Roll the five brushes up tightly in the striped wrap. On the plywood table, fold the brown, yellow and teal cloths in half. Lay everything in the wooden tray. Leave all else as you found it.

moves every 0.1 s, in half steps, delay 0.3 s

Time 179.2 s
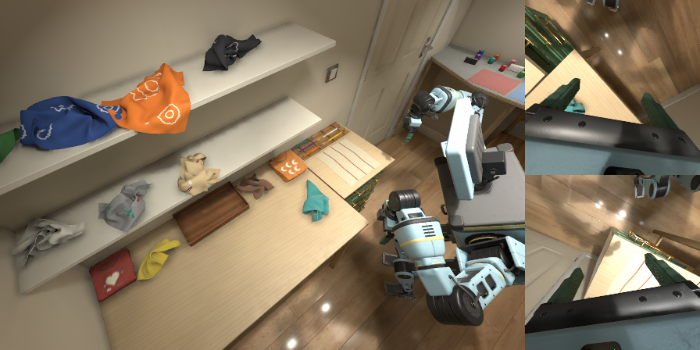C552 R686734495499600501475500403110e760695507 L609727351500600500476500403110e623689277

hold
B502499497
B506497488
B512494475
B518490462
B523487451
B528484442
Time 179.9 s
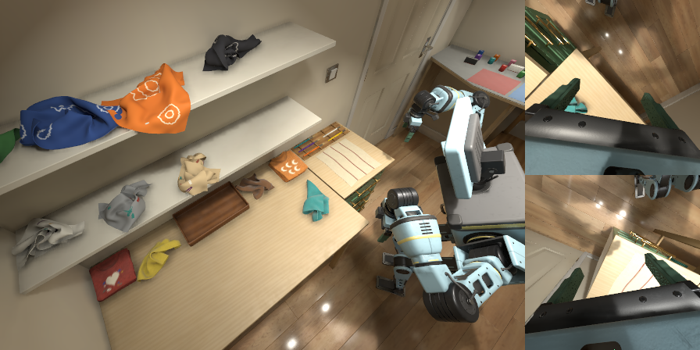C552 R687733497499600501472501404110e761695508 L607727354500600500474500403110e621689279

B532482435
B534481429
B535480425
B536479423
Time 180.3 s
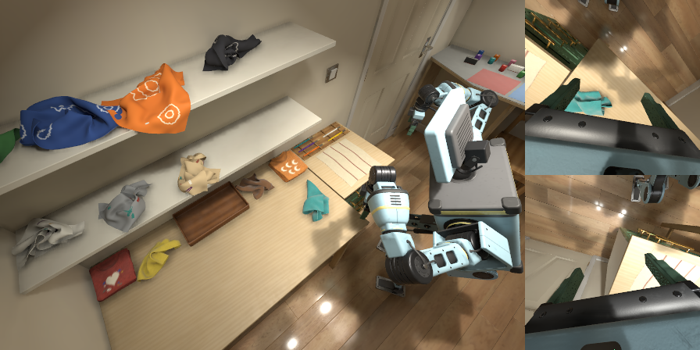C552 R701733512499600501456501410110e776695510 L596727386500600500457500410110e596689312

B536479423
B535479425
B533481430
B530483437
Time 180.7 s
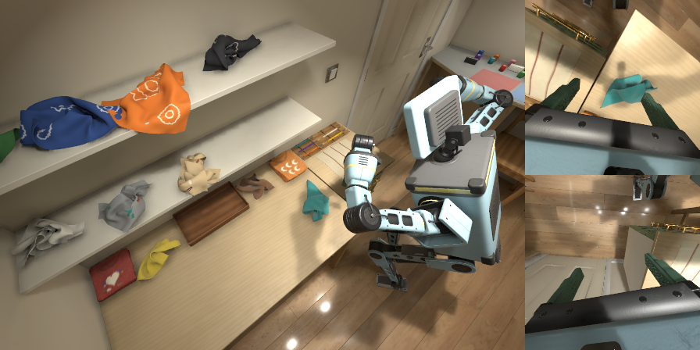C552 R721733528500600501436500423110e794695508 L591727429500600500438500422110e573689356

B525486446
B521488456
B516491467
B510495479
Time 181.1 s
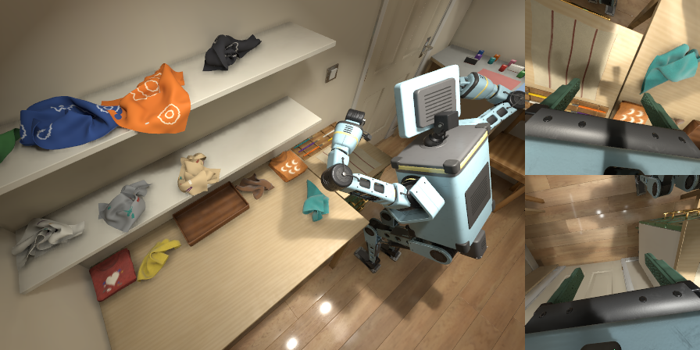C552 R739734536500600501424500435110e806695504 L594727462500600500425500434110e565689389

hold
hold
hold
hold
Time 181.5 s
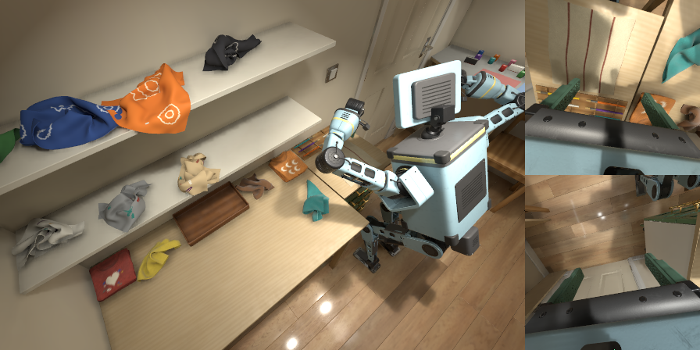C552 R749734540500600501419500442110e814695501 L598727478500600499419500441110e562689412

hold
hold
hold
R497502502500502500495 L498502501500498500495
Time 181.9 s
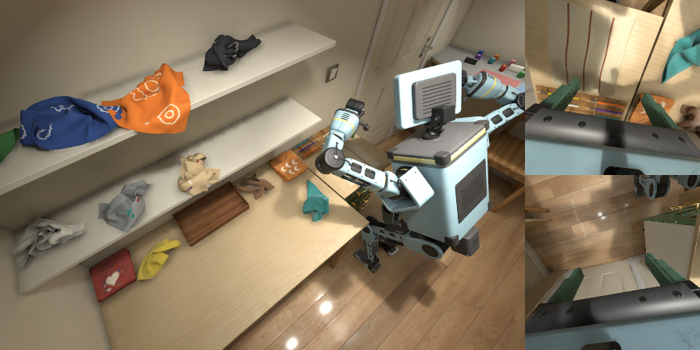C552 R749734539500600501419500442110e814695501 L597727477500600500420500441110e562689411

R492506506501506502490 L498502504502496499491
R483510511501512502500 L496504505502492499500
R476512514502516503495 L494506506503490501495
R467516519503520505500 L494510509504486499500
R462520523503526505495 L493512512506484498495
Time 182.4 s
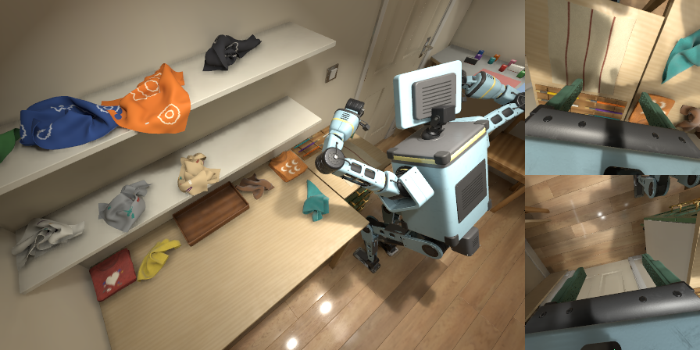C552 R748734540499600501418500443100e814696502 L597728477500600500420500439101e561689411

R457522526503530505500 L490514514507480500500
R453522527503530505495 L488516515507478500495
R453522527503528505500e466586575 L488516515506476498500
R455522526504528507500e452616580 L490514514508476497500
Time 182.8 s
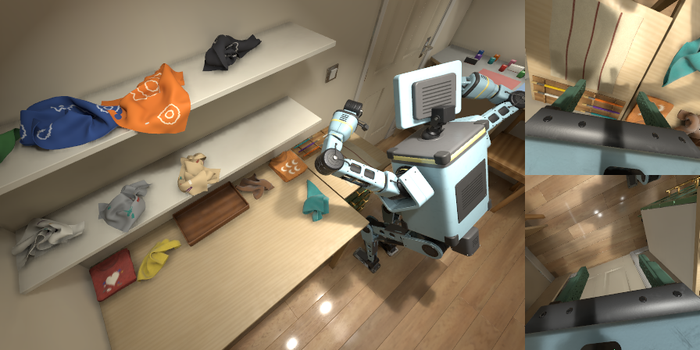C552 R741737543497600503410499457090e811698509 L596729479501600503427503432091e561690411

R453522527504530507495e445614573 L488516515509476499496
R447524528504532507500e439584560 L485518517509472499500
R441522527504532507495e441550549 L484520520509468499495
R440522526503532505500e452526539 L483522521511468498500
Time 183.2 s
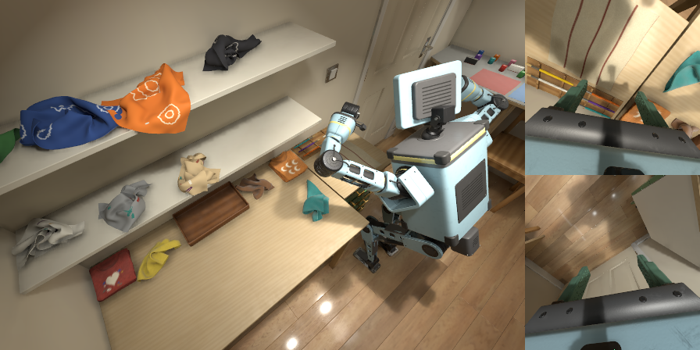C552 R730743550493600507402495480080e800721528 L593733483500600509441508419082e560693409

R442520524503530505495e456514534 L483524521512466499495
R444514521504526507500e457506529 L483522521512466499500
R443512516503524508497e462500526 L484524523512464497496
R441512513503522508500e463494524 L484524523512464497500
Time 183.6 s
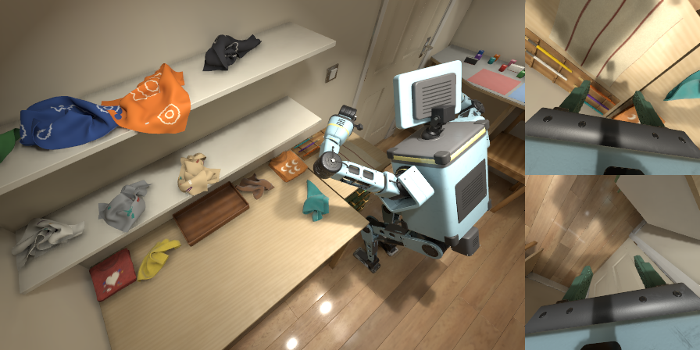C552 R717748555492599512400491504070e788729537 L590738487498599516462514409072e559695409

R438510508502522506496e462492526 L481524522512464499495
R432508502501522509500e455494526 L482522524512464499500
R426508497501522509497e444498528 L484524523511466498495
R420510491501522509500e437498528 L484524523511466498500
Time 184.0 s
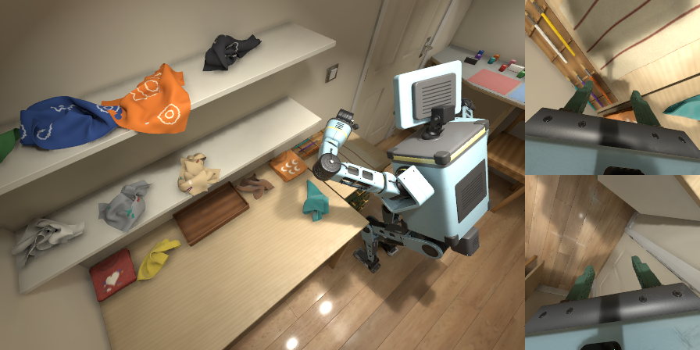C552 R705750559489598515403486521063e780728543 L586743492494597523488523403063e559696409

R415510487501522509497e431502527 L483522521511466498496
R412508484502522511500e429498523 L484520520512468499500
R411508482502522511496e427494520 L486520519512470499495
R409506479502522511500e420498517 L486520519511472498500
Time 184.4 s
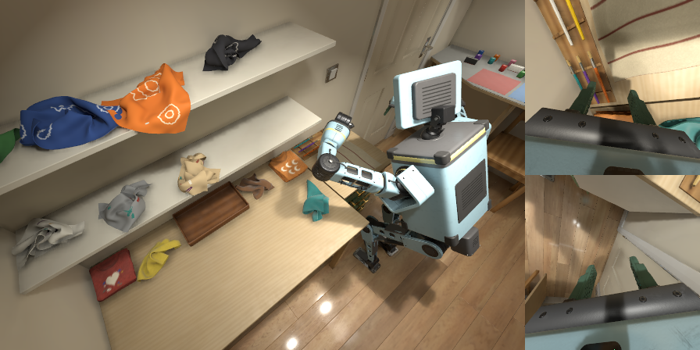C552 R690752558487597518408481535060e770728548 L583748496489595528510529405058e558698410

R408508477502522511497 L485518517509472499495
R407508476502520511500 L487516516507474500500
R408506474502520511497 L490514514506478498495
R412506472502520511500e418486499 L492514513506480498500
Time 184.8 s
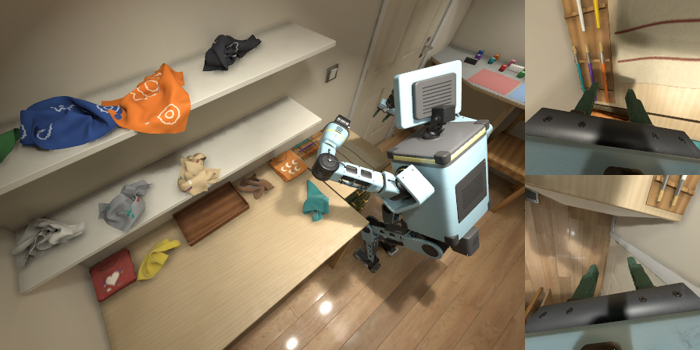C552 R669754553482596523418473551050e748728553 L579752501482593532534537413044e558700413

R415506473501518509496e423478496 L492512510506484498496
R417504473501516509500 L494508509504486499500
R422506473501516509497 L494506506504490499495
R428506476503516508500 L496504505503494501500
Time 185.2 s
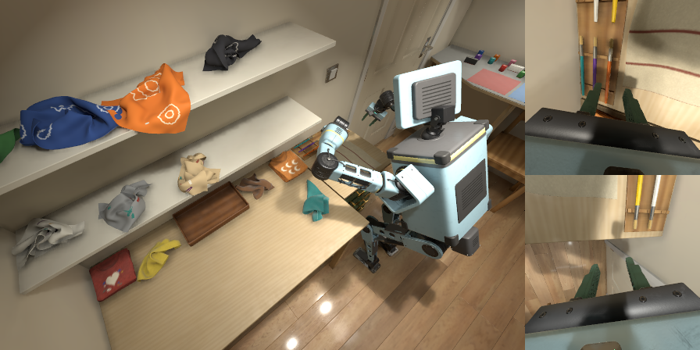C552 R651755548480594527428467561047e734728553 L577755503478592533547540421039e559701414

R434504477503514508497 L497504502
R441502479503510508500 L500502500500498500500
R450502483502508506496 L500500500
R458502484501508504500
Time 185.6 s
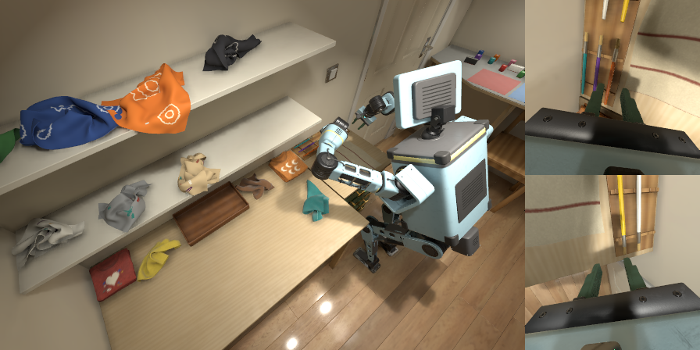C552 R635756543478593531438462569040e718727550 L576757505475591534553542426030e559702416

R469502487501506504497
R480502492
R489502498501502502500
hold
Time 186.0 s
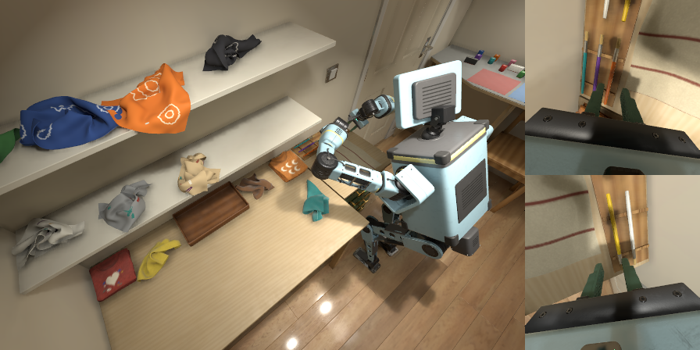C552 R623757539476591533445459572033e707726546 L576757505475591534554542427030e559702416

hold
hold
R499506503 L498506501
R494514506500500500497 L494514506500500500497
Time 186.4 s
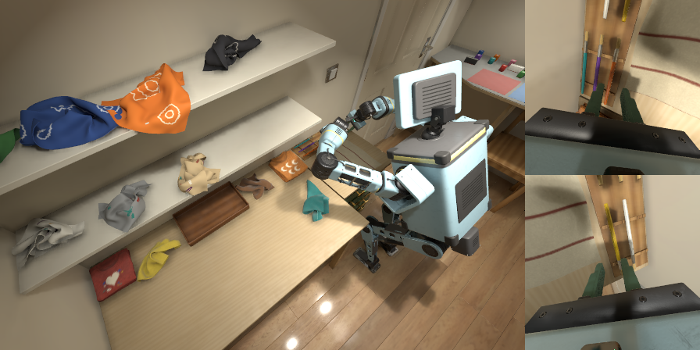C552 R620757538475591535447457573030e705727545 L576757505475591534553542427030e559702416

R489524512 L491526511
R485532517 L488532515500500500496e500508507
R483536521 L487540516
R481538522500500500497 L487540516
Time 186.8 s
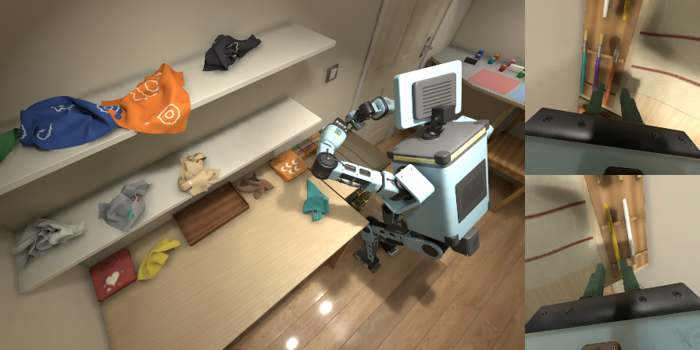C552 R620759539475591535447457573027e705727545 L575759506475591534554542427027e559703416

R481538522 L487540516
R484536520 L486536514500500500497
R488526515 L491528511
R491518508 L494518506
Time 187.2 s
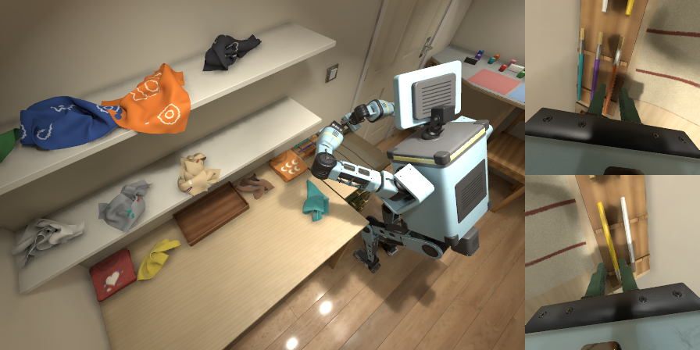C552 R615768544476591535446458573024e703731544 L572768509475591534553542427025e559707420

L498508504
R500502500498500501497 L498502501
R501500502 L500500500
hold
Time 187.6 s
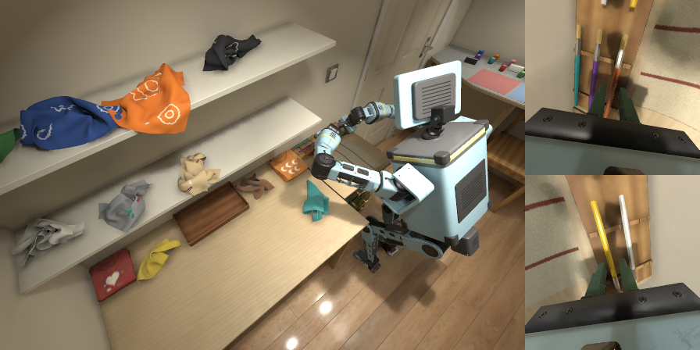C552 R613772546475591535446458573024e702733543 L570773511475591534553542427022e559709421

hold
hold
R498504501 L498504501
R498510501 L498510504
R497516502 L496516505
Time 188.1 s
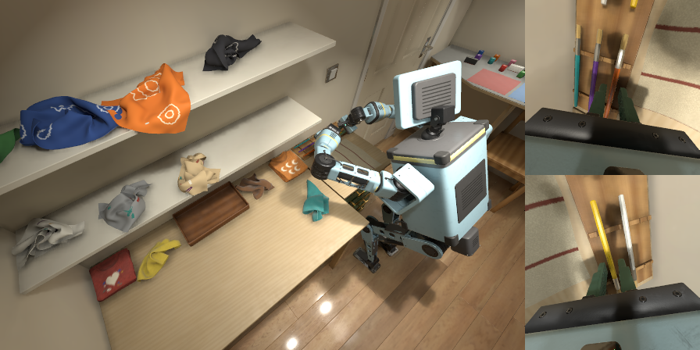C552 R614772546475591534446458573021e703733543 L570773511475591534553542427022e559709421

R496518505 L496518505
R498516504 L496514505
R498512501 L498510504
R498506501
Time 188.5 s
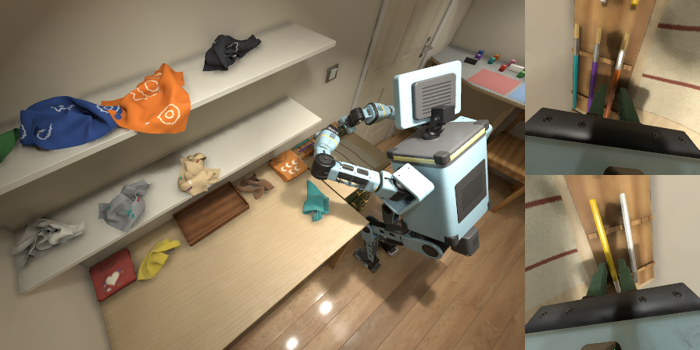C552 R613774547475591534447458573021e703734543 L569775512475591534553542427022e559710422

L500502500
hold
hold
R500502500500500500497 L500500500500500500497
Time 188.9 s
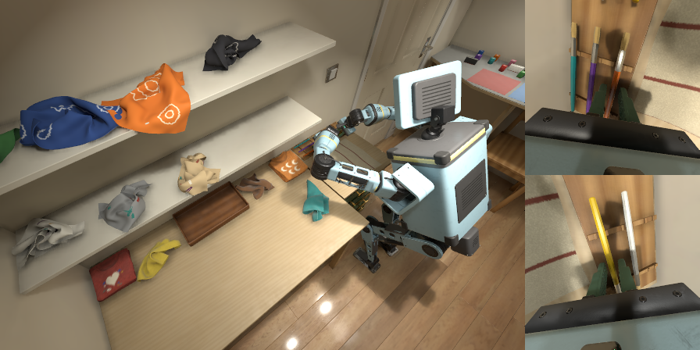C552 R613776547475591534446458573021e702735543 L569777512475591534553542427022e559712422

hold
R500500500500500500497 L500500500500500500497
L500500500500500500497
R501500502500500500497 L500500500500500500497
L500500500500500500497
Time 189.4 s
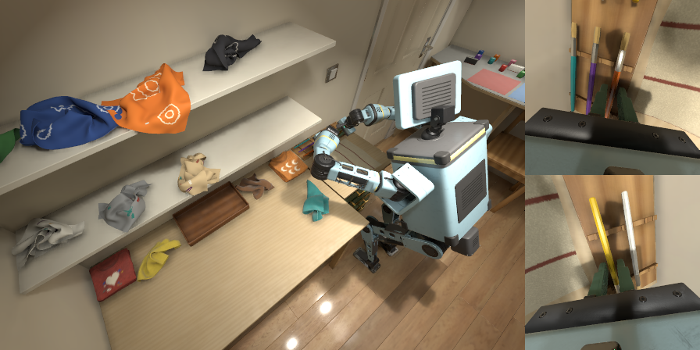C552 R613776547475591534446458573015e702735543 L569777512475591534553542427018e559712422

R500500500500500500497 L500500500500500500497
L500500500500500500497
R500500500500500500497 L500500500500500500497
hold
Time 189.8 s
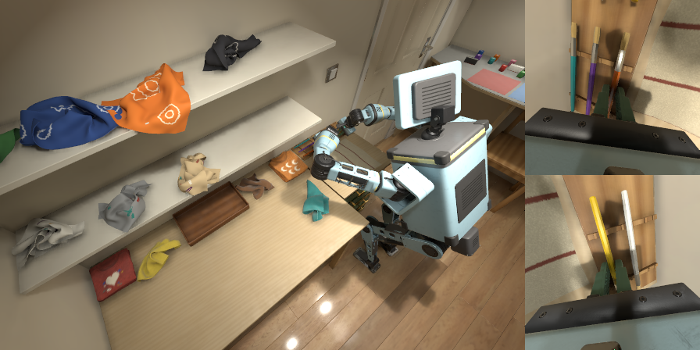C552 R613776547475591534446458573010e702735543 L569777512475591534553542427012e559712422

L500500500500500500497
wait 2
R500496500 L500494500
R501488497 L502488499
R504480495 L502480496
R506474494 L504474492
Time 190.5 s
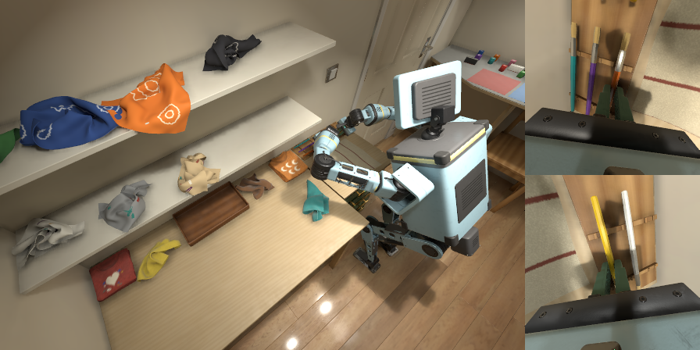C552 R613776547475591534446458573010e702735543 L569777512475591534553542427010e559712422

R508472494 L506472491
R511472495 L508474490e499482491
R522474497 L511480488e498484489
R534474501e512494507 L517482482e498486487
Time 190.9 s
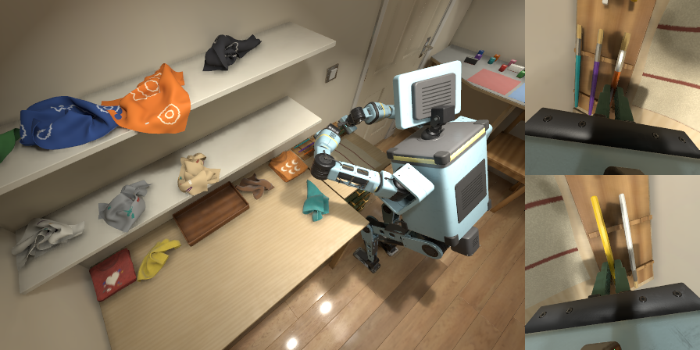C552 R614772546475591534446458573010e703734543 L570772511475591534553542427010e559710421

R553476508e545492521 L524486474500500500500
R564476510 L526484471
R570476511 L528488469
R564476510 L527488472
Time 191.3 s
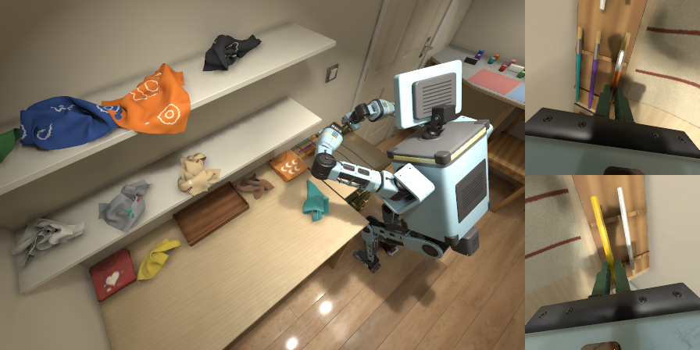C552 R619766546475591534446458573010e706732545 L573768508475591534553542427010e559707419

R553484511502500499500 L522492478
R536490507 L514494486
R517494503 L507498493
L503500498
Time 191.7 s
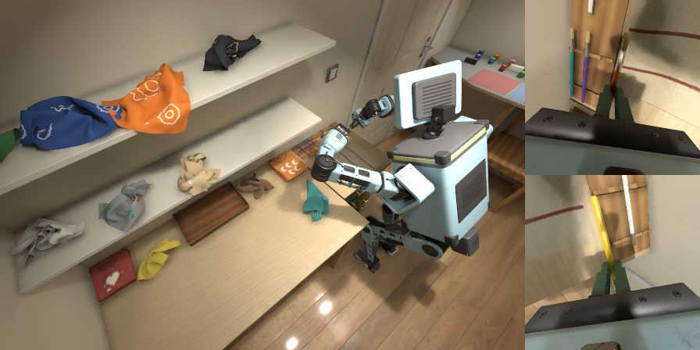C552 R634761548475591534447458573010e719730550 L579765502475591534553542427010e558706415

R500500500
hold
hold
L510502501
L521506503e504496514
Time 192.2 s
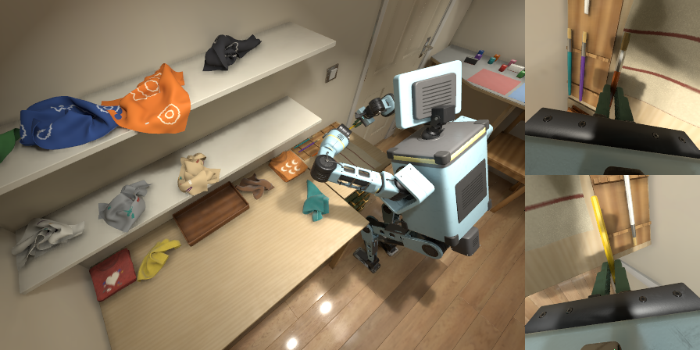C552 R637760549475591534446458573010e723729551 L580765501475591534553542427010e558705414

L539510505e508494526
L552514506e511494534
L562518507e514498543
L568520508e517504551
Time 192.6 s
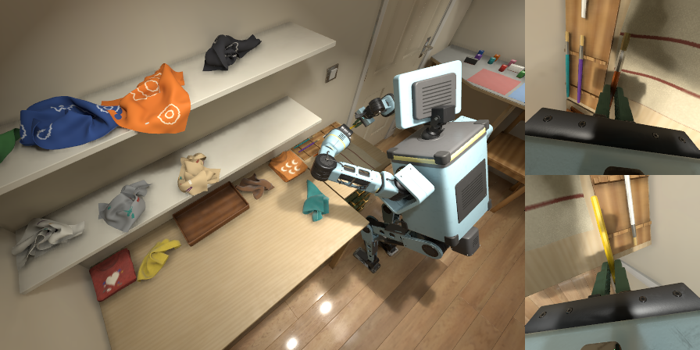C552 R637760549475591534446458573010e723729551 L583765501475591534553542427010e558705416

L568520508
L562520507
L549522506
L536516507
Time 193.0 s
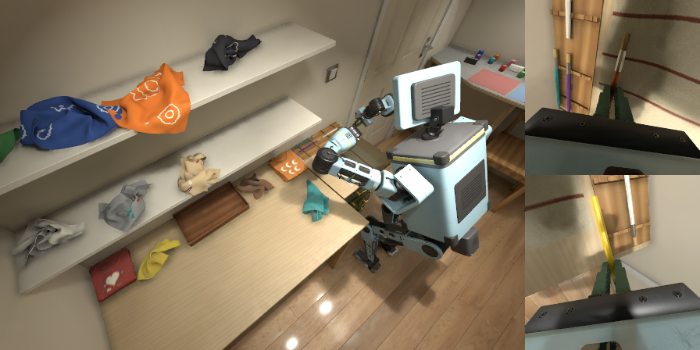C552 R637760549475591534446458573010e723730551 L597769503475591534553542427010e561705425

L522516504
L512516504
L507516503
L507516503
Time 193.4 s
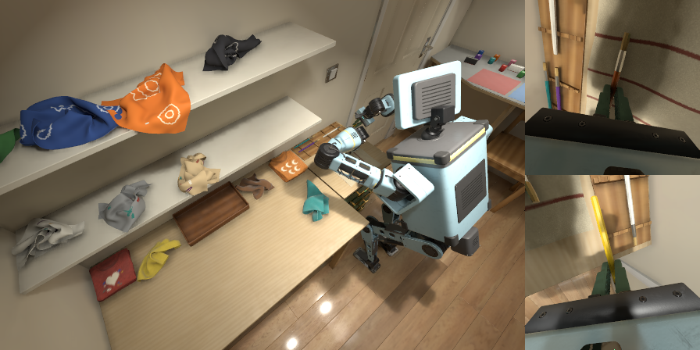C552 R637760549475591534446458573010e723729551 L607774504475591534553542427010e565707435

L507514503
L504512502
L503510501
L503508501
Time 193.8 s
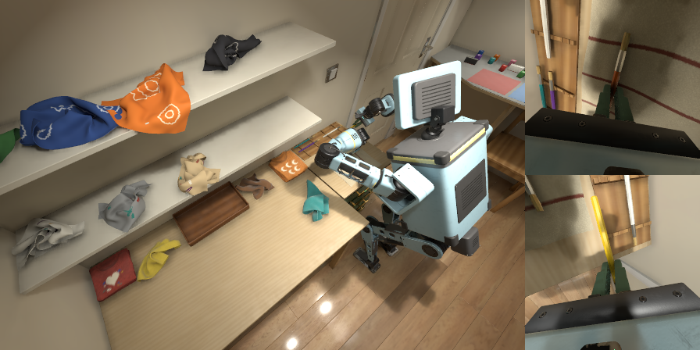C552 R637760549475591534446458573010e723729551 L608777505475591534553542427010e566709436

hold
hold
hold
L500498500500500500508
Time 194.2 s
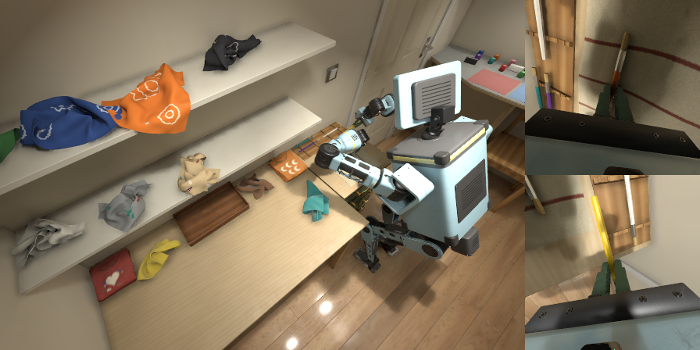C552 R637760549475591534446458573010e723729551 L609779505475591534553542427010e566710437

hold
hold
hold
hold
hold
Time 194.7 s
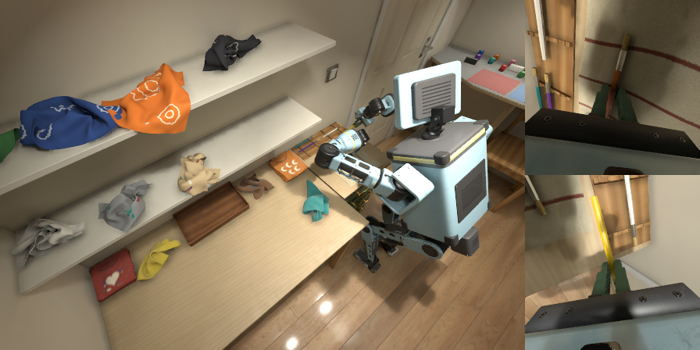C552 R637760549475591534446458573010e723729551 L609778505475591534553542427018e566710437

L500498500
hold
L500496500
L502490496
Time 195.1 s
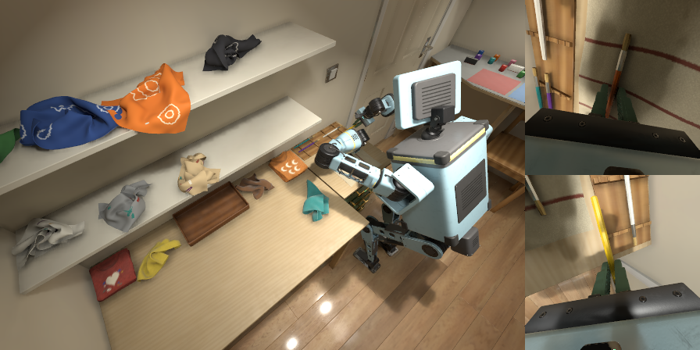C552 R637760549475591534446458573010e723729551 L609778505475591534553542427018e566710437

L504482492
L505476489
L505476489
L503480491
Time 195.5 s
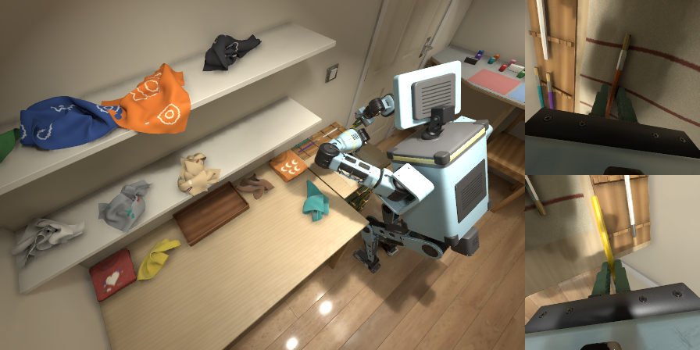C552 R637760549475591534446458573010e723729551 L609777504475591534553542427018e566709437

L503486493
hold
hold
hold
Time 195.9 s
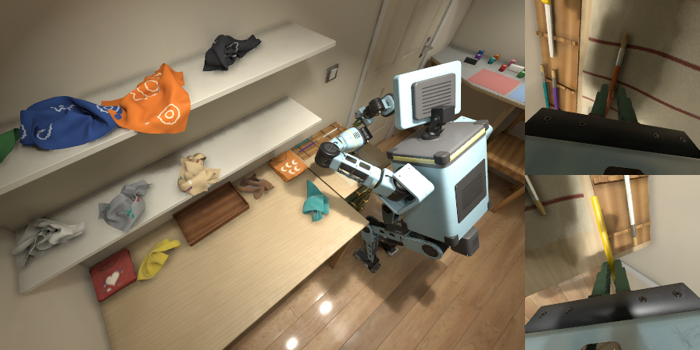C552 R637760549475591534446458573010e723729551 L610772502475591534553542427018e566707436

R499502496 L490496499e496490491
R501504490 L477488501
R501506483 L461480502
R500508478 L448478501
R498508472 L436474502
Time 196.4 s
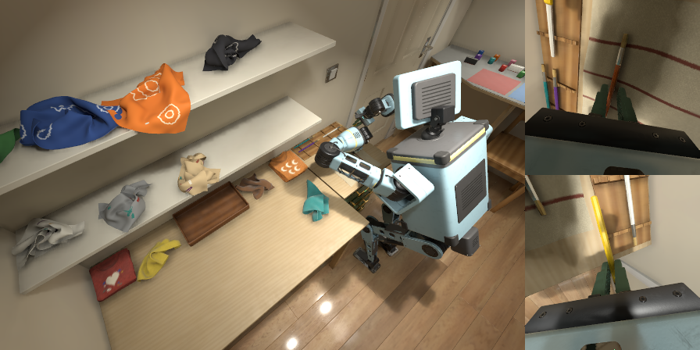C552 R637761549475591534446458573010e723729551 L610771502475591534553542427018e565706435

R497510466 L431474505
R496512464 L432480509
R494512463 L436486512
R488512457 L441494516e493498478
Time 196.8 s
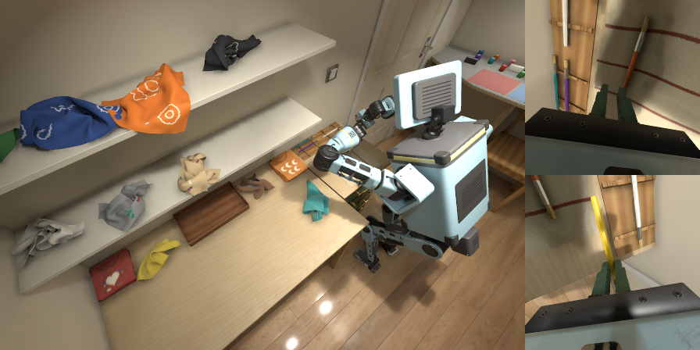C552 R637762544475591534446457573010e722730551 L599767502475591534553542427018e562704427

R480512448 L444498521501500502503
R472510440 L445502525
R465510432e441496479 L447504528500500500500
R461512430499500498500e436492476 L448504530
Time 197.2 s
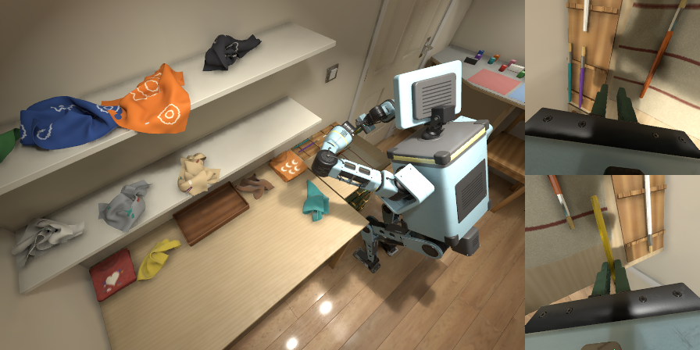C552 R635765534475590534447457573010e715732549 L584763505475591534553542427019e560704420

R459512431e436488473 L453504531
R461512437e443492473 L461506528
R463512448 L469508526
R463514459 L477512523
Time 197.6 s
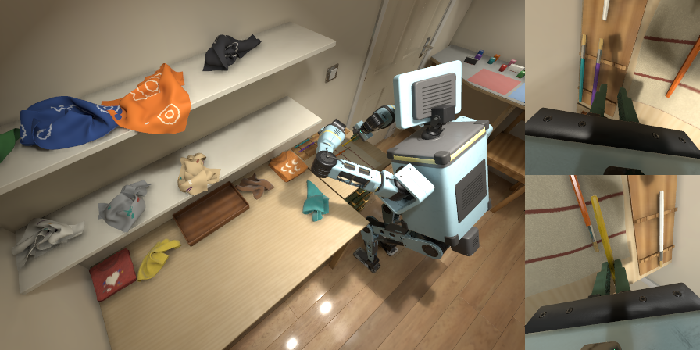C552 R628767522475591534446458573010e706732545 L573764511475591534553542427021e559705421

R463514467 L484518520
R465514473 L488526518
R466514477 L488530515
R473512484 L492526513
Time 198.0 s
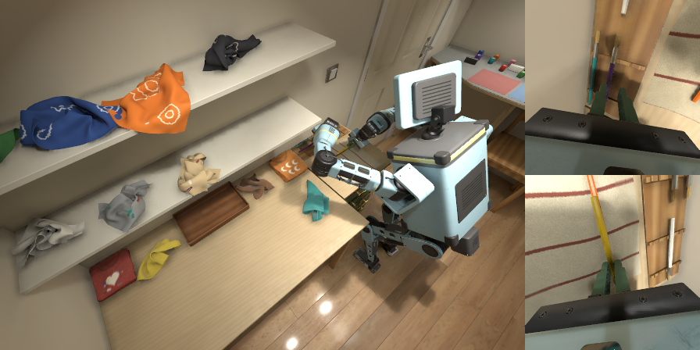C552 R619770509475591534446458573010e692732537 L566766517475591534553542427021e560708425

R481508489 L496518508
R491504494 L498508504
hold
R500500500
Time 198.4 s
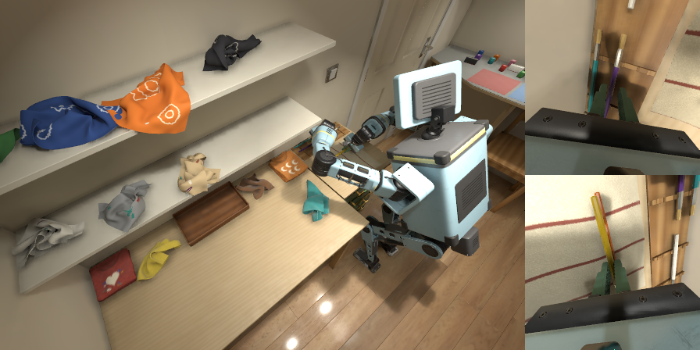C552 R613773505475591534446458573010e688732534 L564772519475591534553542426021e561710427

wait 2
R498502501 L498502501
R498506501 L498506504
R498510501 L498510504
R499512503 L498514504
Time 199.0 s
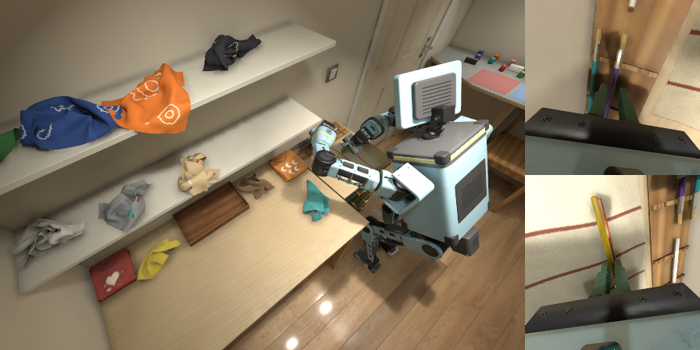C552 R612773504475591534446458573010e687733533 L563773520475591534553542427021e561711427

R499514503 L496514505
R498514504 L497512507
R498512501 L497510507
R498508501 L498508504
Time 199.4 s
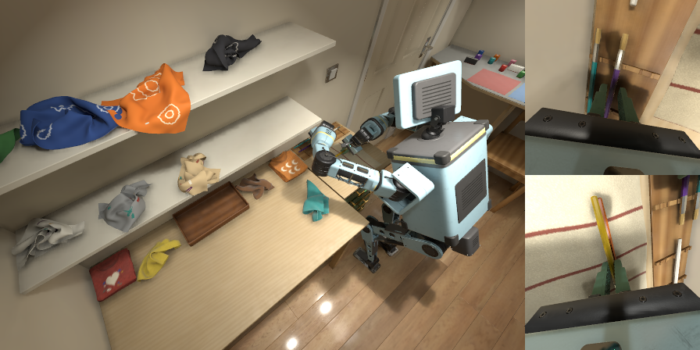C552 R611775505475591534446458573010e687733533 L563775521475591534553542427021e561712428

R500504500
hold
hold
hold
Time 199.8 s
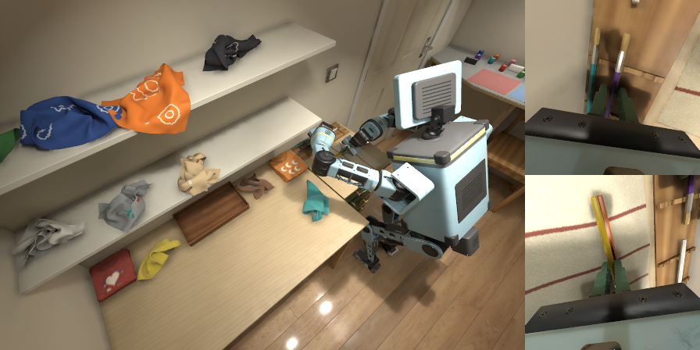C552 R611778505475591534446458573010e687735533 L562777522475591534553542427021e561713429

hold
R500500500500502500508 L500500500500500500497
hold
R500498500
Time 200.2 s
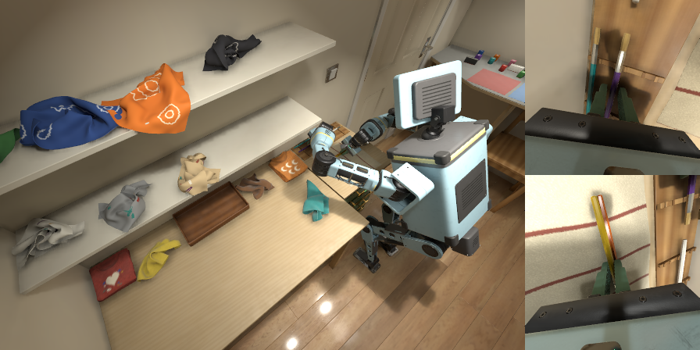C552 R611778505475591534446458573010e687735533 L562777522475591534553542427021e561713429

hold
hold
L500500500500500500497
hold
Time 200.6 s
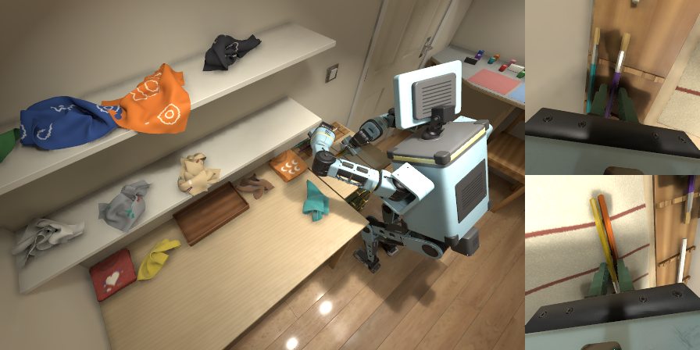C552 R611778505475591535447458573018e687735532 L562777522475591534553542427021e561713429

L500500500500500500497
hold
L500500500500500500497
hold
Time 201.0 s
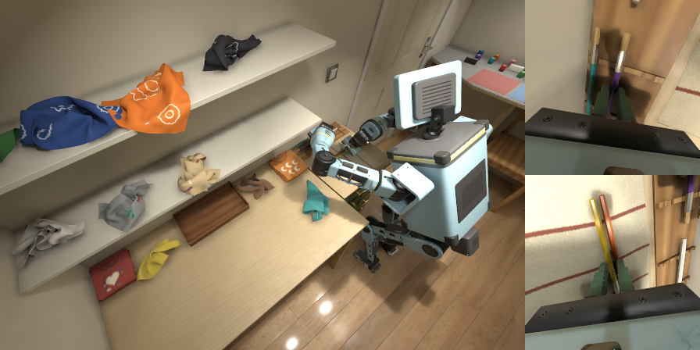C552 R611777505475591535447458573018e687735532 L562777522475591534553542427011e561713429

hold
hold
hold
hold
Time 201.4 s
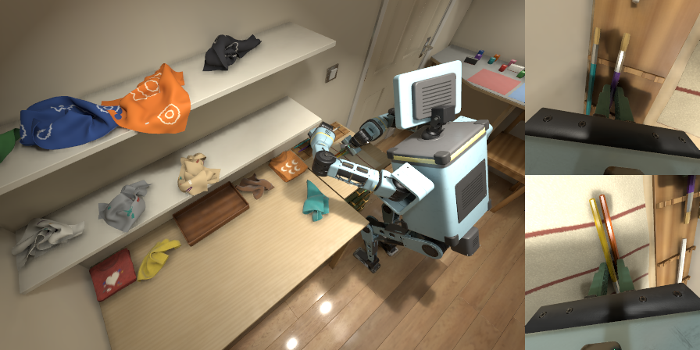C552 R611777505475591535447458573018e687735532 L562777522475591534553542427010e561713429

L500500500500500500497
R499496498
R502490496
R506482494
R509474492
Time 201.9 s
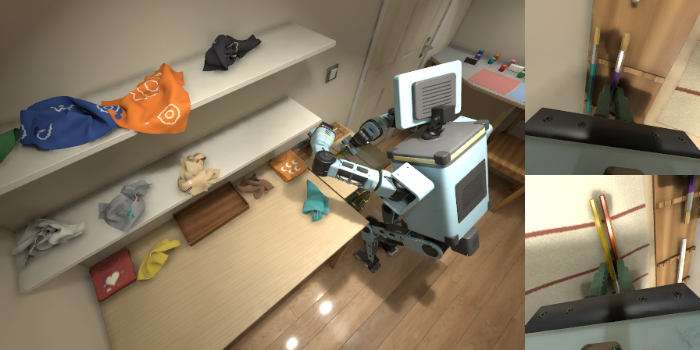C552 R611777505475591535447458573018e687734532 L562777522475591534553542427010e561713429

R509474492
R507480493
R505486497
hold
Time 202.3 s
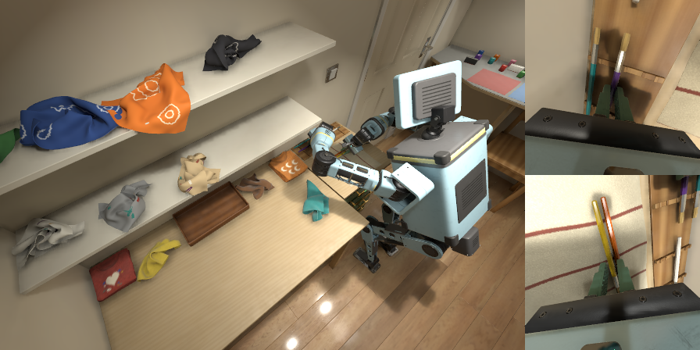C552 R612773504475591535447458573018e687733533 L562777522475591534553542427010e561713429

hold
hold
R505498511 L502494499
R513494523 L502488496
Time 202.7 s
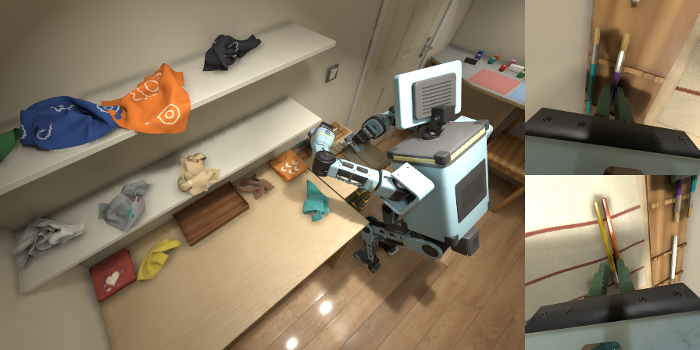C552 R613771503475591534447458573018e687731533 L562777522475591534553542427010e561713429

R521486539 L504480495e499484496
R526484550 L506476494e499484496
R527484559 L506474491e498482489
R526486560500498500500 L507478488
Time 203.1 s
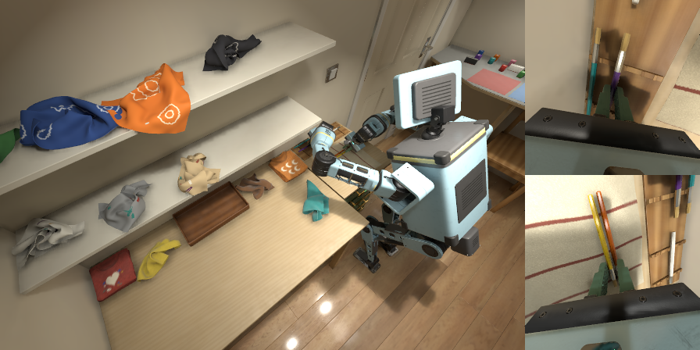C552 R615770506475591534447458573018e688731534 L562776521475591534553542427010e561713428

R517486558 L511476483
R510488558 L514478478
R504490560 L519478471
R499492560 L524480465
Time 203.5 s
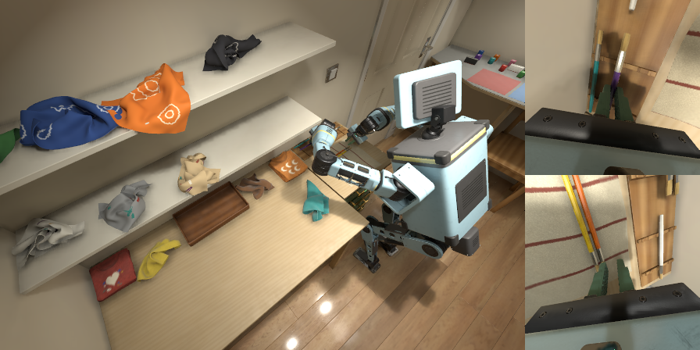C552 R621766519475591534446458573018e698729541 L564770519475591534553542427010e561709427

R496494558 L528484462
R492496553 L529490461
R488498547 L531494460
R483500543501500502503 L533500459
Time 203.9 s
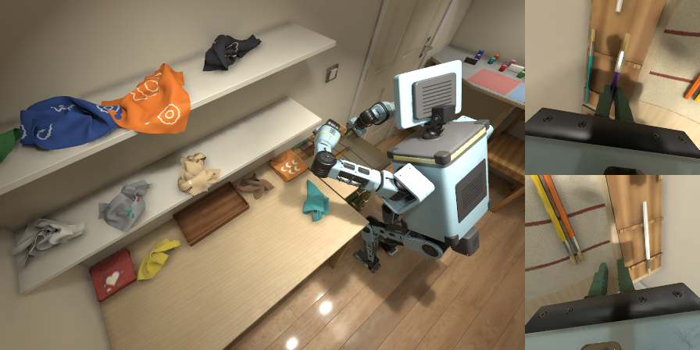C552 R621764532475591534446458573018e704727545 L569766512475590534553543427010e560707422

R476502540 L534504458
R473504539 L536506457e497496481
R473504535 L537506458e497490481
R473504532 L539506462
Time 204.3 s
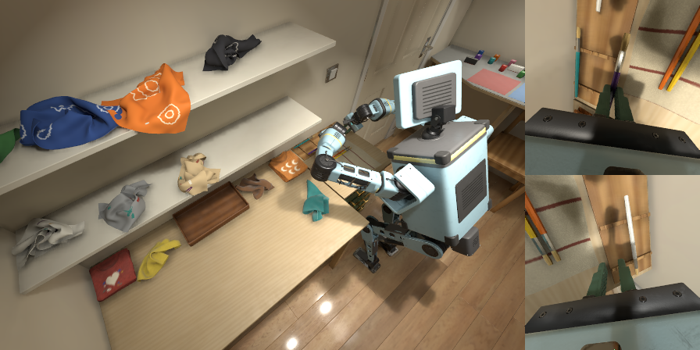C552 R617764543475591534446458573021e705727545 L577765503475590534553543427010e558706415

R476504528 L542506470
R481508522 L544508476
R487508516 L547508483
R489510509 L550508493
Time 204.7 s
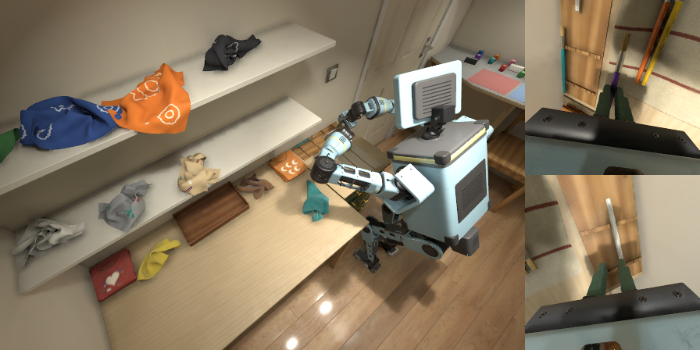C552 R612765550475591534446458573021e701726544 L585766495475590534553543427010e557705412

R490514507 L553510501
R493518507 L555510507
R493518507 L554510512
R494516506 L550512514e520494552
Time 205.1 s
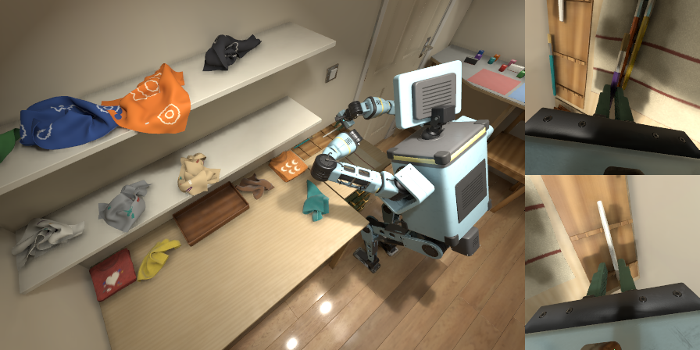C552 R609767552475591534446458573021e699727543 L596768493475591534553542427010e559705418

R495514503 L543512514e518496545
R497512502 L536512514
R497508502 L530514516
R498506504 L523516516
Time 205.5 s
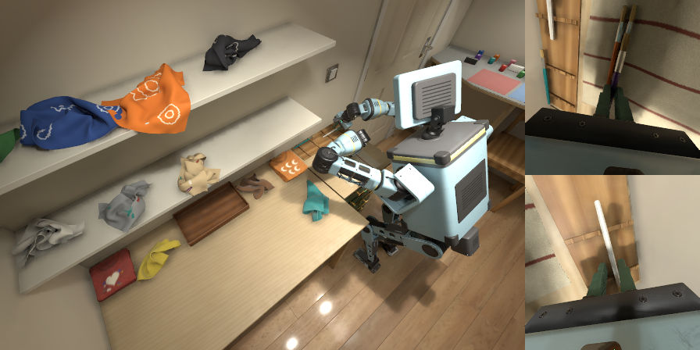C552 R608770554475591535446458573021e699728542 L606770495475591534553542427010e561705426

L517516515
R498502501 L511514512
hold
L501502502
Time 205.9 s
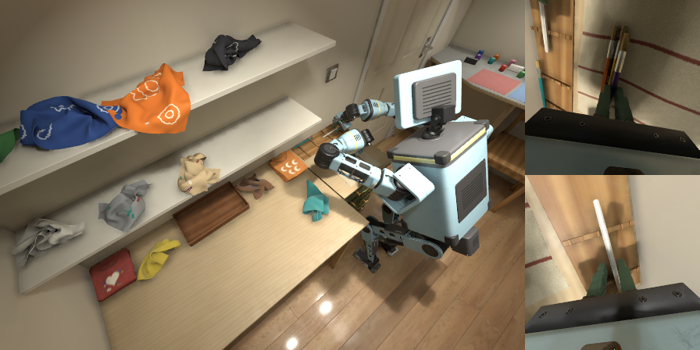C552 R607772554475591535446457573021e698729542 L611773499475591534553542427010e565706434

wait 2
R500502500 L500502500
R499506503 L498504501
R498510504 L497508502
R496512505 L498510504
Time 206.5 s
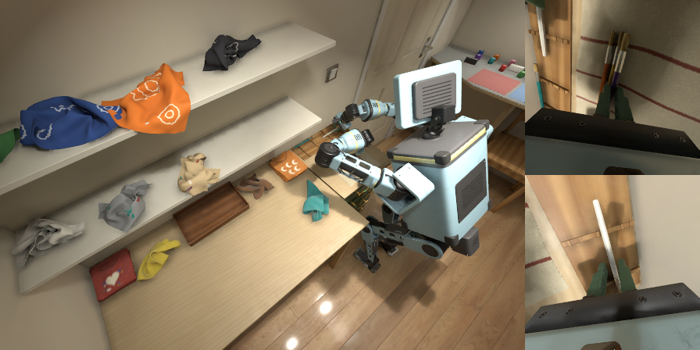C552 R607772554475590535446457573021e698729541 L612775500475591534553542427010e566708437

R496514505 L498512504
R496514505 L498512504
R496512505 L498508504
R498508504 L498506504
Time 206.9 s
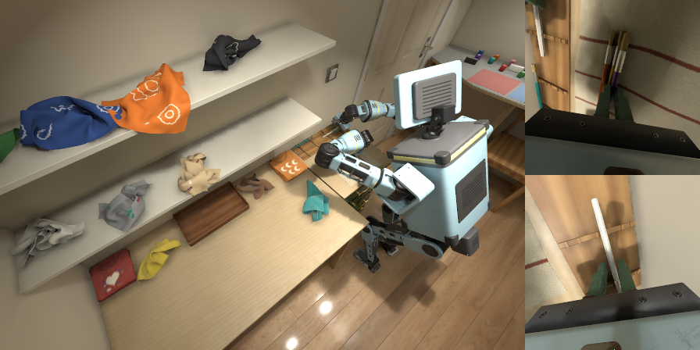C552 R607774555475590535446457573021e698730541 L612776500475591534553542427010e566709437

R499504503498502501500
hold
R498502501500500500500
hold
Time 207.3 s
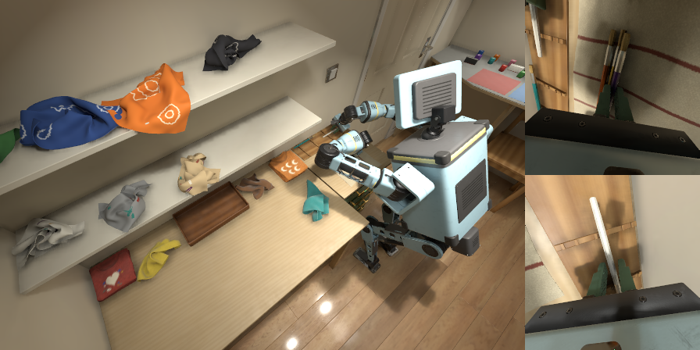C552 R606776556475591534447458573021e697731541 L611778501475591534553542427010e566710437

R500502500500500500497 L500500500500500500508
L500498500
R499502503500500500497
hold
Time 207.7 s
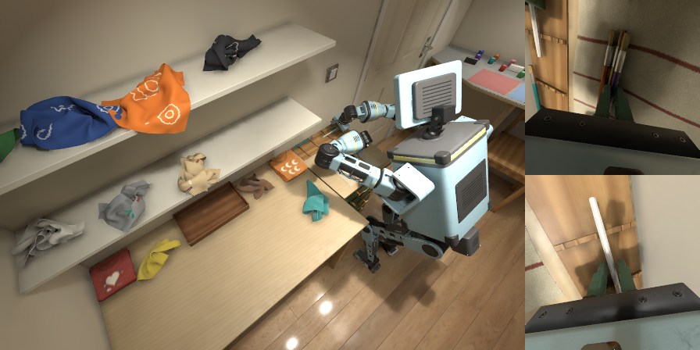C552 R606776556475591534446458573018e697731541 L611778501475591534553542427010e566710437

R500500500500500500497
hold
R500500500501500502497
hold
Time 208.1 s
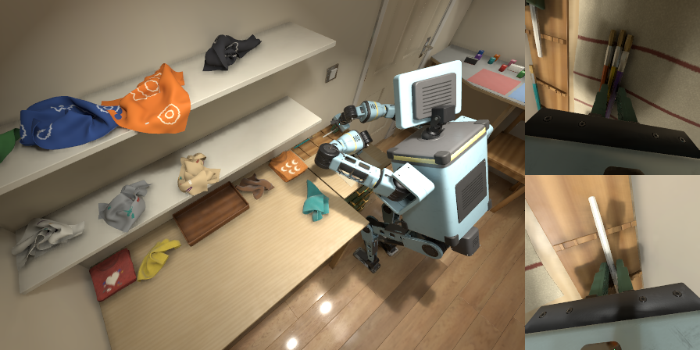C552 R606776556476591534446458573012e697731541 L612778501475591534553542427018e566710437

R500500500500500500497
hold
hold
hold
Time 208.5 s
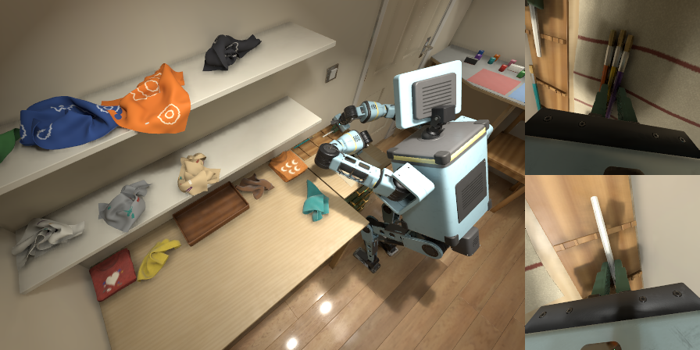C552 R606776556475590534447457573010e697731541 L611778501475591534553542427018e566710437

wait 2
L500498500
L502492496
L503486493
L503478491
L505474489
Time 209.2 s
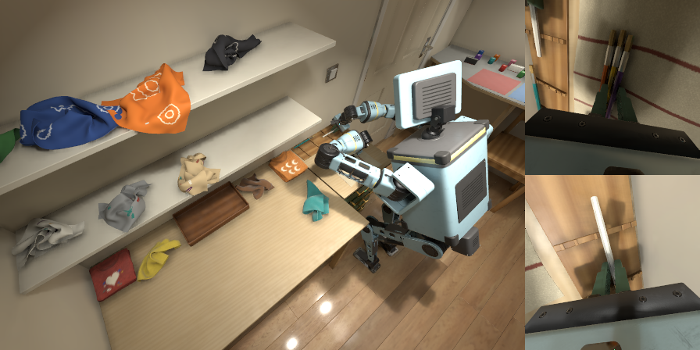C552 R606776556475591534447458573010e697731541 L612778501475591534553542427018e566710437

L505476489
L504482492
Le499490498
hold
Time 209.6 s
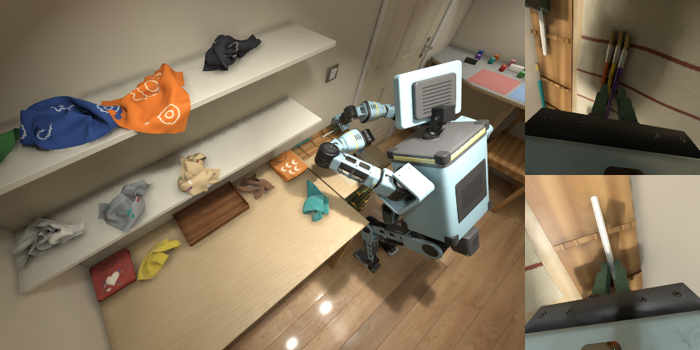C552 R606776556475591534447458573010e697731541 L613773499475591534553542427018e566707436

L500500500
hold
L499500498
R502496499 L488496493
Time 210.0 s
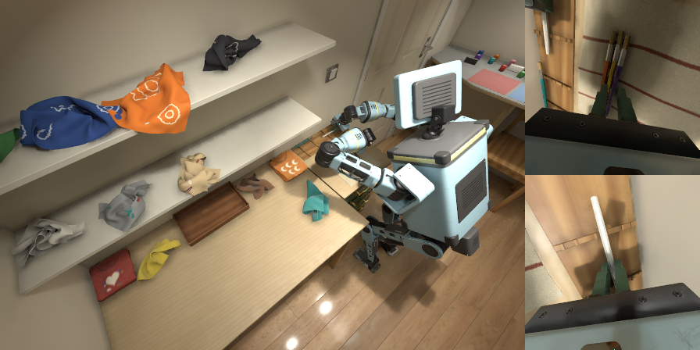C552 R606776556475591534447458573010e697731541 L613771498475591534553542427018e566706435

R503490498 L477492487
R504480495 L462488482
R504476492 L450486478
R506474491 L441484484e476492439
R508476490 L440484492e483488446
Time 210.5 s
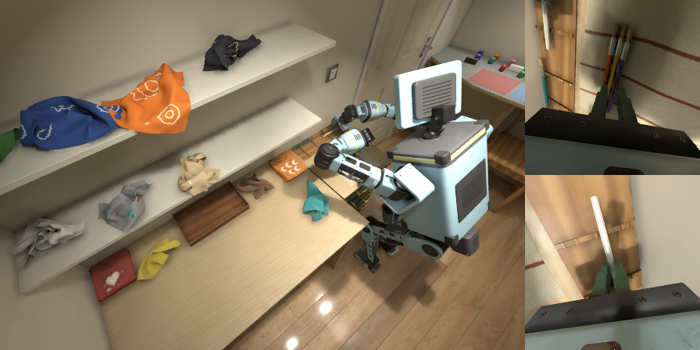C552 R607775556475591534447458573010e698731541 L610770496475591534553542427018e564705432

R513476487 L440486504
R518480483 L440490514
R520476479 L435488522
R524482474 L432492521
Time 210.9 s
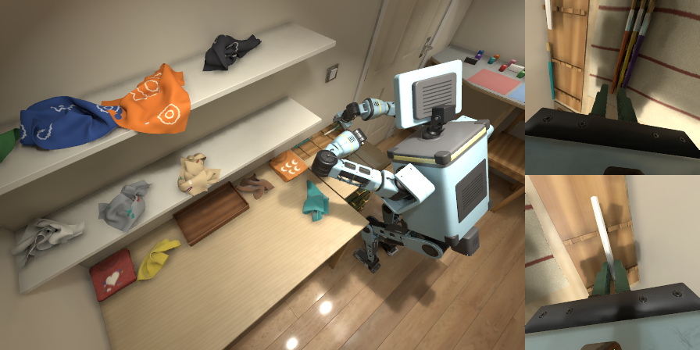C552 R609769553475591534447458573010e699728542 L596767494475591534553542427018e559704418

R524484472 L433494523
R525488469 L441496523
R527494465 L447496526
R531498463 L455498530500500500503
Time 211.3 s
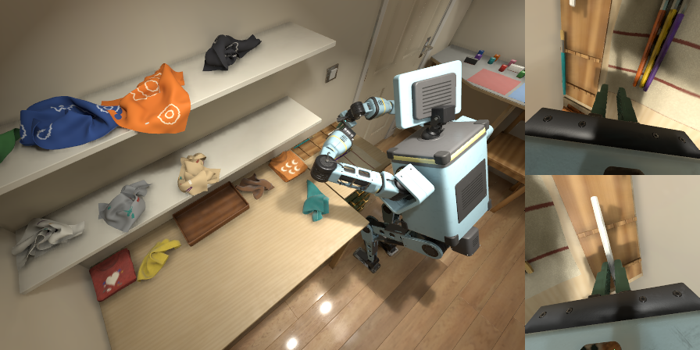C552 R613765548475590534447457573010e703727544 L581765498475591534553542427018e557705413

R533502459 L462500537e504498517
R533502456499500498500 L468500545e507498529
R532502455 L471500550e510500537
R527502453 L473500549e510504537
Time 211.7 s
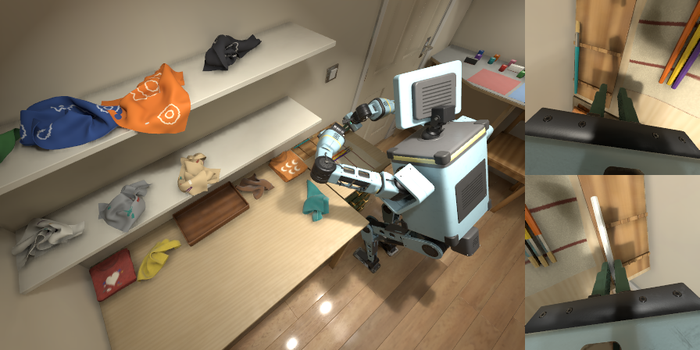C552 R619764541475590535447457573010e706727546 L572764504475591534553542426021e557706413

R517502453 L477500544e511502534
R505502453 L480498542
R493504454 L480502535
R484506455 L481508529
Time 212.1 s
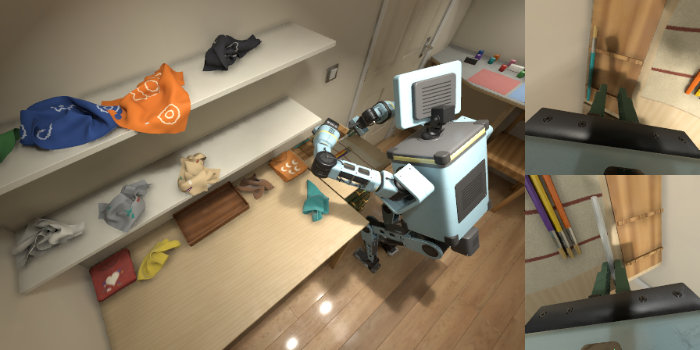C552 R625765530475591534447458573010e707728546 L565764515475591534553542426021e560706422

R479506454 L483512528
R475510452 L483516526
R471512452 L487516523
R470512455 L487518521
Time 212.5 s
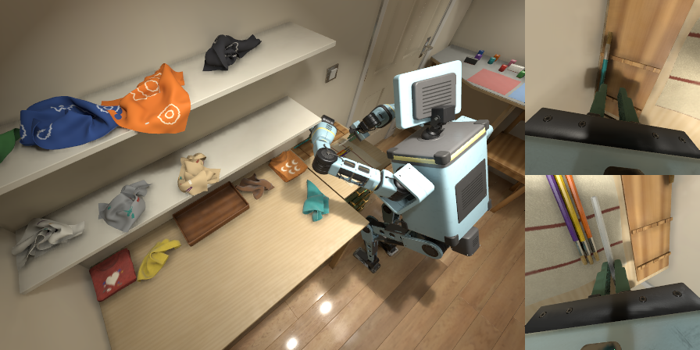C552 R623765521475591534447458573010e703729544 L561765521475591534553542426021e561707427

R472512461 L491518518
R474514469 L491518516
R476516475 L493516512
R478518481 L495514511
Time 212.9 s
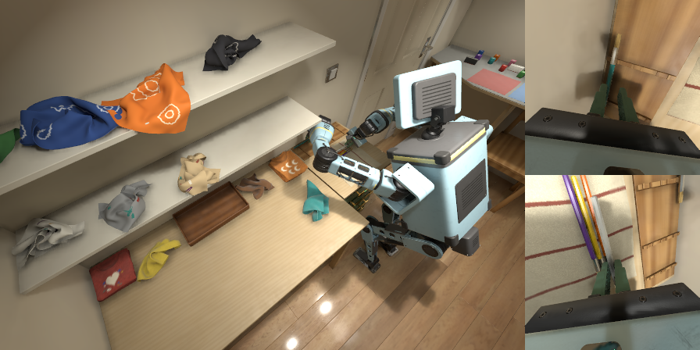C552 R617768511475591534447458573010e694730539 L559769526475591534553542426021e563710431

R481516486 L496510508
R486514490 L496508505
hold
hold
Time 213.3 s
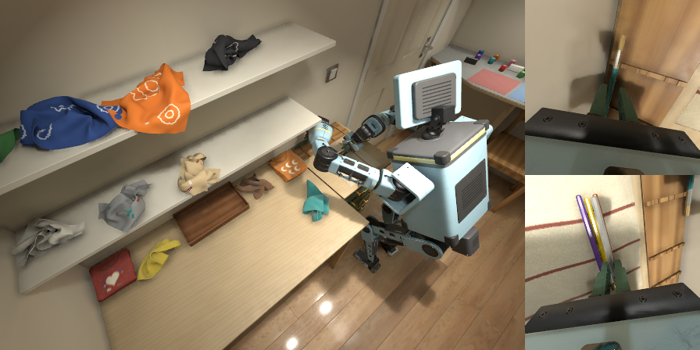C552 R612771506475591534447458573010e688731534 L557772529475591534553542426021e564712434

hold
R498500501495500496500 L498502501
R498502501489500491500 L498506504
R498504501481500486500 L498510504
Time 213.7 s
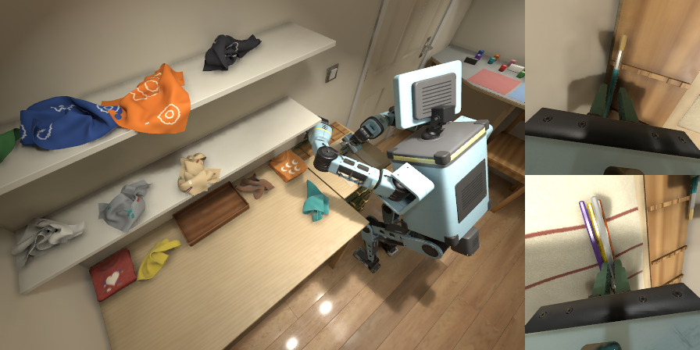C552 R611773505475591534447458573010e687732533 L557773529475591534553542426021e564712435

R498504501474500483500 L496512505
R498504501473500482500 L496514505
R498504501473498482500 L497514507
R498506501478498486500 L498510504
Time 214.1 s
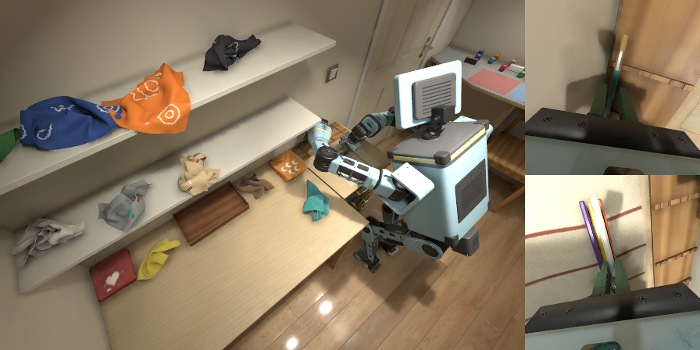C552 R611773506482595525444469577010e686732532 L556774530475591534553542427021e565713435

R499506503486500490500 L498506504
R498506501494500494500
R498506501
R500508500
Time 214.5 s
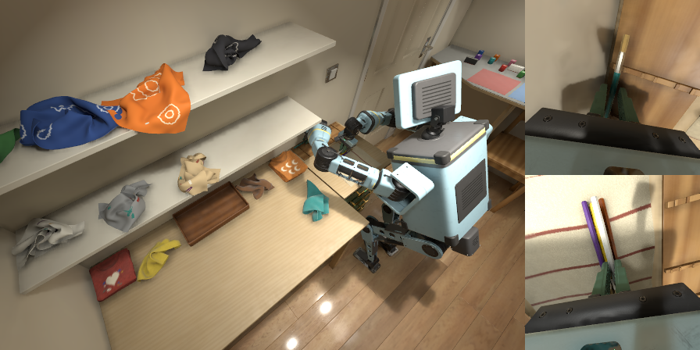C552 R610775506494600508441490580010e685733531 L556777531475591534553542426021e565715436

R500508500
hold
R500504500
hold
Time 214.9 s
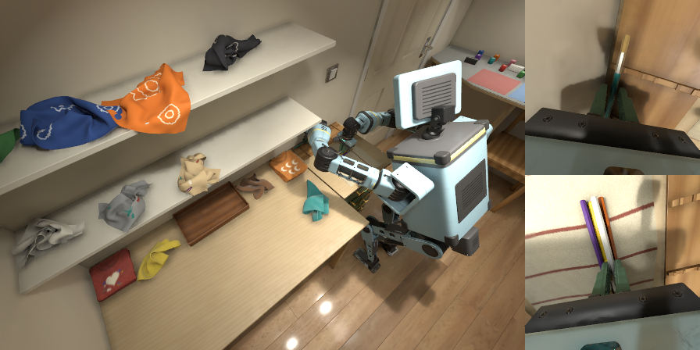C552 R610776506496600506441493580010e684734530 L556777531475591534553542426021e565715437

hold
hold
R500500500500500500508 L500500500502500499497
hold
L499502498500500500497
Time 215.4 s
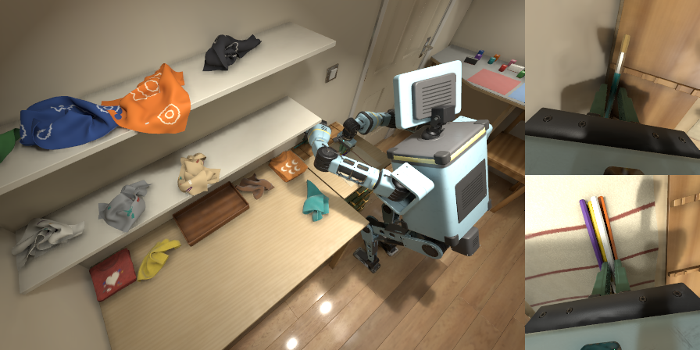C552 R610777506496600506441493580010e684735530 L556777531475591534553542427021e565715437

hold
L500500500500500500497
hold
L500500500500500500497
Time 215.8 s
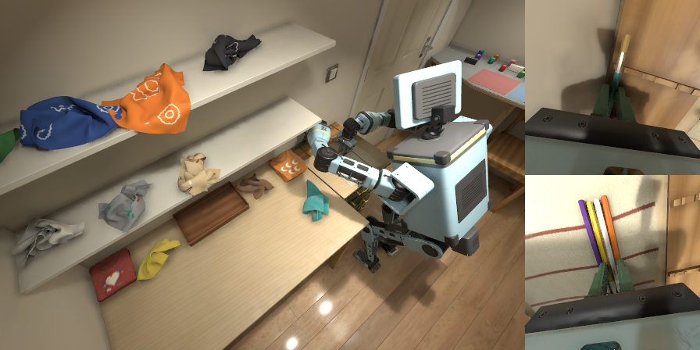C552 R610777506496600506441493580018e684735530 L555777531475591534553542427014e565715436

L500500500
hold
hold
R500498500
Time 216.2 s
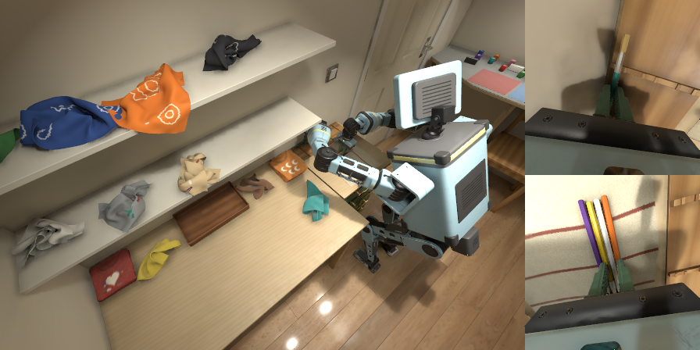C552 R610777506496600506441493580018e684735530 L555777531475591534553542427010e565715436

hold
R500494500
R500488500
R502480499
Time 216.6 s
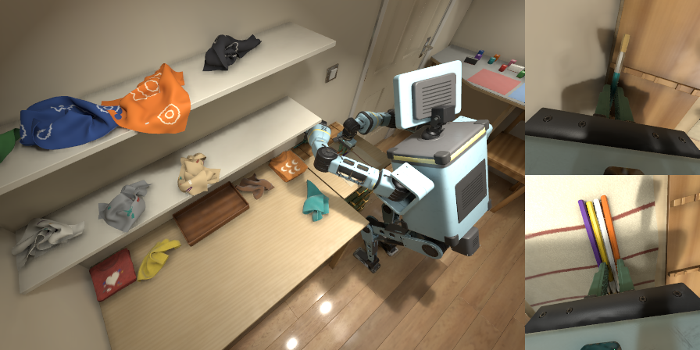C552 R610777506496600506441493580018e684734530 L555777531475591534553542427010e565715436

R503474501
R503472501e499474506
R503476501e499470506
R502484499e501478504
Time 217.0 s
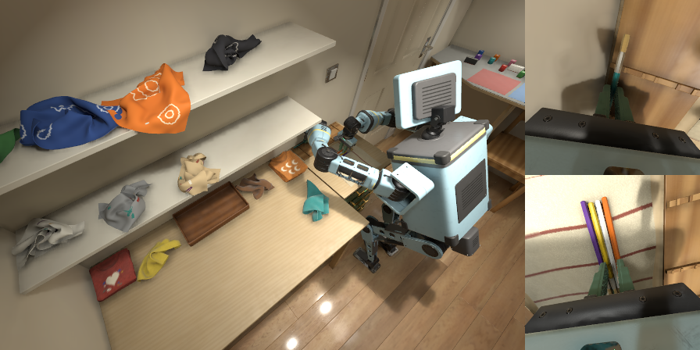C552 R610774506496600506441492580018e684733530 L555777531475591534553542427010e565715436

hold
hold
hold
R508498509 L502496499
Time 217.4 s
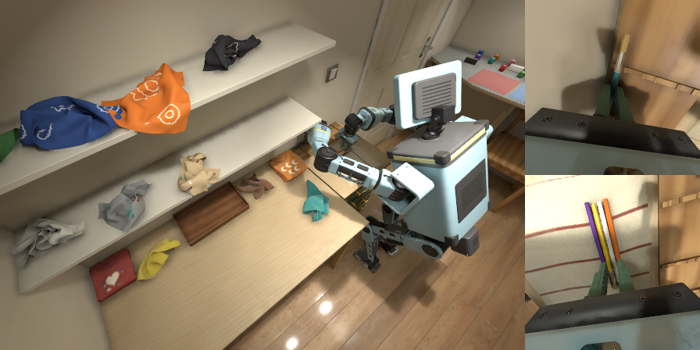C552 R611769506496600506441492580018e684728532 L555777531475591534553542427010e565715436

R519494518 L502490496
R533488531 L504480495
R542484537 L506474494
R545484542e549476537 L506472491
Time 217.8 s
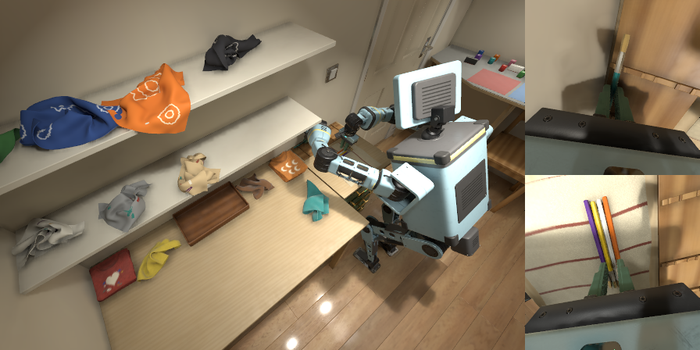C552 R613769508496600506441493581018e686728533 L556776530475591534553542427010e565714436

R543486543e550470536 L508474487
R538488542 L511476483
R535492539 L515476476e492480481
R533490538 L521476467e489478473
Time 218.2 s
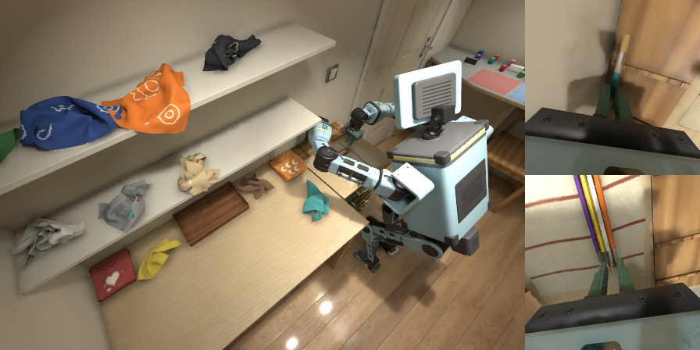C552 R622765517495600506441492581018e696724541 L557771529475591534553542427010e564711434

R531492539 L523478458e487478466
R528494539 L527486453e487484463
R523492538500500500503 L528488455e488488464
R520496537499500498500 L531496453496500498500
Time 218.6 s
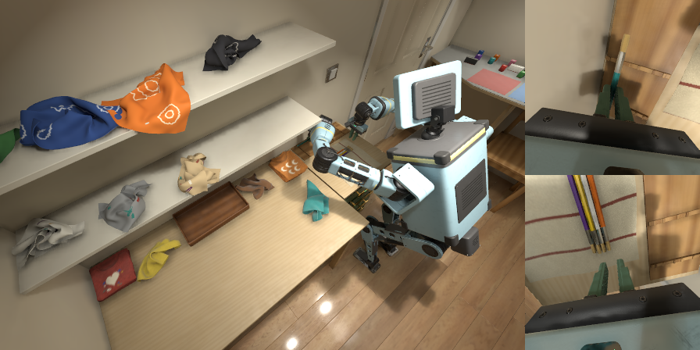C552 R628764524496600506441493580018e702723544 L561766523475591534553542427010e562708430

R517496537499500498504 L532498450493500497500
R517496537496500498500 L534500446491500494500
R517494537495500496503 L534502443486500490500
R514496536495500496500 L538502446483500489500
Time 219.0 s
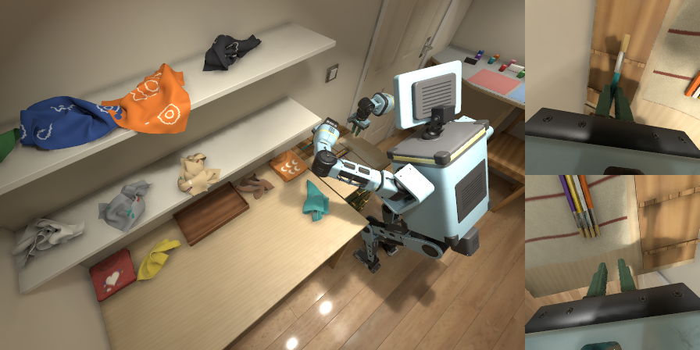C552 R633763532496600505441494581024e709723547 L567764513476591533554541426010e560706422

R511496531495500496503 L542502451482500488500
R509498525 L543502460485500488500
R507498522499500498500 L544502468486500490500
R507500517499500498500 L549502479487500492500e507490517
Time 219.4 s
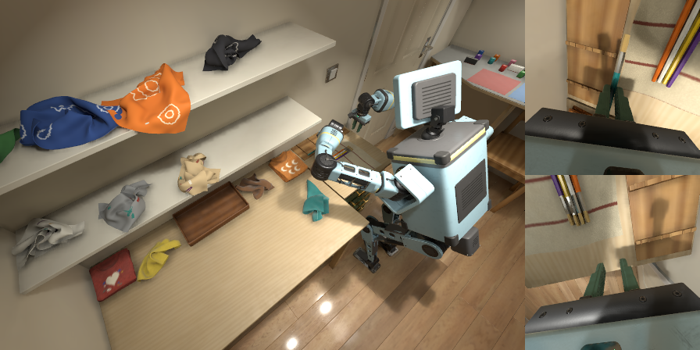C552 R636761540499600502441498581030e713722549 L575765501482595524556530423010e558705417

R504500514 L553504493487500492500e510490529
R502500511 L557508503490500492500e512494536
R501500509 L559512509490500492500
R502500506 L559512513491500494500
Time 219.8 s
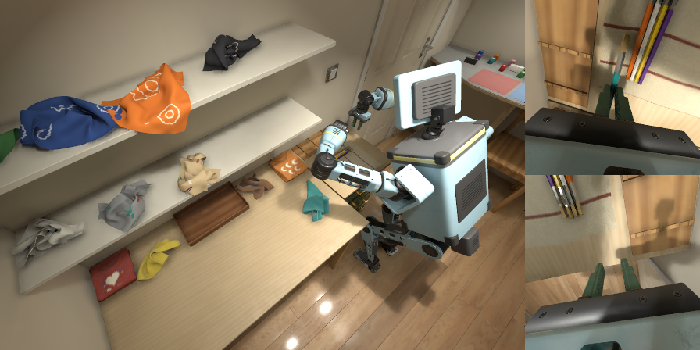C552 R638761544500600500441500581030e714722549 L587765496490598514558517420010e559703419

R502502506 L557512517491500494500
R502502506 L550512517494500494500
R502500503500500500503 L544514516
L537518516
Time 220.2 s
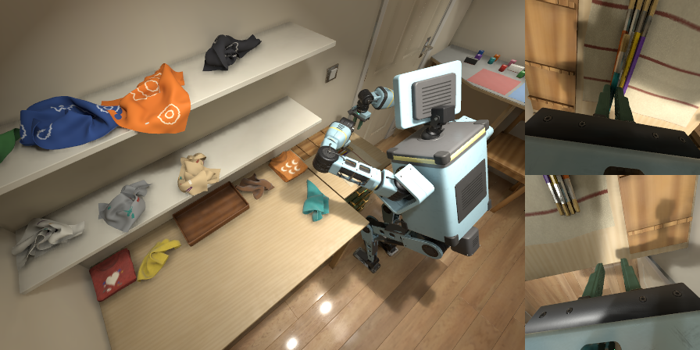C552 R638761546500600500441500581030e714722549 L598767498494599508559510420010e562703426

R499500498500500500504 L532520515
L525520512
R500500500 L517516511
L509510506
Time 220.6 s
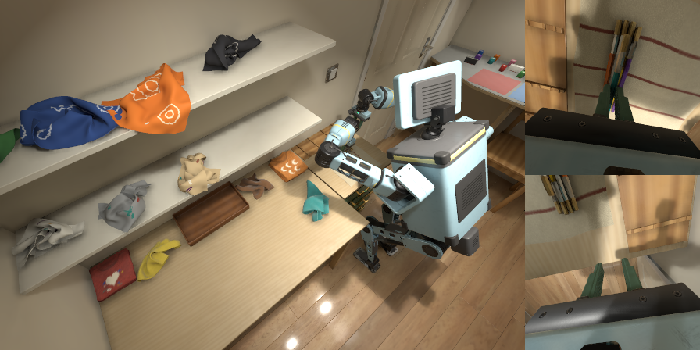C552 R639761547500600500441500581036e715722550 L607771502496600506559507420010e565705435

hold
hold
hold
L501502502
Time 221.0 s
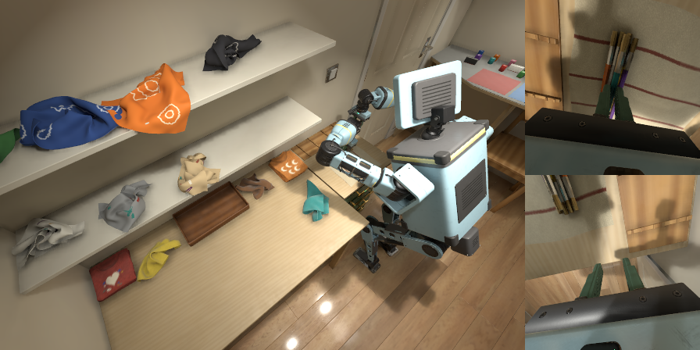C552 R639761547500600500441500581036e715722550 L610774503496600506559507420010e567707439

L499508503
L498514501
L498516501
L500514500
L500510500
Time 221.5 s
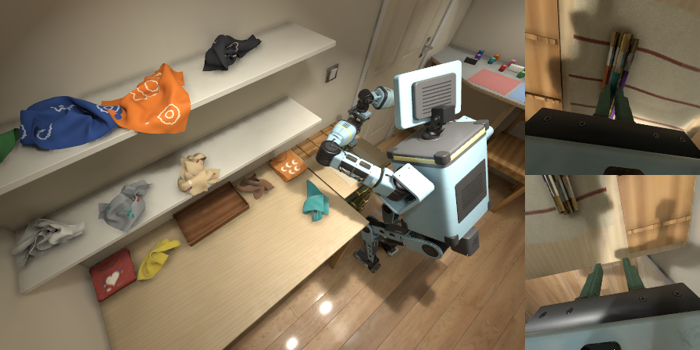C552 R639761546500600500441500581036e715722550 L610775504496600506559507420010e567707439

hold
hold
hold
L500500500500500500508
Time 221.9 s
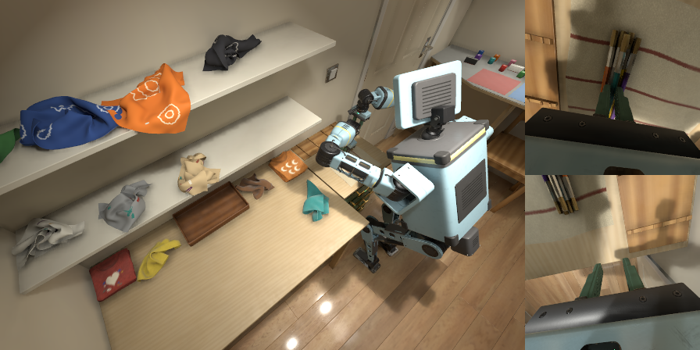C552 R639761547500600500441500581036e715722550 L610777504496600506559507420010e567709439

hold
hold
hold
hold
L500498500
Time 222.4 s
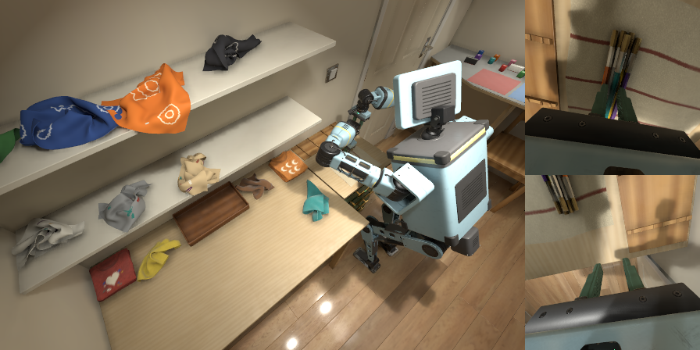C552 R639761546500600500441500581036e715722550 L610777504496600506559507420018e567709439

L500494500
L500486500e503484501
L499480498
L498474497
R497502499 L491476494500500500503
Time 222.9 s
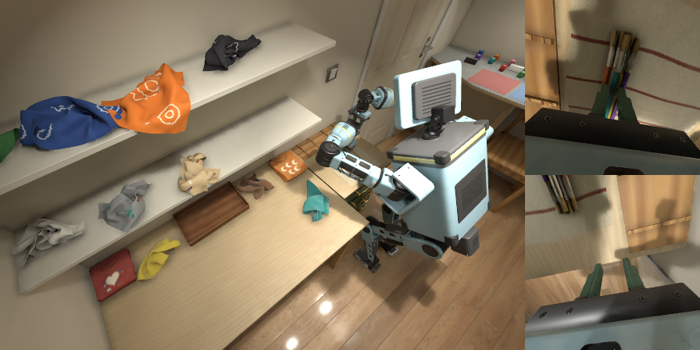C552 R639761546500600500441500581036e715722550 L610776504496600506559507420018e567709439

R492504496 L481482493
R487506492 L468486492499500498503
R482508488 L455486494
R476512485 L443488494500500500503
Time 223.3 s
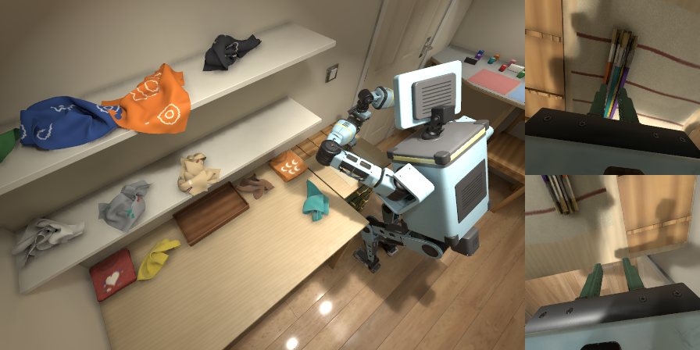C552 R638762546500600500441500581036e714722549 L608771502496600506559508420021e566705437

R473514482 L438490493
R473514482 L438494493498500501503
R473514482 L445496496
R474516483 L454500499500500500500
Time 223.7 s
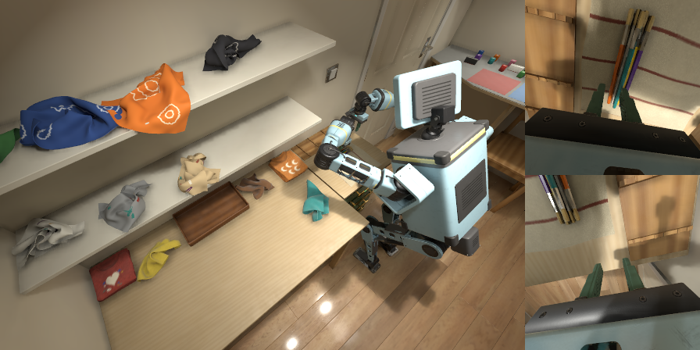C552 R634764543500600500441500581036e711723548 L598769501496600506559507419027e564705432

R477518484 L461504499
R478518486 L465510502497500499500
R477520484 L468514502496500498500
R480520484 L471518503495500496503
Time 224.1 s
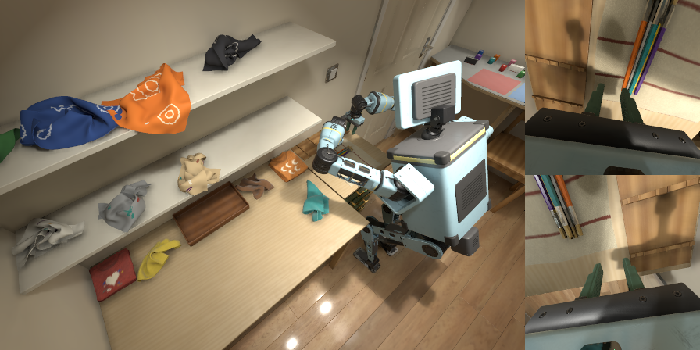C552 R629767540501600500441500581036e705724546 L587768500496600505559507419030e561706427

R480518484 L472518502495500496500
R483514489500500500497 L479516502495500496500e502504506
R490512492 L487512502496500498500e503500508
R495506496 L492506503
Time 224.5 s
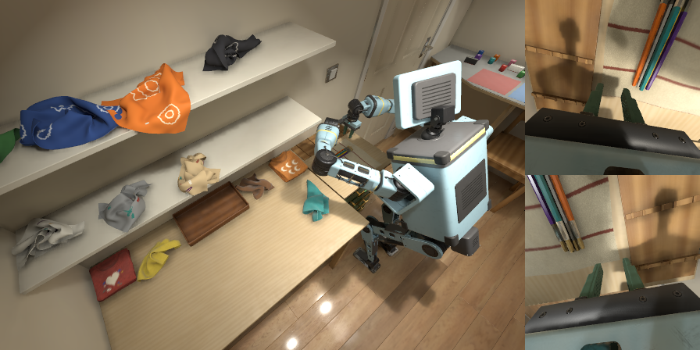C552 R623771536500600500441500581036e700726543 L579772501499600502559502419033e561709426

L497504499
R499500498
hold
hold
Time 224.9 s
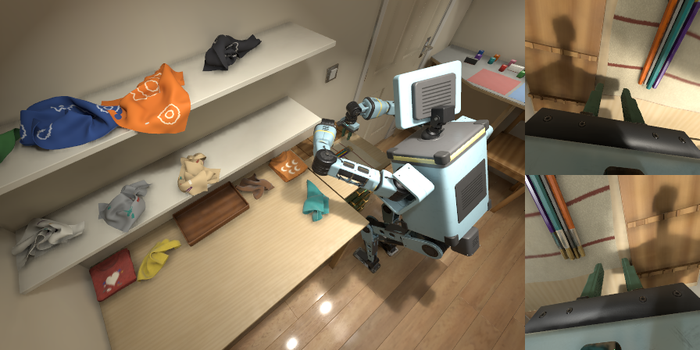C552 R622773535501600500441500581033e699727542 L577773501500600500559500419033e561709427

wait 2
R500504500 L500504500
R502510499 L499510503
R503518498 L499516503
R502520496 L498520501
R501520497 L498520501
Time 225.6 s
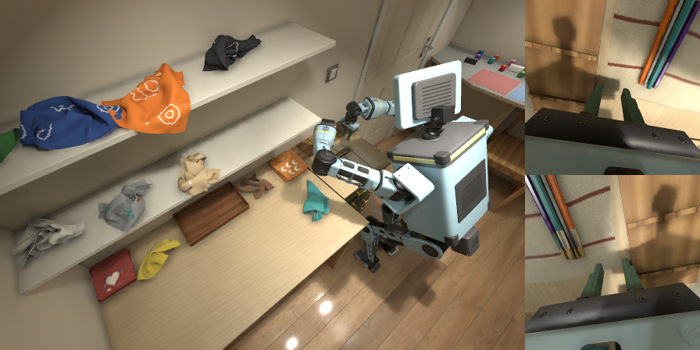C552 R622773535500600500441500581033e699727542 L577774501500600500559500419033e561709426

R502516499 L498518501
R502512499 L501512502
R500508500 L500508500
R500508500 L500506500
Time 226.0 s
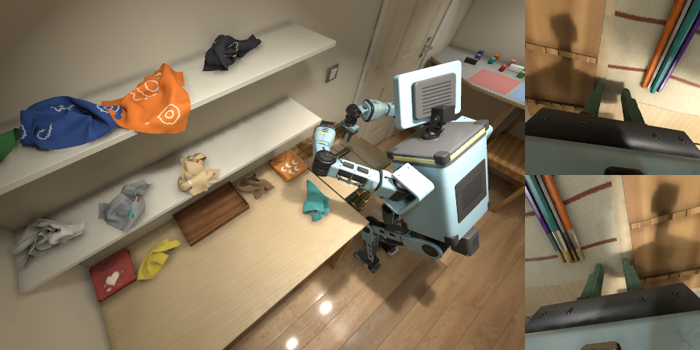C552 R622778534501600500441500581033e699730542 L577778501500600500559500419033e561711427

R500506500 L500506500
R500506500 L500504500
L500504500
R500506500
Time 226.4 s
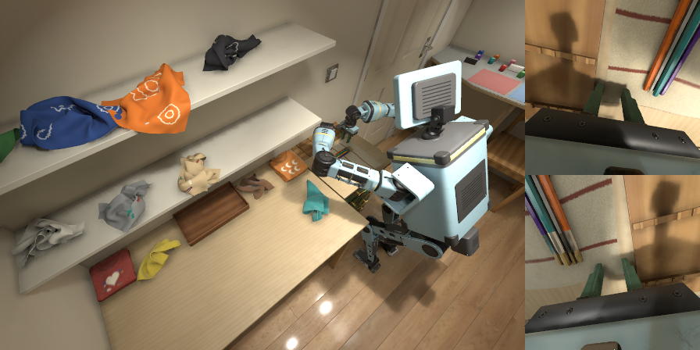C552 R622780534501600500441500581033e699731542 L577780501500600500559500419033e561712427

hold
hold
L500502500
L500504500
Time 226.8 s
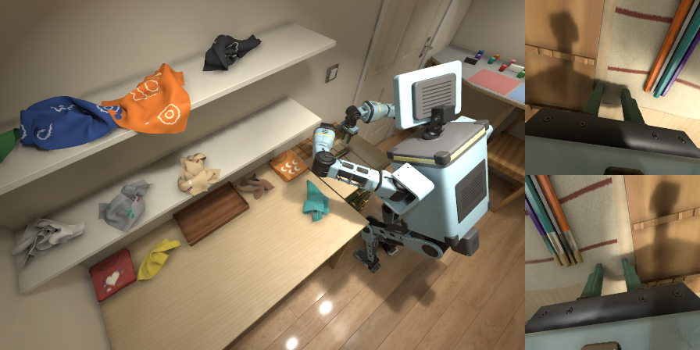C552 R622780534500600501441500581033e699731542 L577781501500600500559500419033e561713427

L498506501
L498508501
L500510500
R500504500
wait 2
R502504499498500501495 L500508500500500500496
R503504498 L502506499500500500493
R502504496500502500496 L502506496500500500493
R502504496499502498493 L502506496500500500494
R504504495499500498500 L504506495
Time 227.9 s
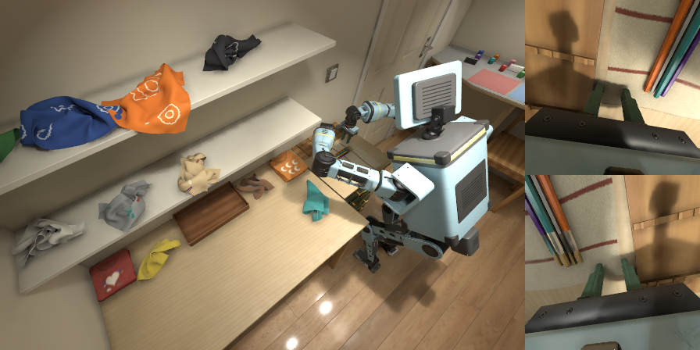C552 R623780534500600500441499581029e700731542 L577781501500600500559500419026e561713427

R504504495499500498495 L502506496500500500497
R504504495 L502506496
R504504495500500500496 L502506496500500500496
R504504495 L503506493
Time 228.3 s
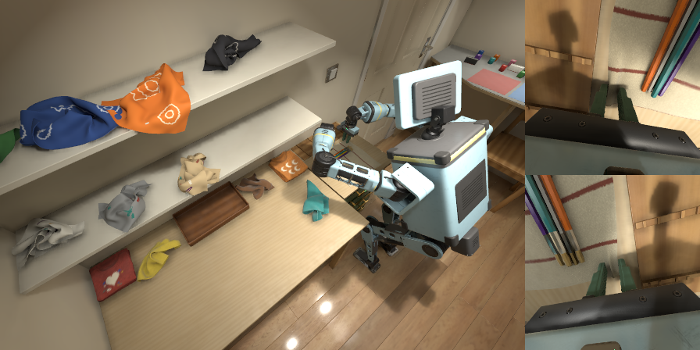C552 R623780533500600500441500581022e700731542 L578781500500600500559500419020e561713427

R502504496500500500495 L503506493500500500495
R504504492 L504506492
R506504491497500499497 L504506492500500500497
hold
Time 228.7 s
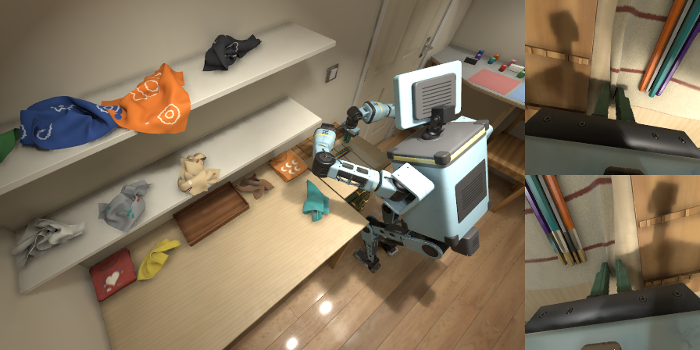C552 R624780532500600501441499581013e701731543 L578781500500600500559500419012e560713426

L501504497
R500502500
R502502499500500500497 L502504499500500500497
R502502499500500500504
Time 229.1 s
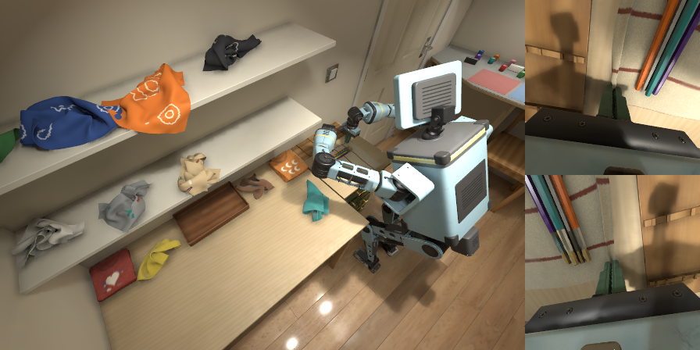C552 R625780531500600500441500581002e701731543 L579781498500600500559500419004e560713425

R500502500
L499504498
hold
L499504498499500498504
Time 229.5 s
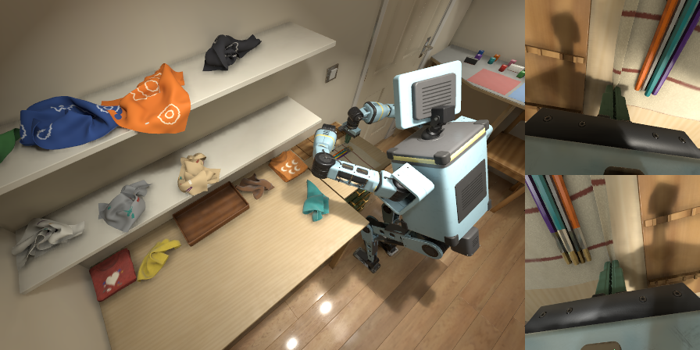C552 R625780531499600500441500581002e702731543 L580781498500600500559500419002e560713425

hold
hold
hold
hold
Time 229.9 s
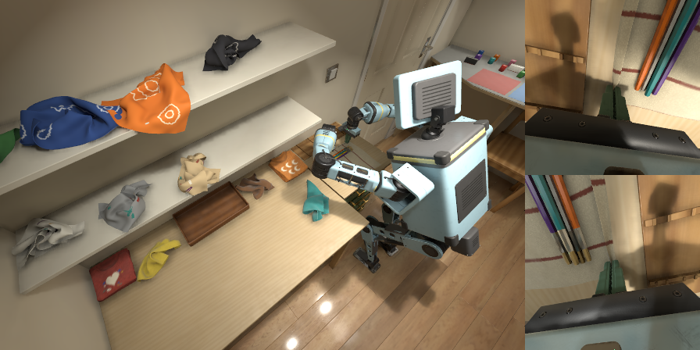C552 R625780531500600500441500581002e701731543 L579781498500600500559500419002e560713425

hold
hold
hold
hold
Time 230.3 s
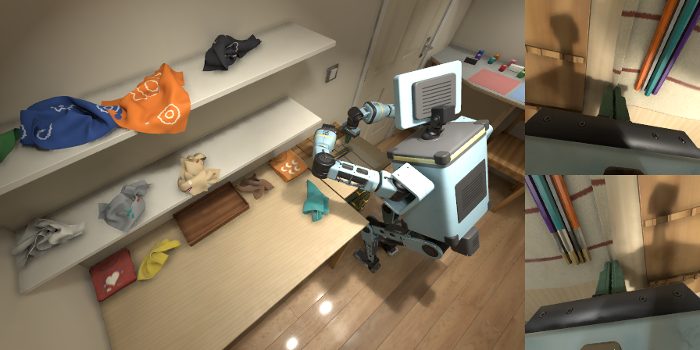C552 R625780531500600500441500581002e701731543 L579781498500600500559500419002e560713425

hold
R500500500502500499500 L499502498501500502500
R500496500503500501500 L501498497502500503500
R502488499505500504500 L501492494503500505500
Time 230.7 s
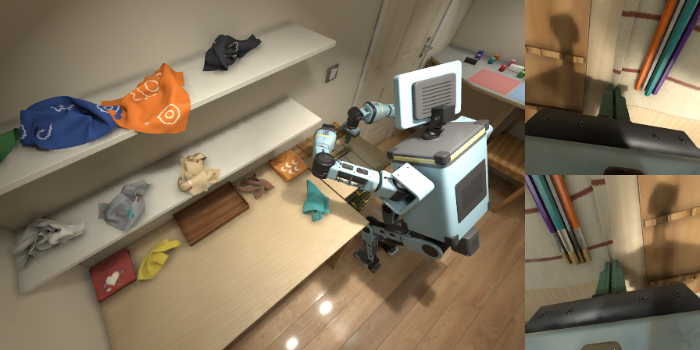C552 R625780531500600500441500581002e701731543 L579781498500600500559500419002e560713425

R503484498506500506500 L503486493506498506500
R503484498509500506500 L503484493508500504500
R503484498509500506500 L504484495508500504500
R504486495509500506500 L503484493509500506500
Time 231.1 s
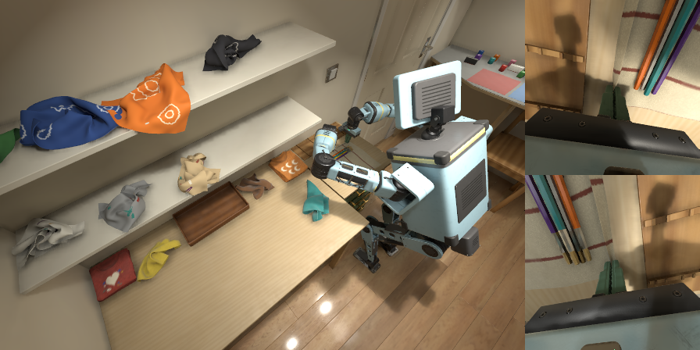C552 R625779531499600502441498581002e702731543 L580780498498600502559503419002e560712424

R506486494509500506500 L504486492510500508500
R507488493512500507500 L506488491510500508500
R509488492512500507500 L507490488511500509500e496484479
R509490489512500507500 L507490488511500509500e496486479
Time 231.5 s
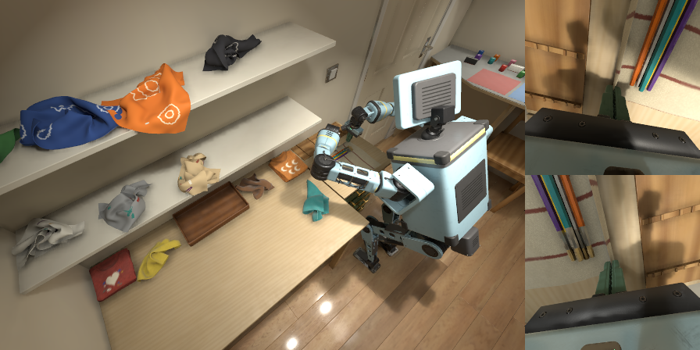C552 R625775530494599508441490580002e704729545 L580777497494600508559510420002e559710420

R508492487511500509500 L507492488511500509500
R510496486513500508500 L507496486511498509500
R511496488513500508500 L510496486513500508500
R513498487513500508500 L509496484514500510500
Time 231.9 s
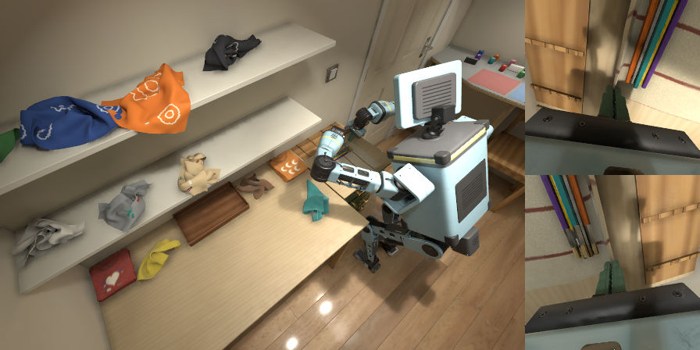C552 R627772528488598517442480579002e706727546 L582774495488598517557521421002e558708416

R512498485513500508500 L511498483514500510500
R512498485513502508500 L511498483511500509500
R512500485513502508500 L509500484511500509500
R513502487513500508500 L509500484511500509500
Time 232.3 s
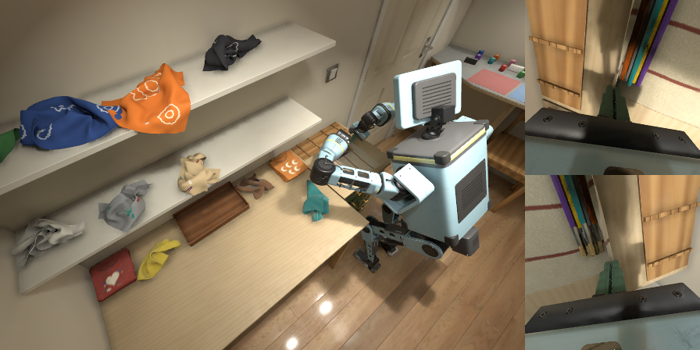C552 R629772525481595525444468577002e708727547 L584773492481595526556532423002e557708412

R513502487512500507500 L511502483513500508500
R513502487512500507500 L511504483513500508500
R512504485513500508500 L511504483511498509500
R512504485512500507500 L509504484510498508500
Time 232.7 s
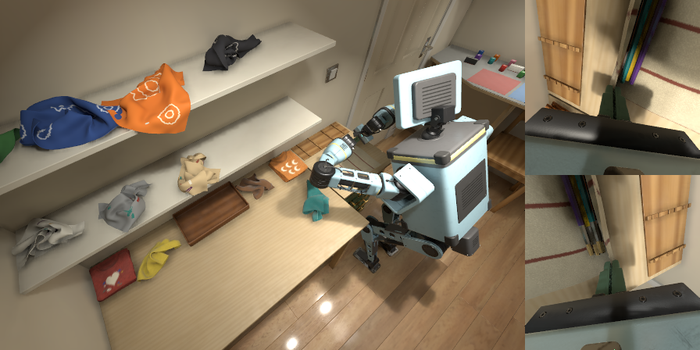C552 R631772522475590534447457573002e709727547 L586773488475591534553542427002e556709408

R511504488511500505500 L508504487509500506500e499498496
R509502492508502504500e497498499 L505502489506500506500e499498498
R506502494505502504500e496492498 L503502493503500505500
L501500497
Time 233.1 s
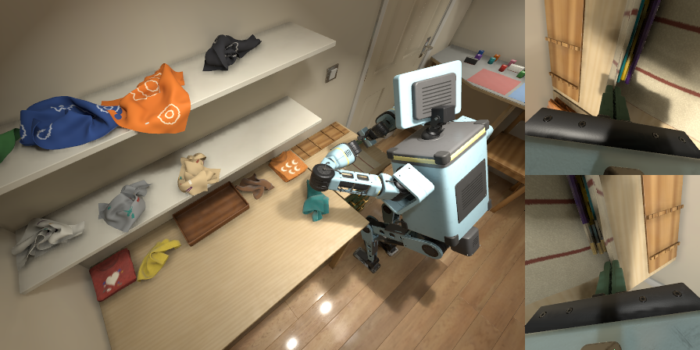C552 R634772518469586541450448569002e709728547 L589773485470585542551552431002e555711406

hold
hold
R501500502 L499500498500500500500
hold
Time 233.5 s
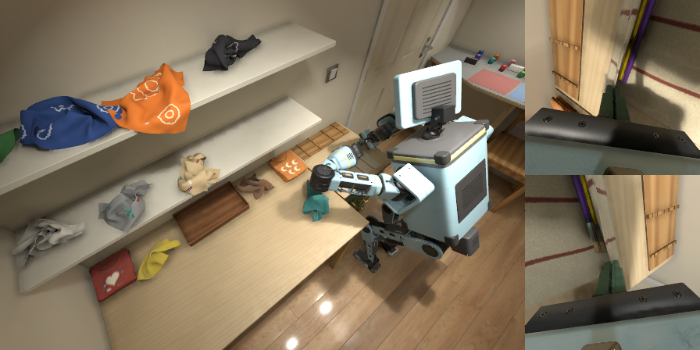C552 R635772517467583545452444567002e708728547 L590774484467583545549556433002e555711405

hold
L498502501
hold
R502502499499500498500 L501502497
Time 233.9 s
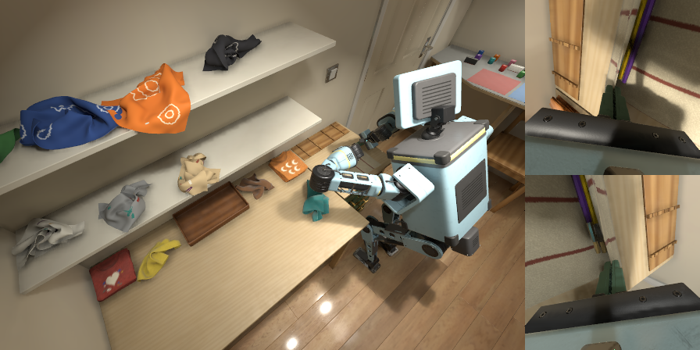C552 R635772517467583545452444567002e708728547 L590774483468583546549556433002e555711405

R505502497498500497500 L503502493496500498500
R507504493495500496500 L505506489493500497500
R509506489494500494500 L506506487492500496500
R509506489493500493500 L507508486491500494500
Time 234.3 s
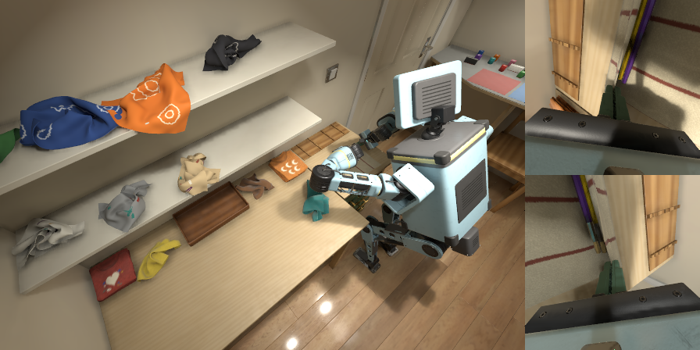C552 R635773517467583545451445568002e708728547 L591774483468583545549556433002e555711405

R509506489493500493500 L507506486491498494500
R509508489493500493500 L508508487491498497500
R508508490493500493500 L507508488491500497500
R509508492492500496500 L505508489492500496500
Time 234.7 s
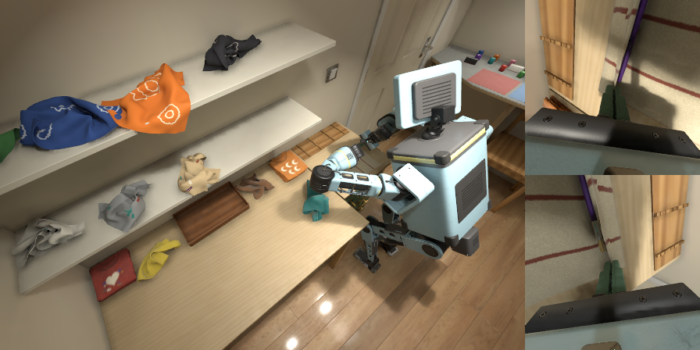C552 R637774515470586541449449569002e708728547 L592775481471586542551551430002e555711404

R509506492492500496500 L504506492492500496500
R507506493494500494500 L504508492492500496500
R506508494494502494500 L504508492492500496500
R506508494494502494500 L503508491493500497500
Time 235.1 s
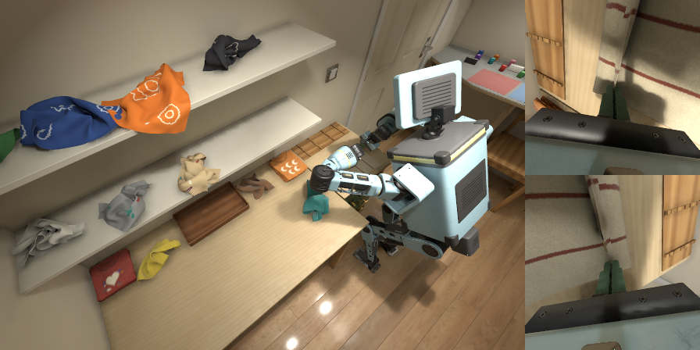C552 R638775512473589536447455572002e709729547 L594777478474589537553545428002e555711405

R506508494494500494500 L503508493493500497500
R506508494 L503508493495500496500
R504508495495500496500 L503508493495500496500
R503506498 L501508494
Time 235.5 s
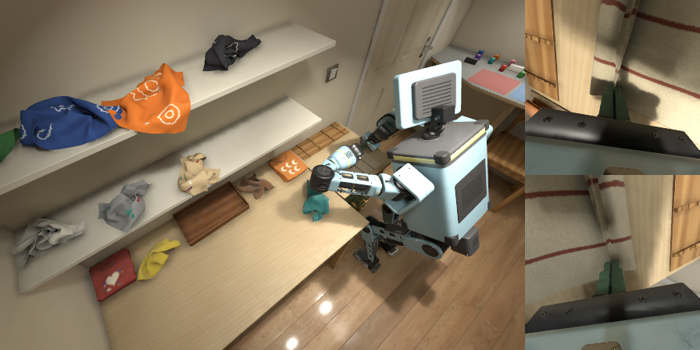C552 R639777511476592532447460574002e709731547 L595778477476591533554540426002e555711405

R503504498498500497500 L501506497496500498500
hold
hold
hold
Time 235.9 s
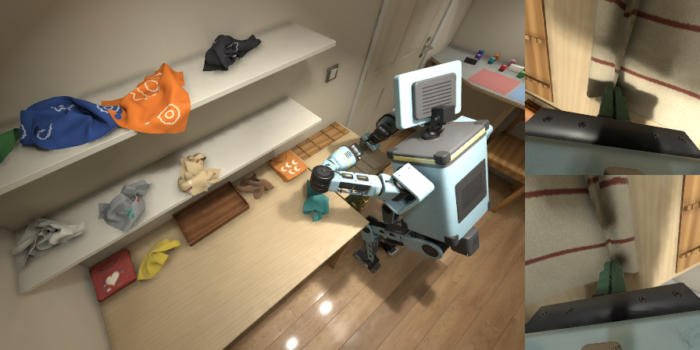C552 R640778509478593529445463575002e709732546 L596780476479593530555537425002e555712405

hold
hold
hold
R499500503499500498514 L499502498498500501514
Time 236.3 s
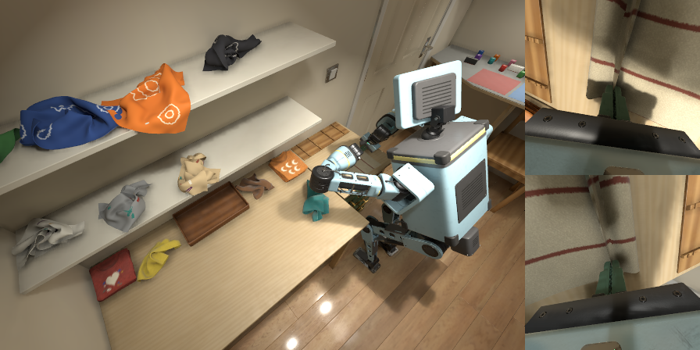C552 R640778509479593529445464575002e709732546 L596780476479593530555536425002e555712405

hold
R500500500500500500500
hold
hold
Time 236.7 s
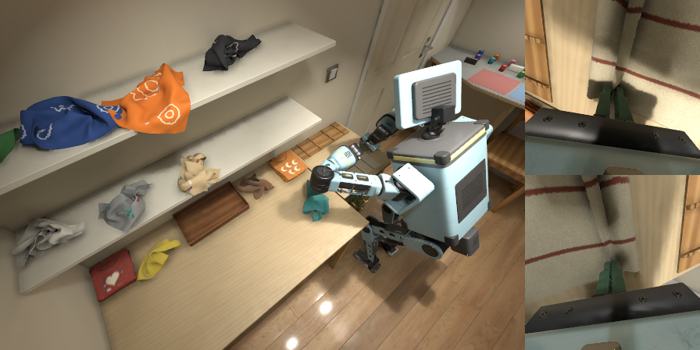C552 R641778510479593529445464575009e709732546 L596779476479593530555537425015e555712405

hold
R499500498500500500504 L501504497497500499504
R501500497 L502504496
R502500496 L502502496499500498505
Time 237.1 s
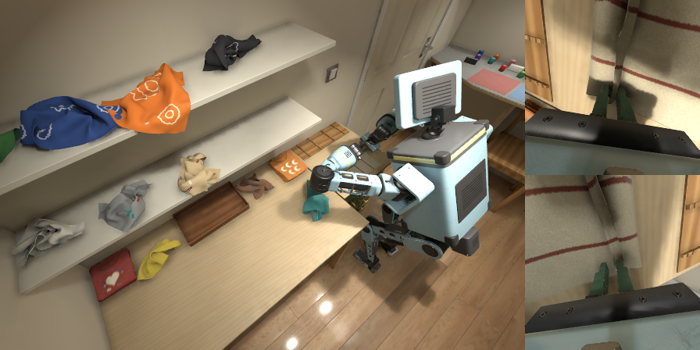C552 R641778509479593529445464575016e709732546 L596779476479593530555536425015e555712405

R504500495497500499500 L506504494
R504498492496500498500 L506504491497500499500
R506498491496500498500 L508502490494500499500
R506498491496500498503 L507500493495500496500
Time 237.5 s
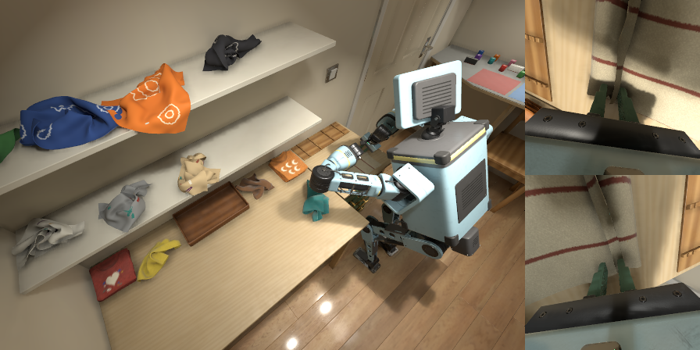C552 R641778509479593529445464576020e709732546 L596779475479593529555536425020e555712405

R504498495495500496500 L506500494494500494500e501490502
R502494496494500494504 L502496496494500494506
R502488499494500494500 L502490499492500496500
R500482500492500496504 L500482500491500494510
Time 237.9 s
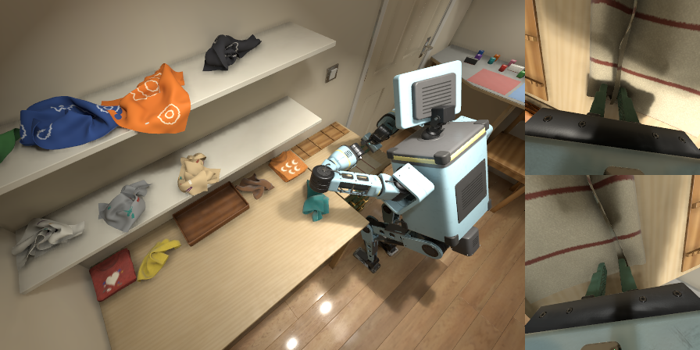C552 R642778507480594526445467577023e709732546 L597779473481594527556533424021e555712405

R500476500491500494500 L500476500491500494500
R500472500490500492505 L500472500491500494505
R500472500491500494500e499474503 L500472500491500494500
R498476501492500496504e499472503 L500476500491500494504
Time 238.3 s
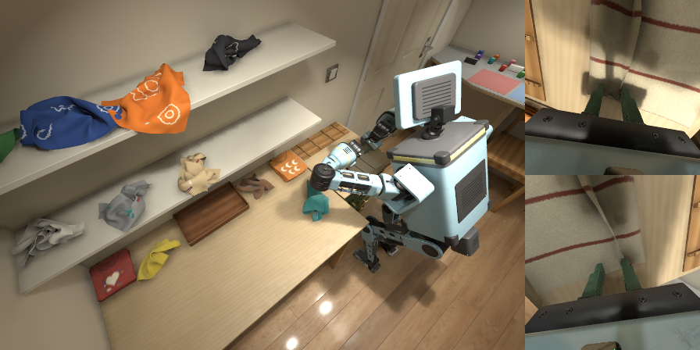C552 R642775507484596521444474578031e709731546 L598776473485597521557526422031e556709405

R500482500495500496500 L500482500494500494500
R500490500496500498500 L500490500
R500496500499500498500
hold
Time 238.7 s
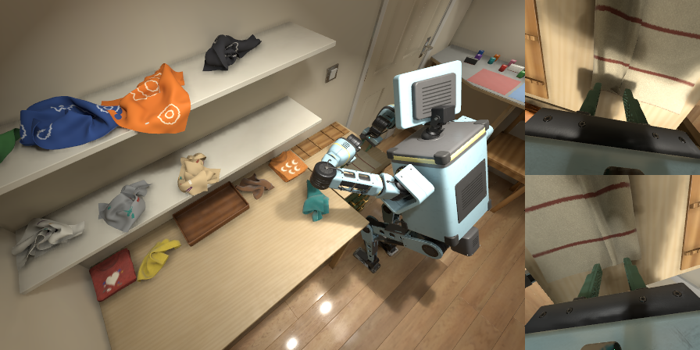C552 R642769507489598515442481580040e709726547 L598771473489598515558519421040e556706405

R500500500
hold
L501500502
R501500504 L501500504 B499501500
R501500509 L501500509 B497503500
R502500511 L502500511 B496505500
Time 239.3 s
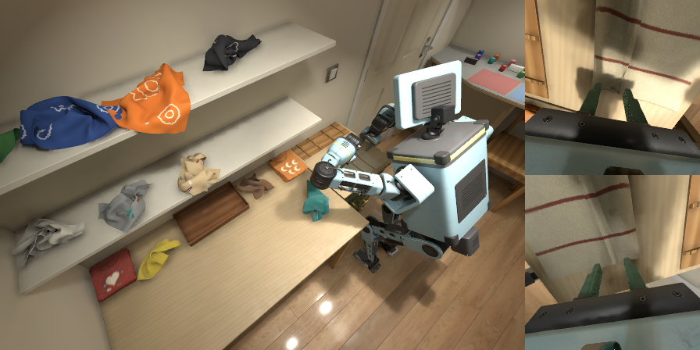C552 R642768507490598514442482580040e708726547 L598770473490598514558518421040e556706405

R503500512 L503500512 B495506500
R503500519 L505500518 B494507500
R506500523 L506500523 B492508500
R506500523 L505500526 B491509500
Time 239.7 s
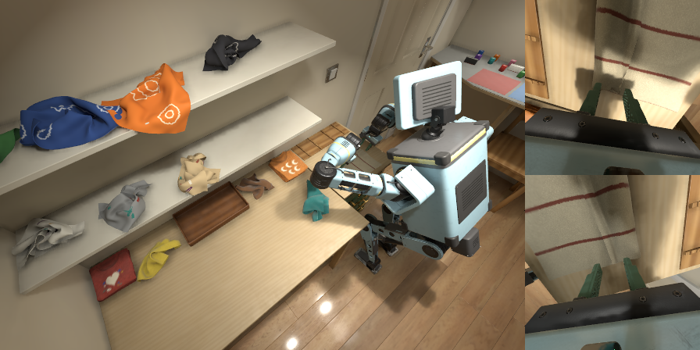C552 R642768507490598514442482580040e709726546 L598770473490598514558518421040e556705405

R505500526 L505500526 B491510500
R504500528 L506500527 B490511500
R506500530 L506500530 B490511500
R506500530 L507498532e511488531 B490511500
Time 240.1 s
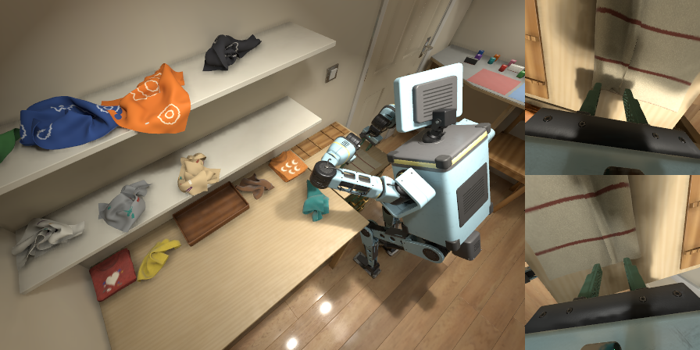C552 R643768507490598514442483580040e712726543 L598770473490598514558518421040e556705406

R507500532 L508500531e512490533 B489512500
R508500533 L507500532 B489512499
R506498530 L507498532500500500500 B489512499
R506502530 L508502531 B489512500
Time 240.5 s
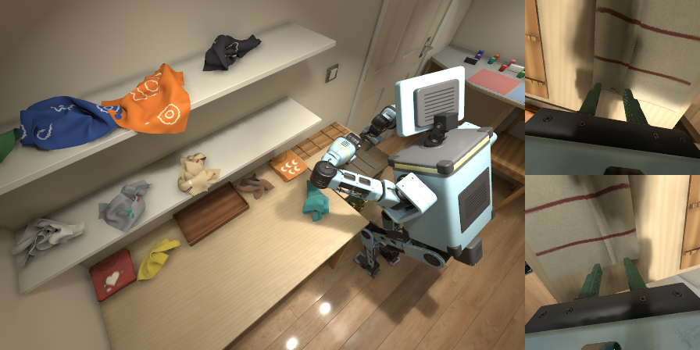C552 R642768507490598514442483580040e714726538 L598770473490598514558518421040e556704406

R506500530 L507500529 B490511500
R506500527 L505500526 B491510500
R505500526 L505500526 B491510500
R504500524 L504500524 B492509500
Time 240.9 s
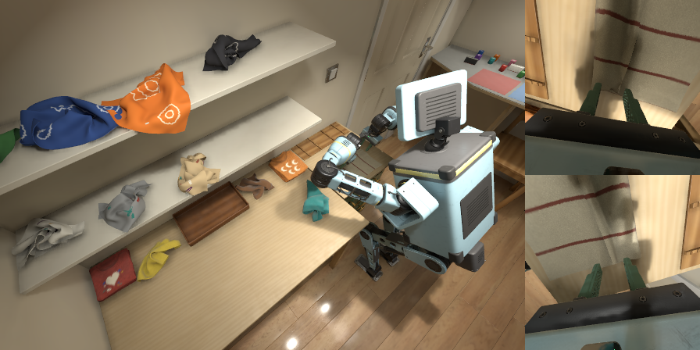C552 R642768507490599514442483580040e718725532 L598770473490599514558517420040e557704406

R503500519 L503500519 B493507500
R504500517 L504500517 B494506500
R504502514 L504500514 B496505500
R501500509 L501500509 B497504500
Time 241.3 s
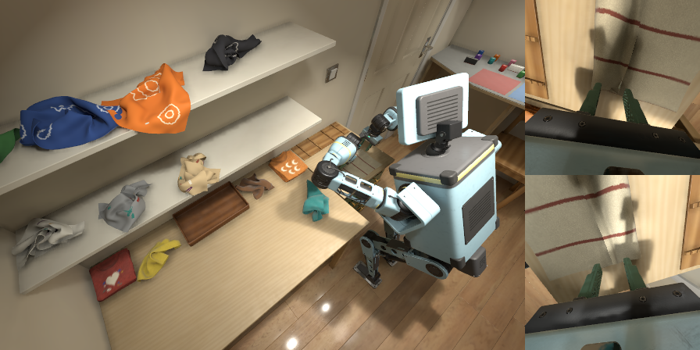C552 R642768507490599514442483580040e720725527 L598770473490598514558517421040e558704405

R499500506
L501500502
R501500502
L501500502
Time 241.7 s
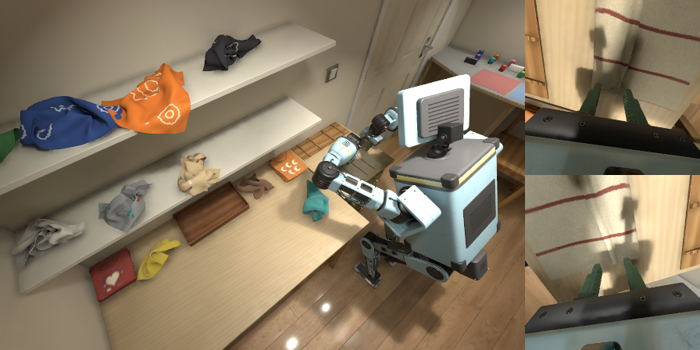C552 R642768507490599514442483580040e720725524 L597770473490598514558517421040e558704404

hold
hold
hold
R496500501497500502506 L502500503501500497506
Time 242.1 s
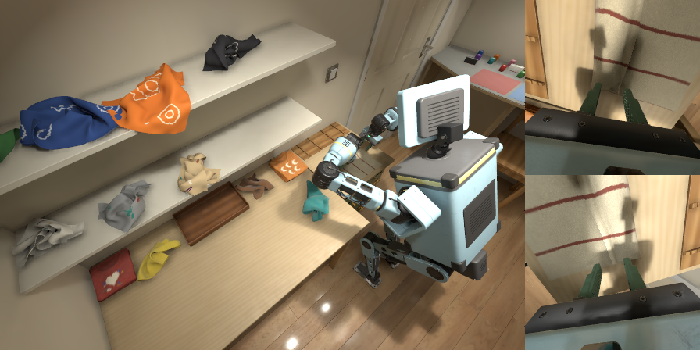C552 R642768507490598514442483580040e721725524 L598770473490598514558518421040e558704404

R488502501492500503512 L504502509500500493512
R479504502489498505500 L506502516501502487500
R473504503486498507506 L509504521502502484506
R471504503484498508500 L508504523502502482500
R469506501483498507506 L510506522501502480506
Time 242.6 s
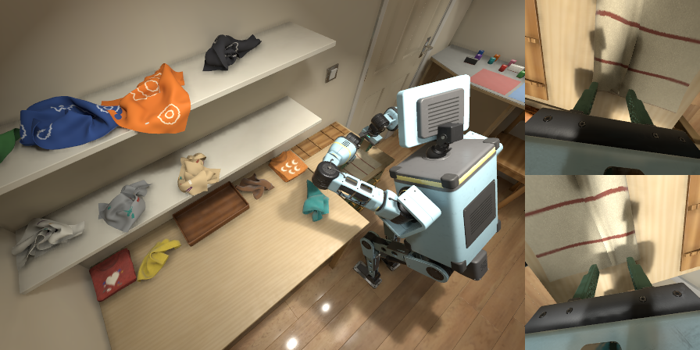C552 R641768507489599512443484580052e721726524 L598770474492599514559516421052e558705404

R469508501483498507500 L509506521499502481500
R474508501486498507500 L508508519501502483500
R479510502487500506500 L507508517501502487500
R484510501489500505500 L506510513501500490500
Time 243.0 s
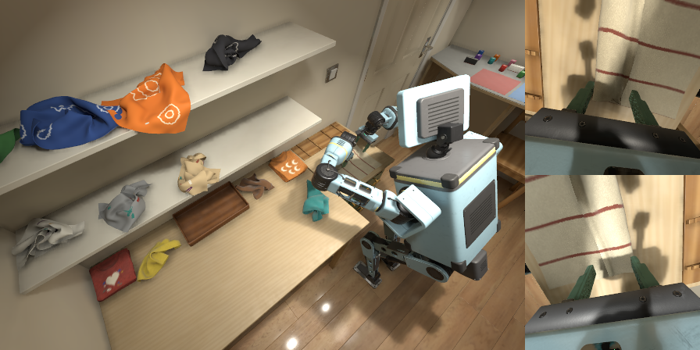C552 R635770508484599500442491581064e719729524 L600771479505599515559509420064e558709405

R486512500491500504500 L508514512501500490500
R487514499492500503500 L505516511501500490500
R489514498494500502500 L504516507500500493500
R494514499496500501500 L503514505499500496500
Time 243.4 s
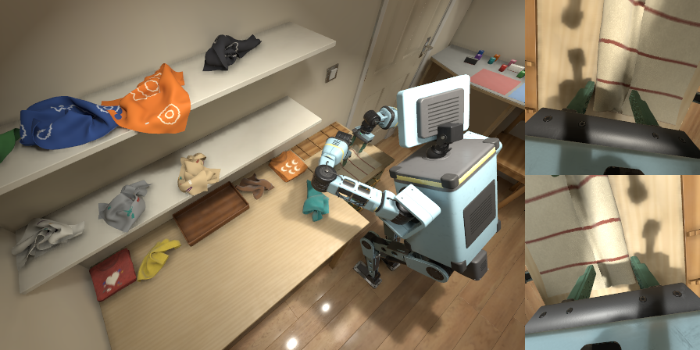C552 R631772508480598490441497581064e717732523 L601773482515598515559503419064e558712406

R497514499 L501512502
R500514500 L500512500
R500512500 L500512500
R501510502 L500512500
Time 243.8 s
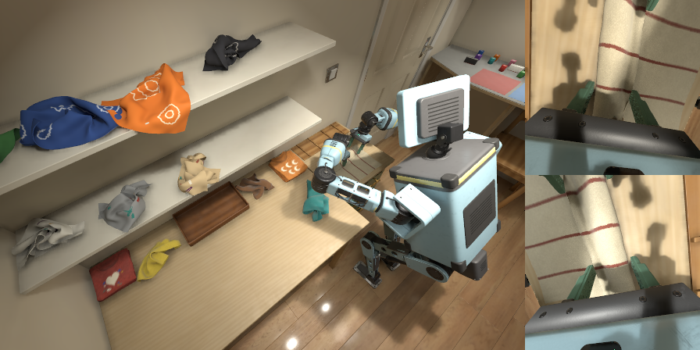C552 R628775507479597485441500581064e716734522 L602776484521597515559500419064e558716407

R501508502 L500508500
R500506500 L500506500
hold
hold
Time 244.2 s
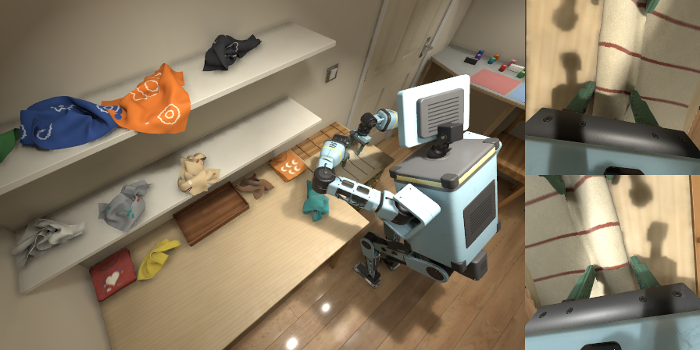C552 R628778508479597485441500581064e717736522 L602779484521597515559500419064e558717407

hold
R499500503500500500497 L497500502500500500497
R496502505 L496500505
R496500505500500500497 L496502505500500500497
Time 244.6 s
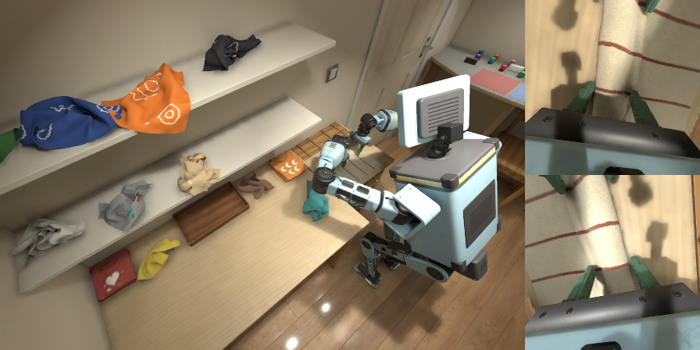C552 R628778507479597485441500581064e717736522 L602779484521597515559500419064e558717407

R496500505 L496500505
R496500505500500500497 L496500505500500500497
R496500505 L496500505
R496500505500500500497 L496500505500500500497
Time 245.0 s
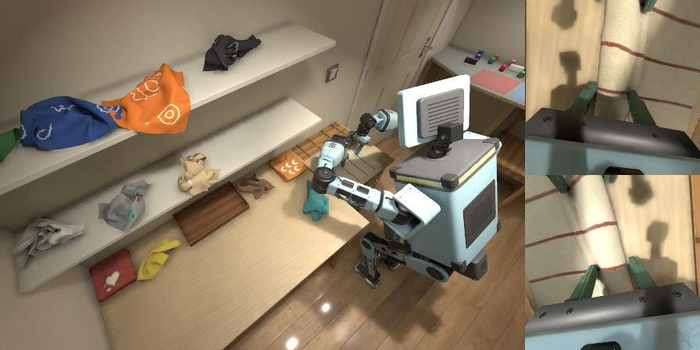C552 R628778508479597485441500581058e716736522 L602780485521597515559500419058e558717407

R496500505 L497500507
R496500505501500502497 L499500506500500500497
R496500505 L498500504
R498500504500500500497 L496500505500500500497
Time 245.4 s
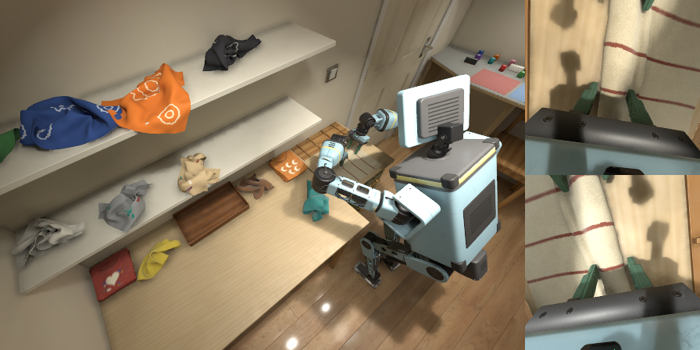C552 R627778509480597485441500581052e715736522 L601780486521597515559500419052e559718408

R495500503 L496500505
R496500505500500500497 L498500504500500500497
R498500504 L498500504
R499500503500500500497 L497500502500500500497
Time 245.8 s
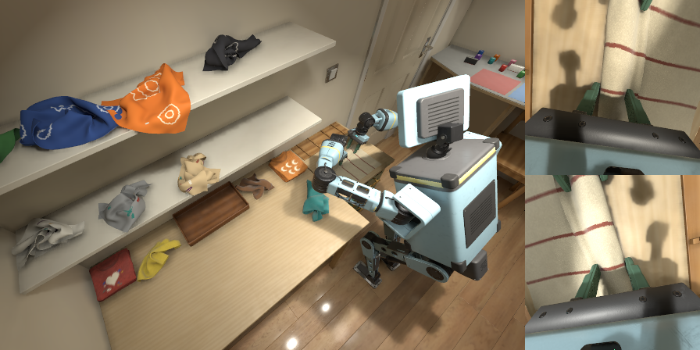C552 R626778510479597485441500581046e715736522 L600780487521597515559500419046e559718408

L498500501
L500502500500500500497
R500500500500500500497 L500502500
R500500500 L500500500500500500497
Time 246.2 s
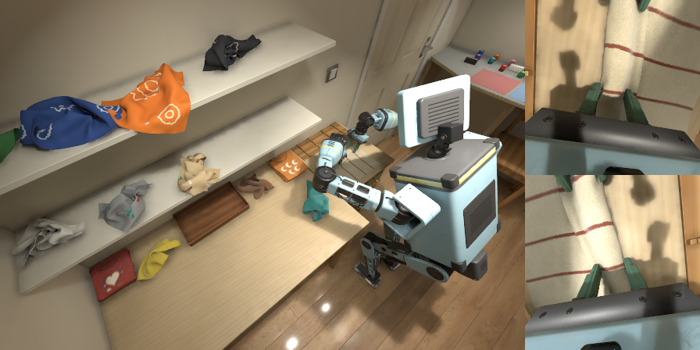C552 R626778511479597485441500581040e714735522 L600779488521597515559500419040e559718409

R500500500500500500497
L500500500500500500497
R500500500500500500497
L500500500500500500497
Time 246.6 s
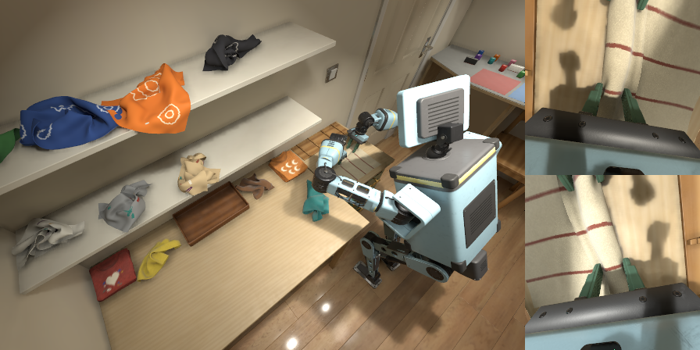C552 R626778511479597485441500581034e714735522 L600779488521597515559500419035e559718409

R500500500500500500497
L500504500500500500497
hold
hold
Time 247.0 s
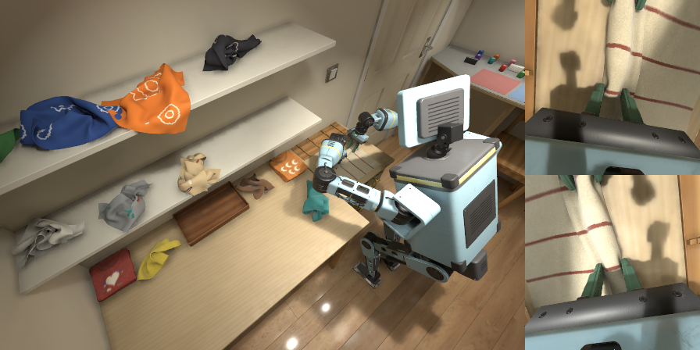C552 R626778511479597485441500581031e714735522 L600779488521597515559500419031e559718409

hold
hold
hold
hold
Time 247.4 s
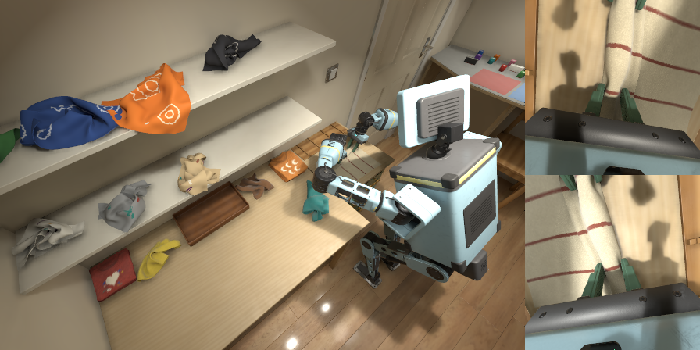C552 R626778511479597485441500581031e714735522 L600779488521597516559500419029e559718409

hold
hold
hold
hold
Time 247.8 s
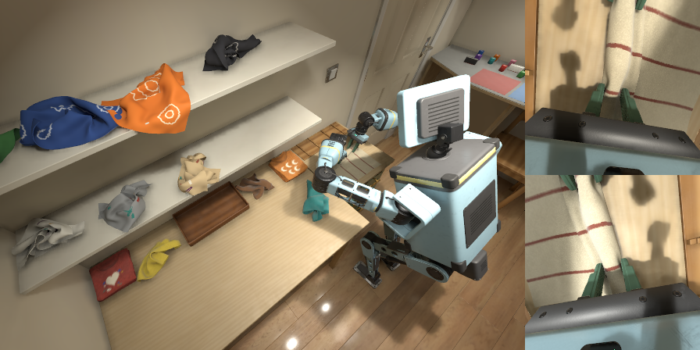C552 R626778511479597485441500581031e714735522 L600779488521597516559500419029e559718409

hold
hold
hold
hold
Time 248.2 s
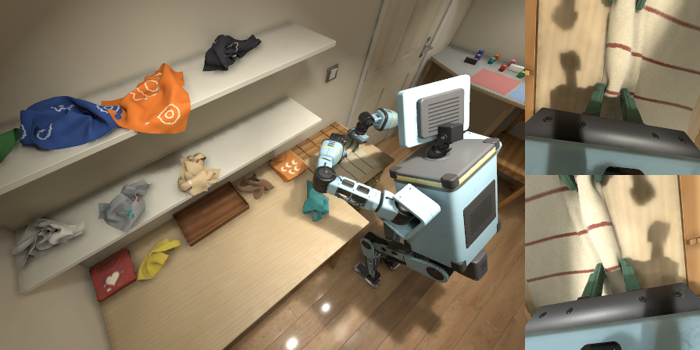C552 R626778511479597485441500581031e714735522 L600779488521597516559500419029e559718409

hold
hold
hold
hold
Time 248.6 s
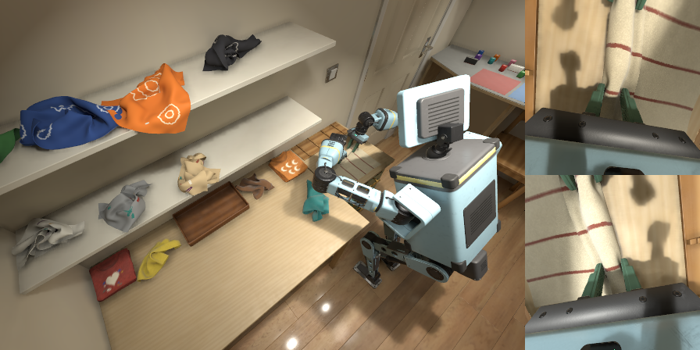C552 R626778511479597485441500581031e714735522 L600779488521597516559500419029e559718409

hold
hold
hold
hold
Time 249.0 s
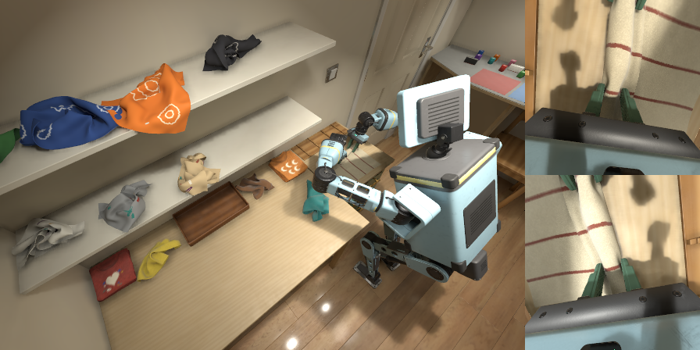C552 R626778511479597485441500581031e714735522 L600779488521597516559500419029e559718409

hold
hold
hold
hold
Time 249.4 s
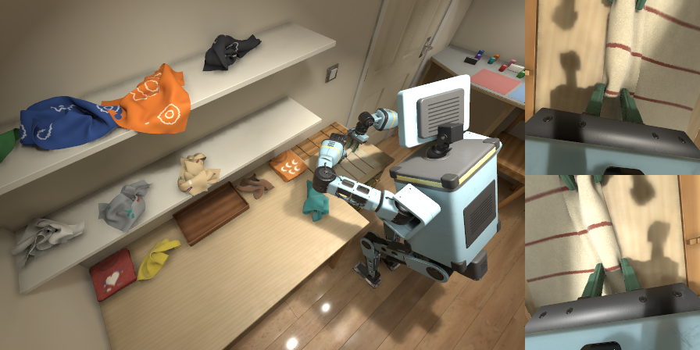C552 R626778511479597485441500581031e714735522 L600779488521597516559500419029e559718409

hold
hold
hold
hold
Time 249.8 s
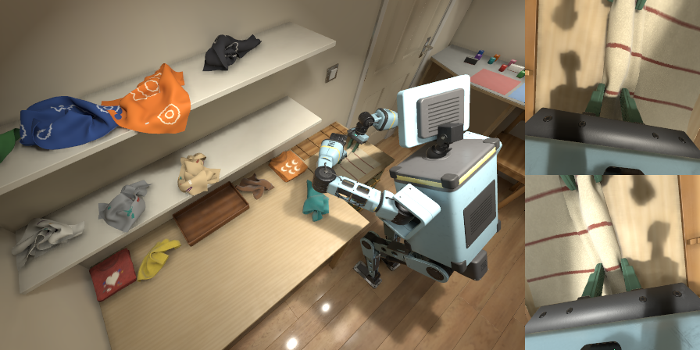C552 R626778511479597485441500581031e714735522 L600779488521597516559500419029e559718409

hold
hold
hold
hold
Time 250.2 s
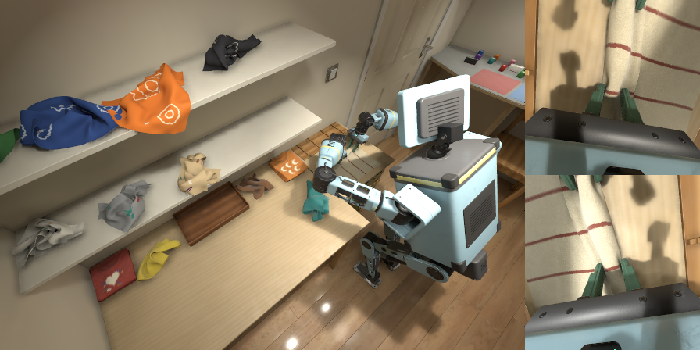C552 R626778511479597485441500581031e714735522 L600779488521597516559500419029e559718409

hold
hold
hold
hold
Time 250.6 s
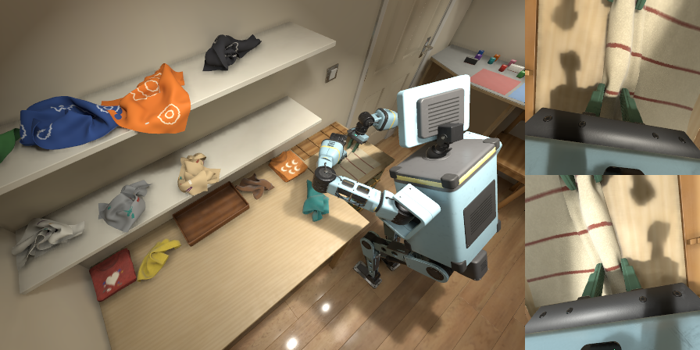C552 R626778511479597485441500581031e714735522 L600779488521597516559500419029e559718409

hold
hold
hold
hold
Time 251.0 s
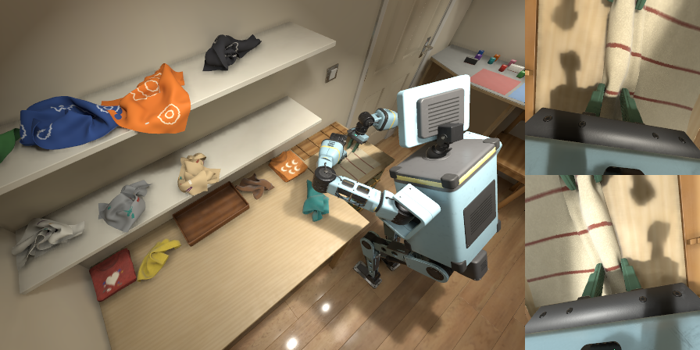C552 R626778511479597485441500581031e714735522 L600779488521597515559500419029e559718409

hold
hold
hold
hold
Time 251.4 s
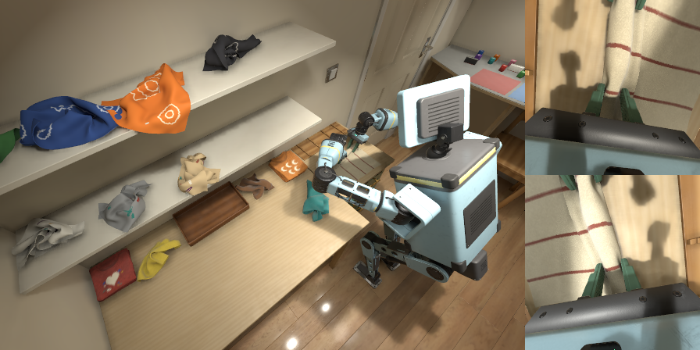C552 R626778511479597485441500581031e714735522 L600779488521597515559500419029e559718409

R498500501506500506500 L500502500506500506500
R498498501515500512500 L500500500514500510500
R500496500523500516500 L498498501522500514500e491486482
R500496500527500518497 L498498501527500518497
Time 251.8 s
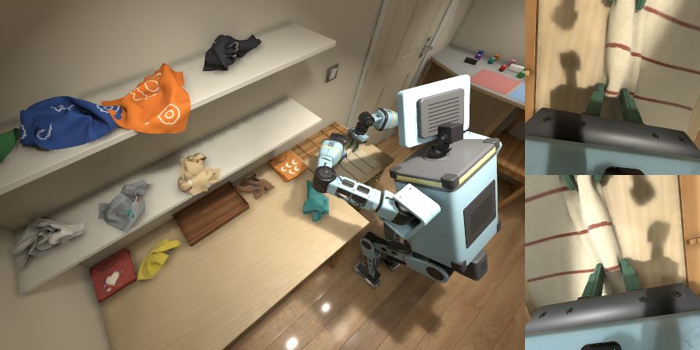C552 R626778511479597485441499581031e714735522 L600779488520597516559501419029e559718409

R498494501527500518500 L498494501528500520500
R500492500525502519500 L500492500525500519497
R500494500524502518497 L500492500524500518500
R501496502524500518500 L502494499524500518500
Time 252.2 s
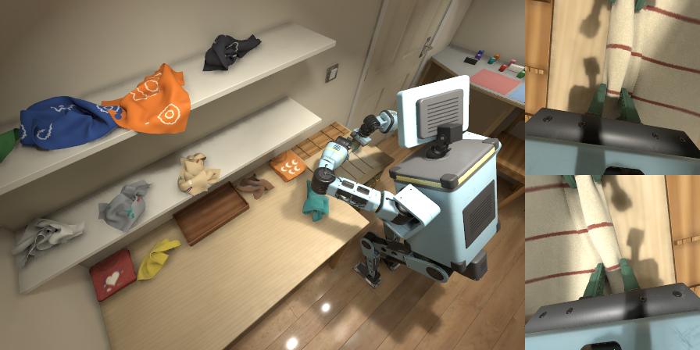C552 R626777511467594501442479579026e719736523 L600778488509594532558521421024e557715405

R502496499523500516497e520498501 L501496497523500516500
R502498499514500510500 L500498500514500510500
hold
L500502500500500500500
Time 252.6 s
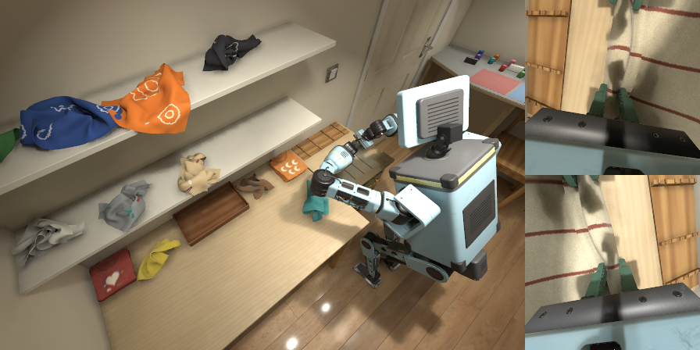C552 R626776511455587518447457573020e724736523 L600777488496588548553543427022e556714402

hold
hold
hold
L500500500500500500497
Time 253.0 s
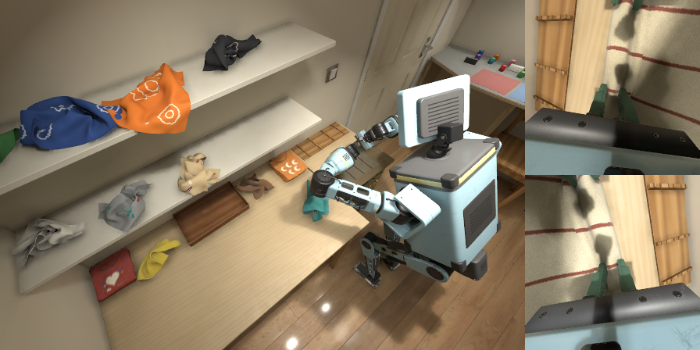C552 R626775511452585522448453571021e726736523 L600776488494585552552547429022e555715401

R498496501495500496497 L499498503495500496500
R497492502490500492500 L498492504490500492497
R494490506486500490497 L497488507486500490500
R494488506482500488500 L498488508482500488497
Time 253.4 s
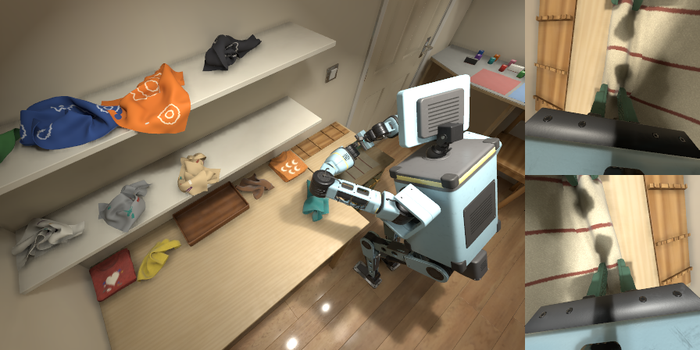C552 R626775511453585521448453572021e726736523 L600776488494586552552547428019e555715401

R493488507481500486500 L497490509481500486500
R493492507481500486500 L496494508481500486500
R493496507482500488500 L496496508482500488500
R494494509482500488500 L494496509482500488500
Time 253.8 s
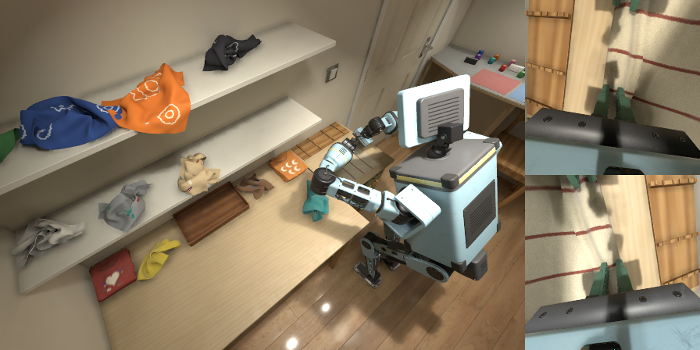C552 R625773512460591511445466576014e723734524 L599774489502591542556534424013e556713402

R494496509482498488497 L496496508482500488500
R496498508482498488500 L496498505484502487500
R498502504485500488500 L497502502485500488500
R498506501486500490500 L497506502486500490500
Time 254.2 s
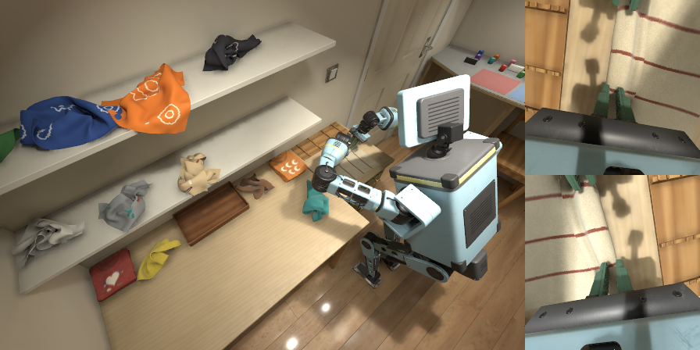C552 R623772514469595499442482580014e718732523 L598773491511595529558518421013e558713406

R498508501488500493500 L499508503487500492500
R499510503491500494500 L500508500491500494500
R500508500 L501508502495500496500
R502506499 L500506500
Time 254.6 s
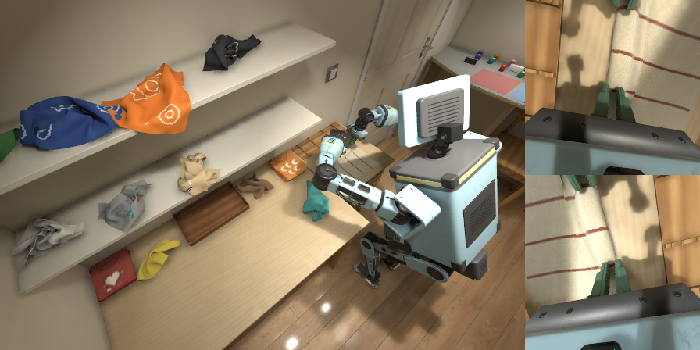C552 R623772515477596487441496581011e713732522 L597774492519596518559504419013e560714409

R500504500 L500504500
R500504500 L500504500
hold
R500502500 L500502500500500500497
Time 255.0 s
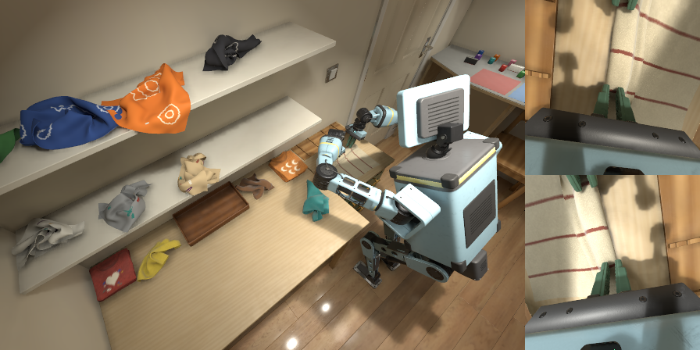C552 R623774515479597485441500581011e711732521 L597775492521597515559500419013e561716411

hold
hold
hold
hold
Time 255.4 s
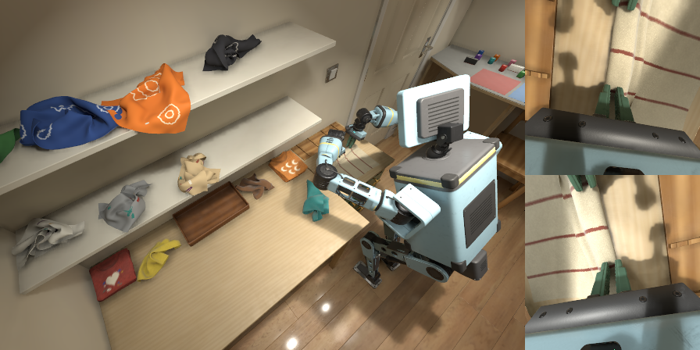C552 R623774515479597485441500581011e711733521 L597776492521597515559500419010e561716411

hold
R500502500 L499502498
hold
R502504499 L501504497
R503502498
R504502495 L503502498
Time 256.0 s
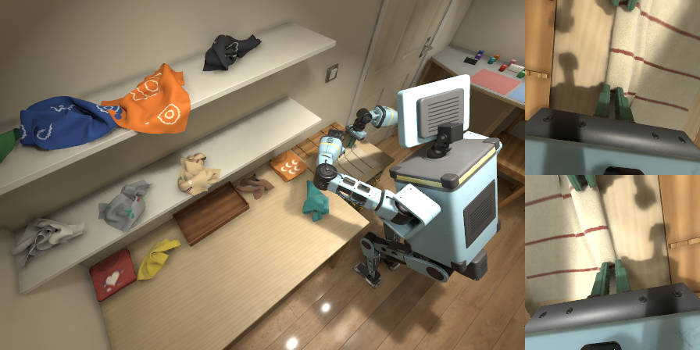C552 R623775515479597485441500581011e711733521 L597776492521597515559500419010e561716411

R504502495 L504502495
R503500493 L504502492
R506500491 L506500491e498494497
R508500490 L508500490e499492498
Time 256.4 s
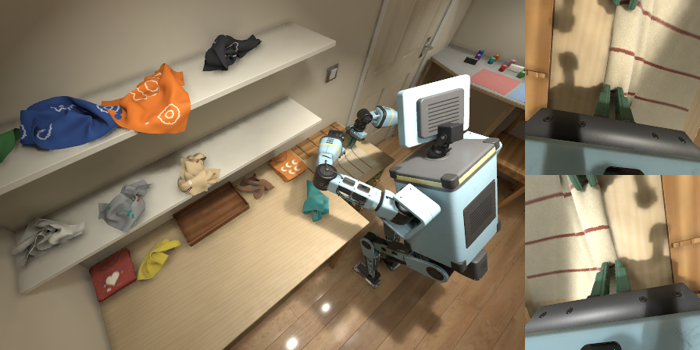C552 R623775514479597485441500581011e712733521 L598776491521597515559500419010e560716411

R508500490 L508498490
R508500490 L508500490
R508502487 L507502488
R508500490 L507500488
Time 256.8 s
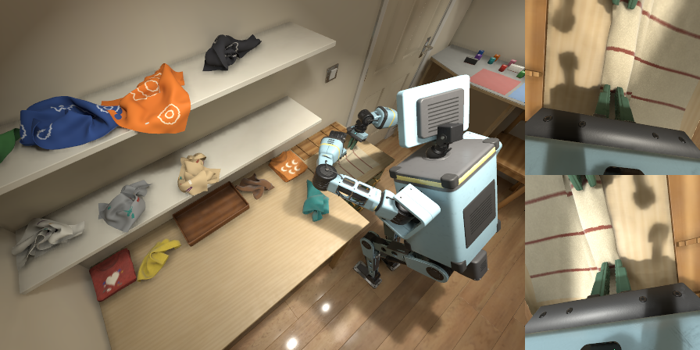C552 R625775512479597485441500581011e714733522 L599776489521597515559500419010e560715409

R508500490 L508500490
R506500491 L508500490
R506500491 L506500491
L504500495
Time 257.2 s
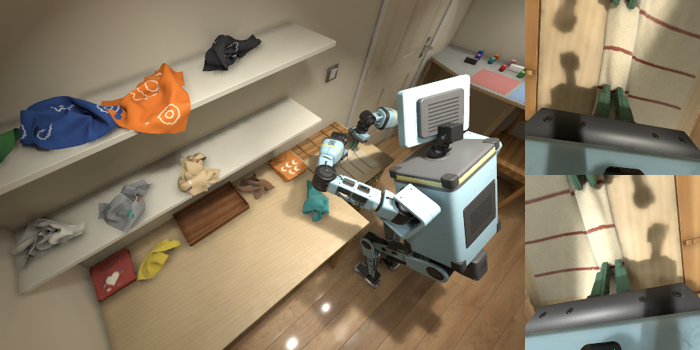C552 R627775510479597485441499581011e715734522 L601776487521597515559500419010e559715408

R502500496 L503500498
hold
hold
hold
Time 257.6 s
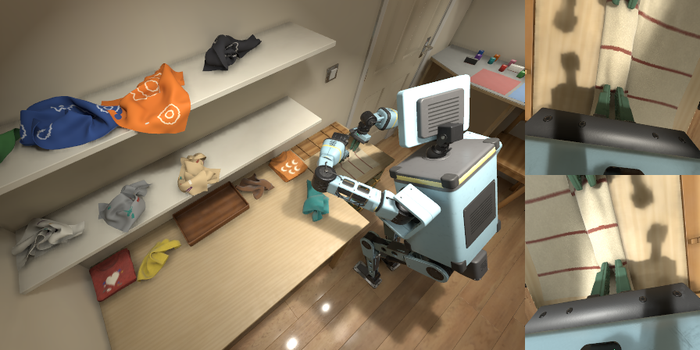C552 R627775508479597485441500581011e716734522 L602776485521597515559500419010e559715407

hold
hold
R502494499500500500510 L500496500500500500511
R502490496500500500519 L500490500500500500520
R502486496 L500486500
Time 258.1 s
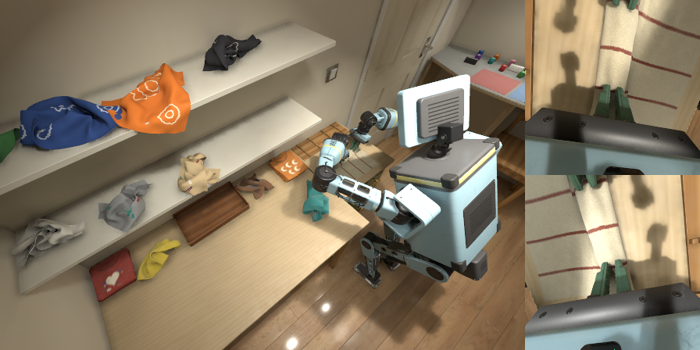C552 R627775508479597485441500581011e716734522 L602776485521597515559500419010e559715407

R503488498500500500531 L499488498500500500513
R502492499 L500492500
hold
hold
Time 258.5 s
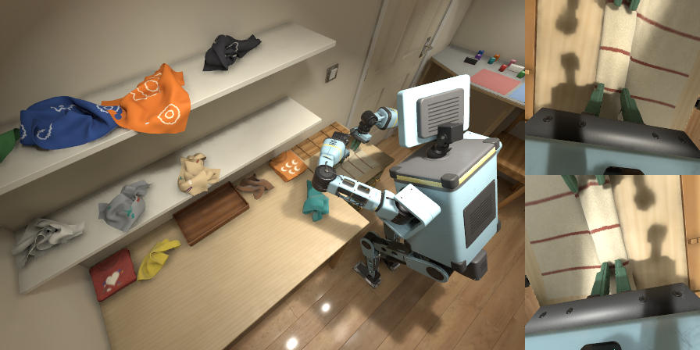C552 R628773508479596485441500581017e716733522 L602774485521597515559500419037e559714407

R500500500499500498512 L500498500500500500512
hold
R498498501500500500512 L498500501500500500512
L498500501
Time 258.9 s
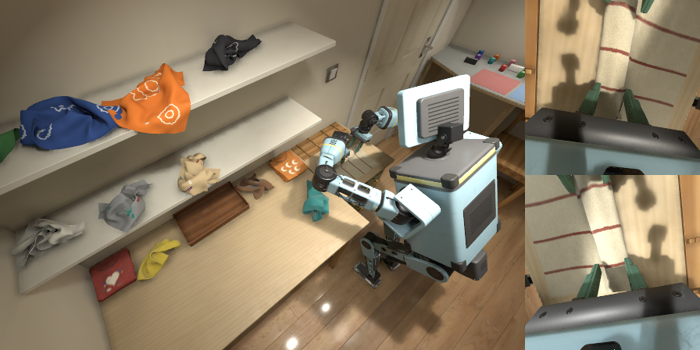C552 R628772508479597485441500581042e716733523 L602774485521597515559500419042e559714407

R498500501
R500506500 L500506500
R500512500 L500512500
R500516500 L500516500
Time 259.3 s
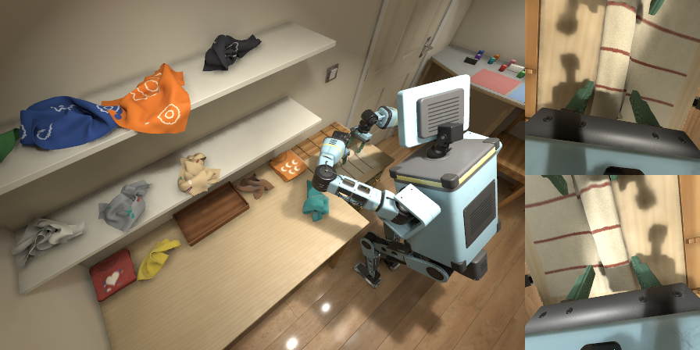C552 R628772508479597485441500581067e716733522 L602773485521597515559500419066e559714407

R501518502 L500518500
R502516499 L500516500
R500512500 L500512500
R500510500 L500510500
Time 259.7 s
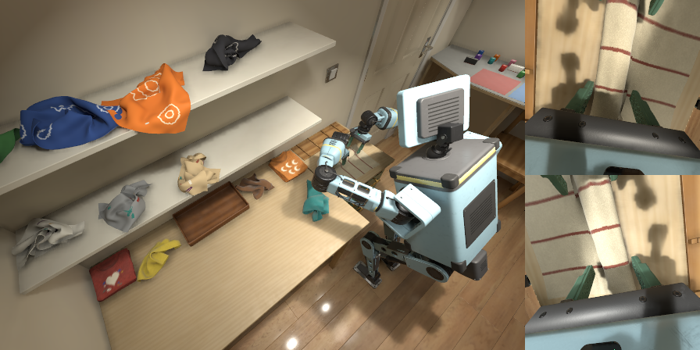C552 R628774508479597485441500581067e716734522 L602775485521597515559500419066e559715407

R500508500 L500510500
R500506500 L500506500
R500504500 L500504500
hold
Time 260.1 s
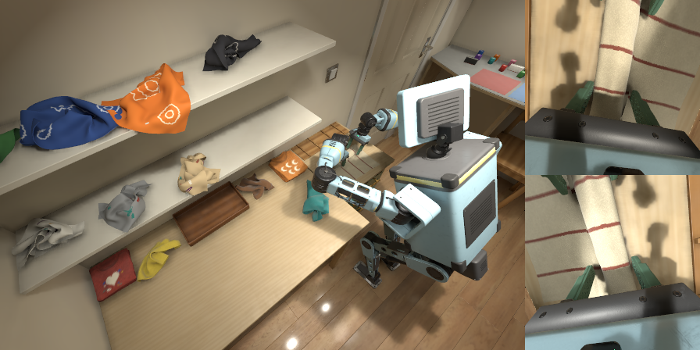C552 R628777508479597485441500581067e716735522 L602779485521597515559500419066e559716408

hold
hold
hold
hold
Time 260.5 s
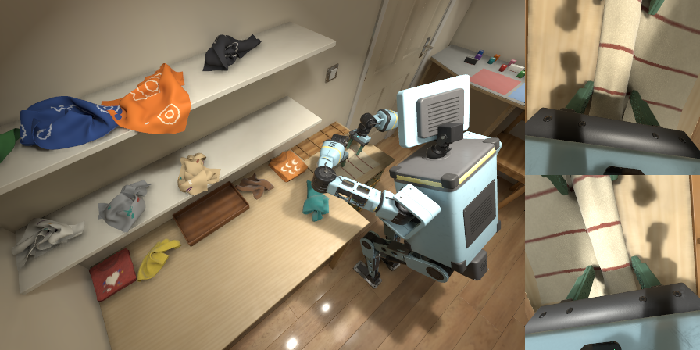C552 R628778508479597485441500581067e716736522 L602779485521597515559500419066e559717408

R498500504500500500497 L499500503500500500497
R496500505 L496500505
R496500505500500500497 L496500505500500500497
R496500505 L496500505
R496500505500500500497 L497500507500500500497
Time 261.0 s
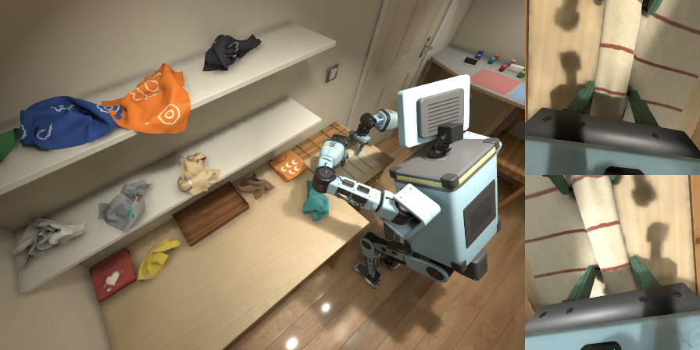C552 R628778508479597485441500581064e716736522 L602779486521597515559500419063e559717408

R494500506 L496500508
R496500505500500500497 L496500505500500500497
R496500505 L495500503
R496500505500500500497 L496500505500500500497
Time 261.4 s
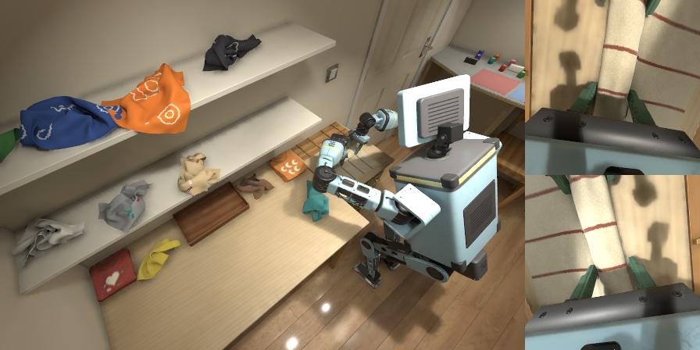C552 R627778510479597485441500581058e715735522 L601779487521597515559500419057e559717409

R496500505 L496500505
R496500505500500500497 L496500505500500500497
R496500505 L496500505
R496500505500500500497 L498500504501500502497
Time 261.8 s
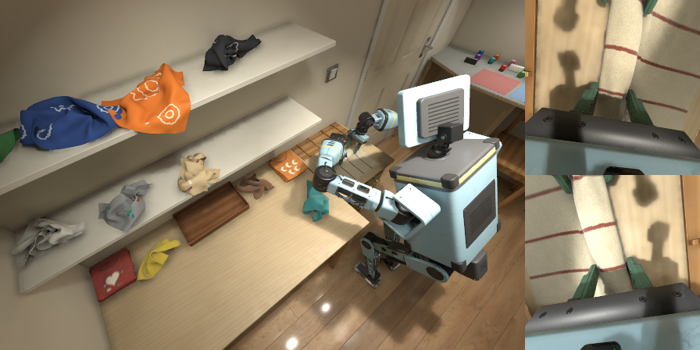C552 R626778510479597484441500581052e715735522 L600779488521597515559500419051e559717409

R498500504 L498500504
R499500503500500500497 L498500504500500500497
hold
R500500500501500502497 L500502500500500500497
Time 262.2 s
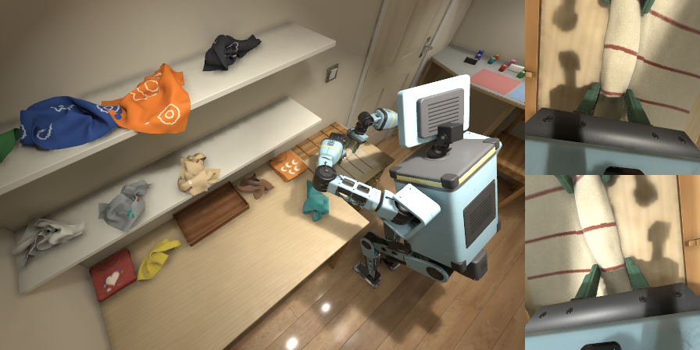C552 R625778511479597484441500581046e714735521 L599779489521597515559500419045e560717410

hold
L500502500500500500497
hold
R498502501 L500504500
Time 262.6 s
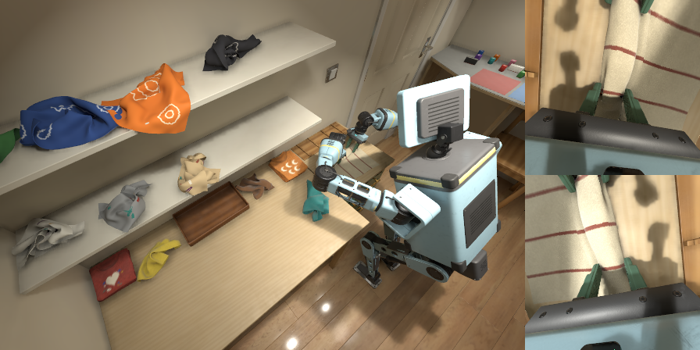C552 R625778512479597485441499581042e714735522 L599779489521597516559500419040e560717410

R498504501499500498497 L500504500500500500497
hold
R500498500500500500497 L500500500500500500497
hold
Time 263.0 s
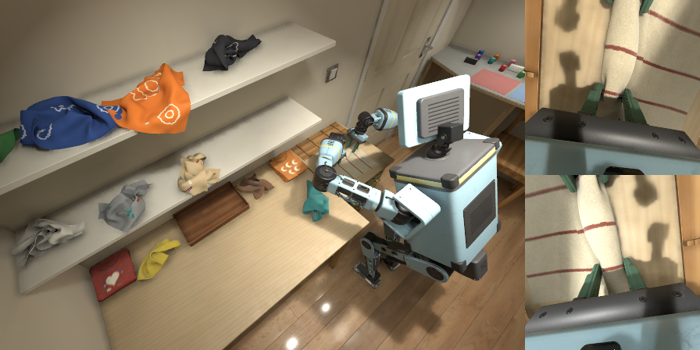C552 R625778512479597485441500581038e714735522 L599779489521597516559500419035e560717410

R500500500500502500497 L500500500500500500497
hold
R500500500500500500497 L500502500500500500497
L500502500
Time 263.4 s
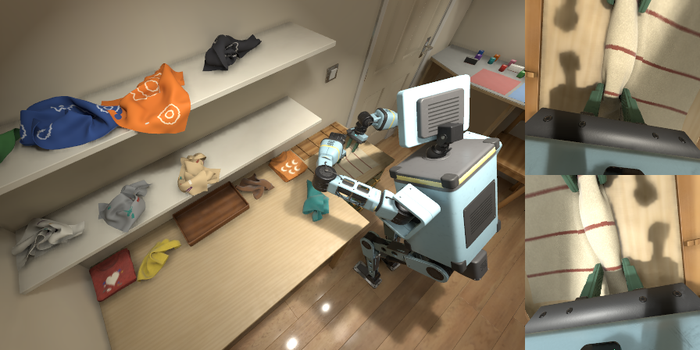C552 R625778512479597485441500581032e714735521 L599779490521597516559500419030e560717410

R500502500
hold
R500504500500500500497 L500506500497500499497
L500506500
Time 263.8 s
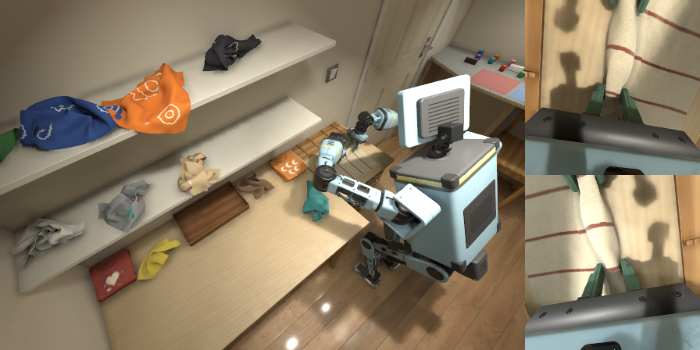C552 R625778512479597485441500581030e714735522 L599779489521597516559501419028e560717410

R498508501500500500497 L500508500500500500497
hold
R500508500500500500497
hold
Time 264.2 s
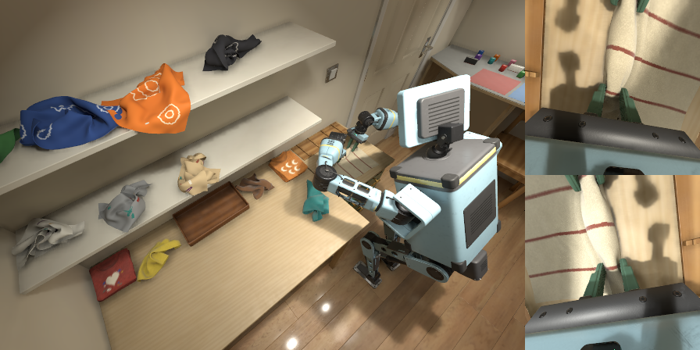C552 R625777512479597485441500581025e714735522 L599778490521597516559501419023e560717410

hold
hold
hold
hold
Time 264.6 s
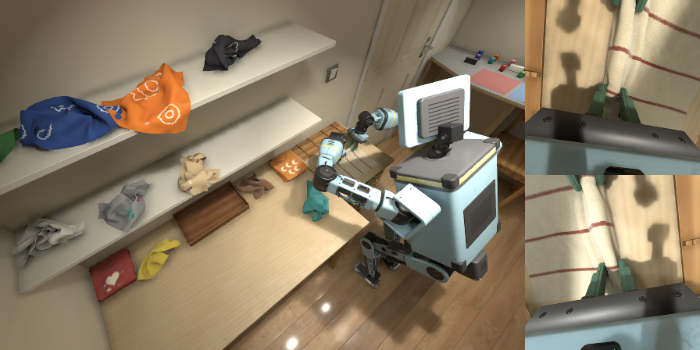C552 R625777511479596485441500581023e714735522 L599778490520597516559501419024e560717410

hold
hold
hold
hold
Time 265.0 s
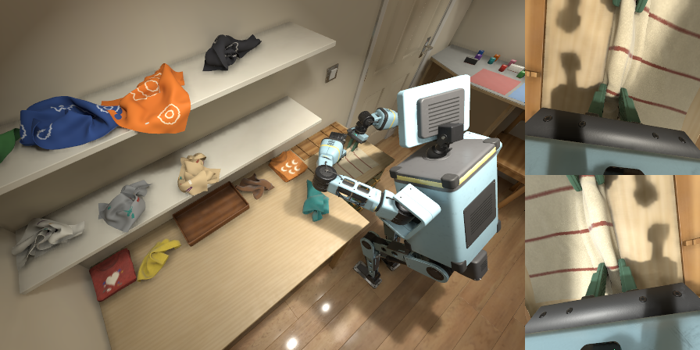C552 R625777511479596485441500581023e714735522 L599778490520597516559501419024e560717410

hold
hold
hold
hold
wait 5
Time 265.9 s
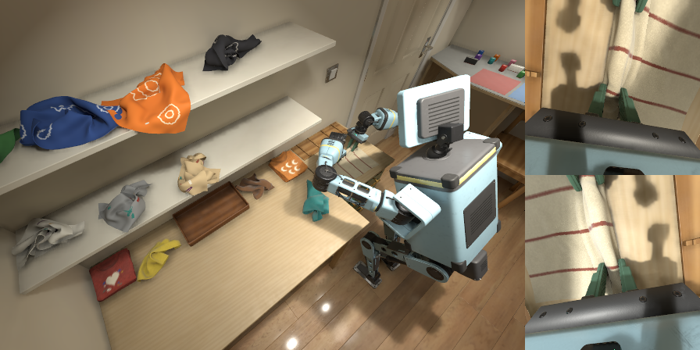C552 R625777511479596485441500581023e714735522 L599778490520597516559501419024e560717410

hold
hold
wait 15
R498508501500500500511 L501508497497502499509
hold
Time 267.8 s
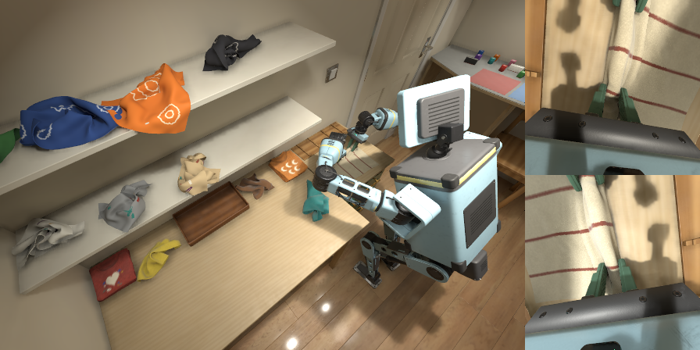C552 R625777511479596485441500581023e714735522 L599778490520597516559501419024e560717410

hold
hold
R500506500499500498510 L501504502500500500509
hold
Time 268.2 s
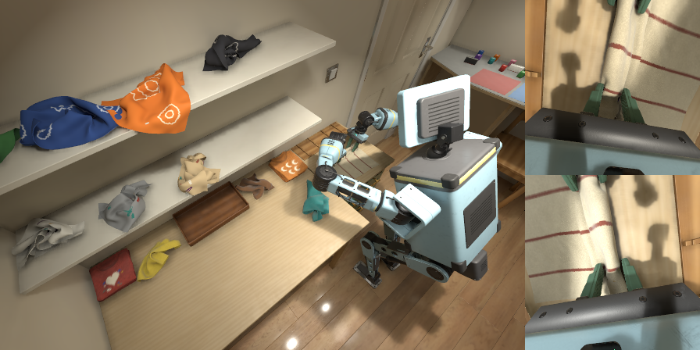C552 R625777512478596485441500581034e714735522 L599778489520597516559501419033e560717410

hold
R500500500 L498496501
R500494500 L498488501
R501484502 L497480499
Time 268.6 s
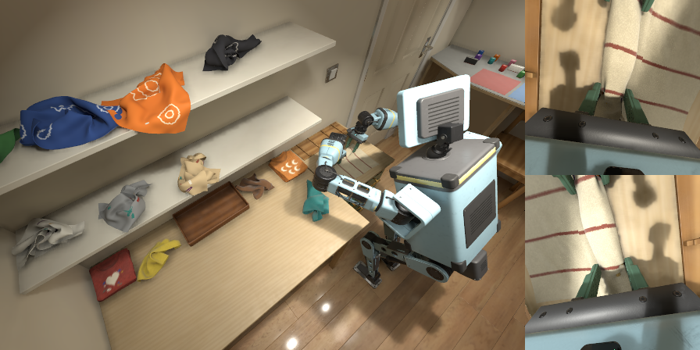C552 R625777511479597484441501581044e714735522 L599779489520597515559500419042e560717410

R501474502 L499474498e498478494
R501472502 L499472498e498478494
R503474501 L498474497
R507482496502500499500 L499482491
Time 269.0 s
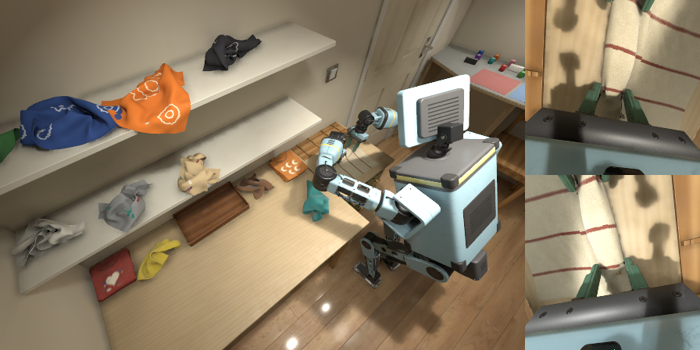C552 R625774512479596484441500581044e714733522 L599776489520597515559500419042e560715409

R512484492503500498497 L502484484497500502497
R522488486506500494500 L504488473494500506500
R530490480506500491500 L506490465494500509500
R536492474507500488497 L506490455492500510500
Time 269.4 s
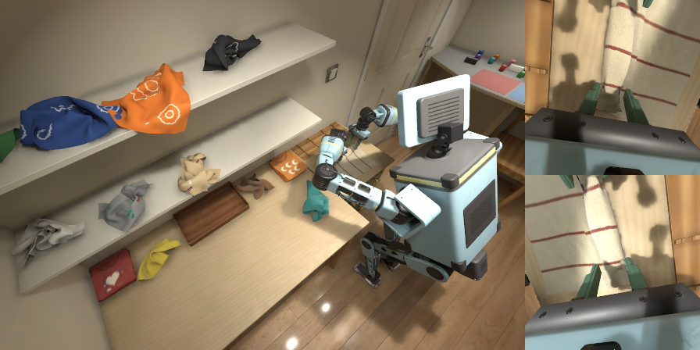C552 R626770511479597485441500581044e714731522 L599771488520597515559500419042e559713408

R539492472507500488500 L508492451492500510497
R540494471508500490500 L508496451492500510500
R538496470506500491500 L511496455492500510500
R537500468505498489500e509488503 L512500456494500509500
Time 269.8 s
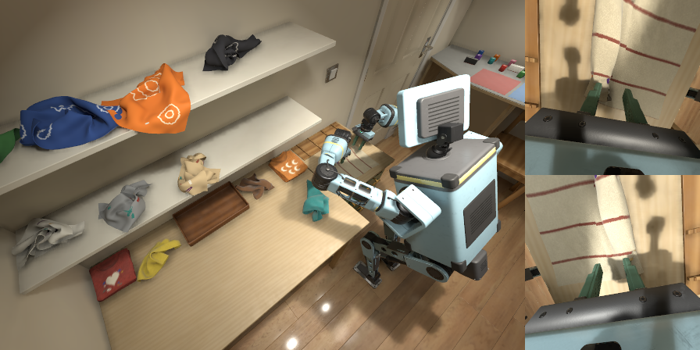C552 R633768507486598490441500581038e716729523 L600769480514598510559500419036e558709406

R534504468503498491497 L512504456494500506500
R534510465504500492500 L513510455494500506500
R535514462506500494500 L516514456494500506500e499490491
R536518460504500495500 L518518455494500506500
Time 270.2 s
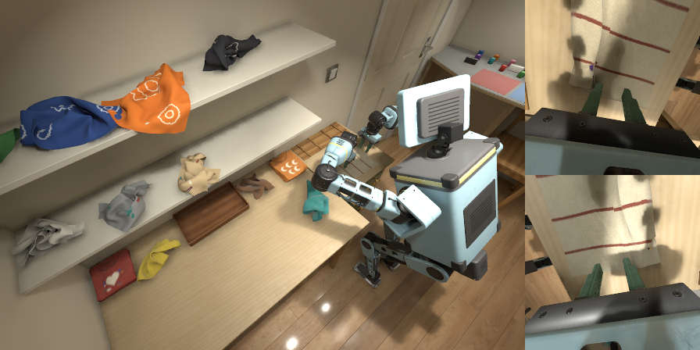C552 R641767500492600495441500581035e719727524 L602769470507600506559500419036e557707403

R534518458503500493500 L518518455496500505497
R529516461503500493500 L517518460496500505500
R526516466 L516518466
R519514475502500496500 L513514472497500502500
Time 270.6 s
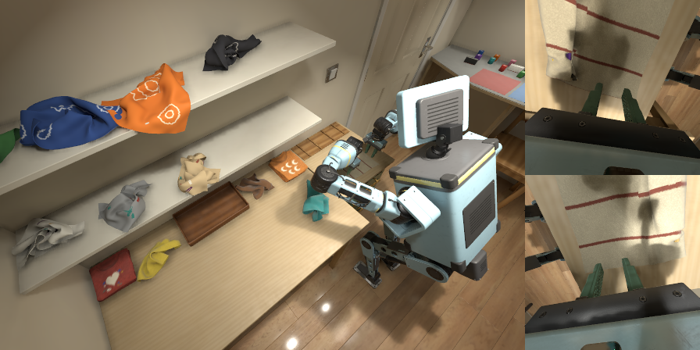C552 R648771492496600498441499581035e720728524 L606772460503600502559500419036e556705400

R513510484 L509510482
R506506491 L503506491
L502502496
hold
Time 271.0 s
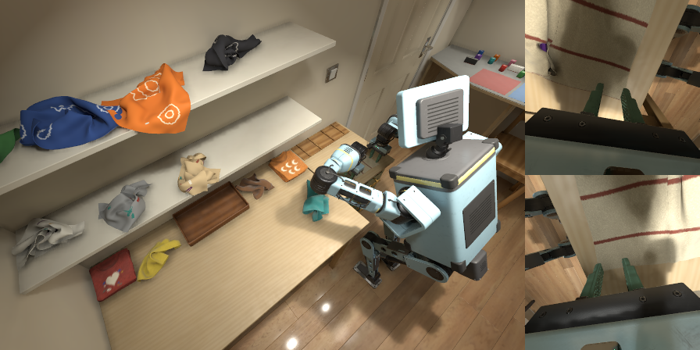C552 R653774485499600500441499581035e721730524 L609775453500600500559500419033e556706399

hold
R501502497 L500502500
R501506494 L500506500
R503512493 L500512500
R503514493e501502497 L502516499
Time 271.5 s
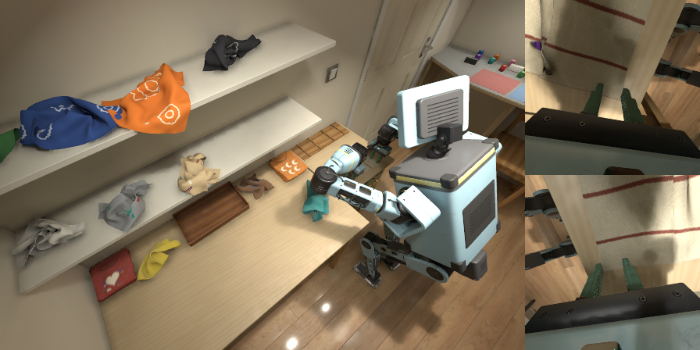C552 R654774485500600500441500581035e720730524 L610775452501600500559500419033e556707399

R501514494e502500499 L502516499
R499514496 L502514499501500502500
R501514497 L501512497
R499508498 L500508500
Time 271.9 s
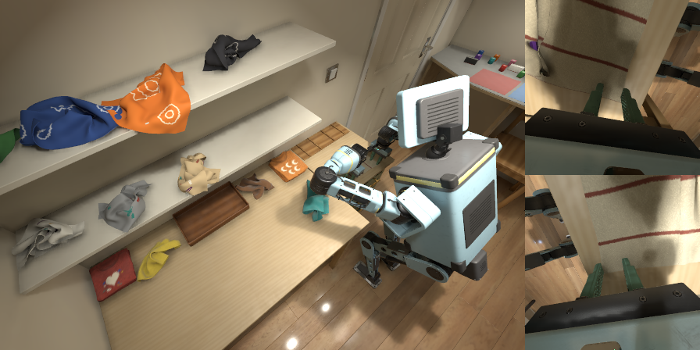C552 R654776483500600500441500581035e720731524 L610778452501600500559500419033e556707399

R500508500 L500508500
R500508500 L500506500
R500506500 L500506500
hold
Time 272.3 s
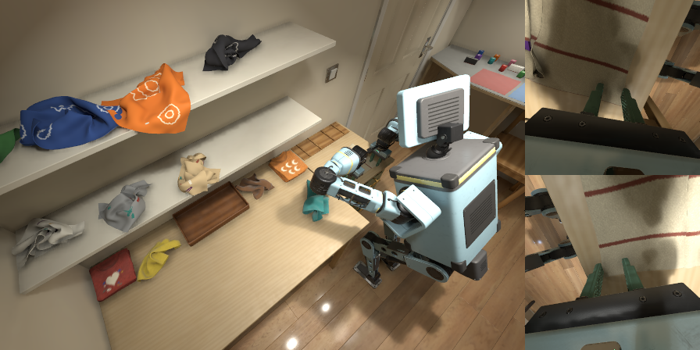C552 R654779483500600500441500581035e720732523 L610780452500600500559500419033e556709400

R500502500500500500497
R500502500500500500508
hold
hold
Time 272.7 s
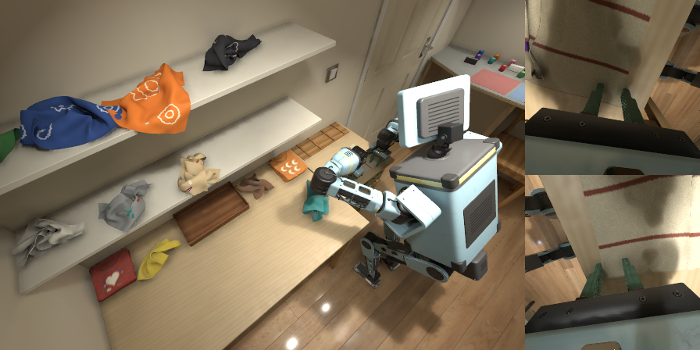C552 R654780483500600500441500581035e720733523 L610781452500600500559500419033e556709400

hold
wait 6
R499502503499500498496 L498504501500500500496
R498504504 L498504504
R498504504500500500496 L496504505500500500495
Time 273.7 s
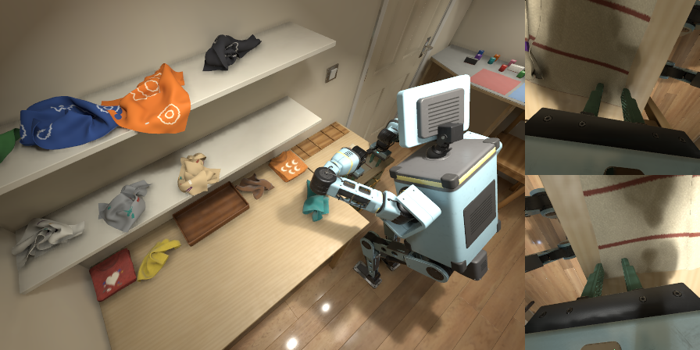C552 R654780483499600500441499581033e720733523 L610781452500600500559500419033e556709400

R496504505 L496504505
R496504505500500500496 L496504505500500500496
R496504505
R498504504500500500496 L498504504500500500496
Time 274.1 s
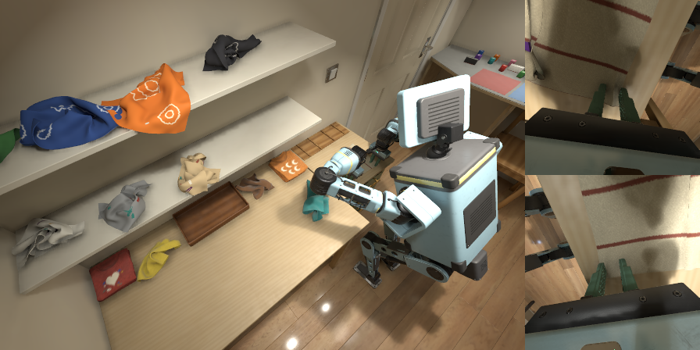C552 R654780483500600500441500581025e720733523 L609781453500600500559500419024e556709400

R498504504 L496504505
R496504505497500499496 L496504505500500500496
R496504505 L496504505
R496504508500500500496 L494504506500500500496
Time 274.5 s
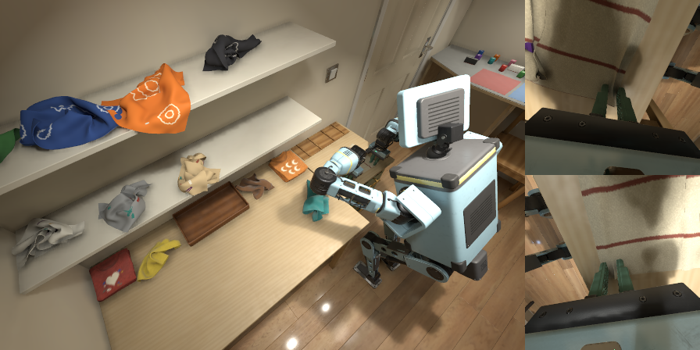C552 R653780484500600501441499581016e720733523 L609781454500600500559500419016e556709400

R494504509 L494504509
R494504506500500500497 L494504506500500500497
hold
L498504501500500500497
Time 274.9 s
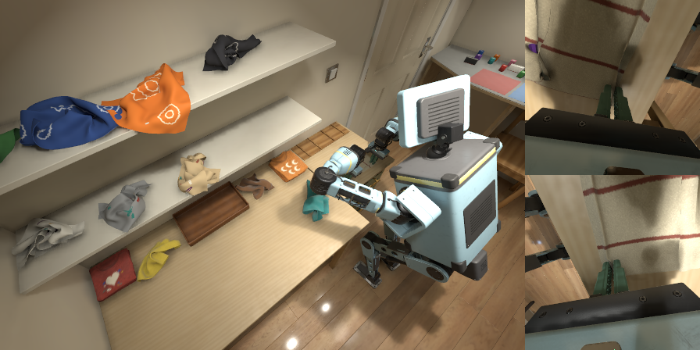C552 R653780485500600500441500581007e720733523 L608781455500600500559500419007e556709401

hold
R501502502500500500497
L498504501501500502504
hold
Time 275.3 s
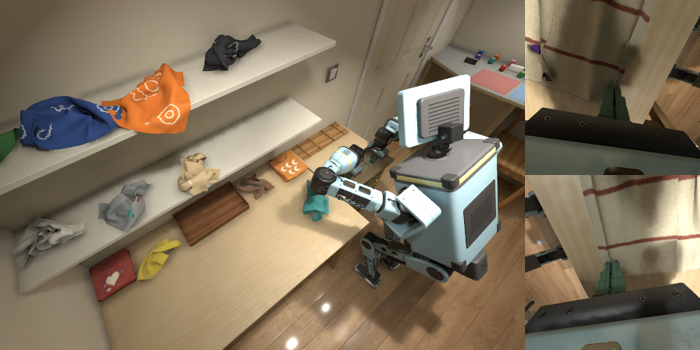C552 R652780486500600500441500581002e720733523 L608781455500600500559500419002e556710401

R498502501500500500504
hold
hold
R499496503 L498498501
R498488504 L497492502
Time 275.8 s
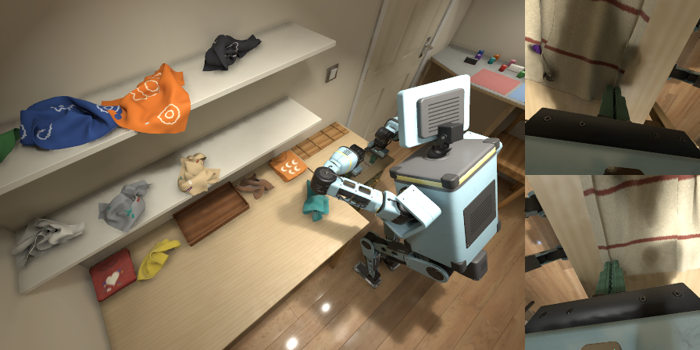C552 R652780486500600500441500581002e720733523 L608781455500600500559500419002e556709401

R496478505 L496482505
R494472506 L494474506
R492466513 L492468510
R488460518 L488464515
R486454522 L488462518
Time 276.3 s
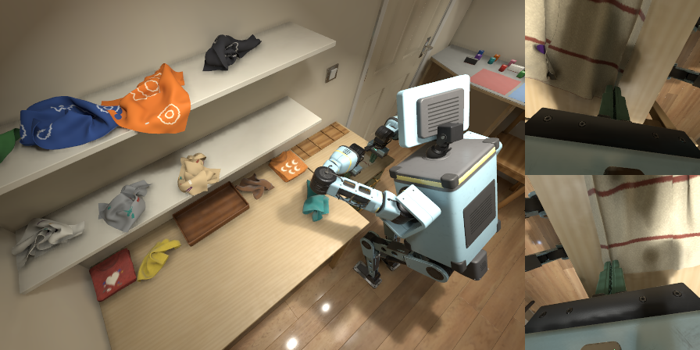C552 R652778486500600500441500581002e720731524 L607779456500600500559501419002e556709401

R483454526 L486460522e507474503
R483456528 L485462524
R481460529e493468500 L483464526
R479462531e494456499 L482466527
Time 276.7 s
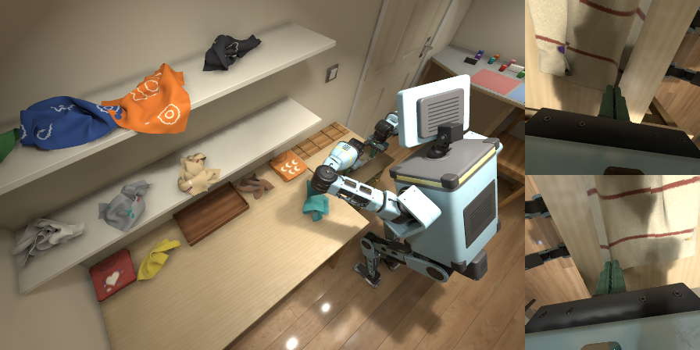C552 R649768490500600500441500581002e718726524 L605770459500600500559500419002e557704400

R478464532e494456499 L481468529
R477470534e492468498 L481474529
R475474538e485478496 L481478529
R475480538 L479482531
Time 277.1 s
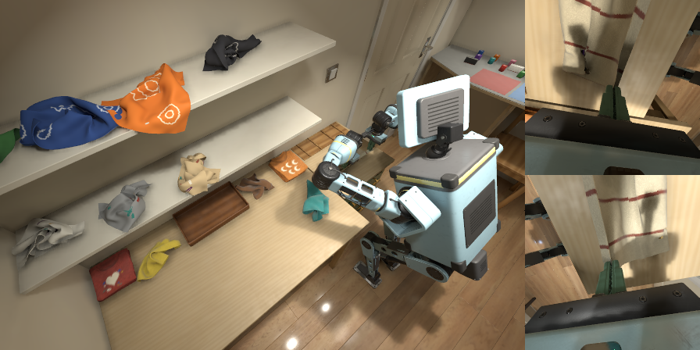C552 R645759497500600500441500581002e716718524 L601763465500600500559500419002e558700402

R475482538 L479486533
R475488538 L477490534
R472488540 L476490535500500500500
R472492540 L477492534
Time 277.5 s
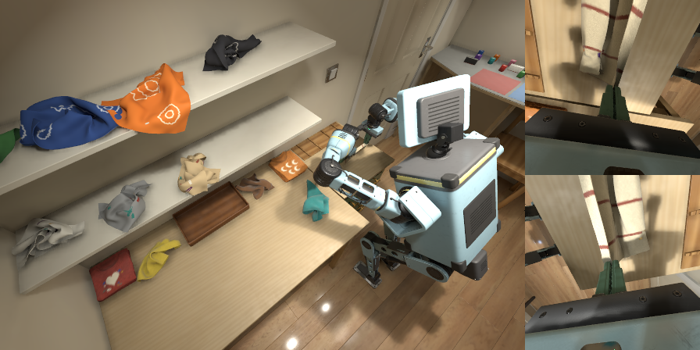C552 R640754505500600500441500581002e713714523 L597758472500600500559500419002e560699405

R473496539 L478496536
R472504540 L477504537
R470514542501498502500 L477512537
R471524543 L476520535
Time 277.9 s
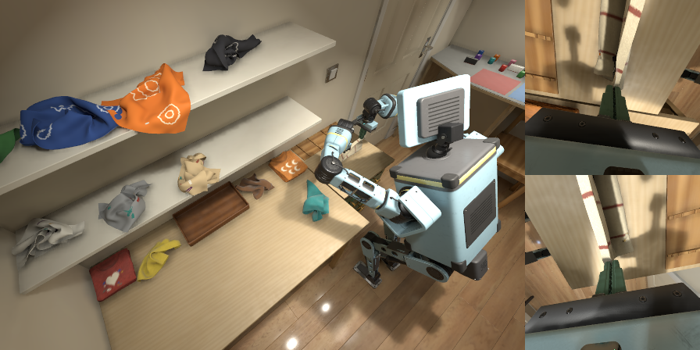C552 R634751513501600500441501581002e709713521 L592756479500600500559500419002e562699409

R473528542501500502500 L476524535
R478526532 L481522529
R486520522 L489516519
R493510512 L494508509
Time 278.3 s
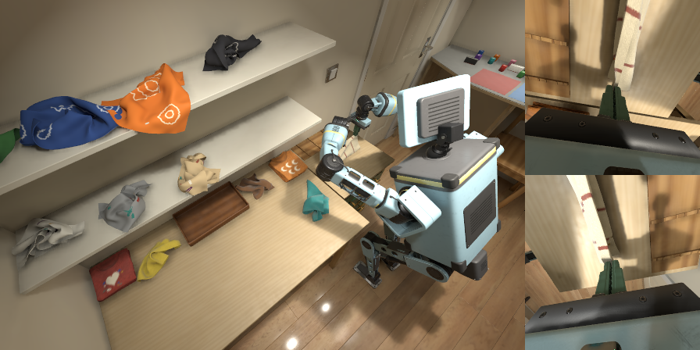C552 R628754521500600500441500581002e705714520 L587758486500600500559500419002e564701413

hold
hold
L500500500
R500500500
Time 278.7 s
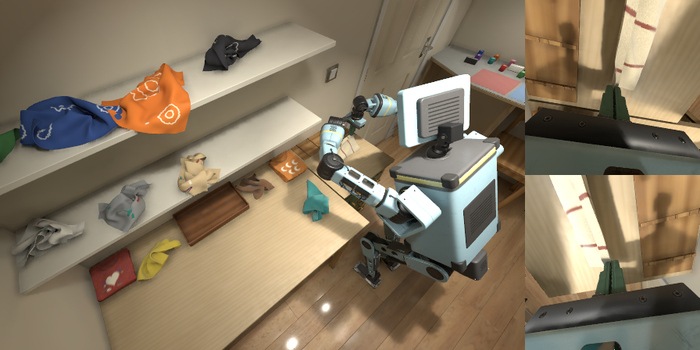C552 R625758526500600500441500581002e702716519 L584762490500600500559500419002e565704416

hold
R498502501 L501502502
R496508505 L497506507
R494516509 L492514510
R491524516 L490522514
R488530518 L488528518
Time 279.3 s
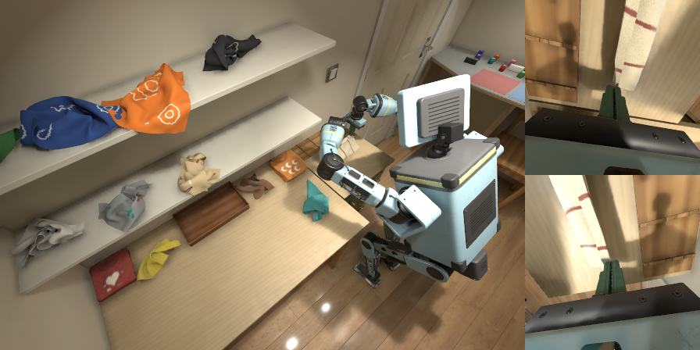C552 R625758526500600500441500581002e701716519 L584762491500600500559500419002e565704416

R488534518 L489530519
R488534515 L489530517
R492532513 L492528513
R494530509 L494524509
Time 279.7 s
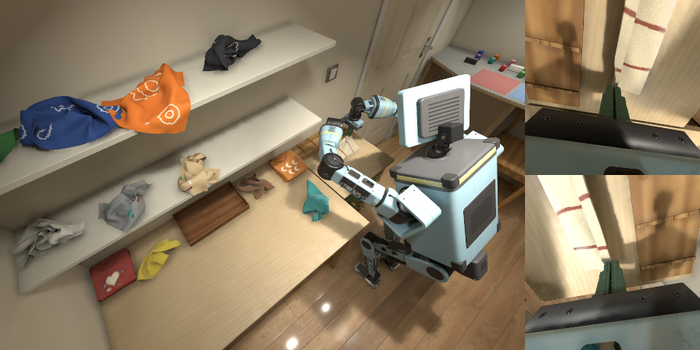C552 R623763529500600500441500581002e699718518 L582766493500600500559500419002e566707418

R496532508 L496526508
R494532506 L496526505
R494528506 L496526505
R496524505 L496522505
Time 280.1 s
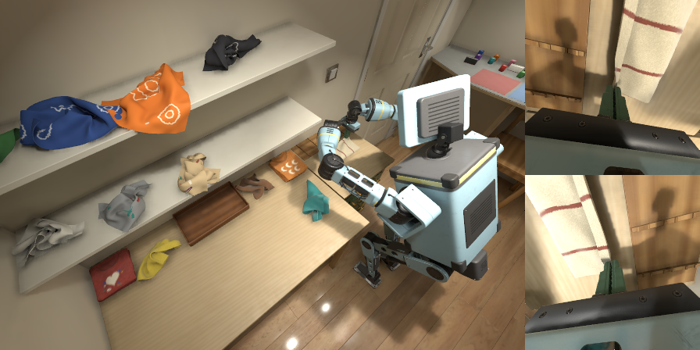C552 R621770532500600500441500581002e697721517 L580772496500600500559500419002e568710421

R498518504 L498516504
R499512503 L498508501
L500504500
hold
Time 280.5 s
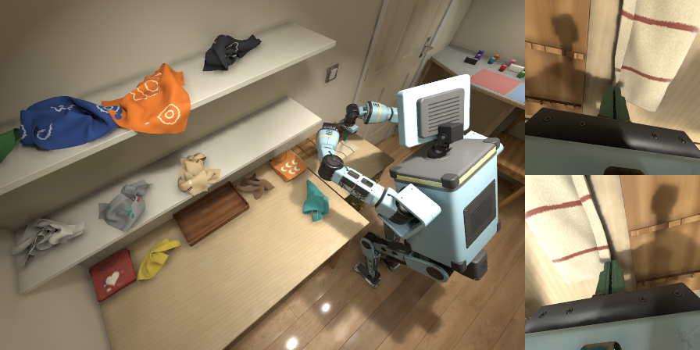C552 R620777533500600500441500581002e696724516 L579778497499600500559500419002e569714422

R500500500
hold
hold
hold
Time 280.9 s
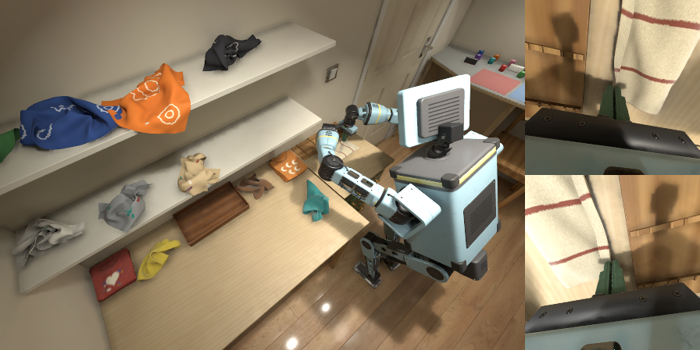C552 R620778533500600500441500581002e696725516 L579779498499600500559501419002e569714422

hold
hold
hold
R500500500500500500514 L500500500499500498514
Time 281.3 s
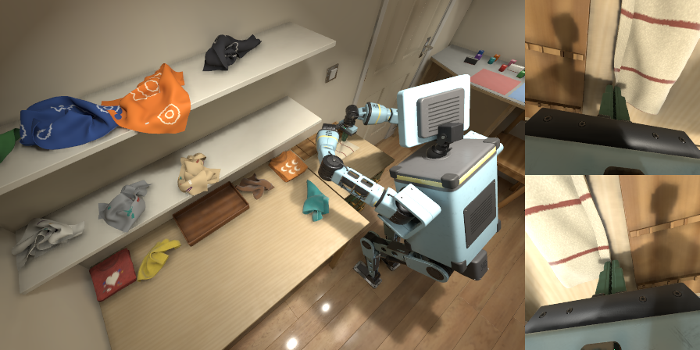C552 R620778534500600500441500581002e696725516 L579779498499600500559500419002e569714422

hold
L500500500500500500500
hold
hold
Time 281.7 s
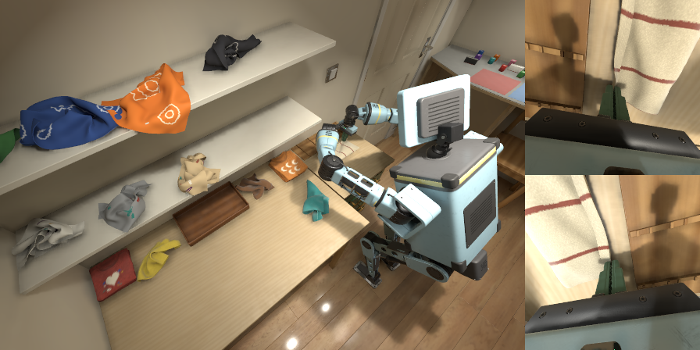C552 R620778534500600500441500581002e696725516 L579779498500600500559500419008e569714422

hold
hold
L500500500500500500503
R498500501500500500504 L498500501500500500504
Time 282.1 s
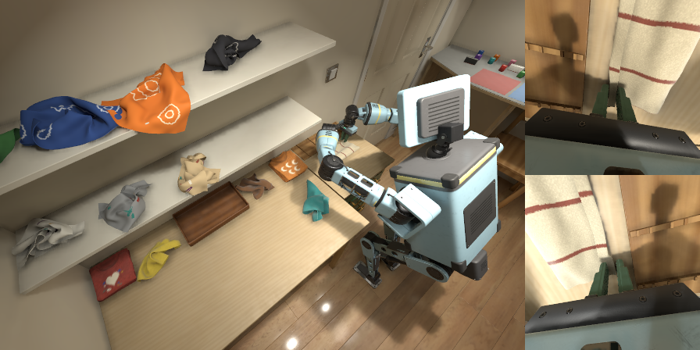C552 R620778534500600500441500581016e696725516 L579779498500600500559500419016e569714422

hold
R498500501 L499500503
R496498505 L498500504
R496498508 L497498507
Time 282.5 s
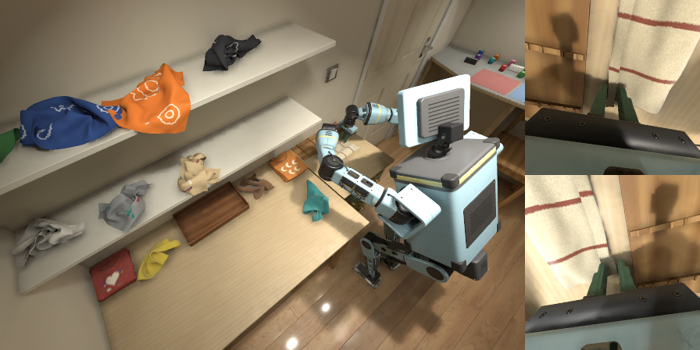C552 R620778534500600500441500581020e695725516 L579779498500600500559500419020e569714422

R494496506 L494496506500500500503
R496492505500500500506 L493494507500500500505
R497484502 L492488503
R500478500500500500504 L493480497
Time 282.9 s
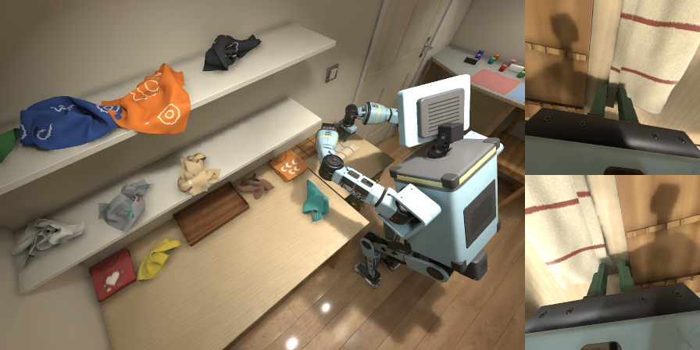C552 R619777535500600500441500581020e694724515 L579779498500600500559500419020e569714423

R501470497 L491470494
R499466496500500500504 L492466491500500500505
R500468493 L491466487
R501474490500500500506 L489472483
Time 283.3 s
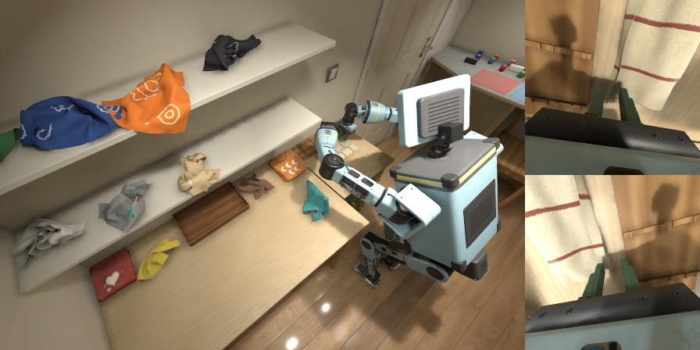C552 R619774535500600500441500581030e694723515 L577776499500600500559500419025e569713423

R498484487 L487476480502500499500
R496492479500500500505 L486482476504500495504
R492494467 L481486467506500491500e469490453
R491494458500500500506 L478488460508500487500
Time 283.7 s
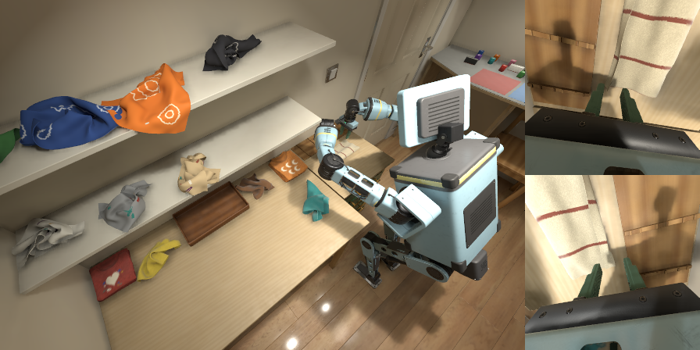C552 R619767533500600500441500581040e694719515 L575769496500600500559500419030e566709419

R488496450 L476488453511500483500
R486496447500500500506 L475488452514500481504
R485498445 L477492451514500481500
R487498448499500498505 L478492452514500481500
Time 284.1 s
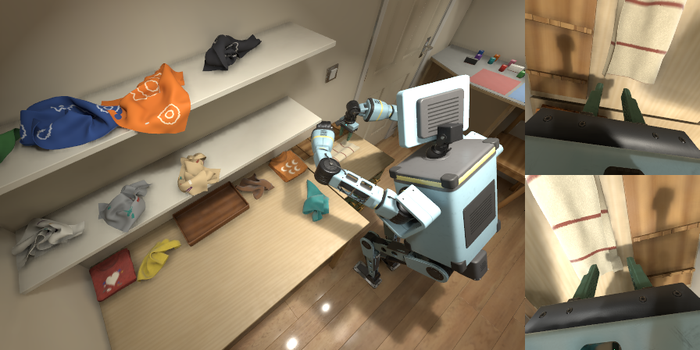C552 R617766526500600500441500581051e694720515 L571765488507600506559500419034e559708407

R489498455 L481494457513500479500
R491500461 L484498462512500482500
R493504468 L489500469511500483500
R496506472500500500503 L495500474511500483503
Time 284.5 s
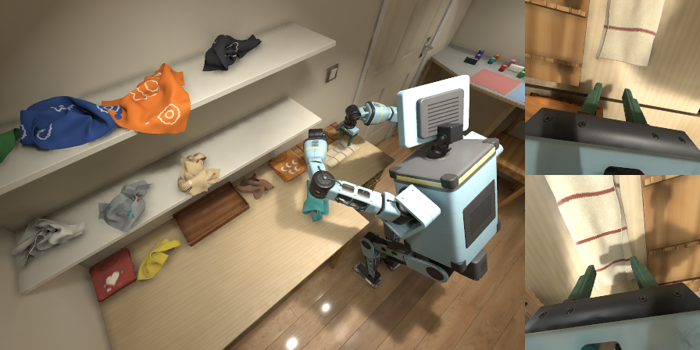C552 R614766516500600500441500581062e692720514 L567764479519597515559501419038e553711394

R498510475 L499500477511500483500
R500514478 L502500477512502485500
R501514483 L501500483508500487500
R501510490 L501500487506500491500
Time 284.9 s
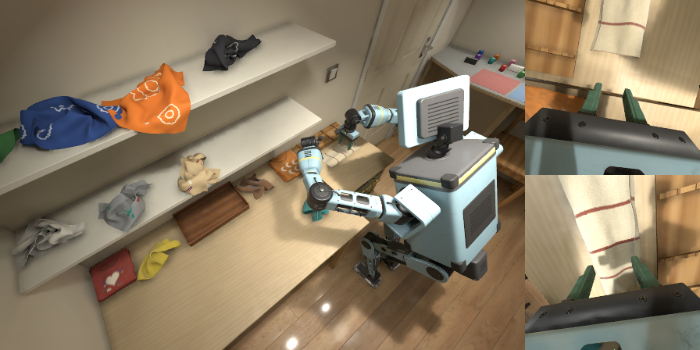C552 R613766508500600500441500581065e690720513 L564763471533591524559500419041e550716380

R499506496
hold
hold
hold
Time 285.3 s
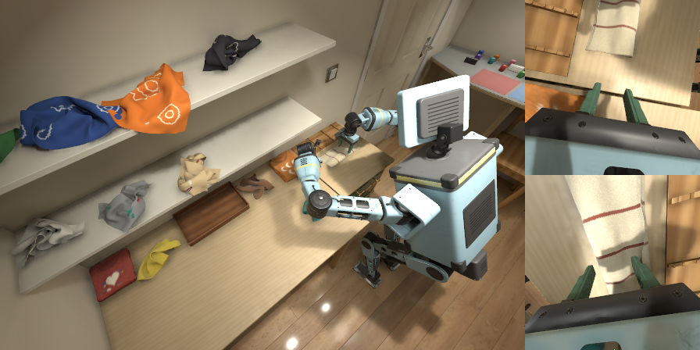C552 R613769504500600500441500581065e690722513 L564764468540587530559500419041e549718375

R502506499e503498501
R502512499e503502501
R502520499e503508501
R501526497e503514501
R501526497e503514501
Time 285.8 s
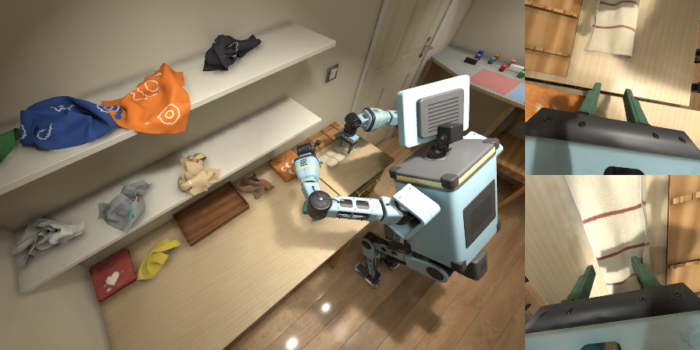C552 R613770504500600500441500581065e690722513 L564763468540587529559500419041e549717375

R503524498e504508502
R502518499e503508501
R500514500e500508500
R499512498
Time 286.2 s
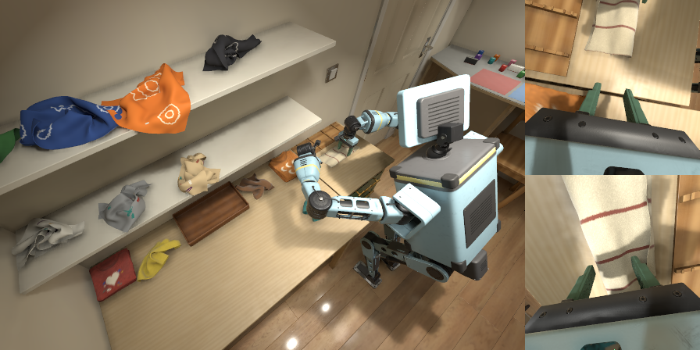C552 R613775504500600500441500581065e690724513 L564764468540587529559500419041e549717375

R500510500
R500506500
R500506500
hold
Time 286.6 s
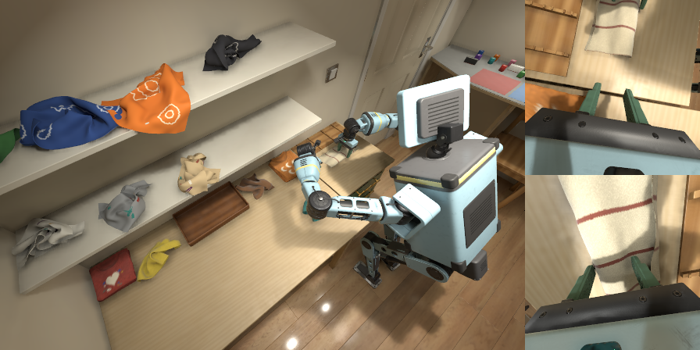C552 R613778504500600500441500581065e690726513 L564764468540587529559500419041e549718375

hold
hold
hold
R500500500500500500497
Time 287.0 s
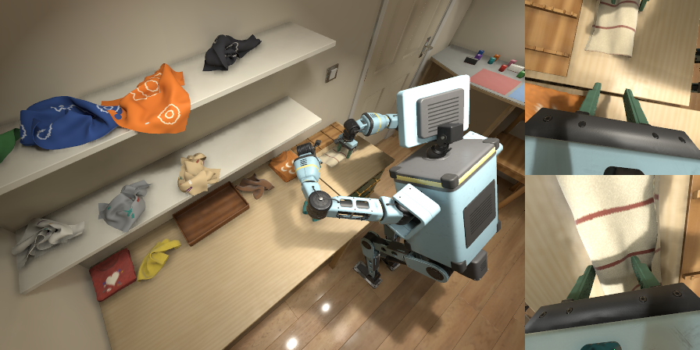C552 R613779504500600500441500581065e690726513 L564763468540587529559500419041e549718375

hold
R502500499500500500497
hold
R502502499500500500497
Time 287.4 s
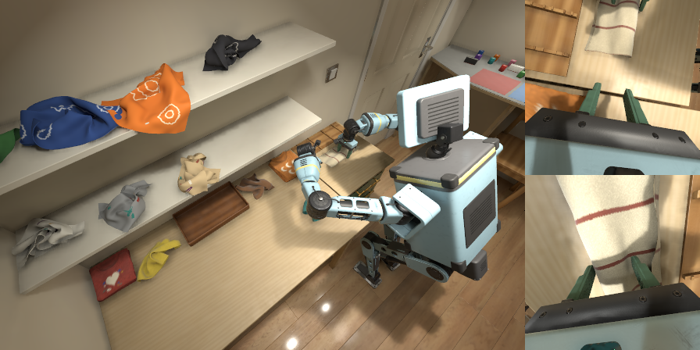C552 R613779504500600500441500581062e690726513 L564763468540587529559500419041e549718375

hold
R500500500500500500497
hold
R500500500500500500497
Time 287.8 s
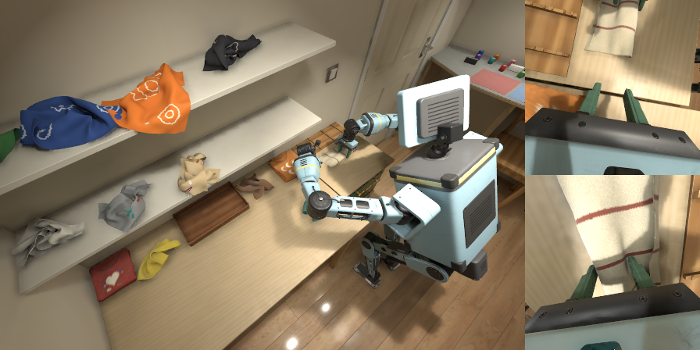C552 R613779504500600500441500581056e691726513 L564763468540587529559500419041e549718375

hold
R501500497500500500497
hold
hold
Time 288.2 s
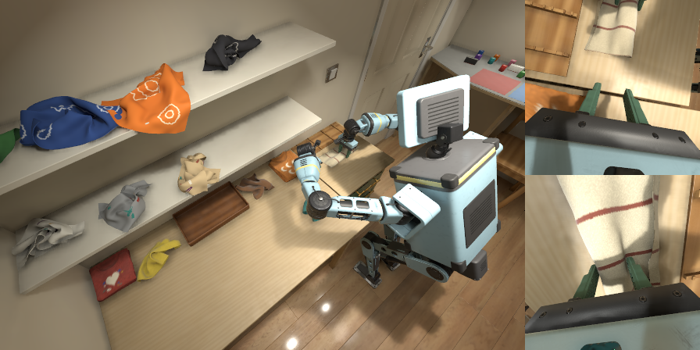C552 R613779504500600500441500581050e691726513 L564763468540587529559500419041e549718375

R501500502500500500497
hold
R502500499500500500497
hold
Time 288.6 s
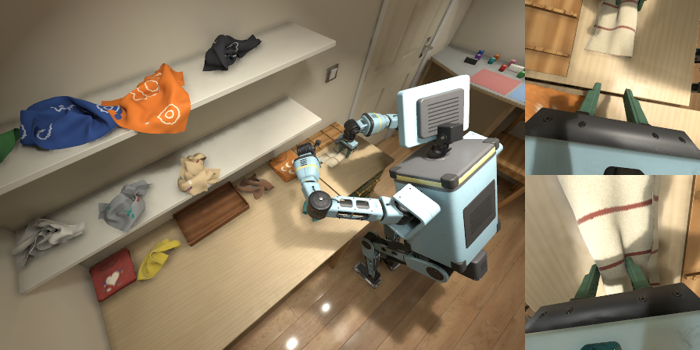C552 R614779503500600500441500581047e691726513 L564763468540587529559500419041e549718375

hold
R500500500500500500497
hold
R500500500500500500497
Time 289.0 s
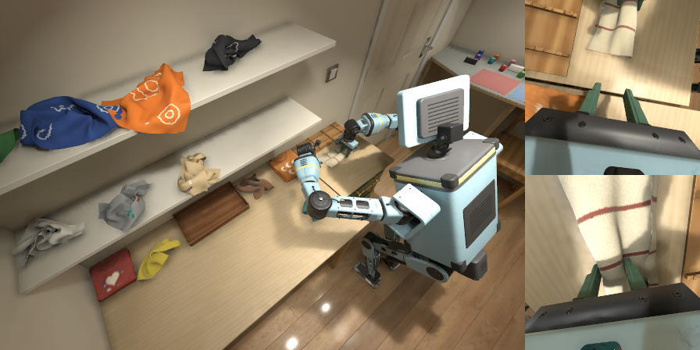C552 R614779503500600500441500581041e691726513 L564763468540587529559500419041e549718375

R502500499
R501500497500500500497
hold
hold
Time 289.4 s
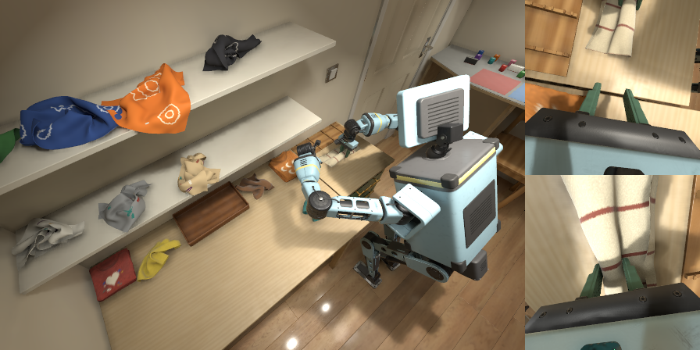C552 R614779503500600500441500581035e691726513 L564763468540587529559500419041e549718375

hold
R500500500498500501497
R500500500500500500508
R500500500500500500497
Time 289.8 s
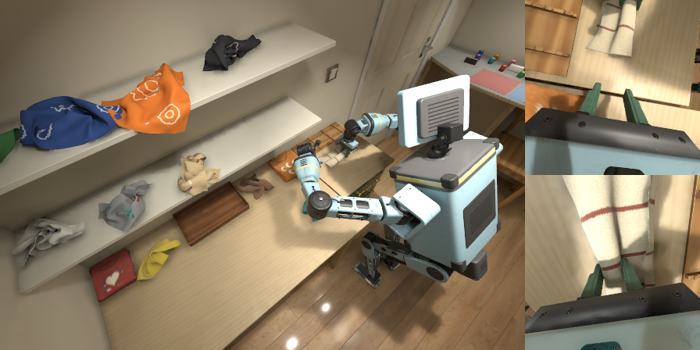C552 R614779503500600501441500581033e691726513 L564763468540587529559500419041e549718375

R500500500
hold
R502502499500500500497
hold
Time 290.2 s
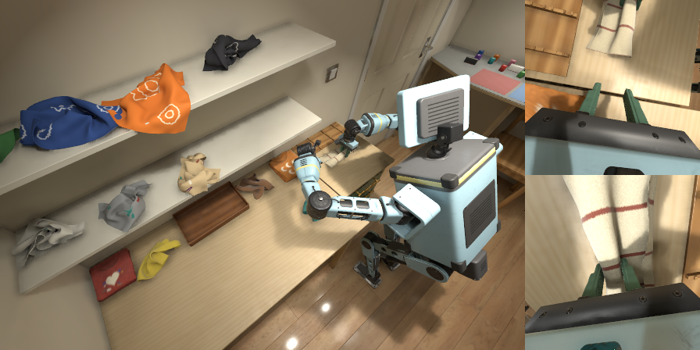C552 R614779503500600500441500581027e691726513 L564763468540587529559500419041e549718375

R500502500500500500497
hold
hold
hold
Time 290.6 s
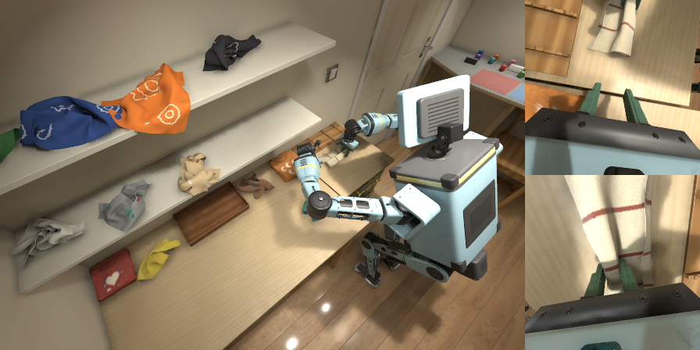C552 R614779503500600500441500581025e691726513 L564763468540587529559500419041e549718375

hold
hold
R500502500
R500500500
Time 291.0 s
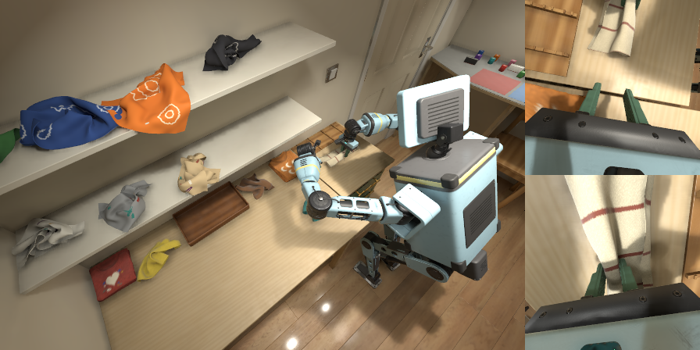C552 R614779503500600500441500581024e691726513 L564763468540587529559500419041e549718375

R500496500
R500492500
R500490500
R502486499
R503482498
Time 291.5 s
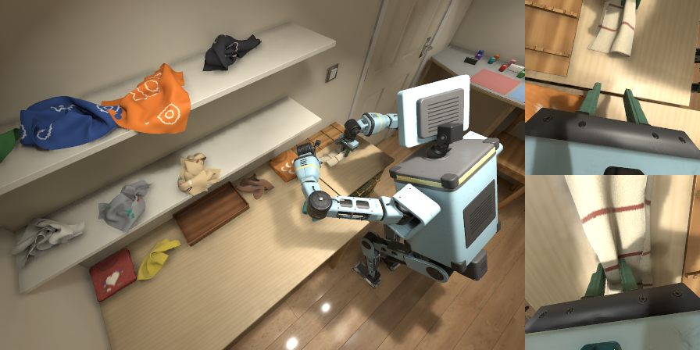C552 R614778503500600500441500581024e691726513 L564763468540587529559500419041e549718375

R504478495
R504474492
R506472491
R509472489
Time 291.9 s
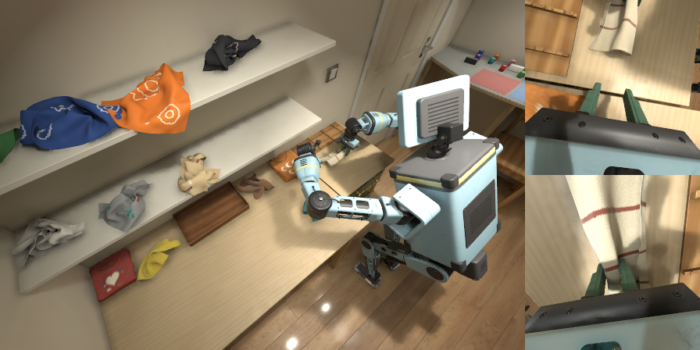C552 R614776502500600500441500581024e691725514 L564763468540587529559500419041e549718375

R508474487
R508476487
R508478487499500498500
R511478488
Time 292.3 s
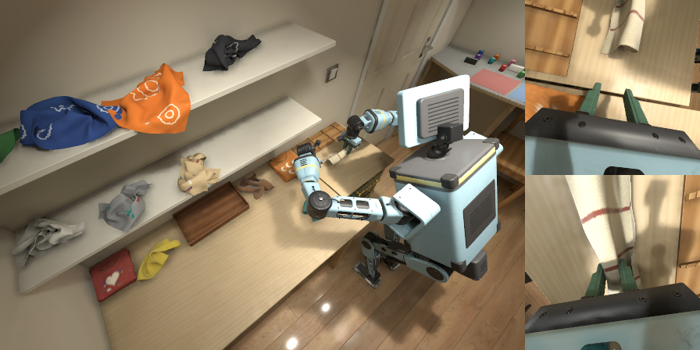C552 R616770500499600500441499581024e693721514 L564763468540587529559500419041e549718375

R510480486
R508482487
R509484489
R507486493
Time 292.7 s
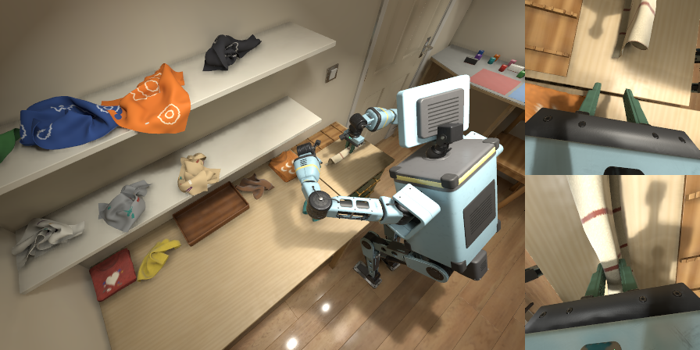C552 R618765497500600500441500581024e693719515 L564763468540587529559500419041e549718375

R504492495
hold
R501500497
hold
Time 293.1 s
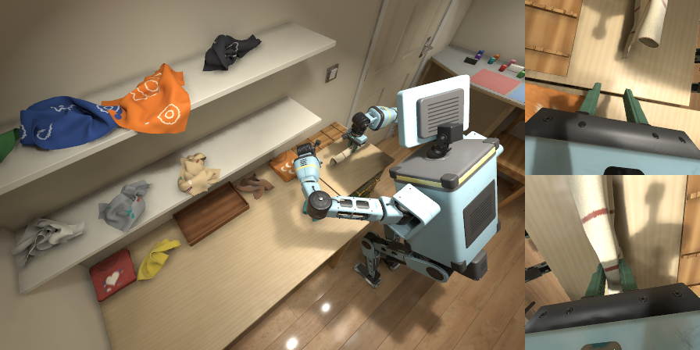C552 R620762495500600500441500581024e694718515 L564763468540587529559500419041e549718375

hold
hold
hold
hold
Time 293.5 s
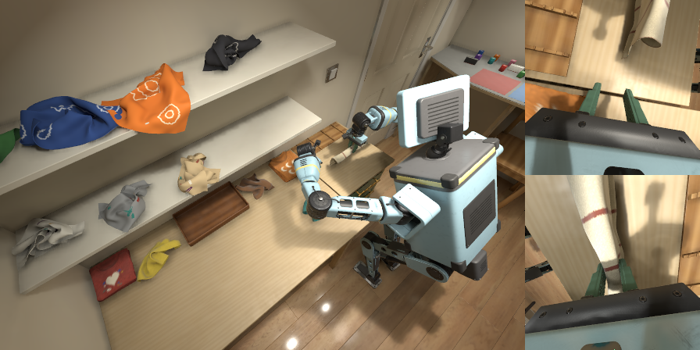C552 R620762495500600500441500581024e694718515 L564763468540587529559500419041e549718375

hold
hold
hold
hold
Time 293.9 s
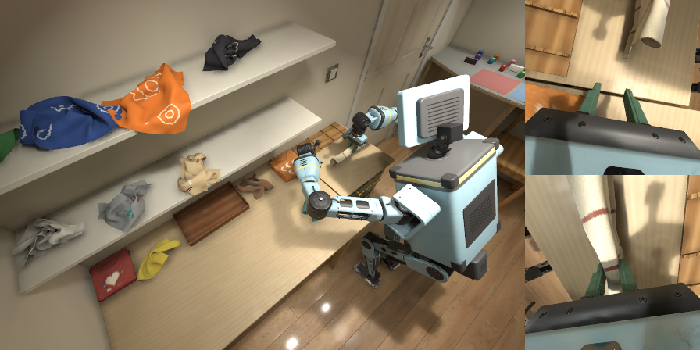C552 R620762495500600500441500581024e694718515 L564763468540587529559500419041e549718375

R499502503504500502500
R496506505505500504500
R496510508506500506500
R494514509510500508500
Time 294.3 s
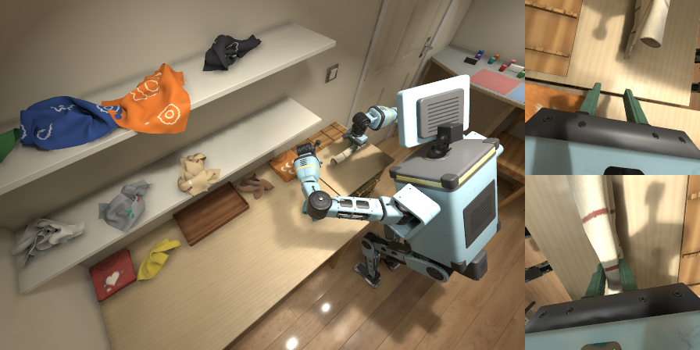C552 R620762495500600500441500581024e694718515 L564763468540587529559500419041e549718375

R491516511513500508500
R491518511514500510500
R490518514514500510500
R491514516514502510500
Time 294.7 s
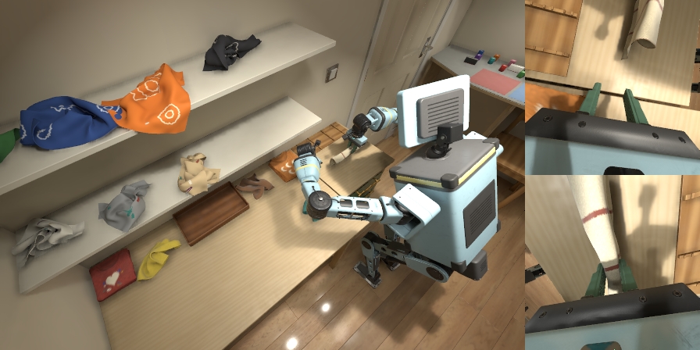C552 R618764497495600507441492580024e695719516 L564763468540587529559500419041e549718375

R488514518515502512500
R488514518515500512500
R486514519515500512500
R486514519515500512500
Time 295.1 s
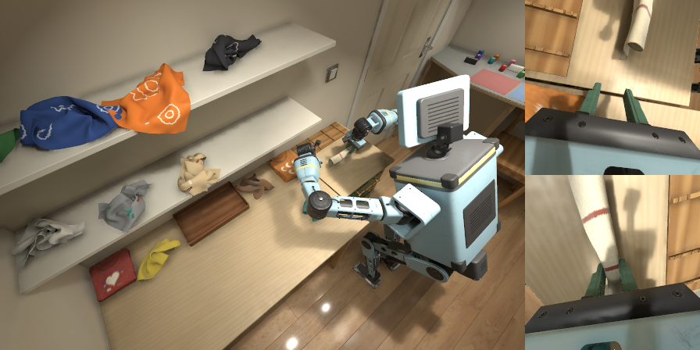C552 R617767499489598515442481579024e696720516 L564763468540587529559500419041e549718375

R486512519515500512500
R488512518517500511500
R488512518517500511500
R487510516515500512500
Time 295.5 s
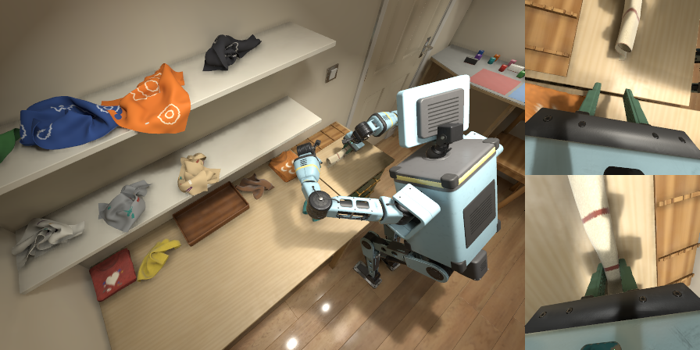C552 R614770503480594526445467577024e697721517 L564763468540587529559500419041e549718375

R487510516512500511500
R488508515510500508500
R491508516509500506500
R490506514509500506500
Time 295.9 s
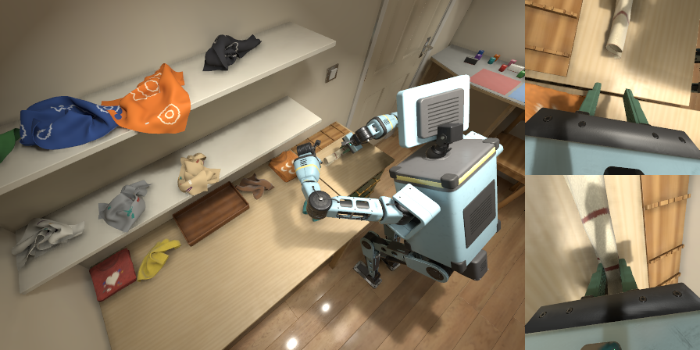C552 R610773508472588538448452571024e697722517 L564763468540587529559500419041e549718375

R492506513508500504500
R491506511505500504500
R494506509505500504500
R496504505
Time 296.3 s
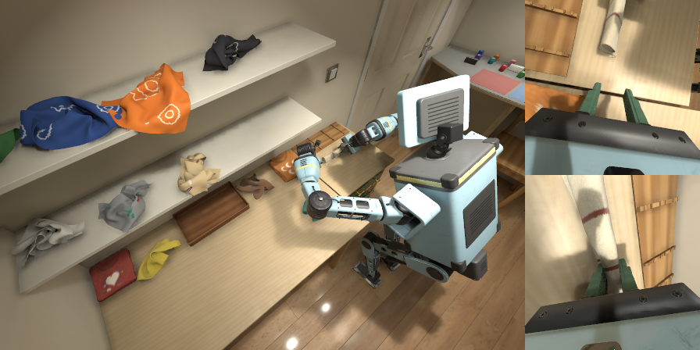C552 R608775510468584543450446568024e697723517 L564763468540587529559500419041e549718375

R498500504
hold
hold
hold
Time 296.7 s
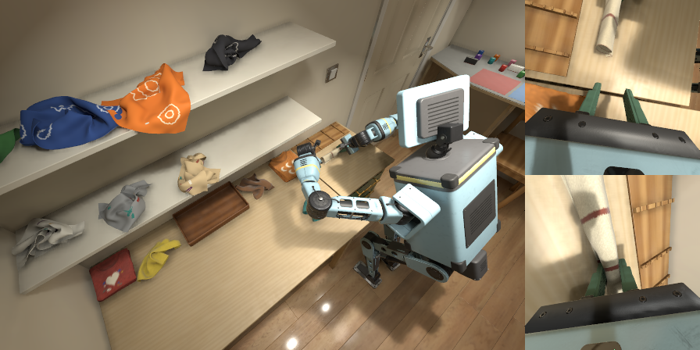C552 R607776512466582546452443566024e697724517 L564763468540587529559500419041e549718375

hold
hold
hold
hold
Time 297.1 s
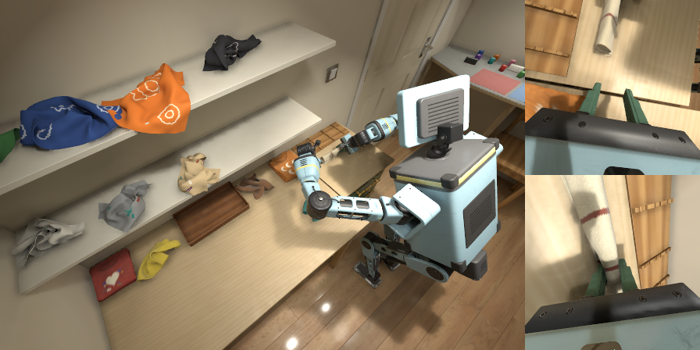C552 R607776513466582546452443566024e697724517 L564763468540587529559500419041e549718375

hold
hold
hold
hold
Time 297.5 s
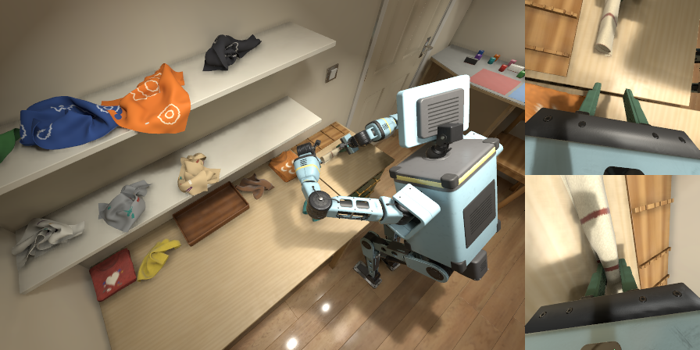C552 R607776513466582546452443566024e697724517 L564763468540587529559500419041e549718375

hold
hold
hold
hold
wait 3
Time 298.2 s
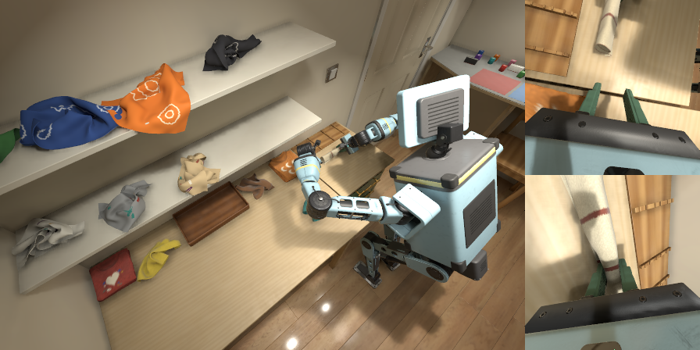C552 R607776513466582546452443566024e697724517 L564763468540587529559500419041e549718375

hold
hold
hold
hold
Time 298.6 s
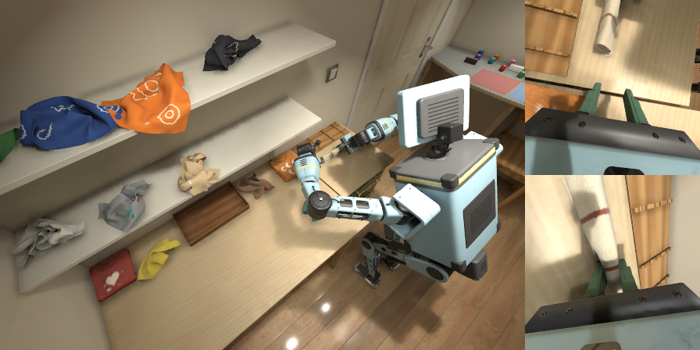C552 R607776513466582546452443566024e697724517 L564763468540587529559500419041e549718375

hold
hold
hold
hold
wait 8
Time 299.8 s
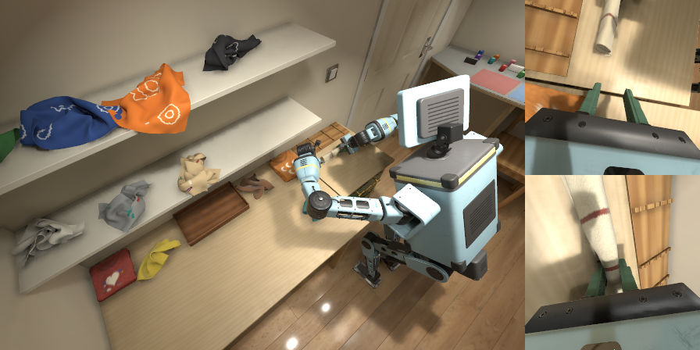C552 R607776513466582546452443566024e697724517 L564763468540587529559500419041e549718375

R500500500500500500503
hold
R500502500500500500504
R502500499
R501498497500500500504
R501496497
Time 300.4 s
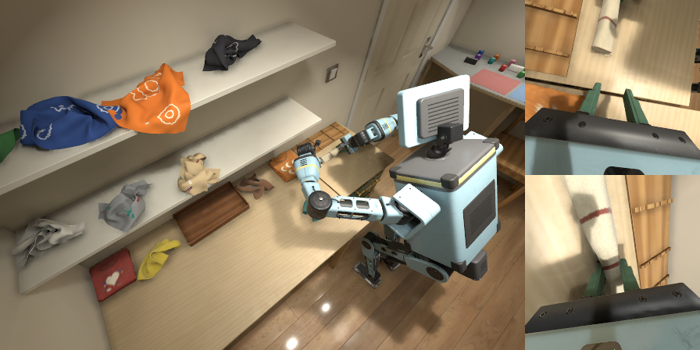C552 R607776513466582546452443566030e697724517 L564763468540587529559500419041e549718375

R502496496500500500506
R503496498
R504496495500500500506
R504496495
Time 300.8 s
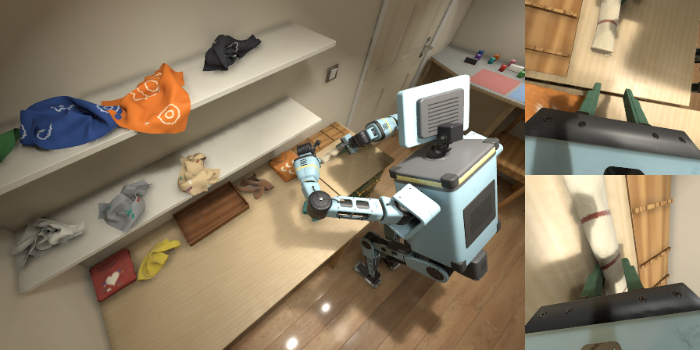C552 R607775512466582546452443566040e697724517 L564763468540587529559500419041e549718375

R504496492500500500505
R506496491499500498500
R508494490495500496505
R509492489492500496500
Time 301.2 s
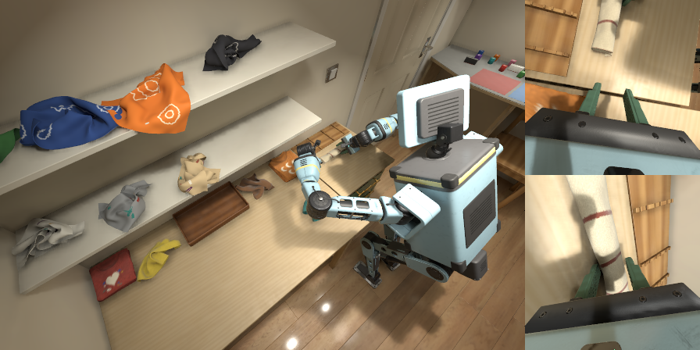C552 R608774511466582546452443566051e697723517 L564763468540587529559500419041e549718375

R510492486491500494506
R508494487489500491500
R506492491486500490500
R506490494481500486500
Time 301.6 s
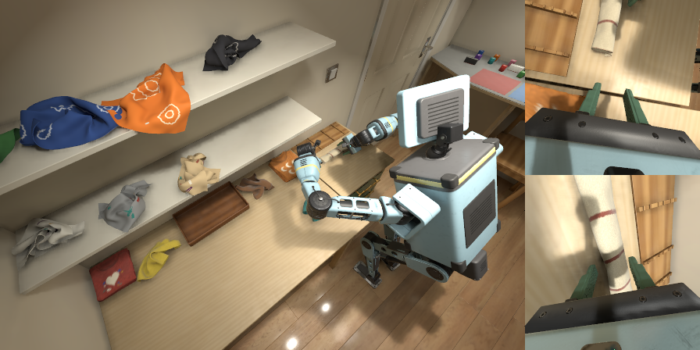C552 R610773509468585543450447568062e698723517 L564763468540587529559500419041e549718375

R504486495477500484500
R501484494473500482500
R502484496473500482504
R501488497477500484500
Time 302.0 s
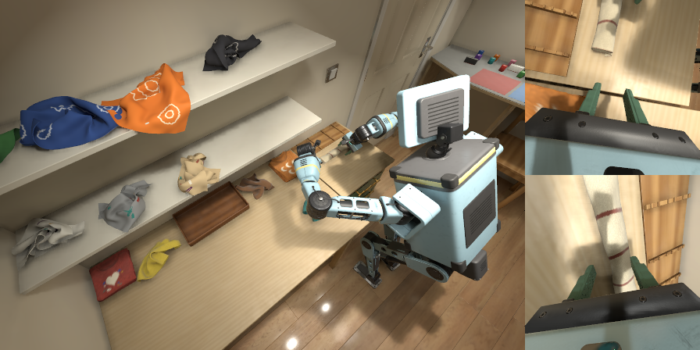C552 R611771507477592532446460574062e697721517 L564763468540587529559500419041e549718375

R501492497485500488500
hold
hold
hold
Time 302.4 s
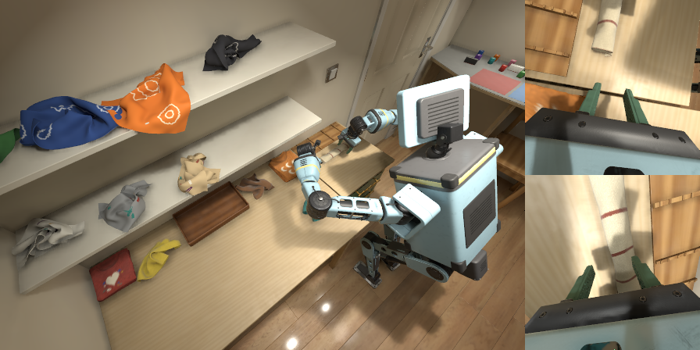C552 R611768506489598516443481580066e694720515 L564763468540587529559500419041e549718375

hold
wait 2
R496502508496500498504
R490504514492500496508
R484506520488498493500
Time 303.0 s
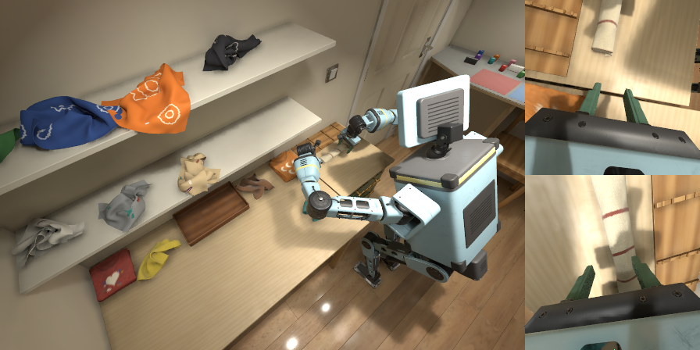C552 R612768506490598514442482580066e693720515 L564763468540587529559500419041e549718375

R482508524487498492504
R482510524490500492500
R486512519491500494500
R491514511494500494500
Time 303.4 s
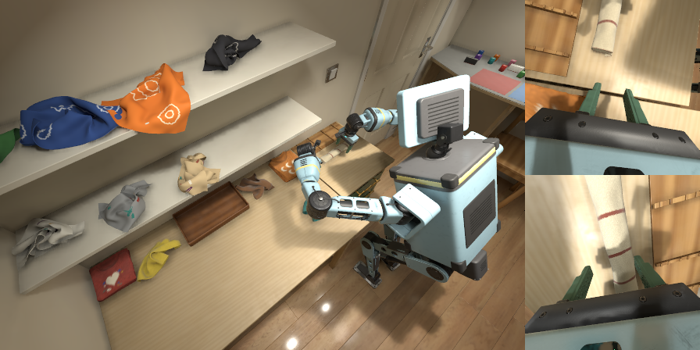C552 R610769508493599509441488580074e691721513 L564763468540587529559500419041e549718375

R496516508496500498500
R496518505
R496520505499500498500
R497520502
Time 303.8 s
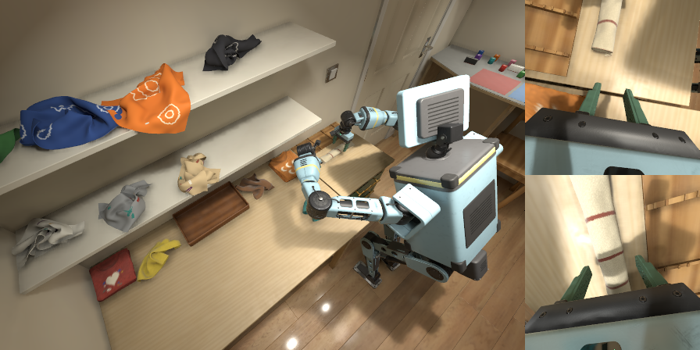C552 R607771513499600502441497581078e685722510 L564763468540587529559500419041e549718375

R498520501499500498500
R499516503
R498510501
R498504501
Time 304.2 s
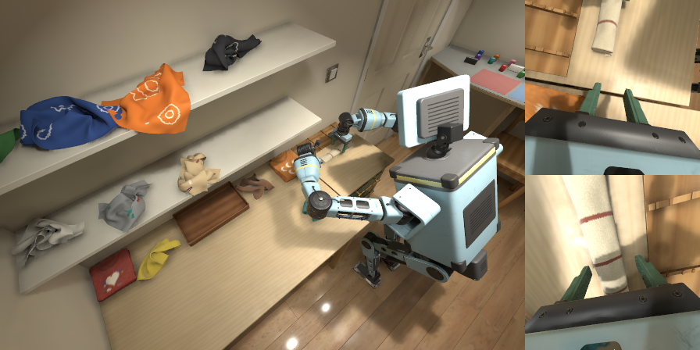C552 R606775513500600501441499581078e684724509 L564763468540587529559500419041e549718375

R498502501
R496500505
R496500508
R494500509
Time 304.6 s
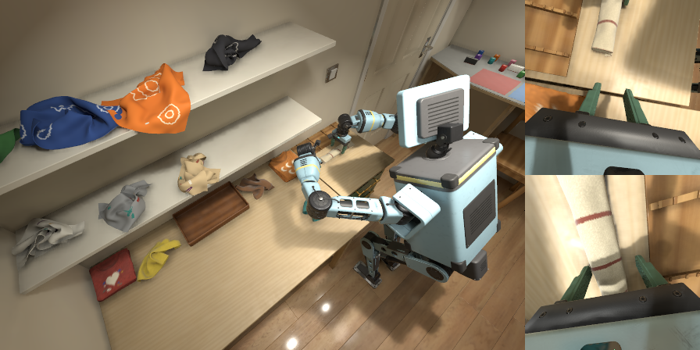C552 R606778514500600501441500581078e683725508 L564763468540587529559500419041e549718375

R492500510
R490500514
R490500514
R490500514
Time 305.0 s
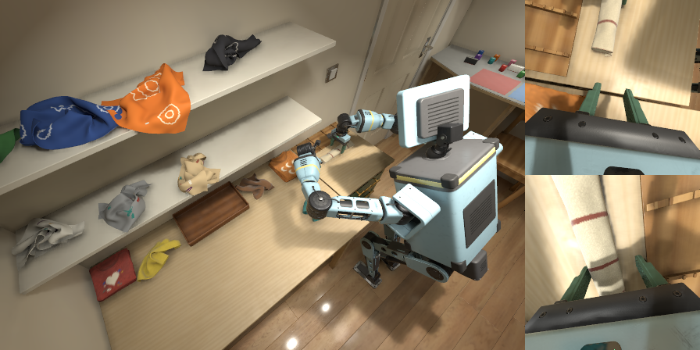C552 R605778515500600500441500581078e682725507 L564763468540587529559500419041e549718375

R490500514
R488500515
R488500515
R490502514
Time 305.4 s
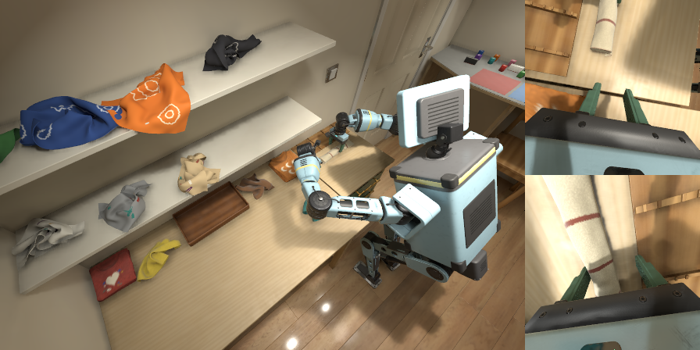C552 R603778518500600500441500581078e679724505 L564763468540587529559500419041e549718375

R491502511
R492500510
R494500509
R494500506
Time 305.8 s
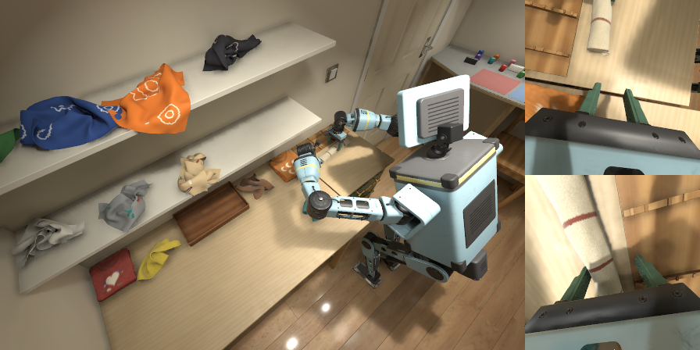C552 R601778521500600500441500581078e676724502 L564763468540587529559500419041e549718375

R497500502
hold
hold
hold
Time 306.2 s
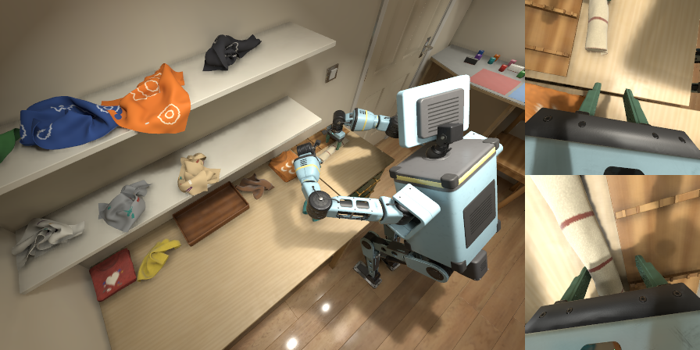C552 R599778523500600500441500581078e673723499 L564763468540587529559500419041e549718375

hold
hold
hold
R501502502498500501500
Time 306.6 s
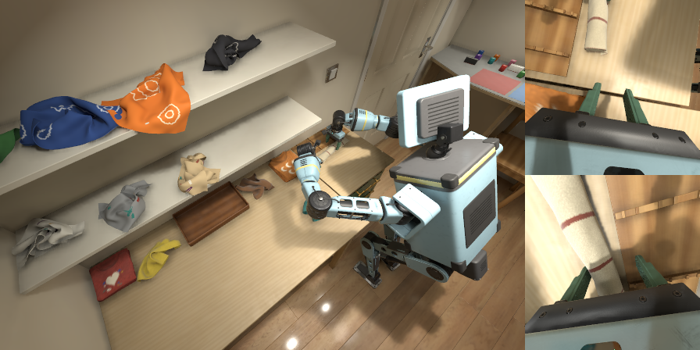C552 R599778523500600501441500581078e673723499 L564763468540587529559500419041e549718375

hold
R500500500
hold
hold
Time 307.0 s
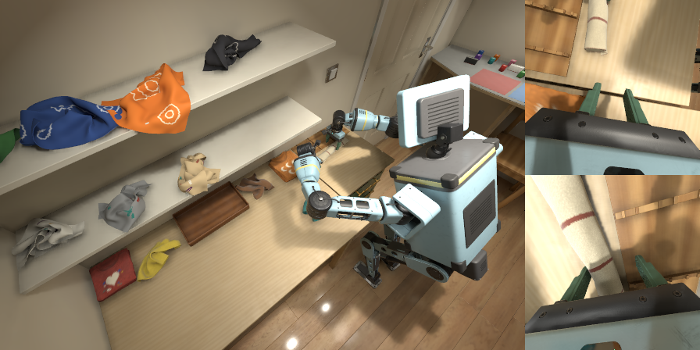C552 R599778523500600500441500581078e673723499 L564763468540587529559500419041e549718375

hold
hold
hold
hold
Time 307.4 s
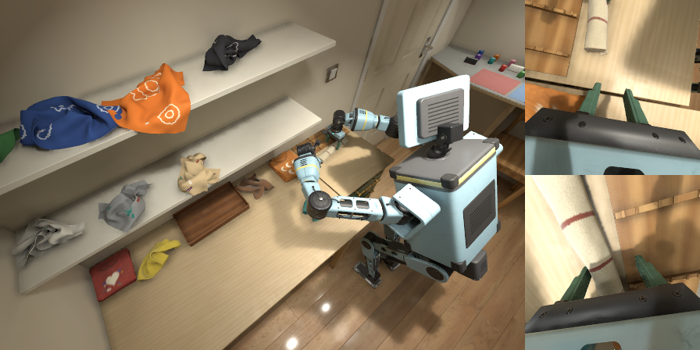C552 R599778523500600500441500581078e673723499 L564763468540587529559500419041e549718375

hold
hold
R502500499500500500497
R504500495
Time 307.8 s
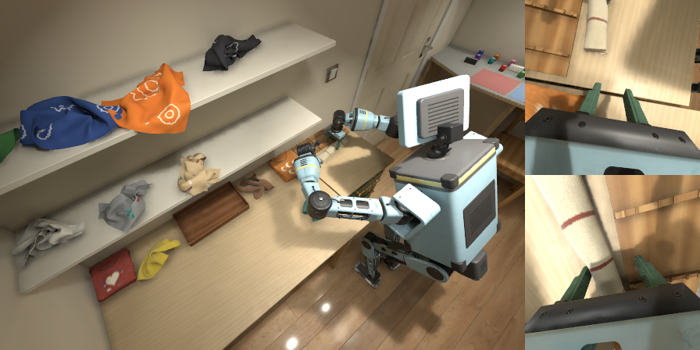C552 R599778523500600500441500581078e673723499 L564763468540587529559500419041e549718375

R506500491500500500497
R507500488
R509500489500502500497
R511500488
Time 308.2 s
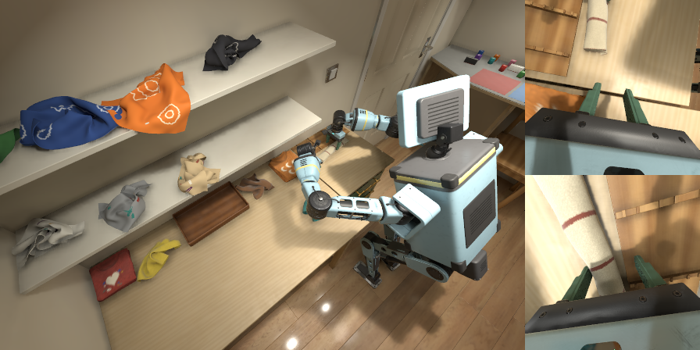C552 R600778522500600500441500581072e675724500 L564763468540587529559500419041e549718375

R511500488500500500497
R508500487
R508500487499500498497
R508500487
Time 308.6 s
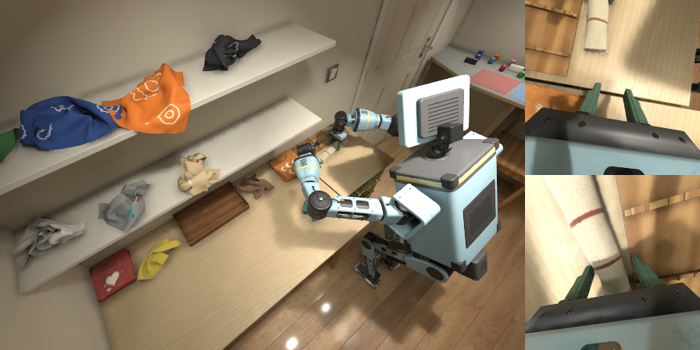C552 R602778520500600500442500581066e678724504 L564763468540587529559500419041e549718375

R506500491500500500497
R506500494
R503502498500500500497
R500506500
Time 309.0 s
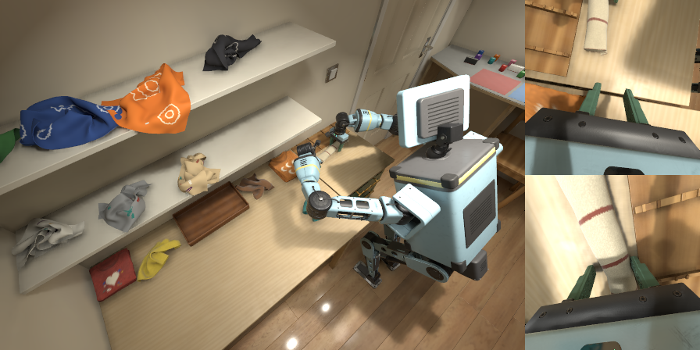C552 R603778517500600500441500581063e680725505 L564763468540587529559500419041e549718375

R499506498
R499506498
hold
hold
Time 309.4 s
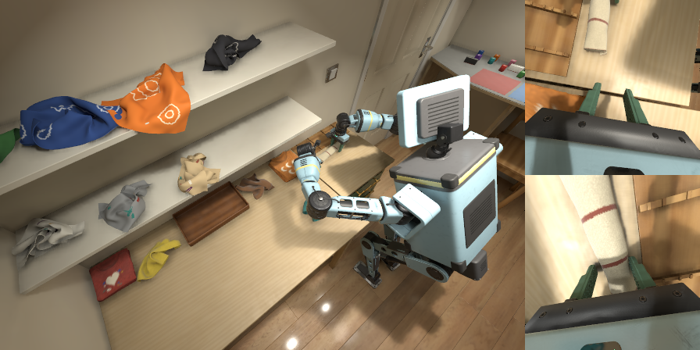C552 R604779517500600500441500581057e681725506 L564763468540587529559500419041e549718375

R500500500500500500497
R500500500500500500496
R500500500500500500497
hold
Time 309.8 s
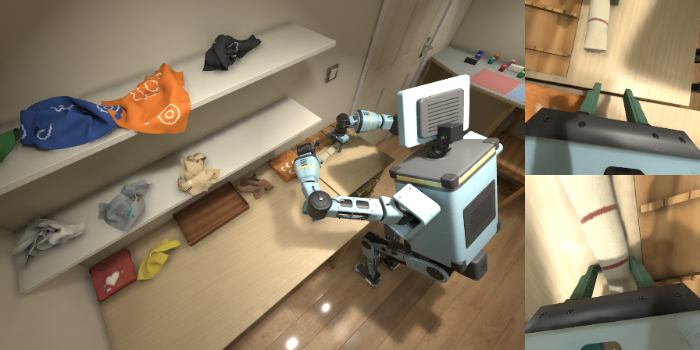C552 R604779516500600500441500581057e681725506 L564763468540587529559500419041e549718375

R500500500500500500497
hold
R500500500500500500497
hold
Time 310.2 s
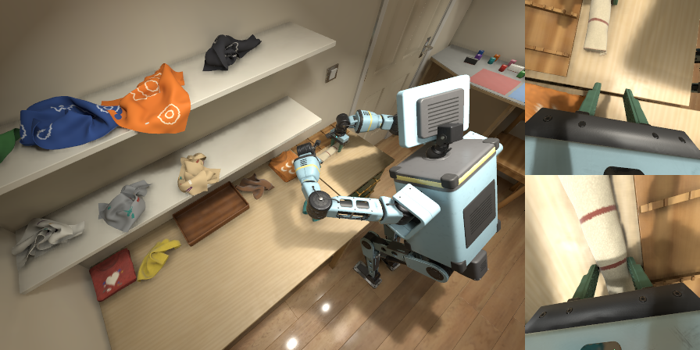C552 R604779516500600500441500581051e681725506 L564763468540587529559500419041e549718375

R500500500500500500497
hold
R500500500500500500497
hold
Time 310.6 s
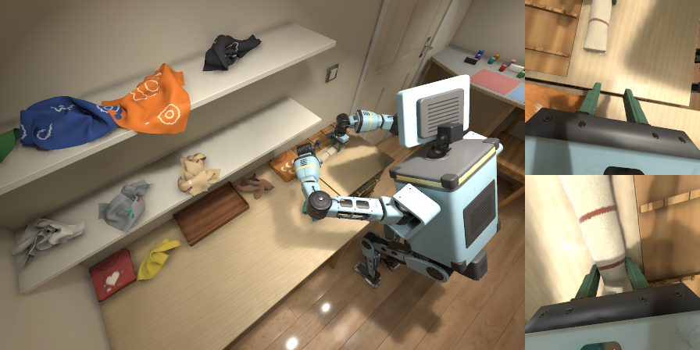C552 R604779516500600500441500581042e681725506 L564763468540587529559500419041e549718375

hold
hold
hold
hold
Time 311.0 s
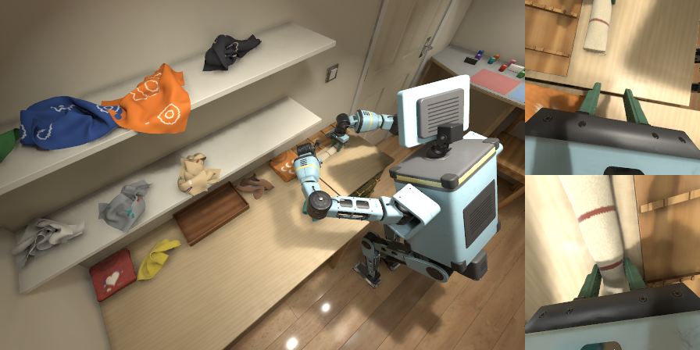C552 R604779516500600500441500581040e681725506 L564763468540587529559500419041e549718375

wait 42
R500500500500500500497
R500500500500500500496
R500500500500500500508
R500500500500500500497
hold
hold
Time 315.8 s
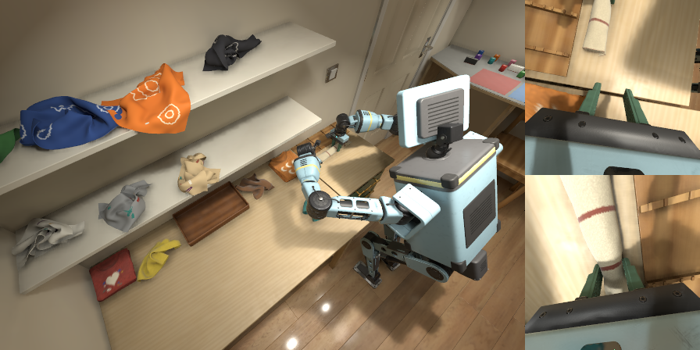C552 R604779516500600500441500581036e681725506 L564763468540587529559500419041e549718375

R500500500500500500497
hold
R500500500500500500497
hold
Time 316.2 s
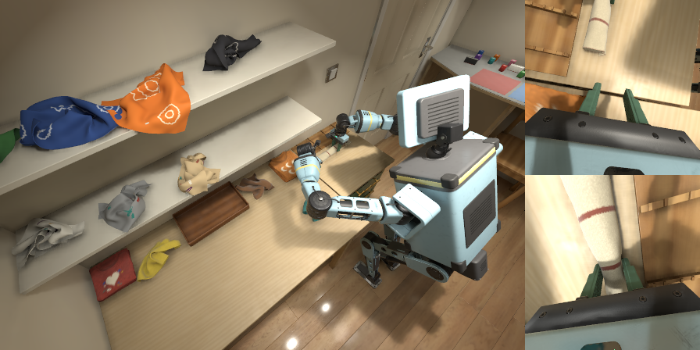C552 R604779516500600500441500581033e681725506 L564763468540587529559500419041e549718375

R500502500500500500497
hold
hold
hold
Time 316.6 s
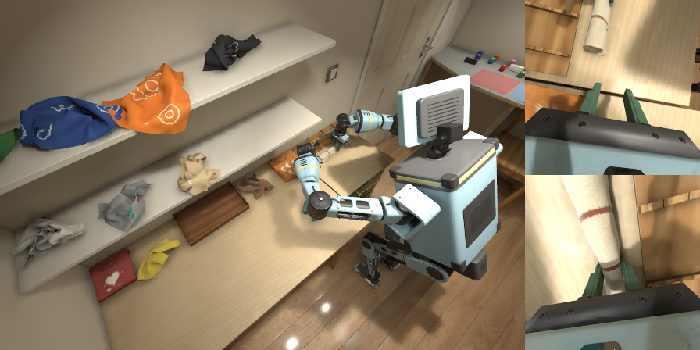C552 R604779516500600500441500581030e681725506 L564763468540587529559500419041e549718375

R500498500501500502500
R500496500504500502500
R501492502508500504497
R499490503510500508500
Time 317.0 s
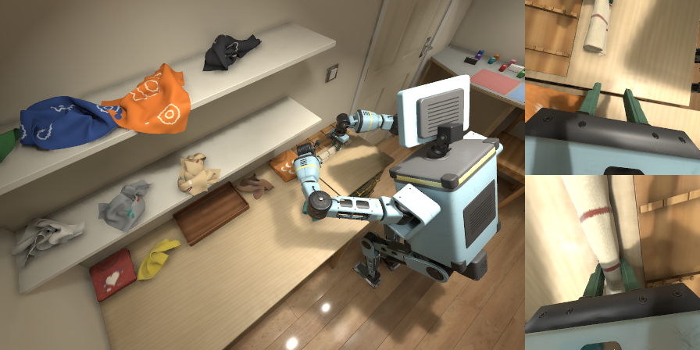C552 R604779516500600500441499581029e681725506 L564763468540587529559500419041e549718375

R498488504513500508497
R497488502514500510500
R498488504514500510497
R499490506514500510500
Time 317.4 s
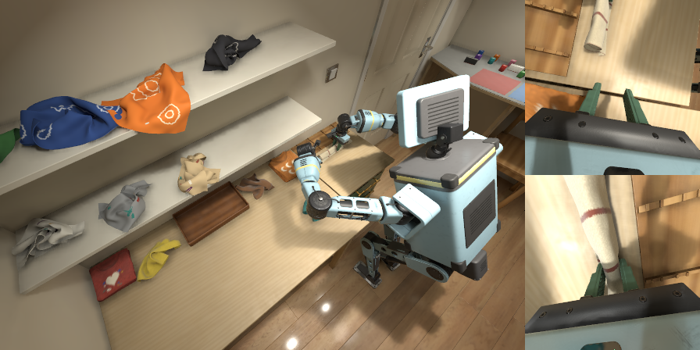C552 R604777517495600507442492581024e684724509 L564763468540587529559500419041e549718375

R496490505515500512500
R494490506515500512500
R494492509515500512500
R494494509515500512500e513488508
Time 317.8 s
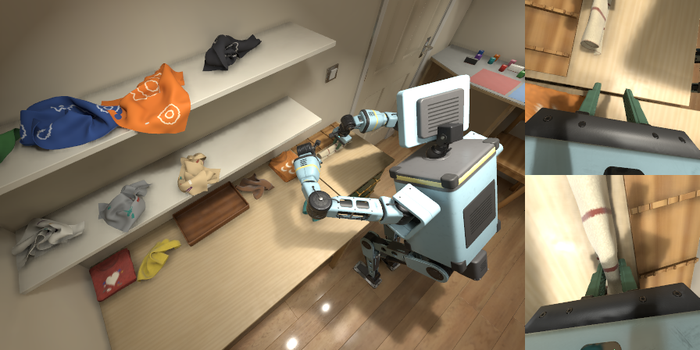C552 R603775518488598517442479579023e688723512 L564763468540587529559500419041e549718375

R494494509512500507500
R492494510508500504500
R491498511
R490500514501500502500
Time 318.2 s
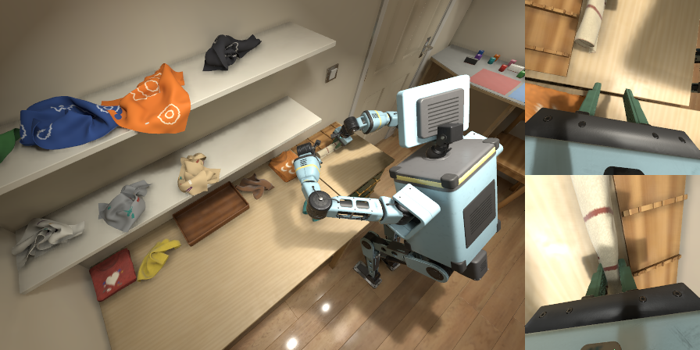C552 R602773520479594528445465576023e690721513 L564763468540587529559500419041e549717375

R488500515
R488500518
R486498519
R486500519
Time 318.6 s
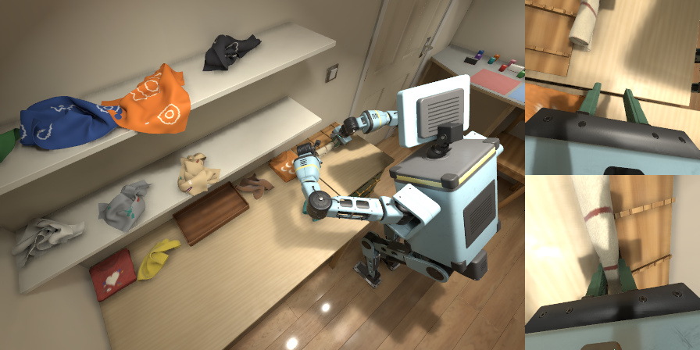C552 R600773522478593530445462575023e689721513 L564763468540587529559500419041e549718375

R486500519
R488500518
R492500513501500502497
R494500506501500502508
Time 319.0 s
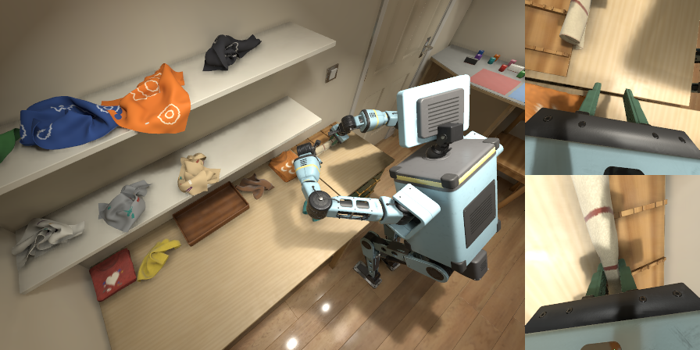C552 R597773526478593530445463575022e687721511 L564763468540587529559500419041e549718375

R498500504500500500500
hold
R500500500
hold
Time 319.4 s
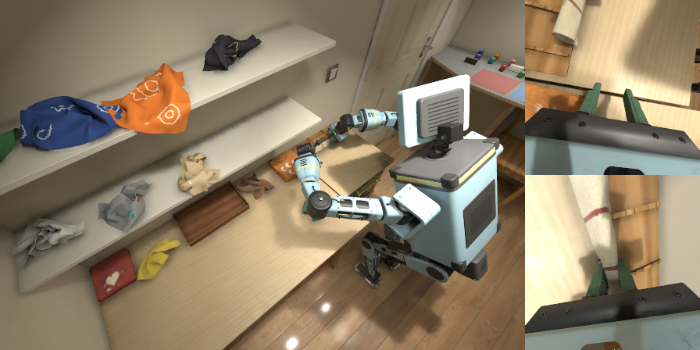C552 R595773529478593531446462575022e685721510 L564763468540587529559500419041e549717375

hold
hold
hold
R498500501
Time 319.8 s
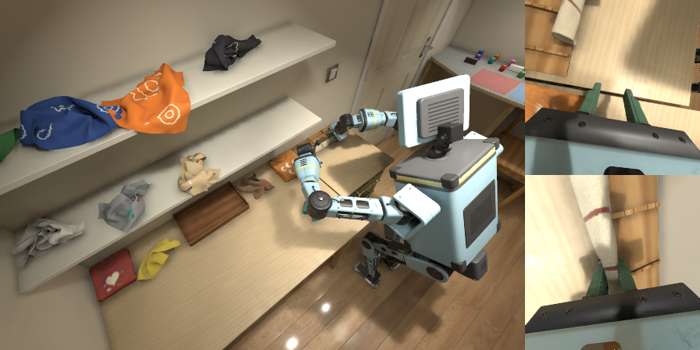C552 R595773529478593530446462575022e685721509 L564763468540587529559500419041e549718375

R498500504
R494500506
R494500509
R491500511
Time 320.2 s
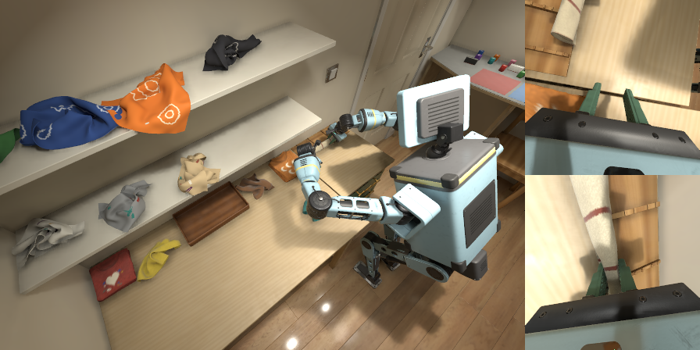C552 R595773529478593530445462575022e685721509 L564763468540587529559500419041e549718375

R490502514
R490502514
R490502514
R491502511
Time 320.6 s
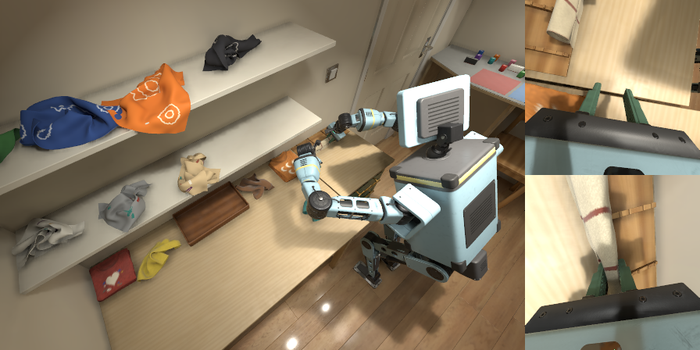C552 R593773531478593530445463575022e683721508 L564763468540587529559500419041e549718375

R492502510
R494500509
hold
R498500501
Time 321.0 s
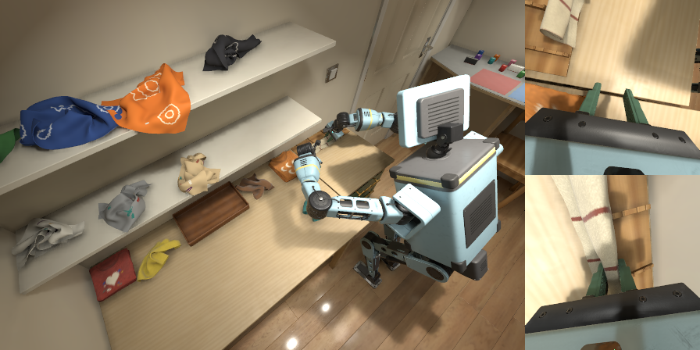C552 R591773534478593530445463575022e681722506 L564763468540587529559500419041e549718375

hold
hold
hold
R500492500
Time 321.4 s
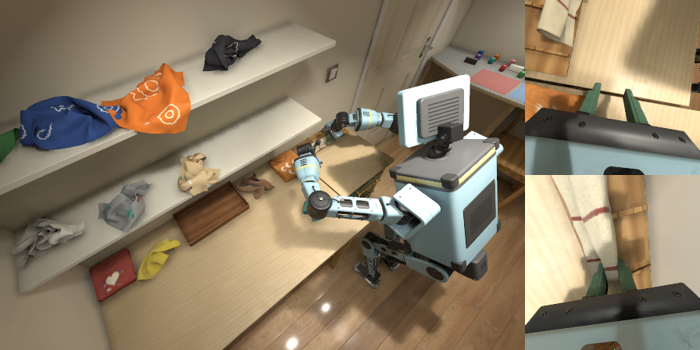C552 R591773535478593530445462575022e679722505 L564763468540587529559500419041e549718375

R500482500
R502472499
R502466496500500500508
R504464495
R504468492
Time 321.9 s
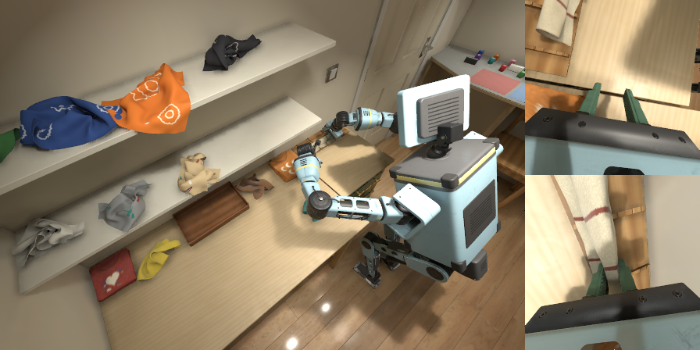C552 R591772535478593530445462575022e679721505 L564763468540587529559500419041e549718375

R511476488
R514480481
R522482471
R529484461
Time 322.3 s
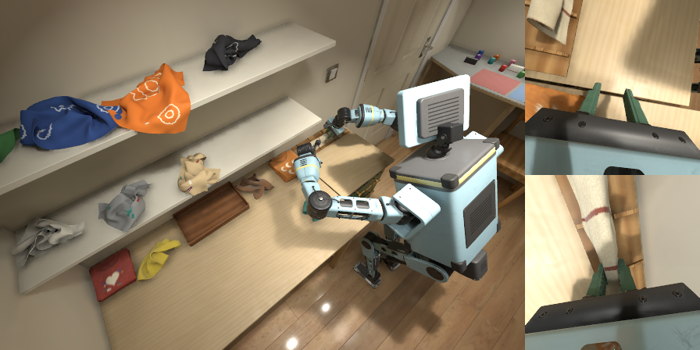C552 R592765533478593531446462575021e680717506 L564763468540587529559500419041e549718375

R534486453
R537488451
R537490451499500498500
R536494452
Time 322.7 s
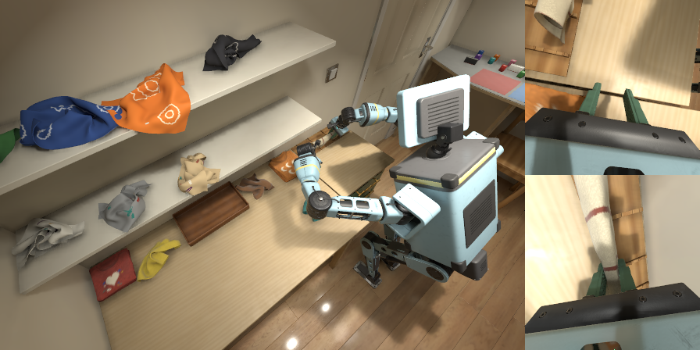C552 R596761528478592531446462575021e686715510 L564763468540587529559500419041e549718375

R533498452499500498508
R536500452
R538500448496500498500
R539502447495500496500
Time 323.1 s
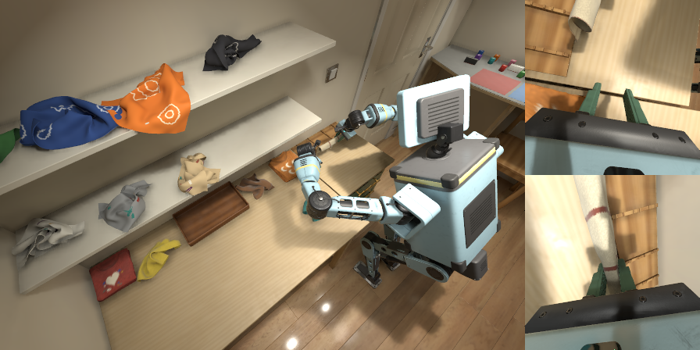C552 R604759517478593531446462575021e692714514 L564763468540587529559500419041e549718375

R540504445494500494500
R540504445494500494500
R540502445495500496500
R539502447495500496500
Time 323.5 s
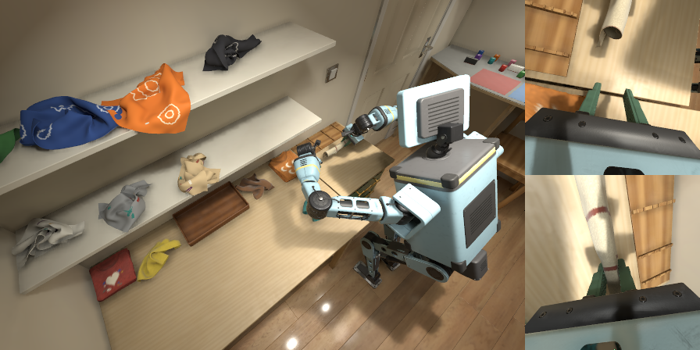C552 R612759506479593529445464576021e696713516 L564763468540587529559500419041e549718375

R537504451494500494500
R534504453494500494500
R528502460495500496500
R524502467496500498500
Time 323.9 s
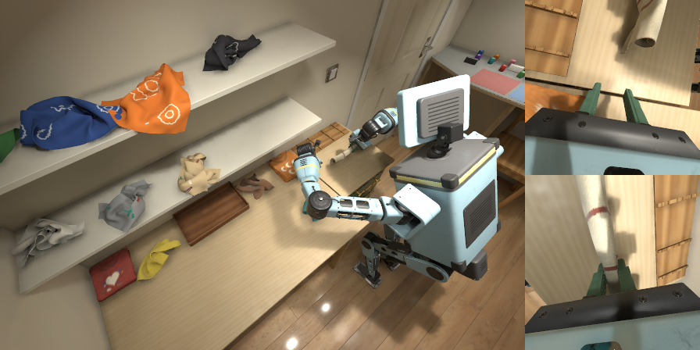C552 R620760494481595525444468577021e699714517 L564763468540587529559500419041e549718375

R518502476496500498500
R510500486
R503500493
R501500497
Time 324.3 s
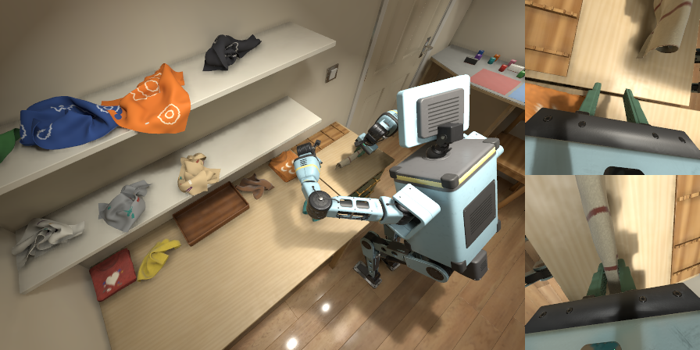C552 R627761485484596522444473578021e699715518 L564763468540587529559500419041e549718375

hold
hold
R500500500495500496500
R500500500489500491500
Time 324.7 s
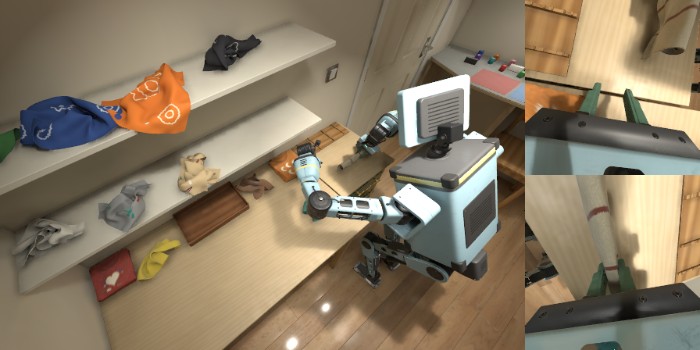C552 R628761484484597521443474578021e699715518 L564763468540587529559500419041e549718375

R500502500481498486500
R498504501474498483500
R498504501473500482500
R498504501473500482500
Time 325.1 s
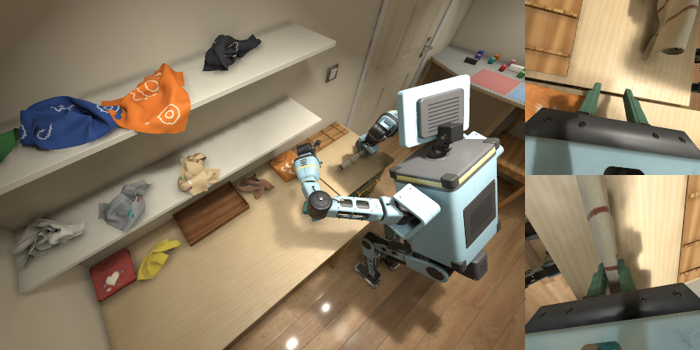C552 R628761484488598517443479579021e699715518 L564763468540587529559500419041e549718375

R498504501478500486500
R498506504486500490500
R494508506494500494500
R492510513
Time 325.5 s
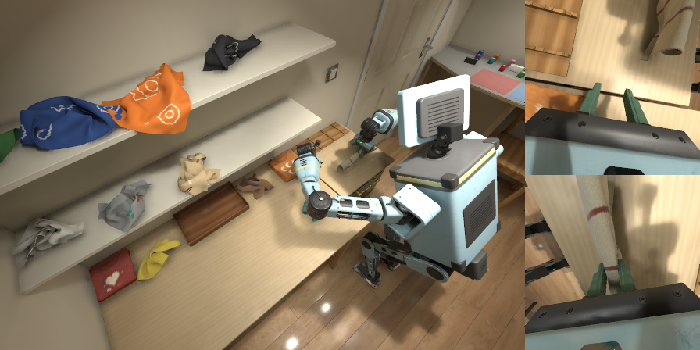C552 R628762484502600496441505581020e697719517 L564763468540587529559500419041e549718375

R486512522
R480514528
R478514529
R479512526
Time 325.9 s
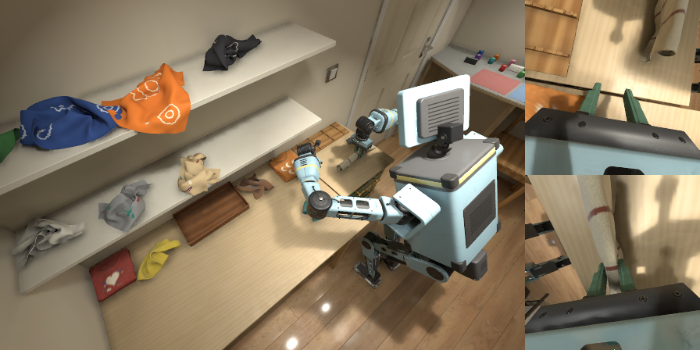C552 R626764486506599492441510580020e695720516 L564763468540587529559500419041e549717375

R483512521502500503500
R486512519506500506500
R488510518510500508500
R488510518514500510500
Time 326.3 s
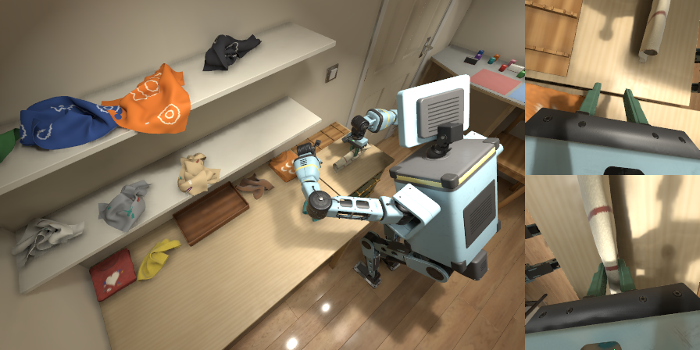C552 R622767491506599492442511580020e694721515 L564763468540587529559500419041e549717375

R488510518518500512508e508490504
R489510517519500514500
R490510514520500516500
R489510512519502514500
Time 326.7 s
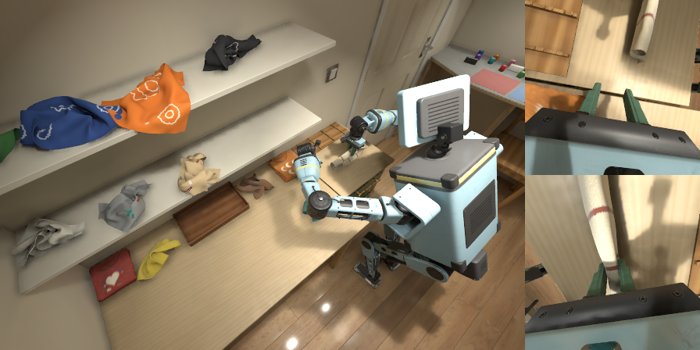C552 R619769495501600498441502581020e694722515 L564763468540587529559500419041e549717375

R490508514519502514500
R490508514519500514500
R490508514519500514500
R490508514520500516500
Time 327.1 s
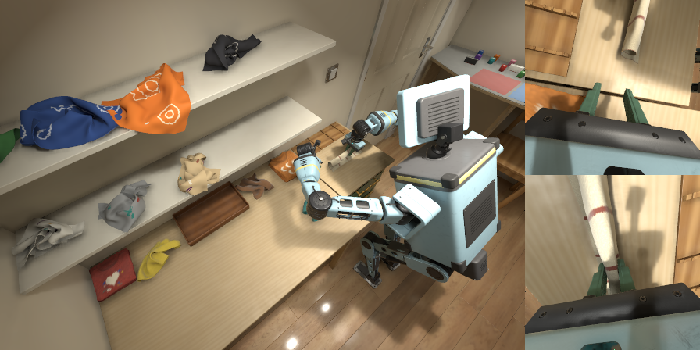C552 R617771499491599513442484580020e696720516 L564763468540587529559500419041e549717375

R492506513520500516500
R492508513519500514508
R492506513518500512500
R493506512517500511500
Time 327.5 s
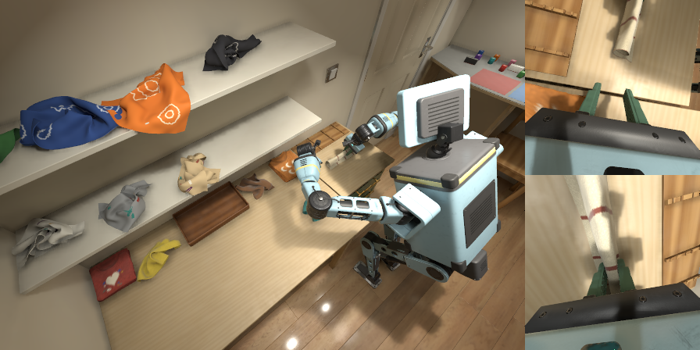C552 R614773502479593529445464576019e698721517 L564763468540587529559500419041e549717375

R494506509516502509500
R494506509513502508500
R494506509510500508508
R496504508509500506500
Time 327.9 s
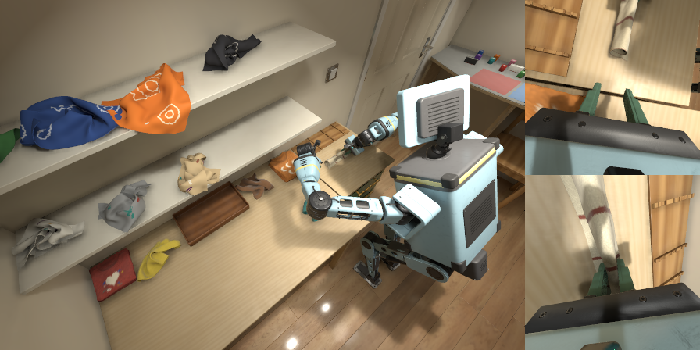C552 R613774505470587540449450570018e698721517 L564763468540587529559500419041e549717375

hold
hold
hold
hold
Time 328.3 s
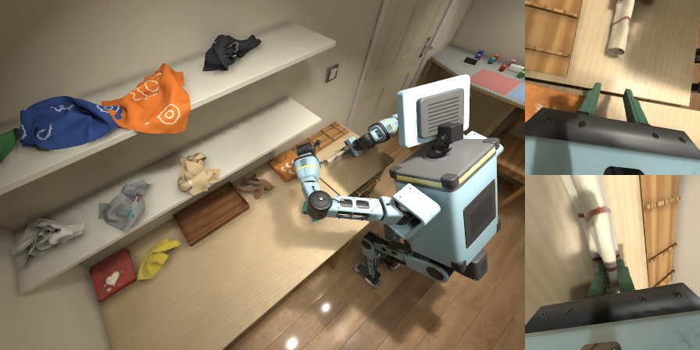C552 R612775506466582546452443567018e698722517 L564763468540587529559500419041e549717375

hold
hold
hold
R500502500500500500510
R501502497500500500509
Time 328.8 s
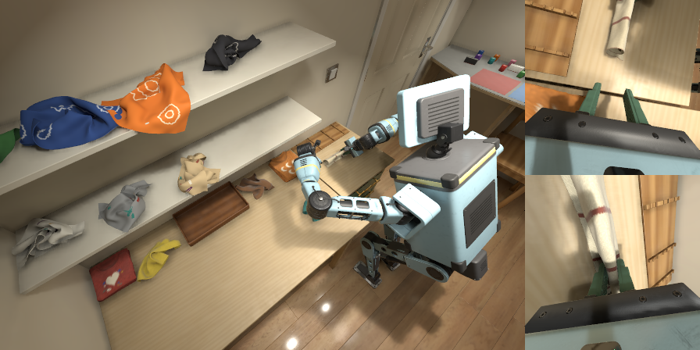C552 R612775506466582547452442566018e698722517 L564763468540587529559500419041e549717375

hold
R502498499500500500505
R502496499
R503496498500500500507
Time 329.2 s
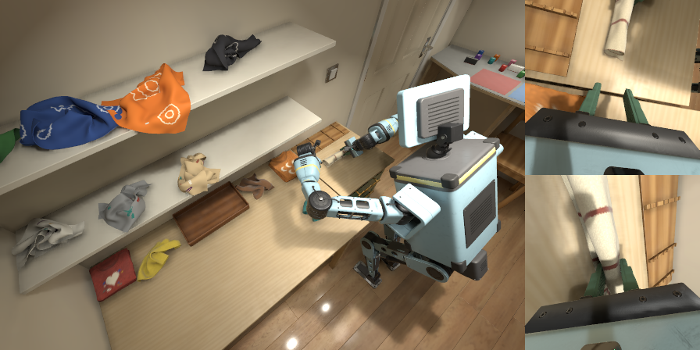C552 R612776506466582547452442566027e698722517 L564763468540587529559500419041e549717375

R502496496
R504496495500500500507
R506496494
R506496494500500500505
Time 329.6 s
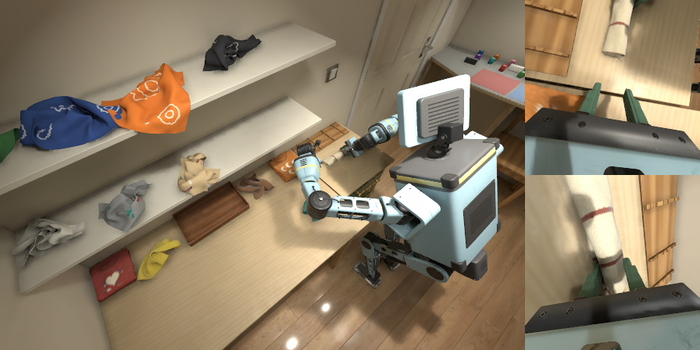C552 R612775505466582547452442566039e698722517 L564763468540587529559500419041e549717375

R506496491499500498500
R508494487496500498506
R510494486492500496500
R510492486490500492505
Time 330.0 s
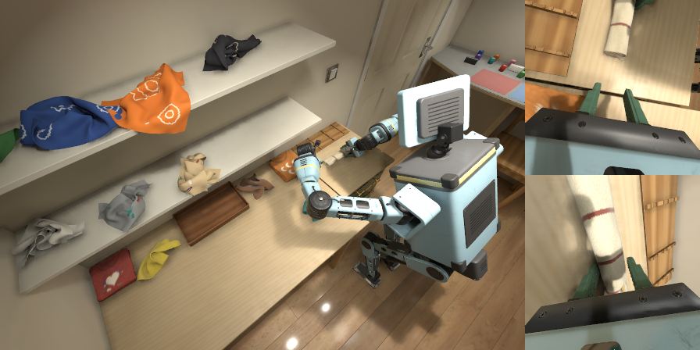C552 R613774504466582546452443566051e698721518 L564763468540587529559500419041e549717375

R507492488490500492500
R504492492489500491500
R503490498482500488500
R500484500477500484503
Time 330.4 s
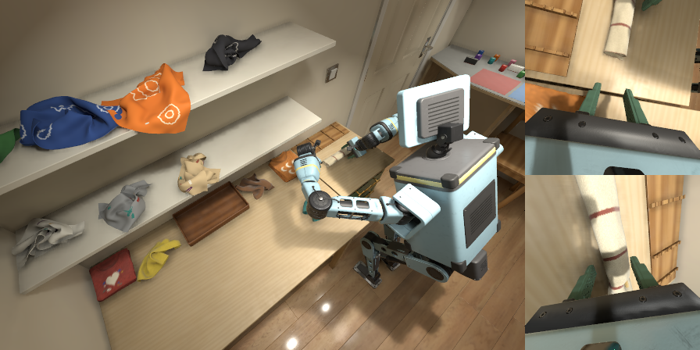C552 R615773501469585542450447569062e699721518 L564763468540587529559500419041e549717375

R497484502473500482500
R497482502473498482500
R499486503477498484500
R498490501482500488500
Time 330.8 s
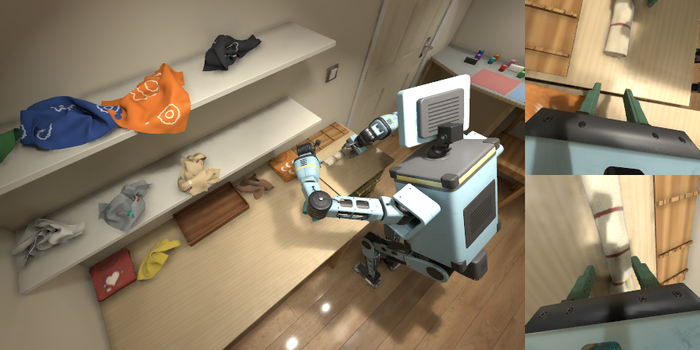C552 R616770500479593529445464576065e697719517 L565763468540587529559500419041e549717375

R498494501
hold
R500500500500500500500
hold
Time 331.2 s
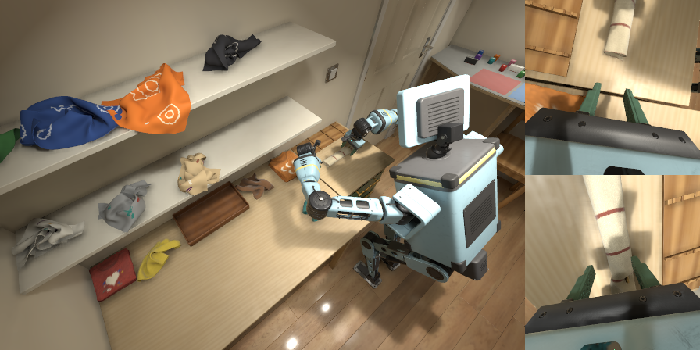C552 R615768501489598515442481579065e696719516 L564763468540587529559500419041e549717375

R500500500500500500497
R505500504498500501496
R511498512495498503497
R519498521490498507500
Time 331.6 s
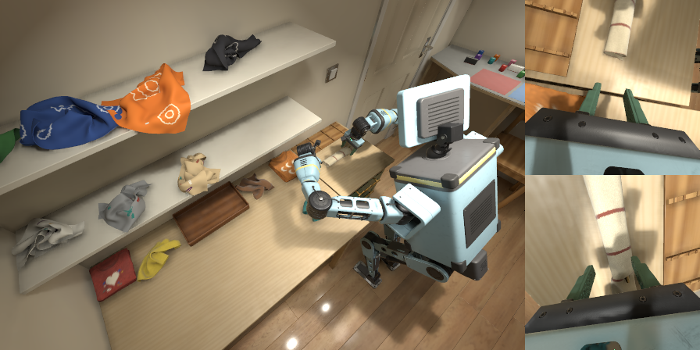C552 R615767501490598514442483580062e695719516 L564763468540587529559500419041e549717375

R527498530487500509497e554506524 L500500500
R534498537483500511500
R539496541480498513497
R543496546478498514500
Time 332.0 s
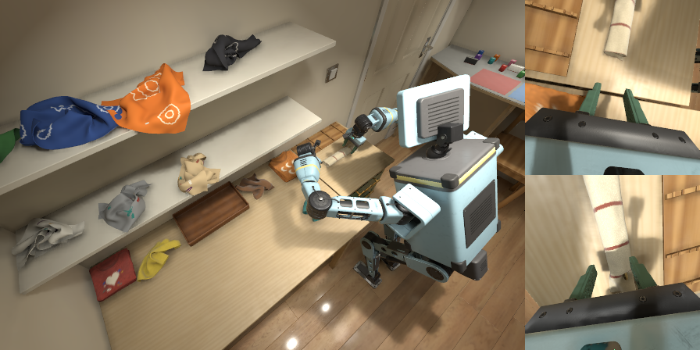C552 R618767504486599509442485580056e699720518 L564763468540587529559500419041e549717375

R544496548478498514497
R543496546478498514500
R540496543480498513497
R537498541482498512500
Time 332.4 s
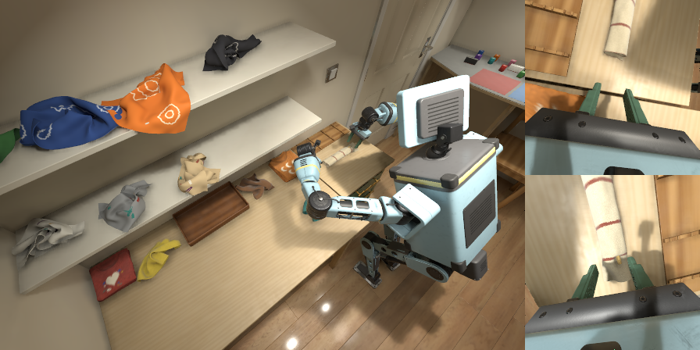C552 R627767513477597494442491581050e714723523 L564763468540587530559500419041e549718375

R531496535485498510497
R521498524487500506500
R514498514493500504497
R507500507497500502500
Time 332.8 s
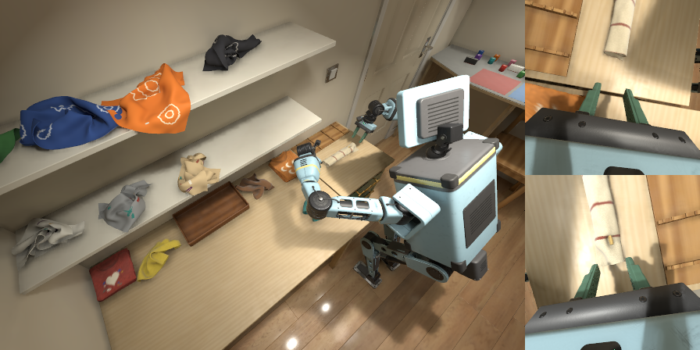C552 R635766522468593480441498581044e728727525 L564763468540587529559500419041e549718375

R501500502498500501497
hold
R500500500502500499497
hold
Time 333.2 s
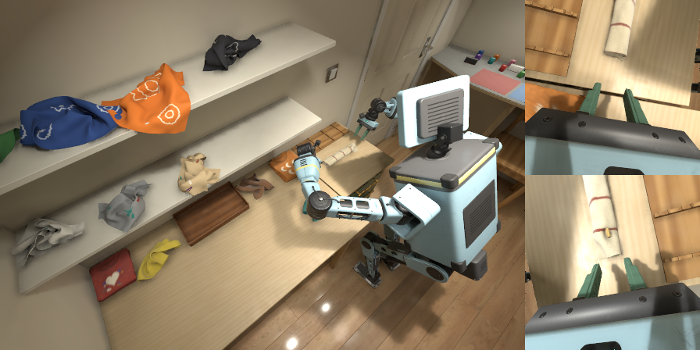C552 R638766525465590475441500581038e733729525 L564763468540587529559500419041e549718375

R500500500500500500497
R496502498501500497500
R495502496504500492497
R491504494508500487500
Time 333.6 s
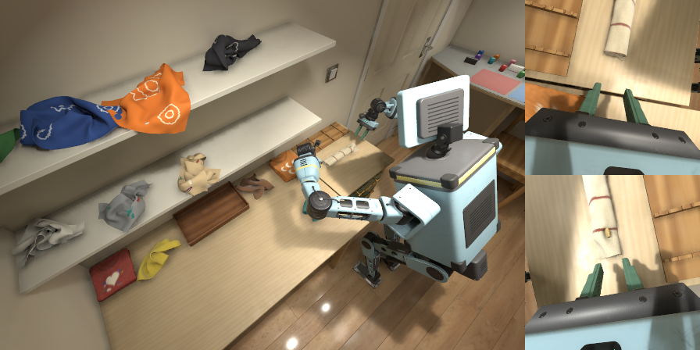C552 R638766525466591476441500581032e732729525 L564763468540587529559500419041e549718375

R487506492512500485497
R484508491514500481500
R482510491516500480497
R483512489514500478500
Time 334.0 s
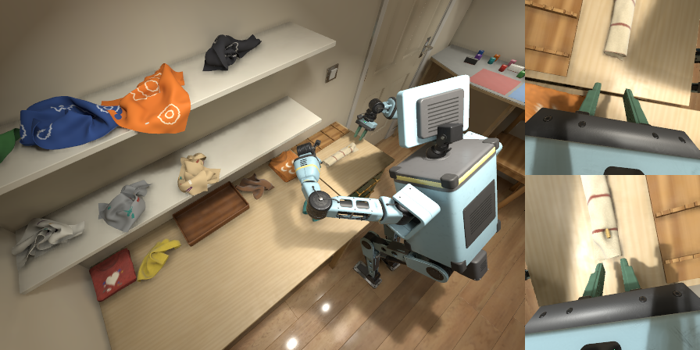C552 R636766524472594479441500581026e729728525 L564763468540587529559500419041e549718375

R483510489514498478497
R484510491512498482500
R487512492510500486497
R491514494508500490500
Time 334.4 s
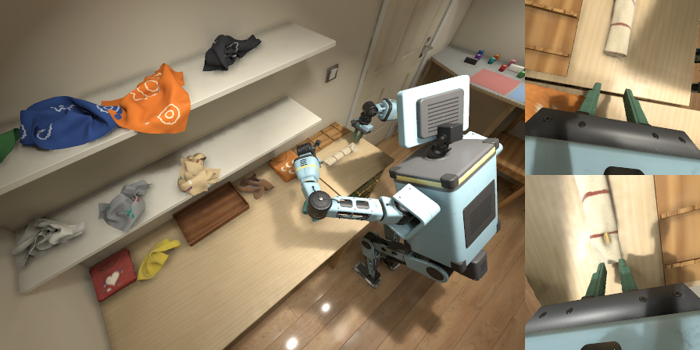C552 R633768522486599490441500581020e719724524 L564763468540587529559500419041e549718375

R491516494507500493497
R494518494506500494500
R494520494504500495497
R495516496502500496500
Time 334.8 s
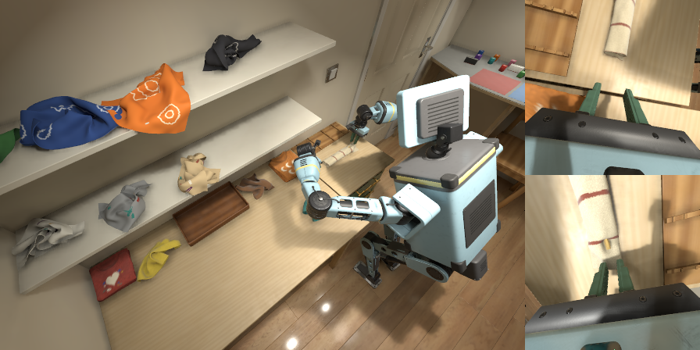C552 R630771521496600497441500581014e711723522 L564763468540587529559500419041e549718375

R496512498502500496497
R496506498
R496502498500500500497
R495500496
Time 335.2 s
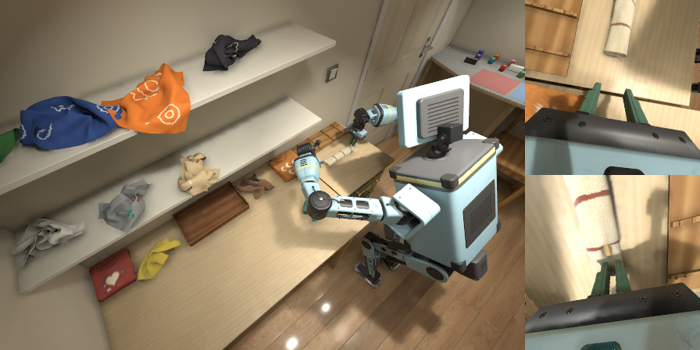C552 R629775520500600500441500581006e707724521 L564763468540587529559500419041e549718375

R494500494e496492498
R491500494
R490498492
R490502492
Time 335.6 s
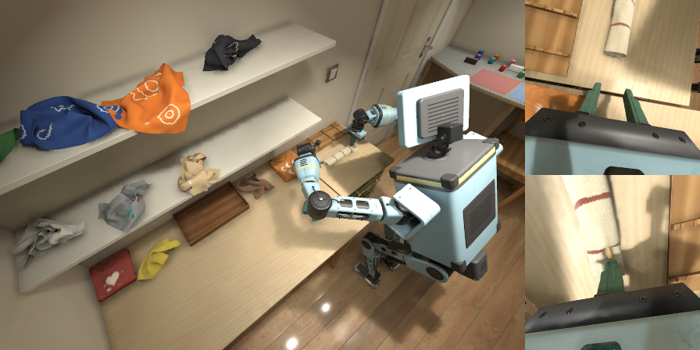C552 R628775519500600500441500581000e706723521 L564763468540587529559500419041e549718375

R490500492
R489500491
R490500492
R491500494
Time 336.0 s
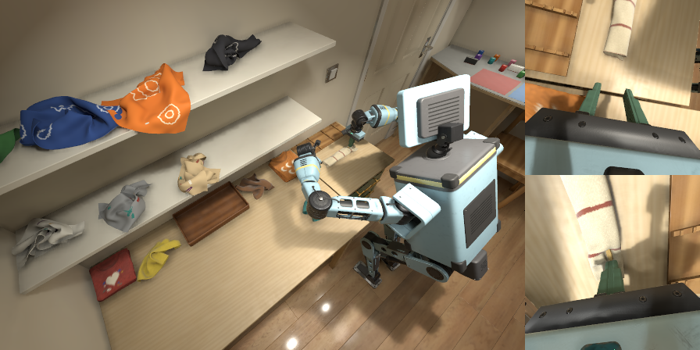C552 R626775518500600500441500581000e704723520 L564764468540587529559500419041e549717375

R492500496
R492500496
hold
R499498498
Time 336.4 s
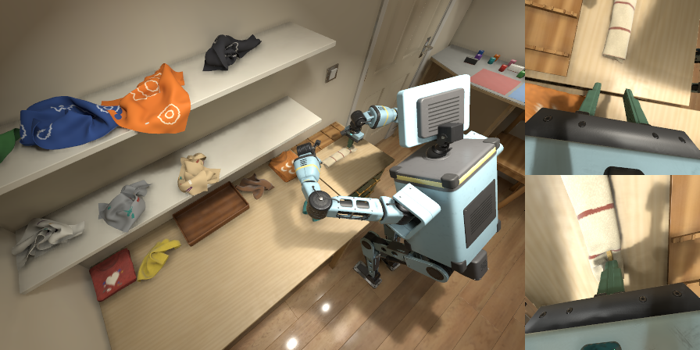C552 R624775516500600500441500581000e702723519 L564763468540587529559500419041e549717375

R503494501
R505488504
R506486506
R506484506
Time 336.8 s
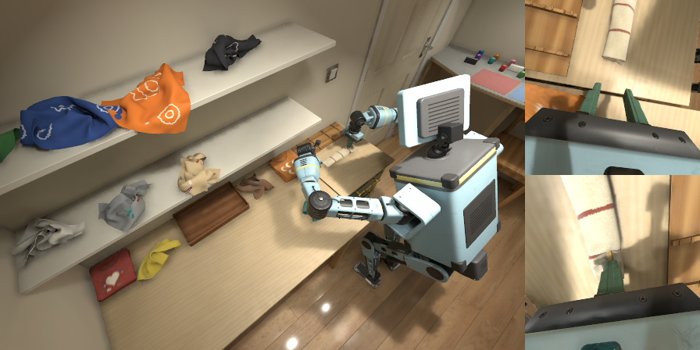C552 R623774515500600500441500581000e701723519 L564763468540587529559500419041e549717375

R508484504
R513484508496500505500
R517486511494500509500
R522486514488500515500
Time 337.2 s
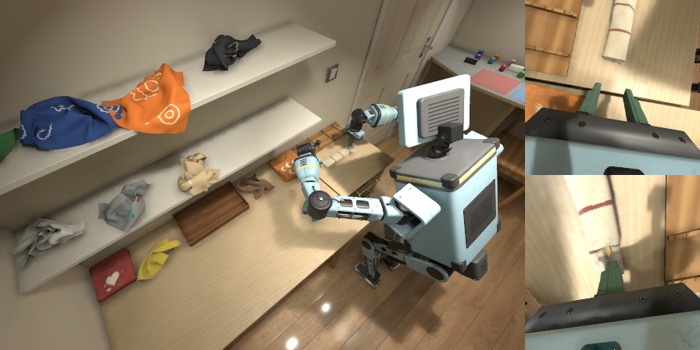C552 R625772516500600500441500581000e702721519 L564763468540587529559500419041e549717375

R526484517486500522500
R527484518484500523500
R526486517484502523500
R519490511486500519500
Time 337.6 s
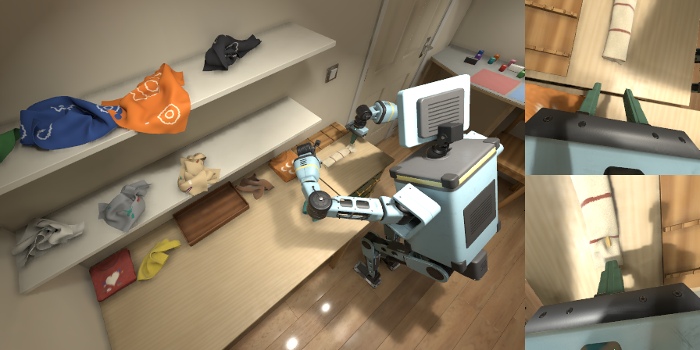C552 R629768519491599494441500581000e709722522 L564763468540587529559500419041e549717375

R513494508489500512500
R505496504494500506500
hold
hold
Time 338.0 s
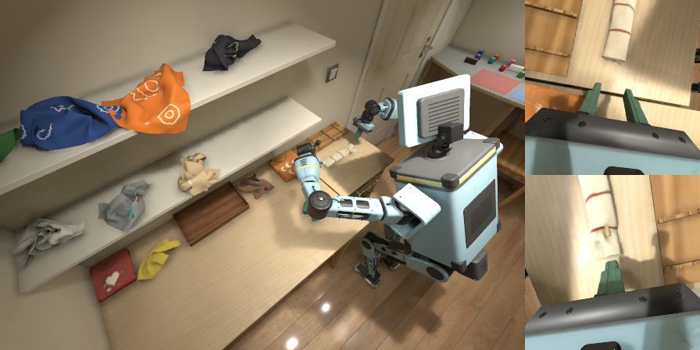C552 R633766522477596483441500581000e722725525 L564763468540587529559500419041e549717375

hold
R500502500500498500500
R500502500501496502500
R499500498502492503500
R499500498505490504507
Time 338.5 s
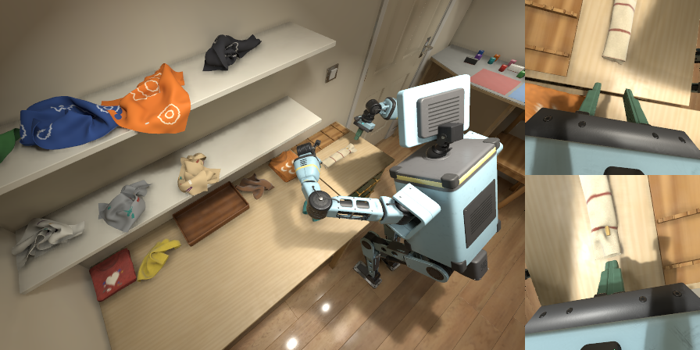C552 R634766522475595482441500581000e724726525 L564763468540587529559500419041e549717375

R497500499505486504500
R497502499504482507500
R496502498506478508500
R496502498507476510500
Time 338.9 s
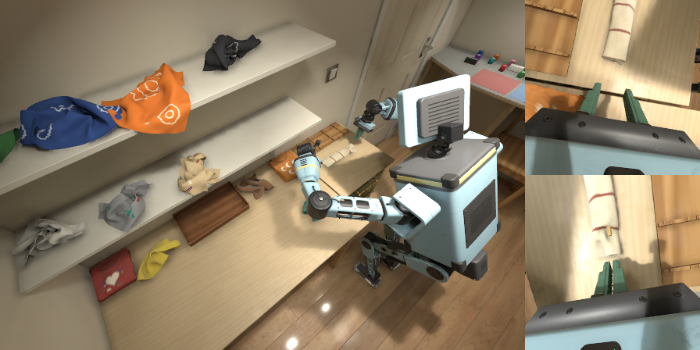C552 R634766522474595482436497577004e724726525 L564763468540587529559500419041e549717375

R495500496509474511500
R496500498509474511504
R496500498509470511500
R496502498508468512500
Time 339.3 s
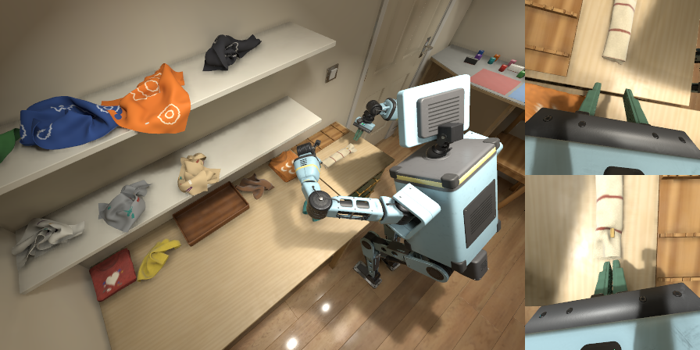C552 R633766522471594482424489565004e725727525 L564763468540587529559500419041e549717375

R495502496509468513500
R493502497511468512503
R493500497511466512500
R493502497512464514500
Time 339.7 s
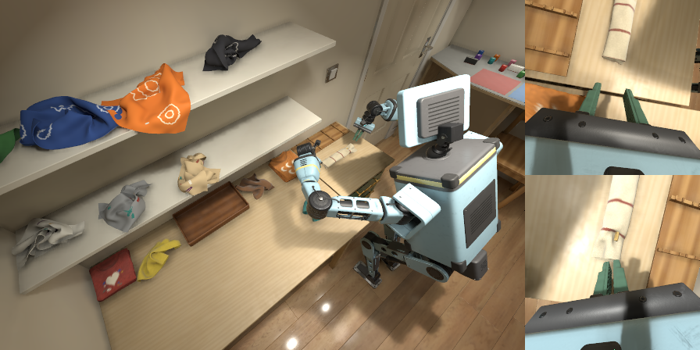C552 R632766521468593481413479545006e726728525 L564763468540587529559500419041e549717375

R495502496512464514500
R495502496511466512500e503502501
R495502496509466513500
R493502497509466513504
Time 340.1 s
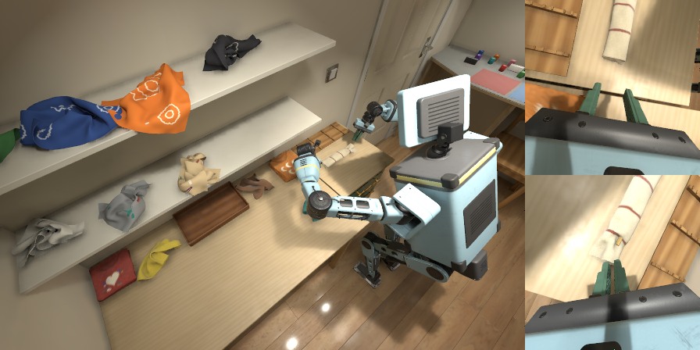C552 R630767520464591480407468519008e726730524 L564763468540587529559500419041e549717375

R495502496511466512500
R495502496511468512500
R495502496509470511500
R493502497508472512500
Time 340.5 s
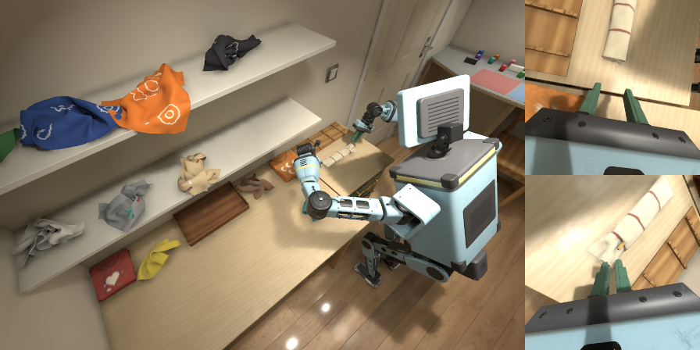C552 R629767519462589476409459492012e727731524 L564763468540587529559500419041e549718375

R493504497508474512500
R496504498508476509500
R498500497505486504500
R499500498501496502500
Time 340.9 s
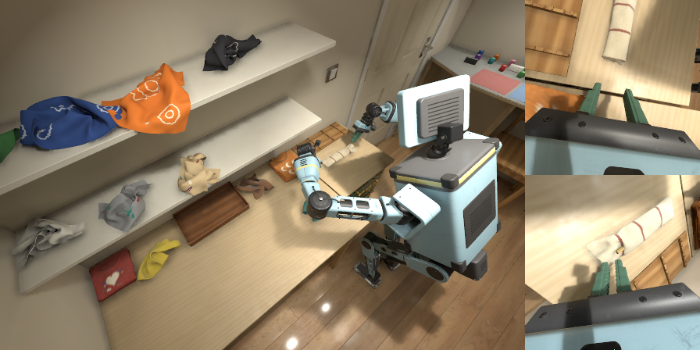C552 R628768518460588473418452467012e726733524 L564763468540587529559500419041e549718375

hold
hold
R499500498502492503503
R496502498503484505504
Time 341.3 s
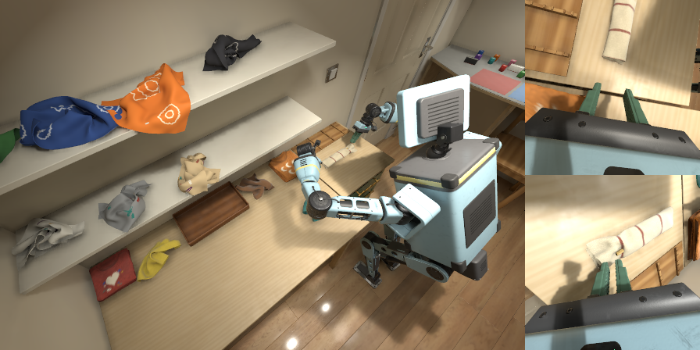C552 R628768518460587473422452461012e726734524 L564763468540587529559500419041e549718375

R496504498503484505500
R496504498505488504500
R496504498505492504500
R498504497502494503500
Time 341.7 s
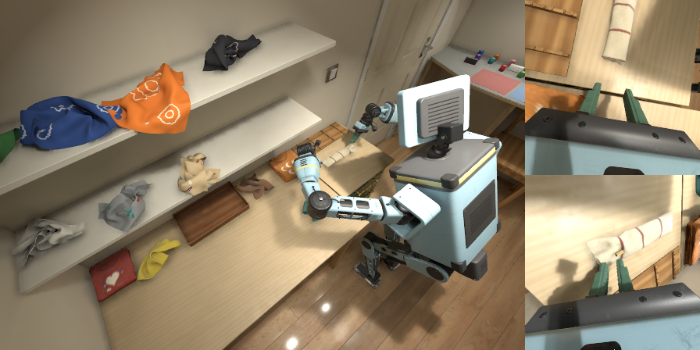C552 R627768518460587471427450453016e725734524 L564763468540587529559500419041e549718375

R499506498
R498506501
R498508501
R499508498
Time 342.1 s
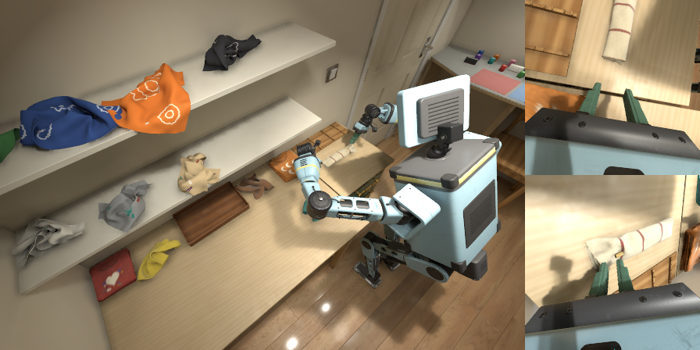C552 R626769517459586471430450449016e725735524 L564763468540587529559500419041e549718375

R499510498
R499510498
R499512498
R499510498
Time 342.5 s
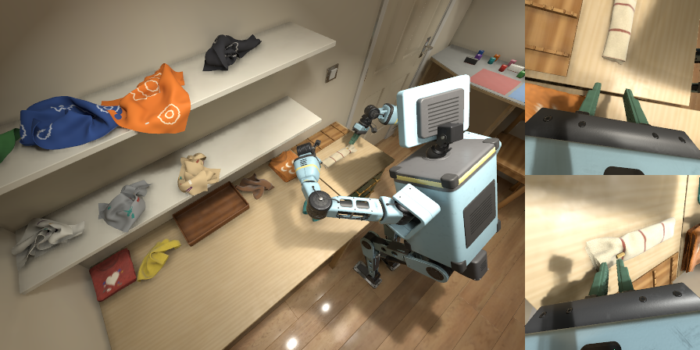C552 R626771517459586471430450449016e725736523 L564763468540587529559500419041e549718375

R500510500
R500510500
R500508500
R500506500
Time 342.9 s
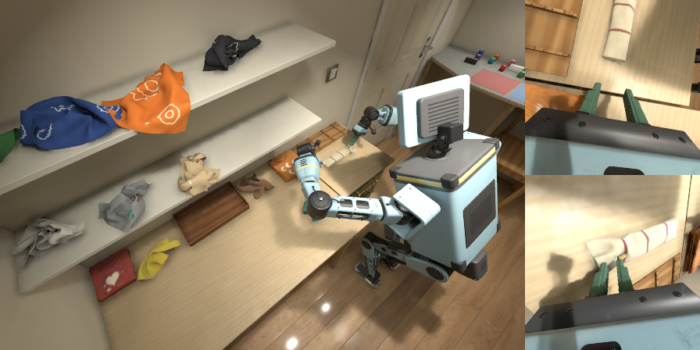C552 R626773517459586471430450449016e725737523 L564763468540587529559500419041e549718375

R500506500
R500508500
R498506501
R500506500
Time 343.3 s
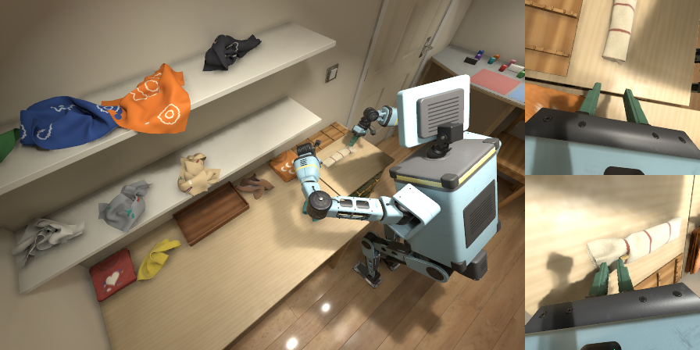C552 R626775517459586471430450449016e725738523 L564763468540587529559500419041e549718375

R500504500
R500504500
hold
R500502500
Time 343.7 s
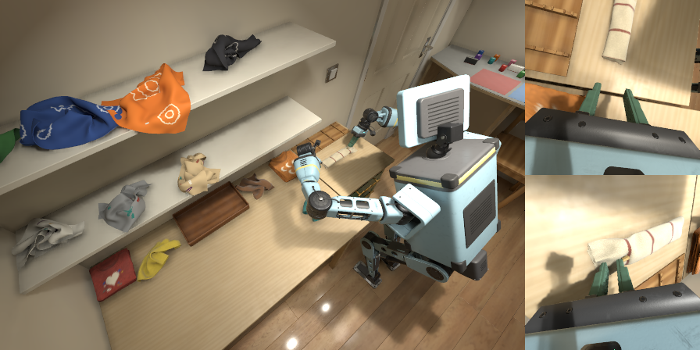C552 R626776517459586471430450449016e725738523 L564763468540587529559500419041e549718375

hold
hold
hold
hold
R500502500502500496500
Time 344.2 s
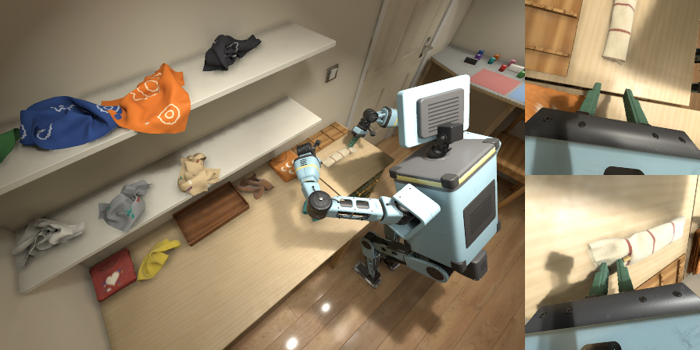C552 R626777517459586471430450449016e725739523 L564763468540587529559500419041e549718375

R500502500504500492497
R500502500506500491500
R501504502508500490500
R500504500508500490500e487482502
R500502500506500491503
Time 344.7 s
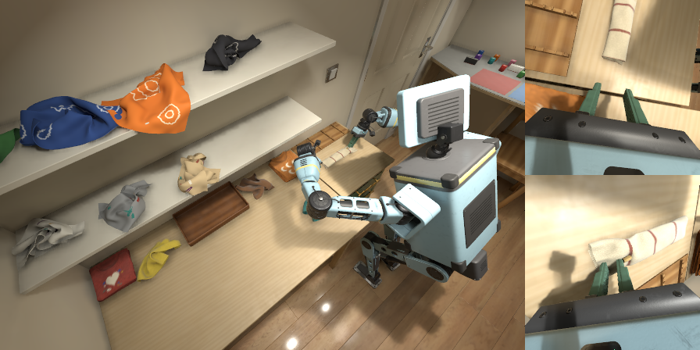C552 R626777517462588472429452448015e724738523 L564763468540587529559500419041e549718375

R500502500503500493500
R499502498502500496505
R496500498504500495500
R496500498504500495500
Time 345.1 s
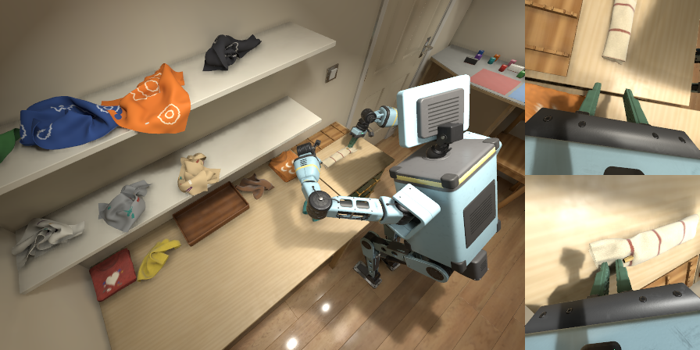C552 R626777517468592477426460446014e721735523 L564763468540587529559500419041e549718375

R496500498504500495500
R498500497504500495505
R498500497504500495500
R498502497504500495503
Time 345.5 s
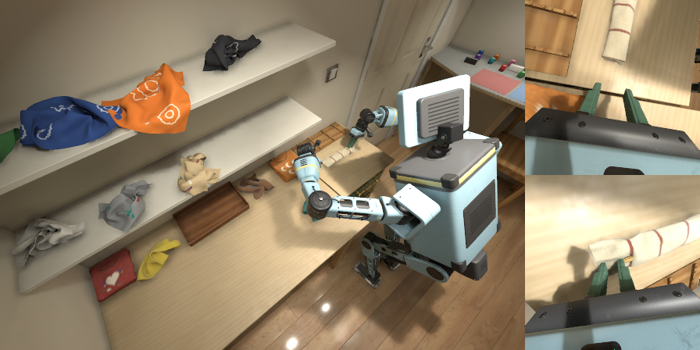C552 R625777517471593479424464445019e719734523 L564763468540587529559500419041e549718375

R496500498504500495500
R496500498504500495503
R496500498502500496500
R498502497502500496503
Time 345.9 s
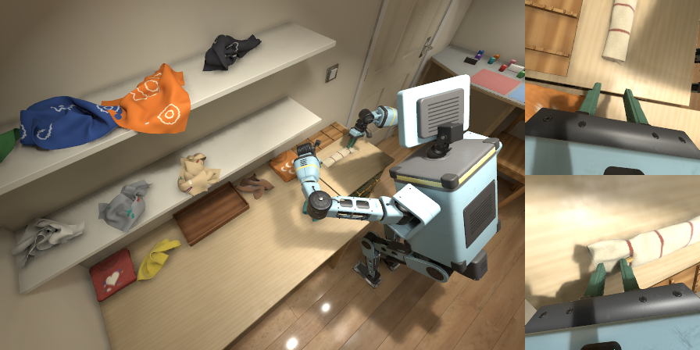C552 R625778516474595482423469444027e717733523 L564763468540587529559500419041e549718375

R498500497502500496500
R496500498502498496503
R497500499502498496500
R497500499502500496503
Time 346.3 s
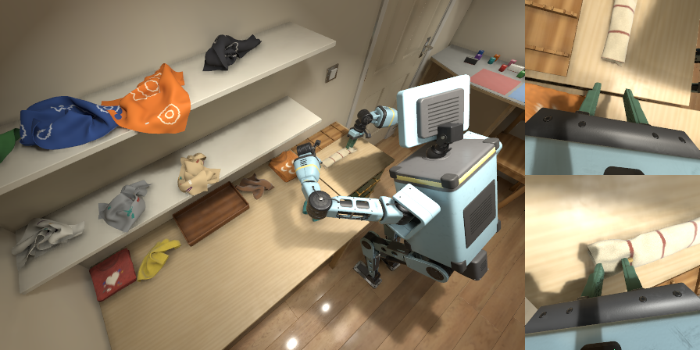C552 R624778516478596484422472444033e714732522 L564763468540587529559500419041e549718375

R496500498
R496500498503500498503
R498500497
R498500497501500497500
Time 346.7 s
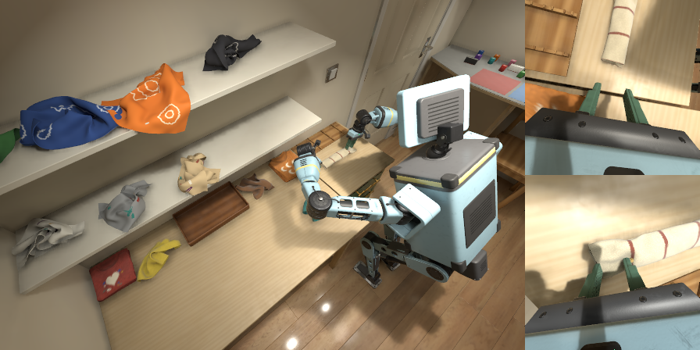C552 R624778516480597485422476443039e712731522 L564763468540587529559500419041e549718375

hold
hold
hold
hold
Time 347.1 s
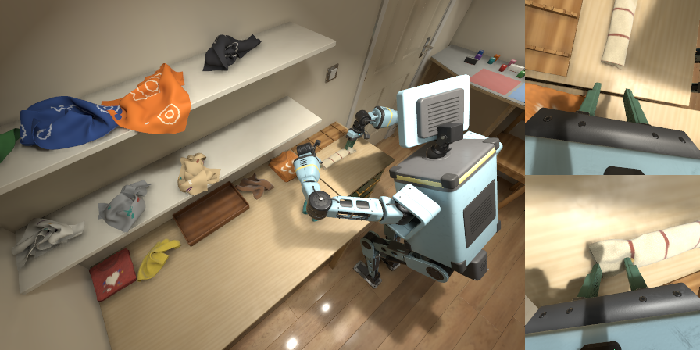C552 R623778515482597487421478443042e711730521 L564763468540587529559500419041e549718375

hold
hold
hold
hold
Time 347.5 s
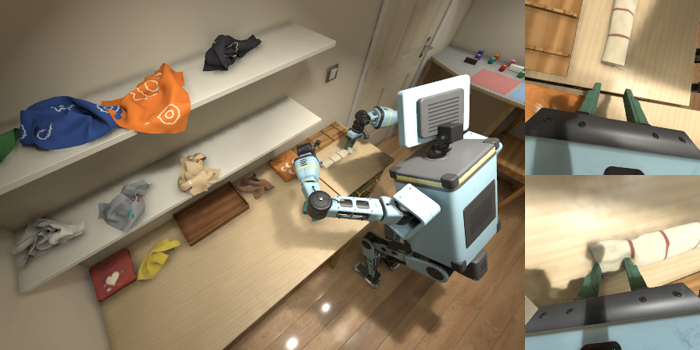C552 R623778515482598487421478443042e710730521 L564763468540587529559500419041e549718375

hold
R500498500504500495497
R500496500507500493500
R500494500508500490497
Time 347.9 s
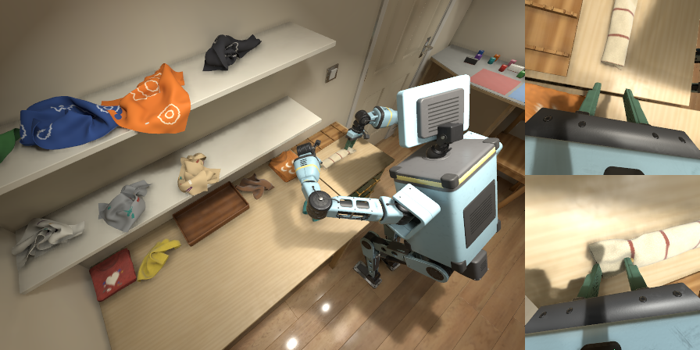C552 R623778515482598487421478443042e710730521 L564763468540587529559500419041e549718375

R500494500506500491500
R497496499504500495497
R495500496500500500500
R494500494498500504497
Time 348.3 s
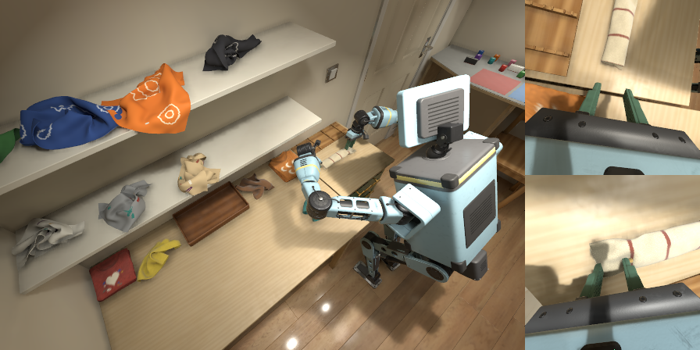C552 R623777515488599491420485442036e707728521 L564763468540587529559500419041e549718375

R494500494496500505500
R494500494494500506497
R495500496494500509500
R497500499493500512497
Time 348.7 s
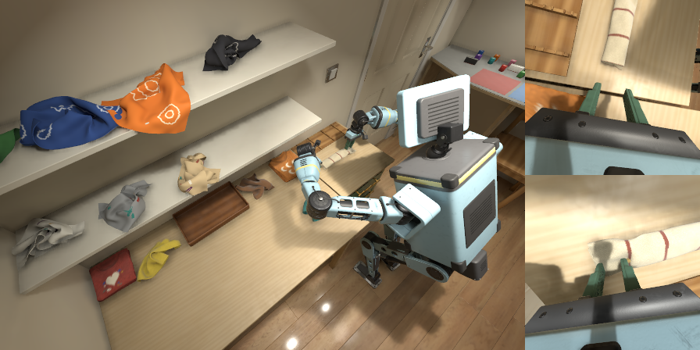C552 R622776514488599492420485442030e707728520 L564763468540587529559500419041e549718375

R498502501490500514500
R501506502487500516497
R500508500488500518500
R500506500491500516497
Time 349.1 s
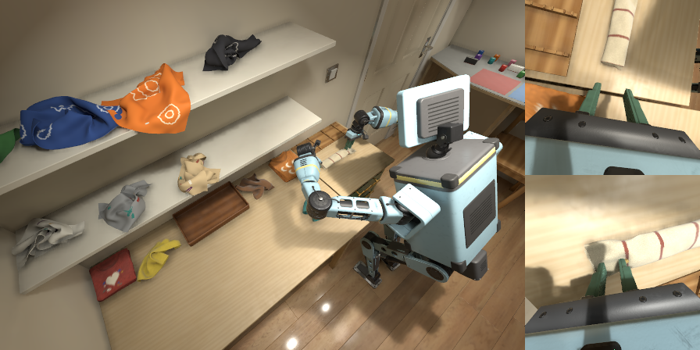C552 R621776514482597487421478443023e709730521 L564763468540587529559500419041e549718375

R500504500492500510500
R500504500497500502500
R497504499502500496504
R496504498506500494500
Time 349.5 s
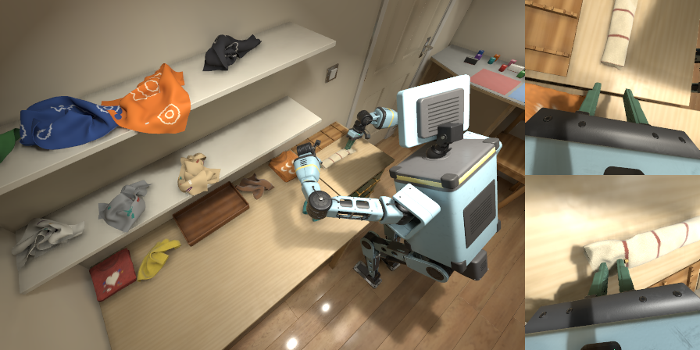C552 R621778514471593479425464445017e715734522 L564763468540587529559500419041e549718375

R496504498506500491507
R498504497504500492500
R498502497504500495509
R498504497504500495500
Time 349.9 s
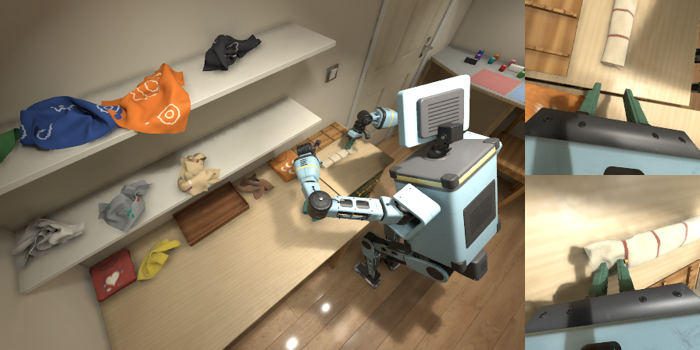C552 R621778514471593479425464445017e714734522 L564763468540587529559500419041e549718375

R498504497504500495503
R496504498503500493500
R496504498501500494503
R498504497502500496500
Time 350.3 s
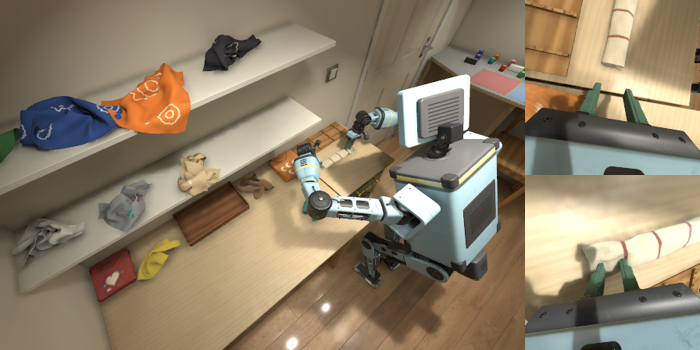C552 R620778513475595483423470444030e711732521 L564763468540587529559500419041e549718375

R498504497503500498503
R495504496502500496500
R496504498502500496503
R498504497
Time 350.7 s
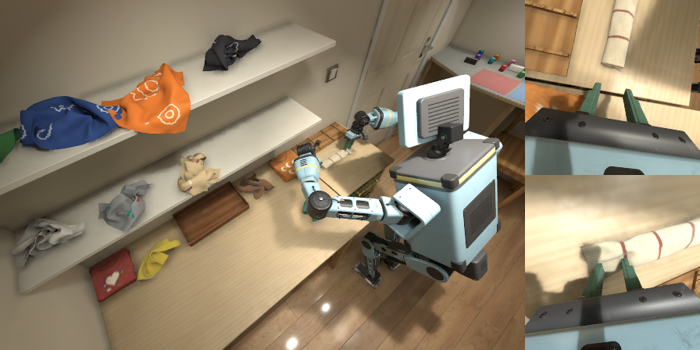C552 R620778513478596484422473443032e709732521 L564763468540587529559500419041e549718375

hold
hold
R499504498499500498500
hold
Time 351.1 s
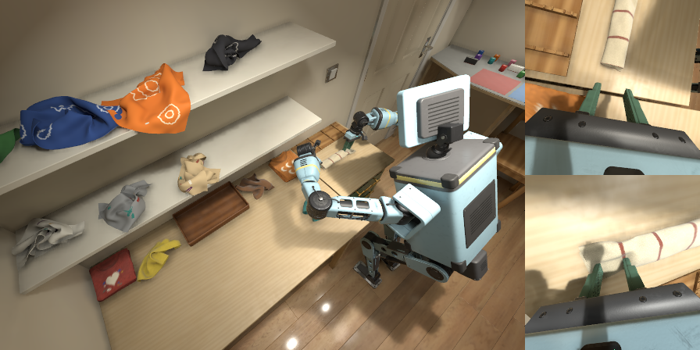C552 R619778512480597486421476443037e708731520 L564763468540587529559500419041e549718375

R499504498500500500497
R500502500
R501498502498500504497
R504492502496500505500
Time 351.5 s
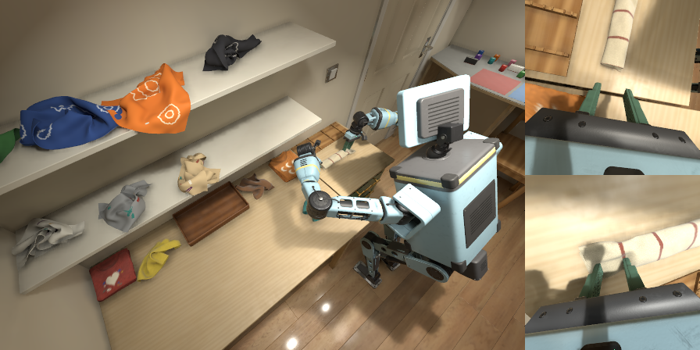C552 R619778512481597486421476443037e707731520 L564763468540587529559500419041e549718375

R504488502496500505497
R504484502
R504480499
R504474499
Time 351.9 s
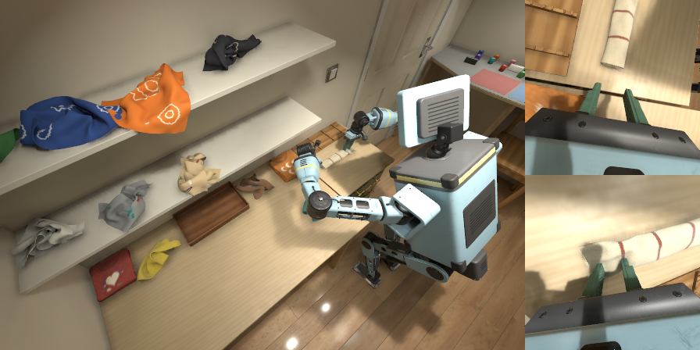C552 R619777512479597485422474443031e709731521 L564763468540587529559500419041e549718375

R504472499502498499500
R506472498
R509472499501500497500
R520468501502500496500
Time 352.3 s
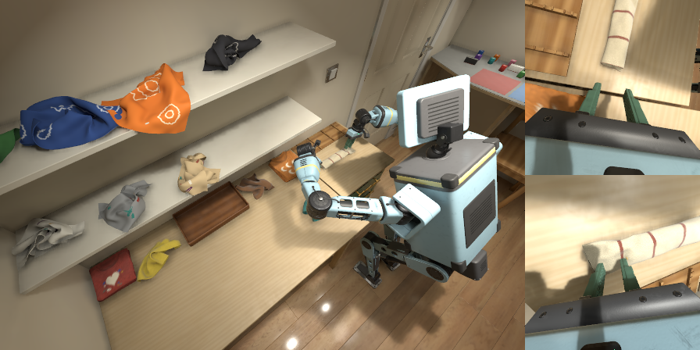C552 R620773513478596484422473444028e710730521 L564763468540587529559500419041e549718375

R533466502504500492500
R547464505508500490500
R552464506508500487500
R547472505507500488500
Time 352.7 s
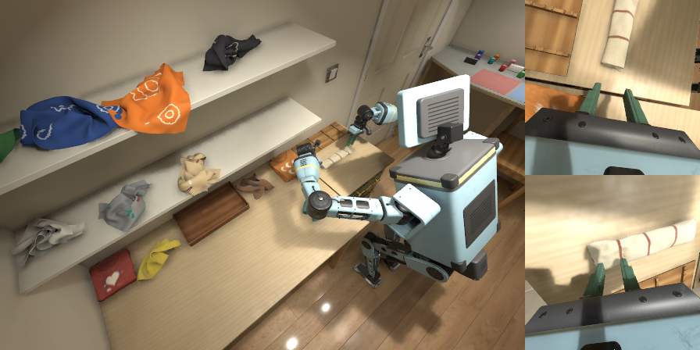C552 R623767512479597485422475443028e711726522 L564763468540587529559500419041e549718375

R534482504504500492500
R518492502502500496500
R506496501
hold
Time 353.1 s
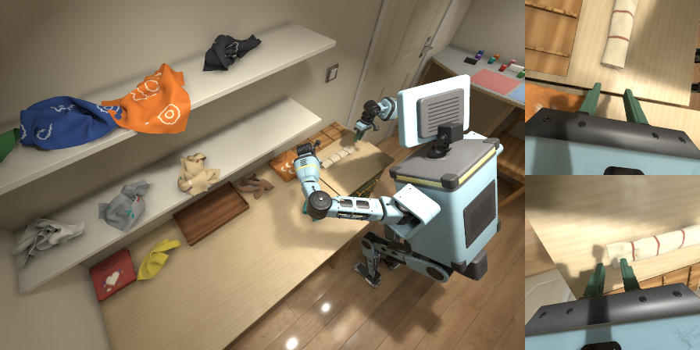C552 R633759513487599491420484442028e716721524 L564763468540587529559500419041e549718375

hold
R501500502500500500504 L506498498501500502500
R501498504502500499505 L515496497502500503500
R500494507 L528492496503498508500
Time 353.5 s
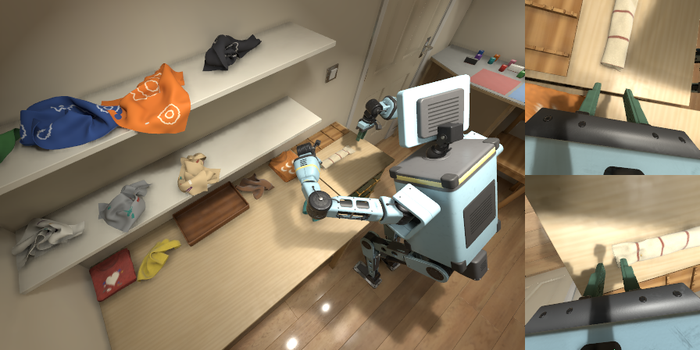C552 R635758514489599492420486442028e717720524 L564763468540587529559500419041e549718375

R501492509501500497500 L540488492503498512500
R503490512502500496500 L552484492503498515500
R504488517504500495503 L561482491505498518500e501474490
R502486518504500495500 L569482488506496520500
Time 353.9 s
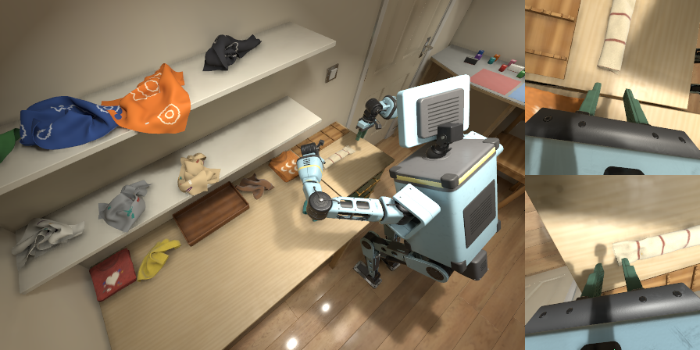C552 R635757515490599492420487442033e717719524 L570762467535588531559505420041e549716373

R503484519502500496500 L573480487507496522500
R503484519502500496500 L576478488506496523500
R504486521504500495504 L579476488506498523500
R504486521504500495500 L579478488506498523500
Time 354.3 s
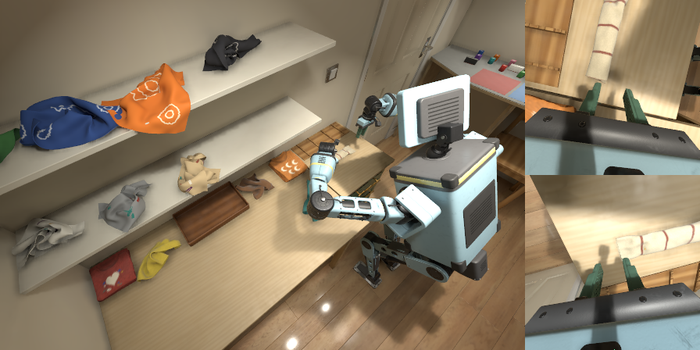C552 R636754518493600495419491442036e716717524 L582758465523591535560515421041e549712372

R504486521504500495500 L576480488507496522500
R503486519504498495500 L572480488506496520500
R502488518504498495503 L565482490505498518500e522454558
R500490514503500498500 L555484492504498517500e522458555
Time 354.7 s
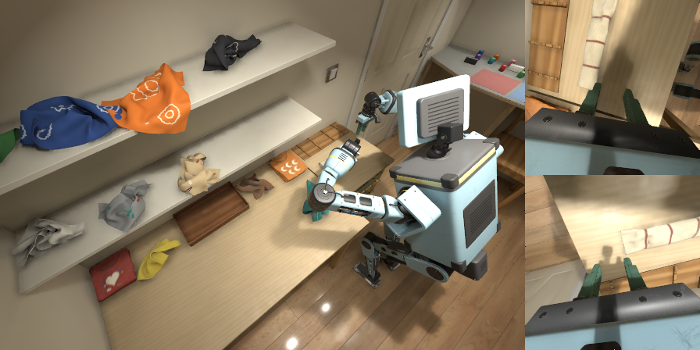C552 R637751523496600497419495442040e715715523 L599753463506592540557529424041e550706377

R502492511503500498500 L545488492503498512500e523470549
R501494509 L533492495501498509500e517476537
R500496507 L519494497502500506500e514486524
L511498498e509494513
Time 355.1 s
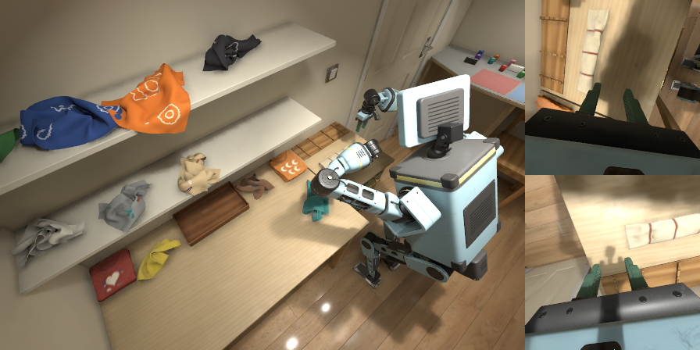C552 R637749526499600499419499441043e713713523 L612750461493590543554540426041e554698389

R500498500500502500503 L504498499500500500500
L500500500
hold
hold
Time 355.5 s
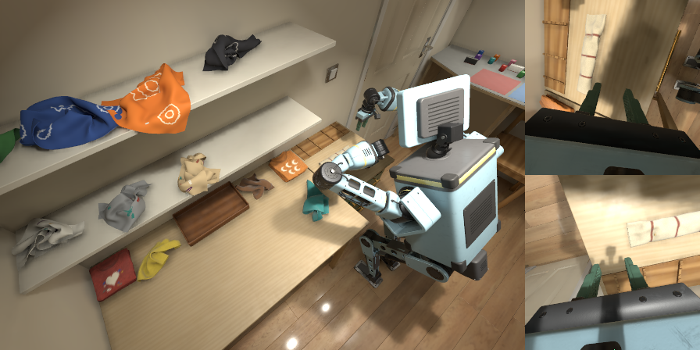C552 R638748528500600500419500441044e713712523 L616748460489589544553543427041e557694395

hold
B498502500
B493509500
B486517500
B481524500
B479527500
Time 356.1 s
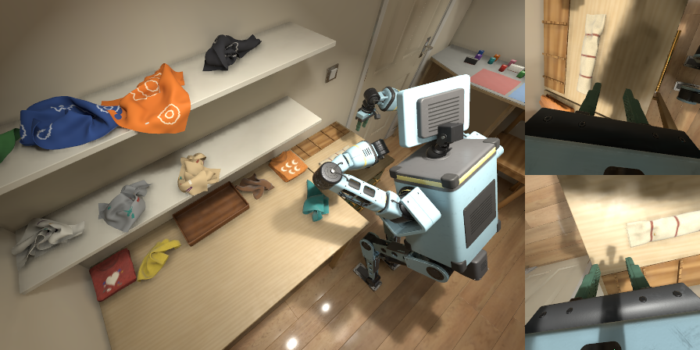C552 R637748527500600500419499442046e713712521 L616749460490589544553542427041e557694393

B480525500
B484520500
B491511500
B498504500
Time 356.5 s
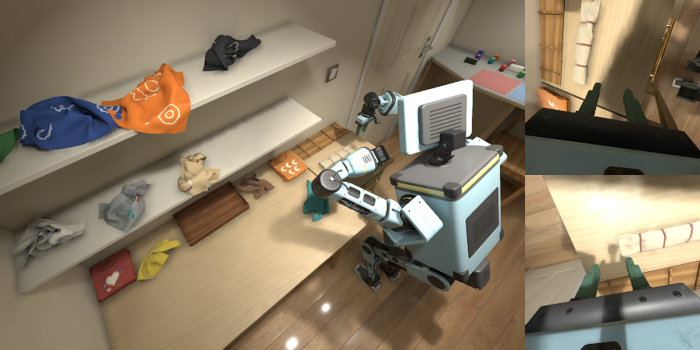C552 R634748516500600500419500441046e710712511 L613748448490589544553542427041e554694384

B501502500
B501504500
B500507500
B500509500
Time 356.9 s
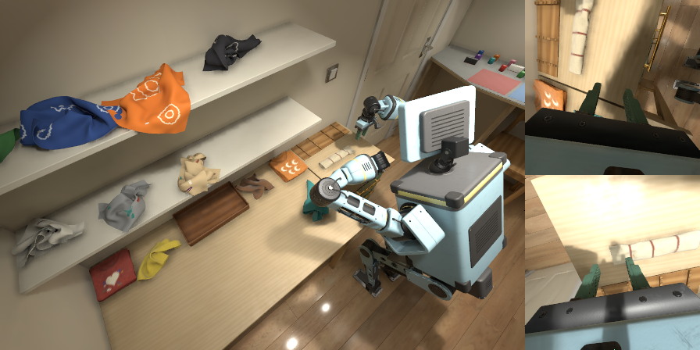C552 R632747508500600500419500441046e708712504 L611748441490589544553543427041e552694376

B500509500
B500507500
B500505500
hold
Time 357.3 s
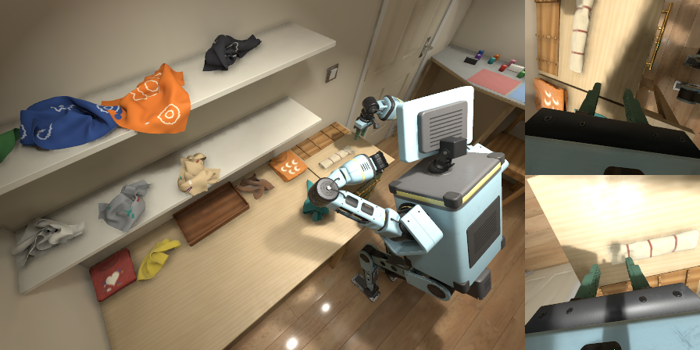C552 R630748507500600500419500442046e706712503 L609748440490589544553542427041e550694375

hold
hold
hold
hold
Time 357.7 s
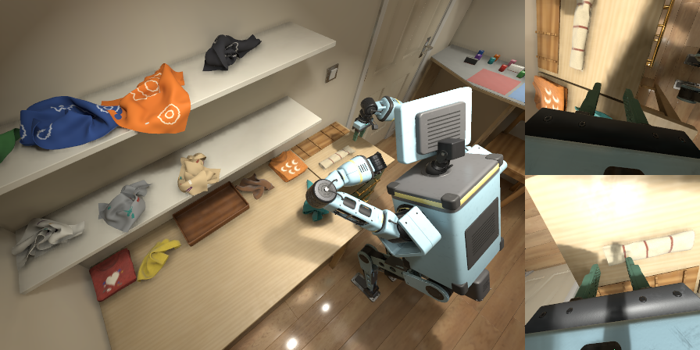C552 R628748506500600500419500442046e704712501 L607748439490589544553542427041e548694374

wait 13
B498500500
B490503500
B476507500
B466510500
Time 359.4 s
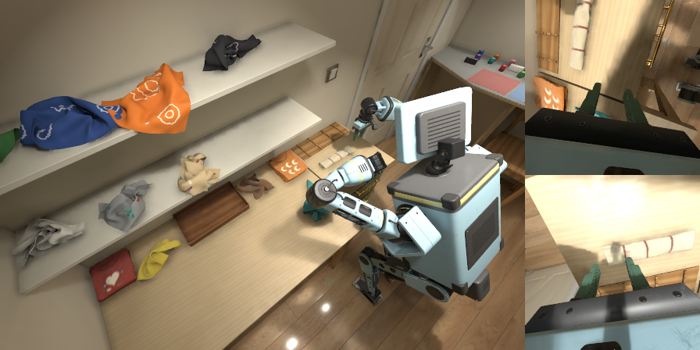C552 R628748506500600500419500442046e704712501 L607749439490589544553542427041e548694374

B467509500
B479506500
hold
B501503500
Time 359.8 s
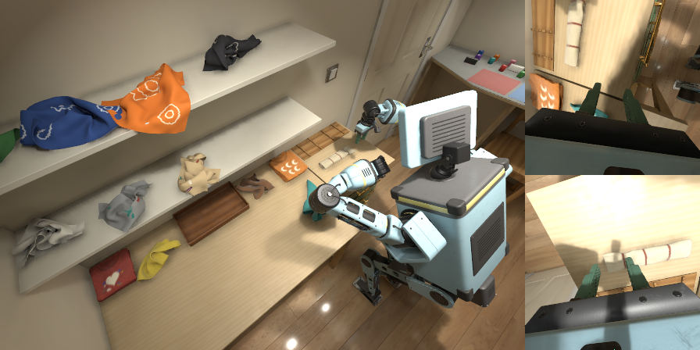C552 R631748498500600499419500442046e707712493 L610749431490589544553542427041e551694366

B502506500
B501511500
B500515501
B500518501
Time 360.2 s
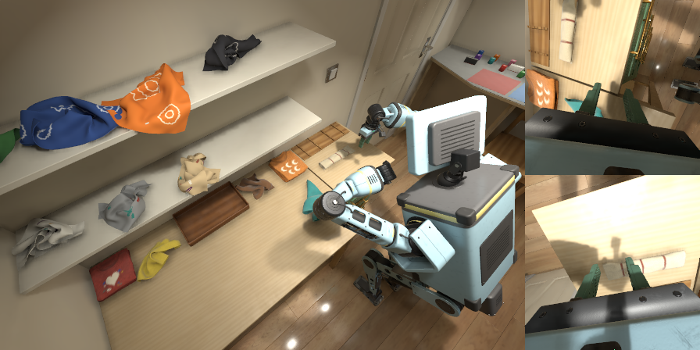C552 R633748493500600500419499442046e708712487 L612749425490589544553542427041e552694360

B500521500
B500525500
B499528500
B499530500
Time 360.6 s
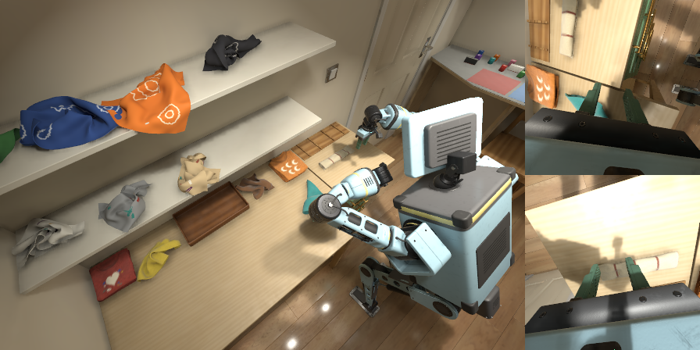C552 R628748489500600500419500441046e703712484 L607748422490589544553542427041e548694356

B500532500
B500534500
B500536500
B500537500
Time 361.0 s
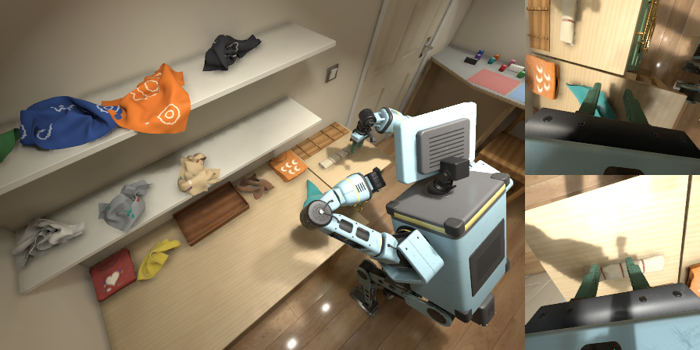C552 R619748482500600500419500441046e694712477 L597748415490589544553542427041e538694350

B500538500
B500539500
B500539500
B500539501
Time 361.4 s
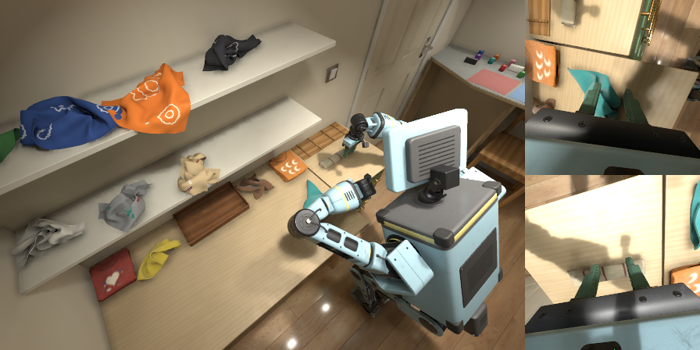C552 R606748473500600500419500441046e682712468 L585748406490589544553542427041e526694341

B500539501
B500538500
B500536500
B500535500
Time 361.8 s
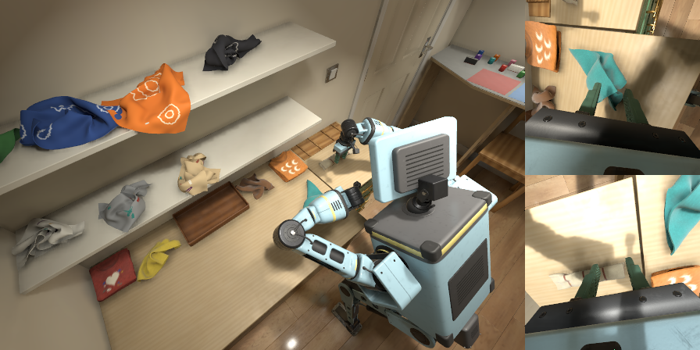C552 R592748463500600500419500441046e668712459 L571749396490589544553542427041e512694331

B500533500
B500531500
B500528500
B500526500
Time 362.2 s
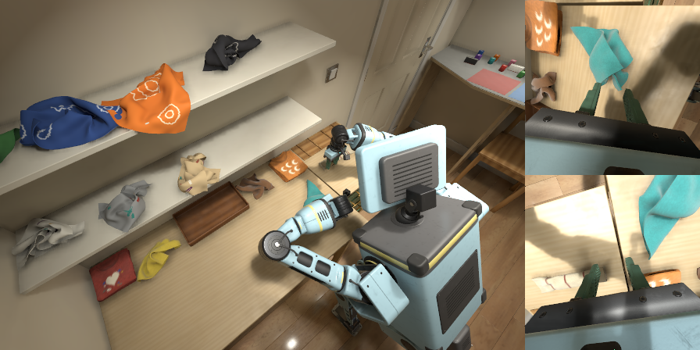C552 R579748454500600500419500441046e655712449 L558748386490589544554542427041e499694321

B500523500
B500519500
B500516500
B500512500
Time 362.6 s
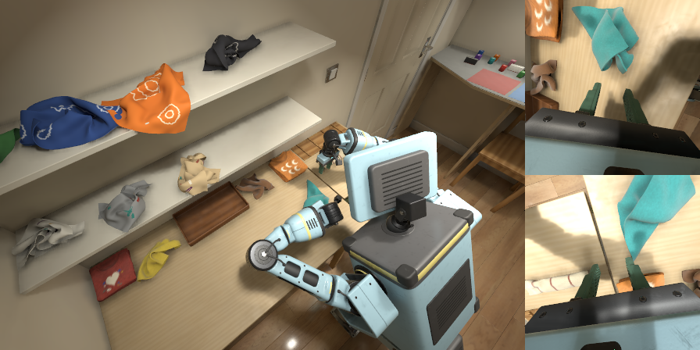C552 R568748446500600500419500441046e643712440 L547748378490589544554542427041e487694312

B500509500
B500505500
hold
hold
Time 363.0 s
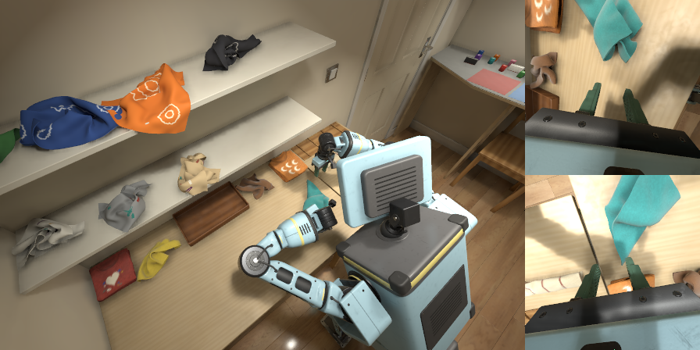C552 R564748442500600500419500441046e639712438 L542749375490589544554542427041e484694310

R498504504500504500497 L510502508502498503500
R493510507500506500500 L519506518506494508500
R486518512500512500500 L534510530509490513500
R482526517500516500500 L547514541512488518500
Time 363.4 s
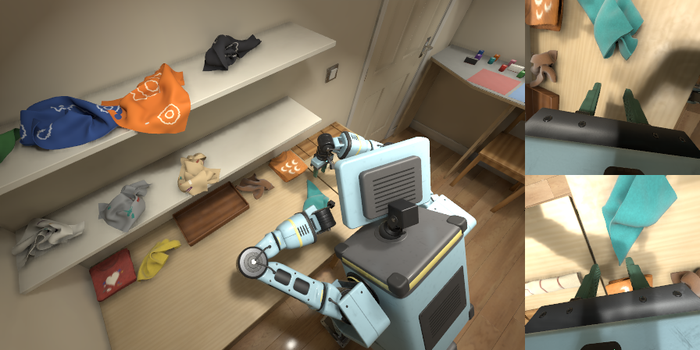C552 R563748441500600500419500441046e638712437 L542748374490589544553542427041e483694309

R479530519500518500500 L555518547516486523500
R477534520500520500500 L559520552517484525500e601482615
R479534519500522500500 L555522550516482523500
R482536517500520500497 L549526544514482522500
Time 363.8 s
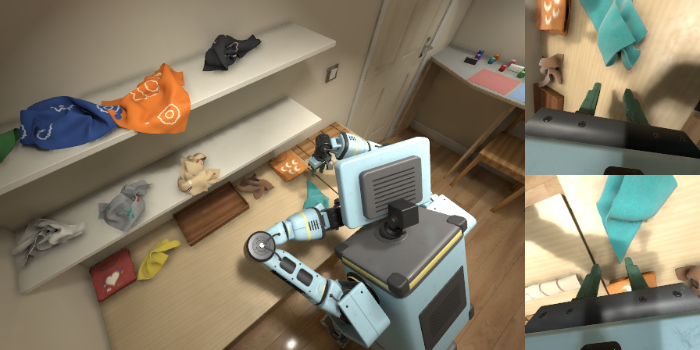C552 R560751444500600500415500448043e636713436 L548751380478585548554552433041e491692324

R486538514502518499500 L545540539514480522500
R488540511502516499500 L538548535512478521500
R494526506500510500500 L523534521506486513500e559536542
L507512507e508542516
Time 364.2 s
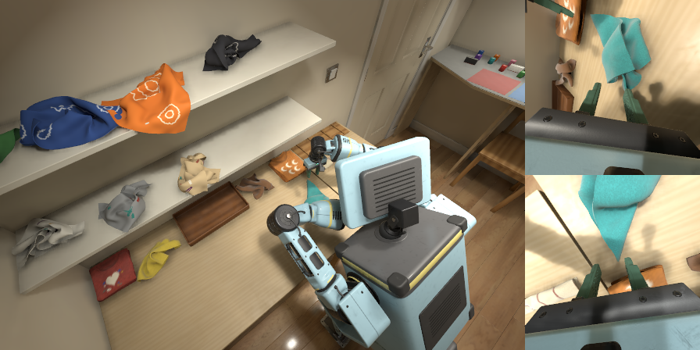C552 R556759448500600499408500462042e631716435 L560755391457573553551568447041e512690346

R497498499 L500500500502500499500e483538504
R497504499500502500500 L502508503503496501500e498536508
R497518502500506500500 L511528512504490507500e529538522
R496520505500508500500 L516532516504488509500
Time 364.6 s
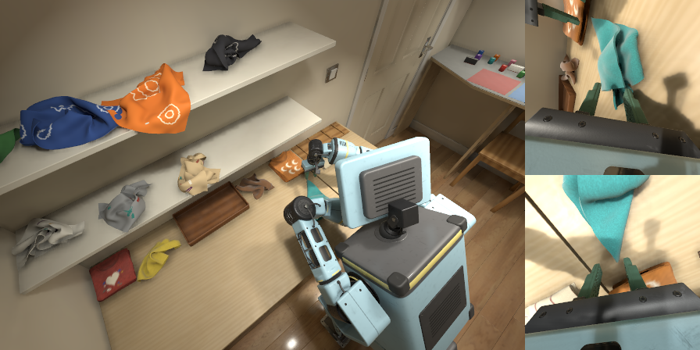C552 R554764449500600500405500469040e630719434 L565762396445566552548575456041e524700356

R498512504
L503506501501498502500
hold
hold
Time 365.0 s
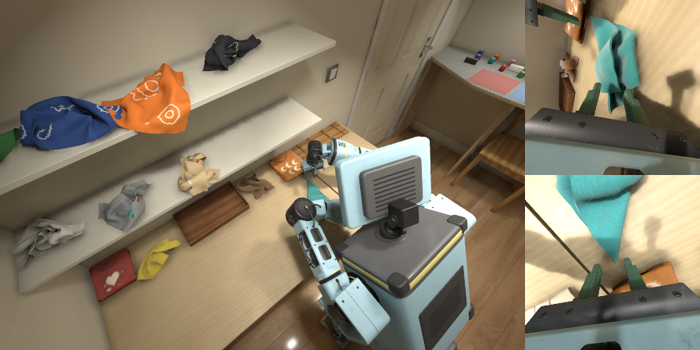C552 R553766450500600500404500472040e629720434 L567766398439562550548578460041e529705359

R496522501500500500497 L489510509e496492498
R494542502 L478520517e491492497
R494548502 L476518518e492490496
R497538502 L483510514e495488496
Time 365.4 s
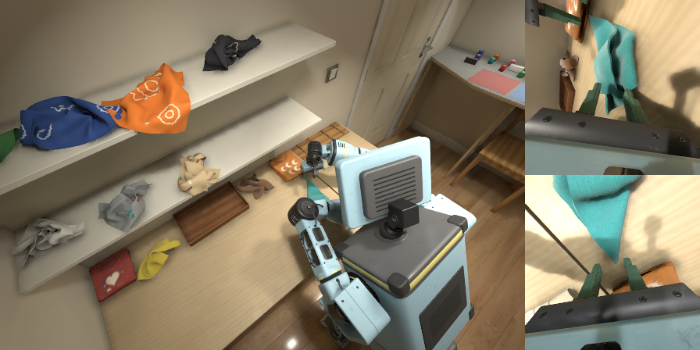C552 R553767450500600500404500473038e629721434 L567767398439561550548579461041e530705360

R500528500 L489506509e498488497
R500518500500500500494 L493504507500500500494e496494498
R500510500 L497498502
R498502501501500502494 L500494500500500500494
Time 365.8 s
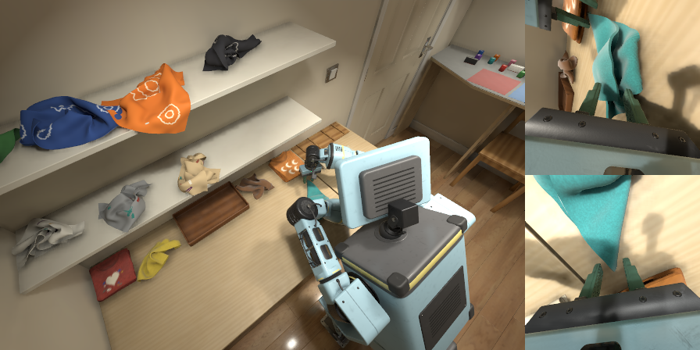C552 R552776450500600500404500472037e628725433 L563770401439561550548579461041e529704359

L505496497
R500500500500500500494 L505494497500500500494
L505494497
R500500500500500500494 L504496495500500500494
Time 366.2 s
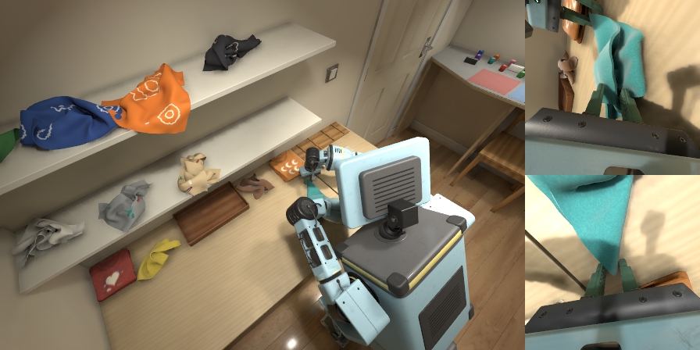C552 R552779450500600500404500472025e628726434 L562770402439561550548579461029e529703359

L504498495
R500500500500500500496 L503500498500500500494
hold
R500500500500500500497 L502500499500500500497
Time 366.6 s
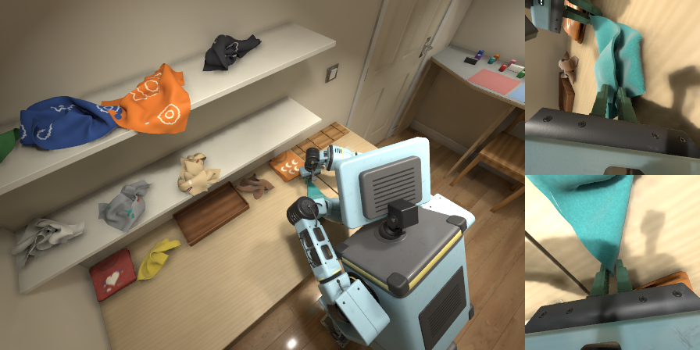C552 R552779450500600500404500472013e628726434 L563769401439561550548579461017e529702359

hold
R500498500500500500497 L500500500500500500497
hold
R500500500
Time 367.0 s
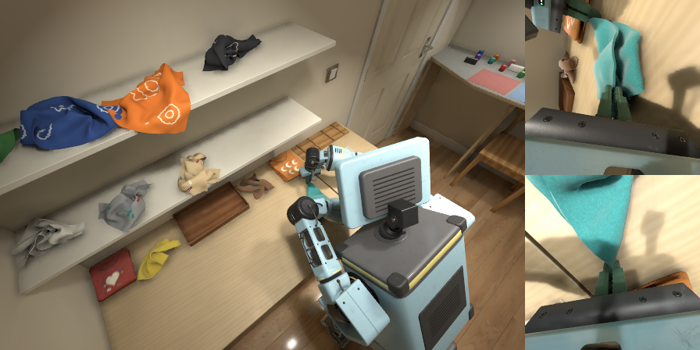C552 R552779450500600500404500472003e628726434 L563769401439561550548579461006e529702359

R500502500500500500504
hold
R500500500 L500500500500500500504
hold
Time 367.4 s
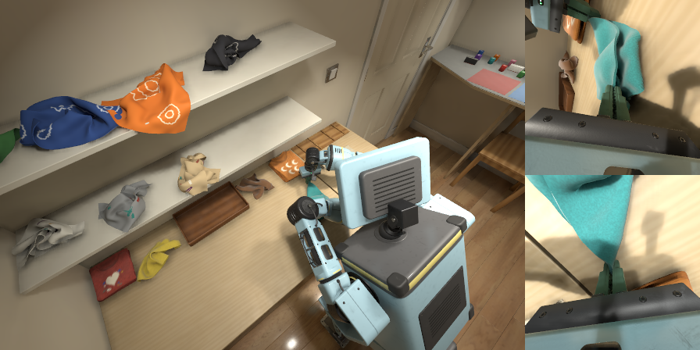C552 R552778450500600500404500472003e628726434 L563769401439561550548579461003e529702359

hold
R503484498500502500500 L498488497498506497500
R507466496500504500500 L496472493496512493500
R507442493500508500500 L491452487494518487500
R509428489499512498500 L489440483492522484500
R513422487499514498500 L488436482493522483500
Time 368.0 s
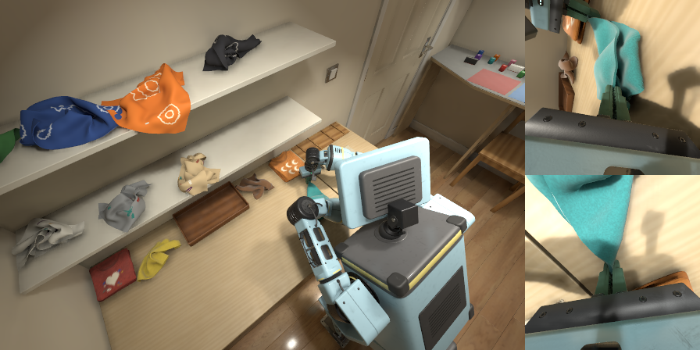C552 R553776450500600500404500473003e629725434 L563767401441563551548578459003e526700357

R514426486500514500500 L487438480492522481500
R517436486500516500500 L487446480492518481500
R516444484497518499500 L484452479492512481500
R518450483497518499500 L484458479491510482500
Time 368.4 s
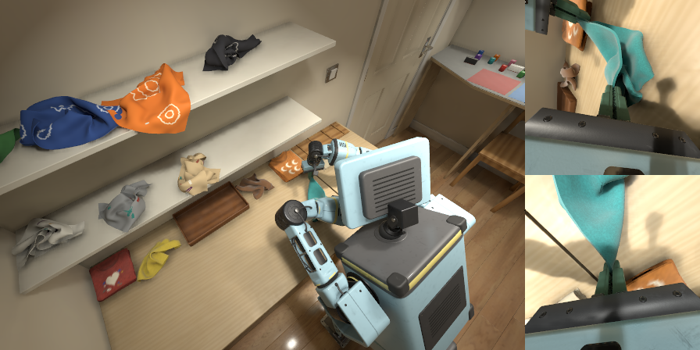C552 R555761448500600500402500482003e631717435 L561755397457572555549570448003e511692346

R520452479498520501500 L483458478491510482500e452488446
R521452477498524501500e527466504 L482460476492510484500
R521454474497526502500e524458503 L482460476493510483500
R522456476496526501500e528468503 L482462476491510482500
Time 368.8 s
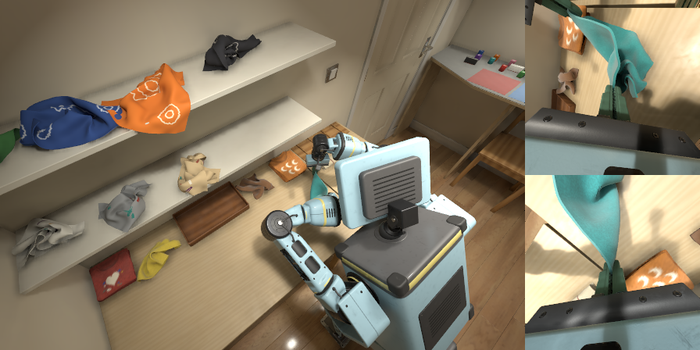C552 R558751445499600499400499493003e634713436 L558746393472579554552560440003e502691338

R523456473496526501500 L482464476491510482500
R524458472496526501500 L482466476491510482500
R523460470497526502500e531462499 L482466476490508485500
R523460470497526502500e529458497 L483464478490508485500
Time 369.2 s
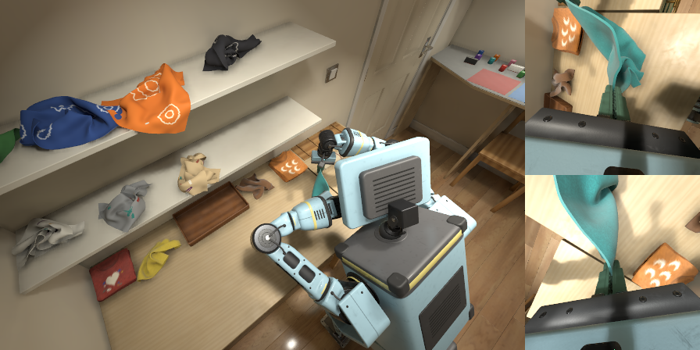C552 R563741439497600498401497512003e639706436 L554737388486585551555550433003e493689326

R524460467496526501500 L486466478490508485500
R523462466496528501500 L484466479490506485500
R525460462496528501500 L485466481490506485500
R529458457496530501500 L487464480489504483500
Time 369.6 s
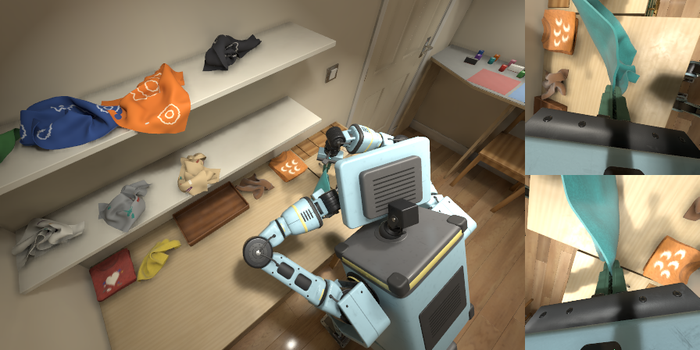C552 R569731432495600497406496533003e646698436 L550728382502589545555537425003e486691314

R530458451494532499500 L486462478488504482500
R531458448493532500500 L484462479488502482500
R529460447493532500500 L485464481486500483500
R528462448494530499500 L486466483486500483500
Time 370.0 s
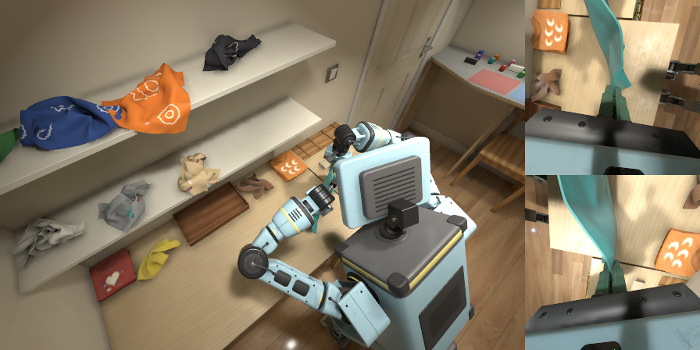C552 R574722423493600495415496553003e651694436 L547721378514591538556524421003e483693308

R526466452494528499500 L487468484489500483500
R523470456496524501500e519472489 L490472485491500487500e497496485
R521474462496520501500 L492478488492500488500
R516482473497516499500 L494484492493500493500
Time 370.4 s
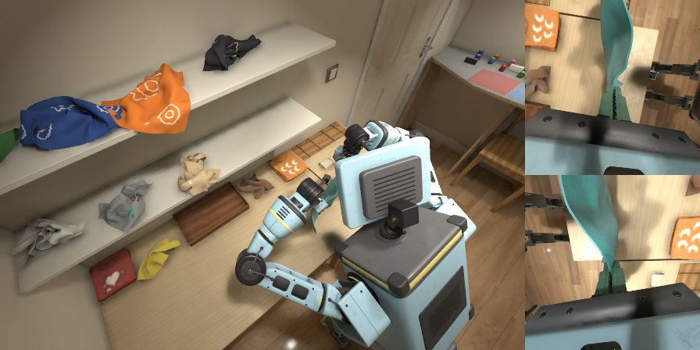C552 R580715413491599493428498569003e654690435 L544714374525592531558511419003e482693306

R509488484497510499500 L495490496495498496500
R503494493 L499496498498498497500
L499498498499500498500
R500500500500502500500
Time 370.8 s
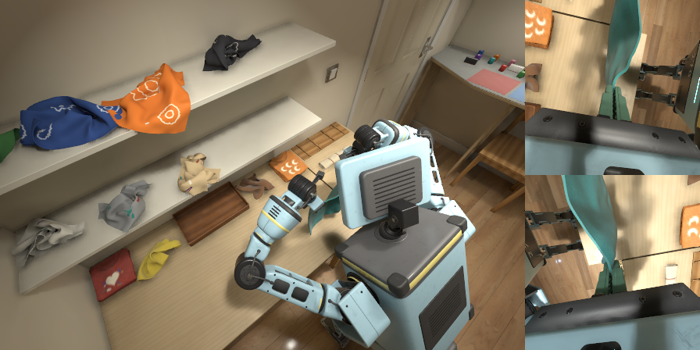C552 R584709405489599492440500580003e658685433 L543709371533591525558501419003e481693304

hold
hold
hold
hold
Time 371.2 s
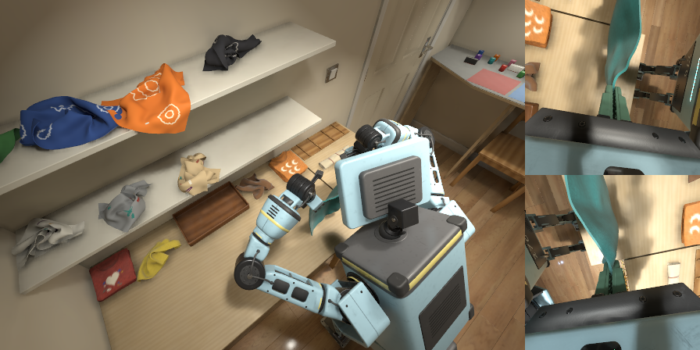C552 R584709404489599492441500581003e658685433 L542708371534591525559500419003e481693303

hold
hold
hold
hold
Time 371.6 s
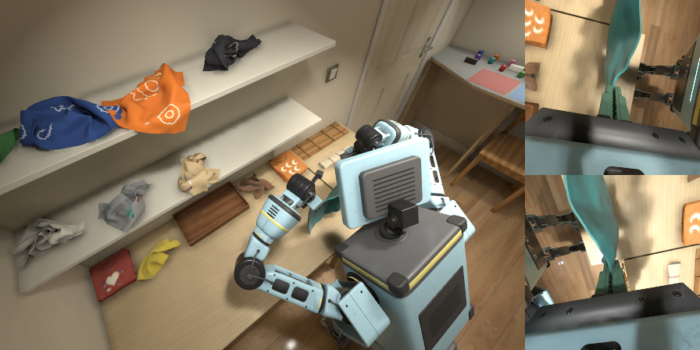C552 R584709404489599492441500581003e658685433 L542708371534591525559500419003e481693303

hold
hold
hold
hold
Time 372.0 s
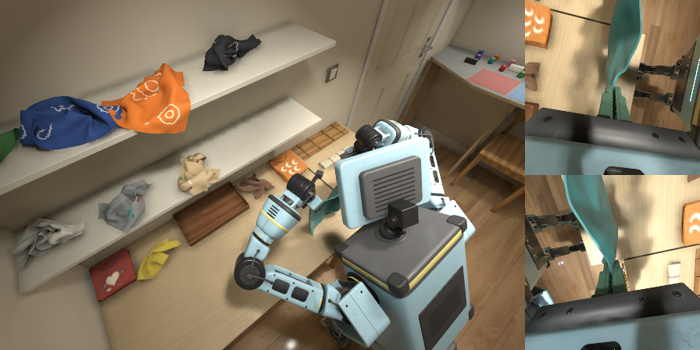C552 R584709404489599492441500581003e658685433 L542708371534591525559500419003e481693303

hold
hold
hold
hold
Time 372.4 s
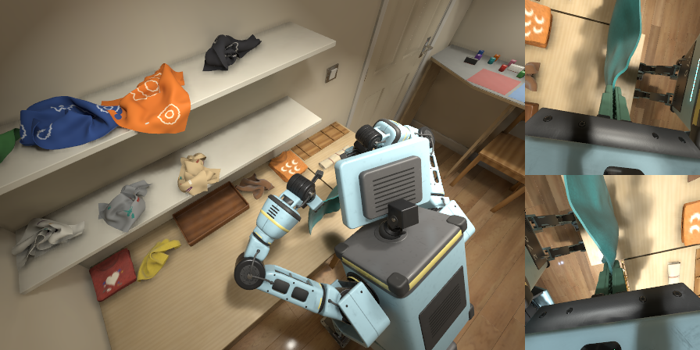C552 R584709404489599492441500581003e658685433 L542708371534591525559500419003e481693303

hold
hold
hold
hold
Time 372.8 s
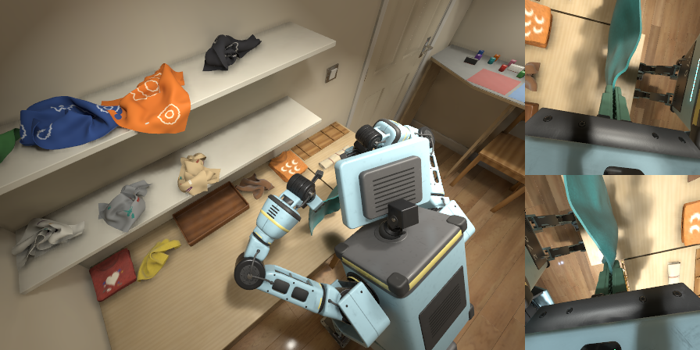C552 R584709404489599492441500581003e658685433 L542708371534591525559500419003e481693303

hold
hold
hold
hold
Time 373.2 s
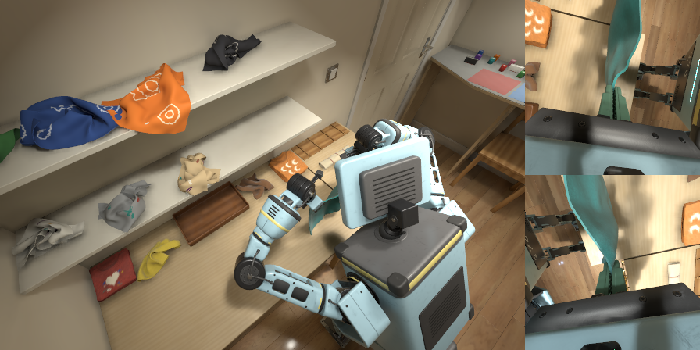C552 R584709404489599492441500581003e658685433 L542708371534591525559500419003e481693303

R497508507 L493508504
R494516513 L488518511
R490526521 L481528515
R489530527 L479530519
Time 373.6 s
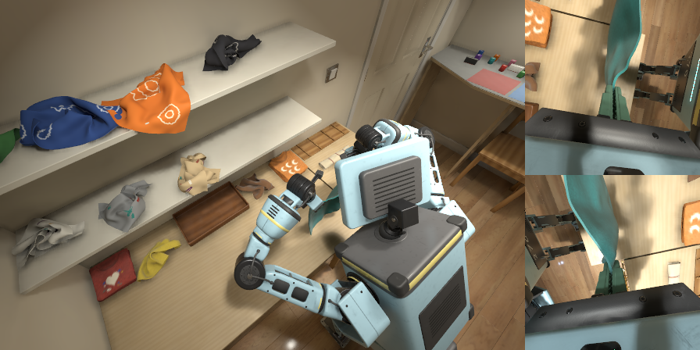C552 R584709405489599492441500581003e658685433 L542708371534591525559500419003e481693303

R486532526 L480532521
R485530524 L480532521
R483530526 L481532522
R483532526 L481532525
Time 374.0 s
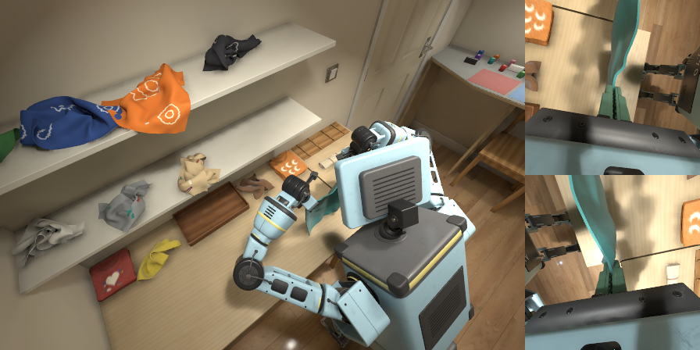C552 R582715410489599492441500581003e658689435 L538715375534591524559500419003e480698304

R481534525 L483534528
R479536526 L483534528
R479536526 L483534528e499512506
R479536526 L481534529
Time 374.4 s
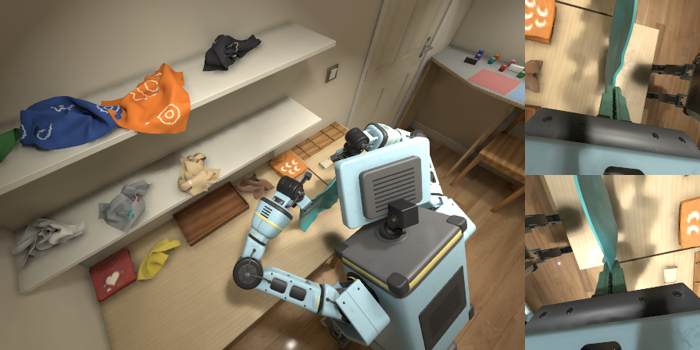C552 R578722415489599492441500581003e656693436 L533722380534591524559500419003e479702305

R478534529e489510502 L478534529
R477534530498500501500 L478536529
R477534530497500499500 L478534532499498498500
R478538532 L478536532498500497500
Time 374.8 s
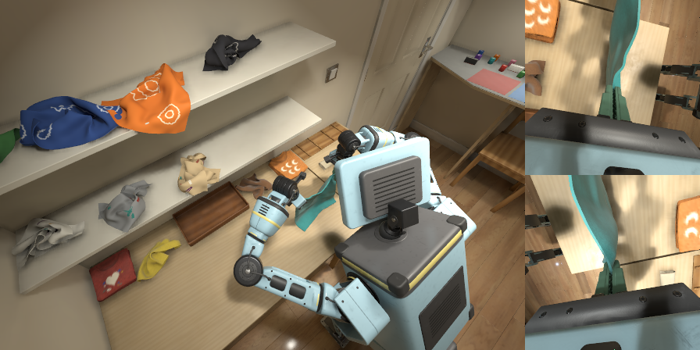C552 R574729420489599492441500581003e654696437 L530729386534591524559500419003e479704307

R478538532497502499500 L478536532495500496500
R477536530496502498500 L478536532
R478536532496500498500 L478536532496500498500
R478536529 L478536529
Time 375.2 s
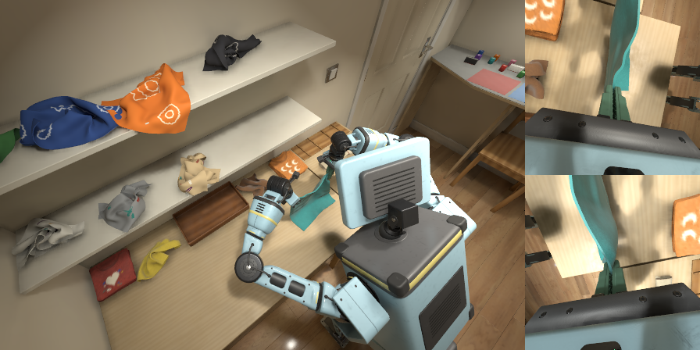C552 R569738428490599490441503581003e650701437 L524738393536591523559497419003e480709311

R478536529499500498500 L478536529498500497500
R478538529499500498500 L479536531
R477540530497500499500 L478540532497498499500
R478540532497502499500 L478540532497498499500
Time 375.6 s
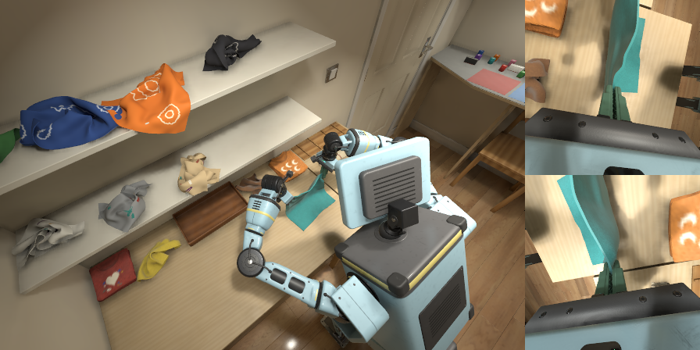C552 R564745434492599488441505581003e646704438 L520744399537591521558495419003e481712315

R479538531499502498500 L481538529499500498500
R482534527499500498500 L483532526499500498500
R485524517 L486526519
R491516511 L490516514
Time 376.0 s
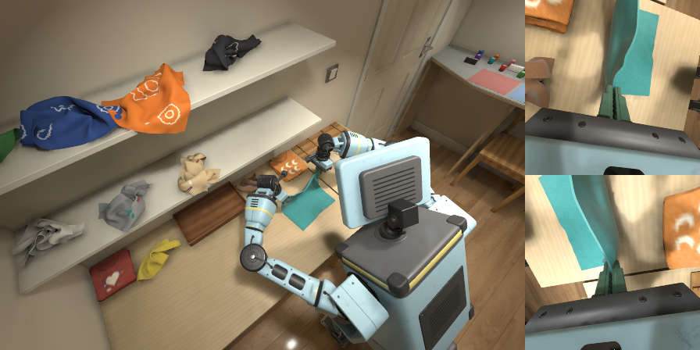C552 R559754441493599486442508581003e639710437 L515754406538590519559492419003e484717321

R496508505 L494508506500500500500
L498502501
hold
R500500500499500498500
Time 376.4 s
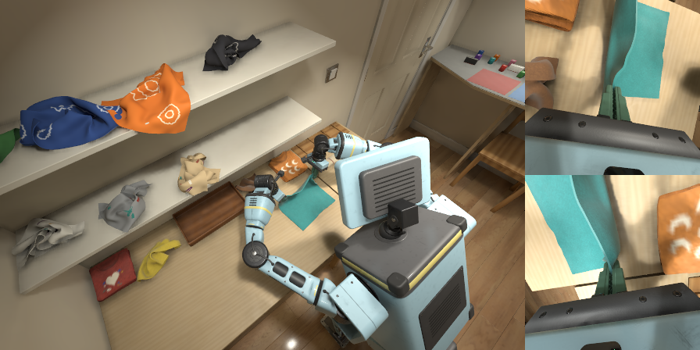C552 R557758444493599485441508581003e637712436 L513758409538590519559492419003e485719323

hold
hold
hold
R503498498502500503500 L504498495501500502500
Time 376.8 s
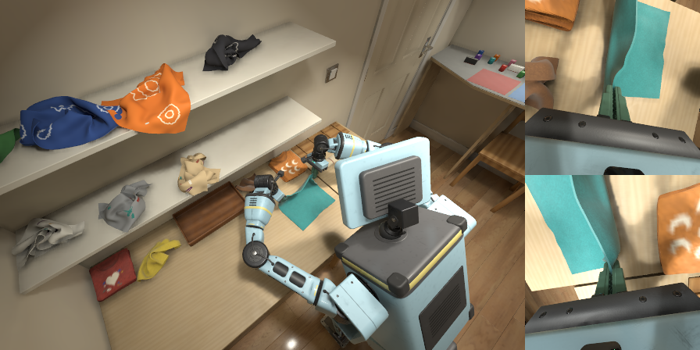C552 R557758444494599485441509581003e636712436 L513758409538590519559492419003e485719323

R508494494506500506500 L509496489506498506500
R515490490513498508500 L515492483511498512500
R519490485518496512500 L521490477514496514500e482484462
R524490482520496516500 L526490471517496518500
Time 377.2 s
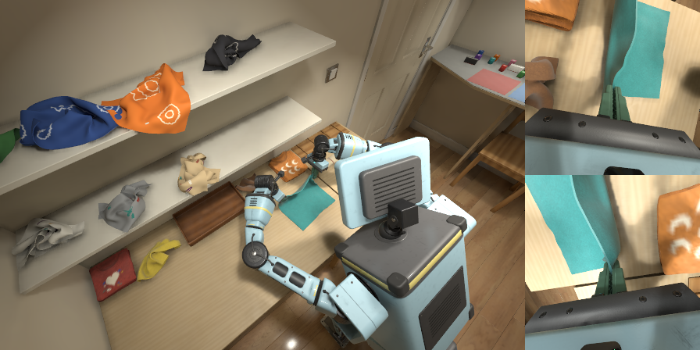C552 R558758443492599487441506581003e638711437 L514757408537591521559494420003e484719321

R526490481521496517500 L528490467521496520500
R527492479521496517500e561486505 L529492468521496520500
R526494478520496516500e557488503 L528494469518496519500
R524500479519498514500 L526500471517496518500
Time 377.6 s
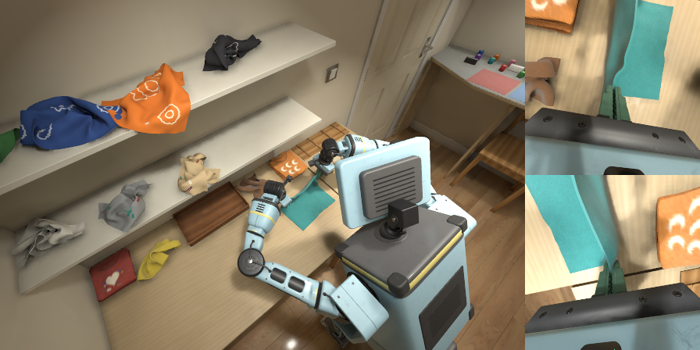C552 R562756440483599499439490579003e647710439 L518756403526592531561510421003e481716315

R524508479516498513500 L526508473514494517500
R523512477516498513500 L524512474514494517500
R525518476516498513500 L526518473513494520500
R527524475517496515500 L527524472513496520500
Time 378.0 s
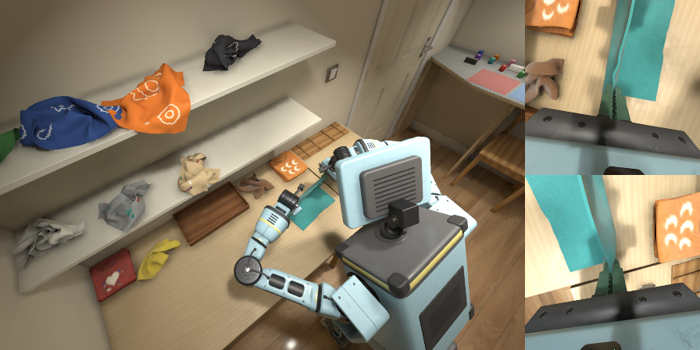C552 R567755436472595513439471574003e658709439 L524755397511589544561529426003e478714308

R527526475516496513500 L526526473512496518500
R523528477516498513500 L524528474511494517500
R521528477515500512500 L524528474510494515500
R521534477515500512500 L522534476510496515500e505512518
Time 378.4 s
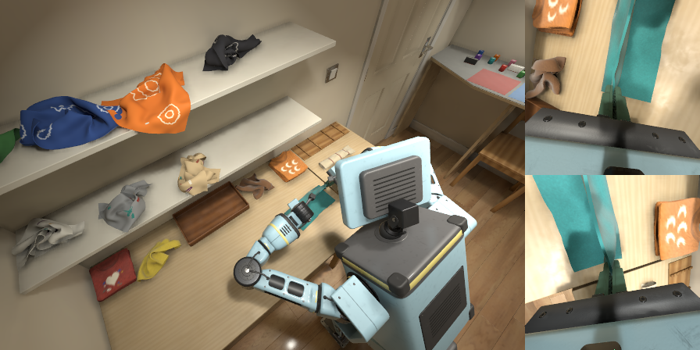C552 R572759431461589524441456568003e667711439 L530759391497585553558544432003e478715306

R522538478515500512500 L522540476510496515500
R522544478513500513500 L521544477510496515500
R520544479513500513500e517532496 L520544479507496514500
R515538483511500509500 L515538483505498511500
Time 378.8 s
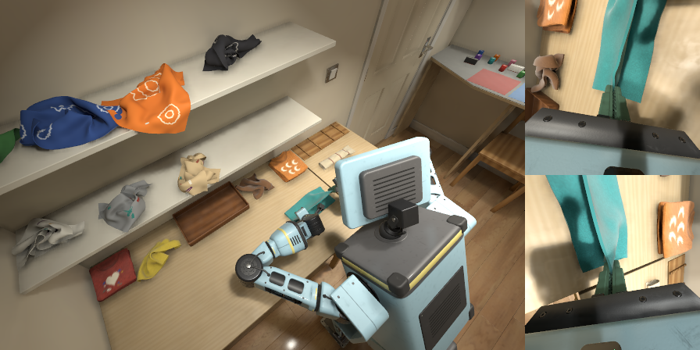C552 R578767425452581534446442561003e674718439 L535767385485579560554557438003e479719311

R509526489509500506500 L511528488504498507500
R504512495 L506514494
R502504499501500502500
hold
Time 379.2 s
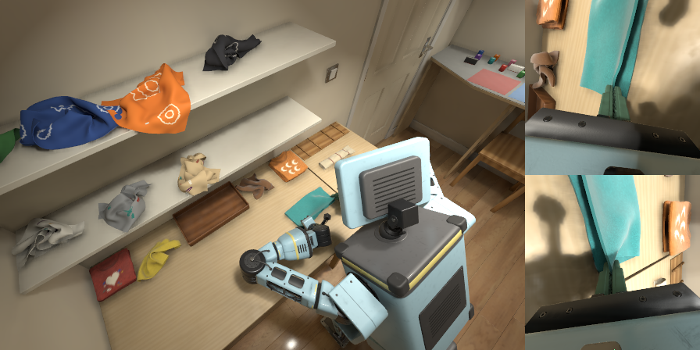C552 R581775421446574540451434556003e677724438 L539775381477574563550564442003e481725315

hold
R504500502499500498500 L502502496495500496500
R507502503498500497510 L506504491493500493510
R507500503499500498506 L504502492494500494506
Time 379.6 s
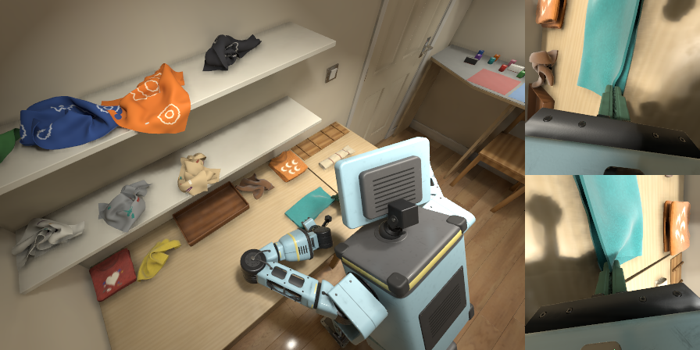C552 R581775421446574541451433556003e677725438 L539775381477574563550564442003e482726316

hold
hold
R499500498500500500508 L500500500500500500508
hold
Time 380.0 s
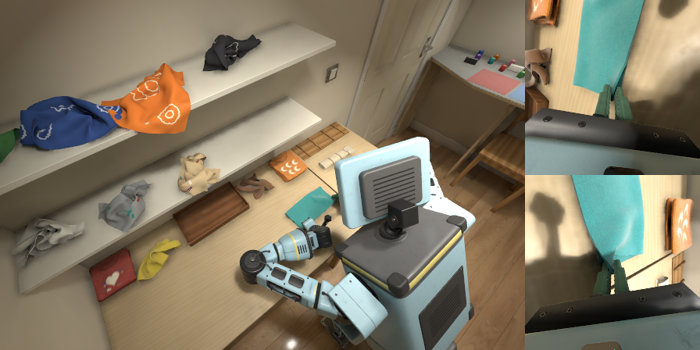C552 R582776422447575540450434557008e678724438 L540776380480577560553560440007e481726315

R500500500
hold
R500498500 L500498500
R505494497496500498500 L503494493497500499500
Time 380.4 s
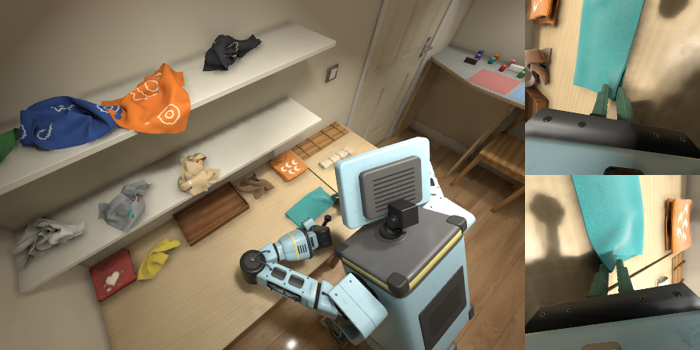C552 R582775422447575540450434557016e678724438 L540776380480577560553560440015e481726315

R512488489494500494503 L506488487495500496503
R517480486490500492500 L508482483493502493500
R520476487488500489504 L506478479489502491504
R519472489484500487500 L502474482485500488500
R518468491482502483504 L498468487482500488504
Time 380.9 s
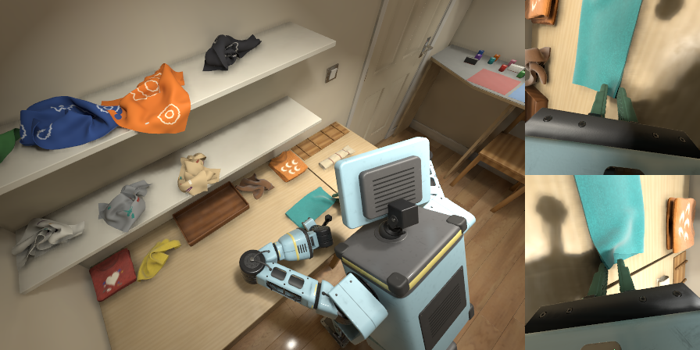C552 R584774420449577538449437559019e679723438 L541774378482579558554558438018e481725315

R515462490479502483500 L497462488481502489500e493458483
R515458490478502481504 L497458488479502487504
R516458492478502481500 L499456488478502486500
R513462491479502483504 L501460490479502487504
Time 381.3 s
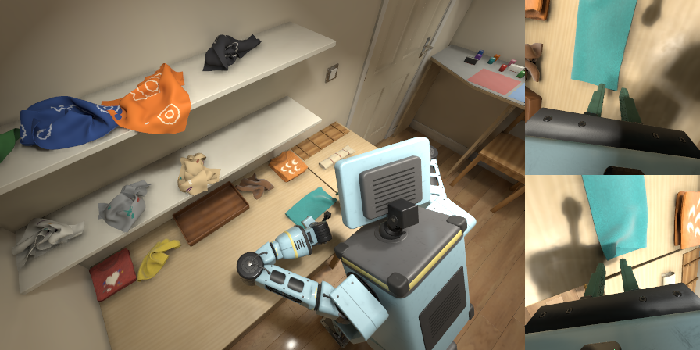C552 R588767418458586528444451566027e680717437 L541768374489587549558546432026e480720312

R508470494484502487500e493474500 L498470494484502491500e501486497
R505480497489502491500 L498480497491500494500e498486494
R503490498494502494500 L501490497495500496500
hold
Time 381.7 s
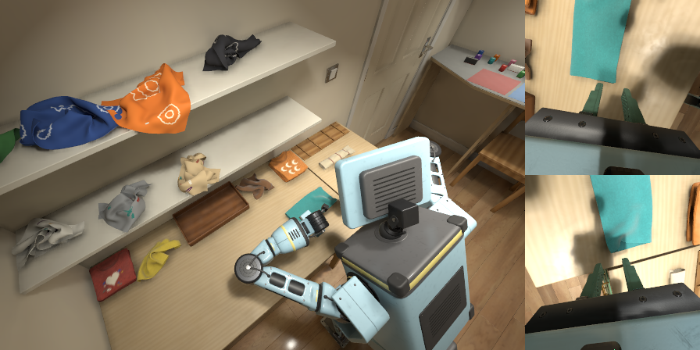C552 R591759416470594514440469574035e680711437 L541759372498593536560530426034e479712309

L500502500
hold
hold
hold
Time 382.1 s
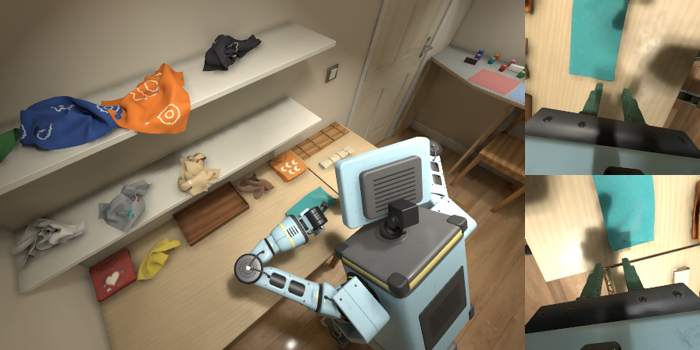C552 R592757416473596511439474575035e679708437 L541757372500595533561526425034e479710308

R501496502 L500496500
R501486502e498514501 L500486500e499514503
R500472500e497516502 L500472500e502514503
R498460501e496504501 L500460500e504500502
R498450501501500502500e494490499 L498450501501500502500e507488503
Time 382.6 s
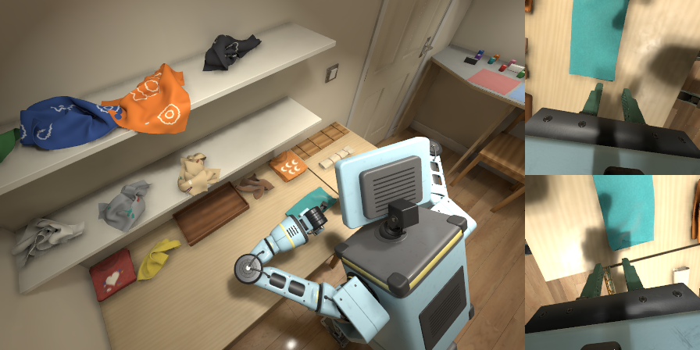C552 R592756416473596511439474575035e679708437 L541756372500595533561526425034e479710308

R500442500e493486497 L500442500e508482504
R500448500e493480497 L500448500e507476503
R501456502502500499500e495476496 L500456500e504474499
R501460502e497474495 L500460500e505474497
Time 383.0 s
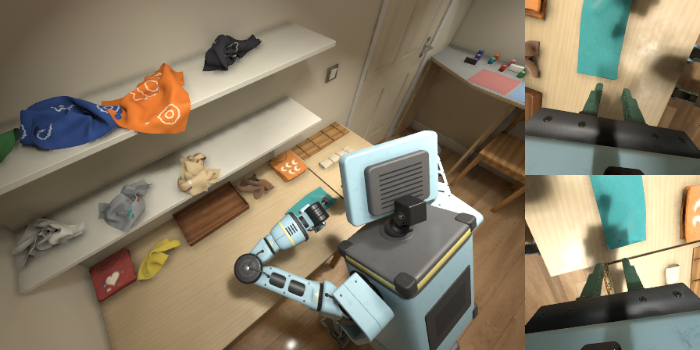C552 R591744416472595511440473575035e678708437 L541745372500594533560527425034e480709309

R500454500e497472495 L500454500e506470498
R500454500e497470495 L500452500e506468498
R500456500e498472494 L500456500e505470497
R500458500e498472494 L500460500e507470496
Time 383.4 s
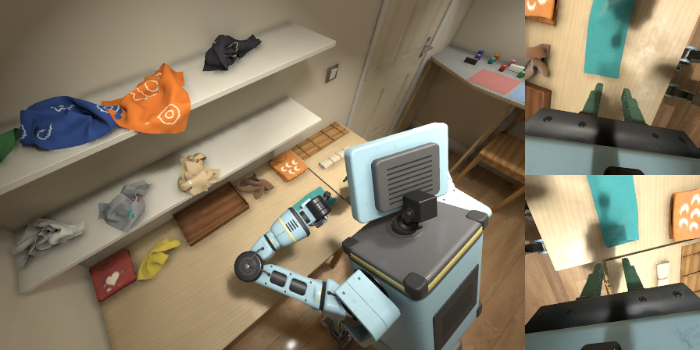C552 R592736416473595512440473575035e677704436 L541736372500594533560526425034e481705309

R500458500e499472491 L500458500e508470494
R500462500e499474491 L500462500e510472493
R500472500e502478489 L501472502e509476489
R500488500e501494490 L500486500e507492493
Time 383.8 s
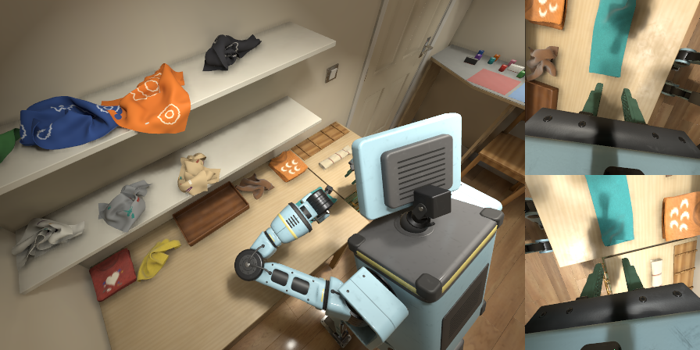C552 R592726416473595512440473575035e676697435 L541727371500594533561527425034e482698308

R500500500497500499500e498508497 L500498500499500498500e505506497
R500504500e497512499 L500504500
hold
hold
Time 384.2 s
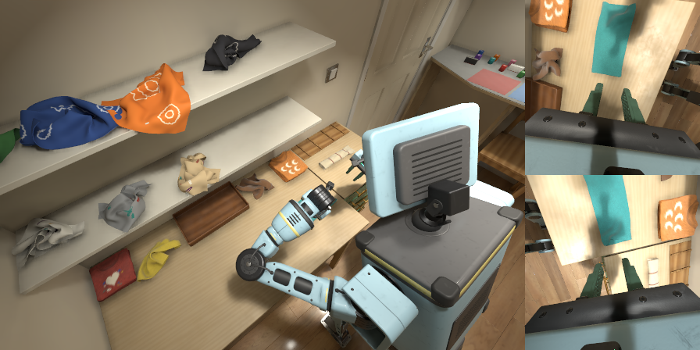C552 R592722416473596512439474575035e677693433 L541722371500594533560526425034e484693307

hold
B500501500
B502505500
B505510500
B508515500
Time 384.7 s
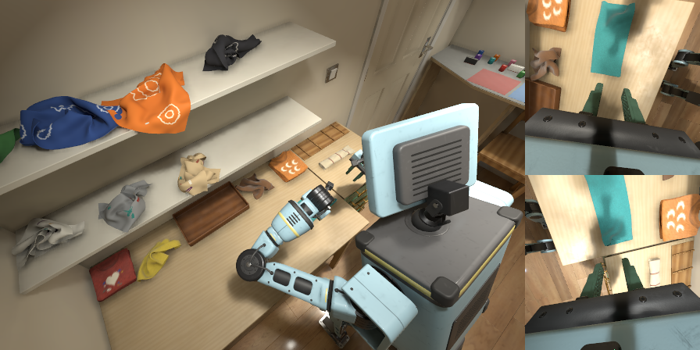C552 R592722416473596511439475575035e676695433 L541722372500595533561526425034e485695307

B510521500
B512526500
B514530499
B516532499
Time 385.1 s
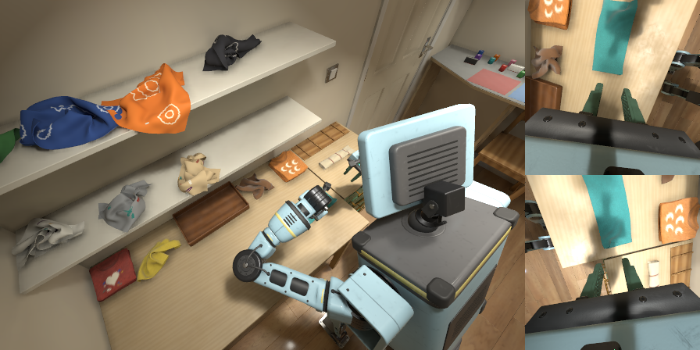C552 R588722415473596511439474575035e672695432 L537722371500595533561526425034e481694306

B517534500
B518536500
B518536500
B518536499
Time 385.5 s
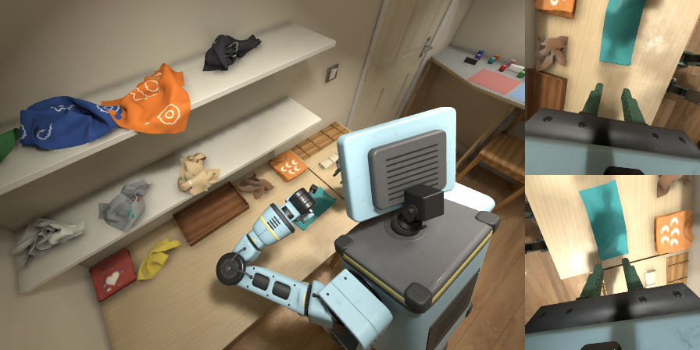C552 R574722413473596511440474575035e659695430 L523722368500595533560526425034e467694304

B517534499
B515532500
B513528500
B512524500
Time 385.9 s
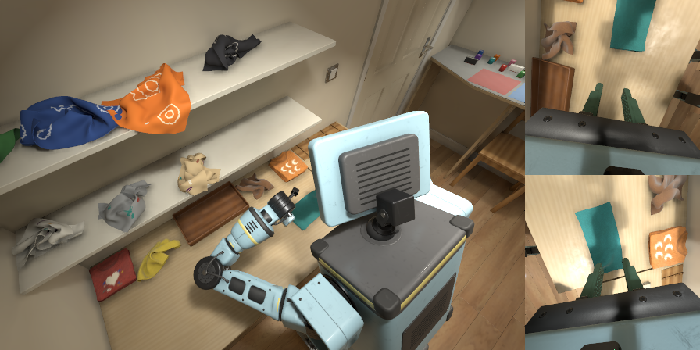C552 R557722410473596511440474575035e642695427 L506722366500595533560526425034e450694301

B510520500
B507515500
B504509500
hold
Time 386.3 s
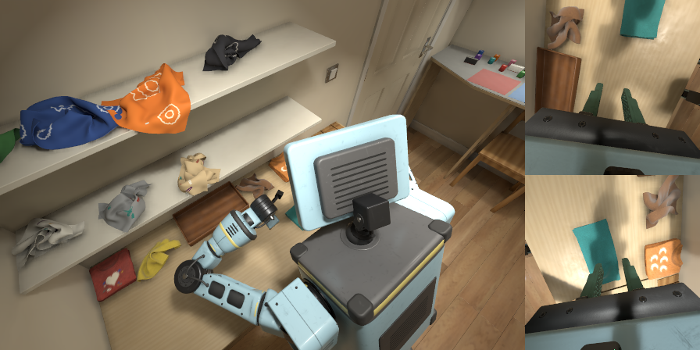C552 R542722407473596511440474576035e626695424 L491722363500595533560526425034e434694298

hold
hold
hold
hold
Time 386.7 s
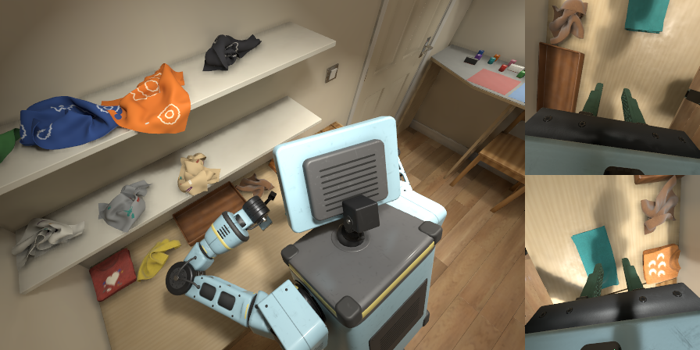C552 R538722406473596511440474576035e623695423 L487722362501595533560526425034e431694298

R496510505
R492520513501498497500
R484536523501496494500
R475550531500494493500
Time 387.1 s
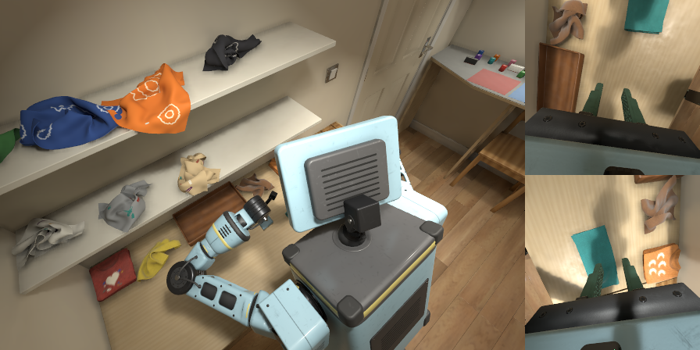C552 R539722407473596511440474576035e624695423 L488722362500595533560526425034e432694298

R469562540499492491500
R465568545501490490497
R463570549502490492500
R461570550500490493500
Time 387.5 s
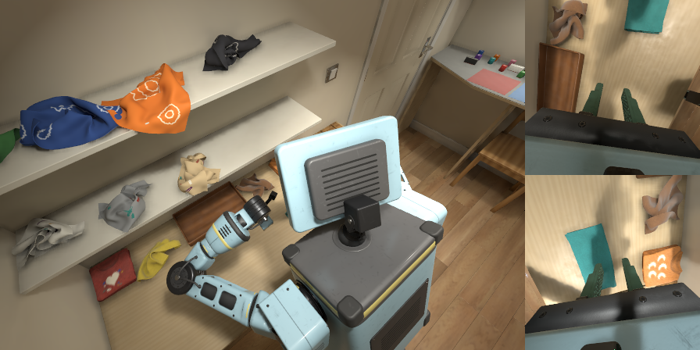C552 R536729411476597510437477574035e621698423 L488722362500595533560526425034e432694298

R461566550499490491500
R463560549499490491500
R460554548497490492500
R457550550496490493500
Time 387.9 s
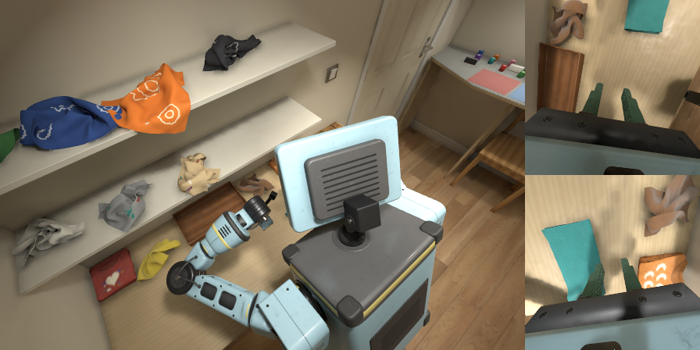C552 R528744421483598508430482569032e614703423 L488722362500595533560526425034e432694298

R453548555494490494500
R450548558494490494500
R451544557494488494500
R454538550494490494500
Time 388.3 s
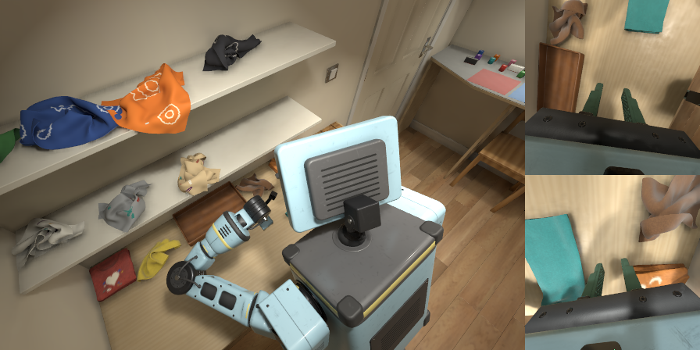C552 R519756432489599505424489564032e602707421 L488722362500595533560526425034e432694298

R465528538495492496500
R476518526
R488506515500498500500
R496500505
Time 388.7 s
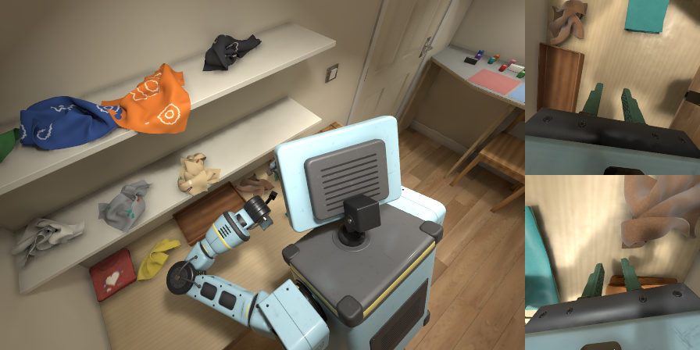C552 R509766444495600498419497558032e585708417 L488722362500595533560526425034e432694298

hold
hold
R490512499503510501500
R482522498504520502500
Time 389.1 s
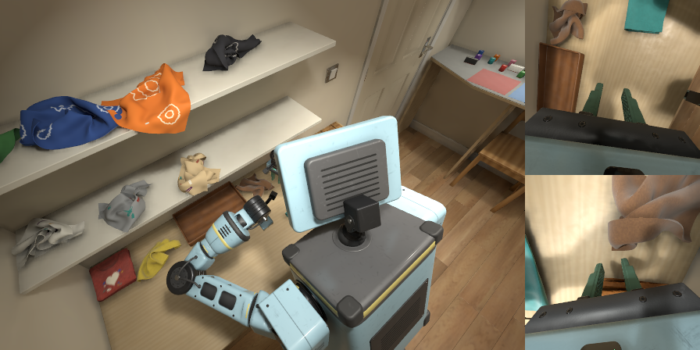C552 R506768447496600497417498556032e578707415 L488722362500595533560526425034e432694298

R478532496505524504500
R477534498505522504500
R483534497504514502500
R489528495
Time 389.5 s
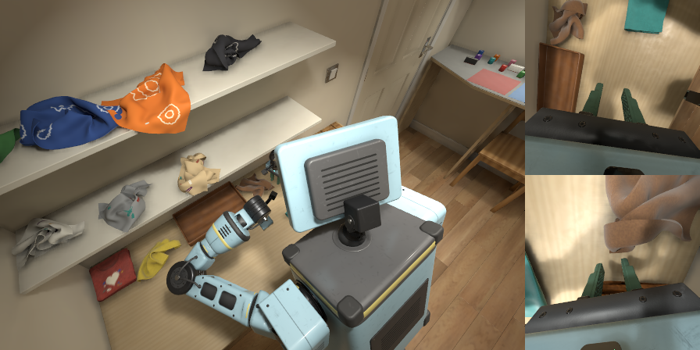C552 R505770447495600499421497562032e577708414 L488722362500595533560526425034e432694298

R497524495
R497516495
R499510498
hold
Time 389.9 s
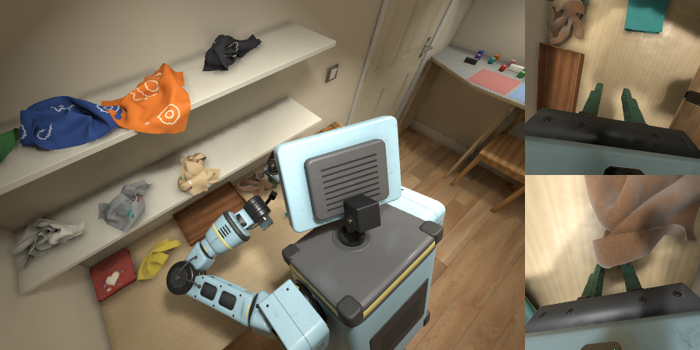C552 R501778446493600502429494570032e574712411 L488722362500595533560526425034e432694298

hold
hold
R500504500500500500496
R498504501500500500493
R498504504
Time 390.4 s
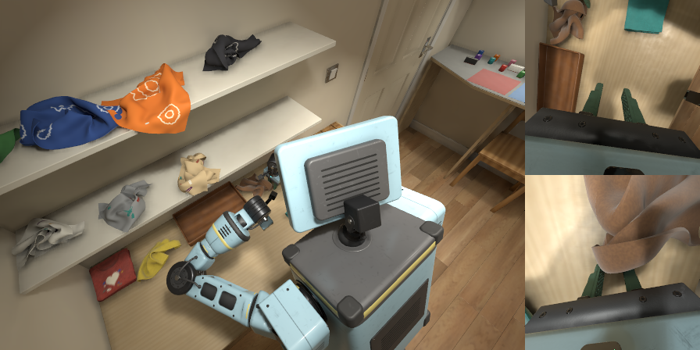C552 R501779446493600503428493569031e573712411 L488722362500595533560526425034e432694298

R499504503499500498494
R499504503497500499500
R499504503497500502497
R499504506494500506500
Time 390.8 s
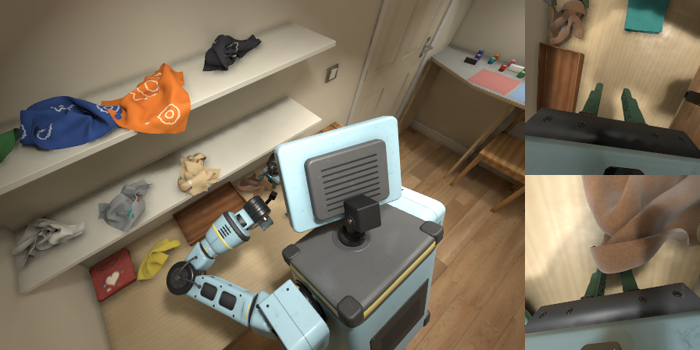C552 R500779446492600503428492569019e573712410 L488722362500595533560526425034e432694298

R499502506491498508495
R499502506488498511500
R501502504488500511497
R501500504489500509500
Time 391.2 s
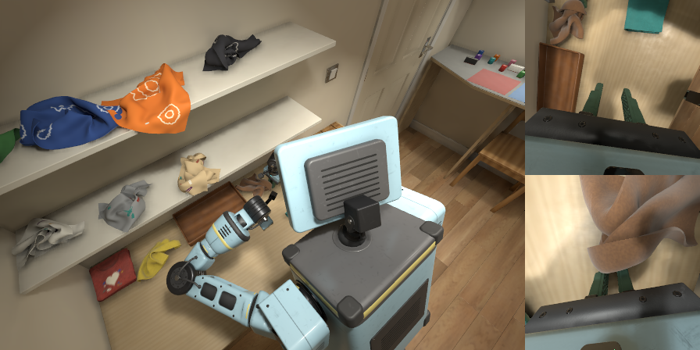C552 R499779447488599498428493569011e573712410 L488722362500595533560526425034e432694298

R499502503491500508500
hold
R498502501
hold
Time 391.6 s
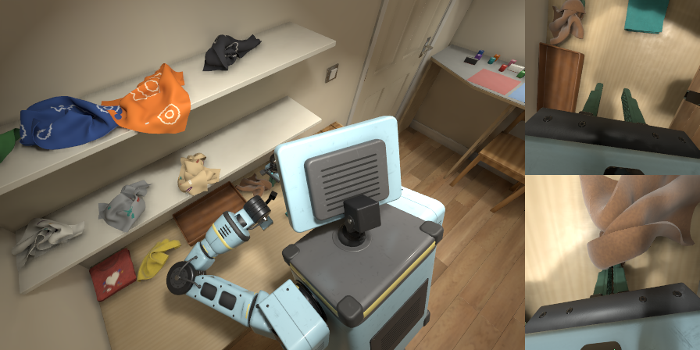C552 R499779447482598491428493569006e573712411 L488722362500595533560526425034e432694298

R500500500500500500497
hold
hold
R500502500
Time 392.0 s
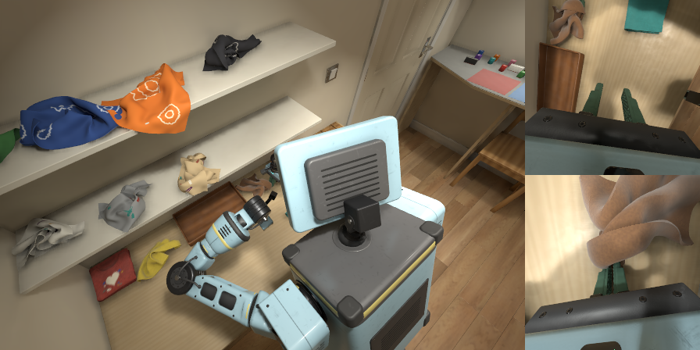C552 R499779448481598490429493570006e573712410 L488722362500595533560526425034e432694298

hold
R500502500500500500504
hold
hold
hold
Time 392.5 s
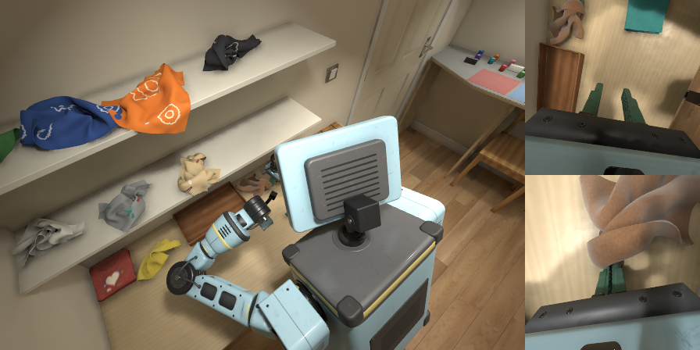C552 R499779448480598490429493570003e573712410 L488722362500595533560526425034e432694298

hold
R504482492502500499500 L491504494502504496500
R510460479503502498500 L481506486504508492500
R514442467506504498500 L472508480507510488500
R516434458507506500500 L467510476507510486503
R514442452507506503500 L469510475508508483500
R510452450508504504500 L471508478508506483500
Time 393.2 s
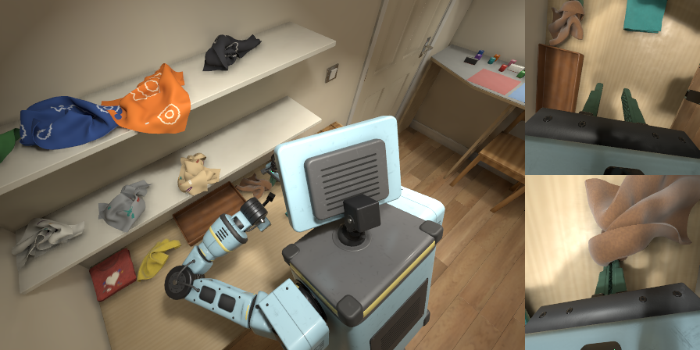C552 R500774445481598492429492570003e582712415 L485723361505594535559525423034e429697289

R507460445511504505500 L473508477506506484500
R505464439512506507500 L473506477508504483500
R503466436509506506500 L473506477507504481500
R503466436509504506500 L473508477507504481503
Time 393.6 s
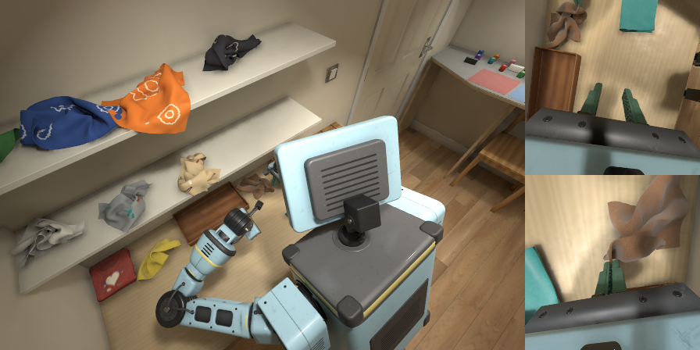C552 R503762435478598500433485572003e592710419 L479725355518590539557523421037e427699272

R501464440508504504500 L474508479508504480500
R499462441506504501500 L476508478508504480500
R497456445502504499500 L474510479508504480500
R496454447501504497500 L474512479508504480500
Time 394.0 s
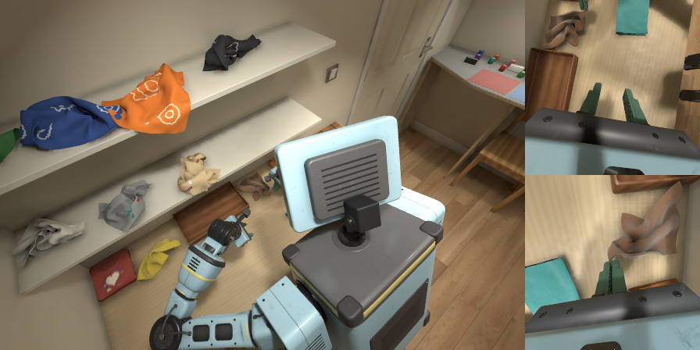C552 R504755423474596508436477573003e596709420 L474726351530585543557519420040e427700260

R496452450499506496500 L475514481508504480500
R496448450498506494500 L473514482509502477503
R496446450498504494500 L472514480509502477500
R494446451498504494500 L473516482510504479500
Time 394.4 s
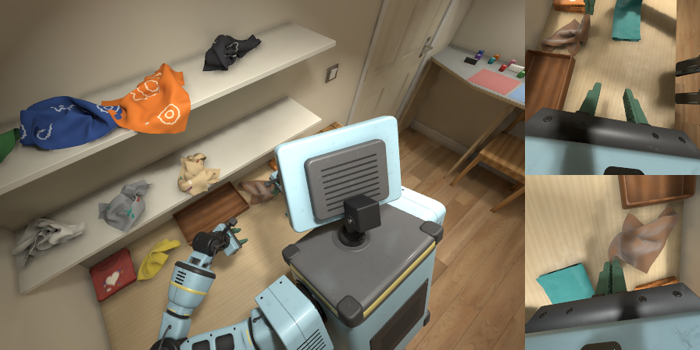C552 R503746411474596511439475575003e593707420 L468728346544577547558516420040e429698246

R495446453496504493500 L476516485508504480500
R496444457496504493500e463462496 L478514486508502480500
R496444462497504495500e469448497 L483514489509502482500
R496444464497502495500e474434498 L487512492508502483503
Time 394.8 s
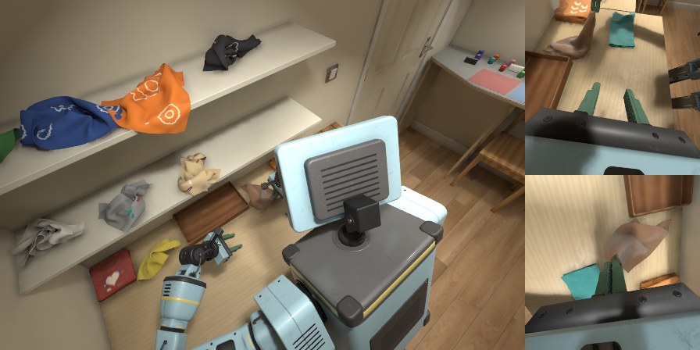C552 R502733398478597511441478578003e583700419 L462732342557564551558512420043e432697236

R497440466496502493500e479420497 L491512494506502484500
R499438469496502493500e482426495 L494512494505502482500
R499430469494500494500e481424489 L495510496505502482500
R499428469493500493500e484426487 L498510497505500482500
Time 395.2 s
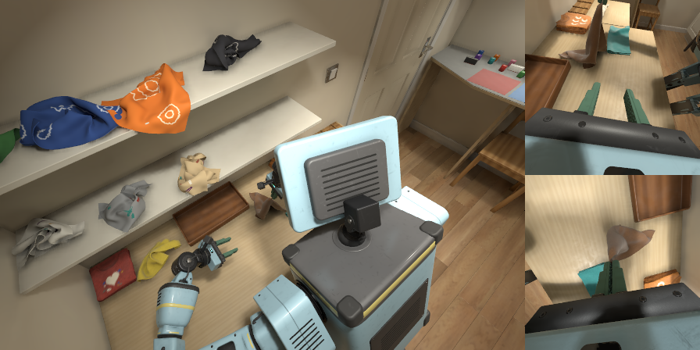C552 R501721390483598509442482580003e578686418 L458734339566552554559509419046e433697234

R497424471492500491500e483426482 L498510497506500484500
R498424472492500491500e487430480 L496510498506500484503
R498428475493500493500e493428478 L496510498506500484500
R500434478493500493500e493436478 L496508498506500487500
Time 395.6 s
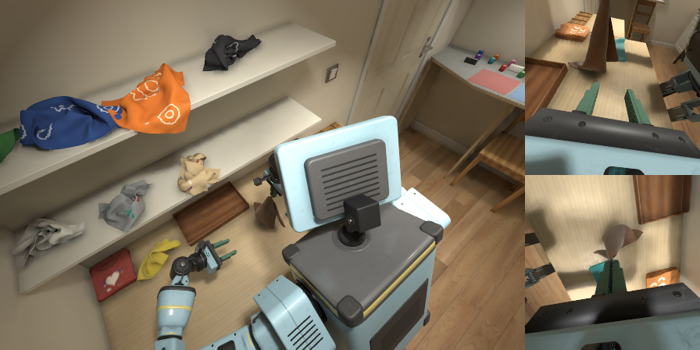C552 R501708384487599506442488580003e575674416 L458736339572543555559505419046e434699234

R499442481493500493500e494446477 L496508498504500488500
R499450484494498494500e494450477 L497506499503502491500
R499466488e497470485 L502506499502502492500
R500474493499500498500e498482489 L500500500e498498504
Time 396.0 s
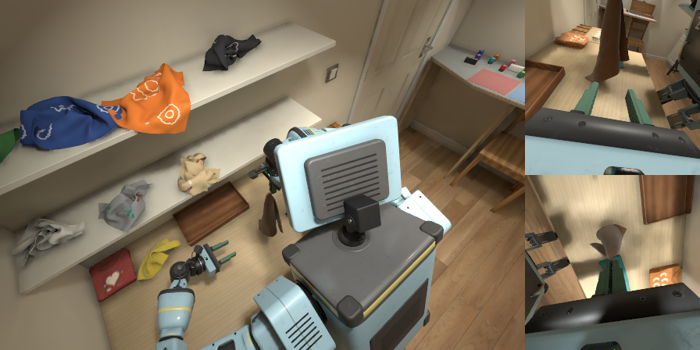C552 R501691378493600500442497581003e572656410 L457738338576531557559502419049e434703235

R501490497
hold
hold
hold
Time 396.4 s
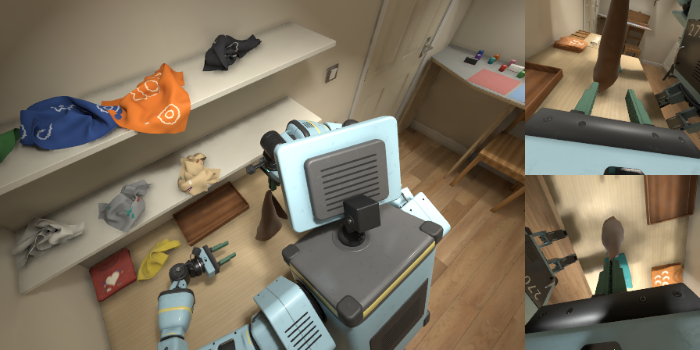C552 R501684376496600497441500581003e571652408 L457740338578526557559500419049e434704236

hold
hold
hold
hold
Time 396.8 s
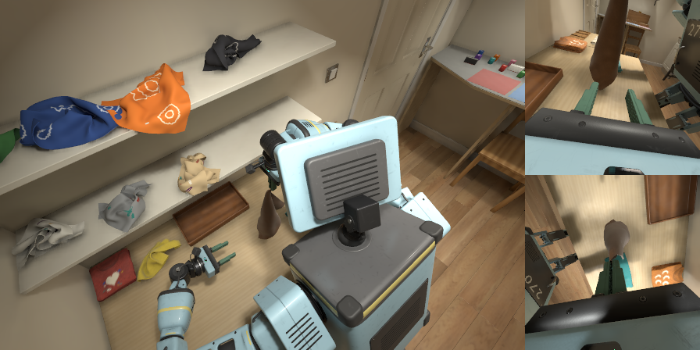C552 R501684376496600497441500581003e571652408 L456740338578526557559500419049e434704236

hold
hold
hold
hold
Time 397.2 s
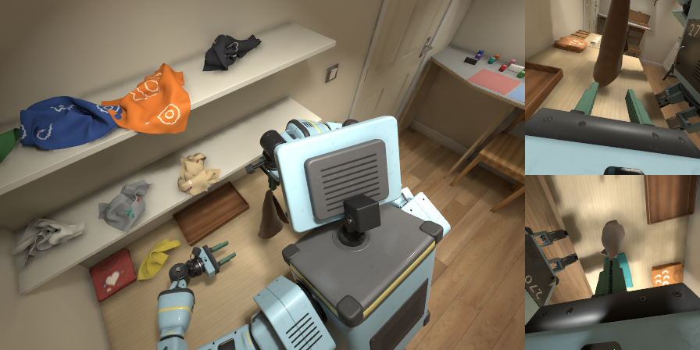C552 R501684376496600497441500581003e571652408 L457740338578526557559500419049e434704236

hold
hold
hold
hold
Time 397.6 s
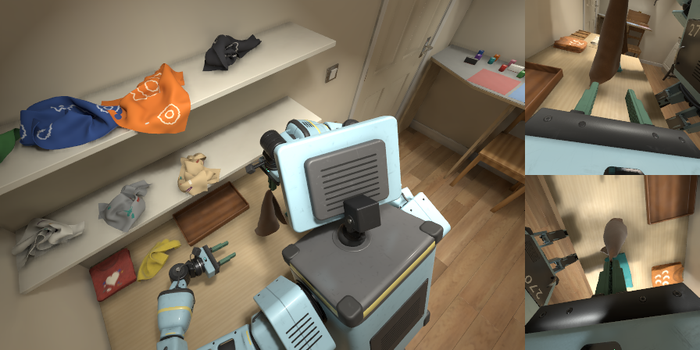C552 R501684376496600497441500581003e571652408 L457740338578526557559500419049e434704236

hold
hold
hold
hold
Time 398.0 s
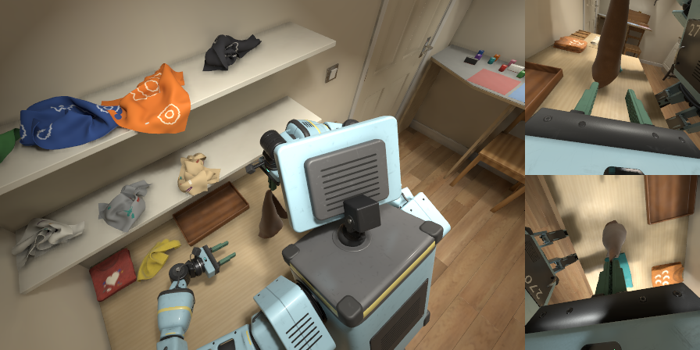C552 R501684376496600497441500581003e571652408 L457740338578526557559500419049e434704236

hold
hold
hold
hold
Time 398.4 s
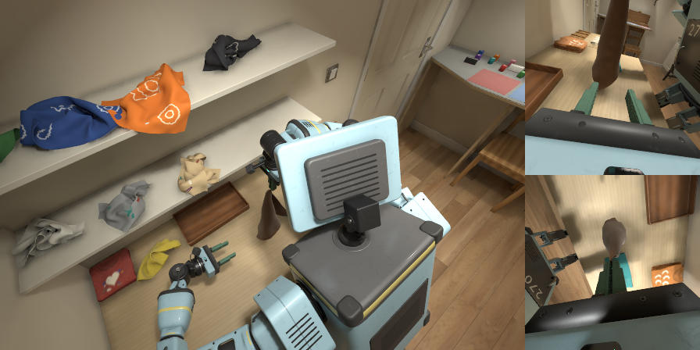C552 R501684376496600497441500581003e571652408 L457740338578526557559500419049e434704236

hold
hold
hold
hold
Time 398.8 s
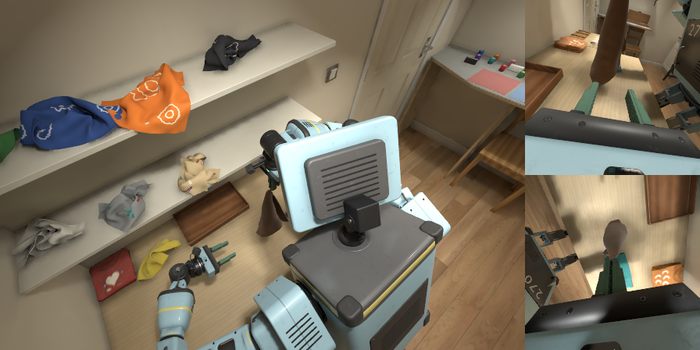C552 R501684376496600497441500581003e571652408 L457740338578526557559500419049e434704236

hold
hold
hold
hold
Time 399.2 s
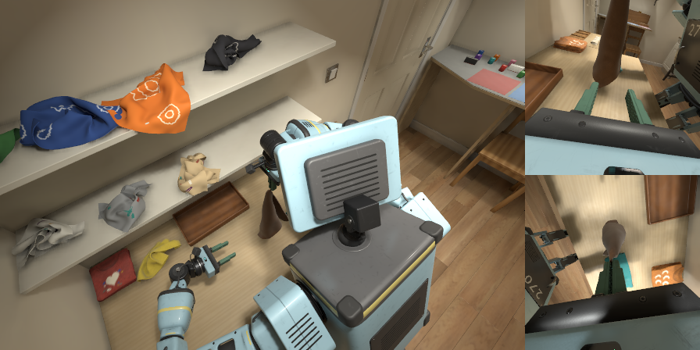C552 R501684376496600497441500581003e571652408 L457740338578526557559500419049e434704236

hold
hold
hold
hold
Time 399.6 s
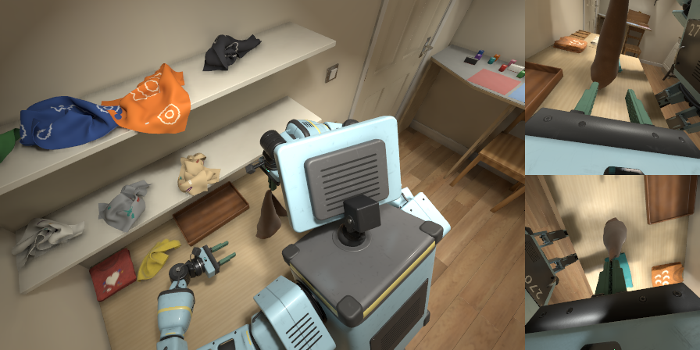C552 R501684376496600497441500581003e571652408 L457740338578526557559500419049e434704236

hold
hold
hold
hold
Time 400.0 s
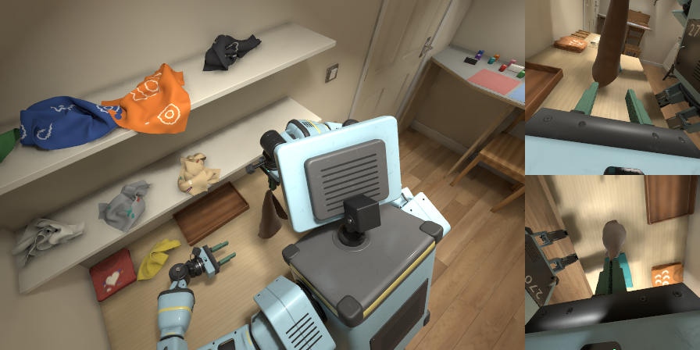C552 R501684376496600497441500581003e571652408 L457740338578526557559500419049e434704236

hold
hold
hold
hold
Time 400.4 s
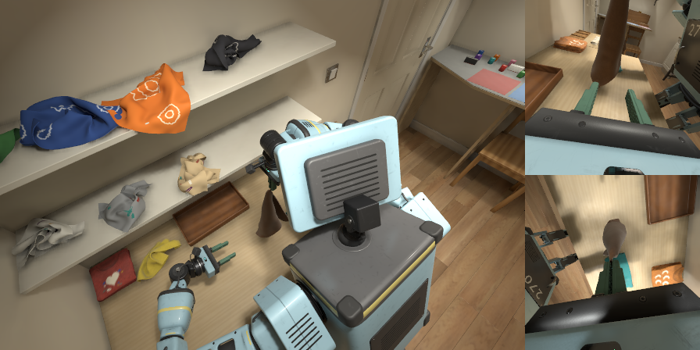C552 R501684376496600497441500581003e571652408 L457740338578526557559500419049e434704236

hold
hold
hold
hold
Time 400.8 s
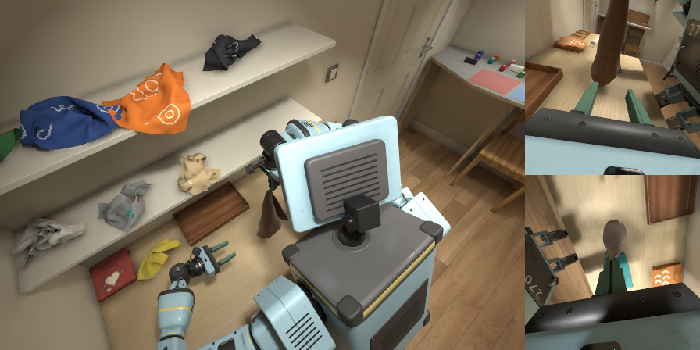C552 R501684376496600497441500581003e571652408 L457740338578526557559500419049e434704236

hold
hold
hold
hold
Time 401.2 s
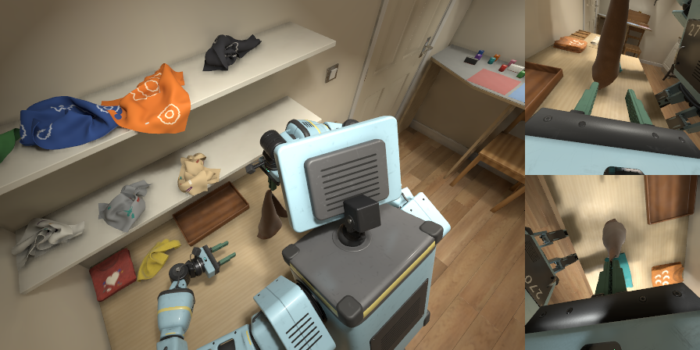C552 R501684376496600497441500581003e571652408 L457740338578526557559500419049e434704236

hold
hold
hold
hold
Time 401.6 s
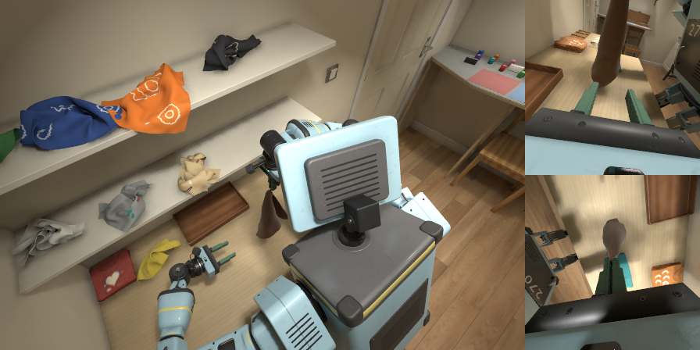C552 R501684376496600497441500581003e571652408 L457740338578526557559500419049e434704236

hold
hold
hold
hold
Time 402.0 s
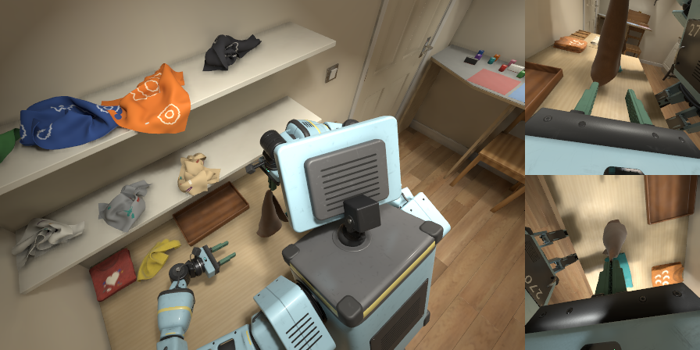C552 R501684376496600497441500581003e571652408 L457740338578526557559500419049e434704236

hold
hold
hold
hold
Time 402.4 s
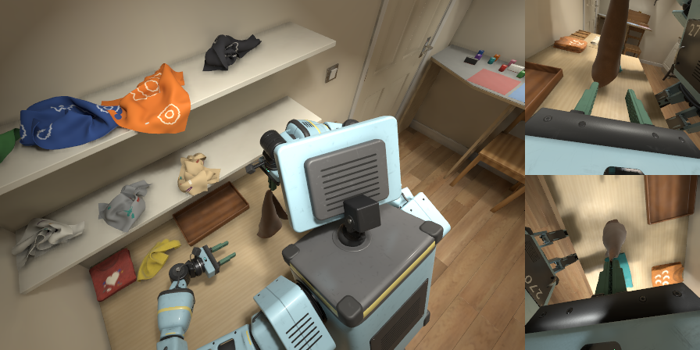C552 R501684376496600497441500581003e571652408 L457740338578526557559500419049e434704236

hold
hold
hold
hold
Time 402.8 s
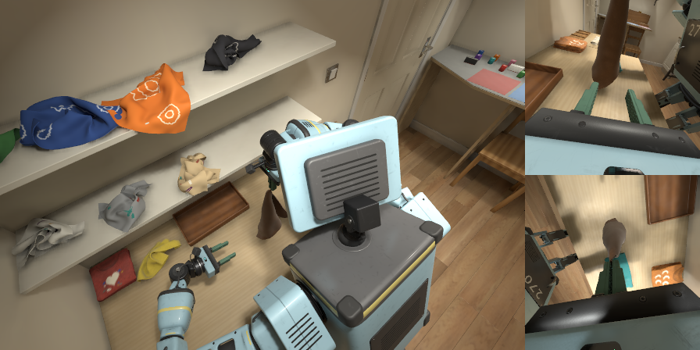C552 R501684376496600497441500581003e571652408 L457740338578526557559500419049e434704236

hold
hold
hold
hold
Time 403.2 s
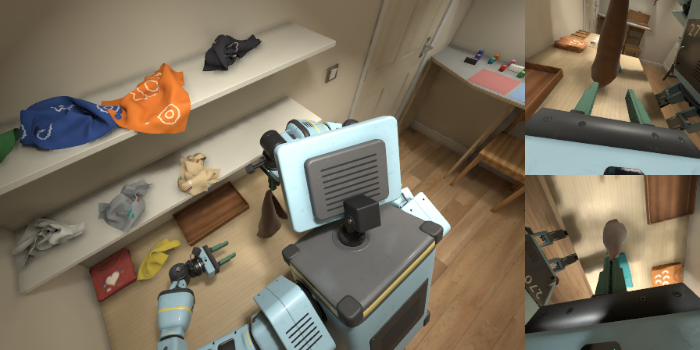C552 R501684376496600497441500581003e571652408 L457740338578526557559500419049e434704236

hold
hold
hold
hold
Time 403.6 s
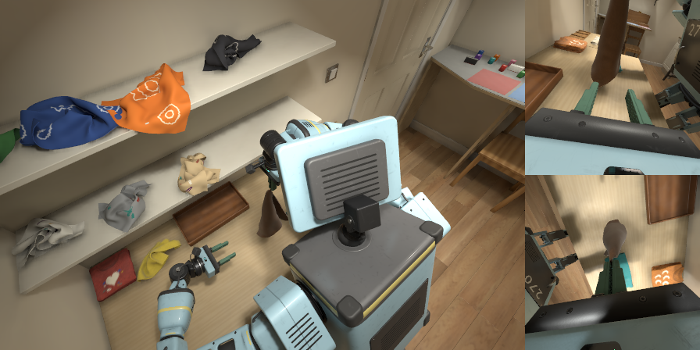C552 R501684376496600497441500581003e571652408 L457740338578526557559500419049e434704236

hold
hold
hold
hold
hold
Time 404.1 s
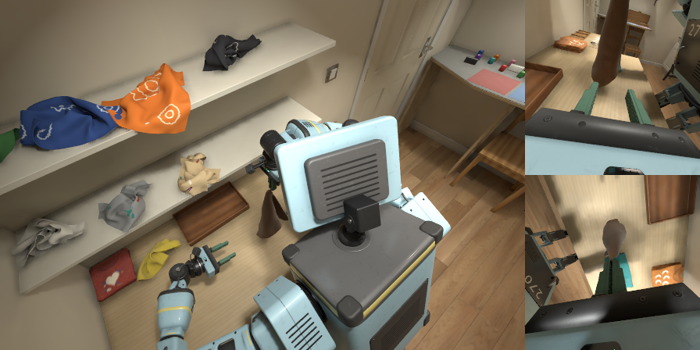C552 R501684376496600497441500581003e571652408 L457740338578526557559500419049e434704236

hold
hold
hold
hold
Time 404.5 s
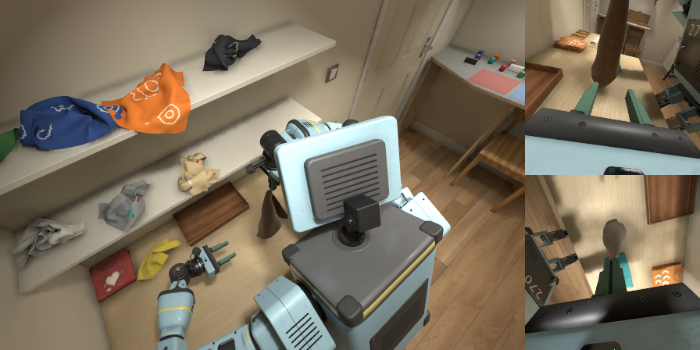C552 R501684376496600497441500581003e571652408 L457740338578526557559500419049e434704236

R500500500498498501500
R502500499500494500500
R501500497500490500500 L499500503502502499500
R501498494500486500500
R501500494500482500500 L502500503499502498500
R502500492501478502500 L502500503499504498500
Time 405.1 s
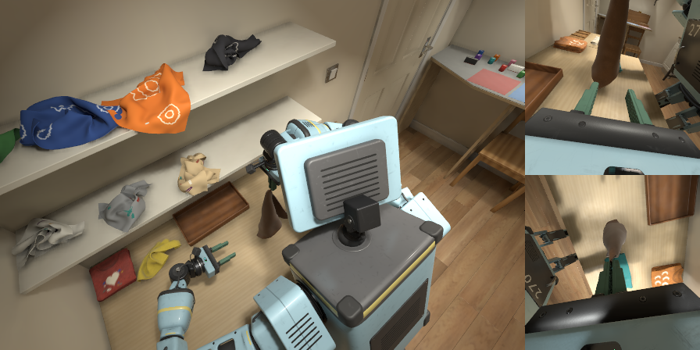C552 R501684376496600497439500579003e571652408 L457740338578526556559500419049e434704236

R502500492501474502500e499490496 L501500504
R502500492501472502500e506480494 L501500504502504499500
R503500491501470502500 L502500506502506499500
R503500491503466501500 L502500506502506499500
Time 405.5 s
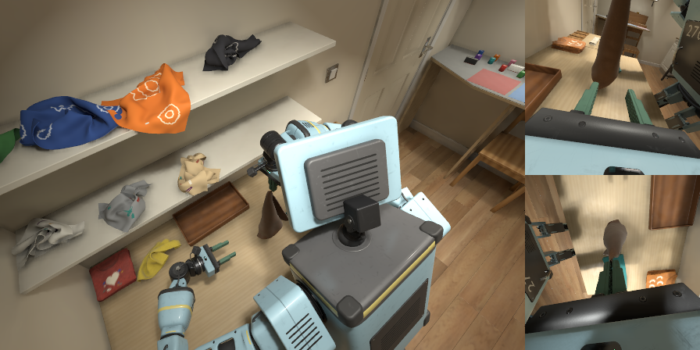C552 R501684375496600497430499571003e571653408 L457740339580525555557499418049e434705237

R502500492503464501500 L502500506499506498500
R502500489500464500500 L502500506499506498500
R502500489500462500500 L503500508501506497500
R502500489501462502500e496500498 L503500508502508499500
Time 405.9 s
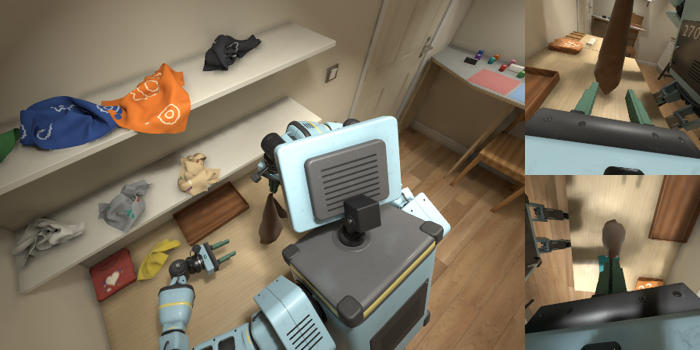C552 R502684373496600498416498554003e571651407 L457740340582524552554500416049e434707240

R503500491501462502500e507484496 L501500509502508499500
R503498491501462502500e504478492 L502500511501508497500
R503498491501464502500 L504500509501508497500
R503500491501464502500 L502498511501508497500
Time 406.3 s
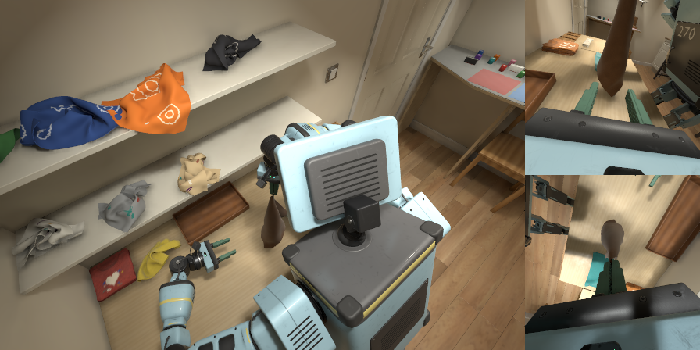C552 R502684371497600497404498528003e570652407 L457740341585523548549499413049e433710243

R503502493501466502500 L503502508501510497500
R501500494501468502500 L504500509501510497500
R501498494502470499500 L502500511502510499500
R501500494502472499500 L502500511501510497500
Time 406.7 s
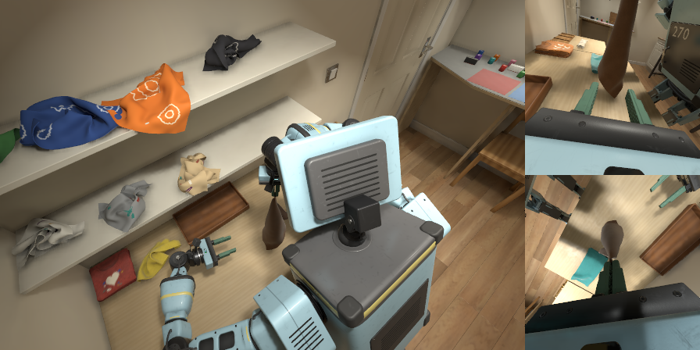C552 R503684369497600498400497501003e570650406 L458740343588521543544499410049e433713248

R501500494501472502500e503492498 L502500511501508497500
R502500496501470502500e509482496 L502500511501508497500
R502498496501470502500 L504500509501510497500
R502500496500472500500 L504500509501510497500
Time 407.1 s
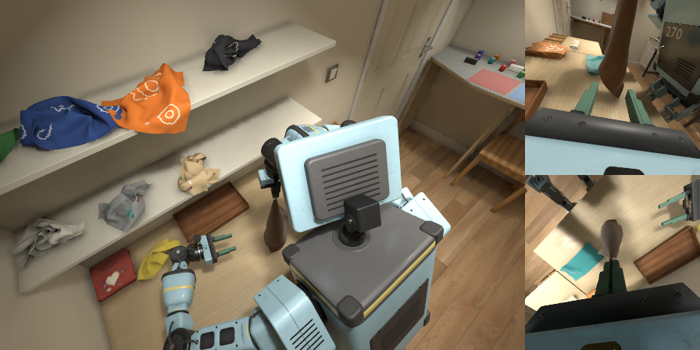C552 R503684367498600498402498478003e569651406 L458740345591519536537499407049e433715254

R502500496500472500500 L503500512502510499500
R502500496500472500500 L503500512502510499500
R502500496501472502500 L502500511501510497500
R502500496501472502500 L501500509501508497500
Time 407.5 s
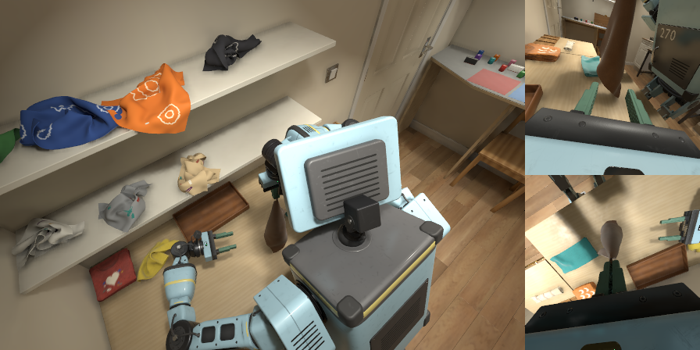C552 R503684366498600498409497458003e569650406 L459739348594517530531498405049e433718260

R501500497500482500500 L502500506
L501500502500502500500
hold
hold
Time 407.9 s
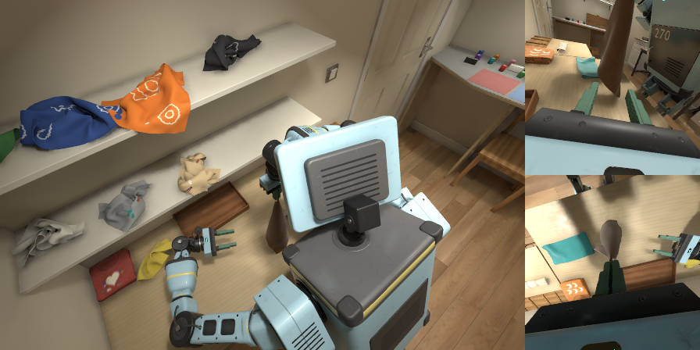C552 R504684366498600498420497440003e569651406 L460740350596515523524499403049e433719266

hold
hold
R502500499500488500500e507482496 L501500504502504499500
R501500497501476502500e510474493 L501500509501508497500
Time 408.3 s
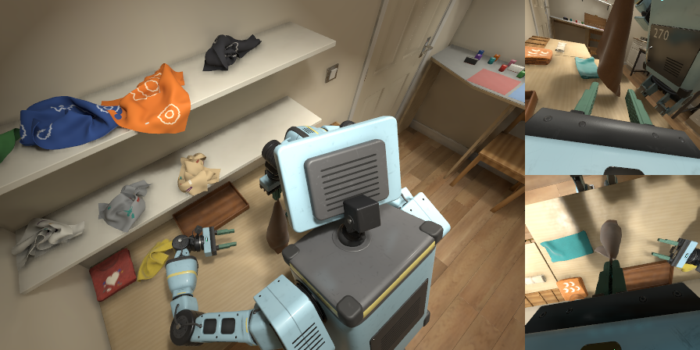C552 R504684365498600498422497438003e568652406 L460740350596515522523498403049e433720267

R502498496501472502500 L502500511501508497500
R502500496500472500500 L504502509501508497500
R501500497500470500500 L504500509501508497500
R501500497501470502500 L504500509501510497500
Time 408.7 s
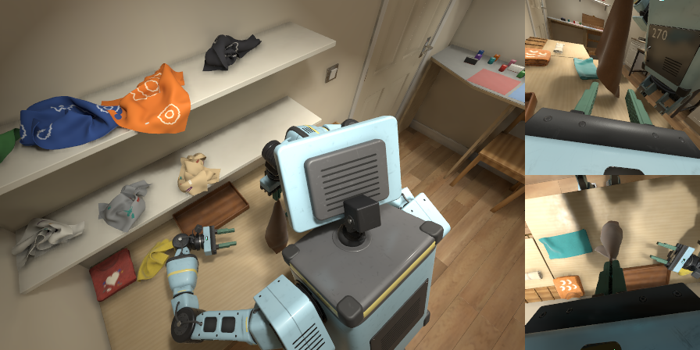C552 R504684365498600499427498431003e569649405 L460739351597514520520499402049e434720269

R502500496501472502500 L501500509502508499500
R502498496501472502500e498496497 L503500508502508499500
R501498494500470500500e501488494 L503500508501508497500
R501500494500470500500e503484493 L503500508501506497500
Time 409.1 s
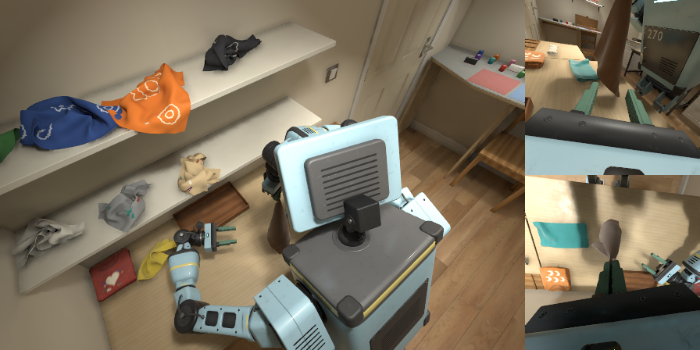C552 R504684364498600499444498417003e569650405 L460740353598512514514499401049e434721275

R501500497501470502500 L502500506502506499500
R501500497501470502500 L502500506500506500500
R501500494500468500500 L502500506499506498500
R501500494500466500500 L502500506
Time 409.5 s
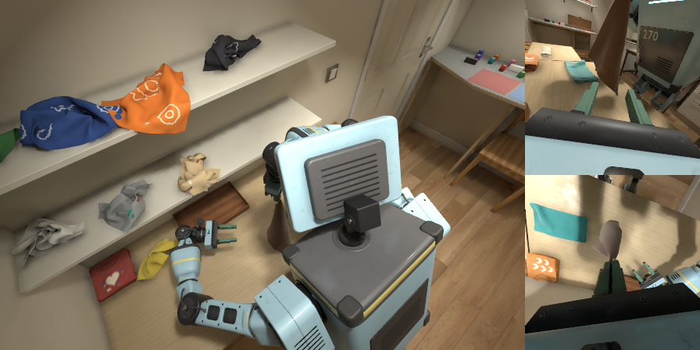C552 R505684363499600499463498407003e569648405 L461740355599510508509499400049e435722280

R499500496500464500500e494504499 L501500504502504499500
R501500494501462502500 L499500503502504499500
R501500494501462502500 L502500503
R502500496500462500500 L502502503500502500500
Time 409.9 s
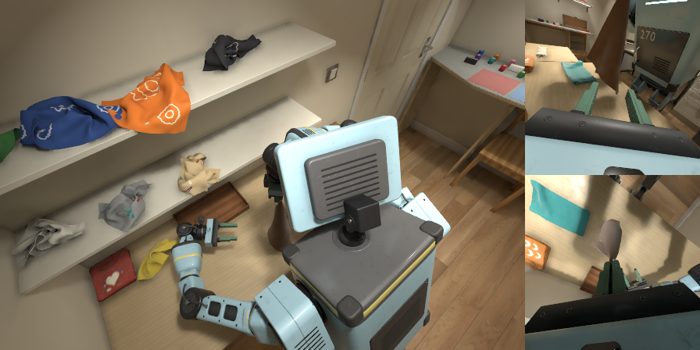C552 R505684363499600499486499401003e568650405 L461740356599509505505499400049e436722284

R501500497500462500500 L501500502500502500500
R499500496501462502500
R501500494503464501500
R501500494502466499500
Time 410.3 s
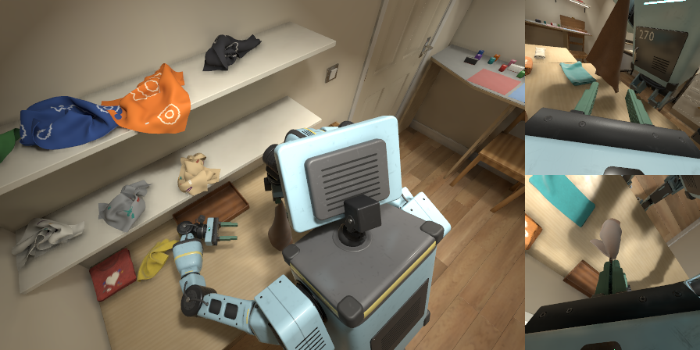C552 R505684361499600499514499401003e567651405 L461740357600509502502500400049e437722286

R499500496500468500500e496502498
R499500496500470500500
R501500497500474500500
R501500497500476500500e474544501
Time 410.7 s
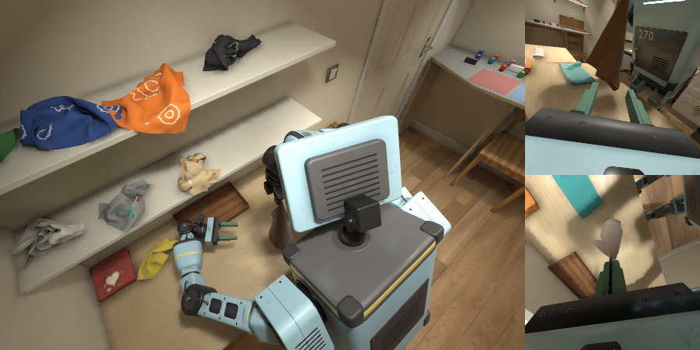C552 R505684360500600500540500409003e565653404 L462740357600509502502500400049e437722286

R501500497500482500500e467564501
R502502499500490500500e472556497 Le498500501
R503500498501494502500e483530497
hold
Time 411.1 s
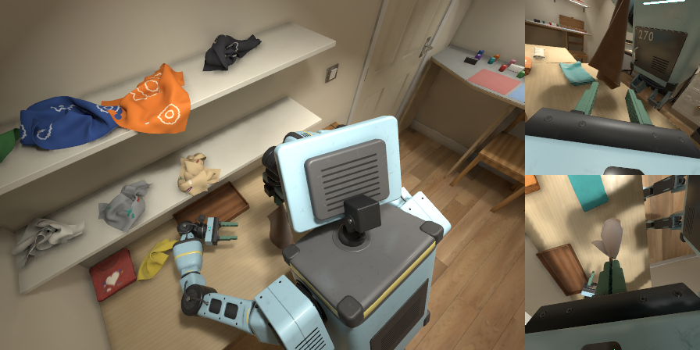C552 R505684360500600500558500419003e563657404 L462739357600509502502500400049e437722286

hold
hold
hold
hold
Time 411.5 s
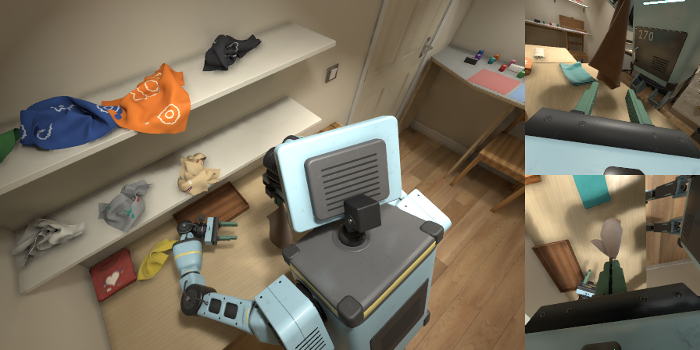C552 R506684359500600500563500422003e559665404 L462740357600509502502500400049e437722286

hold
hold
hold
hold
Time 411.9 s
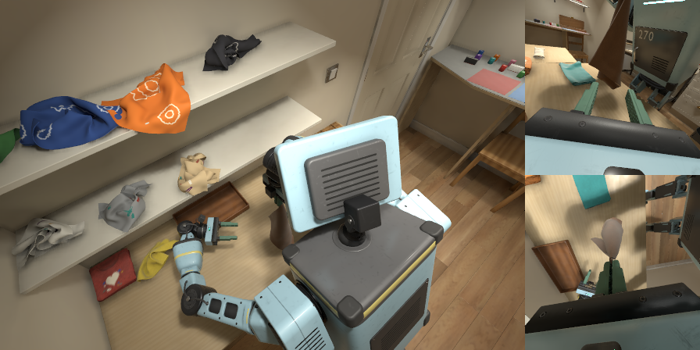C552 R505684359500600500562500422003e559665404 L461740357600509502502500400049e437722286

hold
hold
hold
hold
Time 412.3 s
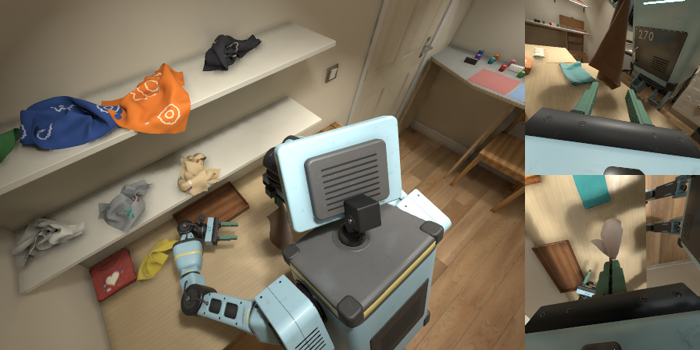C552 R505684359500600500562500422003e559665404 L461740357600509502502500400049e437722286

L508500512500504500500
L521498524500506500500
L537498541500508500500
L548498550499512503500
L555496554499514503500
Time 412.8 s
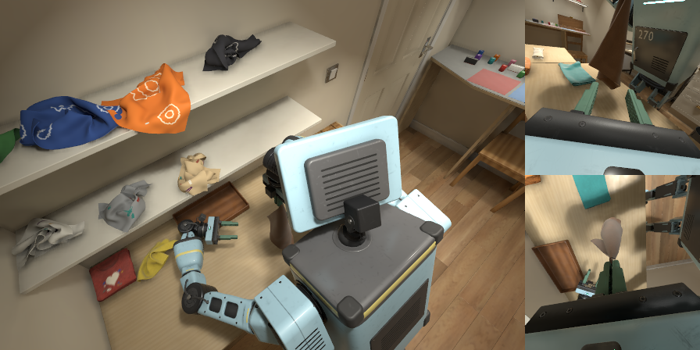C552 R505684359500600500562500422003e559665404 L463739359600509500500500400049e438722290

L559496552501512502503
L558498541500508500500
L554498524501506502500
L552500506
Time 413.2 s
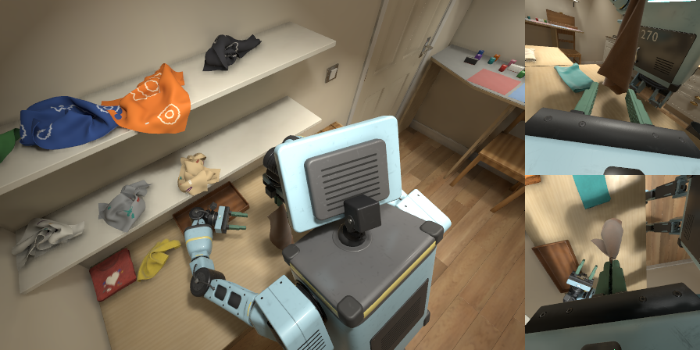C552 R506684359500600500562500422003e559665404 L475739370599510491491500400050e444722303

L552502494
L552506487
L552506487e496514479
L543506488
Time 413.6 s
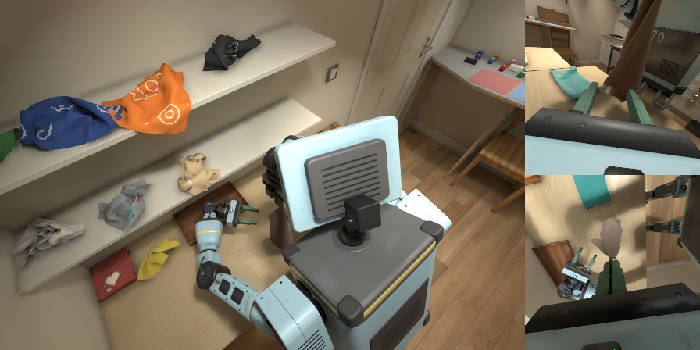C552 R506684359500600500562500422003e559665404 L485739373599511488488500401052e446723306

L529504493
L515502497
hold
hold
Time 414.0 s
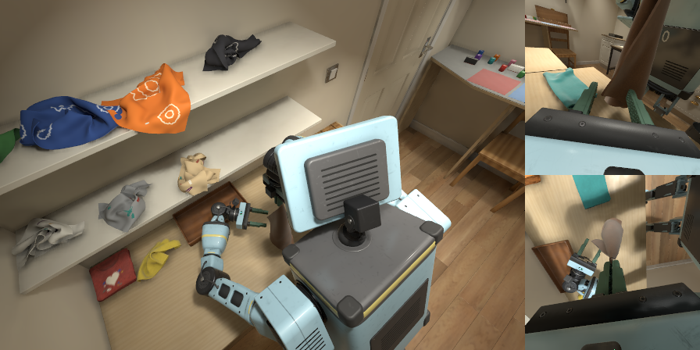C552 R506684359500600500562500422003e559665404 L495740371599511488488500401052e445726301

hold
hold
hold
L505500497500500500496
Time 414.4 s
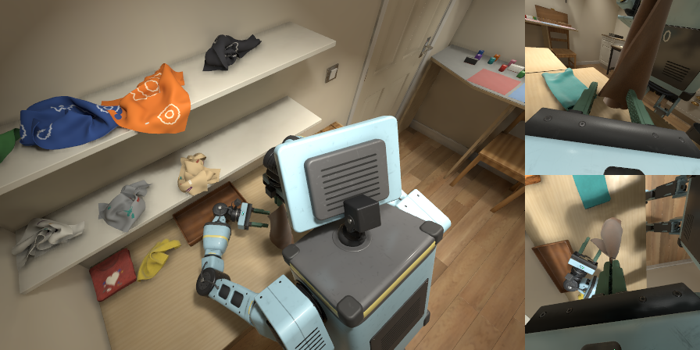C552 R506684359500600500562500422003e559665404 L496740371599511488488500401052e446727301

L509500496
L509502496500500500494
L507502496
L504502495500500500494
L501500494
L501500497499500498494
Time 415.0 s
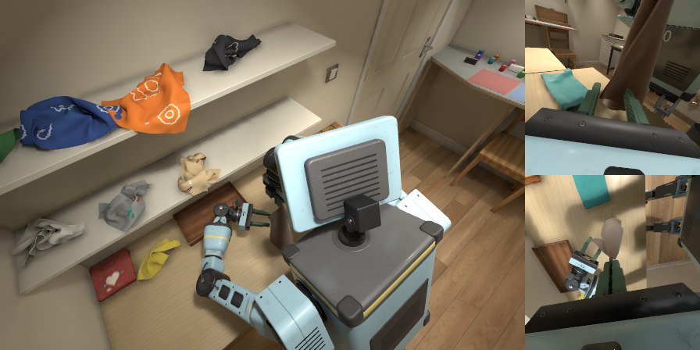C552 R506684359500600500562500422003e559665404 L498740370599511488488500401042e445727300

hold
L500500500500500500494
hold
L499500498500500500494
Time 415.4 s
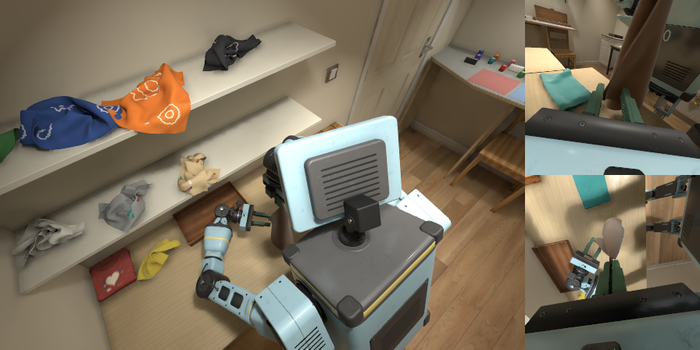C552 R506684359500600500562500422003e559665404 L498740369599510488488500401030e445728299

hold
L501500497500500500494
hold
L500500500500500500497
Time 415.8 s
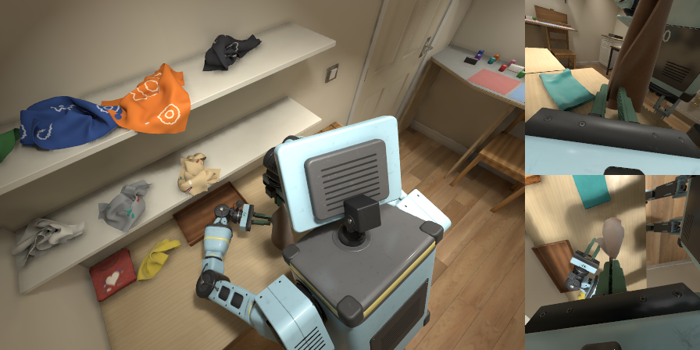C552 R506684359500600500562500422003e559665404 L498740369599510488488500401018e445728299

hold
L500500500500500500497
L500500500
L500500500500500500506
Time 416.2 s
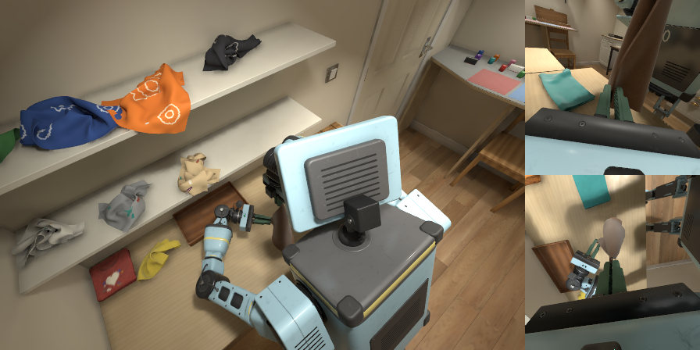C552 R506684359500600500562500422003e559665404 L498740369599510488488500401009e445728299

hold
hold
L500500500500500500497
hold
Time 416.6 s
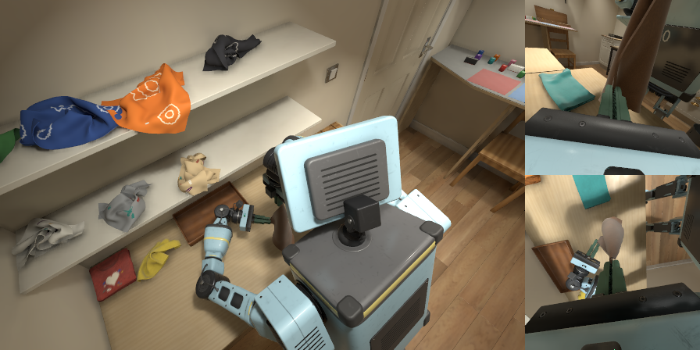C552 R506684359500600500562500422003e559665404 L498740369599510488488500401008e445728299

L500500500500500500497
hold
hold
L500500500500500500504
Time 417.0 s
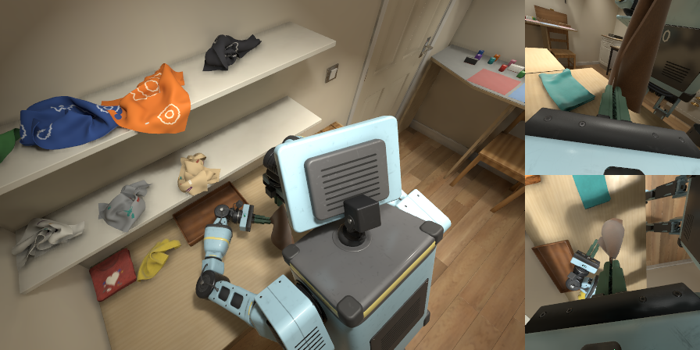C552 R506684359500600500562500422003e559665404 L498740369599510488488500401003e445728299

hold
hold
hold
hold
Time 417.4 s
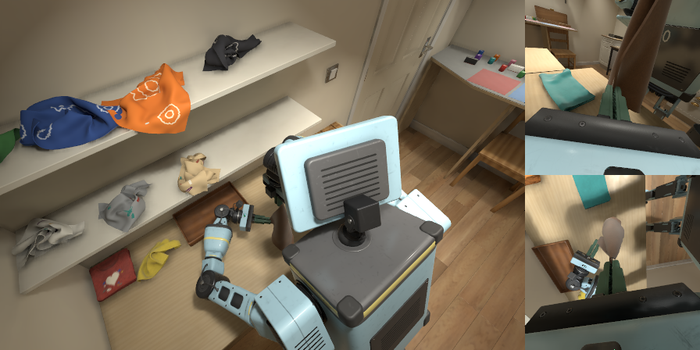C552 R506684359500600500562500422003e559665404 L498740369599510488488500401003e445728299

hold
hold
hold
hold
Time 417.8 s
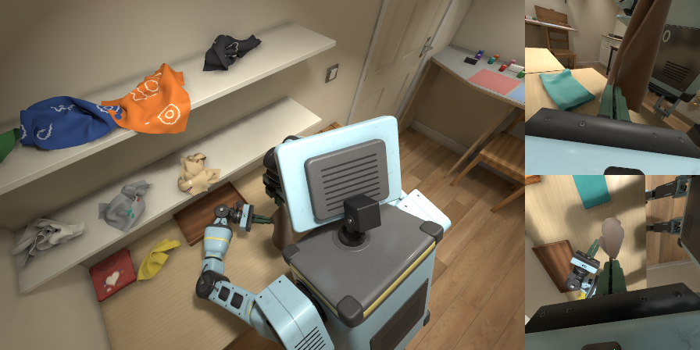C552 R506684359500600500562500422003e559665404 L498740369599510488488500401003e445728299

hold
hold
hold
hold
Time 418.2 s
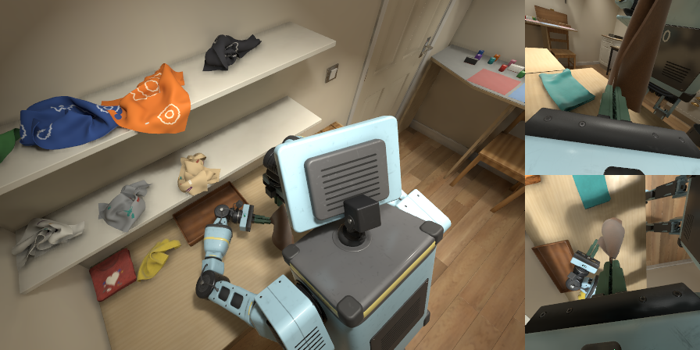C552 R506684359500600500562500422003e559665404 L498740369599510488488500401003e445728299

hold
hold
hold
hold
hold
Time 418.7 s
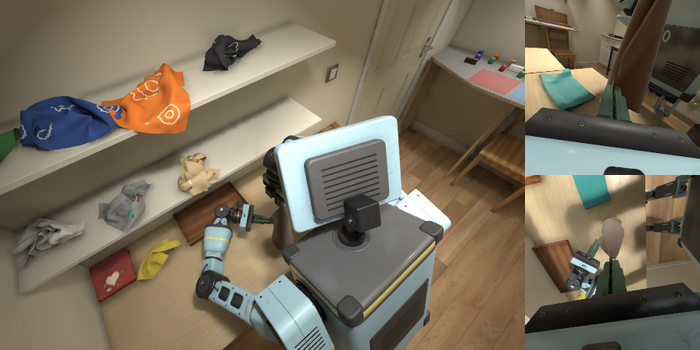C552 R506684359500600500562500422003e559665404 L498740369599510488488500401003e445728299

R500500500500502500500e503494501 L497498499
R500500500500506500500e508484502 L494498499498498501500
R502498499500510500500e512482504 L491496497499496503500
R502496499500514500500e511480502 L488494493501494502500
R501498502499520498500e514474503 L486492493501492502500
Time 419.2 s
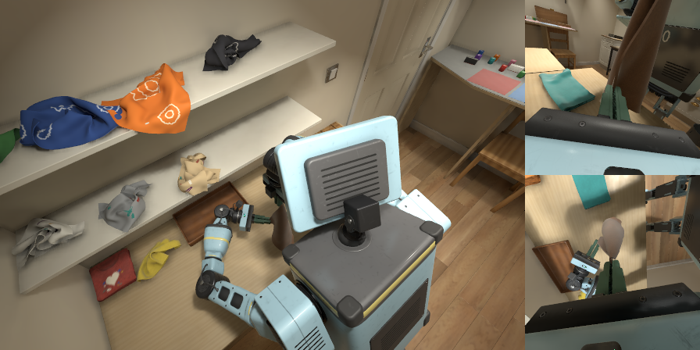C552 R505684359500600500561500421003e560663404 L498740369599510489489500401003e445728298

R501496502499524498500e520462501 L481488493499490503500e491494487
R502496503500526500500e523460499 L480490492499488503500e482490469
R504496502500530500500e521462498 L478490488499486503500e476490463
R504496502499532498500 L475486488501486504500
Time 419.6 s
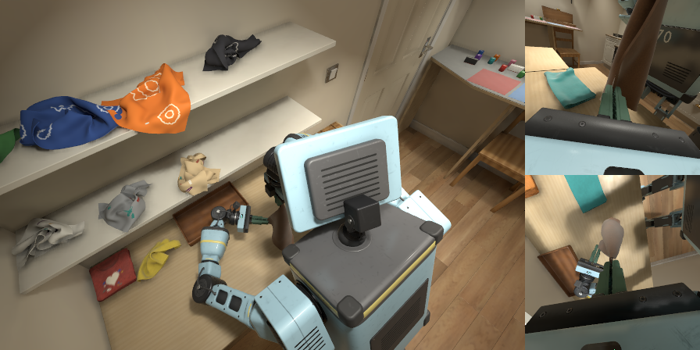C552 R506684359500600500549500413003e563657405 L494738367599512494494500400003e443727294

R502494503500534500500 L475484488501486504500
R502498503500534500500 L476486489501486504500
R502498503502534499500 L476488489501486504500
R503498505501534497500e511482498 L478488488501486504500
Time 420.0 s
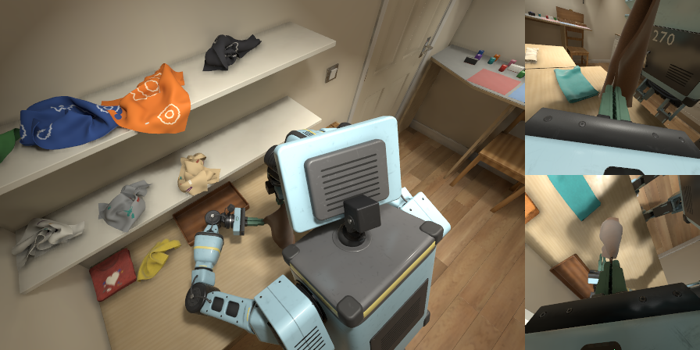C552 R506683360500600500531500405003e566652405 L490736365599515503503500400003e439725288

R502496503499534498500e517472496 L479488487498488504500
R504496502500532500500e521468496 L482488488498488504500
R505500504500530500500 L485490488499488506500
R503500505500528500500 L487490487499490506500
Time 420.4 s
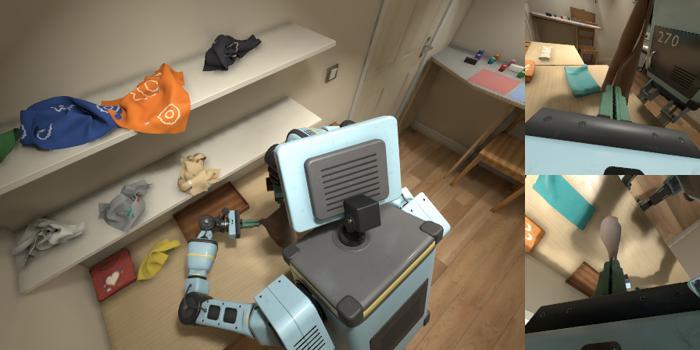C552 R507682361500600500502500400003e569648404 L485733362597519514514500401003e435722278

R502500503499528498500e511486498 L488490489499492506500
R502500503499528498500 L488492489499492506500
R505502504500526500500 L489492488499490506500
R505502504500526500500 L489494488499490506500
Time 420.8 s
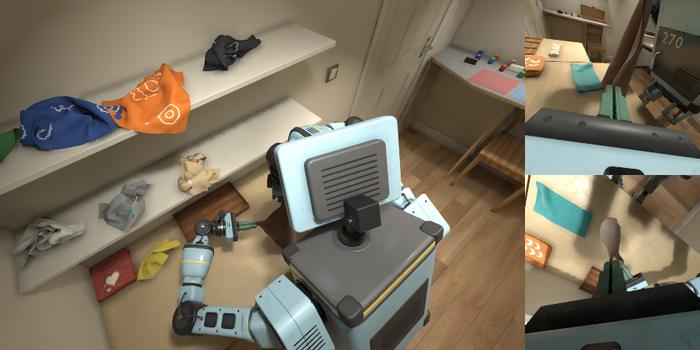C552 R508682362500600500481500402003e571644404 L482731360595523521521500402003e433719272

R505504504500526500500 L489494488499492506500
R503504505500526500500 L489492488497492507500
R504504507498528501500 L491492489497490507500
R506504506498528501500 L492492488498490508500
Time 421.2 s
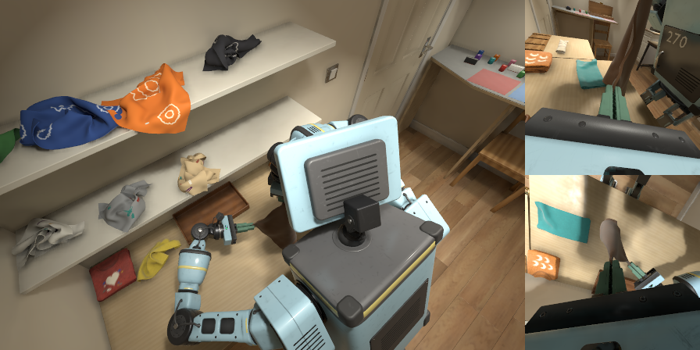C552 R509683362500600500464500407003e573643404 L480729358593526526527500404003e432717267

R506504506499526498500 L492494488497492509500
R505504504499526498500 L491494487497492509500
R503504505498528501500 L491494487497492509500
R506506506498528501500 L491492487497492509500
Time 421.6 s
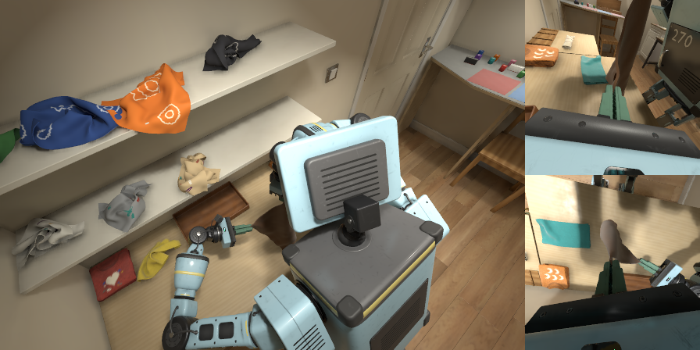C552 R510684364499600499446499416003e575643405 L478728355589532532534500406003e431713261

R506506506500526500500 L492492488496492508500
R506506506500526500500e512490499 L493492490496494508500
R503504505498526501500e514490500 L492492488497494507500
R502502503498516501500 L497496492499496506500
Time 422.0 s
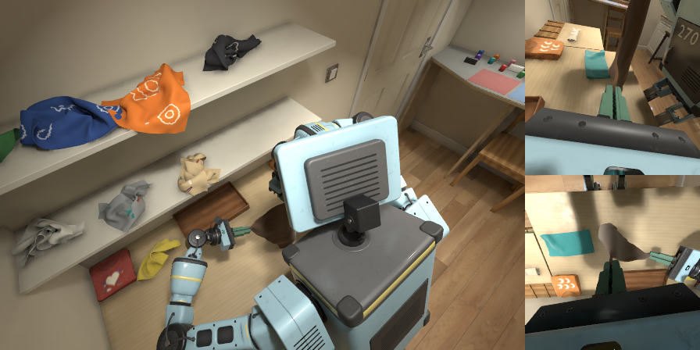C552 R511685365498600498430497428003e577642406 L476726352585539536539500408003e430709256

hold
hold
R500500500 L498500501
hold
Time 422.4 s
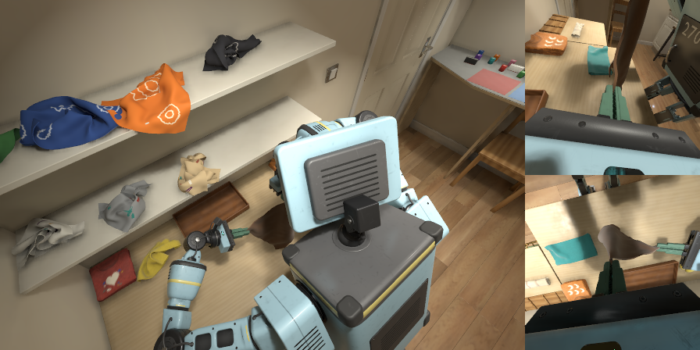C552 R512686366497600498421496439003e580641406 L475725350582544538542500409003e430706253

hold
R501502502499512498500 L498496494498498504500
R505504504499524498500 L496492491496496508500
R506506506498528501500 L494490487496494508500
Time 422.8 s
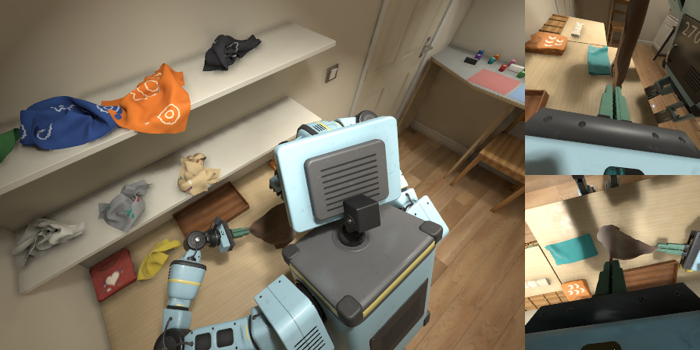C552 R512686366497600498421497439003e580641406 L475725350582544538542500409003e430706253

R505506504498528501500 L494490487496494508500
R503506505497528499500 L494490487497494509500
R503506505497528499500 L494488487495494511500
R505508504497528499500 L494486487494496509500
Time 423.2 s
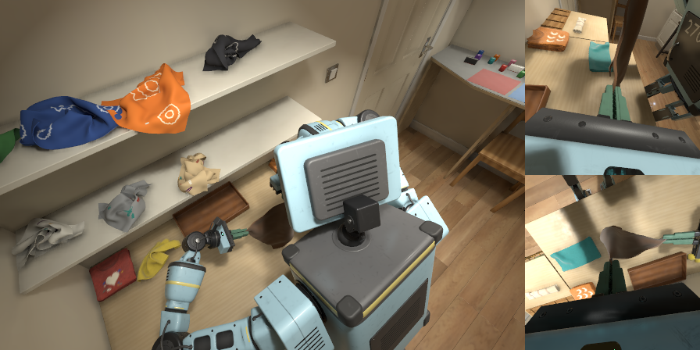C552 R512687367496600498412496452003e581640406 L474723348578548539545500411003e429703251

R505508504498528501500 L494486484494496509500
R505506504498528501500e514490500 L496486486495494511500
R505506504497528499500 L494486487495494511500
R506508506497528499500 L494486487495496511500
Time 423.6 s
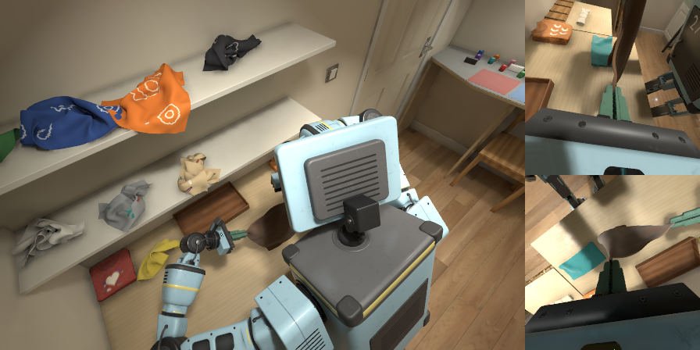C552 R513688367496600497404495472003e583640407 L472721346573555540548500412003e429700248

R504510507496528501500 L494486487494496509500
R503508505496528501500 L495486489492496510500
R505508504497528499500 L496484491493496512500
R505508504498528501500 L496486491493496512500
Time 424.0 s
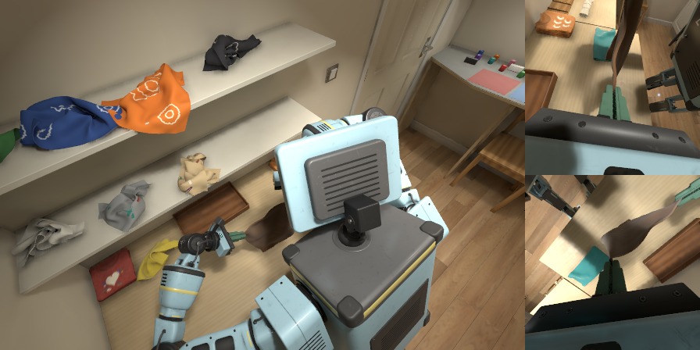C552 R514690369494600496400494492003e586639407 L471718343567562540551500414003e429696245

R505508504497528502500 L496484491493496512500
R503508505496528501500e513492498 L497486492493498512500
R503508505496528501500 L499486496492498510500
R503510505497530499500 L499486496492498510500
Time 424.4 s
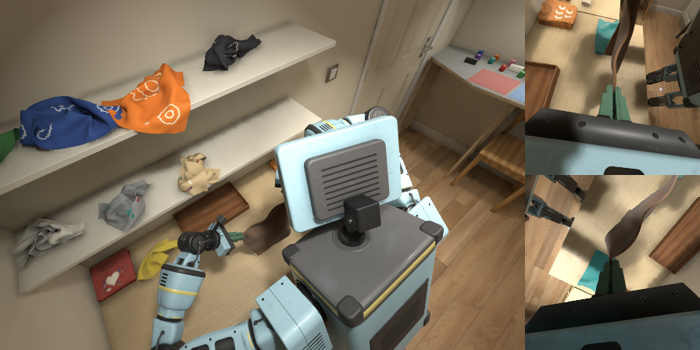C552 R516692370492600495402493516003e589638408 L470714340560571538554500416003e429693245

R505510504496530501500 L501484497492498513500
R503510505496532501500 L502482496490498514500
R503512505493532500500 L502480496490496514500
R503512505493534500500 L501480497491496516500
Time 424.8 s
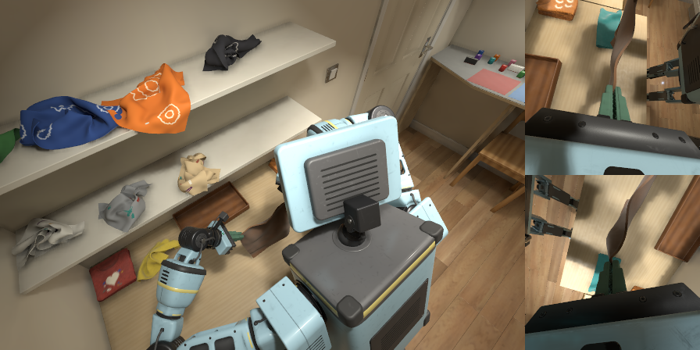C552 R516694371490599494407493537003e592637408 L470711339553577535555500416003e428692248

R505512504493534500500 L501482497489498517500
R506512506493534500500 L502482499488498515500
R503514505491534501500e517496501 L502482499488496515500
R503512505494530502500 L503482498490496514500e496478529
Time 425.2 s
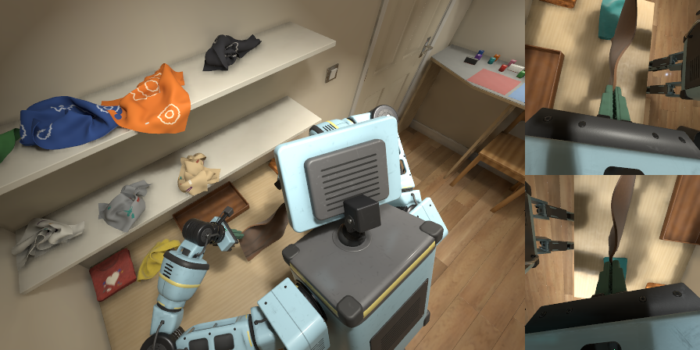C552 R517697372488599491420495559003e594637409 L470706338543585530556500417003e427689254

R503510505494528502500 L502484496490498514500
R502508503494524502500 L501486497493498512500
R501508502496520501500 L502490499495498511500
R501506502497514499500 L502492499496500508500
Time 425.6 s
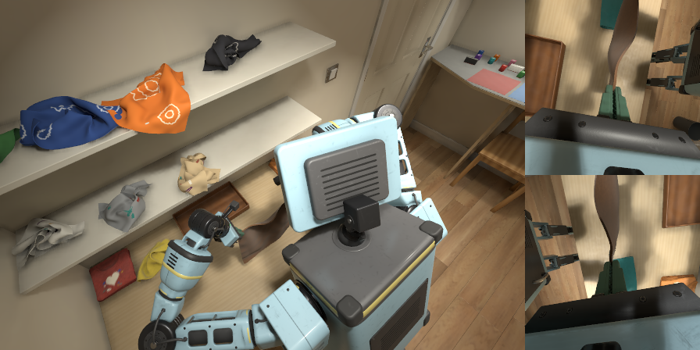C552 R518699373484598490435498576003e598636409 L471703338533591523558500419003e426685261

R501504502497508499500 L502494499
L500498500498500501500
R500500500500502500500
L500500500
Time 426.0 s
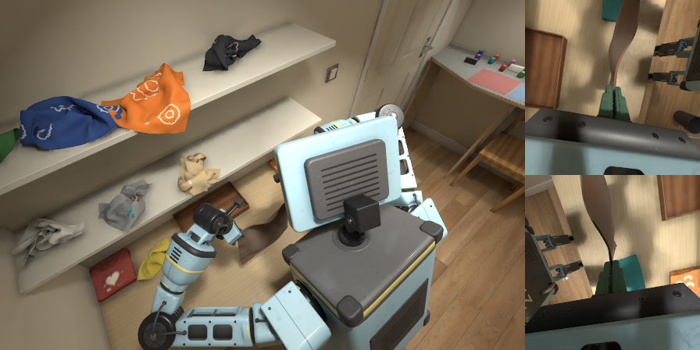C552 R518701373483598489444500583003e599636409 L471701338528594521558500419003e425684264

hold
hold
hold
hold
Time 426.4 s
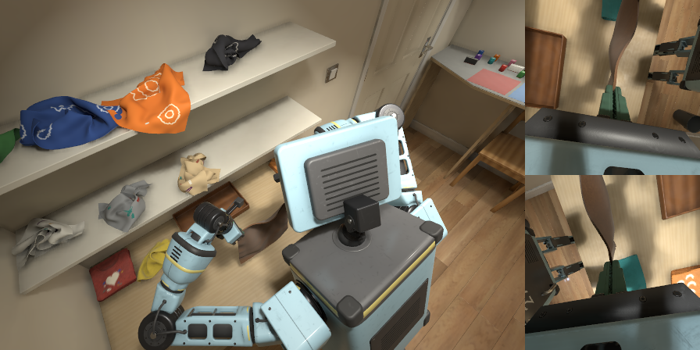C552 R518701373482598489445500583003e599637409 L471701338528594520558500419003e425684265

hold
hold
hold
hold
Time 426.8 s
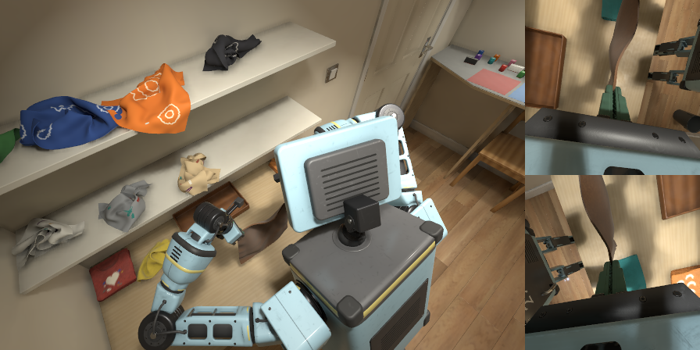C552 R518701373482598489445500583003e599637409 L471701338528594520558500419003e425684265

hold
hold
hold
hold
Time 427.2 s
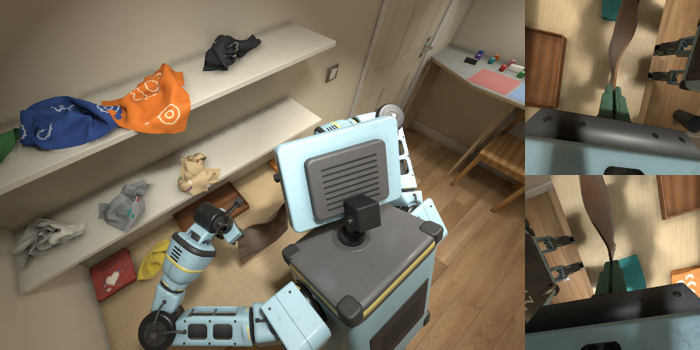C552 R518701373482598489445500583003e599637409 L471701338528594520558500419003e425684265

hold
hold
R502508499502498499500 L498514497
R503518501502496496500 L498528494
R501530502502494496500 L497542492
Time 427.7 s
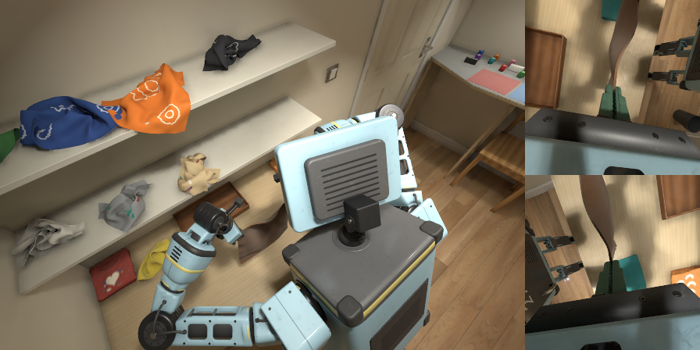C552 R518701373482598489445500583003e599637409 L471701338528594520558500419003e425684265

R499534503502494496500 L496548493
R496536505 L494546502
R491534511 L491538511500498500500
R486536519 L486534519
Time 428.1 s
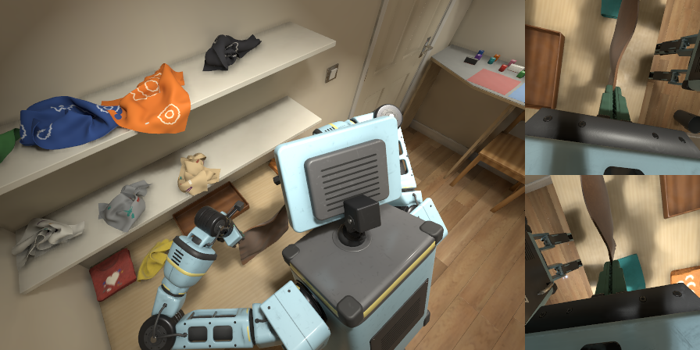C552 R519704374485598489442500582003e597638410 L471706337528594520558500419003e425686262

R484534523 L486532522
R484534523e488510503 L484532523
R483532521501502502500e488510503 L484532523503500501500
R484530520504502502500 L486532522504500502500
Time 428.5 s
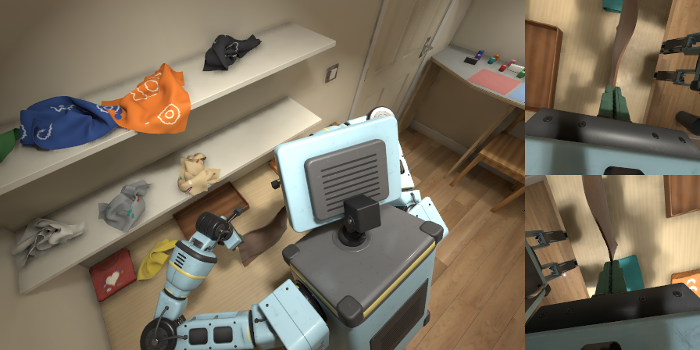C552 R517712376486598490441500581003e594641412 L469715338528594520559500419003e426690260

R486530522504500502500 L484530523
R484530523505500504500 L482528524504500502500
R482530524505500504500 L482528524505500504500
R482530524505500504500 L484530523506498506500
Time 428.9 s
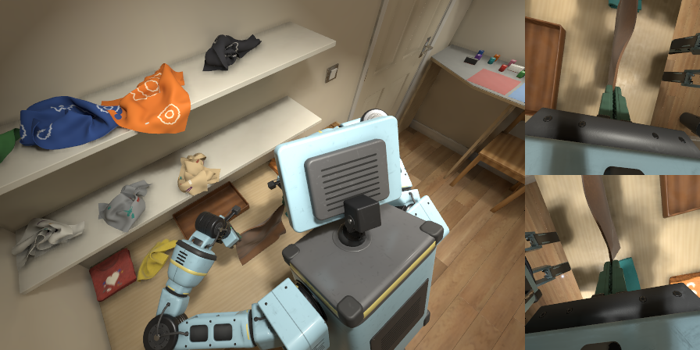C552 R513720381485599491441498581003e590645413 L465723344527594521559502419003e426693263

R482530524505500504500 L482532524505498504500
R482532524505502504500 L482532527505500504500
R481534525506502506500 L482532527506500506500
R480536528506500506500 L482532527508498504500
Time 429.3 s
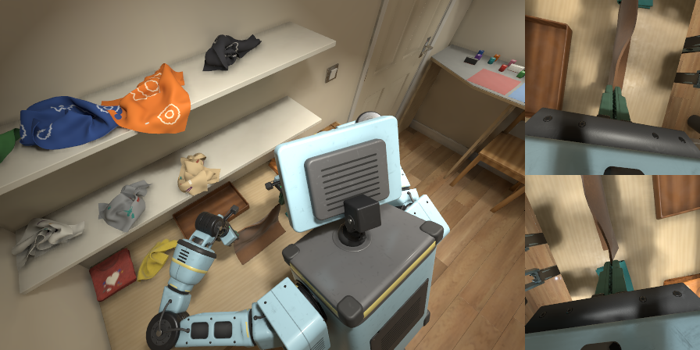C552 R510725386483598494441495581003e589648414 L462729348525594524559505419003e426695264

R480534528506500506500 L480534528508500504500
R480534528506500506500 L480536528508500504500
R480536528508500504500e483514499 L480534528508500504500
R482536527508500504500e482512498 L480534528505498504500
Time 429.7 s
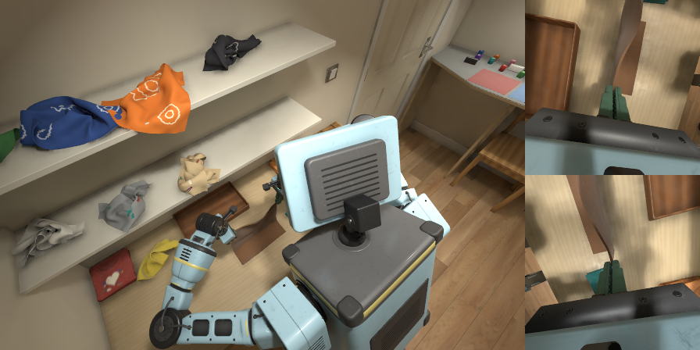C552 R505734392479598498441489580003e585653415 L457737354522593528559511420003e427699266

R481534525505502504500 L482534527505500504500
R482536527502502503500 L482538527505500504500e502510513
R480538528502500503500 L480538528
R479542531504500502500 L478538529504500502500
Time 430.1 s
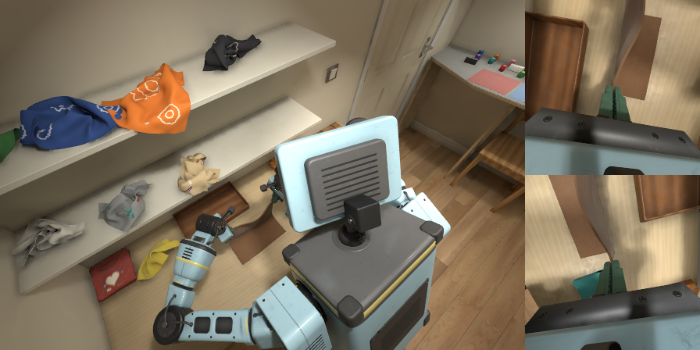C552 R501740397477597503442484580003e582656415 L453743360519593532558516420003e427702267

R478542529504500502500 L478542529
R481540525 L482540527
R484534523502500503500 L485534524503498501500
R488526518 L488526518504498502500
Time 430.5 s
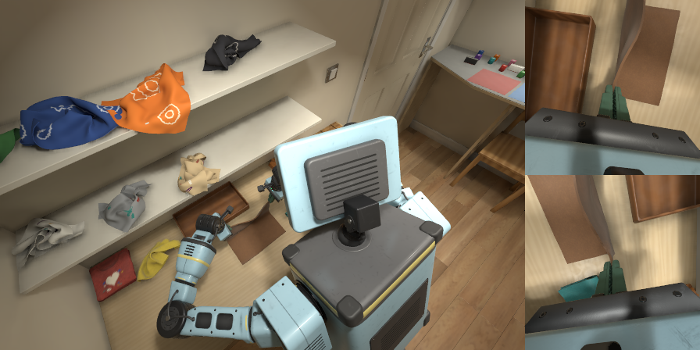C552 R497749403475597505442482580003e579662416 L449752366518592534558519420003e428705271

R492518513 L491518511
hold
hold
hold
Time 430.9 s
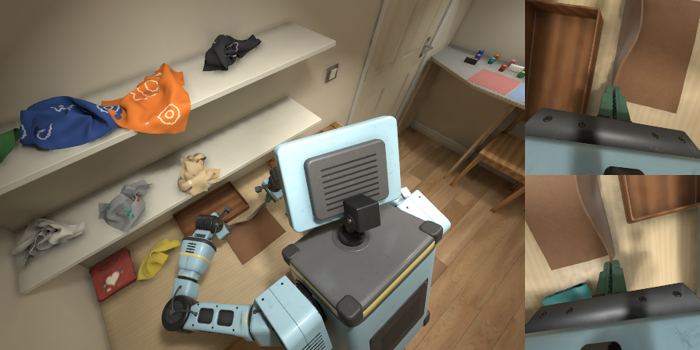C552 R494756408474596506442480579003e576668416 L446759371517592536558520421003e429708274

R500500500 L500500500
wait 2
R506496494504500502500 L506496491502500503500
R512492485508498504500e501472494 L513490479506498506500
R522488471512498507500e508462494 L520484465509496511500
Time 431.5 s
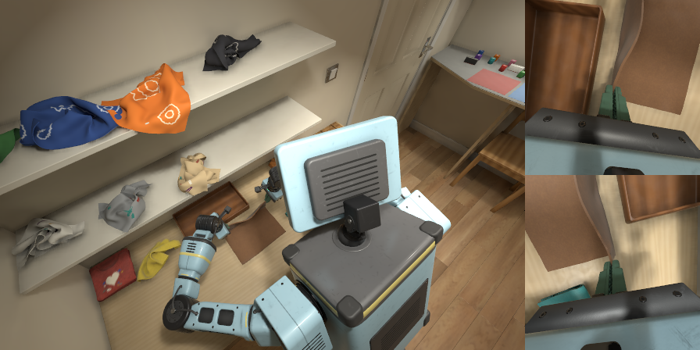C552 R493757409474596506442479579003e576669416 L445760371516592536558521421003e429709275

R529486461514498510500e517472501 L523482456512496514500
R531488460515496512500e521488506 L527486453514496514500
R531492463514496510500e519494507 L527492453513496513500
R526496466513498508500 L524496460511496512500
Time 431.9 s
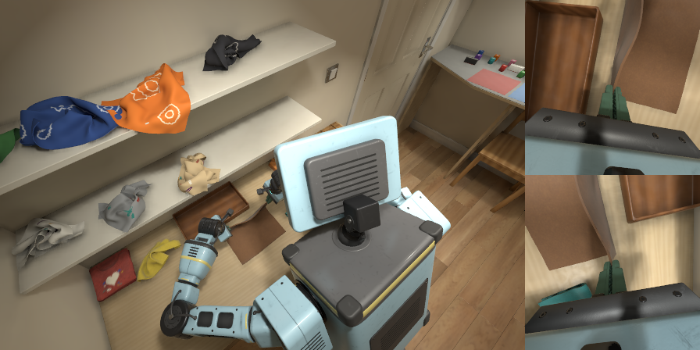C552 R495756406471595511442474577003e576664415 L447758367512591540558526423003e429708269

R524504467513498508500 L522504464509496511500
R523514470512498507500 L521514467509496511500
R523518470510500508500 L522518468509498511500
R522524471510500508500 L521522469508498509500
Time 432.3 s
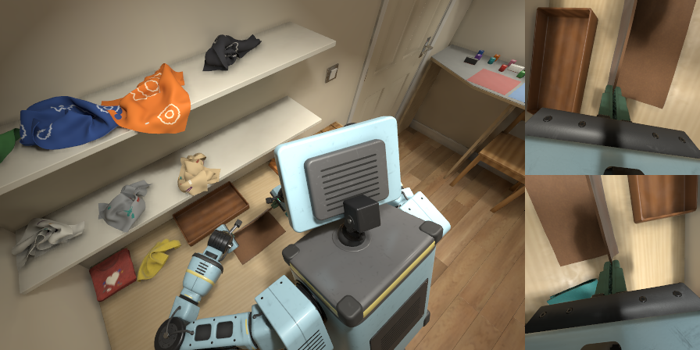C552 R502754397463591519443461573003e580662416 L453756358501588548557539428003e429706258

R522526471510498508500 L519524471508498509500
R521528474510498508500 L519526471508498509500
R519528475510500508500e486534500 L520526472508498509500
R519534475513500508500e478542496 L518532473509498511500
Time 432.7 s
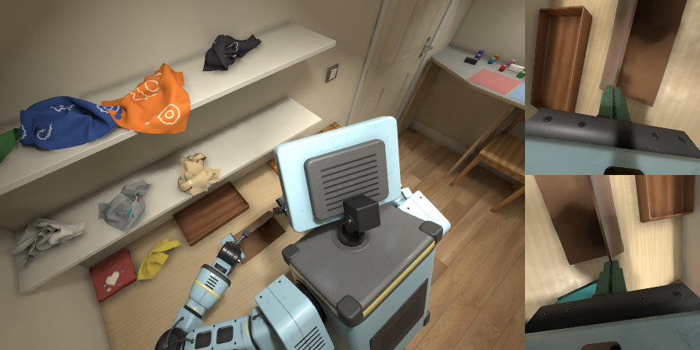C552 R506757391457586526445452569003e579666417 L458759351494584554555548432003e430707251

R518538473513500508500e474550493 L518534473509498511500
R514532481509500506500 L513526479
R506518491505500504500 L507514488502500503500
R505512497504500502500 L502508496502500503500
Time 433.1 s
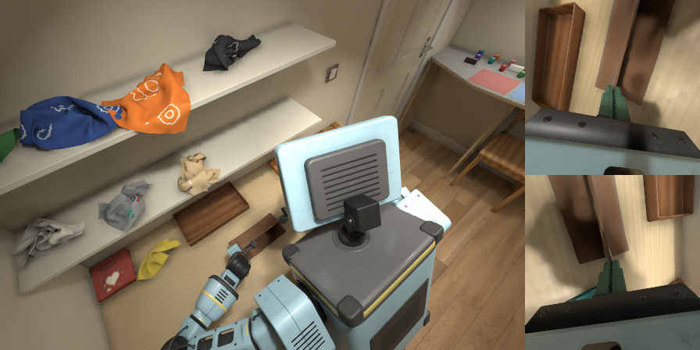C552 R511765384451581533448443563003e575677417 L463766344487579560552557436003e433710244

R505512497 L507508500504500502500e510518493
R504510495502500503500 L510508501e524542482
R504510495 L507508496503500501500e538558467
R504512495504500502500 L502510492502500503500e548564461
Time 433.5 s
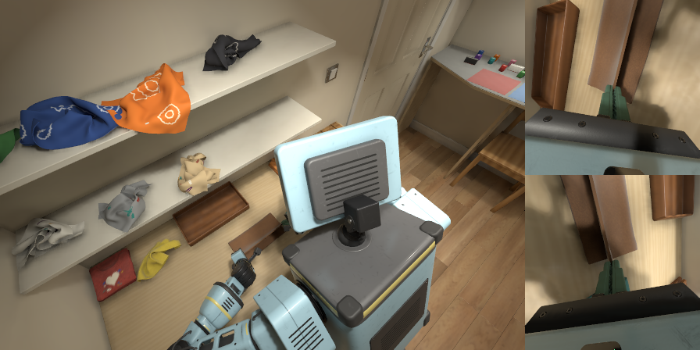C552 R512769382449578536450439561003e574681416 L464769342485577561550560437003e434711243

R504512495 L503508498e558572464
R502510496504500502500 L504508499504500502500e569578466
R504510495 L499512491502498503500e584578461
R507516493504500502500 L503512493505498504500e617594463
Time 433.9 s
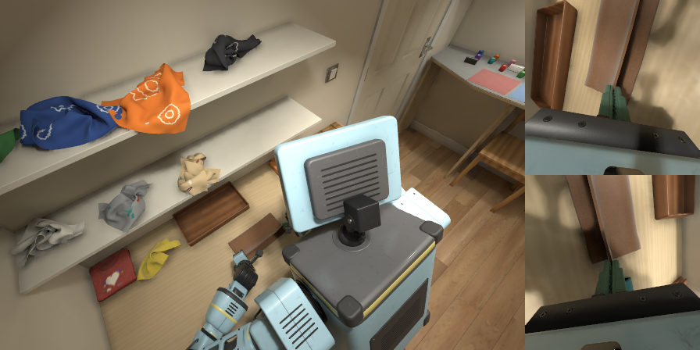C552 R513771381447576537451437560003e573684416 L466771341484576563549561438003e441722237

R506518491505502504500 L502514489503498505500e659606468
R506518494505502504500 L498520482501496504500e639580477
L496512486e572534488
Le519508499
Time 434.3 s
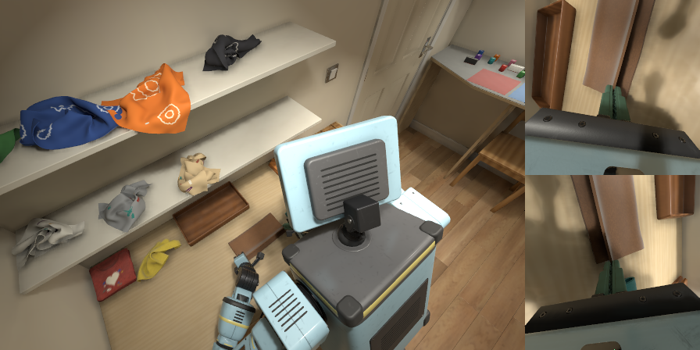C552 R514773380446575539452435559003e571687415 L467773340484574565548563440003e460739230

hold
hold
R502502499
R503502498496500498500 L502500496495500496500
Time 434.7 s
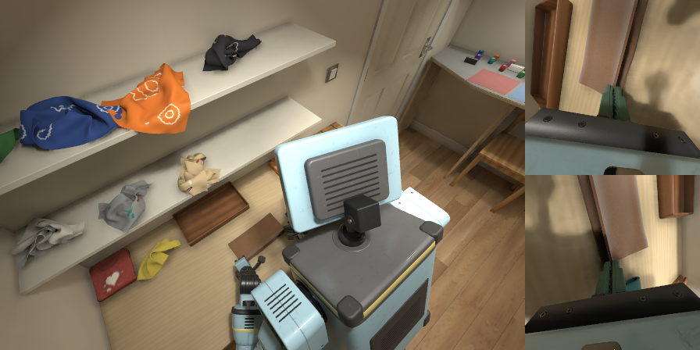C552 R515775379445573541454433558003e570691414 L467776338481574565548564440003e478750227

R504504495494500494510 L503502493491500494510
R503502498495500496506 L501502494494500494506
L502502499498500497505
L500500500
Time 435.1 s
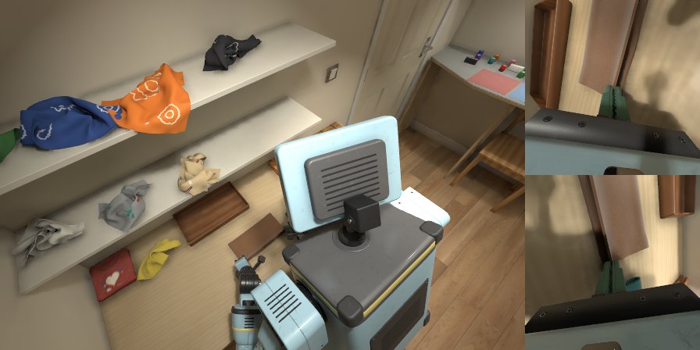C552 R515776379446574539453434559004e571690415 L467776338483576563549562439004e476750228

R499498498500500500506
L500498500
hold
hold
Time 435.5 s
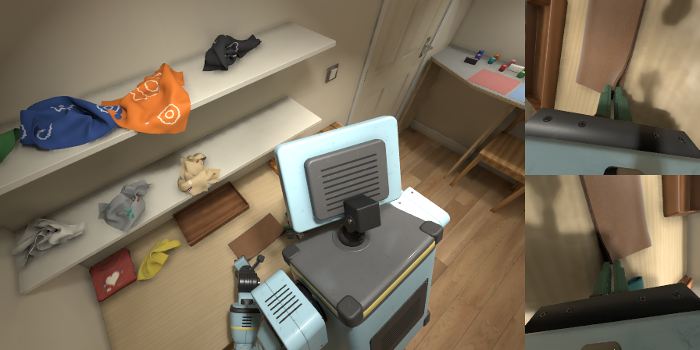C552 R515776379447576538452436560007e571690415 L467776337484577562550560438007e476749228

R502498499500500500503 L502500499
R507494496496500498500 L503494493496500498500
R512488492494500494500 L506488487492500496503
R516480492489498491500 L507482481490500492500
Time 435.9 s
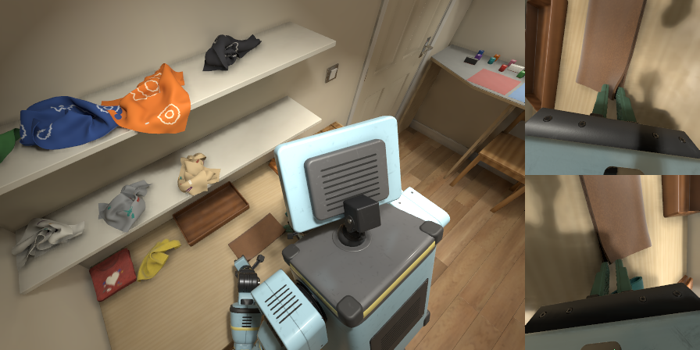C552 R515776378447576538452436560016e571690415 L467776337484577562550560438015e476749228

R518474491484498487506 L505476482488500489504
R514466496481500486500e521442510 L501468487484500487500
R507458500480502484504 L497460495479500487504
R507448503478502481500 L492450498477500487500
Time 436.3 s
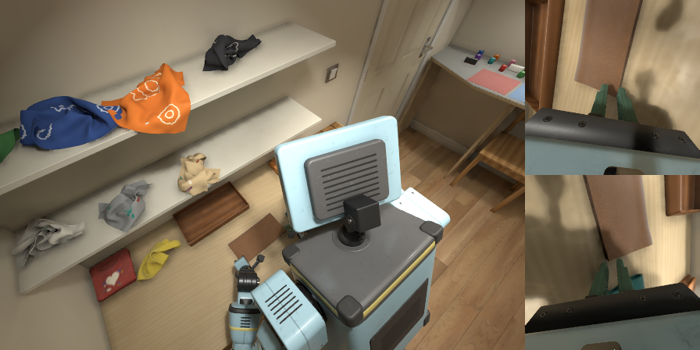C552 R518774377450579534449441562016e573687416 L468773335487580558552555435018e474748228

R506442506475500481504 L491444501476502485504e435486575
R504440507476500482500 L491442501477502487500e420464570
R503444505477502484504 L490446499478500488504e418450562
R502458503481502486500 L490460499482500491500e440458547
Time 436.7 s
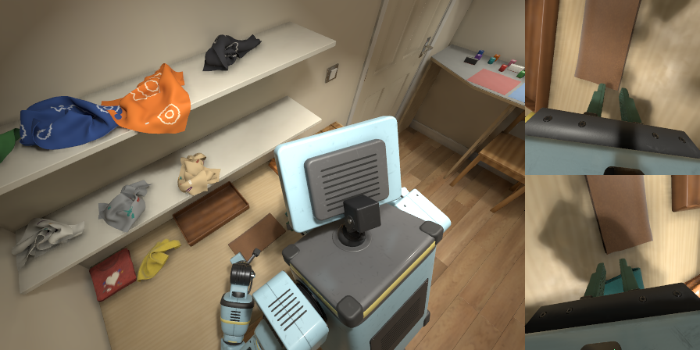C552 R520763377462590520443460571030e580669418 L467763333496590544558538428030e461747241

R502470503489500491500 L494472502487500492500e464470533
R501486502495500496500 L498486501
hold
hold
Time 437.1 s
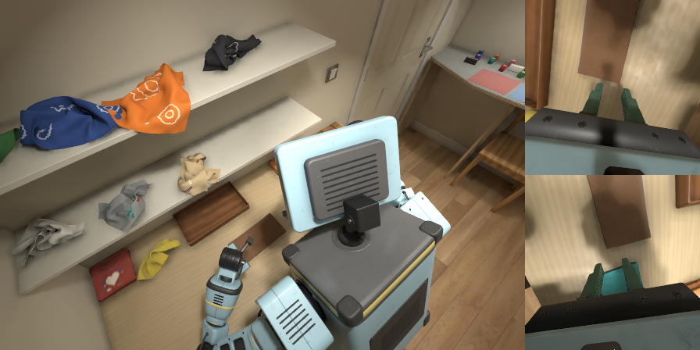C552 R521753378473596507440477577034e586659417 L465753333503595531560523423034e447738251

hold
hold
B500503500
B500509500
B501516500
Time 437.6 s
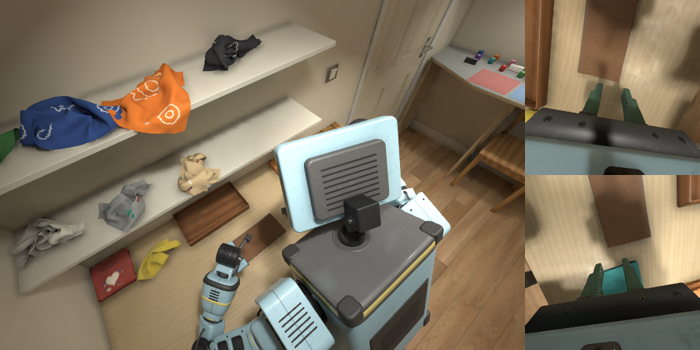C552 R521752378473596506440479577034e586659417 L465752333504596529560521423034e447738252

L496502498500500500500 B502522500
B502528500
R500500500 B502532500
B502534500
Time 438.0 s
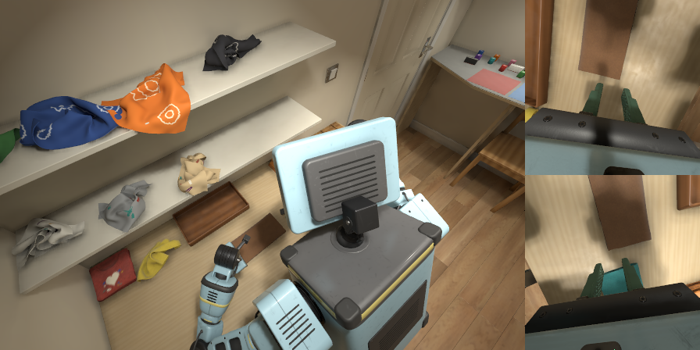C552 R519752377473596506440479577034e584659415 L462752331504596529560521423034e444738250

B502534500
B502534500
B502533500
B502530500
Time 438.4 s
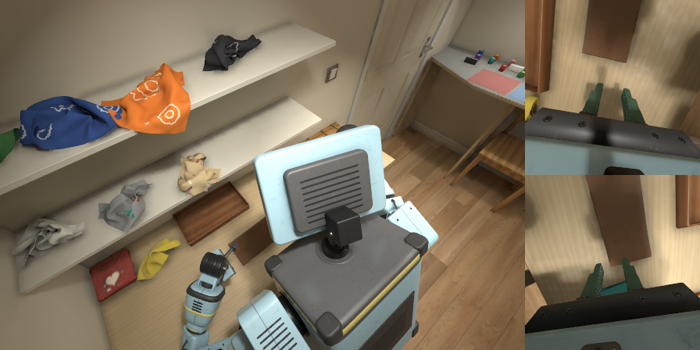C552 R507752369473596506440479577034e573659409 L451752324504596529560521423034e433738243

B502526500
B501520500
L501498502 B501514500
B500507500
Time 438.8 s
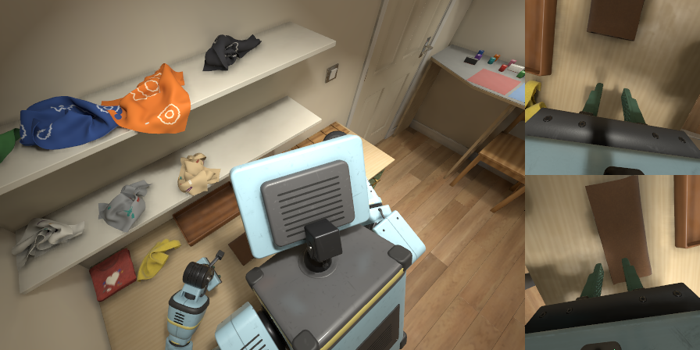C552 R495752362473596506440479577034e561658401 L439752316504596529560521423034e421738235

hold
hold
hold
hold
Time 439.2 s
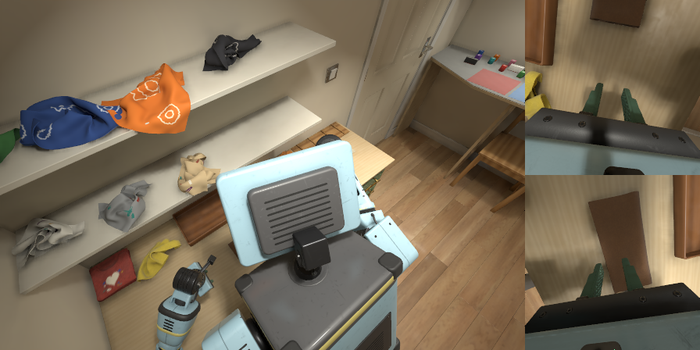C552 R489752358474596506440479577034e555658397 L433752313504596529560521423034e415738232

hold
hold
hold
L489496498499500503500e487480492
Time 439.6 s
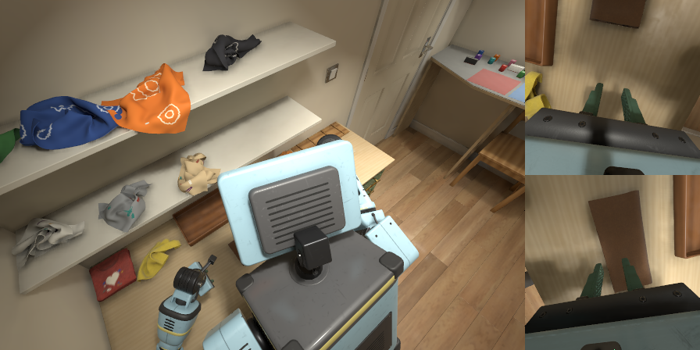C552 R490752358473596506440479577034e555658397 L433752313504596529560521423034e416738232

L473490496501500504503e471458481
L455482494501500509500e461438473
L440478492501502512500e466438470
L426474494500502514500
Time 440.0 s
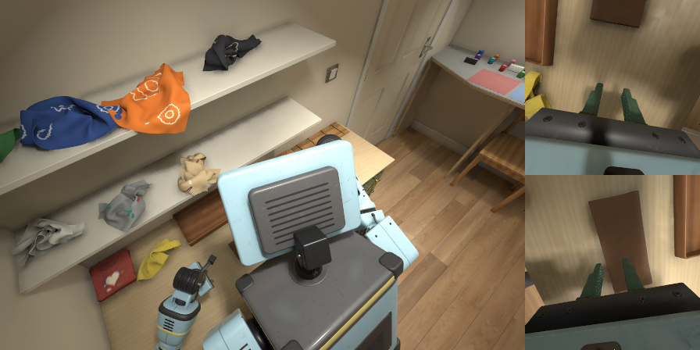C552 R490752358473596506440479577034e555658397 L433752313503596529560521423034e415736231

L420478496500500514500
L418482499500498514500
L421488504501498512503
L422494509501498512500
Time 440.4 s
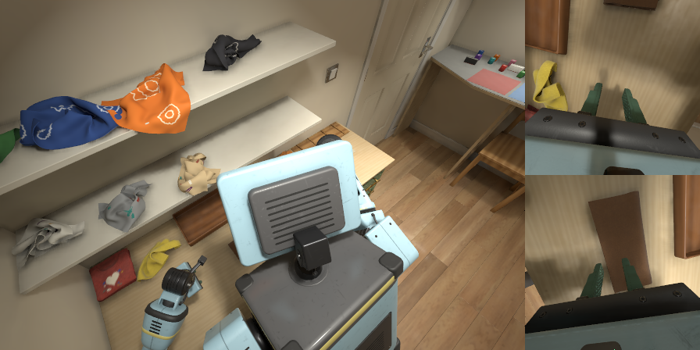C552 R490751358473596506440479577034e555658397 L420747311496596529558526422037e408724226

L421498514499496513500
L418502518499496513500
L415504521501496512500
L418504518499496510500
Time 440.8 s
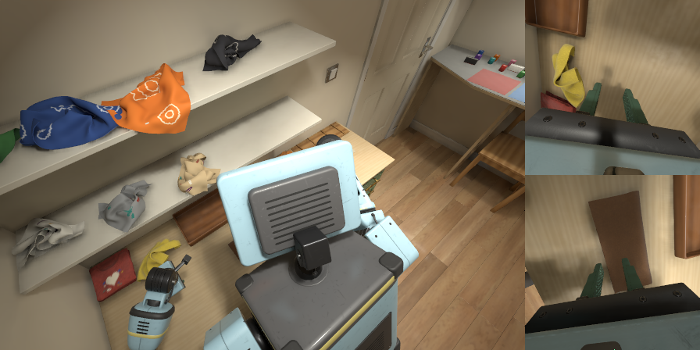C552 R490752358473596506440479577034e555659397 L403745312487595529556531423040e406719224

L427504517499498510500
L444502513501498509503
L462502508499498506500
L482502505
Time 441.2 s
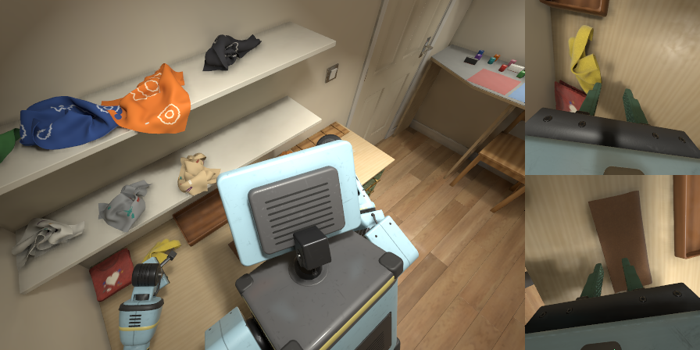C552 R490752358473596506440479577034e555658397 L385745316478594528555535424040e404719228

hold
L500500500501500502500
hold
hold
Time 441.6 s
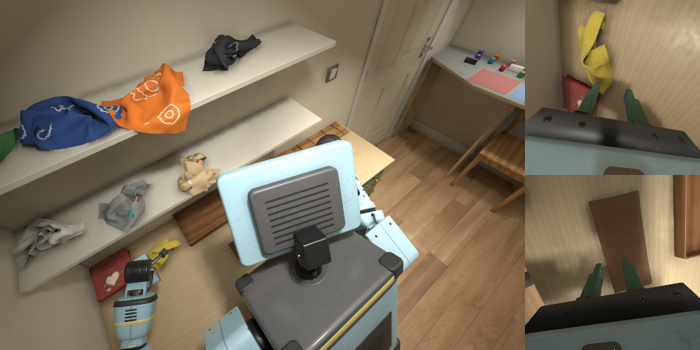C552 R490752358473596506440479577034e555658397 L376746318474593527555537425043e403719231

hold
R494496502497502502500
R487492502494504506503
R478488500489508512500
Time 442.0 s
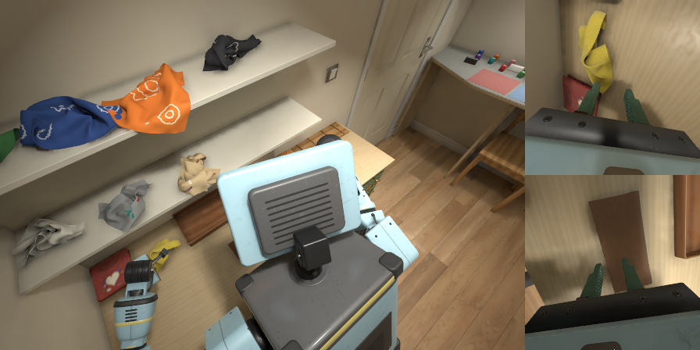C552 R490752358473596506440479577034e555658397 L376746318474593527554538425043e403719231

R468484499485510517500
R460480501480512521500
R455476501477512523503
R452478501478514524500
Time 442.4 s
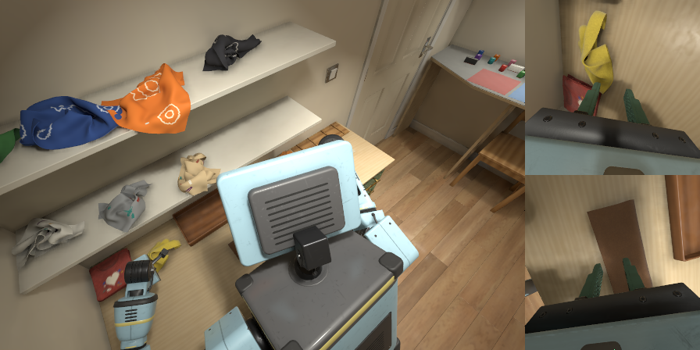C552 R486750358467595501445480581037e557660398 L376746318474593527554538425043e403719231

R452480501479514526500e519530511
R455482501479514526500e519534511
R460486501479512523503e519538511 L500498500
R461492499482510524500e517546511
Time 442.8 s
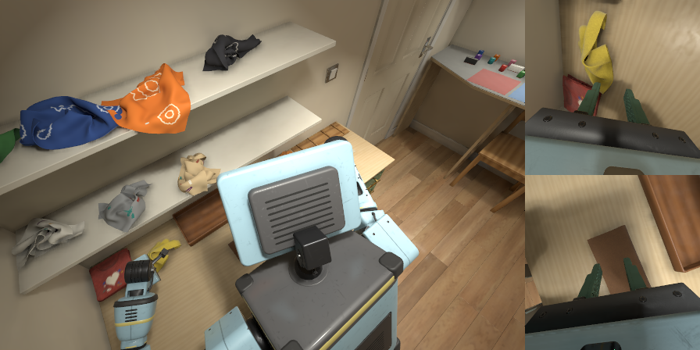C552 R477745358452587491455485588040e562665401 L376746318474593527554538425043e403719231

R461494499485510524500
R462498497485512524500
R460496498486512526503 L500500500
R460498498486512529500
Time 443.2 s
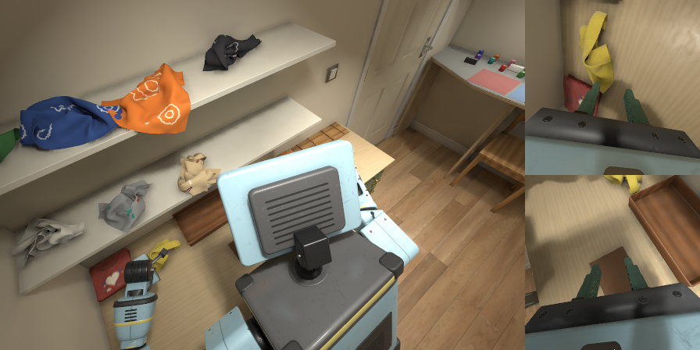C552 R468743358436575483465491593043e566673403 L376745318473593527554538425043e403718231

R460498498488514529500
R464498497489514527500
R466498496489512527503
R470498498491510523500e511594476
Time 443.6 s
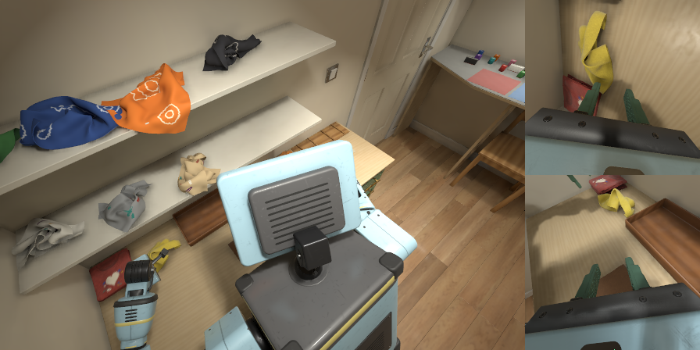C552 R458742357419557483476495597046e569695404 L376746318474593527554538425043e403718231

R476500499493510519500e508588473
R483500499494508513500e508566476
R489500498497504509500e504546481
R494498499499502506500
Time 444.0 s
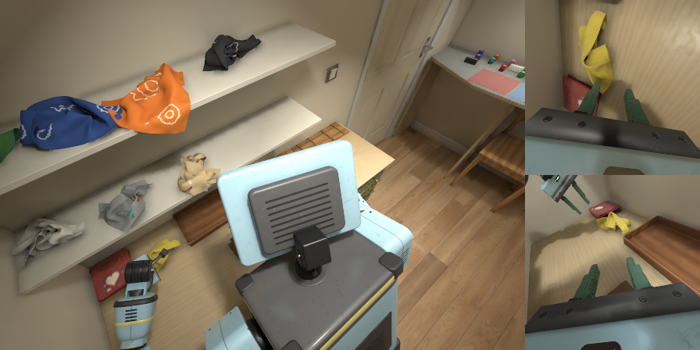C552 R452742356411543485483499599049e570709400 L376746318474593527554538425043e403718231

hold
hold
hold
L497502499501502502500
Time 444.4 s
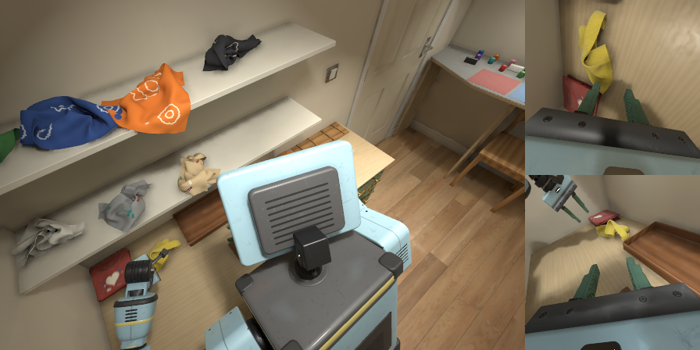C552 R450742356408537487486500599049e571720396 L376746318474593527554538425043e403719231

L494506499502504503497
L489512498504508507500
L484516498507512510500
L479520497507516514500
L474524498508520516500
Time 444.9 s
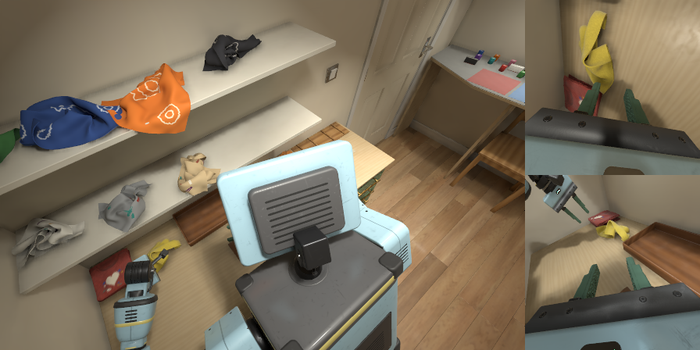C552 R450742356408537487486500599049e571720396 L376746318473592528553539424042e403718230

L472530497509522518500
L469532497511522519500
L468532495512524521500e513496462
L466532496513526523500
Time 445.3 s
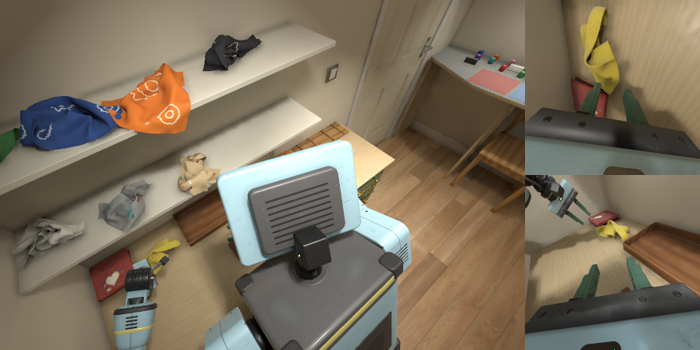C552 R450742356408537487486500599049e571720396 L371750317468588536540547421040e405717224

L465534494513528523500
L466534496513526523497
L466532496513526520500
L467530498512524518500
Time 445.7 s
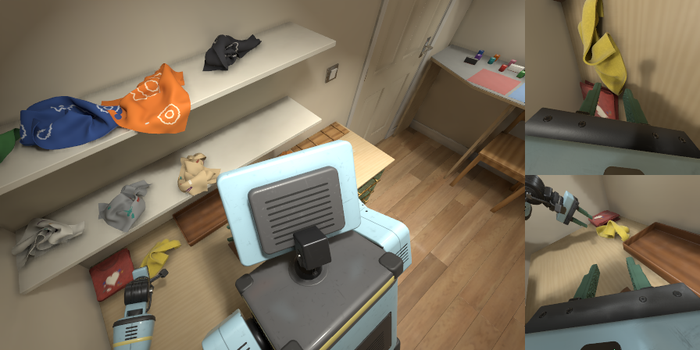C552 R450742356408537487486500599049e571720396 L363758317463577551514559421040e408716214

L469528497511522519500
L476528497509520518500
L479522497508518516500
L482518498508514512500
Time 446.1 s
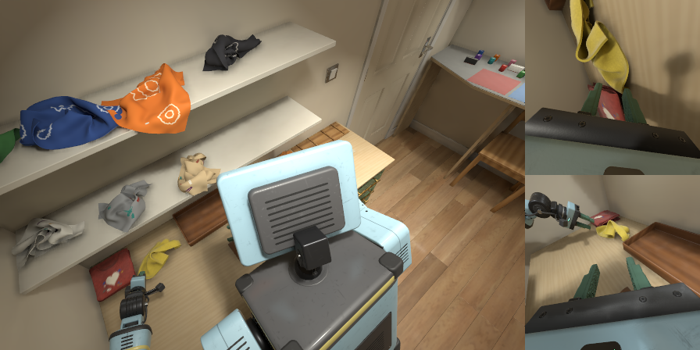C552 R450742356408537487486500599049e571720396 L357764316463568563492566425037e409715212

L484512498506510508500
L490508499503506505500
hold
L500500500
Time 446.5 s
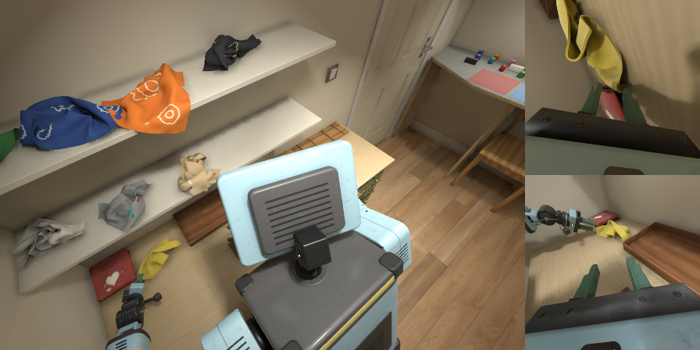C552 R450742356408537487486500599049e571720396 L352770315465559573474569432037e409715212

hold
hold
L507496500504496495500
L516492499508494487500
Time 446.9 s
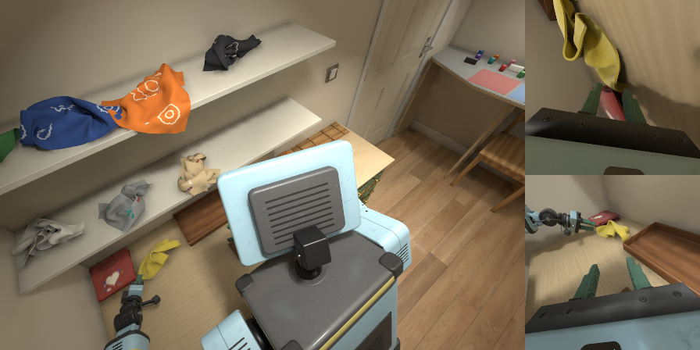C552 R450742356408537487486500599049e571720396 L351771315466558574471569433037e408715212

L527486497511490481500
L537484497513488477503
L540486499514488478500
L538488503511490483500
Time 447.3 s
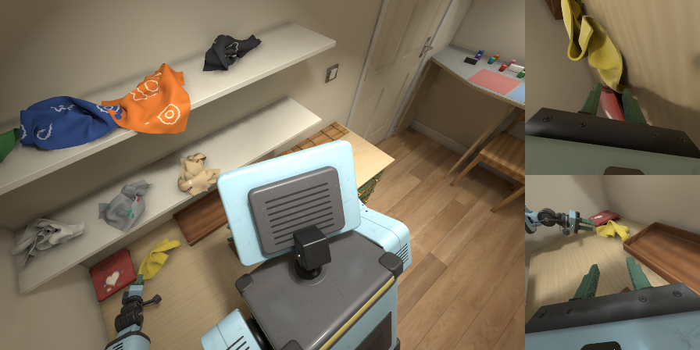C552 R450742356408537487486500599049e571720396 L354769315467557576480574436037e409713210

L539496519506496491500
L543502536
L545506554
L544506562
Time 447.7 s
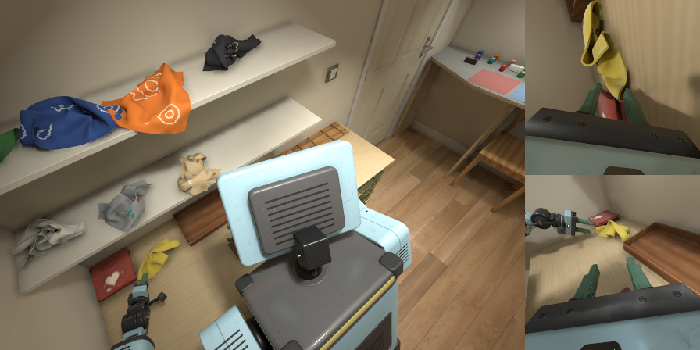C552 R450742356408537487486500599049e571720396 L362766315468555578494580441040e411713207

L538506557
L528504542
R500500500 L514502522
hold
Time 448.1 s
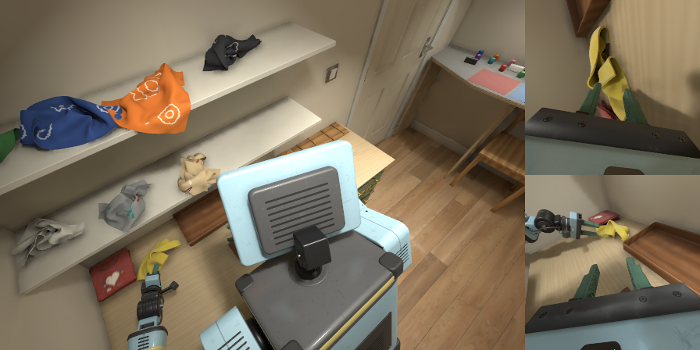C552 R450742356408537487486500599049e571720396 L371768327469554578494581441040e415726211

hold
L500500500
L498502504
L492510517
L488518529
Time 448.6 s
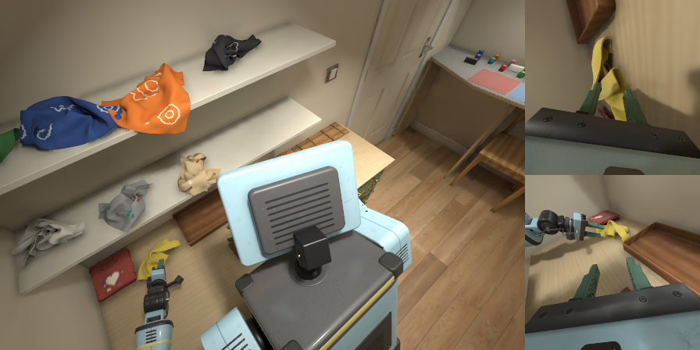C552 R450742356408537487486500599049e571720396 L374768331469554578494581441040e417732216

L489518531
L492510524
L493506514
L497504509500498500494
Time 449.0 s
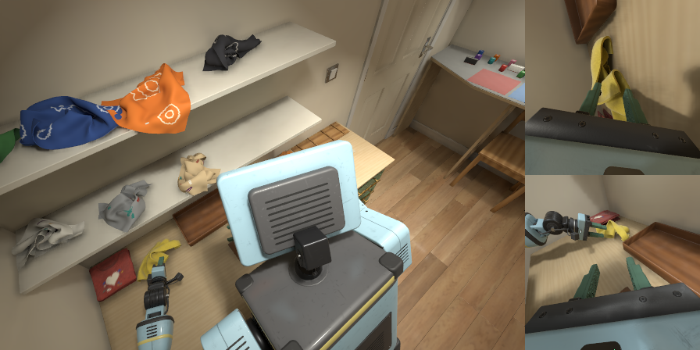C552 R450742356408537487486500599049e571720396 L372771335469554578494581441040e417734220

L497502502
L497498499500500500494
L497498495500500500494
L498498494500500500494
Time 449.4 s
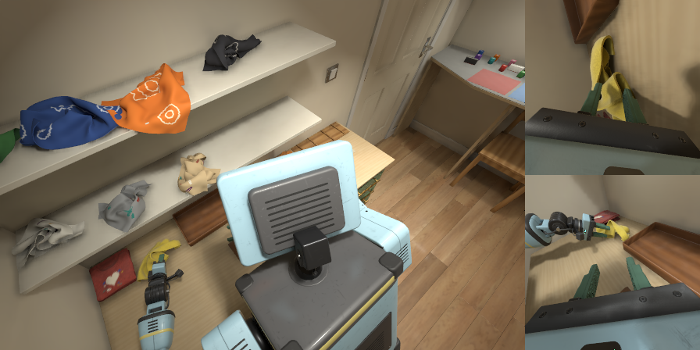C552 R450742356408537487486500599049e571720396 L371772338468554578494581441034e417736224

L500498493500500500494
L500500493500500500494
L499500496500500500494
L499500496500500500494
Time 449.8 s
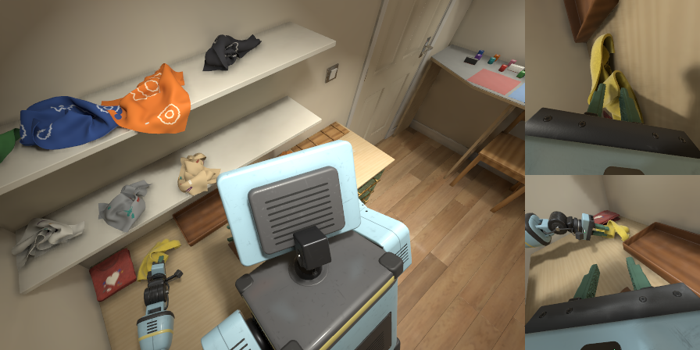C552 R450742356408537487486500599049e571720396 L370772337468554578494581441022e416735223

L499500498500500500494
L500502500500500500496
L500500500500500500497
hold
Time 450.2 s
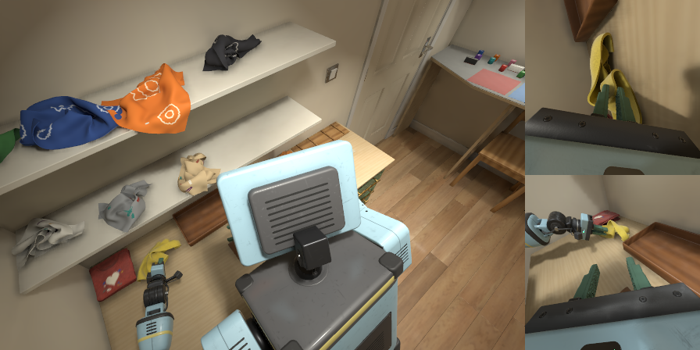C552 R450742356408537487486500599049e571720396 L370771336468554578494581441010e416735222

L500500500500500500497
hold
hold
hold
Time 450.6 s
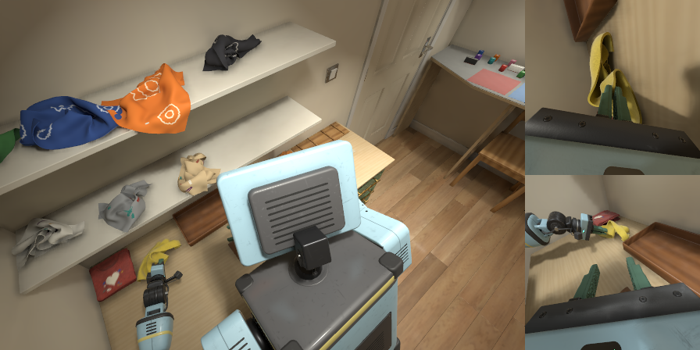C552 R450742356408537487486500599049e571720396 L370771336468554578494581441003e416735222

L502494499501496497500
L503488498501492494504
L503480498502484489500
L505472497504480485500
L507466493504476485500
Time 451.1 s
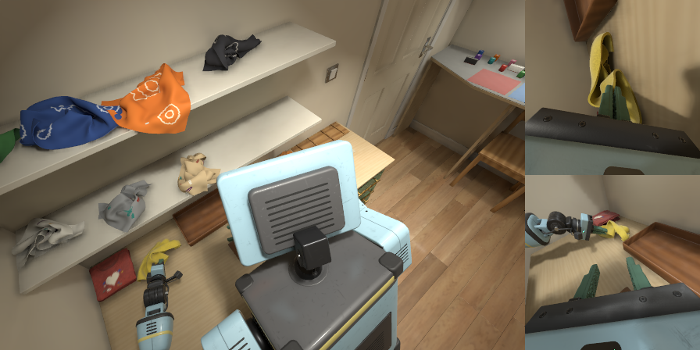C552 R450742356408537487486500599049e571720396 L370771336468554578495581441003e417735222

L508464490504476485500
L509460492503480486500
L509458492499486488500
L512456489495490489500
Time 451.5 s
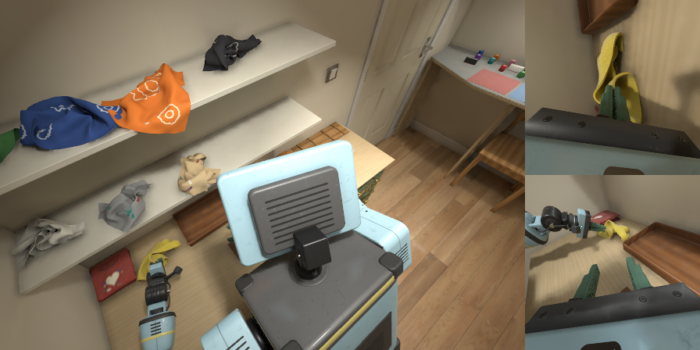C552 R450742356408537487486500599049e571720396 L372766335463556574511582444003e420739223

L517454486493496490500
L523450480492498491500
L528448477491498489500e482476495
L529446476488500489500e479474497
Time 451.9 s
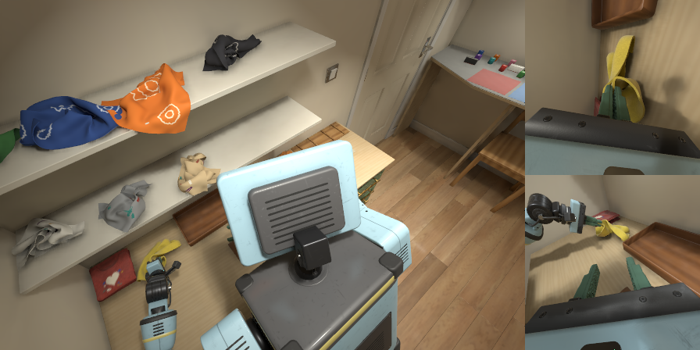C552 R450742356408537487486500599049e571720396 L374757333459559569525580446003e420739223

L532446476488500489500
L533446478486500490500
L532448479486500490500
L531452482486498490500
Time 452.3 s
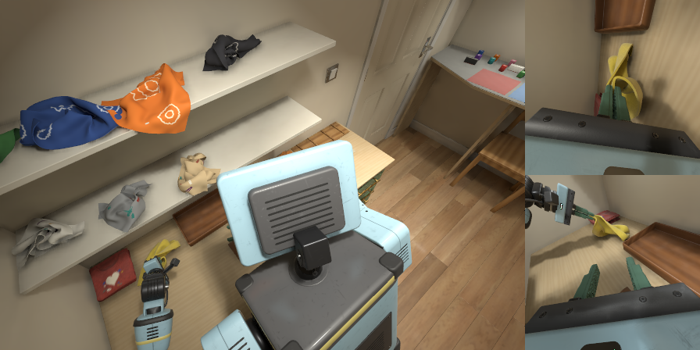C552 R450742356408537487486500599049e571720396 L379745329463567565531574441003e416734222

L531454484486498490500
L529456486486498490500
L528458484486498490500
L528460484484498491500
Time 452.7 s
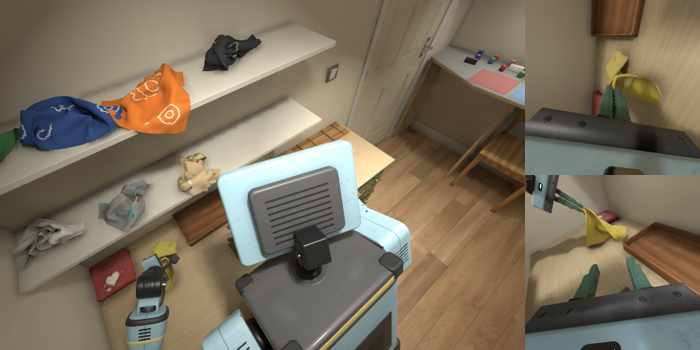C552 R450742356408537487486500599049e571720396 L386734324468575558537566434003e410727223

L529460486484498491500
L528460488484496491500e473458532
L528460488484496491500e473448528
L528458488484498491500e476450528
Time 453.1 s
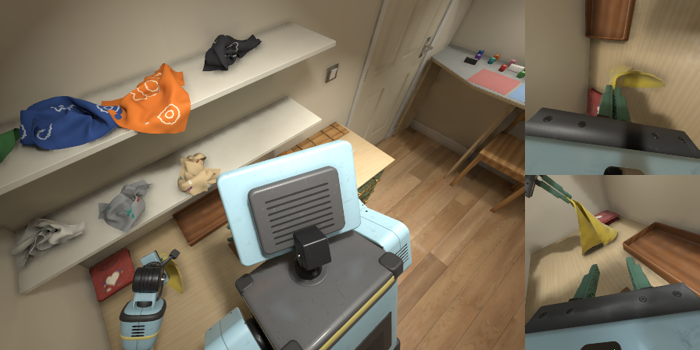C552 R450742356408537487486500599049e571720396 L392725321472583549542556429003e405721229

L528458488484498491500e479454533
L529458490483498489500e481456537
L529456493483498489500e483454540
L529452493483498489500e482436531
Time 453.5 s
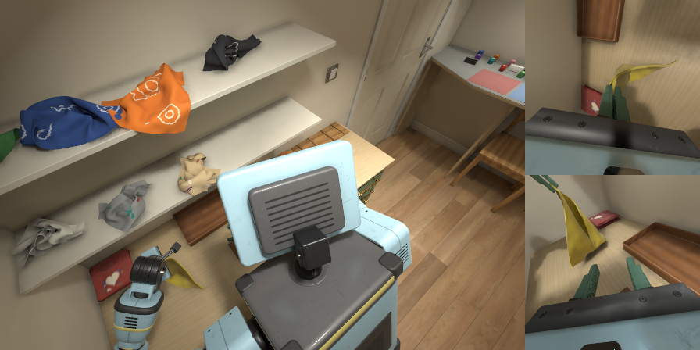C552 R450742356408537487486500599049e571720396 L399716318476589538547545424003e400712235

L532448493482496488500e483416521
L533444492482496488500e487404513
L533442492482498488500e493404512
L533442492481498486500e499406513
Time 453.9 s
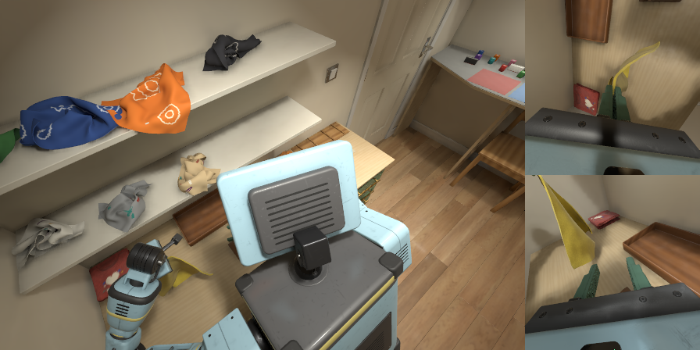C552 R450742356408537487486500599049e571720396 L405706316482595527551532420003e396700243

L533438492481496486500e504406514
L532442493482496488500e508414512
Re498498501 L527450494485498488500e511430509
L518462495489498491500e511448505
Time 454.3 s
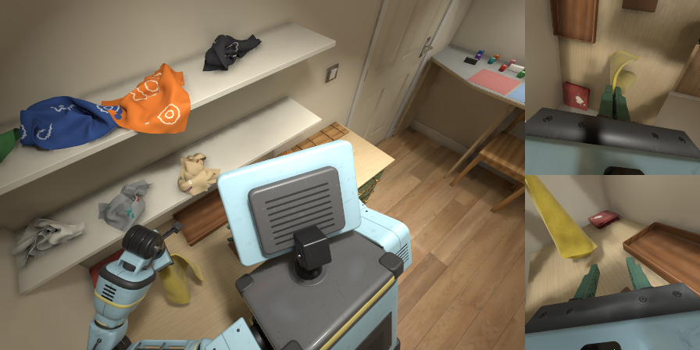C552 R450742356408537487486500599049e571720396 L412694314491599513556516419003e394680246

L512476497492498496500e508466504
L506486498496500498500e506478506
hold
hold
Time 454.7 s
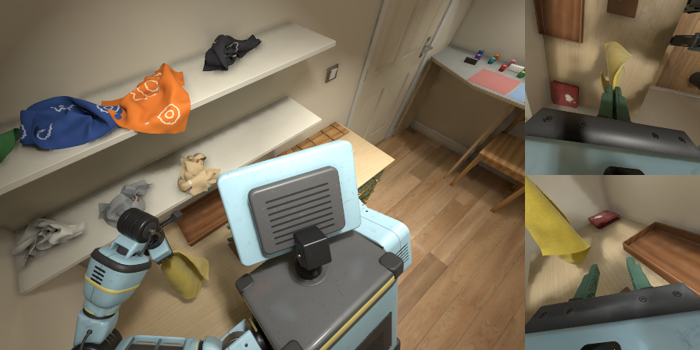C552 R450742356408537487486500599049e571720397 L417684313499600502559502419003e396665248

L500500500
hold
hold
hold
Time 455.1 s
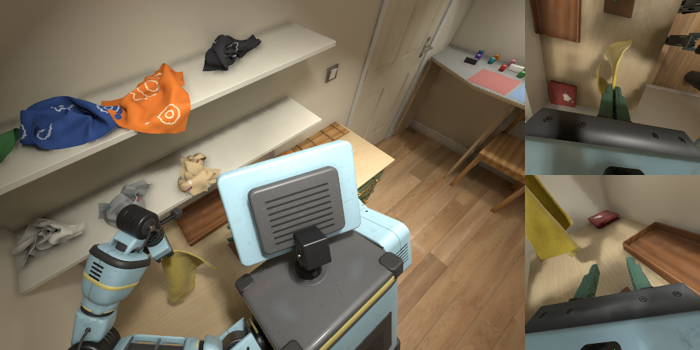C552 R450742356408537487486500599049e571719397 L418682313500600500559500419003e397662248

hold
hold
hold
hold
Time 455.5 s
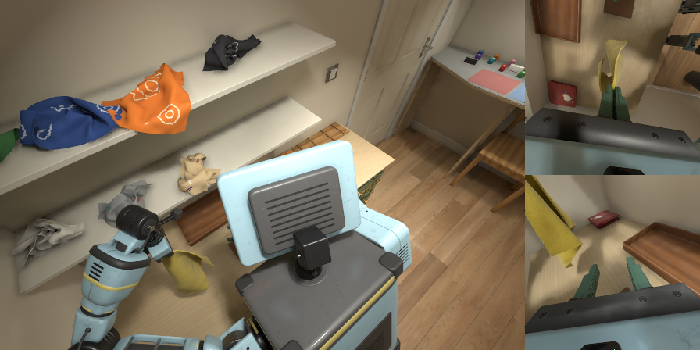C552 R450742356408537487486500599049e571719397 L418682313500600500559500419003e397662248

hold
hold
hold
hold
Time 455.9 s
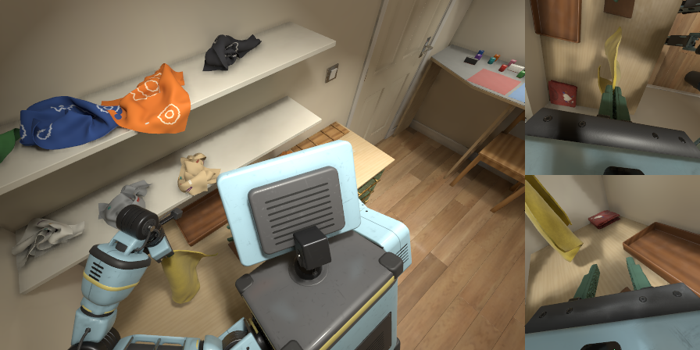C552 R450742356408537487486500599049e571719397 L418682313500600500559500419003e397662248

hold
hold
hold
hold
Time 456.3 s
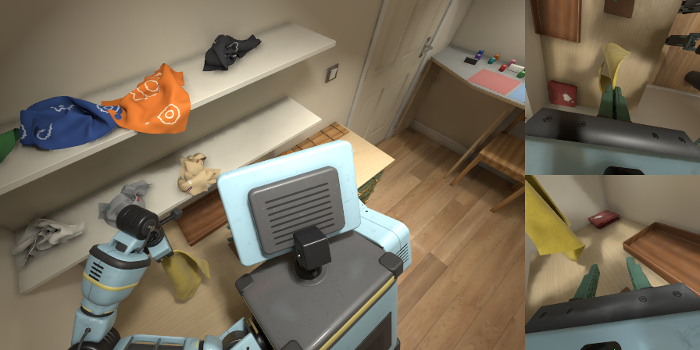C552 R450742356408537487486500599049e571719397 L418682313500600500559500419003e397662248

hold
hold
hold
hold
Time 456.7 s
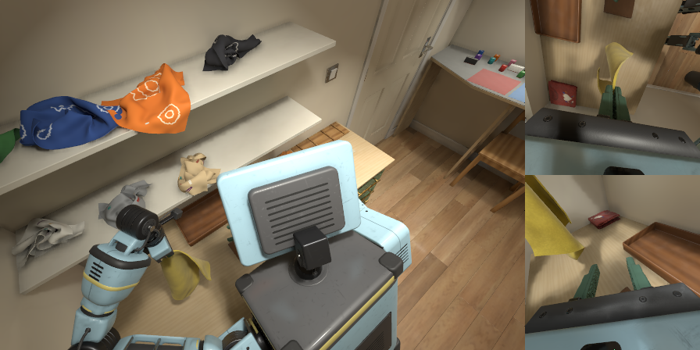C552 R450742356408537487486500599049e571719397 L418682313500600500559500419003e397662248

hold
hold
hold
hold
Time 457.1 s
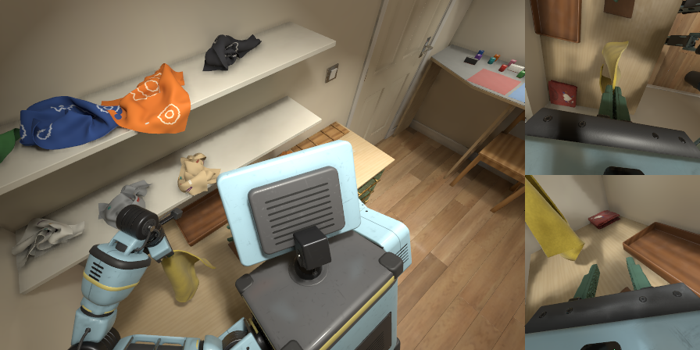C552 R450742356408537487486500599049e571719397 L418682313500600500559500419003e397662248

hold
hold
hold
hold
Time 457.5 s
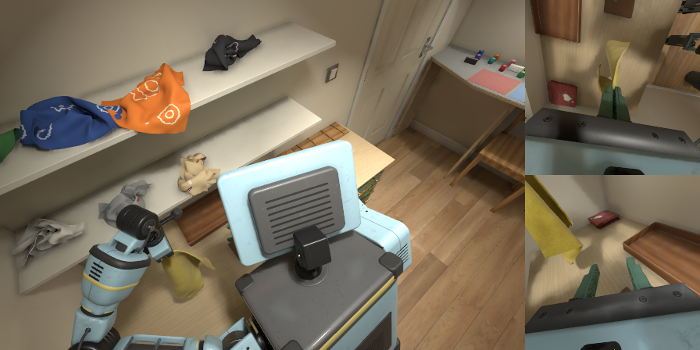C552 R450742356408537487486500599049e571719397 L418682313500600500559500419003e397662248

hold
hold
hold
hold
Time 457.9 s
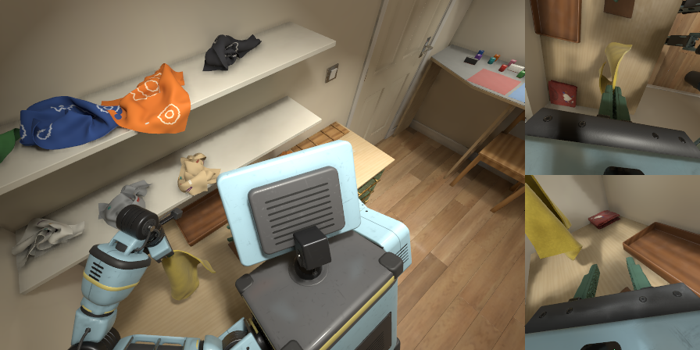C552 R450742356408537487486500599049e571719397 L418682313500600500559500419003e397662248

hold
hold
hold
hold
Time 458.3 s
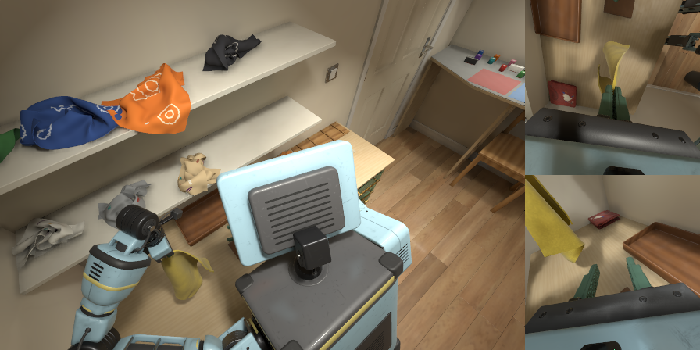C552 R450742356408537487486500599049e571719397 L418682313500600500559500419003e397662248

hold
hold
hold
hold
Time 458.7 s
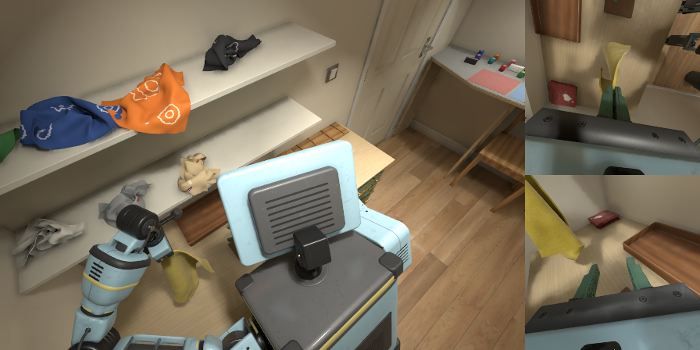C552 R450742356408537487486500599049e571719397 L418682313500600500559500419003e397662248

hold
hold
hold
hold
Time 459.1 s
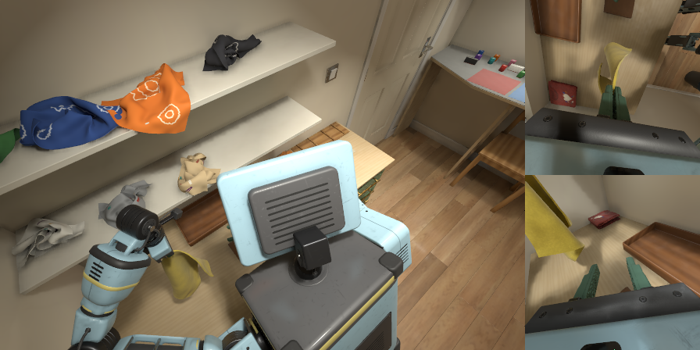C552 R450742356408537487486500599049e571719397 L418682313500600500559500419003e397662248

hold
hold
hold
hold
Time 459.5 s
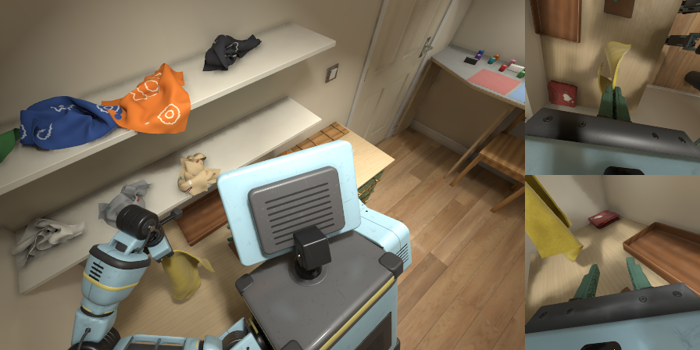C552 R450742356408537487486500599049e571719397 L418682313500600500559500419003e397662248

hold
hold
hold
hold
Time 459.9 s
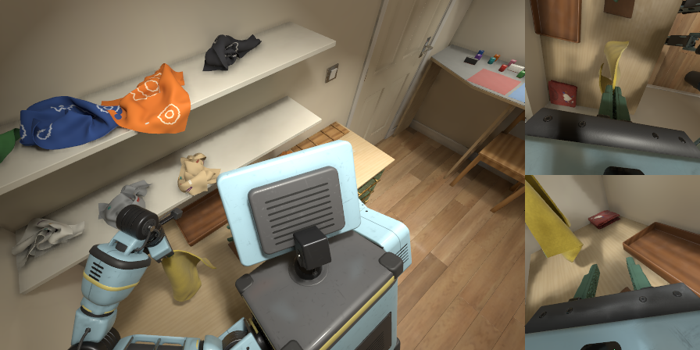C552 R450742356408537487486500599049e571719397 L418682313500600500559500419003e397662248

hold
hold
hold
hold
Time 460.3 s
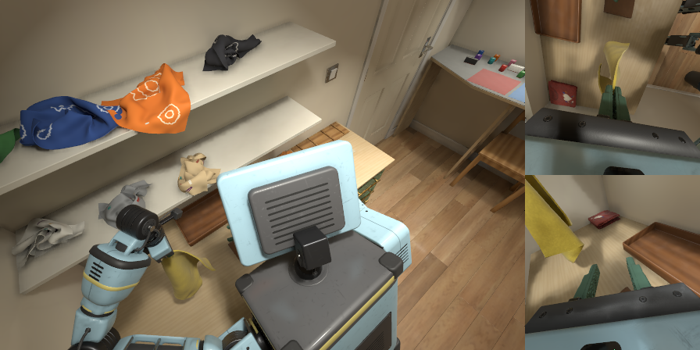C552 R450742356408537487486500599049e571719397 L418682313500600500559500419003e397662248

hold
hold
hold
hold
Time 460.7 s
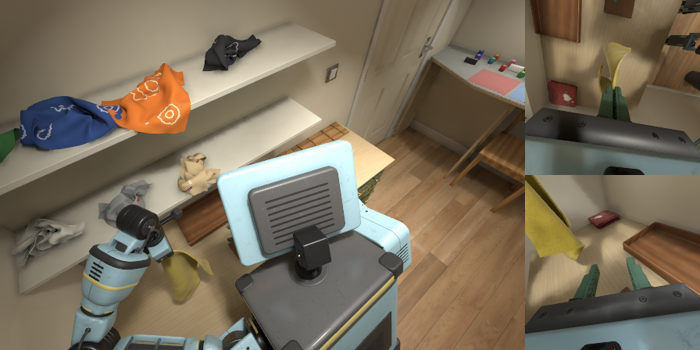C552 R450742356408537487486500599049e571719397 L418682313500600500559500419003e397662248

hold
hold
hold
hold
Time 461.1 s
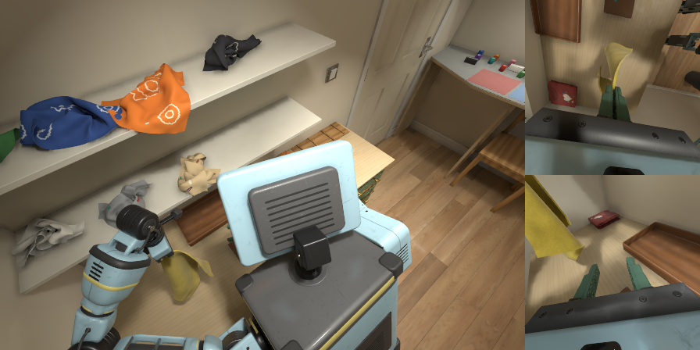C552 R450742356408537487486500599049e571719397 L418682313500600500559500419003e397662248

hold
hold
hold
hold
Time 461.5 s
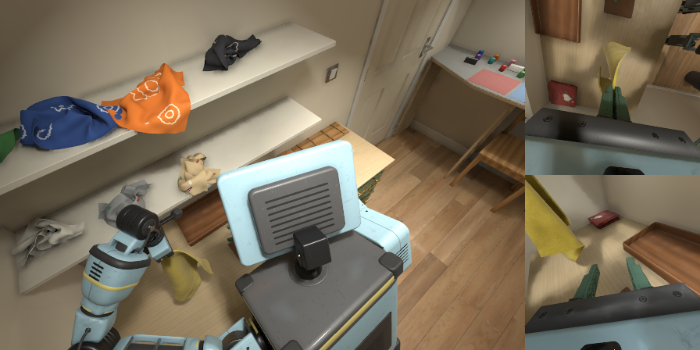C552 R450742356408537487486500599049e571719397 L418682313500600500559500419003e397662248

hold
hold
hold
hold
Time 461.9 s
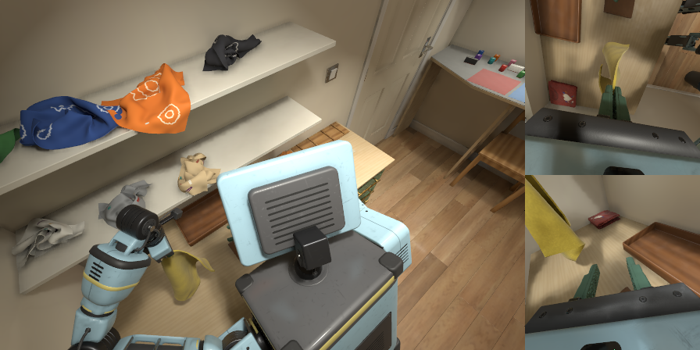C552 R450742356408537487486500599049e571719397 L418682313500600500559500419003e397662248

hold
hold
R499500498e501512494 L500500500500496500500
R498498494499500503500 L500500500499492498500e502492496
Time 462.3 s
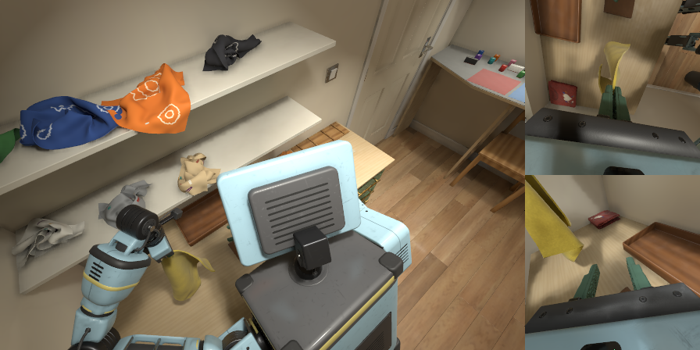C552 R450742356408537487486500599049e571719397 L418682313500600500559500419003e397662248

R498496489499500506500 L500500500499488498500e506482494
R497494485498502508500e504536481 L500498500500484500500e507478488
R497494478499502510500e504552471 L502500499500478500500e507480488
R498492475501500512500e505562461 L502500499500472500500
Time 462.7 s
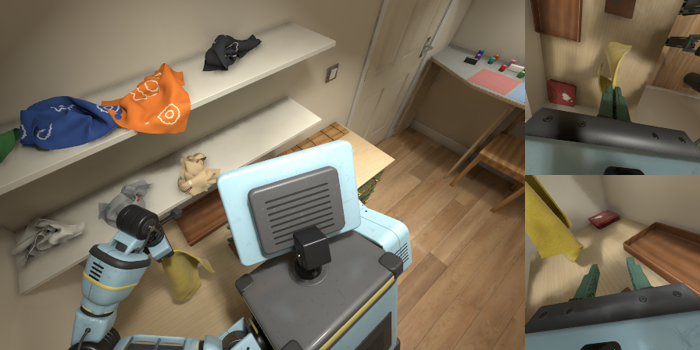C552 R450741355408536487486500599049e571722395 L418682313500600500562500421003e397660247

R495492474499502513500e506574448 L500500500500470500500
R494492473497502514500e508584432 L500500500500468500500
R494490470498502516500e507586421 L500500500500466500500
R497490471498502516500e506580415 L500498500500466500500
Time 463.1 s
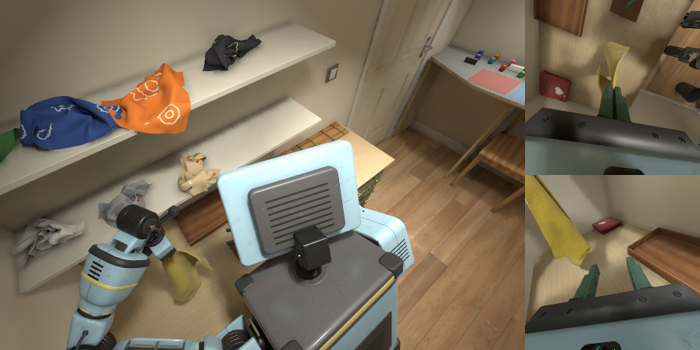C552 R449740351406530487486500599049e572731390 L419682313500600500573500431003e398658246

R496490472498502516500e503570411 L500498500500466500500
R496490472500502514500e502560412 L500500500500466500500
R495492474499502513500e500548421 L500500500500468500500
R496494476499502513500e500538428 L500500500500472500500
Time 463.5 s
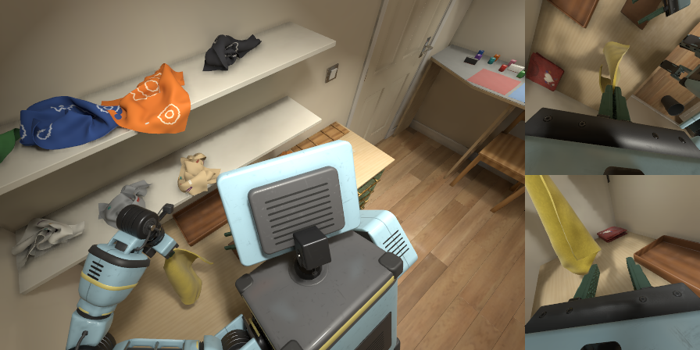C552 R448738345403520488488500599049e573748374 L418682313500600500587500451003e398657245

R496494479498502511500e499528441 L500500500500476500500
R498494482498502508500e499520455 L500500500500480500500
R499496488499502506500e499514469 L500500500500486500500
R499498491501502504500e501508480 L500500500500490500500
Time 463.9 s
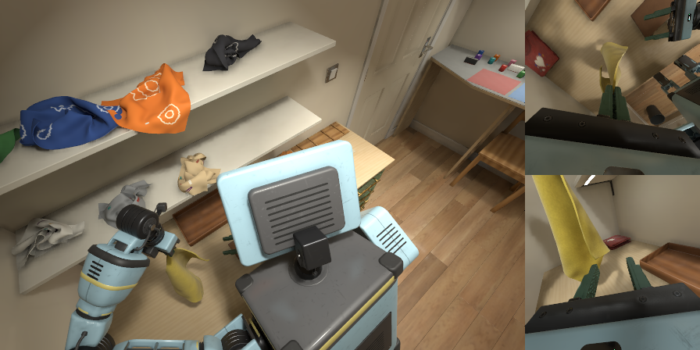C552 R447736339401511489488500599049e573759357 L418682313500600500596500472003e399656245

Re501502490
hold
R500500500
hold
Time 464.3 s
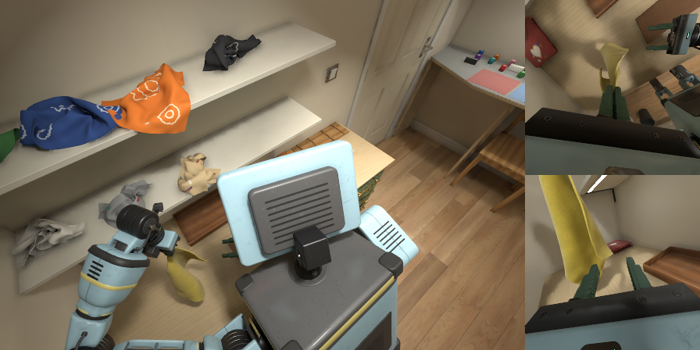C552 R447735336401506490490500599049e573762350 L418682313500600500599500484003e399656245

hold
hold
hold
hold
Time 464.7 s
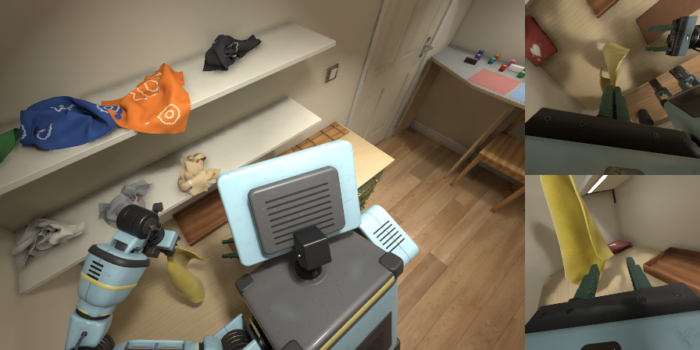C552 R447735336401505490490500599049e573762350 L418682313500600500599500484003e399656244

hold
hold
hold
hold
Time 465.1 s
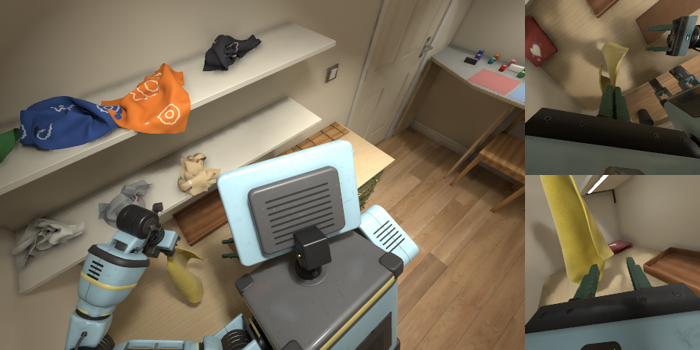C552 R447735336401505490490500599049e573762350 L418682313500600500599500484003e399656244

hold
hold
hold
hold
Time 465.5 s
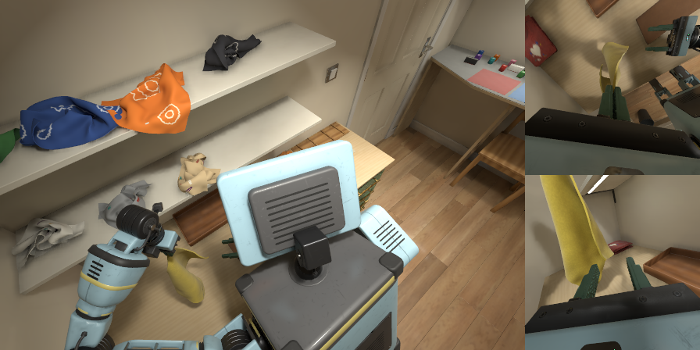C552 R447735336401505490490500599049e573762350 L418682313500600500599500484003e399656244

hold
hold
hold
hold
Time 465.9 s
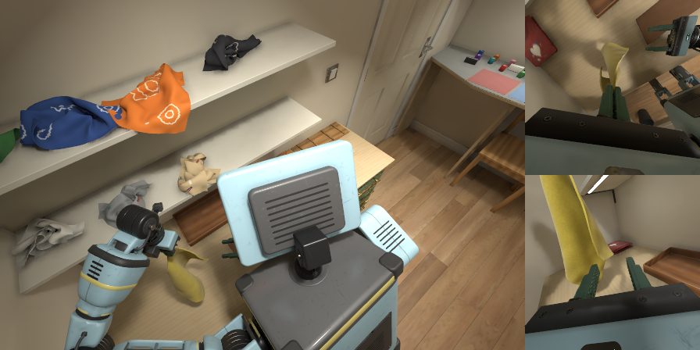C552 R447735336401505490490500599049e573762350 L418682313500600500599500484003e399656244

hold
hold
hold
hold
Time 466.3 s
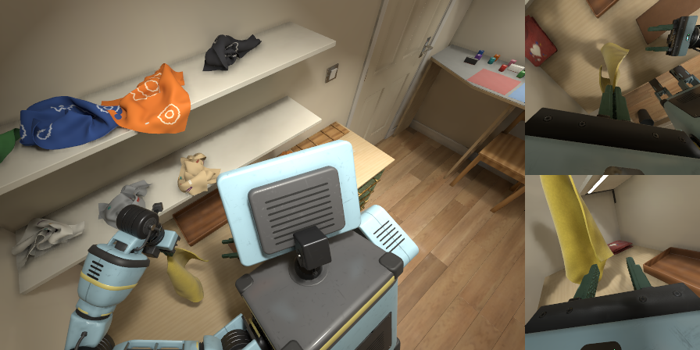C552 R447735336401505490490500599049e573762350 L418682313500600500599500484003e399656244

hold
hold
hold
hold
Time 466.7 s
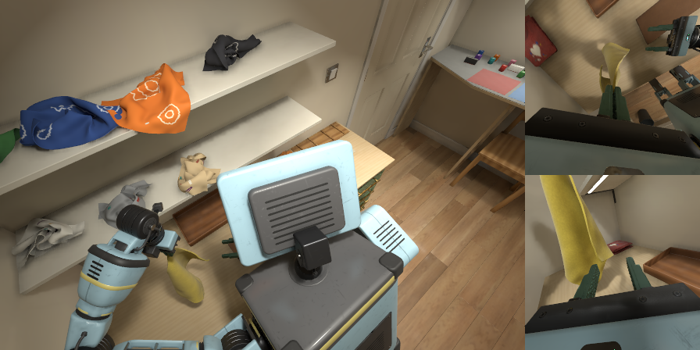C552 R447735336401505490490500599049e573762350 L418682313500600500599500484003e399656244

hold
hold
hold
R494500499499496498500e494498509
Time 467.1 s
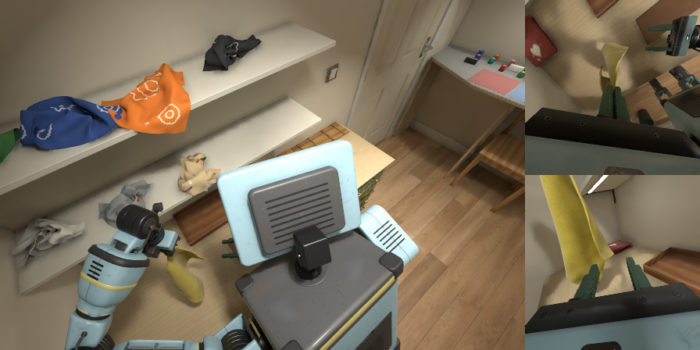C552 R447735336401505490490500599049e573762350 L418682313500600500599500484003e399656244

R491502497499490496500e486492519
R482502495502484492500e477484534
R476500492503480491500e467474548
R470502491504476488500e461462564
R470504491504474485500e456450575
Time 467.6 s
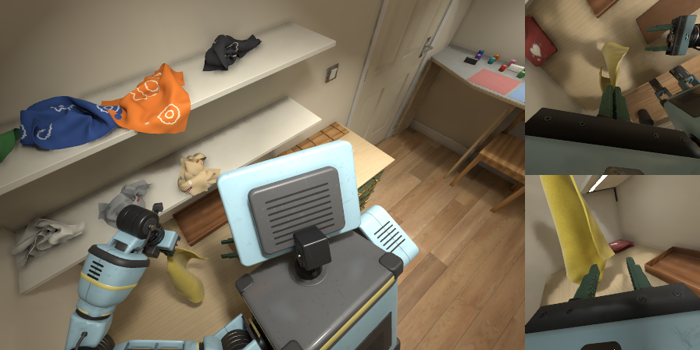C552 R446736335401507487487500599049e572761352 L418682313500600500599500484003e399656244

R471502493504476485500e455446573
R474502493504478488500e459448561
R479502494502484492500e469456544
R488500496501490494500e480470528
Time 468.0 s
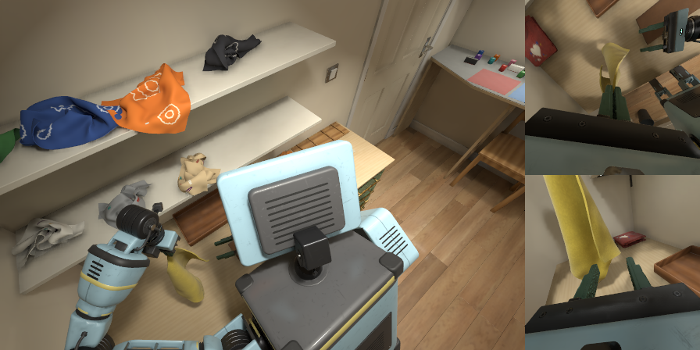C552 R440736333406516471470499595049e564754364 L418682313500600500599500484003e399656244

R494500499501494497500e489484512
hold
hold
hold
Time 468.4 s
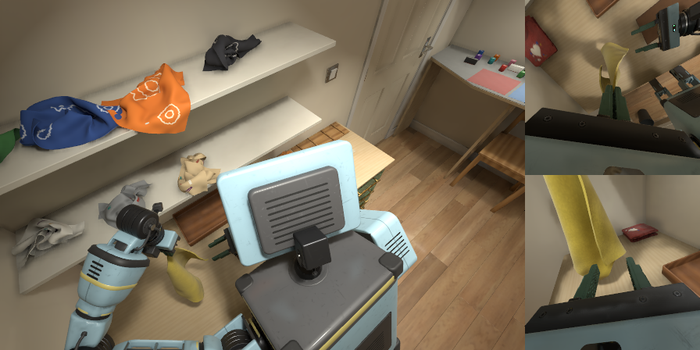C552 R435737332412524460458500591049e557744374 L418682313500600500599500484003e399656244

hold
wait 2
R483506489
R468514481500500500497
R465512480
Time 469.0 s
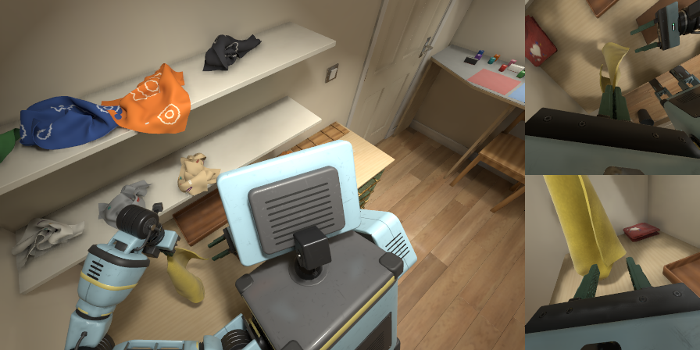C552 R435736332412524459458500591049e557744374 L418682313500600500599500484003e399656244

R475508488
R486504493
R492502496500500500494
R494502499
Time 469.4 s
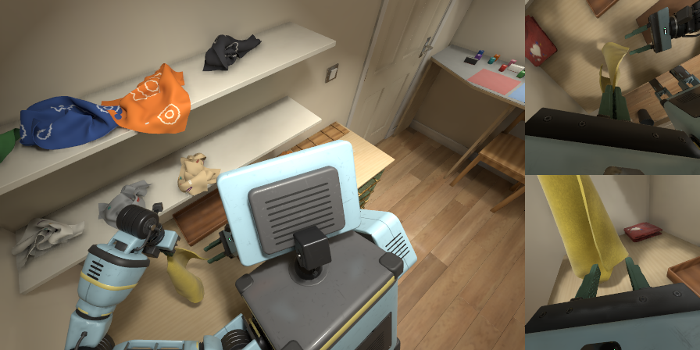C552 R430738329412524459458500591046e552745371 L418682313500600500599500484003e399656244

R497502499500500500494
R497502499
R497500499500500500494
hold
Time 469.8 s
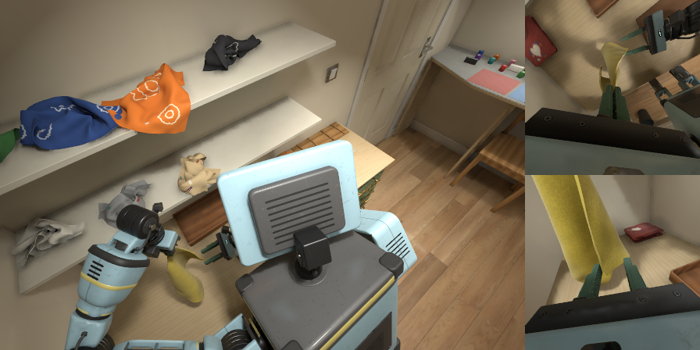C552 R428739328412524459458500591034e549744370 L418682313500600500599500484003e399656244

R500500500500500500494
hold
R500500500500500500494
hold
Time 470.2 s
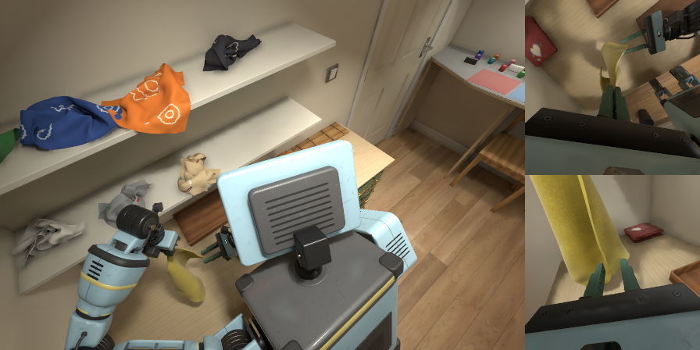C552 R427739328412524459458500591022e549744370 L418682313500600500599500484003e399656244

R500500500500500500494
hold
R500500500500500500497
hold
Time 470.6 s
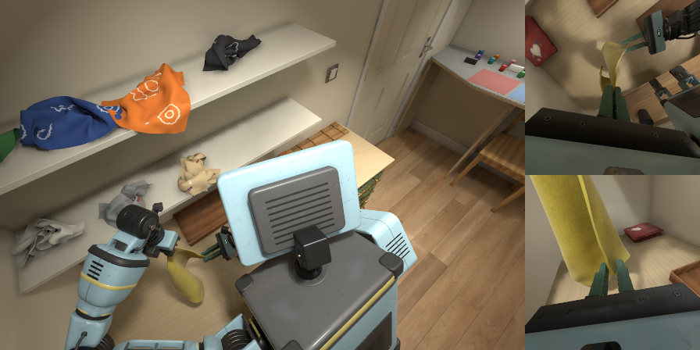C552 R427739328412524459458500591016e549744370 L418682313500600500599500484003e399656244

R500500500500500500504
R500500500500500500497
R502500499500500500497
hold
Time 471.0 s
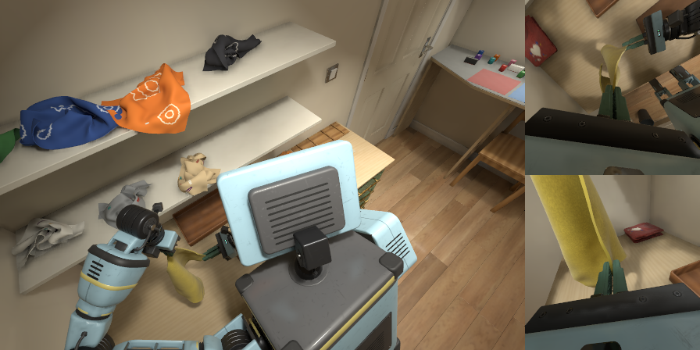C552 R427739328412524459458500591005e549744370 L418682313500600500599500484003e399656244

R500500500
hold
R500500500500500500497
hold
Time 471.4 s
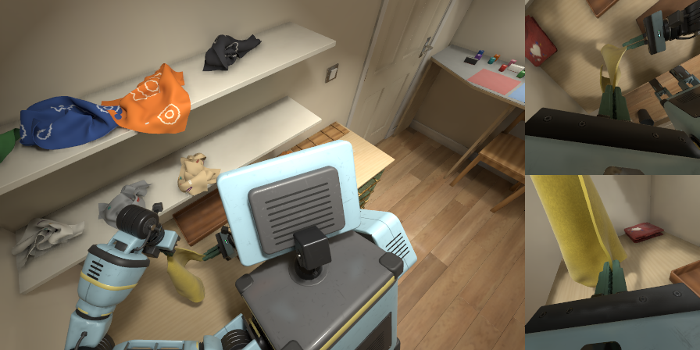C552 R428739328412524459458500591003e549744370 L418682313500600500599500484003e399656244

R500500500
R500500500500500500504
hold
hold
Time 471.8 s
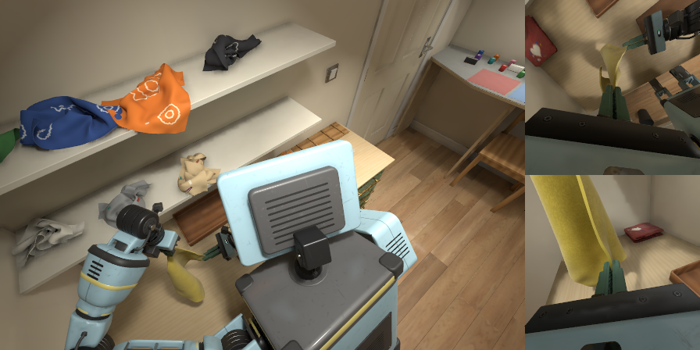C552 R428739328412524459458500591003e549744370 L418682313500600500599500484003e399656244

hold
hold
hold
hold
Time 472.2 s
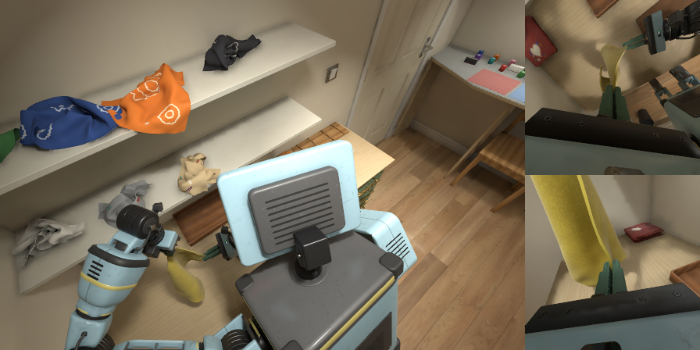C552 R427739328412524459458500591003e549744370 L418682313500600500599500484003e399656244

hold
hold
hold
hold
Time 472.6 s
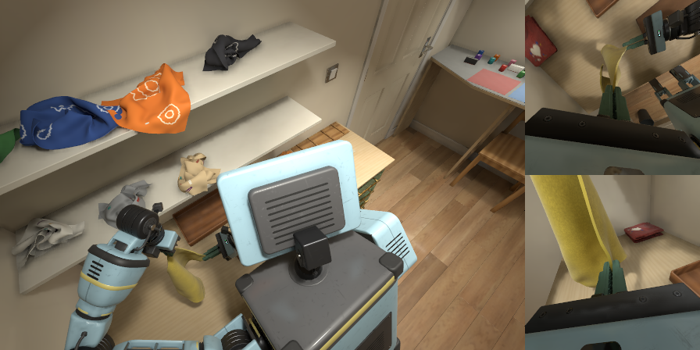C552 R428739328412524459458500591003e549744370 L418682313500600500599500484003e399656244

hold
hold
hold
hold
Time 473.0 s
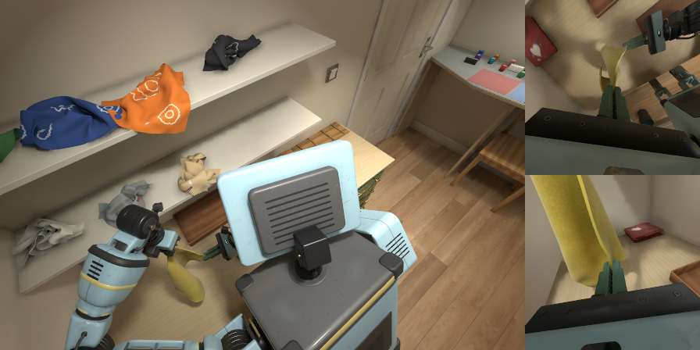C552 R428739328412524459458500591003e549744370 L418682313500600500599500484003e399656244

hold
hold
hold
hold
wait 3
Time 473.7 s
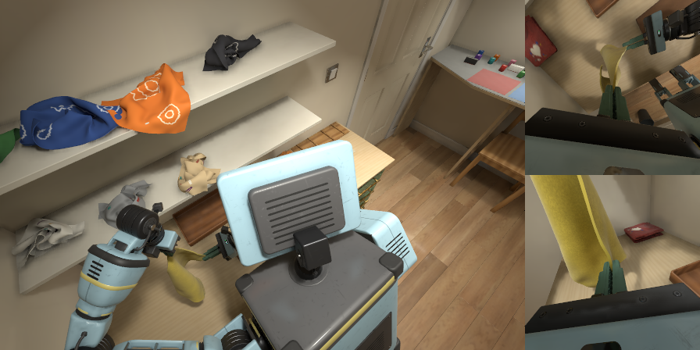C552 R428739328412524459458500591003e549744370 L418682313500600500599500484003e399656244

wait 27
R508496504503498493500 L498500497502504499500
R517490508507496488500 L493502493503512498500
R529480512509494482500 L488504486504520495500
R539476515511492476500 L486506483506526494500
R542472516513492472500 L485508481506528494500
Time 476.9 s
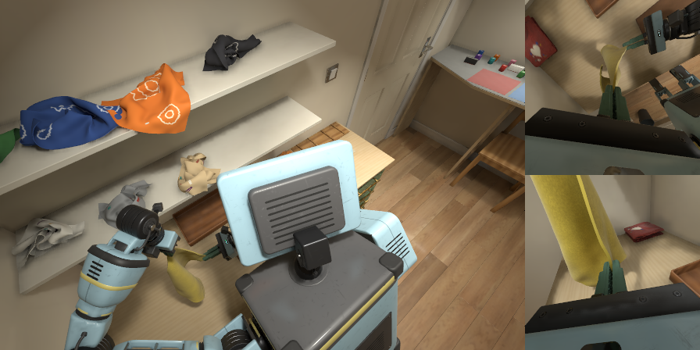C552 R428739328413526459457500590003e549744371 L418682313500600500599500483003e399656244

R540474514516492473500 L485510481506528494500
R537474509516492473500 L485512481507526493500
R532476505514492474500 L487514480507524493500
R531474503513494477500 L487518480507522496500
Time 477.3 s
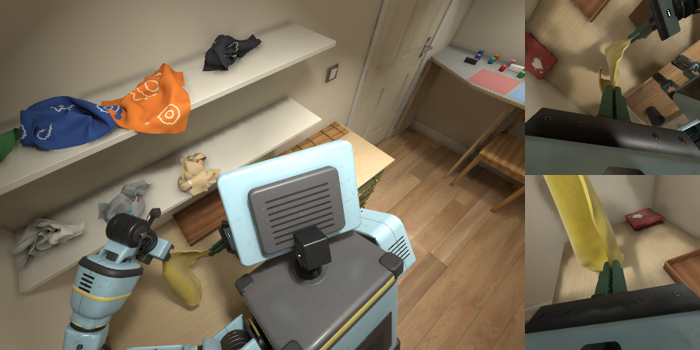C552 R437733332421545458453500588003e549734381 L415684309505600504593497464003e398661237

R531474503515494476500 L487520480507522496500
R528472503515494476500 L488522479507522496500
R526472499514494474500 L488524479508522494500
R523472499515494476500 L489524481508520494500
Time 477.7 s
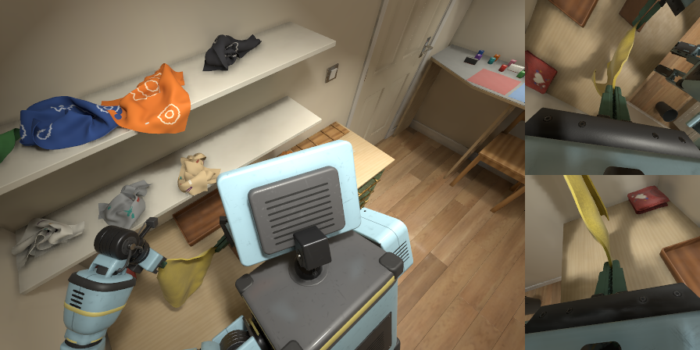C552 R443729333431561460450500586003e546726385 L412686305510599508586495449003e397665232

R519472497515494476500 L493524483507518496500
R517468496515496476500 L494522484505516497500
R516464494515496476500 L496520486508514497500
R513462494517494474500 L496520483508514497500
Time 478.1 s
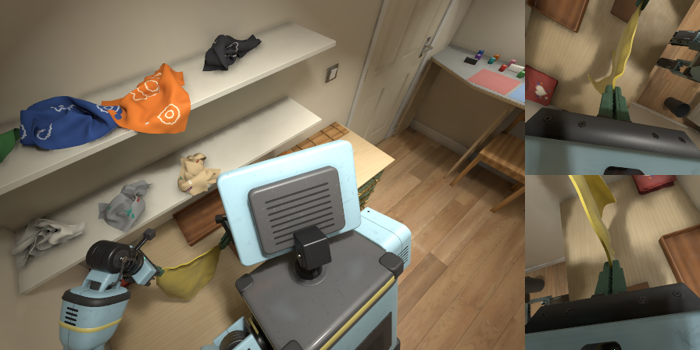C552 R449722334445576466447500585003e540714389 L410692301516598512577495436003e398670225

R512460492518494473500 L496522483507514496500
R513458491519496475500 L497522485507514496500
R512458492518496476500 L498522487508514497500
R509462492514496478500e469428479 L498518489506512498500
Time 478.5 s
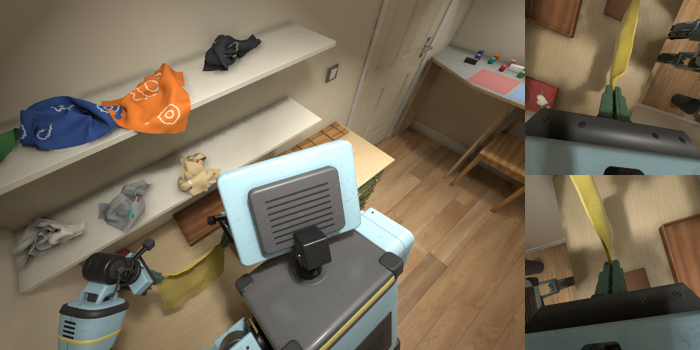C552 R453714333464590475444500583003e529696386 L409697297520597515568497427003e400675218

R507468493512496482500e479426483 L499514491503510498500
R507476496510498486500e489442488 L498510494503506498500
R503484498506498491500e493460490 L499508496503504498500
hold
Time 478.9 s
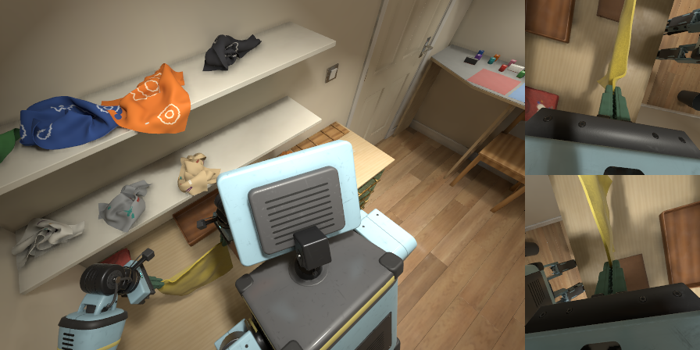C552 R455706331479597485442500582003e523685383 L409701295523596517562500421003e401677214

R500498500
hold
hold
hold
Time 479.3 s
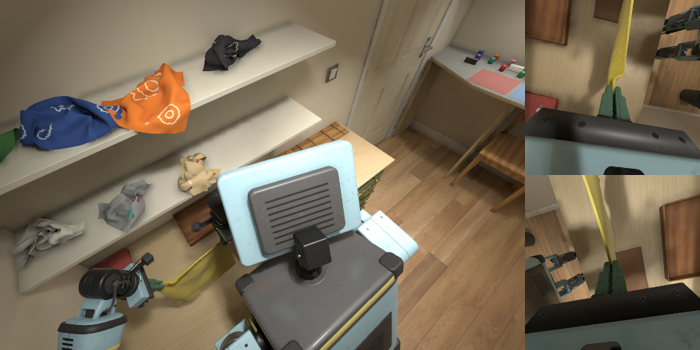C552 R455703331486598490441500581003e521676381 L409702293525595519559500419003e402678212

hold
hold
hold
hold
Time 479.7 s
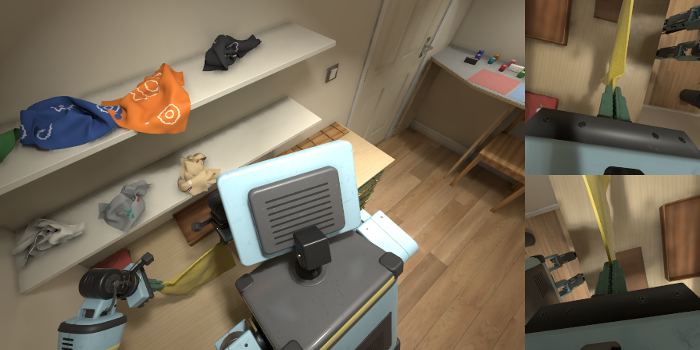C552 R456703331486598490441500581003e521676381 L409702293525595519559500419003e402678212

hold
hold
hold
hold
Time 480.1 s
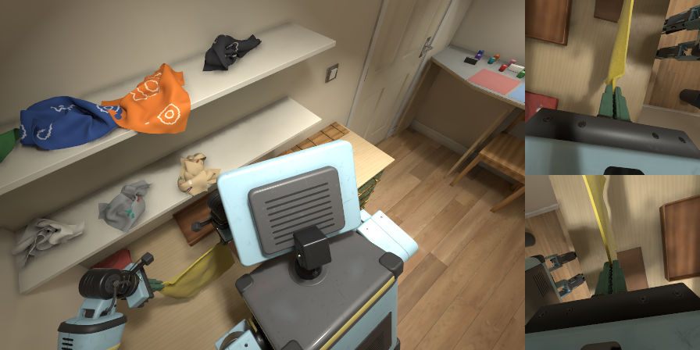C552 R456703331486598490441500581003e521676381 L409702294525595519559500419003e402678212

hold
hold
hold
hold
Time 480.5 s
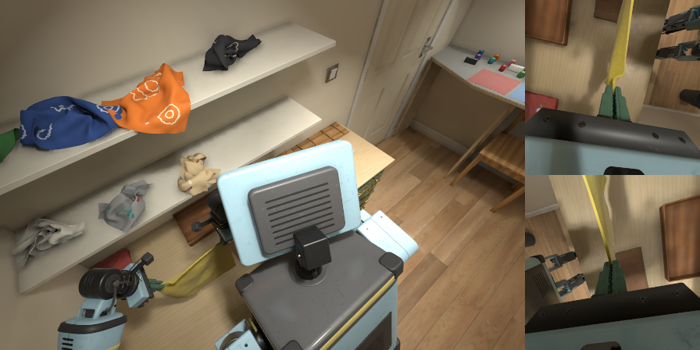C552 R456703331486598490441500581003e521676381 L409702294525595519559500419003e402678212

hold
hold
hold
hold
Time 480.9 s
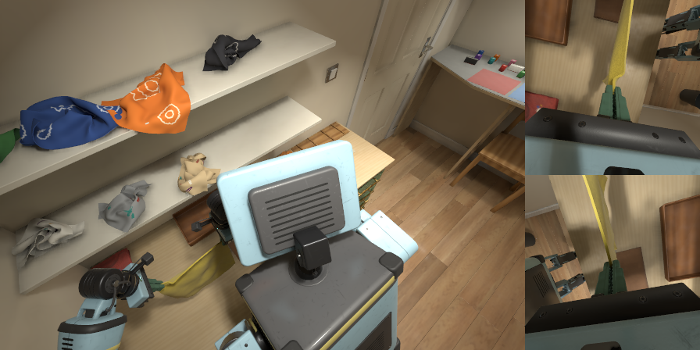C552 R456703331486598490441500581003e521676381 L409702294525595519559500419003e402678212

hold
hold
R506510491 L504510492
R512522482 L508524487502502499500
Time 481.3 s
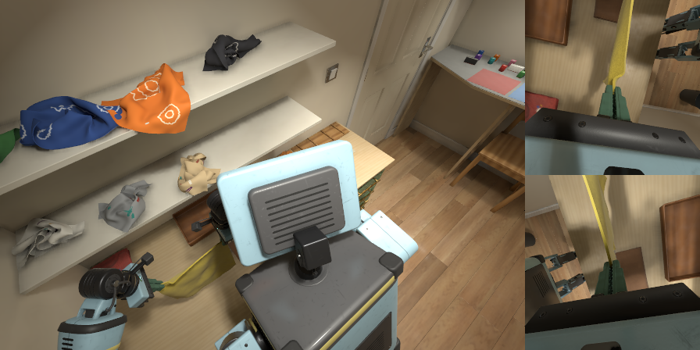C552 R456703331486598490441500581003e521676381 L409702293525595518559500419003e402678212

R516534480 L511536483502500496500
R514540481499500498500 L510544486504500495500
R502548496 L502550499
R492550513 L492550513
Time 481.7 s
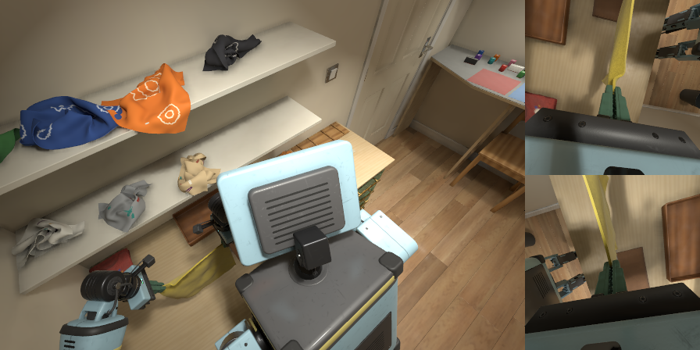C552 R457706328485598490441500581003e521679381 L410706292526595519559500419003e404680208

R484538523500500500500 L484538523
R480524528501500502500 L480524528
R478514529 L479514531501500502500
R478512532504500502500 L478510532504500502500
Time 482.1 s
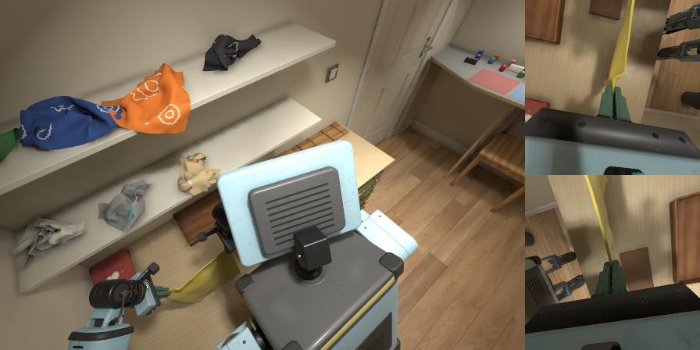C552 R458715328486598489441500581003e522683382 L410715292528594520559500419003e405681206

R476512533 L474510534505500504500
R476514533504500502500 L474514534
R474518534505500504500 L476518535504500502500e487492523
R476524535505500504500 L476524535505500504500
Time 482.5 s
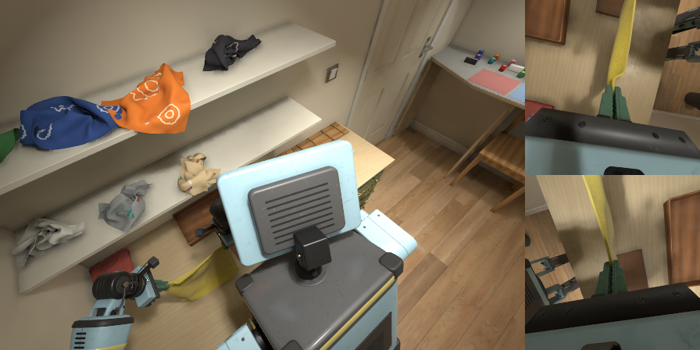C552 R453719334485598491441499581003e522685383 L405719298527594521559501419003e402681211

R476528535505500504500 L474526534506500506500
R474532534506500506500 L476532535505500504500
R473534532506500506500 L476534535507500503500
R478536532505500504500 L478534532508500504500
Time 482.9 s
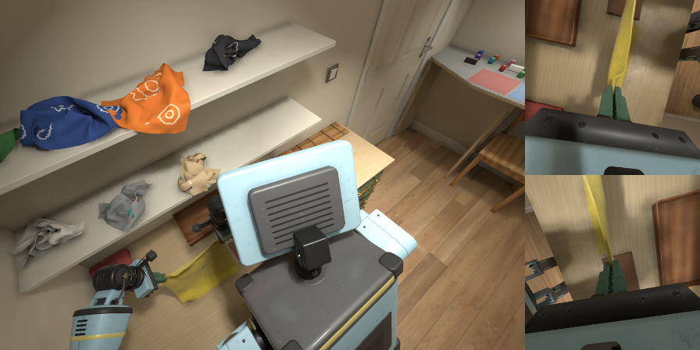C552 R448723341484598494441495581003e523686383 L400723305525594524559505419003e400680217

R478534529505500504500 L480532528506500506500
R482532527506500506500 L482532527506500506500
R482534524506500506500 L483534526505500504500
R482534524505500504500 L482534524505500504500
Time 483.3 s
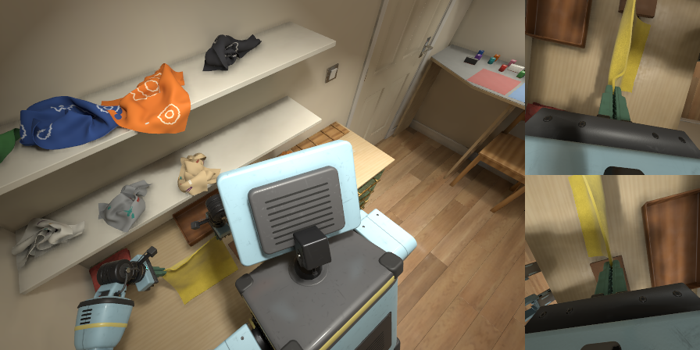C552 R442730349481598498441490580003e523689382 L395730313523593528558510419003e398681222

R483534521505500504500 L482534524505500504500
R483534521505500504500 L484534523507500503500
R484536523505500504500 L484534523505500504500
R484538523505500504500 L483536521505500504500
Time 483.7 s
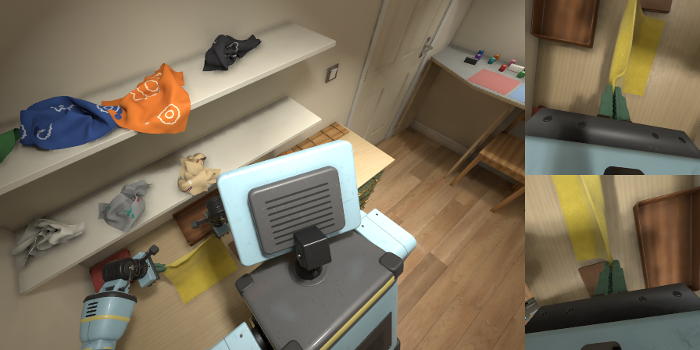C552 R438738355478597502442485580003e522693382 L390738319519593531558515420003e396683227

R483540526 L483538526505500504500
R482542527502500503500 L482542527e494506528
R480544528503502505500 L480544528504500502500e496506529
R481542525 L480542528505500504500
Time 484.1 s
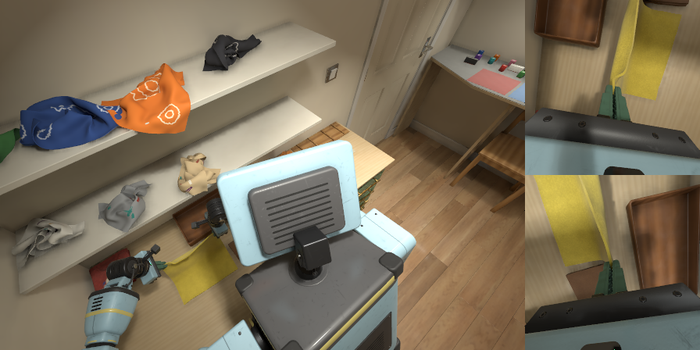C552 R435745359475597505442481579003e522695381 L387745323518592534557518420003e396685230

R483532521504500502500 L484534523
R490528514 L490526514
R496512508 L494510506
hold
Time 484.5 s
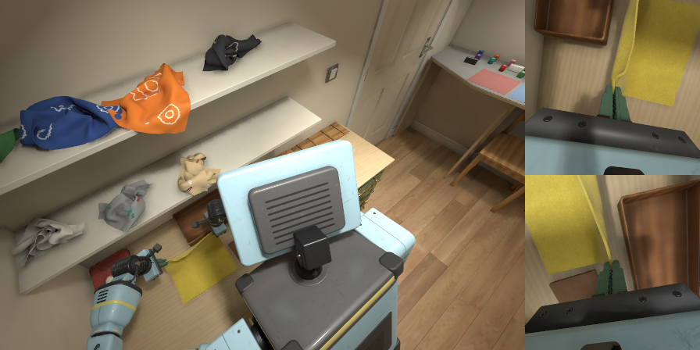C552 R431754365473596506443479579003e521699379 L383754329516592537557522421003e395687236

L500500500
hold
R501500497501500502500 L500500500
R506496491504500502500 L506496491504500502500
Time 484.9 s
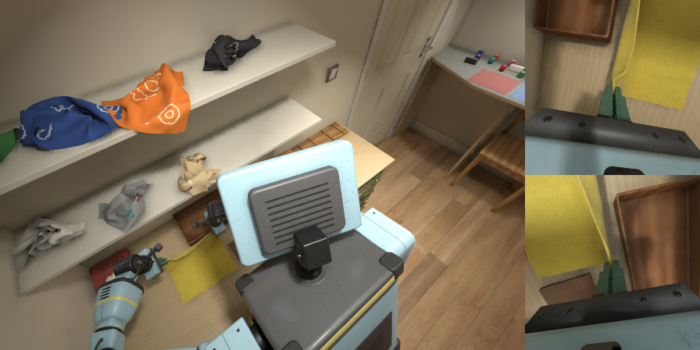C552 R429757367473596508443478579003e520701378 L382757330515592537557522421003e394688239

R515494483507502503500 L513492479508500504500
R525488469509502506500 L520490465512500507500
R532488457513502508500 L525488455513502508500
R535490455514502510500 L529490450514502510500
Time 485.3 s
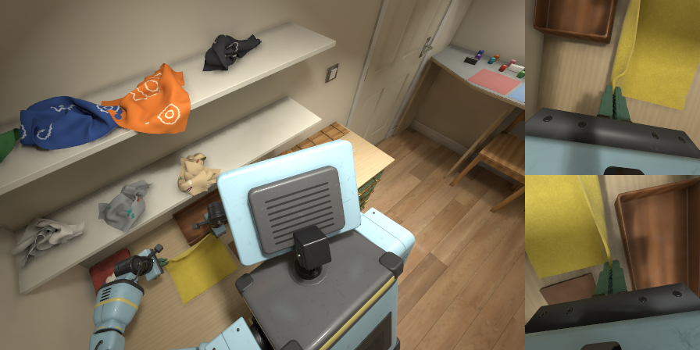C552 R430757366472596509443476578003e521701378 L382757329514591538557524421003e395688238

R533492456514502510500 L528492452514502510500
R529498461513502508500 L524500457511502509500
R526506466512500507500 L522506464510500508500
R525516469511500505500 L521516467510500508500
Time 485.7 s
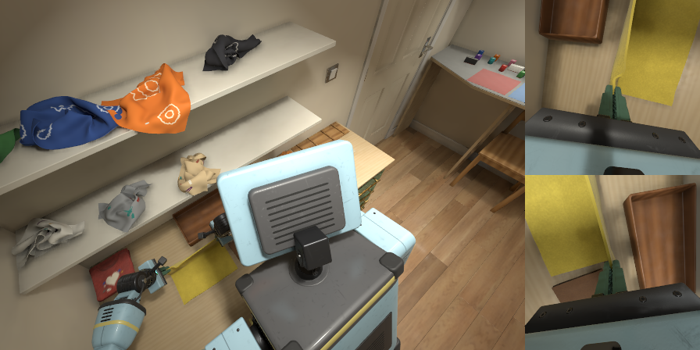C552 R438754356465592519447463576003e525700382 L389755319508587548553537424003e399687219

R524520467511500505500 L521520467510500508500
R524524467512500507500 L519524468510498508500
R523526470512500507500 L518526469510498508500
R522528471512500507500 L518528469510498508500
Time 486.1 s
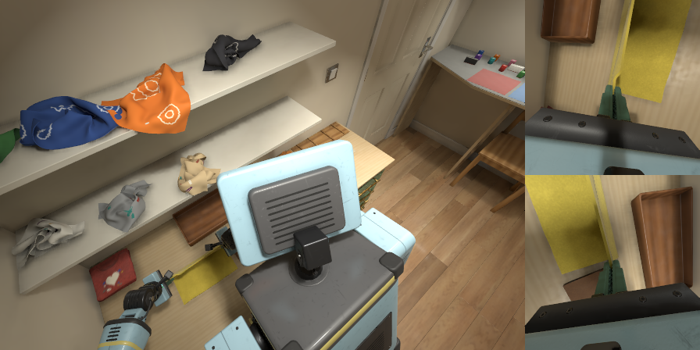C552 R442756349461588526449456573003e525701383 L393757312504584554551545426003e402687211

R520530472509500506500 L516530470511498509500
R522536471511500505500 L518536469509498511500
R523540473512502507500 L519538471508498509500
R521542474512502507500 L517540472508500509500
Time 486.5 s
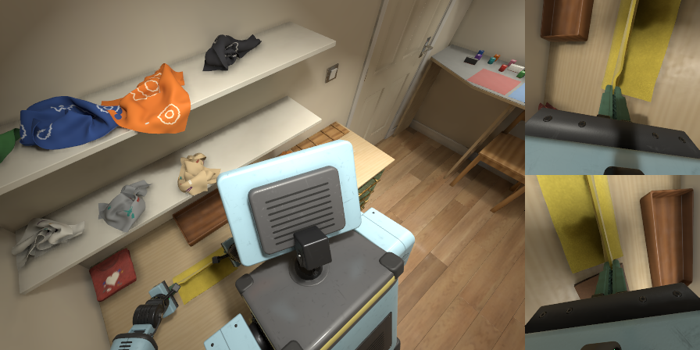C552 R447762343456583533451447569003e524704381 L397762305498580560549553431003e406687204

R519542475512500507500 L514542474508498509500
R516536480509500506500 L512536478507498507500e507508493
R512528485505500504500 L508526483506498506500e507508496
R509516492504500502500 L503514491e505504497
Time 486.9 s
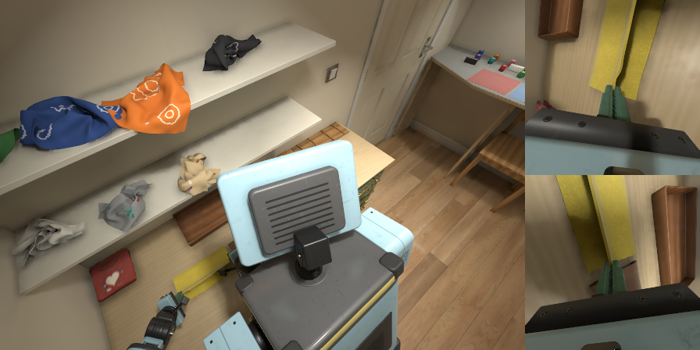C552 R452771336451578540455438564003e523712376 L402772299492575566545561435003e409687200

L498504497501500502500e502502499
L497502499
hold
R499498503
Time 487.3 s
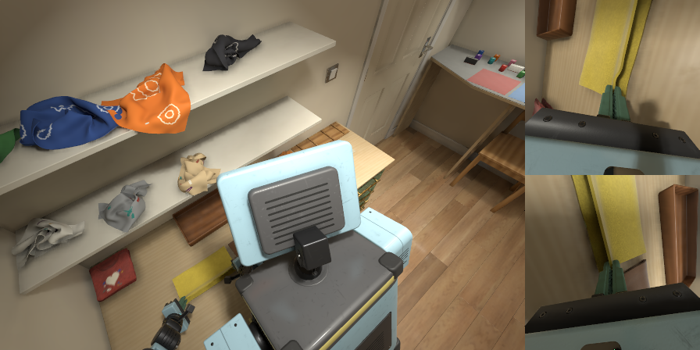C552 R453775334449575542456435562003e522715374 L404775296491573568544564437003e410688199

hold
R503500501499500498500 L495502496496498498500
R507502496498500497510 L499504491492498496510
R507502496498502497506 L500502493492500496506
hold
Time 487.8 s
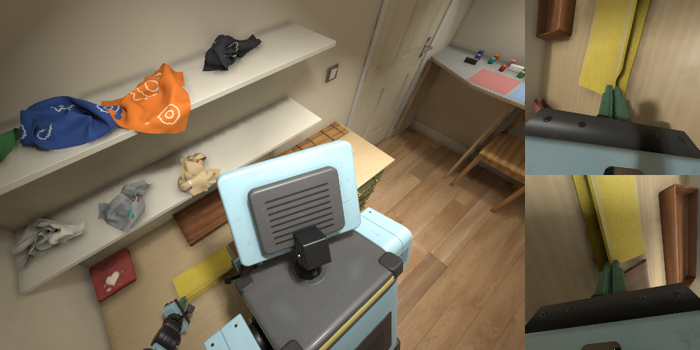C552 R453775334449575542456435563003e522715374 L404776296491573568544564437003e410688199

hold
hold
hold
hold
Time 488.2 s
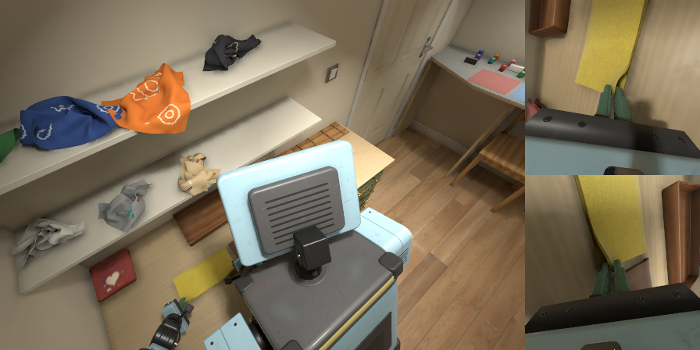C552 R454776333450576541456437564008e522715374 L404776295493576565546560435007e410687199

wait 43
R500500500500500500507 L500500500500500500508
hold
hold
hold
R500498500 L500498500
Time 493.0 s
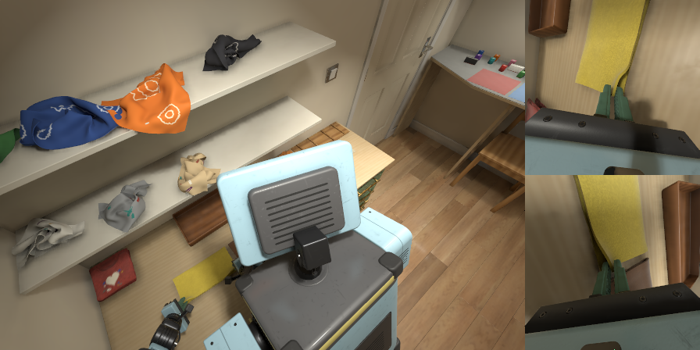C552 R454776333450576541456437564015e522715374 L404776295493576565546560435015e410687199

R505494497496498498500 L500494493497500499500
R512486492492494496503 L504488485492500498503
R515480490488492493500 L507482481488502496500
R516476487485492488504 L507478481486504493503
R509476492486492486500 L504478488483506492500
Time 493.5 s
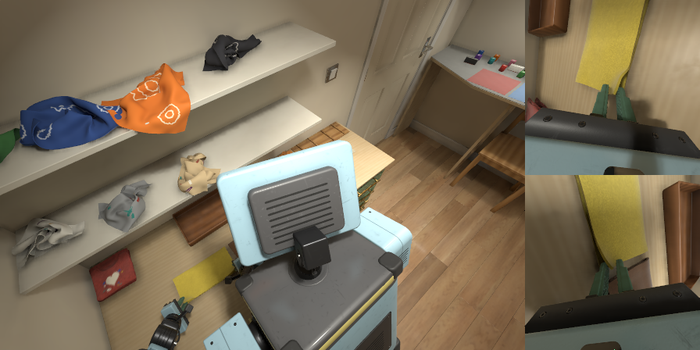C552 R455775332451578539454439564016e522715374 L404775294493577564546559434015e410687198

R501474497486490483503 L502478496479508494504
R497474502487488480500 L502476503476510499500
R497472502487486477504 L501472504472512502503
R496472501486484476500 L501472504471512503500
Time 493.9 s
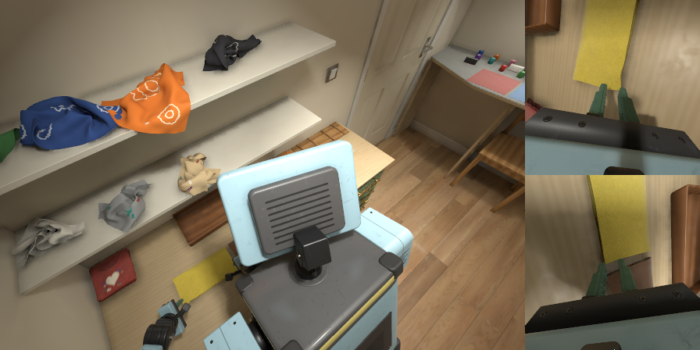C552 R458770330456585528445450567025e525712378 L405770291498584554546549426025e412685195

R494474502486482476503 L501474504470512506504
R494476502488482479500 L499476503471512507500
R494478499489484481504 L499478503474510505504
R497482499493490486500 L499484503481508503500
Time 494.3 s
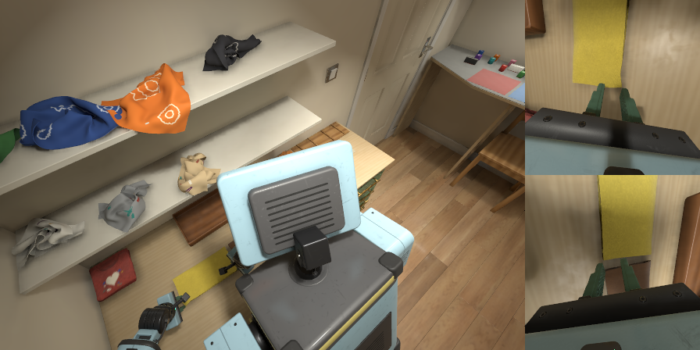C552 R457764331470594516431467564032e524706380 L405765292501593536539533414032e409685199

R498488501496494491500 L499490503488506503500
R498494501497496495500 L500496500492504503500
L500498500
hold
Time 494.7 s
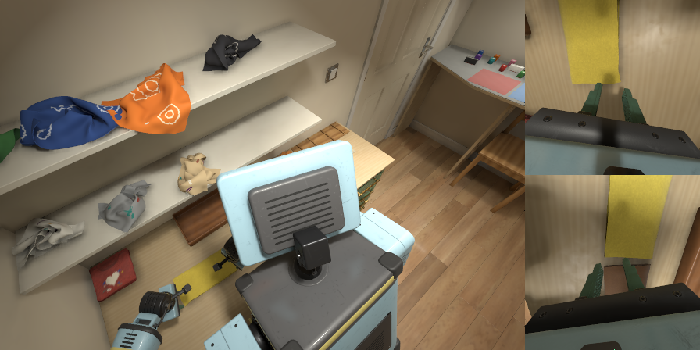C552 R456760331481598507421481559036e523703380 L405760293500598520531519407036e405687207

hold
R498524501503498498500 L501524502499500503500
R498548501504498495497 L502548503498502504497
R497564499503498493500 L503566505496504505500
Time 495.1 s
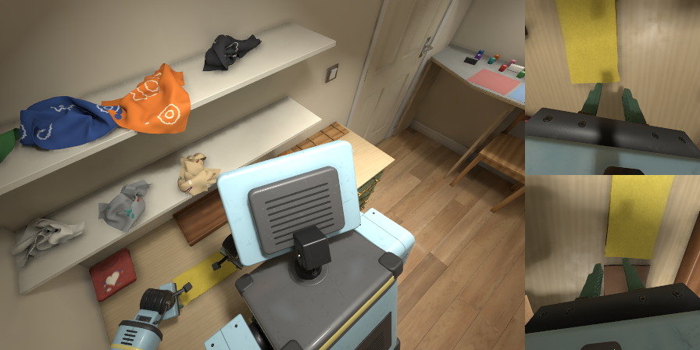C552 R456759331483598506420483558036e523702380 L405760293499598518530517406036e404687208

R496564501504496495500 L503568505496504505500
R496556501 L502558503498502504500e488510529
R497540499 L501542504e492506520
R498528501 L498528504
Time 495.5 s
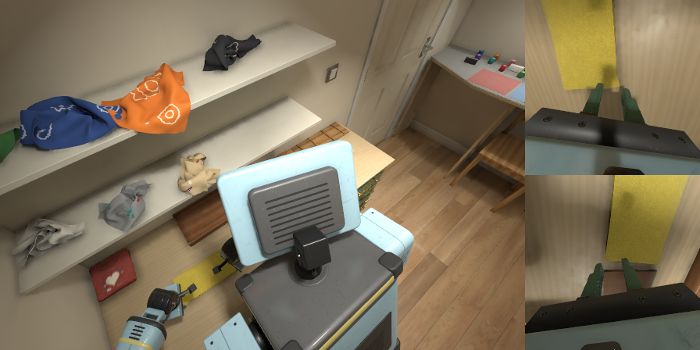C552 R455770331486599508419484556033e522706378 L406771293497599516528516405033e402689212

R498520501 L502522499
R500510500 L500510500
hold
hold
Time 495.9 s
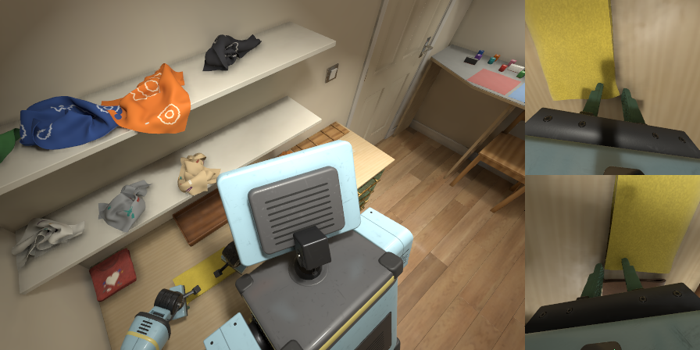C552 R455778332487599509418484555033e521710375 L406779294496599515527516405033e400692217

L500504500
R500504500502500499496 L500506500500500500496
R498504501501500502500 L499504503
R497502502502500503494 L498504504503500501494
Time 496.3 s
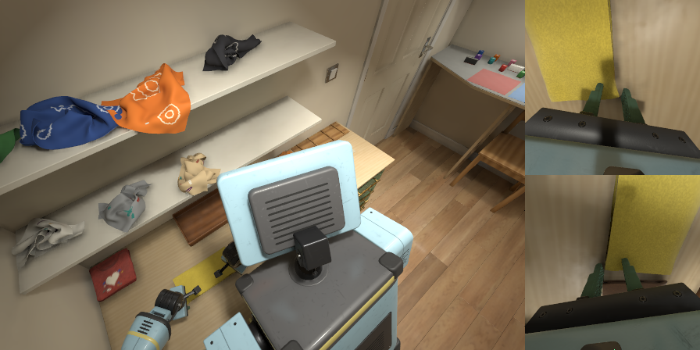C552 R455779331487599509418484555033e521711375 L406780294496599515527516405033e400692217

R495500503503500505500 L499504506508500502500
R495500503504500507497 L497504507511500502500
R495502503504500507500 L496504508511500502494
R495502503504500507500 L497504507509500503500
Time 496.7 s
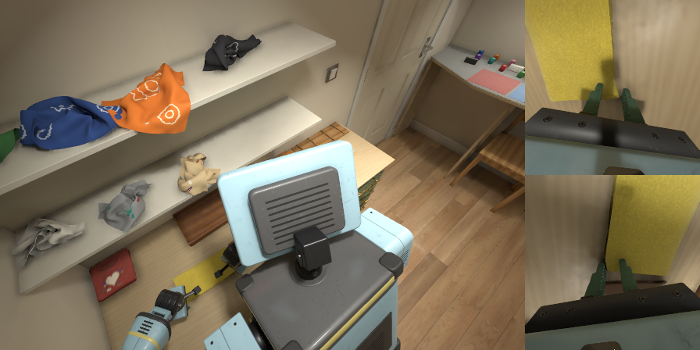C552 R454779332484598510418481555025e521711375 L406780294495598517527518405028e400692216

L499504506
hold
hold
R497500502501500502495 L497504507503500501495
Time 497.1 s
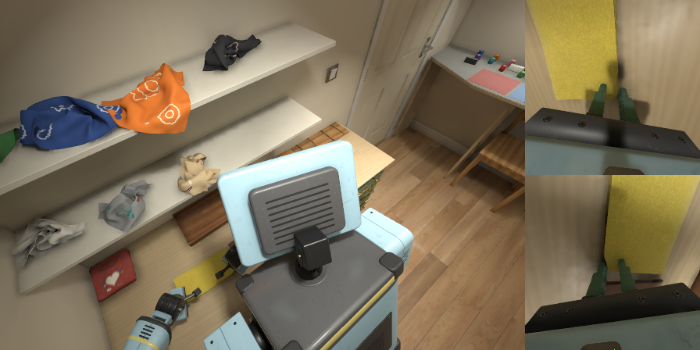C552 R454779332480597513419476554022e521711375 L406780295493597523527524407022e401692215

R495502503502500503500 L497502509506500501500
R496502505502500503496 L497502507506500501495
R498502504502500503500 L499502506506500501500
R496502505502502503496 L498502504503500501496
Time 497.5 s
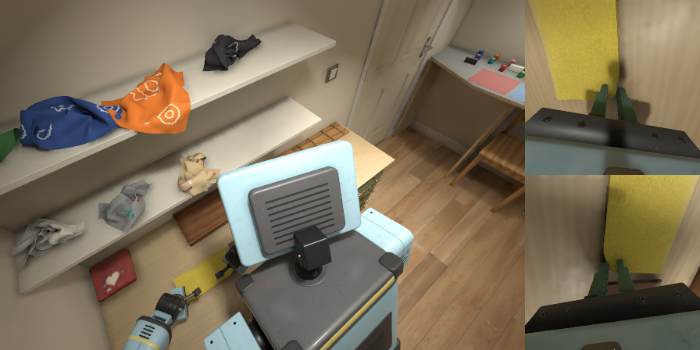C552 R453779332479597514420475554017e522711375 L405780295493597523527524407018e401692215

R495502503 L499502506
R495504503502500499497 L497504507500500500497
R495504503
R497504502499500498497 L498504501500500500497
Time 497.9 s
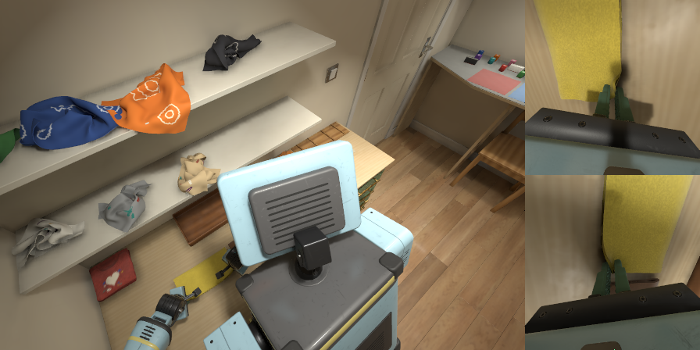C552 R452779333476596515421472554009e522711376 L405780297492596527526528408010e401692214

hold
R501506502
hold
hold
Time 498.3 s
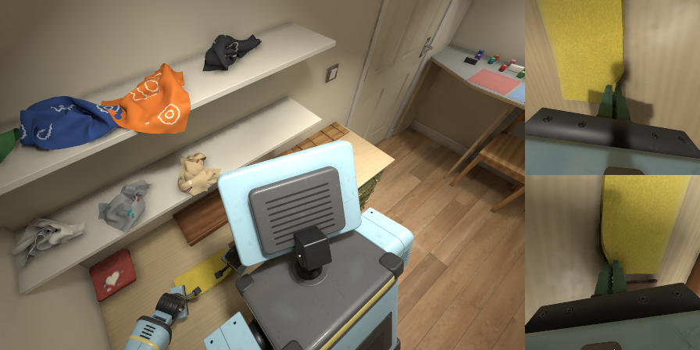C552 R452778333477596515420472554004e521710375 L405780298492596527526528408004e401692215

R499500503500502500504 L499498498501496497504
R499492503499504503500 L497490499502494496500
R501482504497508507500 L497480499504492495500
R501474504497510507500 L497472499506490494500
R499474503497510507500 L498474501504492495500
R499482503498508504500 L498482501502494496500
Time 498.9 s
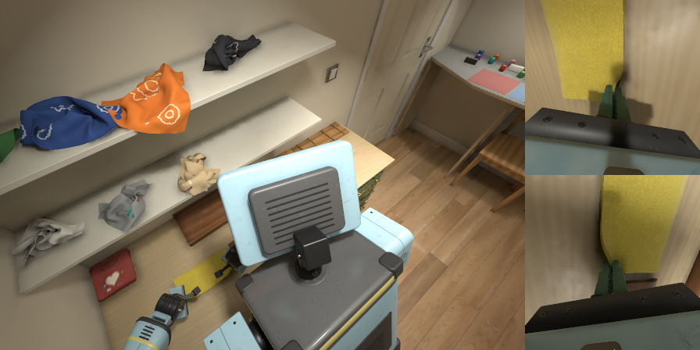C552 R452777333475596515422471556004e522710377 L405778298493596528529529409004e402691213

R498490501498504504500 L498490501503496498500
R500496500 L500496500502498499500
R500500500500500500500
L500500500
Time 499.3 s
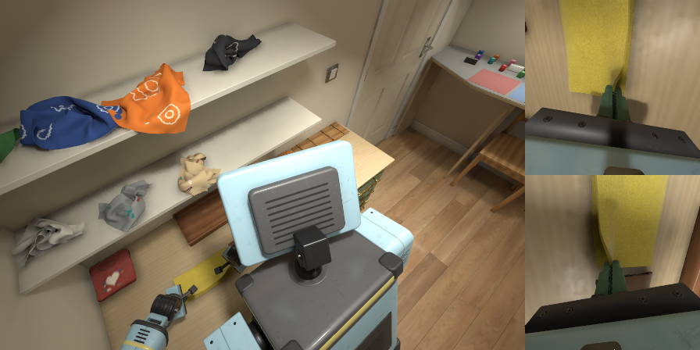C552 R452773334473595515427469561003e523709378 L404774298495595531535530411003e403690211

hold
hold
R502502499503504505500e500496500 L500502500507498500500
R503506498506508513500 L502504499514494500500
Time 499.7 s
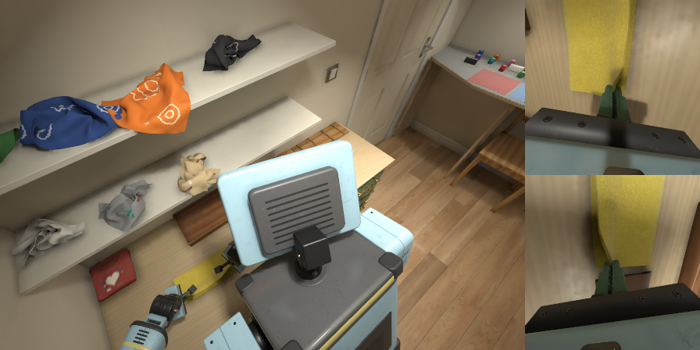C552 R452772334472595514427469561003e523709378 L404773298495595531536531412003e403690210

R504508495512510521500 L501506497524490501500
R506512494515514526500 L499508496532488501500
R506512494517516529500 L499510496535486498500
R506512494516516528500 L501508494535486498500
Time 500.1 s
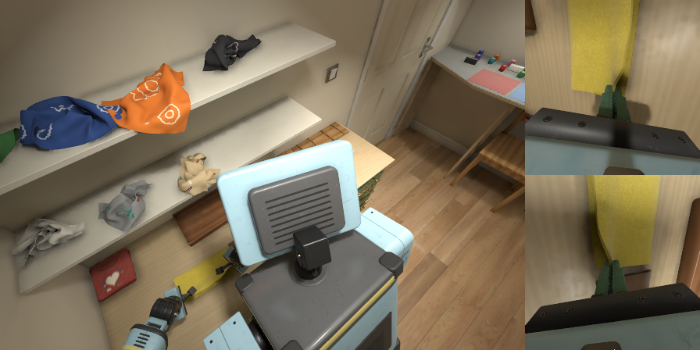C552 R452773334467592518432463563003e524709378 L404774298494592538538537415003e404689209

R504510495513514523504 L501506497527490501500
R502506496508510516510 L502504499519494499510
R502504499504504509506 L502502499511496498505
R500500500502502503500
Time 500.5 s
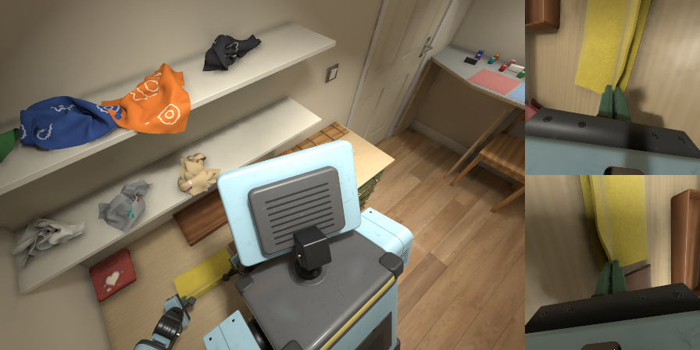C552 R453775332451581533448443564003e524713376 L404776297489581558546556431003e408688202

R501500502502500499497
hold
R498500501500500500505
hold
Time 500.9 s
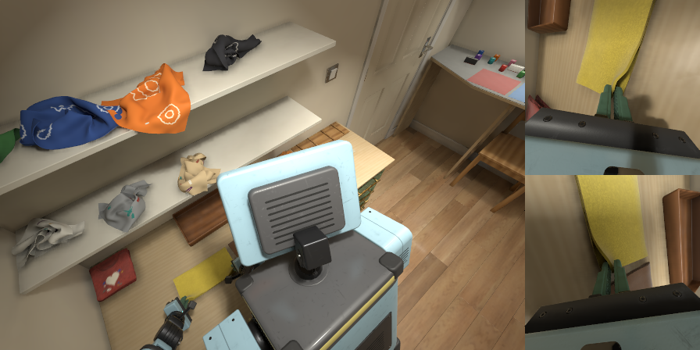C552 R453776332447577537454438564004e524716375 L405776296489577563548560436007e408687200

hold
hold
hold
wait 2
R500500500500500500508 L500500500500500500508
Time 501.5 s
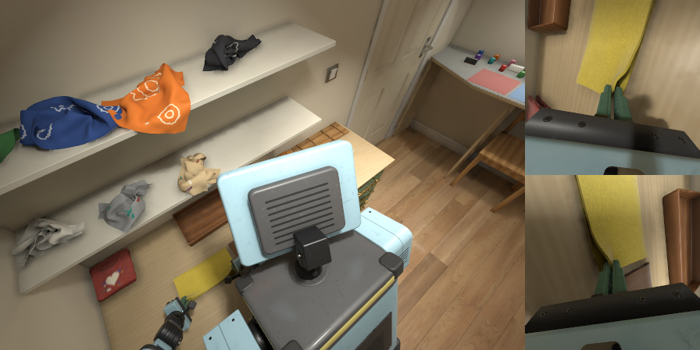C552 R453776332448577537454438564007e524716375 L405776296488577563547560436007e408687200

hold
R502498499499500498500 L499498498
R508492494496500498500 L502492492497500499500
R513486491492500496503 L506486484492500496503
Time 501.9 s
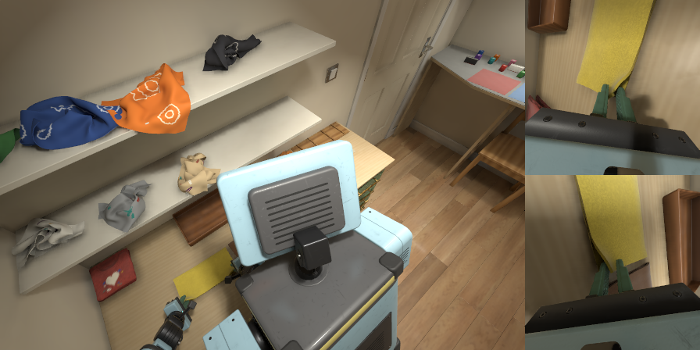C552 R453776332448577537454438564015e524716375 L405776296488577563547560436015e408687201

R516480487490500492500 L507482478488500493500
R514474488486500490500 L505476482486500490500
R505470497485500488500 L501474490483500489500
R497470507484500487504 L497474502482500491504
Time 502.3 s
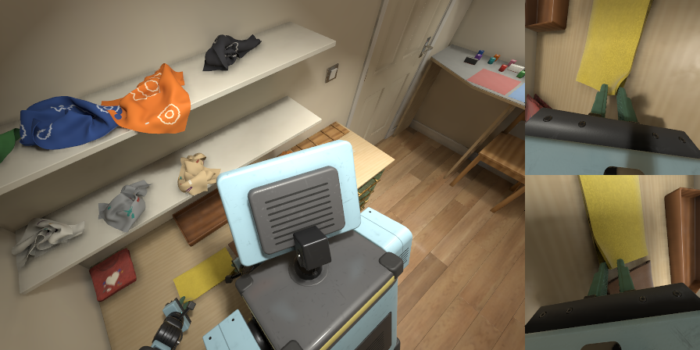C552 R455774331450580534452442566018e524715376 L405774294490579560549557434018e410686199

R490472514483502485500 L493472512478498493500
R484470520481502482500 L489470517476496492500
R481470525479502480500 L486470522473496492500
R479474526481502479504 L484474523471496493504
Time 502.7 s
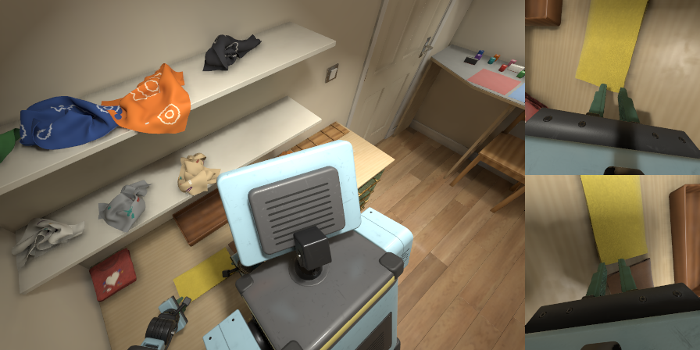C552 R456768331458587524448454572022e525712378 L405768293495587550553545428022e411684197

R477480527482500481500 L482480524472496494500
R477486527482500481500 L482486527472498494500
R477496530481500479500 L481496529473498492500
R473502532481500479500 L479504533473498492500e469514580
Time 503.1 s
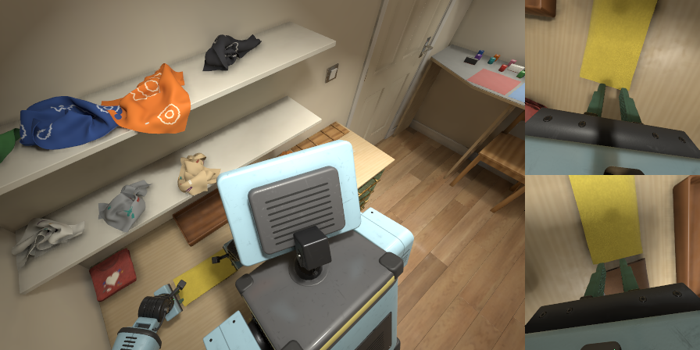C552 R451761337474596511443476578026e525707381 L402762298500596529557524422026e404688208

R471508536480500477500 L473508539470500491500e470512592
R471512539482500476503 L471510543470500491503
R469512537483500478500 L473512542473500492500
R470510534485500481500 L474510541476500492500
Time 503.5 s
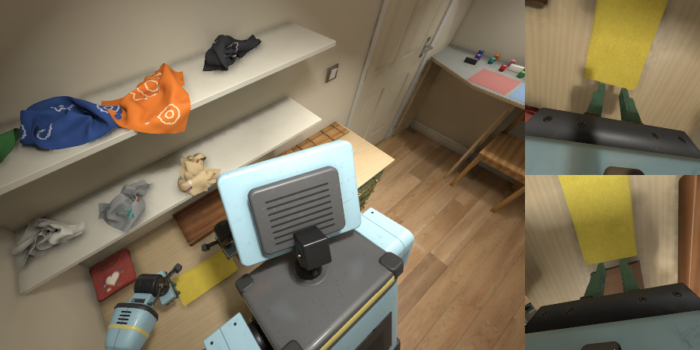C552 R446761343488599499441494580026e523706379 L398762304505599511559506419026e399690220

R479510526490500485500 L481510529481500493500
R486508519493500490500 L487508521488500496500
hold
hold
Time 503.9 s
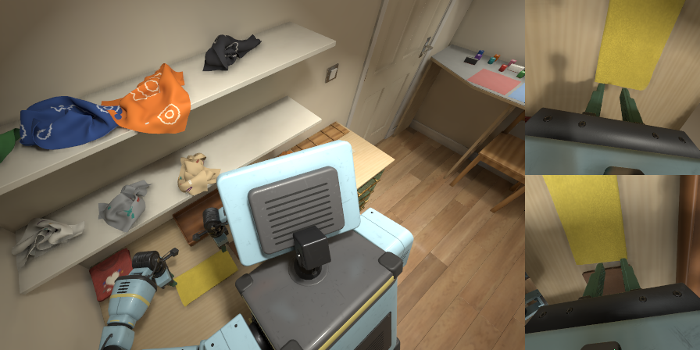C552 R440763350504599486442514580029e516705371 L392764313512599492558486420029e395693241

L500500500
hold
R499504503 L499502503500502500500
R501514504502502499500 L498512504498504501500
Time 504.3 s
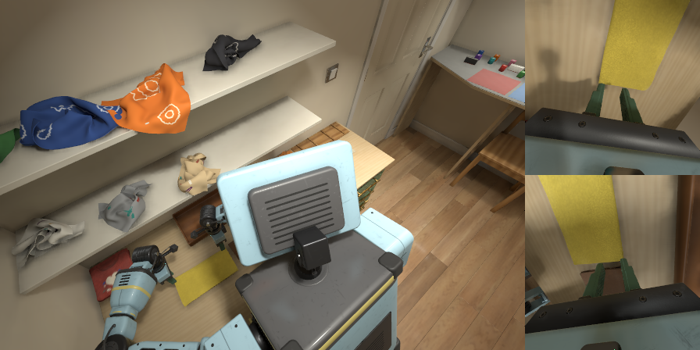C552 R439764352507598484442517580029e512705367 L391765314513598488558483421029e394694247

R502526503502502496500 L496526508498504504500
R502536503502504496500 L494540509498504504500
R501544504502504496500 L494546509498504504500
R501544504 L496546505
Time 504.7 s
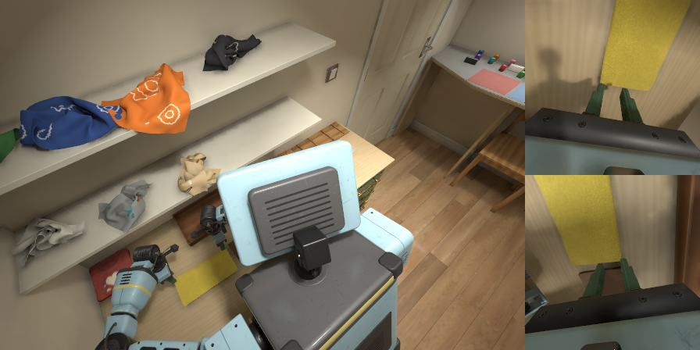C552 R440766352508599485443517580029e512705367 L390766315512598487557483420029e394695248

R500540500 L498542501500502500500
R500534500 L500534500
R500524500 L500524500
R500514500 L500512500
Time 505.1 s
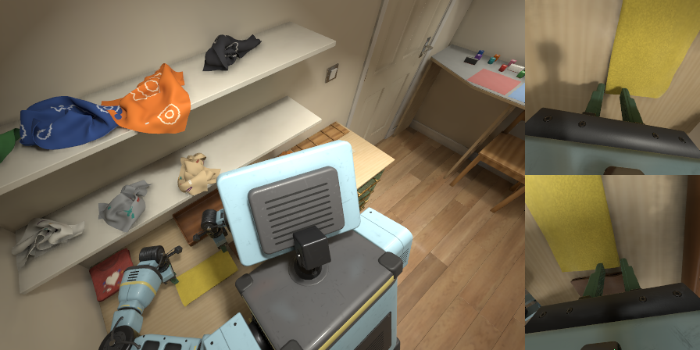C552 R440776353510598485445518582029e511709362 L389777317510598485555482418029e395699252

L500504500
hold
hold
R500504500500500500497 L502502499499500498497
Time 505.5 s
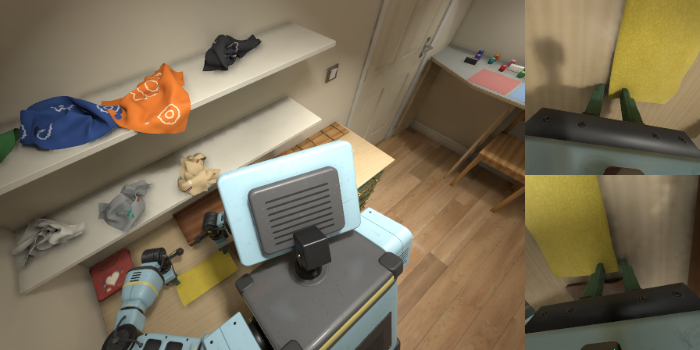C552 R440779353510599486445517582029e510710361 L389780316510598486555483418029e396701253

R501504497500500500494 L503502498496500498500
L502500496496500498494
R501502497497500499494 L502500496496500498500
L502500496496500498495
R500502500500500500496 L502502496496500498500
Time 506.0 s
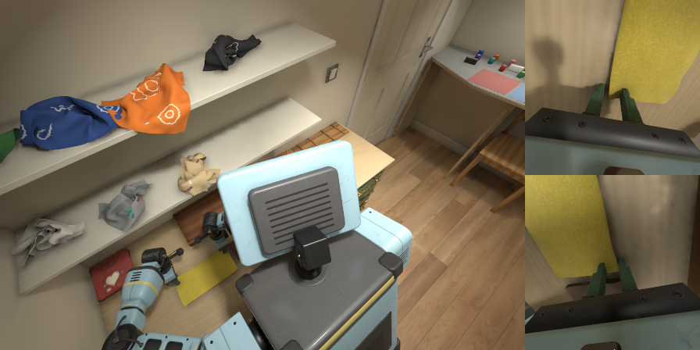C552 R440779353510599486445517582023e510710361 L389780316511598485555481419029e396701253

R502502499 L502500496499500498495
R502502496500500500495 L502500496
R504500495501500502500 L502500496501500502497
R504500495504500502497 L502500496502500503496
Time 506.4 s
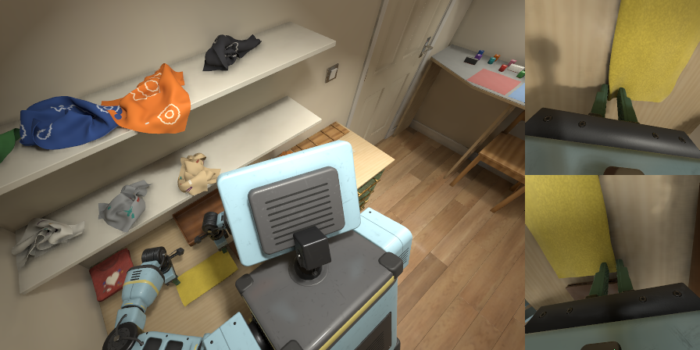C552 R440779353510598486445518582015e511711361 L390780315512597482554478419013e396701254

R503500498505500504500 L502498496505500504497
R502502496505500504497 L501498497507500503500
R502502496504500502500 L502500499504500502497
hold
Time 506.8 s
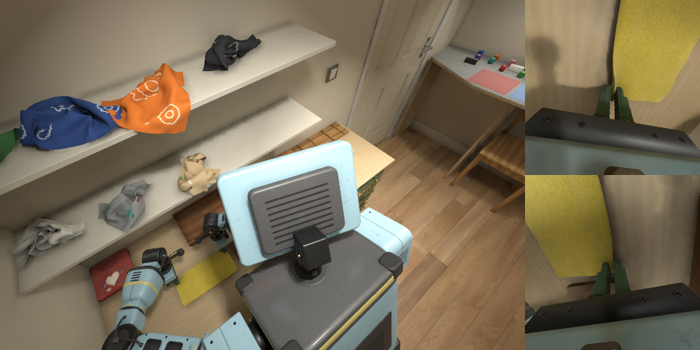C552 R440778352509599487445515582009e512711363 L391780315511598483555480419007e396700252

L500502500500500500500
R502506499500500500497
R502506499500500500504
R501508502500500500504 L500502500500500500504
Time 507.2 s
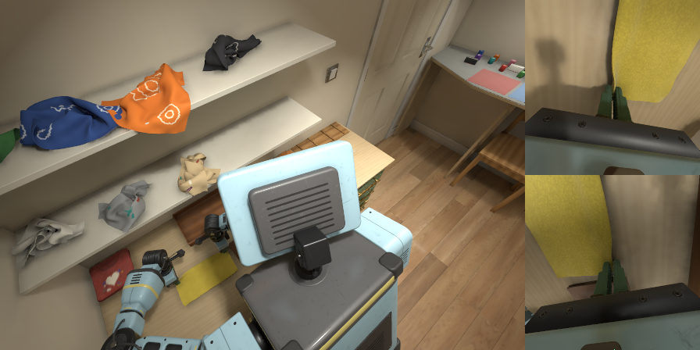C552 R440778352507599490444512582006e513711364 L391779314510598485555482418005e395700250

hold
hold
hold
hold
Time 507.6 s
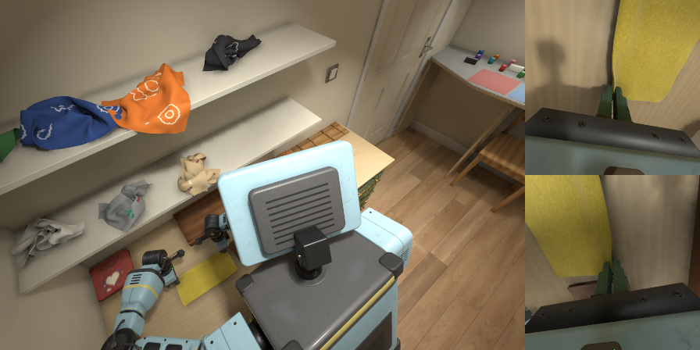C552 R440778352507599489444512582005e513711365 L391779314510598486555482418005e395700250

R502496499505500504500 L499490498507498503500
R503484498508500509500 L501478497516498506500
R505468497511500512500 L501462494524498508500
R507458496511500517504 L504452492527496508500
R507452493512498518500 L506448491526496507500e503468433
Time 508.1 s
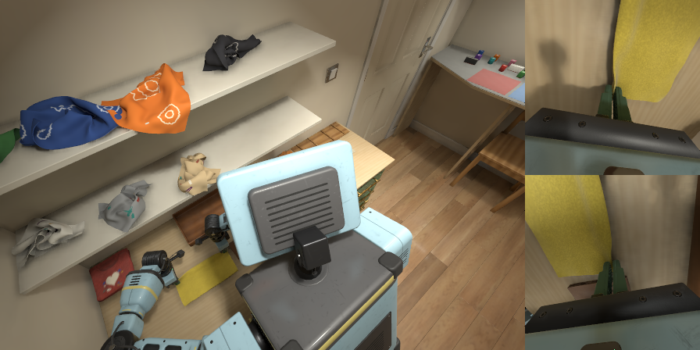C552 R441777352505600491444510582004e514711366 L391778314509599489556486418005e395700249

R509452489514498517500 L508450487523498506500
R510450486514498517500 L508452483522500507500
R512450485514498517500 L509450482522500507500
R511448488516498516500 L512448485522498507500
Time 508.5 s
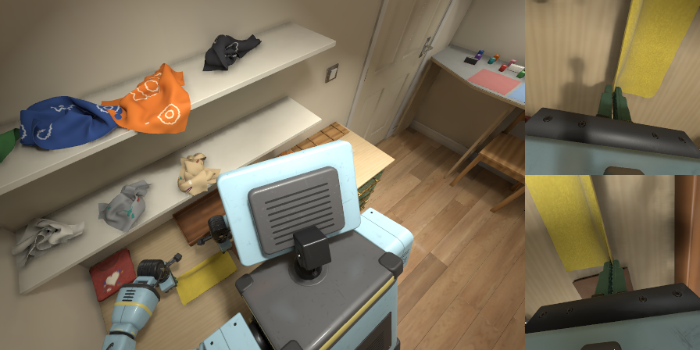C552 R442768350492600500443495582003e519708374 L392768312503600508558505418005e395695235

R511450491516498516500 L511450488520498508500
R511450495514498514500 L512452492518500509500
R512448499516498513500 L512448497518500509500
R513446501518500512500 L513446498519500511500
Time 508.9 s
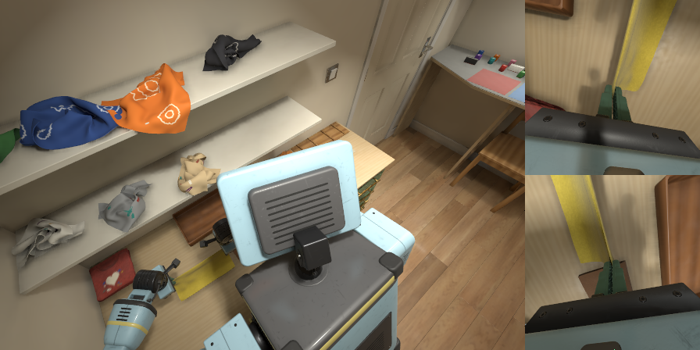C552 R444757347479597511443479580003e523702380 L395757309497597524558521421004e398690222

R514446503518500512500 L514444500518500512500
R512450504515500512500 L513448501517500511500
R511456505514500510500 L511456502514502510500
R508466504510500508500 L507468500512502507500
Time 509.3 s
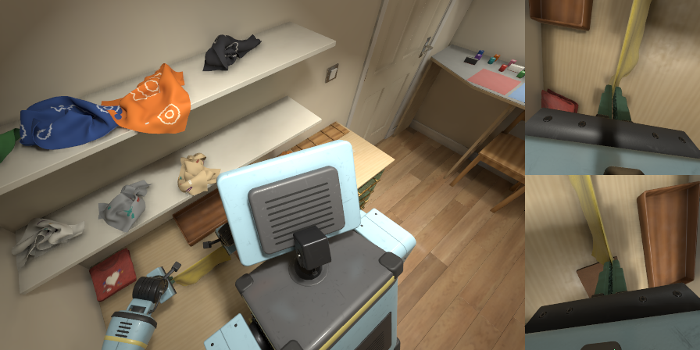C552 R447745347469592522446464576003e524695383 L398745308489592537555536425004e402687213

R507478503507500503500 L503478501508500504500
R503490501503500501500 L501488502
hold
hold
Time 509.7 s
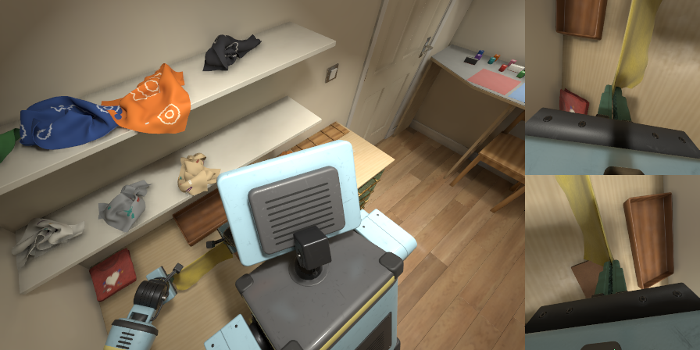C552 R449737347462588529448454572003e525690385 L400737309484588545552546428004e404685207

hold
hold
hold
hold
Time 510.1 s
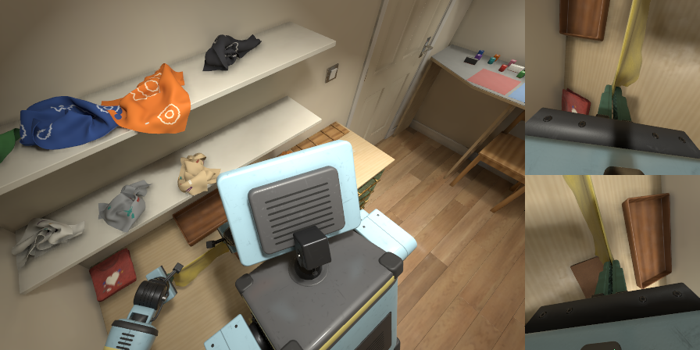C552 R449736347462588530448453572003e525689385 L400736309484587546552547429004e404684207

hold
hold
hold
hold
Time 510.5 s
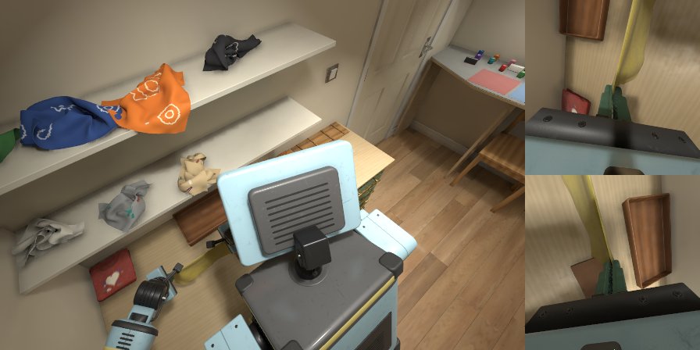C552 R449736347462588530448453572003e525689385 L400736309484587546552547429004e404684207

hold
hold
hold
hold
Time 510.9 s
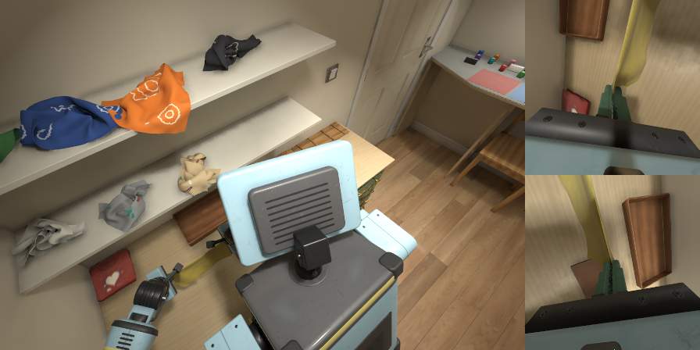C552 R449736347462588530448453572003e525689385 L400736309484587546552547429004e404684207

hold
hold
hold
hold
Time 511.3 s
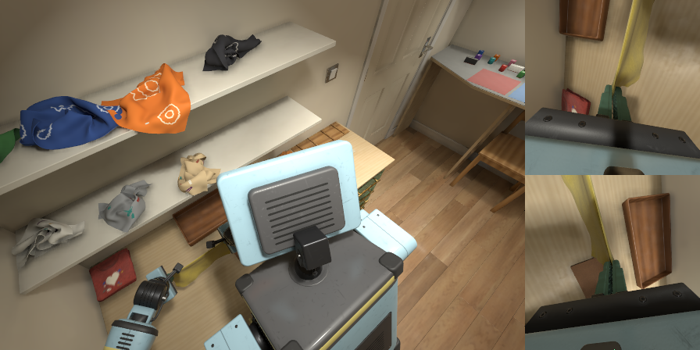C552 R449736347462588530448453572003e525689385 L400736309484587546552547429004e404685207

hold
hold
hold
hold
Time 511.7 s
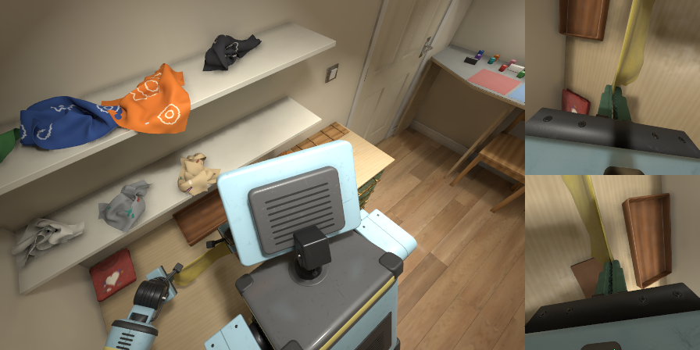C552 R449736347462588530448453572003e525689385 L400736309484587546552547429004e404685207

hold
hold
hold
hold
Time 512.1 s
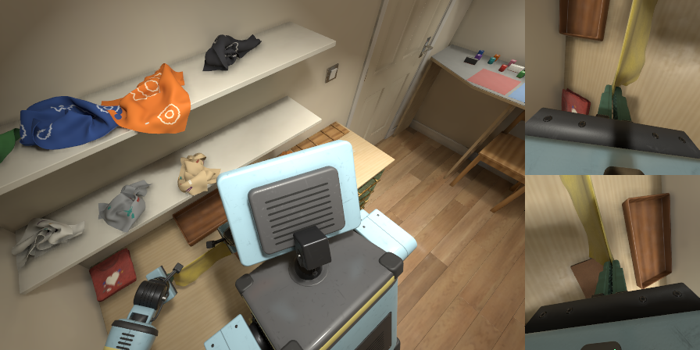C552 R449736347462588530448453572003e525689385 L400736309484587546552547429004e404685207

hold
hold
hold
hold
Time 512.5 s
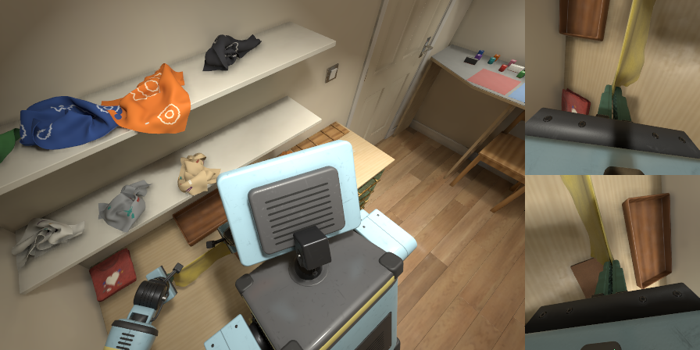C552 R449736347462588530448453572003e525689385 L400736309484587546552547429004e404685207

hold
hold
hold
hold
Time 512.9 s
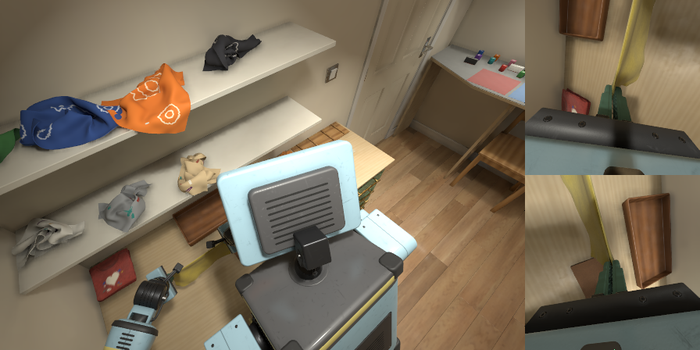C552 R449736347462588530448453572003e525689385 L400736309484587546552547429004e404685207

hold
R504498514504500502500 L503498512503500501500
R510496529505500504500 L509498528505500504500
R516496549507500507500 L515498548507500507500
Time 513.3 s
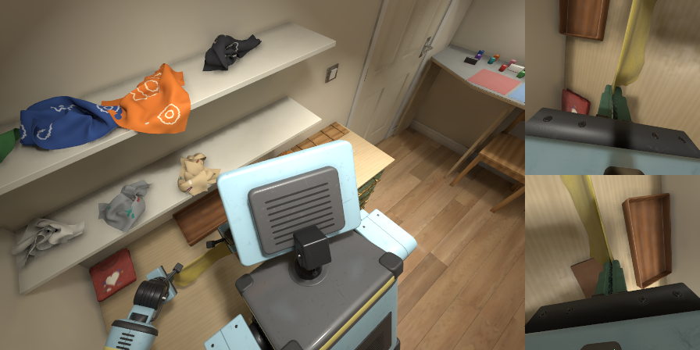C552 R449736347462588530448453572003e525689385 L400736309484587546552547429004e404685207

R523496567511500509500 L522496565510500508500
R527494580514500510500 L526494579514500510500
R529492587514500510500 L528496585517500511500e474510577
R527494588515500512500 L526496586517500511500e479514584
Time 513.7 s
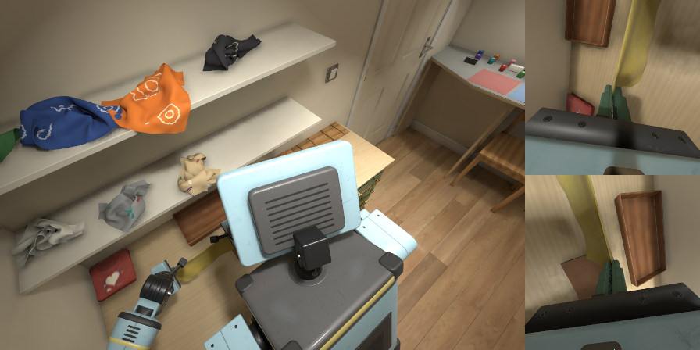C552 R451735355459585533450448570003e530688388 L402735316481585549550551431004e402686212

R524498587517500511500 L523496585515500512500e483516586
R518500584514500510500 L517498583514500510500
R509500583514500510500 L508498584514500510500
R499502585514500510500 L497502586514500510500
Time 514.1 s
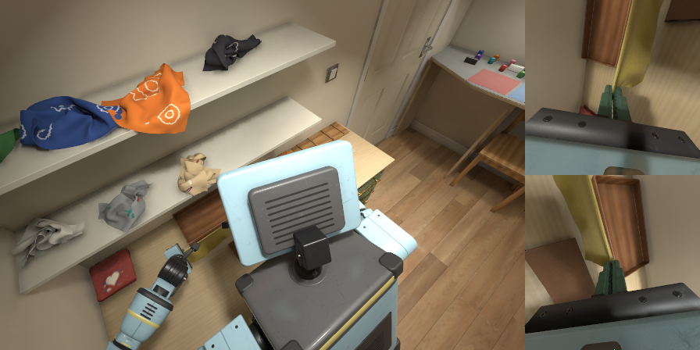C552 R457734373452577542454438563003e543687397 L408735335475578558546562436004e396689228

R488502587514500510500e530500509 L488502587514498510500
R483502586513502508500 L482500584514498510500
R478500582511502509500 L477502580513500508500
R472504577510500508500 L469504576512500507500
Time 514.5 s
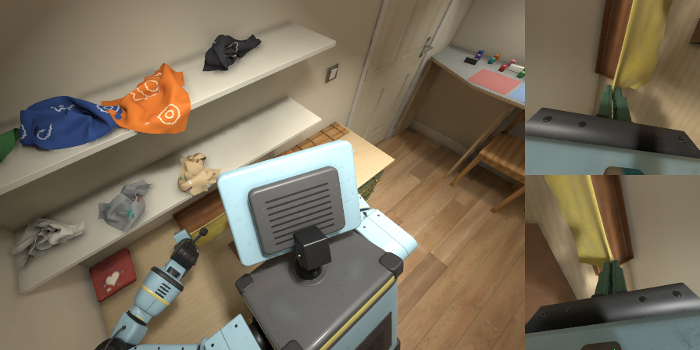C552 R458734391447569549459429557003e554688401 L409735353470570565541571443004e394693245

R463506575510500508500 L462506573512500507500e508510548
R457508572510500508500 L454508572510500508500
R453510567507500507500e473508492 L451508567509500506500
R459508554506500506500 L458506552506500506500
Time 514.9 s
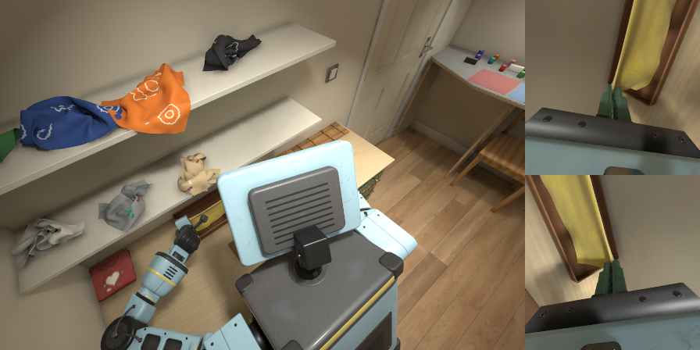C552 R453734409444562554463422551003e557689402 L404735370466563570537578449004e396697258

R471506536 L468506535505500504500
R485502517 L482504517
R493498504501500502500 L493500504
R499498498
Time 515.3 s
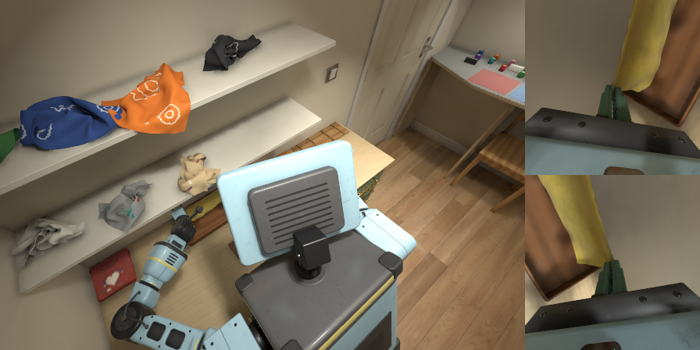C552 R444736423441557558466418547003e552691400 L394737384464557574534582453004e398699269

hold
hold
hold
hold
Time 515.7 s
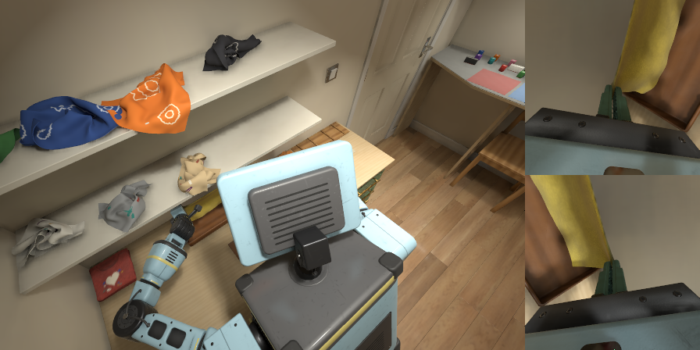C552 R443736423441556558467418546003e551692400 L394737385464557574534582454004e398699269

hold
hold
hold
hold
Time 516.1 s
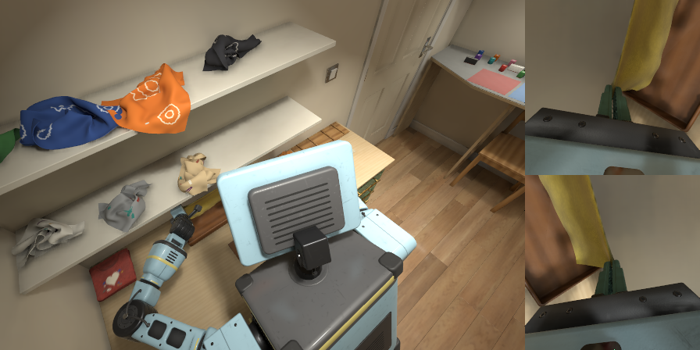C552 R443736423441556558467418546003e551692400 L394737385464557574534582454004e398699269

hold
hold
hold
hold
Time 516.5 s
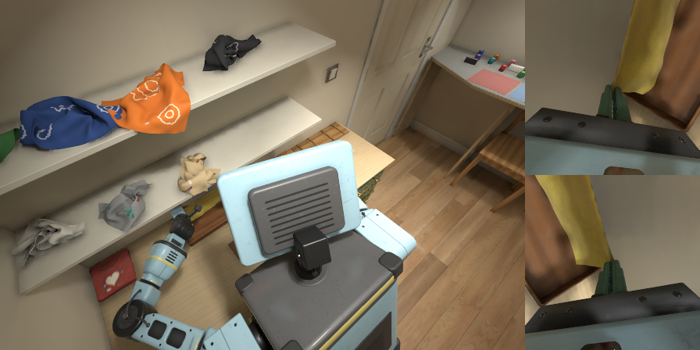C552 R443736423441556558467418546003e551692400 L394737385464557574534582454004e398699269

hold
R514502481 L512500482
R519504471 L519500471
R493502507 L493498507
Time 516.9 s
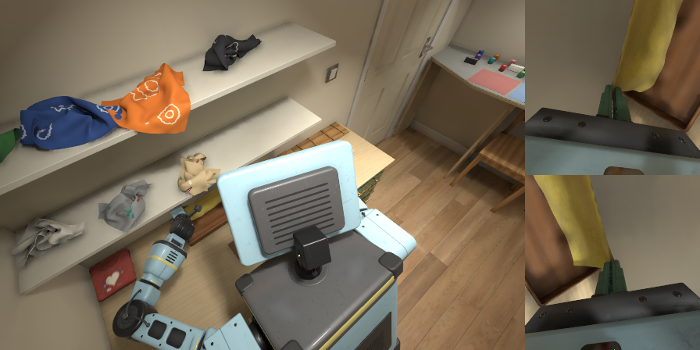C552 R443736423441556558467418546003e551692400 L394737385464557574534582454004e398699269

R468500545 L468498545
R491502516499500498500 L491502516
R526502466 L526502466e493496471
R510496486 L507496486
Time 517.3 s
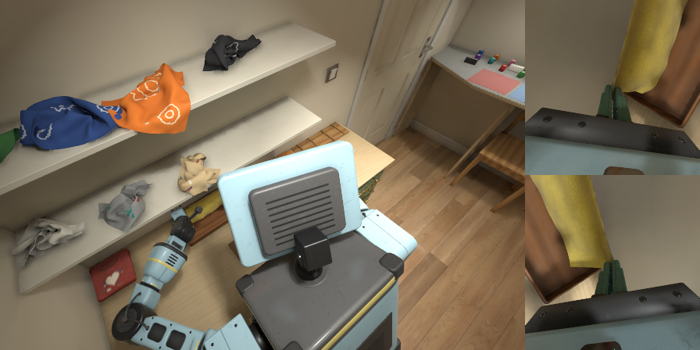C552 R442736424441556558467418546003e550692399 L393737386464557574534582454004e399700270

R476498533 L474494534
R491506516 L492504513
R527504468e523496509 L526504466
R522496471e514494507 L521496469
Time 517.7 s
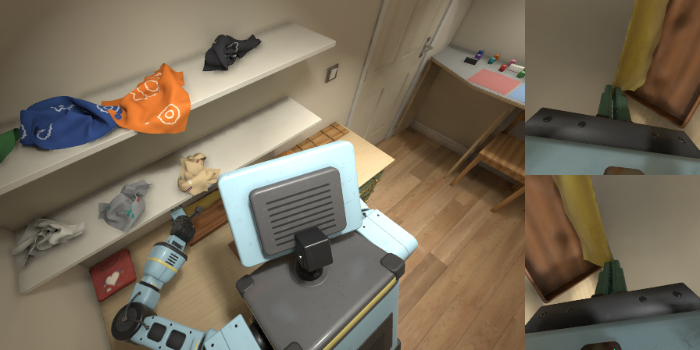C552 R443736422441557558466418546003e552692400 L394737384463556574534582454004e398699268

R492494510 L494494509
R481502525 L482502524
L488504515
hold
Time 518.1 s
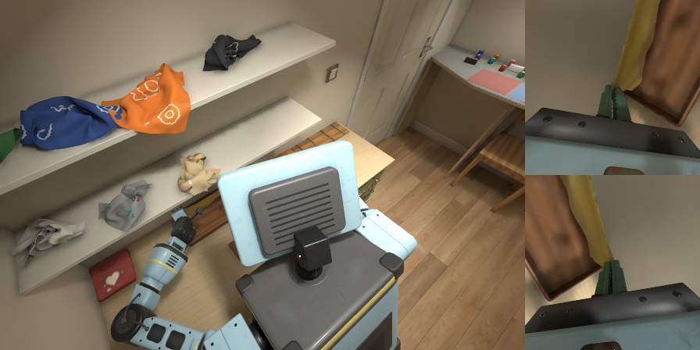C552 R444736421441557558466418546003e552692400 L395737383464556574534582454004e398700268

R503496498
hold
R499502503
R499504503 L498502501
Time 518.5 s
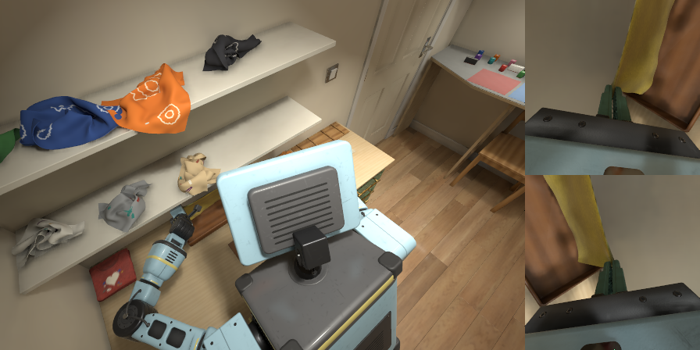C552 R443736423441557558466418546003e551692400 L394737385464557574534582454004e398700269

R499502503
L500500500
hold
hold
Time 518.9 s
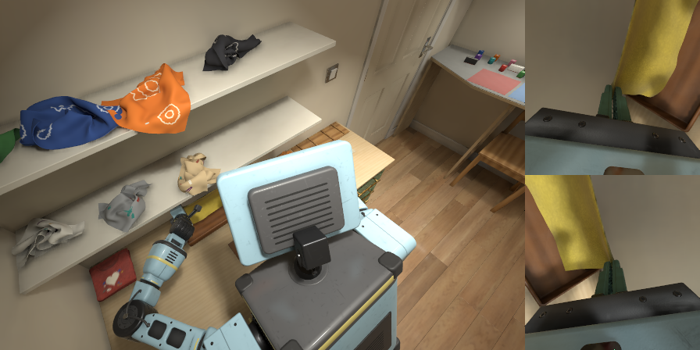C552 R443737423441557557466418546003e551692400 L393738385464557574534582454004e398700269

hold
hold
hold
hold
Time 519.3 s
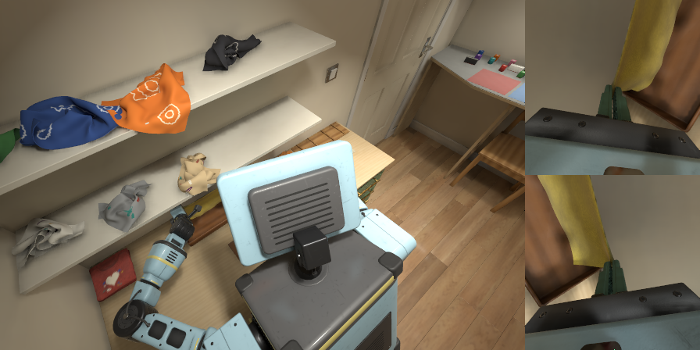C552 R443737423441557557466418546003e551692400 L393738385464557574534582454004e398700269

hold
hold
hold
hold
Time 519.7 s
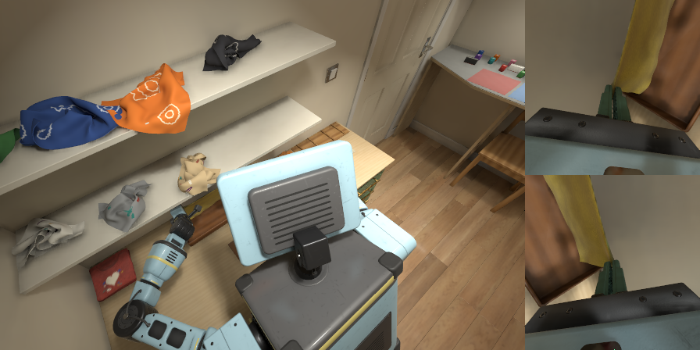C552 R443737423441557557466418546003e551692400 L393738385464557574534582454004e398700269

hold
hold
hold
hold
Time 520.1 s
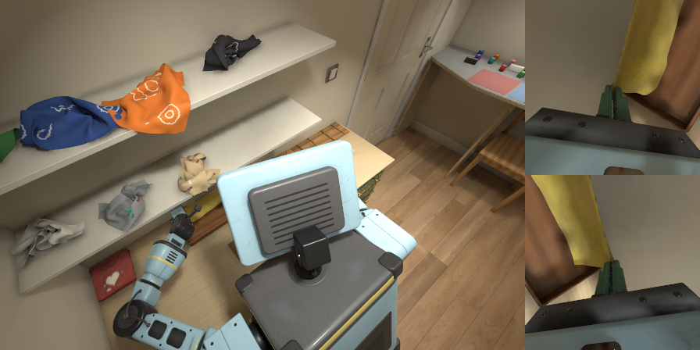C552 R443737423441557557466418546003e551692400 L393738385464557574534582454004e398700269

hold
hold
hold
hold
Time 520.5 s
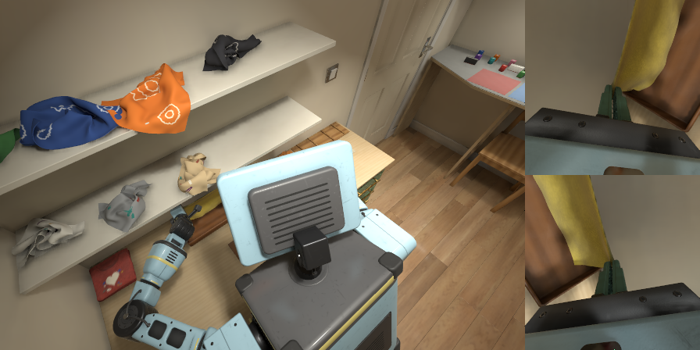C552 R443737423441557557466418546003e551692400 L393738385464557574534582454004e398700269

hold
hold
hold
hold
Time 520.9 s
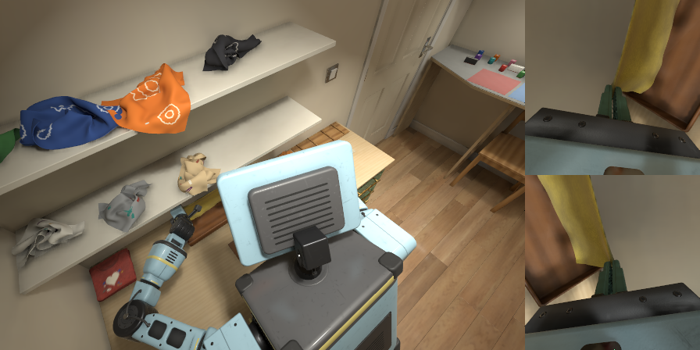C552 R443737423441557557466418546003e551692400 L393738385464557574534582454004e398700269

hold
hold
R508498490 L508498490500500500500
R516496477499500498500 L516496477499500498500
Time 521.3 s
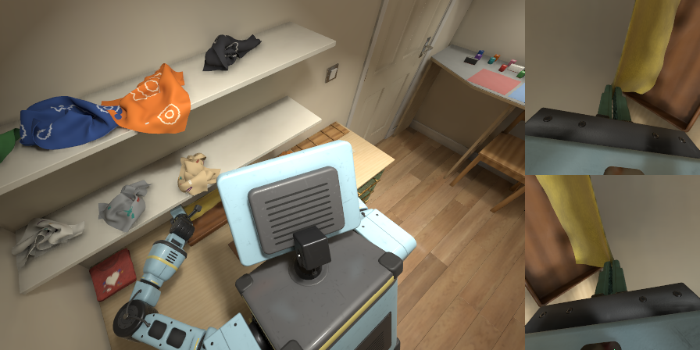C552 R443737423441557557466418546003e551692400 L393738385464557574534582454004e398700269

R528494462 L525494462497500499500
R536492452496500498500 L533494452496500498500e491488468
R539494447495500496500 L538494446495500496500
R539494447495500496500 L537496447495500496500
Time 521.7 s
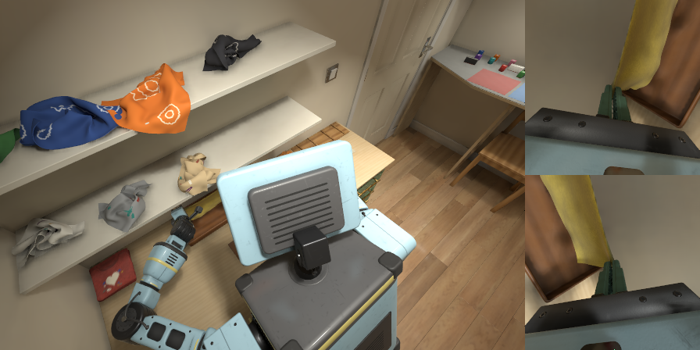C552 R445736420441558557466419547003e552692400 L396737382464558573534581453004e398700267

R538498448494500494500 L536500450493500497500
R536500450493500493500e512488504 L536502450492500496500
R536502452493502493500e509488503 L534504451491500494500
R534506453490500492500e508494502 L531506453490500492500
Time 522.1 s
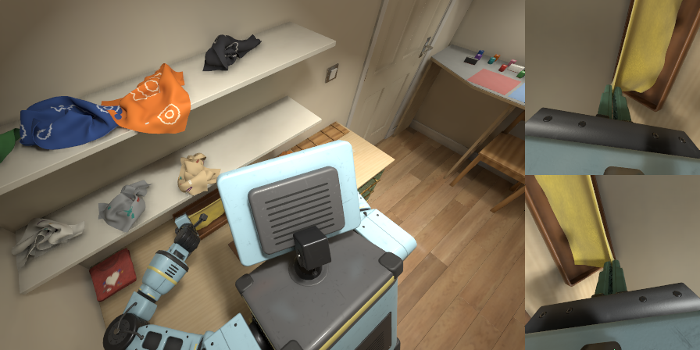C552 R454735407443561554463422550003e558690402 L405736369466561571536578450004e396698259

R528508462490500492500 L528506462490500492500
R520512472490500492500 L520512472491500494500
R512536485491500494500 L511538483489500495500
R504558495492500496500 L504558495491500494500
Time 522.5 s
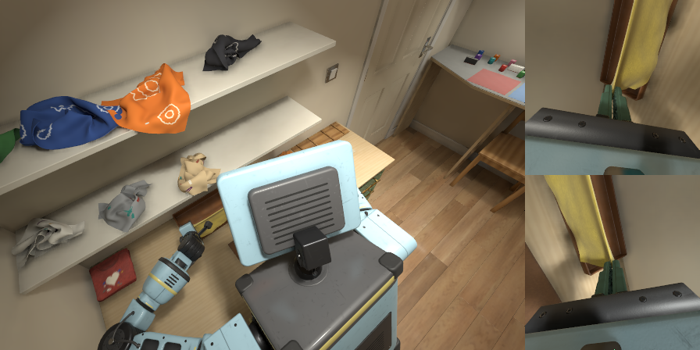C552 R460736399446567551460426555003e560689403 L411737360468567568540574446004e395697254

R496554505 L497552507
R488532515500500500500 L488532515500500500500
R482518527504500502500 L481518525504500502500e503504515
R476516535505500504500 L474514534505500504500
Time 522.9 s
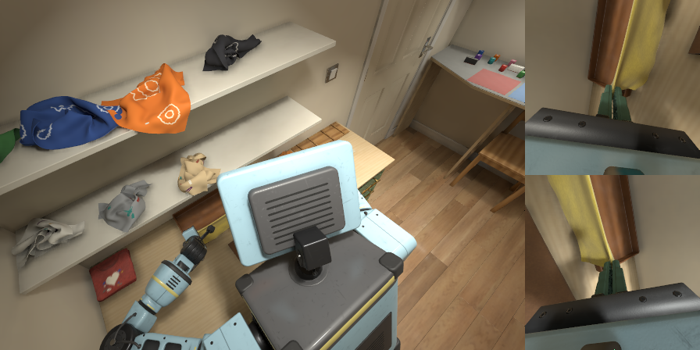C552 R462745396448572547457431559003e561692402 L413746357471572563543569441004e395699254

R472512540506500506500 L472510540506500506500
R472506540508500504500e485500496 L470506542508500504500
R474502537508500504500 L472502538508500504500
R476498535506500506500 L474498534506500506500
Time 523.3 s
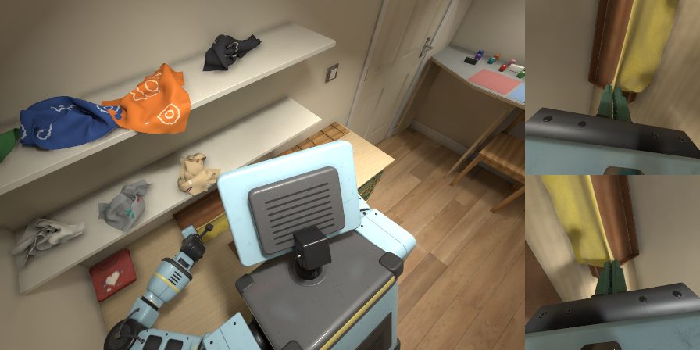C552 R458749402447570549459429557003e559696402 L409750363470570565541571443004e396701257

R477498534505500504500 L476496533506500506500
R476496535506502506500 L474494534508498504500
R474496537506502506500 L474496534508500504500
R474496537508500504500 L476494535508500504500
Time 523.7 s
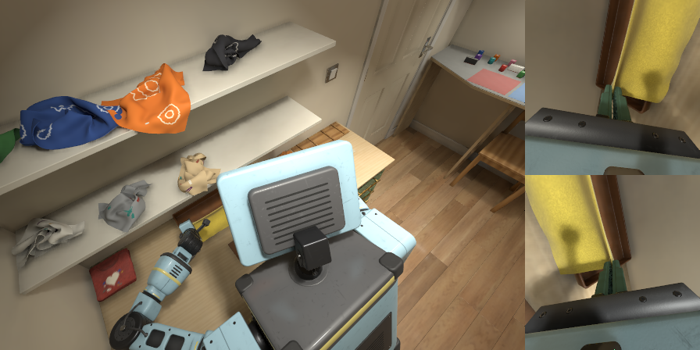C552 R452749411445565552461425553003e556696400 L402750372467565569538576447004e397703262

R473488539508500504500 L471486539508500504500
R470480542506500506500 L470480542506500506500
R470474542506500506500 L469474540506500506500e504486528
R475472538505500504500 L474472537505500504500
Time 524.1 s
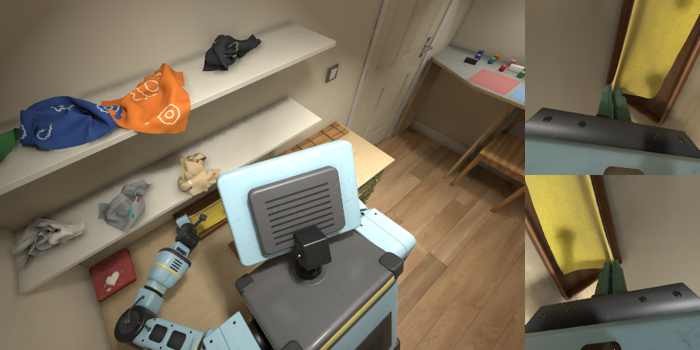C552 R447748418443561555464421550003e553697400 L398749379466561571536579450004e398704265

R480474528504500502500 L480474528
R484478520 L486480519
R490484514 L489484512
R495490511 L492488510
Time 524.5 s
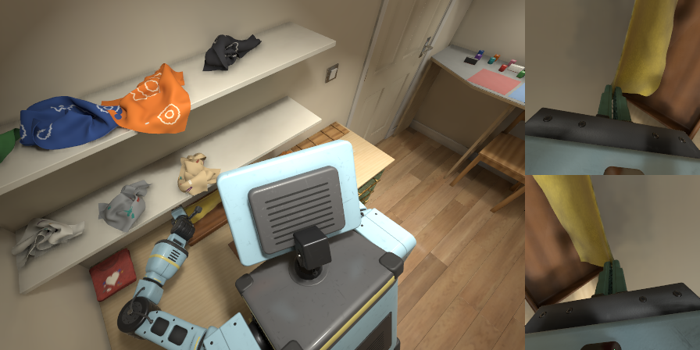C552 R441743426441557557466418547003e549696398 L391744388464557574534582453004e399702271

R497496507
hold
hold
hold
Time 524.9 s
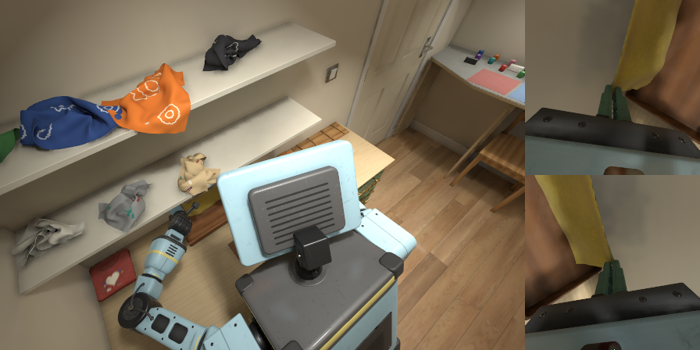C552 R439740429441557557466418547003e547694398 L389741390464557574534582453004e400700274

hold
R502500499
R501498497 L501498497
R502498499
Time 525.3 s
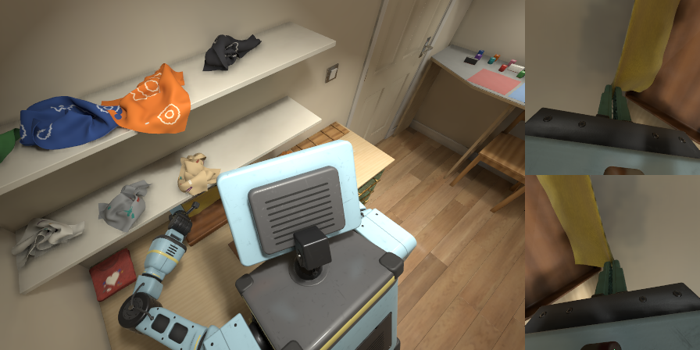C552 R439740429441557557466418546003e547694398 L389741390464557574534582453004e400700274

hold
hold
R500500500
hold
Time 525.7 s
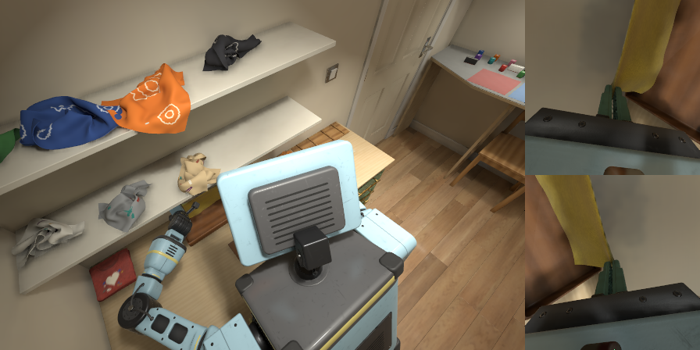C552 R439740429441557557466418546003e547694398 L390740390464557574534582453004e400700274

hold
hold
hold
hold
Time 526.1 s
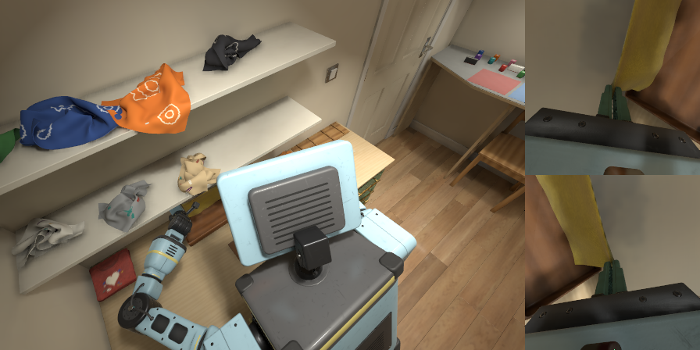C552 R439740429441557557466418546003e547694398 L390740390464557574534582453004e400700274

hold
hold
hold
hold
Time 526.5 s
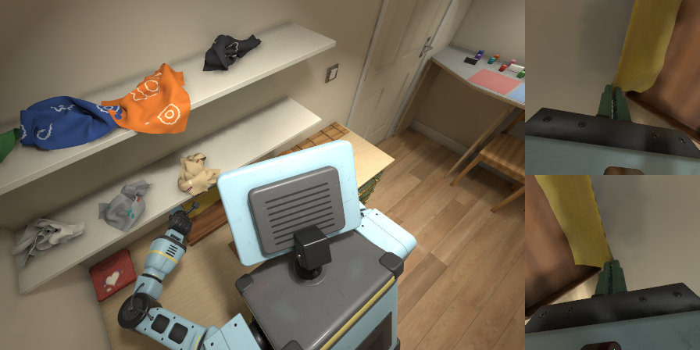C552 R439740429441557557466418546003e547694398 L390740390464557574534582453004e400700274

hold
R494504516e494496499 L494504516
R488510532e487498494 L488510532
R483514543 L483516543
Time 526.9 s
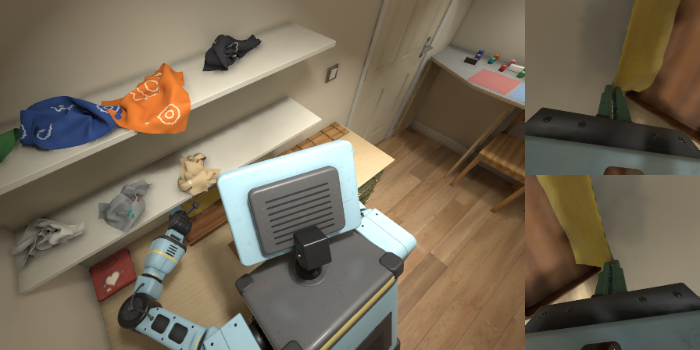C552 R439740429441557557466418546003e547694398 L390740390464557574534582453004e400700274

R483516543 L480516542
R487522531 L484520530
R493522514 L492520513
R506522491500500500500 L505522489
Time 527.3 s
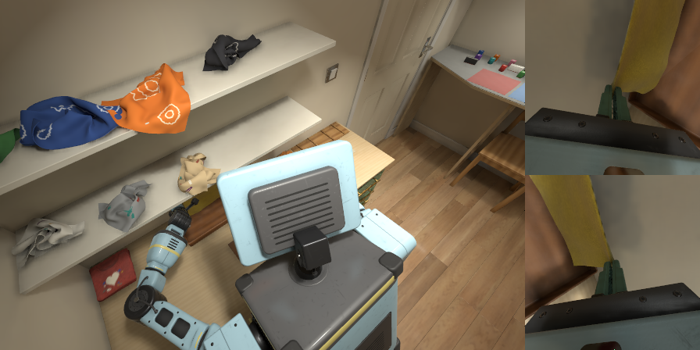C552 R435742436441557557466418547003e543695396 L386743398464557574534582453004e403701281

R520522472497500499500 L520522472499500498500
R525522469495500496500 L524522467495500496500
R522522471494500494500 L519524471494500494500
R519526475492500496500 L518526476494500494500
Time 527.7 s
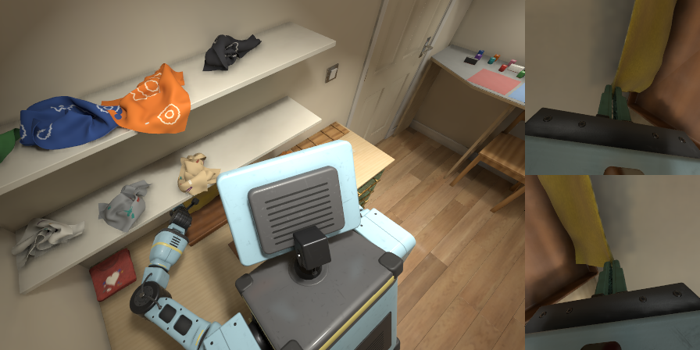C552 R436747437441557557466419547003e542697395 L386748398464557573534581453004e404703283

R516528477492500496500 L516526477492498496500
R516526480493500493500 L516526477491500494500e496496493
R516526480493500493500 L514528478491500494500
R514526478491500494500 L511526481492500496500
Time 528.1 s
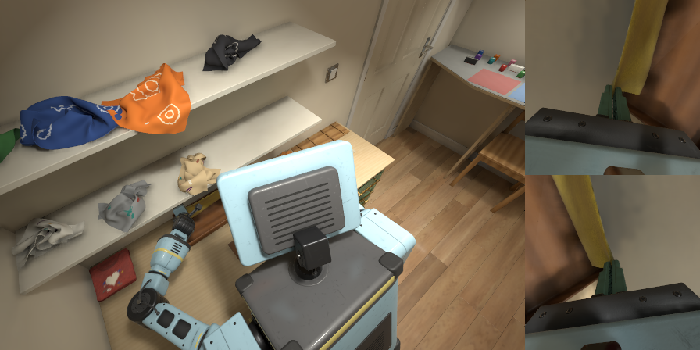C552 R441753430443563554463423551003e547699397 L391753391466563570537577449004e402705278

R514528481492500496500 L512528482491500494500
R512528482492500496500 L512528482491500494500
R514530481491500494500 L514530481491500494500
R514532481491500494500 L514534481491500494500
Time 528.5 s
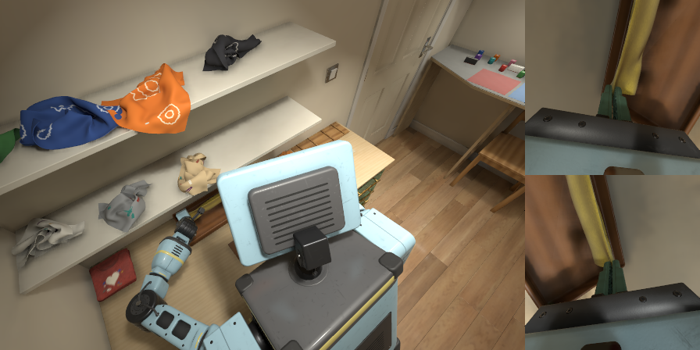C552 R443757426446568550460427555003e548700397 L394759388468567567540573445004e402705277

R514536478491500494500e499504498 L514538481491500494500
R514540478490500492500 L514542478491500494500
R513540479490500492500 L514540478491500494500
R513536484493500493500 L512534482491500494500
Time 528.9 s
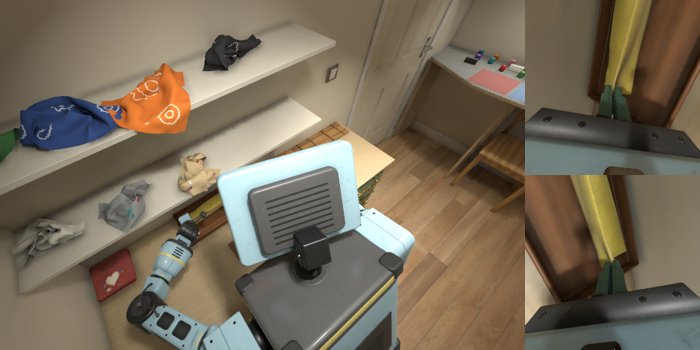C552 R447766422449573546457433560003e549702397 L397766383472573562543567440004e402707275

R509524489495500496500 L508522490494500494500
R504510495 L504512495
hold
hold
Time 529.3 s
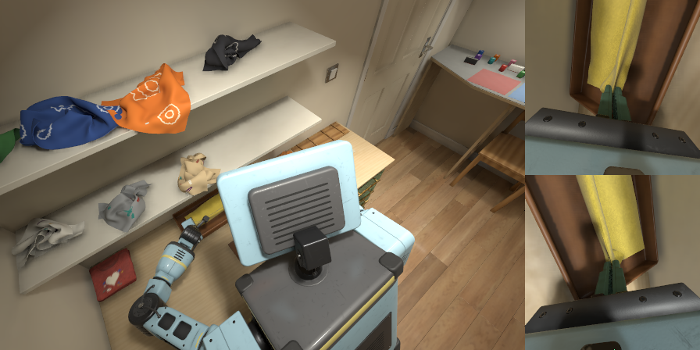C552 R449772418452577542454437563003e548704396 L400773380475577558546562437004e403709275

hold
R504494495498500497500 L502490496497500499500
R508484490495500496500 L506480491496500498500
R510478486494500494500 L508476487495500496500
R513478484494500494500 L513478484492500496500
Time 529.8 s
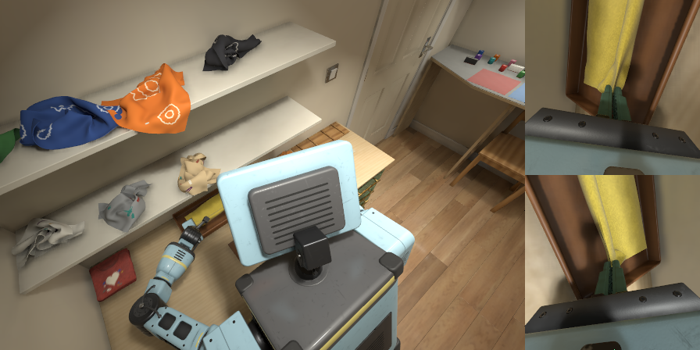C552 R449773418453578541454438564003e549704396 L400774379476578557546561436004e402709275

R514486478491500494500 L516486477491500494500
R518496476491500494500 L517496474490500492500
R516500477491500494500 L516502477491500494500
R514500481494500494500 L515502483494500494500
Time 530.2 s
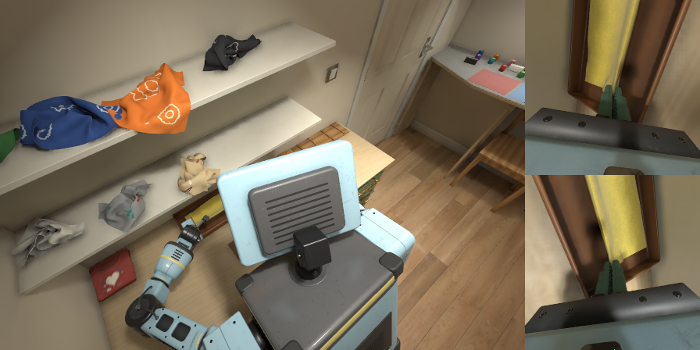C552 R452768415455581538452442566003e551701398 L402769376478581554548557434004e401706273

R508500490 L508502490
R502502496499500498500 L502500496497500499500
hold
hold
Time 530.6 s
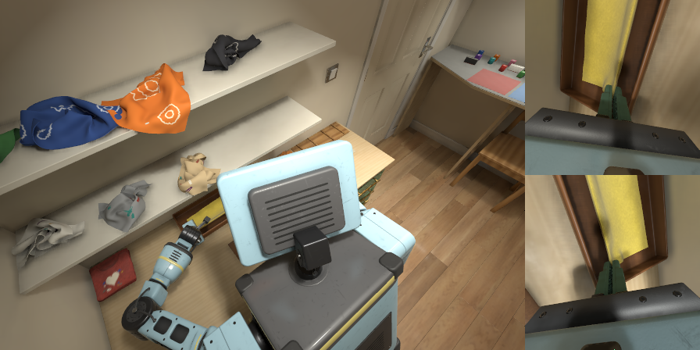C552 R455768410459585534450448569003e552700399 L406769372481585550551552431004e400705271

hold
hold
R500500500498500501510 L500500500500500500510
R500500500498500501506 L500502500500500500504
hold
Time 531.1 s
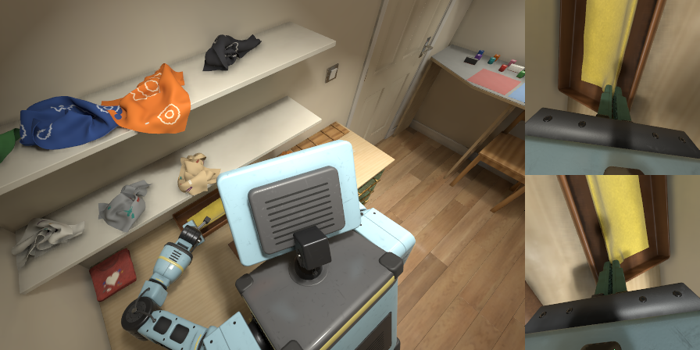C552 R455769410459585534450448569003e552700398 L406769372481585549550551431004e400705271

R500500500
R500500500500500500507 L500500500500500500508
hold
R500502500
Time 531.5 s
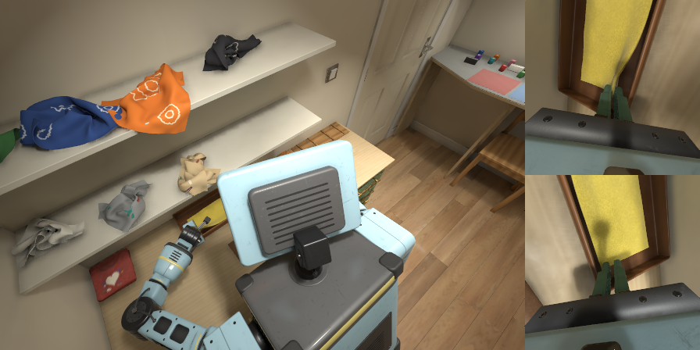C552 R455769410458585533450448569008e552701399 L406769372481585549550552431007e400705271

hold
hold
hold
R502496499500500500503 L501498497500500500503
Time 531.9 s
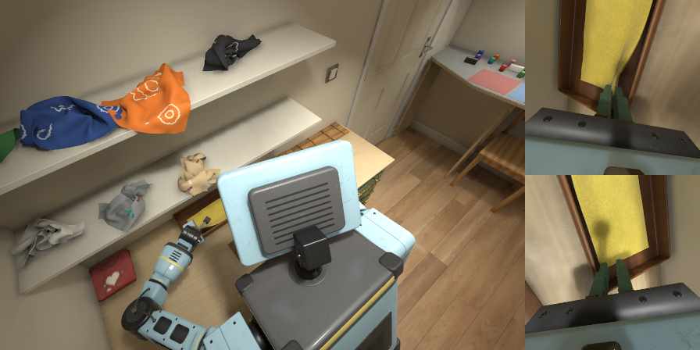C552 R455769410458585533450448569015e552701399 L406769372481585549550552431012e400705271

R505490497 L501492494
R508484494499500498500 L503484491499500498500
R511476491 L506476487e491480489
R513466487498500497507 L507466481498500497507
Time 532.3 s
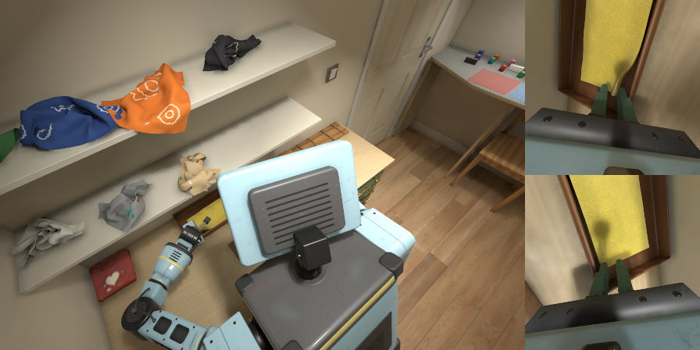C552 R455769410459585533450448569018e552701399 L406769371481585549550551431018e400705271

R517452486495500496500 L507454478496500498500
R517444486496500498505 L507444478496500498505
R517450486496500498500e514464507 L508448480496500498500
R512462489 L506462487496500498500
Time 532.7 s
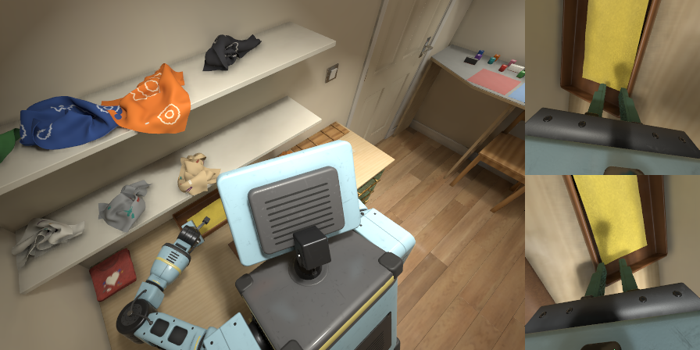C552 R457764408460586532449450570025e554698400 L407764369482586548551550430025e398702269

R505478497499500498500 L503482493
L501498497
hold
hold
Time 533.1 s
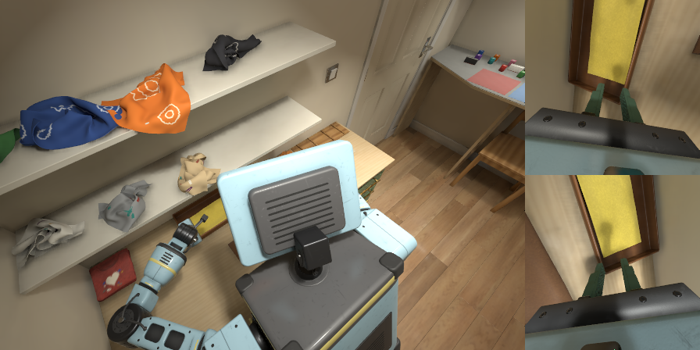C552 R461752405461587530449452571030e558691402 L408753365483587546552548429030e397696266

hold
L496500501502502496500
L490500499503504493500
L483502497508508490500
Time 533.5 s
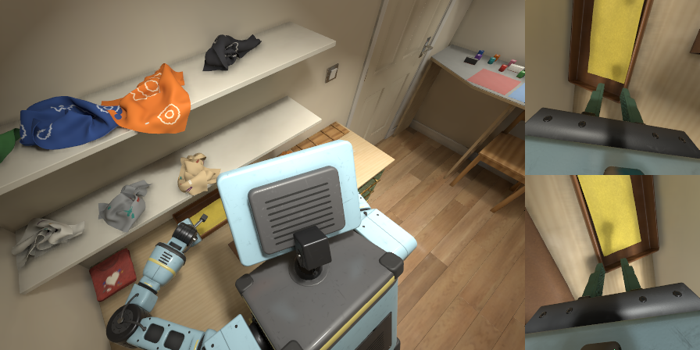C552 R461752405462587530448453572030e558691402 L408753364483587546552547429030e397696266

L478504496512510485500
L471506493513512479500
L467504493516516477500
L462504494519518475500
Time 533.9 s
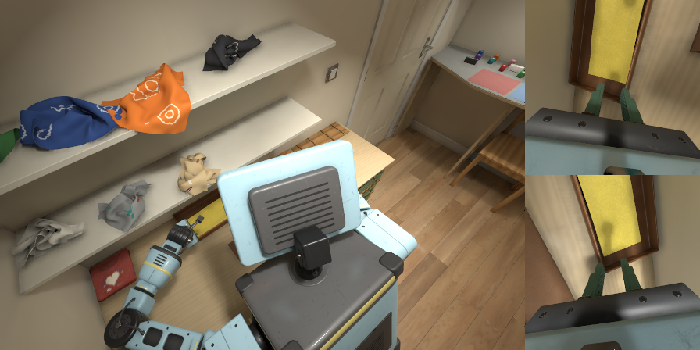C552 R461752405461587530448453571030e557691402 L405754364492586551552547429030e396697261

L458502492520518472500
L458502492520518472500
L460504493519518475500
L462506494519516475500
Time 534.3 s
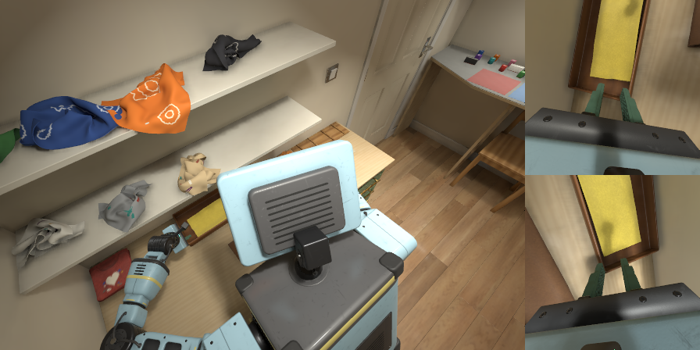C552 R461752405461587530448453571030e557691402 L397755362515578561552546428030e396700253

L467504493518516476500
L469502494516514480500
L475502495515512483500
L483502497511508488500
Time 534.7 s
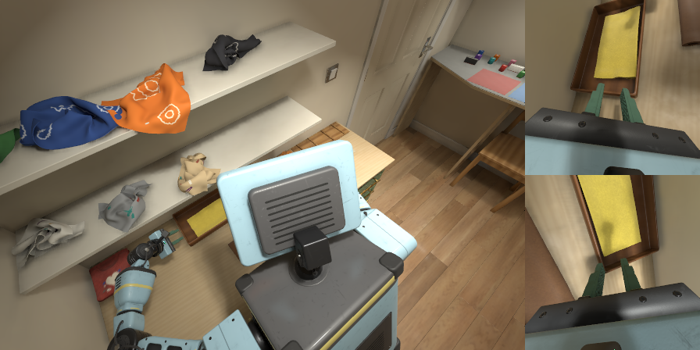C552 R461752405462587530448453572030e557691402 L390755361533566567552546429030e397705252

L489500498506506491500
hold
hold
hold
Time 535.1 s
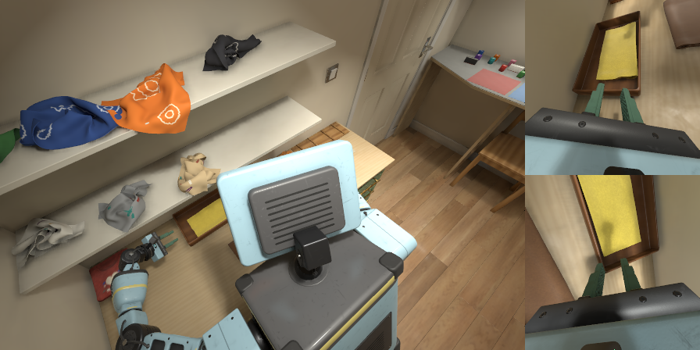C552 R461752405462587530448453572030e557691402 L385756360546555570552547429030e399711256

hold
R502502499499500498500 L507500500497498502500
R506502498496498498500 L516500499493496504500
R515502497494498494500 L529500500489494505500
R522502497492500491500 L540498499484492508500
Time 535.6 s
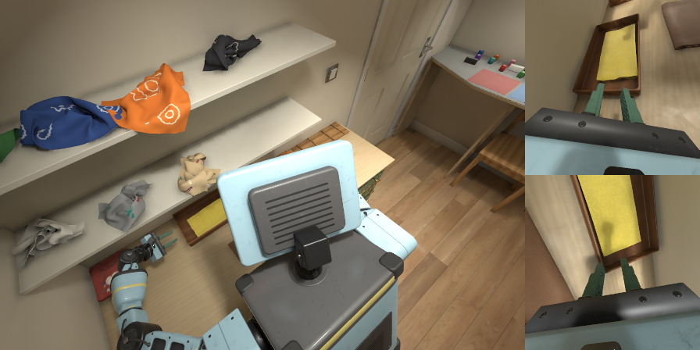C552 R461753405462587530448453572030e557691402 L385756360547555570552547429030e399711257

R526504499489500491500 L553496501479490512500
R531506499488500489500 L559496499476488511500
R534508497487498487500 L567498499472488512500
R536508496486498486500 L571498498470488513500
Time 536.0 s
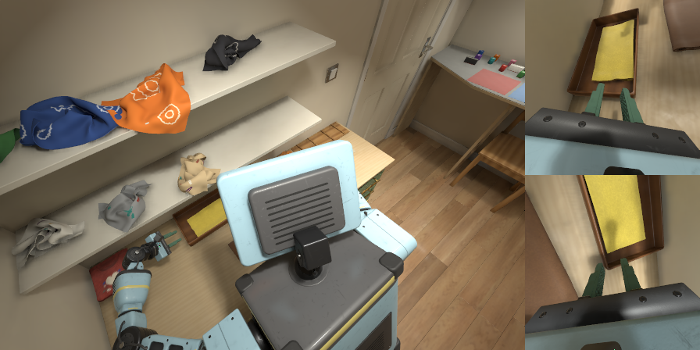C552 R464753405465590526446458573030e559690402 L390756360542562567553543427030e398709253

R537508494486498486500 L574498499470488513500e493458529
R537508494486498486500 L572498500470488513500
R536508496486498486500 L567498499470488513500
R534510497487500487500 L564500498471490510500
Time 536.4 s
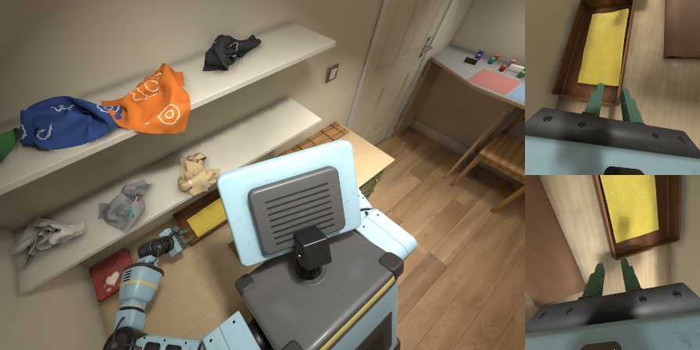C552 R471755404473595517442470576030e562690403 L404755359530577556556534424030e396701253

R533514495488500486500 L561506498471492507500
R534514494487498484500 L564510498468494507500
R536518493486498483500 L565518497466496506500
R539522493486498483500 L570526497463498506500
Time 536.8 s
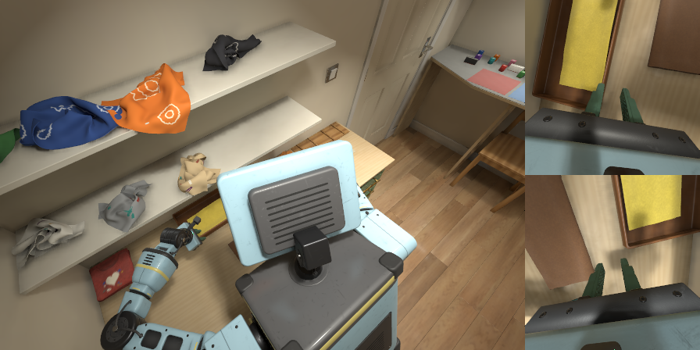C552 R479757403483598507439484578030e564690403 L419755359518590540560523423030e396694262

R539524491488496482500 L570532497463498503500
R538522492488496482500 L568534498463498503500
R534522494489498483500 L560532496465498502500
R530520494490498485500 L551528497469498501500
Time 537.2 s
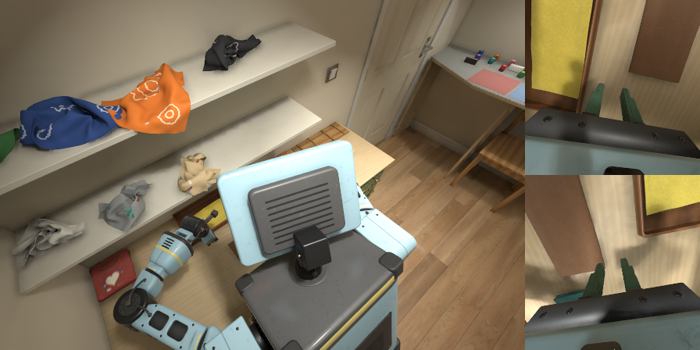C552 R487761402497600496437501578030e566692403 L435759359512598514562503422030e402693282

R521514496493498490500 L538522499479500502500
R512508497496498493500 L523514499488500501500
R506504498 L511506498
L503502501497500499500
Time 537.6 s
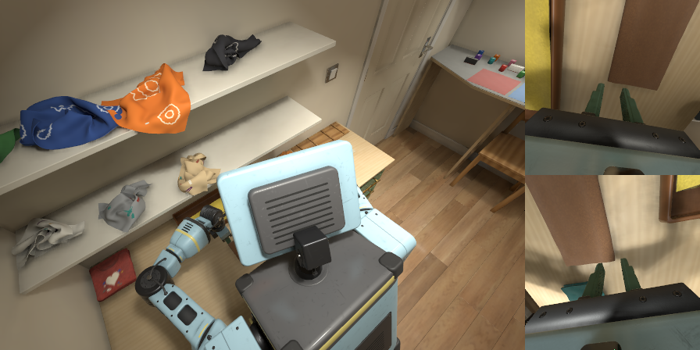C552 R494765400508599489437514576030e565694403 L446765358511599493563487424030e409695294

hold
R500500500
R501504497 L500506500
R502526492500502500500 L496528501500502500500
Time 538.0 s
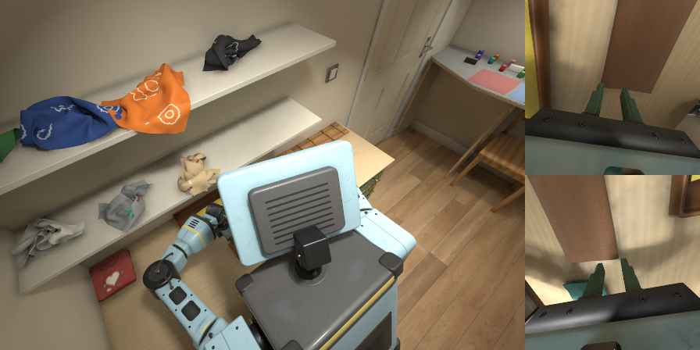C552 R496766400511599487437517575030e565695403 L449767358511599487563483425030e412696297

R502550489500504500500 L489550502500504500500
R502554492 L492554503
R501542497 L497542502
R500528500 L500530500
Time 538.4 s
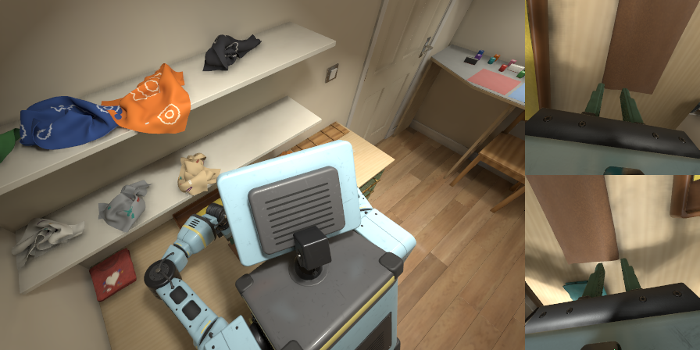C552 R496768399511599487437517576030e565696403 L449769358511598486563483424030e412698298

R500520500 L499520498
R500510500 L500512500
hold
hold
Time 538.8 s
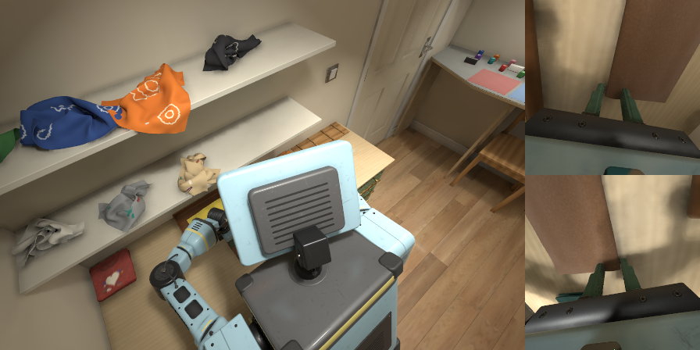C552 R496778398511598486438517576030e564701402 L448779359511598486562482423030e414703298

R500502500
R500502500499500498496 L500500500500500500496
R502504499 L500502500499500498500
R502506496498500497496 L501504497498500497496
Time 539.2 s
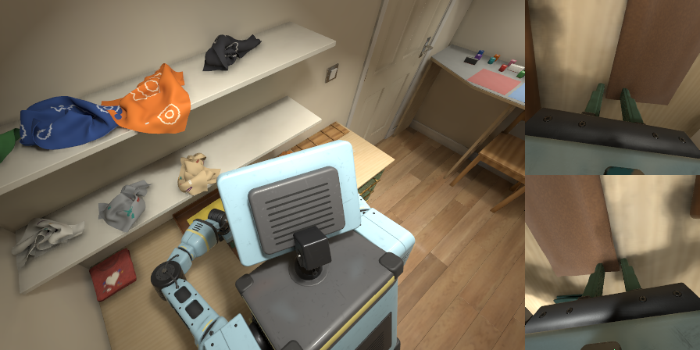C552 R496779398511599487438517576030e564701402 L448780359511598486562482423030e414703298

R504504495496500498500 L502504496
R504504495496500498494e496496501 L502504496496500498495
R506504494495500496500 L504502495496500498500
R504502495495500496496 L504502495496500498495
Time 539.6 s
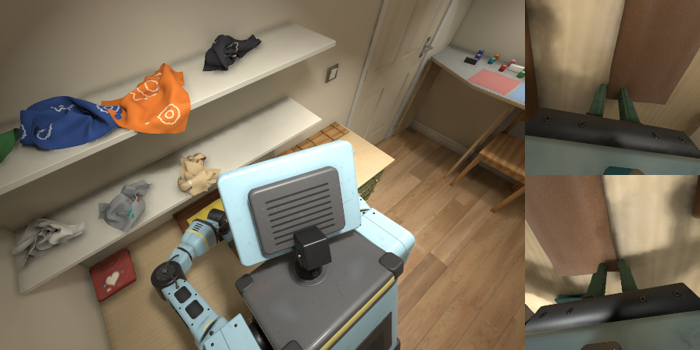C552 R496779398512598486438519576023e563701402 L448780358512598485562481424022e414704298

R504502495 L503502493
R504502495500500500496 L503502493499500498496
R504502495 L504500495500500500500
R504500495503500501497 L502500496502500503497
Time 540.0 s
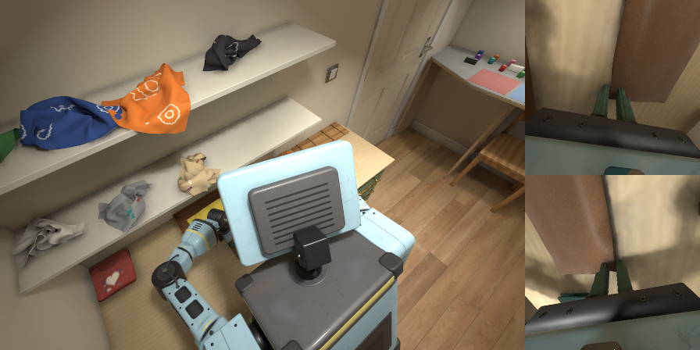C552 R497779397514597482439522576014e563701402 L449780358514598483561478424014e414704298

R504500495505500504500 L502500496505500504500e492490496
R502502496506500506497 L502502496506500506497
hold
R500502500503500501500
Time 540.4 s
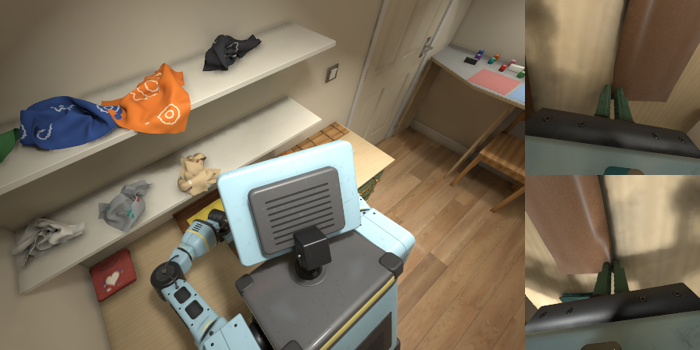C552 R498779396512598484439520576007e564700402 L449780357512598485562480424008e413703298

hold
hold
hold
R500490500504500507500 L501492497507500503500
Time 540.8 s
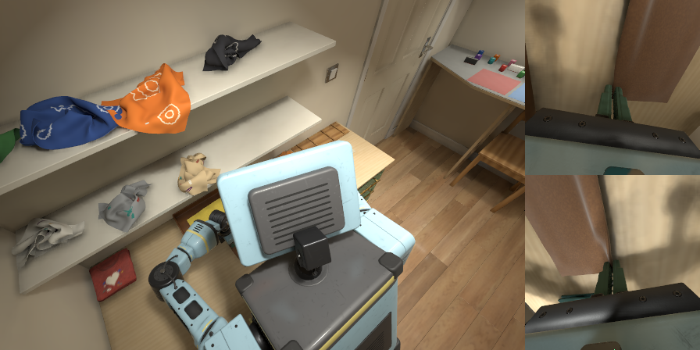C552 R498778396511598487438517577004e565700402 L449779357511598486562483423006e413702297

R502476499509500513500 L501478497516500506500
R503460498513500520500 L499462496523498509500
R504452495516502523500 L501452494526498509497
R506450494517502522500 L503448493527500511500
R506452491516502521500 L504450495526502509500
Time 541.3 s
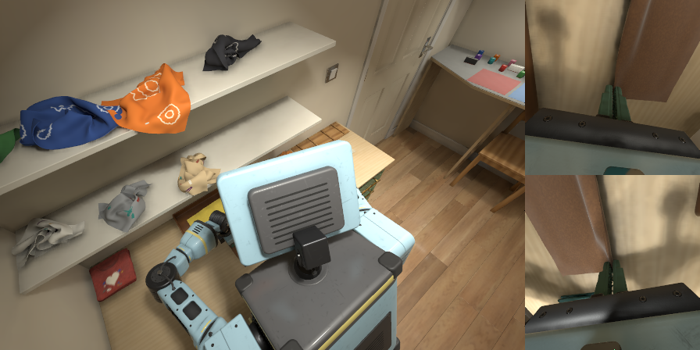C552 R498776396506599490438512577004e569699403 L450777356509599492562488423003e411701295

R504450492516502521500 L503450493524504511504
R506450491516502521500 L503450493524504511500
R506448491516502521500 L502450492524504511500
R504450492515502519500e532478498 L500450493522504512500
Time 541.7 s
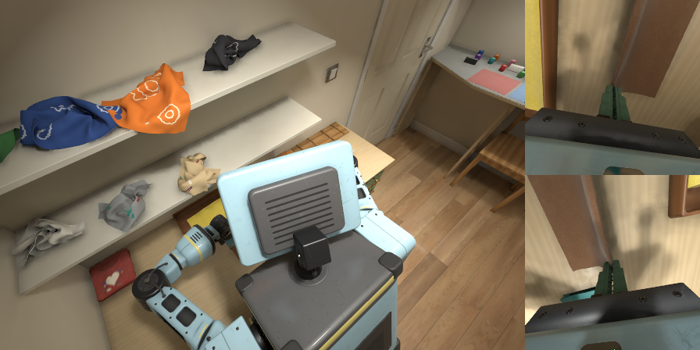C552 R499765394488599503438490578004e582693405 L450765355501599513562510422003e404693287

R498448494516502516500e521478498 L497448495521504513500
R492446496517502515500e509478499 L492448496519502514500
R488446496519502514500 L487446494519502514500
R486444497520502516500 L483444497521502513500e489468476
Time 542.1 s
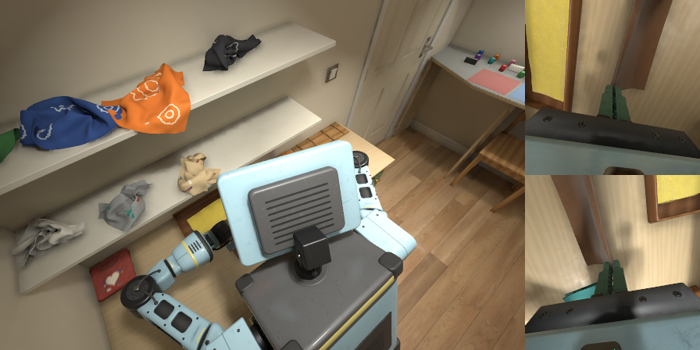C552 R500755392475596513442474577004e588689404 L451755354494596528559526423003e402689283

R484446498519502514500 L482446498518502512500
R484452498515500512500 L482452498515502512500
R487464499511500509500 L486464500511500509500
R493478500509500506500 L490478499508500504500
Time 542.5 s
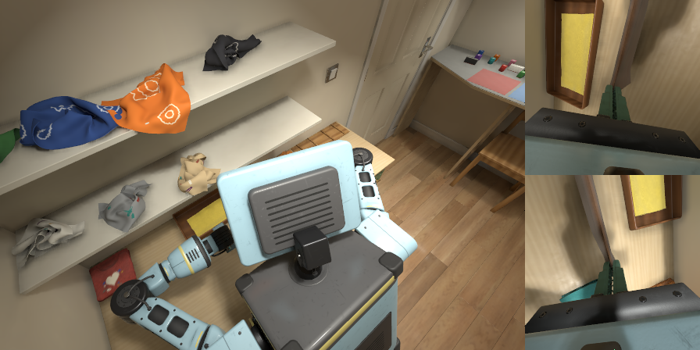C552 R497741391463589528447455572004e589684405 L448742353485589544553545428003e399682277

R496490501 L496490501504500502500
L497496499
hold
hold
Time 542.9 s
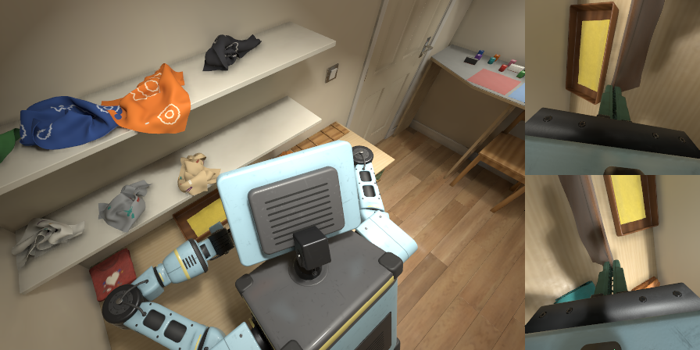C552 R495734391458584534450447569004e588683405 L445735353481584551550553431003e398680275

hold
hold
hold
hold
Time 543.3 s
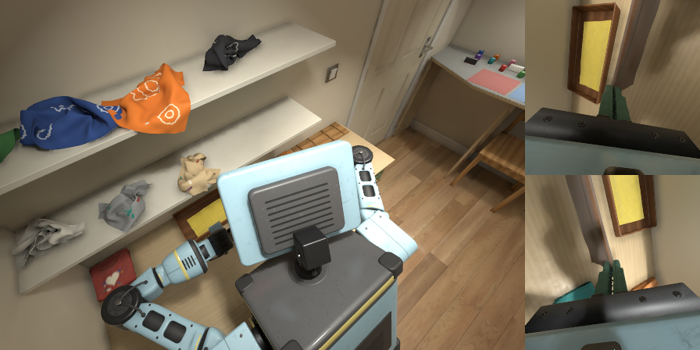C552 R494734391458584534450447569004e588683405 L445735353481584550550553431003e398680275

hold
hold
hold
hold
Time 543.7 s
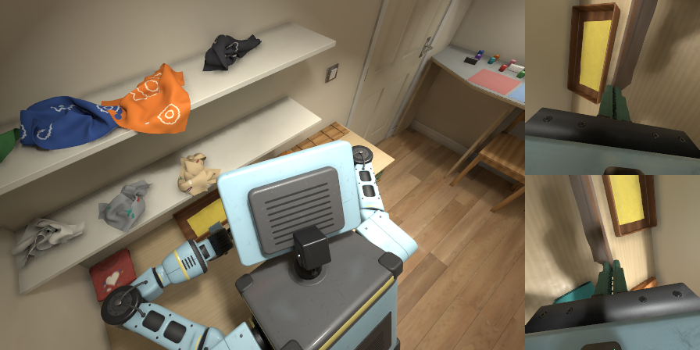C552 R494734391458584534450447569004e588683405 L445735353481584550550553431003e398680275

hold
L500500500
hold
hold
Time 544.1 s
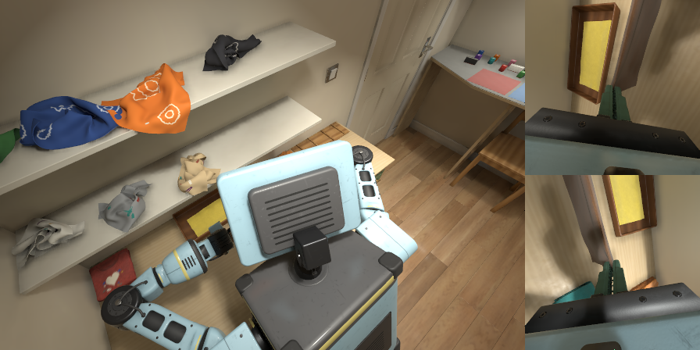C552 R494734391458584534450447569004e588683405 L445735353481584550550553431003e398680275

hold
hold
hold
hold
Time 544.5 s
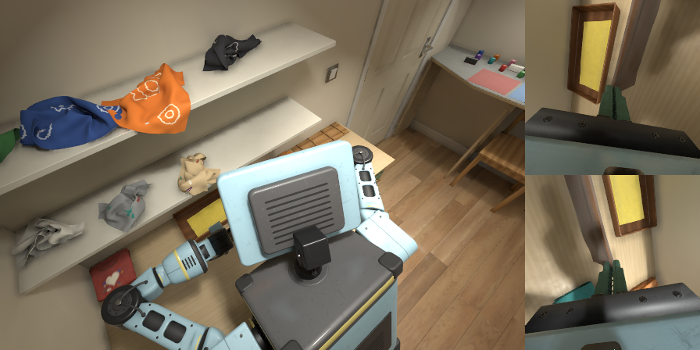C552 R494734391458584534450447569004e588683405 L445735353481584550550553431003e398680275

hold
hold
hold
hold
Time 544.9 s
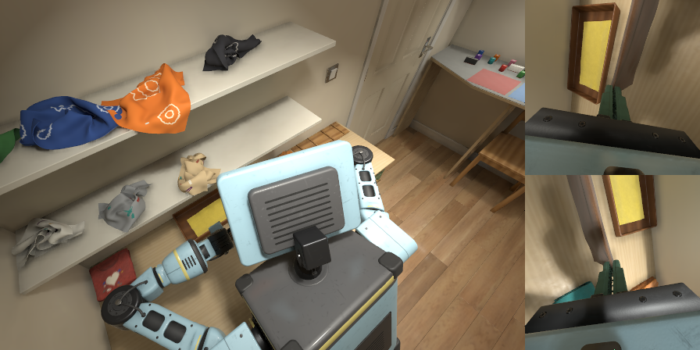C552 R494734391458584534450447569004e588683405 L445735353481584550550553431003e398680275

hold
hold
hold
hold
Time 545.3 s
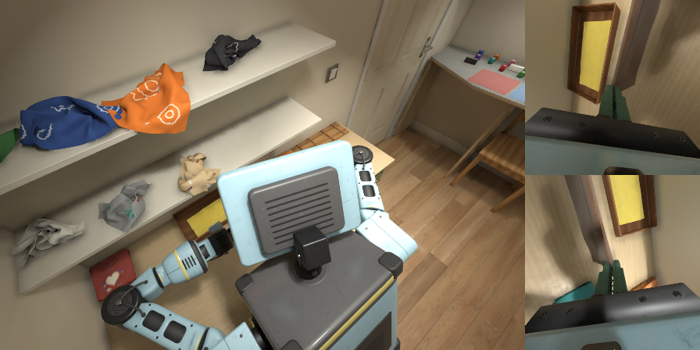C552 R494734391458584534450447569004e588683405 L445735353481584550550553431003e398680275

hold
hold
hold
hold
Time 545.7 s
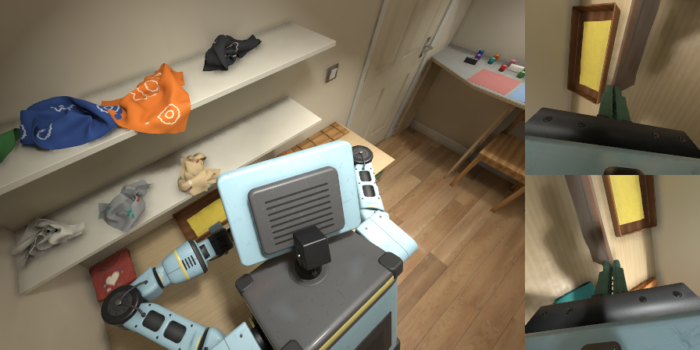C552 R494734391458584534450447569004e588683405 L445735353481584550550553431003e398680275

hold
hold
R495498503501500502500 L494500502501500502500
R487498506504500502500 L486500504504500502500
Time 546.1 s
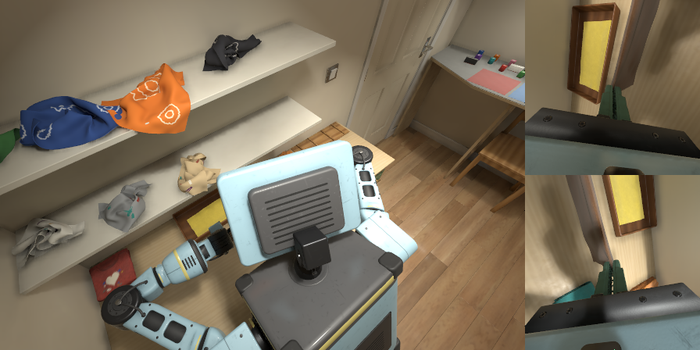C552 R494734391458584534450447569004e588683405 L445735353481584550550553431003e398680275

R476500511505500504500 L475500509506500506500
R467500515509500506500e477498501 L467498515509500506500
R460500519510500508500 L459498518510500508500
R454498521513500508500 L454498521511500509500
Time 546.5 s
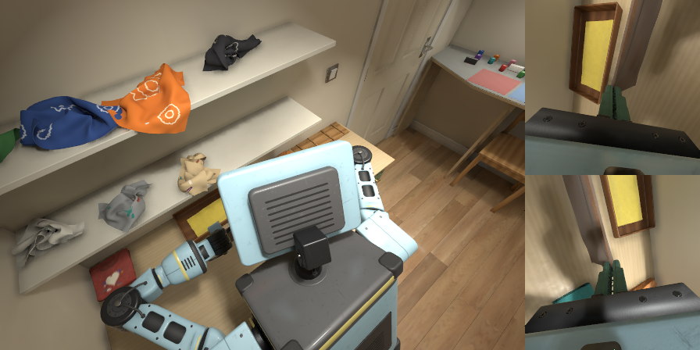C552 R493734392457583535450446568004e587683405 L443735353480583552550554432003e398680274

R452500522513500508500 L450502522511500509500
R451498523513500508500 L451498523513500508500
R451498523511500509500 L451498523513500508500
R455498523511500509500 L455498523510500508500
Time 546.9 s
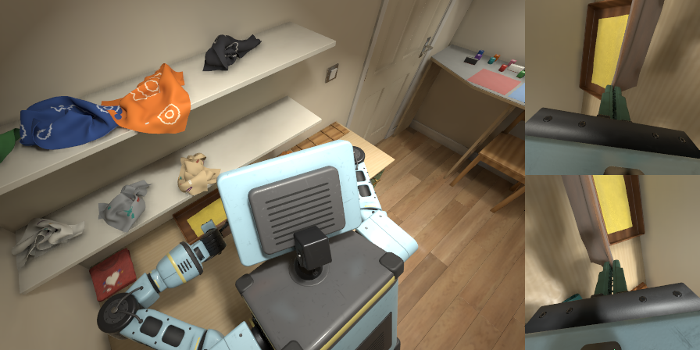C552 R482734396452577542454437563004e579684405 L433735358474577559545563437003e397682269

R458500523510502508500 L457500522509500506500
R460500522509502506500 L458498521509500506500e498500489
R460500522509500506500e473502499 L460500522509498506500e498500494
R462500523509500506500e474502498 L462500523509498506500
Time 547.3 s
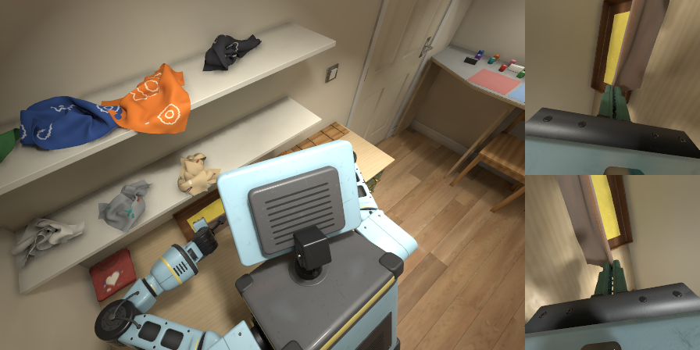C552 R473734401448571547457431558004e574686405 L424735362471571564542569441003e396683266

R462502523507500507500e476506497 L462502523509500506500
R462502526507500507500 L461500524509500506500
R462502526509500506500 L461500524508500504500
R463502524508500504500 L462502526506500506500
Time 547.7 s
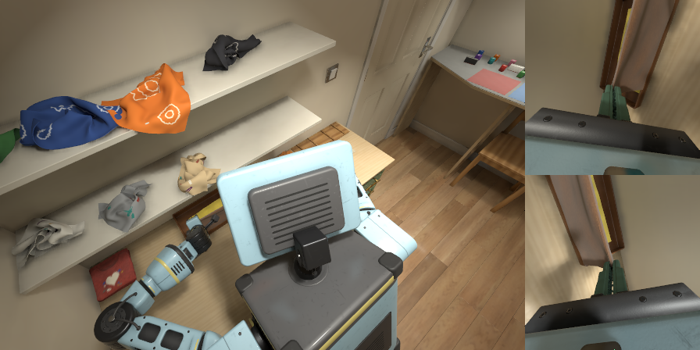C552 R464734406445566552461425554004e566687404 L415735368467565568539575447003e396684264

R464502526506500506500 L464502526505500504500
R466502528505500504500 L467502527505500504500
R467504529505500504500 L467502529505500504500
R468506531 L468506531504500502500
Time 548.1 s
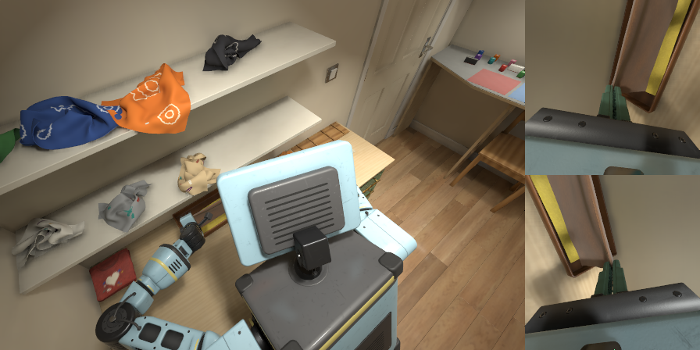C552 R456734411443561555464422550004e562688403 L407735372465561571536578450003e396686265

R467508534502500503500 L467508534e505500518
R468508535 L468508535504500502500e507498524
R472508538504500502500 L469508537e508502526
R473510535 L472510533
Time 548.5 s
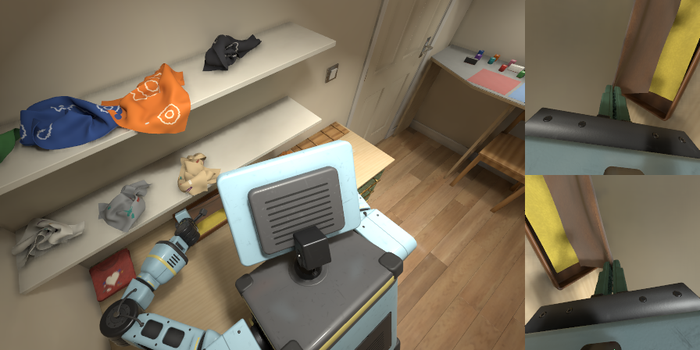C552 R449735417442559557465420548004e557690402 L400736379464559573535580452003e396687267

R476510533 L477510530
R480514528501500502500 L479512526501500502500
R486518522 L484518523
R488522518 L486522519
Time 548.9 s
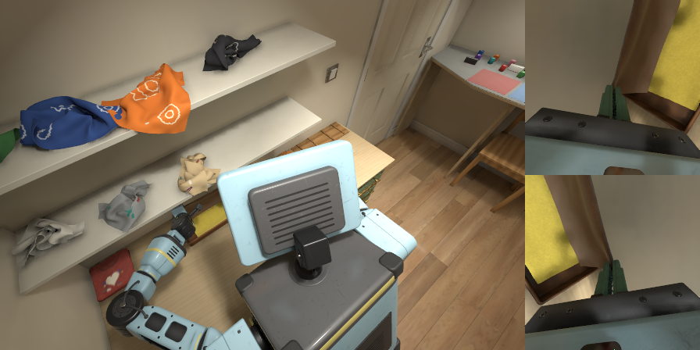C552 R443737425442557557466418547004e552692400 L394738387464557574534581453003e398688273

R490522514 L490522514
R494520509 L493518507
R504514495500500500500 L504514495
R513512484497500499500e508498504 L513512484499500498500
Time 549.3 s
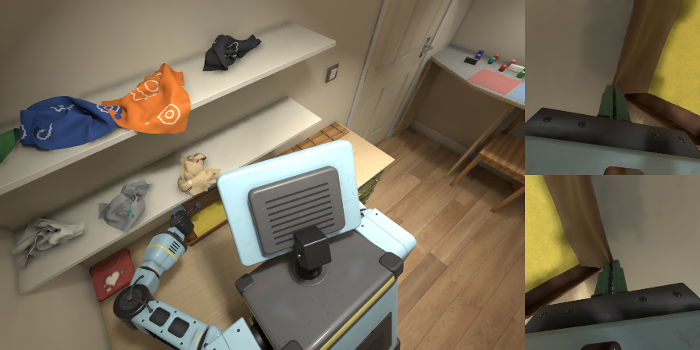C552 R439742430441557557466418546004e548695398 L390743392464557574534582453002e400691278

R521512474496500498500 L518514473496500498500
R524516467495500496500 L523518466495498496500
R526522463494500494500 L525522462492498496500
R526524463490500492500 L526524463490500492500e494492484
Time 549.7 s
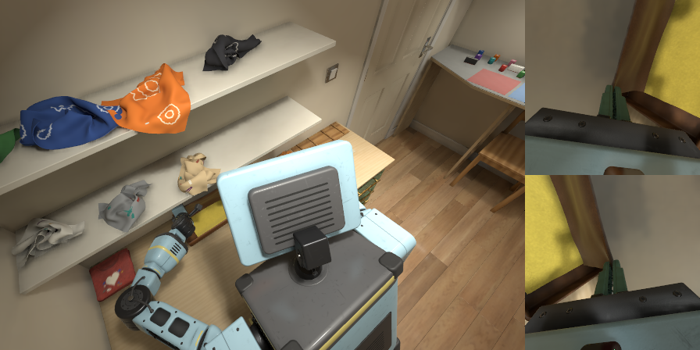C552 R441745428441558557466419547004e548696398 L392746390464558573534581453003e400692277

R526526463486500490500 L526528463486500490500
R526530463485500488500 L524530465486500490500
R524534467485500488500 L522534468484500491500
R522534471486500490500 L520534472483500489500
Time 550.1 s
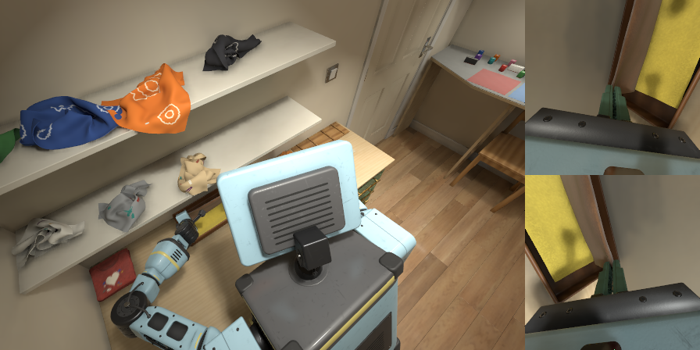C552 R446749420444564553462424552004e552696399 L397750382467564570538577448003e398692273

R518536473485500488500 L518536476485500488500
R518542476482500488500 L516542477484500487500
R514548478478500486500 L514550478478500486500
R512550482477500484500 L514552481477502484500
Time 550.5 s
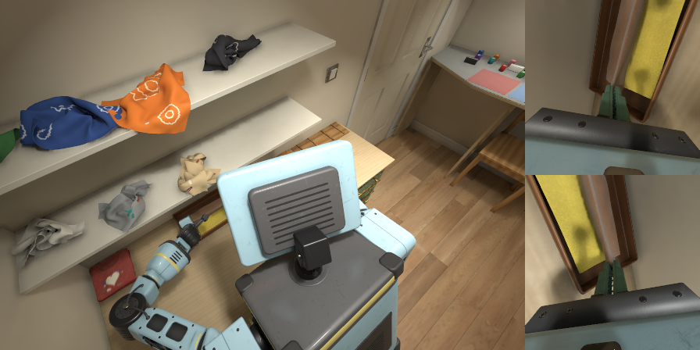C552 R451757413450573546457433560004e553697399 L402757375472573562544567440002e398692271

R508532490485500488500 L508534490483500489500e504496517
R502512496e494496499 L502512496
L502498499499500498500
hold
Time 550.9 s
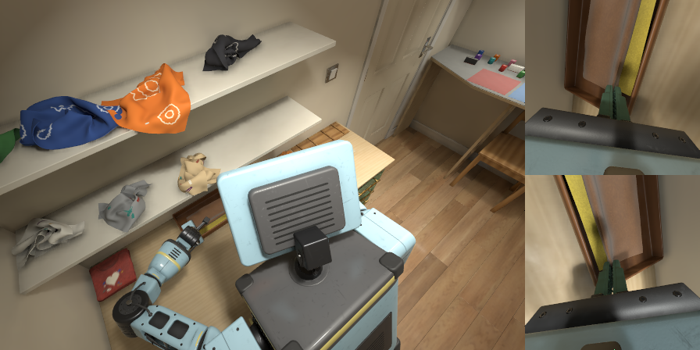C552 R454767409458584535450447569004e552700399 L405768371481584551550553431002e399693273

hold
R500500500
R499494503 L498494504501500502500
R493468512511500509500 L492468513511500509500
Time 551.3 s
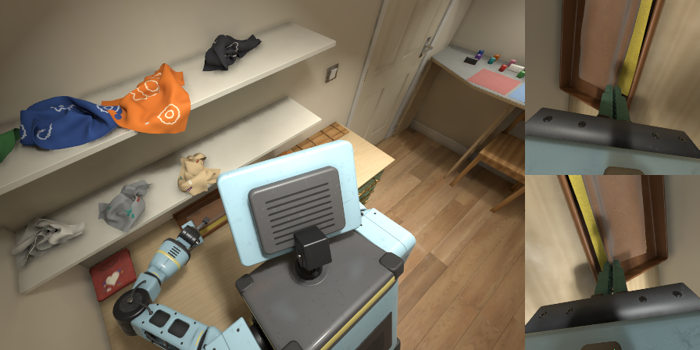C552 R454767409459585534450448569004e551700398 L405768371481585550551552431002e399692274

R484442523523500516500 L484442523523500516500
R480436528524500518500 L479436526525500519500
R478444532522500514500 L477442530523500516500
R477452534519500514500 L476450533518500512500
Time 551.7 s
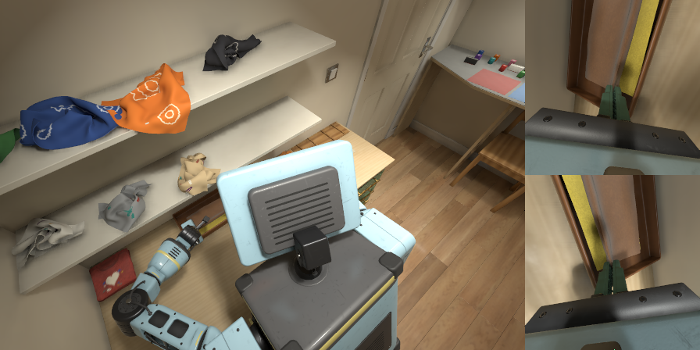C552 R453763411455581538452442566004e552699399 L404764373478581554548558434002e399692274

R474454537516500513500 L474454534517498511500
R473454539515500512500 L472454538515498512500
R470454542514500510500 L470454542514500510500e504490517
R468460543513502508500 L468458543513500508500e505488518
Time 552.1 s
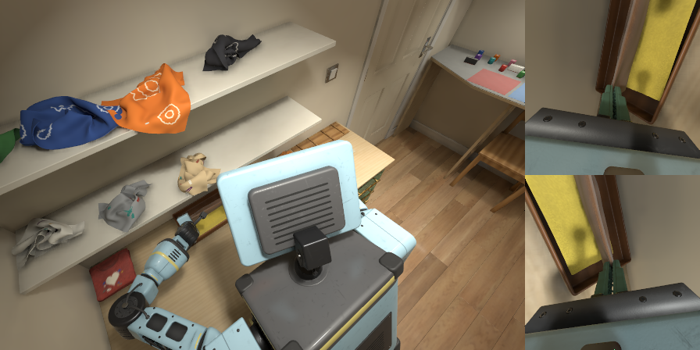C552 R448750419446568550460427555004e552695400 L398751380469568567540573445002e398691272

R468466543512502507500 L467464541510500508500e507492522
R469468544509500506500 L468468543509500506500e509494525
R470474542506500506500 L472474540506500506500e511494527
R476482535505500504500 L477482534505500504500e509496525
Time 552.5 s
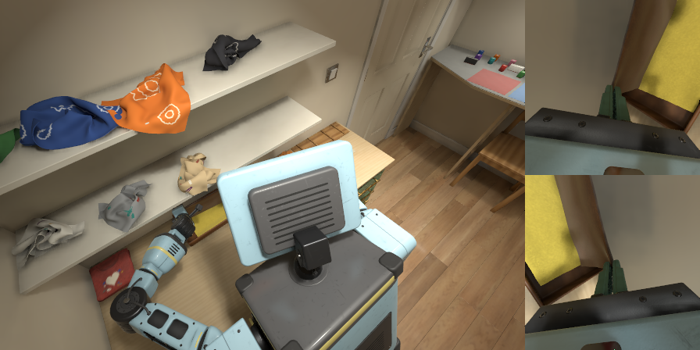C552 R442742426443560556464421549004e550694399 L393743388465560572536579451002e399689275

R482488524 L481486525
R492492513 L490494514
R496496505501500502500 L496496505501500502500
L500500500
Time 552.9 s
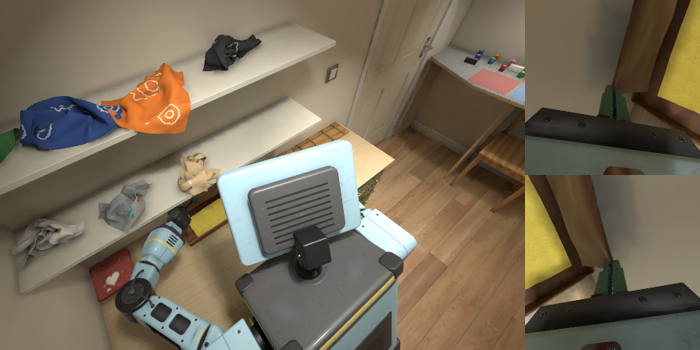C552 R436737434441556558466418546004e545692397 L387738396463556574533582454002e401688280

R500500500501500502500
hold
hold
hold
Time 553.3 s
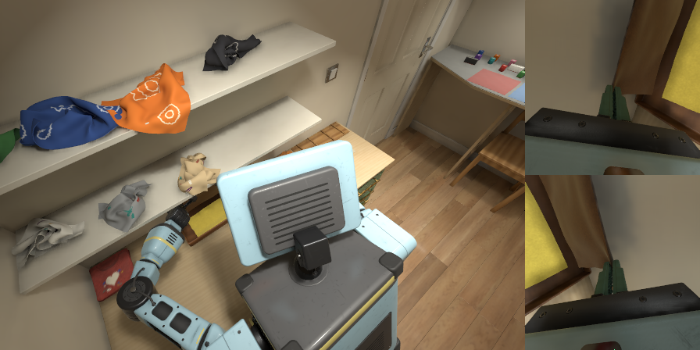C552 R435736435441556558467417545004e544692397 L386737397463555575533583455002e401687282

hold
hold
hold
hold
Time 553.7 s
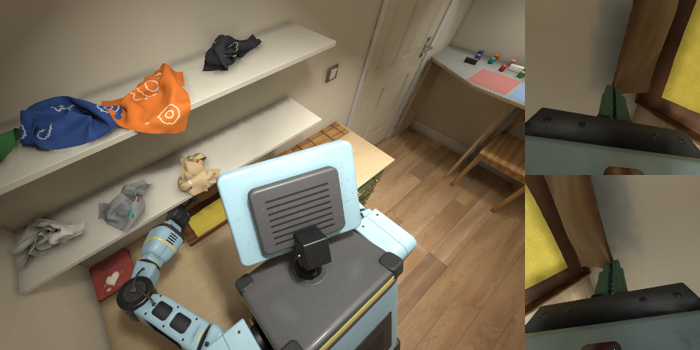C552 R435736435441555558467417545004e544692397 L386737397463555575533583455002e401687282

hold
hold
hold
hold
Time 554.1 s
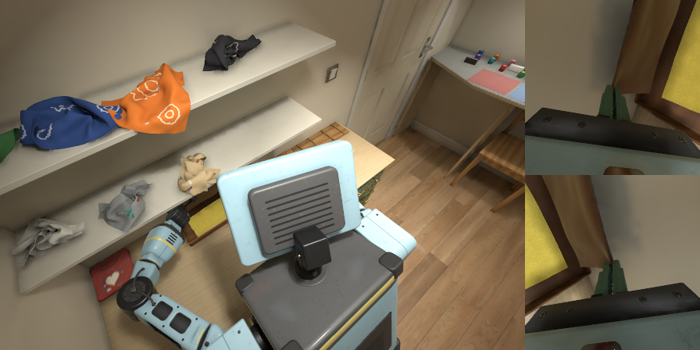C552 R435736435441555558467417545004e544692397 L386737397463555575533583455002e401687282

hold
hold
hold
hold
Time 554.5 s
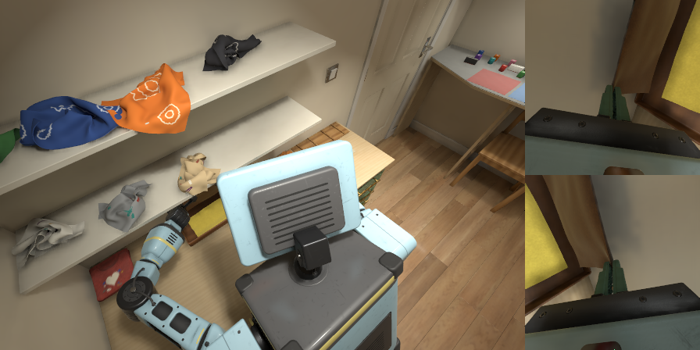C552 R435736435441555558467417545004e544692397 L386737397463555575533583455002e401687282

hold
R510516486499500498500 L510514486
R521530474 L518530473499500498500
R523532470496500498500 L521532469496500498500
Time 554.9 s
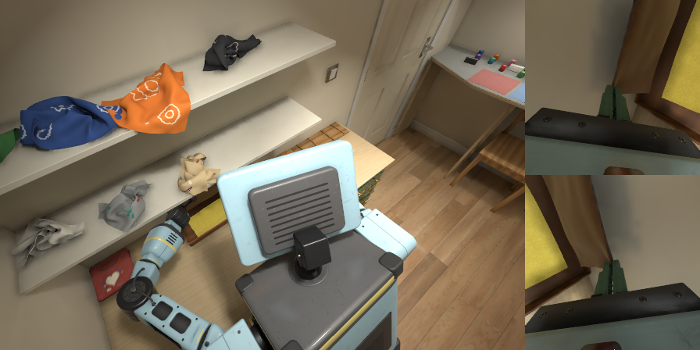C552 R435736435441555558467417545004e544692397 L386737397463555575533583455002e401687282

R520522472e514500507 L520522472496500498500
R518518473496500498500e513498506 L518520473496500498500
R520520472497500495500 L518520473495500496500
R522520471494500494500 L520520472495500496500
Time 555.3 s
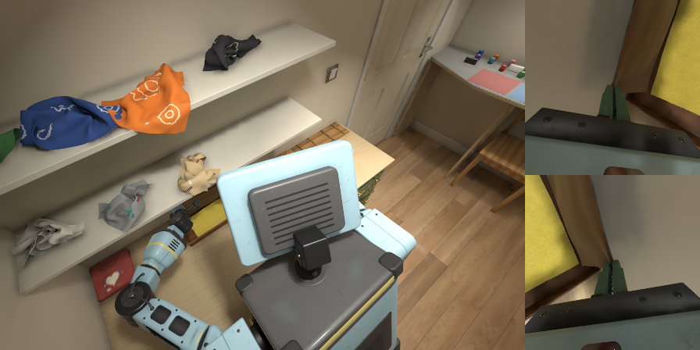C552 R439742430441558557466419547004e547694398 L390743391464557573534581453002e400690278

R522528468492500496500 L522528468492500496500
R522528468491500494500 L522530468491500494500
R522530468490500492500 L522530468490500492500
R521528474490500492500 L519528471487500492500e497494492
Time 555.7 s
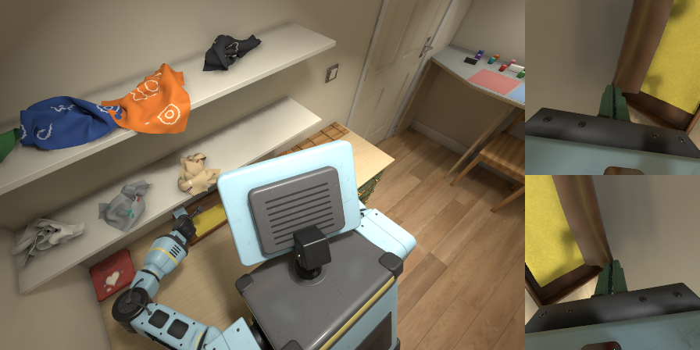C552 R443746424443561555464421550004e550695399 L394747386466561572536579450002e399691275

R519526475490500492500 L517526474488500493500e499490498
R516522477489500491500 L516522480490500492500e500494500
R514524478487500492500 L516526480487500492500
R513524479487500492500 L514524481487500492500
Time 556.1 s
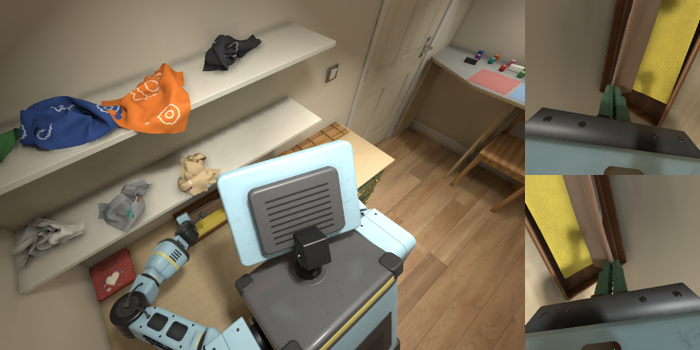C552 R448752418446567551460427555004e552697399 L398753380469568567540573444002e398692272

R514528481486500490500 L514528481486500490500
R516534480485500488500 L516534480485500488500
R514540478482500488500 L516540480482500488500
R512538482483500489500 L512540482483500489500
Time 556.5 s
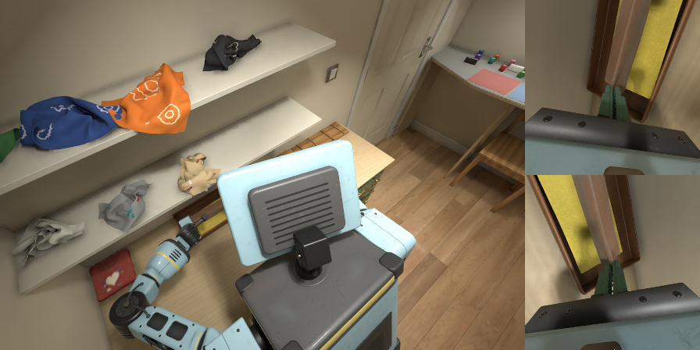C552 R451757414451575544456435561004e553697399 L402758375473575561544565439002e398691272

R508530487487498492500 L508532487487500492500
R504518492 L504520492
R502506496496500498500 L502506496496500498500
hold
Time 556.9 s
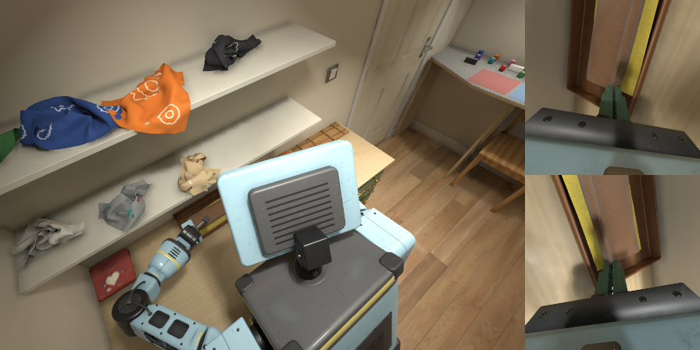C552 R454765410457583535451446568004e552699399 L405766372480583551549554432002e399692274

hold
hold
R500500500500500500510 L500502500500500500510
R500502500500500500511 L500502500500500500512
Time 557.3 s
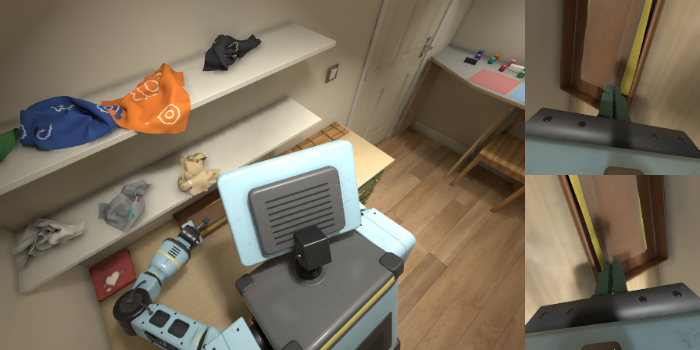C552 R454767409458585533450448569004e552700398 L405768371481585549550552431002e399692274

hold
R502502499 L502500499500500500503
R505496497 L502494496
R508488494499500498505 L503486491499500498500
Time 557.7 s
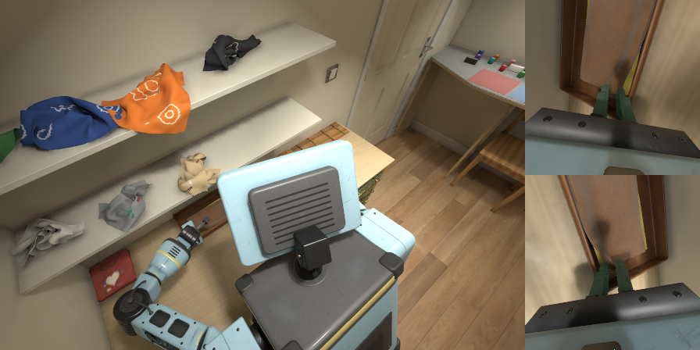C552 R454767409458585533450448569015e552700398 L405768371481585549550552431014e399692274

R509476492 L506476487
R511468488498500497505 L506470484498500497507
R518456483495500496500 L508458480495500496500e493468486
R521448484492500496505e515462512 L509448477492500496506
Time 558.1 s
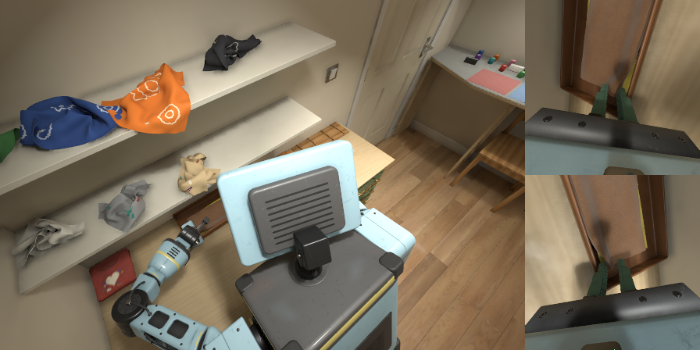C552 R455765408459585533450449570020e553700399 L406766369482585549551551430017e398692273

R519450485491500494500 L508448476492500496500
R516456487494500494500 L508456480492500496500
R509474492495500496500 L504476488495500496500
hold
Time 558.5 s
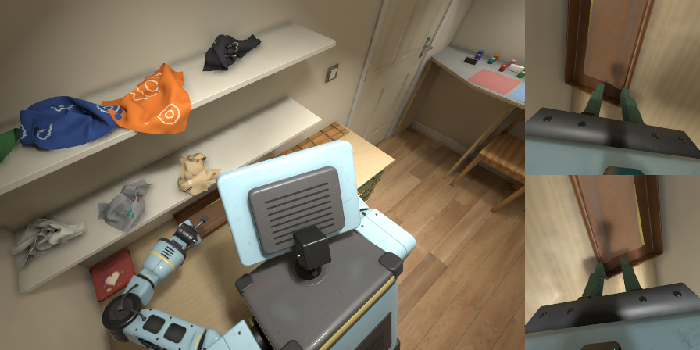C552 R459756405461587529448453572030e555694401 L407757365484587546552547429030e397686270

L501500502
hold
hold
hold
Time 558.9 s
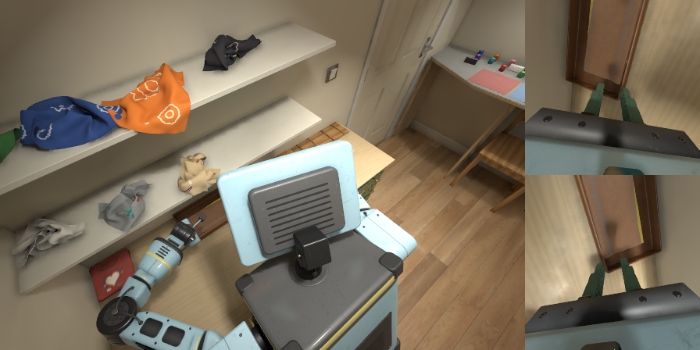C552 R461751404463589527447456573030e557690402 L408752363486589543553544427030e396683268

B500498500
B500493500
B500486500
B500480500
B499474500
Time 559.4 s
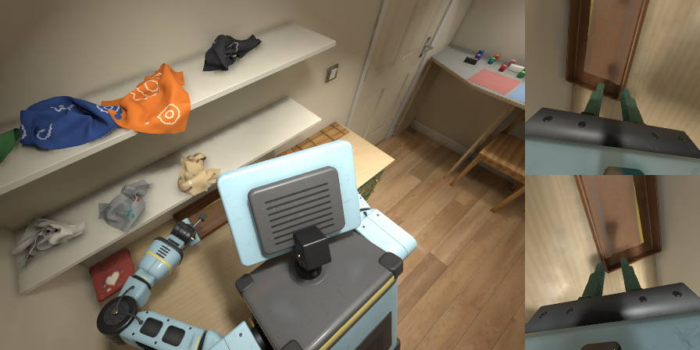C552 R461751404463589527447456573030e557690402 L409752363486589543553544427030e397683268

B499470500
B499467500
B500466499
B500467499
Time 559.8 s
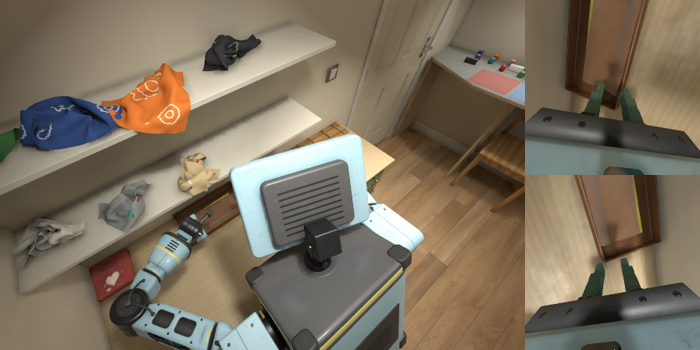C552 R469751409463589527447456573030e563690406 L416752369486589543553544427030e403683272

B500470500
B499474500
B499479500
B500485500
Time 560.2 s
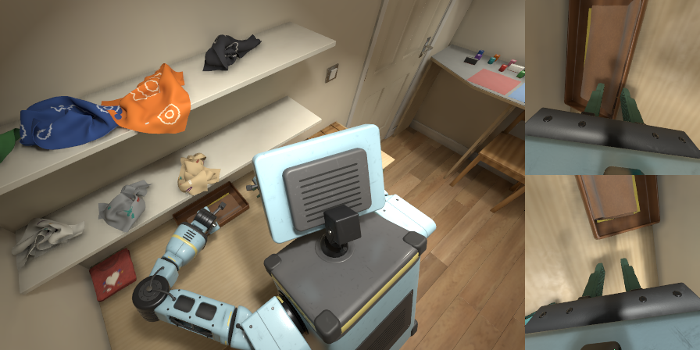C552 R482751419463589527448456573030e578690416 L430752378486589543553544427030e417683283

B500493500
hold
hold
hold
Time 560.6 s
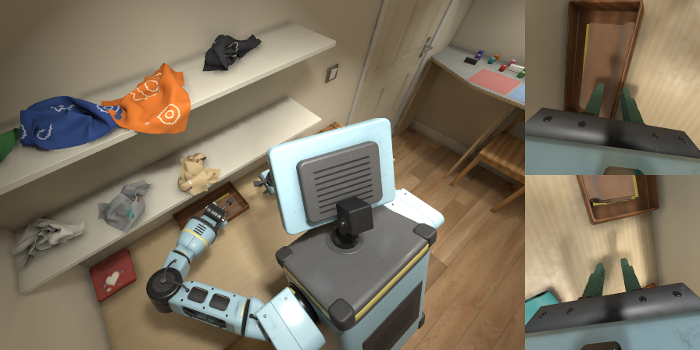C552 R488751422463589527448456573030e583690420 L436752382486589543553544427030e423683286

hold
hold
hold
hold
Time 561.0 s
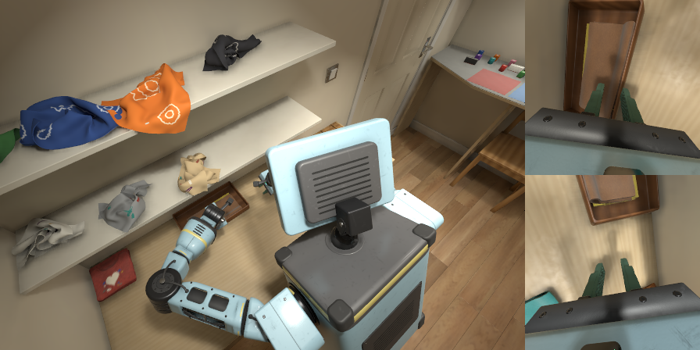C552 R487751422463589527448456573030e583690420 L435752381486589543553544427030e423683286

R508500502499500498500 L508500502499500498500
R519502504498500497500 L522502504496500498500
R536502507495500496500 L540502509493500497500
R552504509493500493500 L557504513491498497500
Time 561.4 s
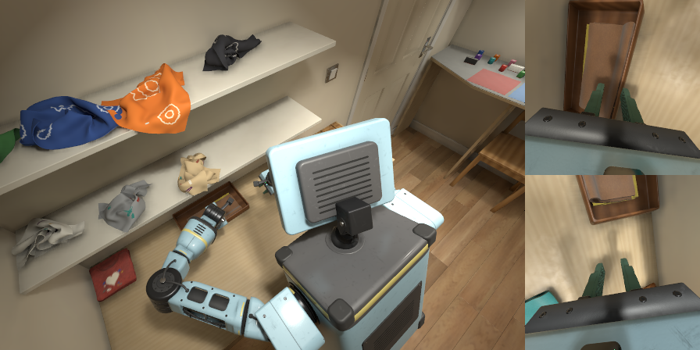C552 R488751422463589527447456573030e583690420 L435752382486589543553544427030e423683286

R565504512492500491500 L570504516489498495500
R574504513489498491500 L582506518486498493500
R582506515488498489500 L590506519484498491500e530496571
R588508516487500487500 L595506521484498491500e536496572
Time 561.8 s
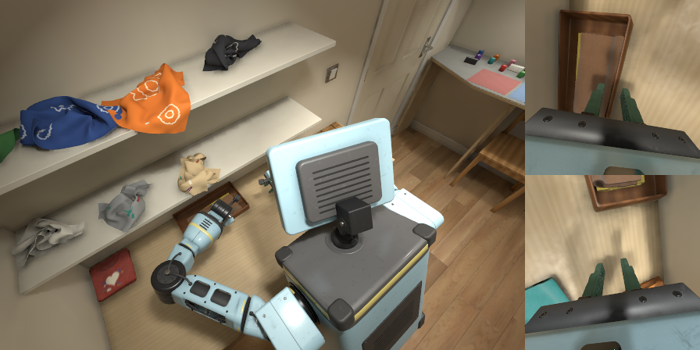C552 R496752424467592523446462575030e589690421 L445753384488592538555538425030e424683292

R589508518487500487500 L595506521483498492500e540500572
R586506517488500486500 L595506521484500491500e545504571
R584510514487500484500 L590512517484500491500
R578508516488500486500 L583508517484498491500
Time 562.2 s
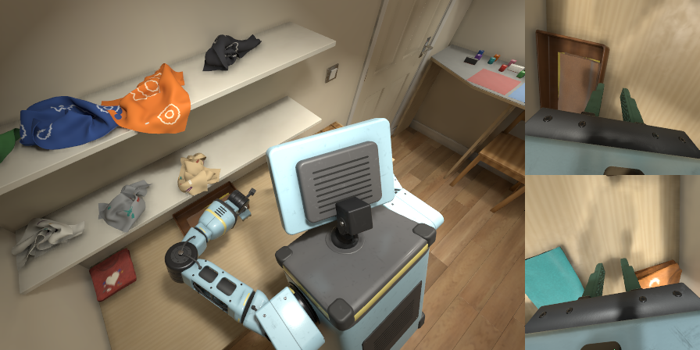C552 R514753427475596515443473577030e603689423 L464754388493596528558527423030e430682306

R575512515488500486500 L579512514483498492500
R576516517487500484500e542494494 L581514513483498492500
R580520519487500484500 L584520514481498493500
R583522519486498483500 L587524514480498492500
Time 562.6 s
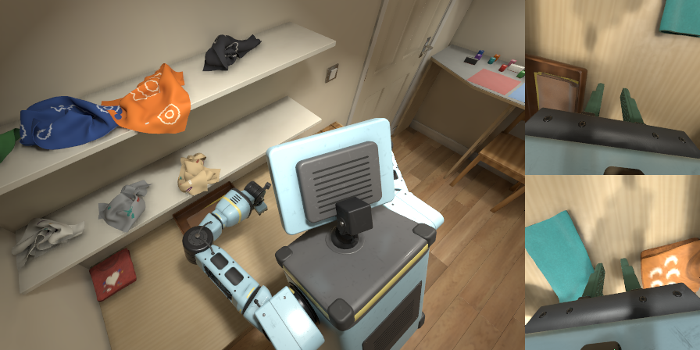C552 R532755431485599506441486579030e616688423 L483756392499599516560513421030e440684320

R583526517485498481500 L587526514480498492500
R577524518486500483500 L583526512480498492500
R569522517489500483500 L573524509483498492500
R560520515491500487500 L562522509484498494500
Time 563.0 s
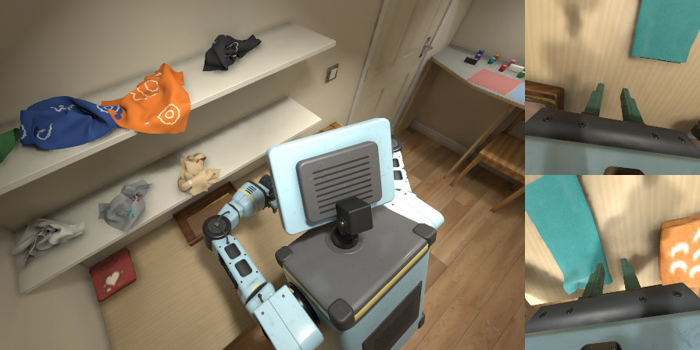C552 R550760435497600496439502579030e624688421 L501760396505600501561498421030e453688332

R545516511493500490500 L545516506489500495500
R529512507496500493500 L531512503493500497500
R514504503
R503500501499500498500 L503502501
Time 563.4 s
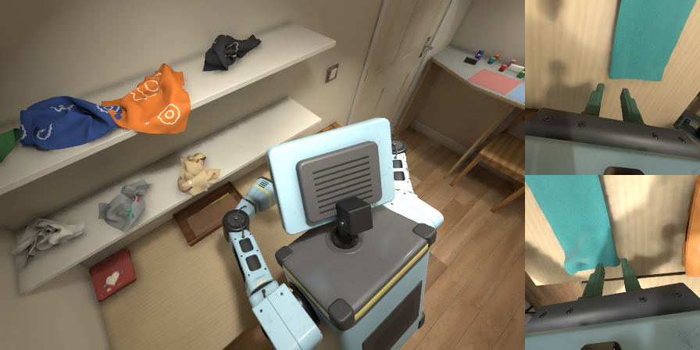C552 R564764438508599488440514579030e630690420 L516765398510599488562485423030e468694341

hold
L500500500
hold
hold
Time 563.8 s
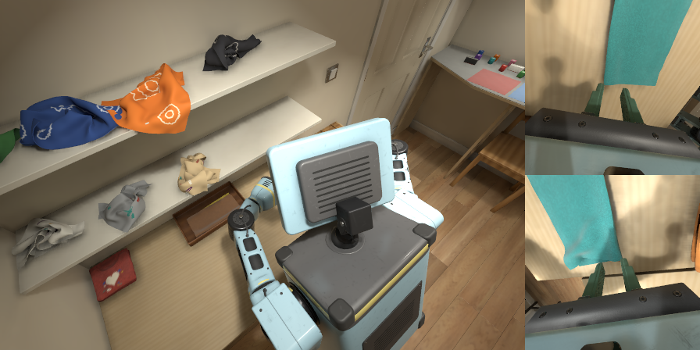C552 R567765439510598486441517579030e631690419 L519766398511599487562483423030e472696342

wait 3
R500512500 L500512500500498500500
R503526501500498500500 L500524500500494500500
R503538501e494506502 L500534500499492498500
R503542501500498500500 L498538501500494500500
R501540502 L500542500500496500500
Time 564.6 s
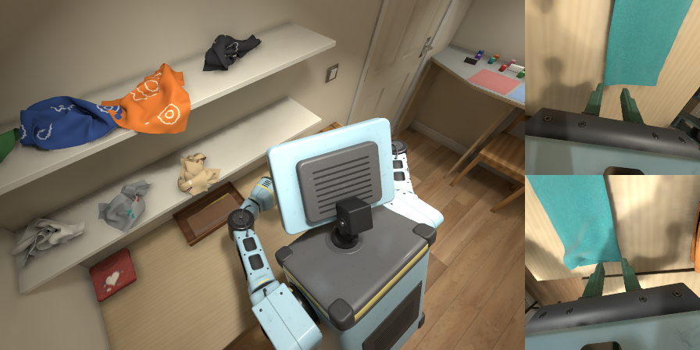C552 R566766439510598486441517579030e630691420 L519767398511599487562483424030e472696342

R503534501 L501536502
R502526499 L502530499
R500520500 L500522500
L500514500
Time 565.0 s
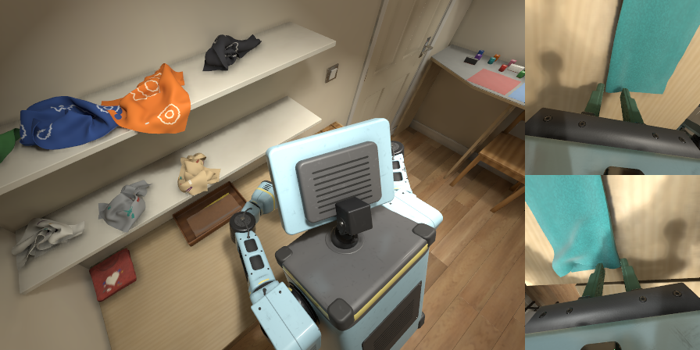C552 R567775439511598486439518578030e629693420 L519775398512599487566483427030e473701342

R500504500
hold
hold
R502500499499500498496 L502502499499500498496
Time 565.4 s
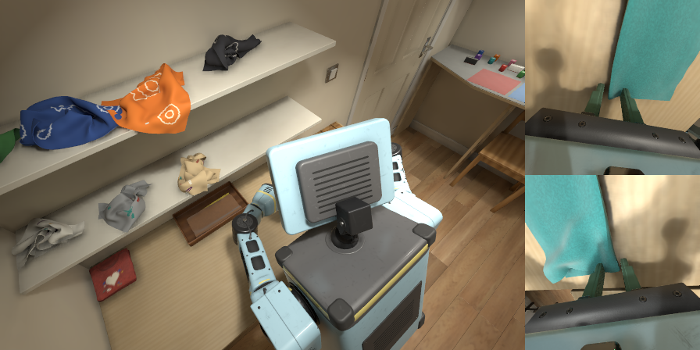C552 R567779439511598486439518578030e628695420 L519780398512598487566483427030e475704342

R502500496498500497500 L503502498496500498500
R502500496496500498495 L504502495495500496494
R502500496496500498500 L504502495496500498494
R502502496496500498494 L502502496496500498494
R502502496496500498500 L502500496498500497494
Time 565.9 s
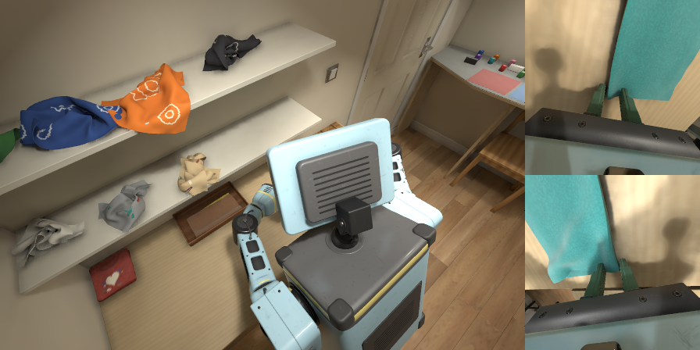C552 R567779438512598485440519577023e627695420 L519780398513598486566481427024e475704342

R505502497499500498496 L502500496
R505500497 L502500496500500500495
R505500497500500500496 L502500496
R503498498503500501500 L502498496502500503497
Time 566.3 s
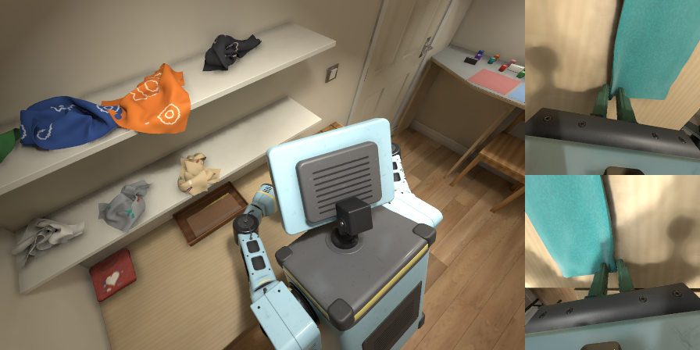C552 R568779438513598482440522577017e627695420 L520780397515598484565478428015e475705342

R503500498505500504497 L502498496505500504500
R502500496506500506500 L502500496506500506497
R502502499505500504497
hold
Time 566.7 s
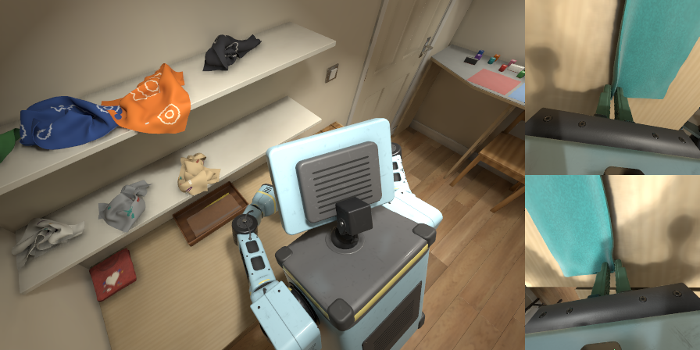C552 R568778437513598483440521577011e628695420 L520780396514598485565479427008e474704342

hold
hold
hold
R503492501506502506500 L502490499505500504500
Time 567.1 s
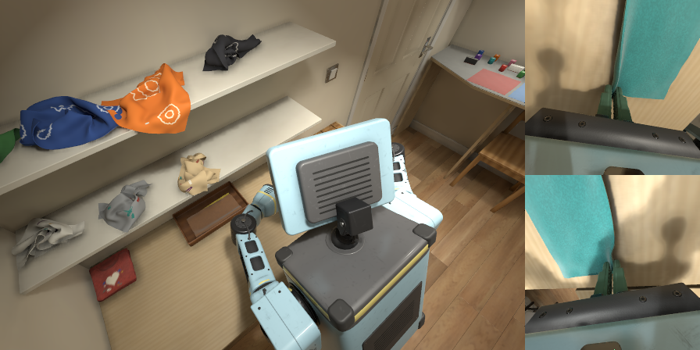C552 R568778436511598486439517577005e630694419 L520779396512598487566483427006e473703342

R504478499511502512500 L501476497513502508500
R503462498516500516500 L501462497521502513504
R502452496518500519500 L502452496524502515500
R502448496519502521500 L502448496523502513500e480444499
R505450497518502519500 L502452496522502512500
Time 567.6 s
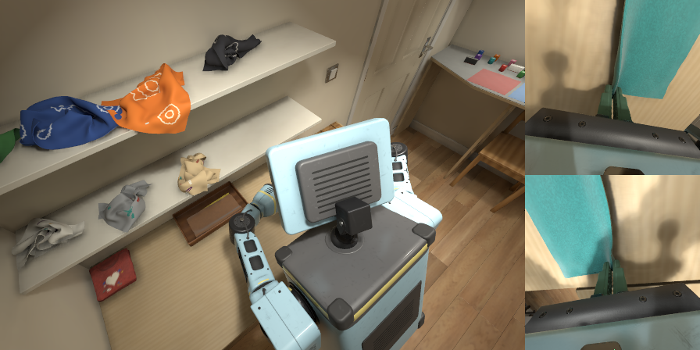C552 R569776436507599490439512578005e634693418 L521777396509599491566488426005e471701341

R503450498518502519500 L502452499522504512500
R502450496518500519500 L502450499523504513500
R502450496518500519500 L501448497522504514500
R501448497517502518500 L501448497521504513500
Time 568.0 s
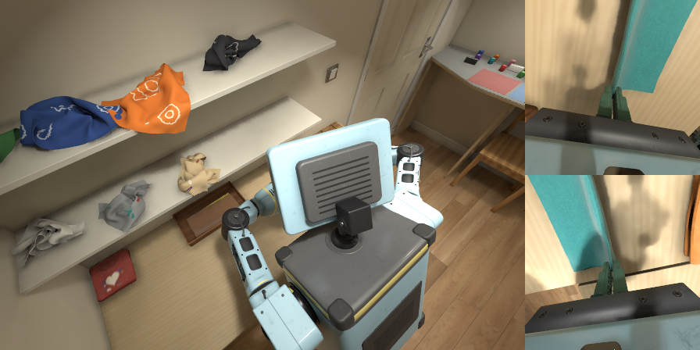C552 R570765435492600503439493579005e646689413 L521767395499600509565507424005e467690341

R497444499515502519500 L497444499522506512500
R494440499515500519500 L493440500522506512500
R490438499517498518500 L487438502521508510500
R486438500517500518500 L483438504521508510500
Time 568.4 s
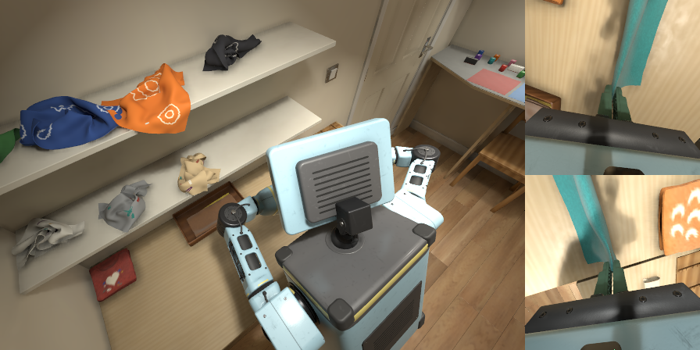C552 R570753435477596517442472577005e658686405 L521754395489596527560528425005e465678340

R483448499516500516500 L481448503521506510500
R481462501513500513500 L477462501517504511500
R474478498512500511500 L471478500513502508500
R464488493511500509500 L462488497510502508500e478482481
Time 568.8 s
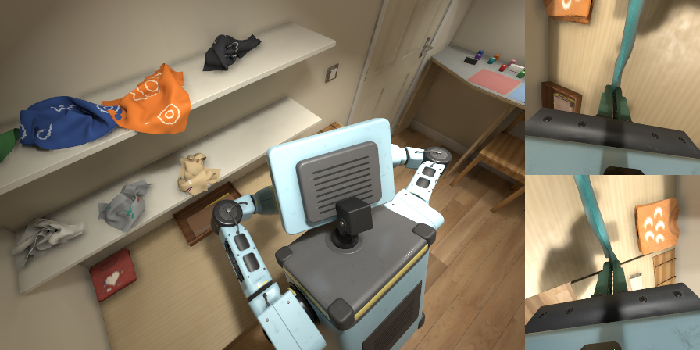C552 R568741434465590527446458573005e662685402 L519742395485590541554542427005e462671338

R453494488510500508500e472496523 L452492489510500508500e469482475
R445494482509500506500e462494533 L444492484510500508500e462486468
R437494477509500506500 L435496478509500506500e456492462
R432498473509500506500 L428496476508500504504e450490454
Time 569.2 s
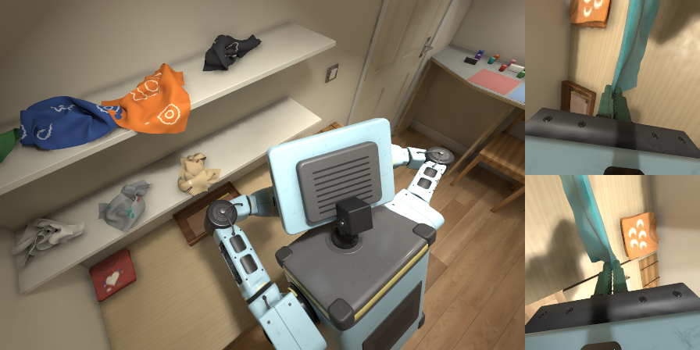C552 R562735434458584535450447569005e662685402 L513736395480584550550553431004e458666334

R427496474506500506500 L427496474508500504500
R427496474506500506500 L426496472506500506500
R430498474508500504500 L429498473506500506500
R435500474507500503500e426502533 L433498475506498506500
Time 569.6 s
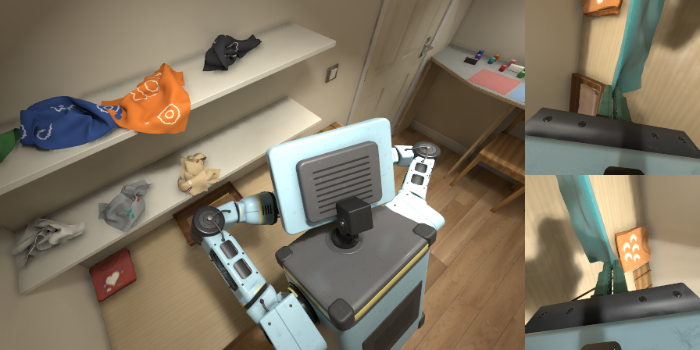C552 R549734429454579540453440565005e652684410 L499735390477580556547560435004e449663326

R437500474505500504500e427500527 L437500474505498504500
R443500476505500504500 L441500477505500504500
R446502476504500502500 L443502476505500504500
R444500477504500502500 L443498476e470500443
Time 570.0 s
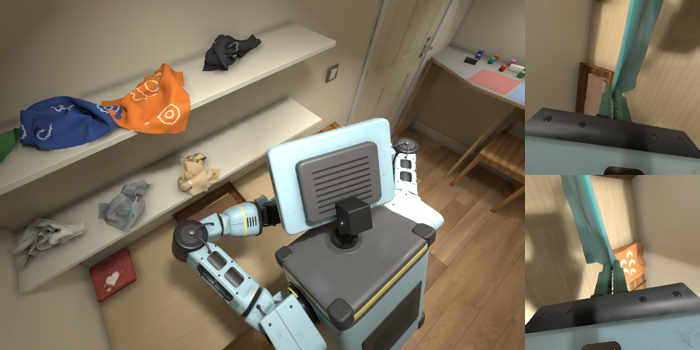C552 R534733423452576543455436562005e635686418 L484734384474576559545564438004e438663314

R445500474504500502500 L443500476504500502500e473498441
R445500474504500502500 L446500476504500502500
R446500476504500502500 L446500476504500502500
R446500476504500502500 L445500474502500503500
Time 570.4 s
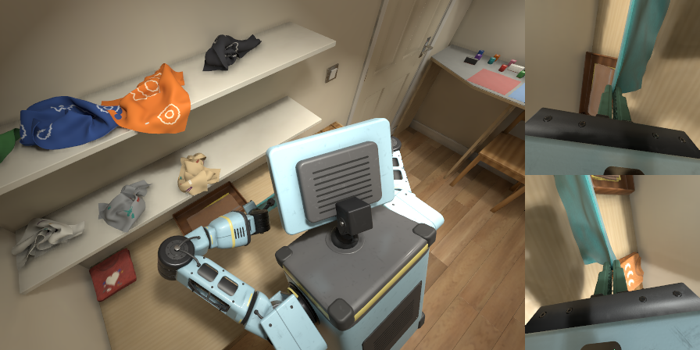C552 R521733418450574546456433560005e620687422 L472734379472574562544567440004e431664302

R447500475502500503500 L445498474504500502500
R447500475502500503500e435498496 L446498476504500502500e485504438
R446500476504500502500e436500494 L446500476502500503500e488504438
R446500476504500502500e436504490 L444500477502500503500e487520434
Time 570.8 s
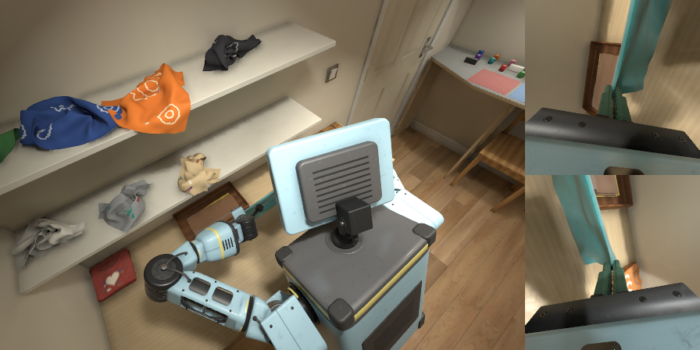C552 R509733413449572547457431558005e605688423 L460735374471572563543569441004e426665289

R445502474504500502500e437506489 L443500476504500502500e487532430
R443500476504500502500 L440500475504500502500
R438500476504500502500 L437500474505500504500
R433498475503500505500 L431498476e499528431
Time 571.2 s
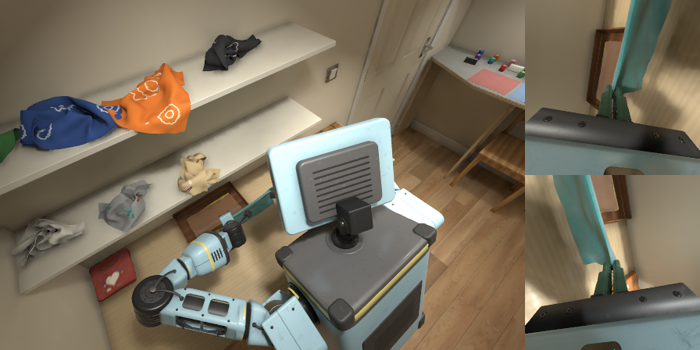C552 R496733406448570549459429557005e588689421 L447734368470570565541571443004e422669271

R427502474 L427500474504498502500e502530431
R425502473504500502500 L423502472505498504500
R427500474505500504500 L427500474505500504500
R437502477 L435502478504500502500
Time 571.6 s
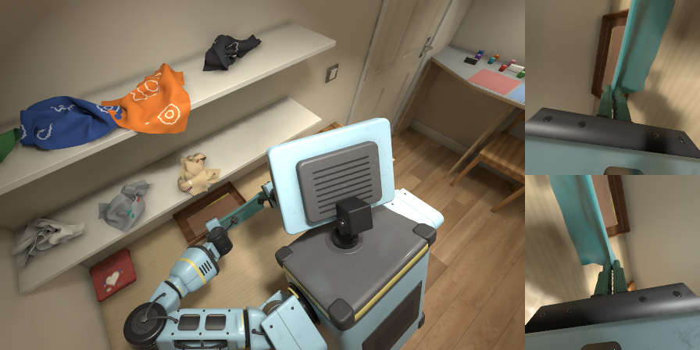C552 R484733402447568551460427556005e577690418 L435734363469568566540573444004e421673260

R453502483504498502500 L451500484
R469500489 L469500489501500502500
R485500496 L484498494
L494500499501500502500
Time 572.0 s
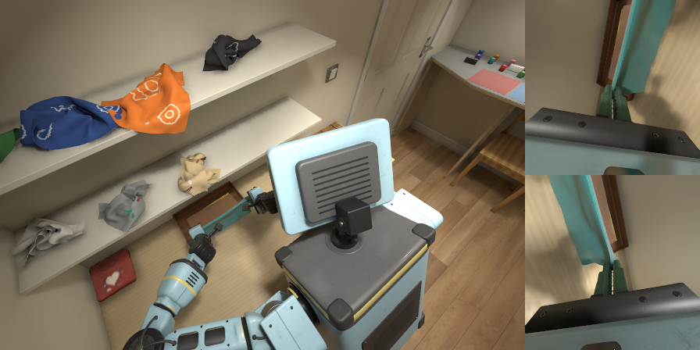C552 R469734396446566552461425554005e563692411 L420735357468565568539575447004e423678247

L500500500
hold
hold
hold
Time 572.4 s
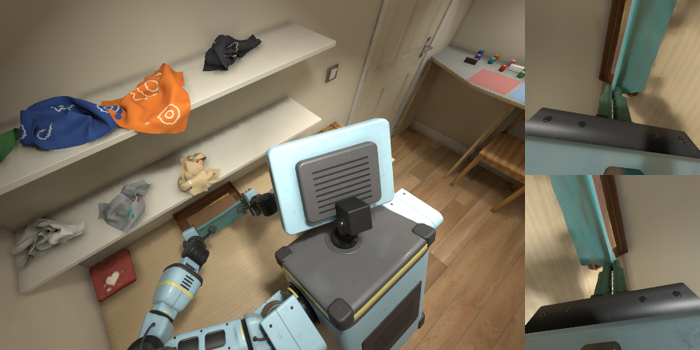C552 R465734395445565552461424553005e559692409 L415735356467565569539575447004e423678245

hold
hold
hold
hold
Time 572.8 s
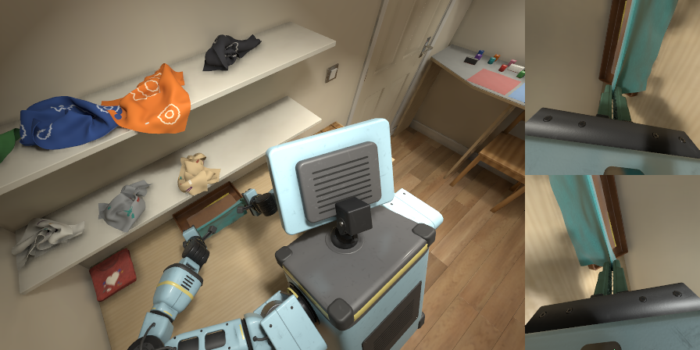C552 R465734395445565552461424553005e559692409 L415735356467565569539576447004e423678244

hold
hold
hold
hold
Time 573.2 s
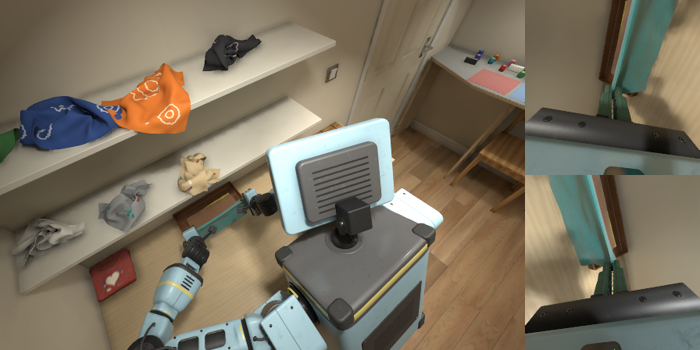C552 R465734395445565552461424553005e559692409 L415735356467565569539576447004e423678244

R490494514501502502500 L490494514
R480490528502502503500 L480488528504500502500
R470488542504500502500 L470486542
R466490549505500504500 L466486549505500504500
R466492549505500504500e494490494 L466490549
R468498543 L468498543504500502500
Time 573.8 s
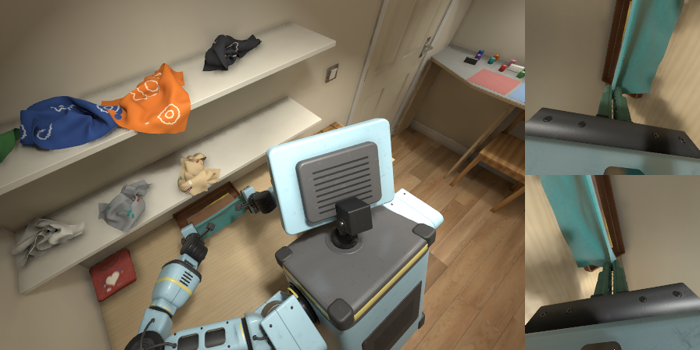C552 R462733398445564553462424552005e559692409 L413734359467564569538577448004e423678247

R470500542504500502500 L472498540504500502500
R471504539502500503500 L471502539504500502500
R472500540502500503500 L472498540504500502500
R472500540502500503500 L472502540504500502500
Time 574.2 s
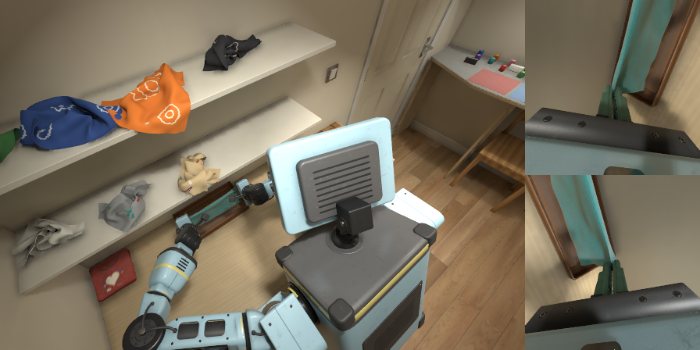C552 R455731409444562555463422550005e558690408 L405732370466562571537578450004e421676256

R472502540504498502500 L472502540
R471504539504500502500 L471502539504500502500e501498540
R472508540504500502500 L471506539e502498542
R472510538502500503500 L471508539502500503500e503500544
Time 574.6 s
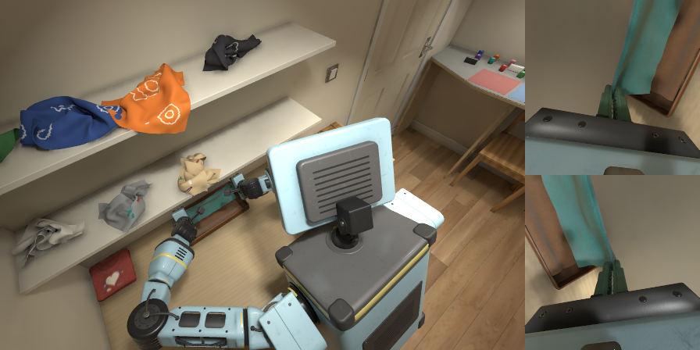C552 R448732417443560556465420549005e555691406 L399732378465560572536580451004e421676264

R473510539502500503500 L473510539502500503500
R474510537504500502500 L475510538504500502500
R472516538504500502500 L474514537504500502500
R471518536502500503500 L471516536
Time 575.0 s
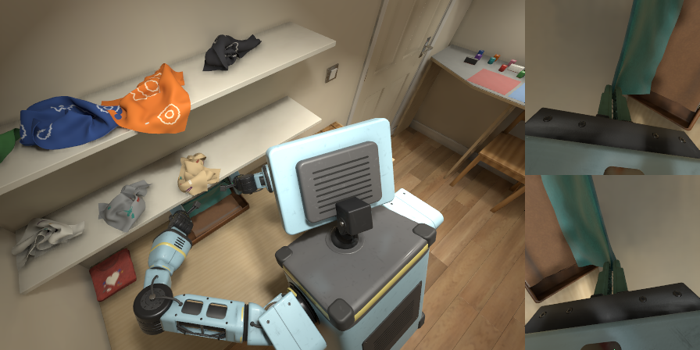C552 R442733426442558557466419547005e551693403 L393734387464558573534581453004e421676274

R476516533502500503500 L476516533
R483514526504500502500 L483514526503500501500
R492508513 L492508513
hold
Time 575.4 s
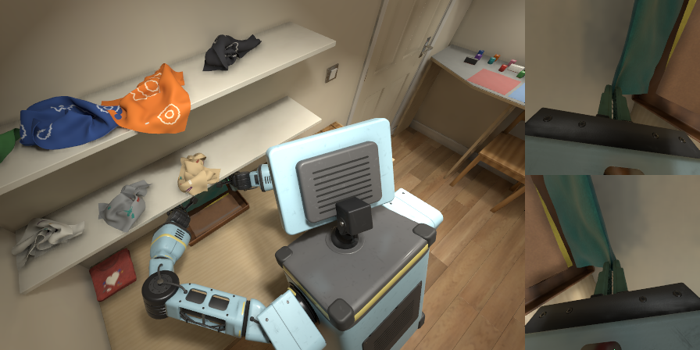C552 R436736434441556558467418546005e546695397 L387737395464556574533582454004e422678283

L499498498501500502500
hold
R501500502
hold
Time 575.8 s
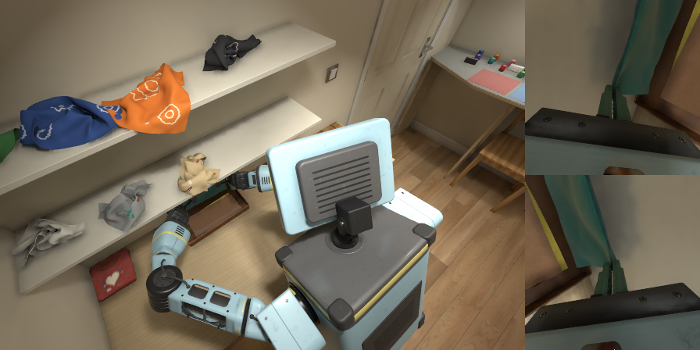C552 R435738436441555559467417545005e543697393 L385738397463555575533583455004e423679287

hold
hold
hold
hold
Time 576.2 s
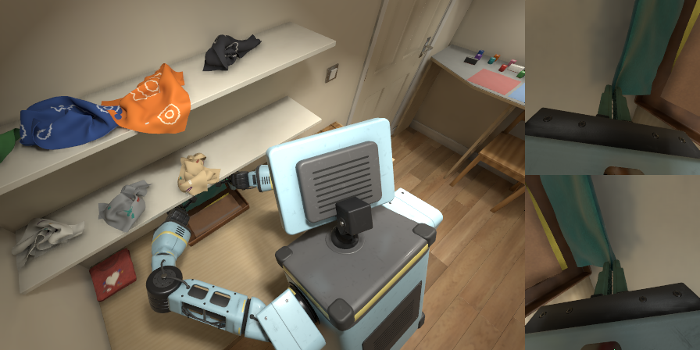C552 R435738436441555559467417545005e543697394 L385738397463555575533583455004e423680287

hold
hold
hold
hold
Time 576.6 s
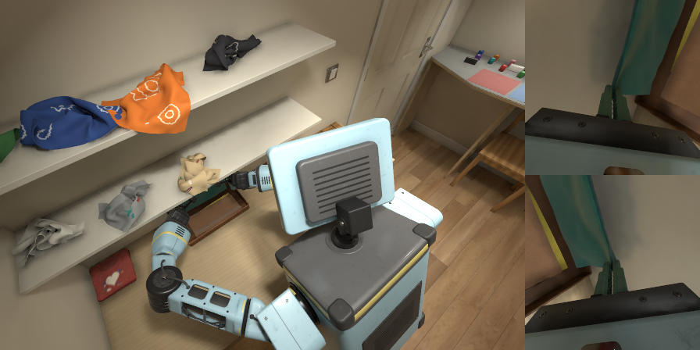C552 R435738436441555559467417545005e543697394 L385738397463555575533583455004e423680287

hold
hold
hold
hold
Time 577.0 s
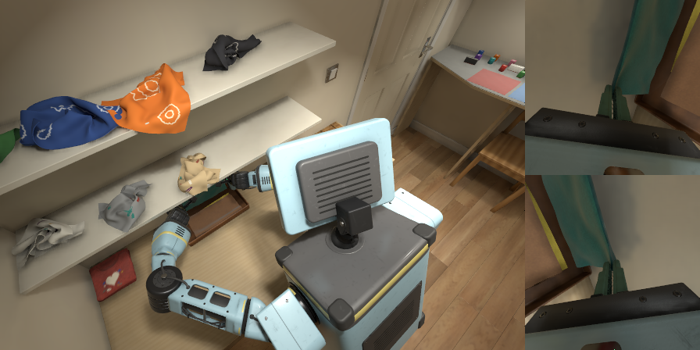C552 R435738436441555559467417545005e543697394 L385738397463555575533583455004e423680287

hold
hold
hold
R504520492 L506522494
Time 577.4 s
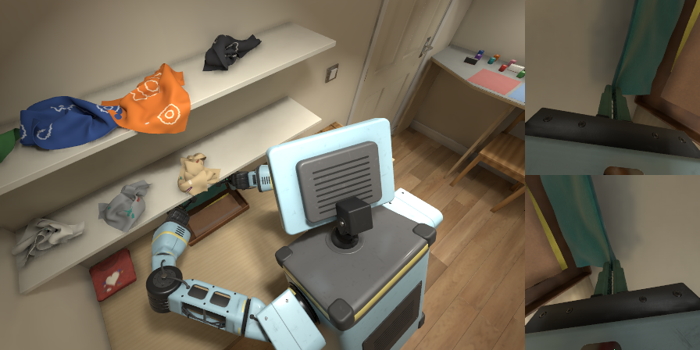C552 R435738436441555559467417545005e543697394 L385738397463555575533583455004e423680287

R510540486 L510542486
R514540481500500500500 L513540479500498500500
R516522477497500499500 L514520478499498498500
R518512473496500498500 L518512476496500498500
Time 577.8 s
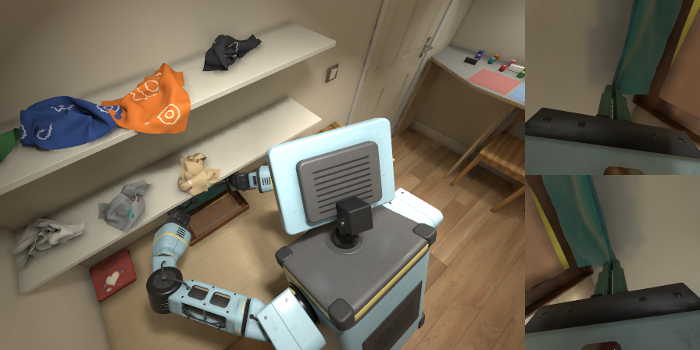C552 R435741435441555558467417545005e544697394 L386742396463556575533583454004e423681286

R521512474495500496500 L520512472495502496500e496490483
R522514468494500494500 L521514469495500496500
R524516467494500494500 L524518467494500494500
R524520465491500494500 L524522465491500494500
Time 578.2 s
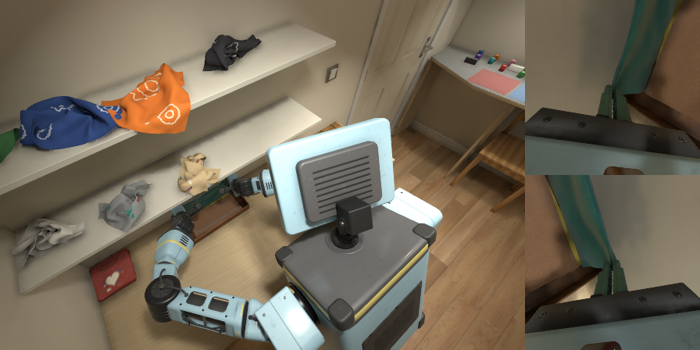C552 R439746430441557557466418547005e547700397 L390747391464557573534581453004e422685282

R526520466488500493500 L524520465488500493500
R524522465487500492500 L526524466487500492500
R524526467486500490500 L524528467486500490500
R522530468485500488500 L522532468485500488500
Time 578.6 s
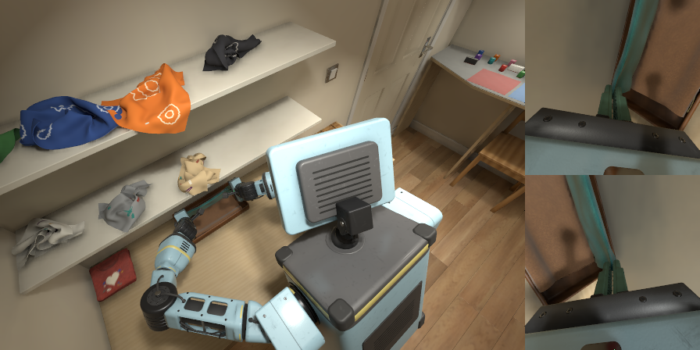C552 R444750423444563554463423551005e551701400 L395750384466563570537577449004e421684276

R521532469484500487500 L521532469482502488500
R521536469480500484500 L520534472480502484500e501492504
R520536472477498484500 L519536475477500484500
R514532478478500486500 L517534479478500486500
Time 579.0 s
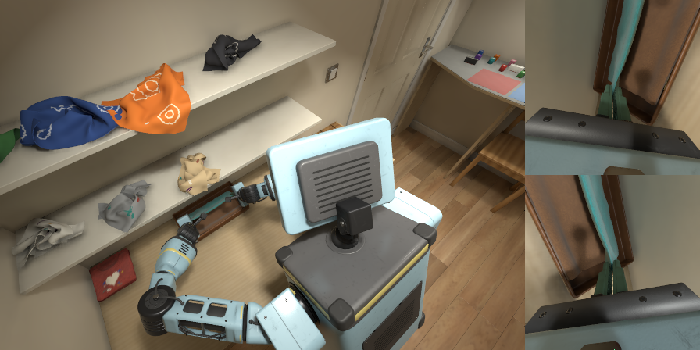C552 R450756415450573546457433560005e553703401 L400757376472573562543567440004e421682274

R512524485485500488500 L513524484483500489500
R506514491491500494500 L506514491491500494500e501506504
R502504496496500498500 L502506496
L500502500499500498500
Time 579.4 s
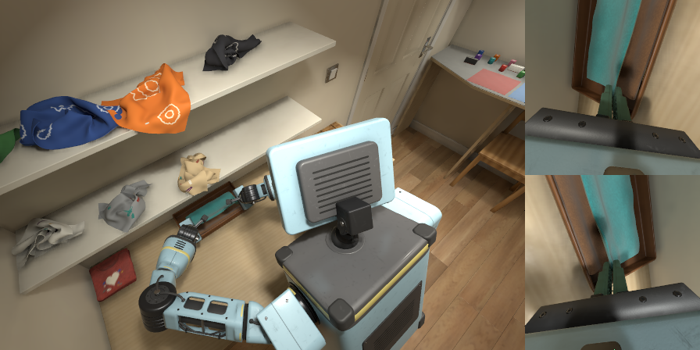C552 R453763411458584535450447568005e552704400 L404764372480584551550553432004e421681276

L500500500
hold
hold
hold
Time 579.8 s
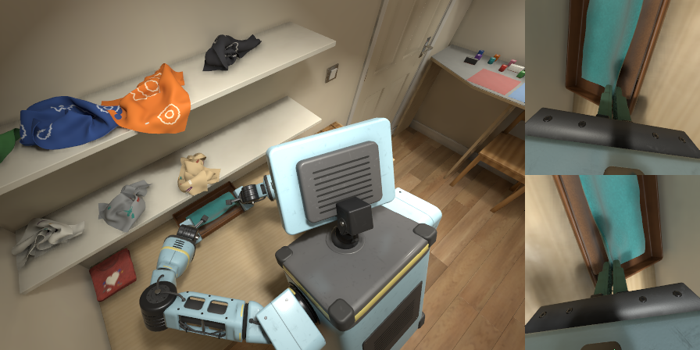C552 R453764410459585533450448569005e552705400 L404765371481585550550552431004e421682277

R502502499497500499500 L502504496497500499500
R504506495496500498500 L506506494496500498500
R506508494495500496500 L506508494495500496500
R504506492498500497510 L506506494495500496510
R502502496499500498503 L502504496499500498503
L502502499500500500506
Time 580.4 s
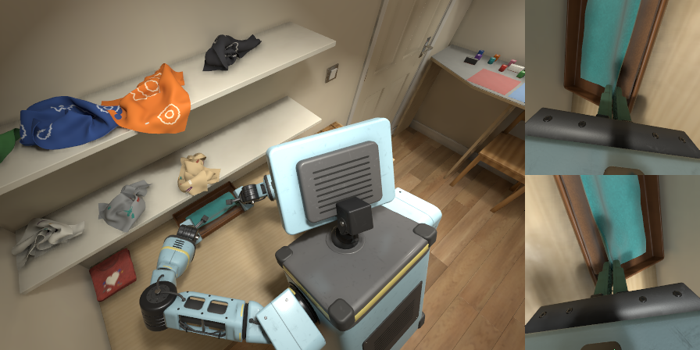C552 R454764410459585532450450570005e552705400 L404765371482585549550551430004e421682276

R501500502500500500497
R500500500500500500504
hold
hold
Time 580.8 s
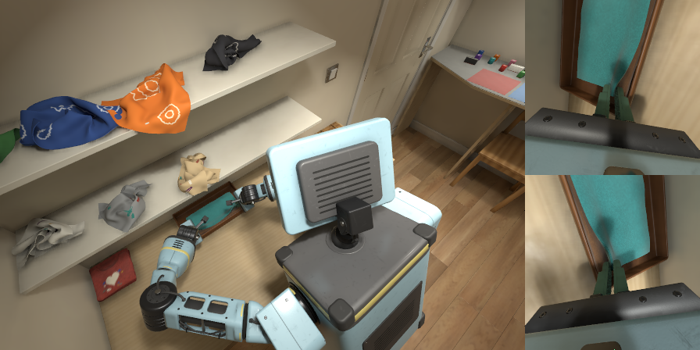C552 R454765409461586531449451571006e552705400 L405766370483586547551549429010e421682276

hold
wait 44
R500500500500500500505 L500500500500500500505
hold
hold
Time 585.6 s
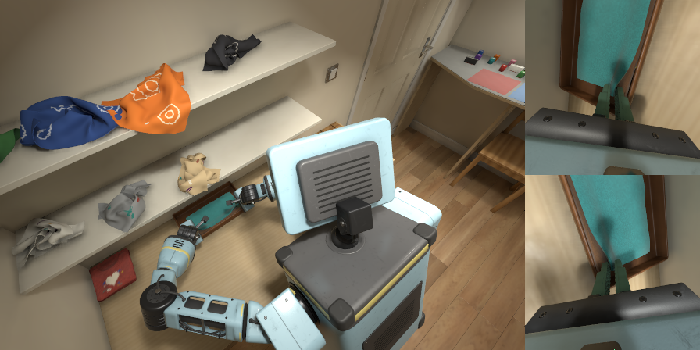C552 R454765409461586531449451571010e552705400 L405766370483586547551549429010e421682277

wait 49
R503494498 L502492496
R506484494 L504484492
R508476490 L507476488
R509472484 L510470486
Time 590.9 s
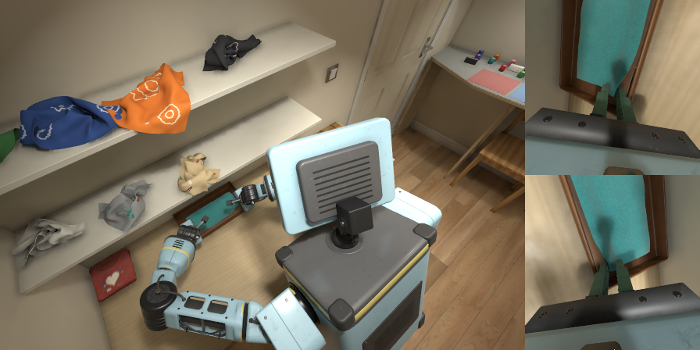C552 R454765409461586531449451571015e552705400 L405766370483586547551549429015e421682277

R511466483 L512466485
R512462485 L512464485
R513462484 L511462483
R512464482 L511462483
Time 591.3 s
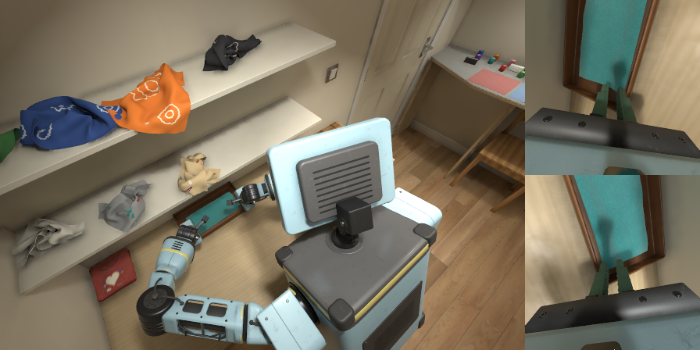C552 R456761407460586531449451571015e554703402 L407762368483586547551549429015e421680273

R508468487 L510470486
R506478491 L508480490
L504490495
R502498499
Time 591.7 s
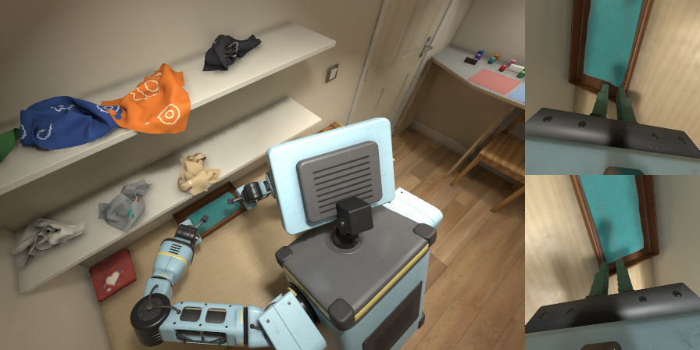C552 R459753403460586531449451571015e556699405 L409754364483586547551549430015e421677267

R500500500
hold
R500500500500500500503
R509500503
R523500509499500498503
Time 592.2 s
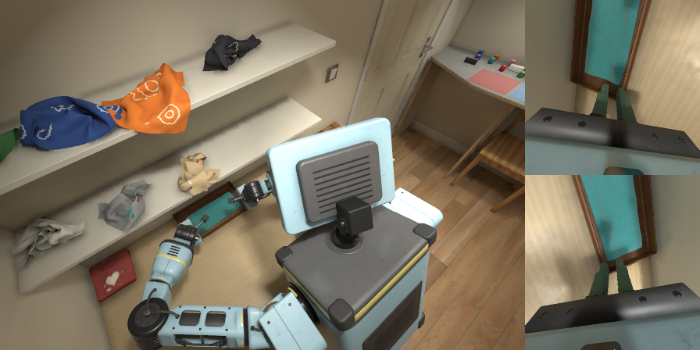C552 R459750402460586531449451571015e556698405 L410751363483586547551549429015e421676265

R540502517
R554500524499500498503e545492532
R568502529498500497500
R575500534498502497503
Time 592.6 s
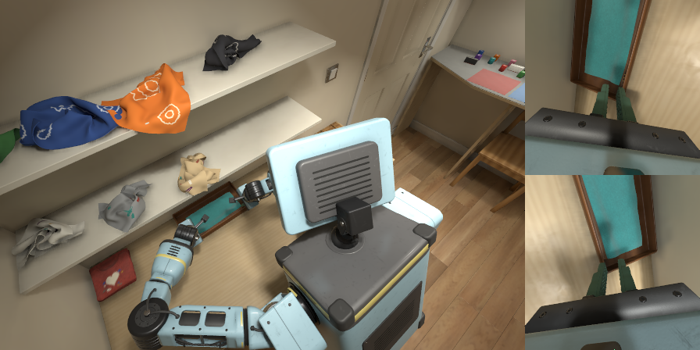C552 R462750403461587531449452571021e558698407 L410751363483586547551549429015e421676265

R582504537499502496500
R585502537499500496503
R582504537497500495500
R577502536497502495504
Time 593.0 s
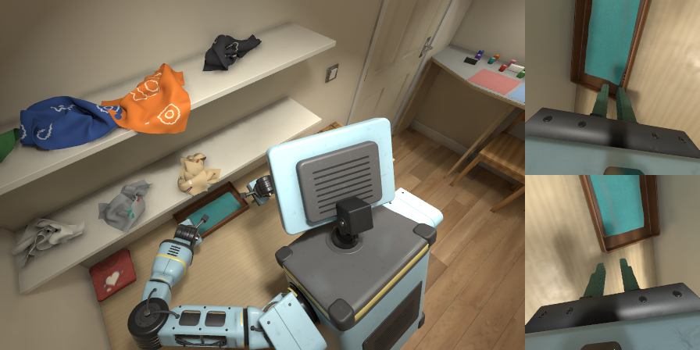C552 R478750410463588530448453572027e574696416 L410751363483586547551549429015e421676265

R569502536
R568502537499500496503
R566504538497500495500
R567504539497502495504e563488508
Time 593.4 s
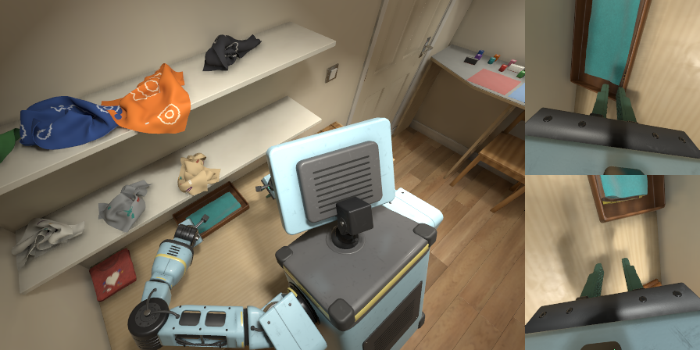C552 R493751417465589529447456573034e587696420 L410751363483586547551549429015e421676265

R567504539e564486506 Le501492504
R568502541498500497503
R567502542497500495500
R568504544497502495504
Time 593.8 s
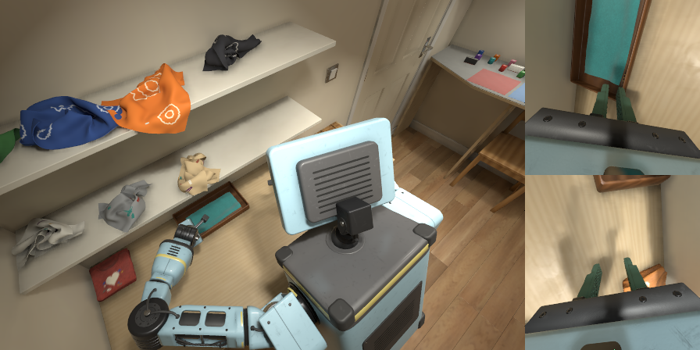C552 R507751425468591528447459574041e601695423 L410751363483586547551549429015e421676265

R568506544
R568506544498500497503
R566504545497500495500
R567504547497502495504
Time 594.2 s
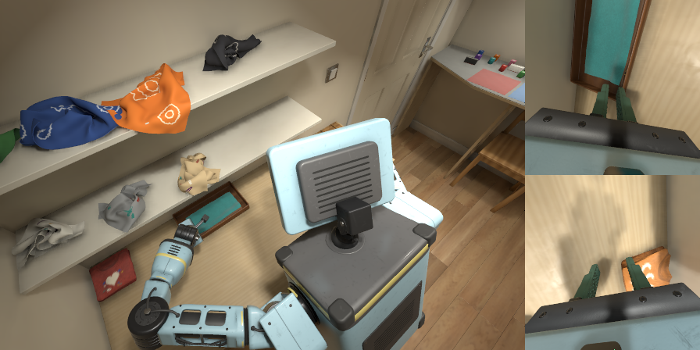C552 R522752434471592526446462575048e615693422 L410751363483586547551549429015e421675265

R567506547497502495500
R564506546497500495504e543486488
R565506548498500494500
R567506549498500494503
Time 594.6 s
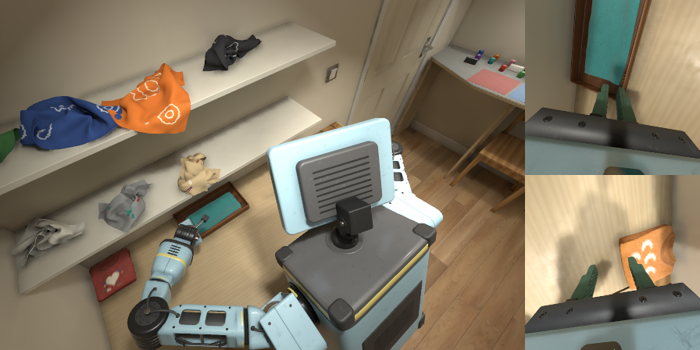C552 R539753445475594524445465576055e630692420 L410751363483586547551549429015e421675265

R567508549496502493500
R565506550496502493503
R566506552496500493500
R566508552496500493504
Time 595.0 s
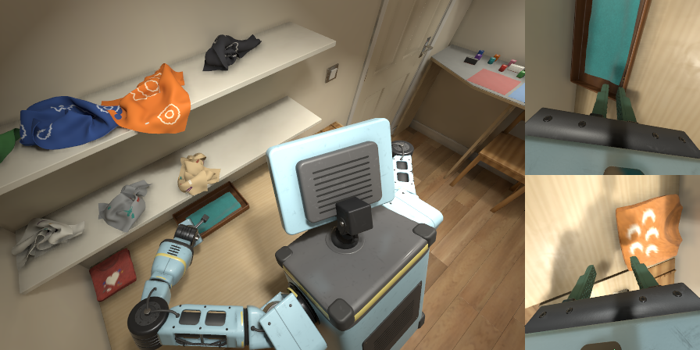C552 R551755454478595523444469577062e636690418 L410751363483586547551549429015e421675265

R566510552496502493500
R566510552494502492503
R563510552494500492500
R560512551496500493504
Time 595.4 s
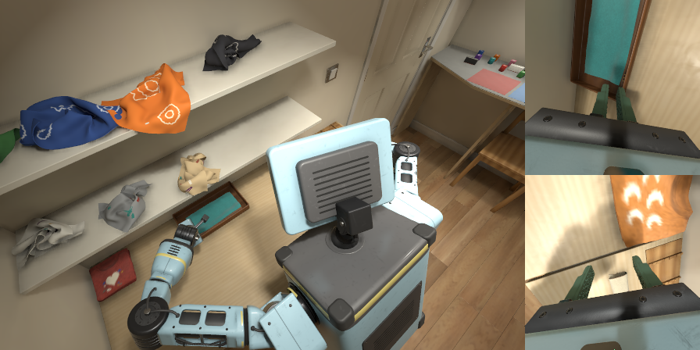C552 R567756467484597519443475578069e641690415 L410751363483586547551549429015e421675265

R559514549497500495500
R558514548497500495500e491498504
R557518549494500494500
R556524552494500494500
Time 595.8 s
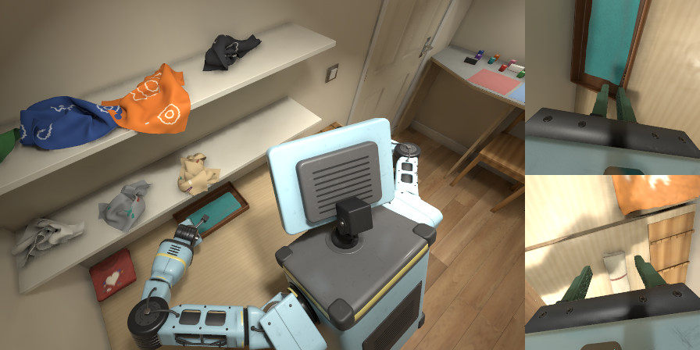C552 R581759478489598514442482580076e641691415 L410751363483586547551549429015e421675265

R558532550495500496500
R554532548495500496500
R543526539
R529520526498502497500
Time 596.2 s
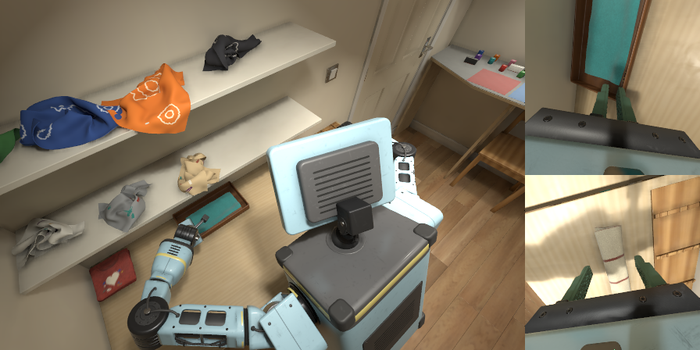C552 R592762487492599510442487580076e637692417 L410751363483586547551549429015e421675265

R516510513
hold
hold
R498510501499500498497
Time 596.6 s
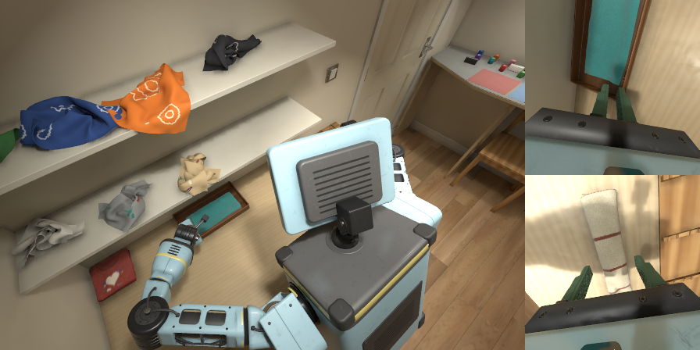C552 R601768495494600507442491581076e628696419 L410751363483586547551549429015e421675265

R497522502
R496532501499500498500
R497532502498500497497
R498530501
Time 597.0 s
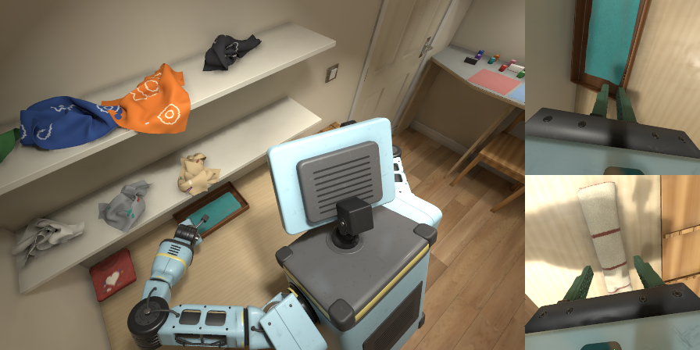C552 R601771495495600506442492581073e625698420 L410751363483586547551549429015e421675265

R498526501499500498497
R501520502
R500514500
hold
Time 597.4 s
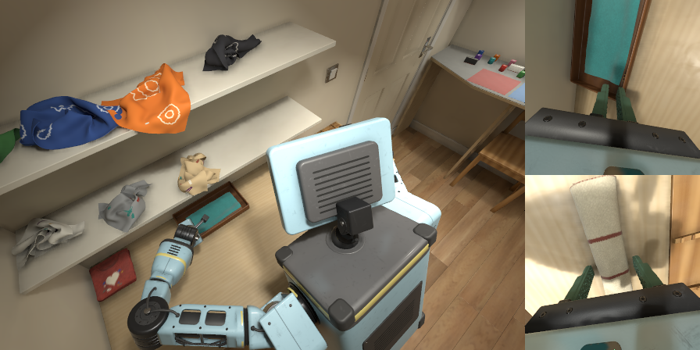C552 R601777496497600505442494581067e619702420 L410751363483586547551549429015e421675265

R500502500
R500500500500500500497
R500500500500500500496
hold
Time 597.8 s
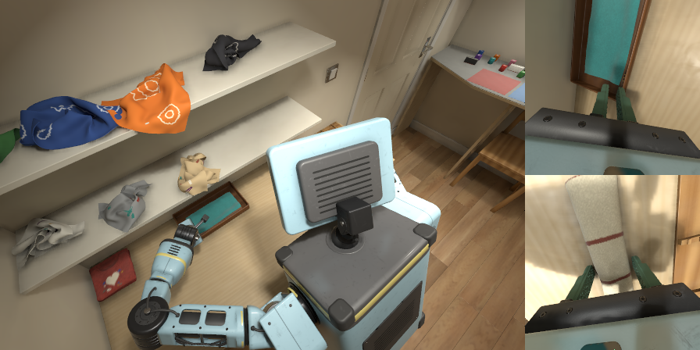C552 R601779496497600505442494581067e618703420 L410751363483586547551549429015e421675265

R500500500500500500497
hold
R500500500500500500497
hold
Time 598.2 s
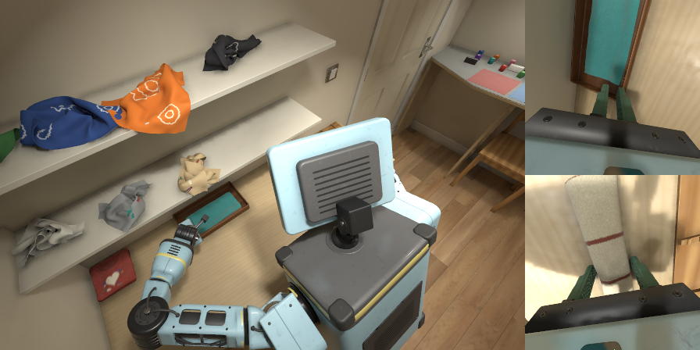C552 R601779496497600505442494581060e618703420 L410751363483586547551549429015e421675265

R500500500500500500497
hold
hold
R500500500500500500497
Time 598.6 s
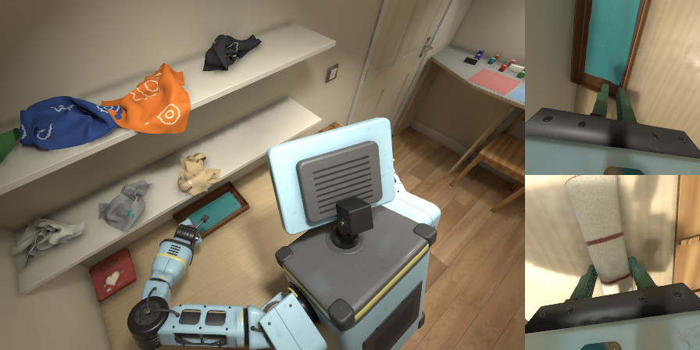C552 R601779496497600505442494581054e618703420 L410751363483586547551549429015e421675265

hold
R500500500500500500497
hold
R500500500500500500497
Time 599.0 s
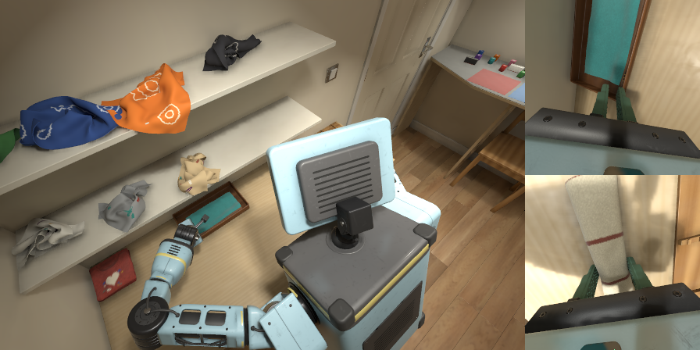C552 R601779496497600505442494581051e618703420 L410751363483586547551549429015e421675265

hold
R500500500500500500497
hold
hold
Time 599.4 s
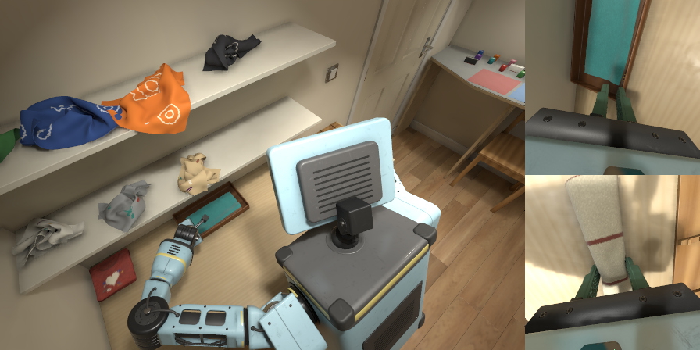C552 R601779496497600505442494581045e618703420 L410751363483586547551549429015e421675265

hold
hold
hold
hold
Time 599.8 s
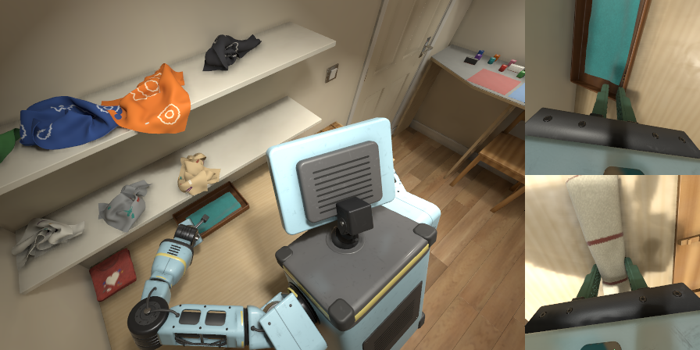C552 R601779496497600505442494581042e618703420 L410751363483586547551549429015e421675265

hold
hold
hold
hold
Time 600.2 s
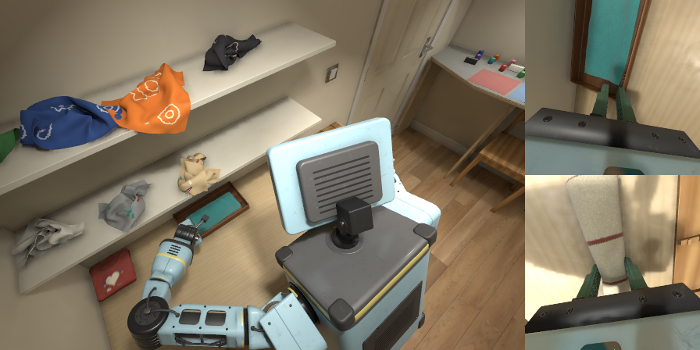C552 R601779496497600505442494581042e618703420 L410751363483586547551549429015e421675265

hold
hold
hold
hold
hold
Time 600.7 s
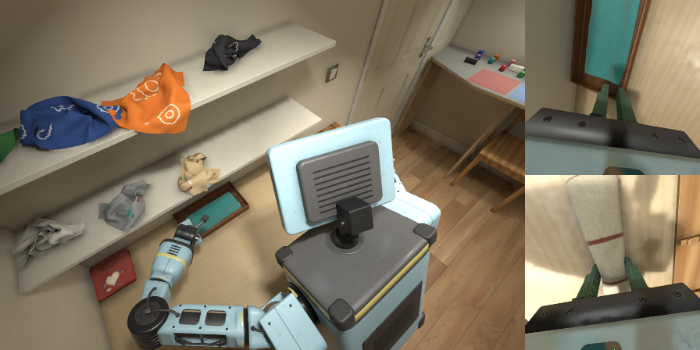C552 R601779496497600505442494581042e618703420 L410751363483586547551549429015e421675265

hold
hold
hold
hold
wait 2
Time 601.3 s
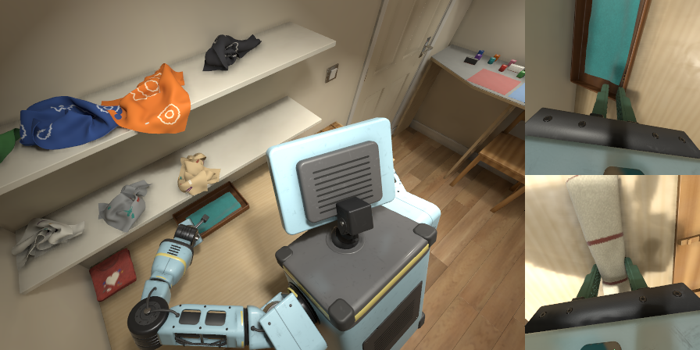C552 R601779496497600505442494581042e618703420 L410751363483586547551549429015e421675265

hold
hold
hold
hold
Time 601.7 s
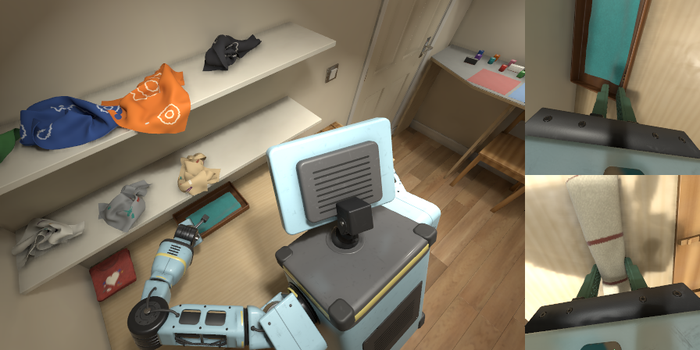C552 R601779496497600505442494581042e618703420 L410751363483586547551549429015e421675265

hold
hold
hold
hold
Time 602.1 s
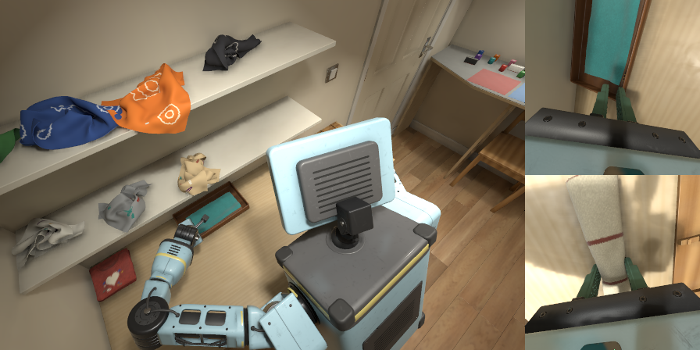C552 R601779496497600505442494581042e618703420 L410751363483586547551549429015e421675265

hold
hold
hold
hold
hold
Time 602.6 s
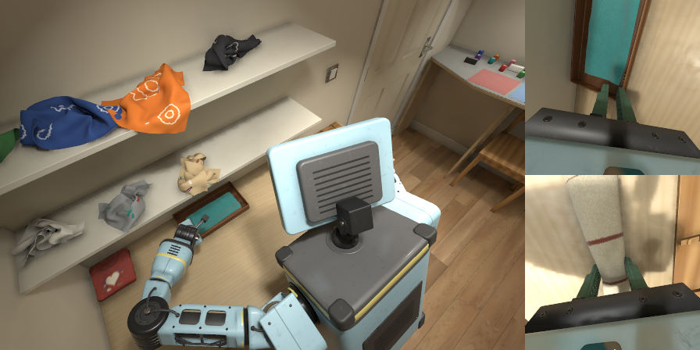C552 R601779496497600505442494581042e618703420 L410751363483586547551549429015e421675265

hold
hold
hold
hold
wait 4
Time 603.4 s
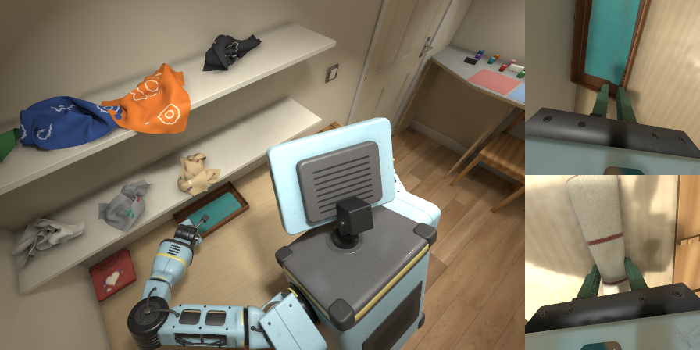C552 R601779496497600505442494581042e618703420 L410751363483586547551549429015e421675265

hold
hold
hold
hold
hold
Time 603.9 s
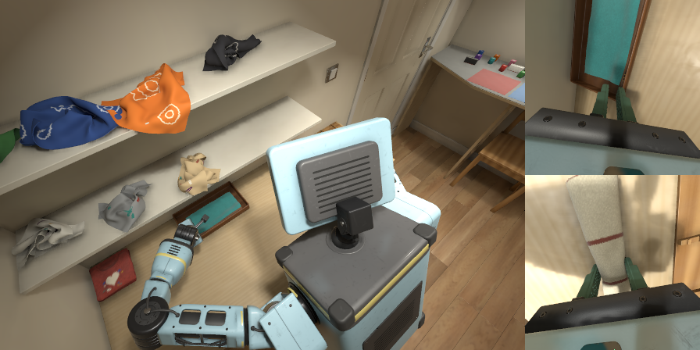C552 R601779496497600505442494581042e618703420 L410751363483586547551549429015e421675265

hold
hold
hold
hold
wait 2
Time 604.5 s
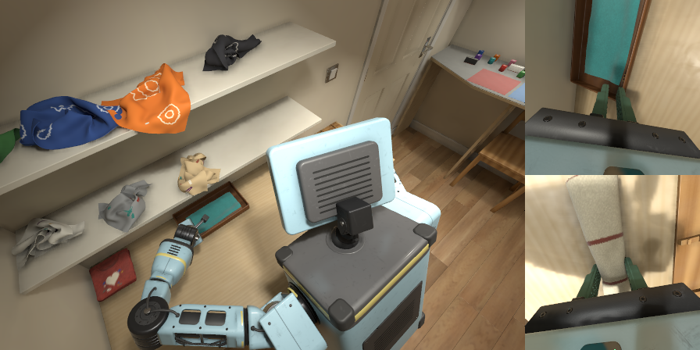C552 R601779496497600505442494581042e618703420 L410751363483586547551549429015e421675265

hold
hold
hold
hold
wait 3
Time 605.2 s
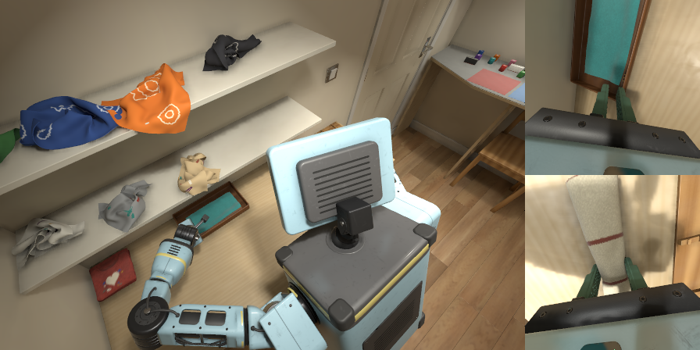C552 R601779496497600505442494581042e618703420 L410751363483586547551549429015e421675265

hold
hold
hold
hold
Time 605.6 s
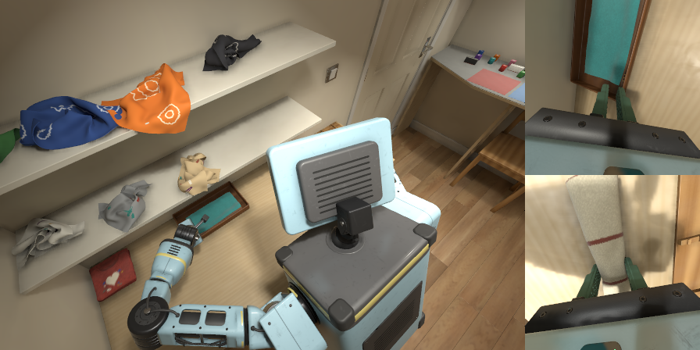C552 R601779496497600505442494581042e618703420 L410751363483586547551549429015e421675265

hold
hold
hold
hold
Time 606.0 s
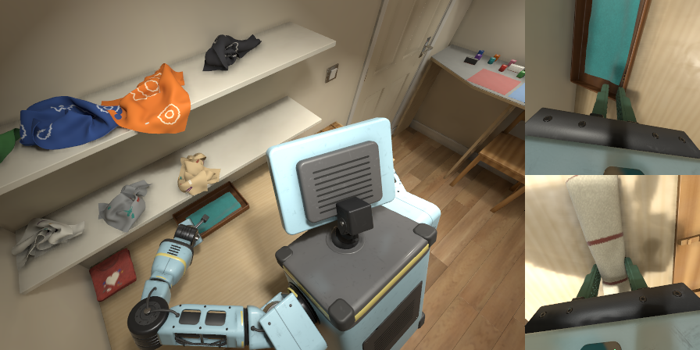C552 R601779496497600505442494581042e618703420 L410751363483586547551549429015e421675265

hold
hold
hold
hold
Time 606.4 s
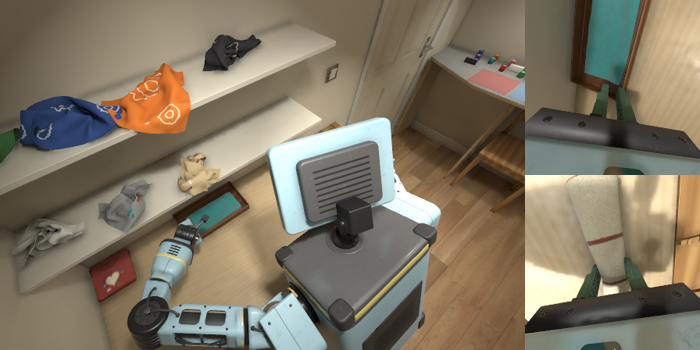C552 R601779496497600505442494581042e618703420 L410751363483586547551549429015e421675265

hold
hold
hold
hold
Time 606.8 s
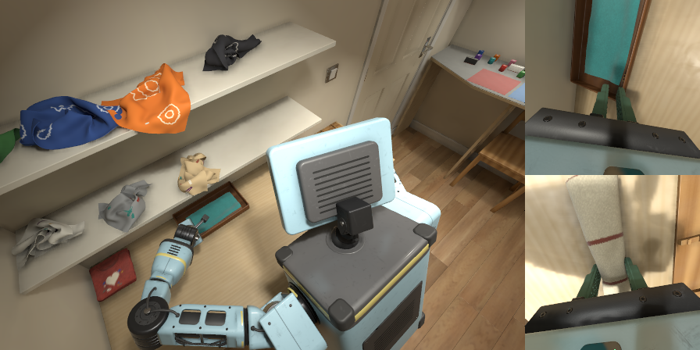C552 R601779496497600505442494581042e618703420 L410751363483586547551549429015e421675265

hold
hold
hold
hold
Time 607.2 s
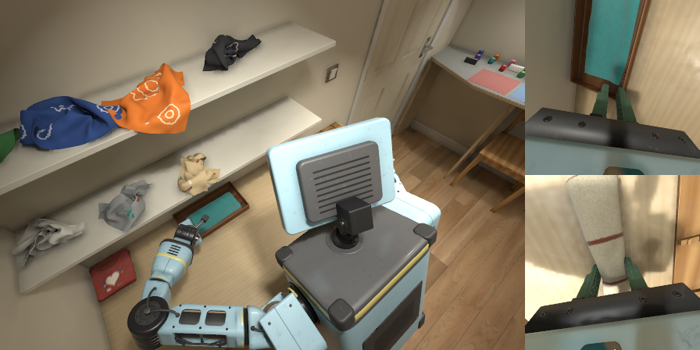C552 R601779496497600505442494581042e618703420 L410751363483586547551549429015e421675265

hold
hold
hold
hold
hold
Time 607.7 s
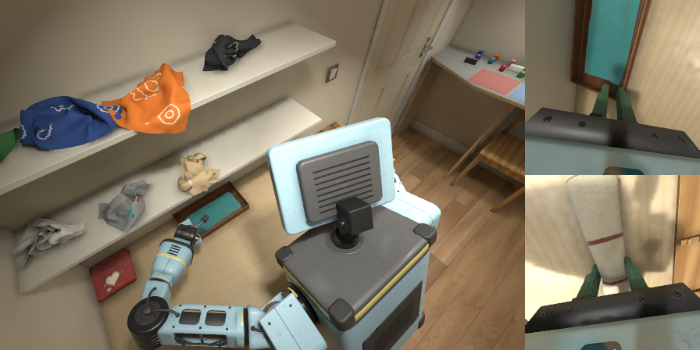C552 R601779496497600505442494581042e618703420 L410751363483586547551549429015e421675265

hold
hold
hold
hold
hold
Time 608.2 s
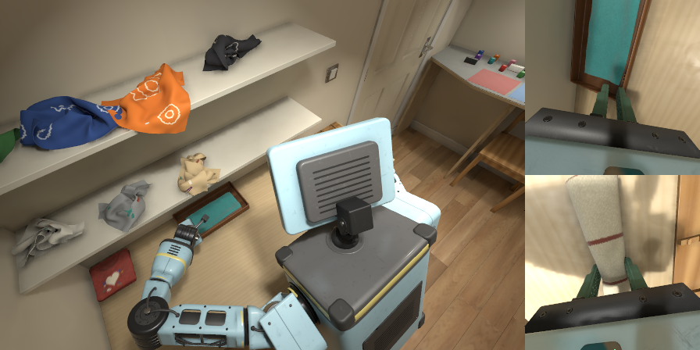C552 R601779496497600505442494581042e618703420 L410751363483586547551549429015e421675265

hold
hold
hold
hold
R500500500500500500497
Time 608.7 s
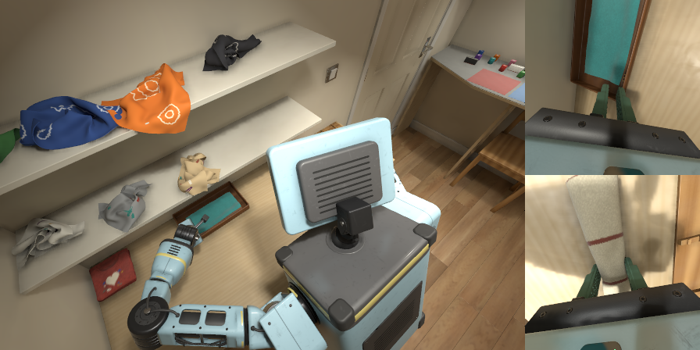C552 R601779496497600505442494581042e618703420 L410751363483586547551549429015e421675265

R500500500500500500509
R500502500500500500497
hold
R500500500
hold
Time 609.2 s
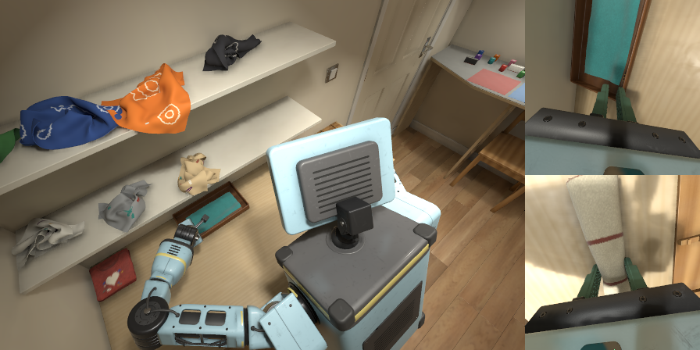C552 R601779496497600505442494581041e618703420 L410751363483586547551549429015e421675265

R500500500500500500497
R500500500500500500496
hold
R500500500500500500497
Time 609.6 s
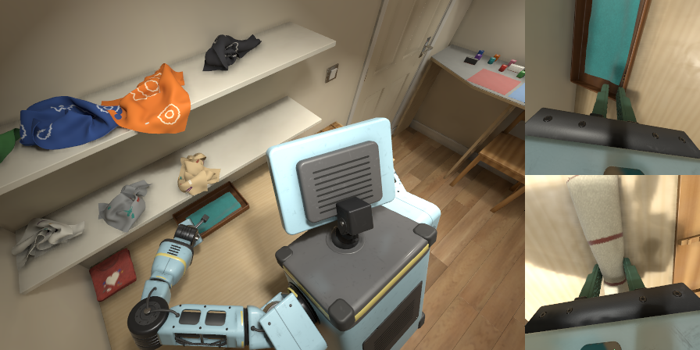C552 R601779496497600505442494581035e618703420 L410751363483586547551549429015e421675265

hold
hold
R500502500
hold
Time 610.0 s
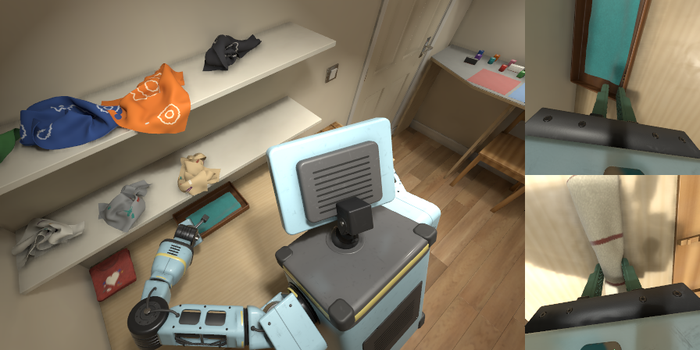C552 R601779496497600505442494581032e618703420 L410751363483586547551549429015e421675265

hold
hold
hold
hold
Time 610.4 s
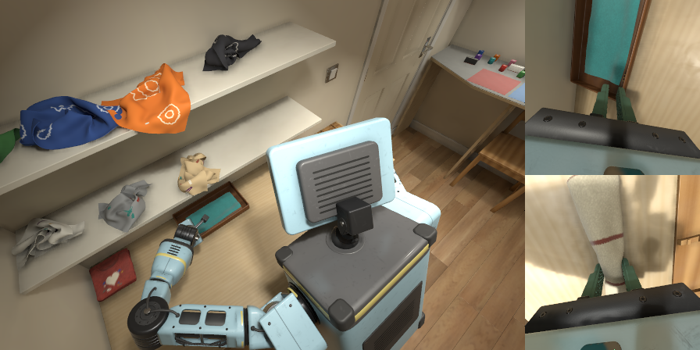C552 R601779496497600505442494581032e618703420 L410751363483586547551549429015e421675265

hold
hold
hold
hold
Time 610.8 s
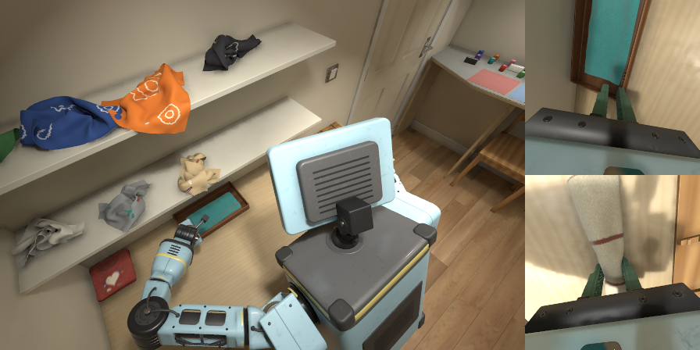C552 R601779496497600505442494581032e618703420 L410751363483586547551549429015e421675265

hold
hold
hold
hold
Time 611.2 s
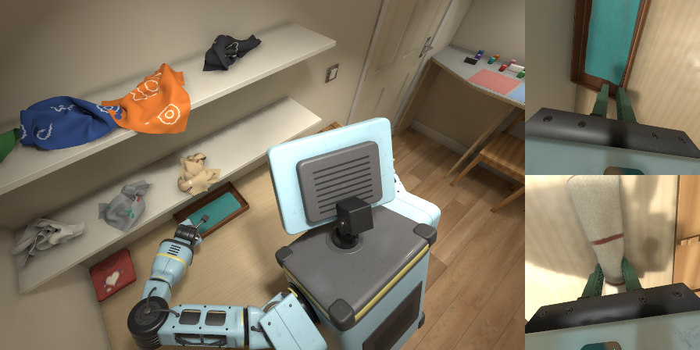C552 R601779496497600505442494581032e618703420 L410751363483586547551549429015e421675265

hold
R500500500498500501497
R500500500498500501496
hold
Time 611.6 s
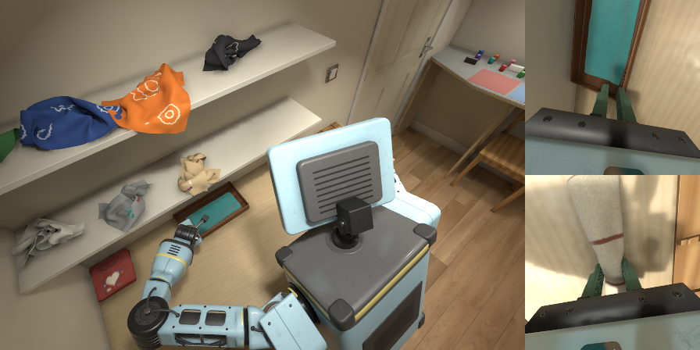C552 R601779496497600505442494581032e618703420 L410751363483586547551549429015e421675265

R500502500499500498497
hold
R500500500500500500497
hold
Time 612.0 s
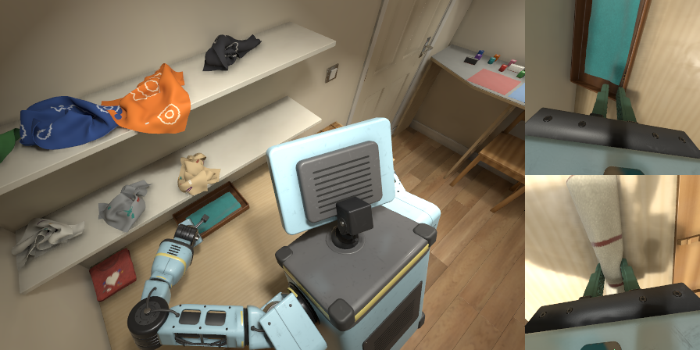C552 R601779496497600504442495581026e616703420 L410751363483586547551549429015e421675265

hold
R500500500
R500498500
R502494499503500501500
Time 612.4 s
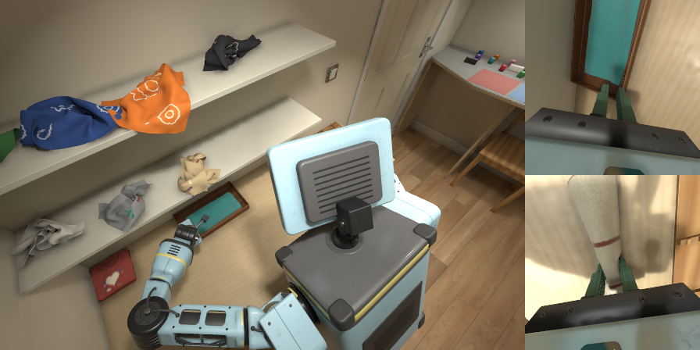C552 R601779496497600504442495581024e617703420 L410751363483586547551549429015e421675265

R502488499
R502484499504500502500
R499482498504500502497
R501478497504500502496
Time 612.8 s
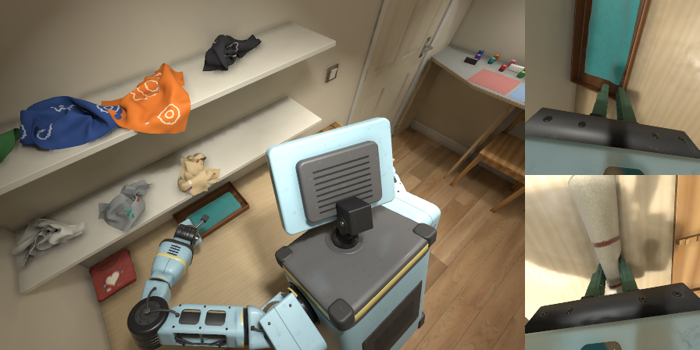C552 R601778496497600505442494581024e619702420 L410751363483586547551549429015e421675265

R501472497503500505500
R502468496503500505497
R502466496505500504500
R502466496505500504497
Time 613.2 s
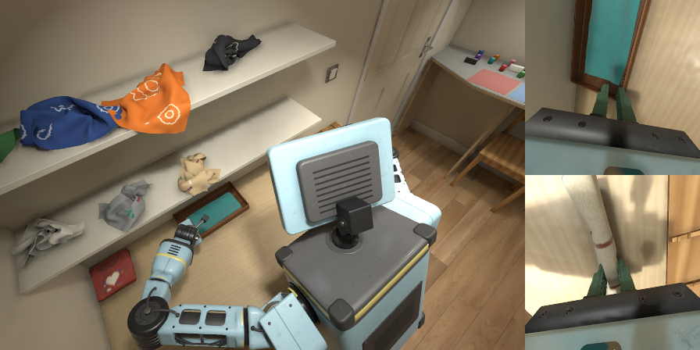C552 R601774495495600508442491581019e625700420 L410751363483586547551549429015e421675265

R502472499505500504500
R502482499
R500492500501500502500
hold
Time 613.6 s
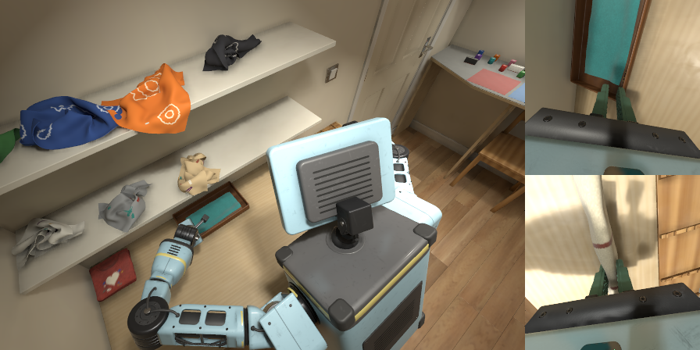C552 R602766495491599512442485580015e634695418 L410751363483586547551549429015e421675265

hold
hold
hold
hold
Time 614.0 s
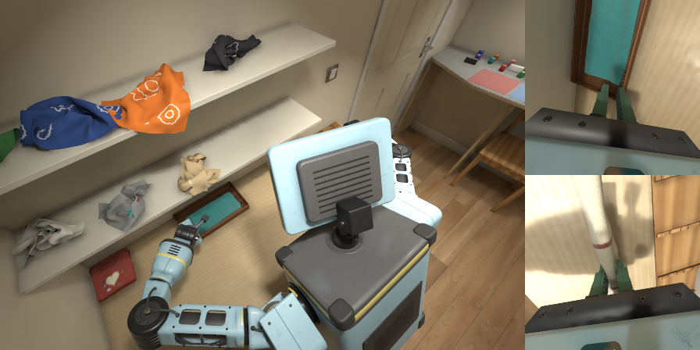C552 R602765495491599513442484580015e635695417 L410751363483586547551549429015e421675265

hold
hold
hold
hold
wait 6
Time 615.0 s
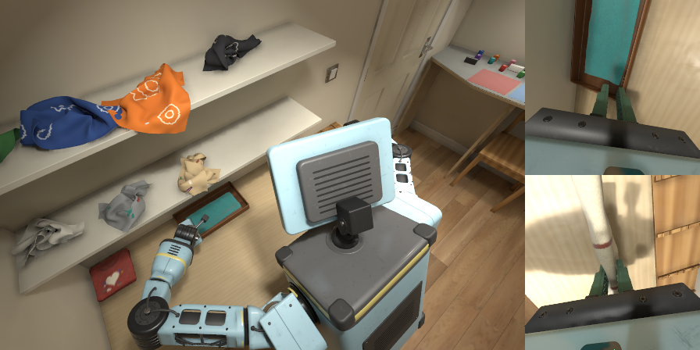C552 R602765495491599513442484580015e635695417 L410751363483586547551549429015e421675265

hold
hold
hold
hold
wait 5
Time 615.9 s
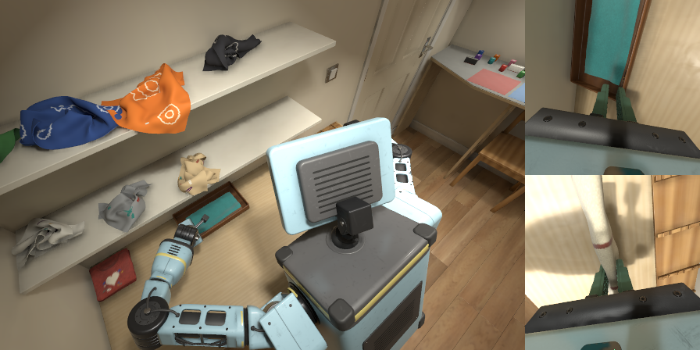C552 R602765495491599513442484580015e635695417 L410751363483586547551549429015e421675265

hold
hold
hold
hold
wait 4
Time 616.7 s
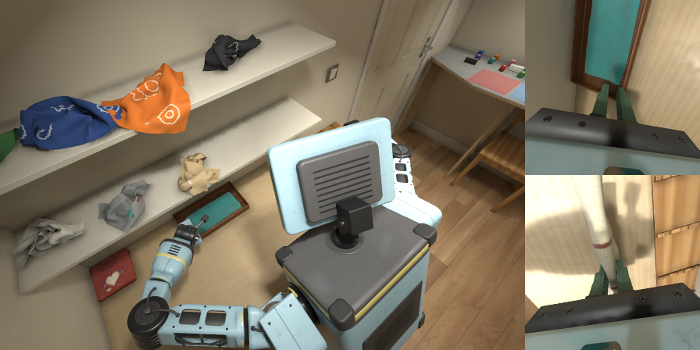C552 R602765495491599513442484580015e635695417 L410751363483586547551549429015e421675265

hold
hold
hold
hold
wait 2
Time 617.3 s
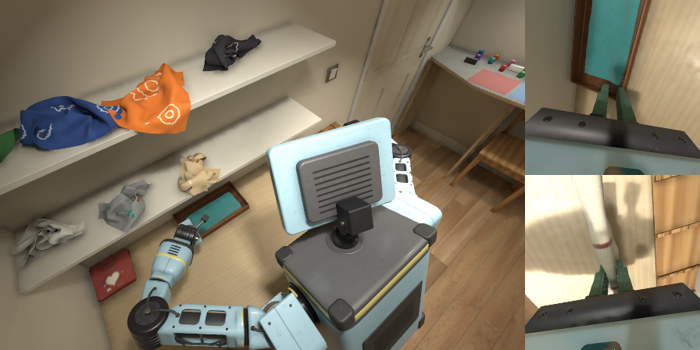C552 R602765495491599513442484580015e635695417 L410751363483586547551549429015e421675265

hold
hold
hold
hold
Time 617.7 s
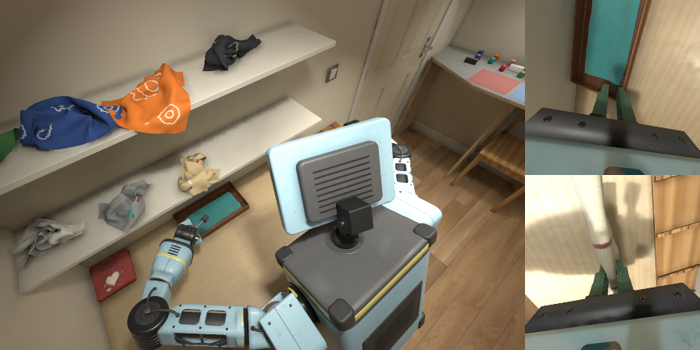C552 R602765495491599513442484580015e635695417 L410751363483586547551549429015e421675265

hold
hold
hold
hold
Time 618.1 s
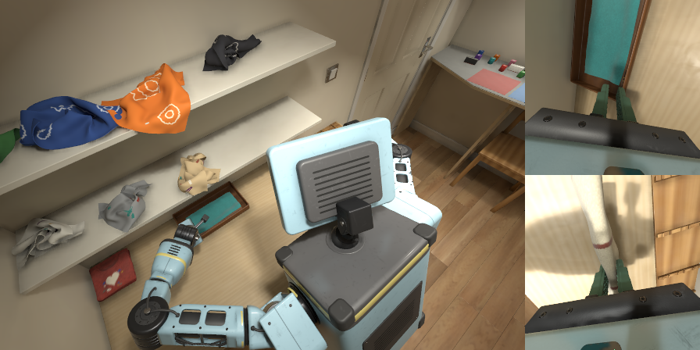C552 R602765495491599513442484580015e635695417 L410751363483586547551549429015e421675265

hold
hold
hold
hold
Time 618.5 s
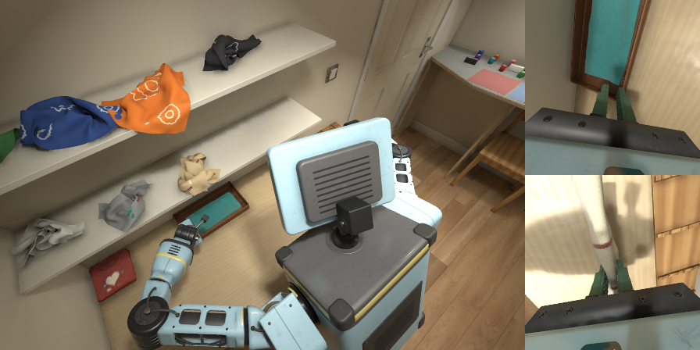C552 R602765495491599513442484580015e635695417 L410751363483586547551549429015e421675265

hold
hold
hold
hold
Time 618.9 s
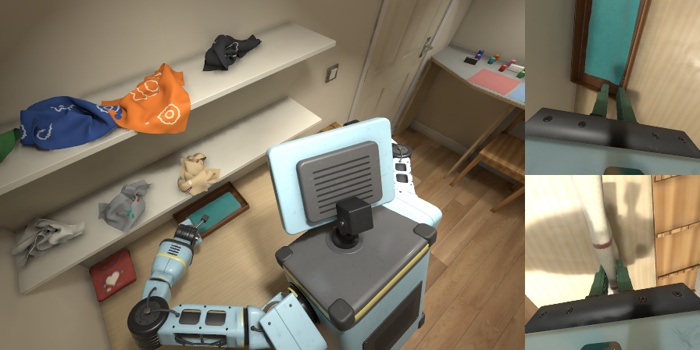C552 R602765495491599513442484580015e635695417 L410751363483586547551549429015e421675265

hold
hold
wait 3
R500500500500500500497
hold
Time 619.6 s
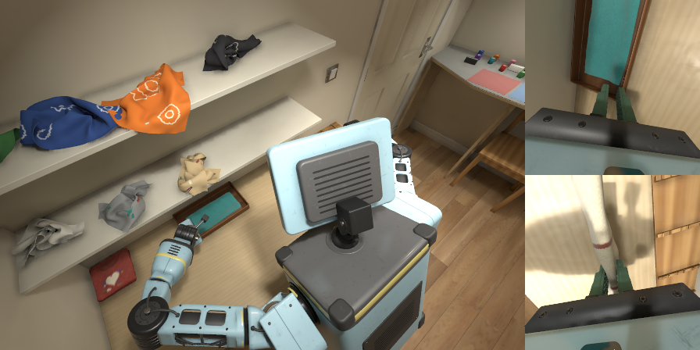C552 R602765495491599513442484580015e635695417 L410751363483586547551549429015e421675265

hold
hold
hold
hold
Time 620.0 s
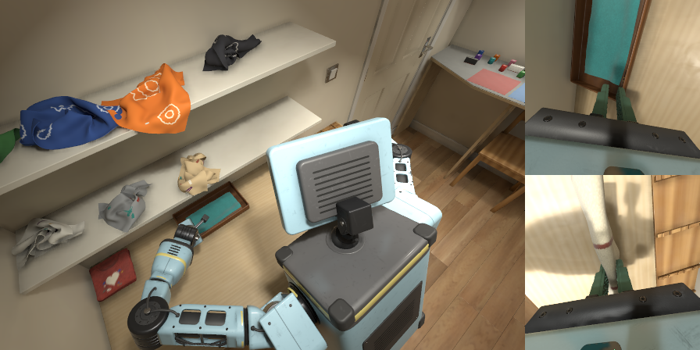C552 R602765495491599512442484580015e635695417 L410751363483586547551549429015e421675265

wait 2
R500498500502500499500
R502498499504500495500
R502496499507502493500
R501494497509502489500
R501494497511502488500
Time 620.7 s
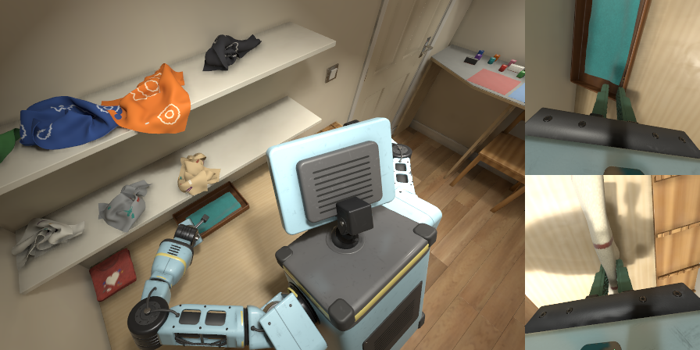C552 R602765495491599513442484580015e635695417 L410751363483586547551549429015e421675265

R502494499511502488500
R501492497509502492500
R498486497507502496500
R499484496
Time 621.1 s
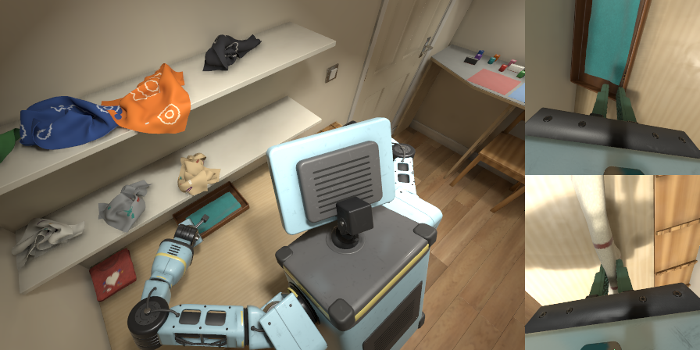C552 R602764494498598520442483580015e638693416 L410751363483586547551549429015e421675265

R498482494503500501500
R497482492504500502500
R498484494
R499488498
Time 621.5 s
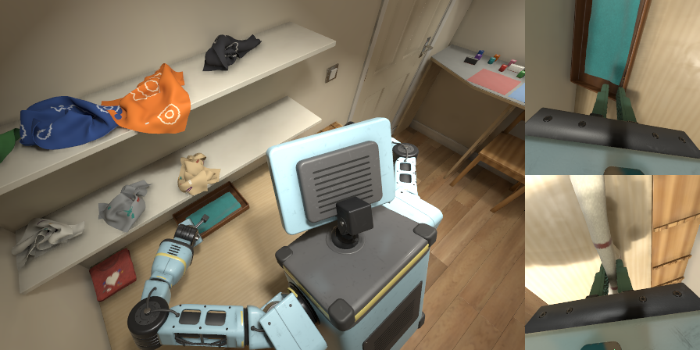C552 R602761493503597525442481580014e641691415 L410751363483586547551549429015e421675265

R497494499
R497498499502500499500
R500500500
hold
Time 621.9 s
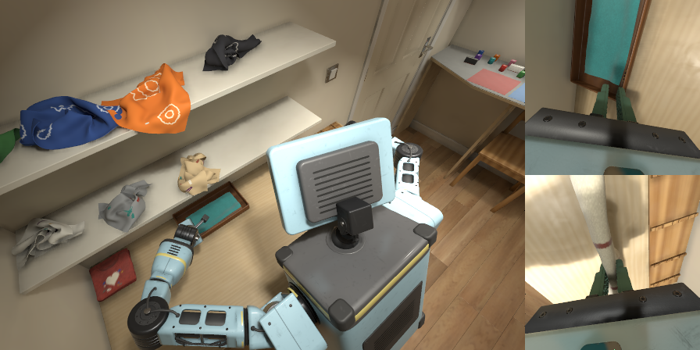C552 R602758493502596526443479579014e643691415 L410751363483586547551549429015e421675265

hold
hold
hold
hold
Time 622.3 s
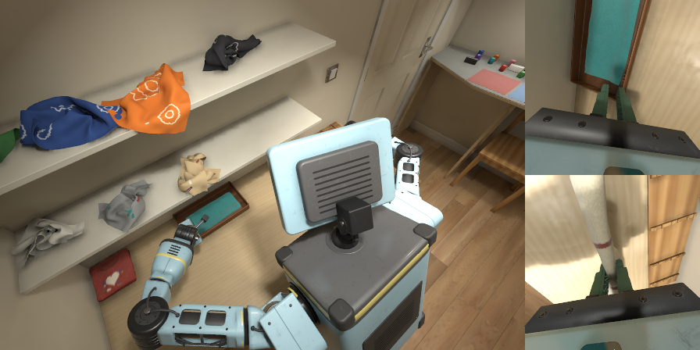C552 R601758493502596527442479579014e643691415 L410751363483586547551549429015e421675265

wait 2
R496498493 L503500501
R491496487501502502500 L507500500
R484494477501506502500e513490494 L512498497
R476492468501506502500e513488494 L518498495500500500503
R471490460501508502500 L523498494
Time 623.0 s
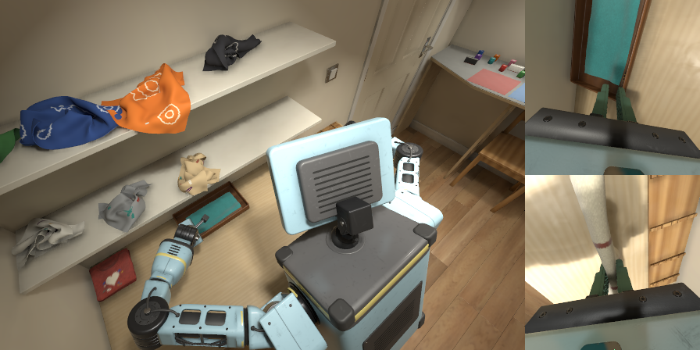C552 R601758492502596527443479579014e644690414 L410751363483586547551549429015e421675265

R467490455503508501500 L526498495
R465492451503510501500 L529500493
R462490451501510502500 L530498494
R466490453501510502500 L528498496
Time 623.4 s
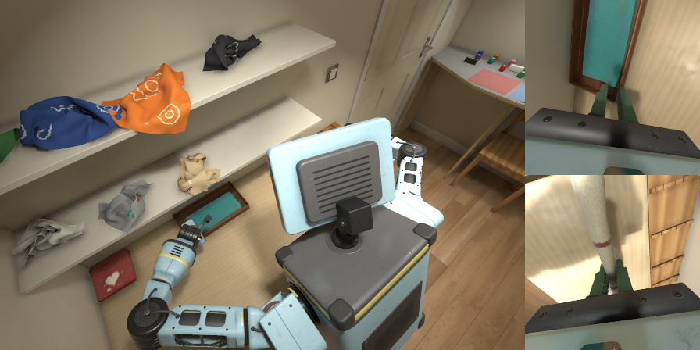C552 R595756484502596528447477582014e646689413 L415750362483586547551549430018e421675264

R467492455503508501500 L528498496500500500503
R471496457503508501500 L527498497
R473496460501508502500 L525498498500500500505
R476496461501510502500 L526498499
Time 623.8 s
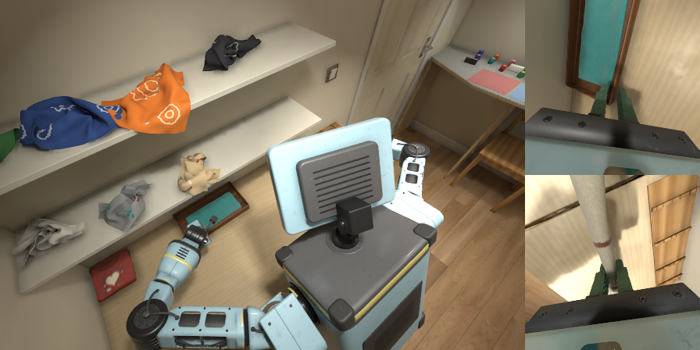C552 R589755475503595530453475584014e647688412 L420750361483586547551549430018e421675264

R474498462501510502500 L527496501
R474498462503508501500 L528496503
R474496462503508501500 L529496504500500500503
R475496459503510501500 L529496504
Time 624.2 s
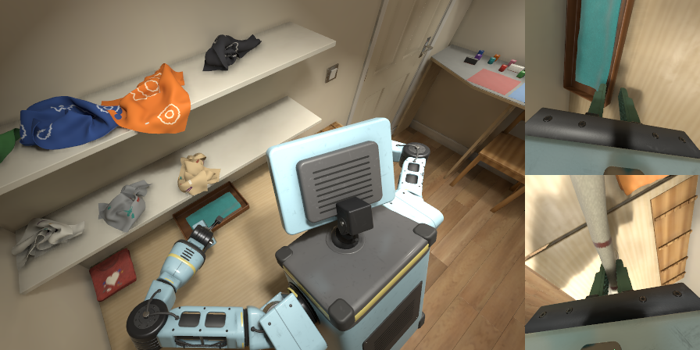C552 R583754466504595532459473587014e648688412 L426750361483586547551549430023e421675264

R475498459503510501500e488494508 L528496506
R473498460501508502500 L528498506e500494514
R474498462501508502500 L531496506499500498504e501488516
R473496460503510501500 L531494506
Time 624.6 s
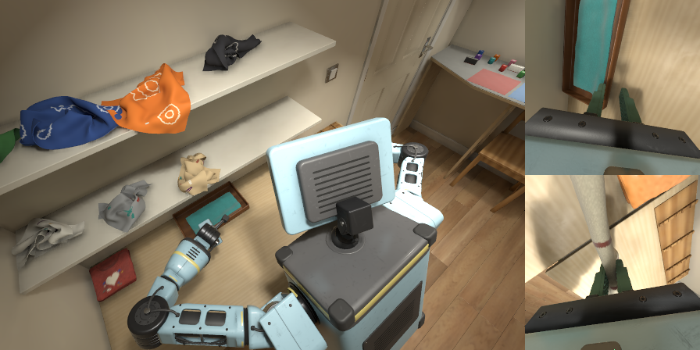C552 R576753457506594534466470589014e645688413 L433748362483586547551549430026e421675267

R471498460503510501500 L531496506
R466502456502512499500 L532500505
R461498452503512501500 L535496506500500500505
R456498448504512499500 L538496506
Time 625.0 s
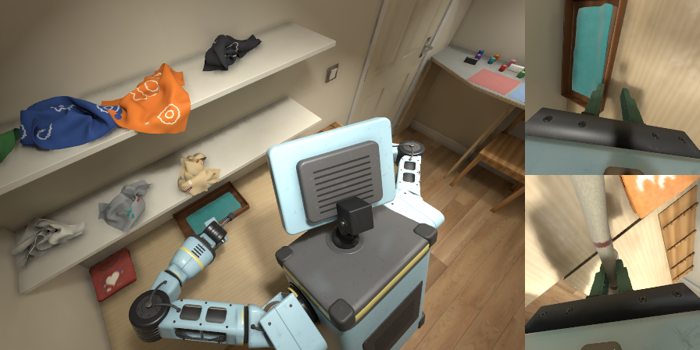C552 R571752450507593536472468590014e643687415 L438747363483586547552549430030e421673270

R453498447504512499500 L540496507
R452500450503512501500 L539496508
R458500456503512501500 L533496507500500500505
R468498466503510501500 L525496505
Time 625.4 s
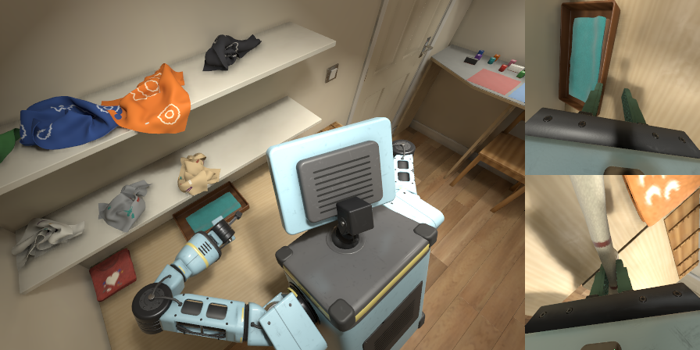C552 R562752438510592538481465592014e631690419 L447747364483587547552548429035e422673276

R478498478 L517498503e504494517
R491500489500502500500 L508500502e501494509
Re494498502 Le501496502
R500498500
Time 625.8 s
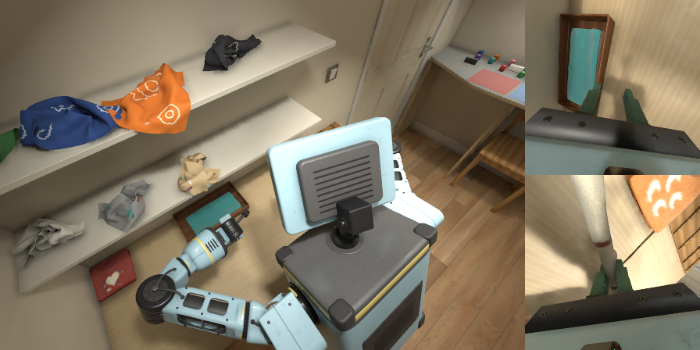C552 R554752430512591539488463592014e623691421 L453746366483587547552548429040e422673279

hold
hold
hold
hold
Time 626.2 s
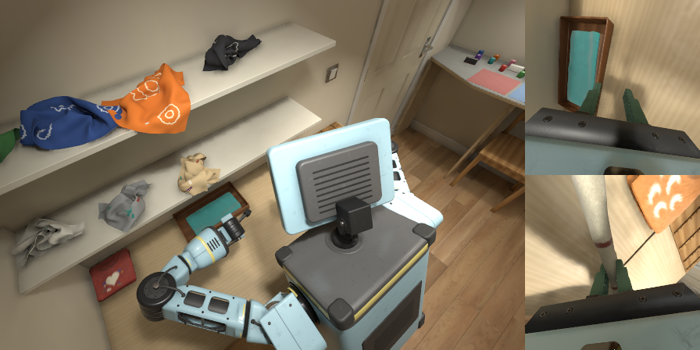C552 R553751429512591539489462592014e622691422 L454745366483586547552549430040e422672280

L500498500
hold
hold
hold
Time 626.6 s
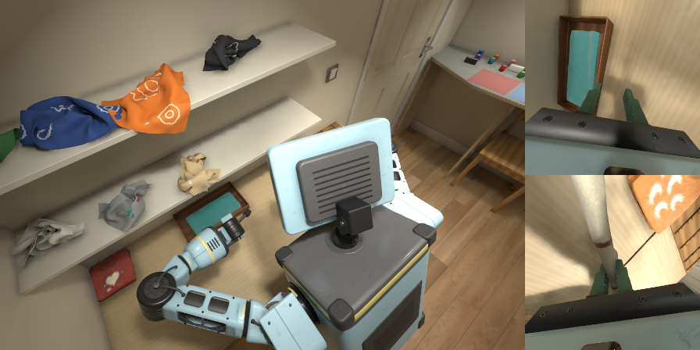C552 R553752428513591539489463592014e622692422 L454746366483587547552548429040e422672280

hold
hold
hold
hold
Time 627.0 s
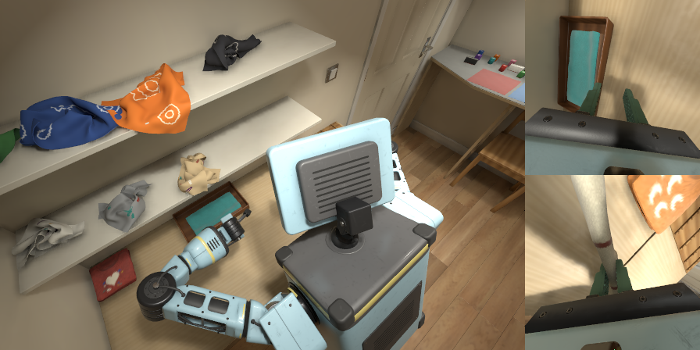C552 R553752428513591539489463592014e622692422 L454746366483587547552548429040e422672280

hold
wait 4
B500501501
B500501503
L500500500 B501502506
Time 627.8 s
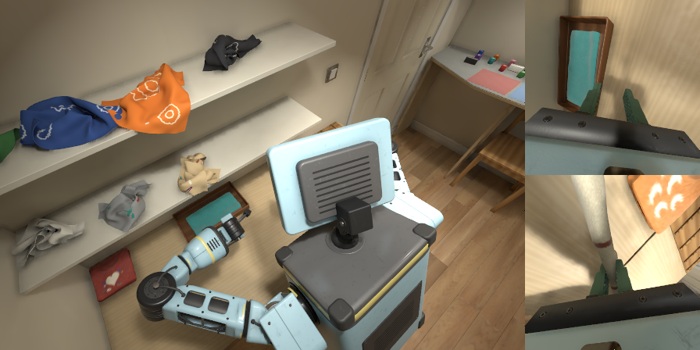C552 R553752428513591539489463592014e622692422 L454746366483587547552548429040e422672280

B501503508
B501503510
B501504512
B501505514
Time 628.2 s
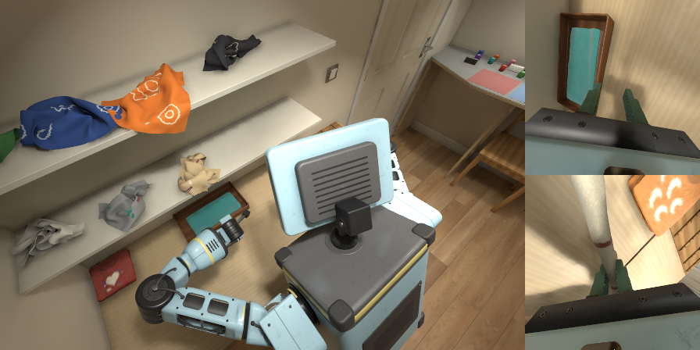C552 R551752428512591539488463592014e620692422 L452746364482587547553548430040e422672279

B501505515
B502505516
B502505517
B502506517
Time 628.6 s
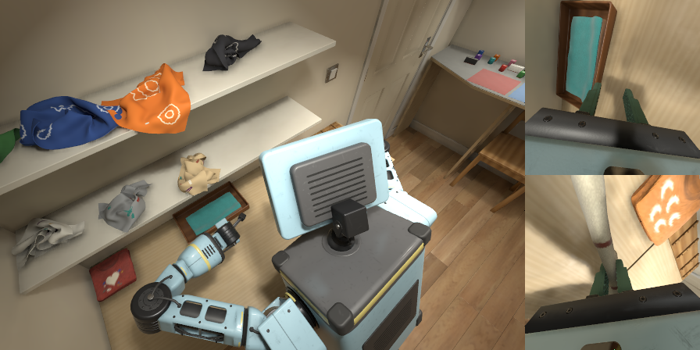C552 R544752427511591539484463591014e614692423 L448746360481587546555548432040e421672273

B502506517
B502506517
B501505516
B501505515
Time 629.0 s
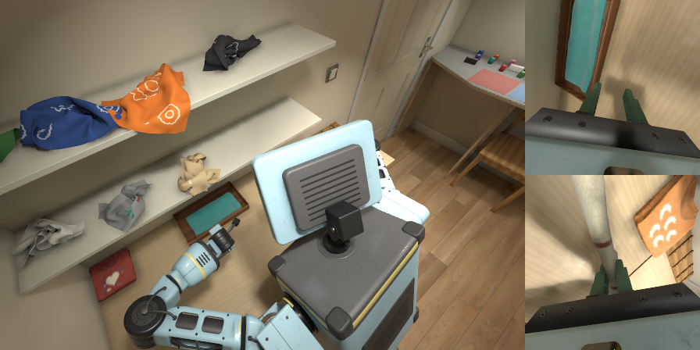C552 R535752425509591540480463591014e605692425 L442746353478587545559548435040e420672266

B501505515
B501504514
B501504512
B501503509
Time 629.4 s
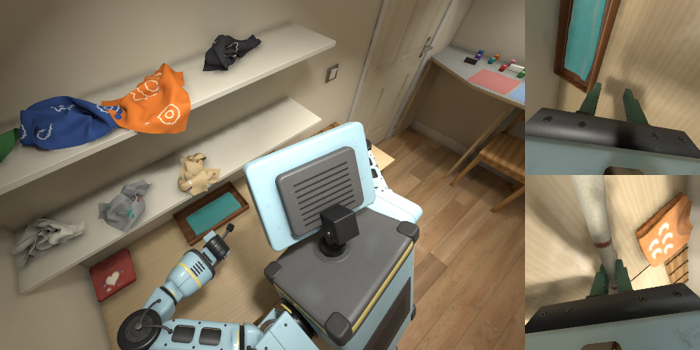C552 R525752422507591540475463589014e594692426 L437746345476587544562548438040e419672256

B501502507
B501502505
B501501503
hold
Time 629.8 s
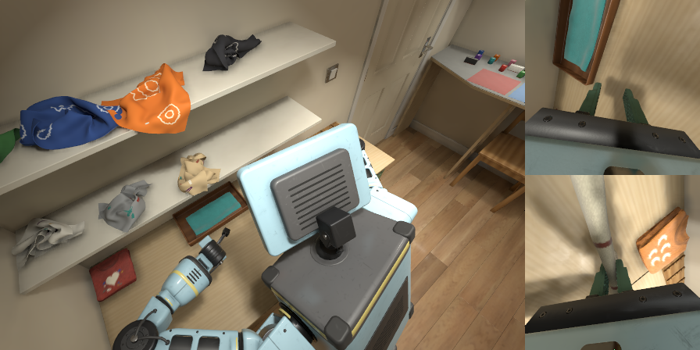C552 R520752421506591540472463589014e589692426 L434746341475587543564548440040e419672252

B500501502
B500502504
B500502507
B501502509
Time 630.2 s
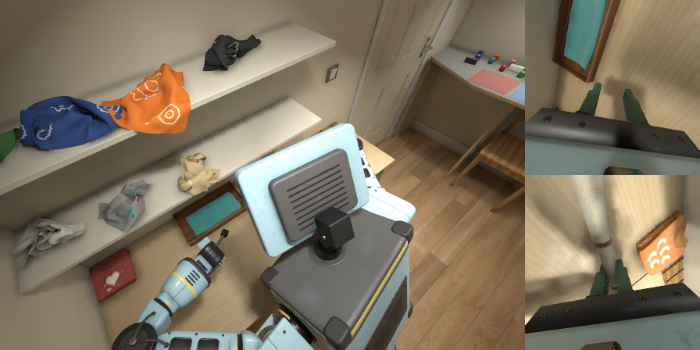C552 R519752420505591540472463588014e588692427 L433746340474587543564548440040e418672250

B501503510
B501504512
B501505514
B502505515
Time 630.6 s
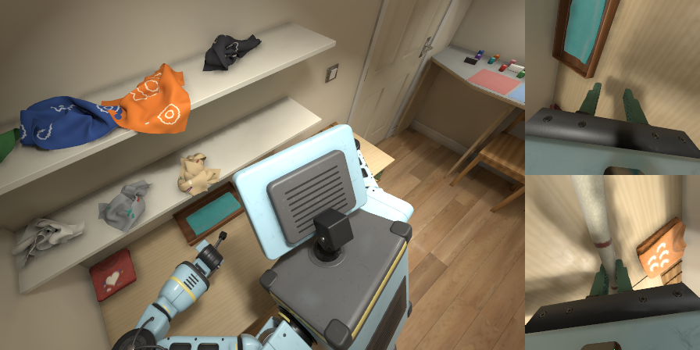C552 R515752419504591540470463588014e584692427 L431746337473587542565548442040e418672247

B502505516
B502506516
B501506517
B501506517
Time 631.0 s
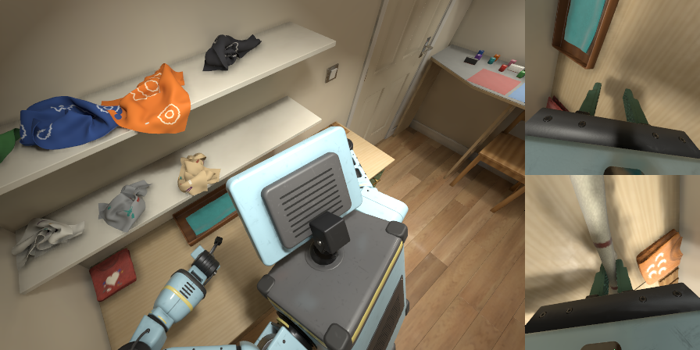C552 R508752416503591541466463586014e577692427 L427746331472587541568548445040e418672241

B502505517
B502505517
B502505516
B501505514
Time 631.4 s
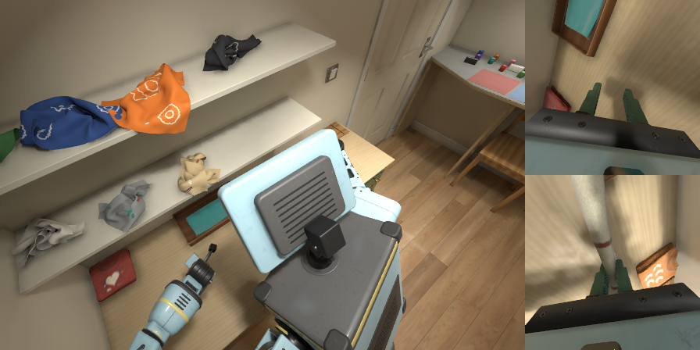C552 R499752412500591541462463584014e568692426 L423746323470587540570548448040e419672233

B501505513
B501504512
B501503510
B501502507
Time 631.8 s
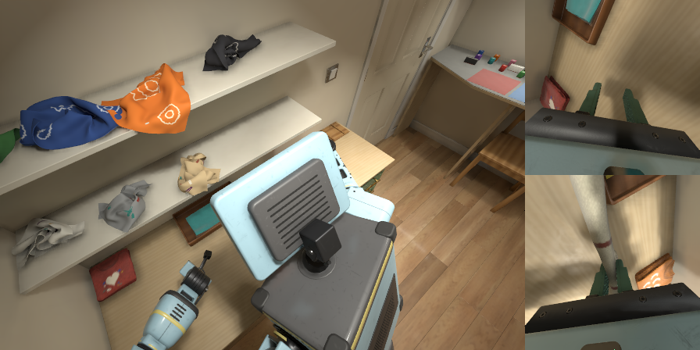C552 R491752408499591541458463583014e559692426 L420746316468587538573548451040e420672225

B501502505
hold
B500500502
B500500502
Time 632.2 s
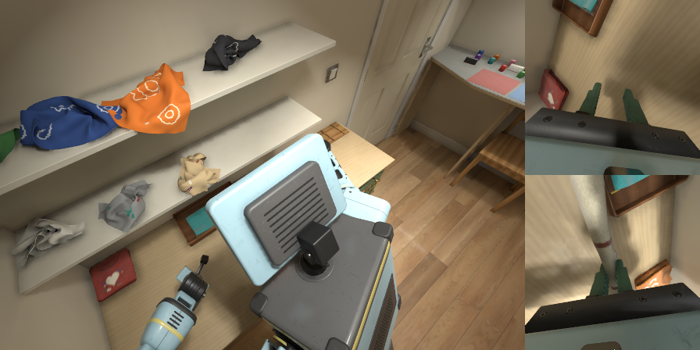C552 R487752406498591541456463581014e554692425 L418746312467587537574548453040e420672221

B500502504
B501503507
B501503510
B501504512
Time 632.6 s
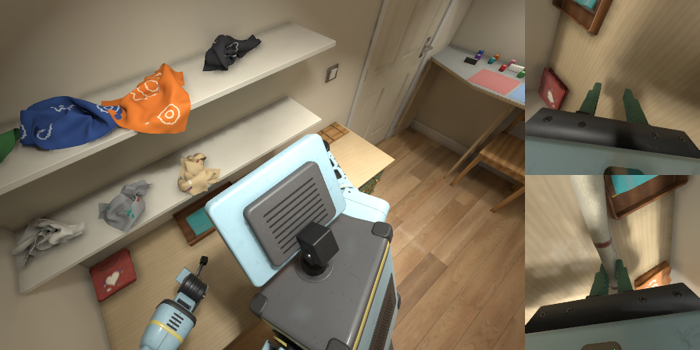C552 R486752406497591540455463581014e552692425 L418746311467587537574548454040e420672219

B501505514
B502505515
B502505516
B502505517
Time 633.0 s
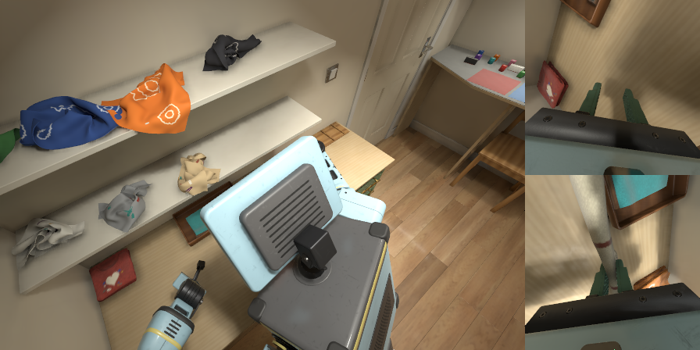C552 R481752402496591540453463580014e548692424 L416746305465587536576548456040e421672215

B501506517
B501506516
B501505516
B502505515
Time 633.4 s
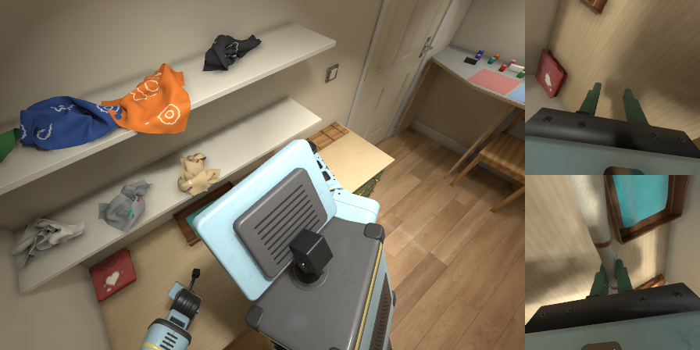C552 R473752398494591540449463577014e539692422 L413746297464587534578548460040e423672208

B502504514
B501504511
B501503509
B501502507
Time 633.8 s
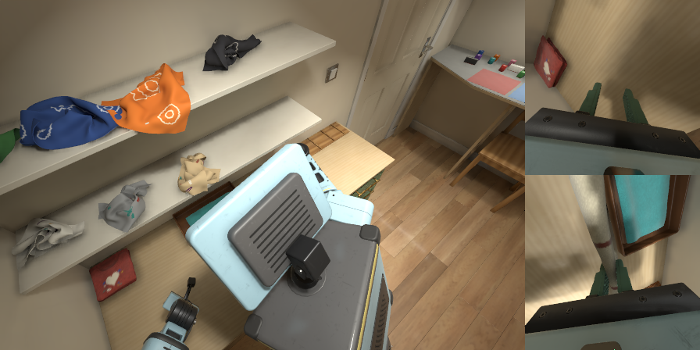C552 R466752392492591540445463575014e531692420 L411746289462587533580548464040e425672200

B500501505
hold
hold
hold
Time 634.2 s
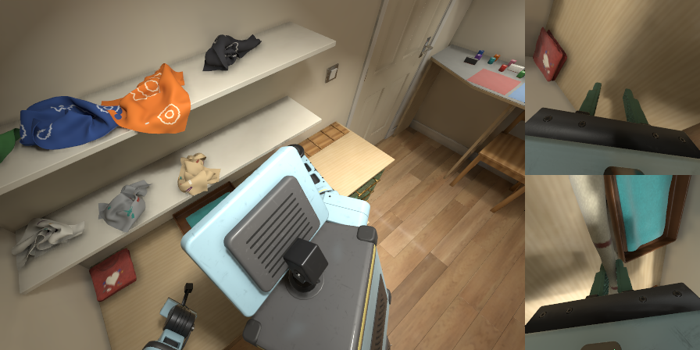C552 R463752389491591540443463573014e525692419 L409746285461587532581548466040e426672196

hold
hold
hold
hold
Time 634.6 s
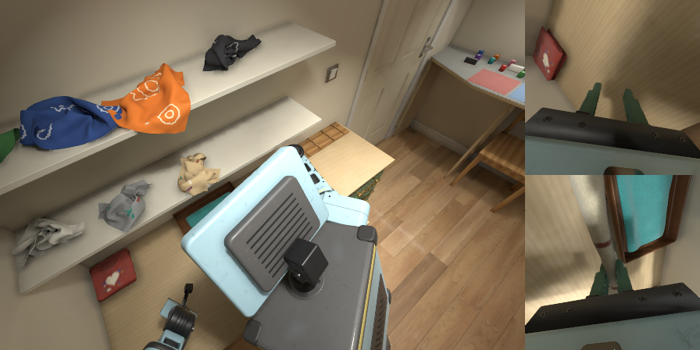C552 R463752389491591540443463573014e525692419 L410746285461587532581548466040e426672195

hold
hold
hold
Re504522499
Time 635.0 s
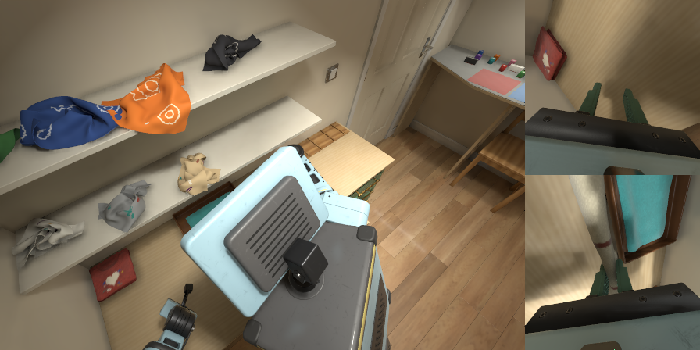C552 R463752389491591540443463573014e525692419 L409746285461587532581548466040e426672195

Re508540497
Re509544496
Re507540496
R500500500e506540494
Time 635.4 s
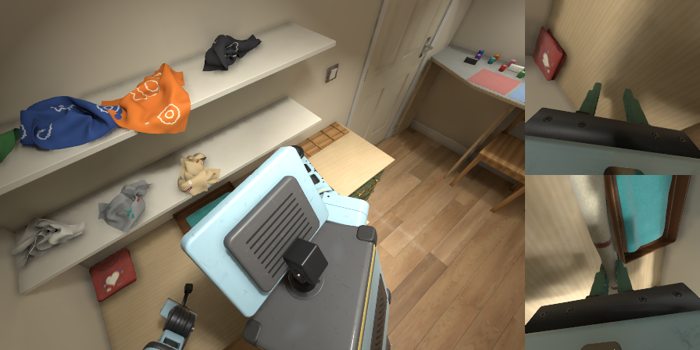C552 R463752389491591539443463573014e525693418 L409746285461587532581548466040e426672195

R498498501e506540491
Re504530492
hold
hold
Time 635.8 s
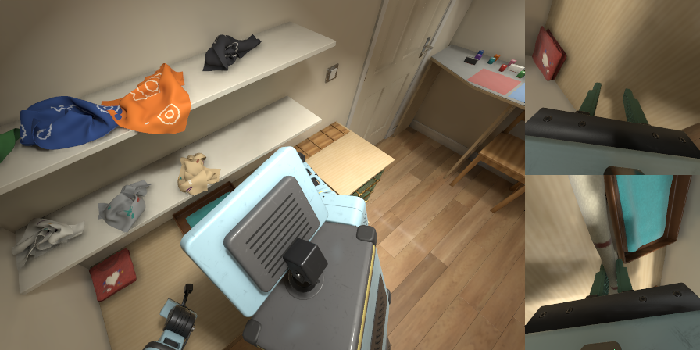C552 R463752389491592539443463573014e527703417 L409746285461587532581548466040e426672195

R500500500
hold
hold
hold
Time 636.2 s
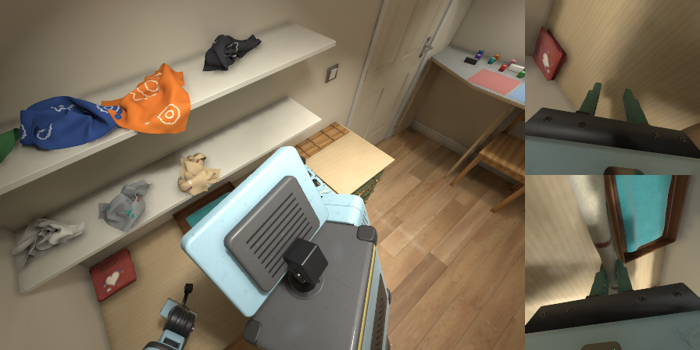C552 R462752389491592539443463573014e528706416 L409746285461587532581548466040e426672195

hold
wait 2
R493498497501500502500
R485496496e483490497
R472494494504502502500e473484496
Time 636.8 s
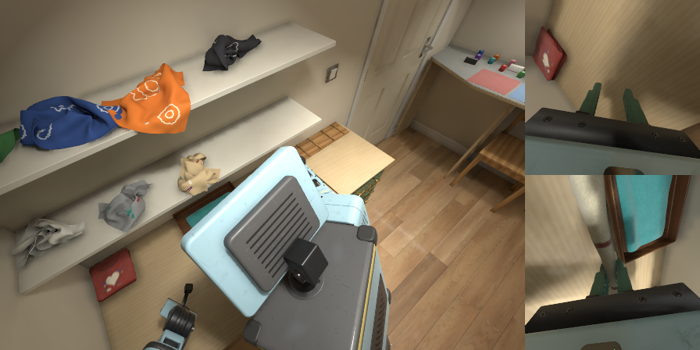C552 R463752389491592539443463573014e528706417 L409746285461587532581548466040e426672195

R463490496507502503500e465486490
R458492494505502504500e461484488
R453492495505502504500e458478487
R453494498e461484485
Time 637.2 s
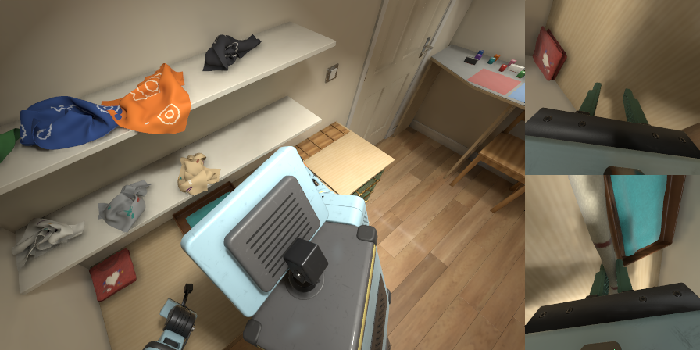C552 R457751388490590542444460573014e522704415 L409746285461587532581548466040e426672195

R455494501504500502500
R460498508504500502500
R461500509502500503500
R461500509502500503500
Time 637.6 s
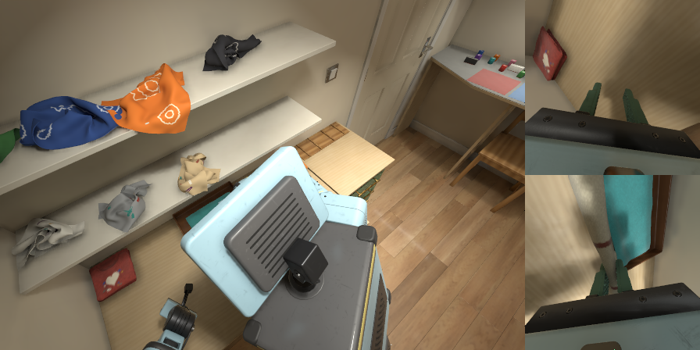C552 R449750388489589544446457572014e516701413 L409746285461587532581548466040e426672195

R460500512
R458500513504500502500
R458500513
R460502512501500502500
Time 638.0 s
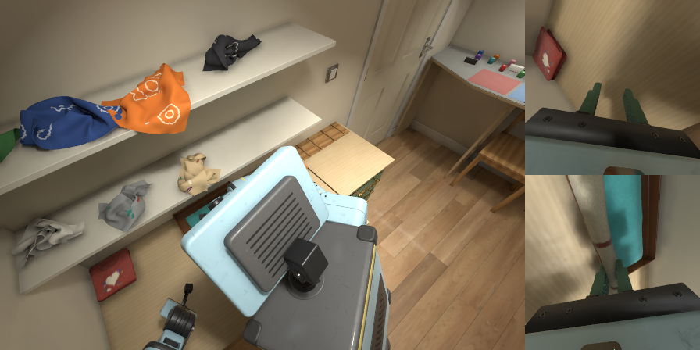C552 R440750390487588546447455572014e511701410 L409746285461587532581548466040e426672195

R461504514
R458508521
R456512527
R457516533
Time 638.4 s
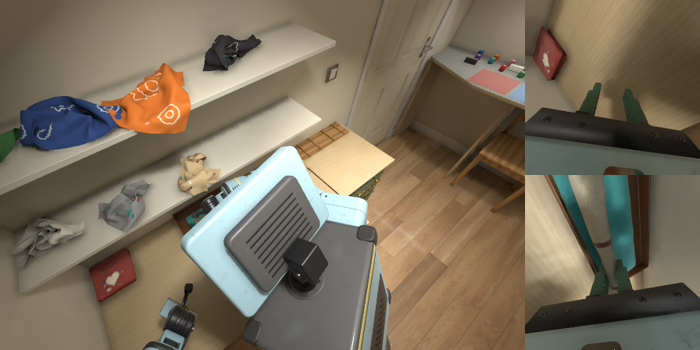C552 R430750393487587548447453571014e505701406 L409746285461587532581548466040e426672195

R461518535498500501500
R471516532497500499500
R479512523
R489506512
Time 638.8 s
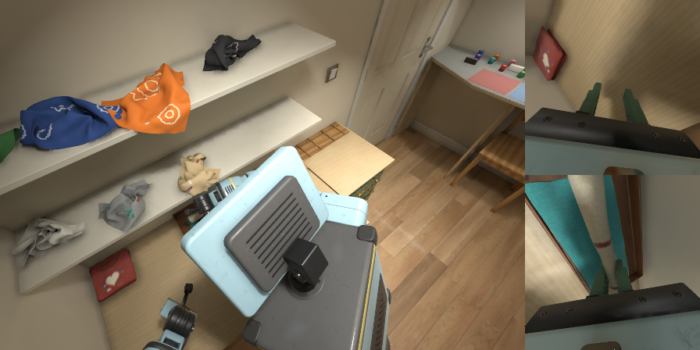C552 R421753400487587547447453571014e500701402 L409746285461587532581548466040e426672195

hold
R500500500
hold
hold
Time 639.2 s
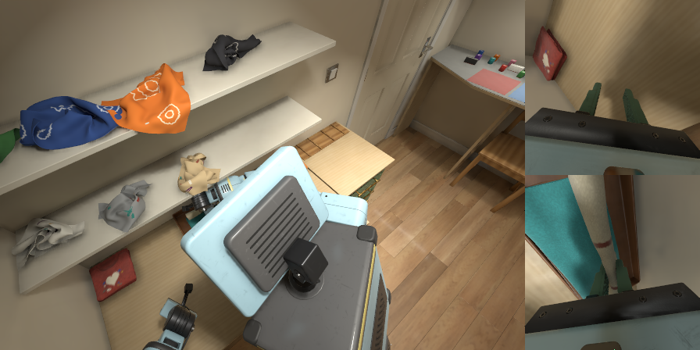C552 R418755403488588547447454572014e499701401 L409746285461587532581548466040e426672195

hold
hold
hold
hold
hold
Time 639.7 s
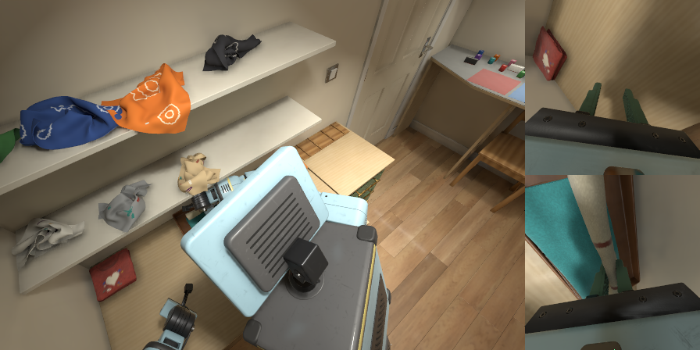C552 R418755403487588547447454571014e499701401 L409746285461587532581548466040e426672195

hold
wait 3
R498502501
R496508505499500498500
R494514509501500497500
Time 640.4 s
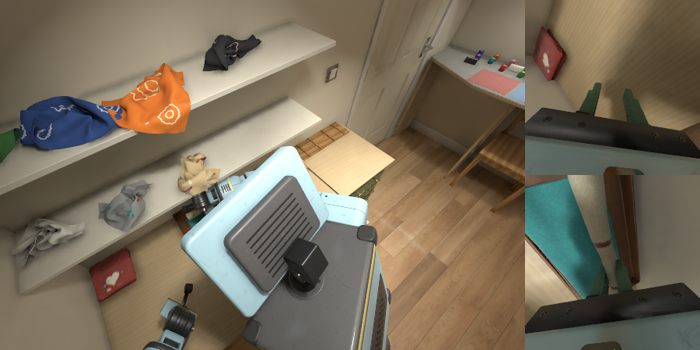C552 R418755403487588547447454571014e499701401 L409746285461587532581548466040e426672195

R491516511502502496500
R489516512501502497500
R490514514501502497500
R489514517501502497500
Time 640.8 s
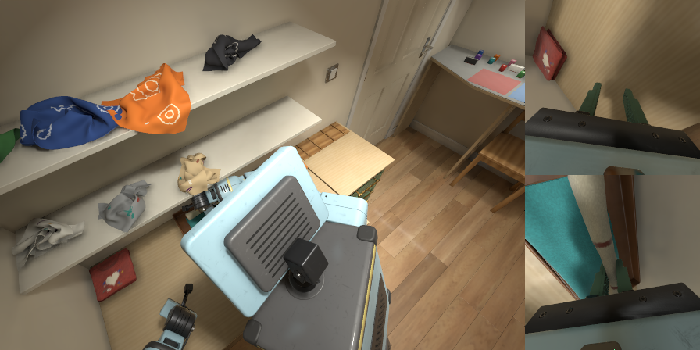C552 R417757404488588547447455572014e498702400 L409746285461587532581548466040e426672195

R486512519
R484510520502500499500
R483510521502500499500
R484506520
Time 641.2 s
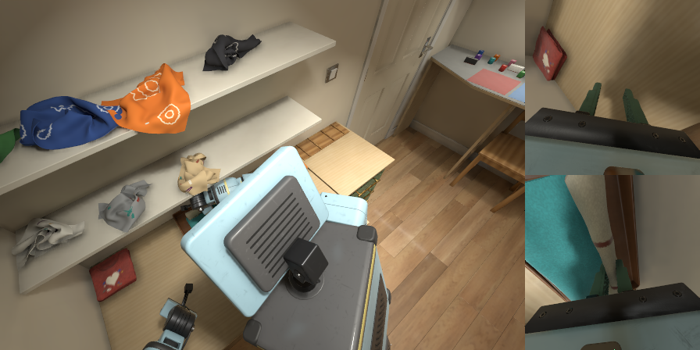C552 R415760407491588547447456572014e495703397 L409746285461587532581548466040e426672195

R487504516499500498500
R487504516
R488506518
R486510519
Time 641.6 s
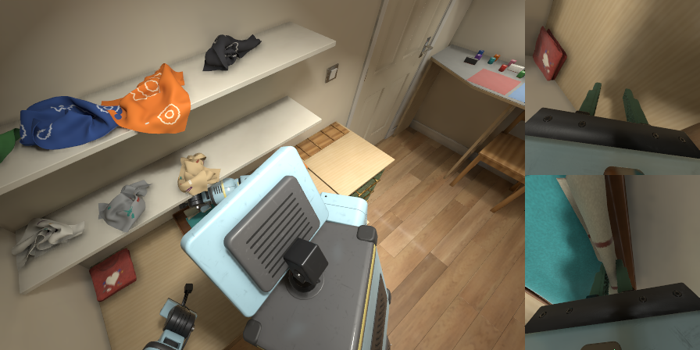C552 R412762412493587548446456572014e492703394 L409746285461587532581548466040e426672195

R486516522498500501500
R485524517496498501500
R488528515496498501500
R493526507
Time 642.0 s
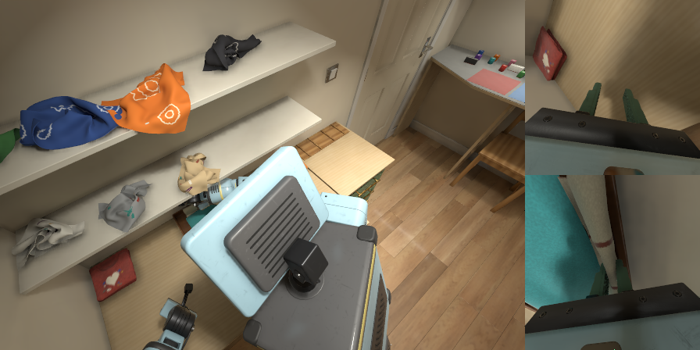C552 R409763416493588547446457572014e489703390 L409746285461587532581548466040e426672195

R498522504498500501500
R499518503499498503500
R498512501499498503500
R498506501
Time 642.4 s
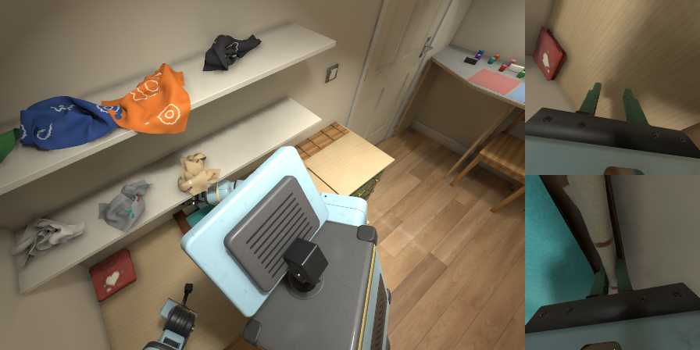C552 R407769419493589545446459573014e486705385 L409746285461587532581548466040e426672195

hold
hold
hold
hold
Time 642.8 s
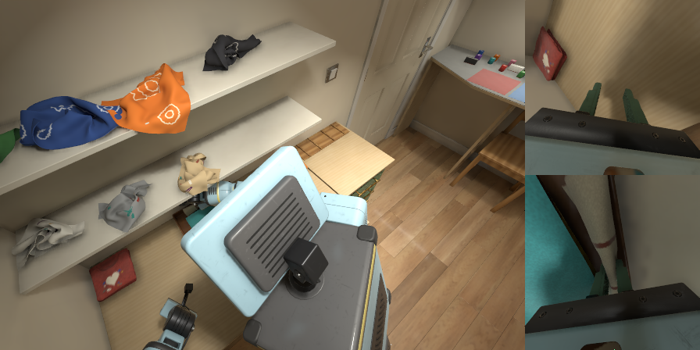C552 R406772419491589544446459573014e486706384 L409746285461587532581548466040e426672195

hold
R502504499
R502506499498500501500
R502508499
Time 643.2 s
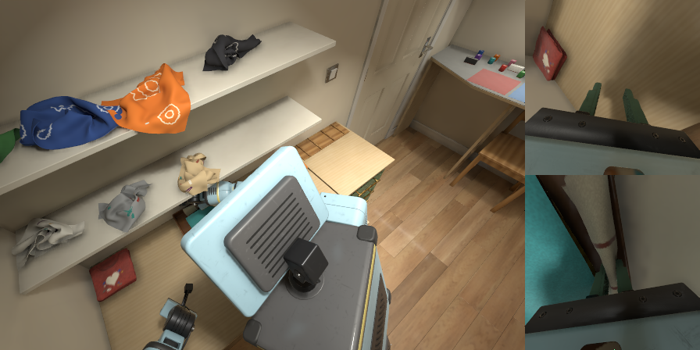C552 R406772419491589544446459573014e486706384 L409746285461587532581548466040e426672195

R500508500498500501503
hold
R500504500500498500503
hold
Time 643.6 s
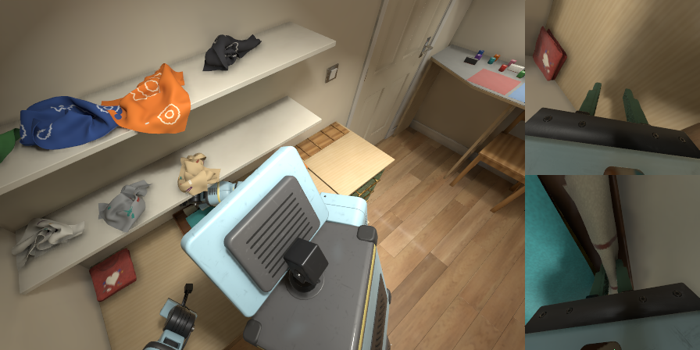C552 R407773419491590543446459573017e487707384 L410746285461587532581548466040e426672195

R501502502500500500503
hold
R501500502500500500504
hold
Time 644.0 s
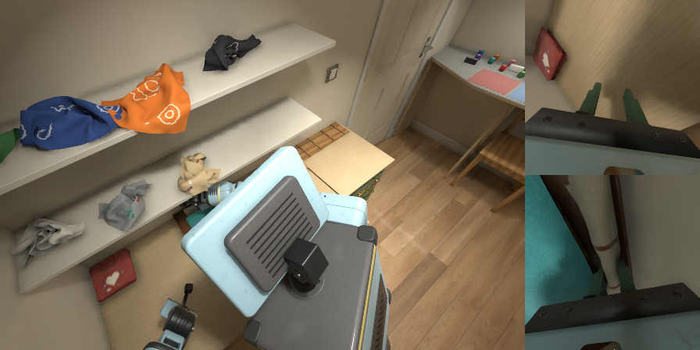C552 R407773419490590543445459573023e487707385 L410746285461587532581548466040e426672195

hold
R498500501
hold
hold
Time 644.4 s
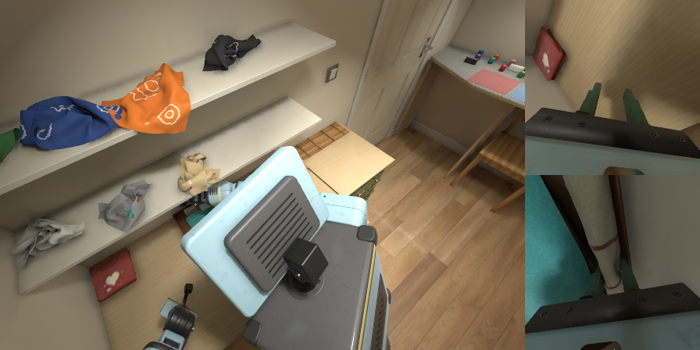C552 R407773419490590543445459573026e487707385 L409746285461587532581548466040e426672195

hold
hold
hold
hold
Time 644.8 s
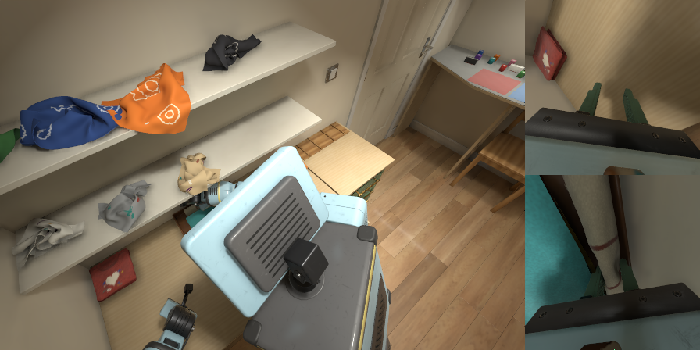C552 R407773419490590543445459573026e487707385 L410746285461587532581548466040e426672195

hold
R500496500500500500503
R501492497500500500506
R501486497
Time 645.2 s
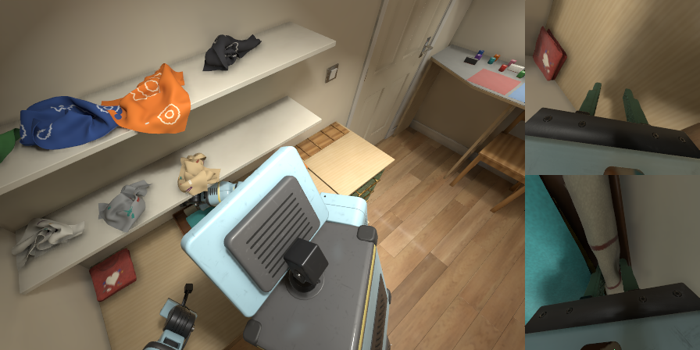C552 R407773419490590543445459573026e487707385 L410746285461587532581548466040e426672195

R501482494501500502506
R502480492
R502478492500500500506
R503478491
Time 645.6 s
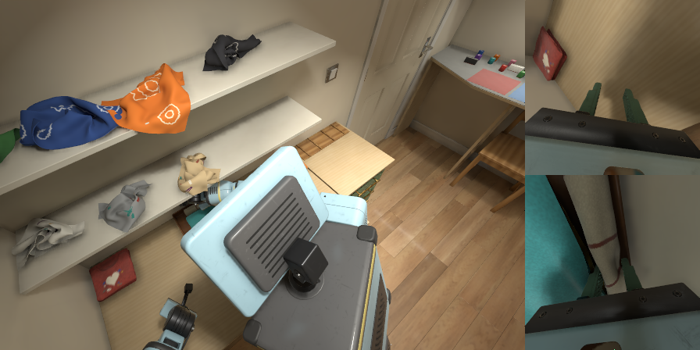C552 R407771418490590543445459573038e488706387 L409746285461587532581548466040e426672195

R504474488500500500505
R504466485
R505460482500500500505
R505462482501500502500
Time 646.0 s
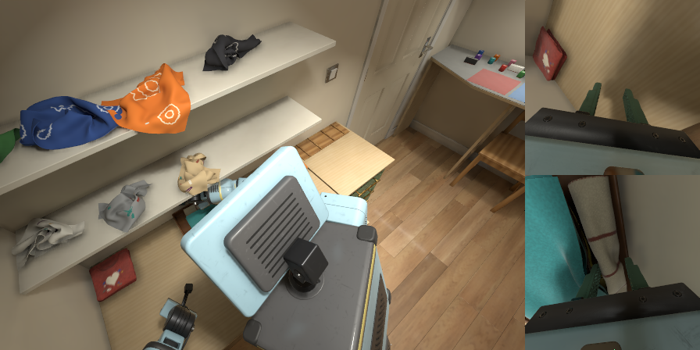C552 R407766416490590543446458573049e490704390 L409746285461587532581548466040e426672195

R506470487
R503484493
hold
hold
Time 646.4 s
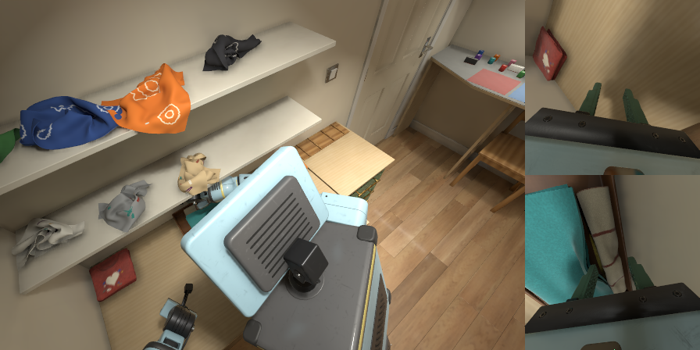C552 R408759413489589544446457573054e491702393 L409746285461587532581548466040e426672195

hold
hold
hold
hold
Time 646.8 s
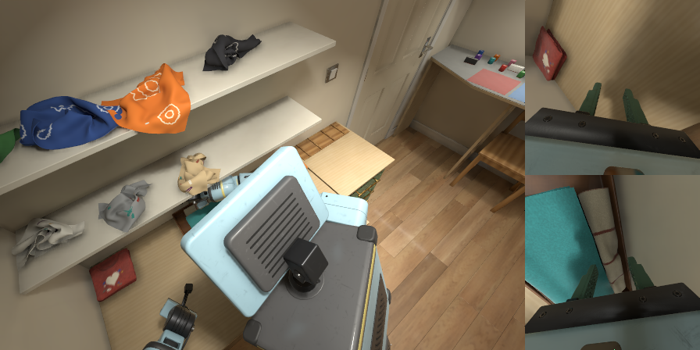C552 R408758412489589544446457573054e492701394 L409746285461587532581548466040e426672195

hold
hold
hold
hold
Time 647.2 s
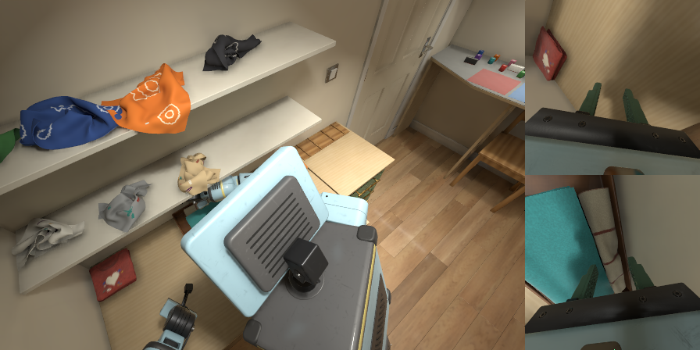C552 R409757412489589544446458573054e492701394 L409746285461587532581548466040e426672195

hold
hold
hold
hold
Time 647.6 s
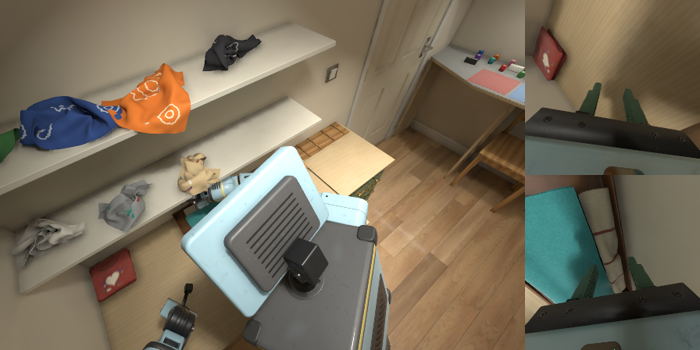C552 R409758412489589544446458573054e492701394 L409746285461587532581548466040e426672195

hold
hold
hold
hold
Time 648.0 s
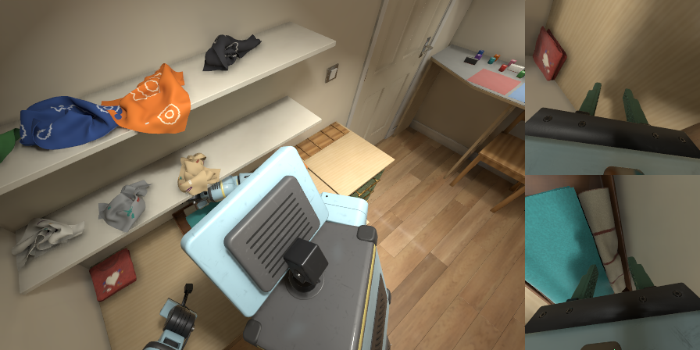C552 R409758412489589544446458573054e492701394 L409746285461587532581548466040e426672195

hold
hold
hold
hold
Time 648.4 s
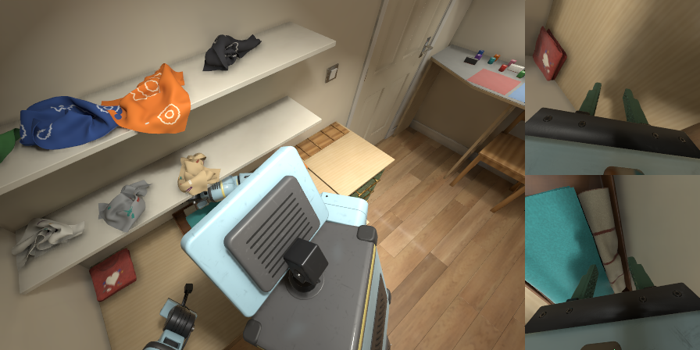C552 R409758412489589544446458573054e492701394 L409746285461587532581548466040e426672195

hold
hold
hold
hold
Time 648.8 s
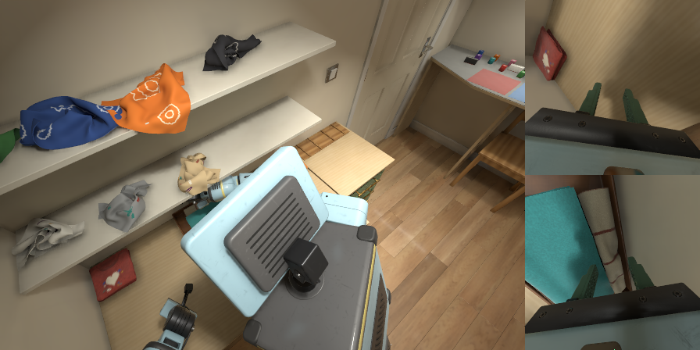C552 R409758412489589544446458573054e492701394 L409746285461587532581548466040e426672195

hold
hold
hold
hold
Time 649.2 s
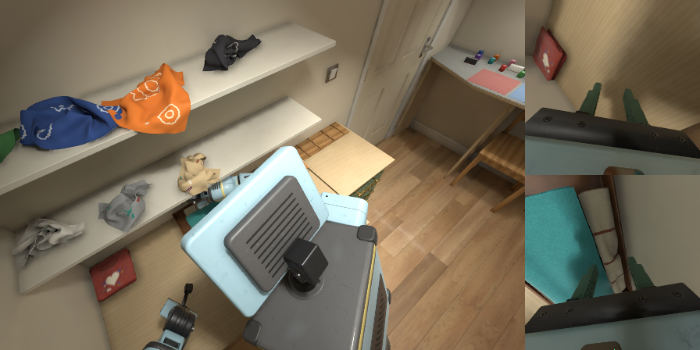C552 R409758412489589544446458573054e492701394 L409746285461587532581548466040e426672195

hold
hold
hold
hold
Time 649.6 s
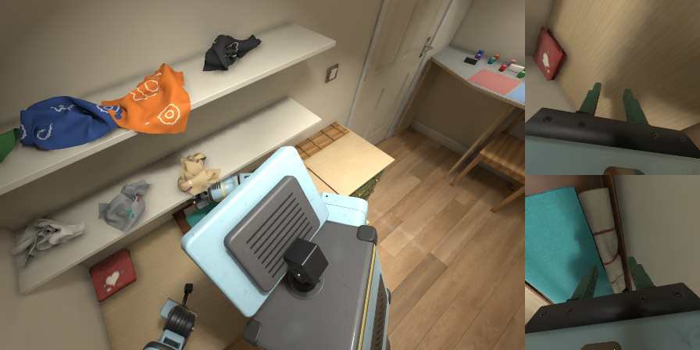C552 R409758412489589544446458573054e492701394 L409746285461587532581548466040e426672195

hold
hold
hold
hold
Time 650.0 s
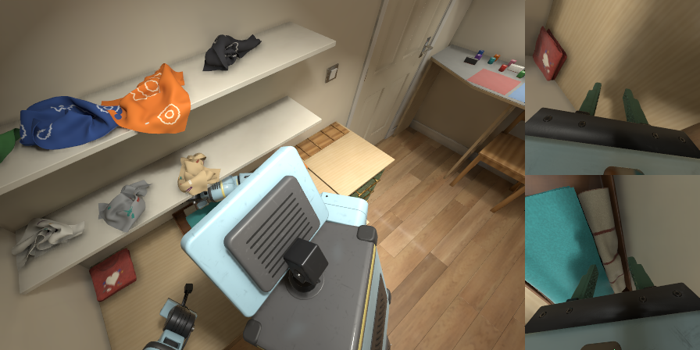C552 R409758412489589544446458573054e492701394 L409746285461587532581548466040e426672195

hold
hold
hold
R512488478501498504513 L500500500500500500515
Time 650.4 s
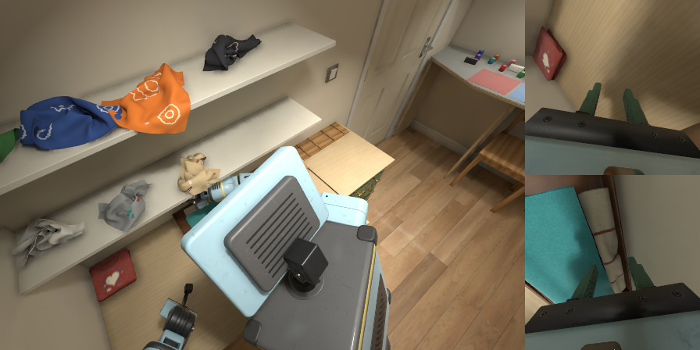C552 R409758412489589544446458573054e492701394 L409746285461587532581548466040e426672195

R524476453500498507526 L500500500500500500530
R535470433501496512500
R538468424499494513520 L500500500500500500518
R539472426499494513500 L500500500
R535478433498494511509 L500500500500500500510
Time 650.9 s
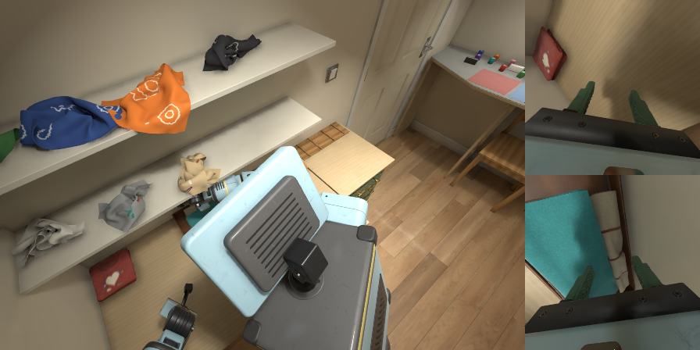C552 R412754406485589544447455572075e495701397 L409746285461587532581548466069e426672195

R532484440497494509500
R532486443497496509508 L500500500500500500510
R532488443498496508500
R533490442498494508500 L500500500500500500505
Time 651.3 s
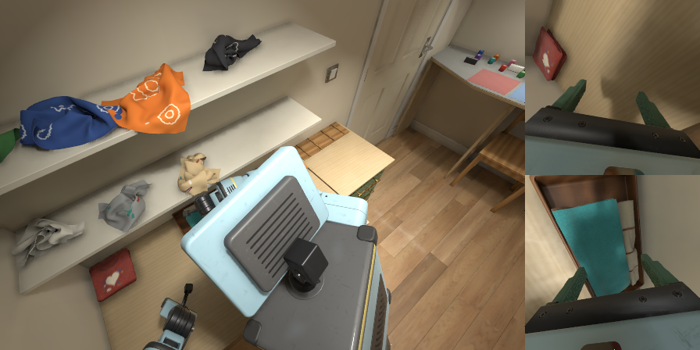C552 R420749391474587542448451570097e502700404 L409746285461587532581548466090e426672195

R536490438498494508500
R537488437498496508505 L500500500500500500505
R534490443500498507500
R526494456501498504500
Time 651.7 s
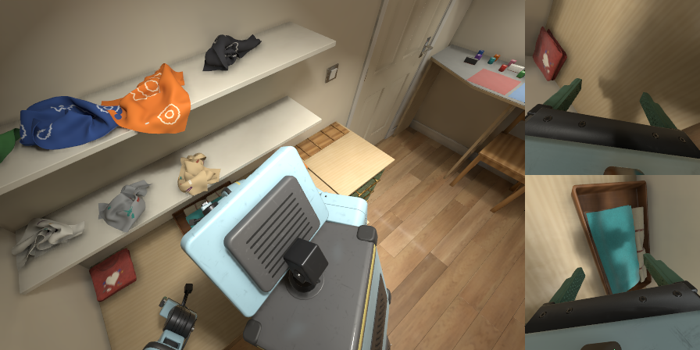C552 R427747378466585540449448568105e505702406 L409746285461587532581548466105e426672195

R515498476501498502500
hold
hold
hold
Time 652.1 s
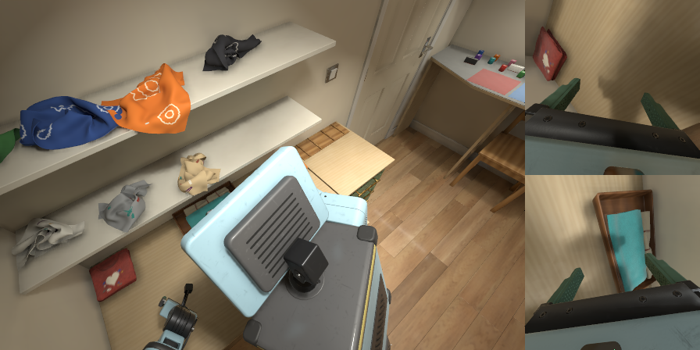C552 R433745367461583539450445567110e505703405 L409746285461587532581548466110e426672195

hold
hold
hold
hold
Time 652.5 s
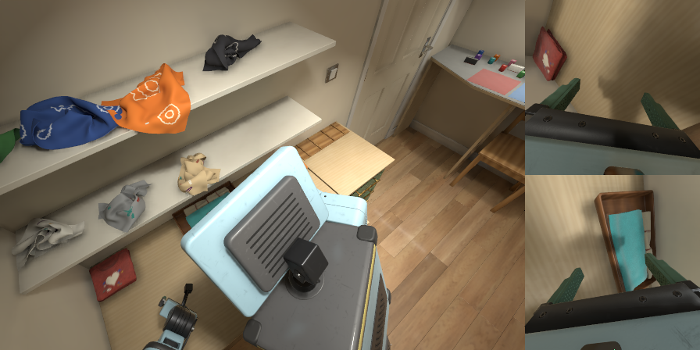C552 R433745367461583539450445567110e505703405 L409746285461587532581548466110e426672195

hold
hold
hold
hold
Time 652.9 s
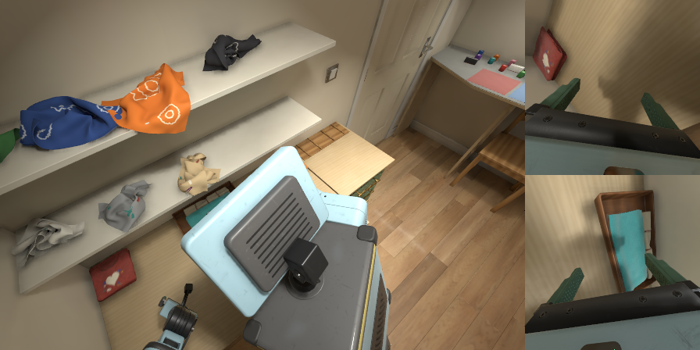C552 R433745367461583539450445567110e505703405 L409746285461587532581548466110e426672195

hold
hold
hold
hold
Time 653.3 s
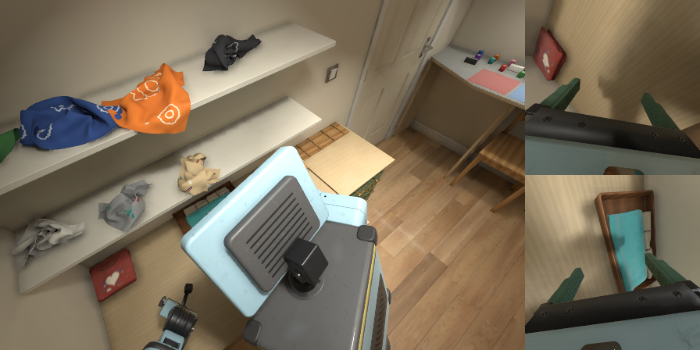C552 R433745367461583539450445567110e505703405 L409746285461587532581548466110e426672195

done
